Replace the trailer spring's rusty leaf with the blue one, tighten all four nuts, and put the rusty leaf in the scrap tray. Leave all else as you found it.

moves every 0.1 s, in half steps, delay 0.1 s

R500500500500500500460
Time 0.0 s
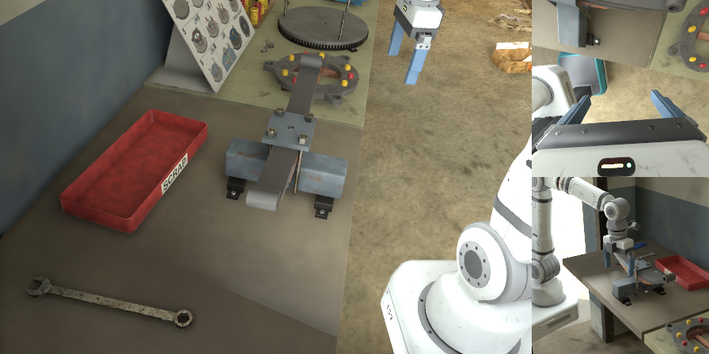C541 R571601452500600500495500600110e590523363

R490500493500518500460
R475498480500546500460
R459496467500574500460
R451494462500590500460
R447496460500598500460
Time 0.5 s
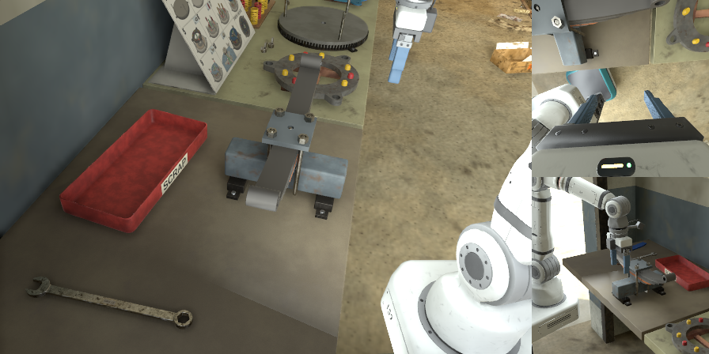C541 R566601447500600500531500595080e590523361

R444496457500602500460
R444496457500602500461
R445496459499602501500
R445496459499602501500
R447496457499602501500
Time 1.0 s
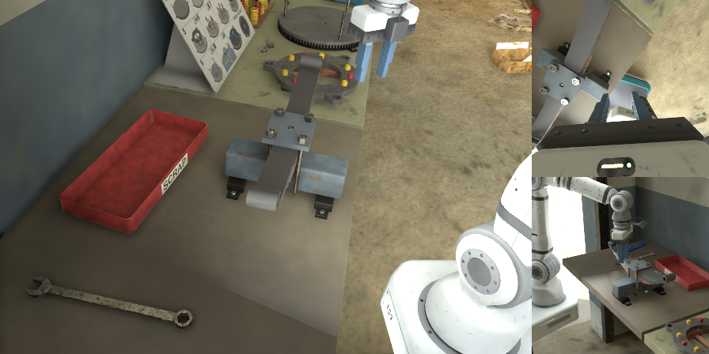C541 R552600437500600500593500537035e591522355

R445496456500602500500
R445498459501604501500
R445500459501604501500
R445502459500602500500
R445506459499602501500
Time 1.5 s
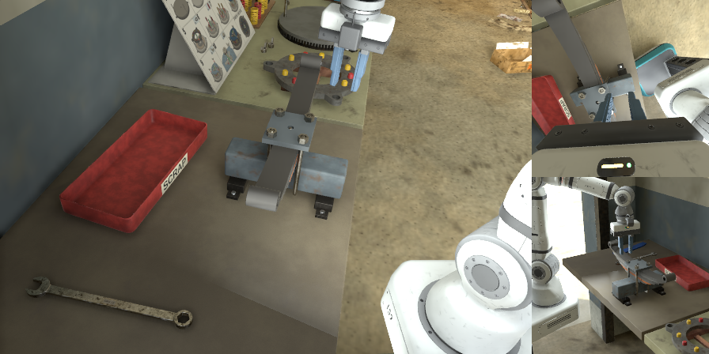C541 R538599426500600500587500450028e591522353

R445510459499602501500
R448518459501602501500
R451526462500602500500
R461538469500600500500
R473548479500596503500
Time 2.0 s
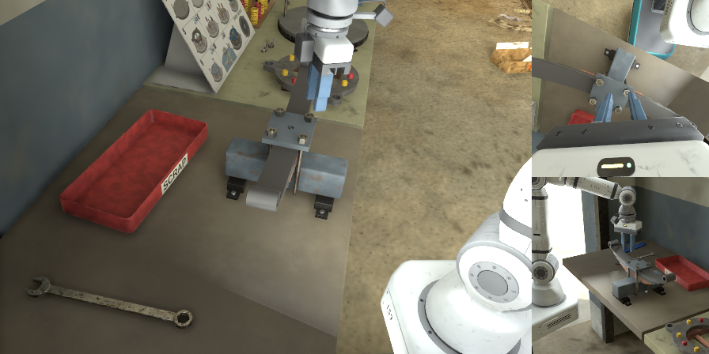C541 R525604416501600500516500401028e590522353

R486542489500570503500
R493520496500534500500
R497504500500508500500
hold
hold
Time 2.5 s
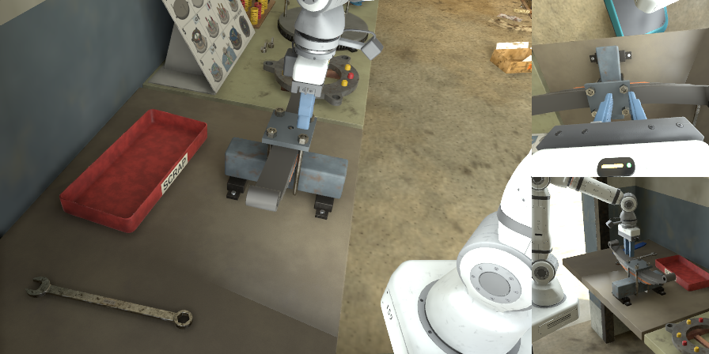C541 R522610414500600500477500403028e587522355

R503516492500500500500
R503534486
R501542487
R500540494
R501526499
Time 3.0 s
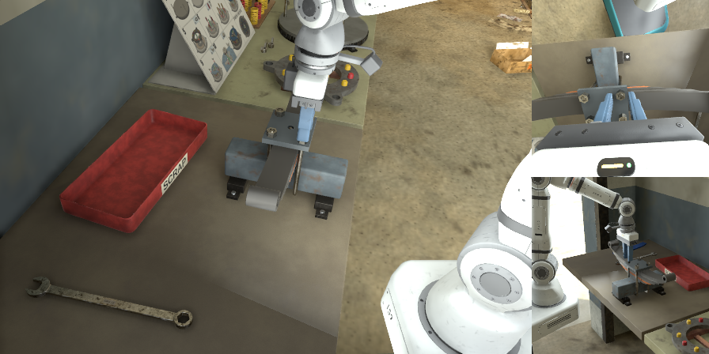C541 R523617412500600500477500403028e587522355

hold
hold
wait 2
R500500500500502500472
hold
R500500500500500500500
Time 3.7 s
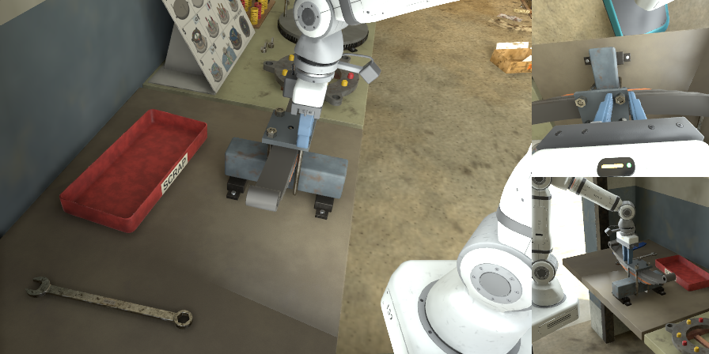C541 R523619412500600500477500403028e586522356

hold
hold
hold
hold
hold
R499500501500456500500
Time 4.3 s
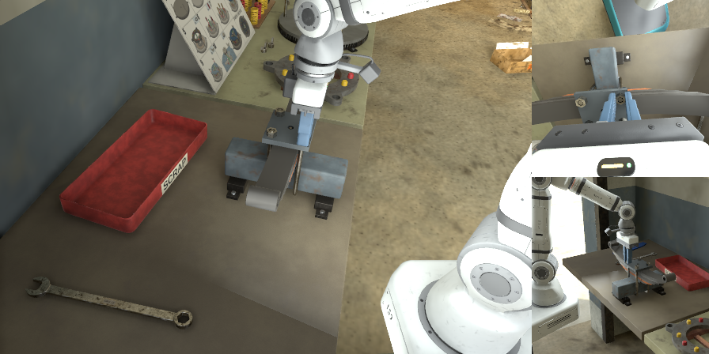C541 R523619412500600500476500403016e586522356

R497500500500410500500
R497500500500386500500
R497500500500384500500
R497500500500384500500
R496500499500384500500
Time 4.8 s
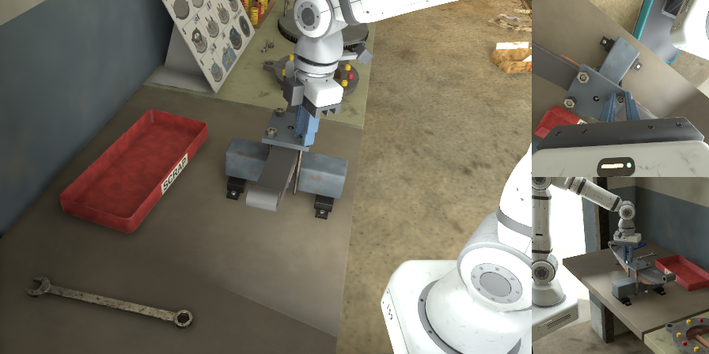C541 R523619412500600500552500415016e586522356

R497500497499386499500
R497500497499386499500
R497500497499384499500
R500500497499384499500
R500498497499384499500
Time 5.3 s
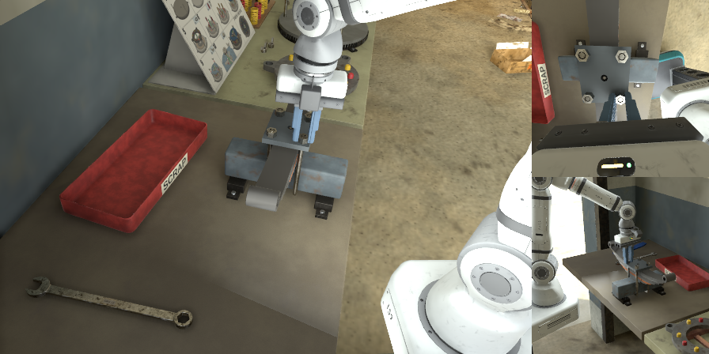C541 R522619412500600500599500488016e586522356

R500498497499386499500
R500498497499386499500
R500498497499384499500
R501498499499384499500
R501498499499384499500
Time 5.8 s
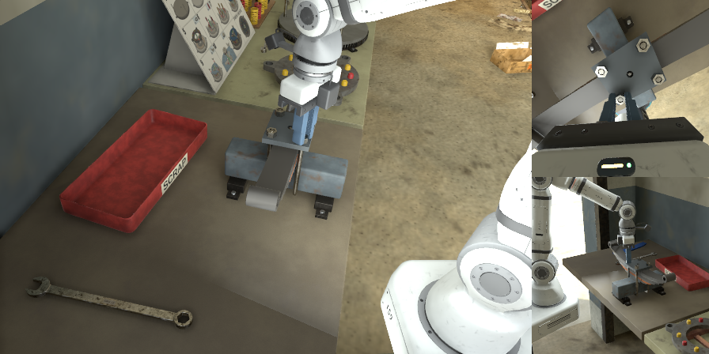C541 R522619412500600500556500583016e586522356

R501498499500386497500
R503498500501386499500
R503498500500384500500
R503498500500384500500
R501498501500386500500
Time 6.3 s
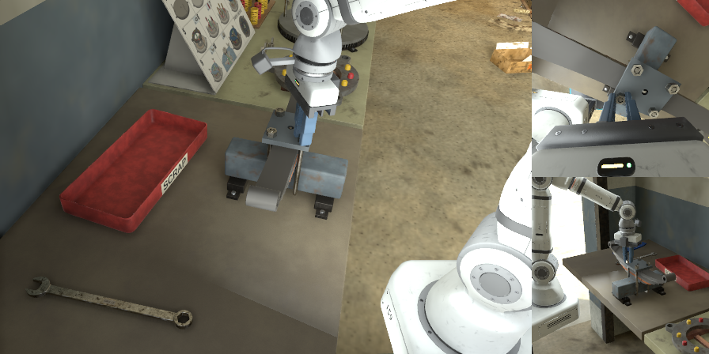C541 R522619412500600500469500595016e586522356

R501498501501386499500
R501498501501384499500
R501498501500384500500
R500498503500386500500
R500498503500386500500
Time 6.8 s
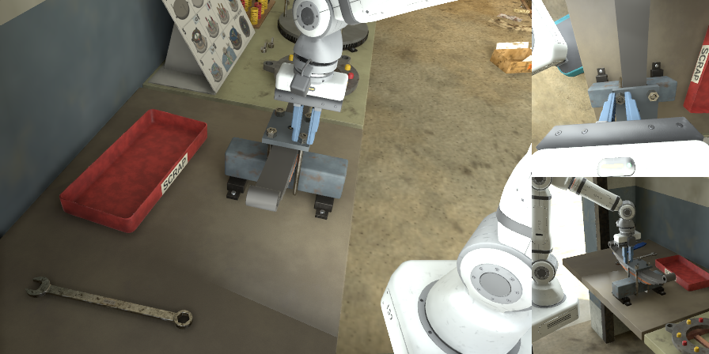C541 R522619411500600500401500515016e586522356

R500498503500384500500
R500498503500392500500
R499500504500430500500
hold
R497500503500494500500
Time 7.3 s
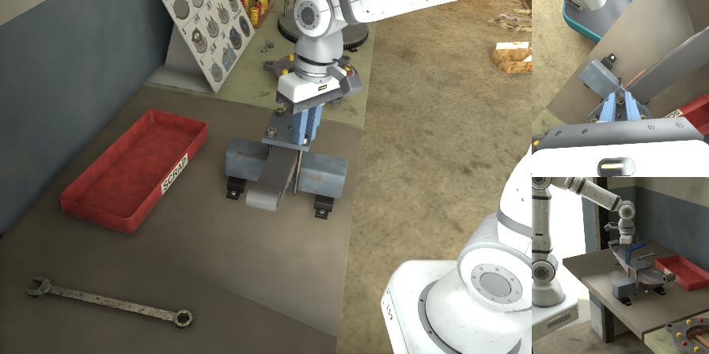C541 R523619411500600500421500439016e586522356

hold
hold
R500500500
hold
hold
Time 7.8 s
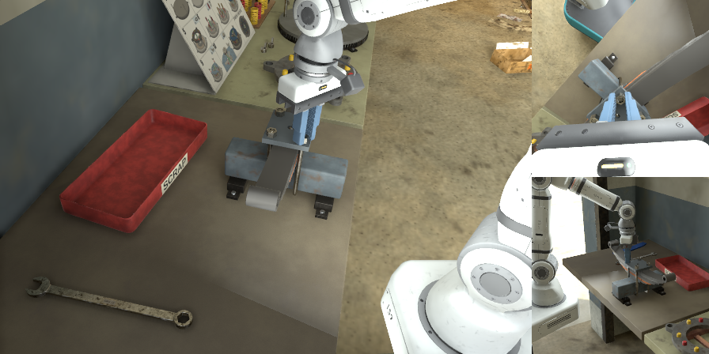C541 R523619411500600500422500438016e586522356

hold
R500500500500500500510
hold
hold
hold
R499500501500518500500
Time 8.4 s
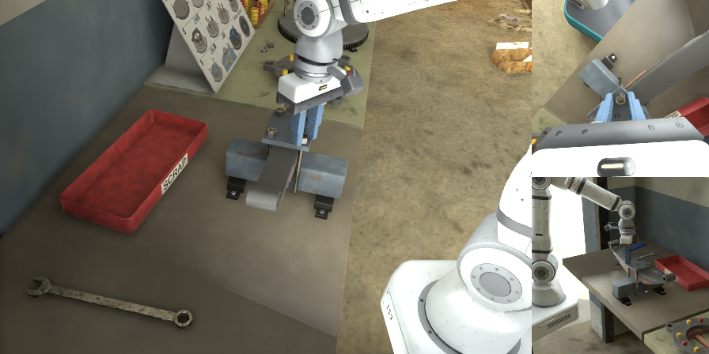C541 R523619411500600500421500438026e586522356

R499500501501560501500
R499498501501596501500
R500498500500612500500
R500500500500614500500
R500500500500616500500
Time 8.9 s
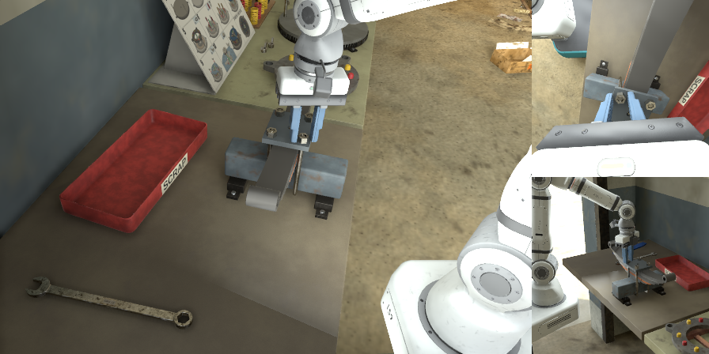C541 R522619412500600500400500499026e586522356

R501498499500616500500
R501500499500616500500
R500500500500616500500
R500500500500616500500
R500500500500614500500
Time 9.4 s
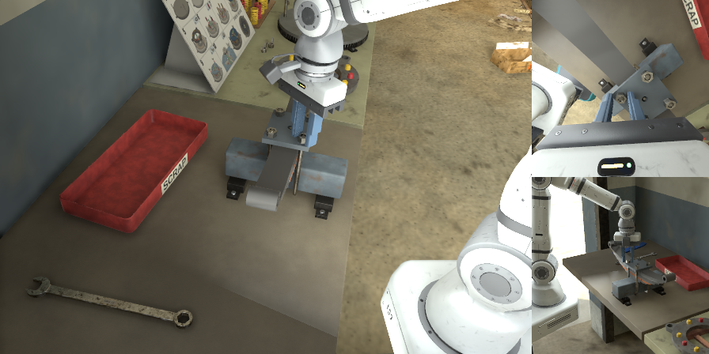C541 R522619411500600500446500584026e586522356

R500500500500614500500
R500500500500616500500
R500500500500616500500
R500500500500616500500
R500500500500614500500
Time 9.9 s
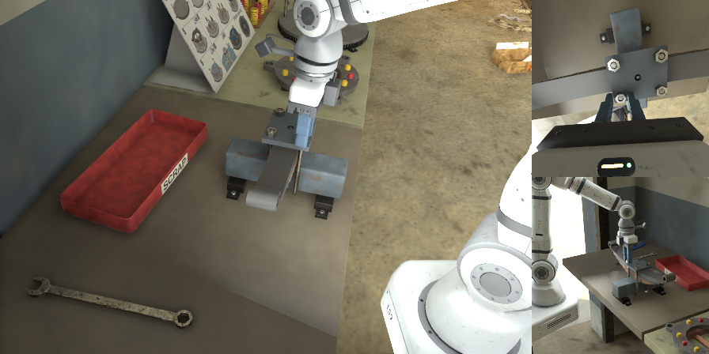C541 R523619411500600500542500591026e586522356

R500500500500614500500
R500500500500616500500
R500498500500616500500
R500498500500616500500
R500500500501616501500
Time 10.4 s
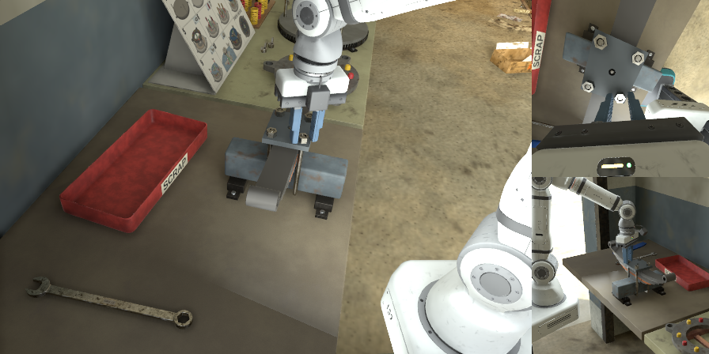C541 R523619411500600500599500513026e586522356

R500500500501616501500
R500500500500614500500
R500500500500614500500
R500500500500616500500
R500498500501616501500
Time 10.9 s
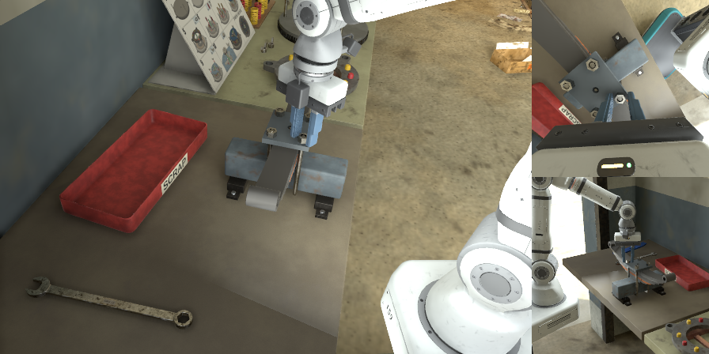C541 R522619412500600500564500423026e586522356

R500500500500598500500
R500500500500556500500
R500500500500520500500
hold
hold
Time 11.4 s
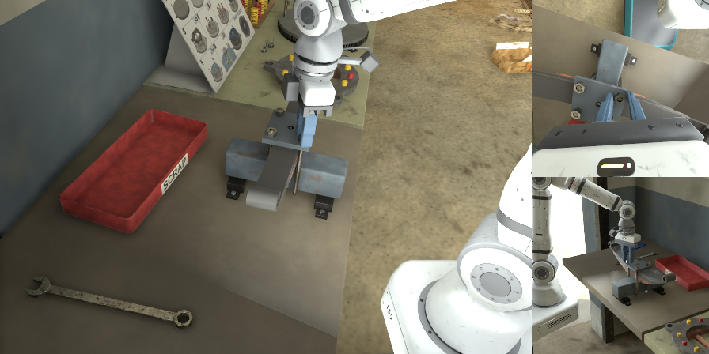C541 R523619411500600500513500401026e586522356

R500500500500500500474
hold
hold
hold
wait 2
R499500499500496500500
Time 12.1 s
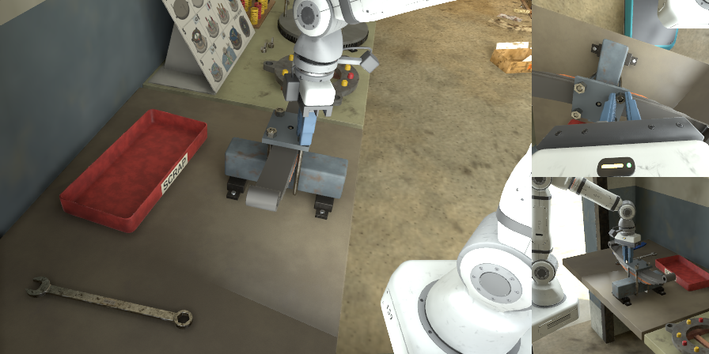C541 R523619412500600500513500401016e586522356

R499500499500464500500
R499500499500420500500
R499500499500392500500
R500500497500384500500
R500500497500384500500
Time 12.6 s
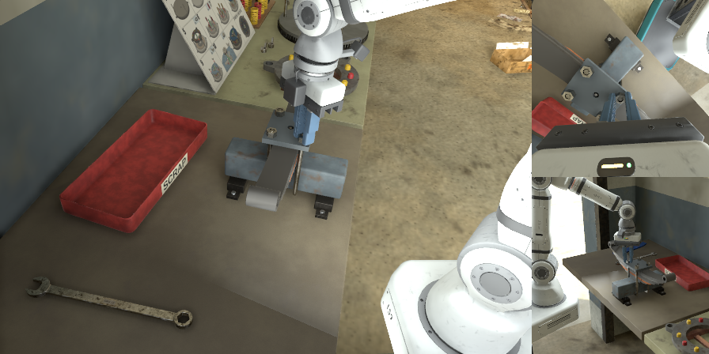C541 R522619412500600500563500422016e586522356

R500500497499384499500
R500500497499382499500
R500500497499382499500
R500500497499382499500
R500500497499384499500
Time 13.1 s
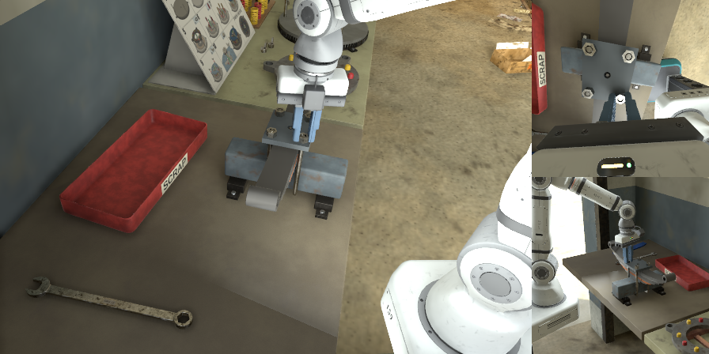C541 R522619412500600500599500512016e586522356

R500500497499384499500
R501500499499384499500
R501500499499382499500
R501500499500382497500
R501500499501384499500
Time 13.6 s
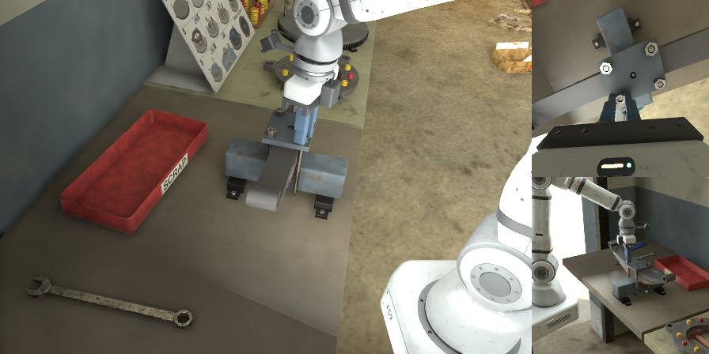C541 R522619412500600500552500586016e586522356

R501500499500384500500
R501500499500384500500
R501500499500384500500
R501500499500384500500
R501500499500384500500
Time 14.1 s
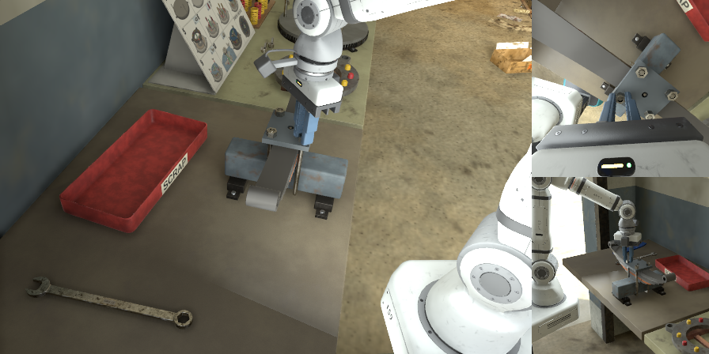C541 R522619412500600500446500584016e586522356

R501500499500386500500
R501500499501386499500
R501500499501384499500
R500500500500384500500
R500500500499384499500
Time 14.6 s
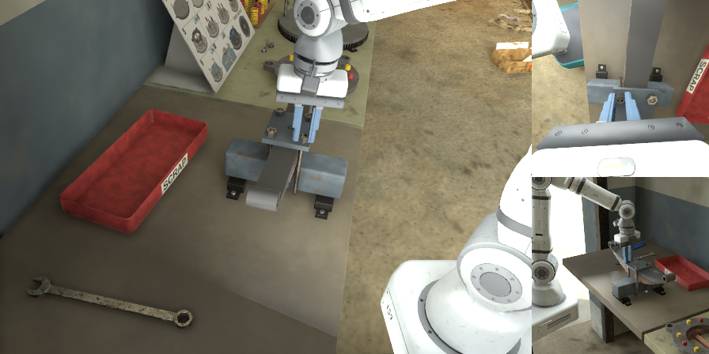C541 R522618412500600500400500499016e586522356

R500500500500388500500
R500500500500420500500
R500500500500464500500
hold
hold
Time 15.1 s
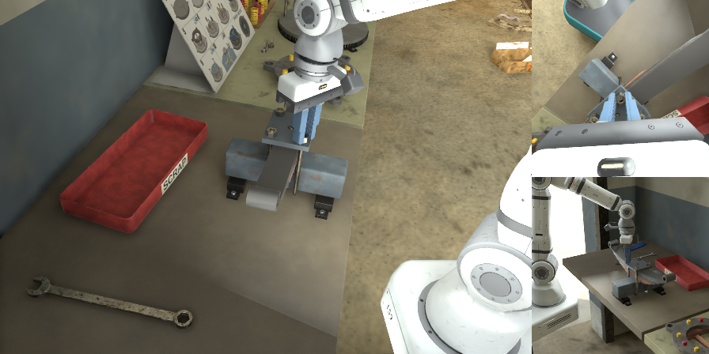C541 R522618412500600500421500438016e586522356

R500500500500500500510
hold
hold
hold
R500500500500516500500
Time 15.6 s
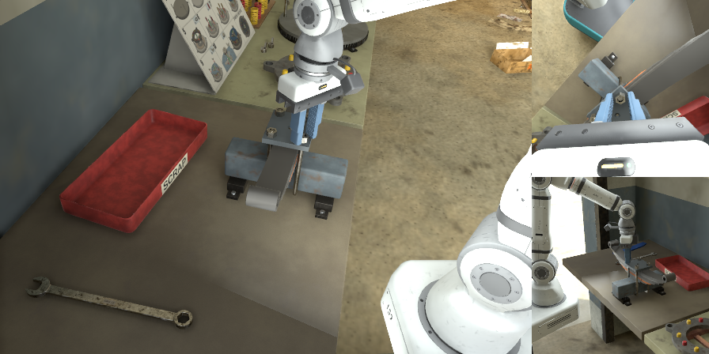C541 R522618412500600500421500438026e586522356

R500500500500558500500
R500500500500596500500
R500498500500612500500
R500498500500614500500
R500500500500616500500
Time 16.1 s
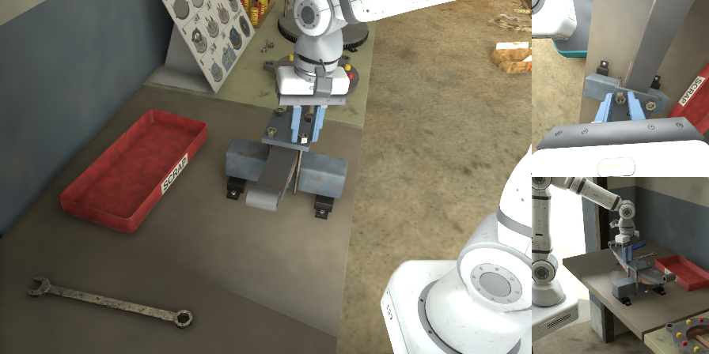C541 R522618412500600500400500498026e586522356

R500500500500616500500
R500500500500616500500
R500500500500616500500
R500500500500616500500
R500500500500614500500
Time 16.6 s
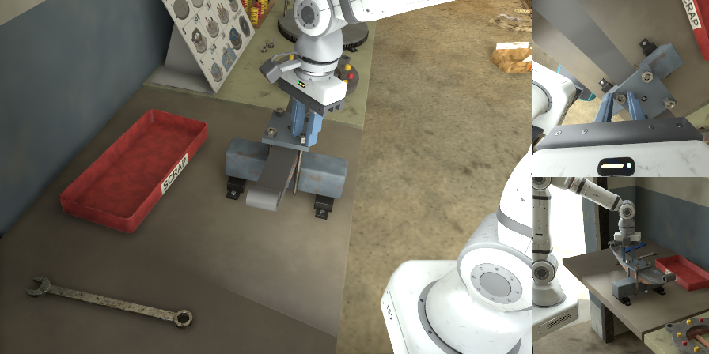C541 R522618412500600500446500584026e586522356

R500500500500614500500
R500500500500616500500
R500500500500616500500
R500498500500616500500
R500498500500616500500
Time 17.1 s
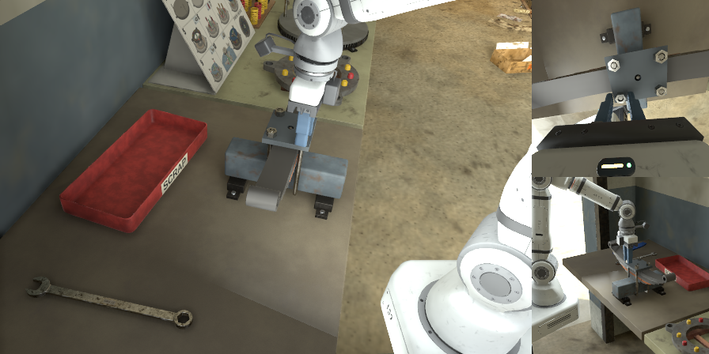C541 R522619412500600500542500591026e586522356

R500500500500616500500
R500500500500614500500
R500500500500614500500
R500500500500616500500
R500500500500616500500
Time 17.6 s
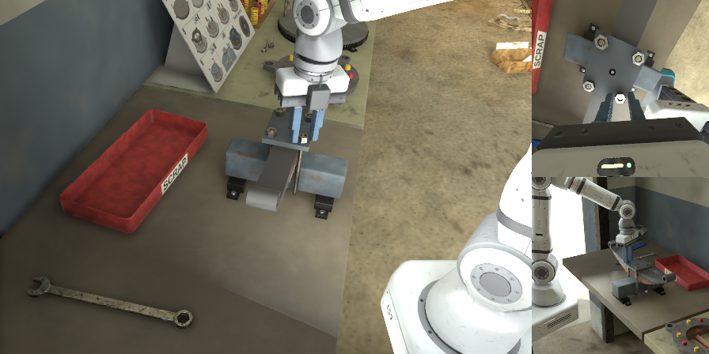C541 R522618412500600500599500513026e586522356

R500500500500616500500
R500500500500614500500
R500500500500614500500
R500500500501616501500
R500498500501616501500
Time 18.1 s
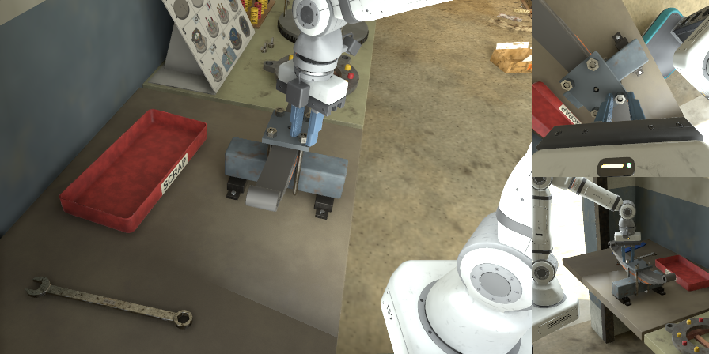C541 R522619412500600499564499424026e586522356

R500498500500598500500
R500500500500558500500
hold
hold
hold
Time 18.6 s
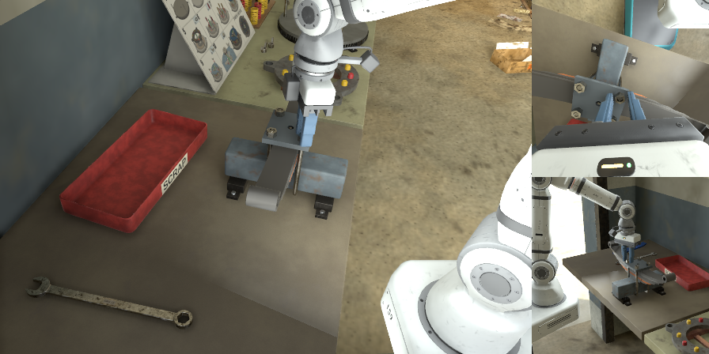C541 R522618412500600500514500401026e586522356

R500500500500500500474
hold
hold
hold
R501500499499496499500
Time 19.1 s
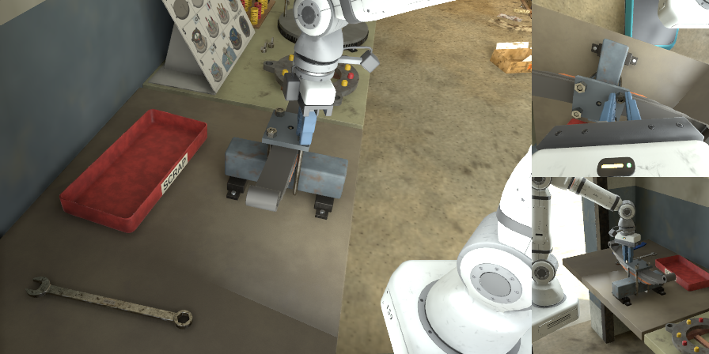C541 R522618412500600500514500401016e586522356

R501500499499464499500
R501500499500420500500
R501500499500392500500
R501500499500384500500
R501500499499384499500
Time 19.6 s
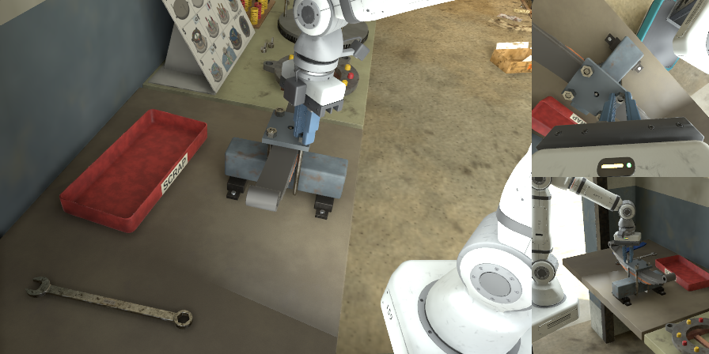C541 R522618412500600500564500423016e586522356

R501500499499384499500
R501500499500384500500
R501500499500384500500
R501500499499384499500
R501500499499384499500
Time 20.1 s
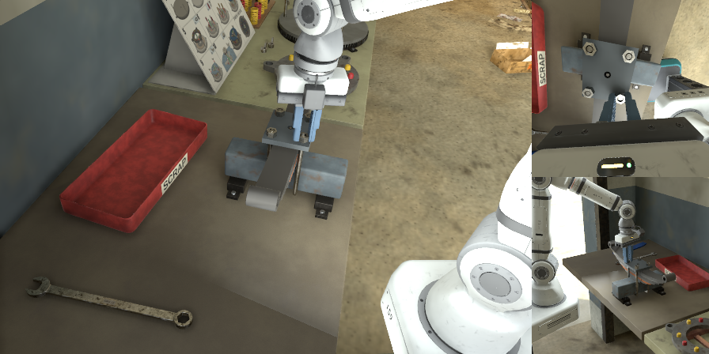C541 R522618412500600500599500512016e586522356

R501500499500384500500
R501500499500384500500
R501500499501384499500
R501500499501384499500
R501500499499384499500
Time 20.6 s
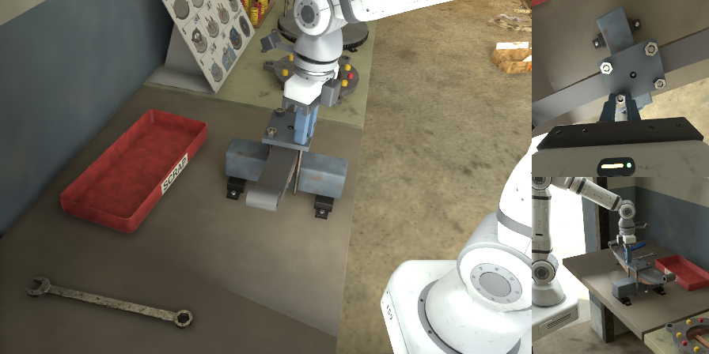C541 R522618412500600500543500590016e586522356

R501500499499384499500
R501500499500384500500
R501500499500384500500
R501500499501384499500
R501500499501384499500
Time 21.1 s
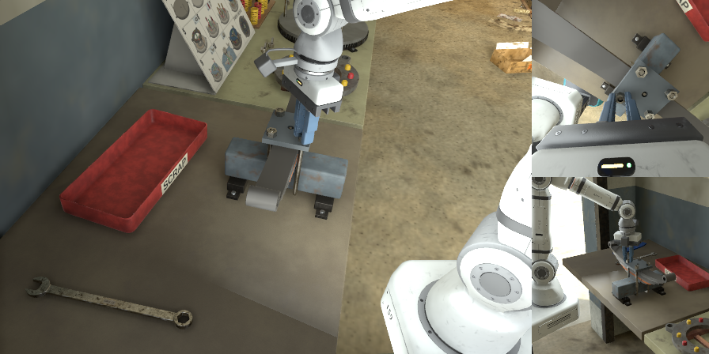C541 R522618412500600500446500584016e586522356

R501500499500386500500
R501500499499386499500
R501500499500384500500
R501500499500384500500
R501500499500384500500
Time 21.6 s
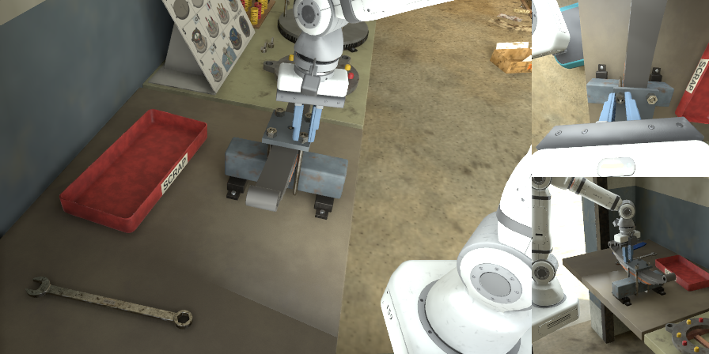C541 R522618412499600500400499499016e587522356

R501500499499388499500
R501500499499420499500
R500500500500464500500
hold
hold
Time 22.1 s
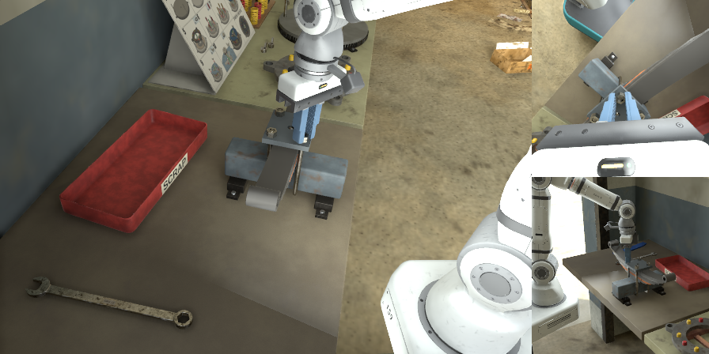C541 R522618412500600500421500438016e586522356

R500500500500500500510
hold
hold
hold
R500498500500518500500
R500498500500558500500
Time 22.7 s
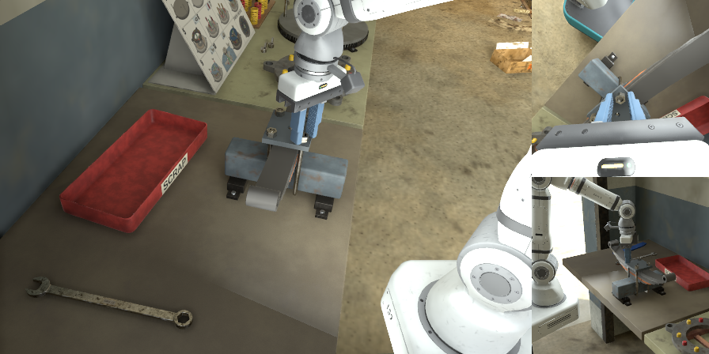C541 R522618412500600500421500438026e586522356

R500500500500594500500
R500500500500612500500
R500500500500616500500
R500500500500616500500
R500500500500616500500
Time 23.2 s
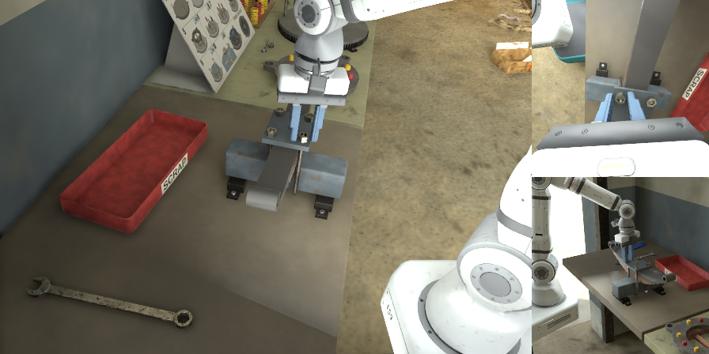C541 R522618412500600500400500509026e587522356

R500500500500616500500
R500500500500614500500
R500500500500614500500
R500500500500616500500
R500500500500616500500
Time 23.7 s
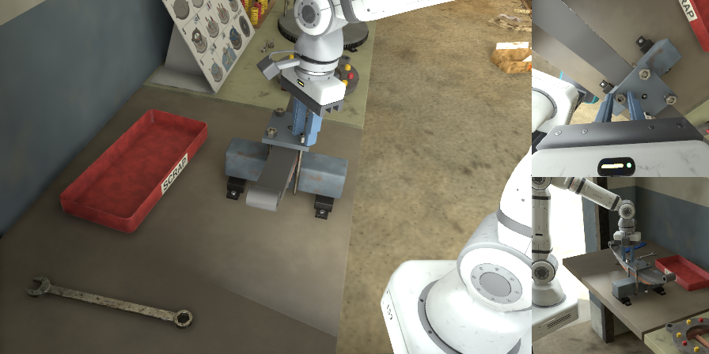C541 R522618412500600500454500589026e586522356

R500500500500616500500
R500500500500614500500
R500498500500614500500
R500498500500616500500
R500500500500616500500
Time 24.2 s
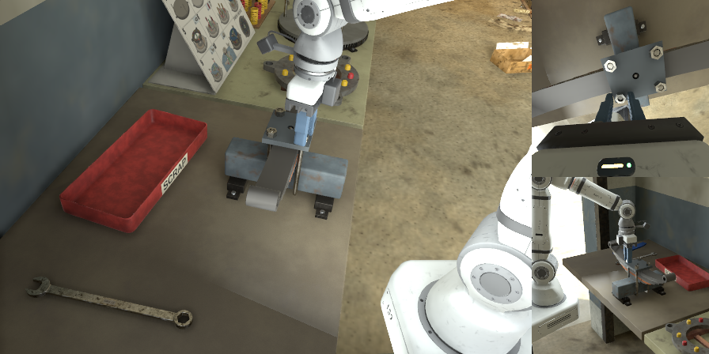C541 R522618412500600500550500586026e586522356

R500500500500616500500
R500500500500616500500
R500500500500616500500
R500500500500614500500
R500500500501614501500
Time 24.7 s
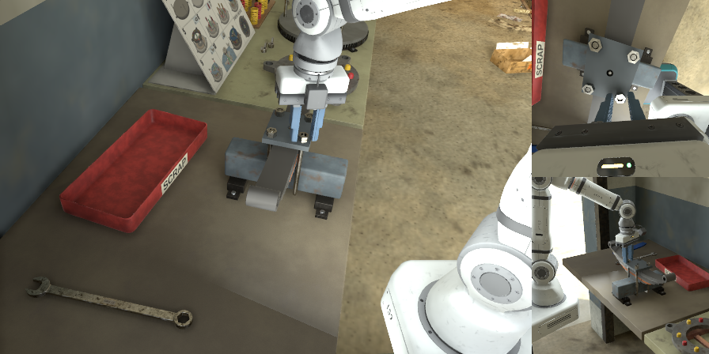C541 R522618412501600500600499503026e586522356

R500498500501616501500
R500498500500616500500
R500500500500616500500
R500500500500614500500
R500500500501598501500
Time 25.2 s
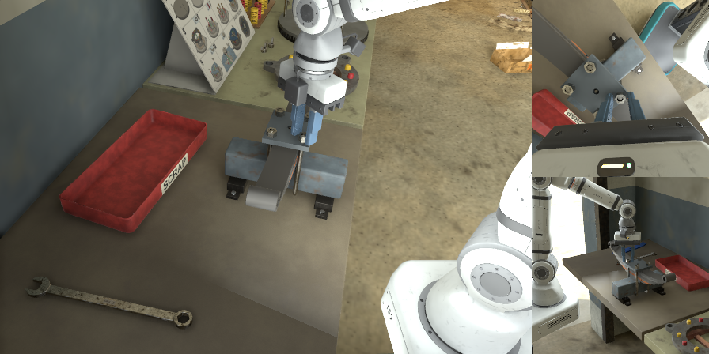C541 R522618412500600500556500417026e586522356

R500500500501558501500
hold
hold
hold
R500500500500500500474
hold
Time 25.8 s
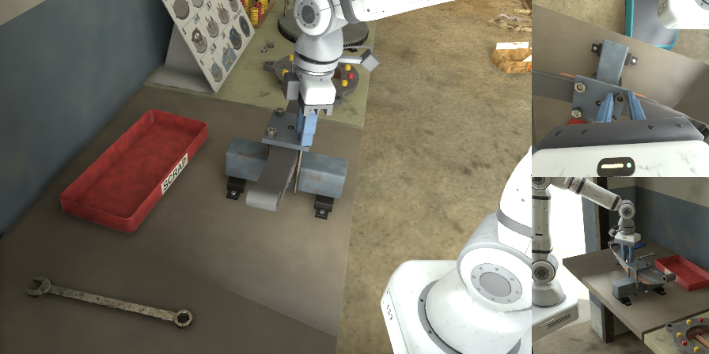C541 R522618412500600500514500401026e587522356

hold
hold
hold
hold
R500500500499482499500
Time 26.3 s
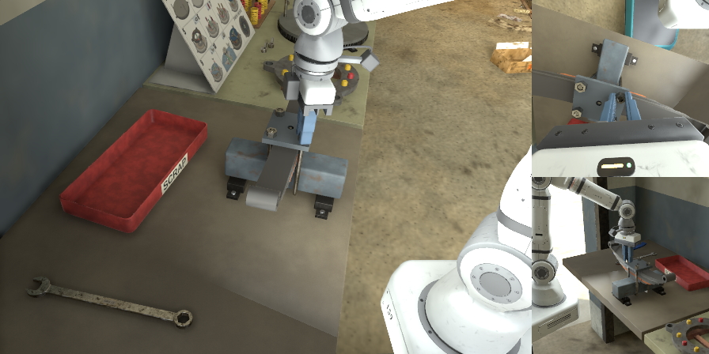C541 R522618412500600500514500401016e586522356

R500500500499442499500
R500498500500406500500
R500498500500388500500
R501498499499384499500
R501498499499384499500
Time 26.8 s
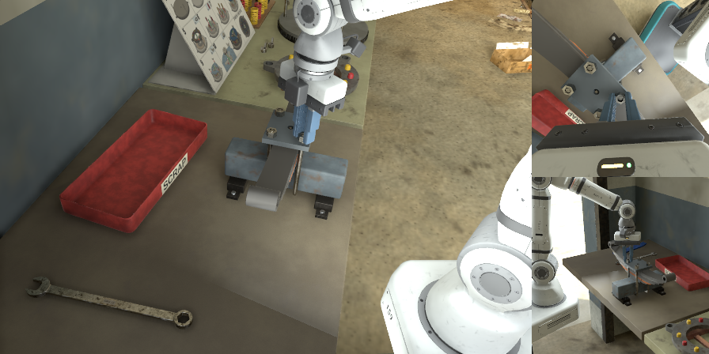C541 R522618412500600500571500430016e586522356

R501498499499384499500
R501498499499384499500
R501498499499384499500
R501498499499386499500
R501498499499386499500
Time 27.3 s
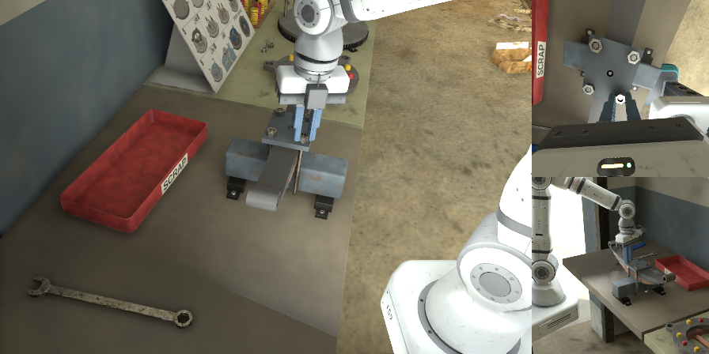C541 R522618412500600500597500523016e586522356

R501498499499384499500
R501498499500384500500
R501498499501384499500
R501498499501384499500
R501498499500384497500
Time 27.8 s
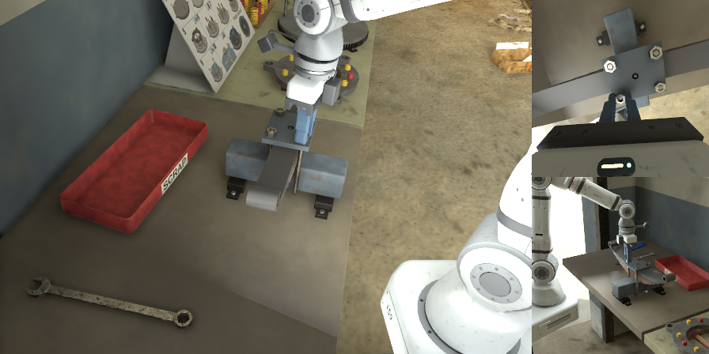C541 R522618412500600500533500595016e586522356

R501498499499386499500
R501498499500386500500
R501498499500384500500
R501498499500384500500
R501498499500384500500
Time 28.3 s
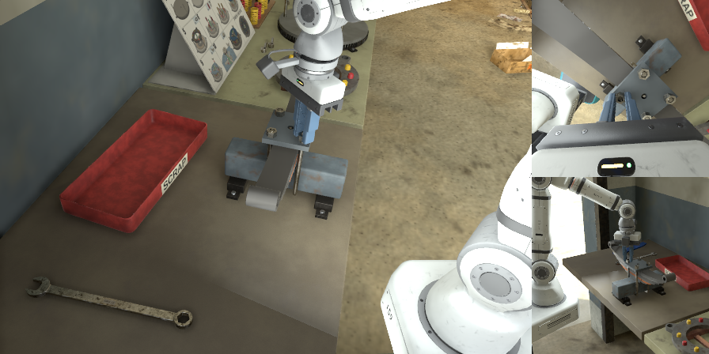C541 R522618412500600500438500578016e586522356

R501498499500384500500
R500498500500384500500
R500498500500386500500
R500498500500386500500
R500498500500384500500
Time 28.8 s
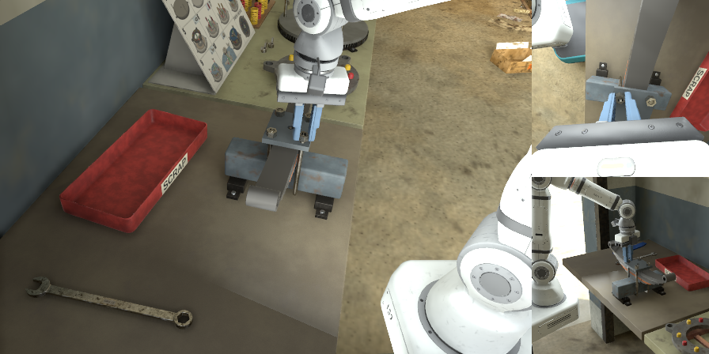C541 R522618412500600500401500489016e586522356

R500498500500400500500
R500498500500442500500
hold
hold
hold
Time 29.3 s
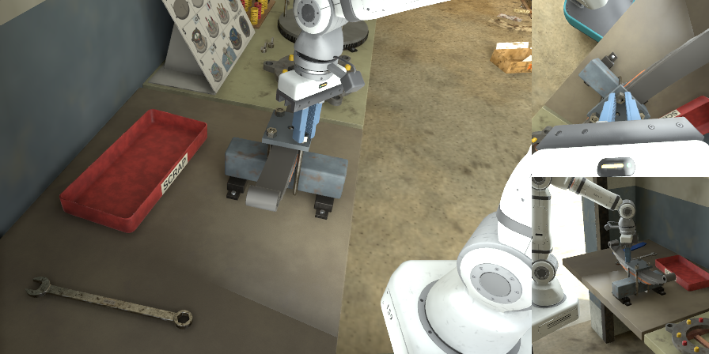C541 R522618412500600500421500438016e586522356

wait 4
R500498500500500500510
hold
hold
hold
R500500500500516500500
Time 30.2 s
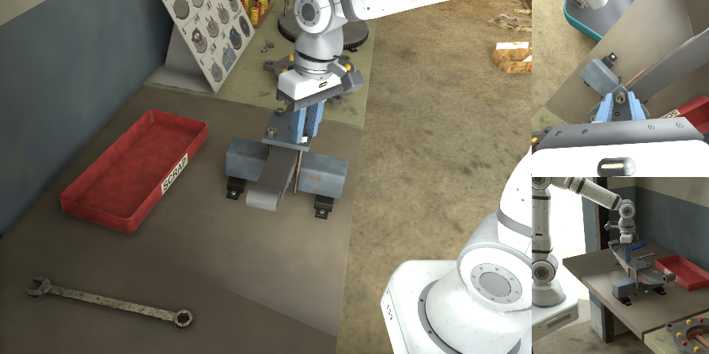C541 R522618412500600500421500438026e587522356

R500500500500558500500
R501500499500596500500
R501500499500612500500
R500500500500614500500
R500500500500616500500
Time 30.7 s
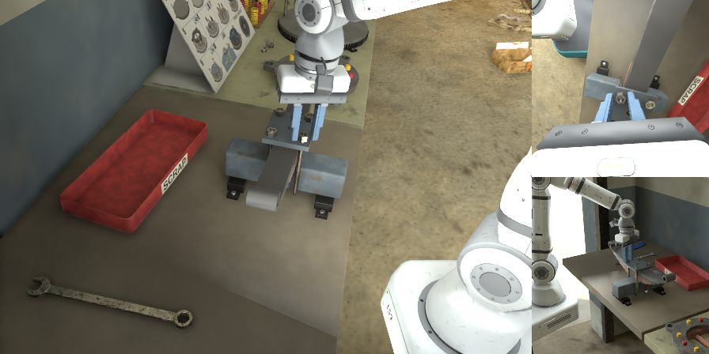C541 R523618411500600500401500488026e587522356

R500500500500616500500
R500500500500616500500
R500500500500614500500
R500500500500614500500
R500498500500616500500
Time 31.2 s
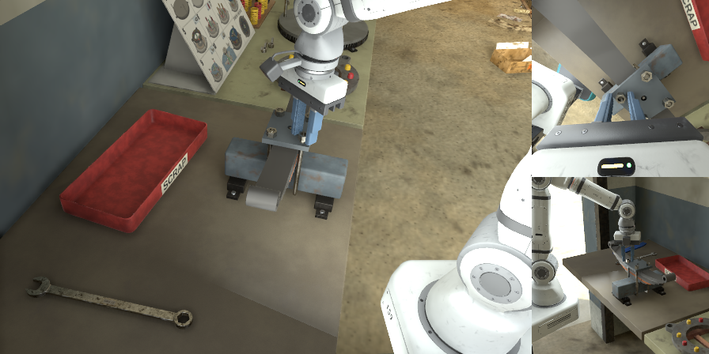C541 R522618412500600500445500584026e587522356

R500500500500616500500
R500500500500616500500
R500500500500616500500
R500500500500616500500
R500500500500614500500
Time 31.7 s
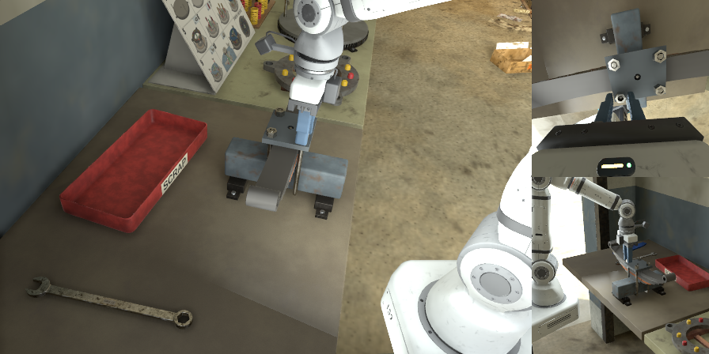C541 R522618412500600500542500591026e587522356

R500500500500614500500
R500500500500616500500
R500500500500616500500
R500500500500616500500
R500500500500614500500
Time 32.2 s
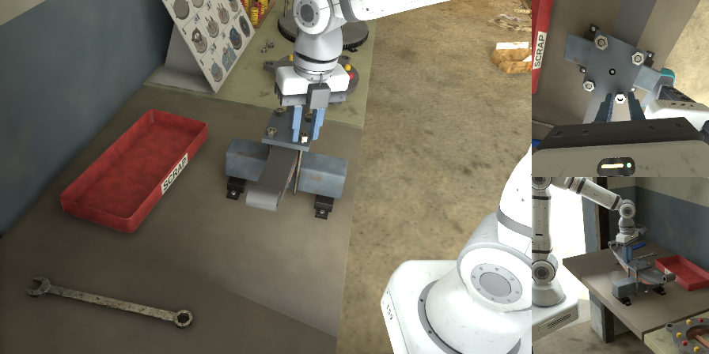C541 R522618412500600500599500513026e586522356

R500500500500614500500
R500500500501616501500
R500500500501616501500
R500500500501616501500
R500500500500616500500
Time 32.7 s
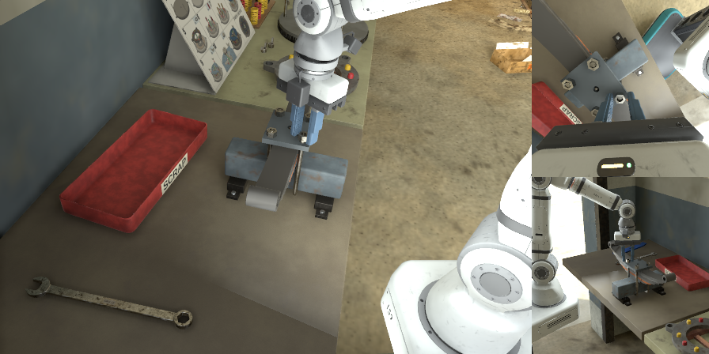C541 R522618412500600500564500423026e586522356

R500500500500598500500
R500498500500556500500
R500498500500520500500
hold
hold
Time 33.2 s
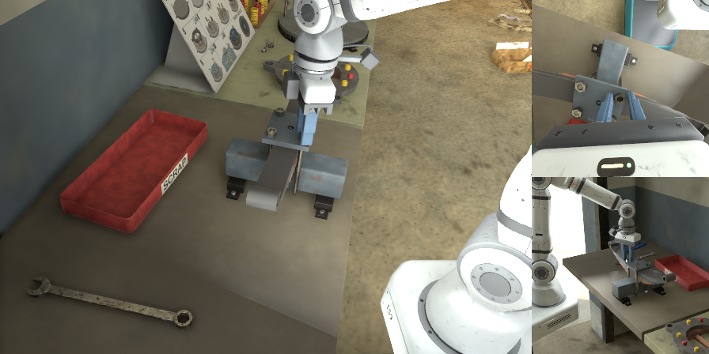C541 R522618412500600500514500401026e586522356

hold
hold
R500502500
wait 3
R500500500500500500474
hold
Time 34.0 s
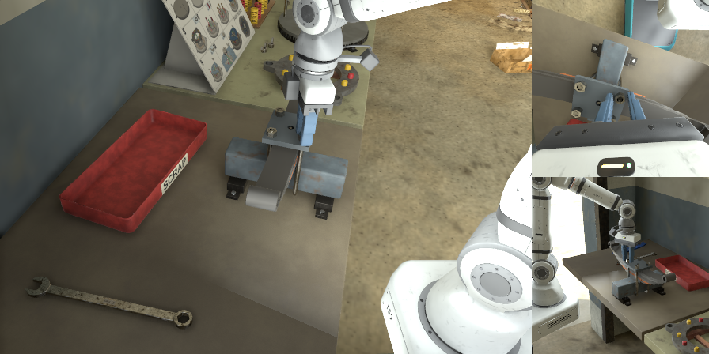C541 R522618412500600500514500401026e586522356

hold
hold
R501500499500484500500
R501500499500442500500
R501500499500404500500
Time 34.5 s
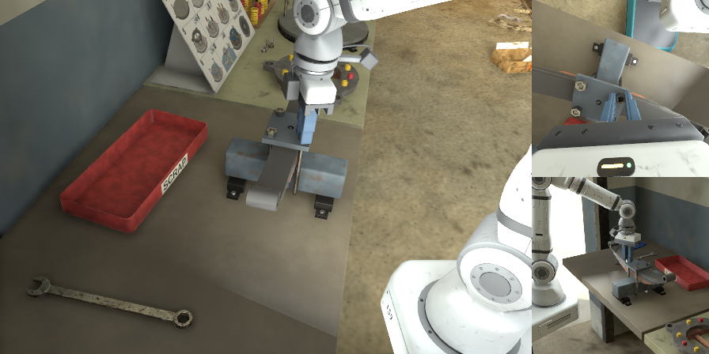C541 R522618412500600500522500402016e586522356

R501498499500386500500
R501498499499384499500
R501498499499384499500
R501498499499384499500
R501498499499384499500
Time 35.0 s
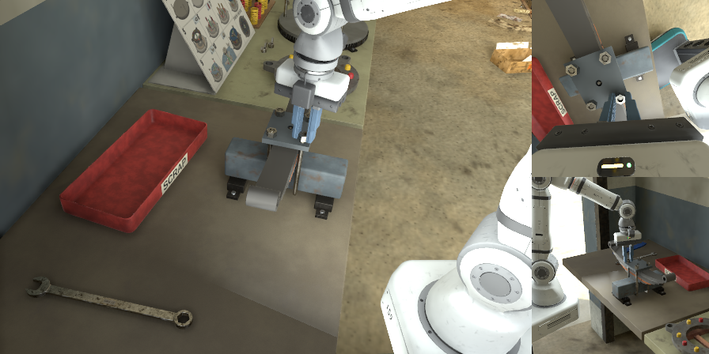C541 R522618412500600500593500463016e586522356

R501498499499384499500
R501498499499384499500
R501498499499384499500
R501498499499384499500
R501498499499384499500
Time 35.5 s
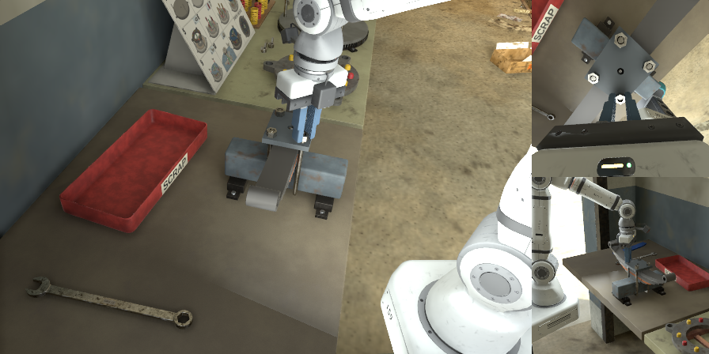C541 R522618412500600500581500559016e586522356

R501498499500384500500
R501498499500384500500
R501498499500384497500
R501498499501384499500
R501498499500386500500
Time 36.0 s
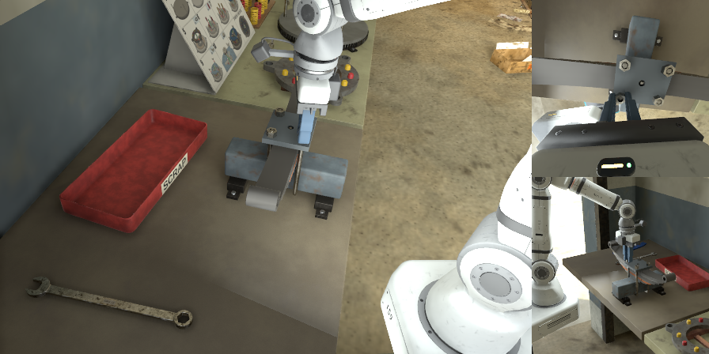C541 R522618412500600500493500600016e586522356

R501498499500386500500
R501498499500384500500
R501498499500384500500
R501498499500384500500
R501496499501384499500
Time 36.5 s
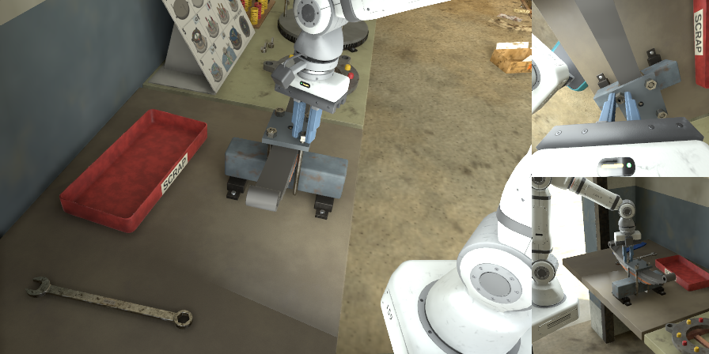C541 R522618412500600500412500548016e587522356

R501496499500386500500
R501496499500386500500
R500500500499384499500
R500498500500400500500
R500494500500442500500
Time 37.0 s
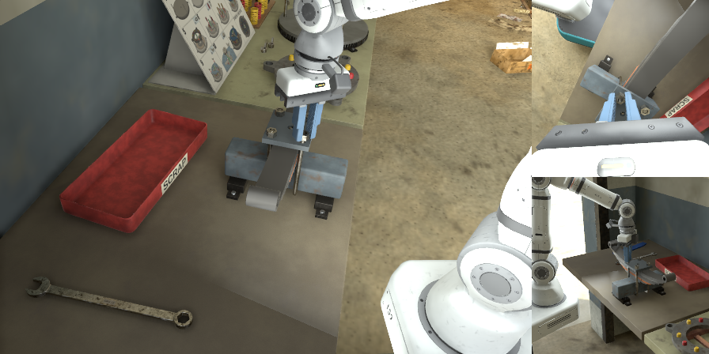C541 R522617412500600500413500451016e587522356

R501490501
hold
R500498500
hold
hold
R501476496500520500500
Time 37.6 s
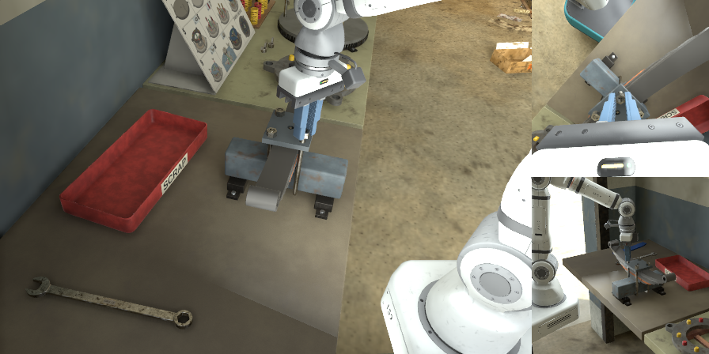C541 R523616412500600500421500438016e587522355

R503454492500544500500
R510454473500574500500
R517472458500596500500
R520496446500606500500
R523512444500608500500
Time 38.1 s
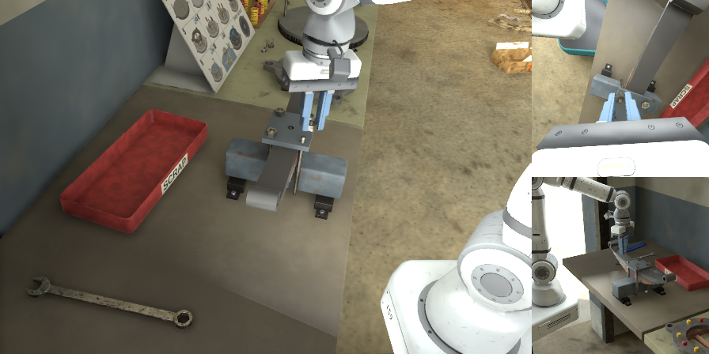C541 R525608405500600500401500489016e593522351

R519530448500610500500
R519540453500610500500
R516550462500610500500
R513556470499610501500
R509560477499610501500
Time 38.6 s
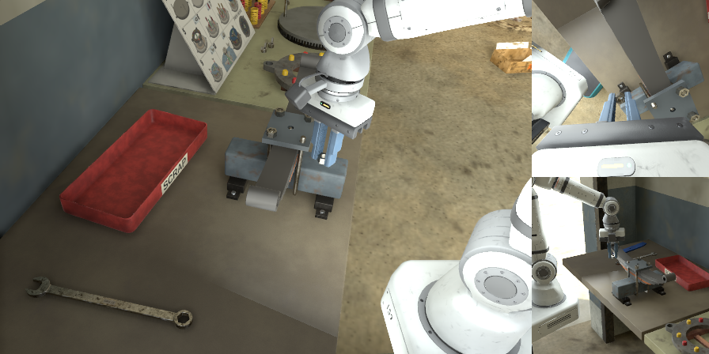C541 R529616394500600501427500568016e600522346

R507562482500610500500
R506564483500608500500
R504568487500602500500
R504584493499566501500
R503600494500528500500
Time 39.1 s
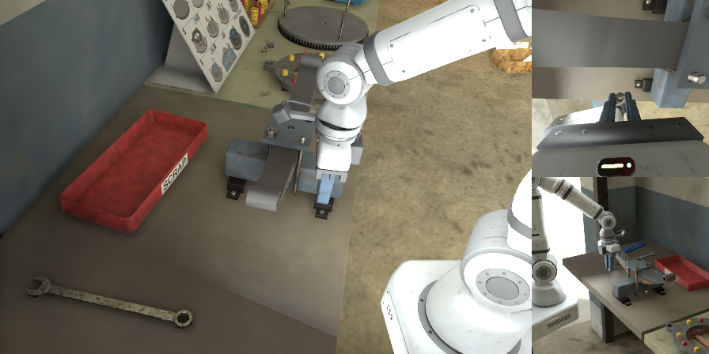C541 R531635390500600500519500598016e596522349

R501600496
R500586497500500500500
R501560499
R501536501
R500514500
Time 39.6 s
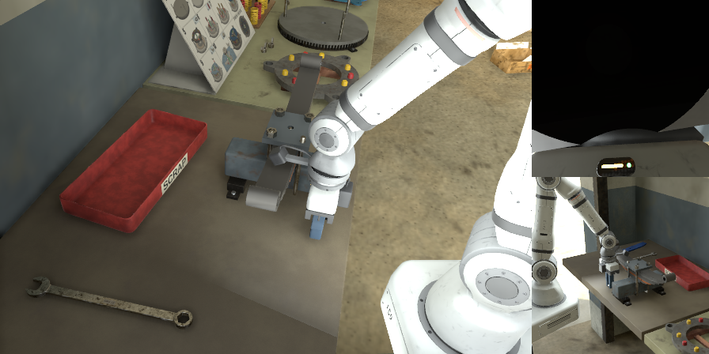C541 R531656389500600500524500597016e579523359

R500504500
hold
hold
R500500500
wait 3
R500500500500500500512
hold
hold
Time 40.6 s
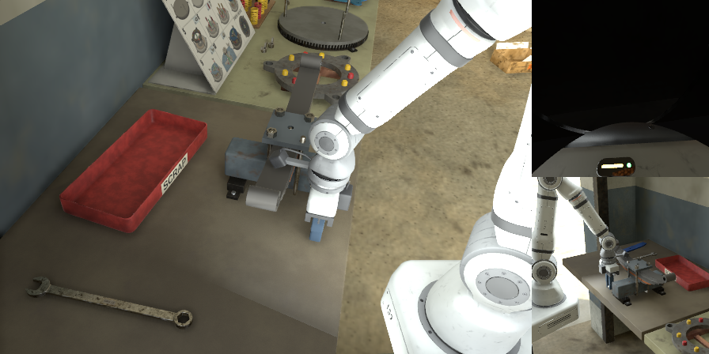C541 R531657389500600500524500597018e578524360

hold
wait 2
R500490500
R500466500
R499436501
R499406501
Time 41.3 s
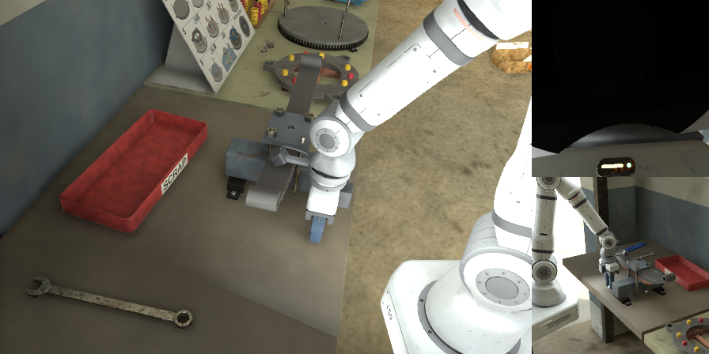C541 R531654389500600500524500597028e580523358

R499394504500514500500
R499402507500550500500
R494416511500584500500
R490426518500600500500
R489428525500604500500
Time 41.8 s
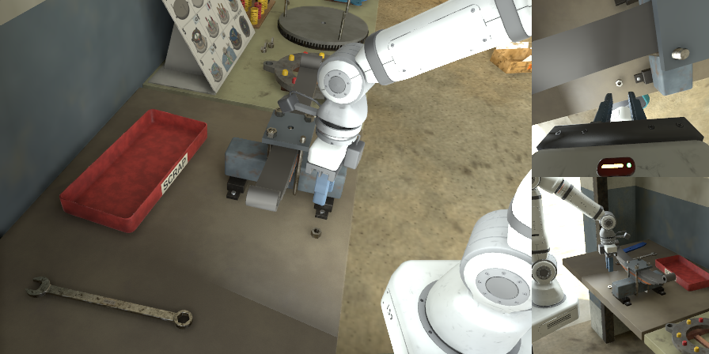C541 R531631390500600500552500586028e597522348

R486432534500604500500
R481438541500604500500
R478446549500604500500
R476454555500606500500
R476462561500606500500
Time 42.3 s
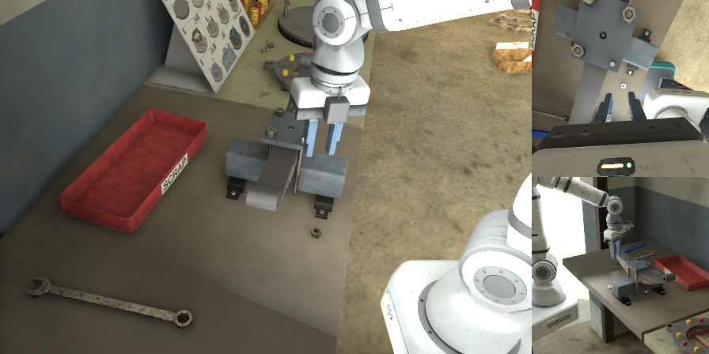C541 R527614399500600500599500512028e596522348

R474470565500604500500
R471478568500604500500
R468484571500604500500
R468490571500604500500
R470498572501604501500
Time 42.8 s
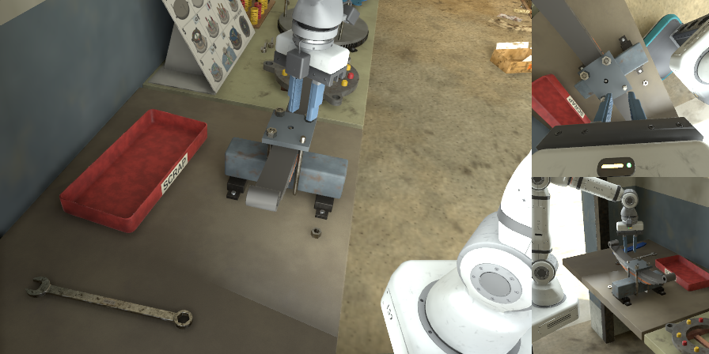C541 R520606415500600499570499428028e586522357

R473512569503604500500
R476528561501600499500
R481548544500586500500
R489556525501564501500
R496552510501534501500
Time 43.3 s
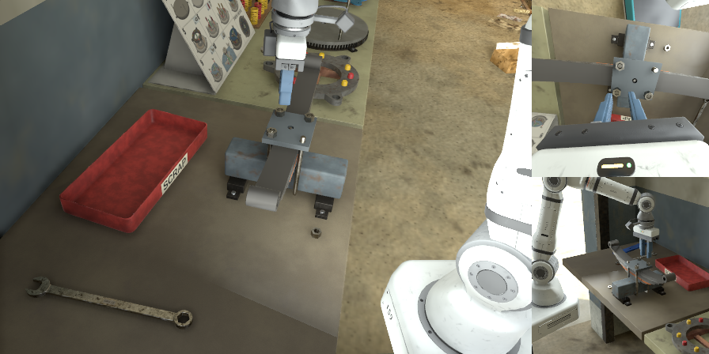C541 R513611431500600499491499400028e575525369

R499536501
R500518500
hold
hold
R500500500500498500472
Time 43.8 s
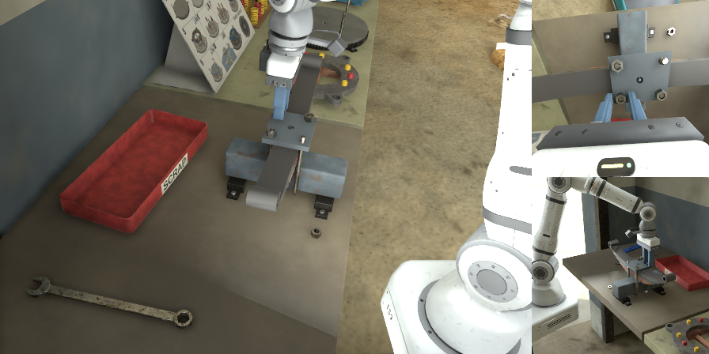C541 R513619433500600500476500403028e573526371

hold
R500500500500500500500
hold
hold
hold
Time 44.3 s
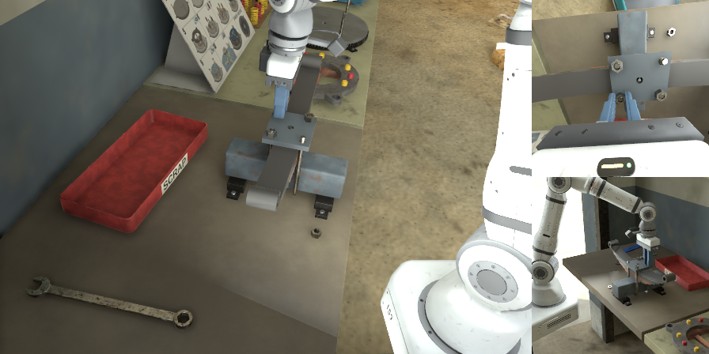C541 R513619433500600500476500403016e573526371

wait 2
R500500500500456500500
R500500500500412500500
R500498500500388500500
R499498499500388500500
R500498497500388500500
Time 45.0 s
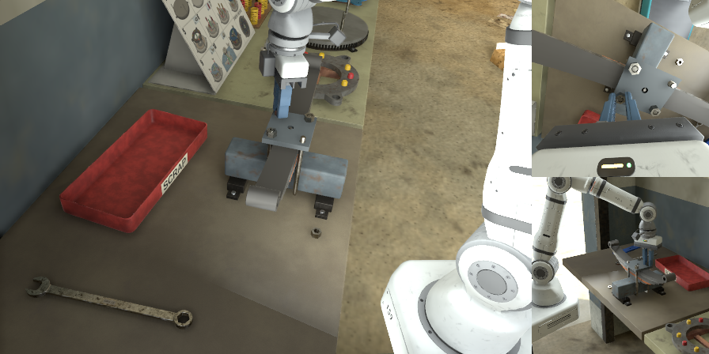C541 R513619433500600500533500406016e573526371

R500498497500388500500
R500498497500386500500
R500498497500386500500
R500498497500386500500
R500498497500388500500
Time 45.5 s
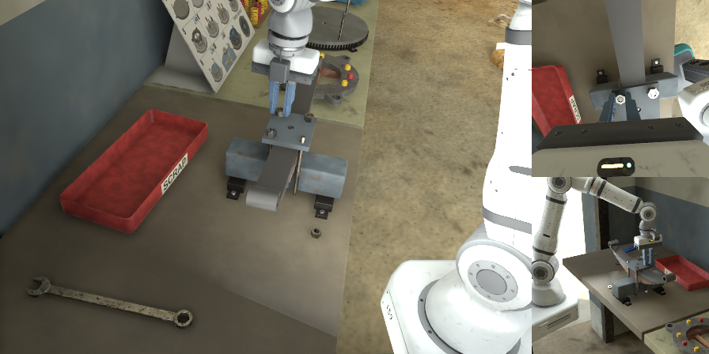C541 R512619433500600500594500466016e573526371

R500498497500388500500
R501498496500386500500
R501498496500386500500
R503498497500386500500
R503498497500388500500
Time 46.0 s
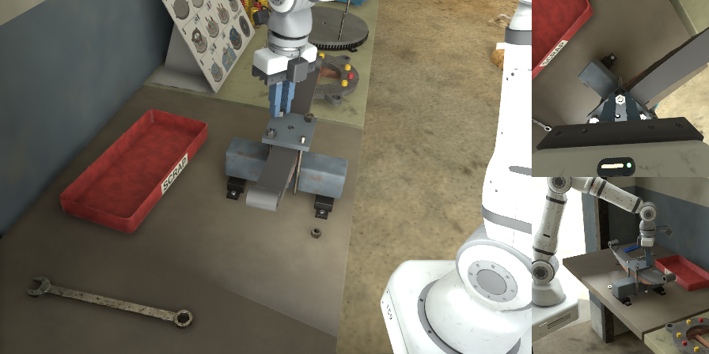C541 R512619433500600500574500568016e573526371

R503498497501388499500
R503498497501388499500
R503498497500386500500
R503498497499386499500
R501498499501386499500
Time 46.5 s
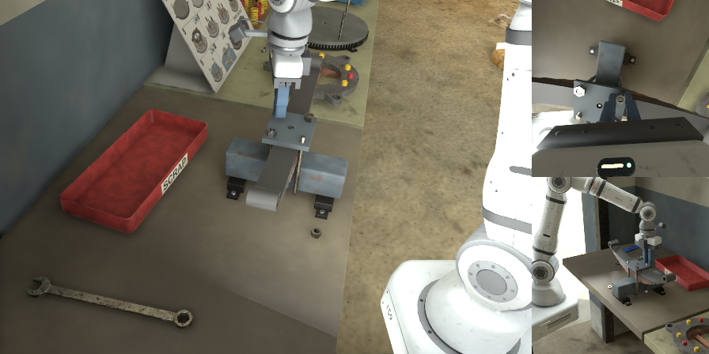C541 R512619433500600500484500599016e573526371

R503498500500388500500
R503498500500388500500
R503498500500386500500
R503498500501386499500
R503498500501388499500
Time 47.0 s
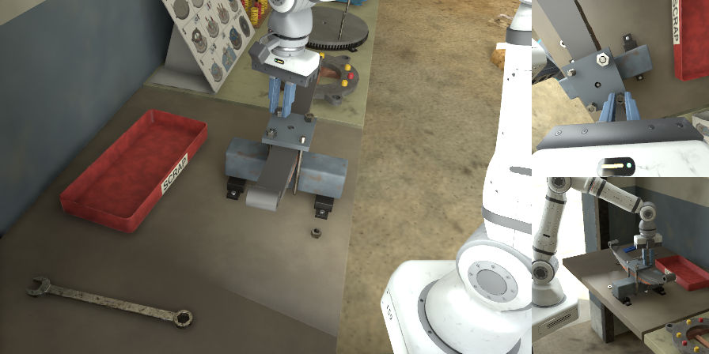C541 R512619432500600500409500541016e573526371

R503498500500388500500
R500498500500386500500
R500498500500394500500
R500498500500430500500
hold
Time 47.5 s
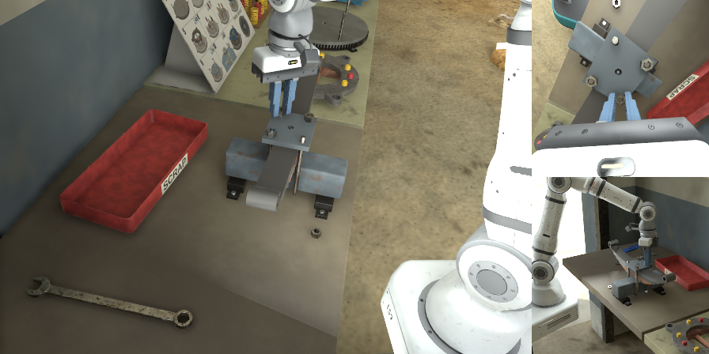C541 R513619432500600500413500451016e573526371

hold
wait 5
R500498500500500500510
hold
hold
hold
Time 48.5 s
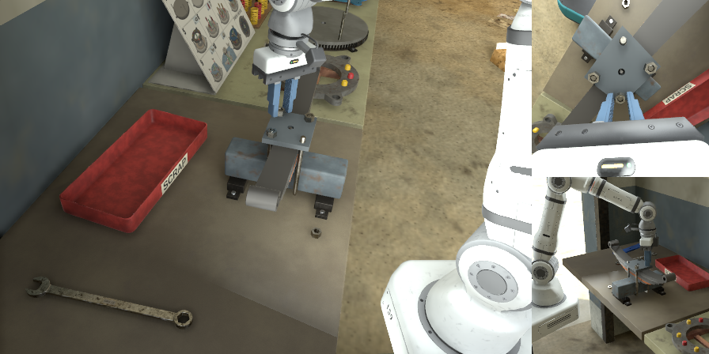C541 R512618432499600500416500446026e573526371

R500500500500524500500
R500500500500566500500
R500500500500600500500
R500500500500614500500
R500500500500616500500
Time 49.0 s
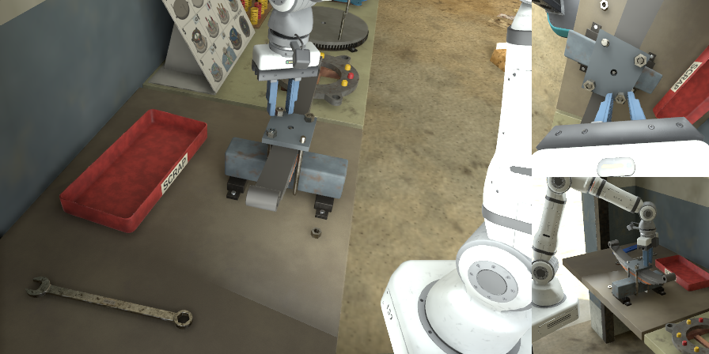C541 R512618432499600500402500482026e573526371

R500500500500616500500
R500500500500614500500
R500500500500614500500
R500500500500616500500
R500500500500616500500
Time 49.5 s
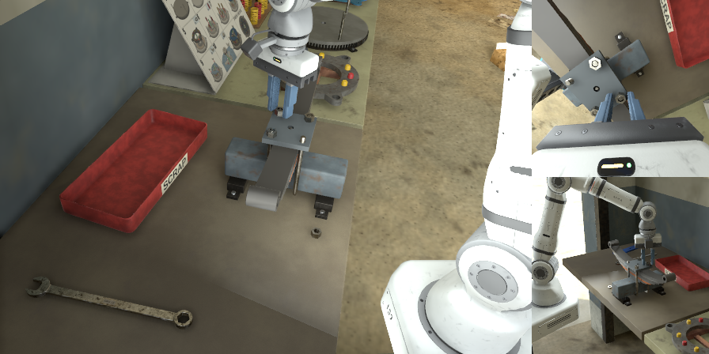C541 R512618432500600500432500573026e573526371

R500500500500616500500
R500500500500614500500
R501500499500614500500
R501500499500616500500
R500500500500616500500
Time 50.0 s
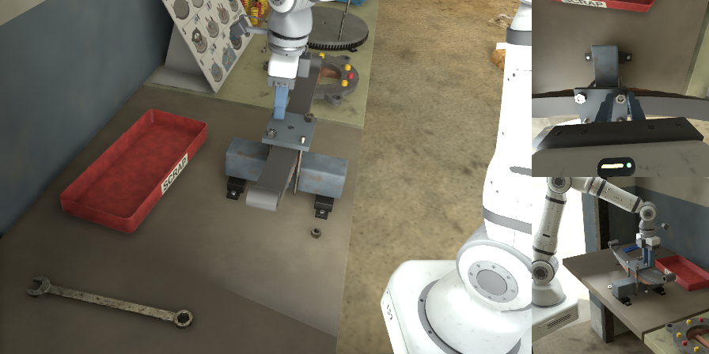C541 R512619432500600500525500597026e573526371

R500500500500616500500
R500500500500616500500
R500500500500616500500
R500500500500614500500
R500500500500614500500
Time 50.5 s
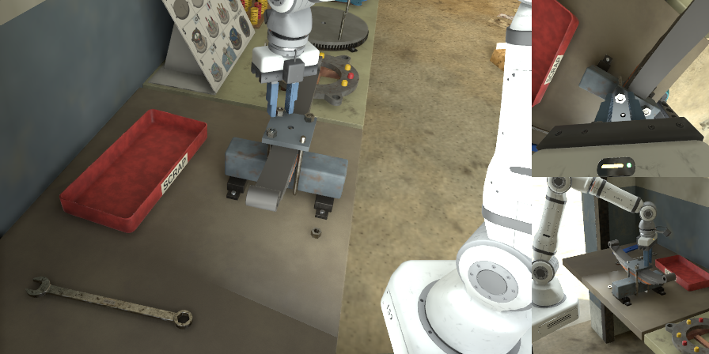C541 R512619432500600500596500530026e573526371

R500498500501616501500
R500500500501616501500
R500500500500616500500
R500500500500614500500
R500500500500614500500
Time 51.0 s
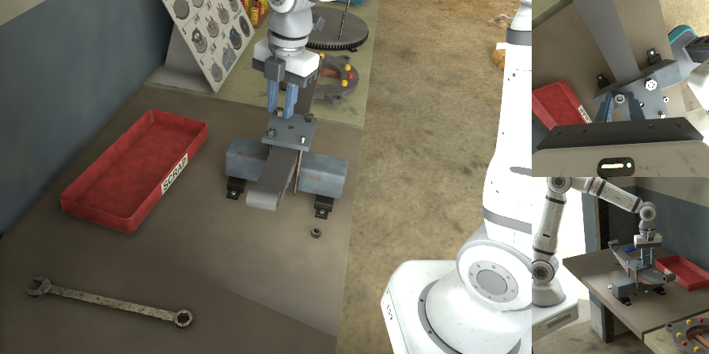C541 R512619432500600500582500443026e573526371

R500500500501616501500
R500500500500592500500
R500500500500548500500
R500500500500514500500
hold
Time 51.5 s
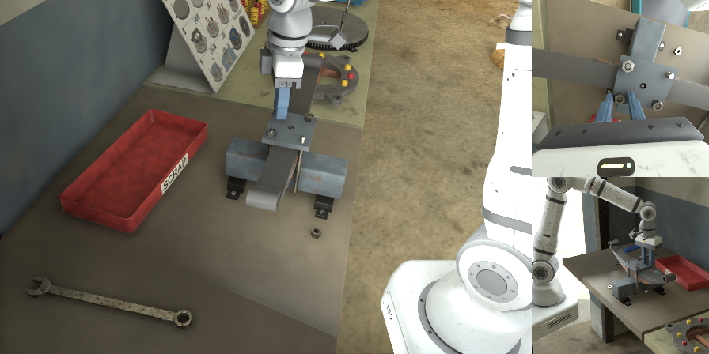C541 R512619432500600500506500400026e573526371

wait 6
R500500500500500500474
hold
hold
hold
R501500499
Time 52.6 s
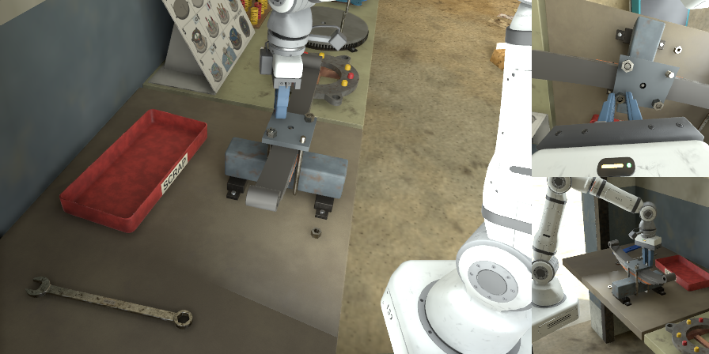C541 R512619432500600500505500400019e573526371

hold
R501500499500476500500
R501500499500434500500
R501500499500400500500
R501500499500386500500
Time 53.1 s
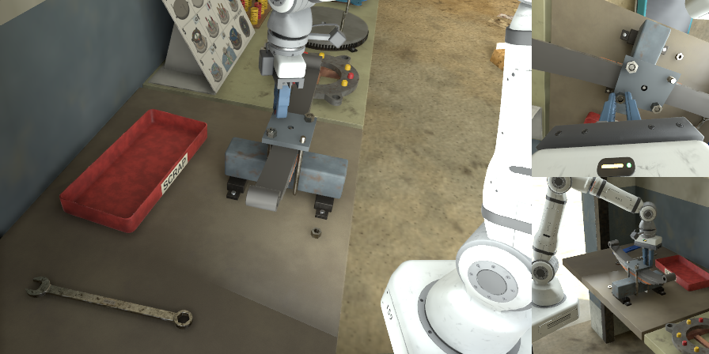C541 R512619433500600500524500403016e573526371

R501500499500382500500
R501500499500382500500
R501500499499384499500
R501500499499384499500
R501500499499384499500
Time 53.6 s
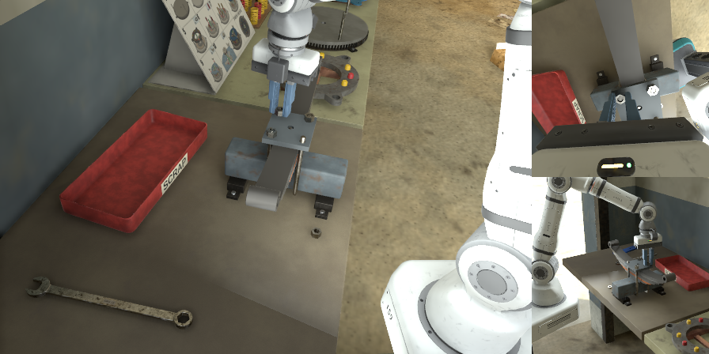C541 R512619433500600500595500468016e573526371

R501500499499384499500
R501500499499384499500
R501500499499384499500
R501500499500384500500
R501500499500384500500
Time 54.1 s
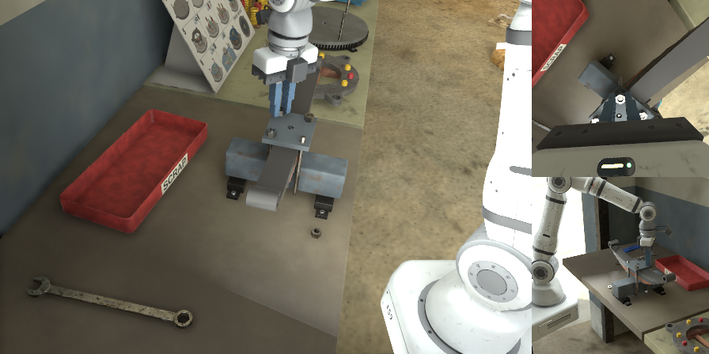C541 R512619433500600500578500563016e573526371

R501500499499384499500
R501500499500384500500
R501500499500384500500
R501500499501384499500
R501500499501384499500
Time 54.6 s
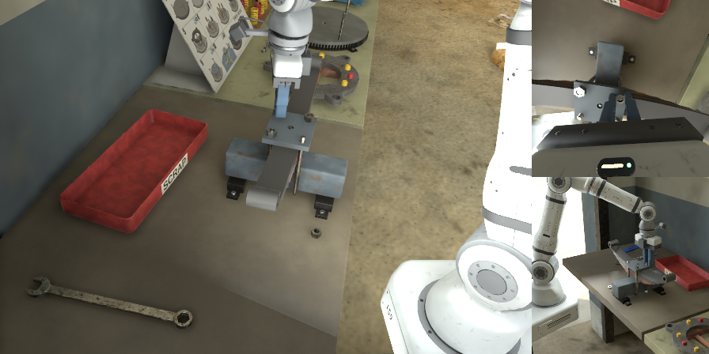C541 R512619433500600500488500599016e573526371

R501500499500384500500
R501500499500386500500
R501500499500386500500
R501500499500384500500
R501500499500384500500
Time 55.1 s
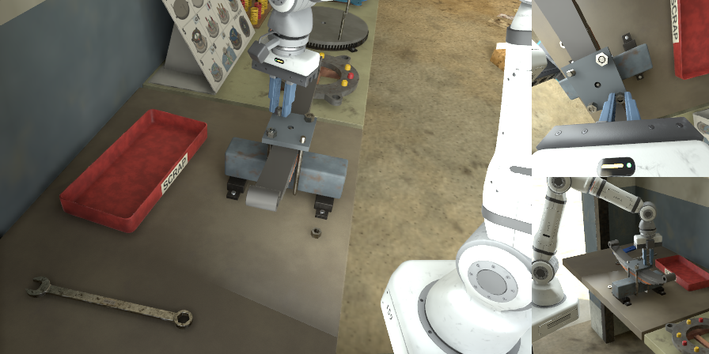C541 R512619433500600500414500552016e573526371

R501500499500384500500
R501500499501384499500
R501500499501408499500
R501500499500452500500
R501500499499486499500
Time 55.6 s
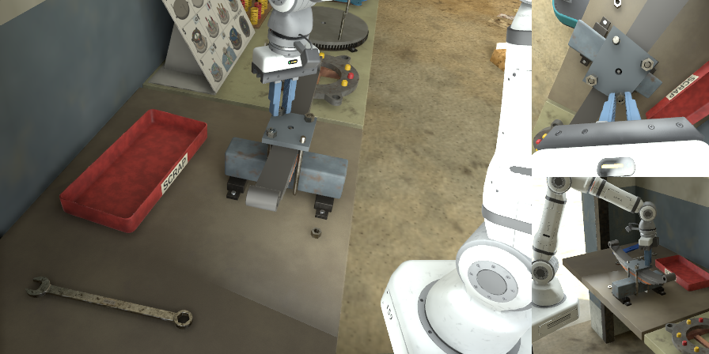C541 R512618433500600500413500450016e573526371

hold
hold
R501500499500500500510
hold
hold
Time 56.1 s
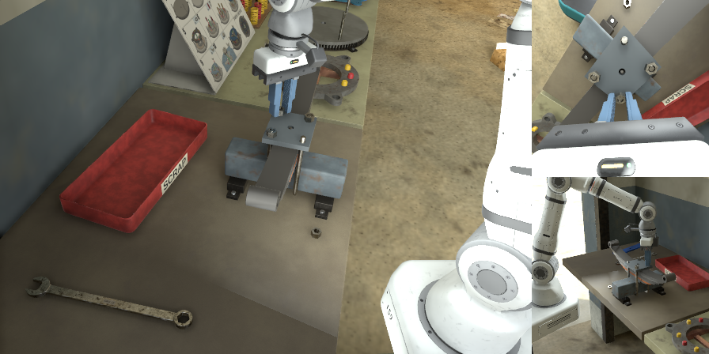C541 R513619432499600500417500445023e573526371

hold
R500500500499508499500
R500500500500546500500
R500500500500586500500
R500498500500610500500
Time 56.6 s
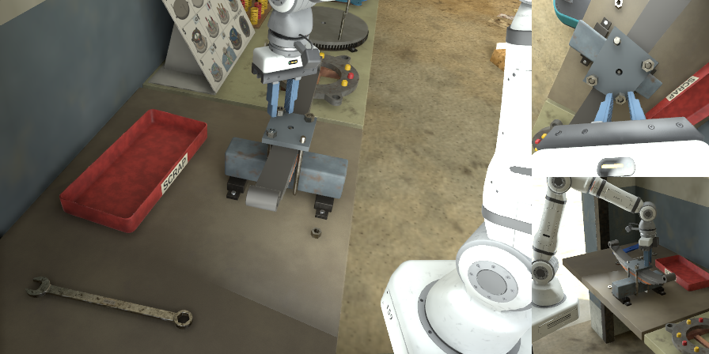C541 R513619432500600500407500462026e573526371

R499500501500614500500
R499500501500616500500
R500500500500616500500
R501500499500616500500
R500500500500616500500
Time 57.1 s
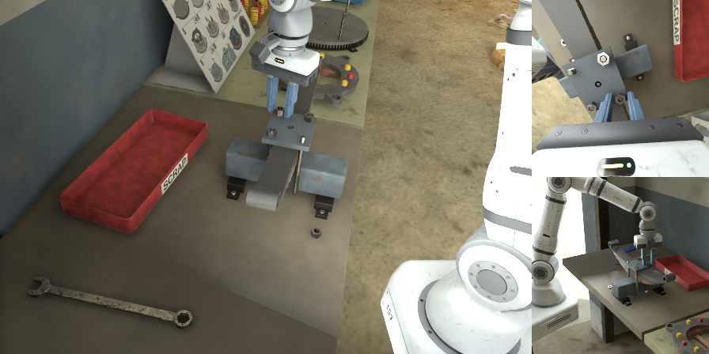C541 R512619432500600500418500558026e573526371

R500500500500614500500
R500500500500614500500
R500500500500616500500
R500498500500616500500
R500500500500616500500
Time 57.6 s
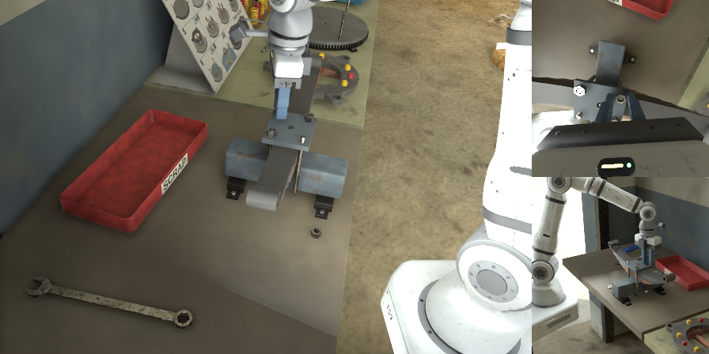C541 R512619432500600500505500600026e573526371

R500500500500616500500
R500500500500614500500
R500500500500614500500
R500500500500616500500
R500500500500616500500
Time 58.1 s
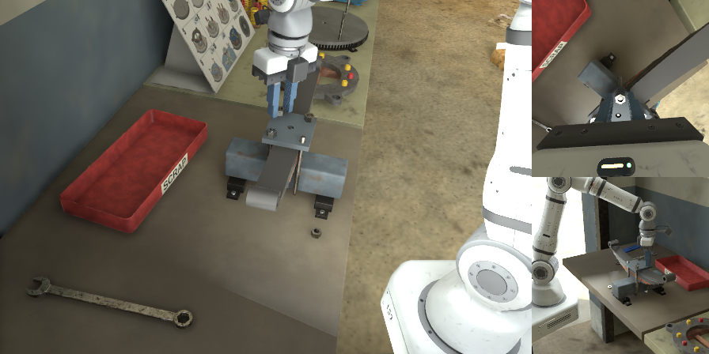C541 R512619432500600500587500549026e573526371

R500498500500616500500
R500498500500614500500
R500500500500616500500
R500500500500616500500
R500500500500616500500
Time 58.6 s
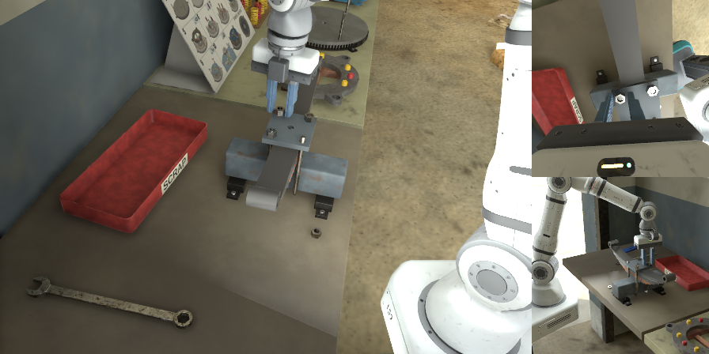C541 R512619432500600500588500452026e573526371

R500500500501614501500
R500500500501614501500
R501500499500608500500
R500500500500572500500
R500500500
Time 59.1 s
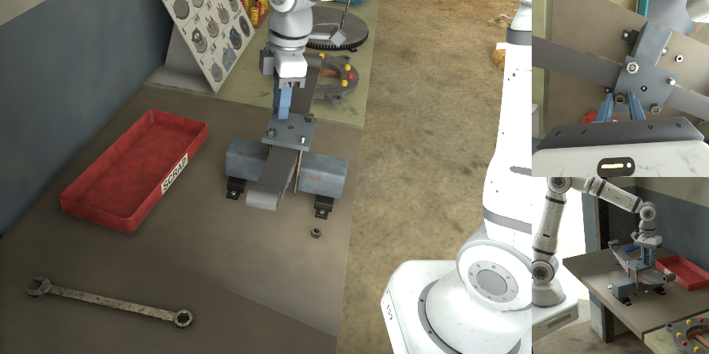C541 R513619432500600500519500402026e573526371

hold
R500498500500500500500
R500500500
R500500500
R500500500500500500474
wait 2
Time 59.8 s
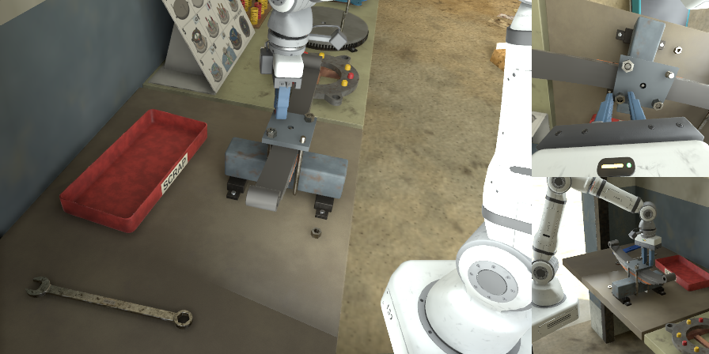C541 R512619432500600500506500400025e573526371

hold
hold
hold
R501500499500476500500
R501500499500432500500
R501500499500398500500
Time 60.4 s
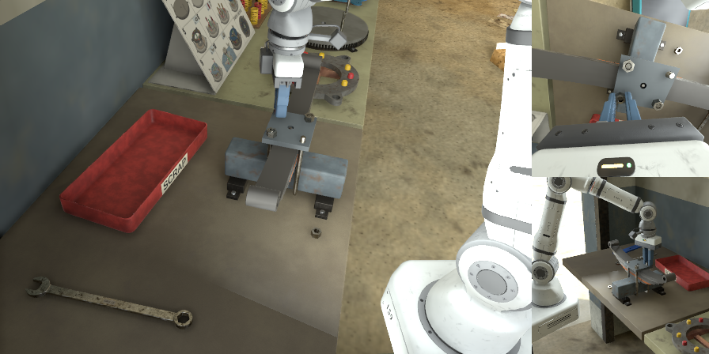C541 R512619433500600500511500401016e573526371

R501500499500386500500
R501500499500384500500
R501500499500384500500
R501500499499384499500
R501500499499384499500
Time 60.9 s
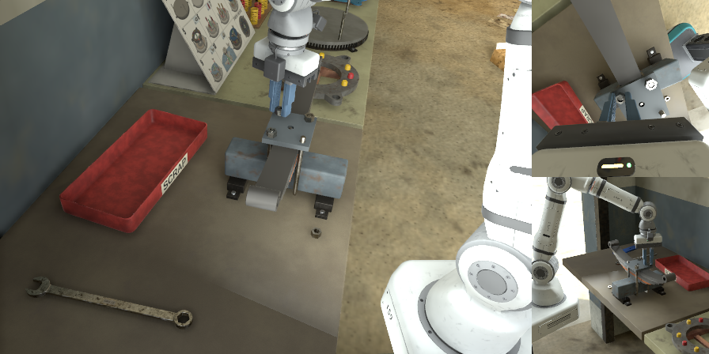C541 R512618433500600500587500450016e573526371

R501500499500384500500
R501500499500384500500
R501500499500384500500
R501500499499384499500
R501500499501384499500
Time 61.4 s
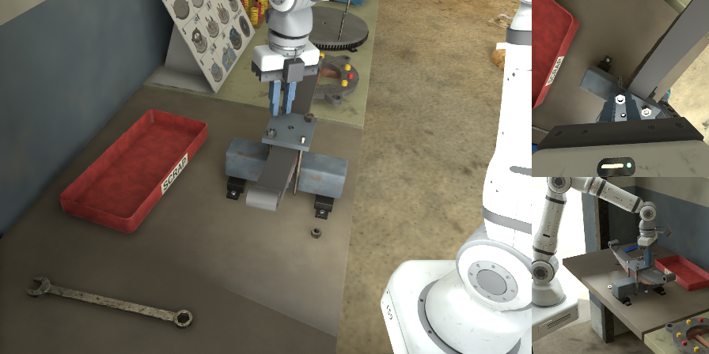C541 R512618433500600500588500547016e573526371

R501500499500384500500
R501500499499384499500
R501500499499386499500
R501500499500386500500
R501500499500384500500
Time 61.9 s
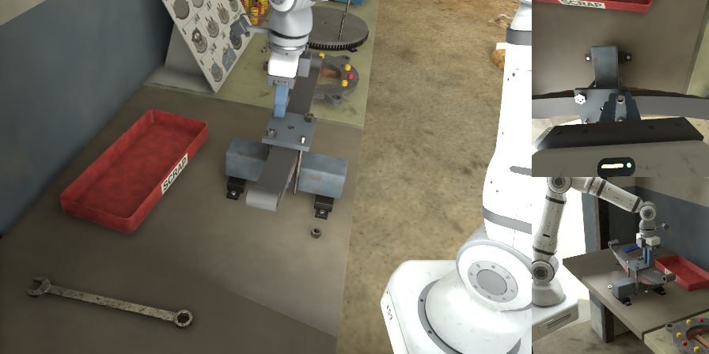C541 R512618433500600500508500600016e573526371

R501500499501384499500
R501500499501384499500
R501500499499384499500
R501500499499384499500
R501500499500386500500
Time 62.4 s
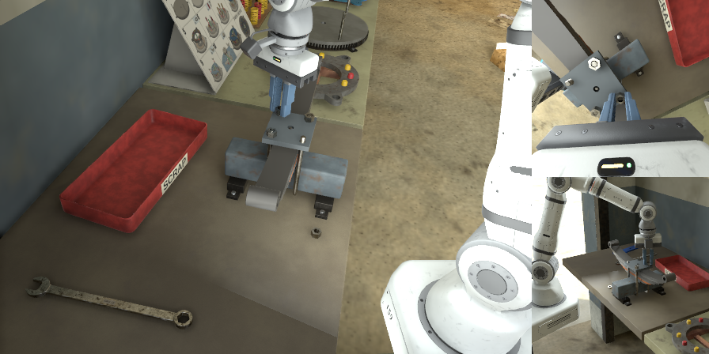C541 R512618433500600500420500559016e573526371

R501500499500386500500
R501500499501384499500
R501500499501384499500
R501500499499408499500
R501500499499452499500
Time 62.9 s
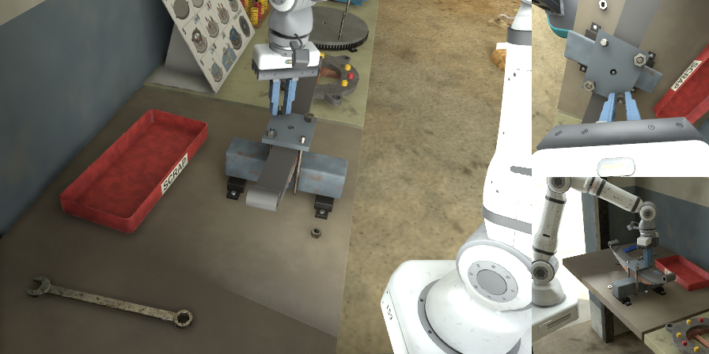C541 R512618433499600500407500464016e573526371

hold
hold
R501500499500500500510
hold
hold
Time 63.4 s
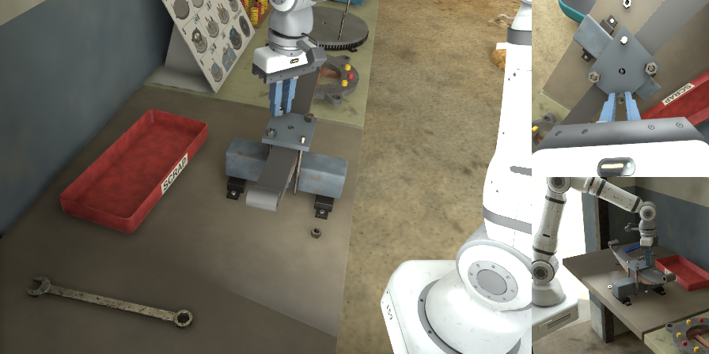C541 R512618433499600500417500445016e573526371

hold
hold
hold
R499500501500508500500
R499500501500544500500
R499500501500586500500
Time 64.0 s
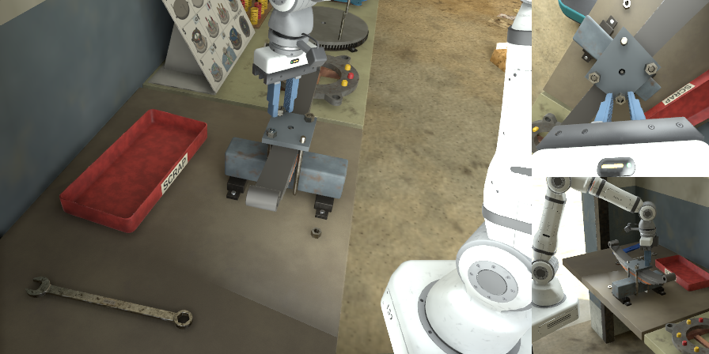C541 R513618432500600500416500446026e573526371

R500498500500610500500
R500498500500616500500
R500500500500616500500
R500500500500616500500
R500500500500614500500
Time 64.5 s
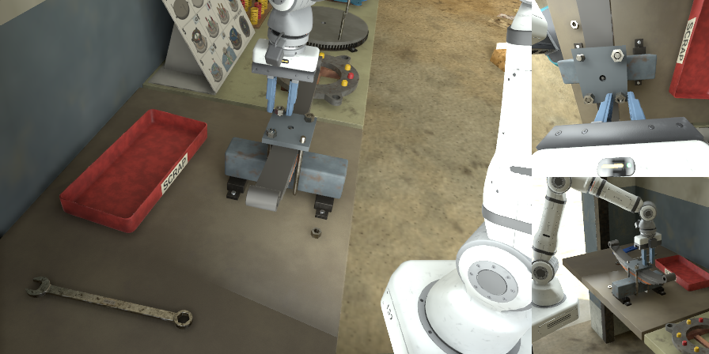C541 R512618433500600500405500531026e573526371

R500500500500614500500
R500500500500616500500
R500500500500616500500
R500500500500616500500
R500500500500614500500
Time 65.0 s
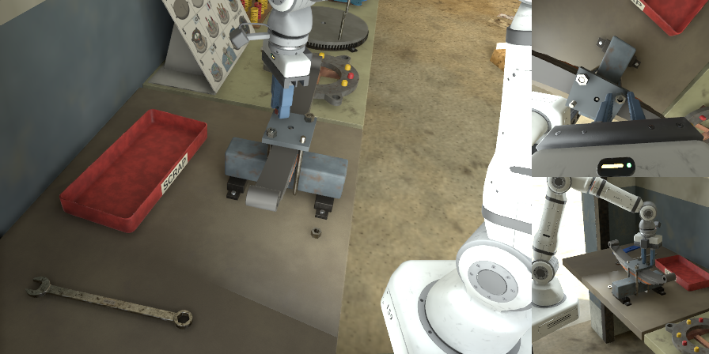C541 R512618433500600500475500597026e573526371

R500500500500616500500
R500500500500616500500
R500500500500616500500
R500498500500614500500
R500498500500614500500
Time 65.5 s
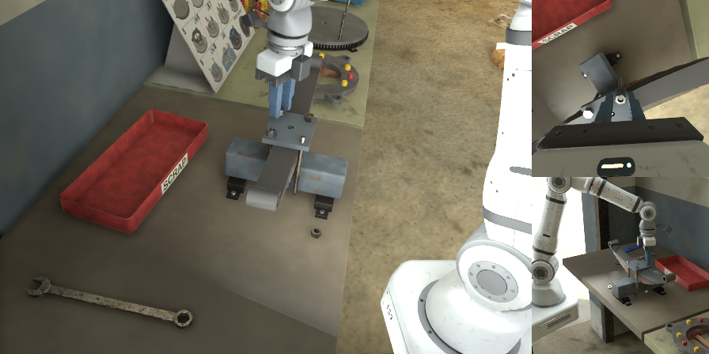C541 R512618433500600500569500573026e573526371

R500500500500616500500
R500500500500616500500
R500500500500616500500
R500500500501616501500
R500500500501616501500
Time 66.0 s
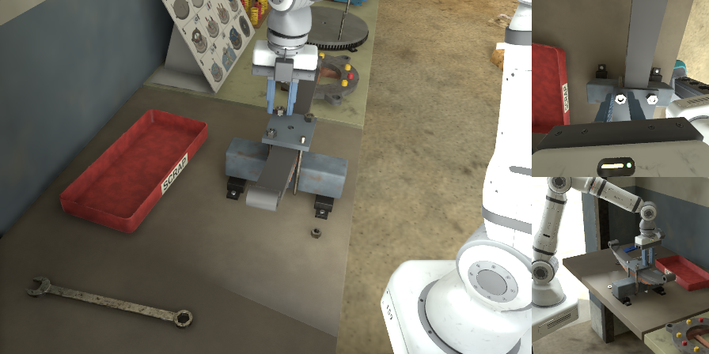C541 R512618433500600500598500481026e573526371

R500500500500614500500
R500500500500614500500
R500500500500616500500
R501498499500608500500
R500498500500570500500
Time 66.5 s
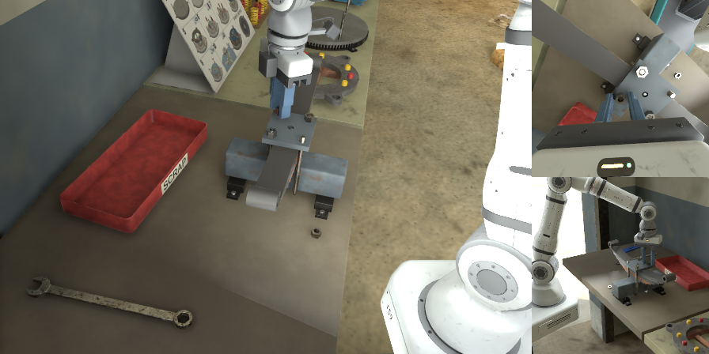C541 R512618433500600500536500407026e573526371

R500500500500530500500
hold
hold
hold
R500500500500498500474
hold
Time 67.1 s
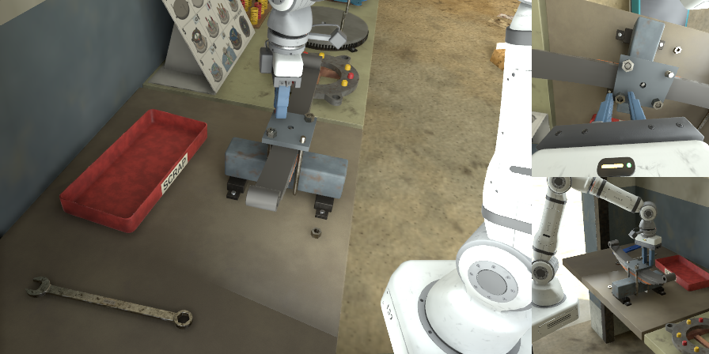C541 R512618432500600500505500400026e573526371

hold
hold
hold
hold
R500500500500476500500
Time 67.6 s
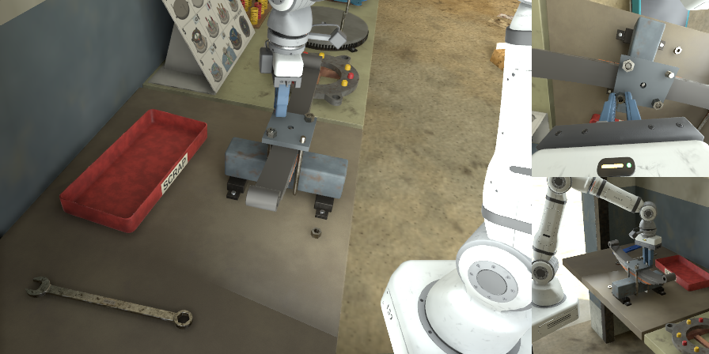C541 R512618433500600500506500400016e573526371

R500498500500434500500
R500498500500400500500
R500498500500386500500
R500498500500384500500
R500498500500384500500
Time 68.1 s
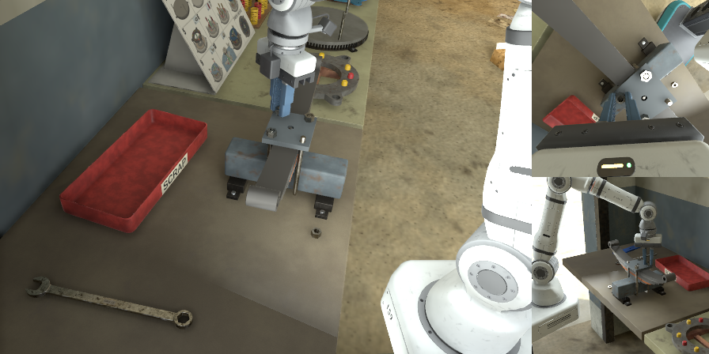C541 R512618433500600500568500427016e573526371

R500498500500386500500
R500498500500386500500
R500498500500384500500
R500498500500384500500
R500498500500384500500
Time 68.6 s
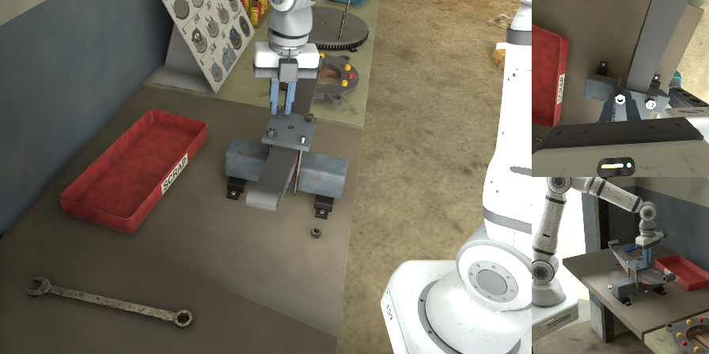C541 R512618433500600500600500509016e573526371

R500498500500384500500
R500498500500384500500
R500498500499384499500
R500498500499386499500
R500498500500386500500
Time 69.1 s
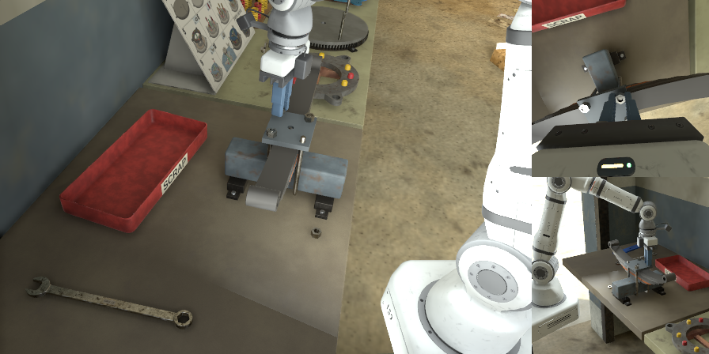C541 R512618433500600500536500593016e573526371

R500498500500384500500
R500498500500384500500
R500498500500384500500
R500498500500384500500
R500498500500384500500
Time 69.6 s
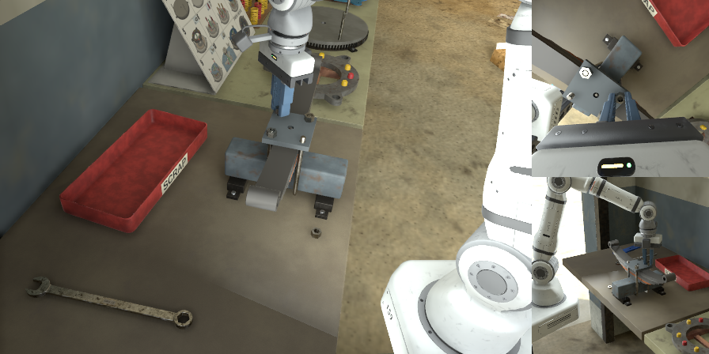C541 R512618433500600500441500581016e573526371

R500498500500384500500
R500498500500384500500
R500498500500384500500
R500498500500386500500
R500498500500386500500
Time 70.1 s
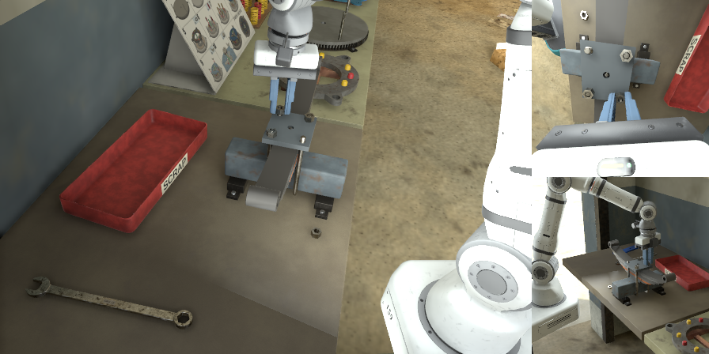C541 R512618433500600500400500493016e573526371

R500498500500408500500
R500498500500450500500
hold
hold
hold
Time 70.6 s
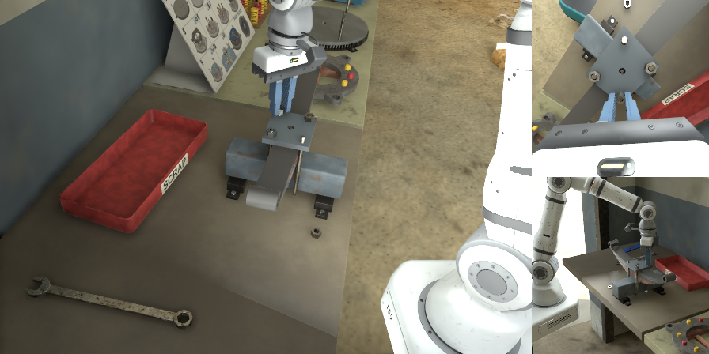C541 R512618433500600500417500444016e573526371

R500500500500500500510
hold
hold
hold
R500500500500524500500
R500500500500568500500
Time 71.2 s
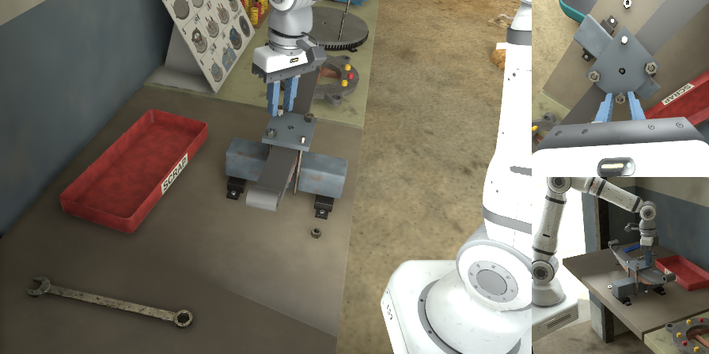C541 R512618433500600500417500444026e573526371

R500498500500602500500
R501498499500614500500
R501500499500614500500
R500500500500614500500
R500500500500616500500
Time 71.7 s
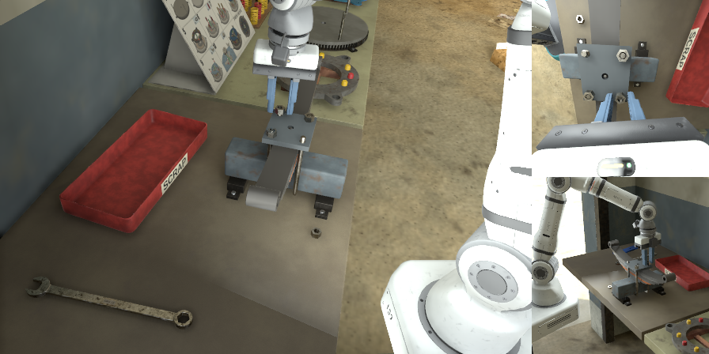C541 R513618432500600500402500520026e573526371

R500500500500616500500
R500500500500616500500
R500500500500616500500
R500500500500616500500
R500500500500614500500
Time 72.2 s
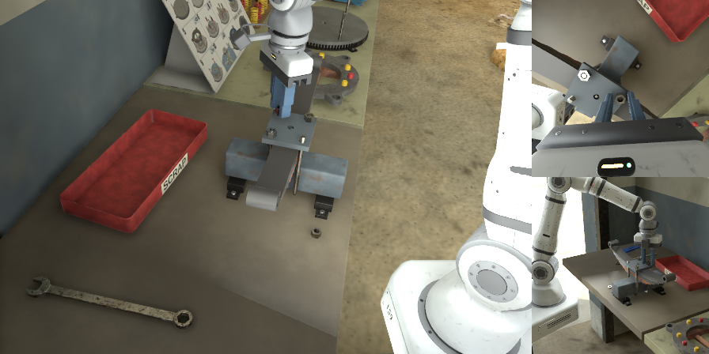C541 R512618433500600500465500594026e573526371

R500498500500614500500
R500498500500616500500
R500500500500616500500
R500500500500616500500
R500500500500616500500
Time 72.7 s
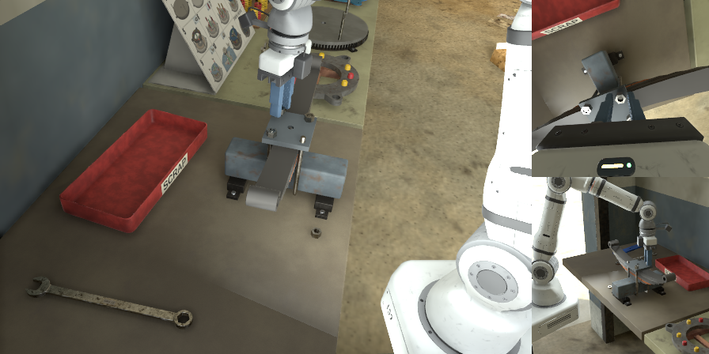C541 R512618432500600500561500580026e573526371

R500500500500614500500
R500500500500614500500
R500500500500616500500
R500498500501616501500
R500500500501616501500
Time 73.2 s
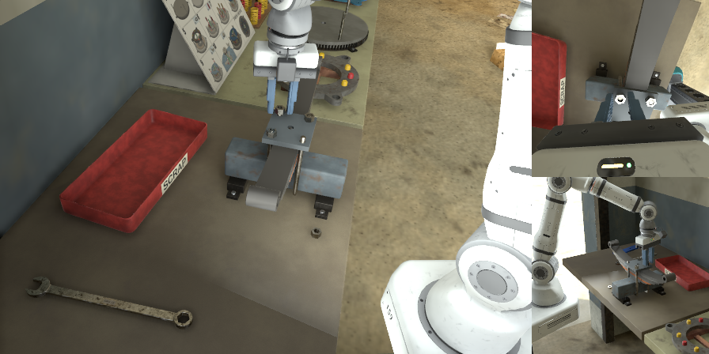C541 R512618432500600500600500492026e573526371

R500500500500616500500
R500500500500616500500
R500500500500614500500
R500500500500614500500
R500500500500592500500
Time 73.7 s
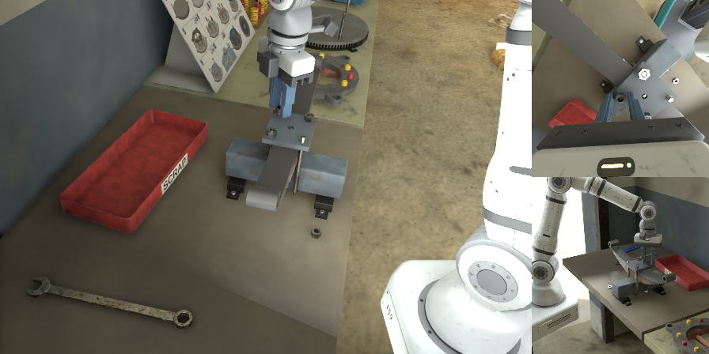C541 R512618433500600500546500411026e573526371

R500500500500550500500
hold
hold
hold
R500498500500498500474
hold
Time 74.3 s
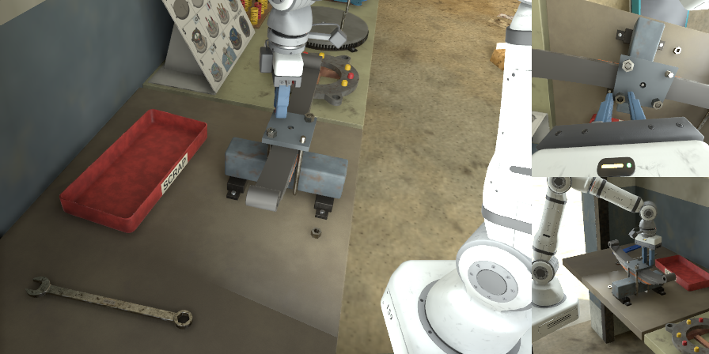C541 R512618432500600500506500400026e573526371

hold
hold
hold
hold
R500500500500476500500
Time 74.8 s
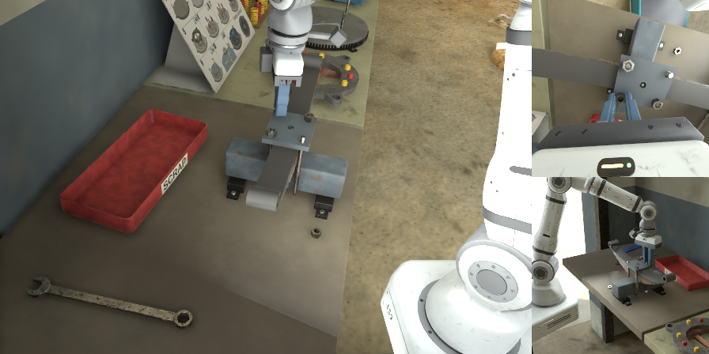C541 R512618433500600500507500400016e573526371

R500500500500434500500
R500500500500400500500
R500500500500386500500
R500500500500384500500
R500500500500384500500
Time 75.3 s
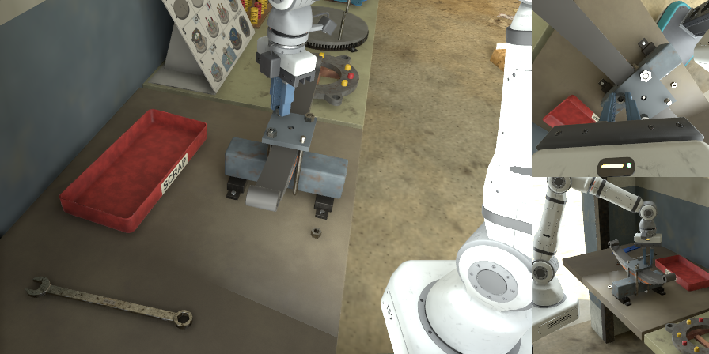C541 R512618433500600500569500427016e573526371

R500500500500386500500
R500500500500386500500
R500500500500384500500
R500500500500384500500
R500498500499384499500
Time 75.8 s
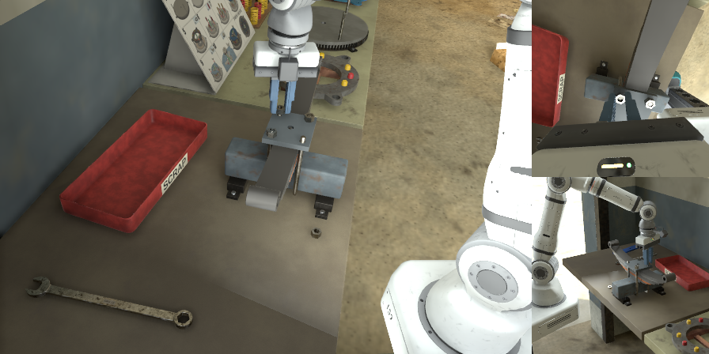C541 R512618433500600500598500519016e573526371

R500498500499386499500
R500498500500384500500
R500498500500384500500
R500498500500384500500
R500498500500386500500
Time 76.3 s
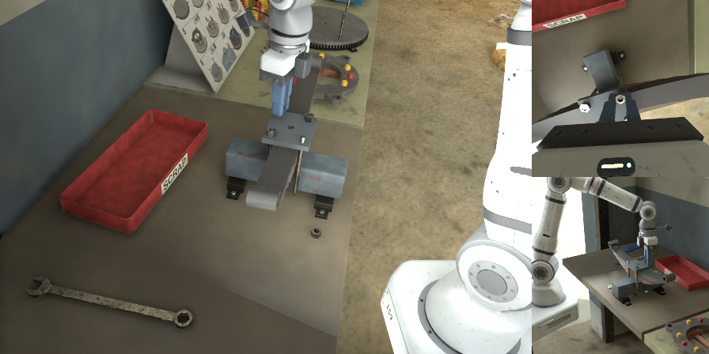C541 R512618433500600500536500593016e573526371

R500498500500386500500
R500498500500384500500
R500498500500384500500
R500498500500384500500
R500498500500384500500
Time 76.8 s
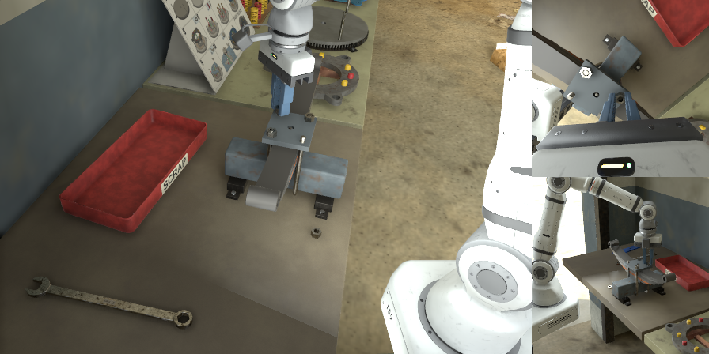C541 R512618433500600500441500581016e573526371

R500498500500384500500
R500498500500386500500
R500498500501386499500
R500498500501384499500
R499498499500384500500
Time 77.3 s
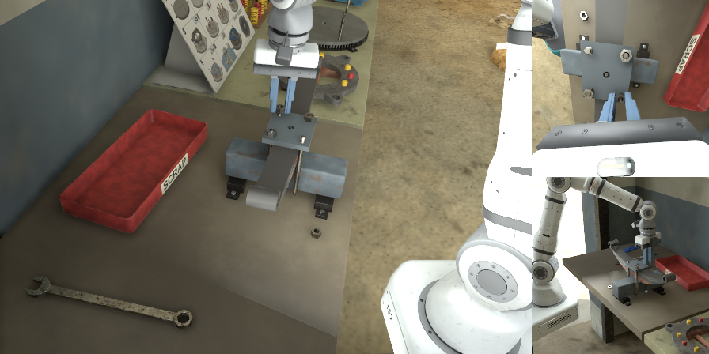C541 R512617433500600500400500493016e573526371

R500496500499408499500
R500492500500452500500
R500492500500486500500
hold
hold
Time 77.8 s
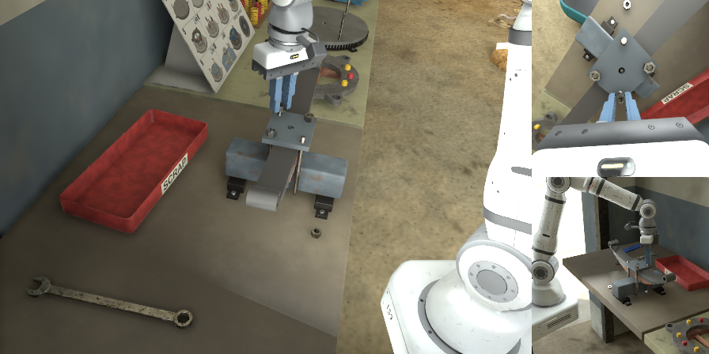C541 R512616432500600500417500445016e573526370

hold
R504472501500520500500
R513446504500542500500
R534440512500572500500
R554458520500592500500
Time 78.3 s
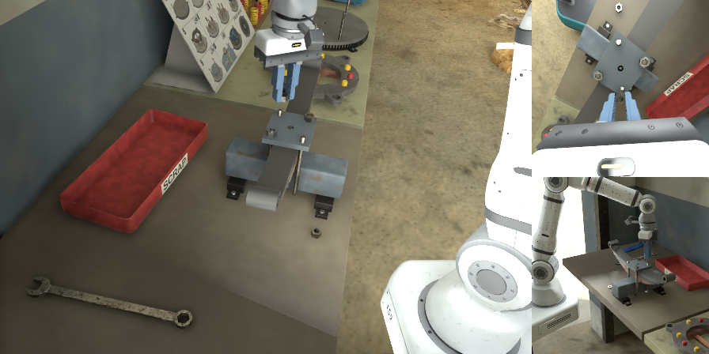C541 R513611433500600500410500456016e575525369

R569484527500604500500
R576504529500606500500
R576524529500606500500
R572536527501604499500
R562550523500604497500
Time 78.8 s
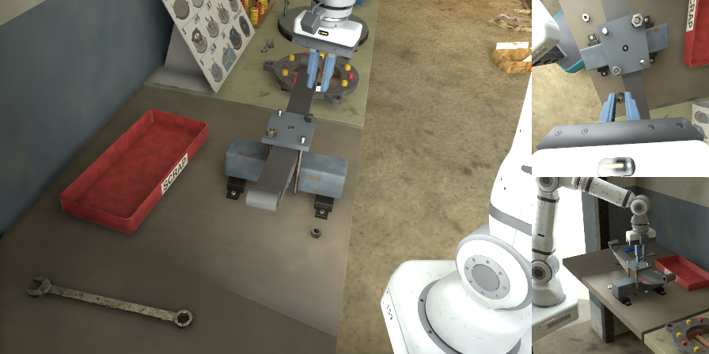C541 R530608439499600500409499541016e581524367

R552560519499606499500
R542570514500606500500
R534576512501606499500
R524580507501604499500
R517586506500598500500
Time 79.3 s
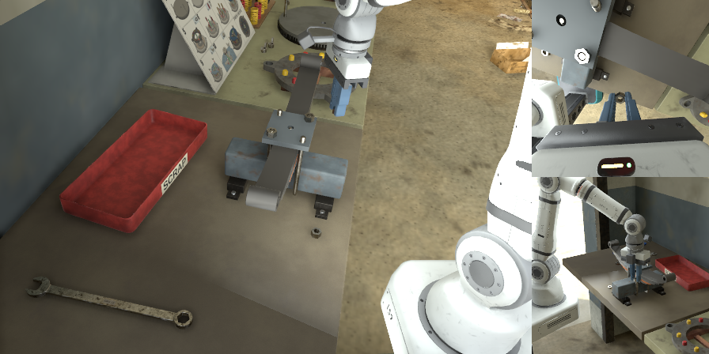C541 R543625444500600500486500599016e582525371

R511598503500564500500
R507608501
R501602501
R500582500501500501500
R501556499
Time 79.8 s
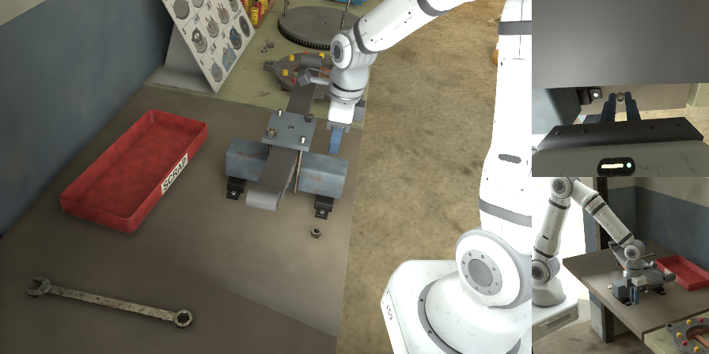C541 R545650445500600499524500597016e576529383

R501534499
R500514500
hold
hold
R500500500
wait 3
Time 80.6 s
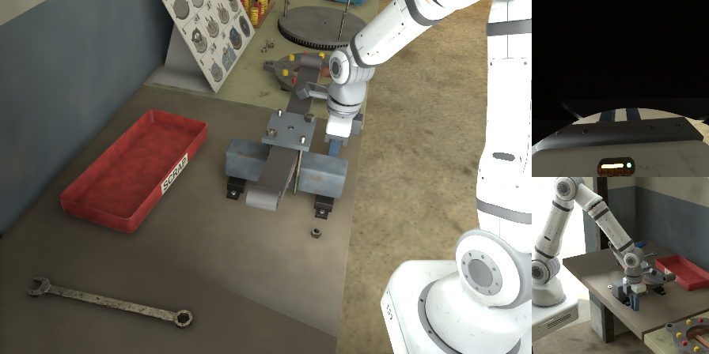C541 R545656445500600500524500597016e574531388

R500500500500500500512
hold
hold
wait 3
R500490500
R500466500
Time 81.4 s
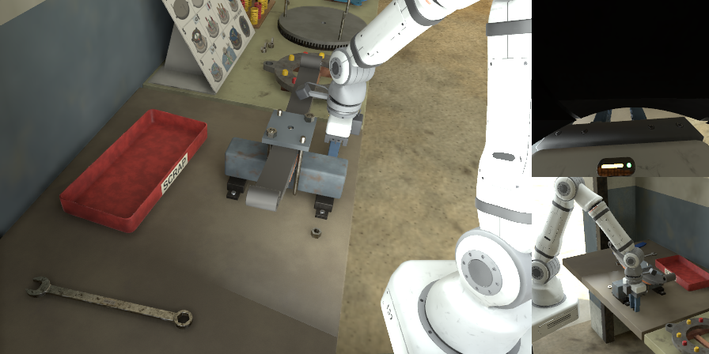C541 R545656445500600500524500597028e574531388

R499438501
R497410500
R497402500500514500500
R497416497500546500500
R496436496499576499500
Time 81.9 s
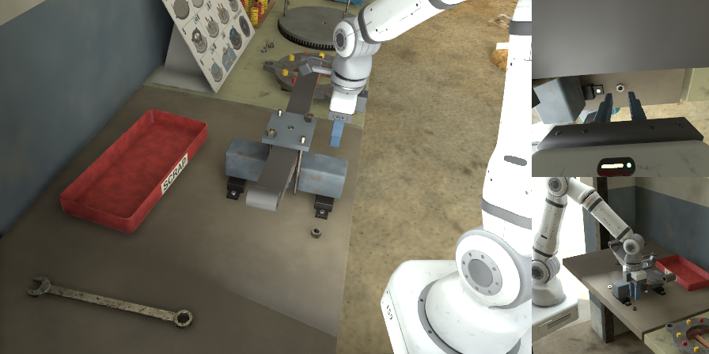C541 R545640445500600500527500596028e579527378

R493446496499596499500
R493448496500602500500
R492450491500606500500
R489450491500606500500
R486450489500606500500
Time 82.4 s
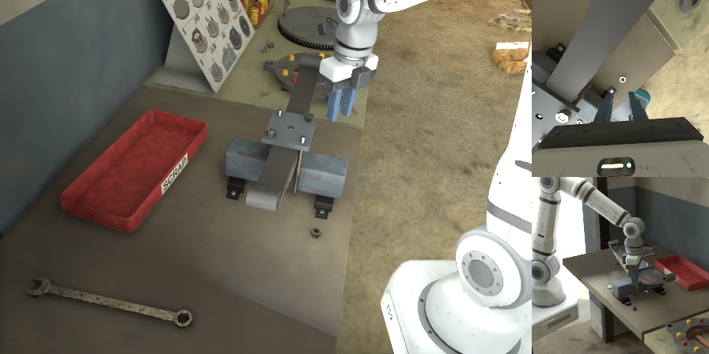C541 R543625443500600500587500549028e582525371

R482452487500606500500
R480456483500606500500
R475460480500606500500
R472464474500606500500
R468470473500606500500
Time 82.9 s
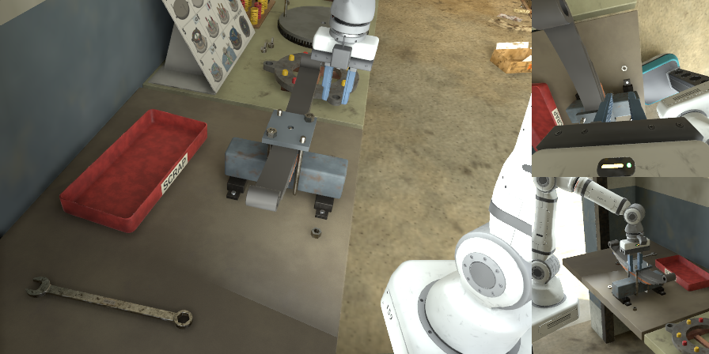C541 R539613439500600500591500460028e584524365

R463478471501606501500
R462488467501606501500
R463500466500606500500
R468516473499600501500
R476534481499586501500
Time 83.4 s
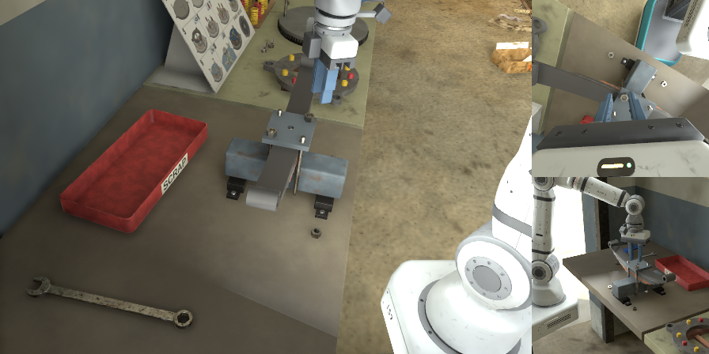C541 R530609432500600500523500403028e584523362

R489544489500564500500
R496544496500534500500
R499536499
R500520500
hold
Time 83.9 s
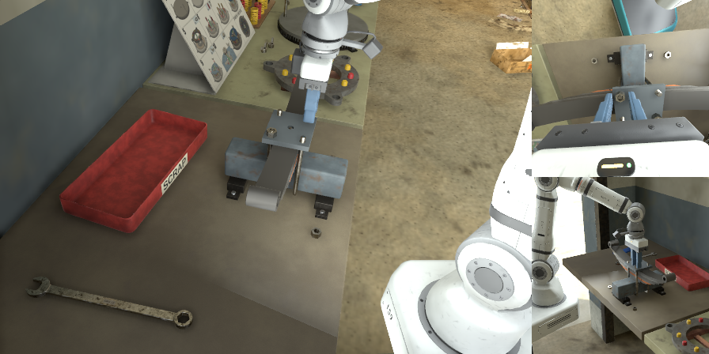C541 R527618429500600500477500403028e581524364

hold
R500498500500500500472
hold
hold
hold
hold
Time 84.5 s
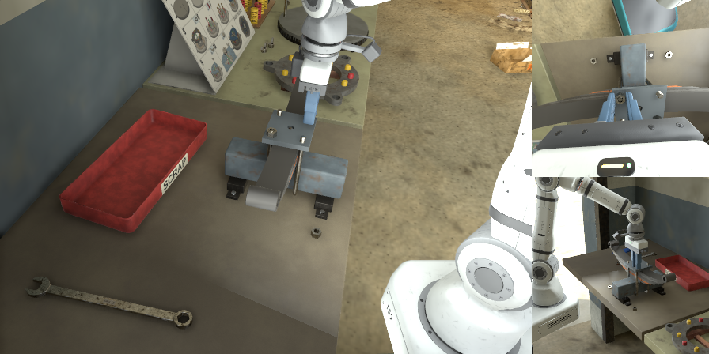C541 R527619429500600500477500403019e581524364

hold
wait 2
R500500500500458500500
R500500500500414500500
R500500500500390500500
R500500500500392500500
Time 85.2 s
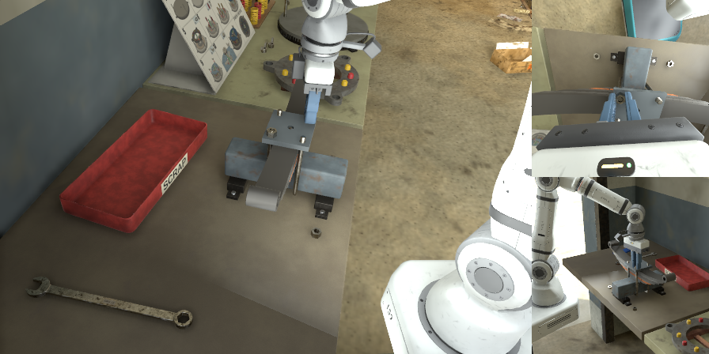C541 R527619429500600500494500400016e581524364

R500500500500416500500
R499500499500442500500
R499500499500458500500
R499500499500462500500
R499500499500464500500
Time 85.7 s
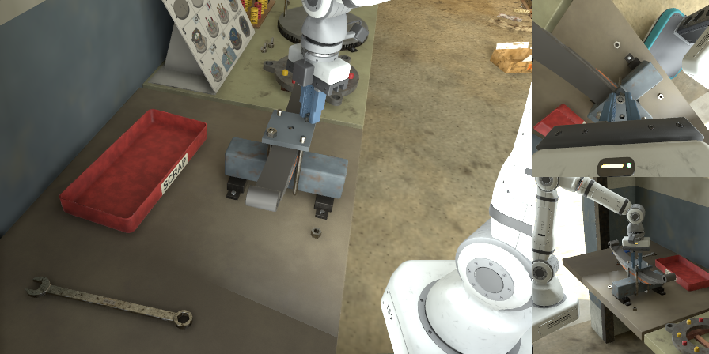C541 R527619429500600500564500424016e581524364

R499500499500458500500
R499500499500434500500
R499500499499408499500
R500500497499392499500
R501500499499388499500
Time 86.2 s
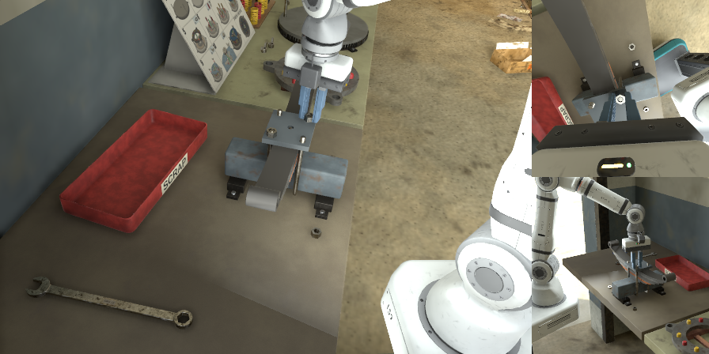C541 R527619429500600500590500456016e581524364

R501500499500388500500
R501500499499390499500
R501500499499390499500
R501500499499388499500
R501500499500388500500
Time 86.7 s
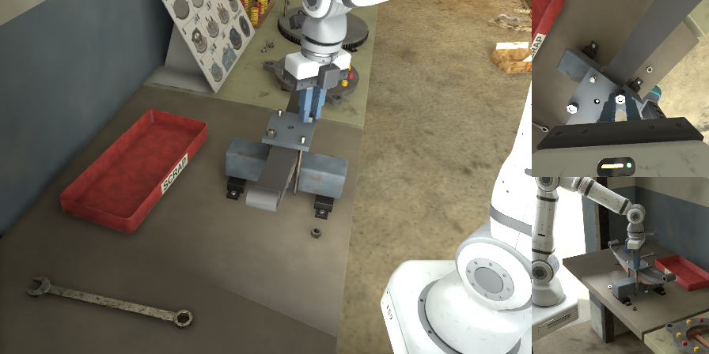C541 R526619429500600500582500557016e581524364

R501500499500388500500
R501500499500388500500
R501500499499388499500
R503500500500390500500
R503500500500390500500
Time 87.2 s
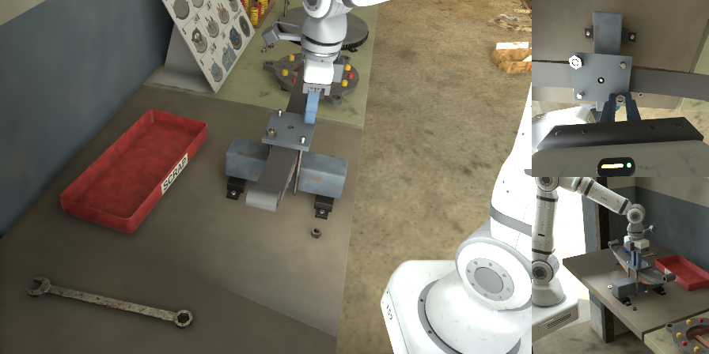C541 R526619429500600500498500600016e581524364

R503500500501388499500
R503500500501388499500
R501500501501388499500
R501500501500388500500
R501500501500388500500
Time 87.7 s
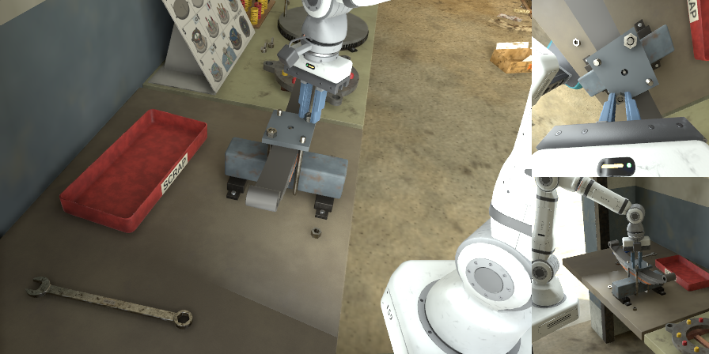C541 R526619429500600500422500563016e581524364

R501500501500388500500
R501500501500388500500
R501500501501396499500
R501500501501432499500
hold
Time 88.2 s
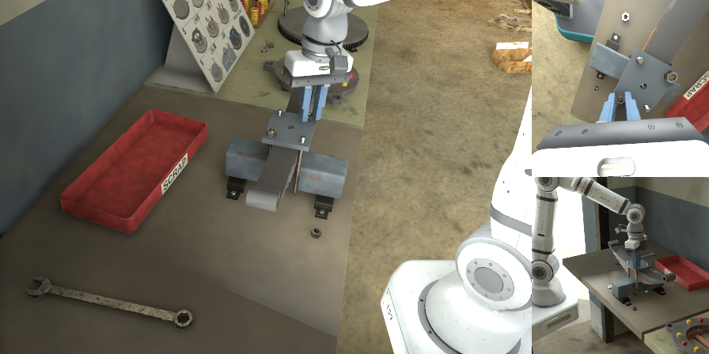C541 R527619429499600500404499471016e581524364

hold
R500500500500500500500
hold
hold
R500500500500500500510
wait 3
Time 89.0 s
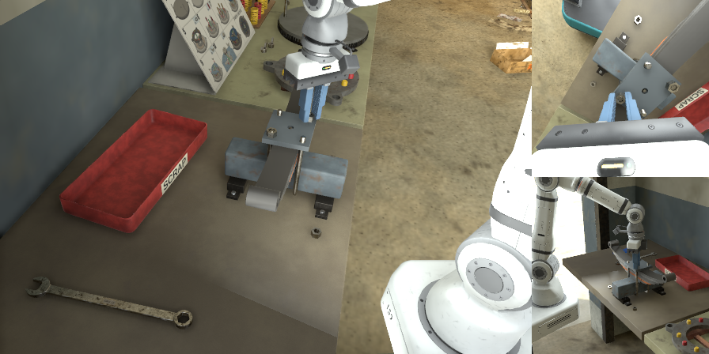C541 R527619429500600500412500452021e581524364

hold
hold
R500498500500524500500
R500498500500566500500
R500500500500600500500
R500500500500614500500
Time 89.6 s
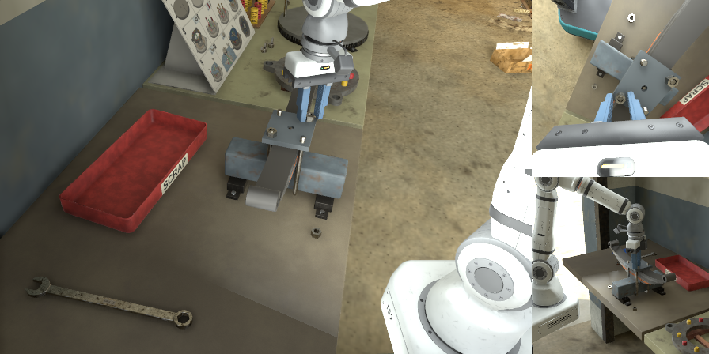C541 R527619429500600500405500470026e582524364

R500500500500616500500
R500500500500616500500
R500500500500616500500
R500500500500616500500
R500500500500614500500
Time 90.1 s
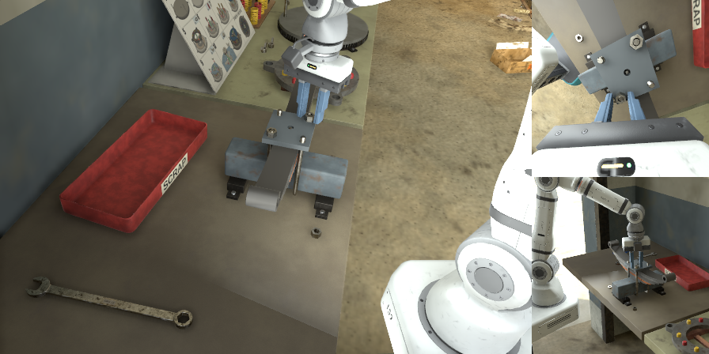C541 R527619429500600500423500564026e581524364

R500500500500614500500
R500500500500616500500
R500500500500616500500
R500500500500616500500
R500500500500614500500
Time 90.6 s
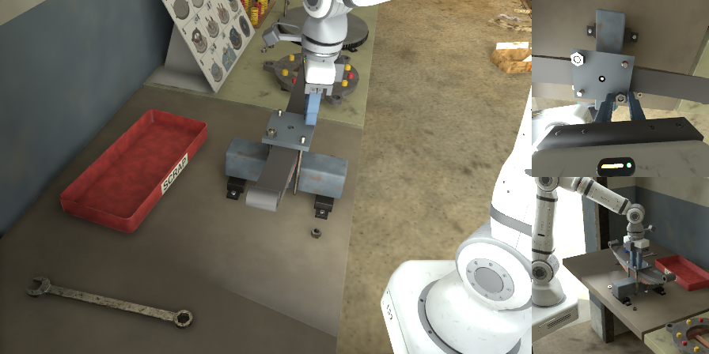C541 R527619429500600500513500599026e581524364

R500498500500614500500
R500498500500616500500
R500500500500616500500
R500500500500616500500
R500500500500616500500
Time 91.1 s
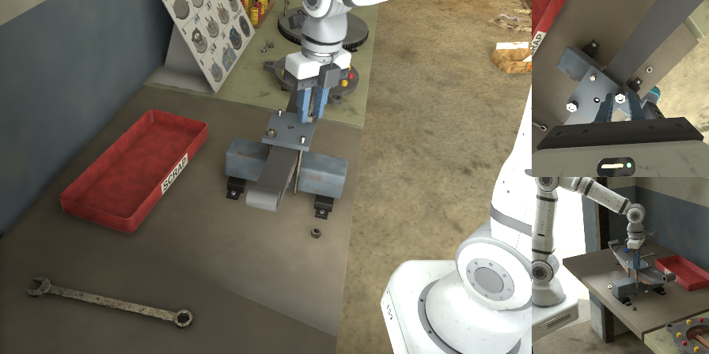C541 R527619429500600500586500551026e581524364

R500500500500616500500
R500500500500614500500
R500500500501614501500
R500500500501616501500
R500500500500616500500
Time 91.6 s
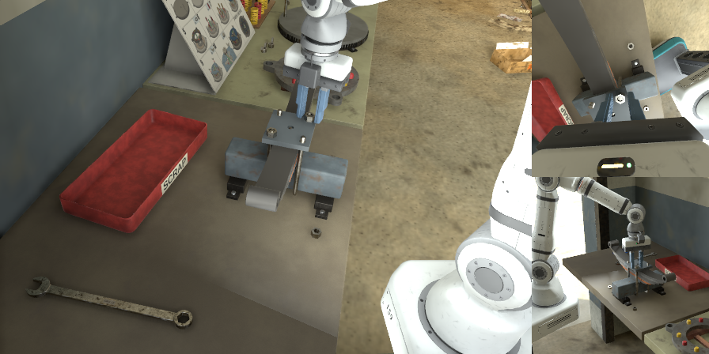C541 R527619429500600500584500446026e581524364

R500500500500616500500
R500500500500614500500
R500498500500590500500
R500498500500548500500
hold
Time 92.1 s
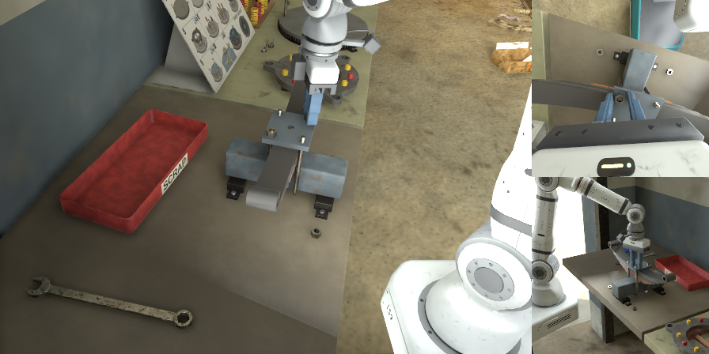C541 R527619429500600500504500400026e581524364

hold
R500500500500500500500
hold
R500500500500500500474
hold
hold
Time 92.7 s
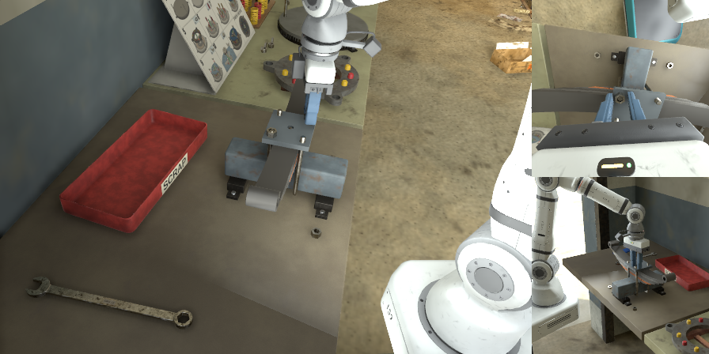C541 R527619429500600500498500400026e581524364

hold
hold
hold
R500500500500492500500
R500500500500456500500
R500500500500414500500
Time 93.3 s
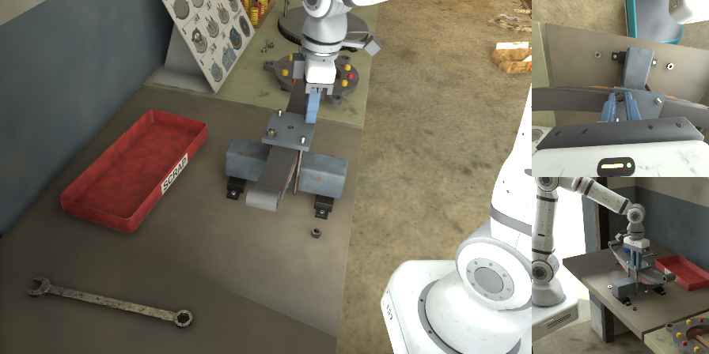C541 R527619429500600500502500400016e581524364

R500500500500390500500
R500500500500386500500
R500500500500384500500
R500500500500384500500
R500500500500384500500
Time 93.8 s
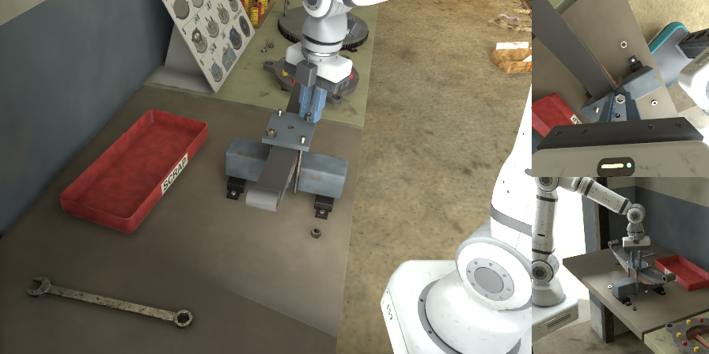C541 R527619429500600500576500436016e581524364

R500500500500386500500
R500500500499386499500
R501500499499384499500
R501500499500384500500
R501500499500384500500
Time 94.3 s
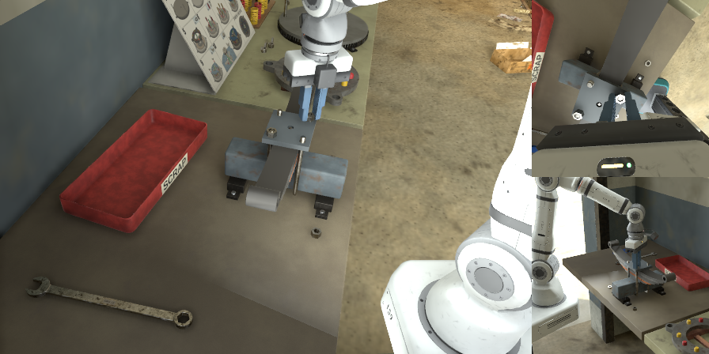C541 R526619429500600500592500540016e581524364

R501500499500384500500
R501500499499384499500
R501500499499384499500
R501500499500384500500
R501500499500386500500
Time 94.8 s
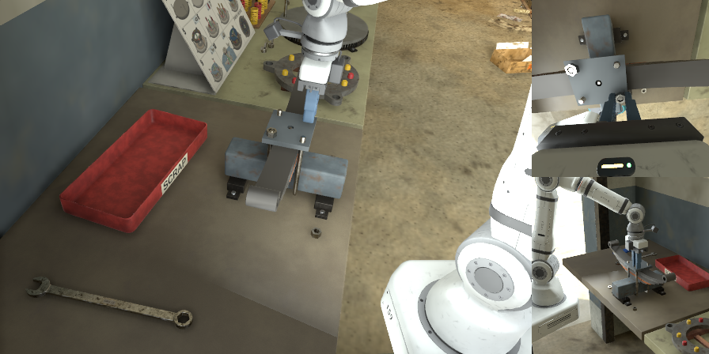C541 R526618429500600500515500599016e581524364

R500500500500386500500
R500500500500384500500
R500500500500384500500
R500500500501384499500
R500500500500384500500
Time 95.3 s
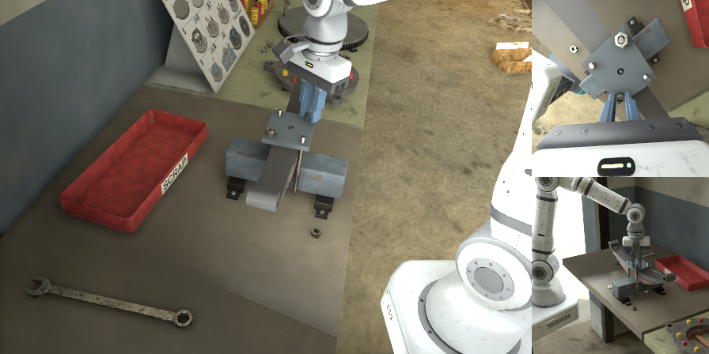C541 R526618429500600500425500566016e581524364

R500500500500384500500
R500500500500386500500
R500500500500386500500
R500500500500392500500
R500500500500428500500
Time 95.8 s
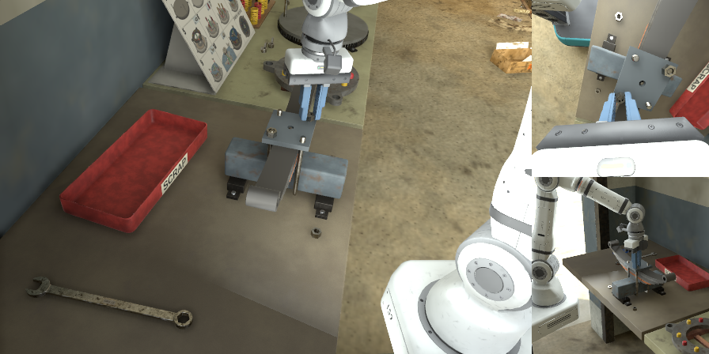C541 R527618429500600500404500472016e581524364

hold
hold
R500500500500500500500
hold
R500500500500500500510
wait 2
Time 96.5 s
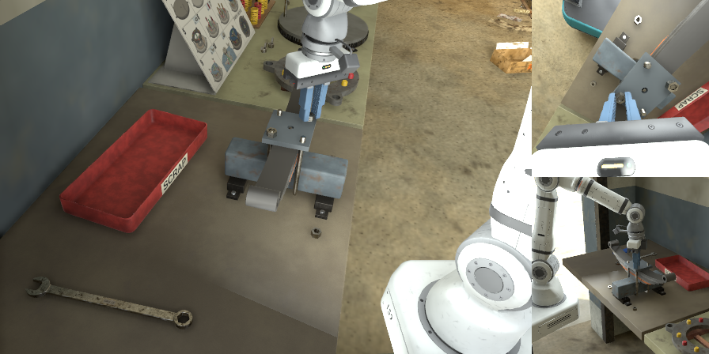C541 R527618429500600500412500452019e581524364

hold
R500500500500524500500
R500500500500566500500
R500500500500600500500
R500500500500614500500
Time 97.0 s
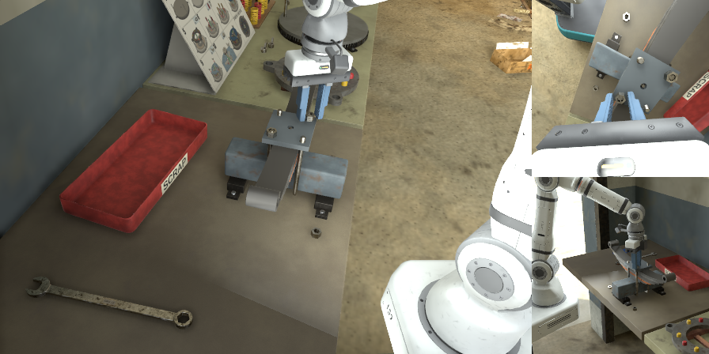C541 R527618429500600500402500479026e581524364

R500498500500616500500
R500498500500616500500
R500500500500616500500
R500500500500614500500
R500500500500614500500
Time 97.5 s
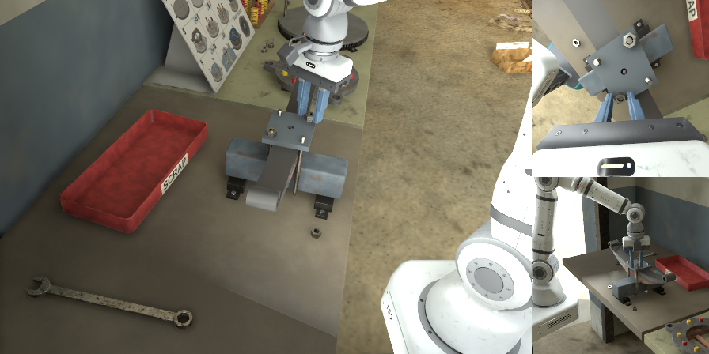C541 R527618429500600500430500571026e582524364

R500500500500616500500
R500500500500616500500
R500500500500616500500
R500500500500616500500
R500500500500616500500
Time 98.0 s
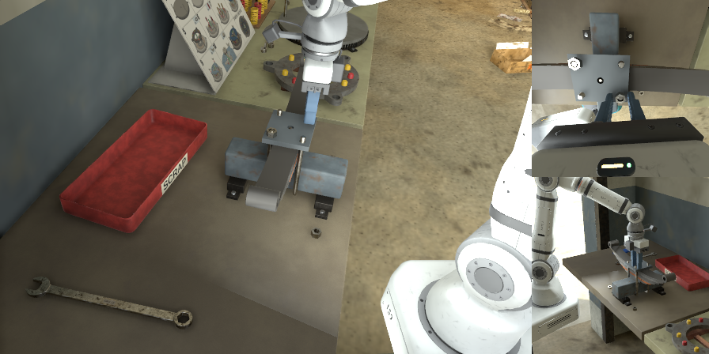C541 R527618429500600500523500597026e581524364

R500500500500614500500
R500498500500614500500
R500498500500616500500
R500500500500616500500
R500500500500616500500
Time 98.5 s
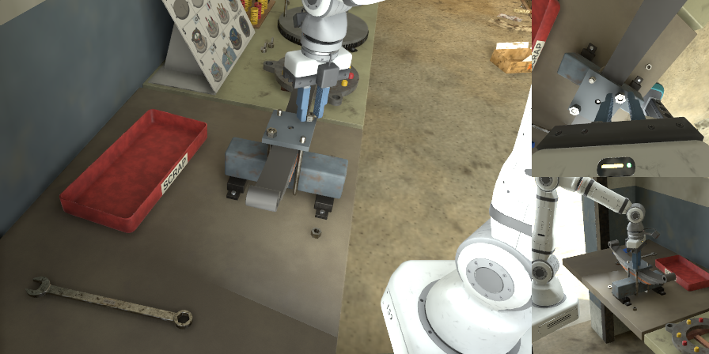C541 R526618429500600500595500533026e581524364

R500500500500614500500
R500500500500614500500
R500500500501616501500
R500500500501616501500
R501500499500616500500
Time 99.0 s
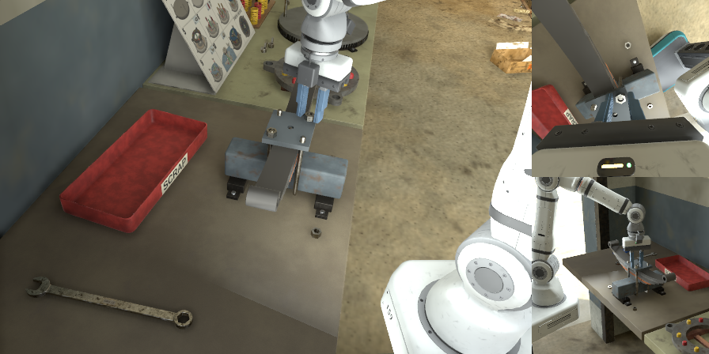C541 R526618429500600500584500446026e581524364

R500500500500616500500
R500500500500616500500
R500498500500590500500
R500500500500548500500
R500500500
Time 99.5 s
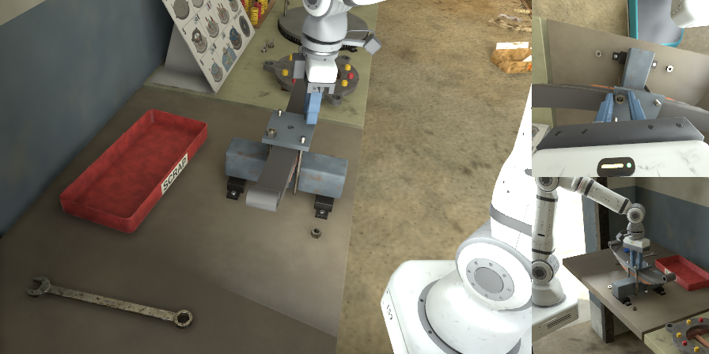C541 R527618429500600500504500400026e581524364

hold
hold
R500500500500500500474
hold
hold
hold
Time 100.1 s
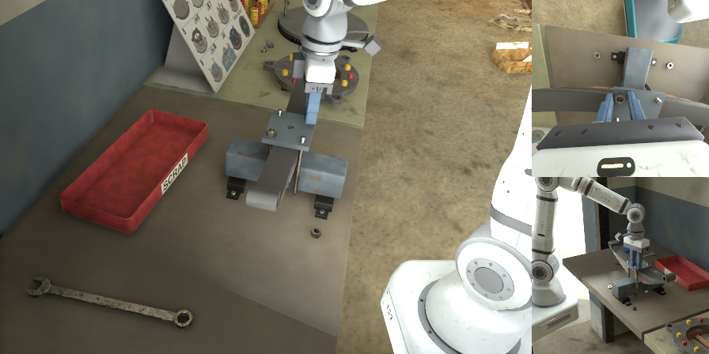C541 R527618429500600500498500400023e581524364

hold
hold
R500500500500492500500
R500500500500454500500
R500500500500414500500
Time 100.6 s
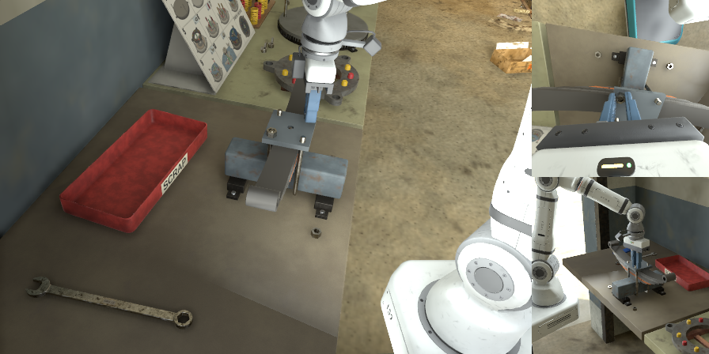C541 R527618429500600500502500400016e581524364

R500498500500390500500
R500498500500386500500
R500498500500384500500
R500498500500384500500
R500498500500384500500
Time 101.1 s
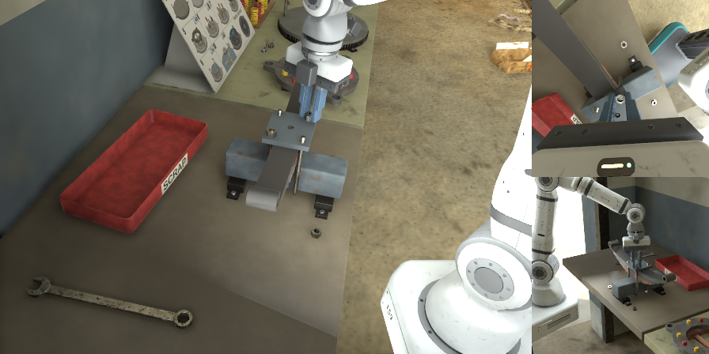C541 R527618429500600500583500444016e581524364

R500498500499384499500
R501498499499384499500
R501498499500384500500
R501498499500386500500
R501498499499386499500
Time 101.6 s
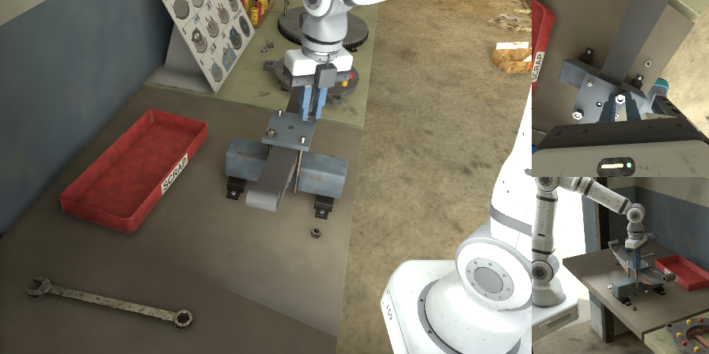C541 R526618429500600500592500540016e581524364

R501498499499384499500
R501498499500384500500
R501498499500384500500
R501498499499384499500
R501498499499384499500
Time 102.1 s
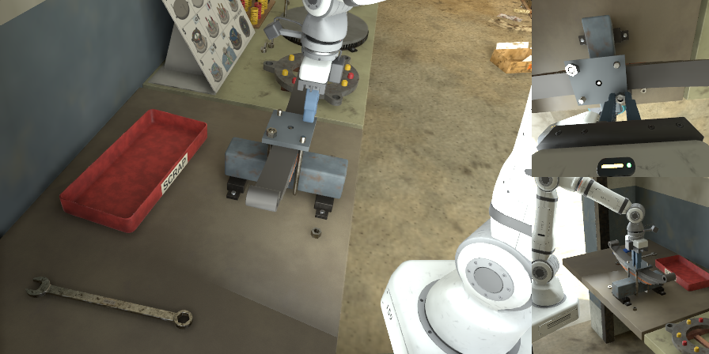C541 R526618429500600500515500599016e582524364

R501498499500384500500
R501498499500384500500
R500498500500384500500
R500498500500386500500
R500498500500386500500
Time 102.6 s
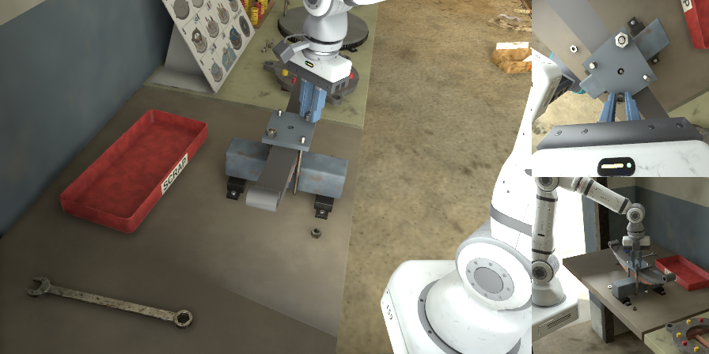C541 R526618429500600500424500565016e581524364

R500498500500384500500
R500498500500384500500
R500498500500384500500
R500498500500392500500
R500500500500430500500
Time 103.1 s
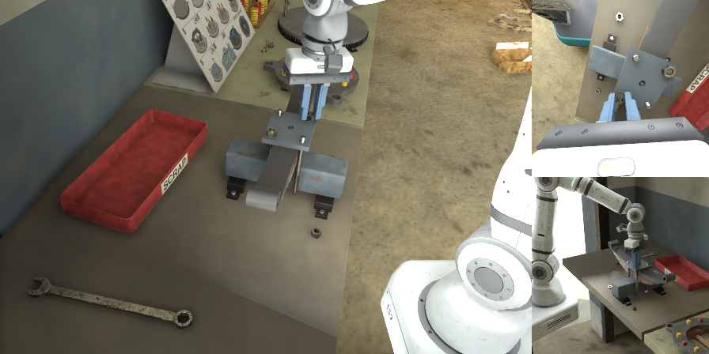C541 R527618429500600500402500481016e581524364

R500500500500470500500
hold
hold
R500500500500500500510
hold
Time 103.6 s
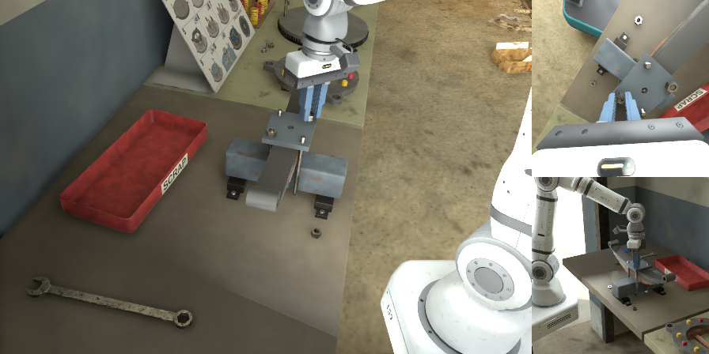C541 R527618429500600500413500451016e581524364

hold
hold
R500498500500508500500
R500498500500546500500
R500500500500586500500
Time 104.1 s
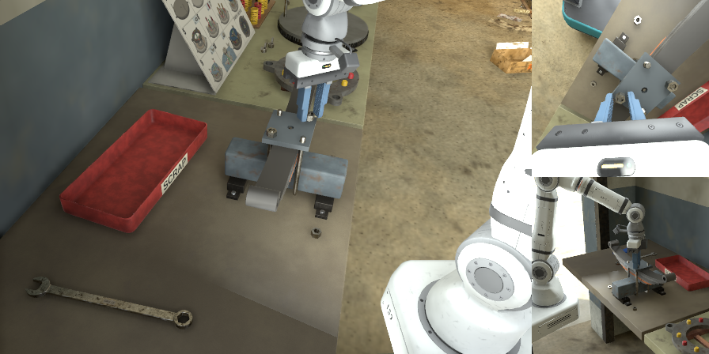C541 R526618429500600500411500455026e581524364

R500500500500610500500
R500500500500614500500
R500500500501616499500
R500500500501616499500
R500500500500616500500
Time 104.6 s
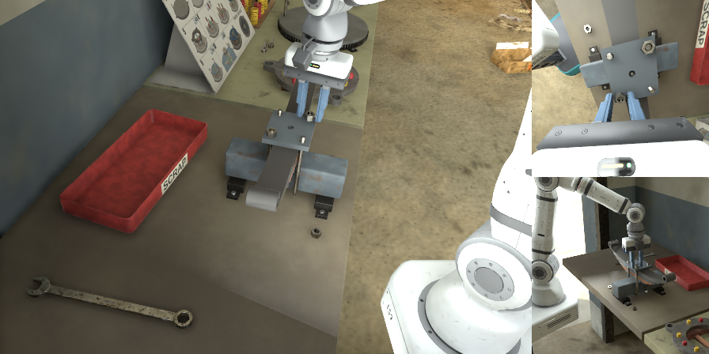C541 R527618429500600500411500547026e582524364

R500500500500616500500
R500500500500616500500
R500500500500614500500
R500498500500614500500
R501498499500616500500
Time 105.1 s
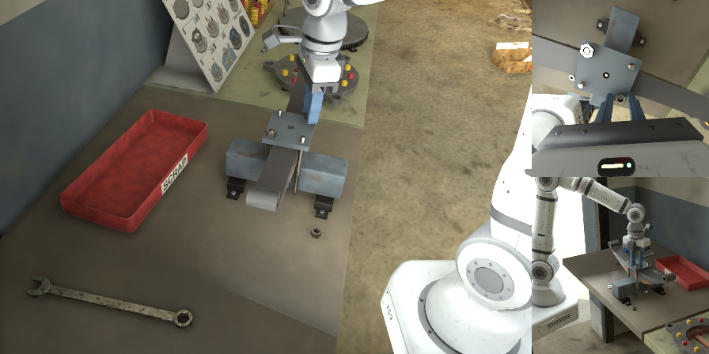C541 R526618429500600500482500598026e581524364

R500500500500616500500
R500500500500616500500
R500500500500614500500
R500500500500614500500
R500500500500616500500
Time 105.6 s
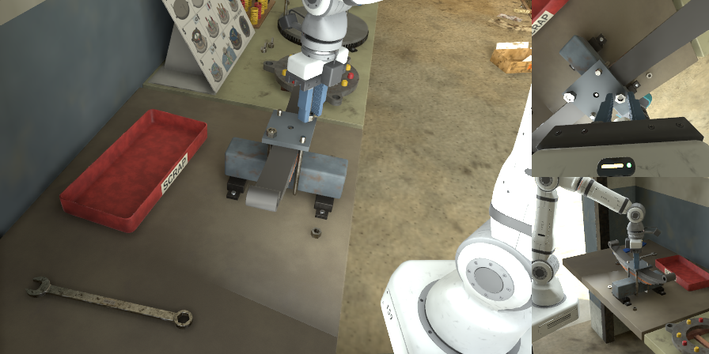C541 R527618429500600500580500560026e581524364

R500500500500616500500
R500500500500616500500
R500500500501616501500
R500500500500616500500
R500500500500614500500
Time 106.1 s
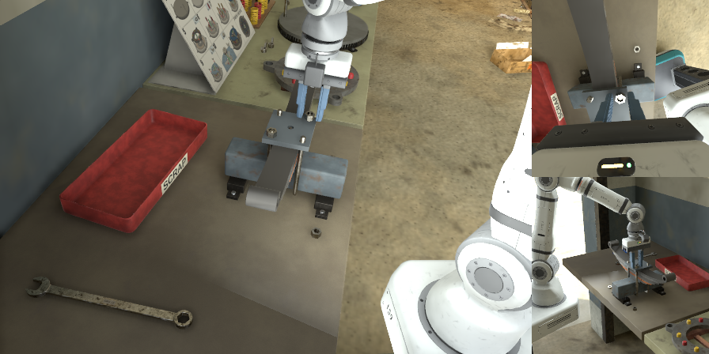C541 R527618429500600500593500464026e581524364

R500500500500614500500
R500500500501616499500
R500498500500616500500
R500498500500608500500
R500500500500570500500
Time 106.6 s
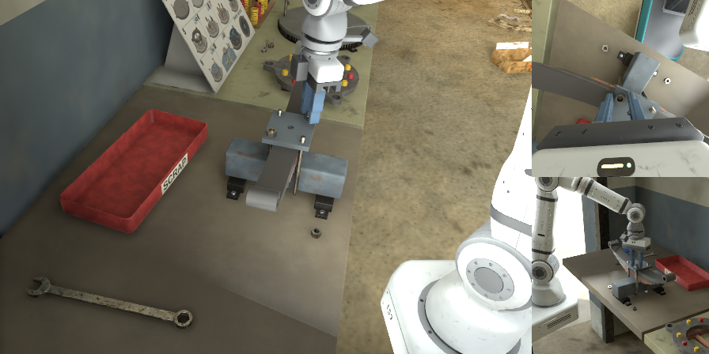C541 R526618429500600500520500402026e581524364

R500500500500530500500
hold
hold
hold
R500500500500498500474
hold
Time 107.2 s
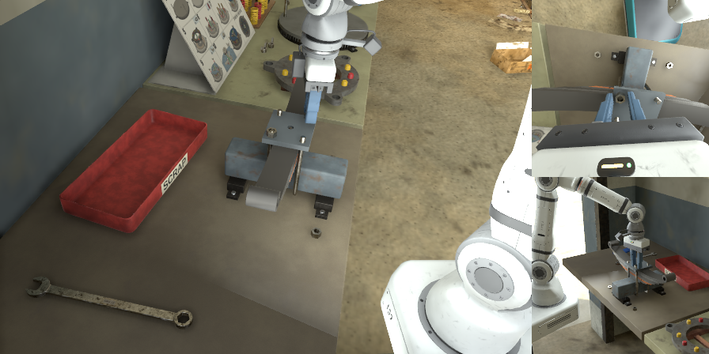C541 R527618429500600500498500400026e581524364

hold
hold
hold
hold
R500500500500476500500
R500500500500434500500
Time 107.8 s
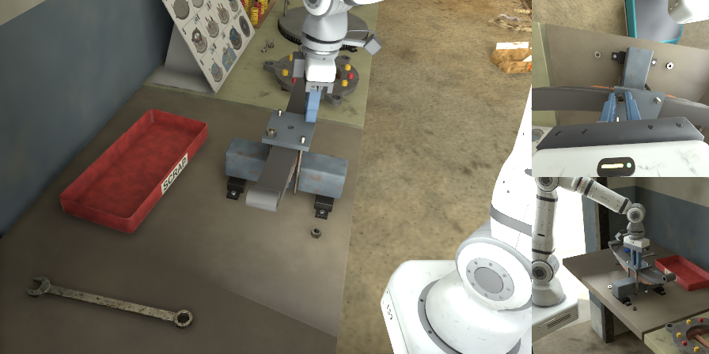C541 R527618429500600500500500400016e581524364

R500500500500400500500
R500500500500386500500
R500500500500384500500
R500500500500386500500
R501500499500386500500
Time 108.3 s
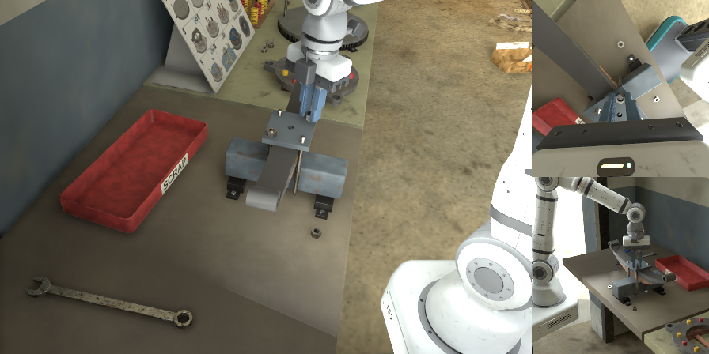C541 R527618429500600500577500436016e581524364

R501500499500384500500
R501500499500384500500
R501500499500384500500
R501500499500384500500
R501500499500384500500
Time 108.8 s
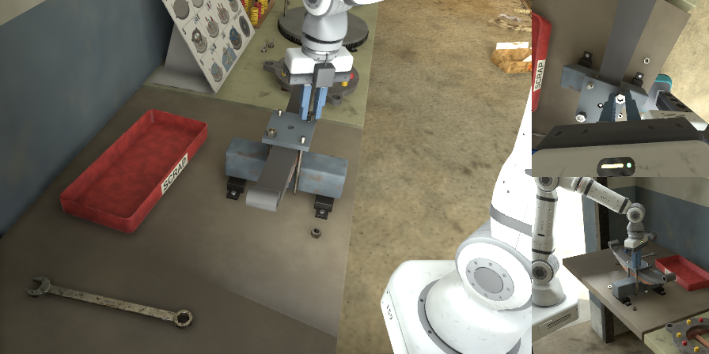C541 R526618429500600500595500531016e582524364

R501500499499386499500
R501500499499386499500
R501500499500384500500
R501500499500384500500
R501500499499384499500
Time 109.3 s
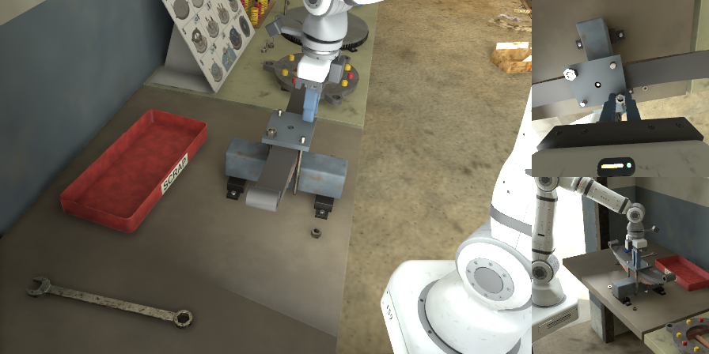C541 R526618429500600500524500597016e582524364

R501500499499384499500
R501500499500384500500
R501500499500386500500
R500500500500386500500
R500500500500384500500
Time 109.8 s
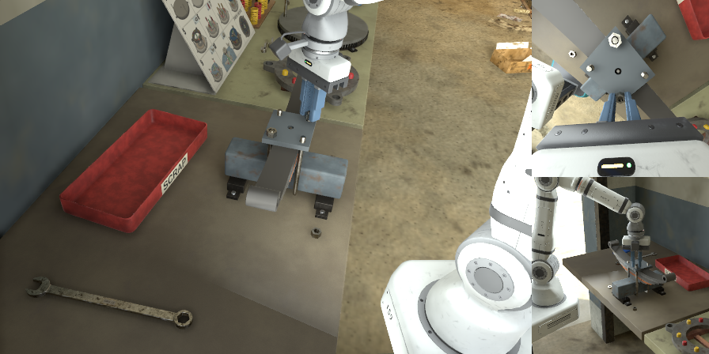C541 R526618429500600500431500573016e582524364

R500500500500384500500
R500500500500384500500
R500500500500384500500
R500500500500384500500
R500500500500410500500
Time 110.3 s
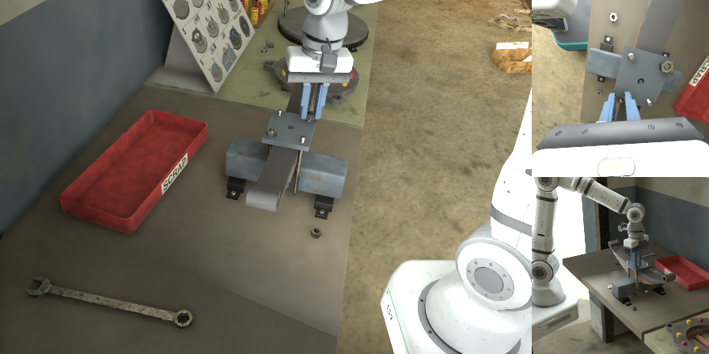C541 R526618429500600500402500480016e582524364

R500500500500452500500
hold
hold
hold
R500500500500500500510
hold
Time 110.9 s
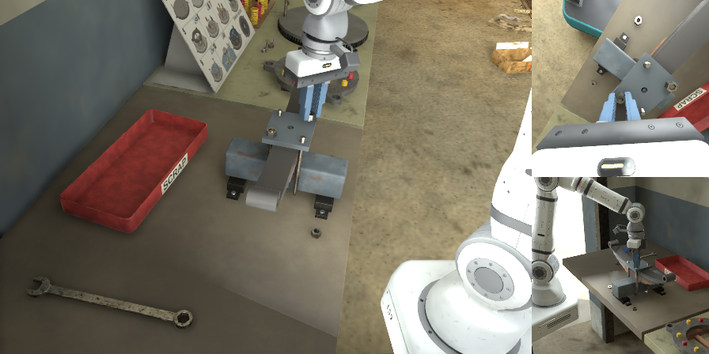C541 R527618429500600500413500451016e582524364

hold
hold
R500500500500524500500
R500500500500568500500
R500498500500602500500
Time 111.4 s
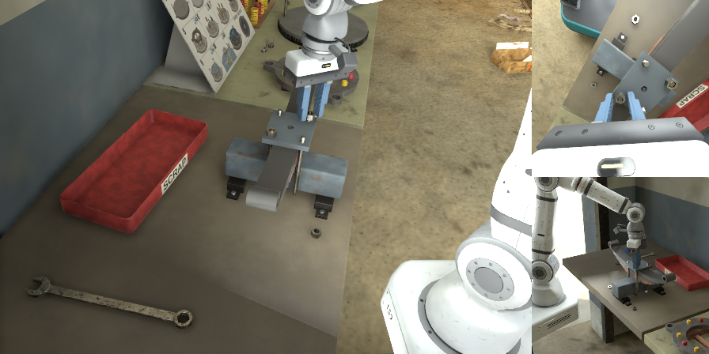C541 R526618429500600500410500456026e582524364

R500498500501614499500
R500500500501614499500
R500500500500614500500
R500500500500616500500
R500500500500616500500
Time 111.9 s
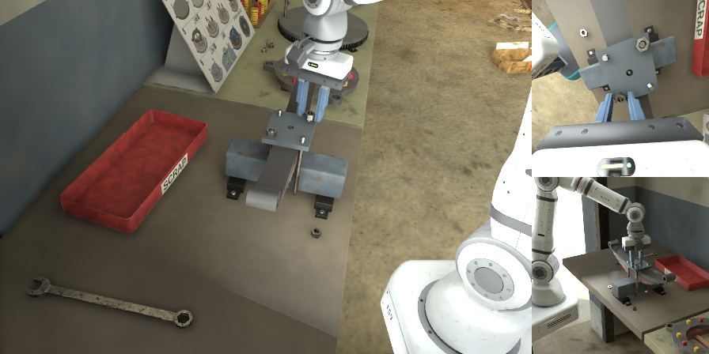C541 R526618429500600500411500546026e582524364

R500500500500616500500
R500500500500614500500
R500500500500614500500
R500500500500616500500
R500500500500616500500
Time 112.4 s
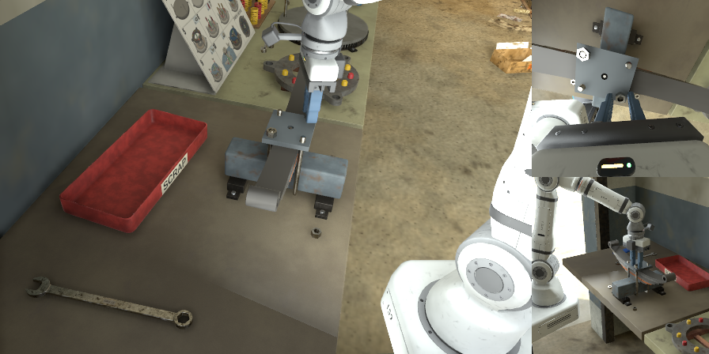C541 R526618429500600500502500600026e581524364

R501498499500616500500
R500500500500616500500
R500500500500616500500
R500500500500614500500
R500498500500614500500
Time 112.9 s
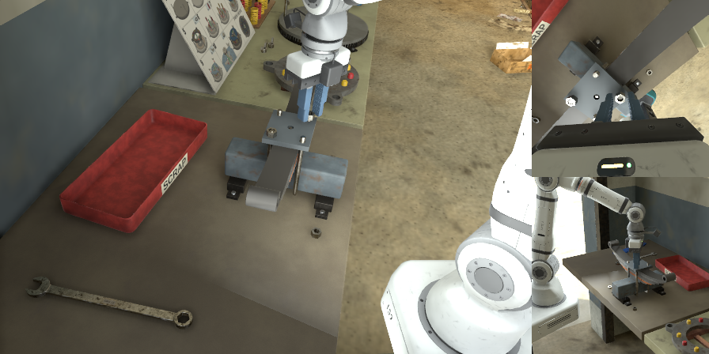C541 R527618429500600500580500560026e581524364

R500500500500616500500
R500500500500616500500
R500500500500616500500
R500500500501616499500
R500500500501614499500
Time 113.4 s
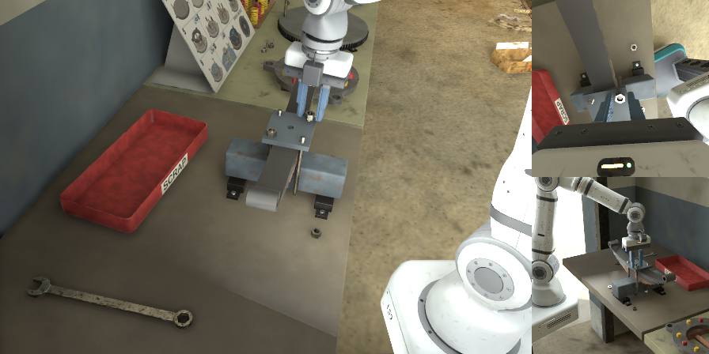C541 R527618429500600499593500464026e581524364

R500500500500614500500
R500498500501616501500
R500500500501616501500
R500500500500592500500
R500500500500548500500
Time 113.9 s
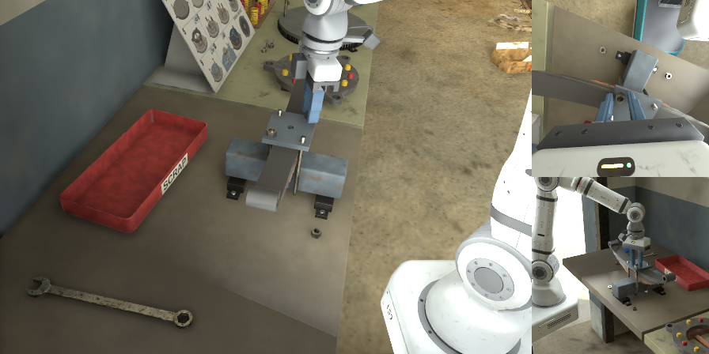C541 R527618429500600500511500401026e582524364

hold
hold
hold
R500500500500500500474
hold
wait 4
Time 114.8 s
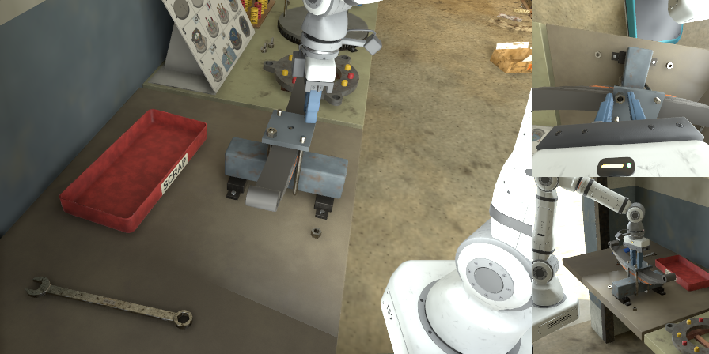C541 R527618429500600500499500400026e582524364

hold
hold
R500500500500492500500
R500500500500456500500
R500500500500414500500
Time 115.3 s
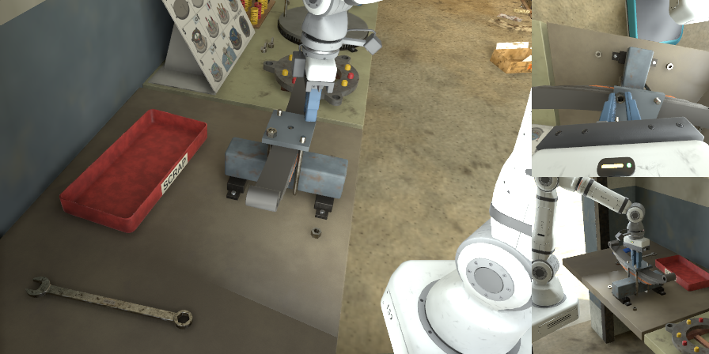C541 R527618429500600500503500400016e582524364

R500498500500390500500
R500498500500386500500
R500498500500386500500
R501498499500384500500
R501498499499384499500
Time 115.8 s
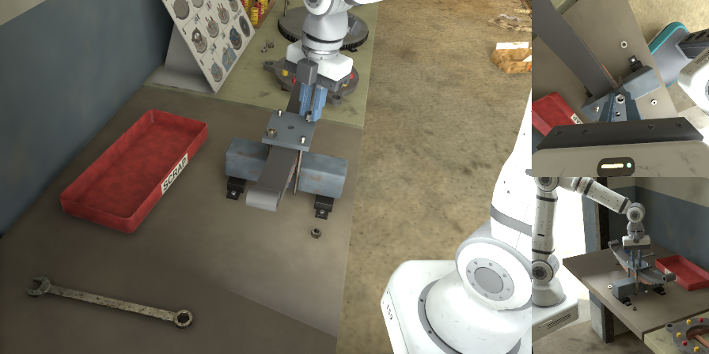C541 R527618429500600500583500444016e582524364

R501498499499384499500
R501498499500384500500
R501498499500384500500
R501498499500386500500
R501498499500386500500
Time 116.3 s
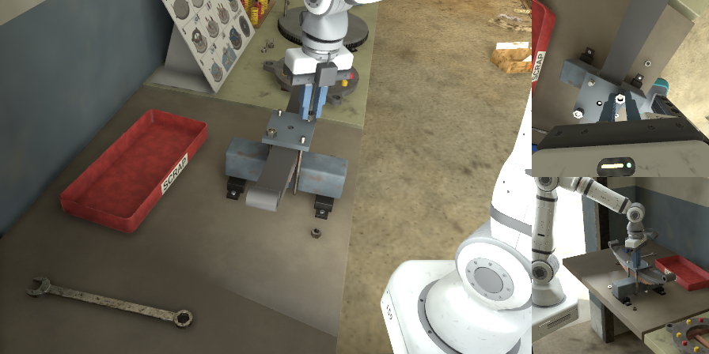C541 R526618429500600500591500541016e582524364

R501498499499384499500
R501498499501384499500
R501498499500384500500
R501498499500384500500
R501498499500384497500
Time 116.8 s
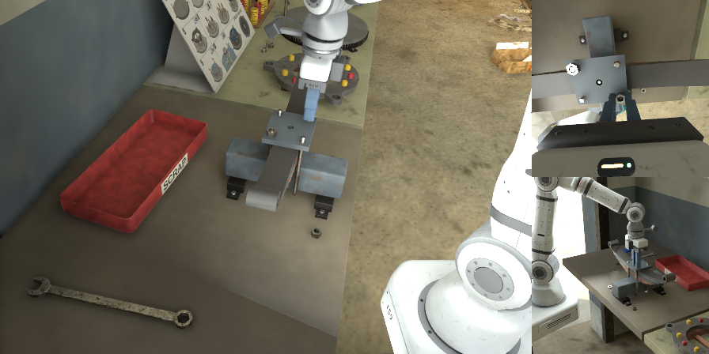C541 R526618429500600500515500599016e582524364

R501498499500386497500
R500498500500386500500
R500498500500384500500
R500498500500384500500
R500496500500384500500
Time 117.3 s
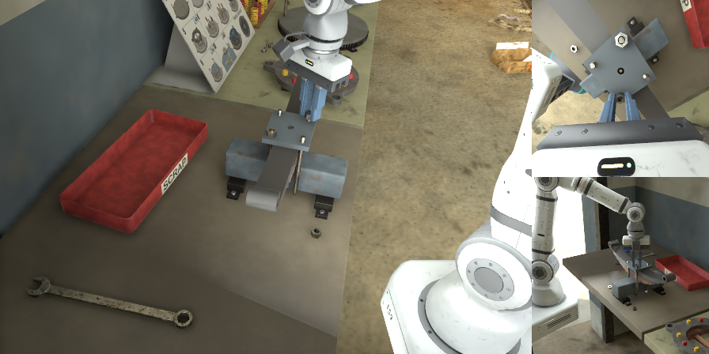C541 R526617429500600500424500565016e582524364

R500496500500384500500
R500496500500384500500
R500496500500386500500
R500500500500392500500
R500496500500430500500
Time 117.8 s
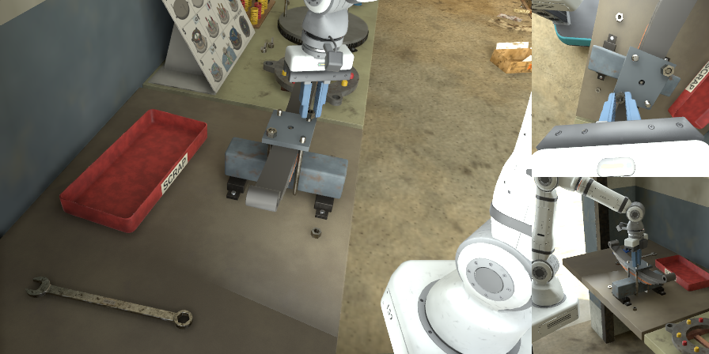C541 R526617429500600500404500471016e582523364

R501492499500470500500
R500492500
hold
hold
hold
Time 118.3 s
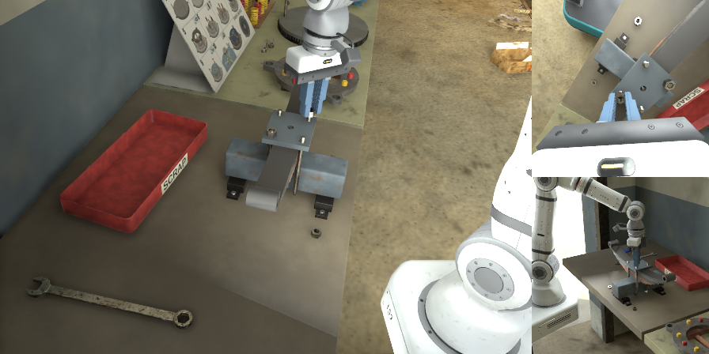C541 R526616429500600500413500451016e582523363

R503474503500520500500
R506452509500540500500
R517444523500568500500
R527456536499588499500
R536474548499600499500
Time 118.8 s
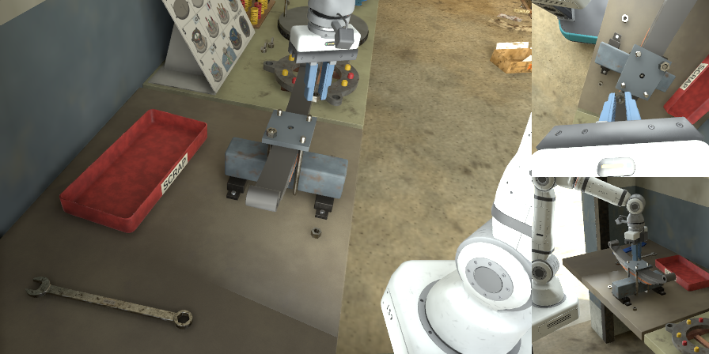C541 R529607432500600500401500483016e584523362

R541492555500600500500
R542508557501600499500
R542518557501602499500
R539528554501602499500
R536534551500602500500
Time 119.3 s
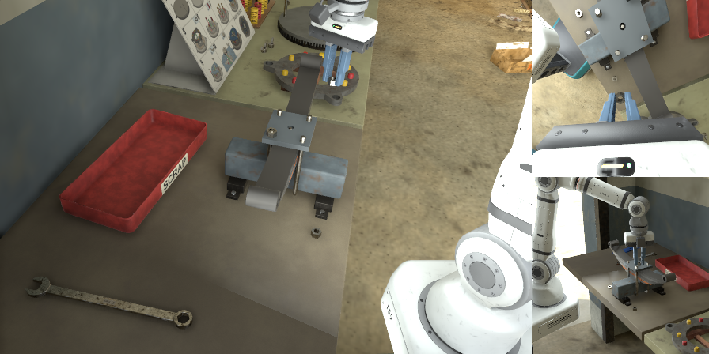C541 R539607446500600500425500566016e583524368

R532544544500602500500
R528552540501602499500
R525560531501600499500
R521566527500594500500
R515580521500564500500
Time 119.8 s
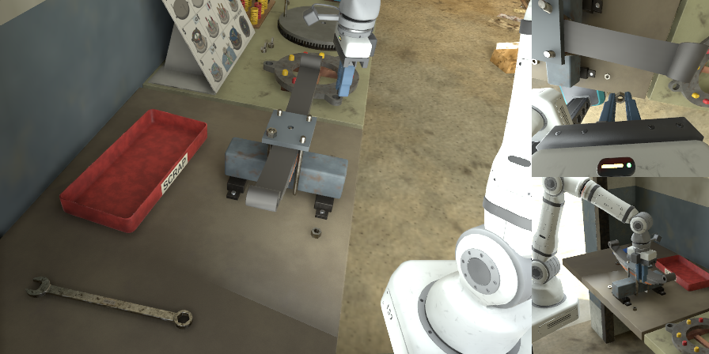C541 R546620456500600500503500600016e581526377

R514598517500530500500
R508612511
R504614504
R501598501
R501576499
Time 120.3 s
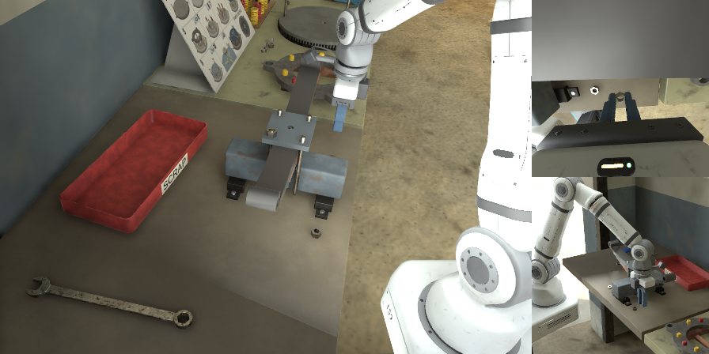C541 R548646459500600499524501597016e577531390

R501550499
R501532499
R500514500
hold
hold
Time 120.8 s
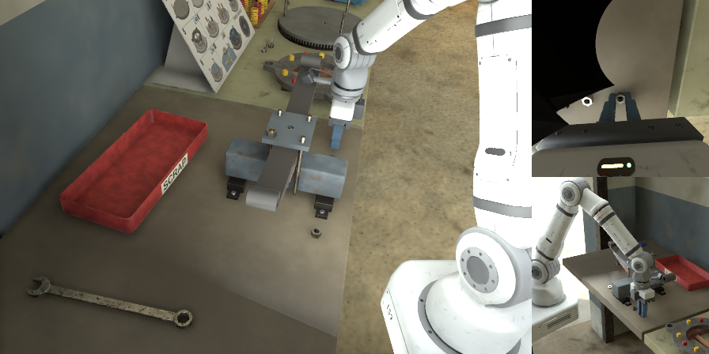C541 R549656459500600500524500597016e574535396

R500502500500500500512
hold
hold
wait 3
R499484501
R499460501
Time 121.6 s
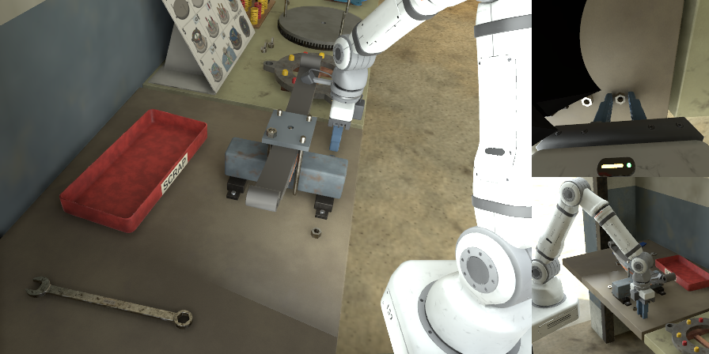C541 R549656459500600500524500597028e574535396

R500428500
R499400499
R496384496500502500500
R489384489500506500500
R483398483500530500500
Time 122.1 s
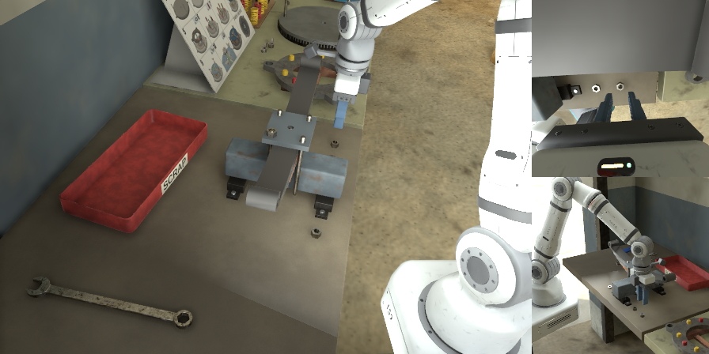C541 R548637459500600500524500597028e578530386

R479414479500564500500
R473428473499592499500
R468438467500602500500
R462446459500604500500
R458454454499604501500
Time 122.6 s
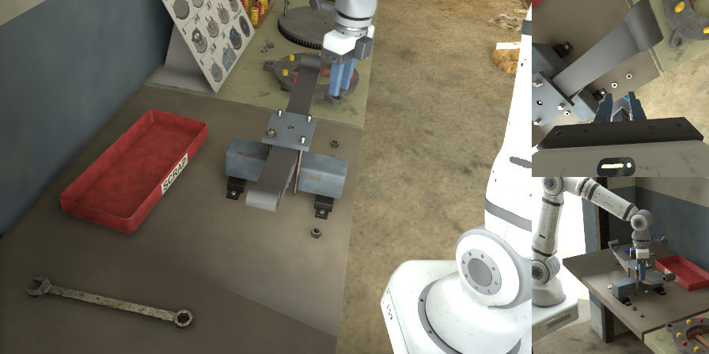C541 R542616453500600500572500569028e581526375

R454462450499602501500
R451472447500602500500
R449478443500604500500
R449486443500604500500
R448492445500604503500
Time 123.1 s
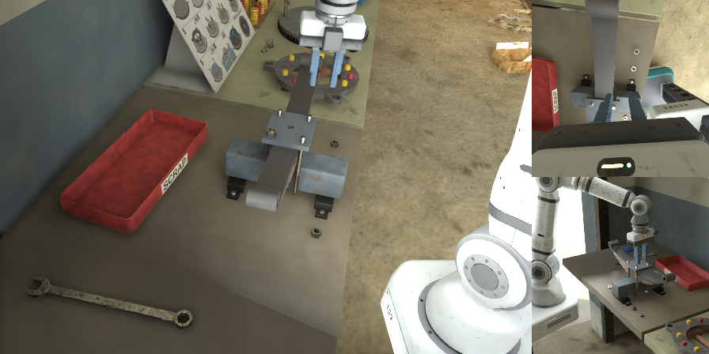C541 R531607440500600500599500486028e582524367

R447496443501604501500
R445498442500604500500
R445500442499604501500
R447506443499604501500
R451514445501604501500
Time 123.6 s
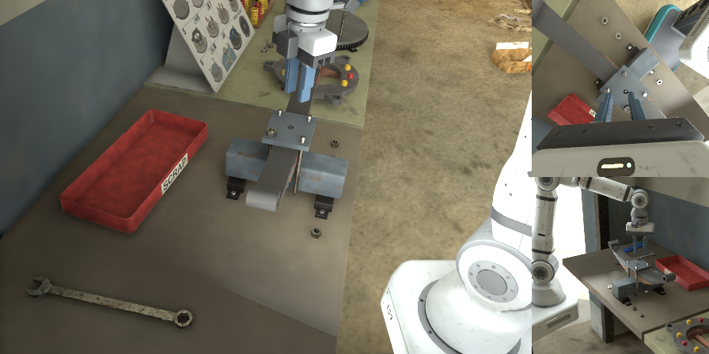C541 R519605427501600500558500419028e581523362

R459532453500594500500
R471550467499580501500
R485556482499556501500
R493550493
R500532497500508500500
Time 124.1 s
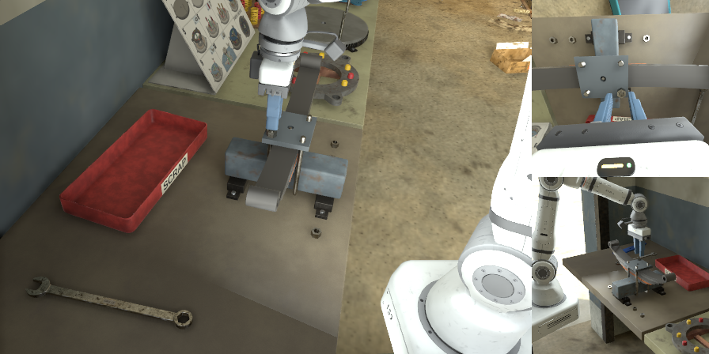C541 R508614415500600500479500402028e577524363

R501514501
hold
hold
R500500500
R500500500501500501472
hold
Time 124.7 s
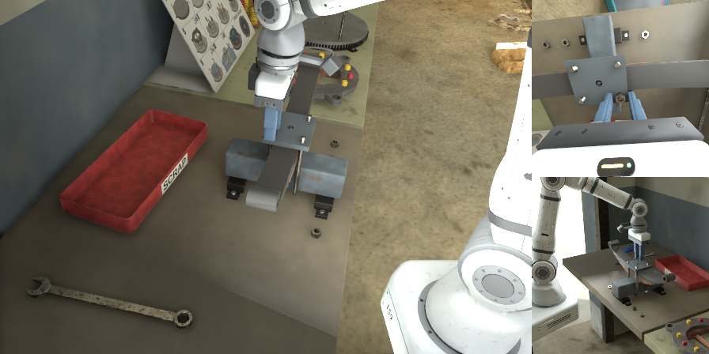C541 R508619415500600500476500403028e576524363

hold
hold
hold
hold
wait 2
R500500500499454499500
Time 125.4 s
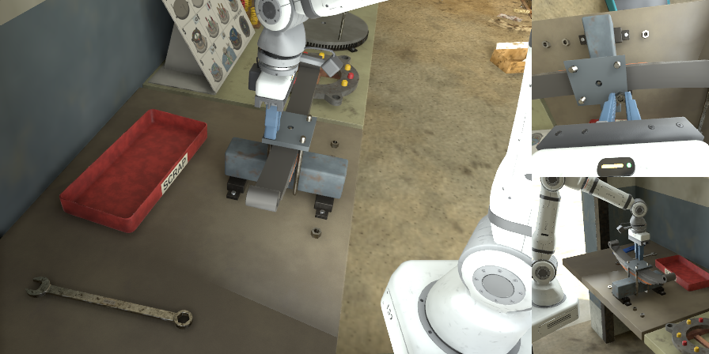C541 R508619415500600501476500403016e576524363

R500500500499408499500
R500500500500384500500
R500500500500384500500
R499500499500384500500
R499500499500384500500
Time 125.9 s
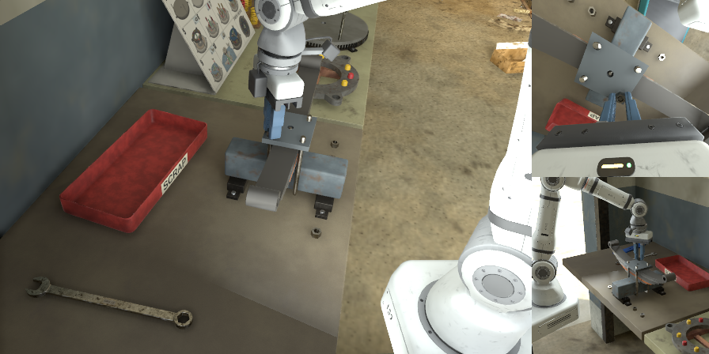C541 R508619415500600500544500410016e576524363

R499500499500384500500
R499500499500384500500
R499500499500384500500
R499500499500382500500
R499500499500382500500
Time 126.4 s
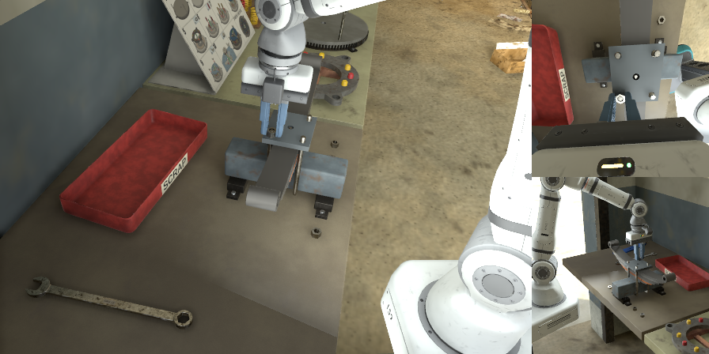C541 R508619415499600500599501490016e576524363

R500500497500384500500
R501500499500384500500
R501500499500384500500
R501500499500384500500
R501500499500384500500
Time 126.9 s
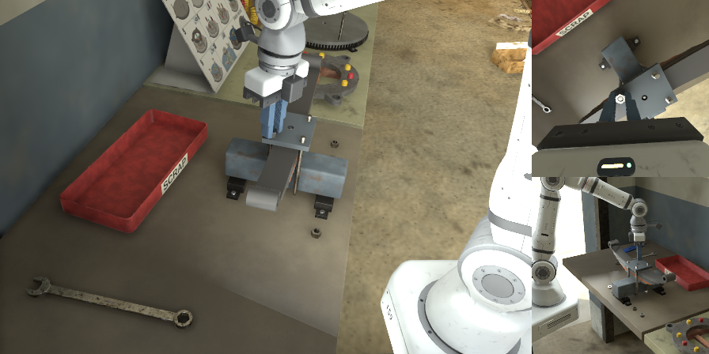C541 R508619415499600500561501579016e576524363

R501500499500384500500
R501500499501384499500
R501500499501384499500
R500500500500382500500
R500500500500382500500
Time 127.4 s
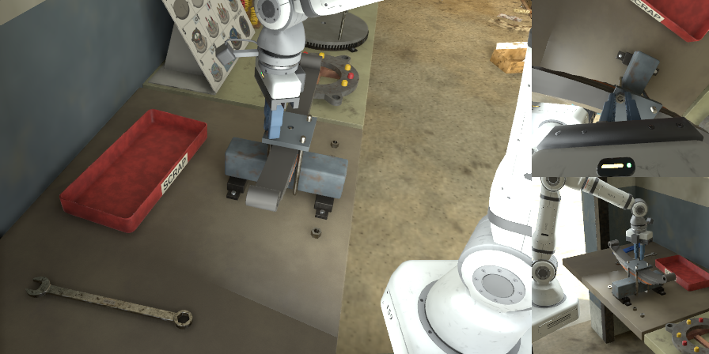C541 R508618415500600500465500594016e576524363

R500500500500384500500
R500500500500384500500
R500500500500384500500
R500500500500384500500
R500500500500384500500
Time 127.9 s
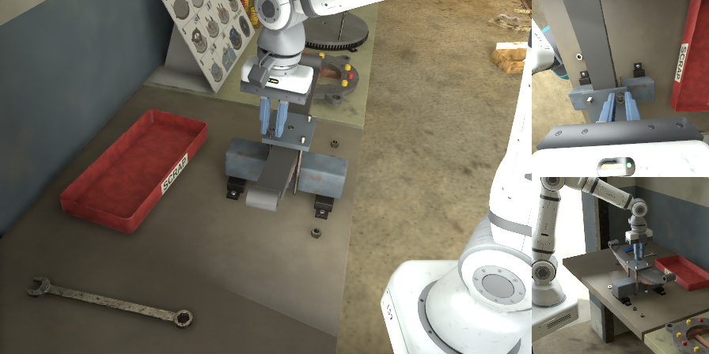C541 R508618415500600500402500519016e576524363

R500500500500384500500
R500500500500390500500
R500500500500428500500
R500500500500470500500
hold
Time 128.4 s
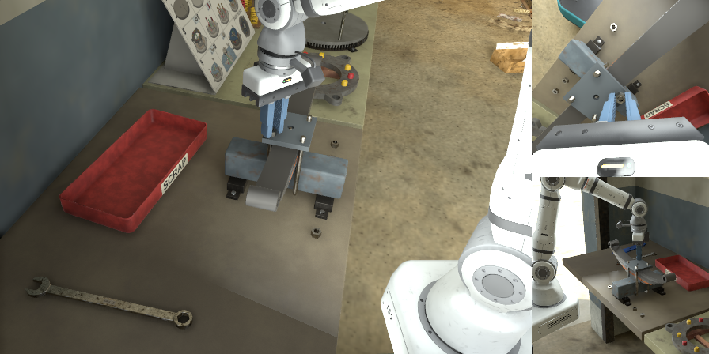C541 R508618415500600500424500435016e576524363

hold
R500500500500500500510
hold
hold
hold
R500500500500508500500
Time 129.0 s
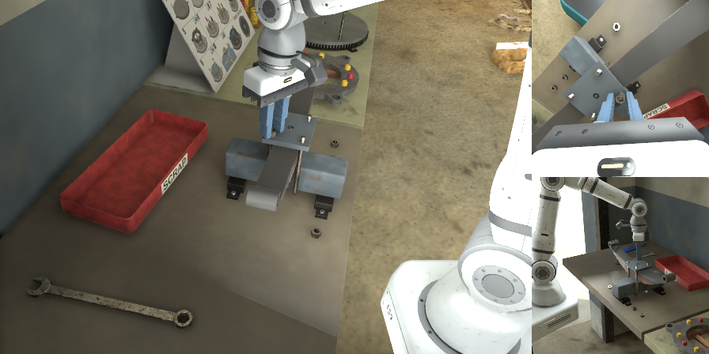C541 R508618415500600500426500433025e576524363

R500500500500546500500
R500500500500586500500
R500500500500610500500
R500500500500614500500
R500500500500616500500
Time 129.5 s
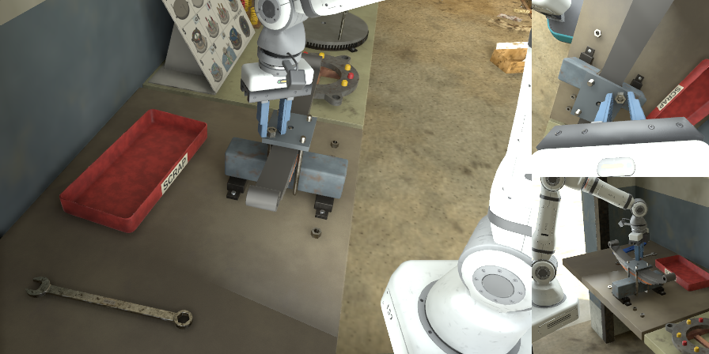C541 R508618415500600500403500476026e576524363

R500500500500616500500
R500500500500616500500
R500500500500614500500
R500500500500614500500
R500498500500616500500
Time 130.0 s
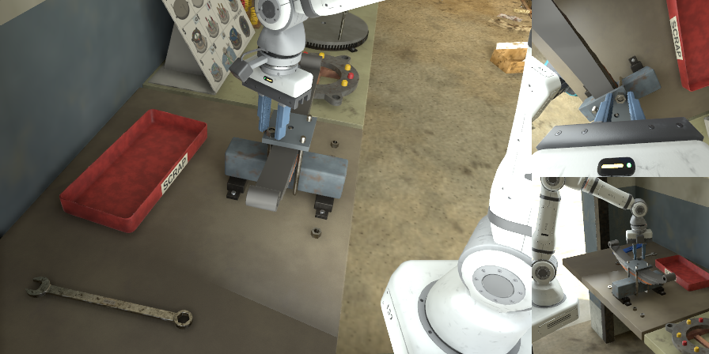C541 R508619415500600500428500569026e576524363

R500498500500616500500
R500500500500616500500
R500500500500616500500
R500500500500616500500
R500500500500614500500
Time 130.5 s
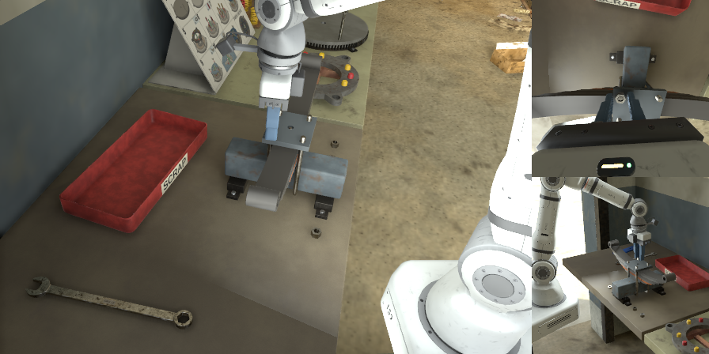C541 R508619415500600500520500598026e576524363

R500500500500614500500
R500500500500616500500
R500500500500616500500
R500500500500616500500
R500500500500614500500
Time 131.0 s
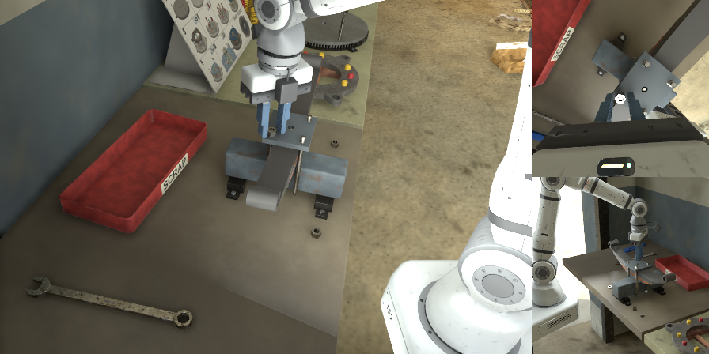C541 R508619415500600500594500535026e576524363

R500500500501614501500
R500500500501616501500
R500500500500616500500
R500500500500616500500
R500500500500616500500
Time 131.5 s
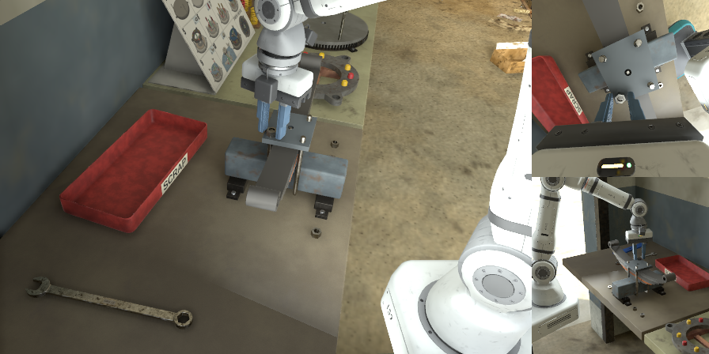C541 R508619415500600500580500440026e576524363

R501500499501608501500
R500500500501570501500
R500500500500528500500
hold
R500500500500500500500
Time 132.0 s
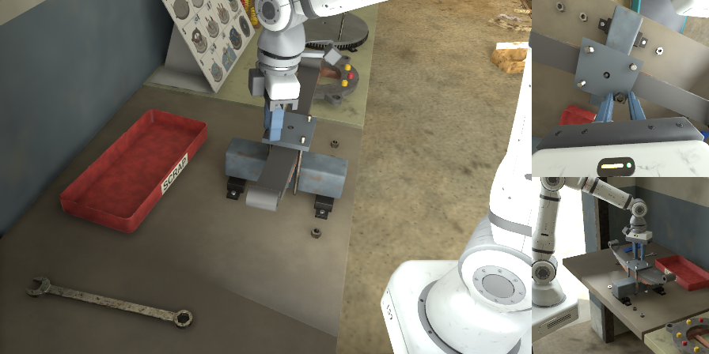C541 R508619415500600501521501402026e576524363

hold
hold
R500500500500500500474
hold
hold
hold
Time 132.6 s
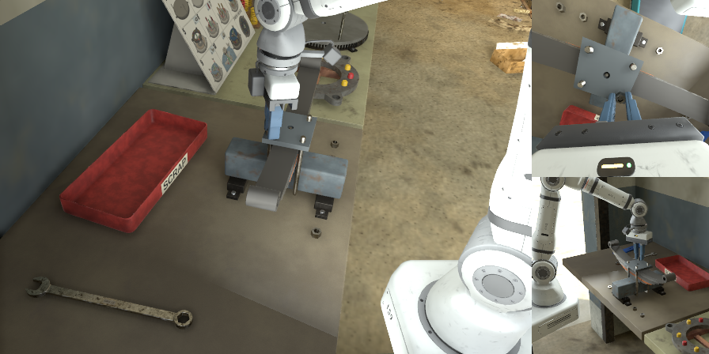C541 R508619415500600500520500402017e576524363

hold
hold
R500498500500476500500
R500498500500432500500
R500498500500398500500
R500498500500388500500
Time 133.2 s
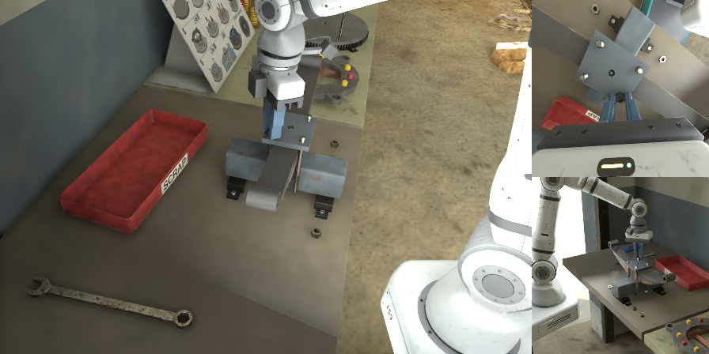C541 R508619415500600501548501412016e576524363

R500498500499386499500
R500498500499384499500
R500498500500384500500
R500498500500384500500
R500498500500384500500
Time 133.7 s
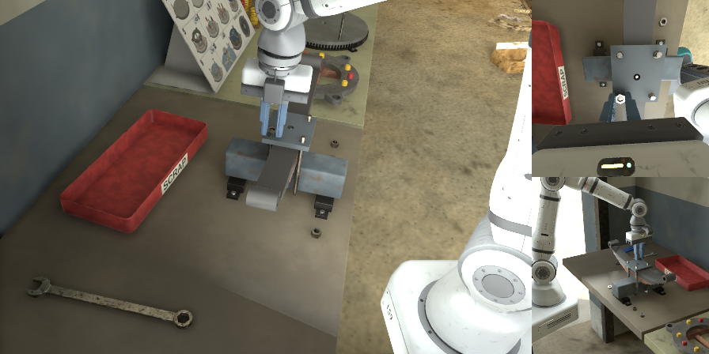C541 R508619415500600500599500483016e576524363

R500498500500386500500
R500498500500386500500
R500498500500384500500
R500498500500384500500
R500498500500384500500
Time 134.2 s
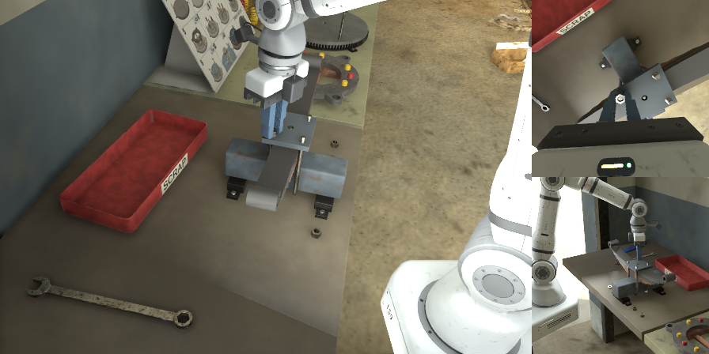C541 R508619415499600500559500581016e576524363

R500498500500384500500
R500498500500384500500
R500498500501386499500
R500498500501386499500
R500498500500384500500
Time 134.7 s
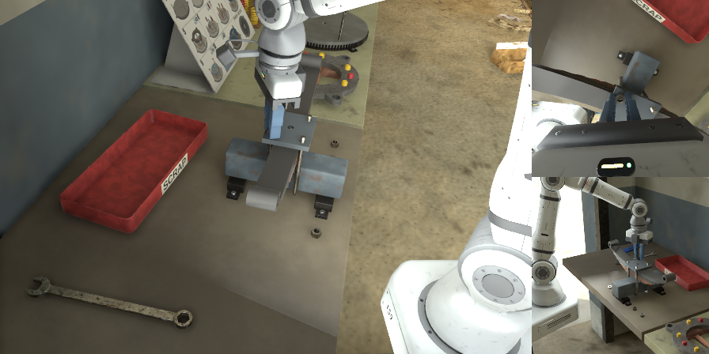C541 R508619415500600500464500593016e576524363

R500498500500384500500
R500498500500384500500
R500498500500384500500
R500498500500384500500
R500498500500386500500
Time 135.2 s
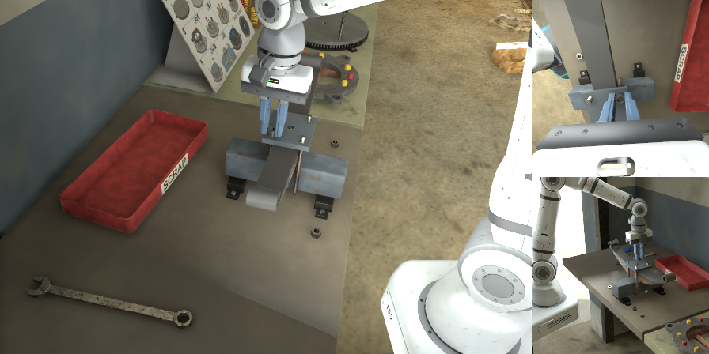C541 R508618415500600500402500518016e576524363

R500498500500386500500
R500498500500384500500
R500498500501408499500
R500498500501452499500
R500498500500486500500
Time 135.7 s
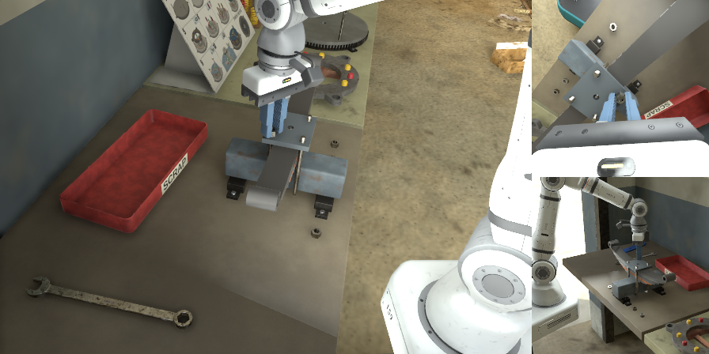C541 R508618415500600500424500435016e576524363

hold
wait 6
R500498500500500500510
hold
hold
hold
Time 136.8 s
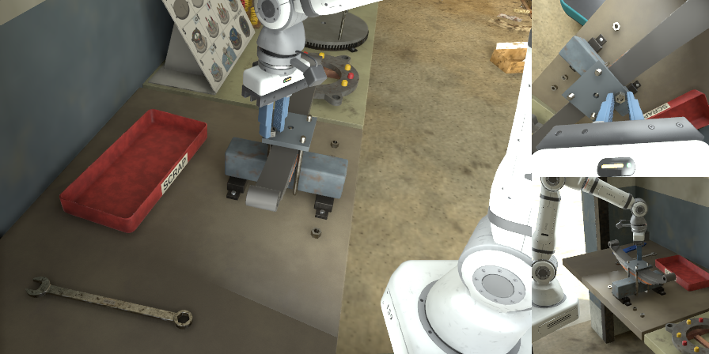C541 R508618415500600500425500433026e576524363

R500500500500524500500
R501500499500566500500
R501500499500600500500
R500500500500614500500
R500500500500616500500
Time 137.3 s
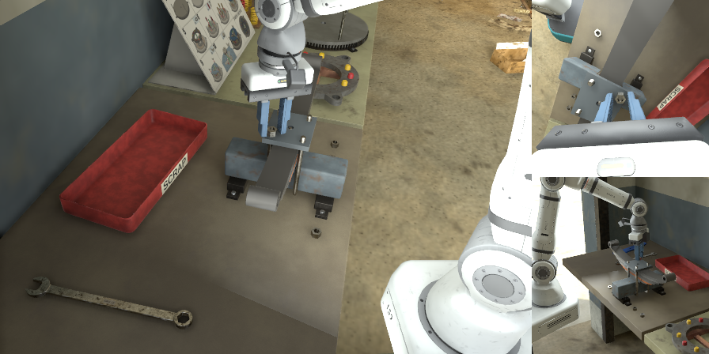C541 R508618415500600500403500476026e576524363

R500500500500616500500
R500498500500616500500
R500498500500614500500
R500500500500614500500
R500500500500616500500
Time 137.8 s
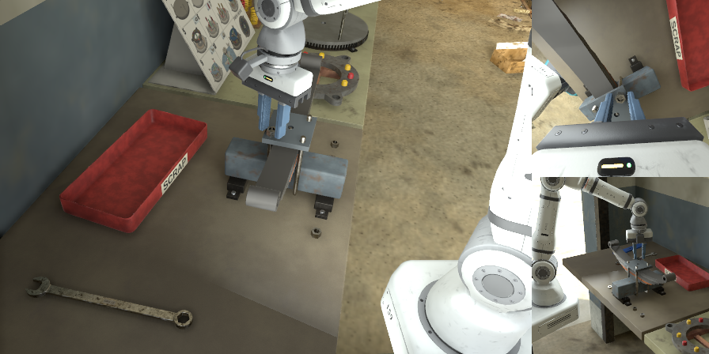C541 R508618415500600500428500569026e576524363

R500500500500616500500
R500500500500616500500
R500500500500616500500
R500500500500616500500
R500500500500614500500
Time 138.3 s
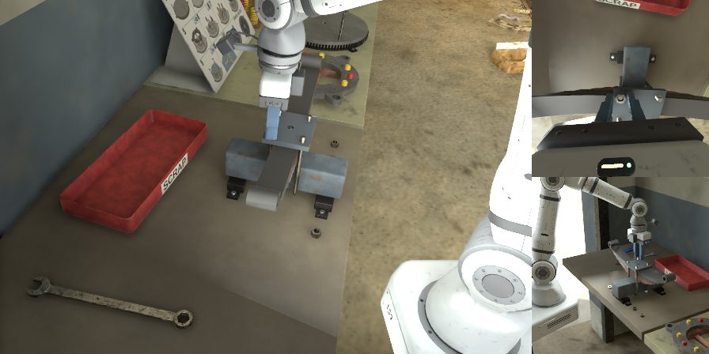C541 R508618415500600500510500599026e576524363

R500500500500614500500
R500500500500616500500
R500500500500616500500
R500498500500616500500
R500498500500614500500
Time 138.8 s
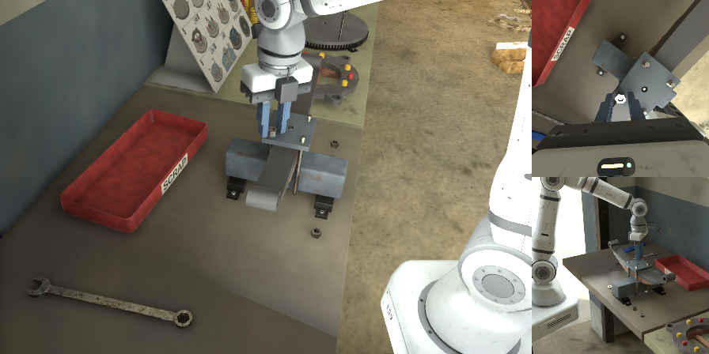C541 R508618415500600500594500535026e576524363

R500500500500614500500
R500500500501616501500
R500500500501616501500
R501498499500616500500
R500500500500614500500
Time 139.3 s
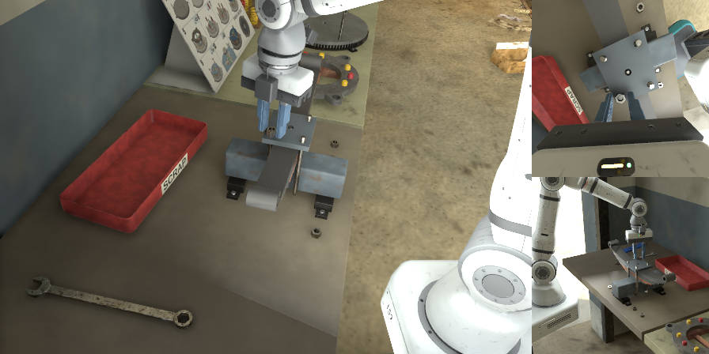C541 R508618415500600500585501448026e576524363

R500500500500616500500
R500500500500592500500
R500500500500548500500
hold
hold
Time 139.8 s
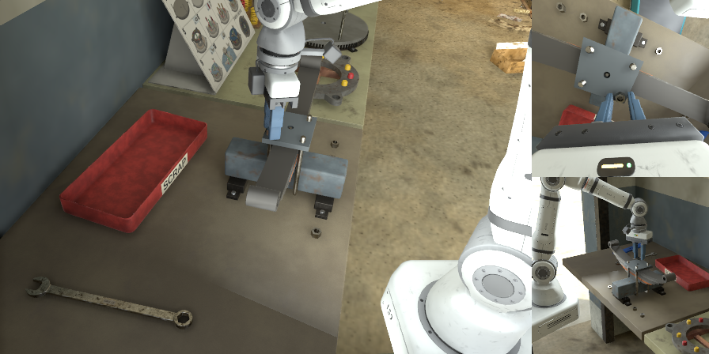C541 R508618415500600500521500402026e576524363

R500500500500500500500
hold
R500500500500500500474
hold
hold
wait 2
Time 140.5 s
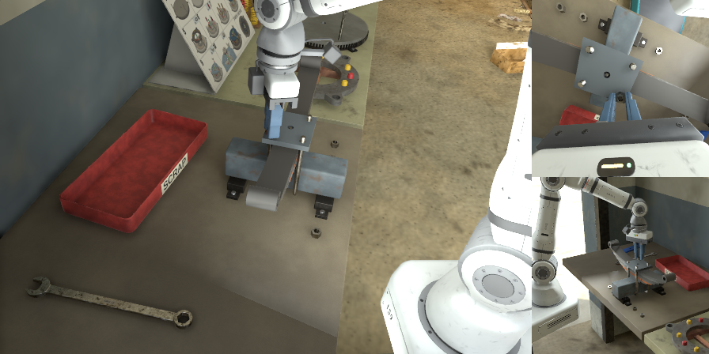C541 R508618415500600500521500402016e576524363

hold
R500498500500492500500
R500498500500456500500
R500498500500414500500
R500498500500390500500
R500498500500386500500
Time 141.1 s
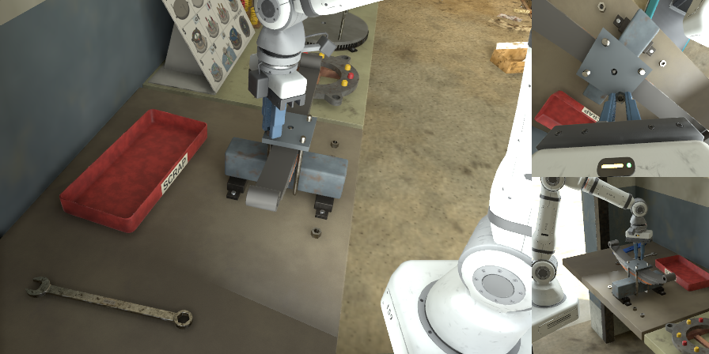C541 R508618415500600500556500417016e576524363

R500498500500386500500
R500498500500384500500
R500498500500384500500
R500498500500384500500
R500498500500386500500
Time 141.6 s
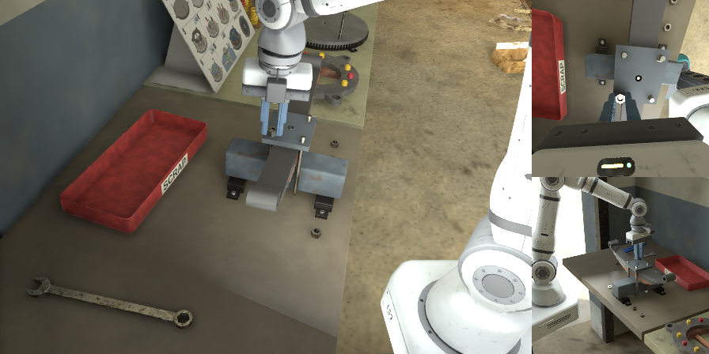C541 R508618415500600500600500503016e576524363

R500498500499386499500
R500498500499384499500
R500498500500384500500
R500498500500384500500
R500498500500384500500
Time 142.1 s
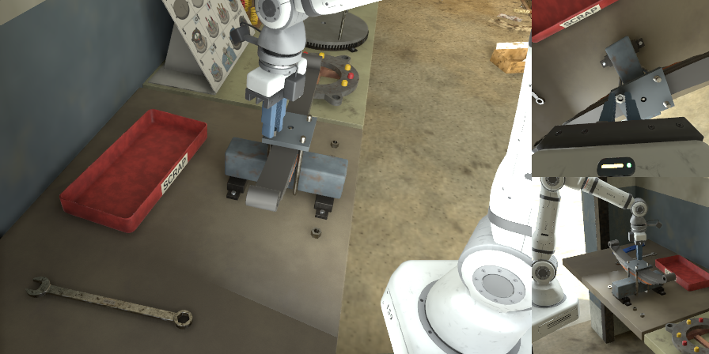C541 R508618415500600500551500586016e576524363

R500498500500384500500
R500498500500386500500
R499498499500386500500
R499498499500384500500
R499498499500384500500
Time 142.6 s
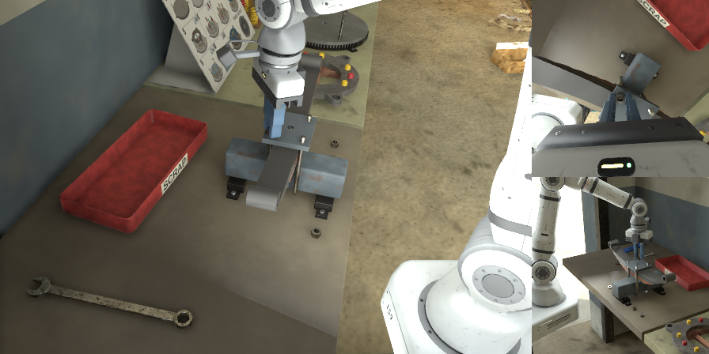C541 R508618415500600500455500589016e576524363

R499498499500384500500
R499498499500386500500
R499498499500384500500
R500498497500384500500
R500498497500384500500
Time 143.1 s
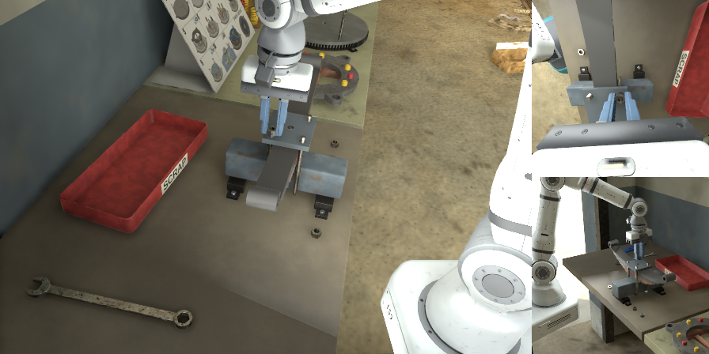C541 R508618415500600500400500509016e576524363

R501498499500386500500
R501498499500392500500
R501498499501430499500
R501498499501470499500
hold
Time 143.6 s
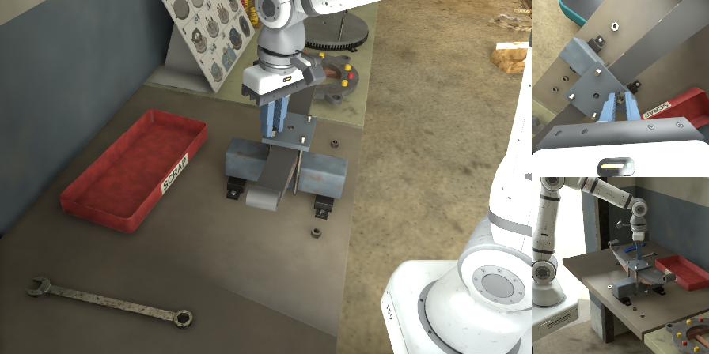C541 R508618415500600500425500434016e576524363

hold
R501498499500502500510
hold
hold
R500500500
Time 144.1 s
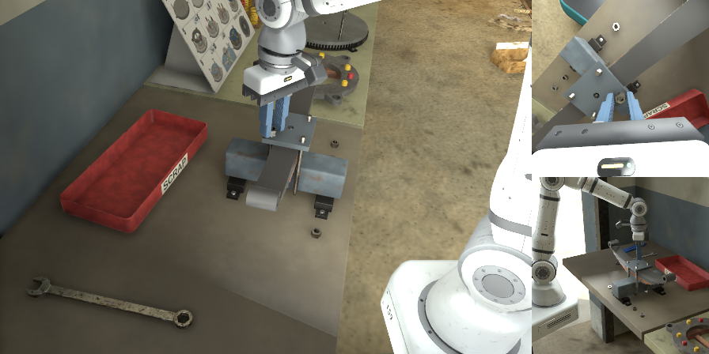C541 R508618415500600500425500434026e577524363

R500502500499506499500
R500500500500544500500
R500500500500586500500
R500500500500610500500
R499500501500614500500
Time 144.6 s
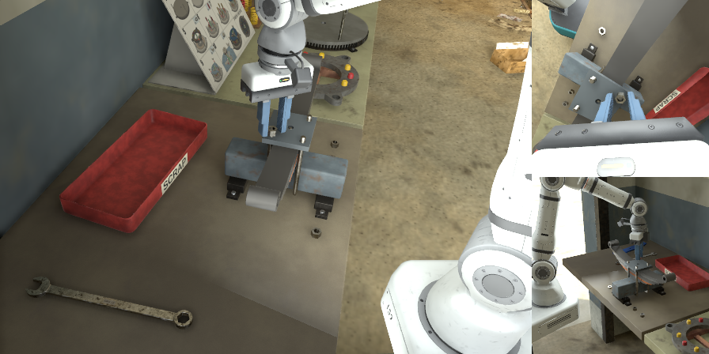C541 R508618415500600500406500467026e576524363

R499500501500616500500
R500500500500616500500
R500500500500616500500
R500500500500616500500
R500500500500616500500
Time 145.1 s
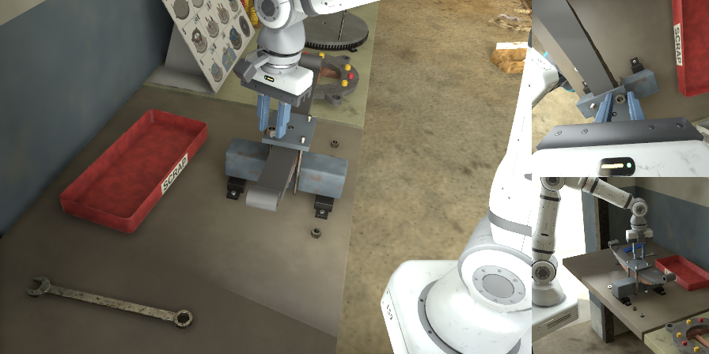C541 R508618415500600500422500562026e576524363

R500500500500614500500
R500500500500614500500
R500500500500616500500
R500500500500616500500
R500500500500616500500
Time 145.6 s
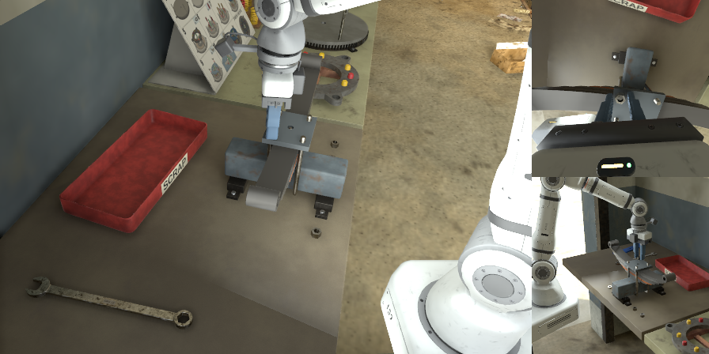C541 R508618415500600500511500599026e576524363

R500500500500616500500
R500500500500616500500
R500500500500614500500
R500500500500614500500
R500498500500616500500
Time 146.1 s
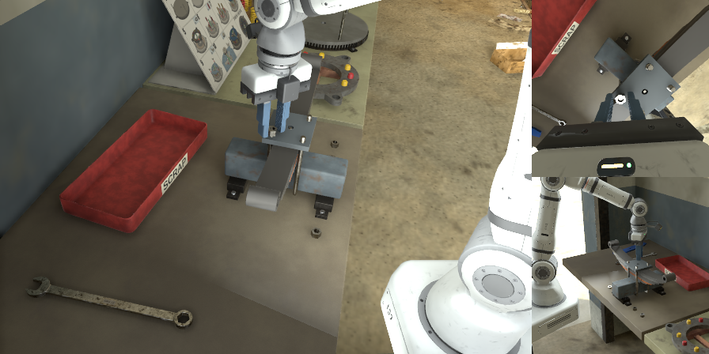C541 R508618415500600500590500544026e576524363

R500498500500616500500
R500500500500616500500
R500500500501614501500
R500500500501614501500
R501500499500616500500
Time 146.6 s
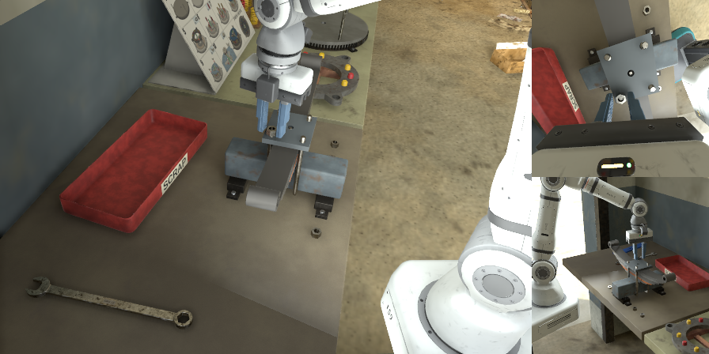C541 R508618415500600500585500448026e576524363

R501500499500616500500
R500500500500608500500
R500500500500570500500
R500500500500530500500
hold
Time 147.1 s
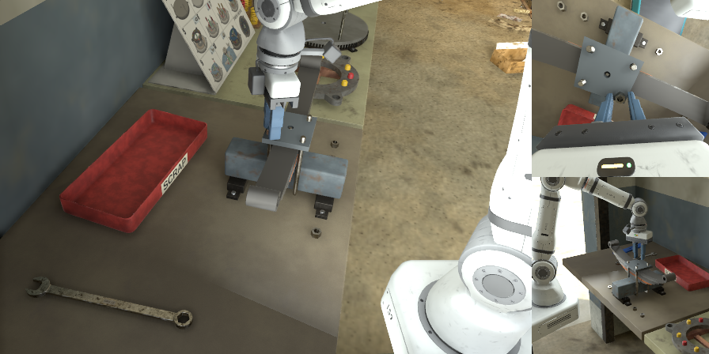C541 R508618415500600500521500402026e576524363

hold
hold
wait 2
R500502500
hold
hold
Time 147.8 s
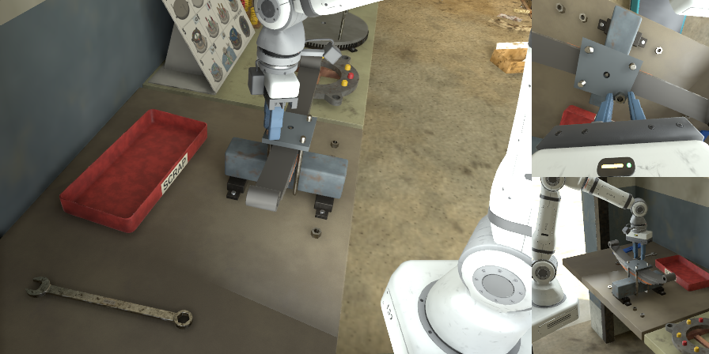C541 R508618415500600500520500402026e576524363

hold
R501500501500500500474
hold
hold
hold
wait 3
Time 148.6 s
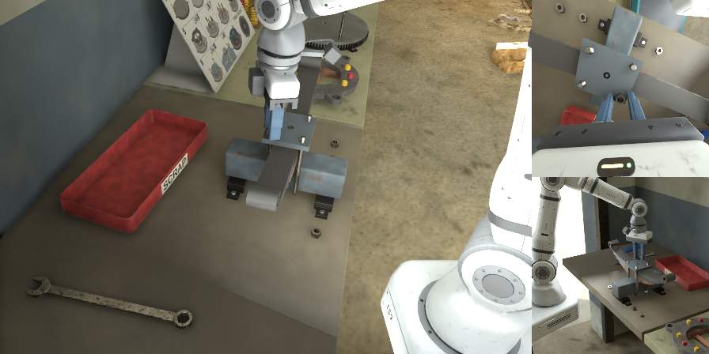C541 R508618415500600500520500402026e576524363

R500498500
R500498500500492500500
R500498500500456500500
R500498500500414500500
R500498500500390500500
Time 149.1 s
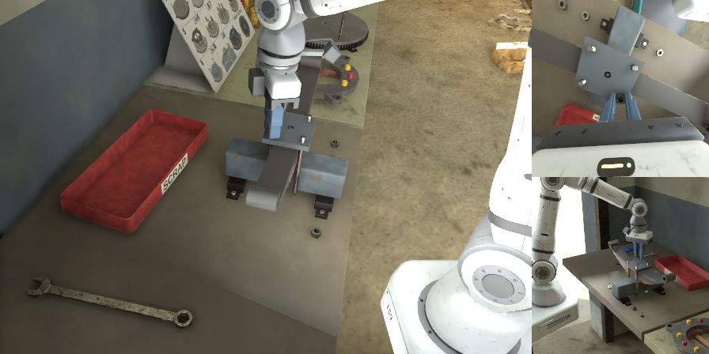C541 R508618415500600500531500405016e576524363

R500498500500384500500
R500498500500384500500
R500498500500384500500
R500498500500386500500
R500498500499386499500
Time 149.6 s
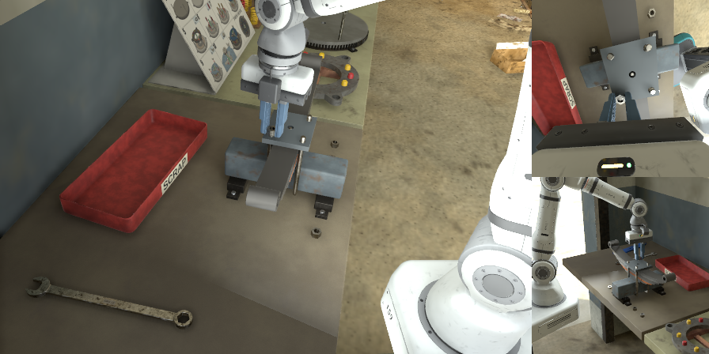C541 R508618415500600500593500464016e576524363

R500498500499384499500
R500498500500384500500
R500498500500384500500
R500498500500384500500
R500498500500384500500
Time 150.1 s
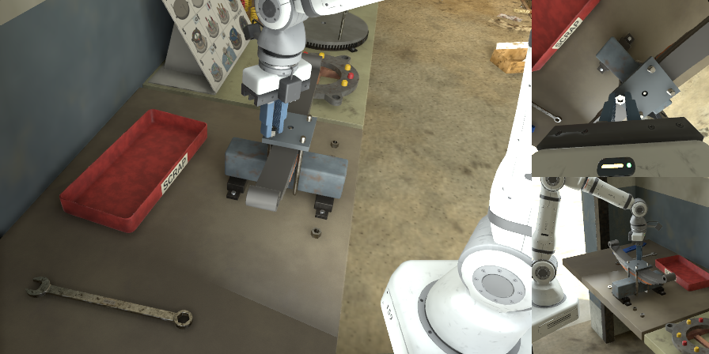C541 R508618415500600500574500567016e576524363

R500498500500384500500
R500498500500384500500
R500498500500386500500
R500498500500386500500
R500498500500384500500
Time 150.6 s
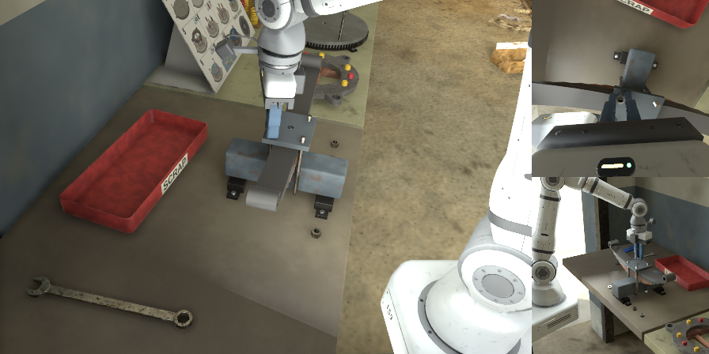C541 R508618415500600500483500599016e576524363

R500498500500384500500
R500498500501384499500
R500498500501384499500
R500498500500384500500
R500498500500384500500
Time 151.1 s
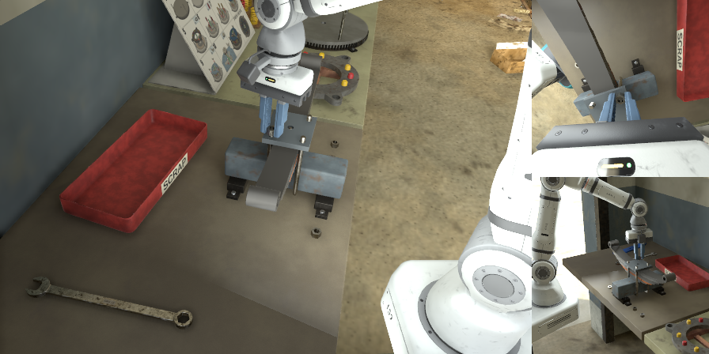C541 R508618415500600500407500538016e576524363

R500498500500384500500
R500498500500384500500
R500498500500392500500
R500498500500430500500
R500498500500472500500
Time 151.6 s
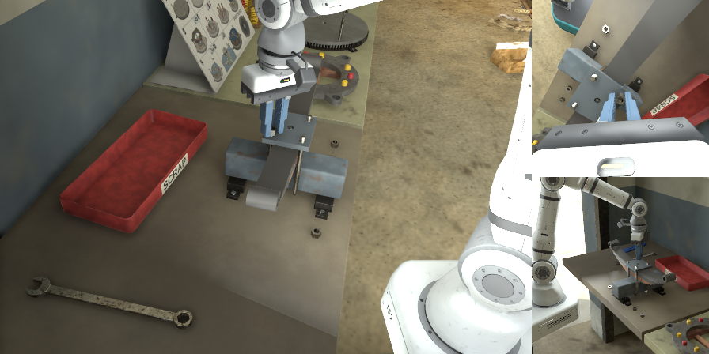C541 R508618415500600500413500451016e576524363

hold
hold
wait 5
R500496500500500500510
hold
R500498500
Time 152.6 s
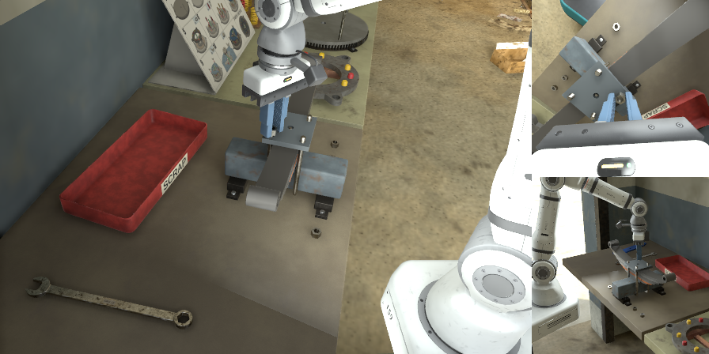C541 R508618415500600500425500433018e576524363

hold
R500500500500524500500
R500500500500566500500
R500500500500600500500
R500500500500614500500
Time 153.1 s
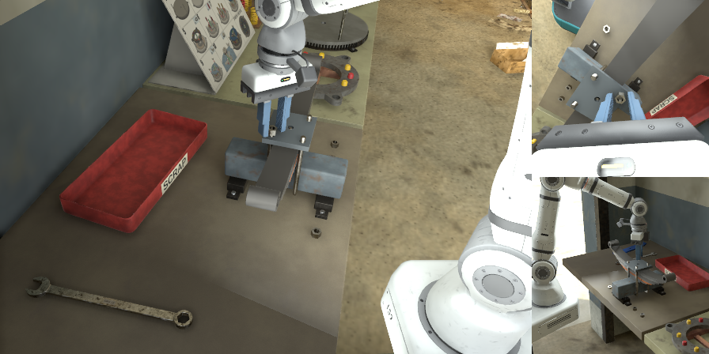C541 R508618415500600500414500449026e576524363

R500498500500616500500
R500498500500616500500
R500500500500614500500
R500500500500614500500
R500500500500616500500
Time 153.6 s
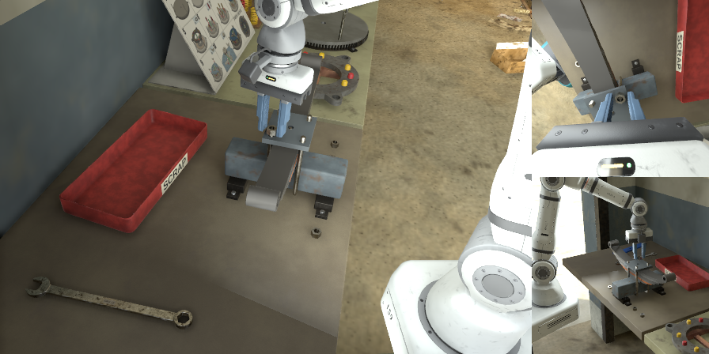C541 R508618415500600500415500553026e576524363

R500500500500616500500
R500500500500616500500
R500500500500616500500
R500498500500616500500
R500498500500614500500
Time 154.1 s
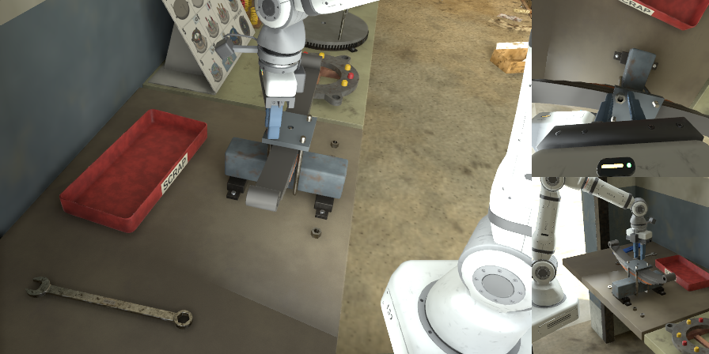C541 R508618415500600500501500600026e576524363

R500500500500614500500
R500500500500616500500
R500500500500616500500
R500498500500616500500
R500500500500614500500
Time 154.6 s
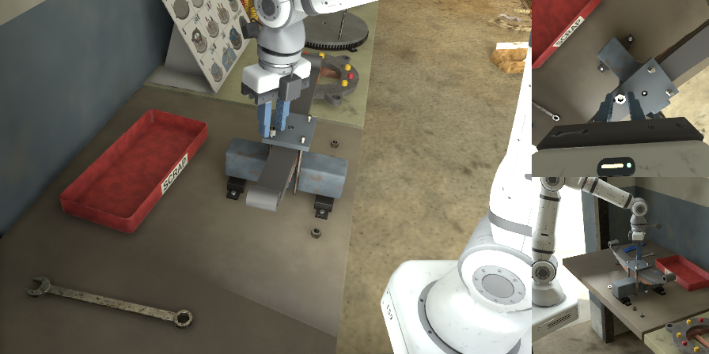C541 R508618415500600500585500553026e576524363

R500500500500614500500
R500500500500616500500
R500498500501616501500
R500498500501616501500
R500500500500614500500
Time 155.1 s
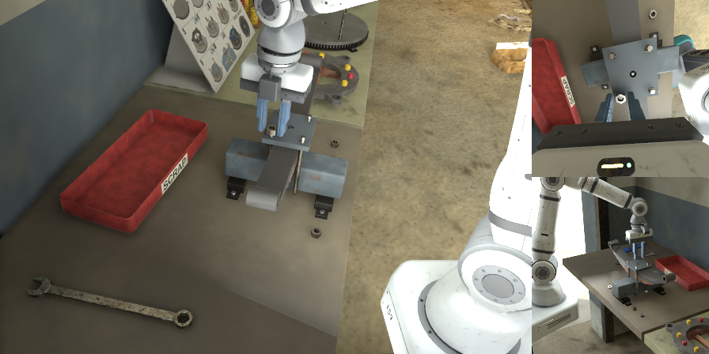C541 R508618415500600500590500457026e576524363

R500500500500614500500
R500500500500616500500
R501498499501592501500
R500500500500548500500
R500500500500514500500
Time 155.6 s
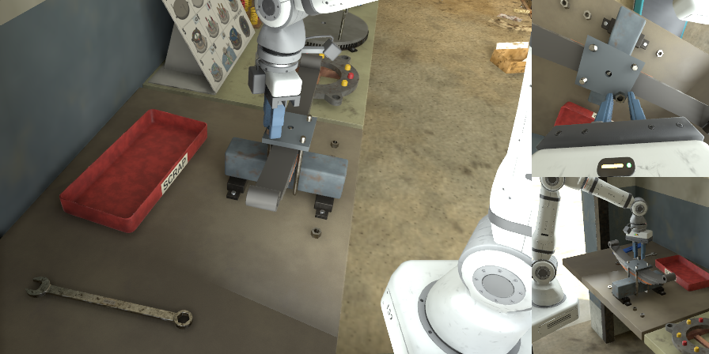C541 R508617415500600500523500403026e576524363

hold
hold
R500500500500500500474
hold
hold
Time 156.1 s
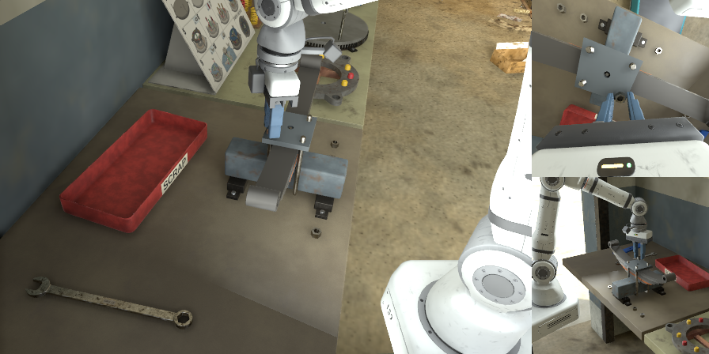C541 R508618415500600500520500402019e576524363

hold
R500500500500492500500
R500498500500454500500
R500498500500414500500
R500498500500390500500
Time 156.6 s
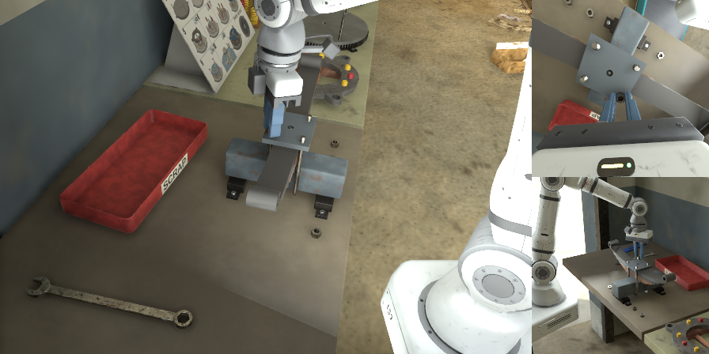C541 R508618415500600500539500408016e576524363

R500498500500386500500
R500498500500384500500
R500498500500384500500
R500498500500384500500
R500498500500386500500
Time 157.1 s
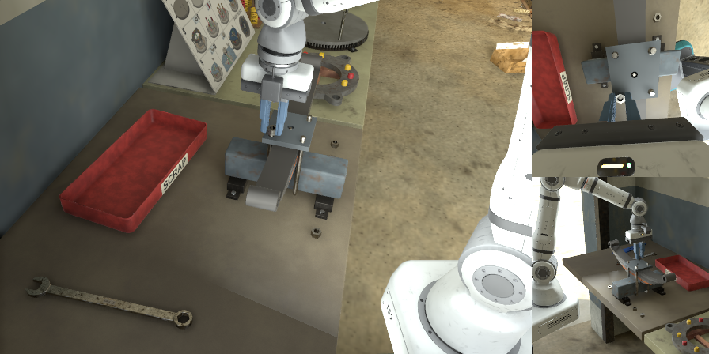C541 R508618415500600500599500483016e577524363

R500498500500386500500
R500498500500384500500
R500498500500384500500
R500498500500384500500
R500498500500384500500
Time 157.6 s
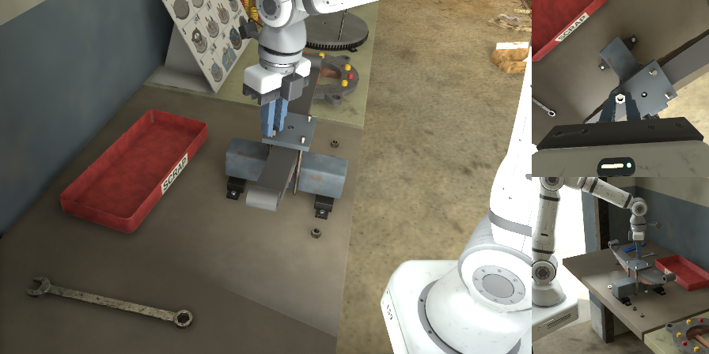C541 R508617415499600500567501574016e577524363

R500498500500384500500
R500498500501386499500
R500498500501386499500
R500498500500384500500
R500496500500384500500
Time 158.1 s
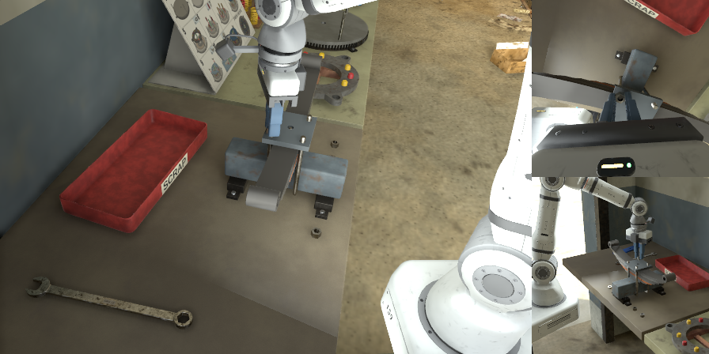C541 R508617415500600500473500596016e577524363

R500496500500384500500
R500496500500384500500
R500496500500384500500
R500496500500386500500
R500496500500386500500
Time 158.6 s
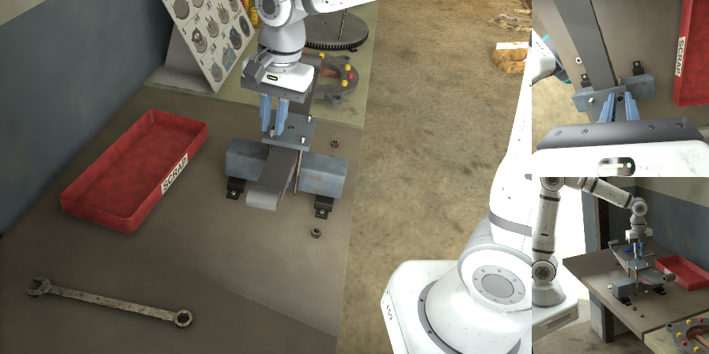C541 R508617415500600500404500528016e576524363

R500496500500384500500
R500500500500384500500
R500500500500392500500
R501496499500430500500
R500490500500470500500
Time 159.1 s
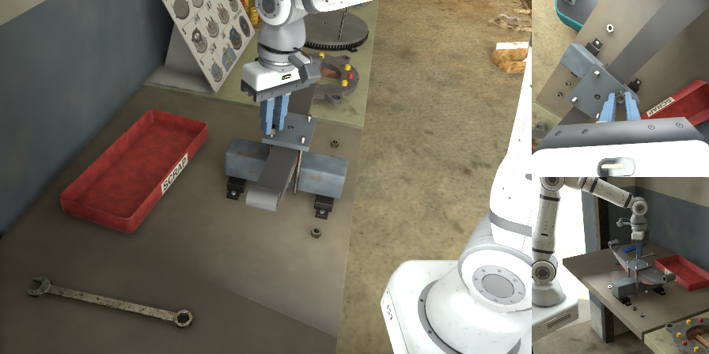C541 R508617415500600500418500443016e576524363

hold
hold
hold
hold
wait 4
R496472499500518500500
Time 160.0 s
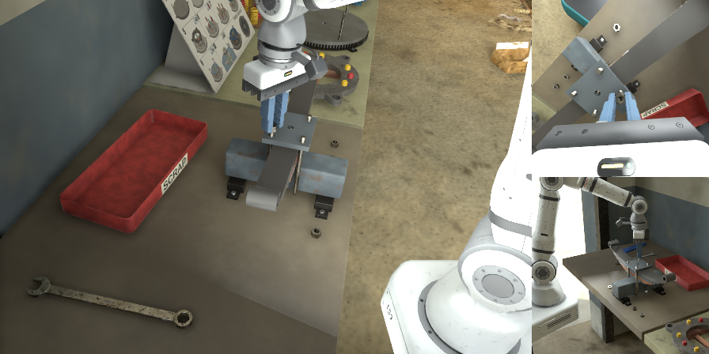C541 R508616415500600500426500433016e577524363

R484446496500538500500
R456442487500566500500
R427462480500588500500
R407494474500602500500
R405520473500604500500
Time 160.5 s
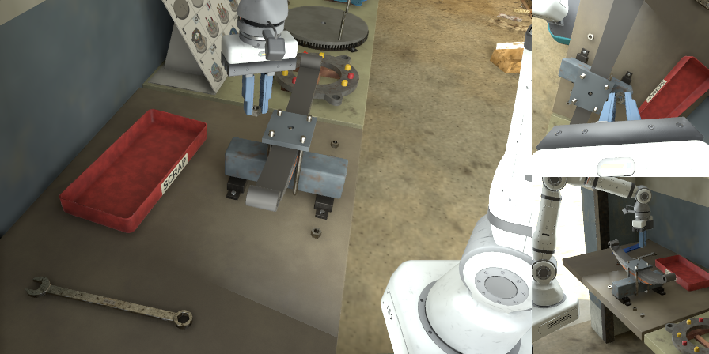C541 R500606413500600500405500469016e574524363

R414546475500604500500
R424564480500604500500
R441582483501604501500
R455592486501604501500
R470598490500604503500
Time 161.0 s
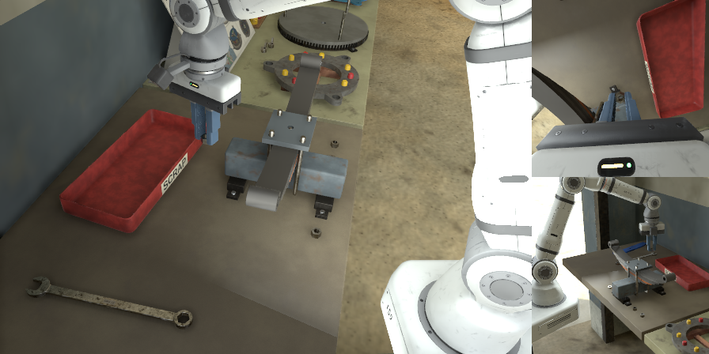C541 R479621407501600500422501563016e558530368

R480602494500604503500
R492604497500604500500
R496602499500602500500
R499590499500588500500
R500574500501568501500
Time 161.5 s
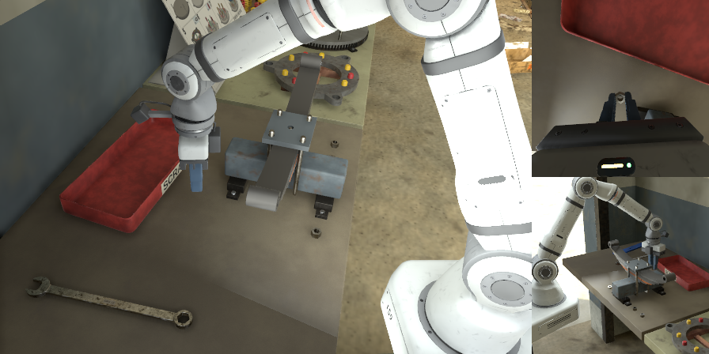C541 R475646406501600500501500600016e546537373

R501552499501538501500
R501532499
R501514499499502501500
R501506501
hold
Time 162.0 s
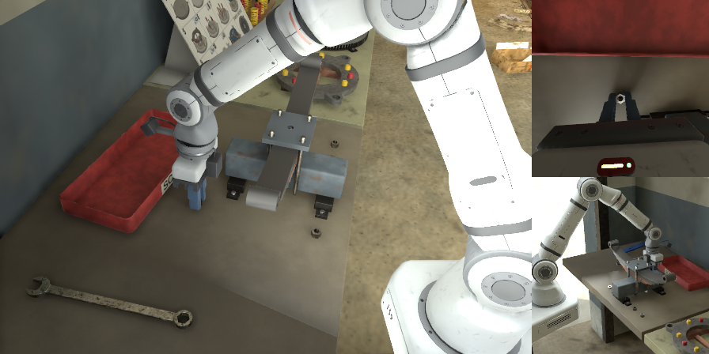C541 R475656405499600500524500597016e541540375

hold
R500500500
hold
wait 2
R500500500500500500510
hold
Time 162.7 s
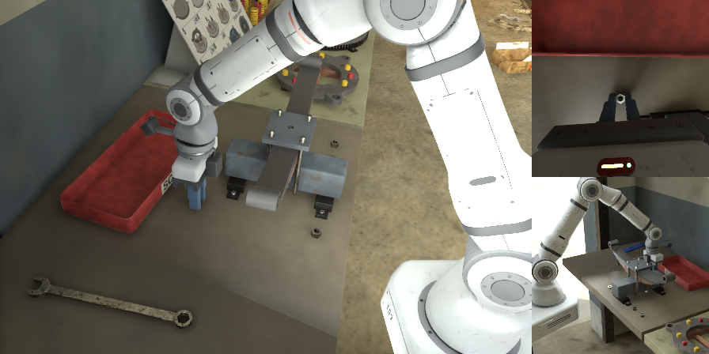C541 R475656405500600500524500597016e541540375

hold
hold
hold
hold
R501474501500500500540
R501446501500502500540
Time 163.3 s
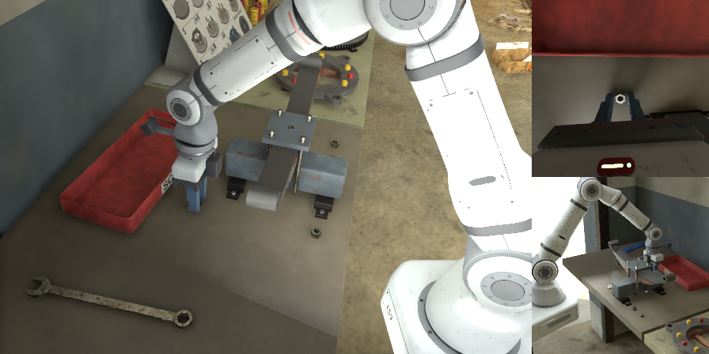C541 R475656405500600500524500597026e541540375

R503408503500508500540
R506386503500522500540
R516374507500550500540
R532376513500576500540
R554386520499590499540
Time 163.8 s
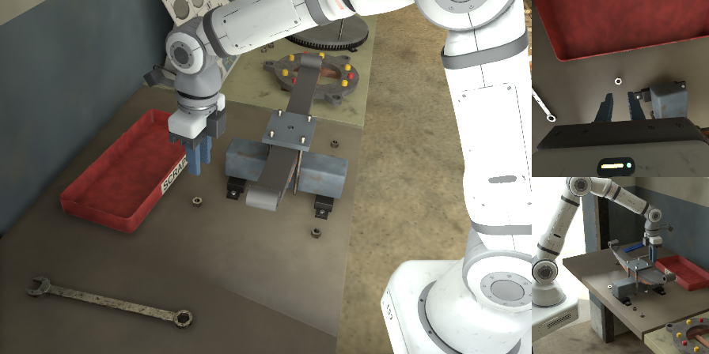C541 R477630406499600500547500588026e551533371

R572400527499592499540
R592422536500592500540
R606444542501592499540
R617466545501592499540
R617488545499590499539
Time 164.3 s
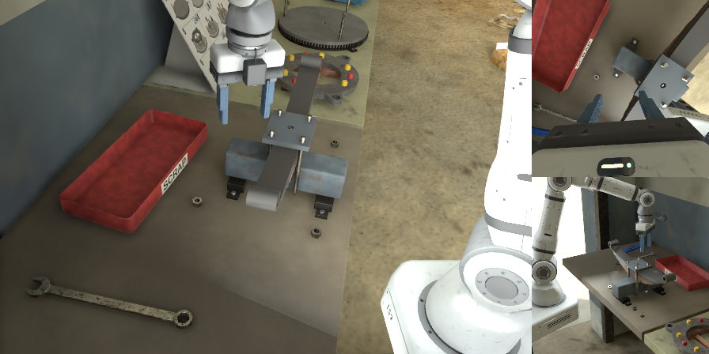C541 R499609415499600500596501528070e570526365

R599526537500578500500
R573558529500560500500
R540568514500534497500
R516556507
R501532501
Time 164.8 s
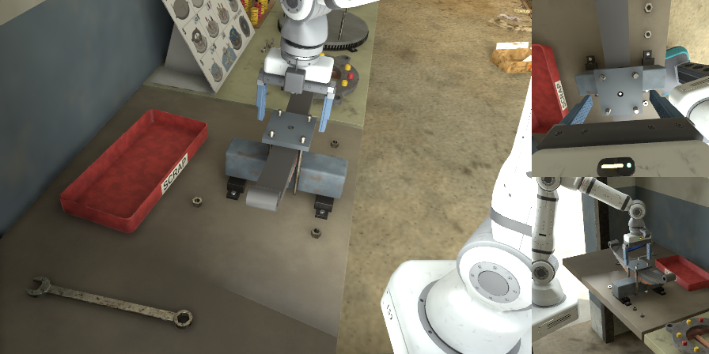C541 R517617422499600500597501476104e580524363

hold
hold
hold
R500500500500500500460
R500500500500500500460
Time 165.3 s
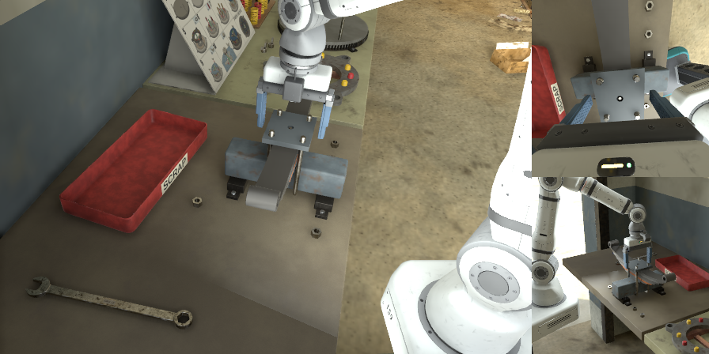C541 R518621422500600500597500476104e578524364

R500500500500500500460
R500498500500500500460
R500498500500500500460
R500498500500500500490
R500498500500500500490
R500498500500500500490
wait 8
R500474500
R499448504
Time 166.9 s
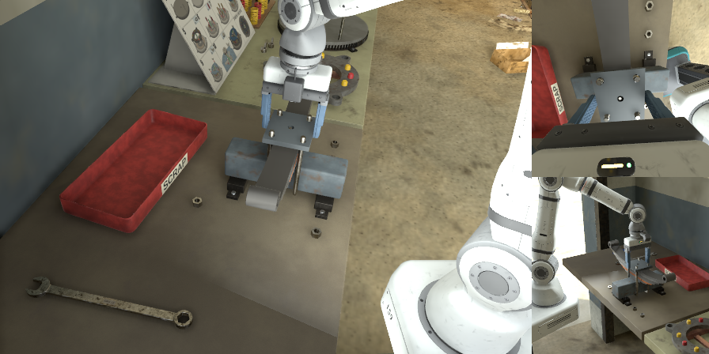C541 R517621422500600500597500476086e578524364

R491420520
R483412542
R466438576
R454476604
R448514618
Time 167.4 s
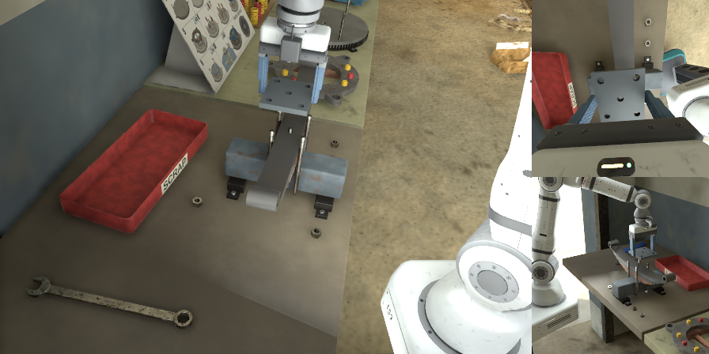C541 R514605430500600500597500476086e577525366

R450532617
R456556603
R461576592
R470600572
R478612552
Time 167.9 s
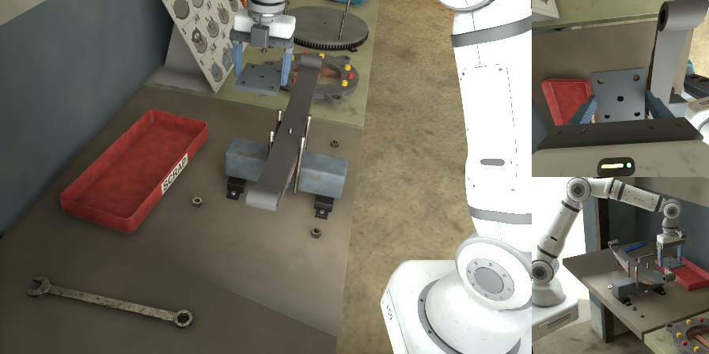C541 R502616457500600499597499476086e560536389

R487622530
R494624514
R499612504
R501592499
R501560496
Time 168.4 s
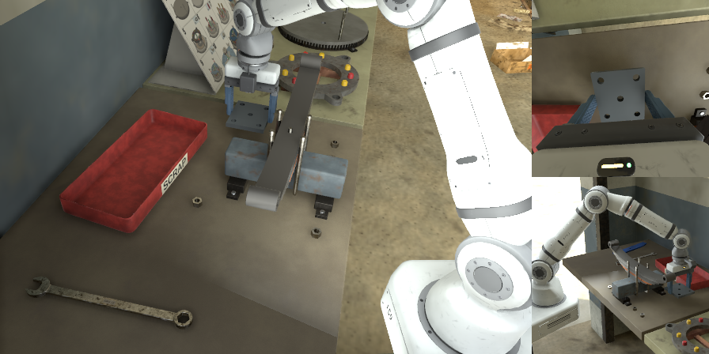C541 R498644466500600500597500476086e551547402

R501534496
R501512499
hold
hold
R500496500
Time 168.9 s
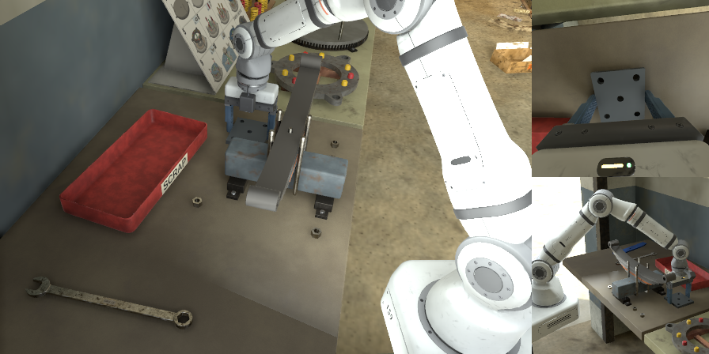C541 R498656465500600500597500476086e549550404

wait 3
R500500500500500500512
hold
hold
R501500499
hold
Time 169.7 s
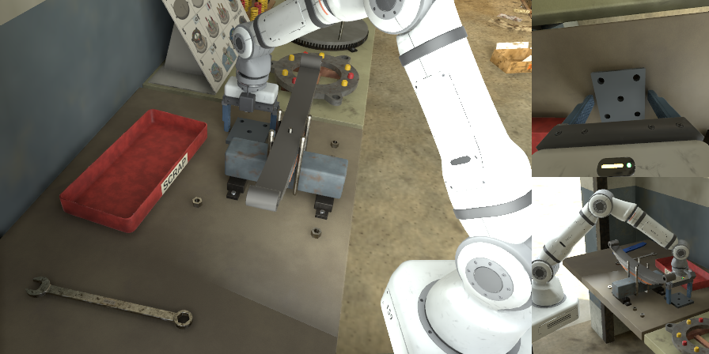C541 R498656466500600500597500476098e549550404

hold
R500498500
R500480500
R500454500
R500420500
R500394497
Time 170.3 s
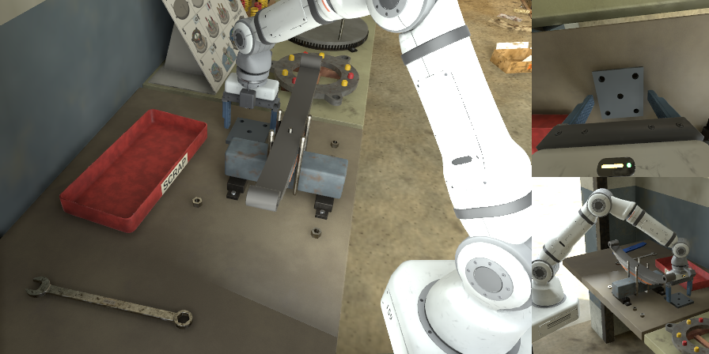C541 R498652465500600500597500476098e550548403

R504378490
R510376479
R517384463
R523394446
R532410424
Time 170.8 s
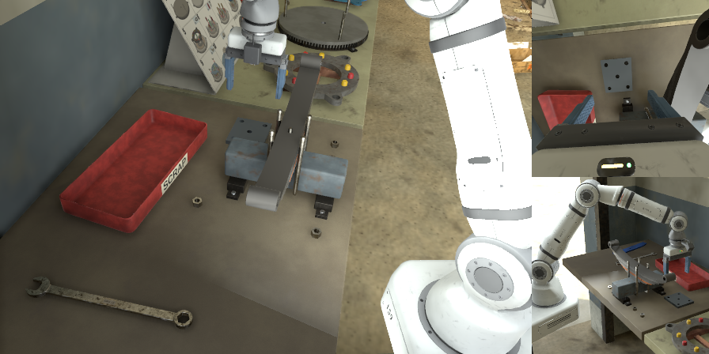C541 R500623461500600500597500476098e558539393

R539428408
R545452394
R549474390
R547504391
R544534397
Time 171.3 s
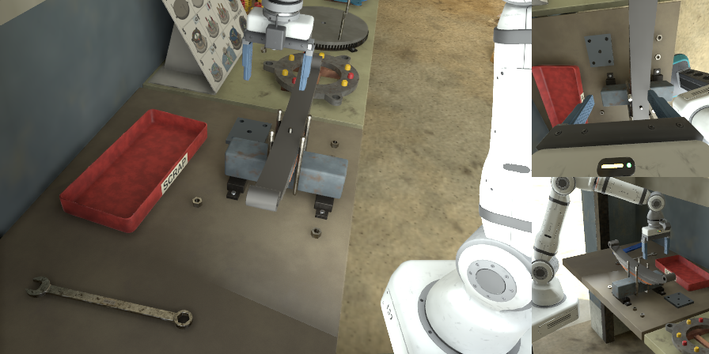C541 R510607438500600500597500476098e572527373

R532562427
R519576459
R506570486
R501554496
R501530499
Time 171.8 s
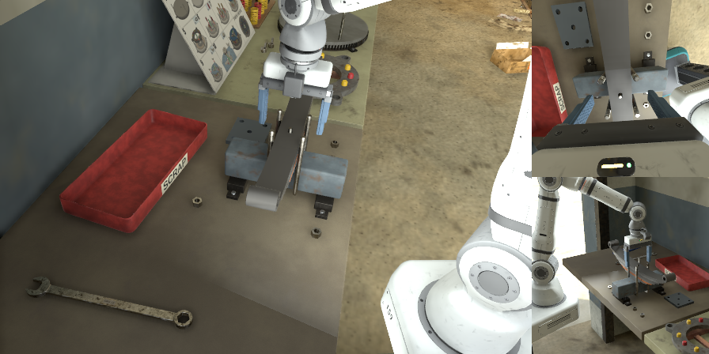C541 R517621422500600500597500476098e578524364

hold
R500502500
hold
hold
hold
R500498500500498500460
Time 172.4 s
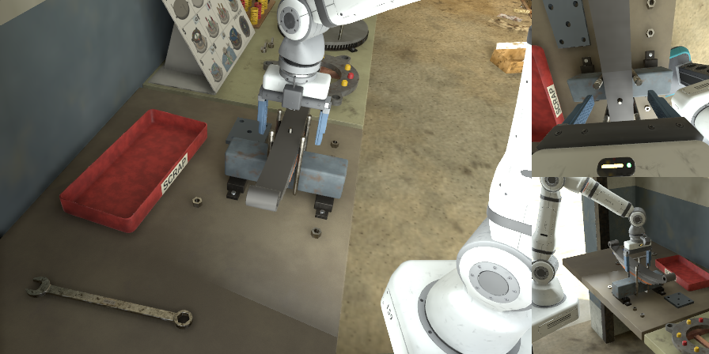C541 R518625422500600500597500476098e577524366

R500498500500498500460
R500498500500500500460
R500500500500500500460
R500500500500500500460
R500500500500500500460
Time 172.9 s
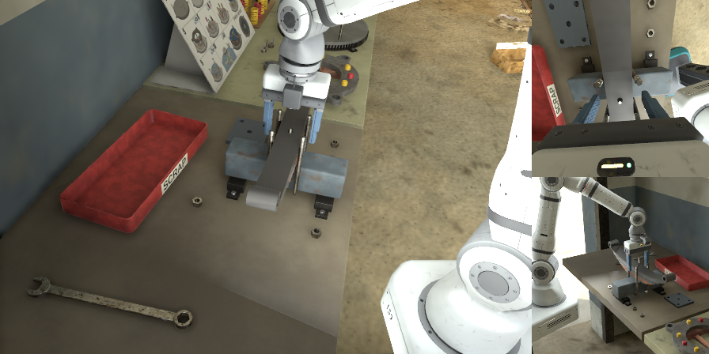C541 R517625422500600500597500477071e577524365

R500500500500500500460
R500500500500500500460
R500500500500500500460
R500500500500500500490
R500500500500500500490
R500500500500500500490
hold
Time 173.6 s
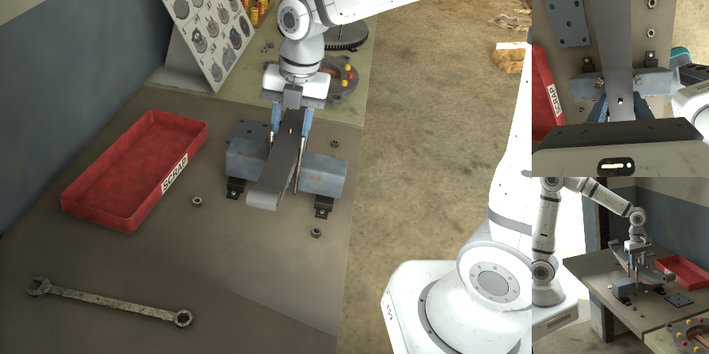C541 R517625422500600500597500476045e577524366

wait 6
R500502500
hold
hold
R500480500
R500456500
R500428500
R507406499
R531390495
R559404486
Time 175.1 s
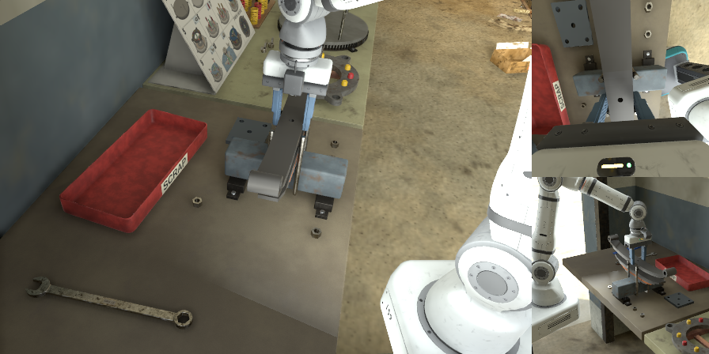C541 R518617422500600499597499477045e580524363

R584460479
R592532477
R571582481
R544592488
R518586493
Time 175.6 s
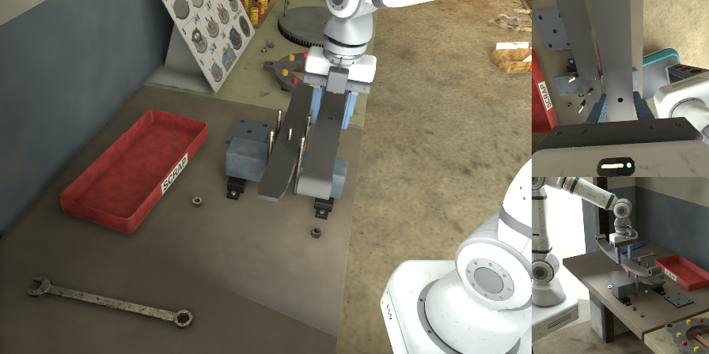C541 R535617418500600501597500477045e591522353

R509568497
R503538497
R501514499
R500496500
hold
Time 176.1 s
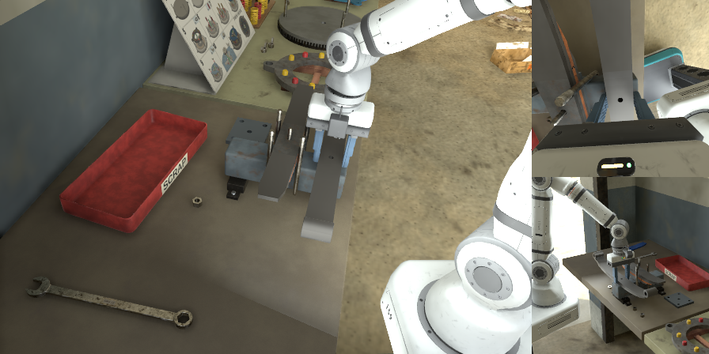C541 R538636417500600500597500476045e586523359

R501488499
hold
hold
R501482499
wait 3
R500500500500500500519
hold
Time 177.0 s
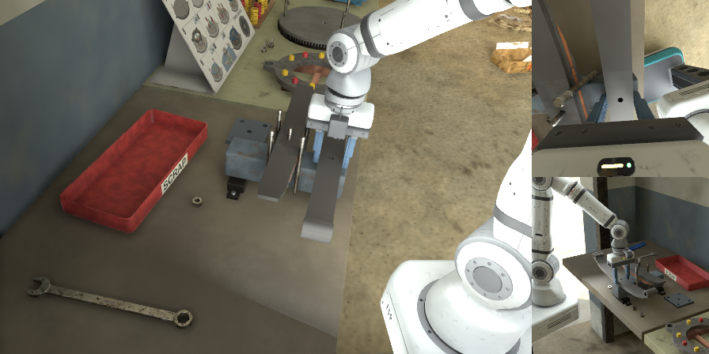C541 R538636417500600500597500476045e586523359

R500498500500500500500
hold
hold
hold
R501500499
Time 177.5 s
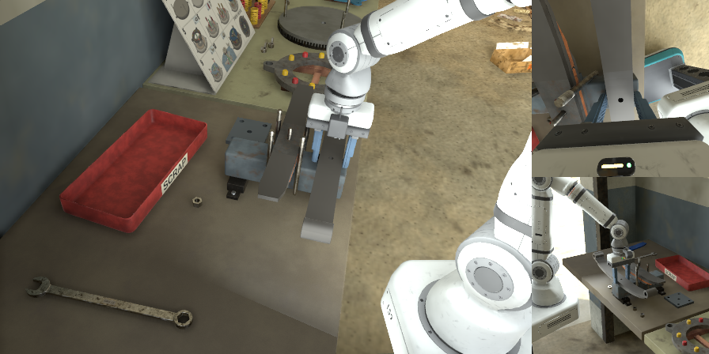C541 R538635417500600500597500476053e586523359

hold
hold
hold
R501492499
R501474499
R497446500
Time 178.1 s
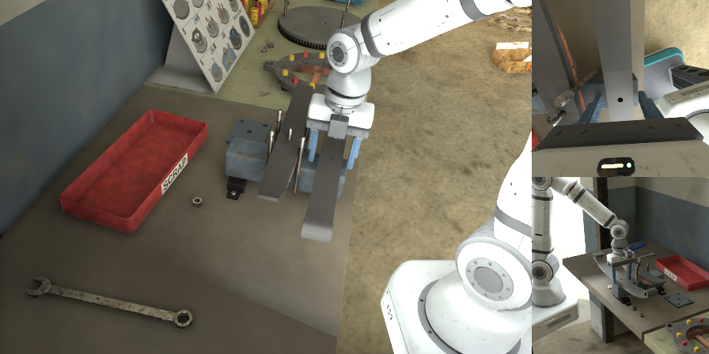C541 R538636417500600500597500476064e586523359

R490416504
R474402508
R448406512
R424438519
R409492522
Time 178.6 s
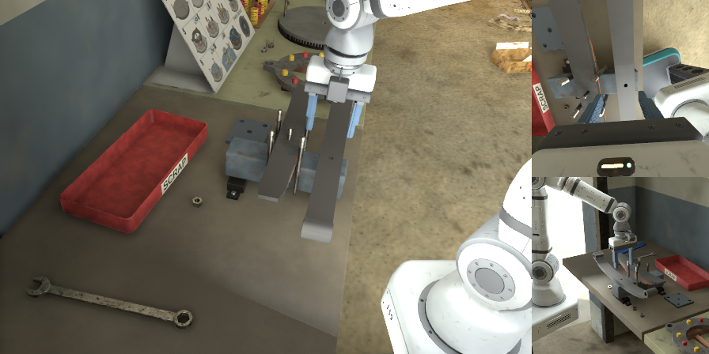C541 R535618418500600500597500476064e590522354

R419542521
R449572511
R479574504
R497562500
R500542500
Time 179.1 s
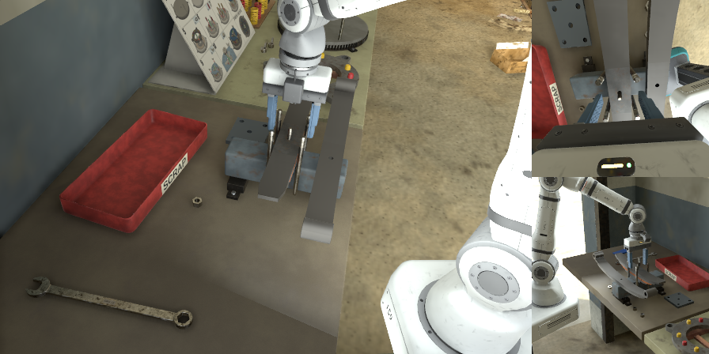C541 R517624422500600500597500476064e577524365

R500520500
hold
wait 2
R500500500500500500460
R500500500500500500460
R500500500500500500460
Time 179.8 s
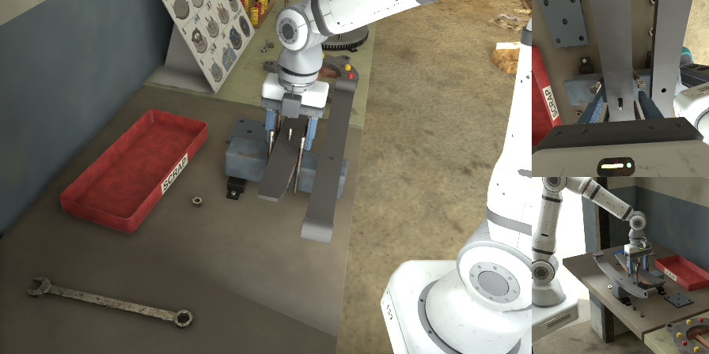C541 R517629422500600500597500476064e576525367

R500500500500500500460
R500500500500500500460
R500500500500500500460
R500500500500500500490
R500500500500500500490
R500500500500500500490
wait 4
R500478500
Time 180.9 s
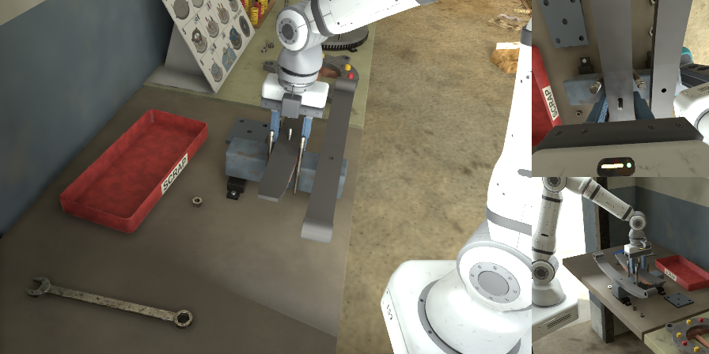C541 R517629422500600500597500476045e576525367

R500456500
R500430500
R501418501
R501400501
R510396499
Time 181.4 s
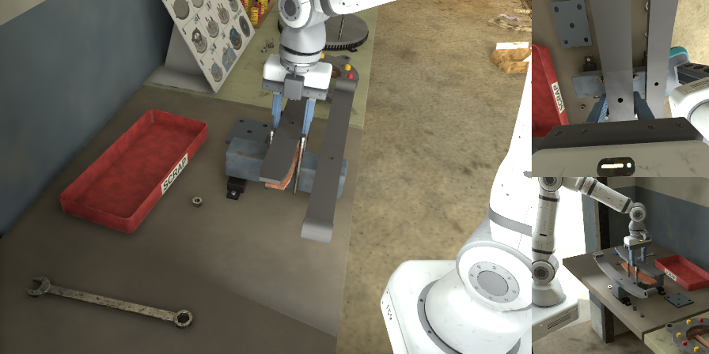C541 R517618422500600499597500476045e579524364

R537402492
R568428483
R586482479
R585538478
R562586483
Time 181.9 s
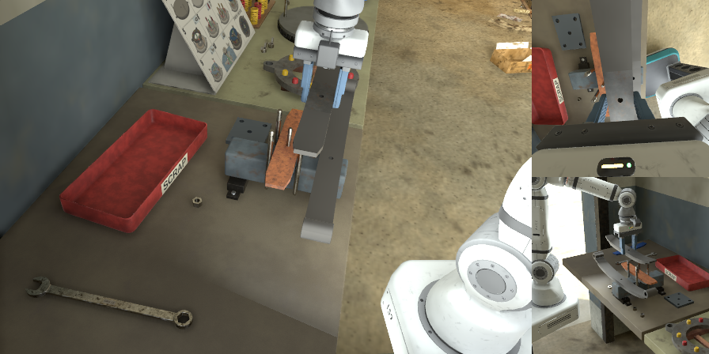C541 R531606419500600500597500477045e590522354

R537598489
R517588494
R509568497
R504542499
R501522499
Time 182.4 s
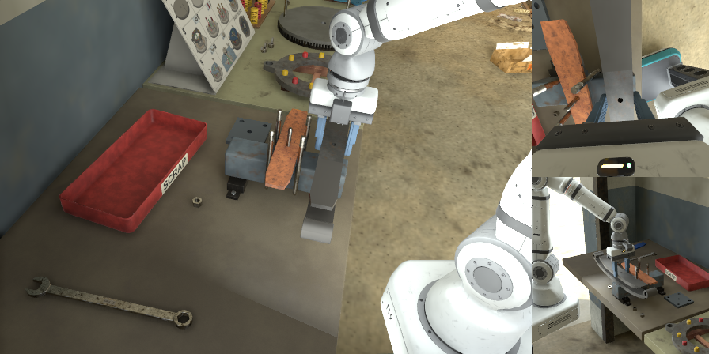C541 R538630417500600500597500476045e589522355

R499502499
hold
hold
R500488500
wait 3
R501500499500500500519
hold
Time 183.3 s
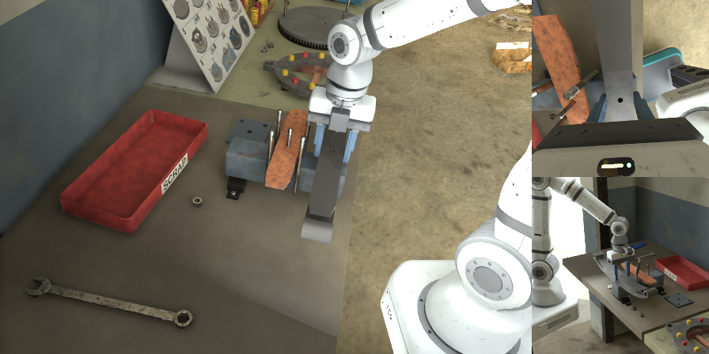C541 R538632417500600500597500476045e587522357

hold
hold
hold
hold
hold
hold
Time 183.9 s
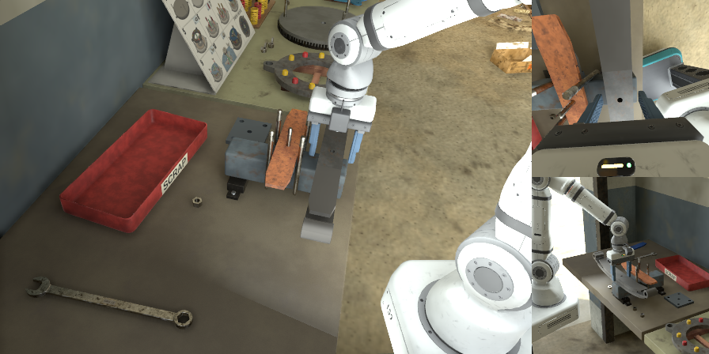C541 R538632417500600500597500476064e587522357

R500498500
R500482500
R499460501
R484432504
R465414510
R431428518
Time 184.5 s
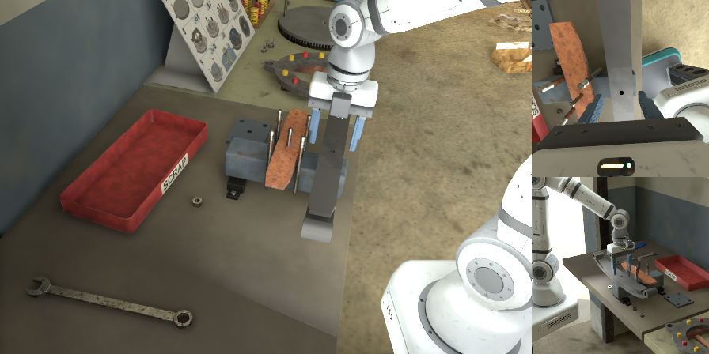C541 R537625417500600500597500476064e589522355

R402466523
R408526523
R439572515
R475584505
R490570501
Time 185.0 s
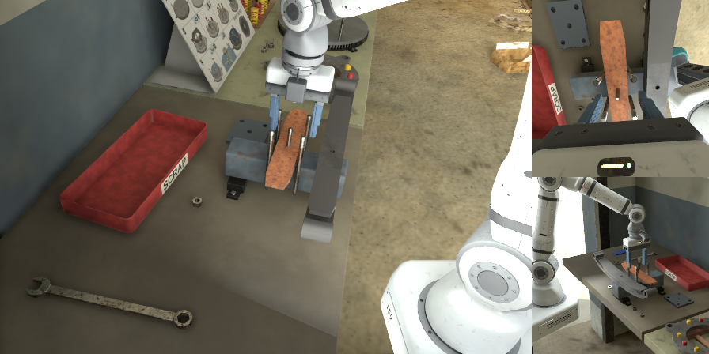C541 R518624422501600500597499476064e579524364

R497540500
R501516499
hold
hold
hold
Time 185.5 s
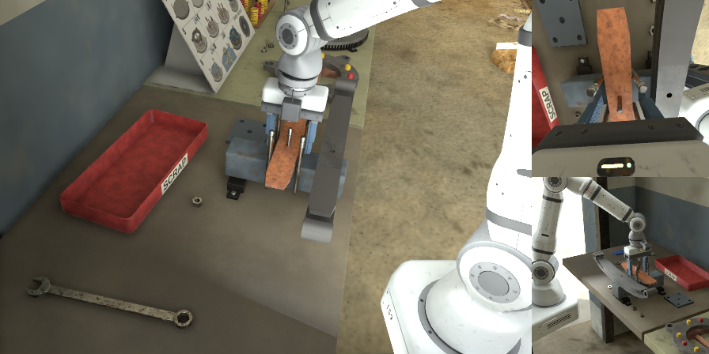C541 R518631422500600500597500476064e575525367

R500500500500500500460
R500500500500500500460
R500500500500500500460
R500500500500500500460
R500500500500500500460
R501500501500500500490
R501500501500500500490
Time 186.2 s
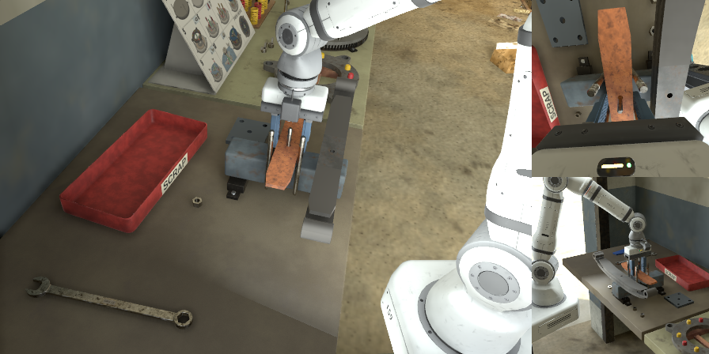C541 R517631422500600500597500476045e575525367

R501500501500500500490
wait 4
R501478501
R501454501
R500432500
R500424500
R496420501
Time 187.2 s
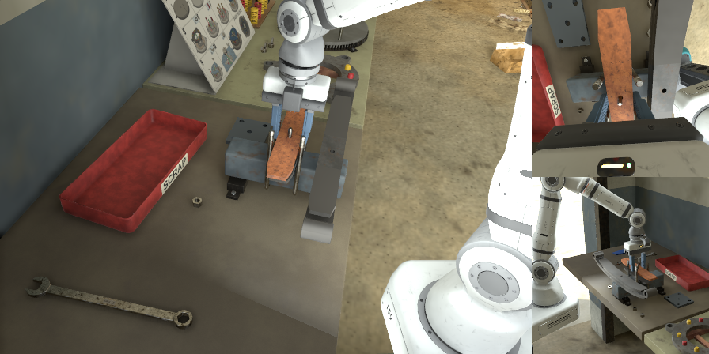C541 R518625422500600500597500476045e577524365

R489420503
R456428504500502500500
R419440507500504500500
R387464511500504500500
R374486512501504501500
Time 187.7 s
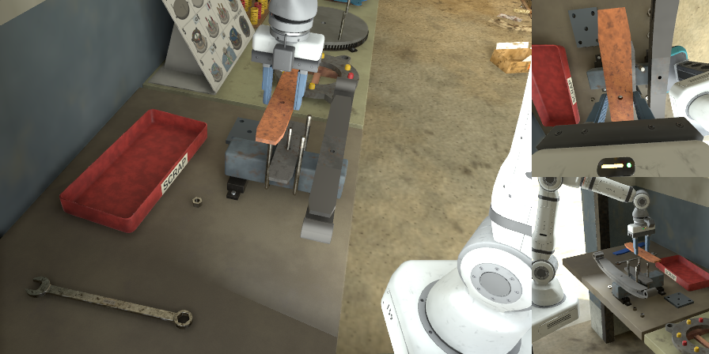C541 R509607423500600500597500475045e577524364

R371496512
R370500510501504501500
R370502511
R371510512500504500500
R375526511499504501500
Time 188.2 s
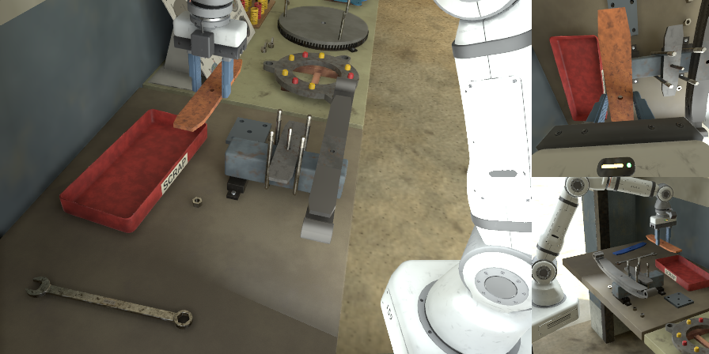C541 R477605425500600500596500472045e554533376

R381544511
R397568509501504501500
R415586508501504501500
R438606505501504501500
R459612504
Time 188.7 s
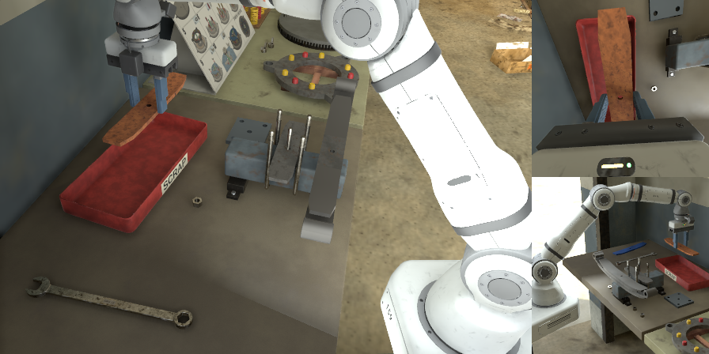C541 R449619428500600500595500468045e530551384

R479602501500504500500
R493580501
R499544501
R503514500
hold
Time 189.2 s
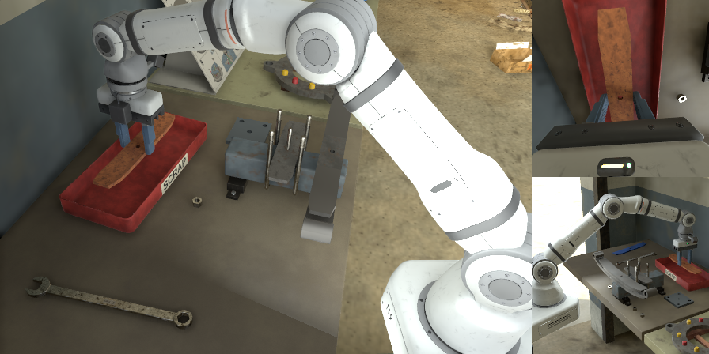C541 R443642428500600500594500466045e523561387

hold
hold
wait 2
R503492500
hold
hold
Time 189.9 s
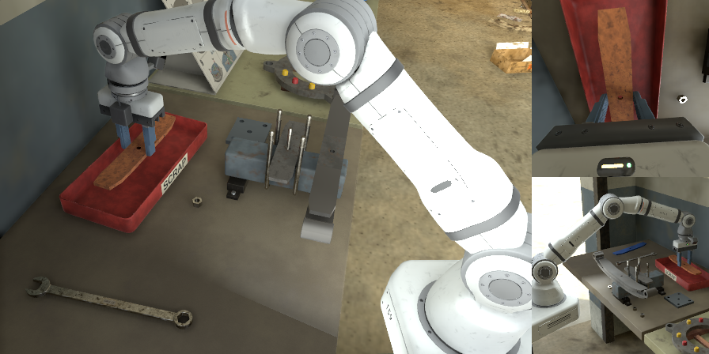C541 R443642428500600500594500466045e523561387

hold
R501516499
R503536497
R504550499
R504546499
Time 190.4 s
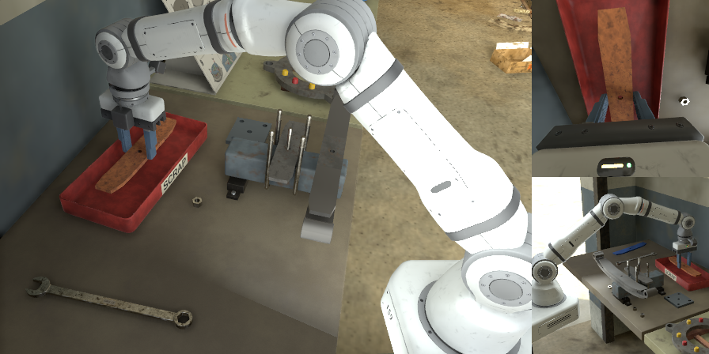C541 R443646428500600500594500466045e522561387

R503536500
R501526499
hold
R501504499
hold
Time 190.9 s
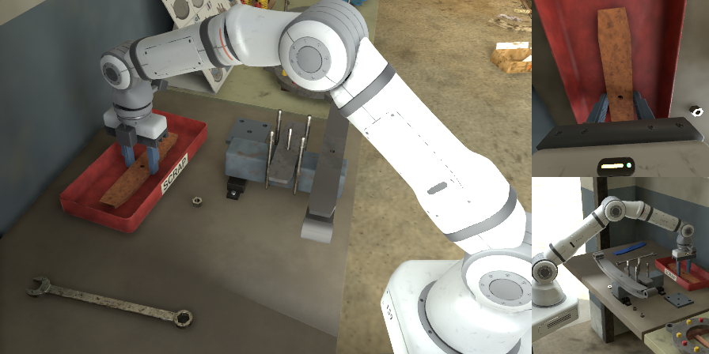C541 R444654428500600500594500466045e521564388

hold
R500496500
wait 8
R500498500500500500519
hold
hold
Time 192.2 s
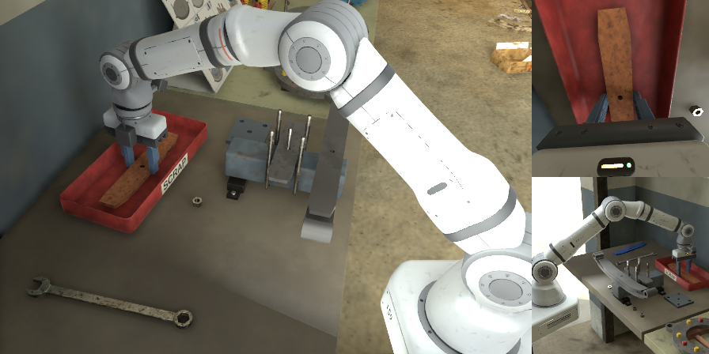C541 R443654428500600500594500466045e521564388

hold
hold
hold
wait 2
R501490499
R501472499
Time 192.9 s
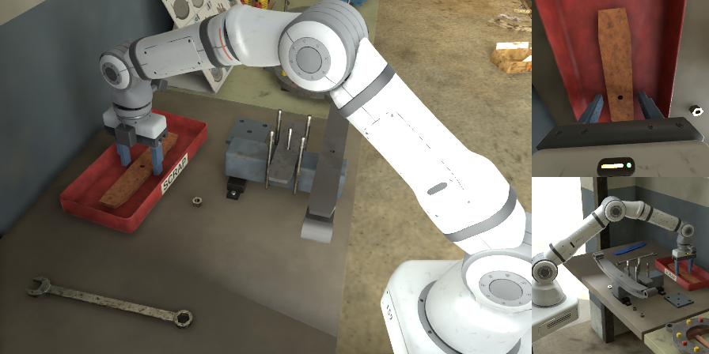C541 R443654428500600500594500466064e521564388

R500450497501494501500
R500432494500486500500
R496430470500472500500
R491438433500458500500
R485458397500450500500
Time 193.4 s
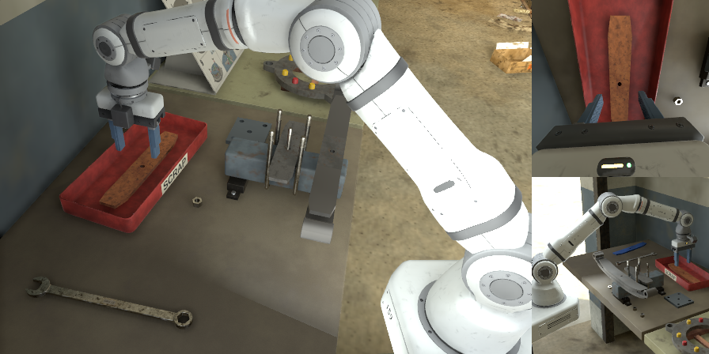C541 R443642426500600500597500476064e523559386

R482480380500446500500
R482496374499446499500
R482500374499446499500
R482500374500446500500
R482500374500446500500
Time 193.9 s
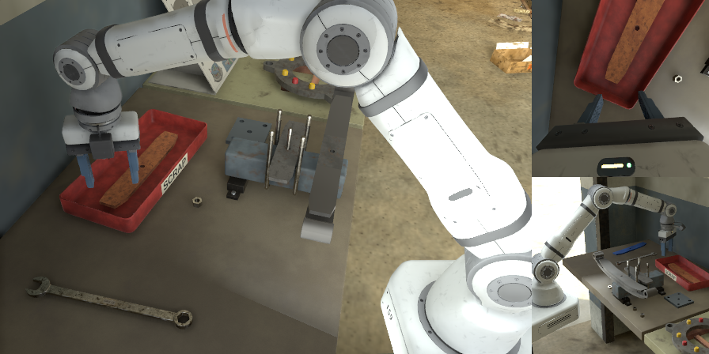C541 R439637394500600500597500526064e524552371

R482498371499446499500
R482498374499446499500
R482500374499446501500
R482500374499446501500
R484500373499446499500
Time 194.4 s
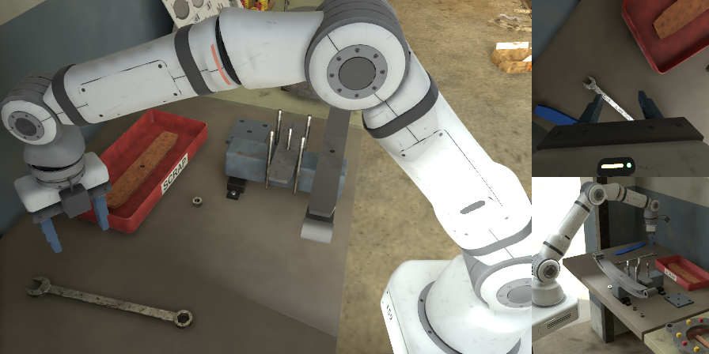C541 R435637365500600500577500564064e523551357

R482500374499446499500
R481500373500446500500
R481500373499446501500
R484512378500446500500
R485534388500446500500
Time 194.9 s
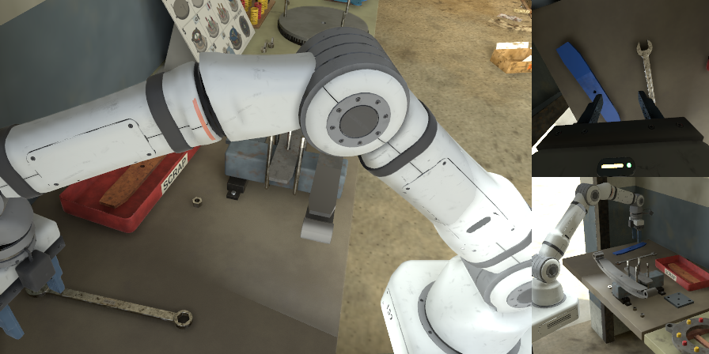C541 R430637329500600500534500594064e519554343

R489552415499452499500
R493562453497464500500
R497550486499478501500
R500526497
hold
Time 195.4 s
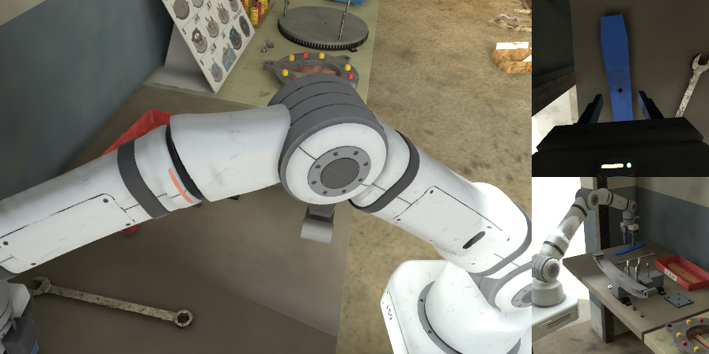C541 R428648315500600500503500600064e514562334

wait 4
R500500500
hold
hold
R499514501500498500500
R497526503
R497532503
R499526501
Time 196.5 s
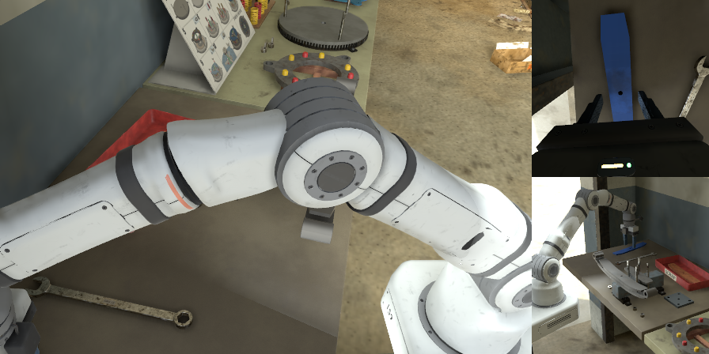C541 R428652315500600500501500600064e513563334

R500516500
R500508500
hold
hold
R500500500500500500460
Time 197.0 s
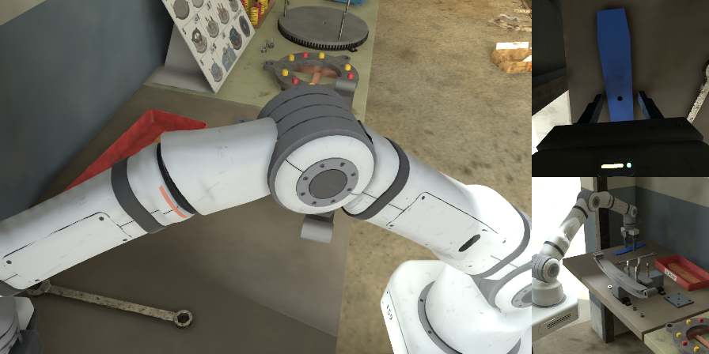C541 R427656315500600500501500600064e512565334

R501500499500500500460
R501498499500500500460
R500498500500498500460
R500498500500498500460
R500498500500500500490
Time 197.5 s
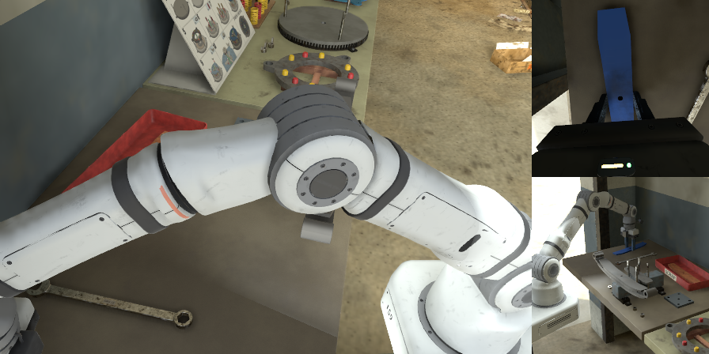C541 R427656315500600500501500600045e512565333

R500498500500500500490
R500498500500500500490
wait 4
R500472500500506500500
R500440500500514500500
R500400503500524500500
R504376504500532500500
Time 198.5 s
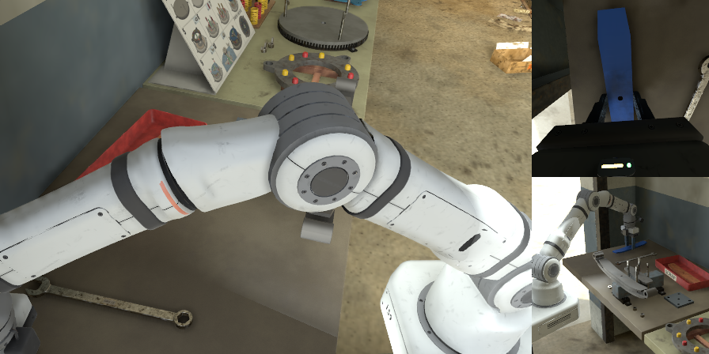C541 R427651315500600500505500600045e513564334

R510368513499536501500
R520370523500536503500
R534380540501536501500
R546392555500538500500
R560414572500538500500
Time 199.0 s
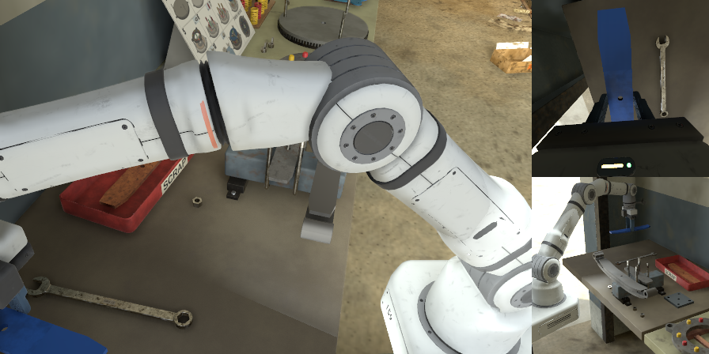C541 R431621319500600500535500594045e522553337

R570432582500536500500
R577456590500536500500
R581472594500538500500
R583484598500538500500
R584490597500536500500
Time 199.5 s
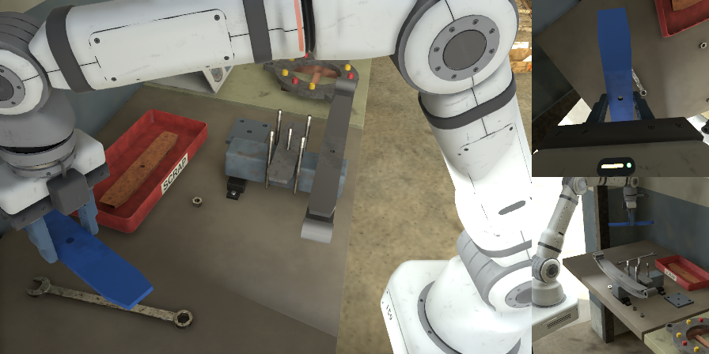C541 R446608338499600500561501579045e540537347

R583494598500536500500
R583496598501538499500
R583494598501538499500
R584494597500536500500
R584494597500536500500
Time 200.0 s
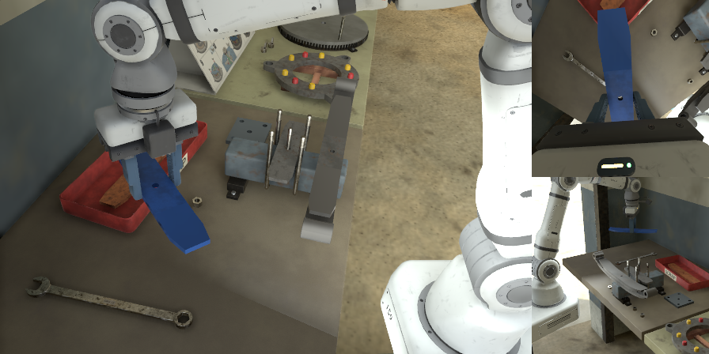C541 R469607365500600500585500552045e559528355

R583494598500538500500
R583496598501538499500
R583496598501536499500
R583496598501536499500
R583494598500538500500
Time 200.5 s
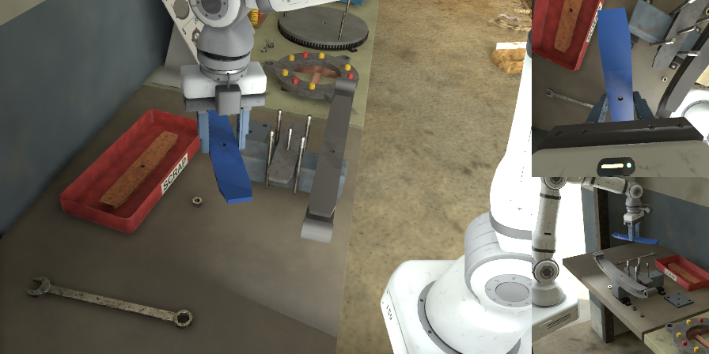C541 R490607389500600500598500522045e574524358

R583494598500538500500
R583496598500536500500
R579504597501536499500
R572516587501534499500
R549532558501524499500
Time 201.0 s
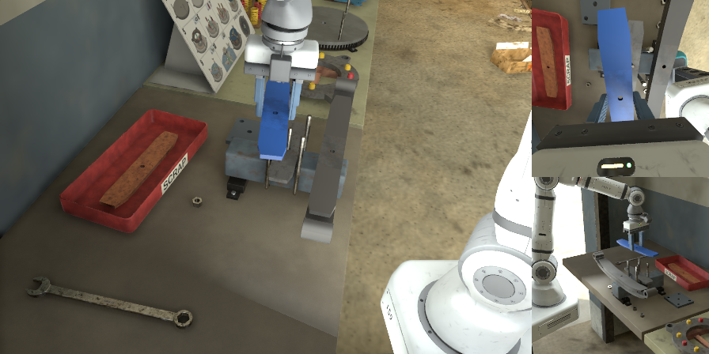C541 R511607414499600500599501489045e581523359

R524540530500514500500
R507530510
hold
hold
hold
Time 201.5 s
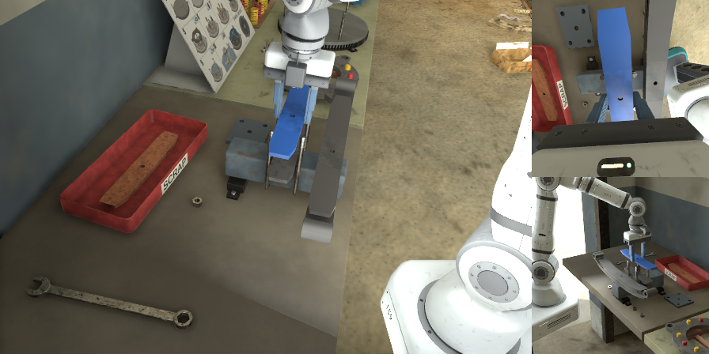C541 R518615422500600500597500476045e580523362

hold
R500498500
R497502500
R497504500
R500506500
R501506499
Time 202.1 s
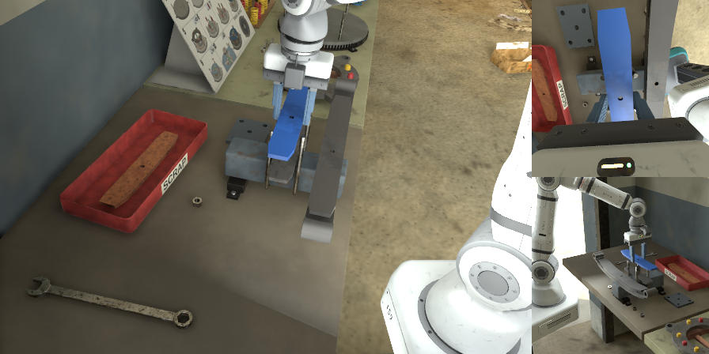C541 R517616422500600500597500477045e580524363

R500508500
R500508500
R500508500
R501506499
R501506499
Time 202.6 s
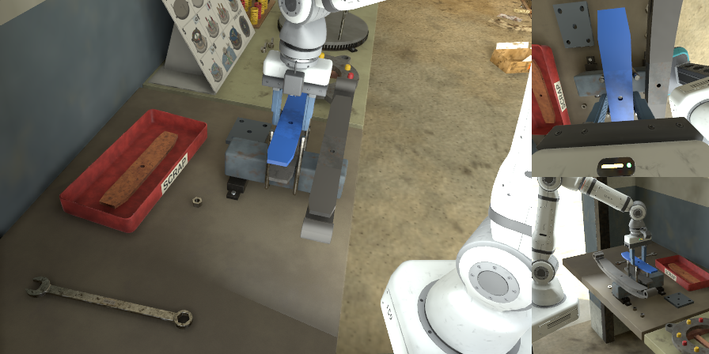C541 R517619422500600500597500477045e579524364

R501508499
R500508500
R500508500
R500506500
R500508500
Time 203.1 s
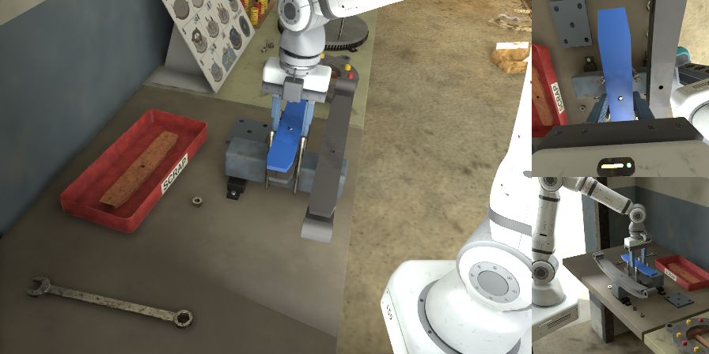C541 R517622422500600500597500477045e578524364

R500508500
R500508500
R500508500
R500508500
R500506500
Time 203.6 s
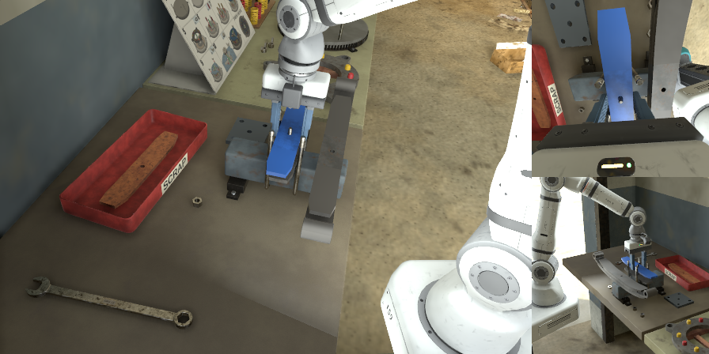C541 R517625422500600500597500477045e577524366

R500506500
R500508500
R501508499
R501508499
R501508499
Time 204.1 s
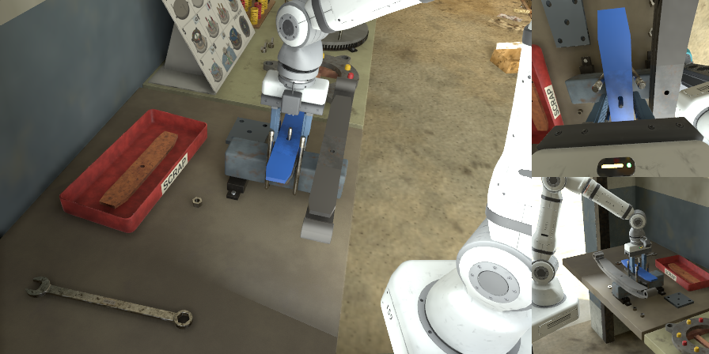C541 R517628422500600500597500477045e576525367

R500508500
R500506500
R500506500
R500506500
R500504500
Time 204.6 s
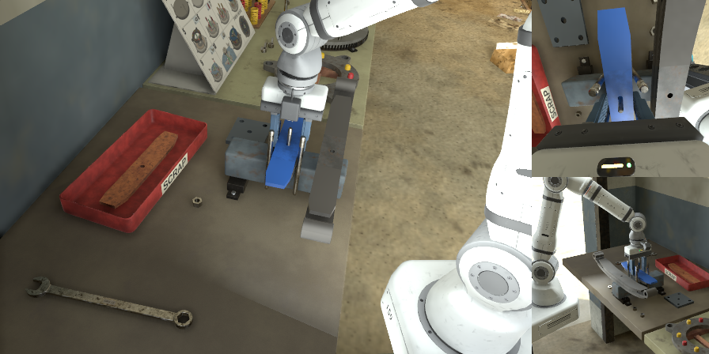C541 R517631422500600500597500477045e575525368

hold
hold
R500496500
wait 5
R500500500500500500519
hold
hold
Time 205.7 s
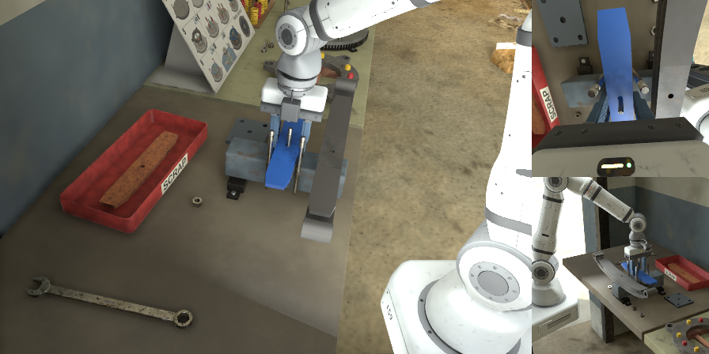C541 R517632422500600500597500477045e575525368

hold
hold
hold
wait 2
R500488500
R500466500
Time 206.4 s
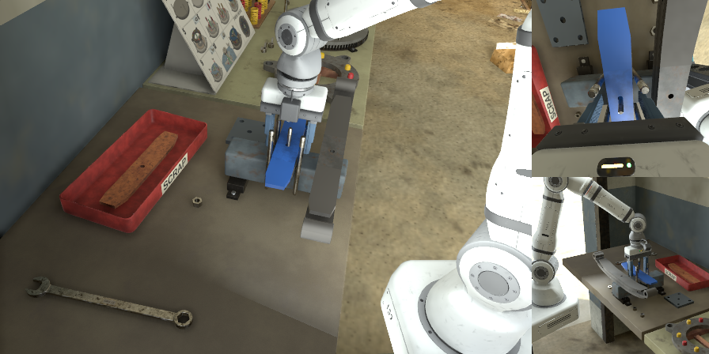C541 R517632422500600500597500477064e575525368

R504438499
R514414497500502500500
R535406493
R567420485
R586462479
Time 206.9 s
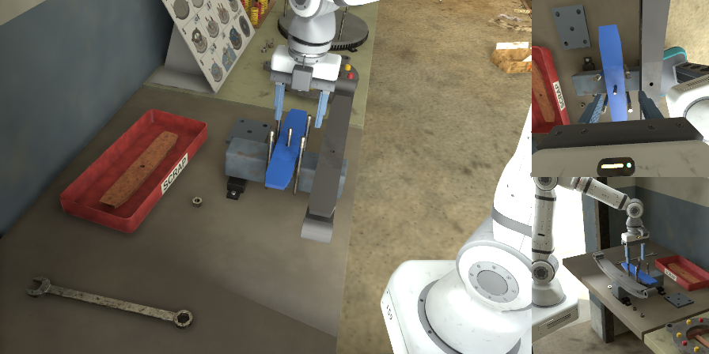C541 R520616421500600500597500476064e582523361

R589518479501500499500
R569560485
R538572490
R513556496
R503528500
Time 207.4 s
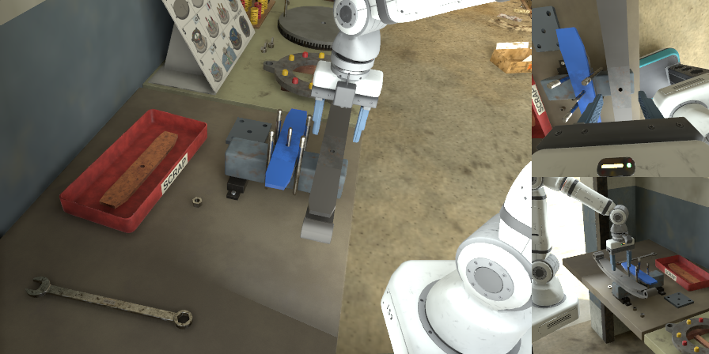C541 R538621417500600500597500476064e591522352

hold
R500500500
hold
R500502500
R500514500
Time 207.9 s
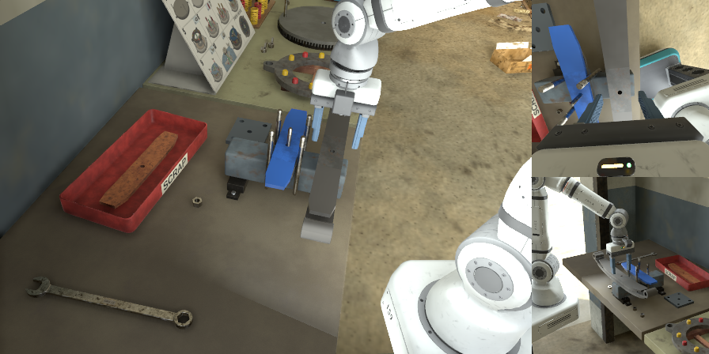C541 R538624417500600501597500476064e590522354

R497532500
R496542499
R497540500
R500524500
R500510500
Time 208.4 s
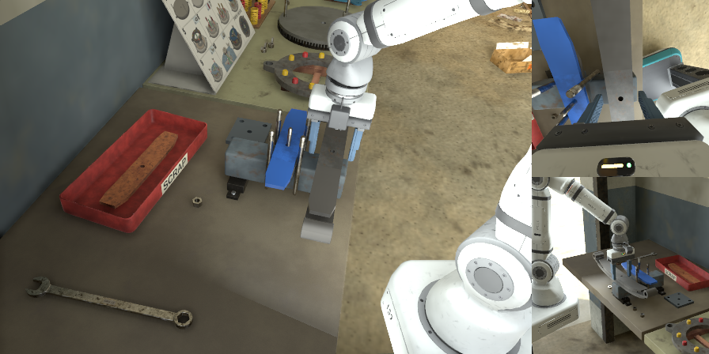C541 R538632417500600500597500476064e587522357

hold
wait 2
R500500500500500500460
R501500501500500500460
R501500501500500500460
R500498500500500500460
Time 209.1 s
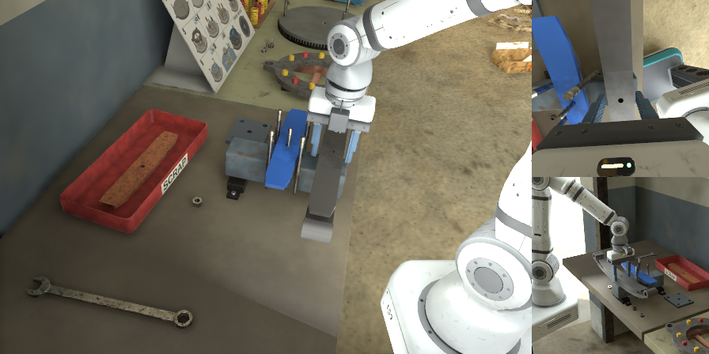C541 R538632417500600501597500476050e587522358

R499498499500500500460
R499498499500500500490
R499498499500500500490
R499498499500500500490
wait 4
R499474499
R496448501
R487410504
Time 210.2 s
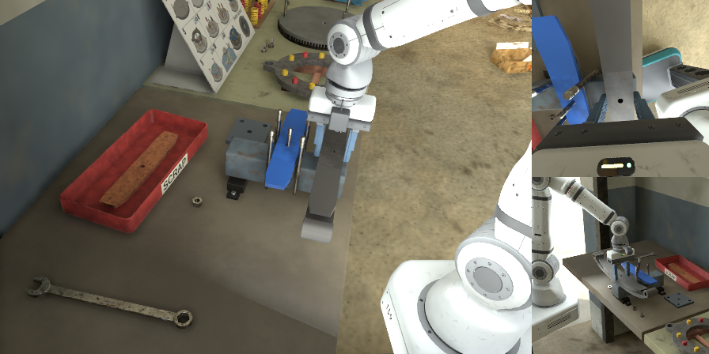C541 R538632417501600500597499476045e587522357

R477378508
R449380514
R426404519
R412454522
R418494519
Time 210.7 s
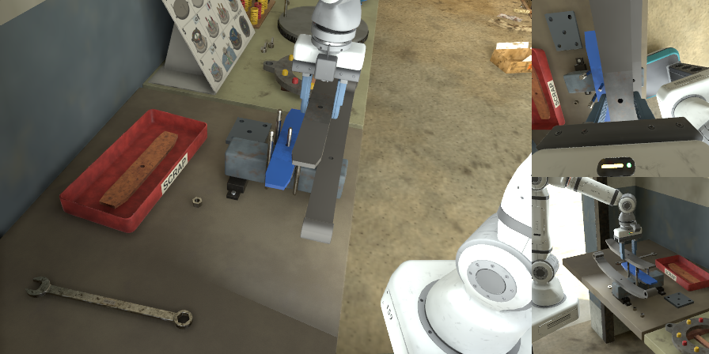C541 R527608420501600500597499476045e589522355

R449522511
R477528506
R497514500
R501498499
hold
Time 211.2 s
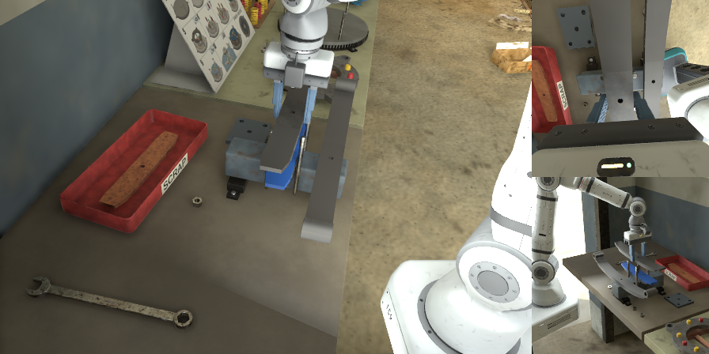C541 R517615422500600500597500476045e580524362

hold
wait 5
R501490499
R501492499
R501496499
R501498499
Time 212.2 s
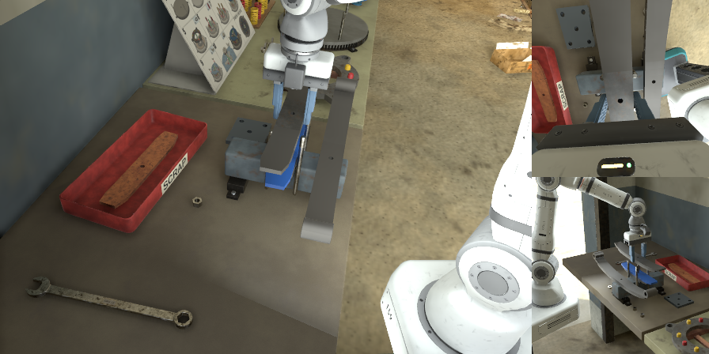C541 R517615422500600501597500476045e580524362

R501500499
R501500499
R501500499
R503500500
R503500500
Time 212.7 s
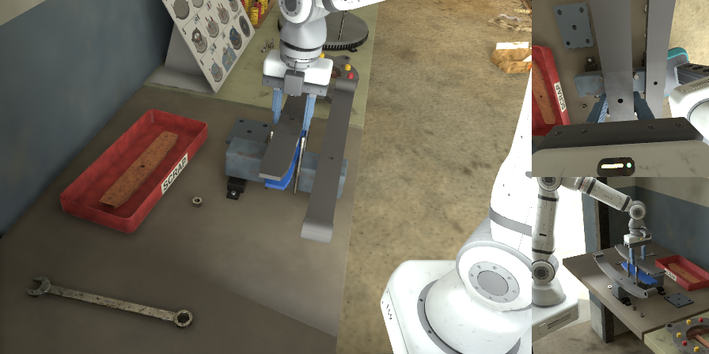C541 R517618422500600501597500476045e579524363

R501500499
R501498499
R501498499
R501500499
R501500499
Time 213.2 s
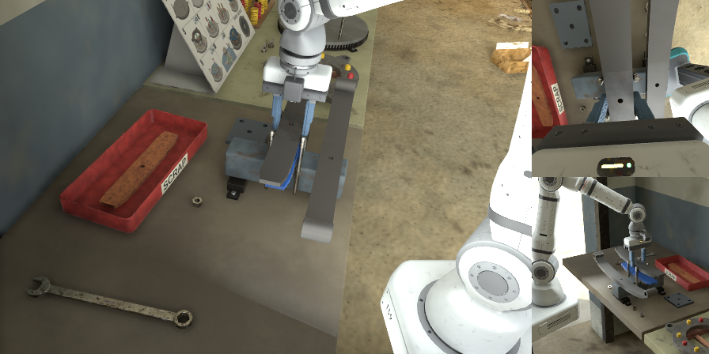C541 R518622422500600501597500476045e579524364

R501500499
R501500499
R501500499
R501500499
R501498499
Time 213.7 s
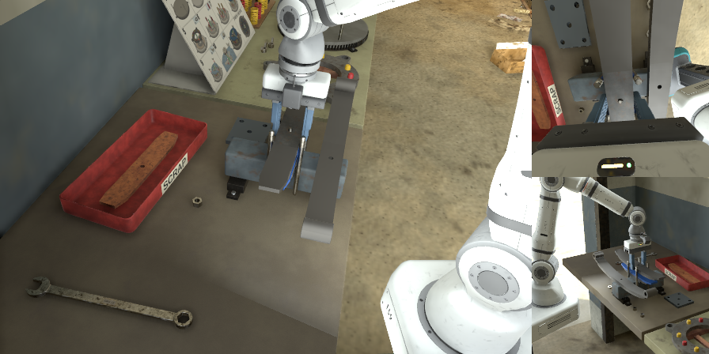C541 R517625422500600501597500476045e578524365

R501500499
R501500499
R501500499
R501498499
R501498499
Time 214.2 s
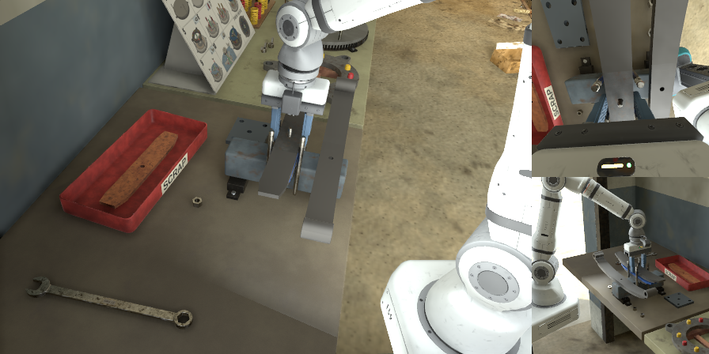C541 R517628422500600501597500476045e577525366

R501500499
R501500499
R501496499
hold
R500488500
R501488499
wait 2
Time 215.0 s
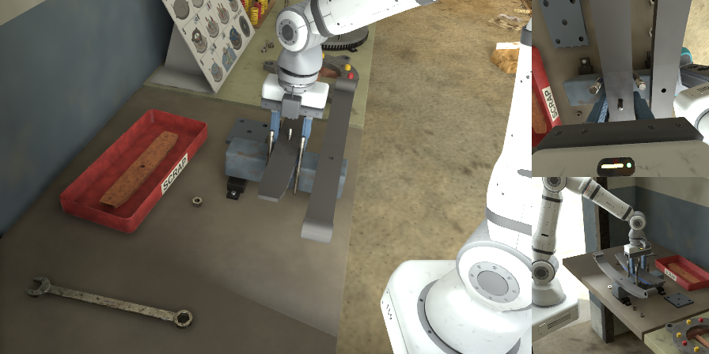C541 R517630422500600501597500476045e576525367

hold
hold
R501500499500500500519
hold
hold
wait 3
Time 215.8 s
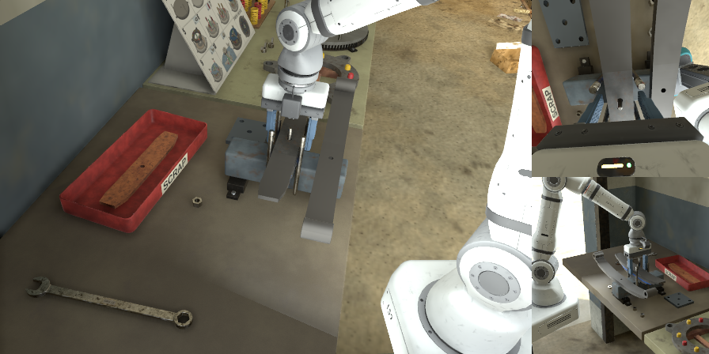C541 R518629422500600501597500476064e576525367

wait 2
R500498500
R500478500
R501452501
R510420499
R521400496
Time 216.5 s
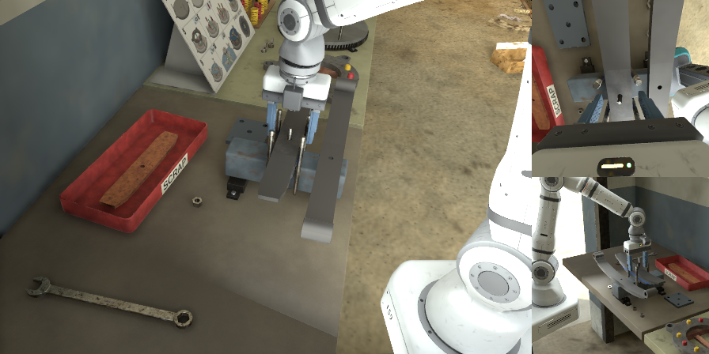C541 R518624422500600501597500476064e577524365

R554414486
R586450479497500500500
R593514478
R574568483
R542592489
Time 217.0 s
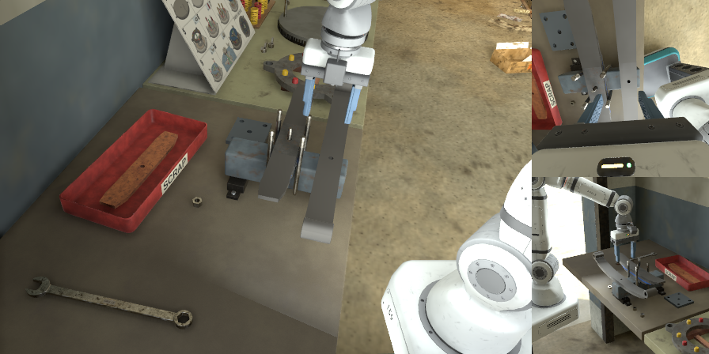C541 R534613418499600500597500476064e590522353

R520582494
R506550497
R500522500
hold
hold
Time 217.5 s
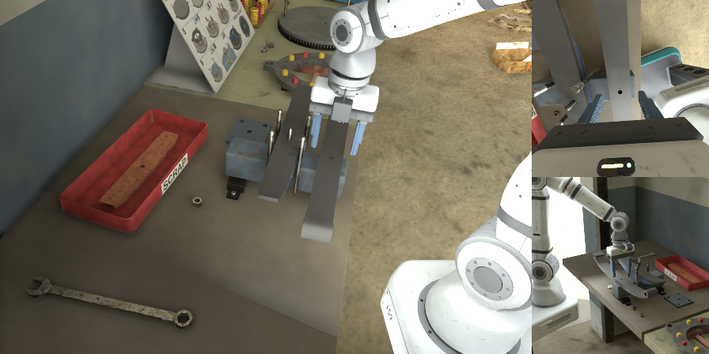C541 R538627417500600500597500476064e589522355

R500500500
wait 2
R500514500
R499530499
R499542499
R500540500
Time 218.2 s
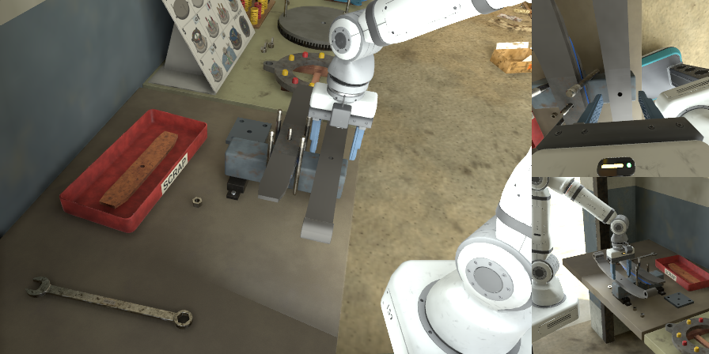C541 R538630417500600500597500476064e588522357

R500528500
hold
hold
hold
R500500500500500500460
R500500500500500500460
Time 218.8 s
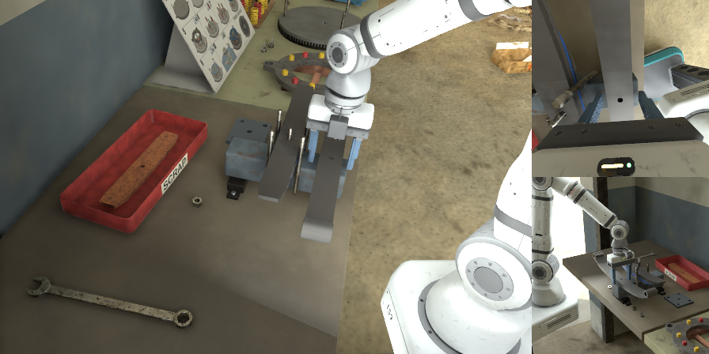C541 R538636417500600500597500476064e585523360

R500500500500500500460
R500498500500500500460
R500498500500500500460
R500498500500500500490
R500498500500500500490
R500498500500500500490
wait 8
R499474501
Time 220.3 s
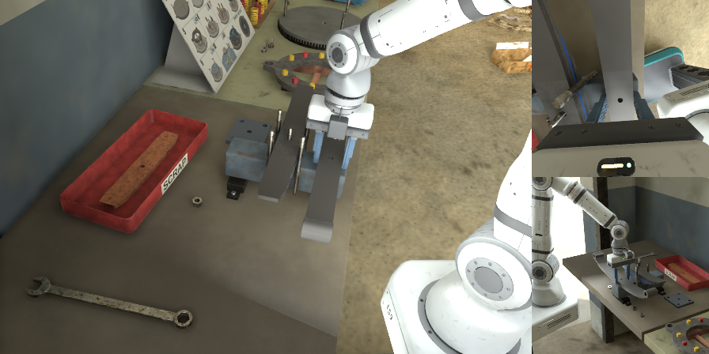C541 R538636417500600500597500476045e585523360

R499446501
R499404501
R494374503
R466358511
R435378519
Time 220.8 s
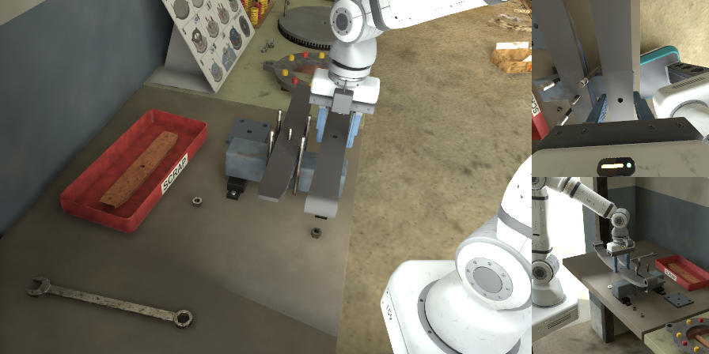C541 R537620417500600498597499476045e590522354

R408424526
R405474523
R431506518
R465516507
R493506501
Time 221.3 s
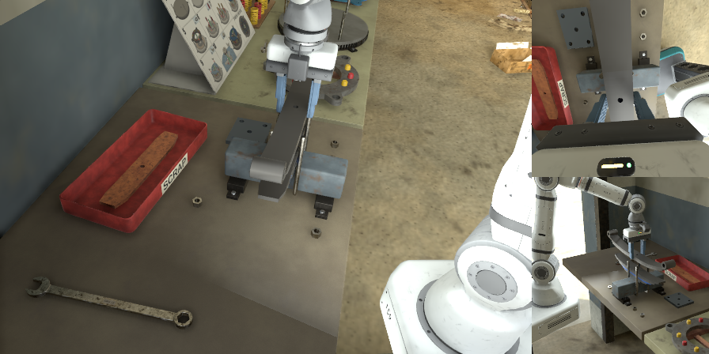C541 R518613422501600499597499476045e582523361

hold
R500480500
hold
R501482499
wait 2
R504482499
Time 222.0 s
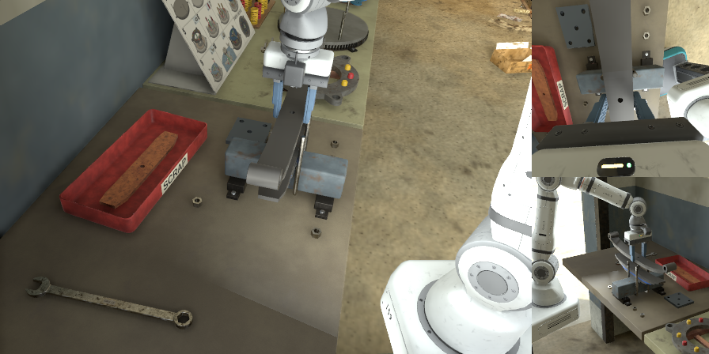C541 R517615422500600499597500476045e580524363

hold
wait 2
R501482499
R500486497
R500490497
R500492497
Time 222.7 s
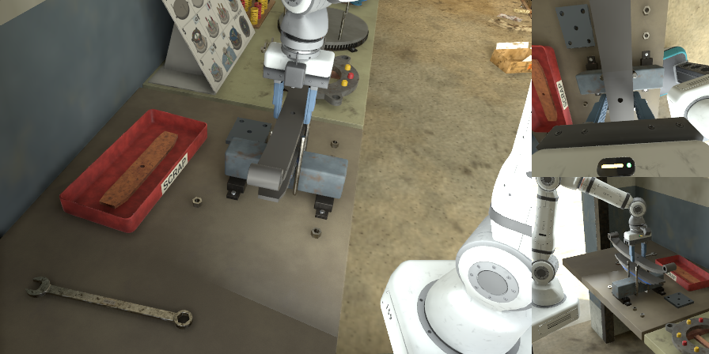C541 R517615422500600500597500476045e580524362

R501492499
R503494497
R503494497
R501494499
R501492499
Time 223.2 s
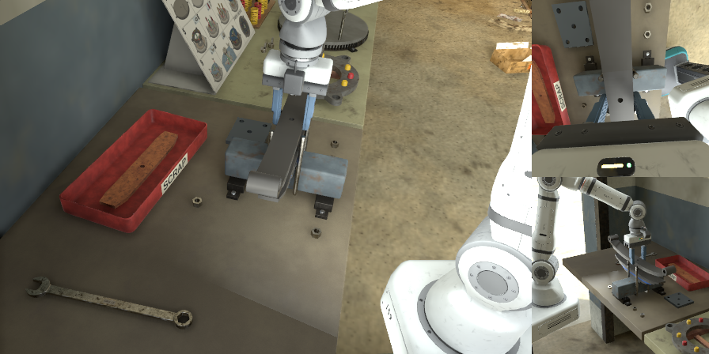C541 R517618422500600500597500476045e579524363

R503494500
R504494499
R501494499
R501492499
R501492499
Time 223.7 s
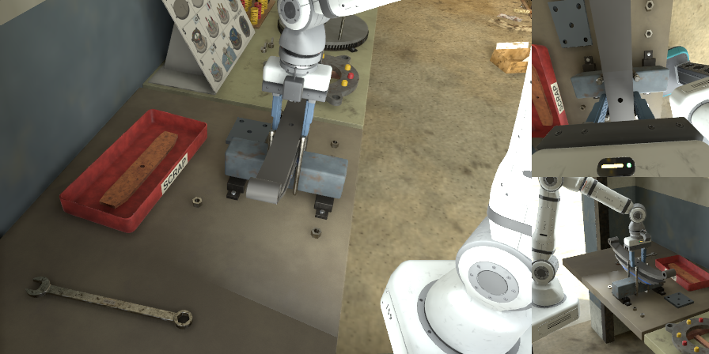C541 R517621422500600500597500476045e579524364

R504494499
R501494499
R501494499
R501494499
R503494497
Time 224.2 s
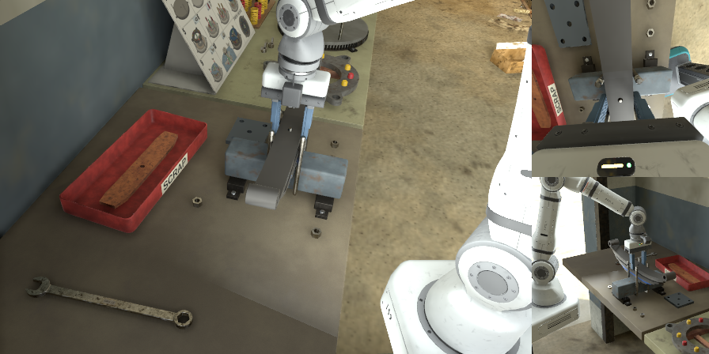C541 R517625422500600500597500476045e578524365

R501492499
hold
R501482499
hold
hold
hold
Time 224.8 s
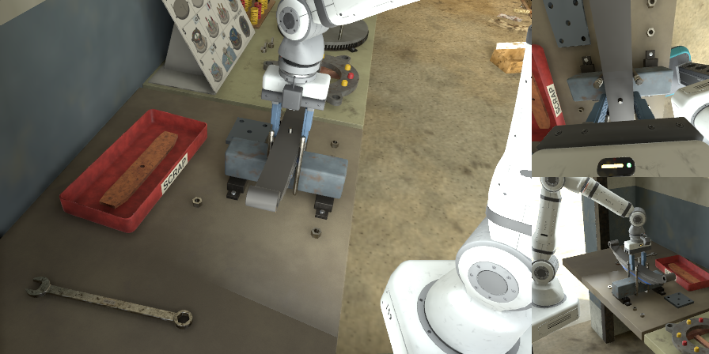C541 R517625422500600499597500476045e577524365

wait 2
R501498499500500500540
R501498499500500500540
R501498499500500500540
R501502499500500500540
R501504499500500500540
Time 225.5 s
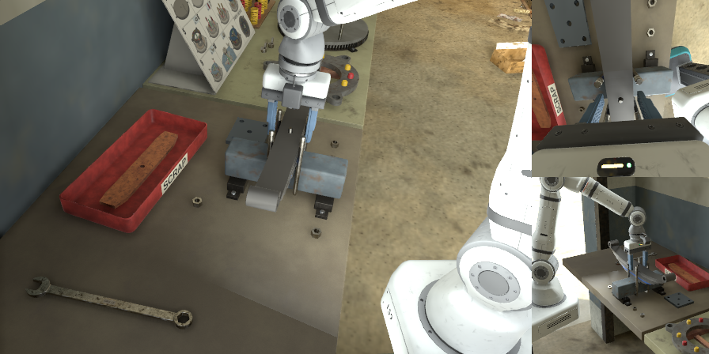C541 R517625422499600500597500476064e577524365

R501502499500500500535
hold
hold
hold
hold
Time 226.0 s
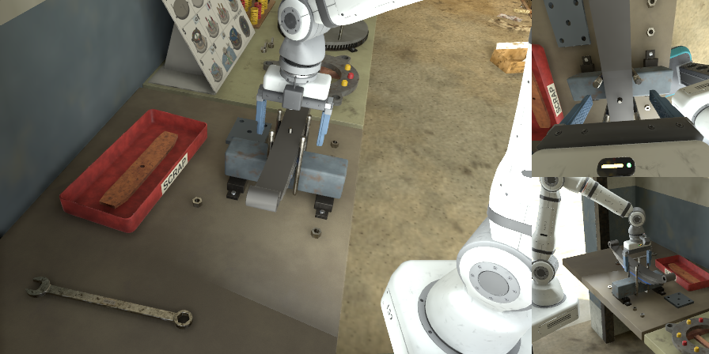C541 R517625422499600500597501476104e577524365

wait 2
R500498500
R501480501
R500456503
R493428516
R484414535
R471428568
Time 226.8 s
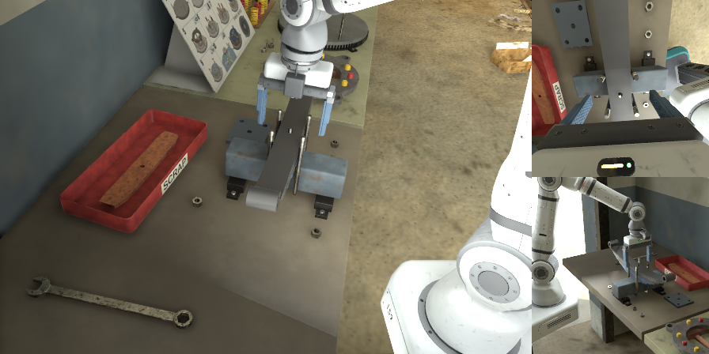C541 R517617423499600500597501476104e579524364

R460460593
R453496611
R451520616
R455544609501500499500
R458566597
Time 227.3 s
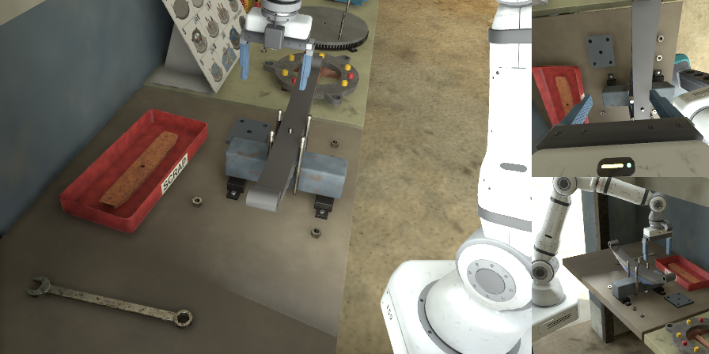C541 R507609445500600499597500476104e568529379

R466590579
R474606562
R483618542
R489622525
R494606511
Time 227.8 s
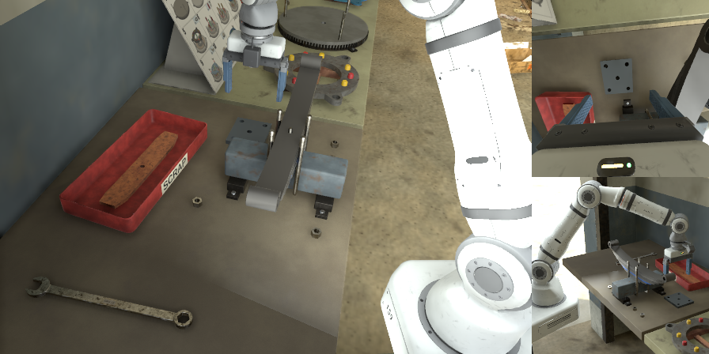C541 R499631464500600499597499476104e555542397

R500580503
R501544501
R501518499
hold
hold
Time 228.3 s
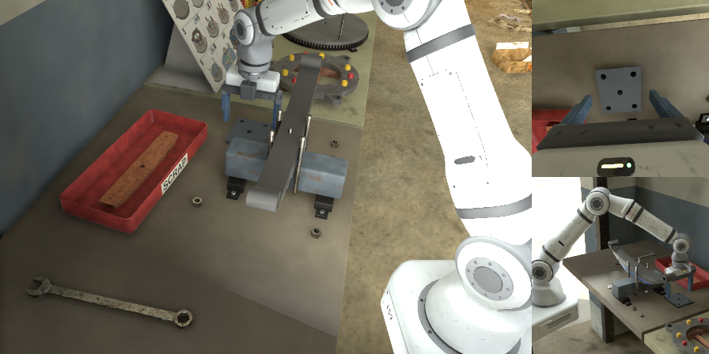C541 R499649466500600500597500476104e551547402

hold
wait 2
R499500501
hold
R499500501
hold
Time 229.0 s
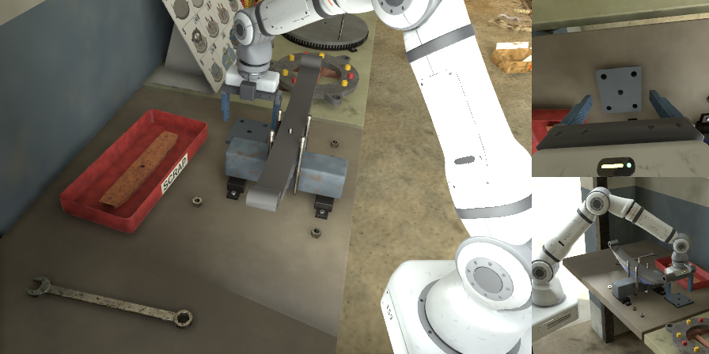C541 R498648466500600500597500476104e551547402

hold
R501514499
R501528499
R501536499
R500532500
R500520500
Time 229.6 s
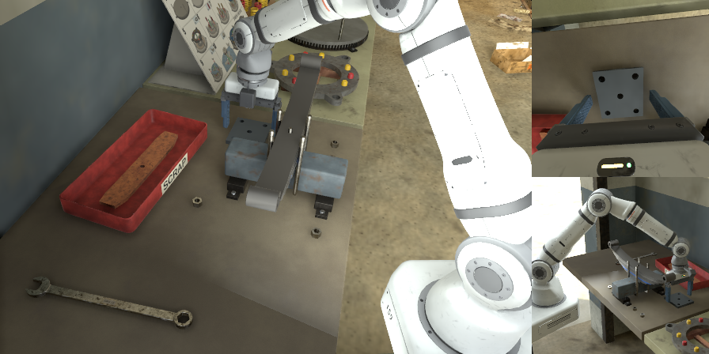C541 R498654466500600500597500476104e550549403

hold
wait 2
R500500500500500500460
R500500500500500500460
R500500500500500500460
R500498500500500500460
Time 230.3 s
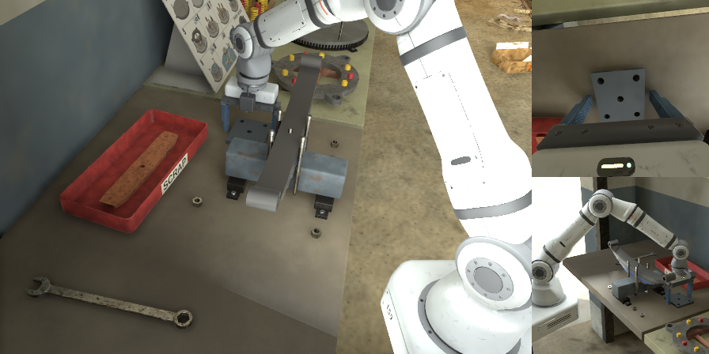C541 R498656466500600500597500476101e549550404

R500498500500500500460
R500498500500500500490
R500498500500500500490
R500498500500500500490
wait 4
R500472500
R500440500
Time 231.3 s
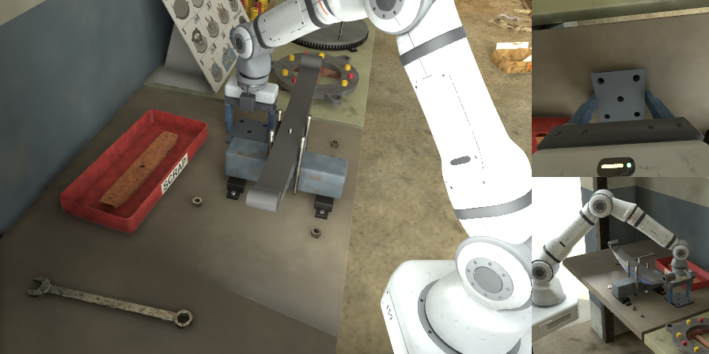C541 R498656466500600500597500476086e549550404

R501402499
R503380494
R504372487
R510376476
R519386456
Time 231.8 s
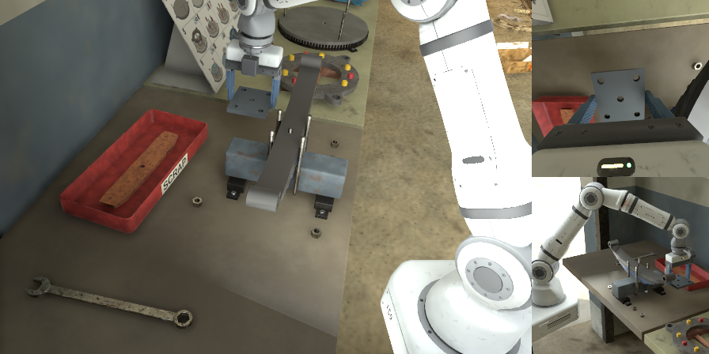C541 R499630464500600500597500476086e554543398

R526394441
R534412421
R540432407
R545454394
R547470391
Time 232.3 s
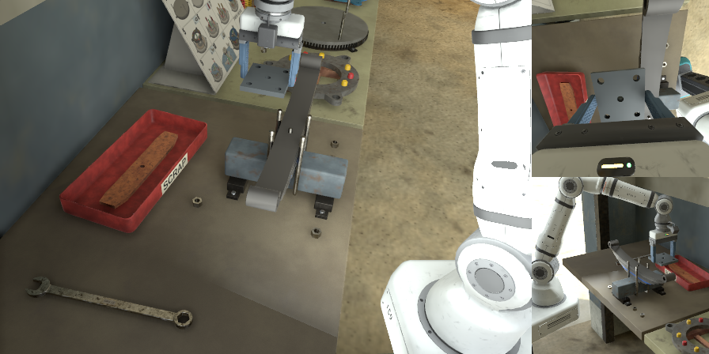C541 R507609445500600500597500476086e566531381

R547492391
R544510400
R530530428
R517540463
R506532489
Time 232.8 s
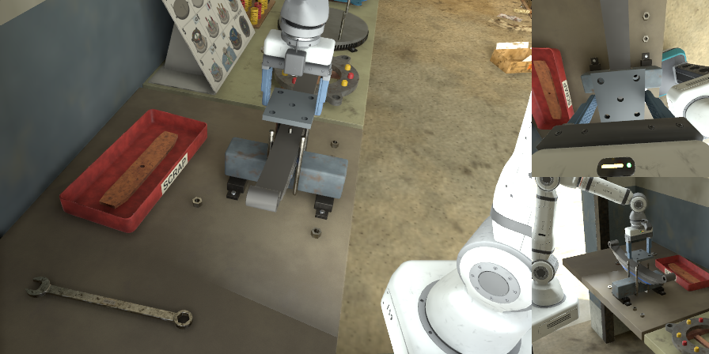C541 R517611423500600500597500476086e580523362

hold
hold
hold
hold
R499498501
R499502501
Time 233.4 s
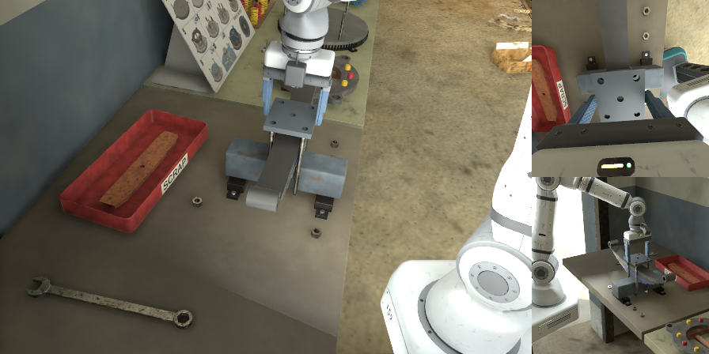C541 R518614422500600500597500476086e580524362

R497506500
R499508499
R500508500
R501508501
R500510500
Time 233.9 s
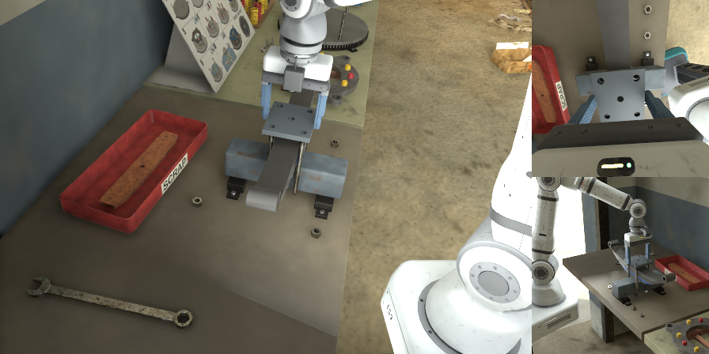C541 R517617422500600500597500476086e579524363

R500508500
R500506500
R500508500
R500508500
R500508500
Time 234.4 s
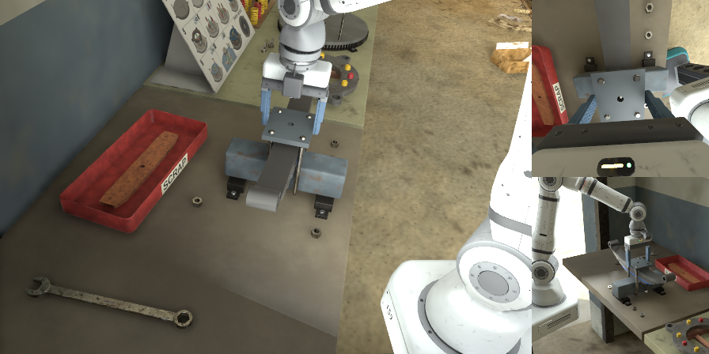C541 R517620422500600500597500476086e578524364

R500508500
hold
R501502499
hold
hold
R500496500
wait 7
R500500500500500500510
hold
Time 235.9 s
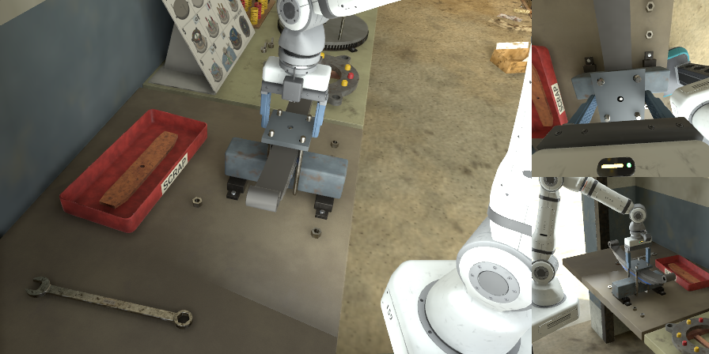C541 R517621422500600500597500476086e578524365

hold
hold
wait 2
R500498500
R501480499
R500458497
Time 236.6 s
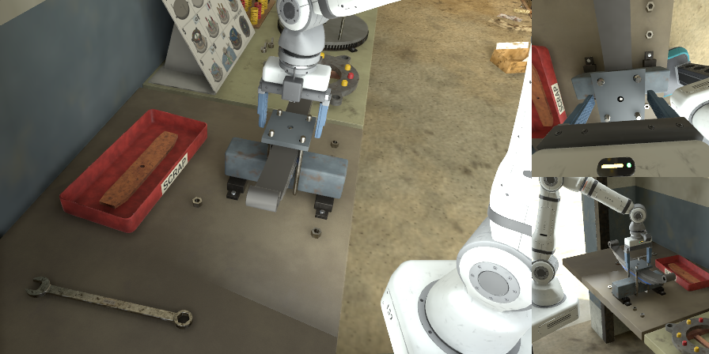C541 R517621422500600500597500476096e578524365

R504438487500478500500
R509430477500450500500
R517442461500424500500
R524464445500410500500
R527488434500402500500
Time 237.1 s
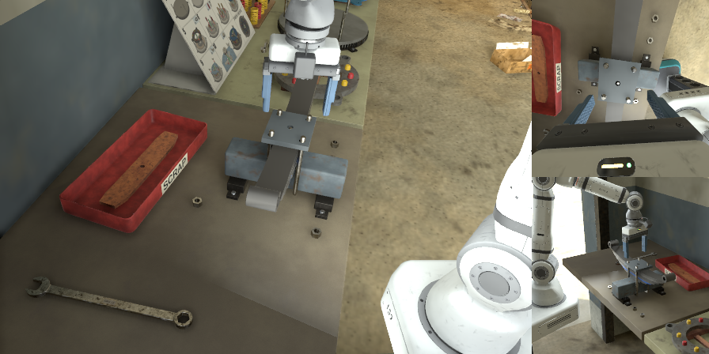C541 R518609419500600500600500498096e584523358

R529502429500400500500
R529518432499398499500
R529530435499400499500
R526544441499408499500
R523556446500420500500
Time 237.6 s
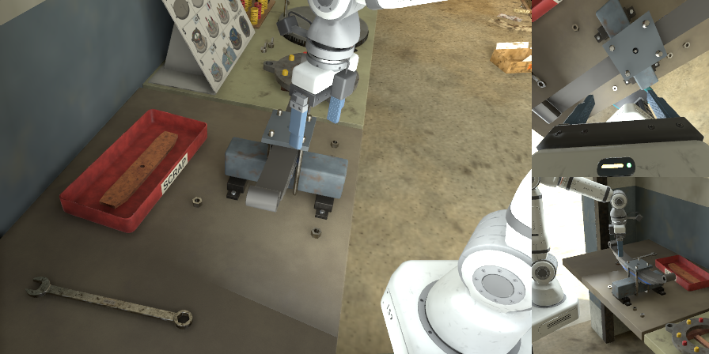C541 R526610401500600500560500580096e596522348

R520578455500446500500
R517598461
R511612472
R507616482
R504600490
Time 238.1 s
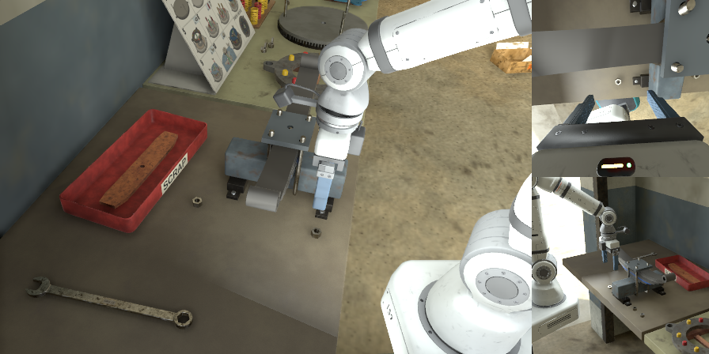C541 R531628391500600501524499597096e597522348

R503576497
R501542499
R500516500
hold
hold
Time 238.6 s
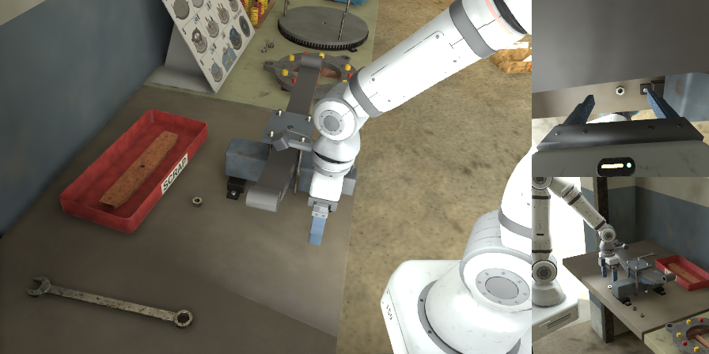C541 R531647389500600500524500597096e586522355

hold
R500506500500500500460
R500514500500500500460
R500518500499500499460
R500516500500500500460
R501516501500500500460
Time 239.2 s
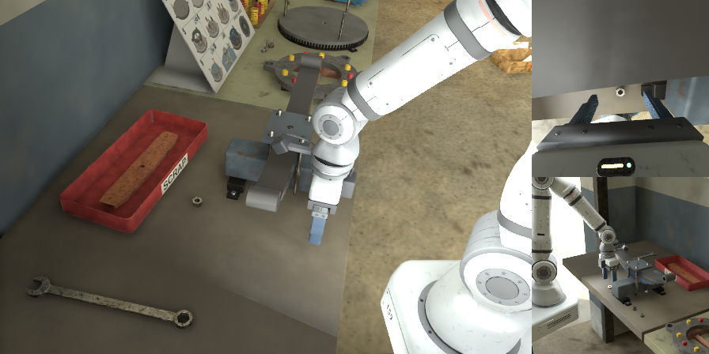C541 R531650389500600500524500597078e584523356

R501516501500500500463
R500518500
R500516500
R501516499
R500516500
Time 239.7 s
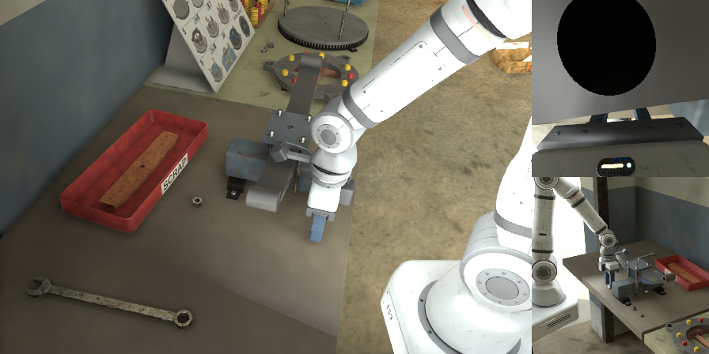C541 R532654389500600500525500597033e581523358

hold
R500504500
hold
hold
hold
R500500500500500500468
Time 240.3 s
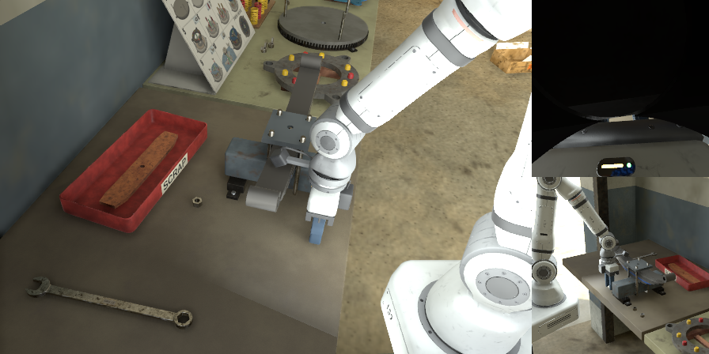C541 R532656389500600500525500597032e579523359

hold
hold
hold
hold
hold
hold
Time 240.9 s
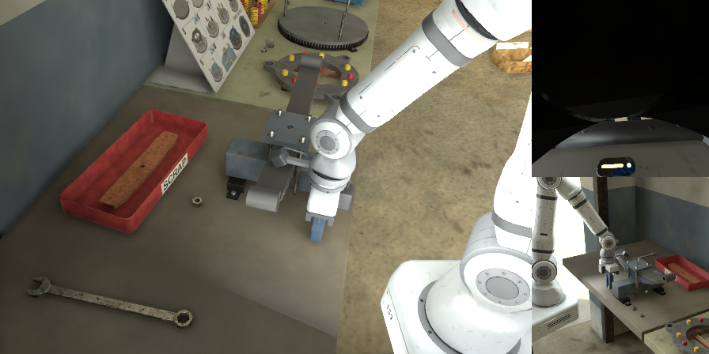C541 R532656389500600500525500597016e579523359

hold
R500474500
R499448501
R499418501
R499408501500494500500
R500410503500464500500
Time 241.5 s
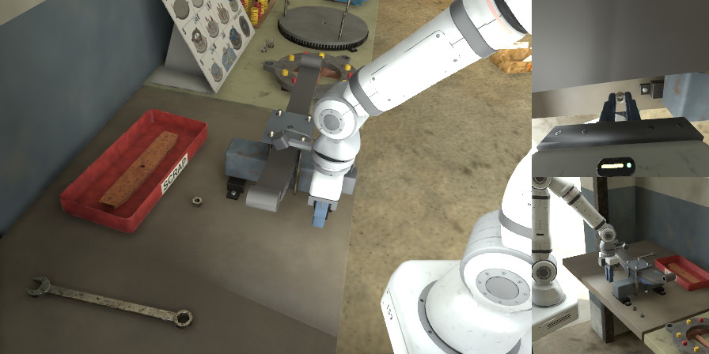C541 R531644389500600500524500597016e586522355

R499422504500430500500
R496432507499410499500
R496436510499404499500
R494438514500402500500
R493438518500400500500
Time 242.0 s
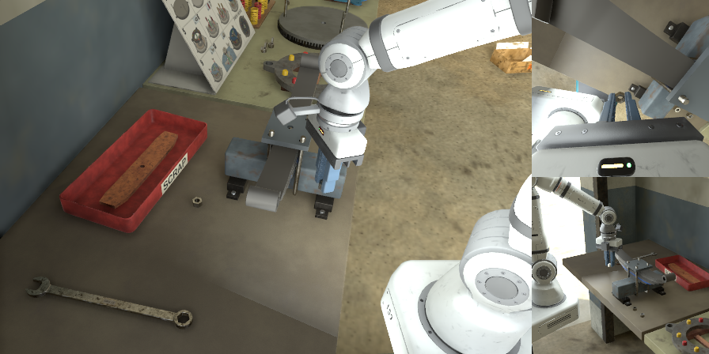C541 R531626391500600500460500592016e598522347

R490438524500400500500
R487442530500402500500
R484450538500402500500
R481458544501400499500
R478468552500400500500
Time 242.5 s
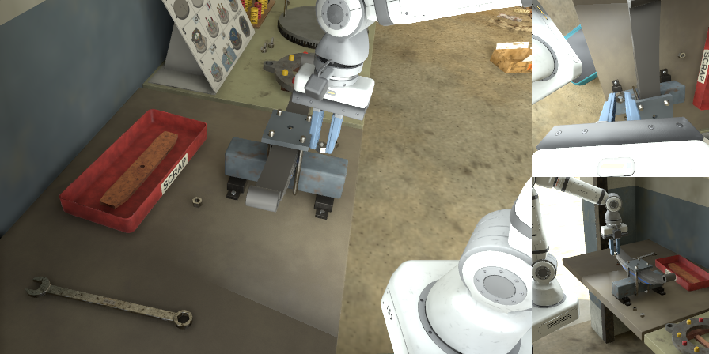C541 R528611398500600500404500529016e599522346

R478480555500402500500
R478502555500402500500
R480522548500406500500
R488538531500430500500
R496544513501458501500
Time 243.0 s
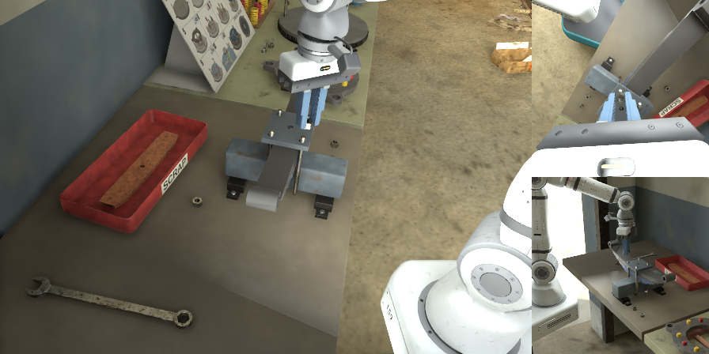C541 R523610411500600499414500449016e590522353

R500530503501482501500
hold
hold
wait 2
R500502500
R499504499
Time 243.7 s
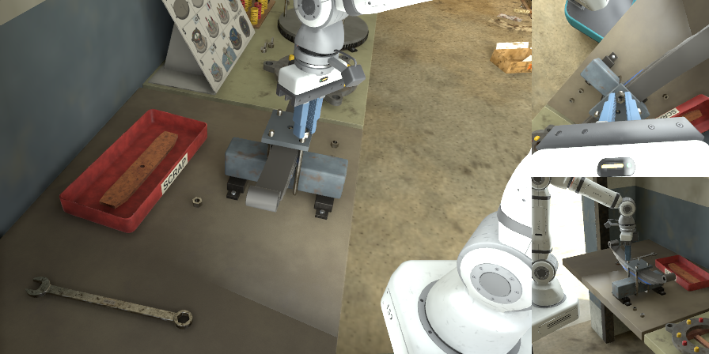C541 R522615412500600500421500438016e587522355

R499508499
R500510500
R500512500
R500508500
hold
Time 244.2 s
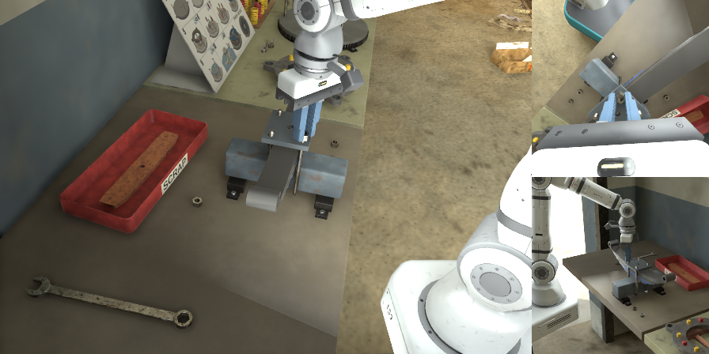C541 R522617412500600500421500439016e586522356

hold
R500504500500544500500
R500504500500588500500
R500504500500612500500
R500504500500612500500
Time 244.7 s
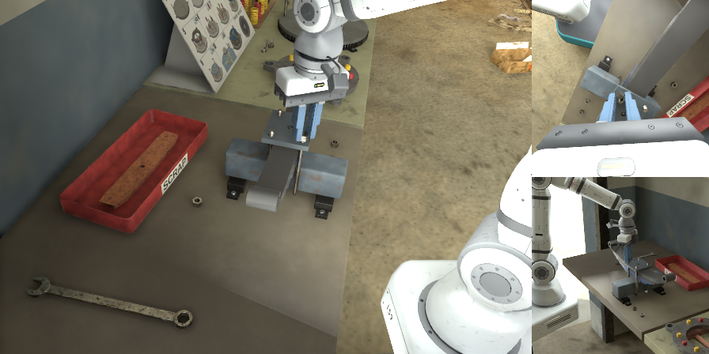C541 R522617412500600500404500472016e586522356

R500504500500614500500
R499504499500614500500
R499504499500614500500
R499504499500614500500
R499504499500614500500
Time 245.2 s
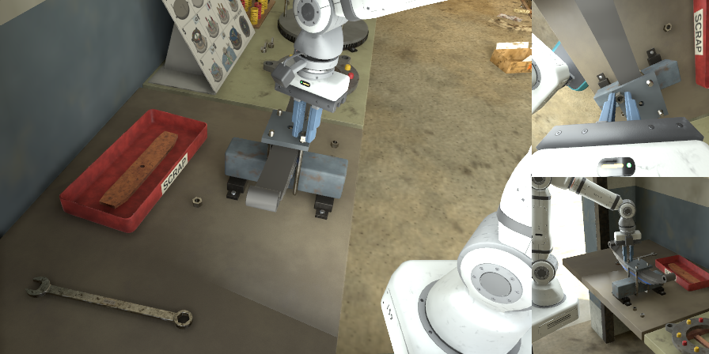C541 R522618412500600500417500556016e586522356

R499504499500614500500
R499504499500614500500
R499504499500614500500
R499504499500614500500
R499504499500614500500
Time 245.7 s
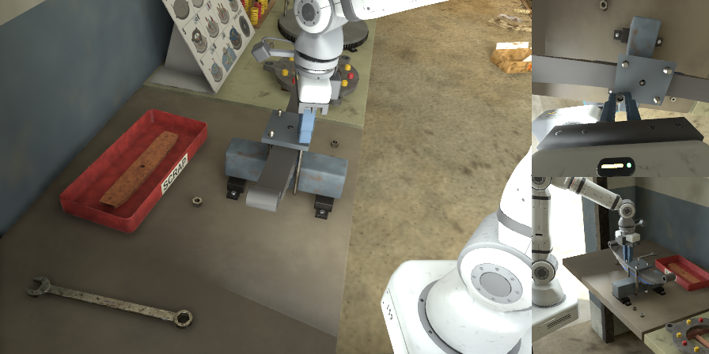C541 R522618412500600500511500599016e586522356

R500504500500614500500
R500504500500614500500
R500504500500614500500
R500504500500614500500
R500504500500614500500
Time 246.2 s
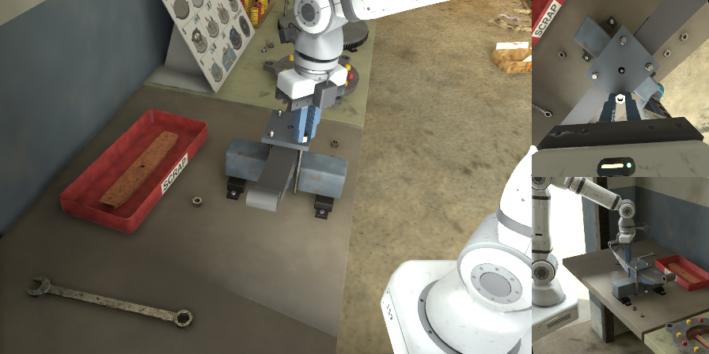C541 R522618412500600500589500546016e586522356

R500504500500614500500
R500504500500614500500
R500504500500614500500
R500504500500614500500
R500504500500614500500
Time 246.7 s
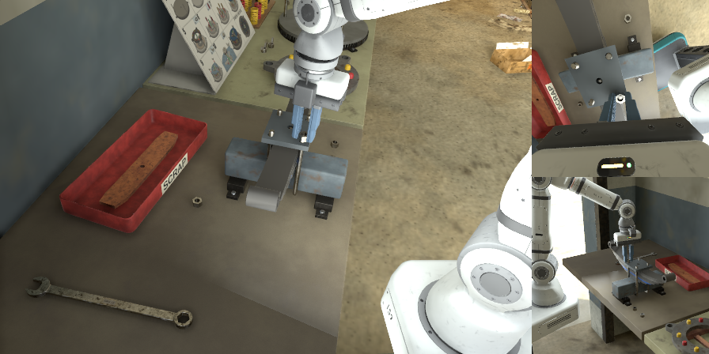C541 R522618412500600500588500452016e586522356

R500504500500614500500
R500504500500614500500
R500504500500614500500
R500504500500614500500
R500504500500614500500
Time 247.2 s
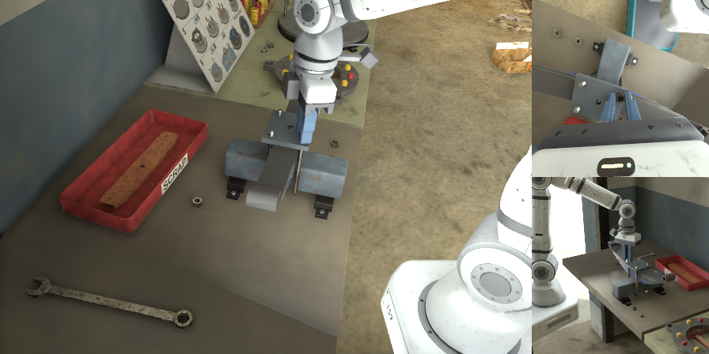C541 R522618412500600500518500402016e586522356

R500504500500608500500
R500504500500572500500
hold
hold
hold
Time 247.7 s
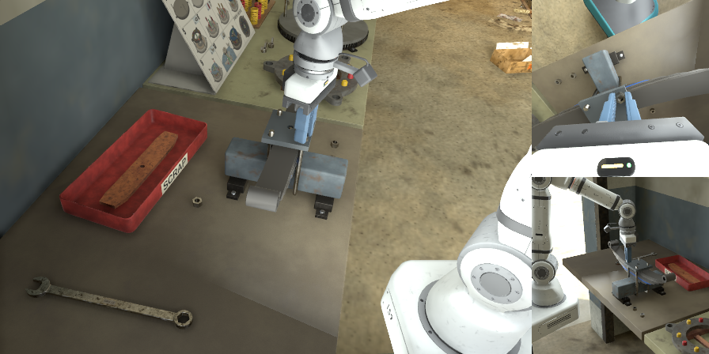C541 R522618412500600500450500413016e586522356

R500500500
hold
hold
hold
R500500500500500500510
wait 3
R500500500500484500500
R500502500500444500500
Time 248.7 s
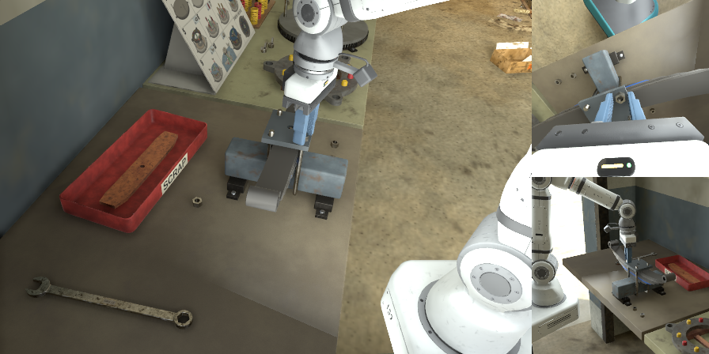C541 R522618412500600500450500413026e586522356

R500504500500406500500
R500502500500388500500
R500500500500384500500
R500500500500384500500
R500500500500384500500
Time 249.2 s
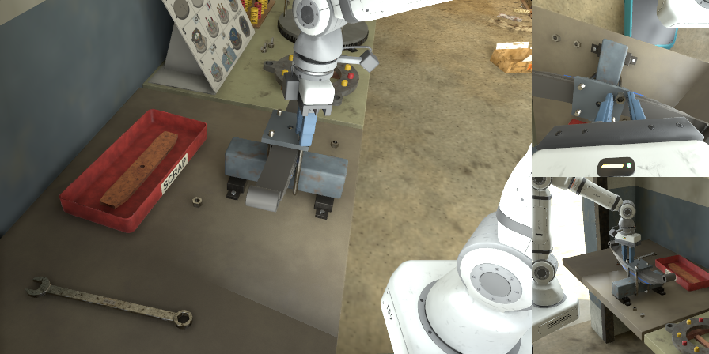C541 R522618412500600500522500403026e586522356

R500500500500384500500
R500498500500386500500
R500500500500386500500
R500500500500384500500
R500500500500384500500
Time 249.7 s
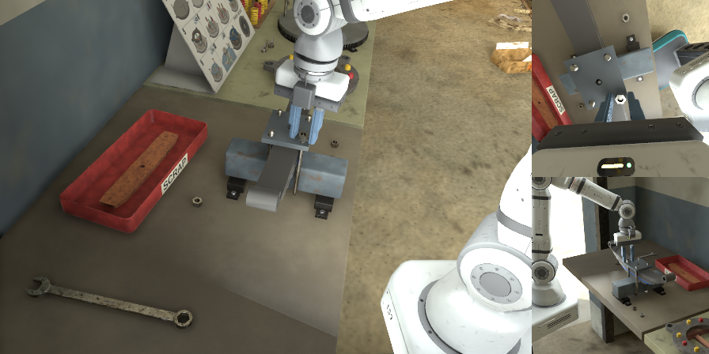C541 R522618412500600500594500467026e586522356

R500498500500384500500
R500500500500386500500
R500500500501386499500
R500500500501384499500
R500498500499384499500
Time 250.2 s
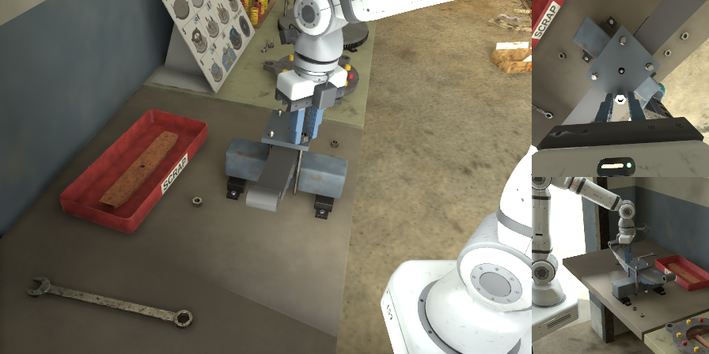C541 R522618412499600500579500562026e586522356

R500500500499384499500
R500500500500384500500
R501500499500384500500
R500498500500386500500
R500500500500386500500
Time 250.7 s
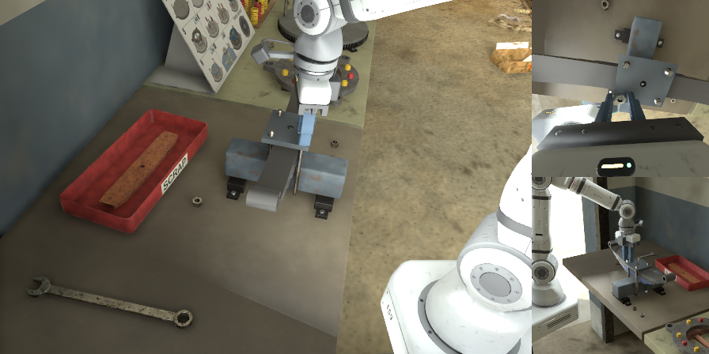C541 R522618412500600500499500600026e586522356

R500500500500384500500
R500500500500384500500
R500500500500384500500
R500500500500386500500
R500498500500402500500
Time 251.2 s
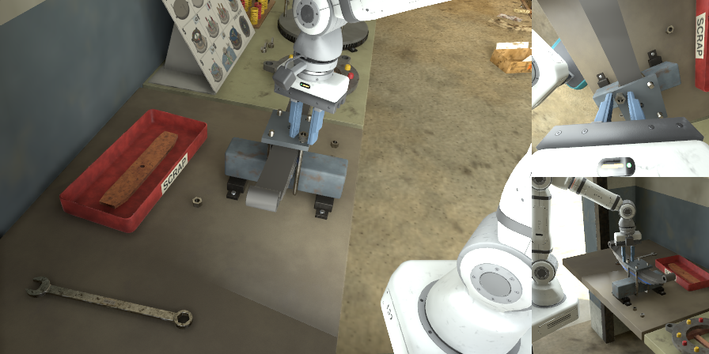C541 R522618412500600500410500544026e586522356

R500498500500442500500
R500500500
hold
hold
R500500500500500500474
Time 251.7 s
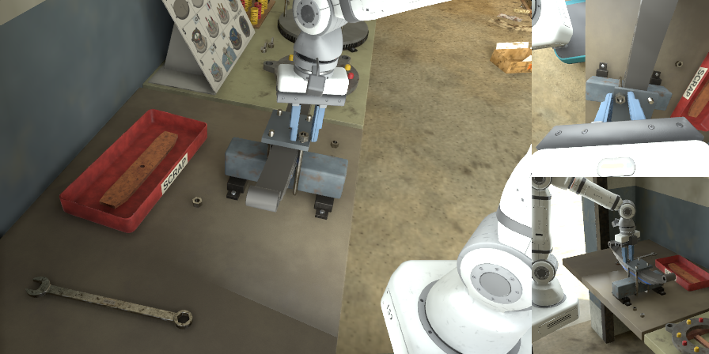C541 R522618412500600500400500500026e586522356

hold
hold
hold
R500500500500518500500
R500500500500558500500
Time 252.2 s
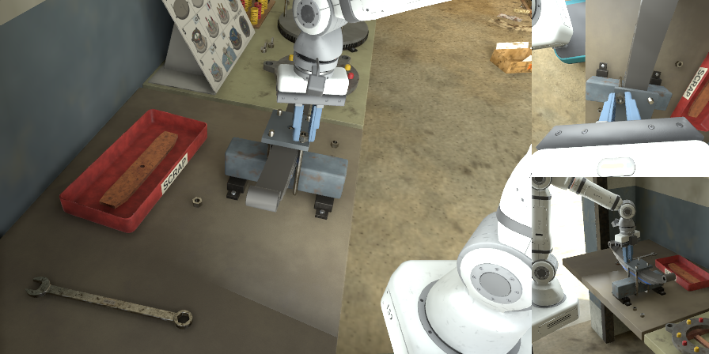C541 R522618412500600500400500500016e586522356

R500500500500596500500
R500500500500612500500
R500500500500614500500
R500500500500616500500
R500500500500616500500
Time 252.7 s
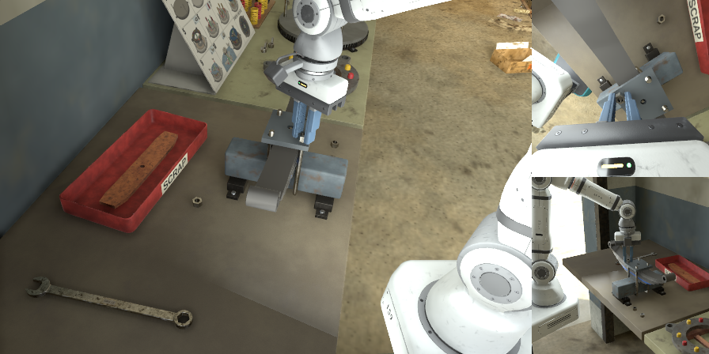C541 R522618412500600500434500575016e586522356

R500500500500616500500
R500500500500616500500
R500500500500616500500
R500500500500614500500
R500500500500614500500
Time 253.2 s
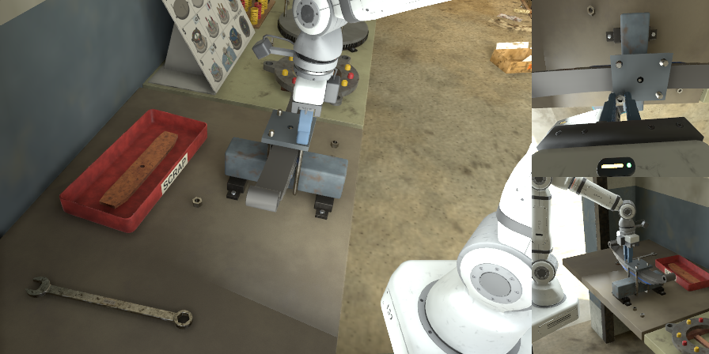C541 R522618412500600500529500596016e586522356

R500500500500616500500
R500500500500616500500
R500500500500616500500
R500500500500616500500
R500500500500616500500
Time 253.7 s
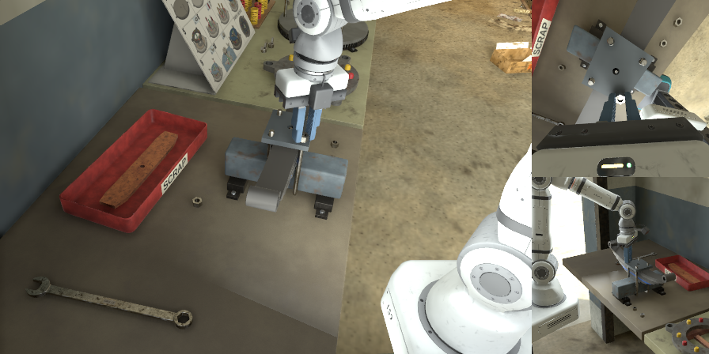C541 R522618412500600500596500527016e586522356

R500500500500616500500
R499500499501614499500
R499500499501614499500
R499500499500616500500
R499500499500616500500
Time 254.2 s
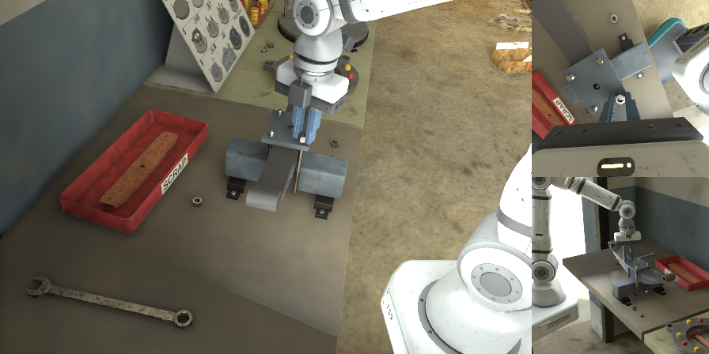C541 R522618412500600500574500433016e586522356

R499500499500616500500
R499500499501616501500
R499500499501616501500
R499500499500614500500
R499500499500598500500
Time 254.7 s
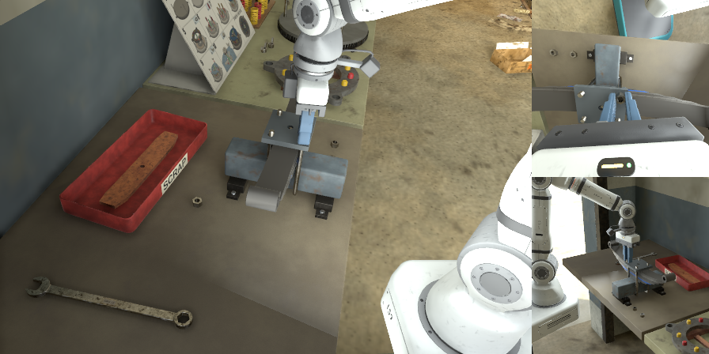C541 R522618412500600500483500402016e586522356

R500500500500558500500
hold
hold
R500500500500500500510
hold
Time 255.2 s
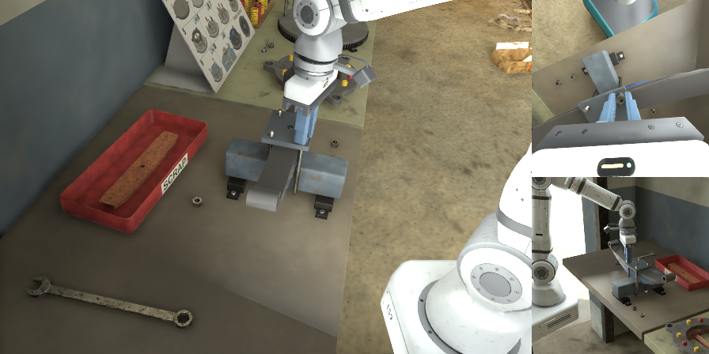C541 R522618412500600500450500414016e586522356

hold
hold
R500498500500496500500
R500498500500464500500
R500500500500422500500
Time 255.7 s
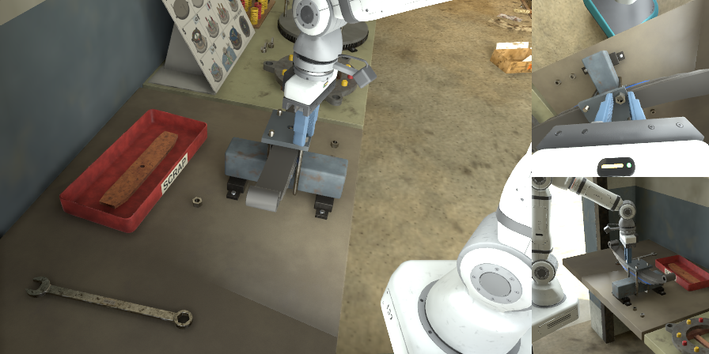C541 R522618412500600500452500412026e586522356

R500500500500392500500
R500500500500384500500
R500498500500384500500
R500500500500386500500
R500500500500386500500
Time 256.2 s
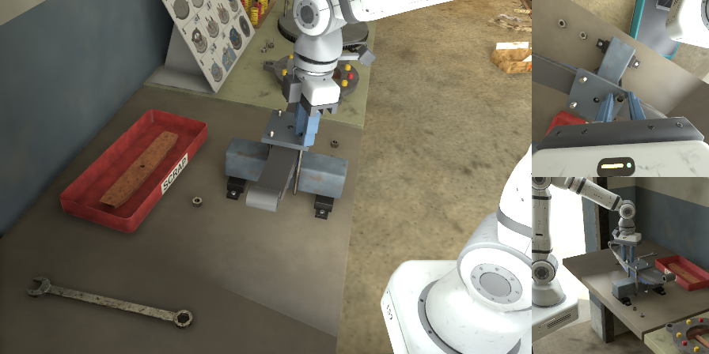C541 R522618412500600500542500409026e586522356

R500500500500384500500
R500500500500384500500
R500500500500384500500
R500500500499386499500
R500498500499386499500
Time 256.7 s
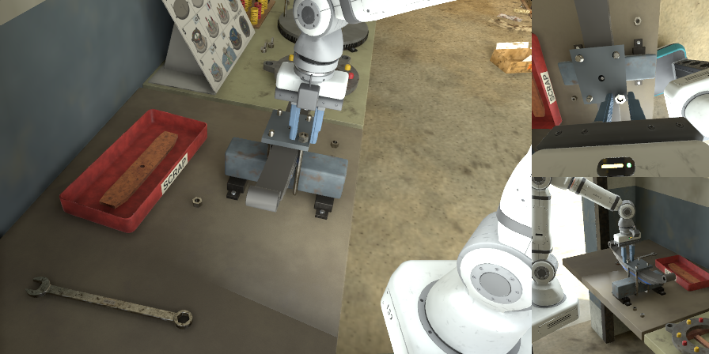C541 R522618412500600501599500487026e586522356

R500500500500384500500
R500500500500384500500
R500500500500384500500
R499498501500384500500
R500498500500384500500
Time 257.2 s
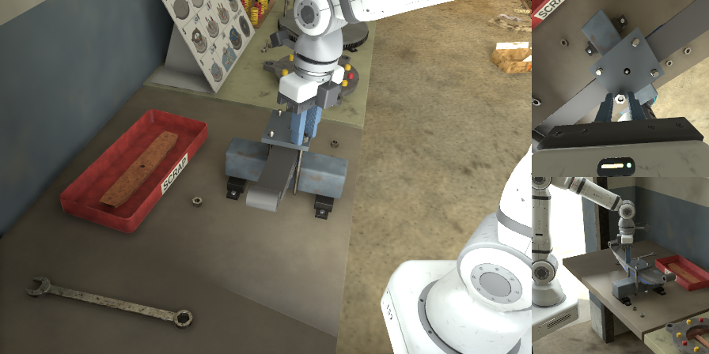C541 R522618412500600500564500577026e586522356

R500498500500386500500
R500500500500386500500
R500500500500384500500
R500500500500384500500
R500500500500384500500
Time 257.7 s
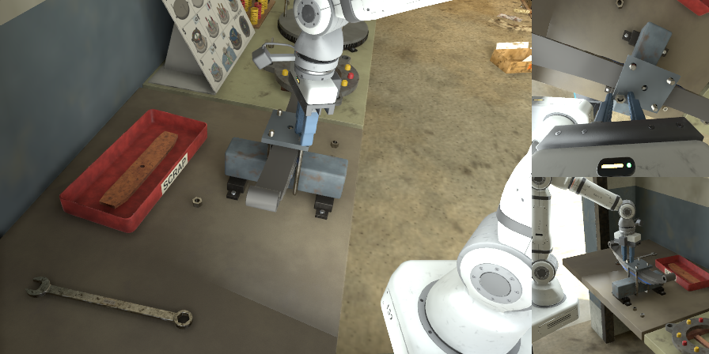C541 R522618412499600500480500598026e586522356

R500500500501386499500
R500500500501386499500
R500498500500384500500
R500498500500386500500
R500500500500420500500
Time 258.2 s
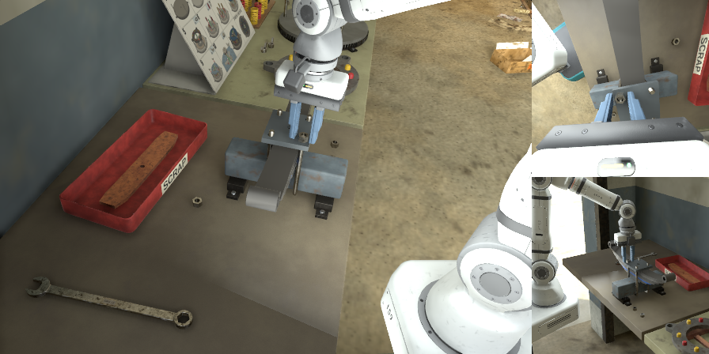C541 R522618412500600500403500525026e586522356

R500500500500464500500
R500500500
hold
hold
R500500500500500500474
hold
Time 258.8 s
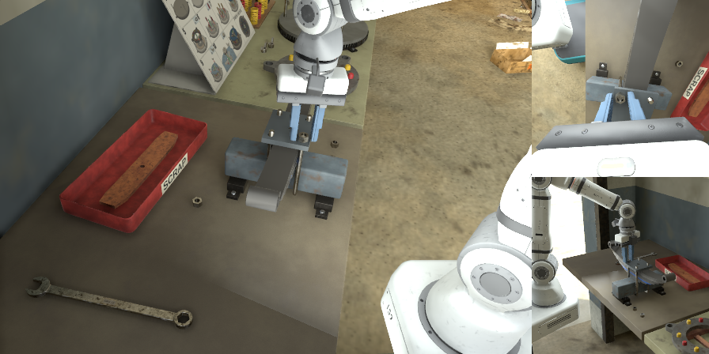C541 R522618412500600500400500500026e586522356

hold
hold
hold
hold
R500500500500518500500
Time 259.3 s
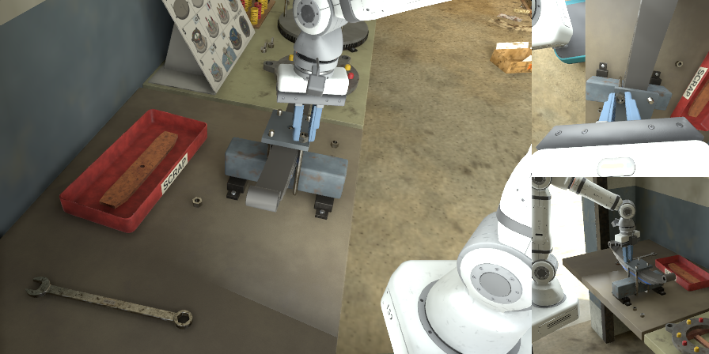C541 R522618412500600500400500500016e586522356

R500500500500558500500
R500500500500596500500
R500500500500612500500
R500500500500614500500
R500500500500616500500
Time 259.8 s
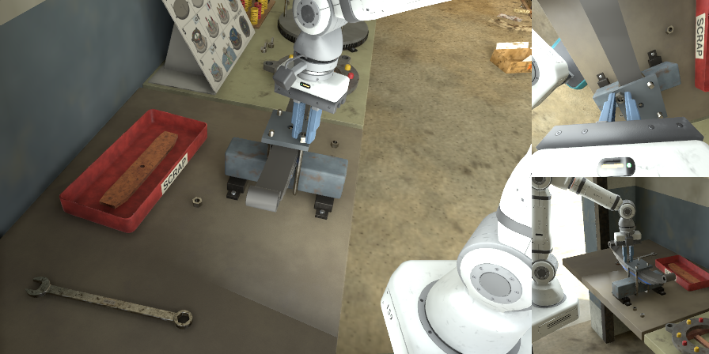C541 R522618412500600500421500561016e586522356

R500500500500616500500
R500500500500616500500
R500500500500616500500
R500500500500616500500
R500500500500614500500
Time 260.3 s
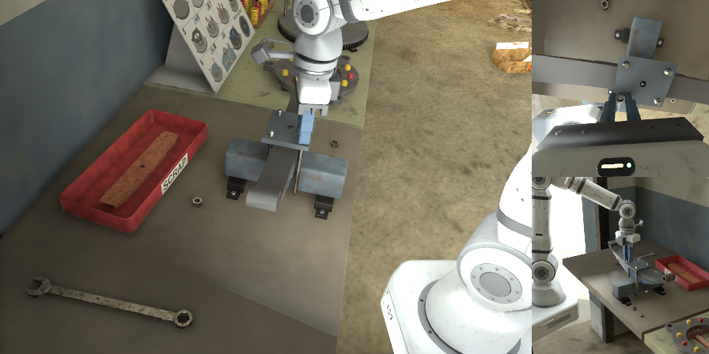C541 R522618412500600500499500600016e586522356

R500500500500614500500
R501500499500616500500
R501500499500616500500
R501500499500616500500
R501500499500616500500
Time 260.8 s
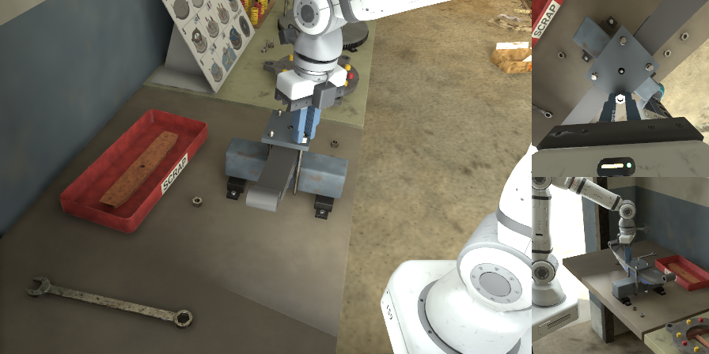C541 R522618412500600500589500546016e586522356

R501500499500616500500
R501500499501614499500
R500500500501614499500
R499500499500616500500
R499500499500616500500
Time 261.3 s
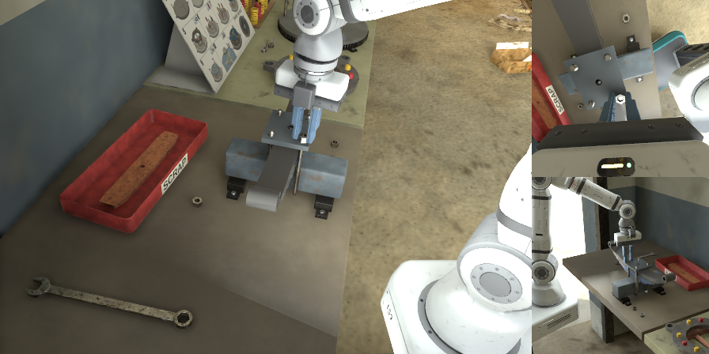C541 R522618412500600500586500449016e586522356

R499500499500616500500
R499500499500616500500
R499500499500616500500
R499500499500614500500
R500500500500614500500
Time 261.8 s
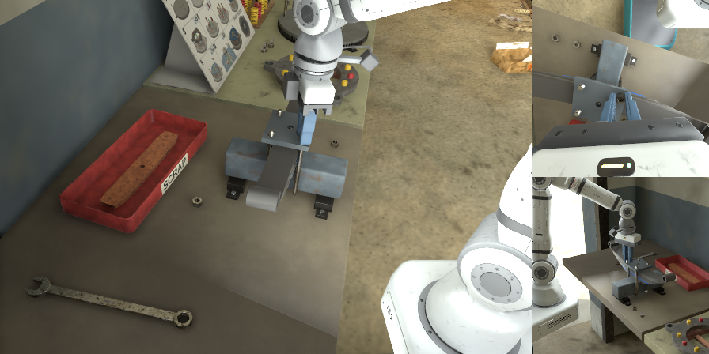C541 R522618412500600500503500400016e586522356

R500500500501598499500
R500500500501558499500
hold
hold
R500500500500500500510
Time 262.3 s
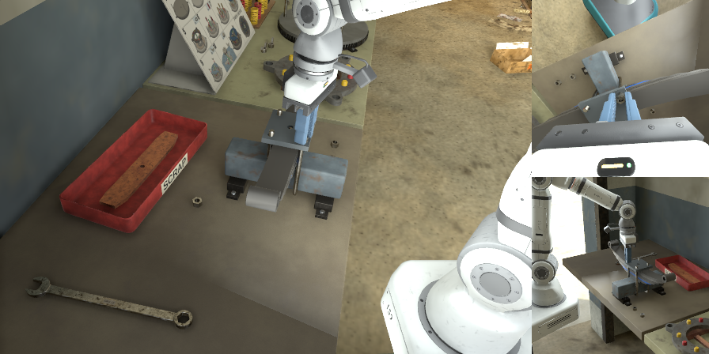C541 R522618412500600499450500413016e586522356

hold
hold
hold
R500500500500498500500
R500500500500464500500
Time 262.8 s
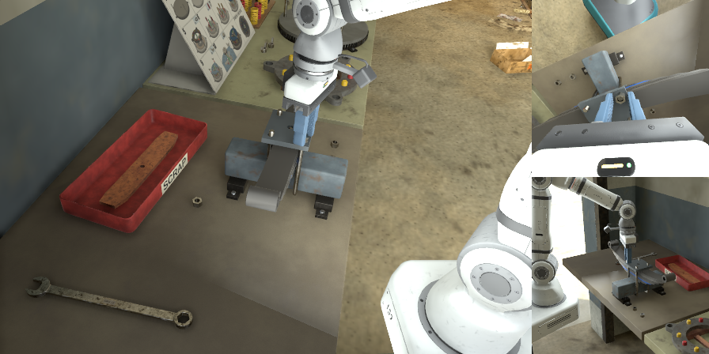C541 R522618412500600499450500413026e586522356

R500500500500420500500
R500500500500392500500
R500500500500386500500
R500500500500386500500
R500500500500384500500
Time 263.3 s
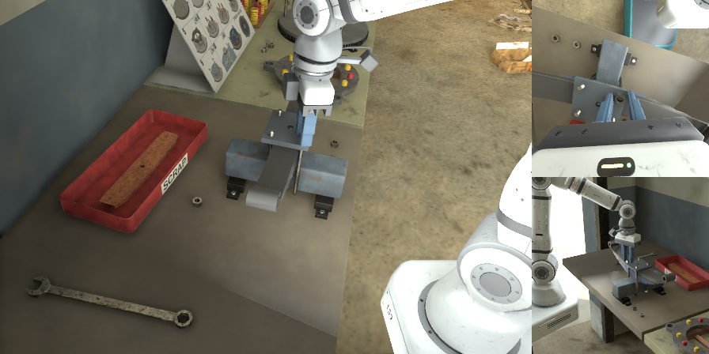C541 R522619412500600500522500403026e586522356

R500500500500384500500
R500500500500384500500
R500500500500386500500
R500500500500386500500
R500500500500384500500
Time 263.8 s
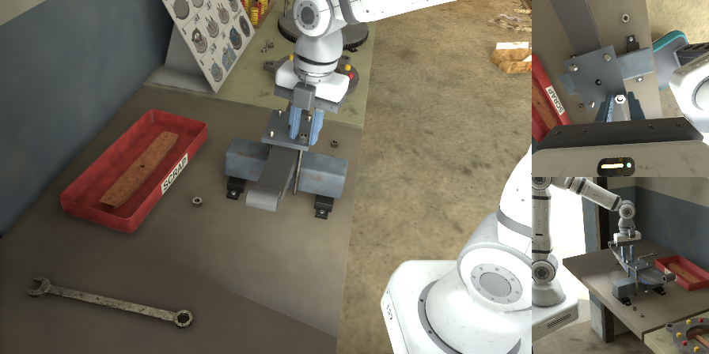C541 R522619412500600501594500467026e586522356

R500500500499384499500
R500500500499384499500
R500500500500384500500
R500500500500386500500
R500500500500386500500
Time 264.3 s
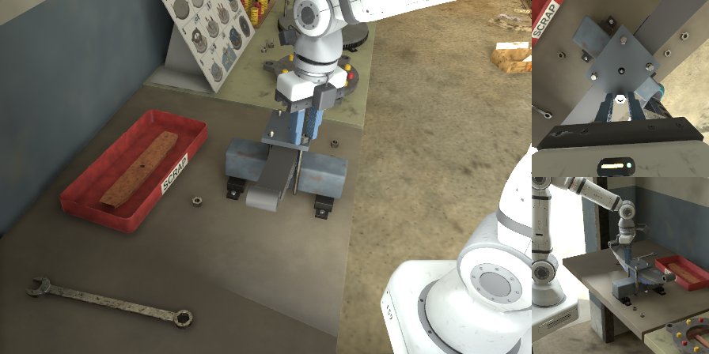C541 R522619412500600500578500562026e586522356

R500500500499384499500
R500500500500384500500
R500500500500384500500
R500500500500386500500
R500500500500386500500
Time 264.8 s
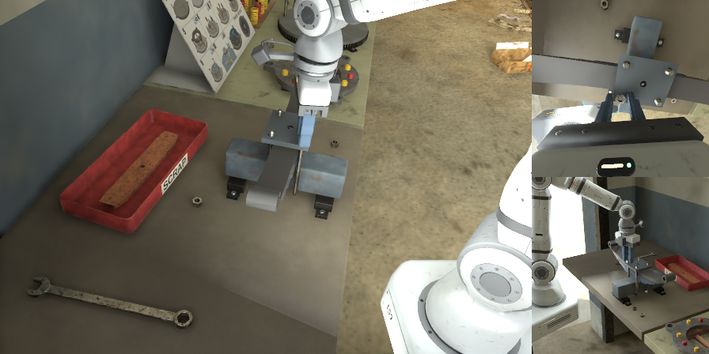C541 R522619412500600500489500599026e586522356

R500500500500384500500
R500500500500384500500
R500500500500384500500
R500500500500384500500
R500500500500388500500
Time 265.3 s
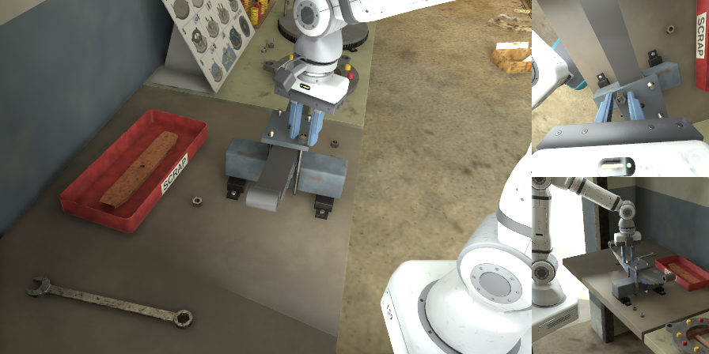C541 R522619412500600500415500553026e586522356

R500498500500422500500
R500498500500464500500
hold
hold
R500500500500500500474
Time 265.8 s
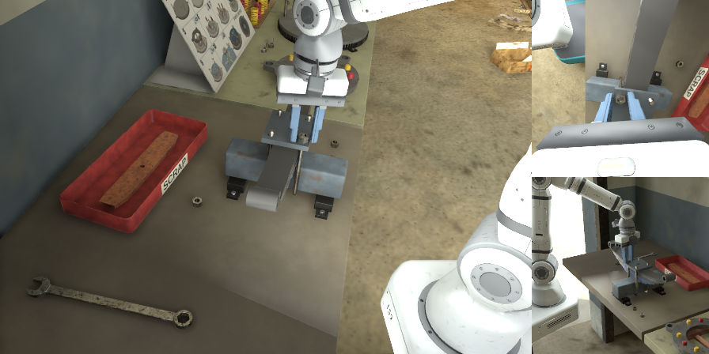C541 R522619412500600500400500500026e586522356

hold
hold
hold
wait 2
R500500500500504500500
R500500500500536500500
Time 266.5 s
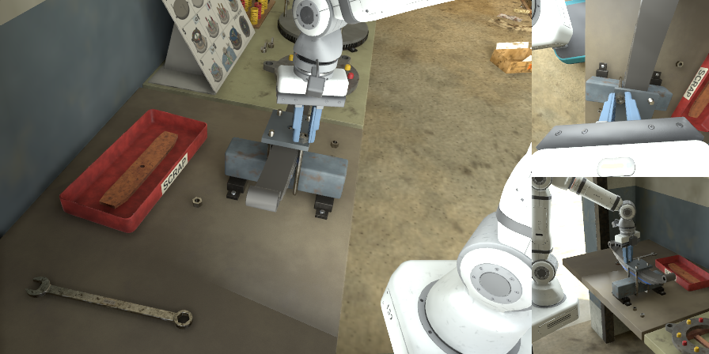C541 R522619412500600500400500500016e586522356

R500500500500580500500
R500500500500608500500
R501500501500614500500
R501500501500614500500
R501500501500616500500
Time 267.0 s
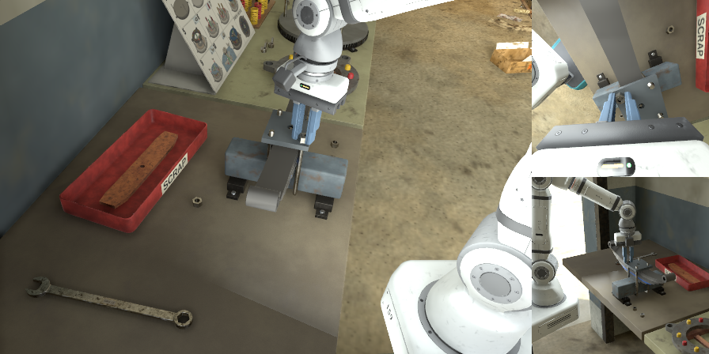C541 R522619412500600500421500561016e586522356

R501500501500616500500
R501500501500616500500
R501500501500616500500
R500500500500616500500
R500500500500614500500
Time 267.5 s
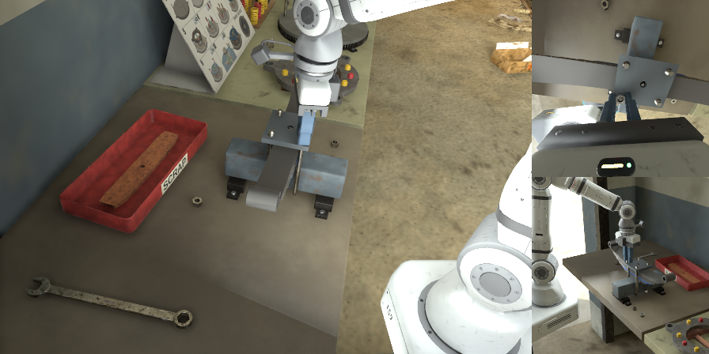C541 R522619412500600500509500600016e586522356

R501500499500614500500
R501500499500616500500
R501500499500616500500
R501500499500616500500
R501500499500614500500
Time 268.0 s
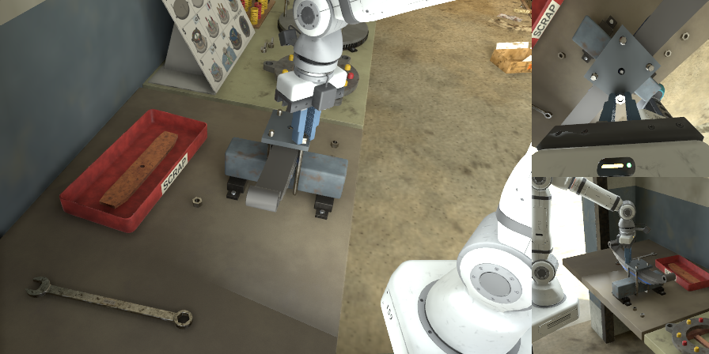C541 R522619412500600500589500545016e586522356

R501500499500616500500
R501500499500616500500
R500500500500616500500
R500500500500614500500
R500500500500614500500
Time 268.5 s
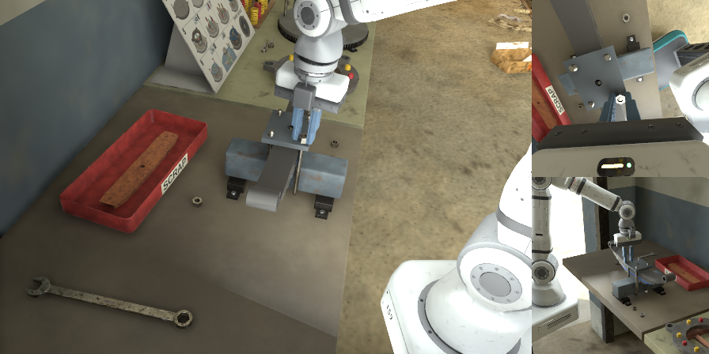C541 R522619412500600500591500458016e586522356

R500500500500616500500
R500500500500616500500
R500500500500616500500
R500500500500616500500
R500500500500612500500
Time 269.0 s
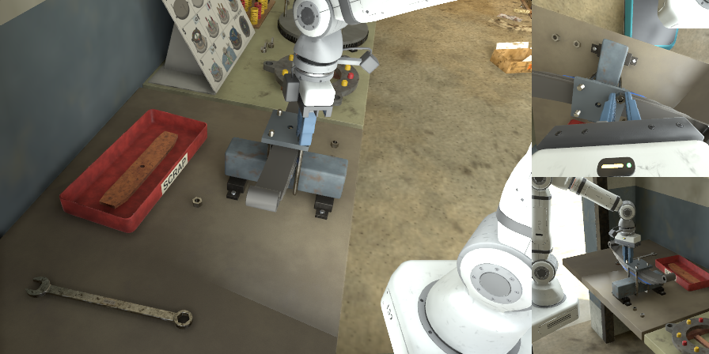C541 R522619412500600500503500400016e586522356

R500500500500578500500
R500500500500536500500
hold
hold
R500500500500500500510
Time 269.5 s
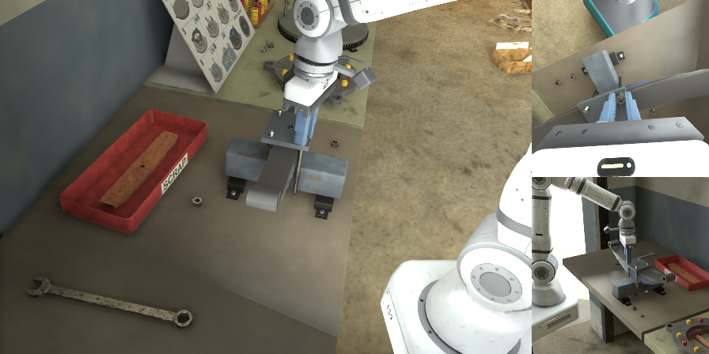C541 R522619412500600500450500414016e586522356

hold
hold
hold
R500500500500498500500
R500500500500464500500
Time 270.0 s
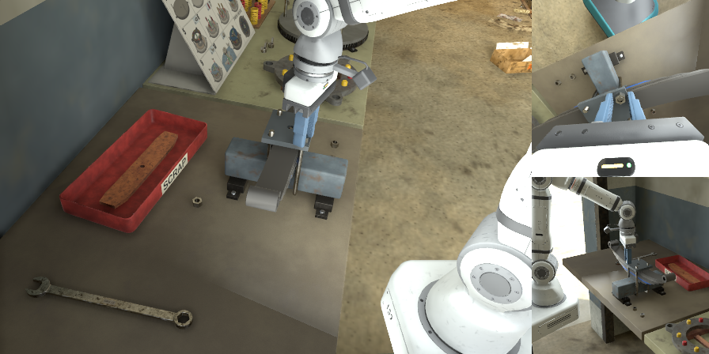C541 R522619412500600500450500414026e586522356

R500500500500420500500
R500500500500392500500
R500500500500386500500
R500500500500386500500
R500500500500384500500
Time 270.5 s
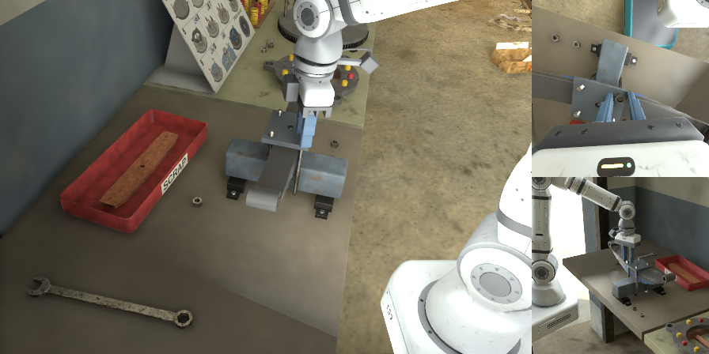C541 R522619412500600500522500402026e586522356

R500500500500384500500
R500498500500384500500
R500498500499386499500
R500500500499386499500
R500502500500384500500
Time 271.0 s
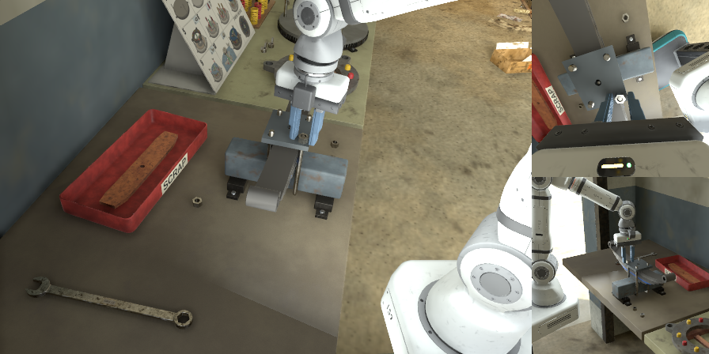C541 R522619412500600500594500466026e586522356

R500500500500384500500
R500498500500384500500
R500500500500384500500
R500500500500384500500
R500500500500386500500
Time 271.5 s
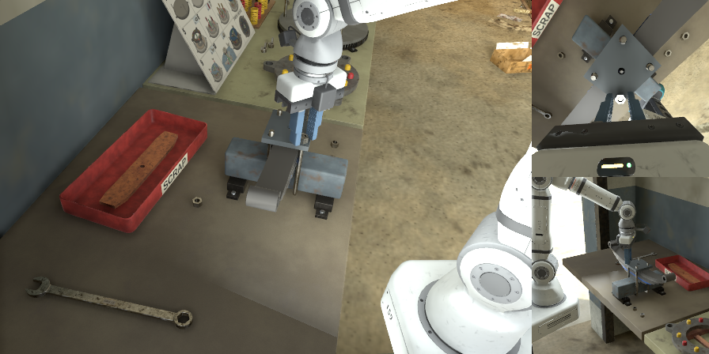C541 R522619412500600500578500562026e586522356

R500500500500386500500
R500500500500384500500
R500498500500384500500
R500500500500384500500
R500500500500386500500
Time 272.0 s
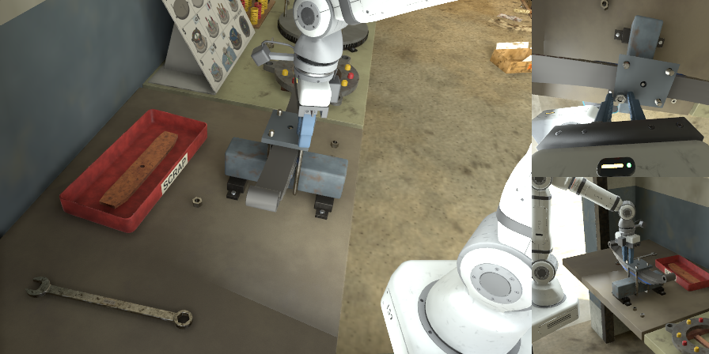C541 R522619412500600500489500599026e586522356

R500500500500386500500
R500500500500384500500
R500500500500384500500
R500500500500384500500
R500498500500388500500
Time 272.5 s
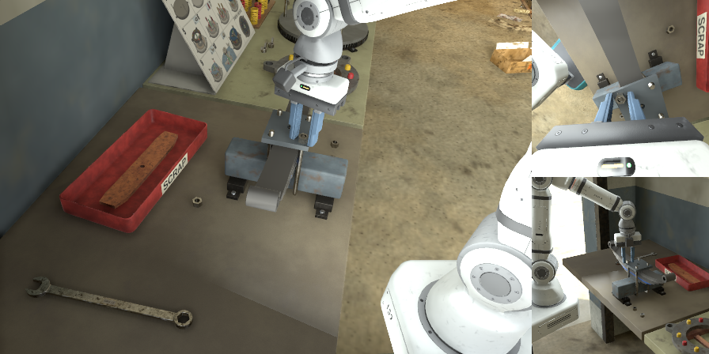C541 R522619412500600499410500544026e586522356

R500500500500420500500
hold
R500500500500492500500
hold
hold
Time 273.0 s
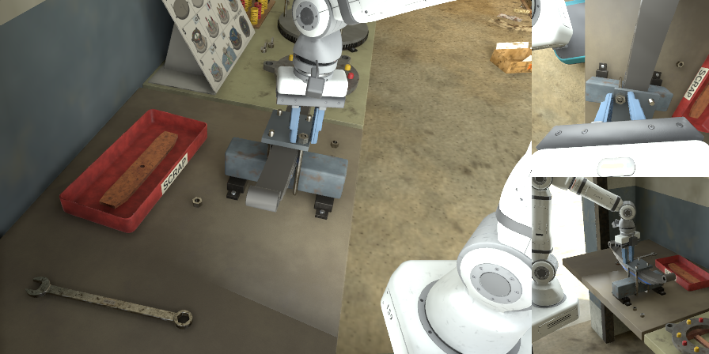C541 R522619412500600499400500500026e586522357

R500500500500502500474
hold
hold
hold
hold
hold
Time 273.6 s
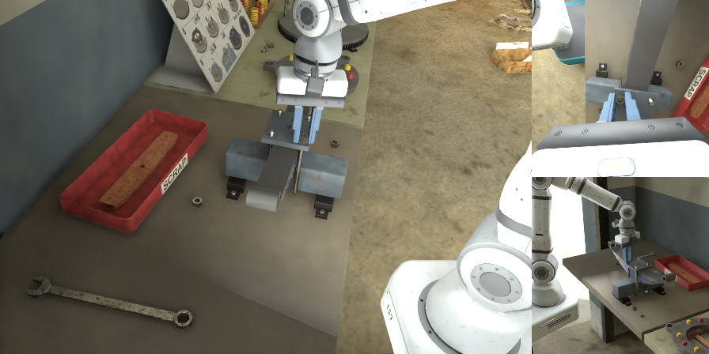C541 R522619412500600499400500501016e586522357

R500500500500516500500
R500500500500558500500
R500500500500596500500
R500500500500614500500
R501500501501618499500
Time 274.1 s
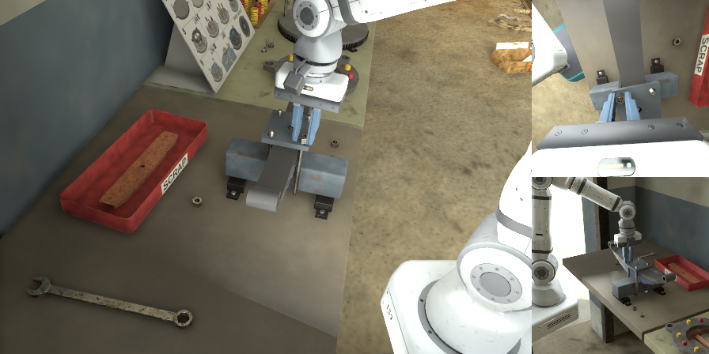C541 R522619412500600499406500535016e586522357

R501500501501618499500
R501500501501618499500
R501500501501616499500
R501500501501616499500
R500500500501618499500
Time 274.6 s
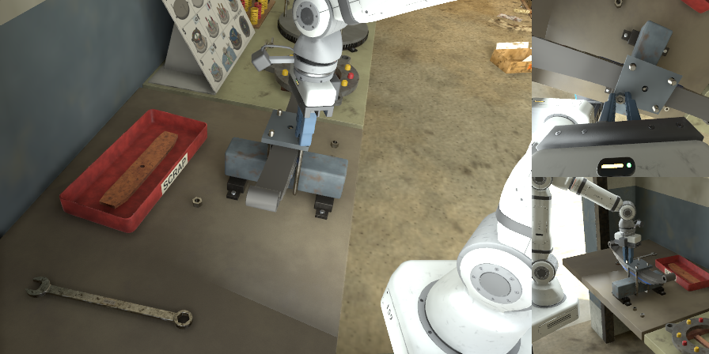C541 R522619412500600500491500600016e586522357

R500500500500618500500
R500500500500618500500
R501500499500618500500
R501500499500618500500
R501500499500616500500
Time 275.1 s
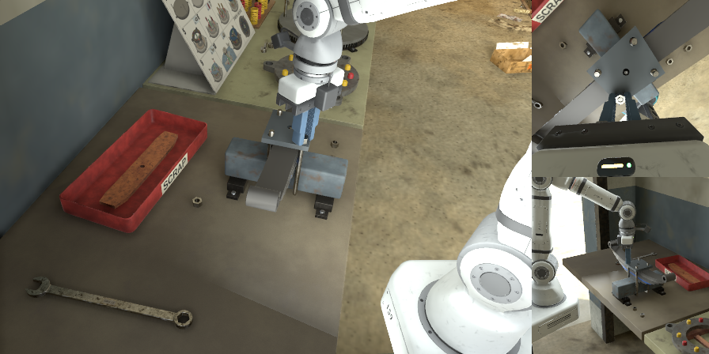C541 R522619412500600500574500567016e586522357

R501500499500616500500
R501500499500618500500
R500500500501618499500
R500500500501618499500
R500500500500618500500
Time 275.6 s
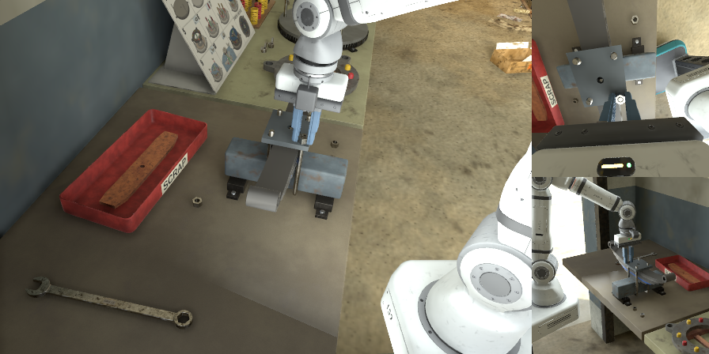C541 R522619412500600500593500462016e586522356

R500500500500608500500
R500500500500584500500
R500500500500556500500
R500500500500534500500
R500500500500524500500
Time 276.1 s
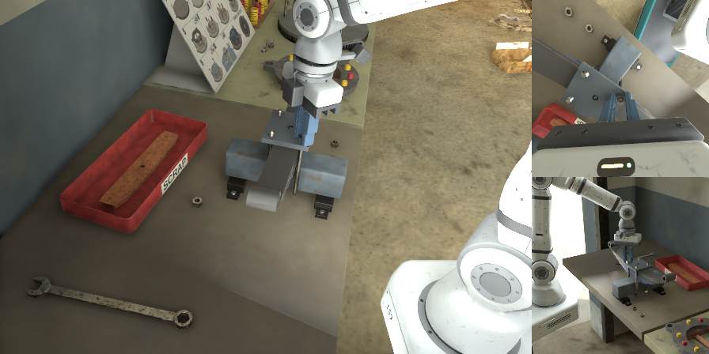C541 R522619412500600500547500412016e586522357

R500500500500520500500
R500500500500518500500
R500500500500516500500
R500500500500518500500
R500500500500518500500
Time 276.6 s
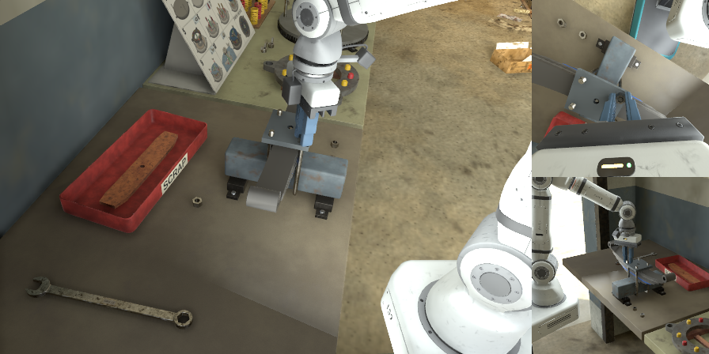C541 R522619412500600500531500405016e586522357

R500500500500518500500
R500500500500518500500
R500500500500518500500
R500500500500518500500
R500500500500518500500
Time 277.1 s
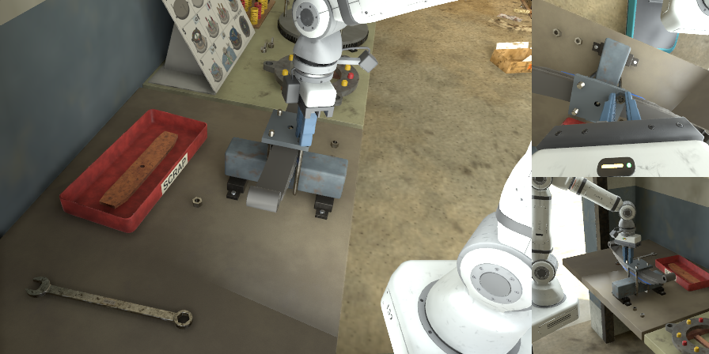C541 R522619412500600500518500402016e586522357

R500500500500518500500
R500500500500518500500
R500500500500520500500
R500498500500520500500
R500500500500500500500
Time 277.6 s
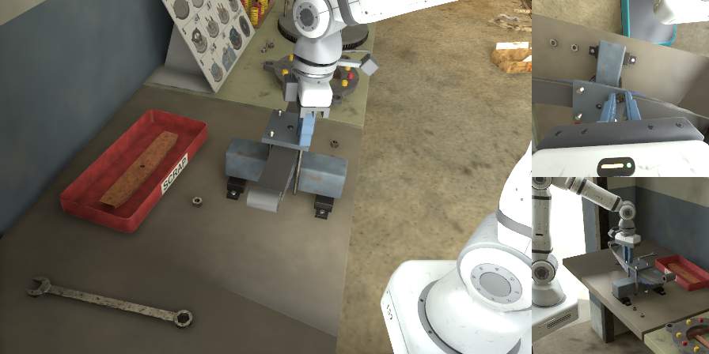C541 R522619412500600500504500400016e586522357

hold
hold
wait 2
R500500500500498500516
hold
hold
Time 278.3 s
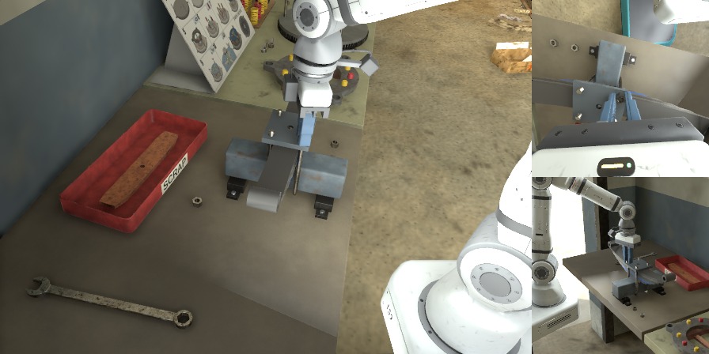C541 R522619412500600500506500400016e586522357

R500500500500500500500
hold
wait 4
R500482500500494500500
R501456501500486500500
R507436510500460500500
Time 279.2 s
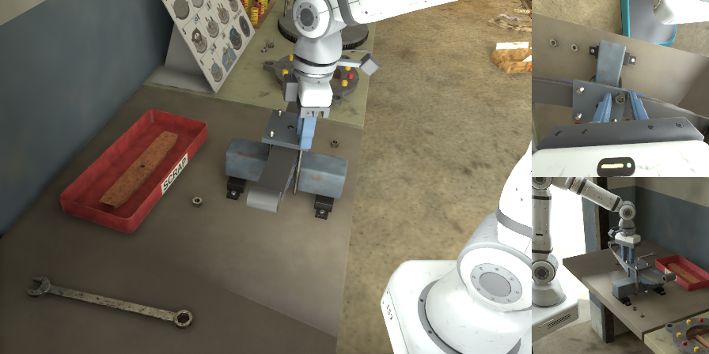C541 R522619412500600500507500400032e586522356

R514428523500428500500
R525438540500404500500
R538460555500396500500
R546486567499396499500
R548504571499396499500
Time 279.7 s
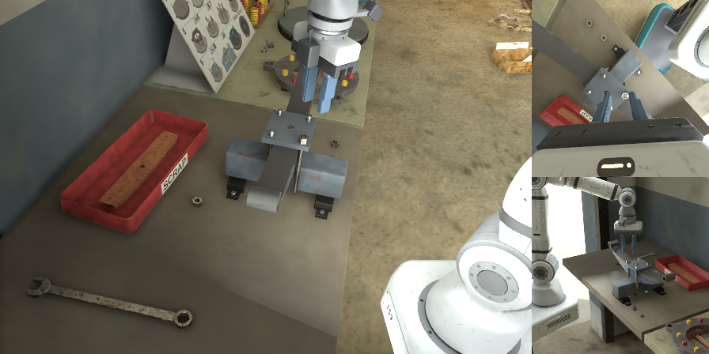C541 R527604419500600500564500423032e589522354

R548518568500394500500
R548532565500394500500
R542546560501394499500
R536558554501396499500
R531568543500396500500
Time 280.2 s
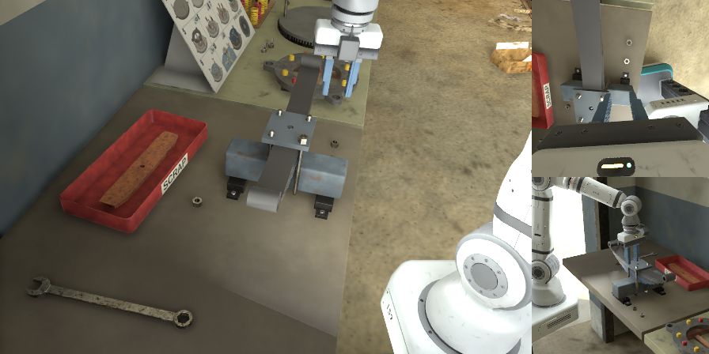C541 R539609436500600499600500504032e586523361

R524576533500394500500
R517580523500394500500
R513582516501394499500
R508586511501406501500
R504592507501424501500
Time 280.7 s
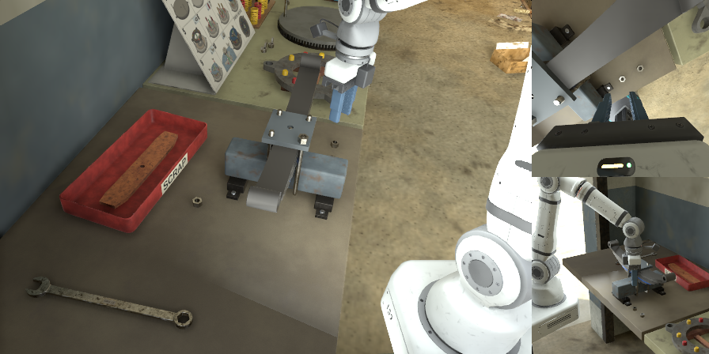C541 R545628444500600499558500581032e582525372

R503588503500450500500
R500574500
R500548500
R501520499
hold
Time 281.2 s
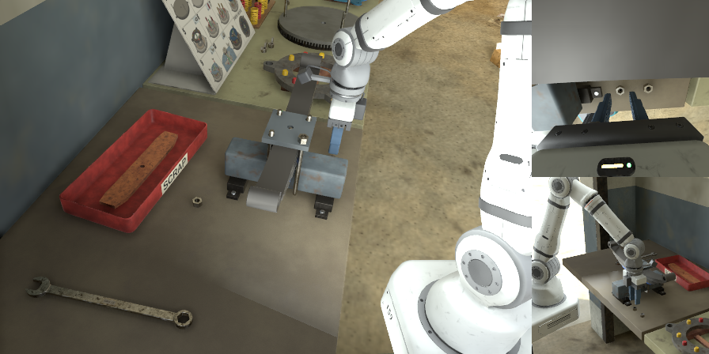C541 R545648445500600499523501597032e577529383

hold
hold
R497516500
R497530500
R500538500
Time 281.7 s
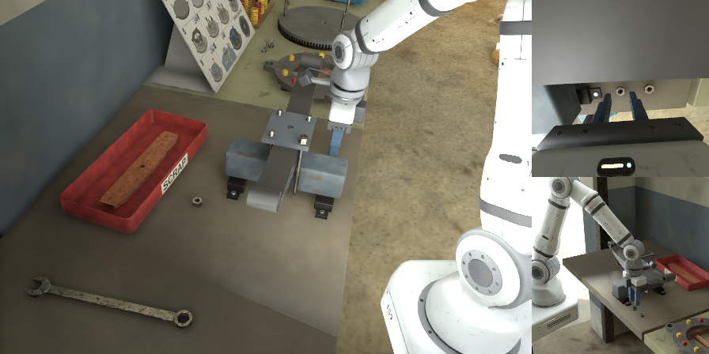C541 R545649445500600500524500597032e576529383

R500532500
R500520500
hold
hold
R501500499
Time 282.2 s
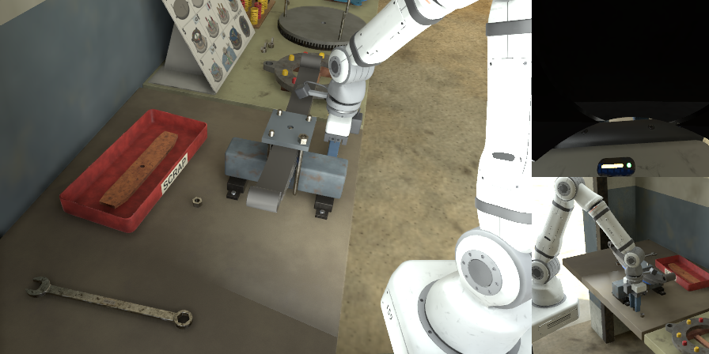C541 R545656445500600500524500597032e574531387

hold
R500500500500500500468
hold
hold
hold
hold
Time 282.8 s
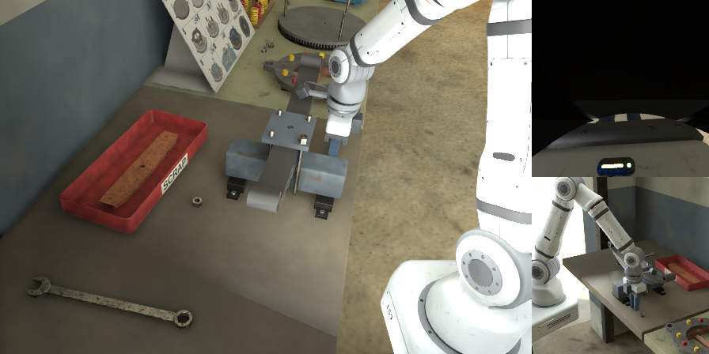C541 R545656445500600500524500597016e574531387

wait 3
R500472500
R500442500
R500410500500494500500
R497398500500482500500
R493398499500450500500
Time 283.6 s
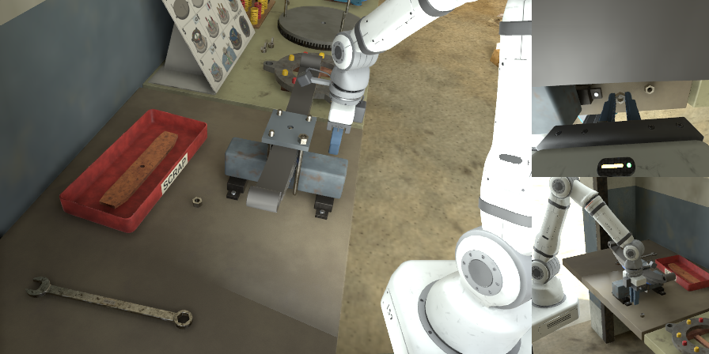C541 R545648445500600500523500597016e577528381

R487408496500416500500
R480416494500398500500
R475420491500394500500
R465424487500394500500
R455432486499394499500
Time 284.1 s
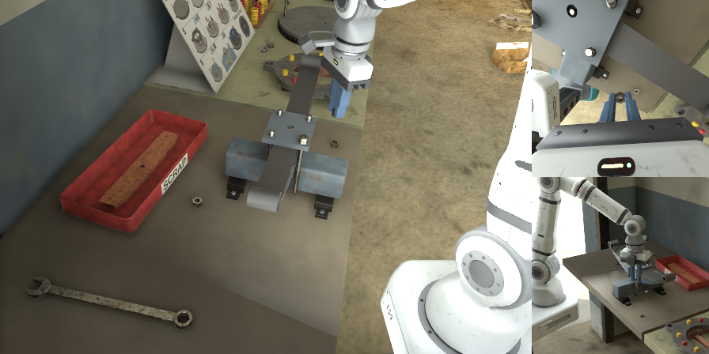C541 R541622443500600500456500590016e582525370

R442442481499394499500
R435452477500394500500
R428466473499394501500
R424478471499394501500
R422500473499394501500
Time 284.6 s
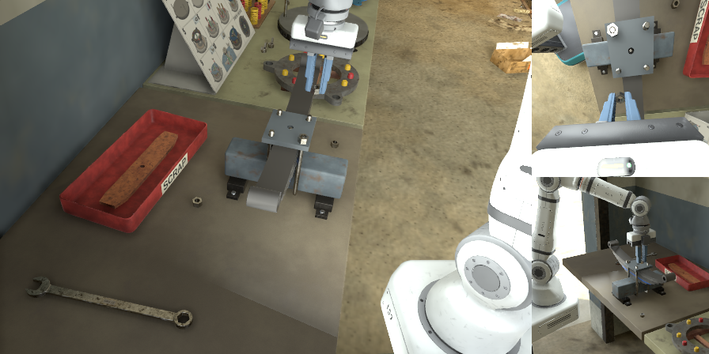C541 R527608438500600500402500518016e580524367

R429516474500398500500
R451536481500422500500
R476548490499452501500
R493536496499478501500
hold
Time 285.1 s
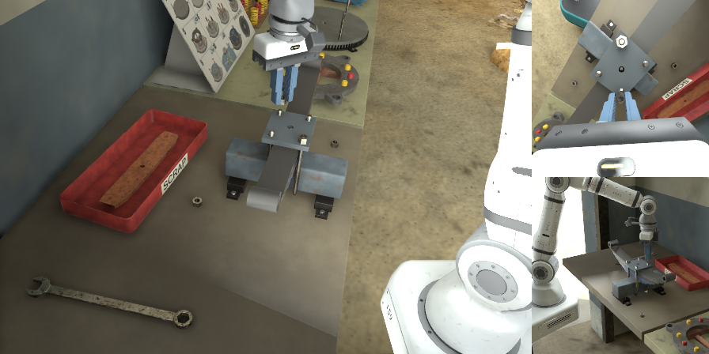C541 R513612433501600500414501449016e574526370

hold
hold
hold
R503502500
hold
R503506500
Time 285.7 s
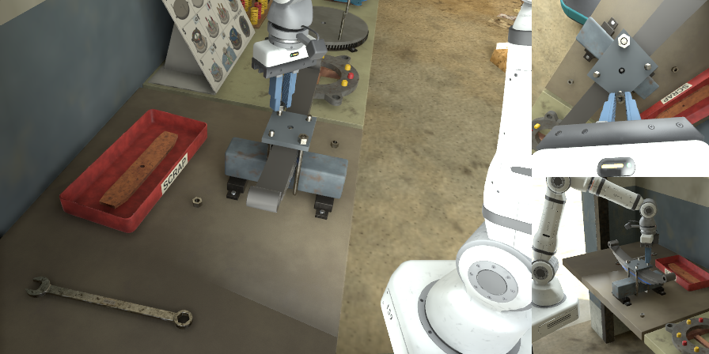C541 R512615432500600500417500444016e573526370

R500508500
R500512500
R500512500
hold
R500500500
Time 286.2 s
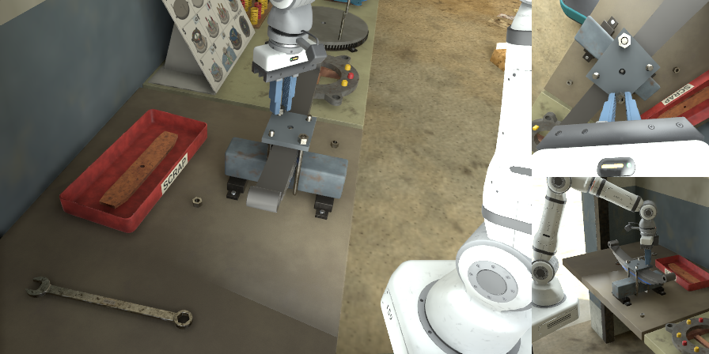C541 R512617432500600500417500444016e573526371

hold
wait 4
R503500500500544500500
R503502500500588500500
R503502500500612500500
R503502500500612500500
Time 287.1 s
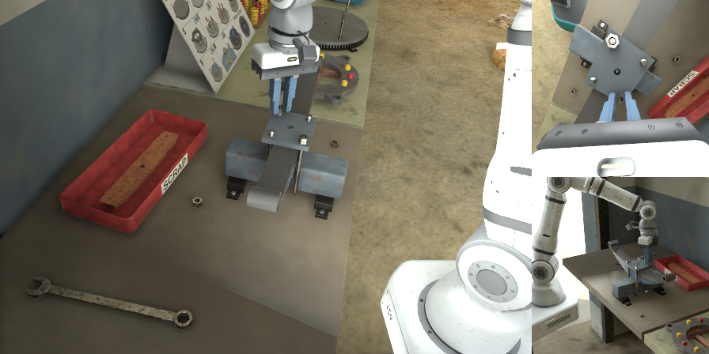C541 R512617432500600500405500470016e573526371

R503502500500614500500
R503502500501614499500
R503502500501614499500
R503502500500614500500
R503502500500614500500
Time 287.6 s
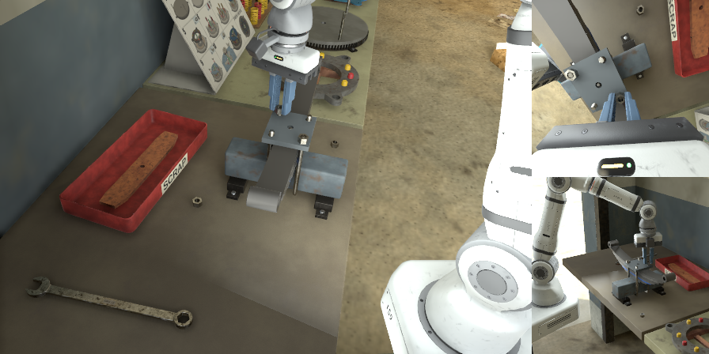C541 R512617432500600500422500563016e573526371

R503502500500614500500
R503502500500612500500
R503502500500612500500
R503502500500614500500
R504502499500614500500
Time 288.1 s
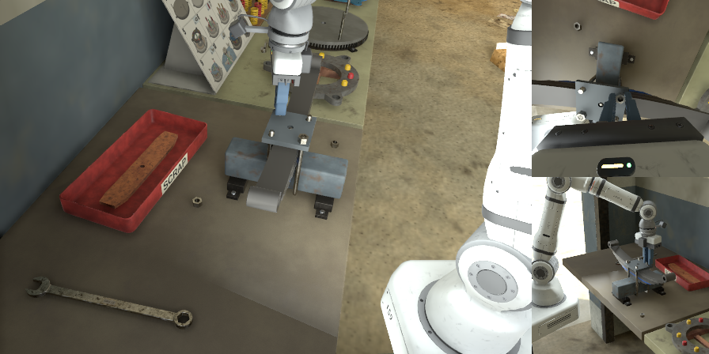C541 R512617433500600500508500600016e573526371

R504502499500614500500
R504502499500614500500
R504502499499614499500
R503502497499614499500
R503502497500614500500
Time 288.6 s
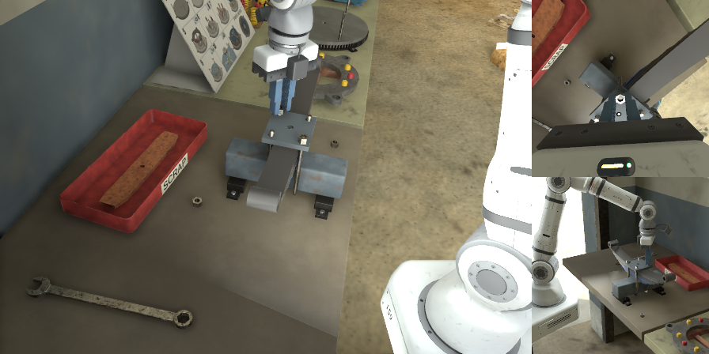C541 R512617433499600500583500556016e573526371

R503502497500614500500
R503502497500614500500
R501502499500612500500
R501502499500612500500
R501502499500614500500
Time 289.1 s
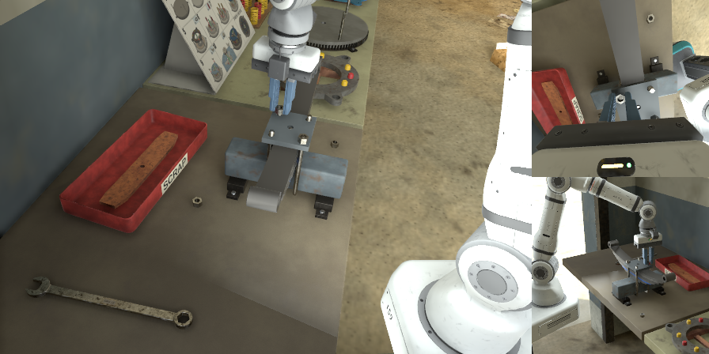C541 R512618433500600500588500453016e573526371

R501502499500614500500
R501502499500614500500
R501502499500614500500
R501502499500614500500
R501502499500612500500
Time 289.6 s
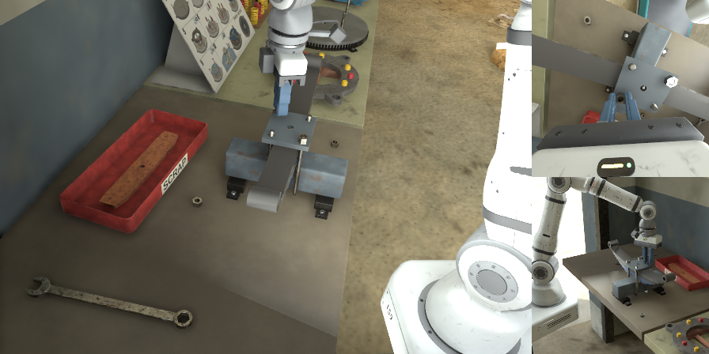C541 R513618433500600500510500400016e573526371

R501502499500606500500
R501502499500570500500
hold
hold
hold
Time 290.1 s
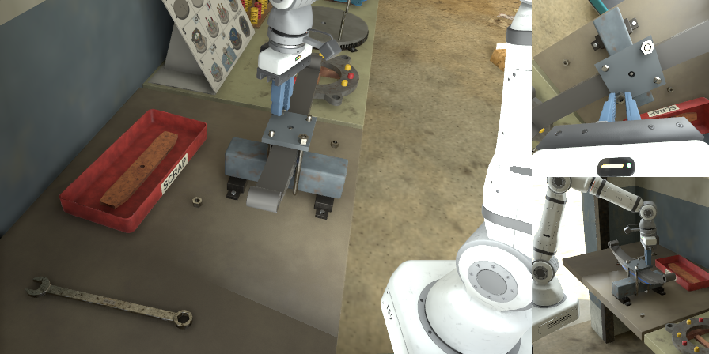C541 R513618432500600500443500418016e573526371

R500500500
hold
hold
hold
R500500500500500500510
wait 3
R500500500500484500500
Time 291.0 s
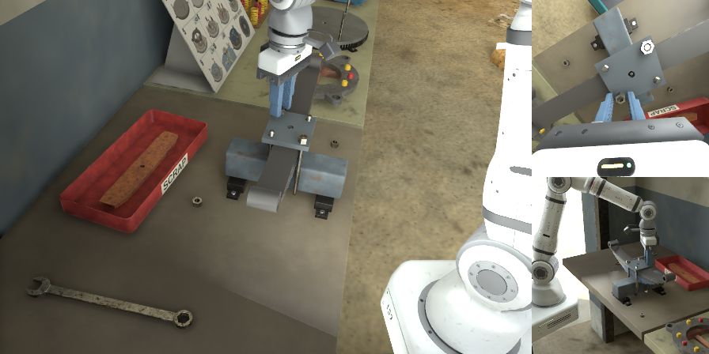C541 R513618432500600500443500418026e573526371

R500500500500442500500
R500502500500404500500
R500502500500388500500
R500500500500386500500
R501500501500384500500
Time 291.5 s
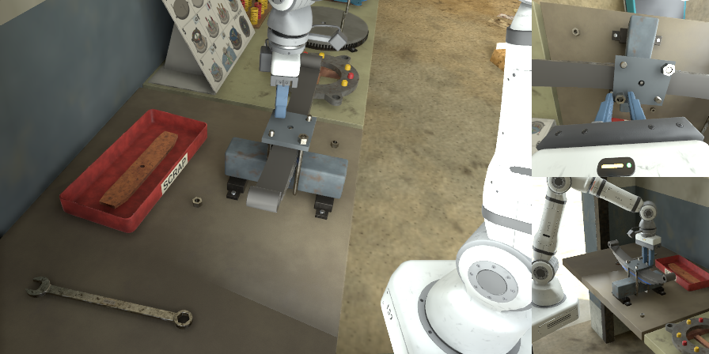C541 R512618432500600500504500400026e573526371

R501500501500384500500
R500500500500384500500
R500498500500386500500
R501498499499386499500
R500500500499384499500
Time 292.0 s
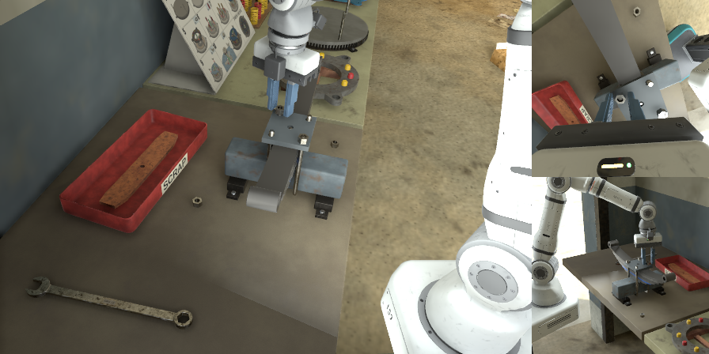C541 R513618433500600501587500450026e573526371

R500500500500384500500
R500500500500384500500
R501500499500386500500
R500500500499384499500
R500500500499384499500
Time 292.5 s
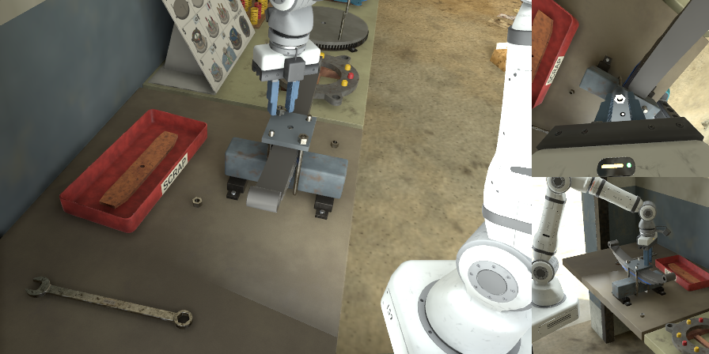C541 R513618432500600500588500547026e573526371

R500500500500384500500
R500500500500386500500
R500498500500386500500
R500500500500384500500
R500500500500384500500
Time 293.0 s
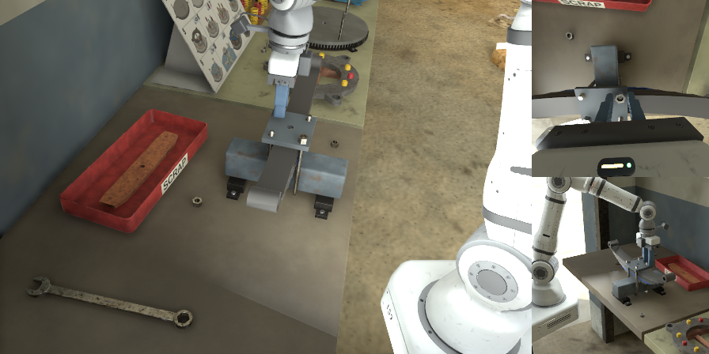C541 R513618433500600500508500600026e573526371

R500500500500384500500
R500500500500386500500
R500500500500386500500
R500500500500384500500
R500498500500384500500
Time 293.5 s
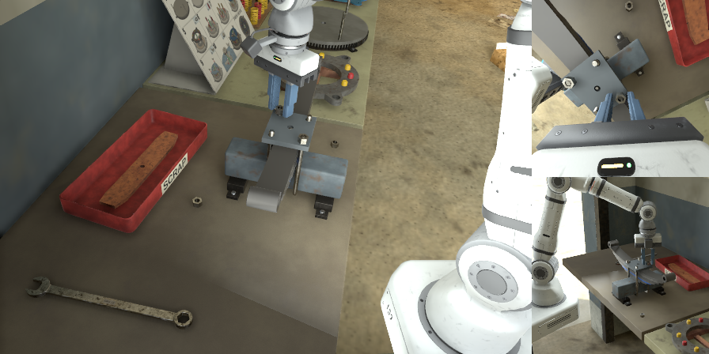C541 R513618433500600500420500560026e573526371

R500500500500402500500
R500500500500442500500
R500500500
hold
hold
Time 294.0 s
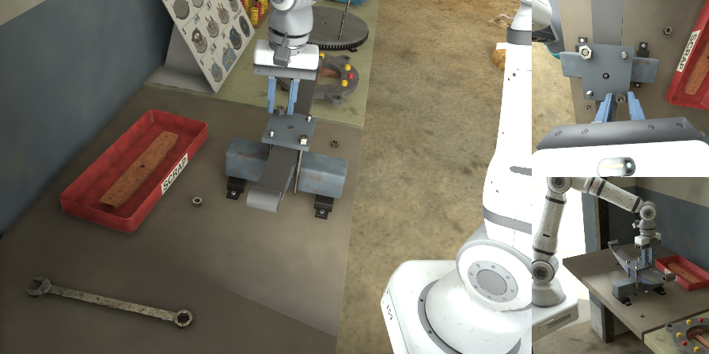C541 R513618433500600500400500508026e573526371

R500500500500500500474
hold
hold
hold
hold
hold
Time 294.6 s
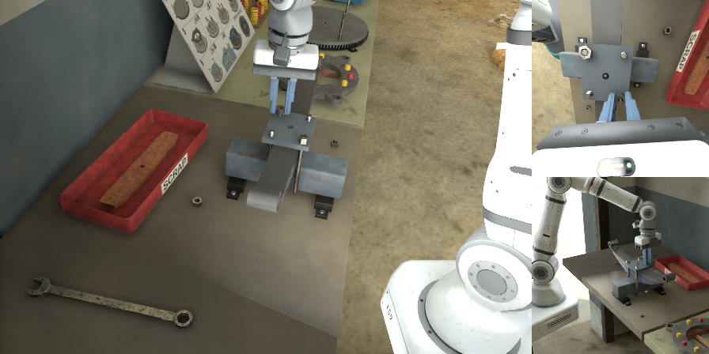C541 R512618433500600500400500508016e573526371

R501500499500518500500
R501500499500558500500
R501500499500596500500
R501500499500614500500
R501500499500616500500
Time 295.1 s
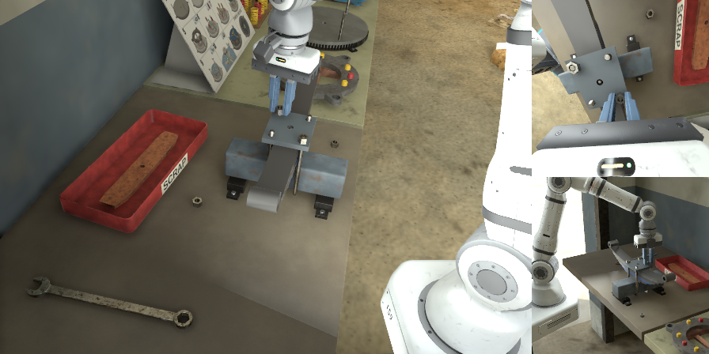C541 R512618433500600500414500551016e573526371

R501500499500616500500
R501500499500616500500
R501500499500616500500
R501500499500616500500
R501500499500616500500
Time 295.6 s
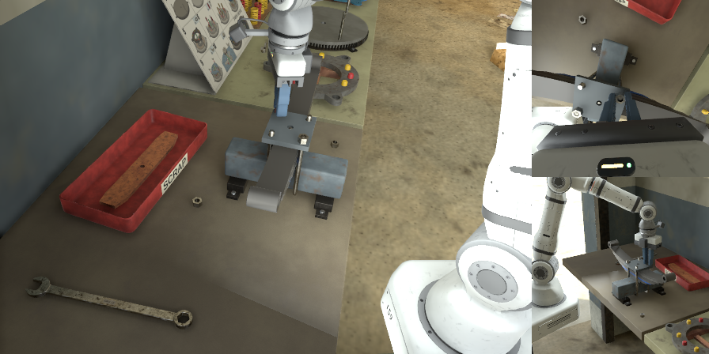C541 R512618433500600500497500600016e573526371

R501500499500616500500
R501500499500616500500
R501500499500616500500
R503500500500616500500
R503500500500616500500
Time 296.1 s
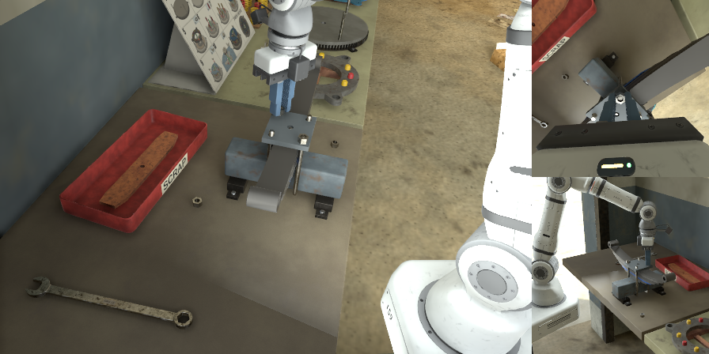C541 R512618433500600500583500556016e573526371

R503500500500616500500
R503500500500618500500
R503500500500618500500
R503500500500616500500
R503500500500616500500
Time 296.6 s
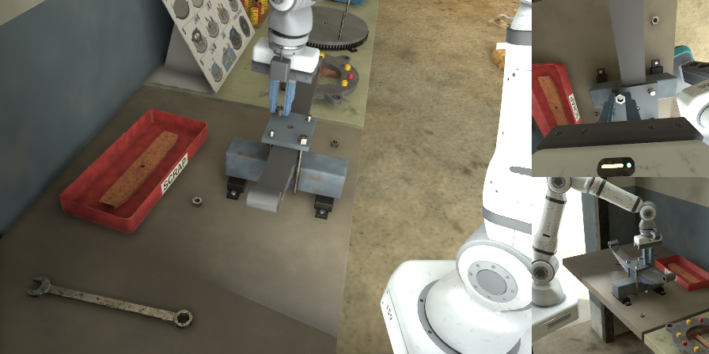C541 R512618433500600500592500460016e573526371

R503500500500616500500
R503500500500616500500
R503500500500616500500
R503500500500616500500
R503500500500616500500
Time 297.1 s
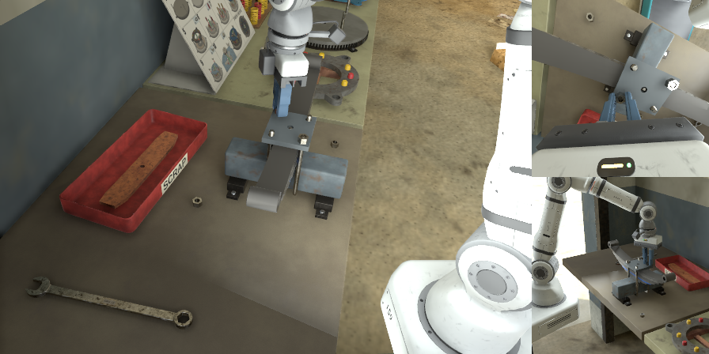C541 R512618433500600500515500401016e573526371

R503500500500616500500
R503500500501600499500
R503500500501560499500
hold
hold
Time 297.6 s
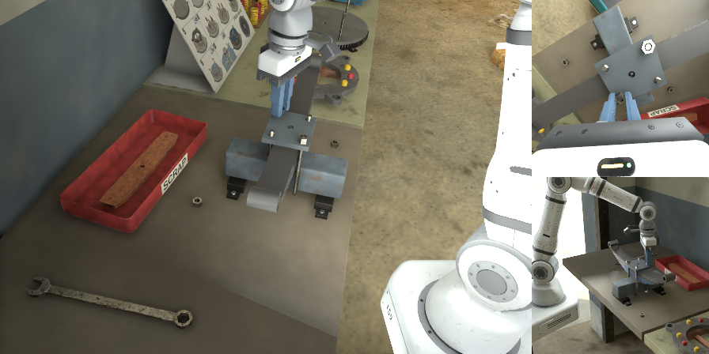C541 R512618433500600500444500417016e573526371

hold
R503500500500500500510
hold
hold
hold
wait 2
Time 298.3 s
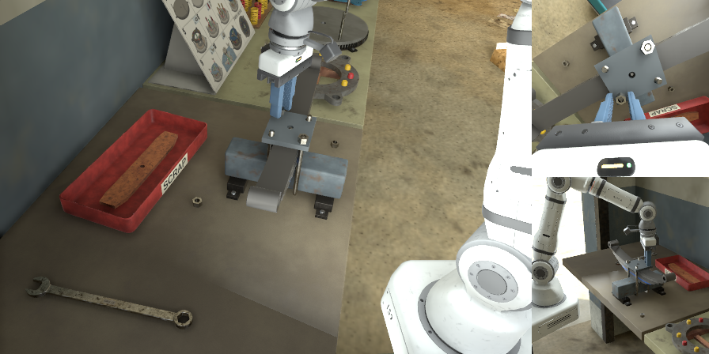C541 R513618433500600500442500418026e573526371

R499498499500482500500
R499498499500442500500
R499500501500404500500
R499500501500388500500
R499500501500386500500
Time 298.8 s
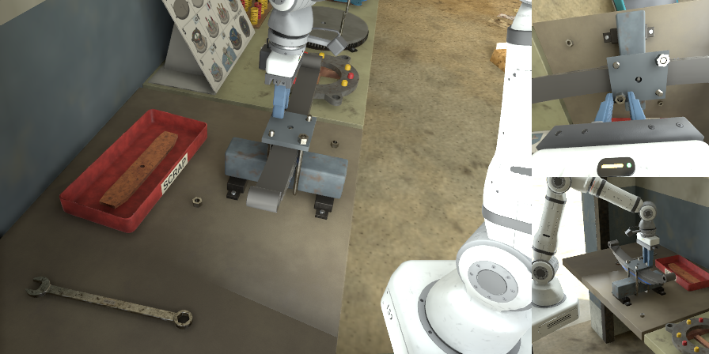C541 R513618433500600500484500401026e573526371

R500500500500384500500
R500500500500384500500
R500500500500384500500
R500500500500384500500
R500500500500384500500
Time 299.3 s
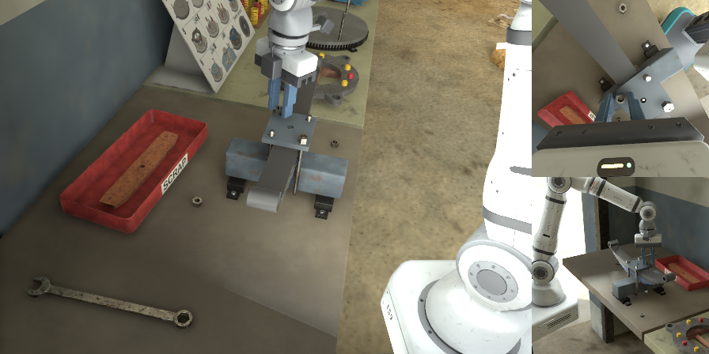C541 R512618433500600500575500434026e573526371

R500500500500386500500
R500500500500386500500
R500500500501384499500
R500500500501384499500
R501498499499384499500
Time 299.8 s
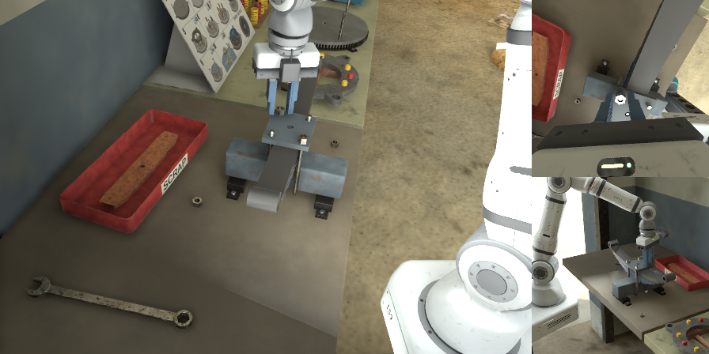C541 R512618433500600500596500528026e573526371

R501498499499386499500
R500500500500386500500
R500500500500384500500
R500500500500384500500
R500500500500384500500
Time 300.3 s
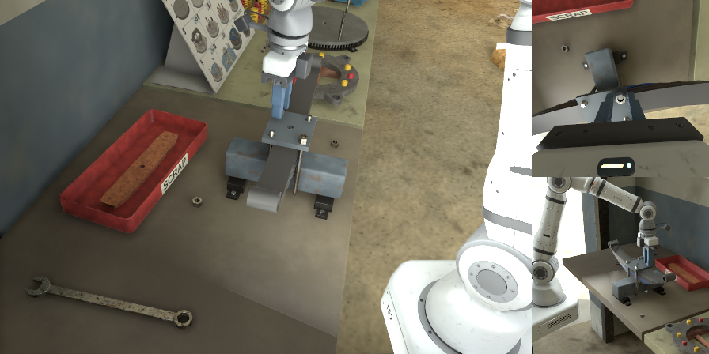C541 R513618433500600500528500596026e573526371

R500500500500384500500
R500500500500384500500
R500500500500386500500
R500500500500386500500
R500500500500384500500
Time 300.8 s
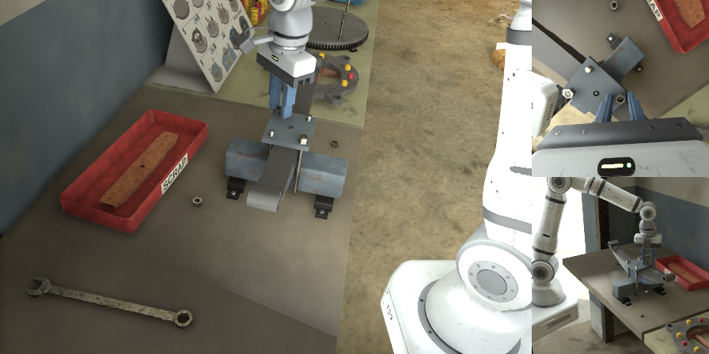C541 R512618433500600500434500575026e573526371

R500500500500384500500
R500498500500402500500
R500498500500442500500
hold
hold
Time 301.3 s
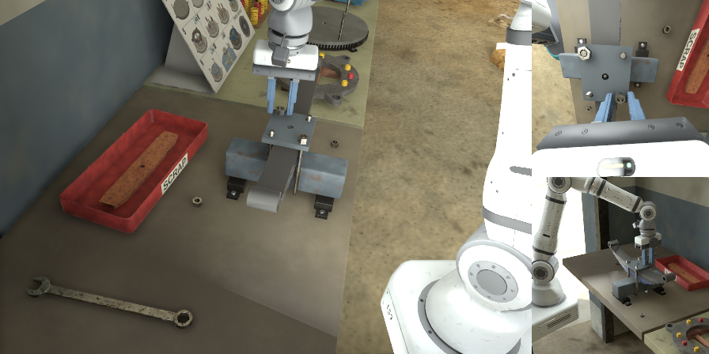C541 R512618433500600500400500509026e573526371

hold
R500500500500502500474
hold
R500500500500500500500
hold
hold
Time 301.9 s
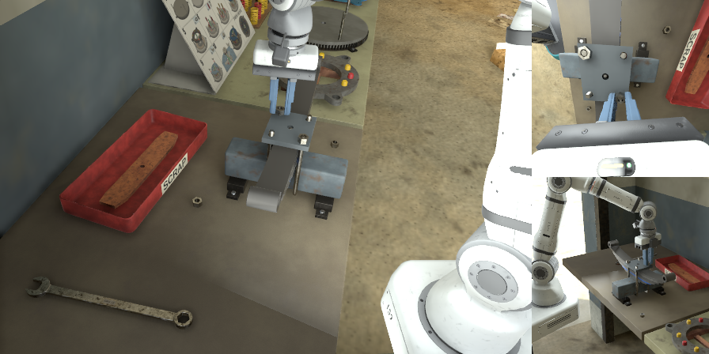C541 R512618433500600500400500509016e573526371

hold
R500500500500516500500
R500500500500558500500
R500500500500596500500
R500500500500612500500
R500500500500614500500
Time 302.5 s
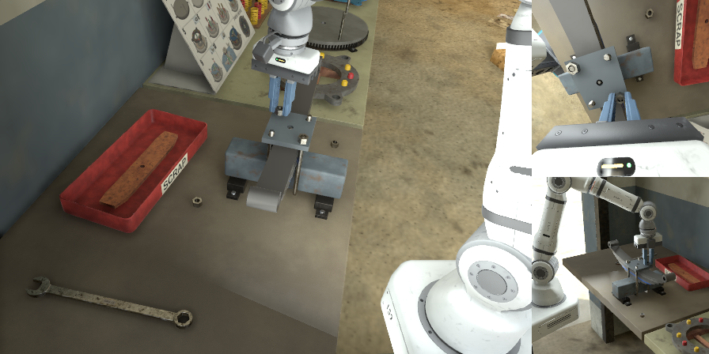C541 R512618433500600500410500543016e573526371

R500500500500616500500
R500500500500616500500
R500500500500616500500
R500500500500616500500
R500500500500616500500
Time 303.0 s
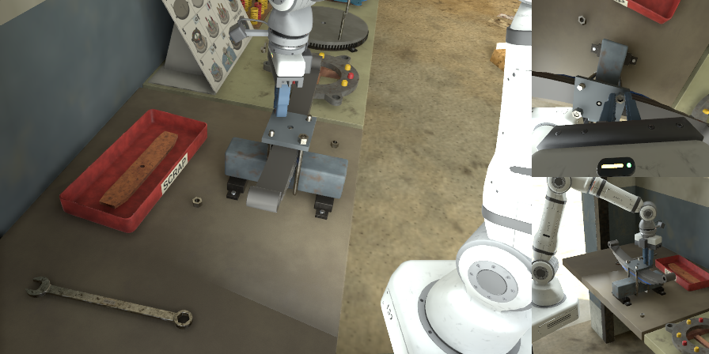C541 R512618433500600500498500600016e573526371

R500500500500614500500
R500500500500614500500
R500500500500616500500
R500500500500616500500
R500500500500616500500
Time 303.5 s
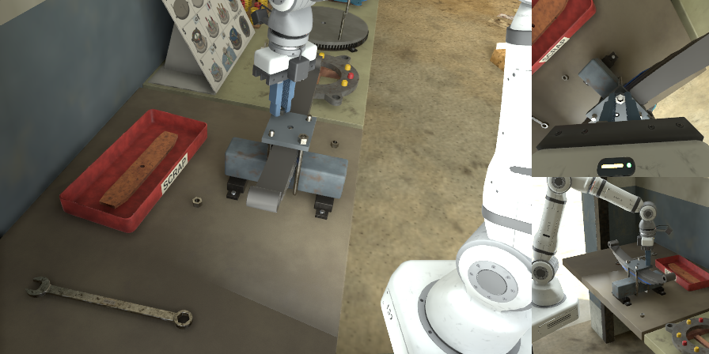C541 R512618433500600500583500555016e573526371

R500500500500614500500
R500500500500616500500
R500500500500616500500
R500500500500616500500
R500500500500614500500
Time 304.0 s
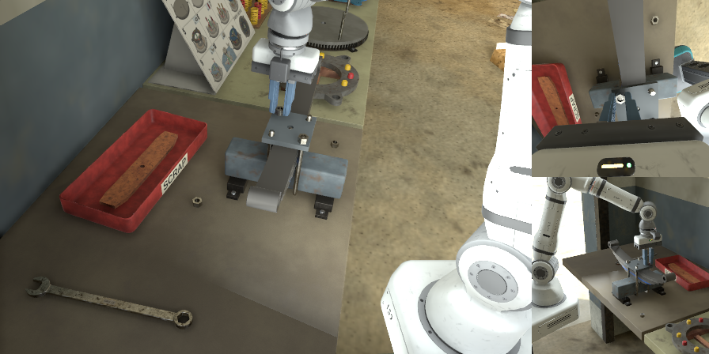C541 R512618433500600500591500459016e573526371

R500500500500614500500
R500500500500616500500
R500500500500616500500
R500500500500616500500
R500500500500616500500
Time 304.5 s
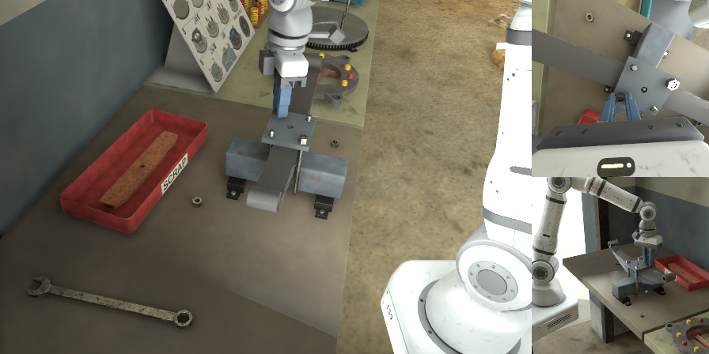C541 R512618433500600500515500401016e573526371

R500500500500616500500
R500500500500598500500
R500500500500558500500
hold
hold
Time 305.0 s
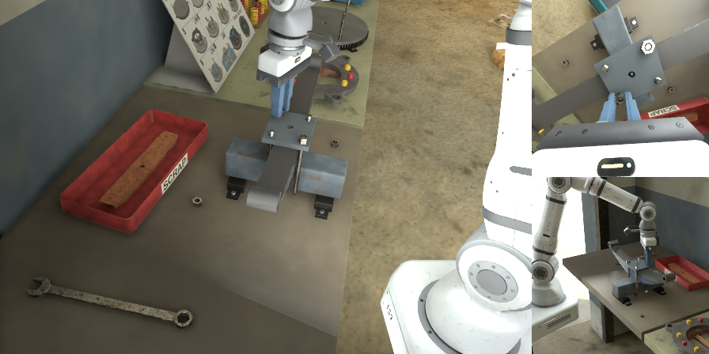C541 R512618433500600500442500418016e573526371

hold
R500500500500500500510
hold
hold
hold
R500500500500482500500
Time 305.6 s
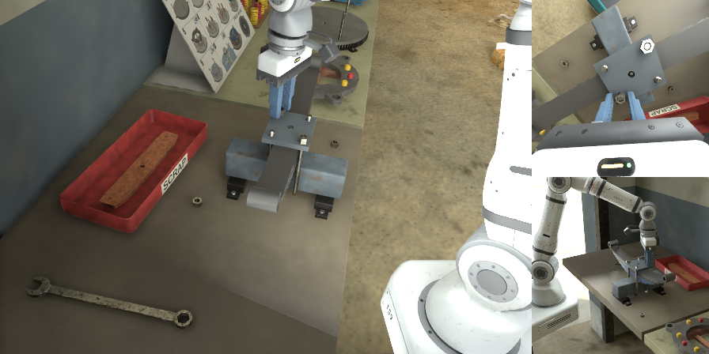C541 R512618433500600500442500418026e573526371

R500500500500442500500
R500500500500404500500
R500500500500388500500
R500500500500384500500
R500500500500384500500
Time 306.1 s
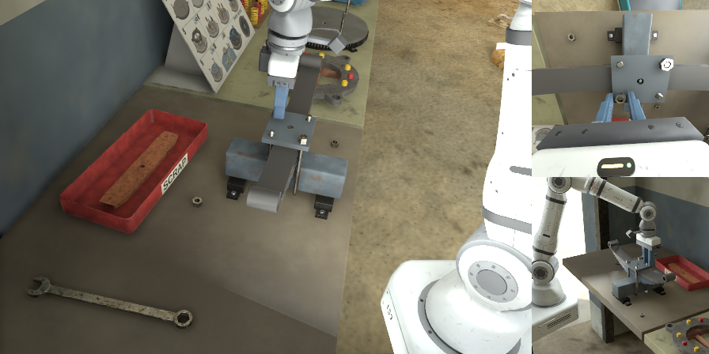C541 R512619433500600500494500400026e573526371

R500500500500384500500
R500498500500386500500
R500498500500386500500
R500500500500384500500
R500500500500384500500
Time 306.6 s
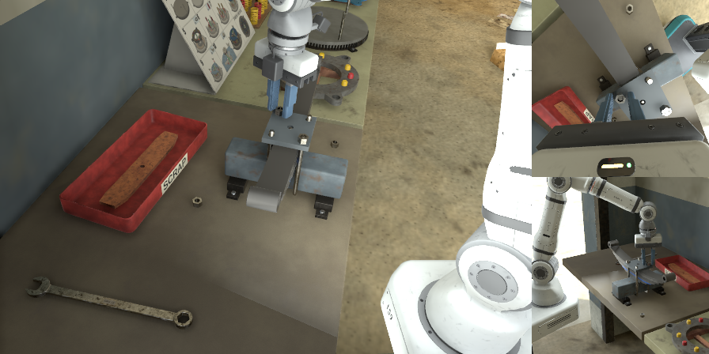C541 R512618433500600500581500441026e573526371

R500500500500384500500
R500500500500384500500
R500500500500384500500
R500500500499386499500
R500500500501386499500
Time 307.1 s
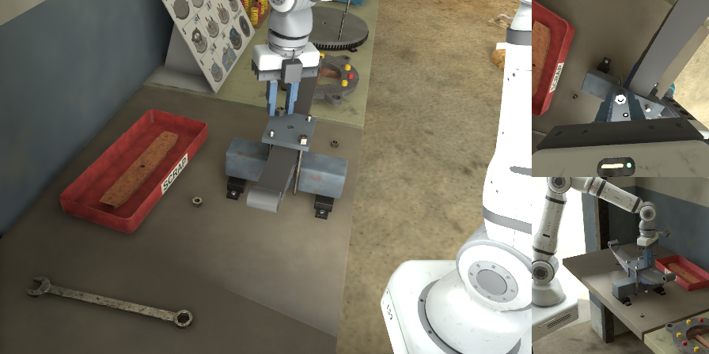C541 R512619433499600500596501528026e573526371

R500500500500384500500
R501498499500384500500
R501500501500386500500
R500500500500386500500
R500500500500384500500
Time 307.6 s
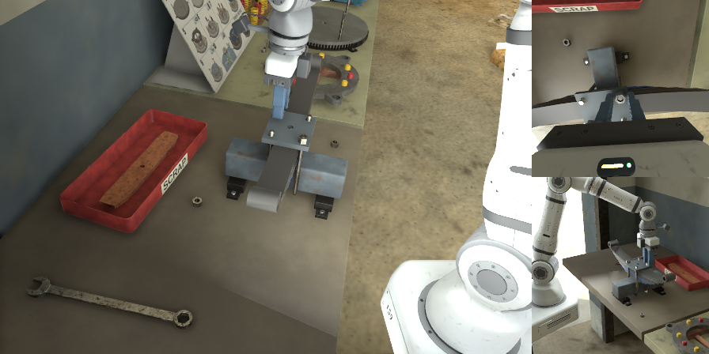C541 R512619433500600500518500598026e573526371

R500500500500384500500
R500500500500384500500
R500500500500384500500
R500500500500384500500
R500500500500386500500
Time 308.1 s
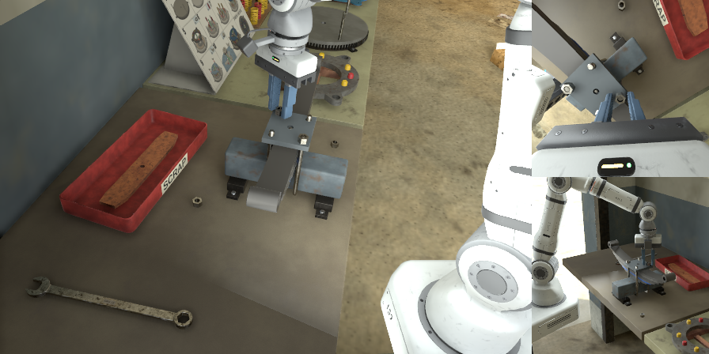C541 R512619433500600500434500575026e573526371

R500498500500402500500
R500498500500442500500
hold
hold
R500500500500500500474
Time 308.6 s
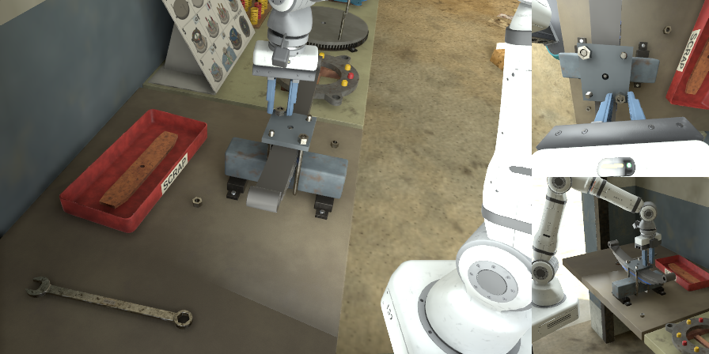C541 R512618433500600500400500509026e573526371

hold
hold
hold
hold
hold
R500500500500504500500
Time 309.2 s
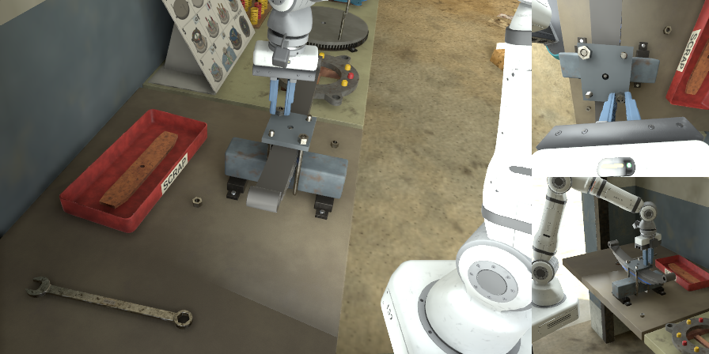C541 R512618433500600500400500508016e573526371

R500500500500536500500
R500500500500580500500
R500500500501608499500
R500500500501614499500
R500500500500614500500
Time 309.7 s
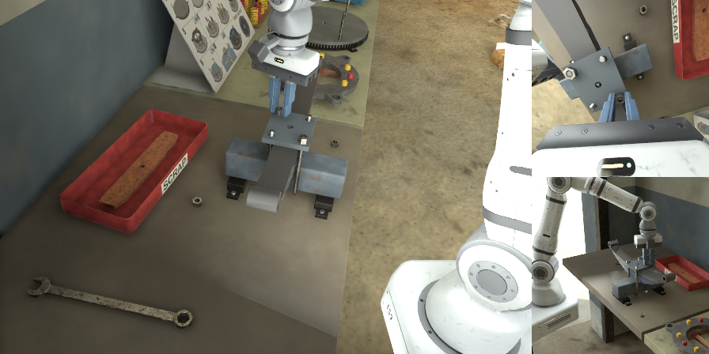C541 R512619433500600500420500560016e573526371

R500500500500616500500
R500500500500616500500
R500500500500616500500
R500500500500614500500
R500500500500614500500
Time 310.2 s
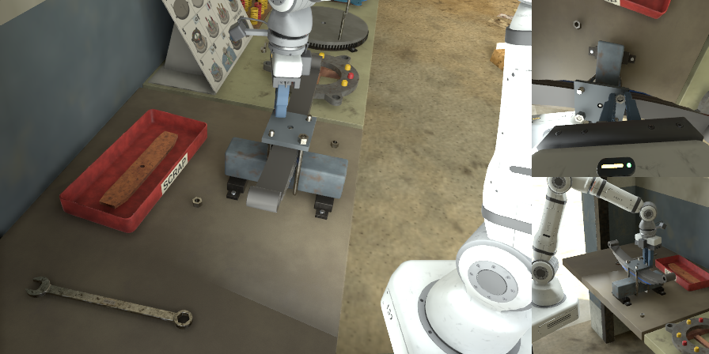C541 R512619433500600500508500600016e573526371

R500500500500616500500
R500500500500616500500
R500500500500616500500
R500500500500616500500
R500500500501616499500
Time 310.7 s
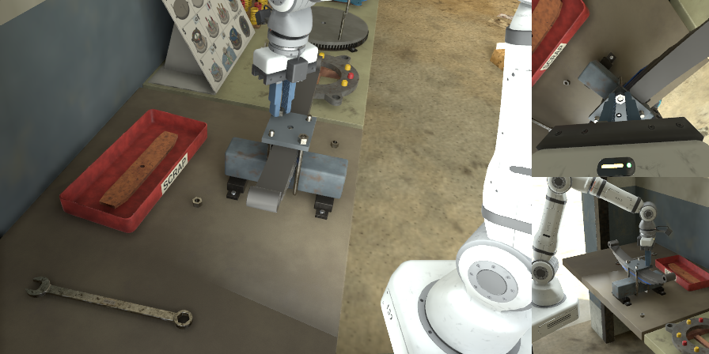C541 R512619433500600500588500547016e573526371

R500500500501614499500
R500500500500614500500
R500500500500616500500
R500500500500616500500
R500500500500616500500
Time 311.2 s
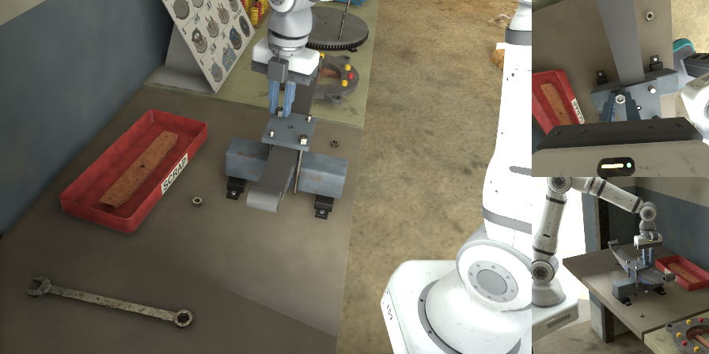C541 R512619433500600500587500450016e573526371

R500500500500616500500
R500500500500616500500
R500500500501614499500
R500500500501614499500
R500500500500616500500
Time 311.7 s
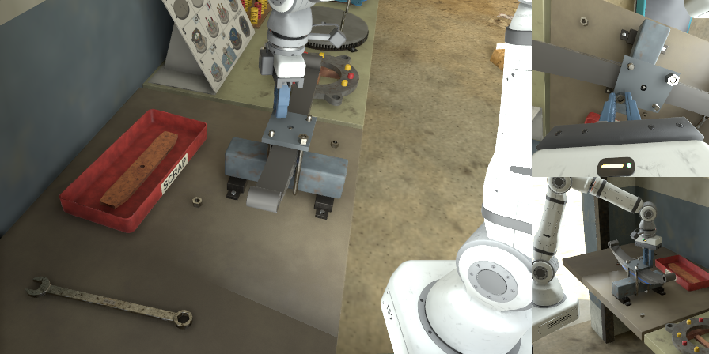C541 R512619433500600500515500401016e573526371

R500500500500614500500
R500500500500580500500
hold
R500500500500508500500
hold
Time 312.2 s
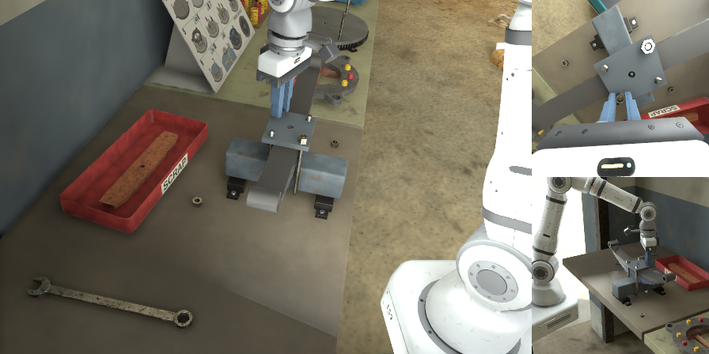C541 R512619433500600500443500418016e573526371

hold
R500500500500498500510
hold
hold
hold
R500500500500484500500
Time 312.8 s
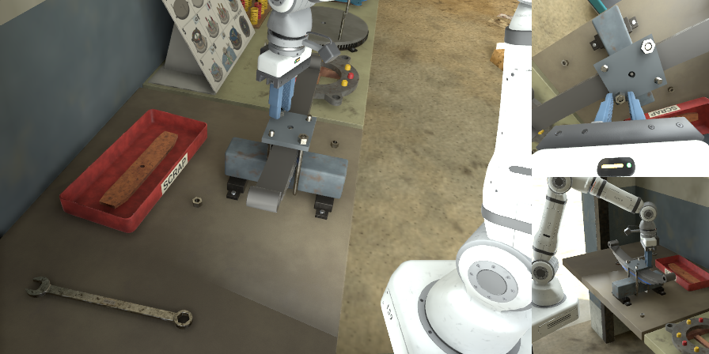C541 R512619433500600500443500418026e573526371

R500500500500444500500
R500500500500406500500
R500500500500388500500
R500500500500384500500
R500500500500384500500
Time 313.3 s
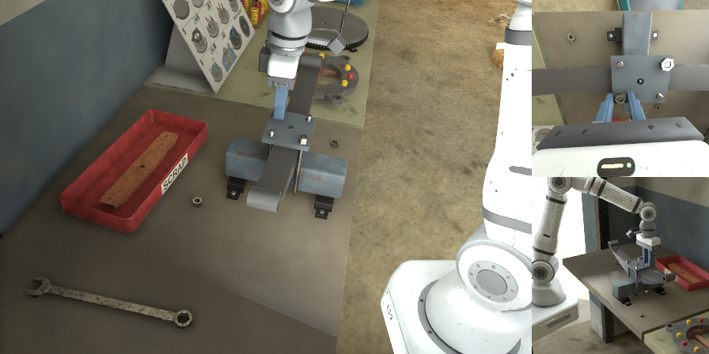C541 R512619433500600500494500400026e572526371

R500500500500384500500
R500498500500384500500
R500498500500384500500
R500500500500384500500
R500500500500386500500
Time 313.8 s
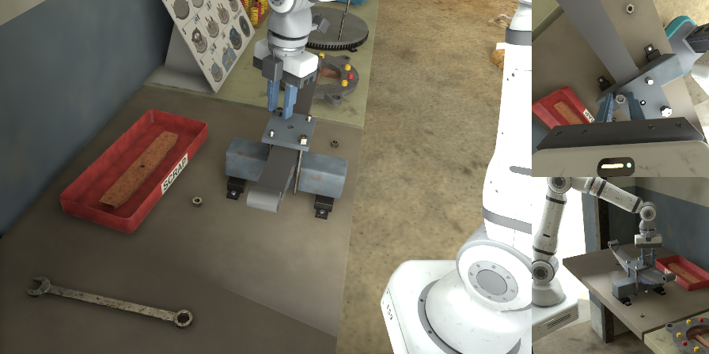C541 R512619433500600500581500442026e573526371

R500500500500386500500
R501500501499384499500
R501500501499384499500
R500500500500384500500
R500500497500386500500
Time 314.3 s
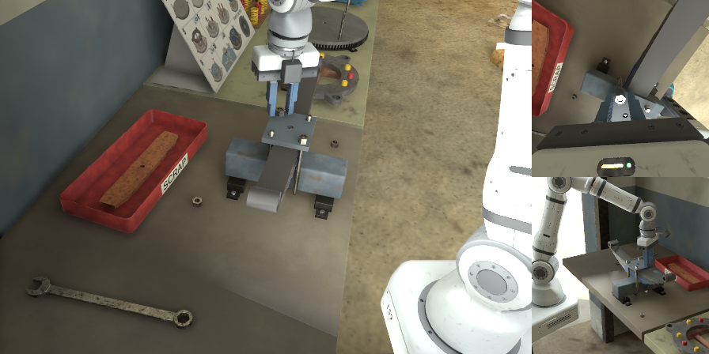C541 R512619433500600500593500538026e572526371

R501500499500386500500
R500500500500384500500
R500498500500384500500
R500498500500384500500
R500500500500384500500
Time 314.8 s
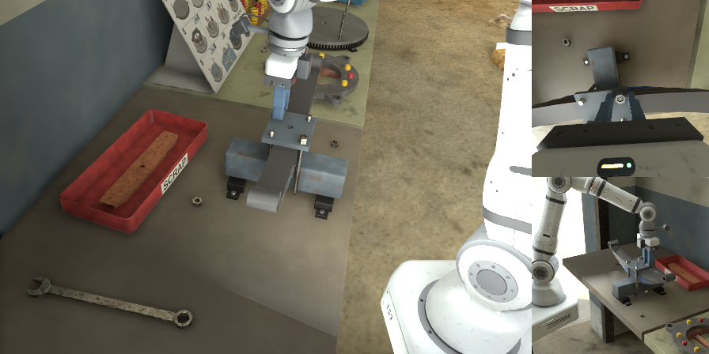C541 R513619432500600500518500598026e573526371

R500500500500384500500
R500500500500386500500
R500500500500386500500
R500500500500384500500
R500500500500384500500
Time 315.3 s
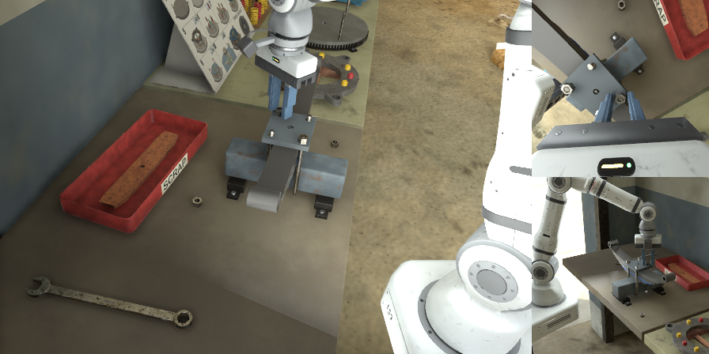C541 R512619433500600500427500568026e573526371

R500500500500402500500
R500500500500442500500
hold
hold
hold
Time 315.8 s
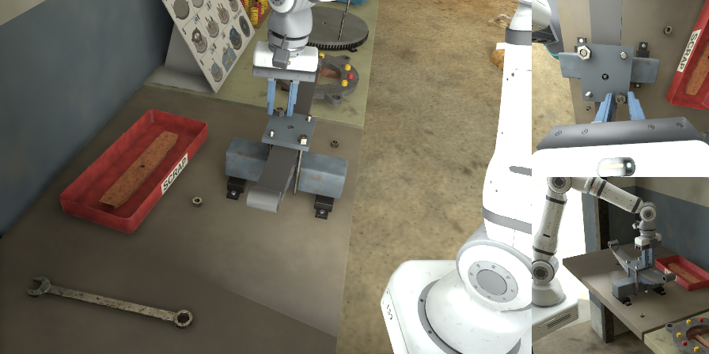C541 R512619433500600500400500508026e573526371

R500500500500502500474
hold
hold
hold
R500500500500514500500
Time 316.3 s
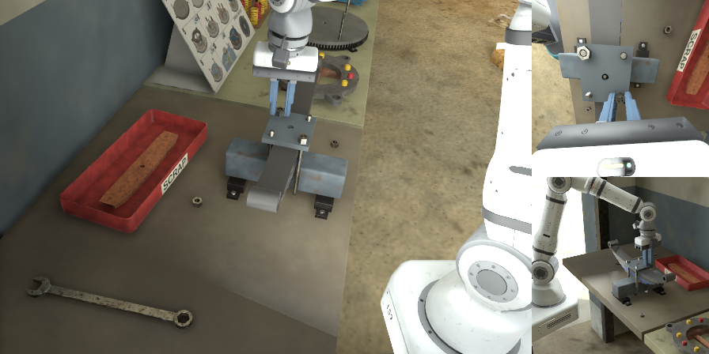C541 R512619433500600500400500509016e573526371

R500500500500554500500
R500500500500590500500
R500500500500606500500
R500500500500606500500
R500500500500606500500
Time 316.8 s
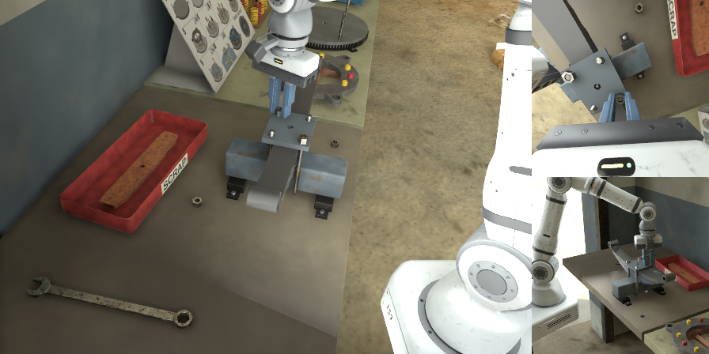C541 R512619433500600500423500564016e573526371

R500500500500608500500
R500500500500608500500
R500500500500608500500
R500500500500608500500
R500500500500608500500
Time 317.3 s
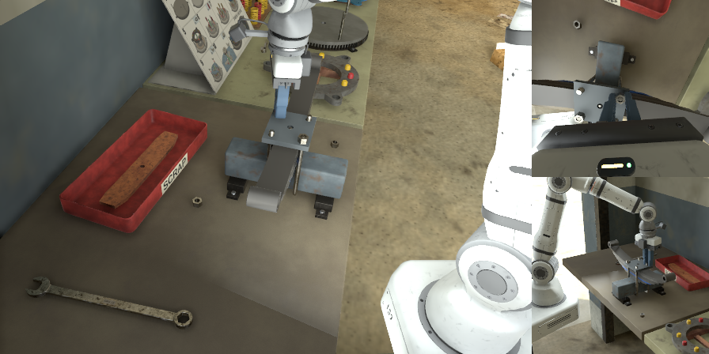C541 R512619433500600500506500600016e573526371

R500500500500608500500
R500500500500608500500
R500500500500608500500
R500500500500608500500
R500500500500608500500
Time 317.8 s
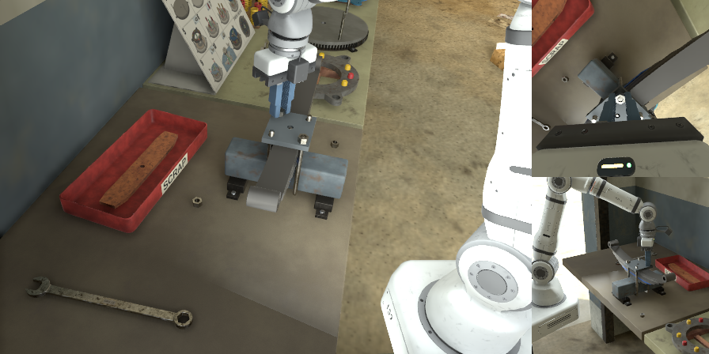C541 R512619433500600500579500562016e573526371

R500500500500610500500
R500500500500610500500
R500500500500596500500
R500500500500564500500
R500500500500534500500
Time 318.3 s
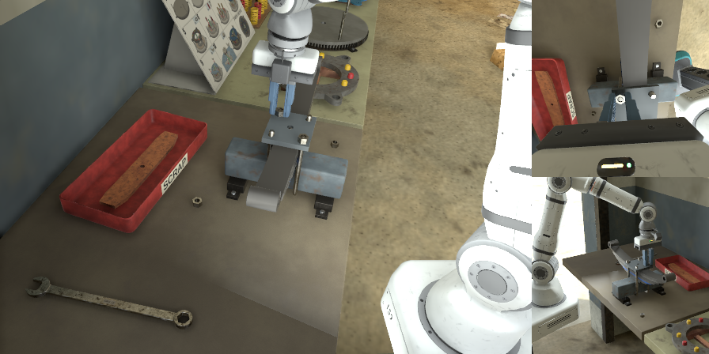C541 R512619433500600500595500470016e573526371

R500500500500520500500
R500500500500518500500
R500500500500518500500
R500500500500518500500
R500500500500520500500
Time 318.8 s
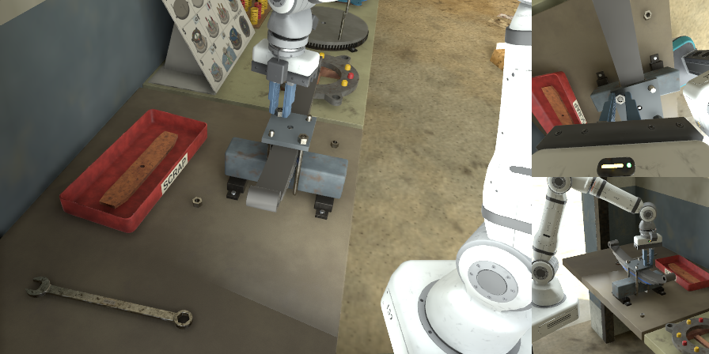C541 R512619433500600500589500455016e573526371

R500500500500520500500
R500500500500518500500
R500500500500518500500
R500500500500518500500
R500500500500520500500
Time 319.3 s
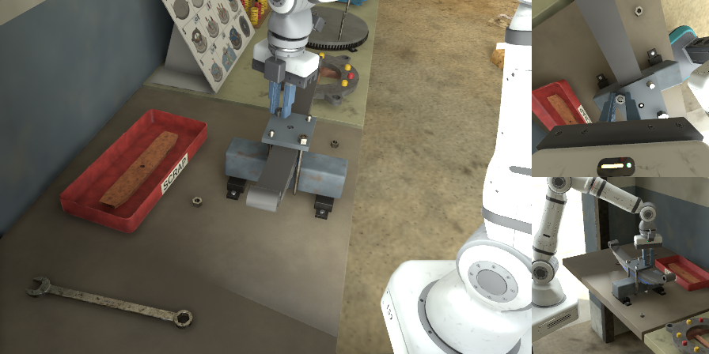C541 R512619433500600500582500443016e573526371

R500500500500520500500
R500500500500520500500
R500500500500518500500
R500500500500518500500
R500500500500520500500
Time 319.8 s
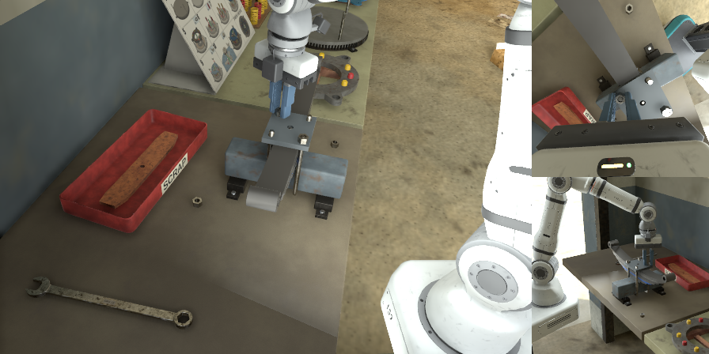C541 R512619433500600500574500432016e573526371

R500500500500520500500
R500500500500498500500
hold
hold
hold
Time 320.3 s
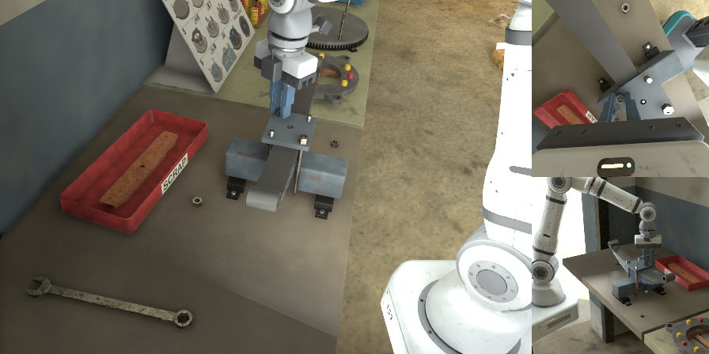C541 R512619433500600500571500429016e573526371

hold
R500500500500498500516
hold
hold
hold
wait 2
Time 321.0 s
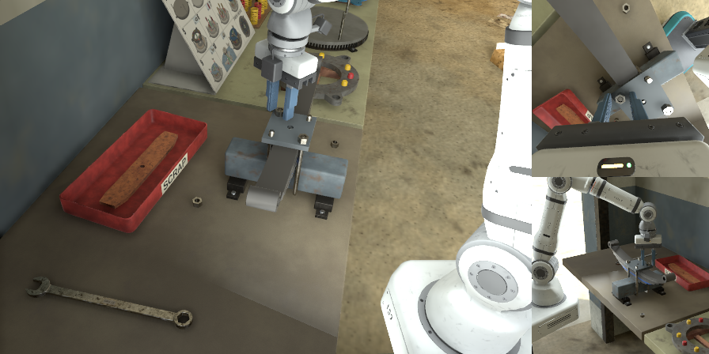C541 R512619433500600500571500430032e573526371

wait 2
R500496500
R500474500500494500500
R503446503500484500500
R520424514500452500500
R541418530500418500500
R568446551500396500500
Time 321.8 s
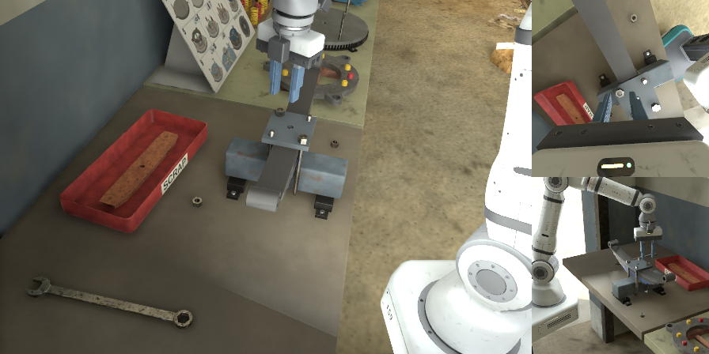C541 R515608434500600500585500448032e575525369

R587482566500392500500
R597518573499392499500
R597538570499392499500
R587560563501390499500
R576580554501390499500
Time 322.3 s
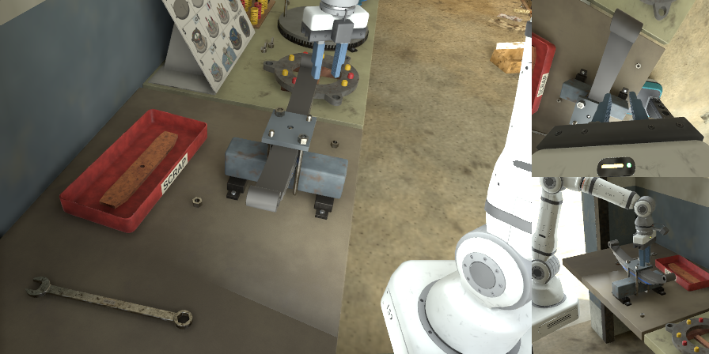C541 R537608451499600499593501538032e580525372

R558600541501390499500
R542614531501394499500
R527620519500414500500
R515620510500438500500
R506604503501466499500
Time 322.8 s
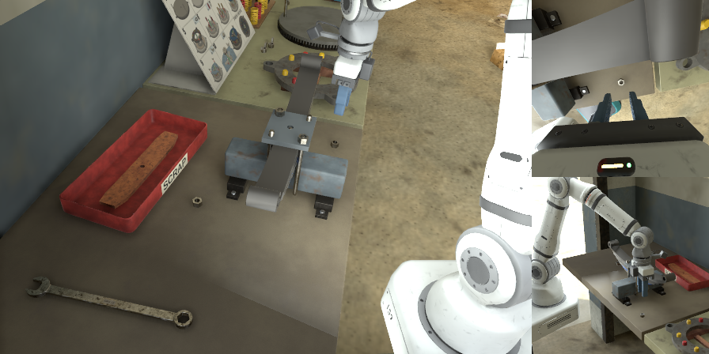C541 R548634459499600499533501595032e579529384

R501580499
R500544497
hold
hold
hold
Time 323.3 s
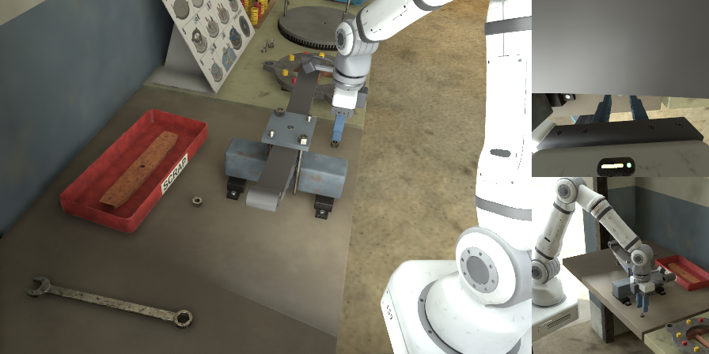C541 R549648459500600500523500597032e576533392

hold
R500514500
R500530500
R500538500
R500534500500498500500
R500520500
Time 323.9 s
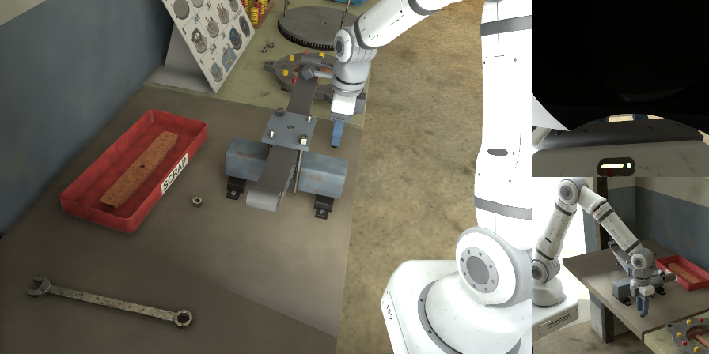C541 R549653459500600500523500597032e575534395

hold
R500500500
hold
hold
R500500500500500500468
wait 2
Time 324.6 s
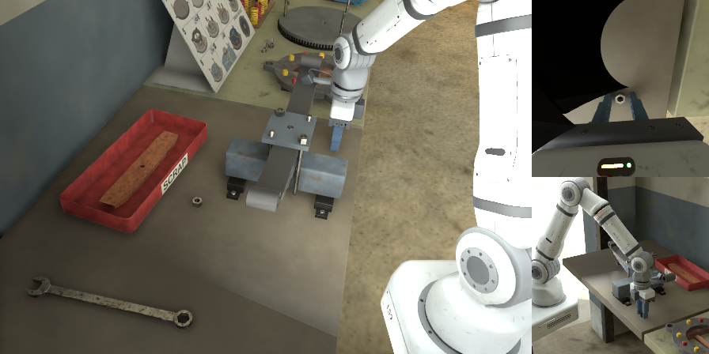C541 R549656459500600500522500597032e574535396

hold
hold
hold
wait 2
R500472500
R500442500
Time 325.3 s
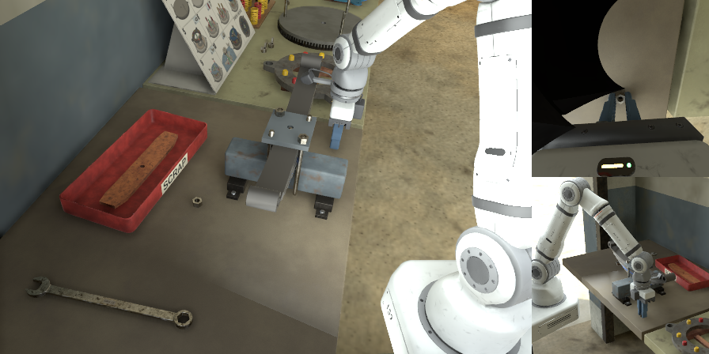C541 R549656460500600500522500597016e574535396

R499408499
R497392497
R493384493
R489390486499490501500
R483408480497456500500
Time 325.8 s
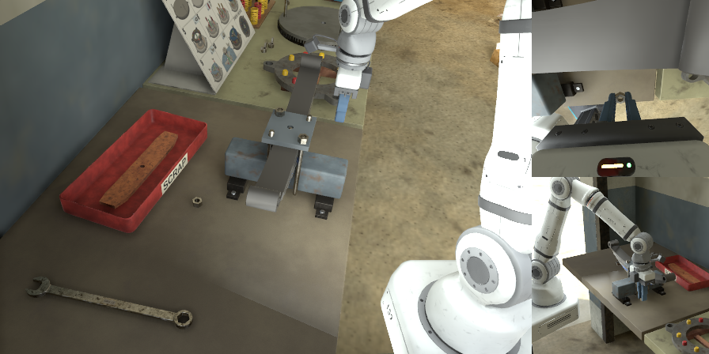C541 R548634459500600501522499597016e579529385

R482426476499420499500
R478440472500400500500
R475446466500396500500
R471454459500396500500
R466460455500396500500
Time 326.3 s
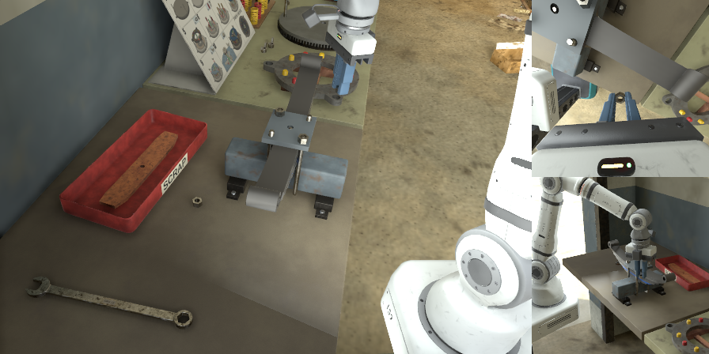C541 R544616453500600500468500595016e582525374

R462468450500396500500
R459476447499396499500
R459486445497396500500
R459492445499396501500
R461506446499396501500
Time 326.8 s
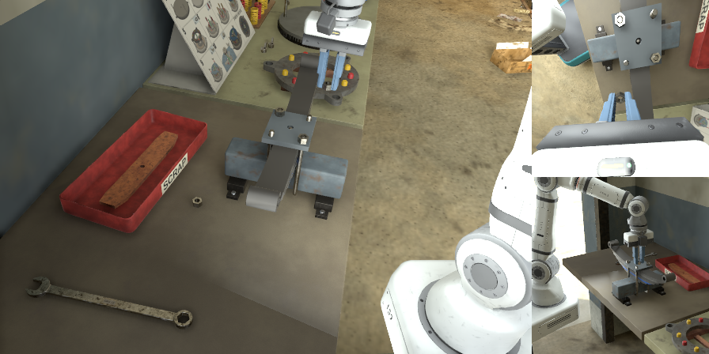C541 R534608439501600500403501523016e583524365

R464522452500400500500
R476540467500426500500
R489544483499456501500
R496532496499480501500
hold
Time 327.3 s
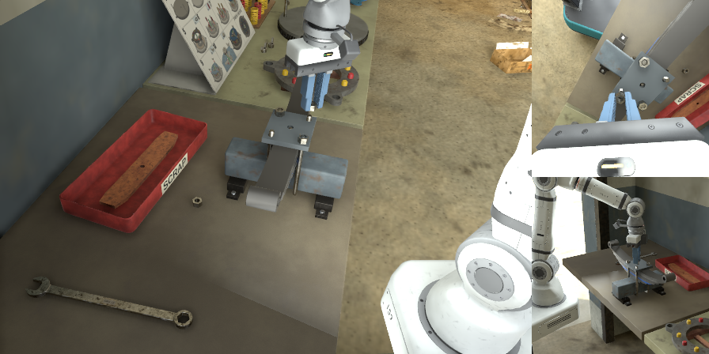C541 R527614429500600500411500454016e582523363

R500500500
hold
hold
R500502500
hold
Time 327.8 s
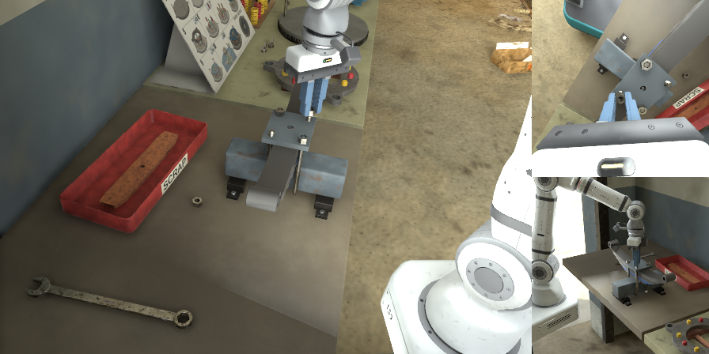C541 R526615429500600500413500451016e582523363

R501506501
R503508500
R501512499
R500512500
hold
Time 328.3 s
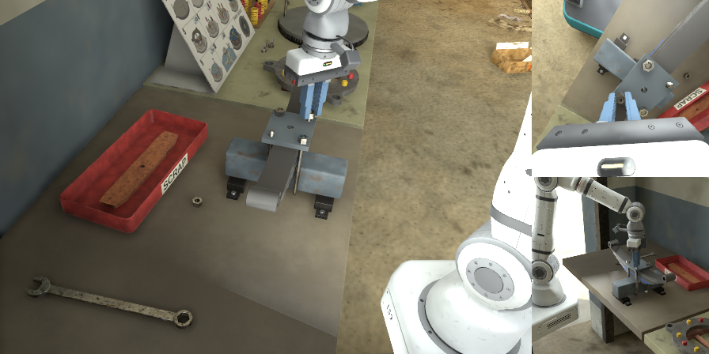C541 R526617429499600500413499451016e582523364

hold
R501504501501544499500
R501504501501588499500
R501506501500610500500
R501506501500612500500
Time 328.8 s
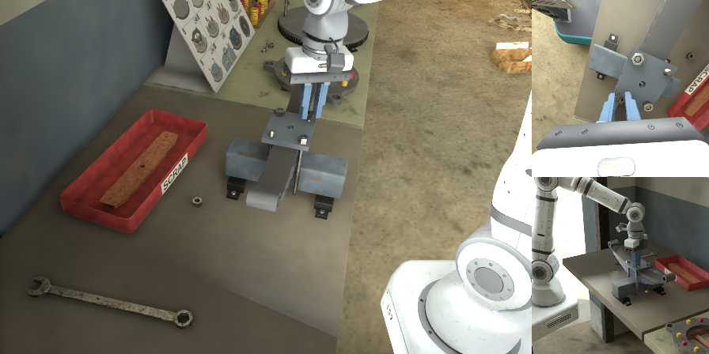C541 R527618429500600500403500477016e582524364

R501506501499614499500
R501506501499616499500
R501506501500614500500
R501506501500614500500
R501506501500614500500
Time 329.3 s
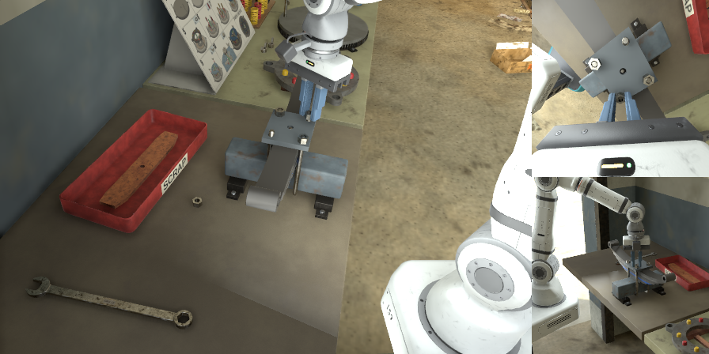C541 R526618429499600500434500575016e582524364

R501506501500614500500
R501506501500614500500
R501506501500614500500
R501506501500614500500
R501506501500614500500
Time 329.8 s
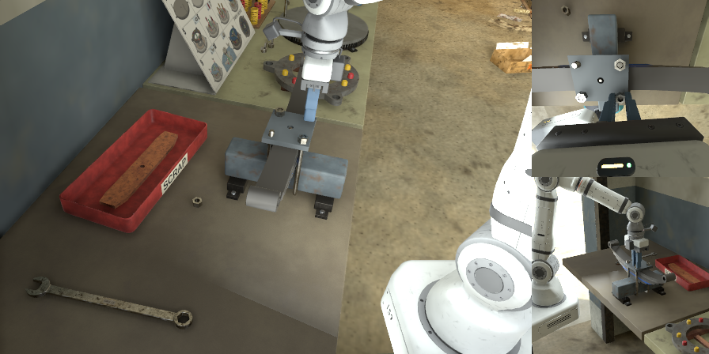C541 R526618429500600500526500597016e582524364

R501506501500614500500
R501506501500614500500
R500506500500614500500
R500506500500614500500
R500506500500614500500
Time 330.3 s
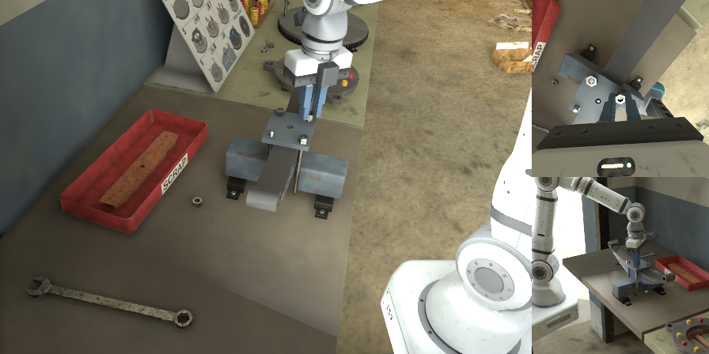C541 R526618429500600500595500532016e581524364

R500506500500616500500
R500506500500616500500
R500506500500614500500
R500506500500614500500
R500506500500614500500
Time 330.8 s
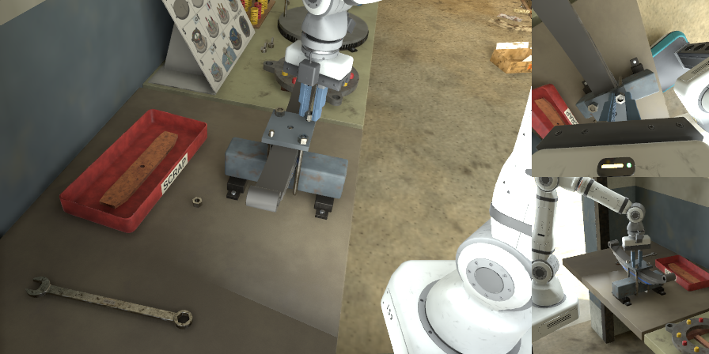C541 R527618429500600500579500439016e581524364

R500506500500614500500
R500506500500614500500
R500506500500614500500
R500506500500614500500
R500506500501614499500
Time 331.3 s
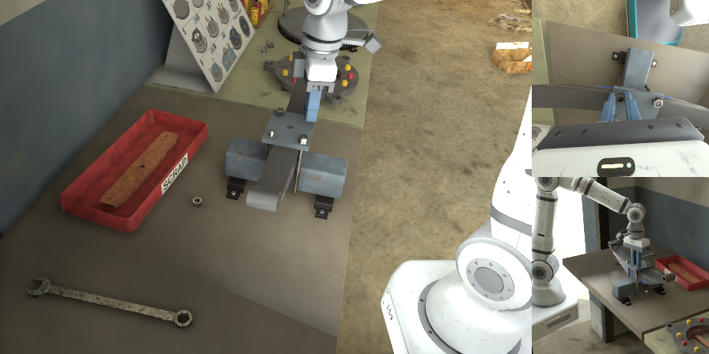C541 R527618429500600500492500400016e581524364

R500506500501608499500
R500506500500570500500
R500504500500530500500
hold
hold
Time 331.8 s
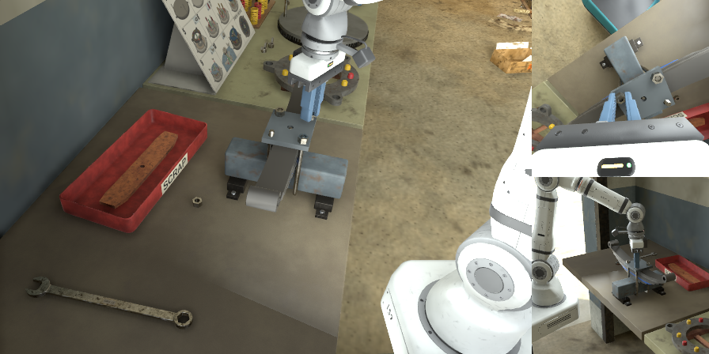C541 R527618429500600500437500422016e581524364

R500500500
hold
hold
hold
R500500500500500500510
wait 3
R500500500500498500500
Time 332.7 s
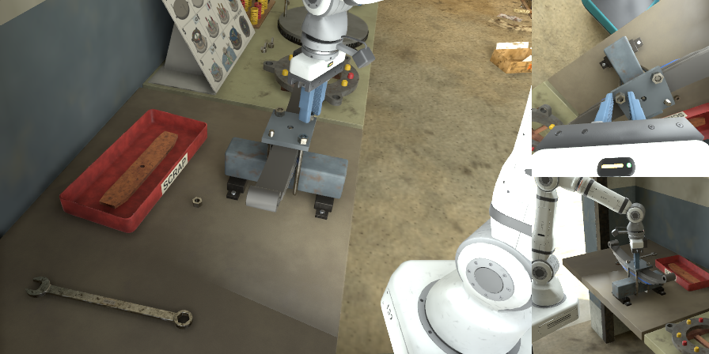C541 R527618429500600500437500423026e581524364

R500502500500464500500
R500504500500422500500
R500504500500392500500
R500502500500386500500
R500500500500384500500
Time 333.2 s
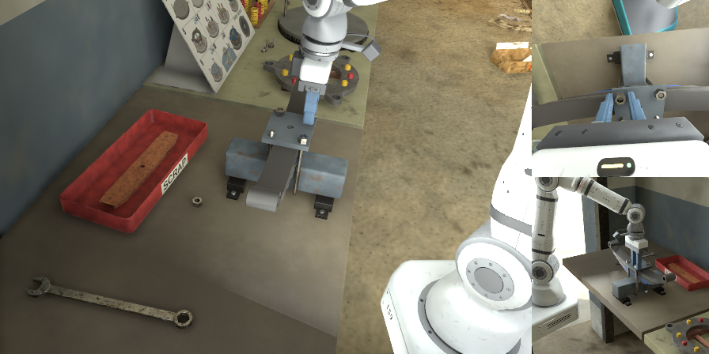C541 R527619429500600500487500401026e581524364

R500498500500384500500
R500498500500384500500
R500498500500386500500
R500500500500386500500
R500500500500384500500
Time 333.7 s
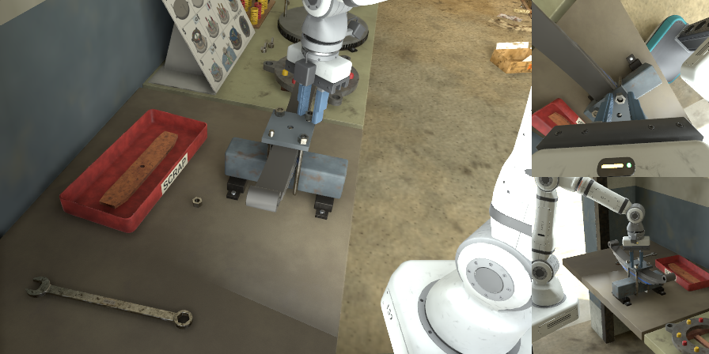C541 R527618429500600500576500435026e581524364

R500500500500384500500
R500500500499384499500
R500500500499384499500
R500500500500384500500
R500500500500386500500
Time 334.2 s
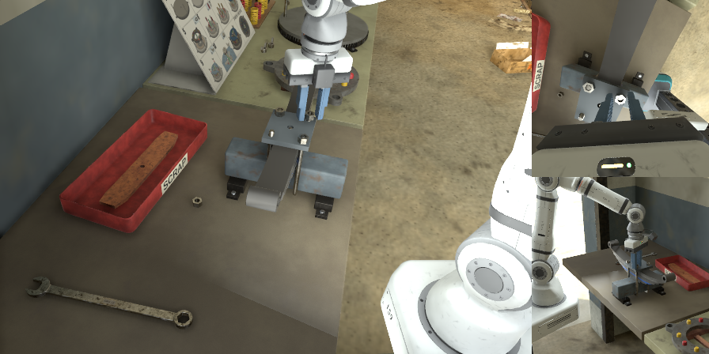C541 R526618429500600500598500521026e581524364

R503498500500386500500
R500500500500384500500
R500500500500384500500
R500500500500384500500
R500500500500386500500
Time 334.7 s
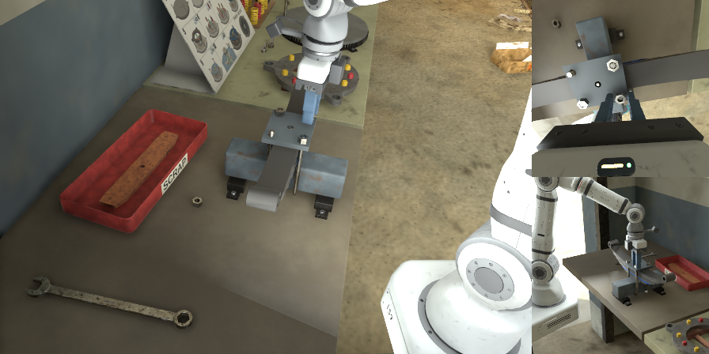C541 R527618429500600500525500597026e581524364

R500498500500386500500
R500498500500384500500
R500500500500384500500
R500500500500384500500
R500500500500384500500
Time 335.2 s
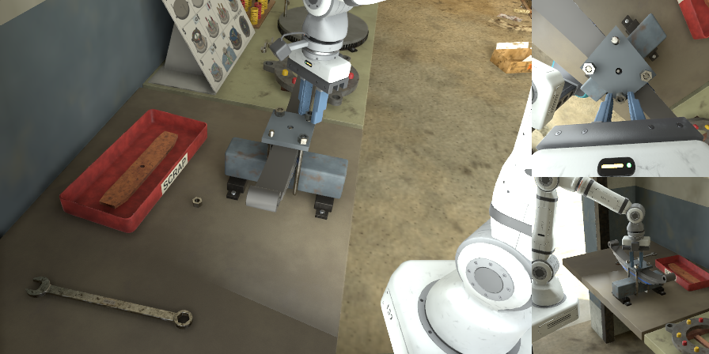C541 R527618429500600500432500573026e581524364

R500500500500388500500
R500500500500422500500
R500500500500464500500
hold
hold
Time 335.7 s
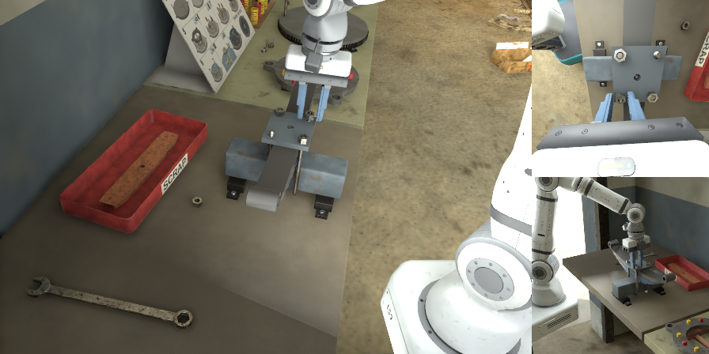C541 R527618429500600500401500516026e581524364

R500498500500500500474
hold
hold
hold
hold
hold
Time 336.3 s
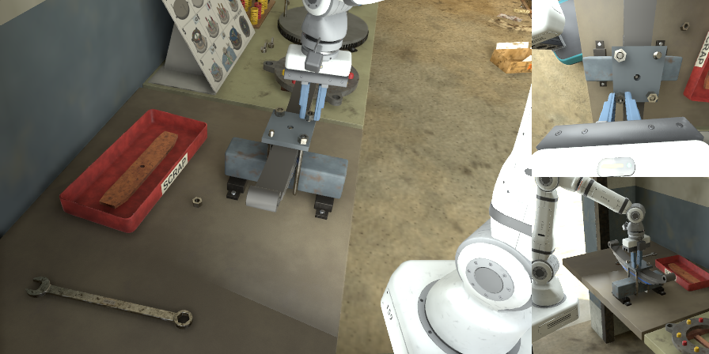C541 R526618429500600500401500516016e581524364

R500500500500504500500
R500500500500536500500
R500500500500580500500
R500500500500608500500
R500500500501614499500
R500500500501614499500
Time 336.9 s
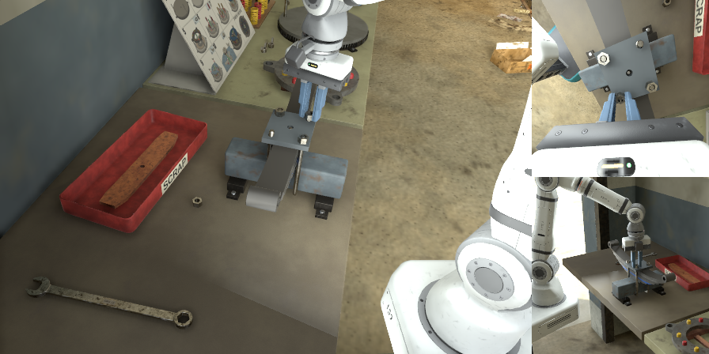C541 R526618429500600500418500558016e581524364

R500500500500616500500
R500500500500616500500
R500500500500616500500
R500500500500616500500
R500500500500616500500
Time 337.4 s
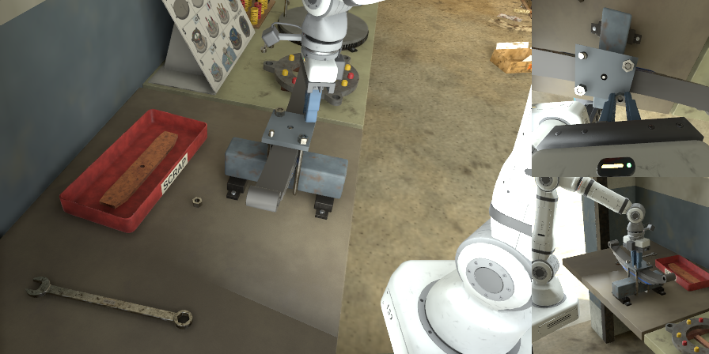C541 R526618429500600500505500600016e581524364

R500500500500614500500
R500500500500614500500
R501500499500616500500
R501500499500616500500
R500500500500616500500
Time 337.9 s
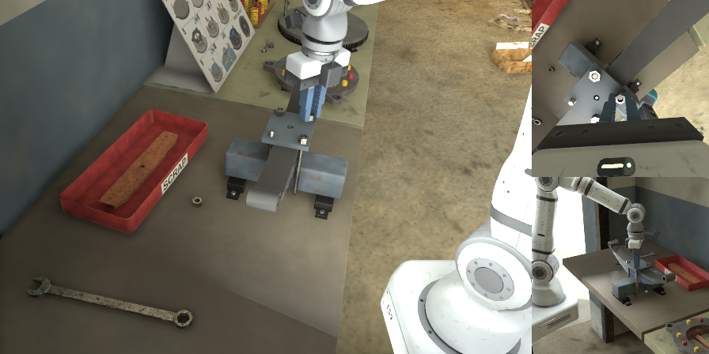C541 R526618429500600500587500549016e581524364

R500500500500616500500
R500500500500616500500
R500500500500614500500
R500500500500614500500
R500502500500616500500
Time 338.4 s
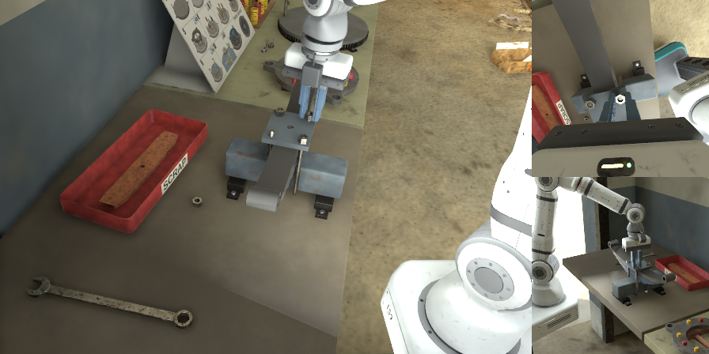C541 R526618429500600500588500453016e581524364

R500502500500616500500
R500500500500616500500
R500502500500616500500
R500502500500616500500
R500502500500614500500
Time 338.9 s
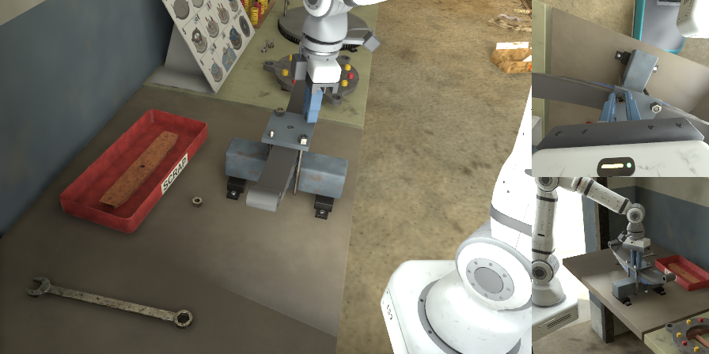C541 R527618429500600500507500400016e581524364

R500502500500612500500
R500500500500580500500
hold
R500500500500508500500
hold
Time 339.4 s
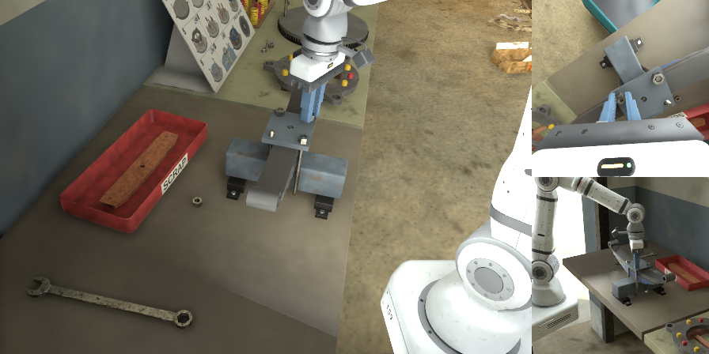C541 R527618429500600500437500422016e581524364

hold
R500500500500500500510
hold
hold
hold
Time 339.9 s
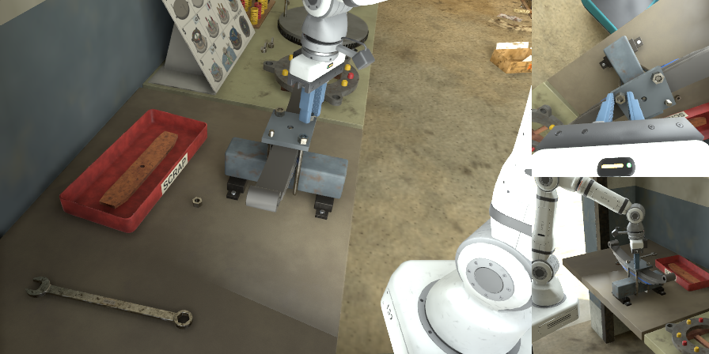C541 R527618429500600500436500423026e581524364

R500500500500482500500
R500500500500442500500
R500500500500404500500
R500500500500388500500
R500500500500384500500
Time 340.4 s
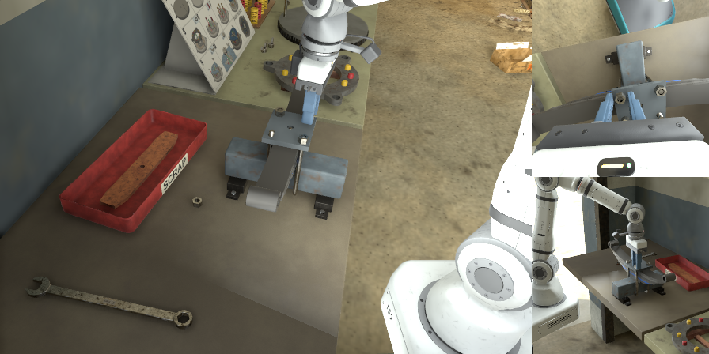C541 R527618429500600500467500406026e581524364

R500500500500384500500
R500500500500384500500
R500500500500386500500
R500500500500386500500
R500500500500384500500
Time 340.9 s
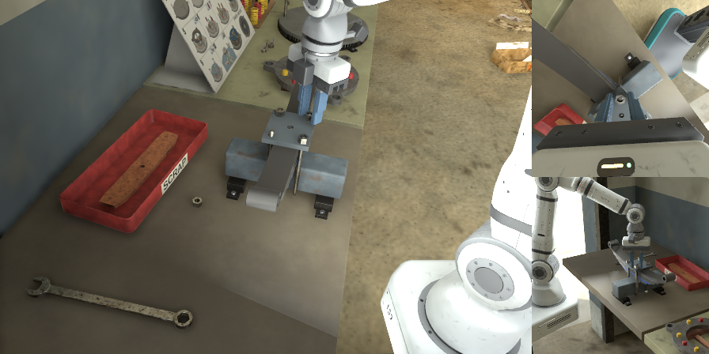C541 R526619429500600500570500428026e581524364

R500500500500384500500
R501498501500384500500
R501498501500386500500
R500500500500386500500
R500500500501384499500
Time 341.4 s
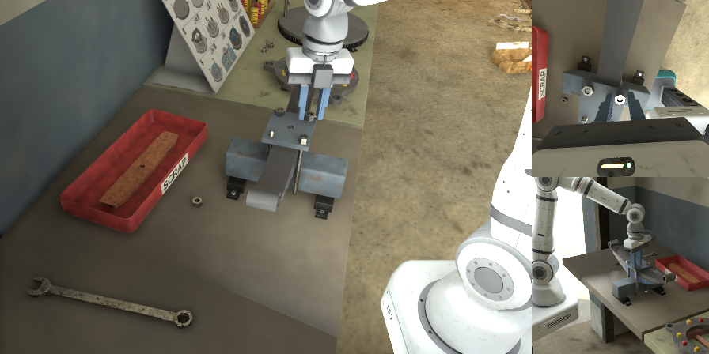C541 R527618429499600500598501520026e581524364

R500500500501384499500
R500500500499384499500
R500500500499384499500
R500500500500384500500
R501498499500386500500
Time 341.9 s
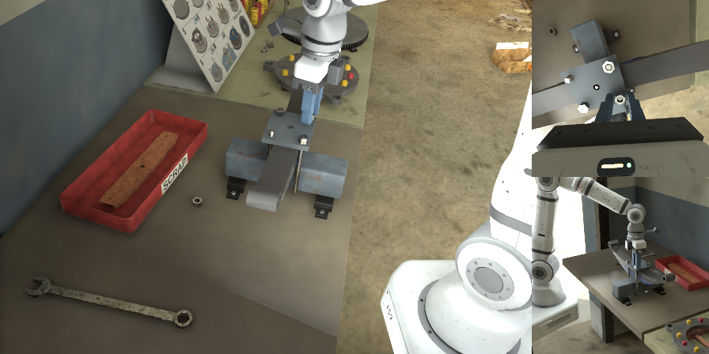C541 R527619429500600500535500594026e581524364

R501500499500386500500
R500500500500384500500
R500500500500384500500
R500500500500384500500
R500500500500386500500
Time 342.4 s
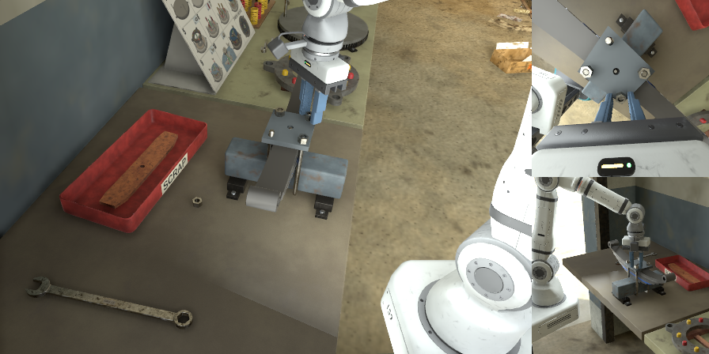C541 R527618429500600500439500579026e581524364

R500500500500386500500
R500498500500402500500
R500500500500442500500
hold
R500500500
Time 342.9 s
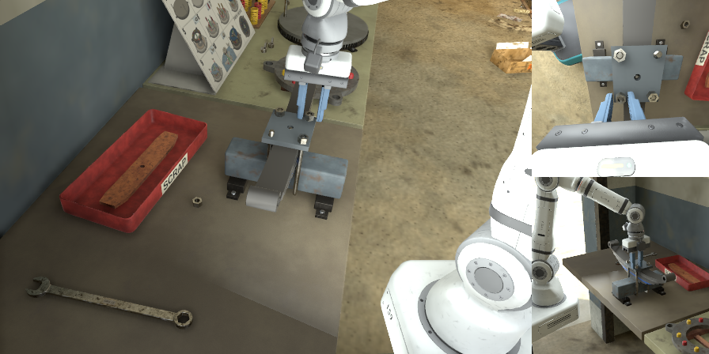C541 R527619429500600500401500516026e581524364

R500500500500500500500
hold
R500500500500500500474
hold
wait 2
R500500500500502500500
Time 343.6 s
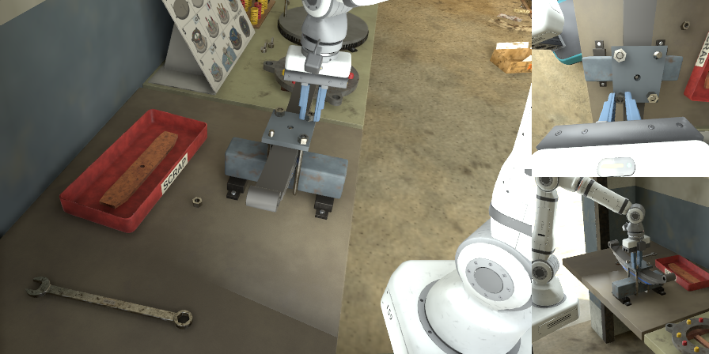C541 R526619429500600500401500516016e581524364

R500500500500536500500
R500500500500580500500
R500500500500608500500
R500500500500614500500
R500500500500614500500
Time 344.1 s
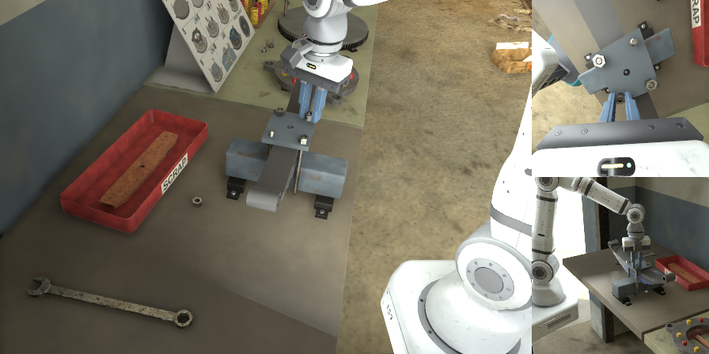C541 R526619429500600500424500565016e581524364

R500500500500614500500
R500500500500616500500
R500500500500616500500
R500500500500616500500
R500500500500614500500
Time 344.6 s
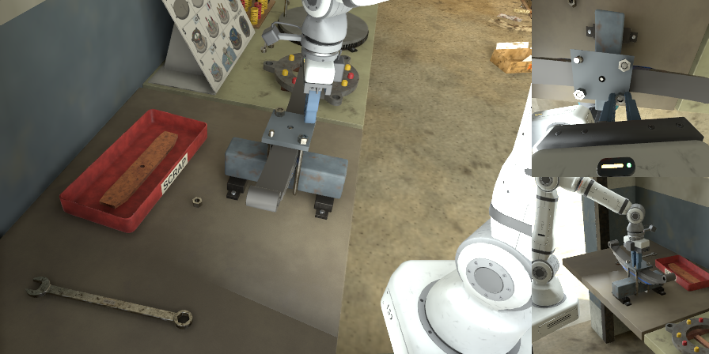C541 R526619429500600500515500599016e581524364

R500500500500614500500
R500500500500616500500
R500500500500616500500
R500500500500616500500
R500500500500616500500
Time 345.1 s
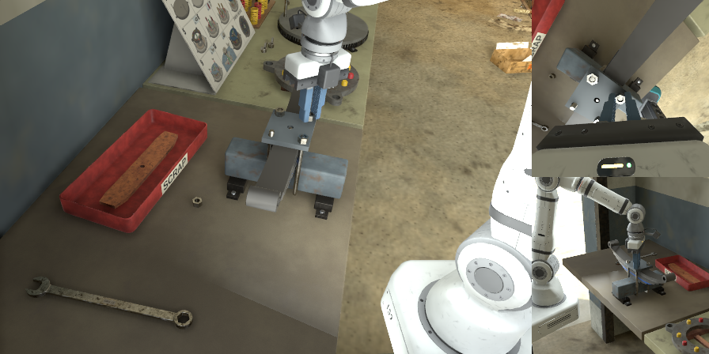C541 R526619429500600500591500541016e581524364

R500500500500616500500
R500500500500614500500
R500500500501614499500
R500500500501616499500
R500500500500616500500
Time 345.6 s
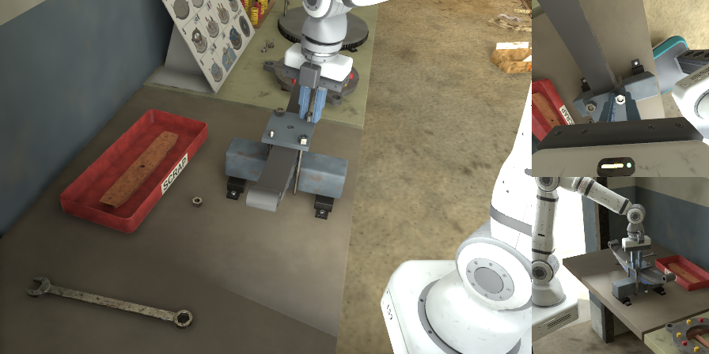C541 R527619429500600500583500445016e581524364

R500500500500616500500
R500500500500614500500
R500500500501614499500
R500500500501616499500
R500500500501616499500
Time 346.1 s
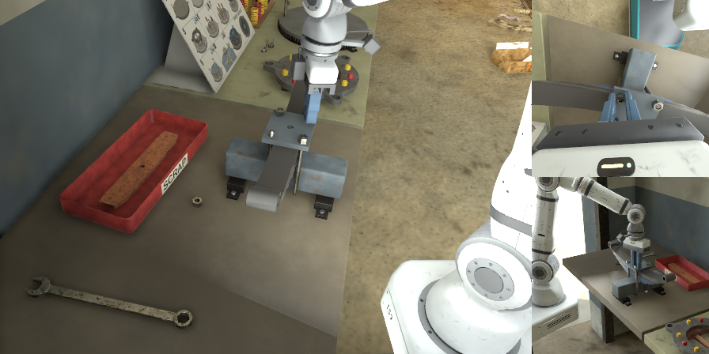C541 R527619429500600500498500400016e581524364

R500500500500612500500
R500500500500578500500
R500500500501536499500
hold
hold
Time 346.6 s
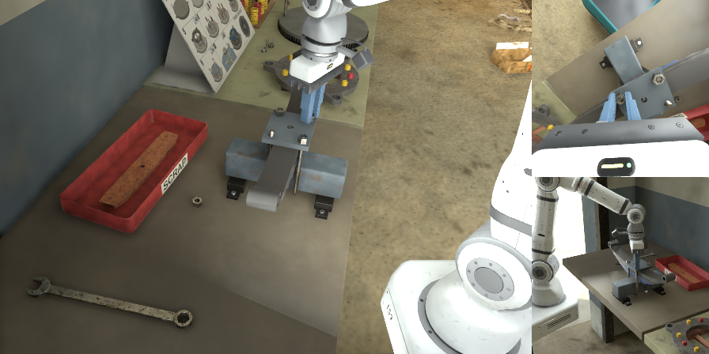C541 R527619429500600500437500422016e581524365

R500500500500500500510
hold
hold
hold
R500498500500498500500
R500498500500464500500
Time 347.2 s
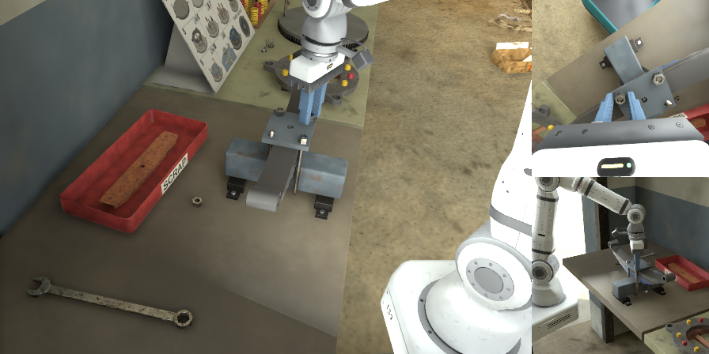C541 R526619429500600499437500422026e581524365

R501500501500420500500
R501500501500392500500
R500500500500386500500
R500498500500386500500
R501500499500384500500
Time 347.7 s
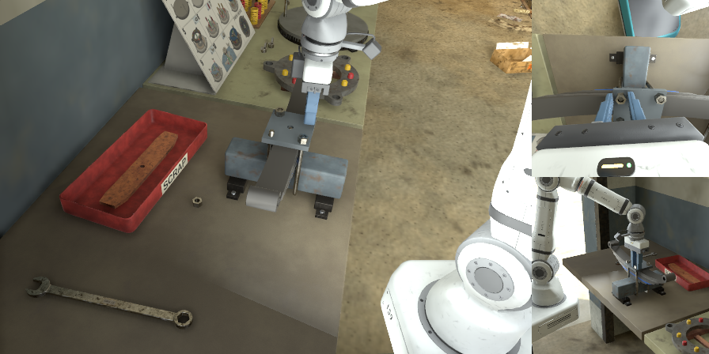C541 R527619429500600500497500400026e581524364

R500500500500384500500
R500500500500384500500
R500498500500386500500
R500500500500386500500
R500500500500384500500
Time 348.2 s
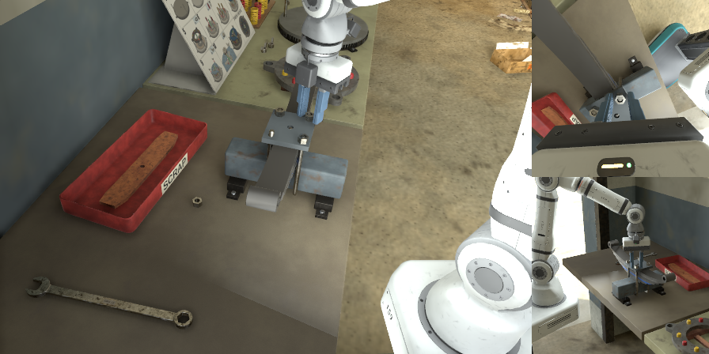C541 R527619429500600500583500444026e581524364

R500500500499384499500
R500498500499384499500
R500500500500384500500
R500500500500386500500
R500500500500386500500
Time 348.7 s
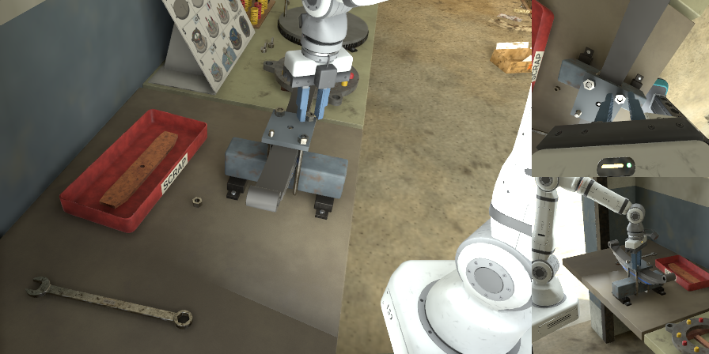C541 R527619429500600500591500541026e581524364

R500498500500384500500
R500500500500384500500
R500500500499384499500
R500500500499386499500
R500498500500386500500
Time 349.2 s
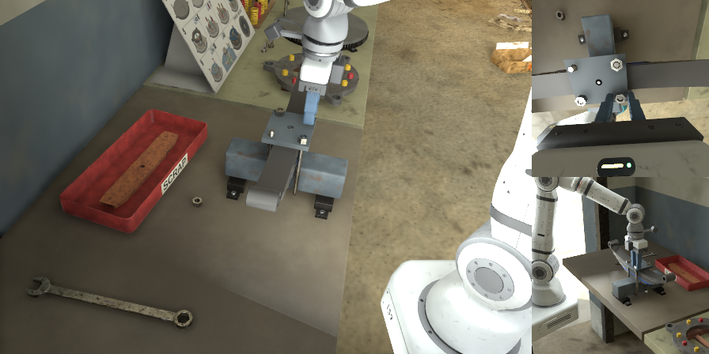C541 R527619429500600500515500599026e581524364

R501498499500384500500
R500500500500384500500
R499500501500384500500
R500500500500384500500
R500498500500388500500
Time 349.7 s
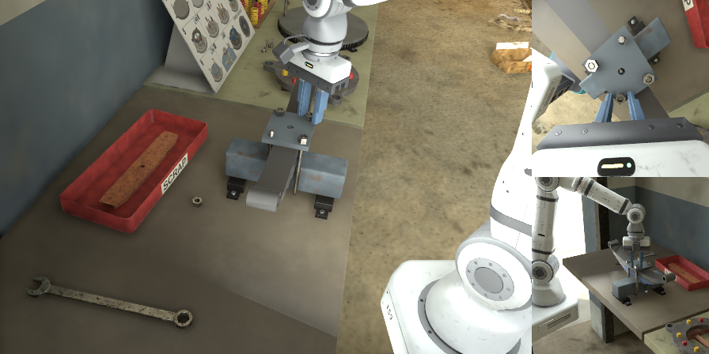C541 R527619429500600500431500573026e581524364

R500500500500422500500
R500500500500464500500
hold
hold
R500500500500500500474
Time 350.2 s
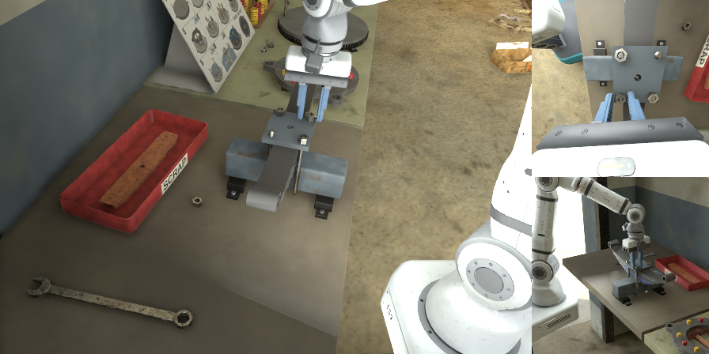C541 R527619429500600500401500515026e581524364

hold
hold
hold
hold
hold
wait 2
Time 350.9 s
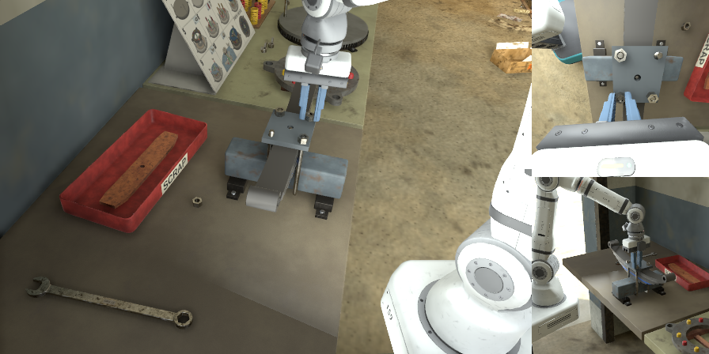C541 R526619429500600500401500515016e581524364

R501498501500504500500
R501500501500536500500
R501500501500580500500
R501500501500608500500
R501500501500616500500
R501500501500616500500
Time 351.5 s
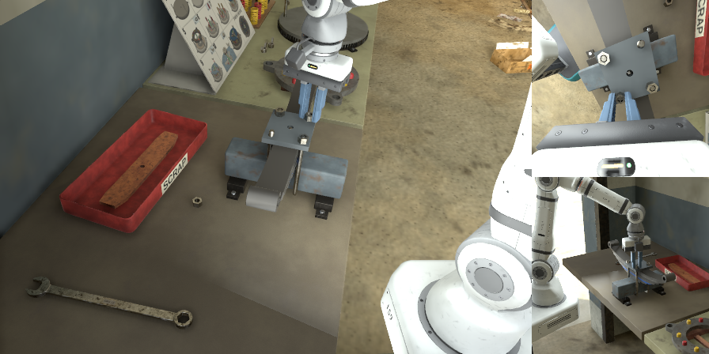C541 R527619429500600500418500557016e581524364

R501500501500616500500
R501500501500616500500
R501500501500618500500
R501500501500618500500
R501500501500618500500
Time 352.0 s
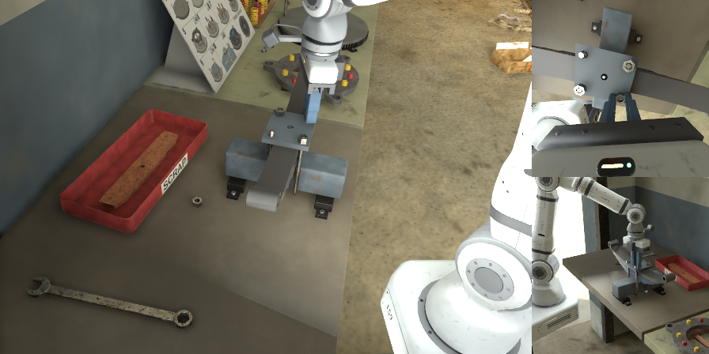C541 R527619429500600500503500600016e581524364

R501500501500616500500
R501500501501616499500
R501500501501616499500
R501500501501618499500
R501500501500616500500
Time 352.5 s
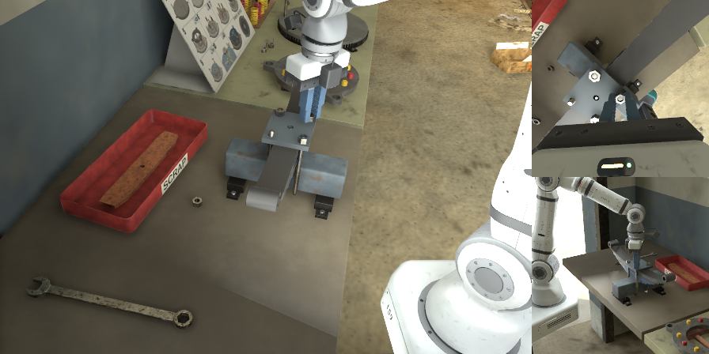C541 R527619429500600500586500550016e581524364

R501500501501616499500
R501500501501616499500
R501500501500616500500
R501500501500616500500
R501500501501614499500
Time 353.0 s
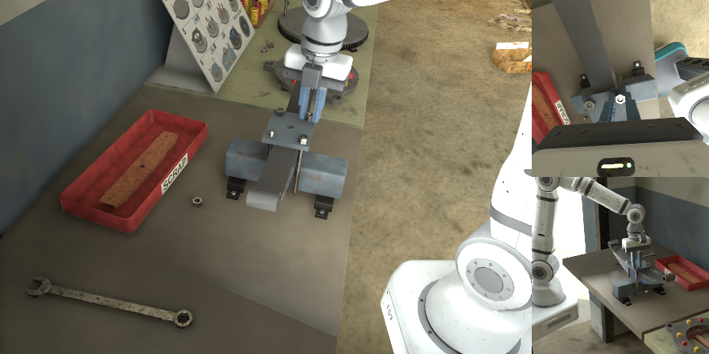C541 R526619429500600500593500462016e581524364

R501500501501614499500
R501500501500616500500
R501500501500616500500
R501500501501616499500
R503500500501616499500
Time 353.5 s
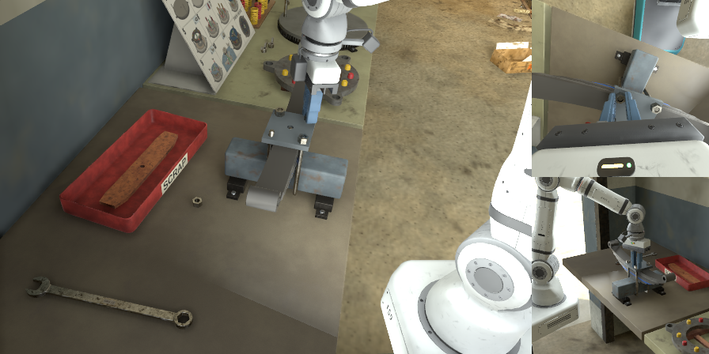C541 R526619429500600500508500400016e581524364

R503500500500612500500
R503500500500578500500
R503500500501536499500
hold
hold
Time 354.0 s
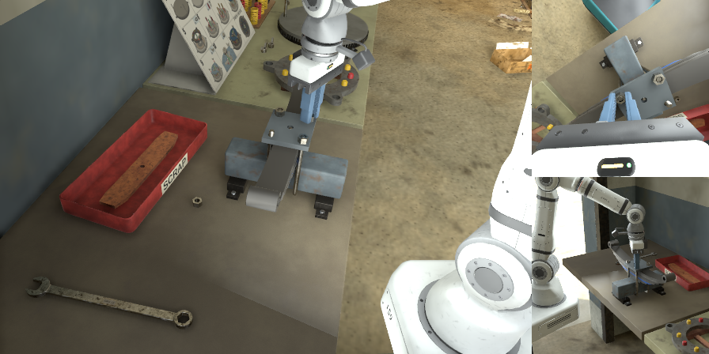C541 R526619429500600500437500422016e581524364

R503500500500500500510
hold
hold
R500498500501498499500
R497498500501496499500
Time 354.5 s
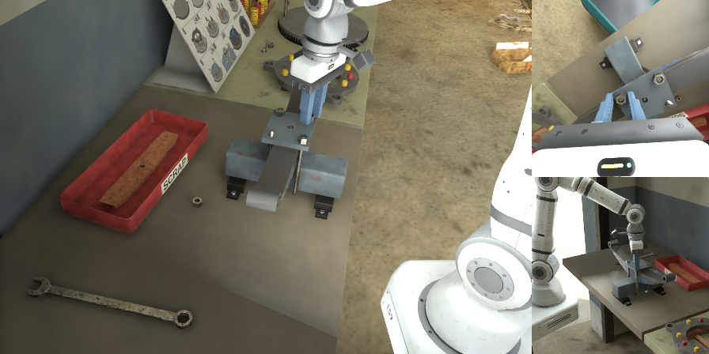C541 R527619429500600500436499423026e581524364

R497500500500462500500
R500500500500420500500
R500500500500392500500
R500498500500386500500
R499500501500386500500
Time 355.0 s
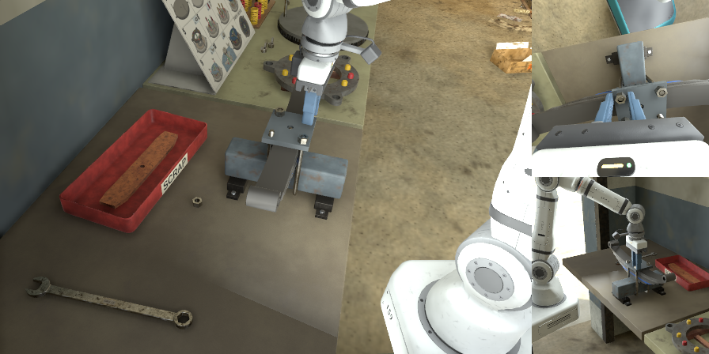C541 R527619429500600500477500403026e581524364

R499500501500386500500
R500500500499384499500
R500500500499384499500
R500500500500384500500
R500500500500384500500
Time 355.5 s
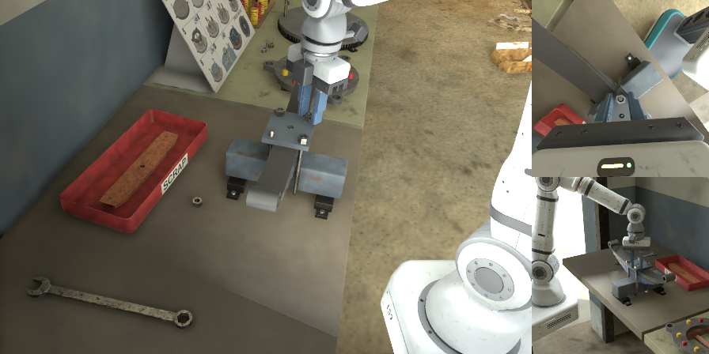C541 R526619429500600500563500422026e581524364

R501500499500384500500
R500500500500386500500
R500498500500386500500
R500498500499384499500
R500500500499384499500
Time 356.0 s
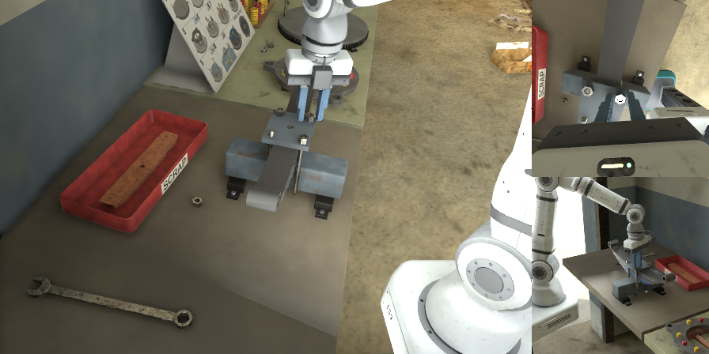C541 R527619429500600500598500521026e581524364

R500500500500384500500
R500500500500386500500
R500500500500386500500
R500500500500384500500
R500500500500384500500
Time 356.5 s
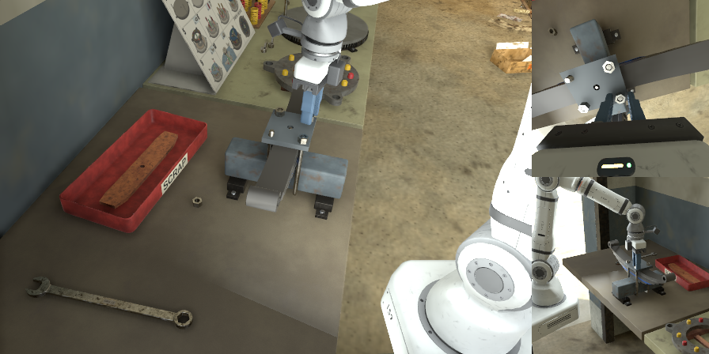C541 R526619429500600500535500594026e581524364

R500500500500384500500
R500500500500384500500
R500500500500384500500
R500498500500386500500
R500500500500386500500
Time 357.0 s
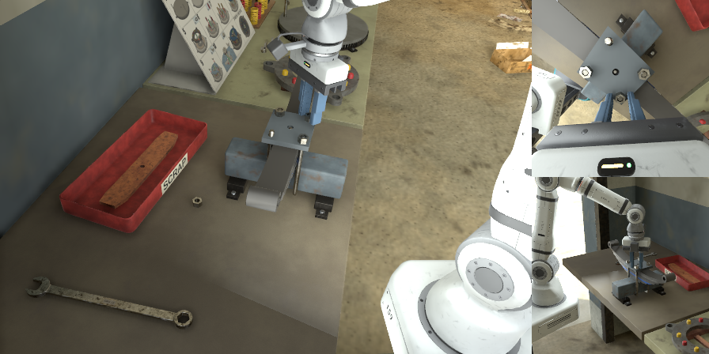C541 R527619429500600500439500579026e581524364

R500500500500388500500
R500500500500420500500
R500500500500464500500
R500500500500492500500
hold
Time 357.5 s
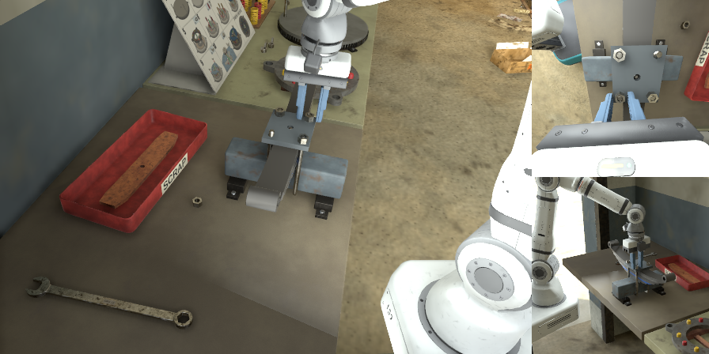C541 R526619429500600500401500516026e581524364

hold
R500500500500500500474
hold
hold
hold
hold
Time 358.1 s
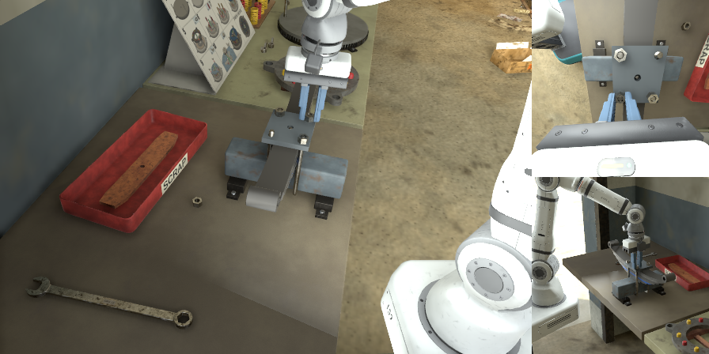C541 R527619429500600500401500515017e581524364

hold
R500500500500518500500
R500500500500560500500
R500500500500598500500
R500500500500614500500
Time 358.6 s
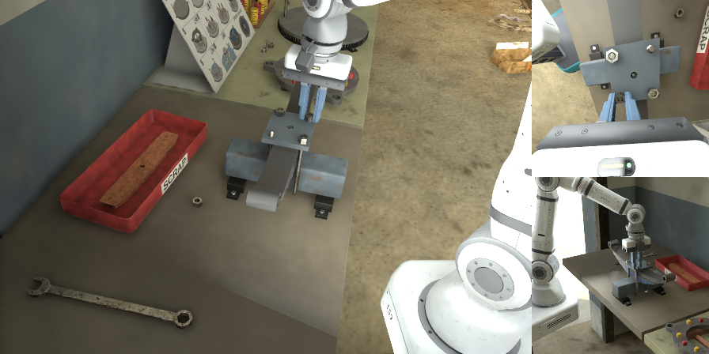C541 R527619429500600500409500540016e581524364

R500500500500616500500
R500500500500616500500
R500500500500618500500
R500500500500618500500
R500500500500618500500
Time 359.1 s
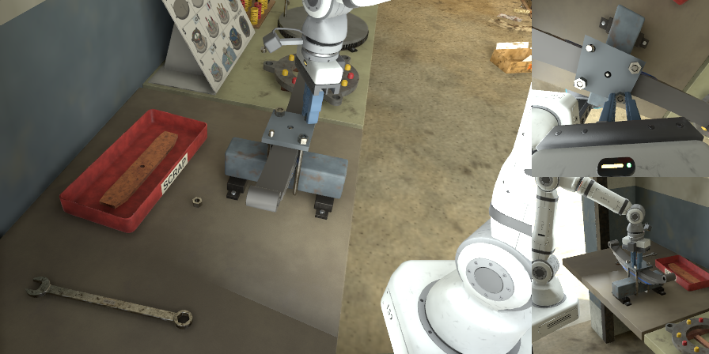C541 R527619429500600500486500599016e581524364

R499500501500616500500
R499500501500618500500
R499500501500618500500
R499500501500618500500
R499500501500616500500
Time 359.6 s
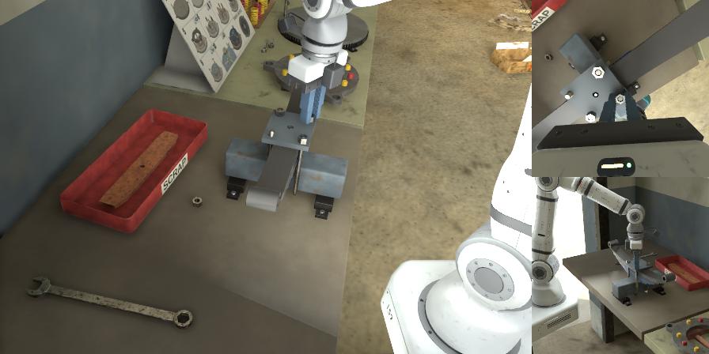C541 R527619429500600500578500563016e581524364

R499500501500616500500
R499500501500618500500
R499500501500618500500
R500500503500618500500
R501500501500616500500
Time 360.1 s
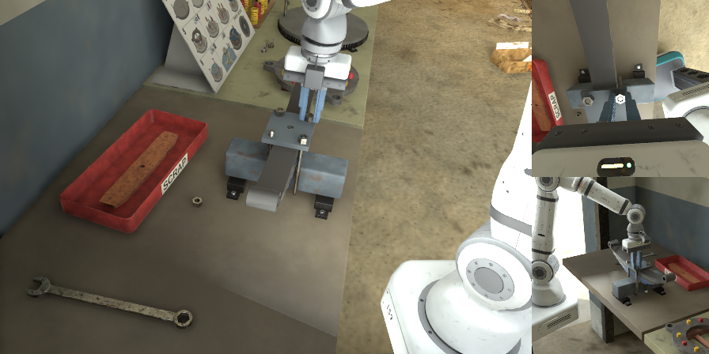C541 R526619429500600500594500467016e581524365

R501500501501618499500
R501500501501608499500
R501500501501582499500
R501500501500558500500
R501498501500548500500
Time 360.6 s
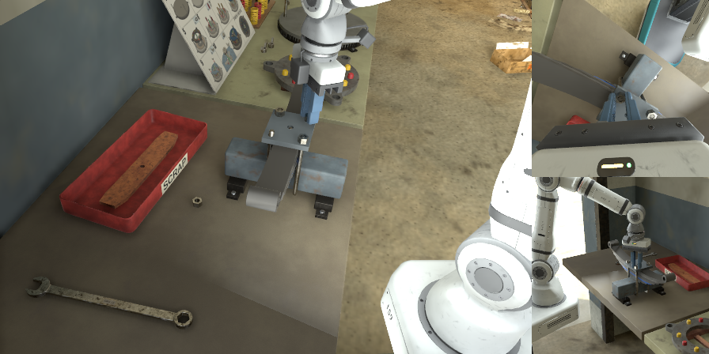C541 R526619429500600500536500407016e581524365

R501498501500548500500
R501498501501548499500
R500498500501544499500
R500498500501532499500
R500498500500522500500
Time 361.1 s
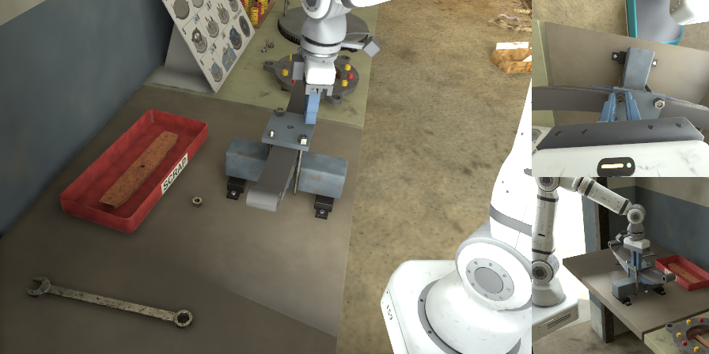C541 R526619429500600500498500400016e581524365

R500498500500518500500
R500498500500518500500
R500498500500518500500
R500498500501518501500
R500498500501518501500
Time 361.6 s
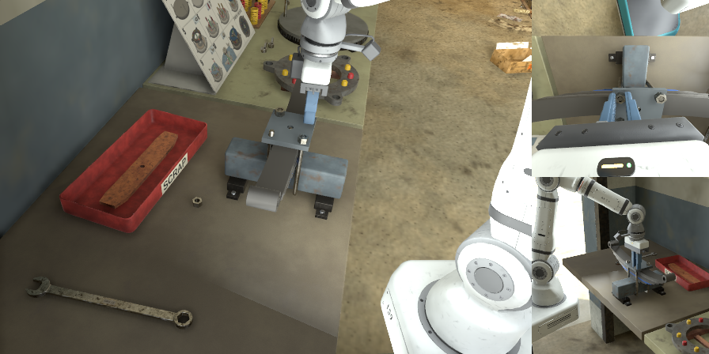C541 R526619429500600500484500401016e581524365

R500498500500518500500
R500498500500518500500
R500498500500518500500
R500498500500518500500
R500498500500518500500
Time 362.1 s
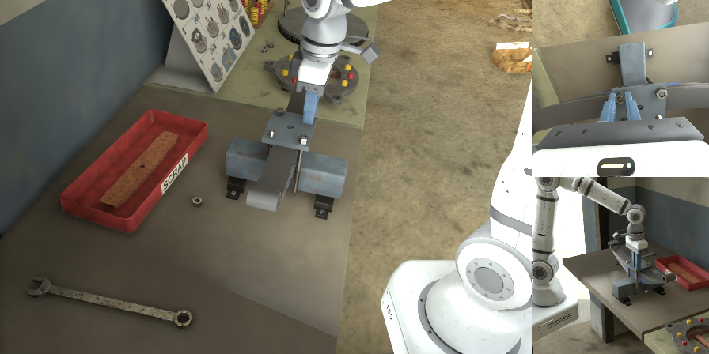C541 R526619429500600500471500404016e581524364

R500500500500496500500
hold
hold
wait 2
R500500500500498500516
hold
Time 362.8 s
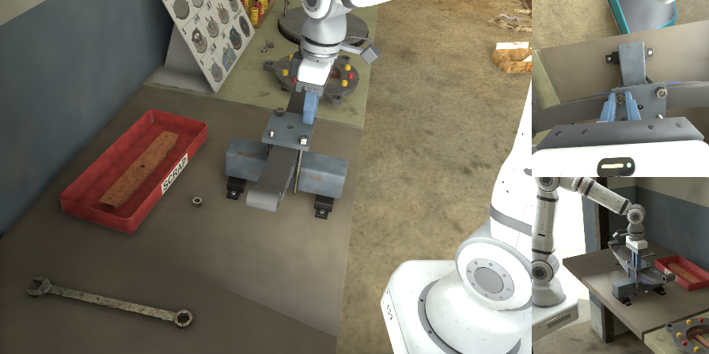C541 R526619429500600500470500405016e581524365

hold
hold
hold
hold
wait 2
R500486500500496500500
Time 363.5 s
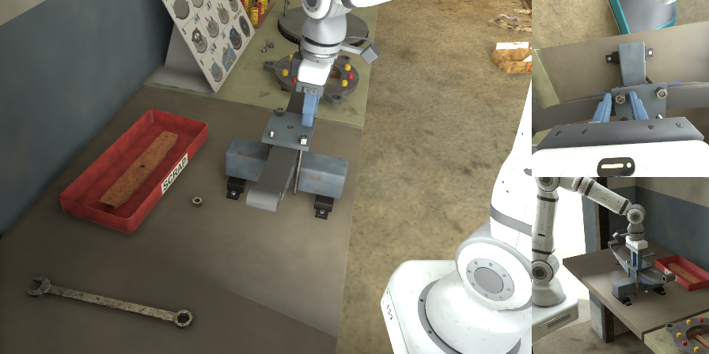C541 R526619429500600500471500404032e581524365

R499460499500488500500
R487436493500466500500
R466424486500432500500
R442434476500406500500
R421458466500398500500
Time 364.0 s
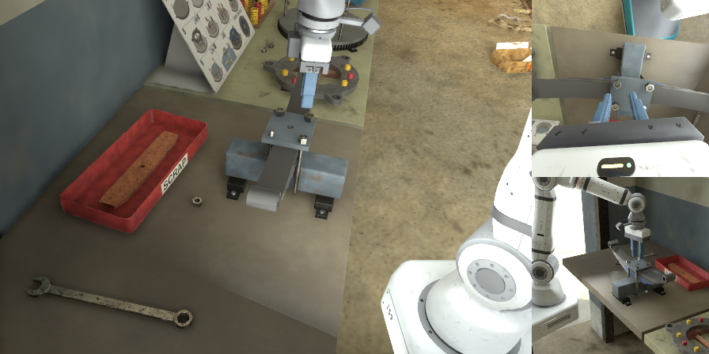C541 R522606427500600500504500400032e583523362

R408484458499396499500
R403498456499396499500
R404508457500394500500
R407518457499396501500
R410532457499396501500
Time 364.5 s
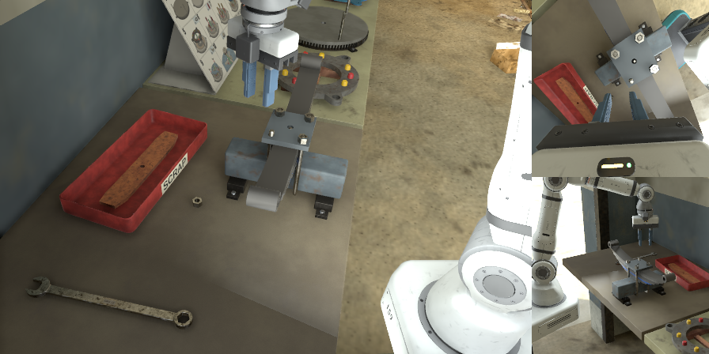C541 R502603418501600500576500435032e574525364

R414546461499396501500
R422560464500394500500
R437574470500394500500
R448586476499396501500
R463594483499396501500
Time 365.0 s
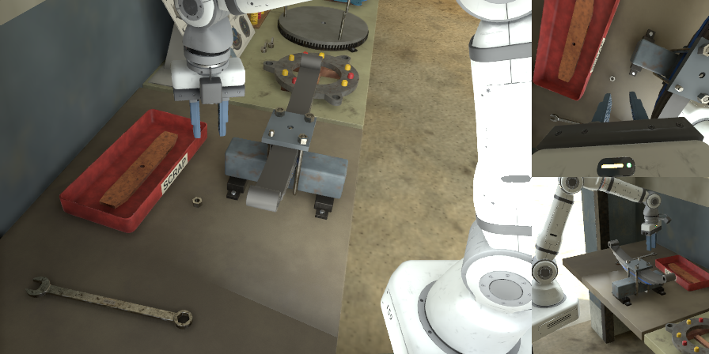C541 R480618408501600500595499530032e559529368

R475600489500396500500
R487602493500394500500
R496596496500404500500
R499580499499424501500
R500556500500450500500
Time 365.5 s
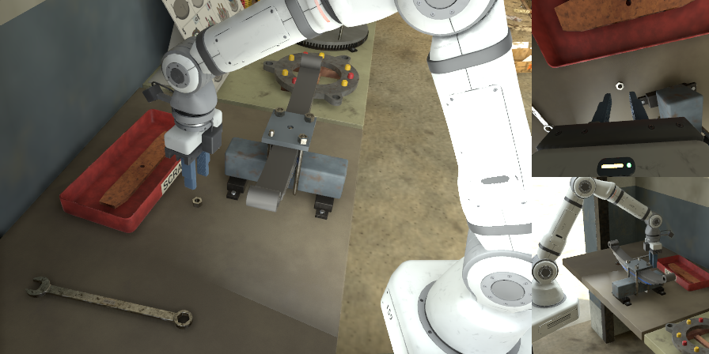C541 R475643405500600500538500592032e547536372

R501526501500476500500
hold
hold
hold
R499514499
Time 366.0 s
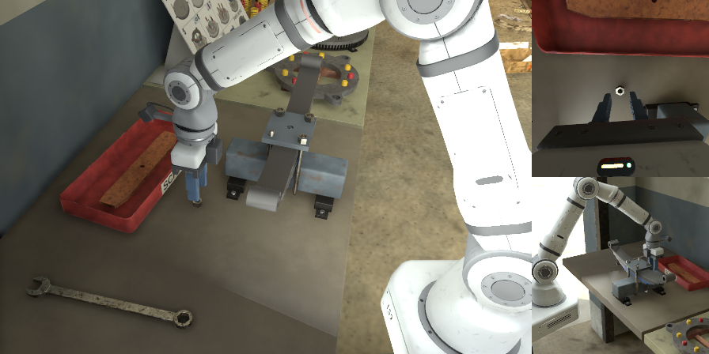C541 R475648405500600500523500597032e544538373

R499530499
R499540499
R500534500
R500520500
hold
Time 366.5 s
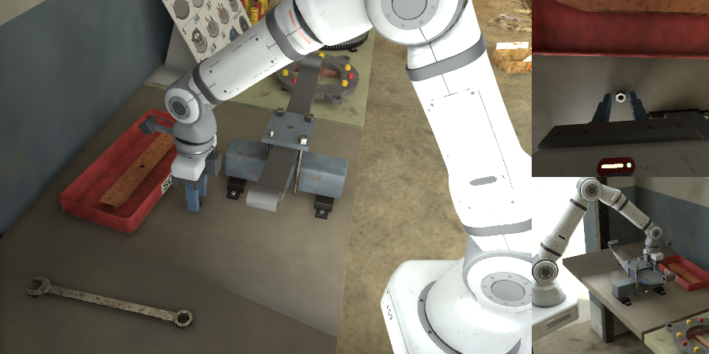C541 R475655405500600500523500597032e541540375

hold
hold
R500500500500500500468
hold
hold
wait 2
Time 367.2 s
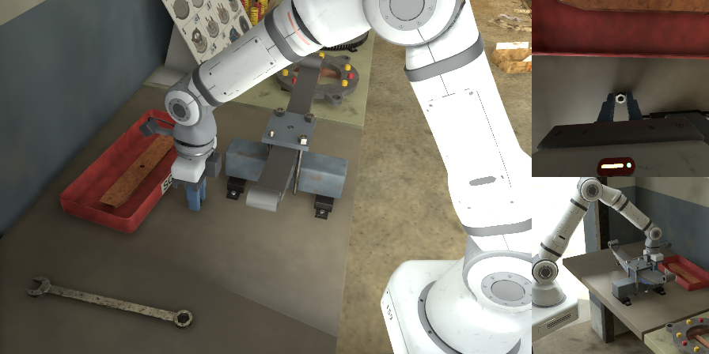C541 R474656405500600500523500597017e541540375

hold
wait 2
R501472501500484500500
R501442501500462500500
R501412501500432500500
R501402501500408500500
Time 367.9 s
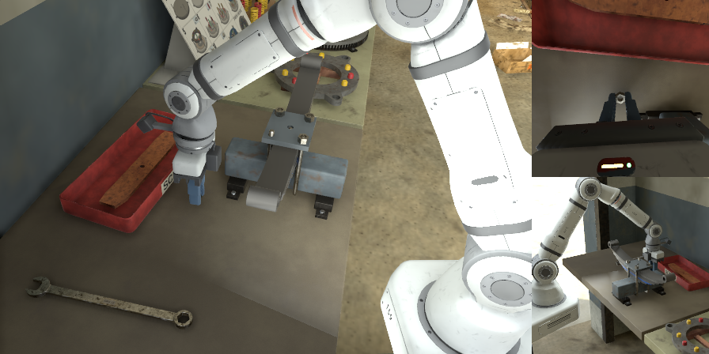C541 R475650405500600500512500599016e543538374

R507396501500396500500
R514396503500392500500
R525400509500392500500
R535406513500392500500
R552414516499392499500
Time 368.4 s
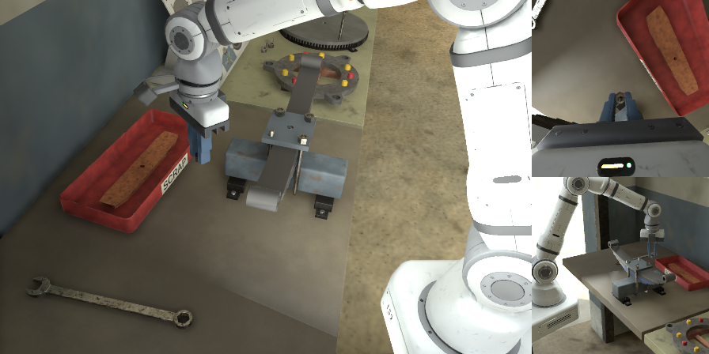C541 R477625406499600500431499573016e555531369

R565426517500390497500
R579444523501390499500
R590462526500390500500
R596484526500392500500
R590506526500396500500
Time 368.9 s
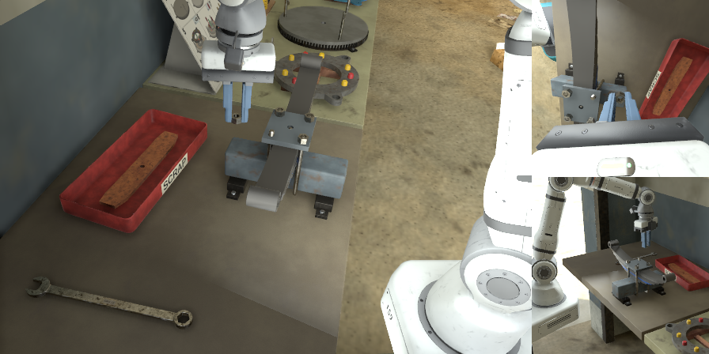C541 R495608411499600500401499486016e571525364

R562534517501422499500
R531550509500452497500
R510540501500478497500
R503516500500492500500
hold
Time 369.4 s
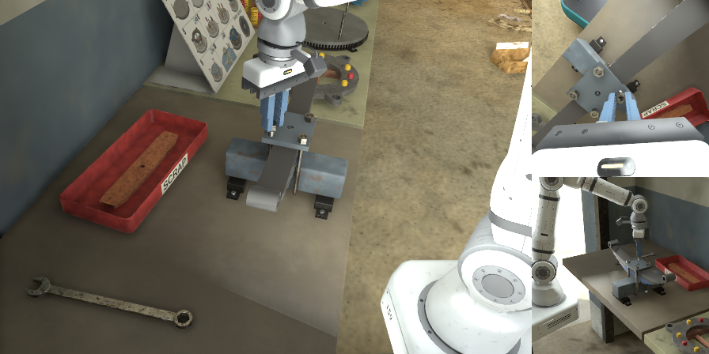C541 R508615415501600500425500434016e577524363

hold
hold
hold
hold
R499500501
R499504501
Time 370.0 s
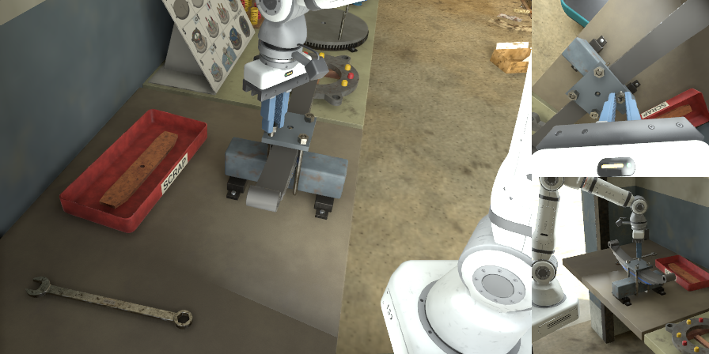C541 R508616415500600500425500434016e577524363

R499508501
R500510500
R500510500
R500508500
hold
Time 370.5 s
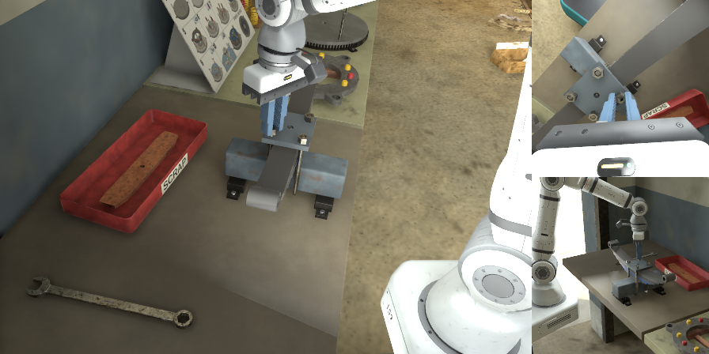C541 R508617415500600500425500434016e576524363

hold
R500504500500542500500
R500504500500586500500
R500504500500612500500
R500506500500614500500
R500506500500614500500
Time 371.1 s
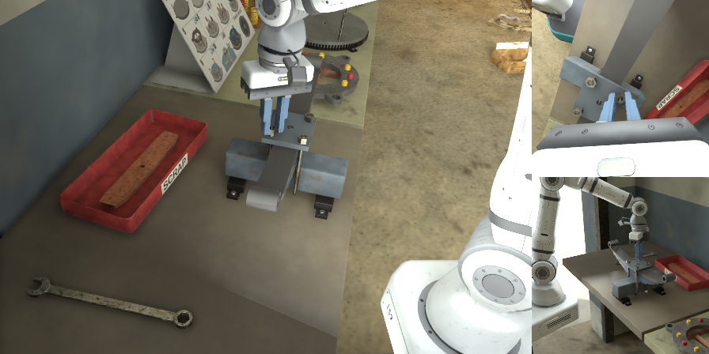C541 R508617415500600500403500475016e576524363

R500506500500614500500
R500506500500614500500
R500506500500614500500
R500506500500614500500
R500506500500614500500
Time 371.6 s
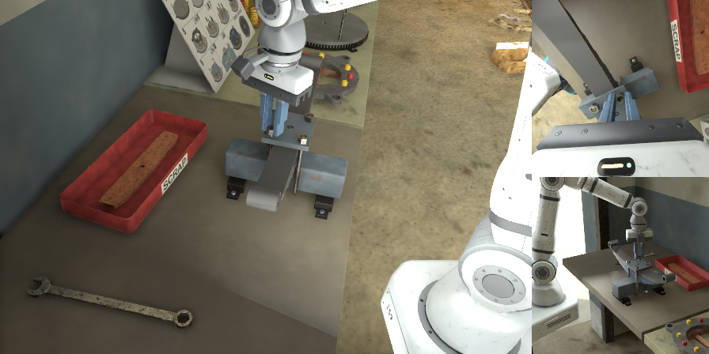C541 R508617415500600500425500566016e576524363

R500506500500614500500
R500506500500614500500
R500506500500614500500
R500506500500614500500
R500506500500614500500
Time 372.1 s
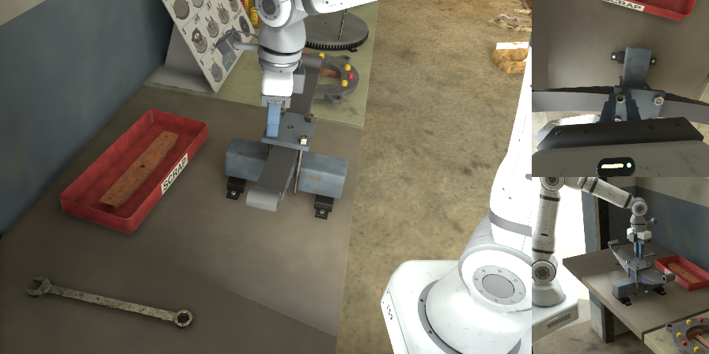C541 R508617415500600500514500599016e576524363

R500506500500614500500
R500506500500614500500
R500506500500614500500
R500506500500614500500
R500506500500614500500
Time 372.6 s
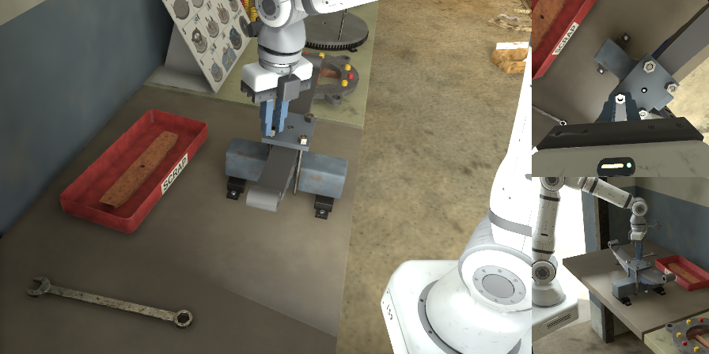C541 R508617415500600500590500543016e576524363

R500506500500614500500
R500506500500614500500
R500506500500614500500
R500506500500614500500
R500506500500614500500
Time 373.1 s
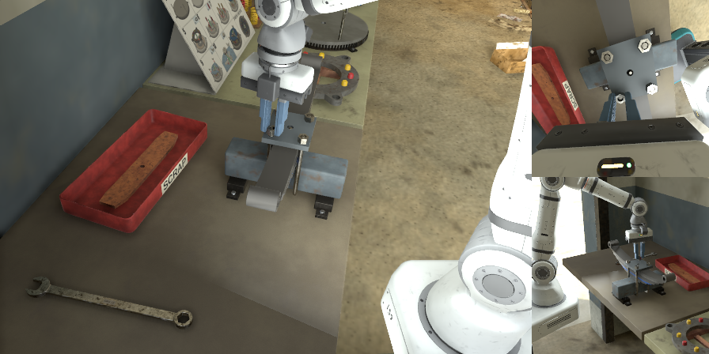C541 R508618415500600500586500449016e576524363

R500506500500614500500
R500506500500614500500
R500506500500614500500
R500506500500614500500
R500506500500608500500
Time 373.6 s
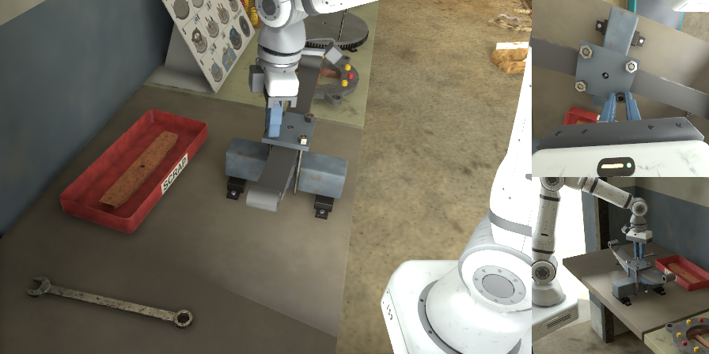C541 R508618415500600500505500400016e576524363

R500506500500572500500
hold
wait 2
R500500500
hold
hold
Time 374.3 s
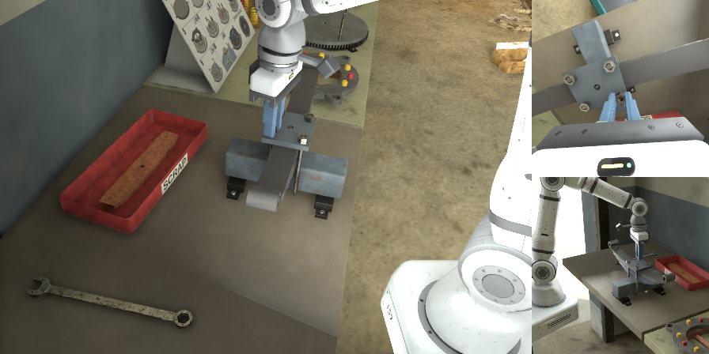C541 R508618415500600500456500410016e576524363

hold
R500500500500500500510
hold
hold
hold
R500500500500484500500
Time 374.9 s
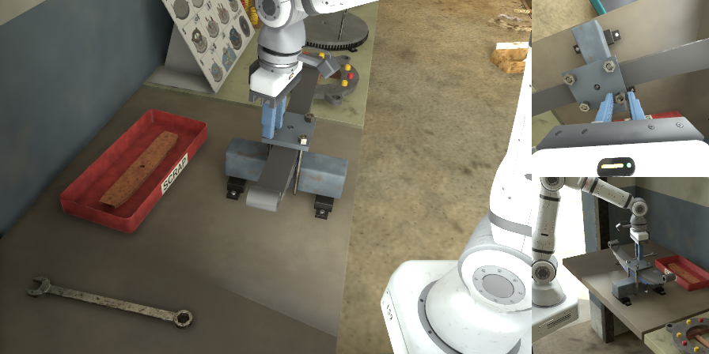C541 R508618415500600500456500410026e576524363

R500502500500444500500
R500504500500406500500
R500504500500388500500
R500502500500384500500
R500500500500384500500
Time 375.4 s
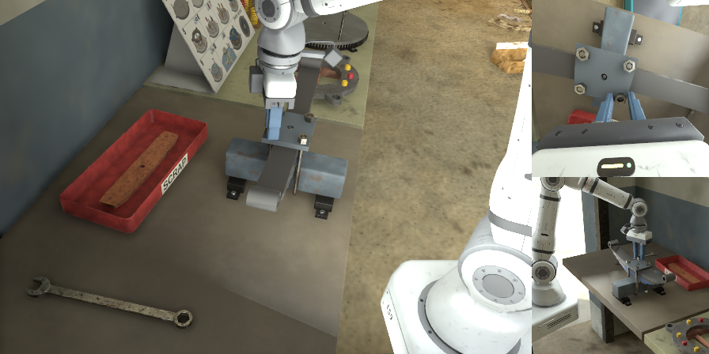C541 R508618415500600500509500400026e576524363

R500498500500384500500
R500498500500384500500
R500500500500386500500
R500500500500386500500
R500500500499384499500
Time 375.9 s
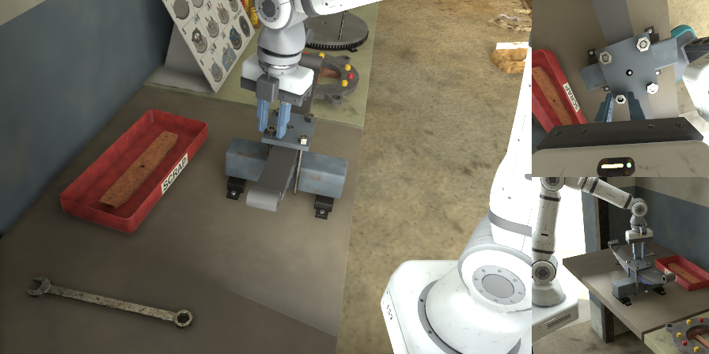C541 R508618415500600500593500463026e576524363

R500498500500384500500
R500500500500384500500
R501500501500386500500
R501500501501384499500
R500500500500384500500
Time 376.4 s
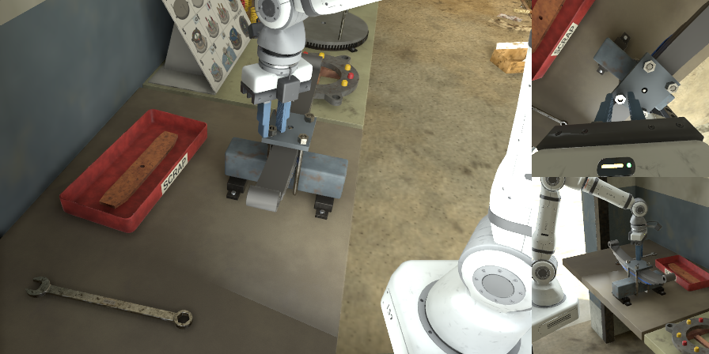C541 R508618415500600500581500559026e576524363

R500498497500384500500
R500500500500386500500
R500500500500386500500
R500500500500384500500
R500500500500384500500
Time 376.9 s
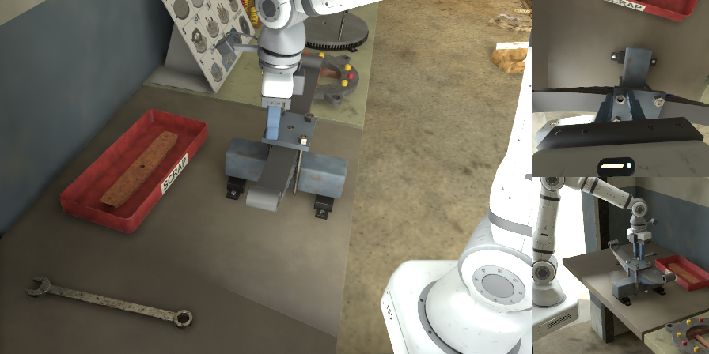C541 R508618415500600500493500600026e576524363

R500500500500384500500
R500500500500386500500
R500498500500386500500
R500498500500384500500
R500498500500384500500
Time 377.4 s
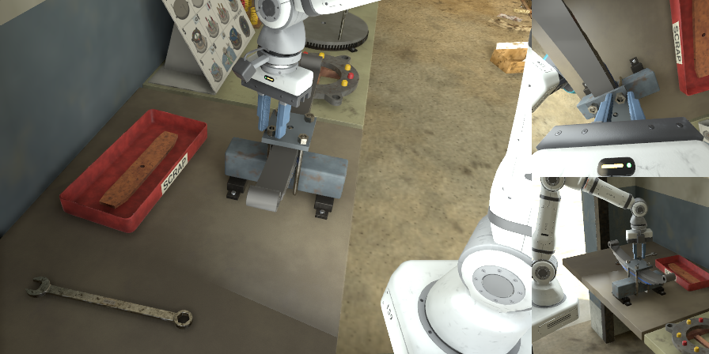C541 R508618415500600500412500548026e576524363

R500500500500402500500
R500500500500442500500
hold
hold
hold
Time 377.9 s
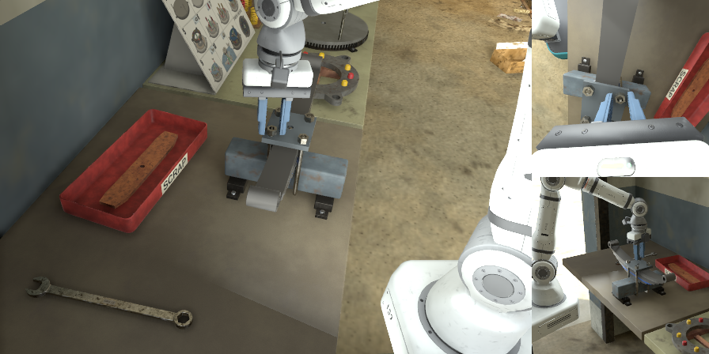C541 R508618415500600500400500493026e576524363

R500500500500500500474
hold
hold
hold
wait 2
R500500500500518500500
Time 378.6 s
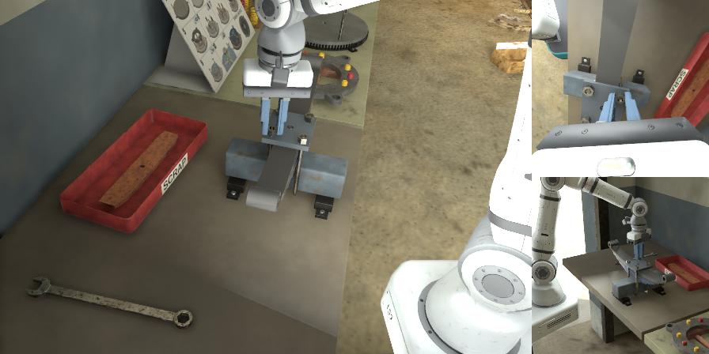C541 R508618415500600500400500493016e576524363

R500500500500558500500
R500500500500596500500
R500500500500612500500
R500500500501616499500
R500500500501616499500
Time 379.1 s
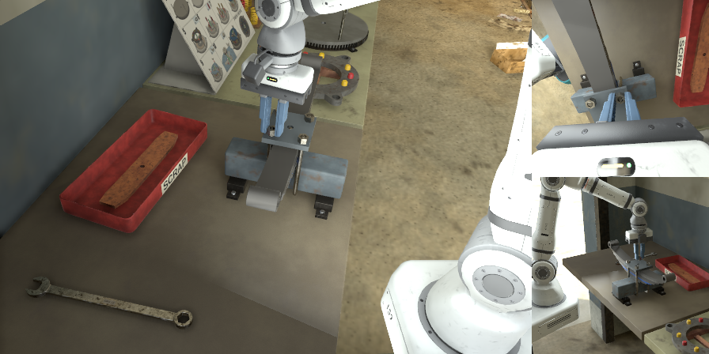C541 R508618415500600500412500547016e576524363

R500500500500616500500
R500500500500616500500
R500500500500616500500
R500500500500616500500
R500500500501616499500
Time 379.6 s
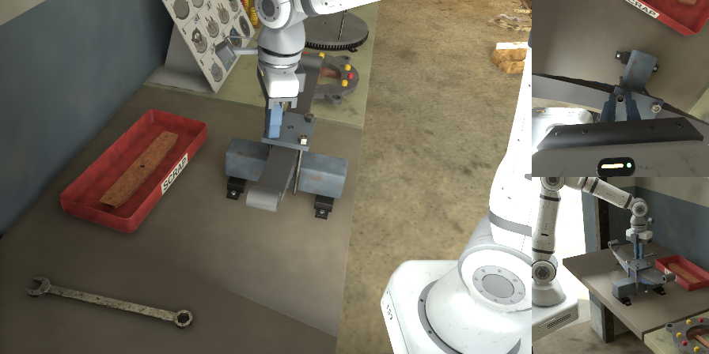C541 R508618415500600500483500599016e576524363

R500500500501614499500
R500500500500614500500
R500500500501616501500
R500500500500616500500
R500500500500616500500
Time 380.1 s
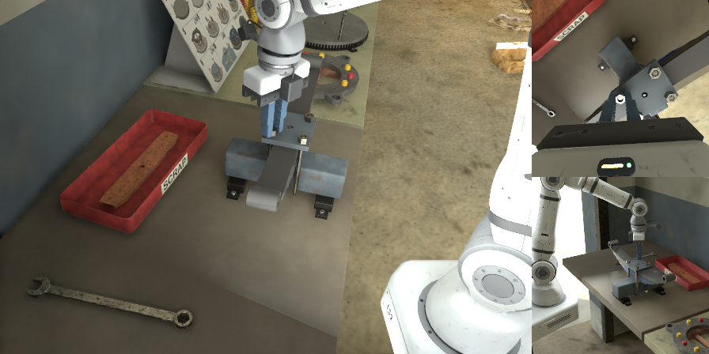C541 R508618415500600500580500559016e576524363

R500500500500616500500
R500500500500616500500
R500500500500616500500
R500500500500616500500
R500500500500616500500
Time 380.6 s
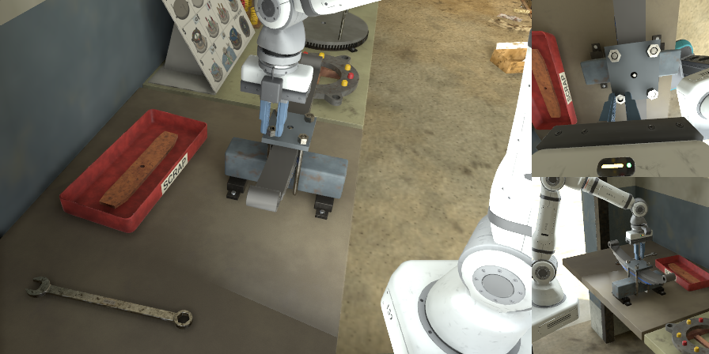C541 R508618415500600500593500463016e576524363

R500500500500616500500
R500500500501614499500
R500500500501614499500
R500500500500616500500
R500500500500616500500
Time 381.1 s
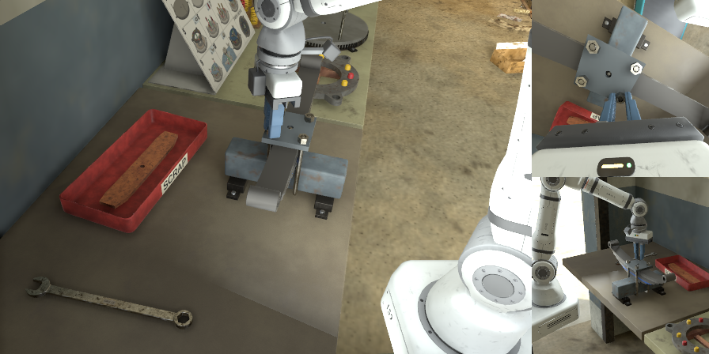C541 R508618415500600500519500402016e576524363

R500500500500600500500
R500500500500558500500
hold
hold
R500500500500500500510
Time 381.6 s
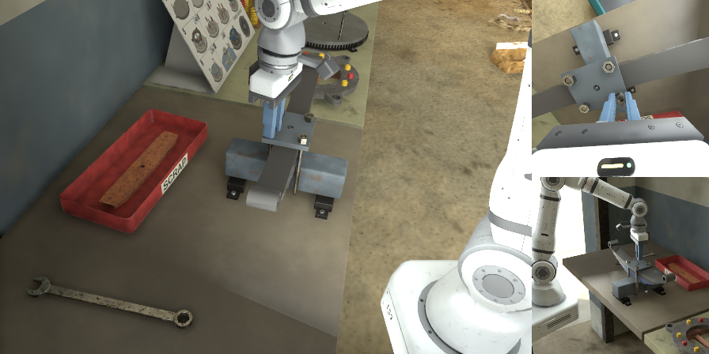C541 R508618415500600500455500411016e576524363

hold
hold
hold
R500500500500496500500
R500500500500464500500
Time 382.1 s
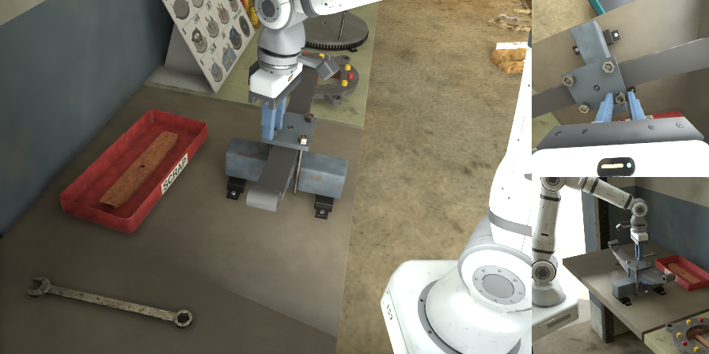C541 R508618415500600500455500411026e576524363

R500500500500422500500
R500500500500392500500
R500500500500384500500
R500498500500384500500
R500498500500386500500
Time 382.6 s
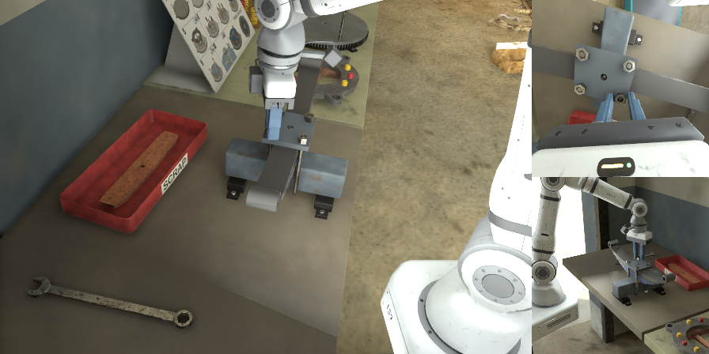C541 R508618415500600500518500402026e576524363

R500500500500386500500
R500500500500384500500
R500500500500384500500
R500500500500384500500
R500500500499386499500
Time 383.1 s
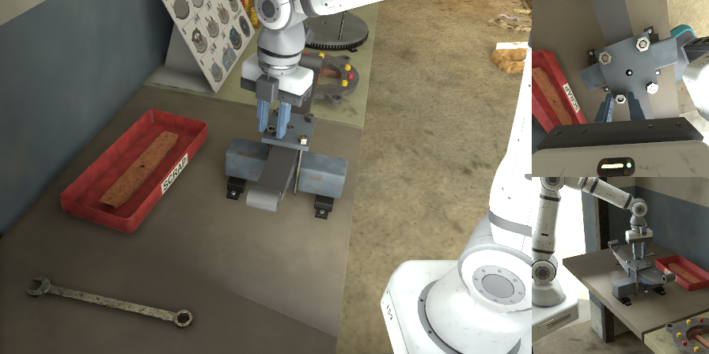C541 R508618415500600500593500463026e576524363

R500500500499386499500
R500500500500384500500
R501500501500384500500
R501498501500384500500
R500500500500384500500
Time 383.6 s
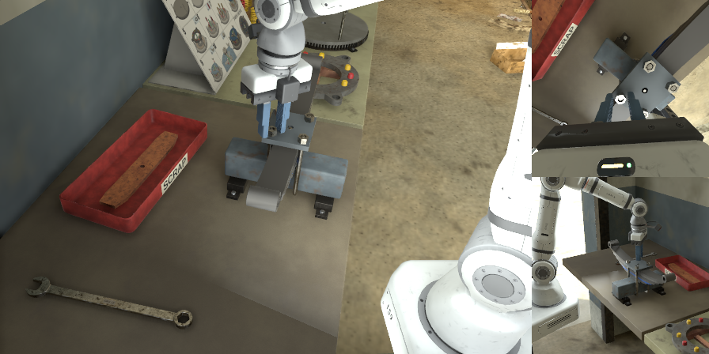C541 R508618415500600500581500559026e576524363

R500500500500384500500
R500500500500386500500
R500500500500386500500
R500500500500384500500
R500498500500384500500
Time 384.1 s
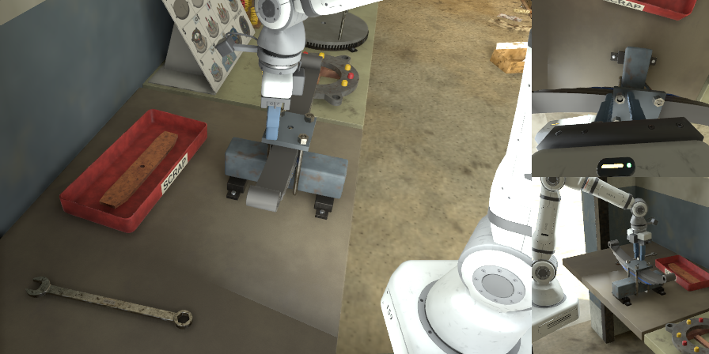C541 R508618415500600500494500600026e576524363

R500498500500384500500
R500500500500386500500
R500500500500386500500
R500500500500384500500
R500500500500386500500
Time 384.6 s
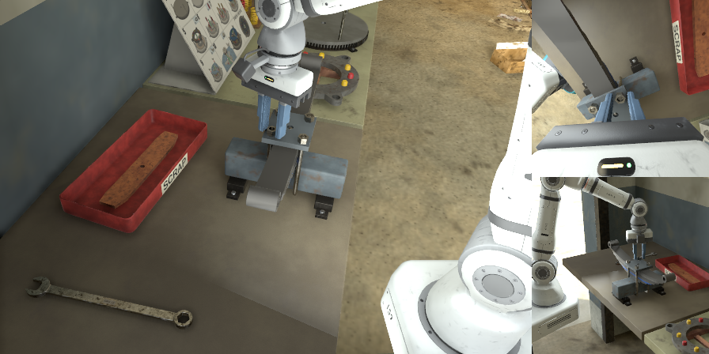C541 R508618415500600500413500548026e576524363

R500500500500420500500
R500500500500464500500
hold
hold
hold
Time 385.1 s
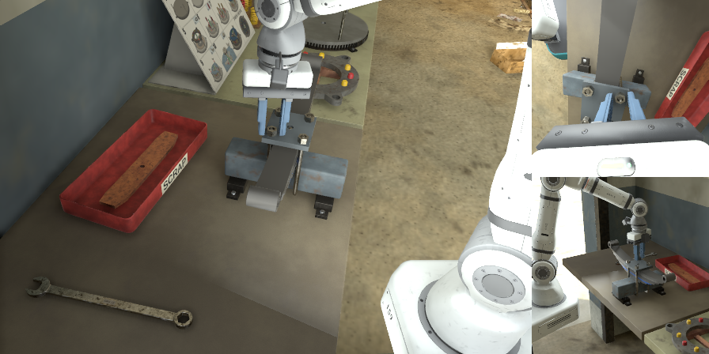C541 R508618415500600500400500494026e576524363

R500500500500500500474
hold
hold
hold
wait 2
R500500500500518500500
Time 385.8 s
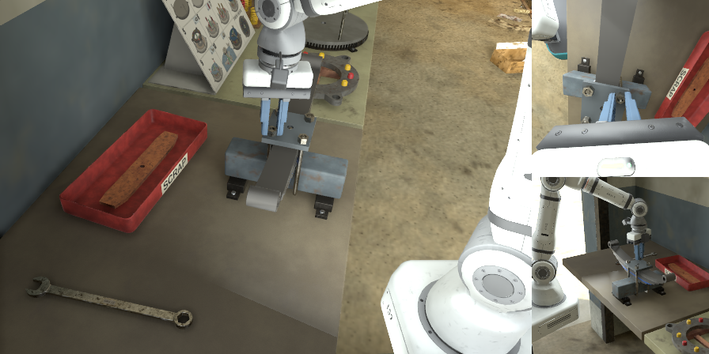C541 R508618415500600500400500494016e576524363

R500500500500558500500
R500500500500596500500
R500500500500612500500
R500500500500614500500
R500500500500616500500
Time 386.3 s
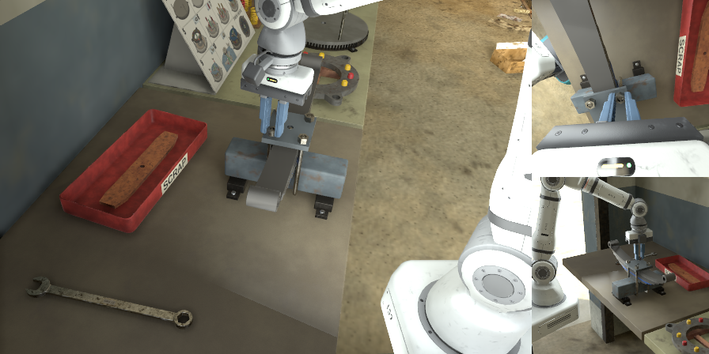C541 R508618415500600500412500548016e576524363

R500500500501616499500
R500500500501616499500
R500500500500616500500
R500500500500616500500
R499500501500614500500
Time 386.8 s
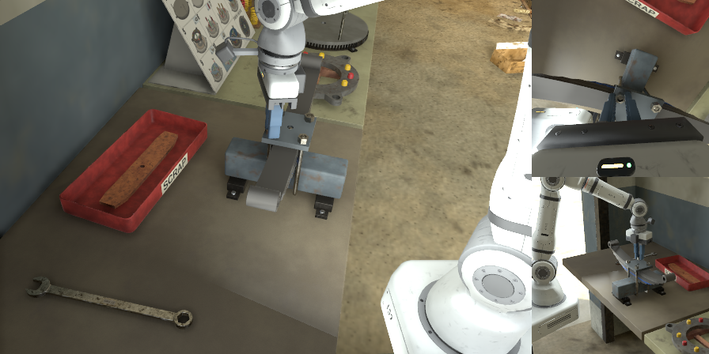C541 R508618415500600500494500600016e576524363

R499500501500614500500
R499500501500616500500
R499500501500616500500
R499500501500616500500
R499500501500616500500
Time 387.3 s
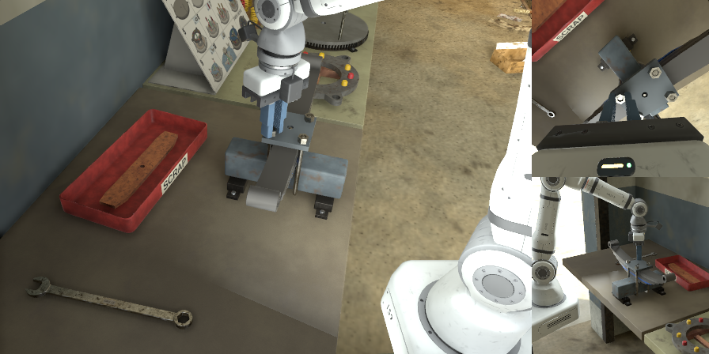C541 R508618415500600500581500559016e576524363

R499500501500616500500
R499500501500614500500
R500500503501614499500
R501500501501616499500
R501500501501616499500
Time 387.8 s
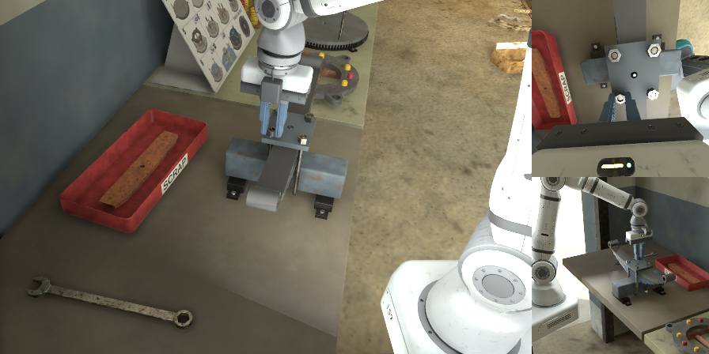C541 R508619415500600499596500473016e576524364

R501500501500616500500
R501500501500616500500
R501500501501616499500
R501500501501616499500
R501500501501614499500
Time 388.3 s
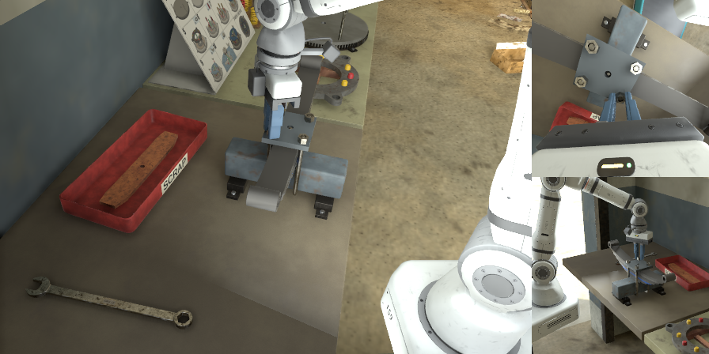C541 R508619415500600499518499402016e576524364

R500500500501598499500
R500500500501558499500
hold
hold
hold
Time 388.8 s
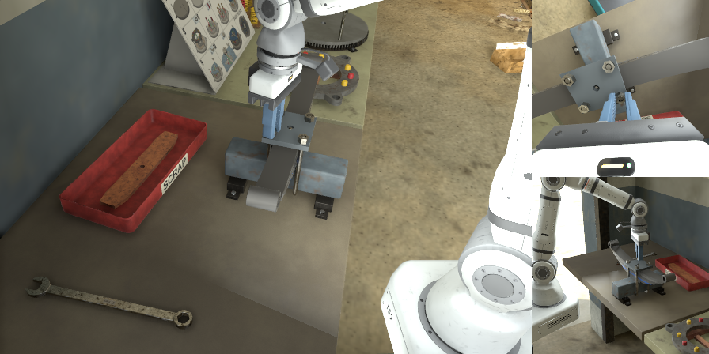C541 R508619415500600499455499411016e576524364

R500500500500500500510
hold
hold
hold
R500500500501482499500
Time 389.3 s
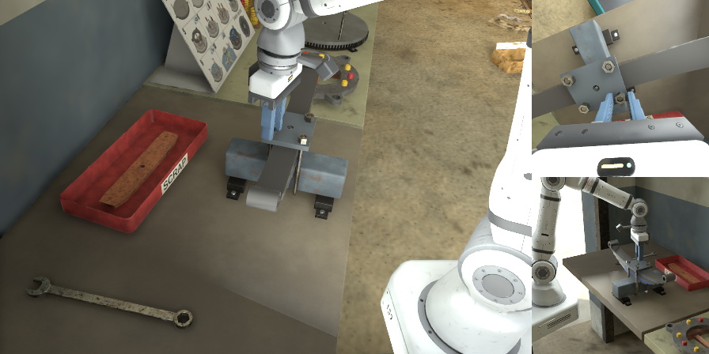C541 R508619415500600499454499411026e576524364

R500500500500442500500
R500498500500404500500
R501498501500388500500
R500500500500386500500
R500500500500384500500
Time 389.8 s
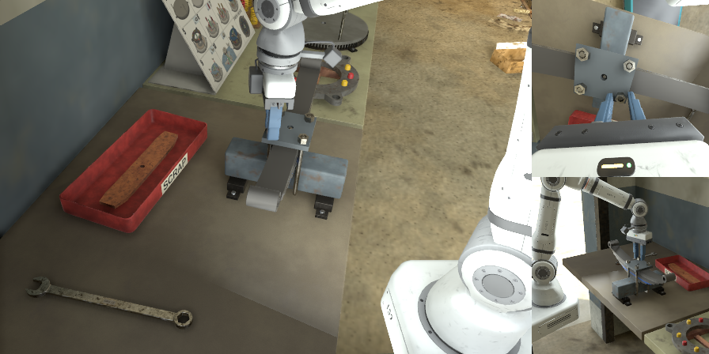C541 R508619415500600500508500400026e576524363

R500500500500384500500
R501500499500384500500
R501500499499386499500
R500500500499386499500
R499500501500384500500
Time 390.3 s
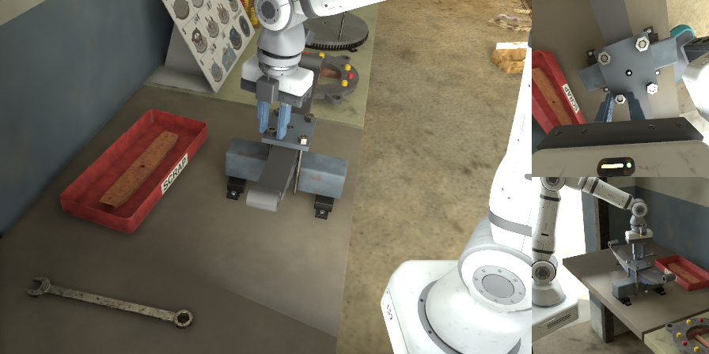C541 R508619415500600500593500462026e576524363

R500500500500384500500
R501498499500384500500
R500498500499384499500
R500500500500384500500
R500500500500386500500
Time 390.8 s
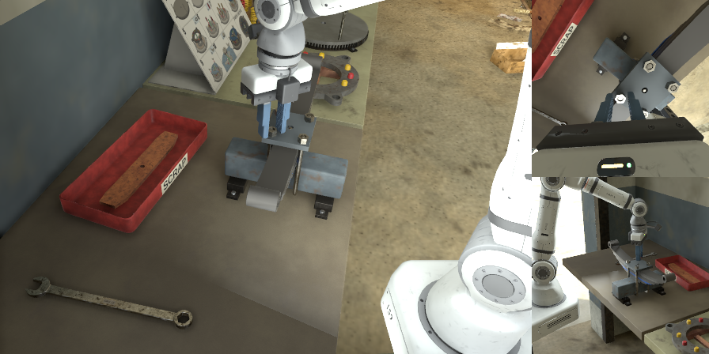C541 R508618415500600500581500559026e576524363

R500500500500386500500
R500500500499384499500
R500500500499384499500
R500500500500384500500
R501500501500386500500
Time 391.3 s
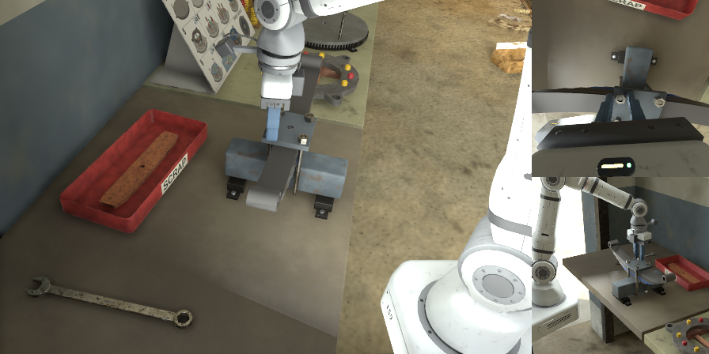C541 R508619415500600500494500600026e576524363

R501500501500386500500
R500500500500384500500
R500500500500384500500
R500500500500384500500
R500498500500386500500
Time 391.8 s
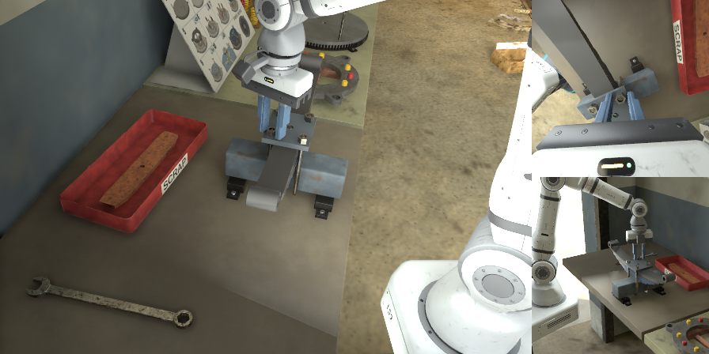C541 R508619415500600500418500557026e576524363

R500498500500402500500
R500500500500442500500
R500500500
hold
hold
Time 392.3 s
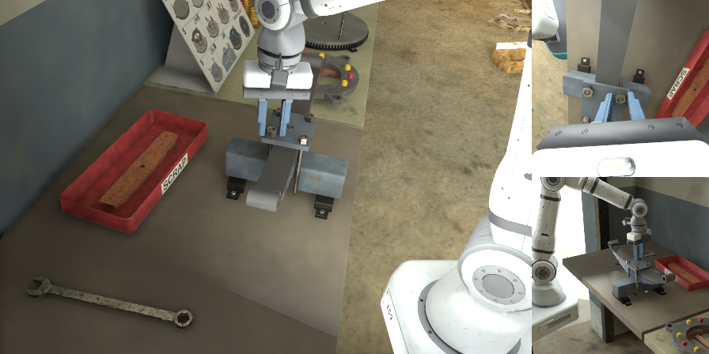C541 R508619415500600500400500494026e576524363

R500500500500500500474
hold
hold
hold
hold
hold
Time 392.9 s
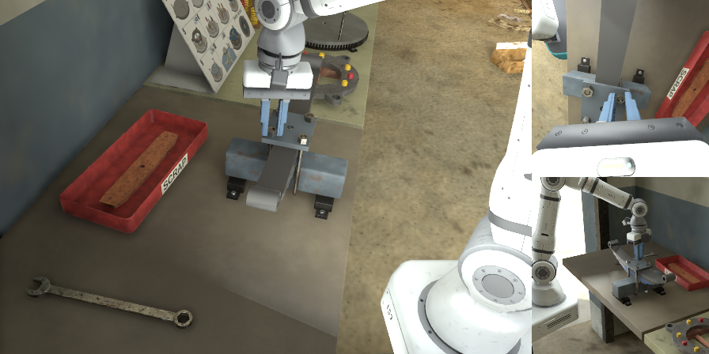C541 R508619415500600500400500494016e576524363

R500500500500518500500
R500500500500558500500
R500500500500594500500
R500500500500612500500
R500500500500616500500
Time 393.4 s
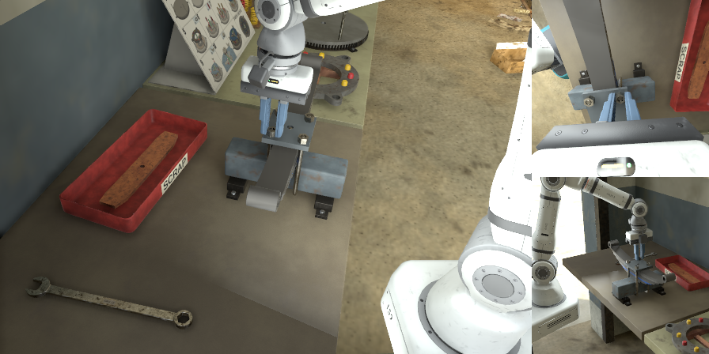C541 R508619415500600500408500538016e576524363

R500500500500616500500
R500500500500614500500
R500500500500614500500
R500500500500616500500
R500500500500616500500
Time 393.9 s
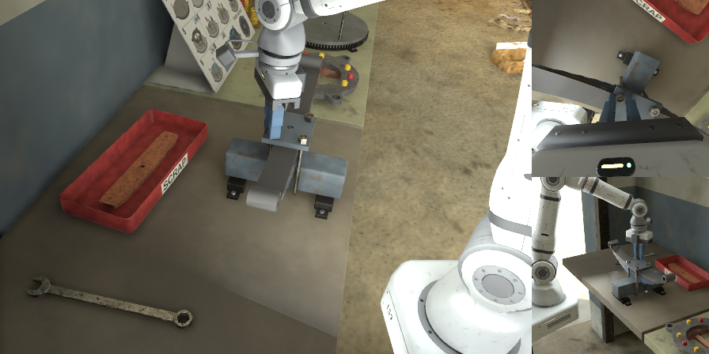C541 R508619415500600500483500599016e576524363

R500500500500616500500
R500500500500616500500
R500500500501614499500
R500500500501614499500
R500500500500616500500
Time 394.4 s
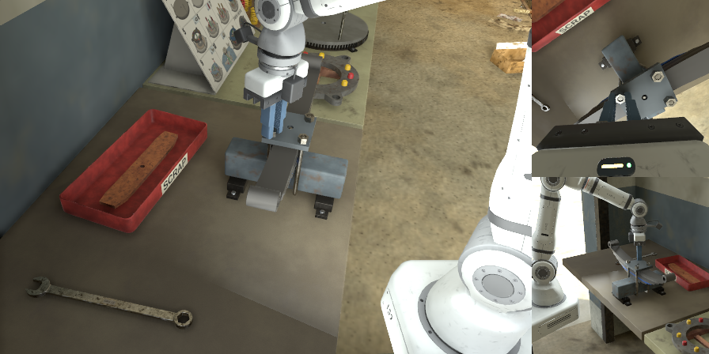C541 R508619415500600500574500567016e576524363

R500500500500616500500
R501500501500616500500
R501500501501614499500
R501500501501614499500
R501500501501616499500
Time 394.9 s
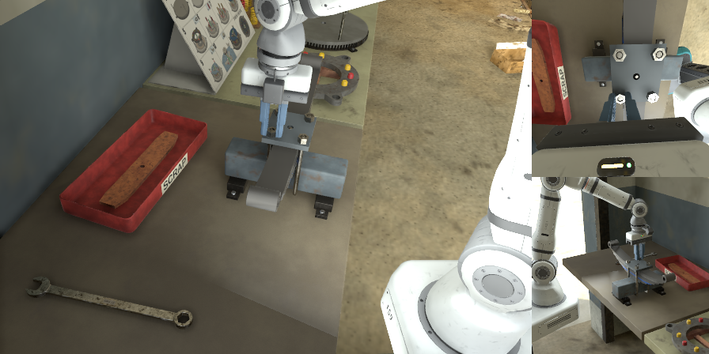C541 R508619415500600500596500474016e576524363

R501500501500616500500
R501500501501616499500
R501500501501614499500
R501500501500616500500
R501500501500616500500
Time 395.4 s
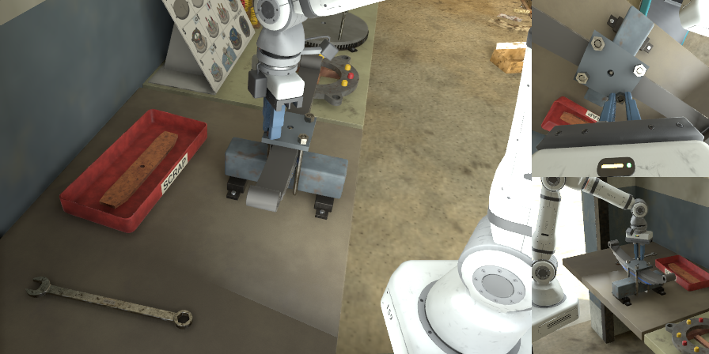C541 R508619415500600500539500408016e576524364

R501500501501616499500
R501500501501598499500
R501500501500556500500
R500500500500520500500
hold
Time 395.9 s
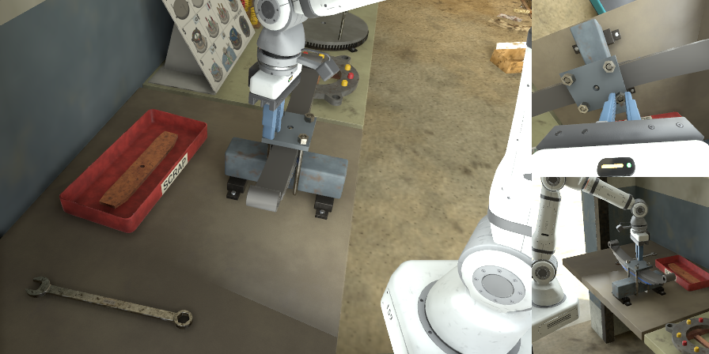C541 R508619415500600499456499410016e576524364

hold
R500500500500498500510
hold
hold
hold
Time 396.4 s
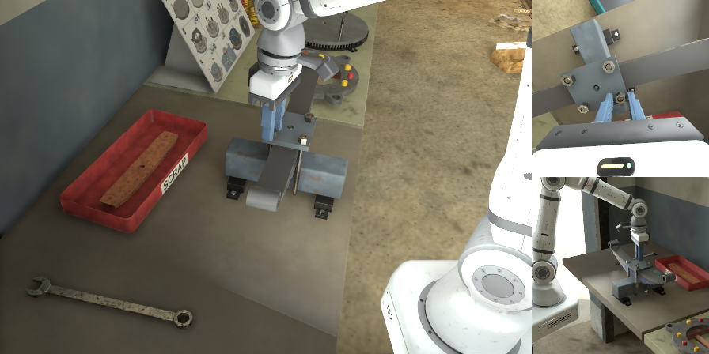C541 R508619415500600499456499410026e576524364

R500500500500498500500
R500500500500464500500
R500500500500422500500
R500500500500394500500
R500498500500386500500
R500498500500384500500
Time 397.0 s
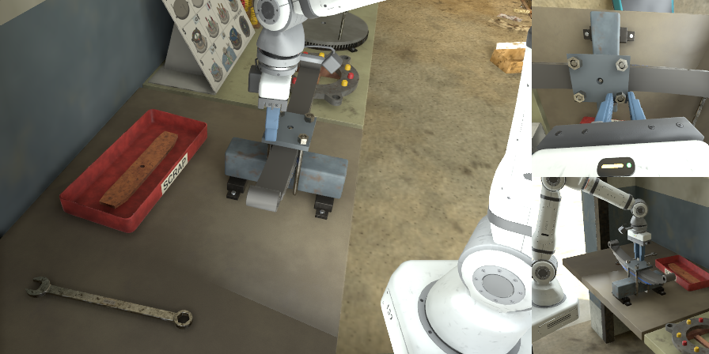C541 R508619415500600500498500400026e576524364

R500500500500384500500
R500500500500384500500
R501500499500384500500
R501500499500384500500
R500500500500384500500
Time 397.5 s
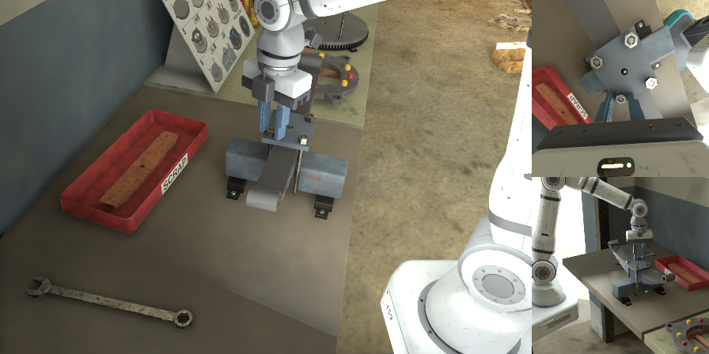C541 R508619415500600500584500446026e576524363

R499500501500386500500
R500500500500386500500
R500500500500384500500
R500498500499384499500
R500498500499384499500
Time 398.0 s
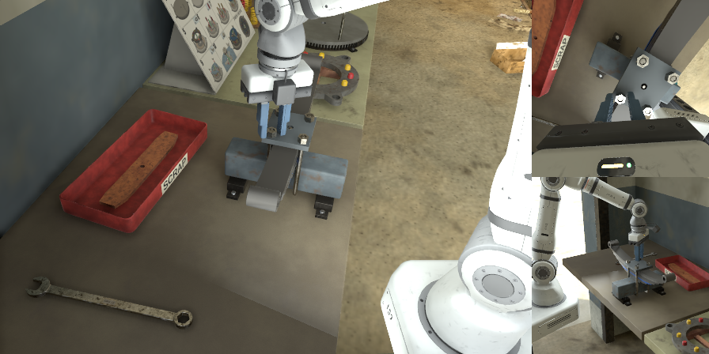C541 R508619415500600500595500532026e576524363

R500500500500386500500
R500500500500386500500
R500500500500384500500
R500500500500384500500
R500500500500384500500
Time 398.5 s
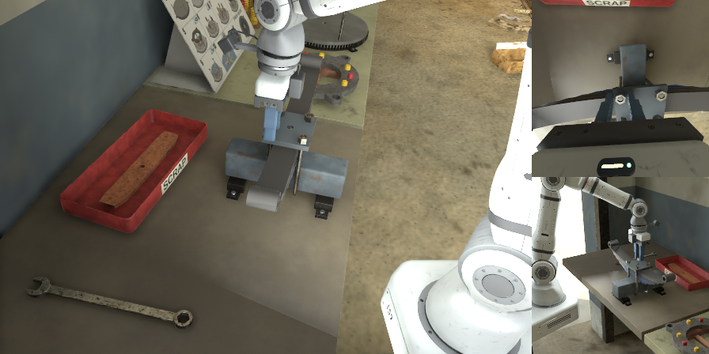C541 R508619415500600500513500599026e576524364

R501500501500384500500
R500500500500384500500
R501500499500386500500
R500498500500386500500
R500500500500384500500
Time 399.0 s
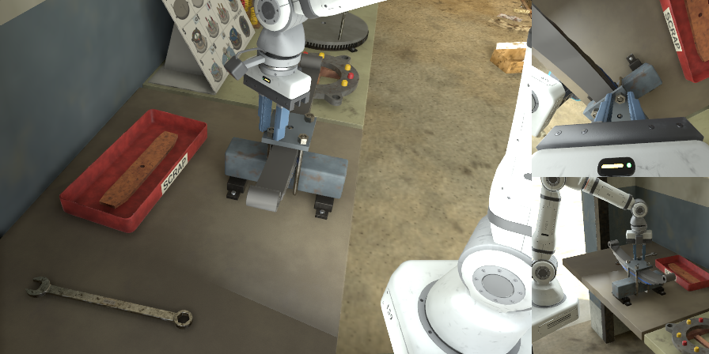C541 R508619415500600500423500564026e576524363

R500500500500388500500
R500500500500420500500
R500498500500464500500
hold
hold
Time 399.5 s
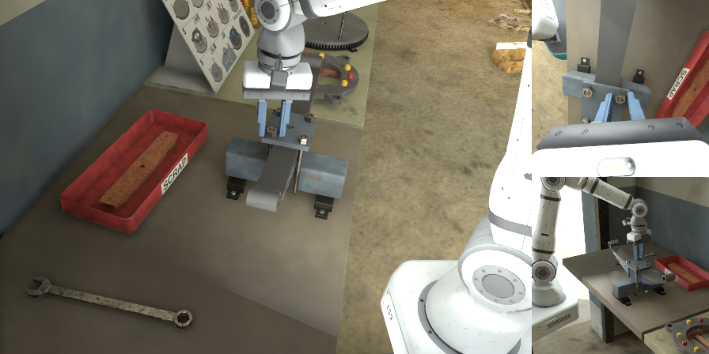C541 R508619415500600500400500494026e576524364

R500500500500500500474
hold
hold
hold
R500500500
hold
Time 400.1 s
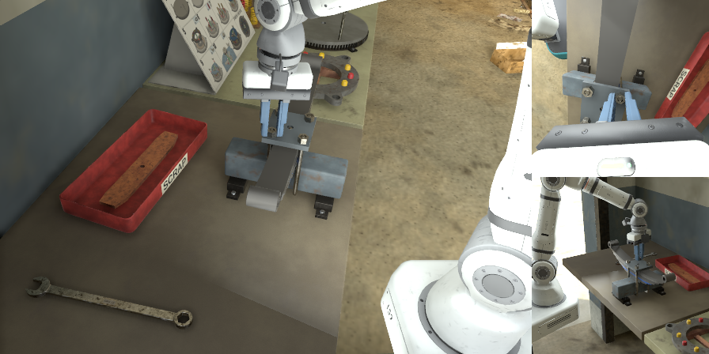C541 R508619415500600500400500494016e576524363

R500500500500516500500
R500500500500554500500
R500500500500590500500
R500500500500606500500
R500500500500608500500
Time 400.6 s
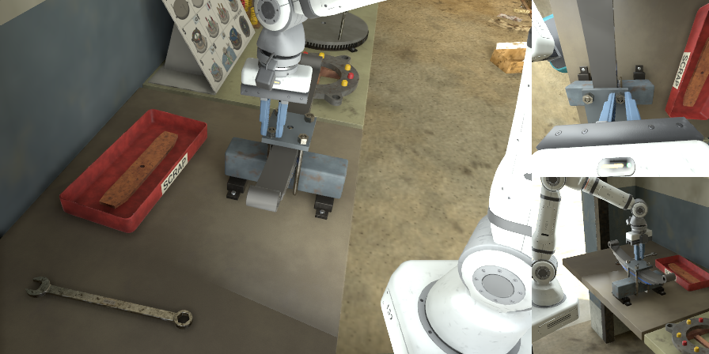C541 R508619415500600500404500526016e576524364

R500500500500608500500
R500500500500608500500
R500500500500608500500
R500500500500608500500
R500500500501608499500
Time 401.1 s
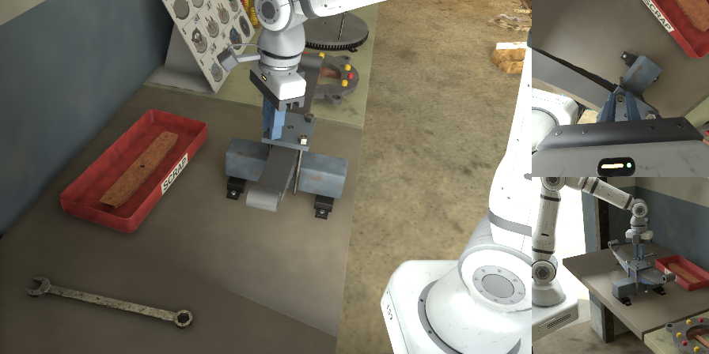C541 R508619415500600500465500594016e576524364

R500500500501608499500
R500500500500608500500
R500500500501608501500
R500500500501608501500
R500500500500608500500
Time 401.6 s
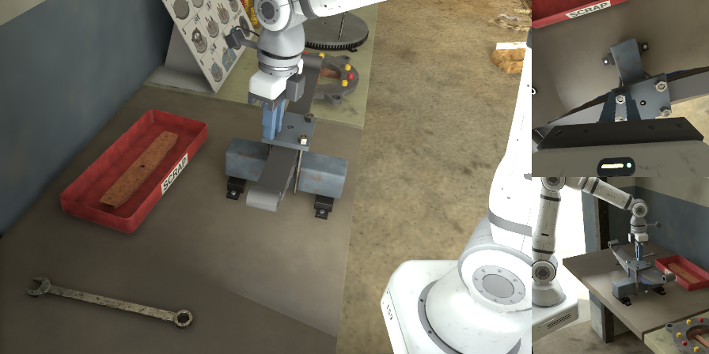C541 R508619415500600500555500583016e576524364

R500500500500608500500
R500500500500608500500
R500500500500608500500
R500500500500598500500
R500500500500578500500
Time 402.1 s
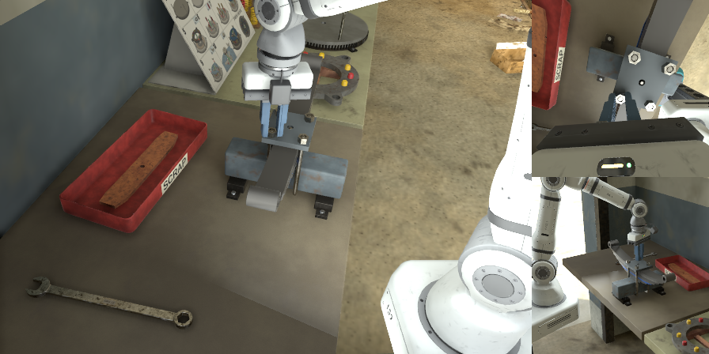C541 R508619415500600500599500514016e576524364

R500500500500558500500
R500500500500550500500
R500500500500550500500
R500500500500550500500
R500500500500544500500
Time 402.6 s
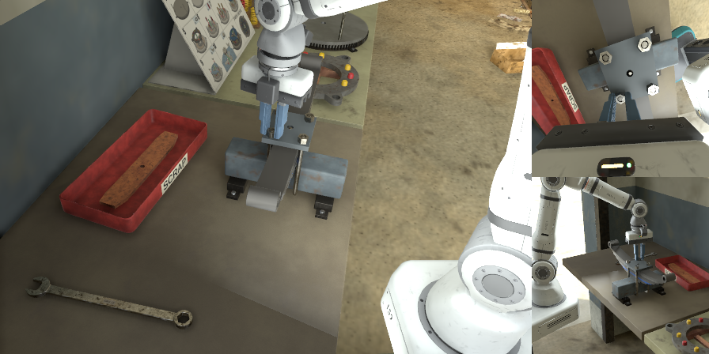C541 R508619415500600500588500452016e576524364

R500500500500532500500
R500500500500524500500
R500500500500520500500
R500500500500518500500
R500500500500518500500
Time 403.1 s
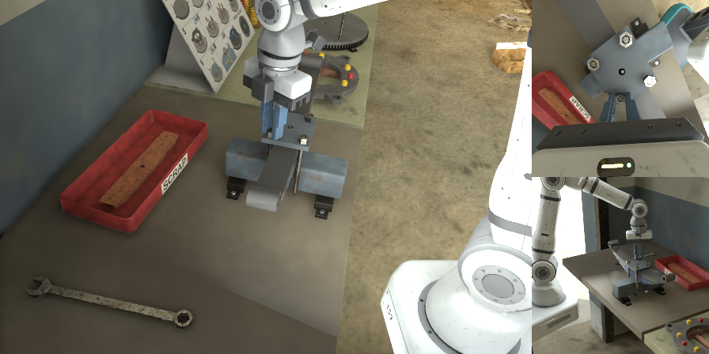C541 R508619415500600500572500431016e576524364

R500500500500518500500
R500500500500520500500
R500500500500520500500
R500500500500520500500
R500500500500518500500
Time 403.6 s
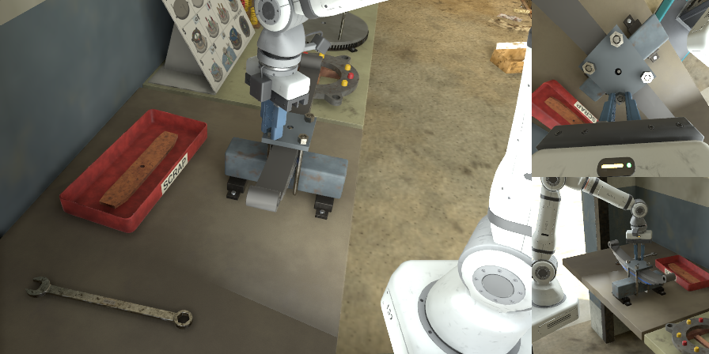C541 R508619415500600500563500423016e576524364

R500500500500494500500
hold
hold
hold
hold
R500500500500500500512
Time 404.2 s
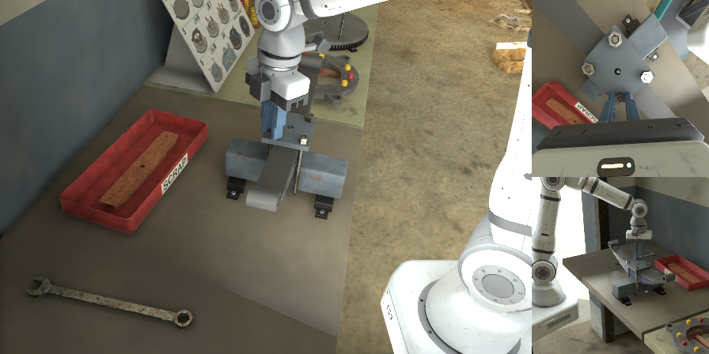C541 R508619415500600500562500421016e576524363

hold
hold
hold
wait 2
R500488500500498500500
R501468501500494500500
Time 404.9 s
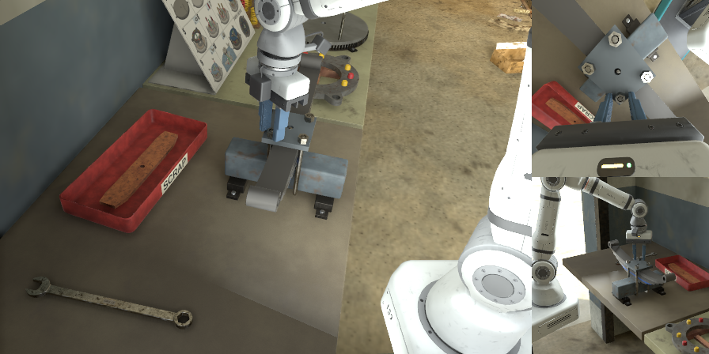C541 R508619415500600500562500421028e576524364

R503448509500476500500
R504442521500444500500
R507448535500418500500
R511466551500406500500
R515488561500404500500
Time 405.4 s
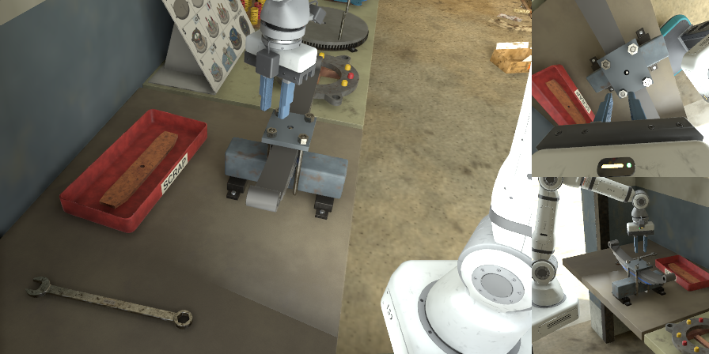C541 R509609418500600500580500440028e578524363

R515514564501404499500
R512534552501412499500
R508550531500430500500
R504554516500454500500
R503546506500478500500
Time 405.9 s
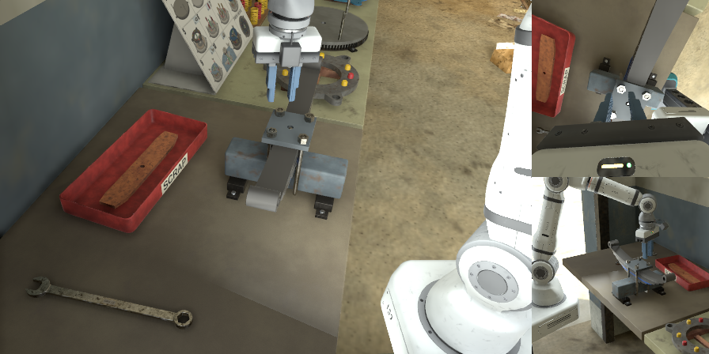C541 R512612432500600500598500520028e574526369

R501532501
hold
hold
hold
R499500499500500500472
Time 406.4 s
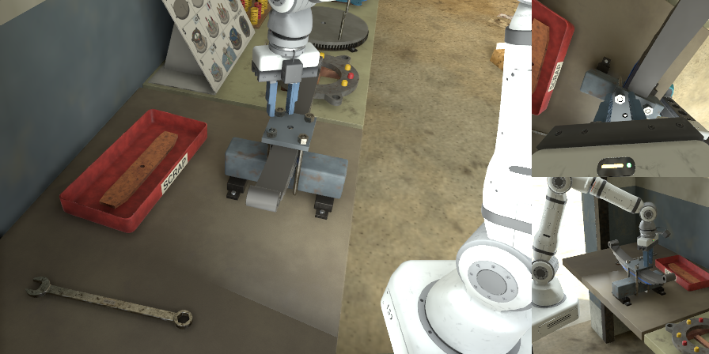C541 R512619433500600500596500529028e573526371

hold
R500500500
hold
hold
hold
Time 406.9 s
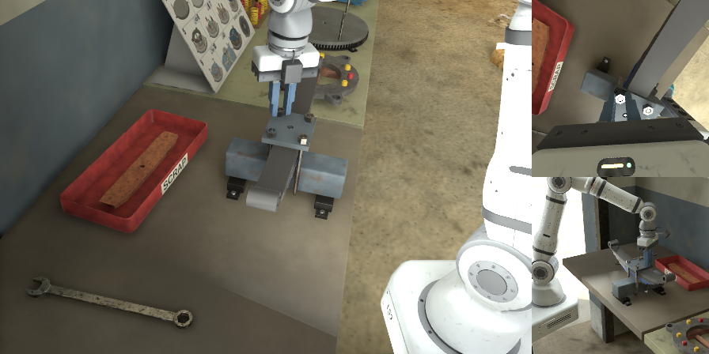C541 R512619433500600500596500529016e573526371

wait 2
R500500500500516500500
R500500500500534500500
R500500500500544500500
R500500500500546500500
R500500500500546500500
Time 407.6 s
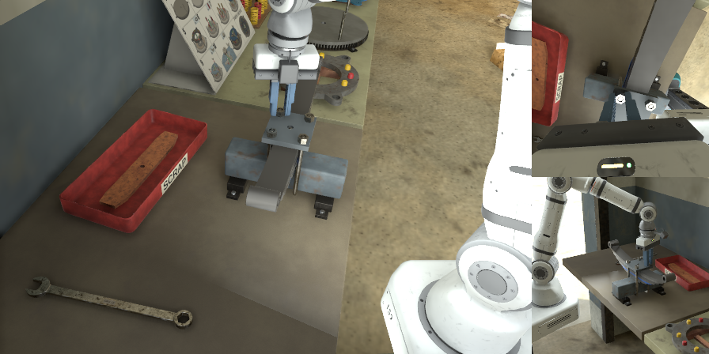C541 R512619433500600500600500508016e573526371

R500500500500546500500
R500500500501546499500
R500500500501546499500
R500500500500536500500
R500500500500526500500
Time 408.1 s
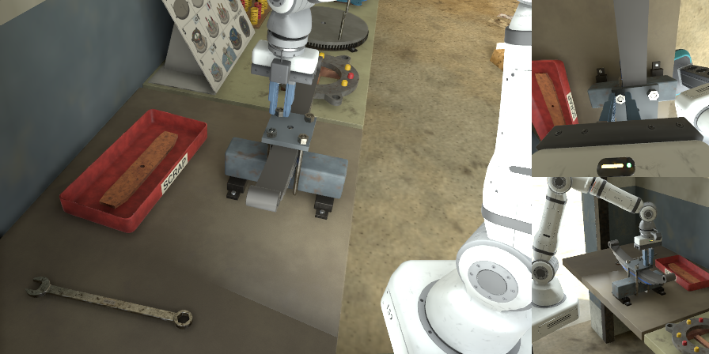C541 R512619433500600500595500470016e572526371

R500500500500520500500
R500500500500518500500
R500500500500518500500
R500500500500498500500
hold
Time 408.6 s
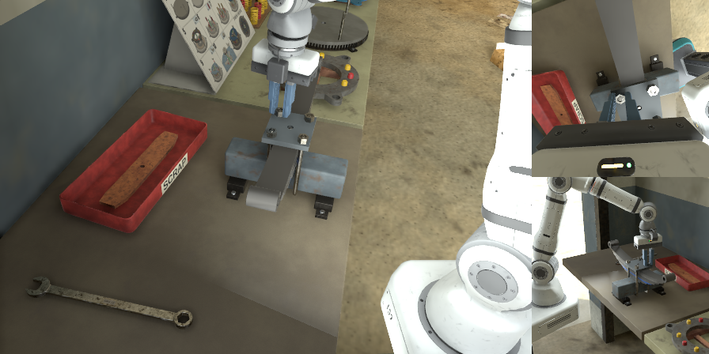C541 R512619433500600500591500458016e572526371

hold
hold
hold
R500500500500498500512
hold
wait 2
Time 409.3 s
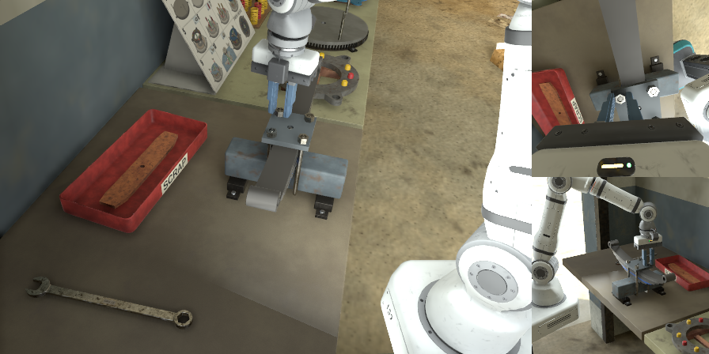C541 R512619433500600500592500461025e573526371

hold
hold
R500494500
R500472497500494500500
R496448487500484500500
R486444452500456500500
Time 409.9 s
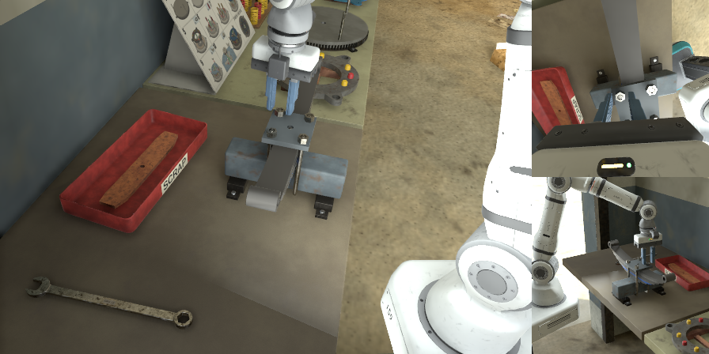C541 R512616432500600500593500464028e573526371

R481462418500428500500
R479504414500424500500
R485540436500438500500
R492554466499464499500
R497542486
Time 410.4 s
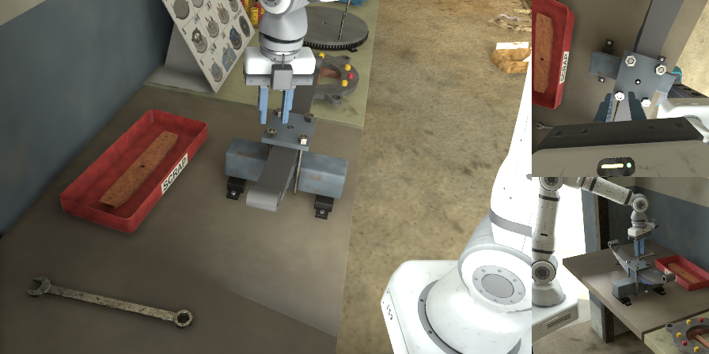C541 R508615416500600501599500516028e577524363

R501522499
hold
R500502500
hold
hold
hold
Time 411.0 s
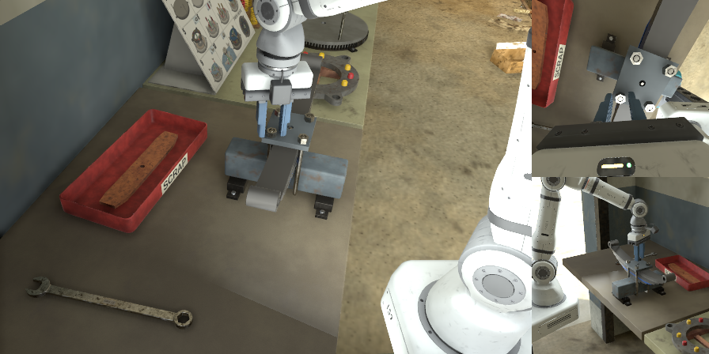C541 R508619415500600500598500518028e576524364

R500498500499500501472
hold
hold
hold
hold
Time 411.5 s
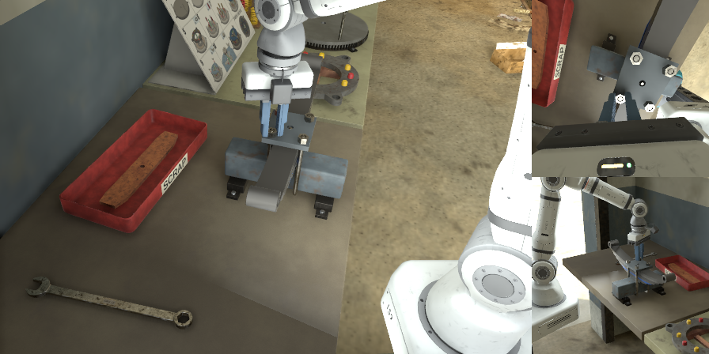C541 R508619415500600500598500518016e576524364

hold
R500500500500518500500
R500500500500534500500
R500500500500544500500
R500500500500544500500
R500500500500536500500
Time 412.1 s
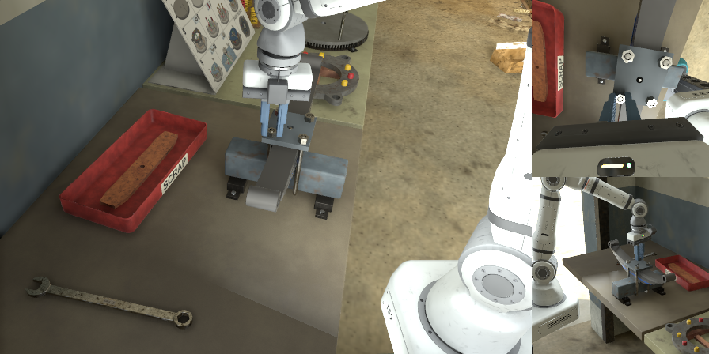C541 R508619415500600500600500497016e576524364

R500500500500526500500
R500500500500520500500
R500500500500494500500
hold
hold
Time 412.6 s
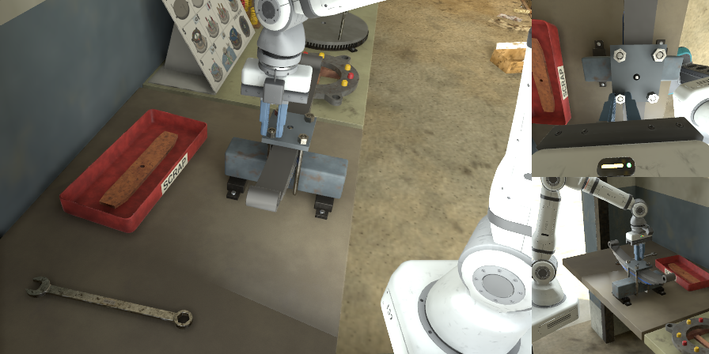C541 R508619415500600500599500486016e576524364

hold
hold
R500500500500498500518
hold
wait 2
R500500500500498500500
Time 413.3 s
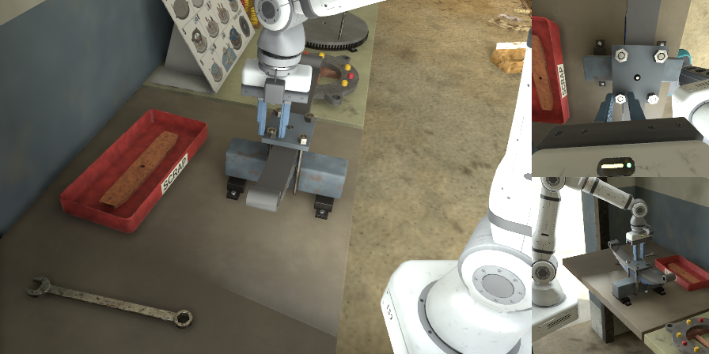C541 R508619415500600500599500487030e576524364

hold
hold
hold
R500486500
R500462500
R504432499
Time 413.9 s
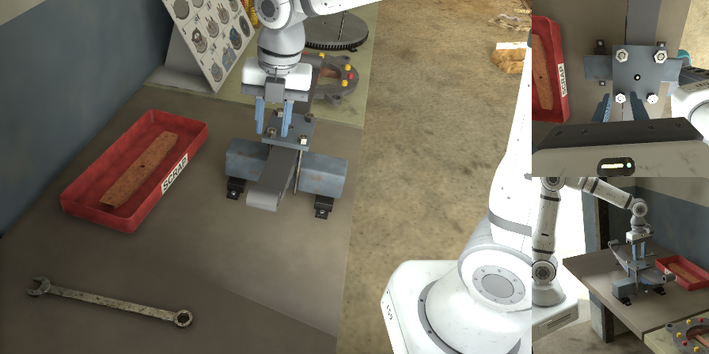C541 R508617415500600499599500488034e576524363

R514408497
R533402493
R558408488
R579424481
R591438478
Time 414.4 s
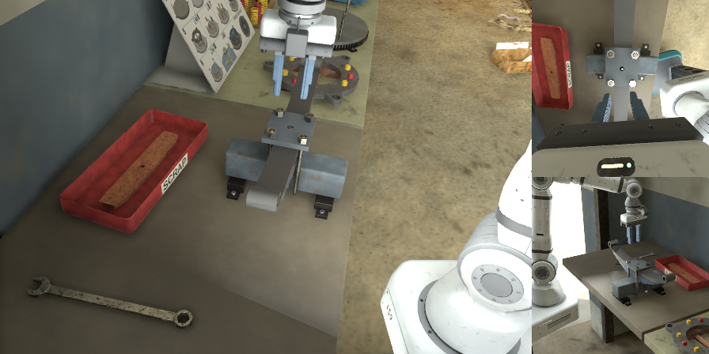C541 R517595413500600500599500488034e585522357

R582454478
R561468485501500499500
R537482492
hold
hold
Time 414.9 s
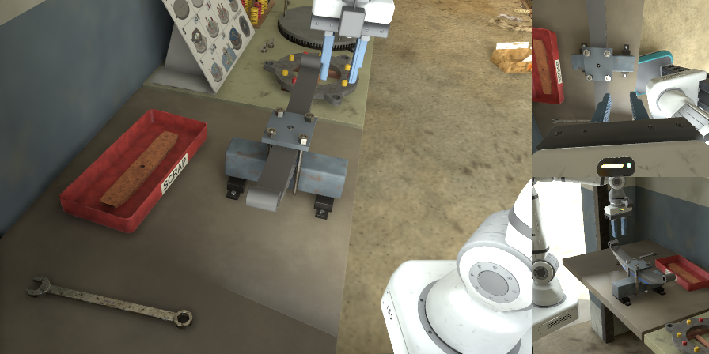C541 R533586409499600500599501488034e599522345

hold
hold
hold
R500500500
hold
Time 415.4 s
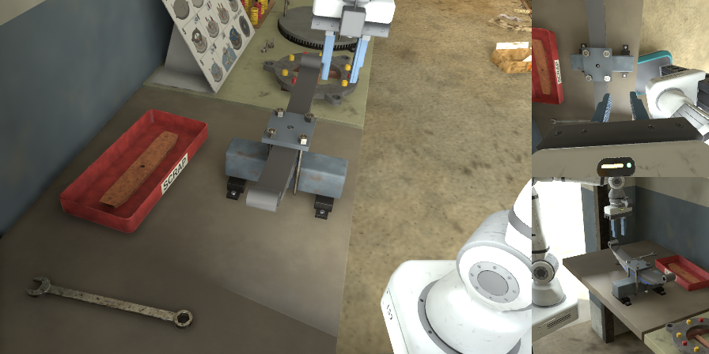C541 R532586409500600500599500488034e599522345

hold
hold
hold
hold
hold
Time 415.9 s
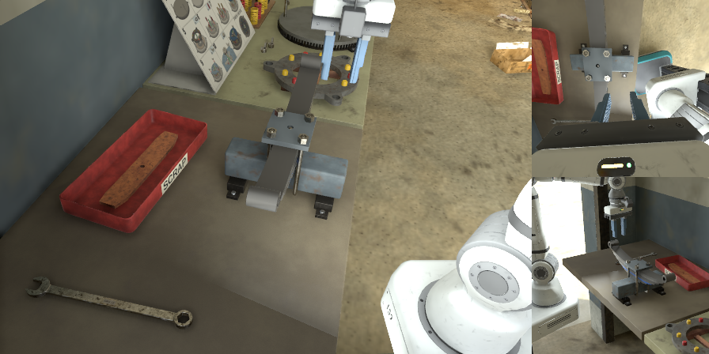C541 R533586409500600500599500488034e599522345

done
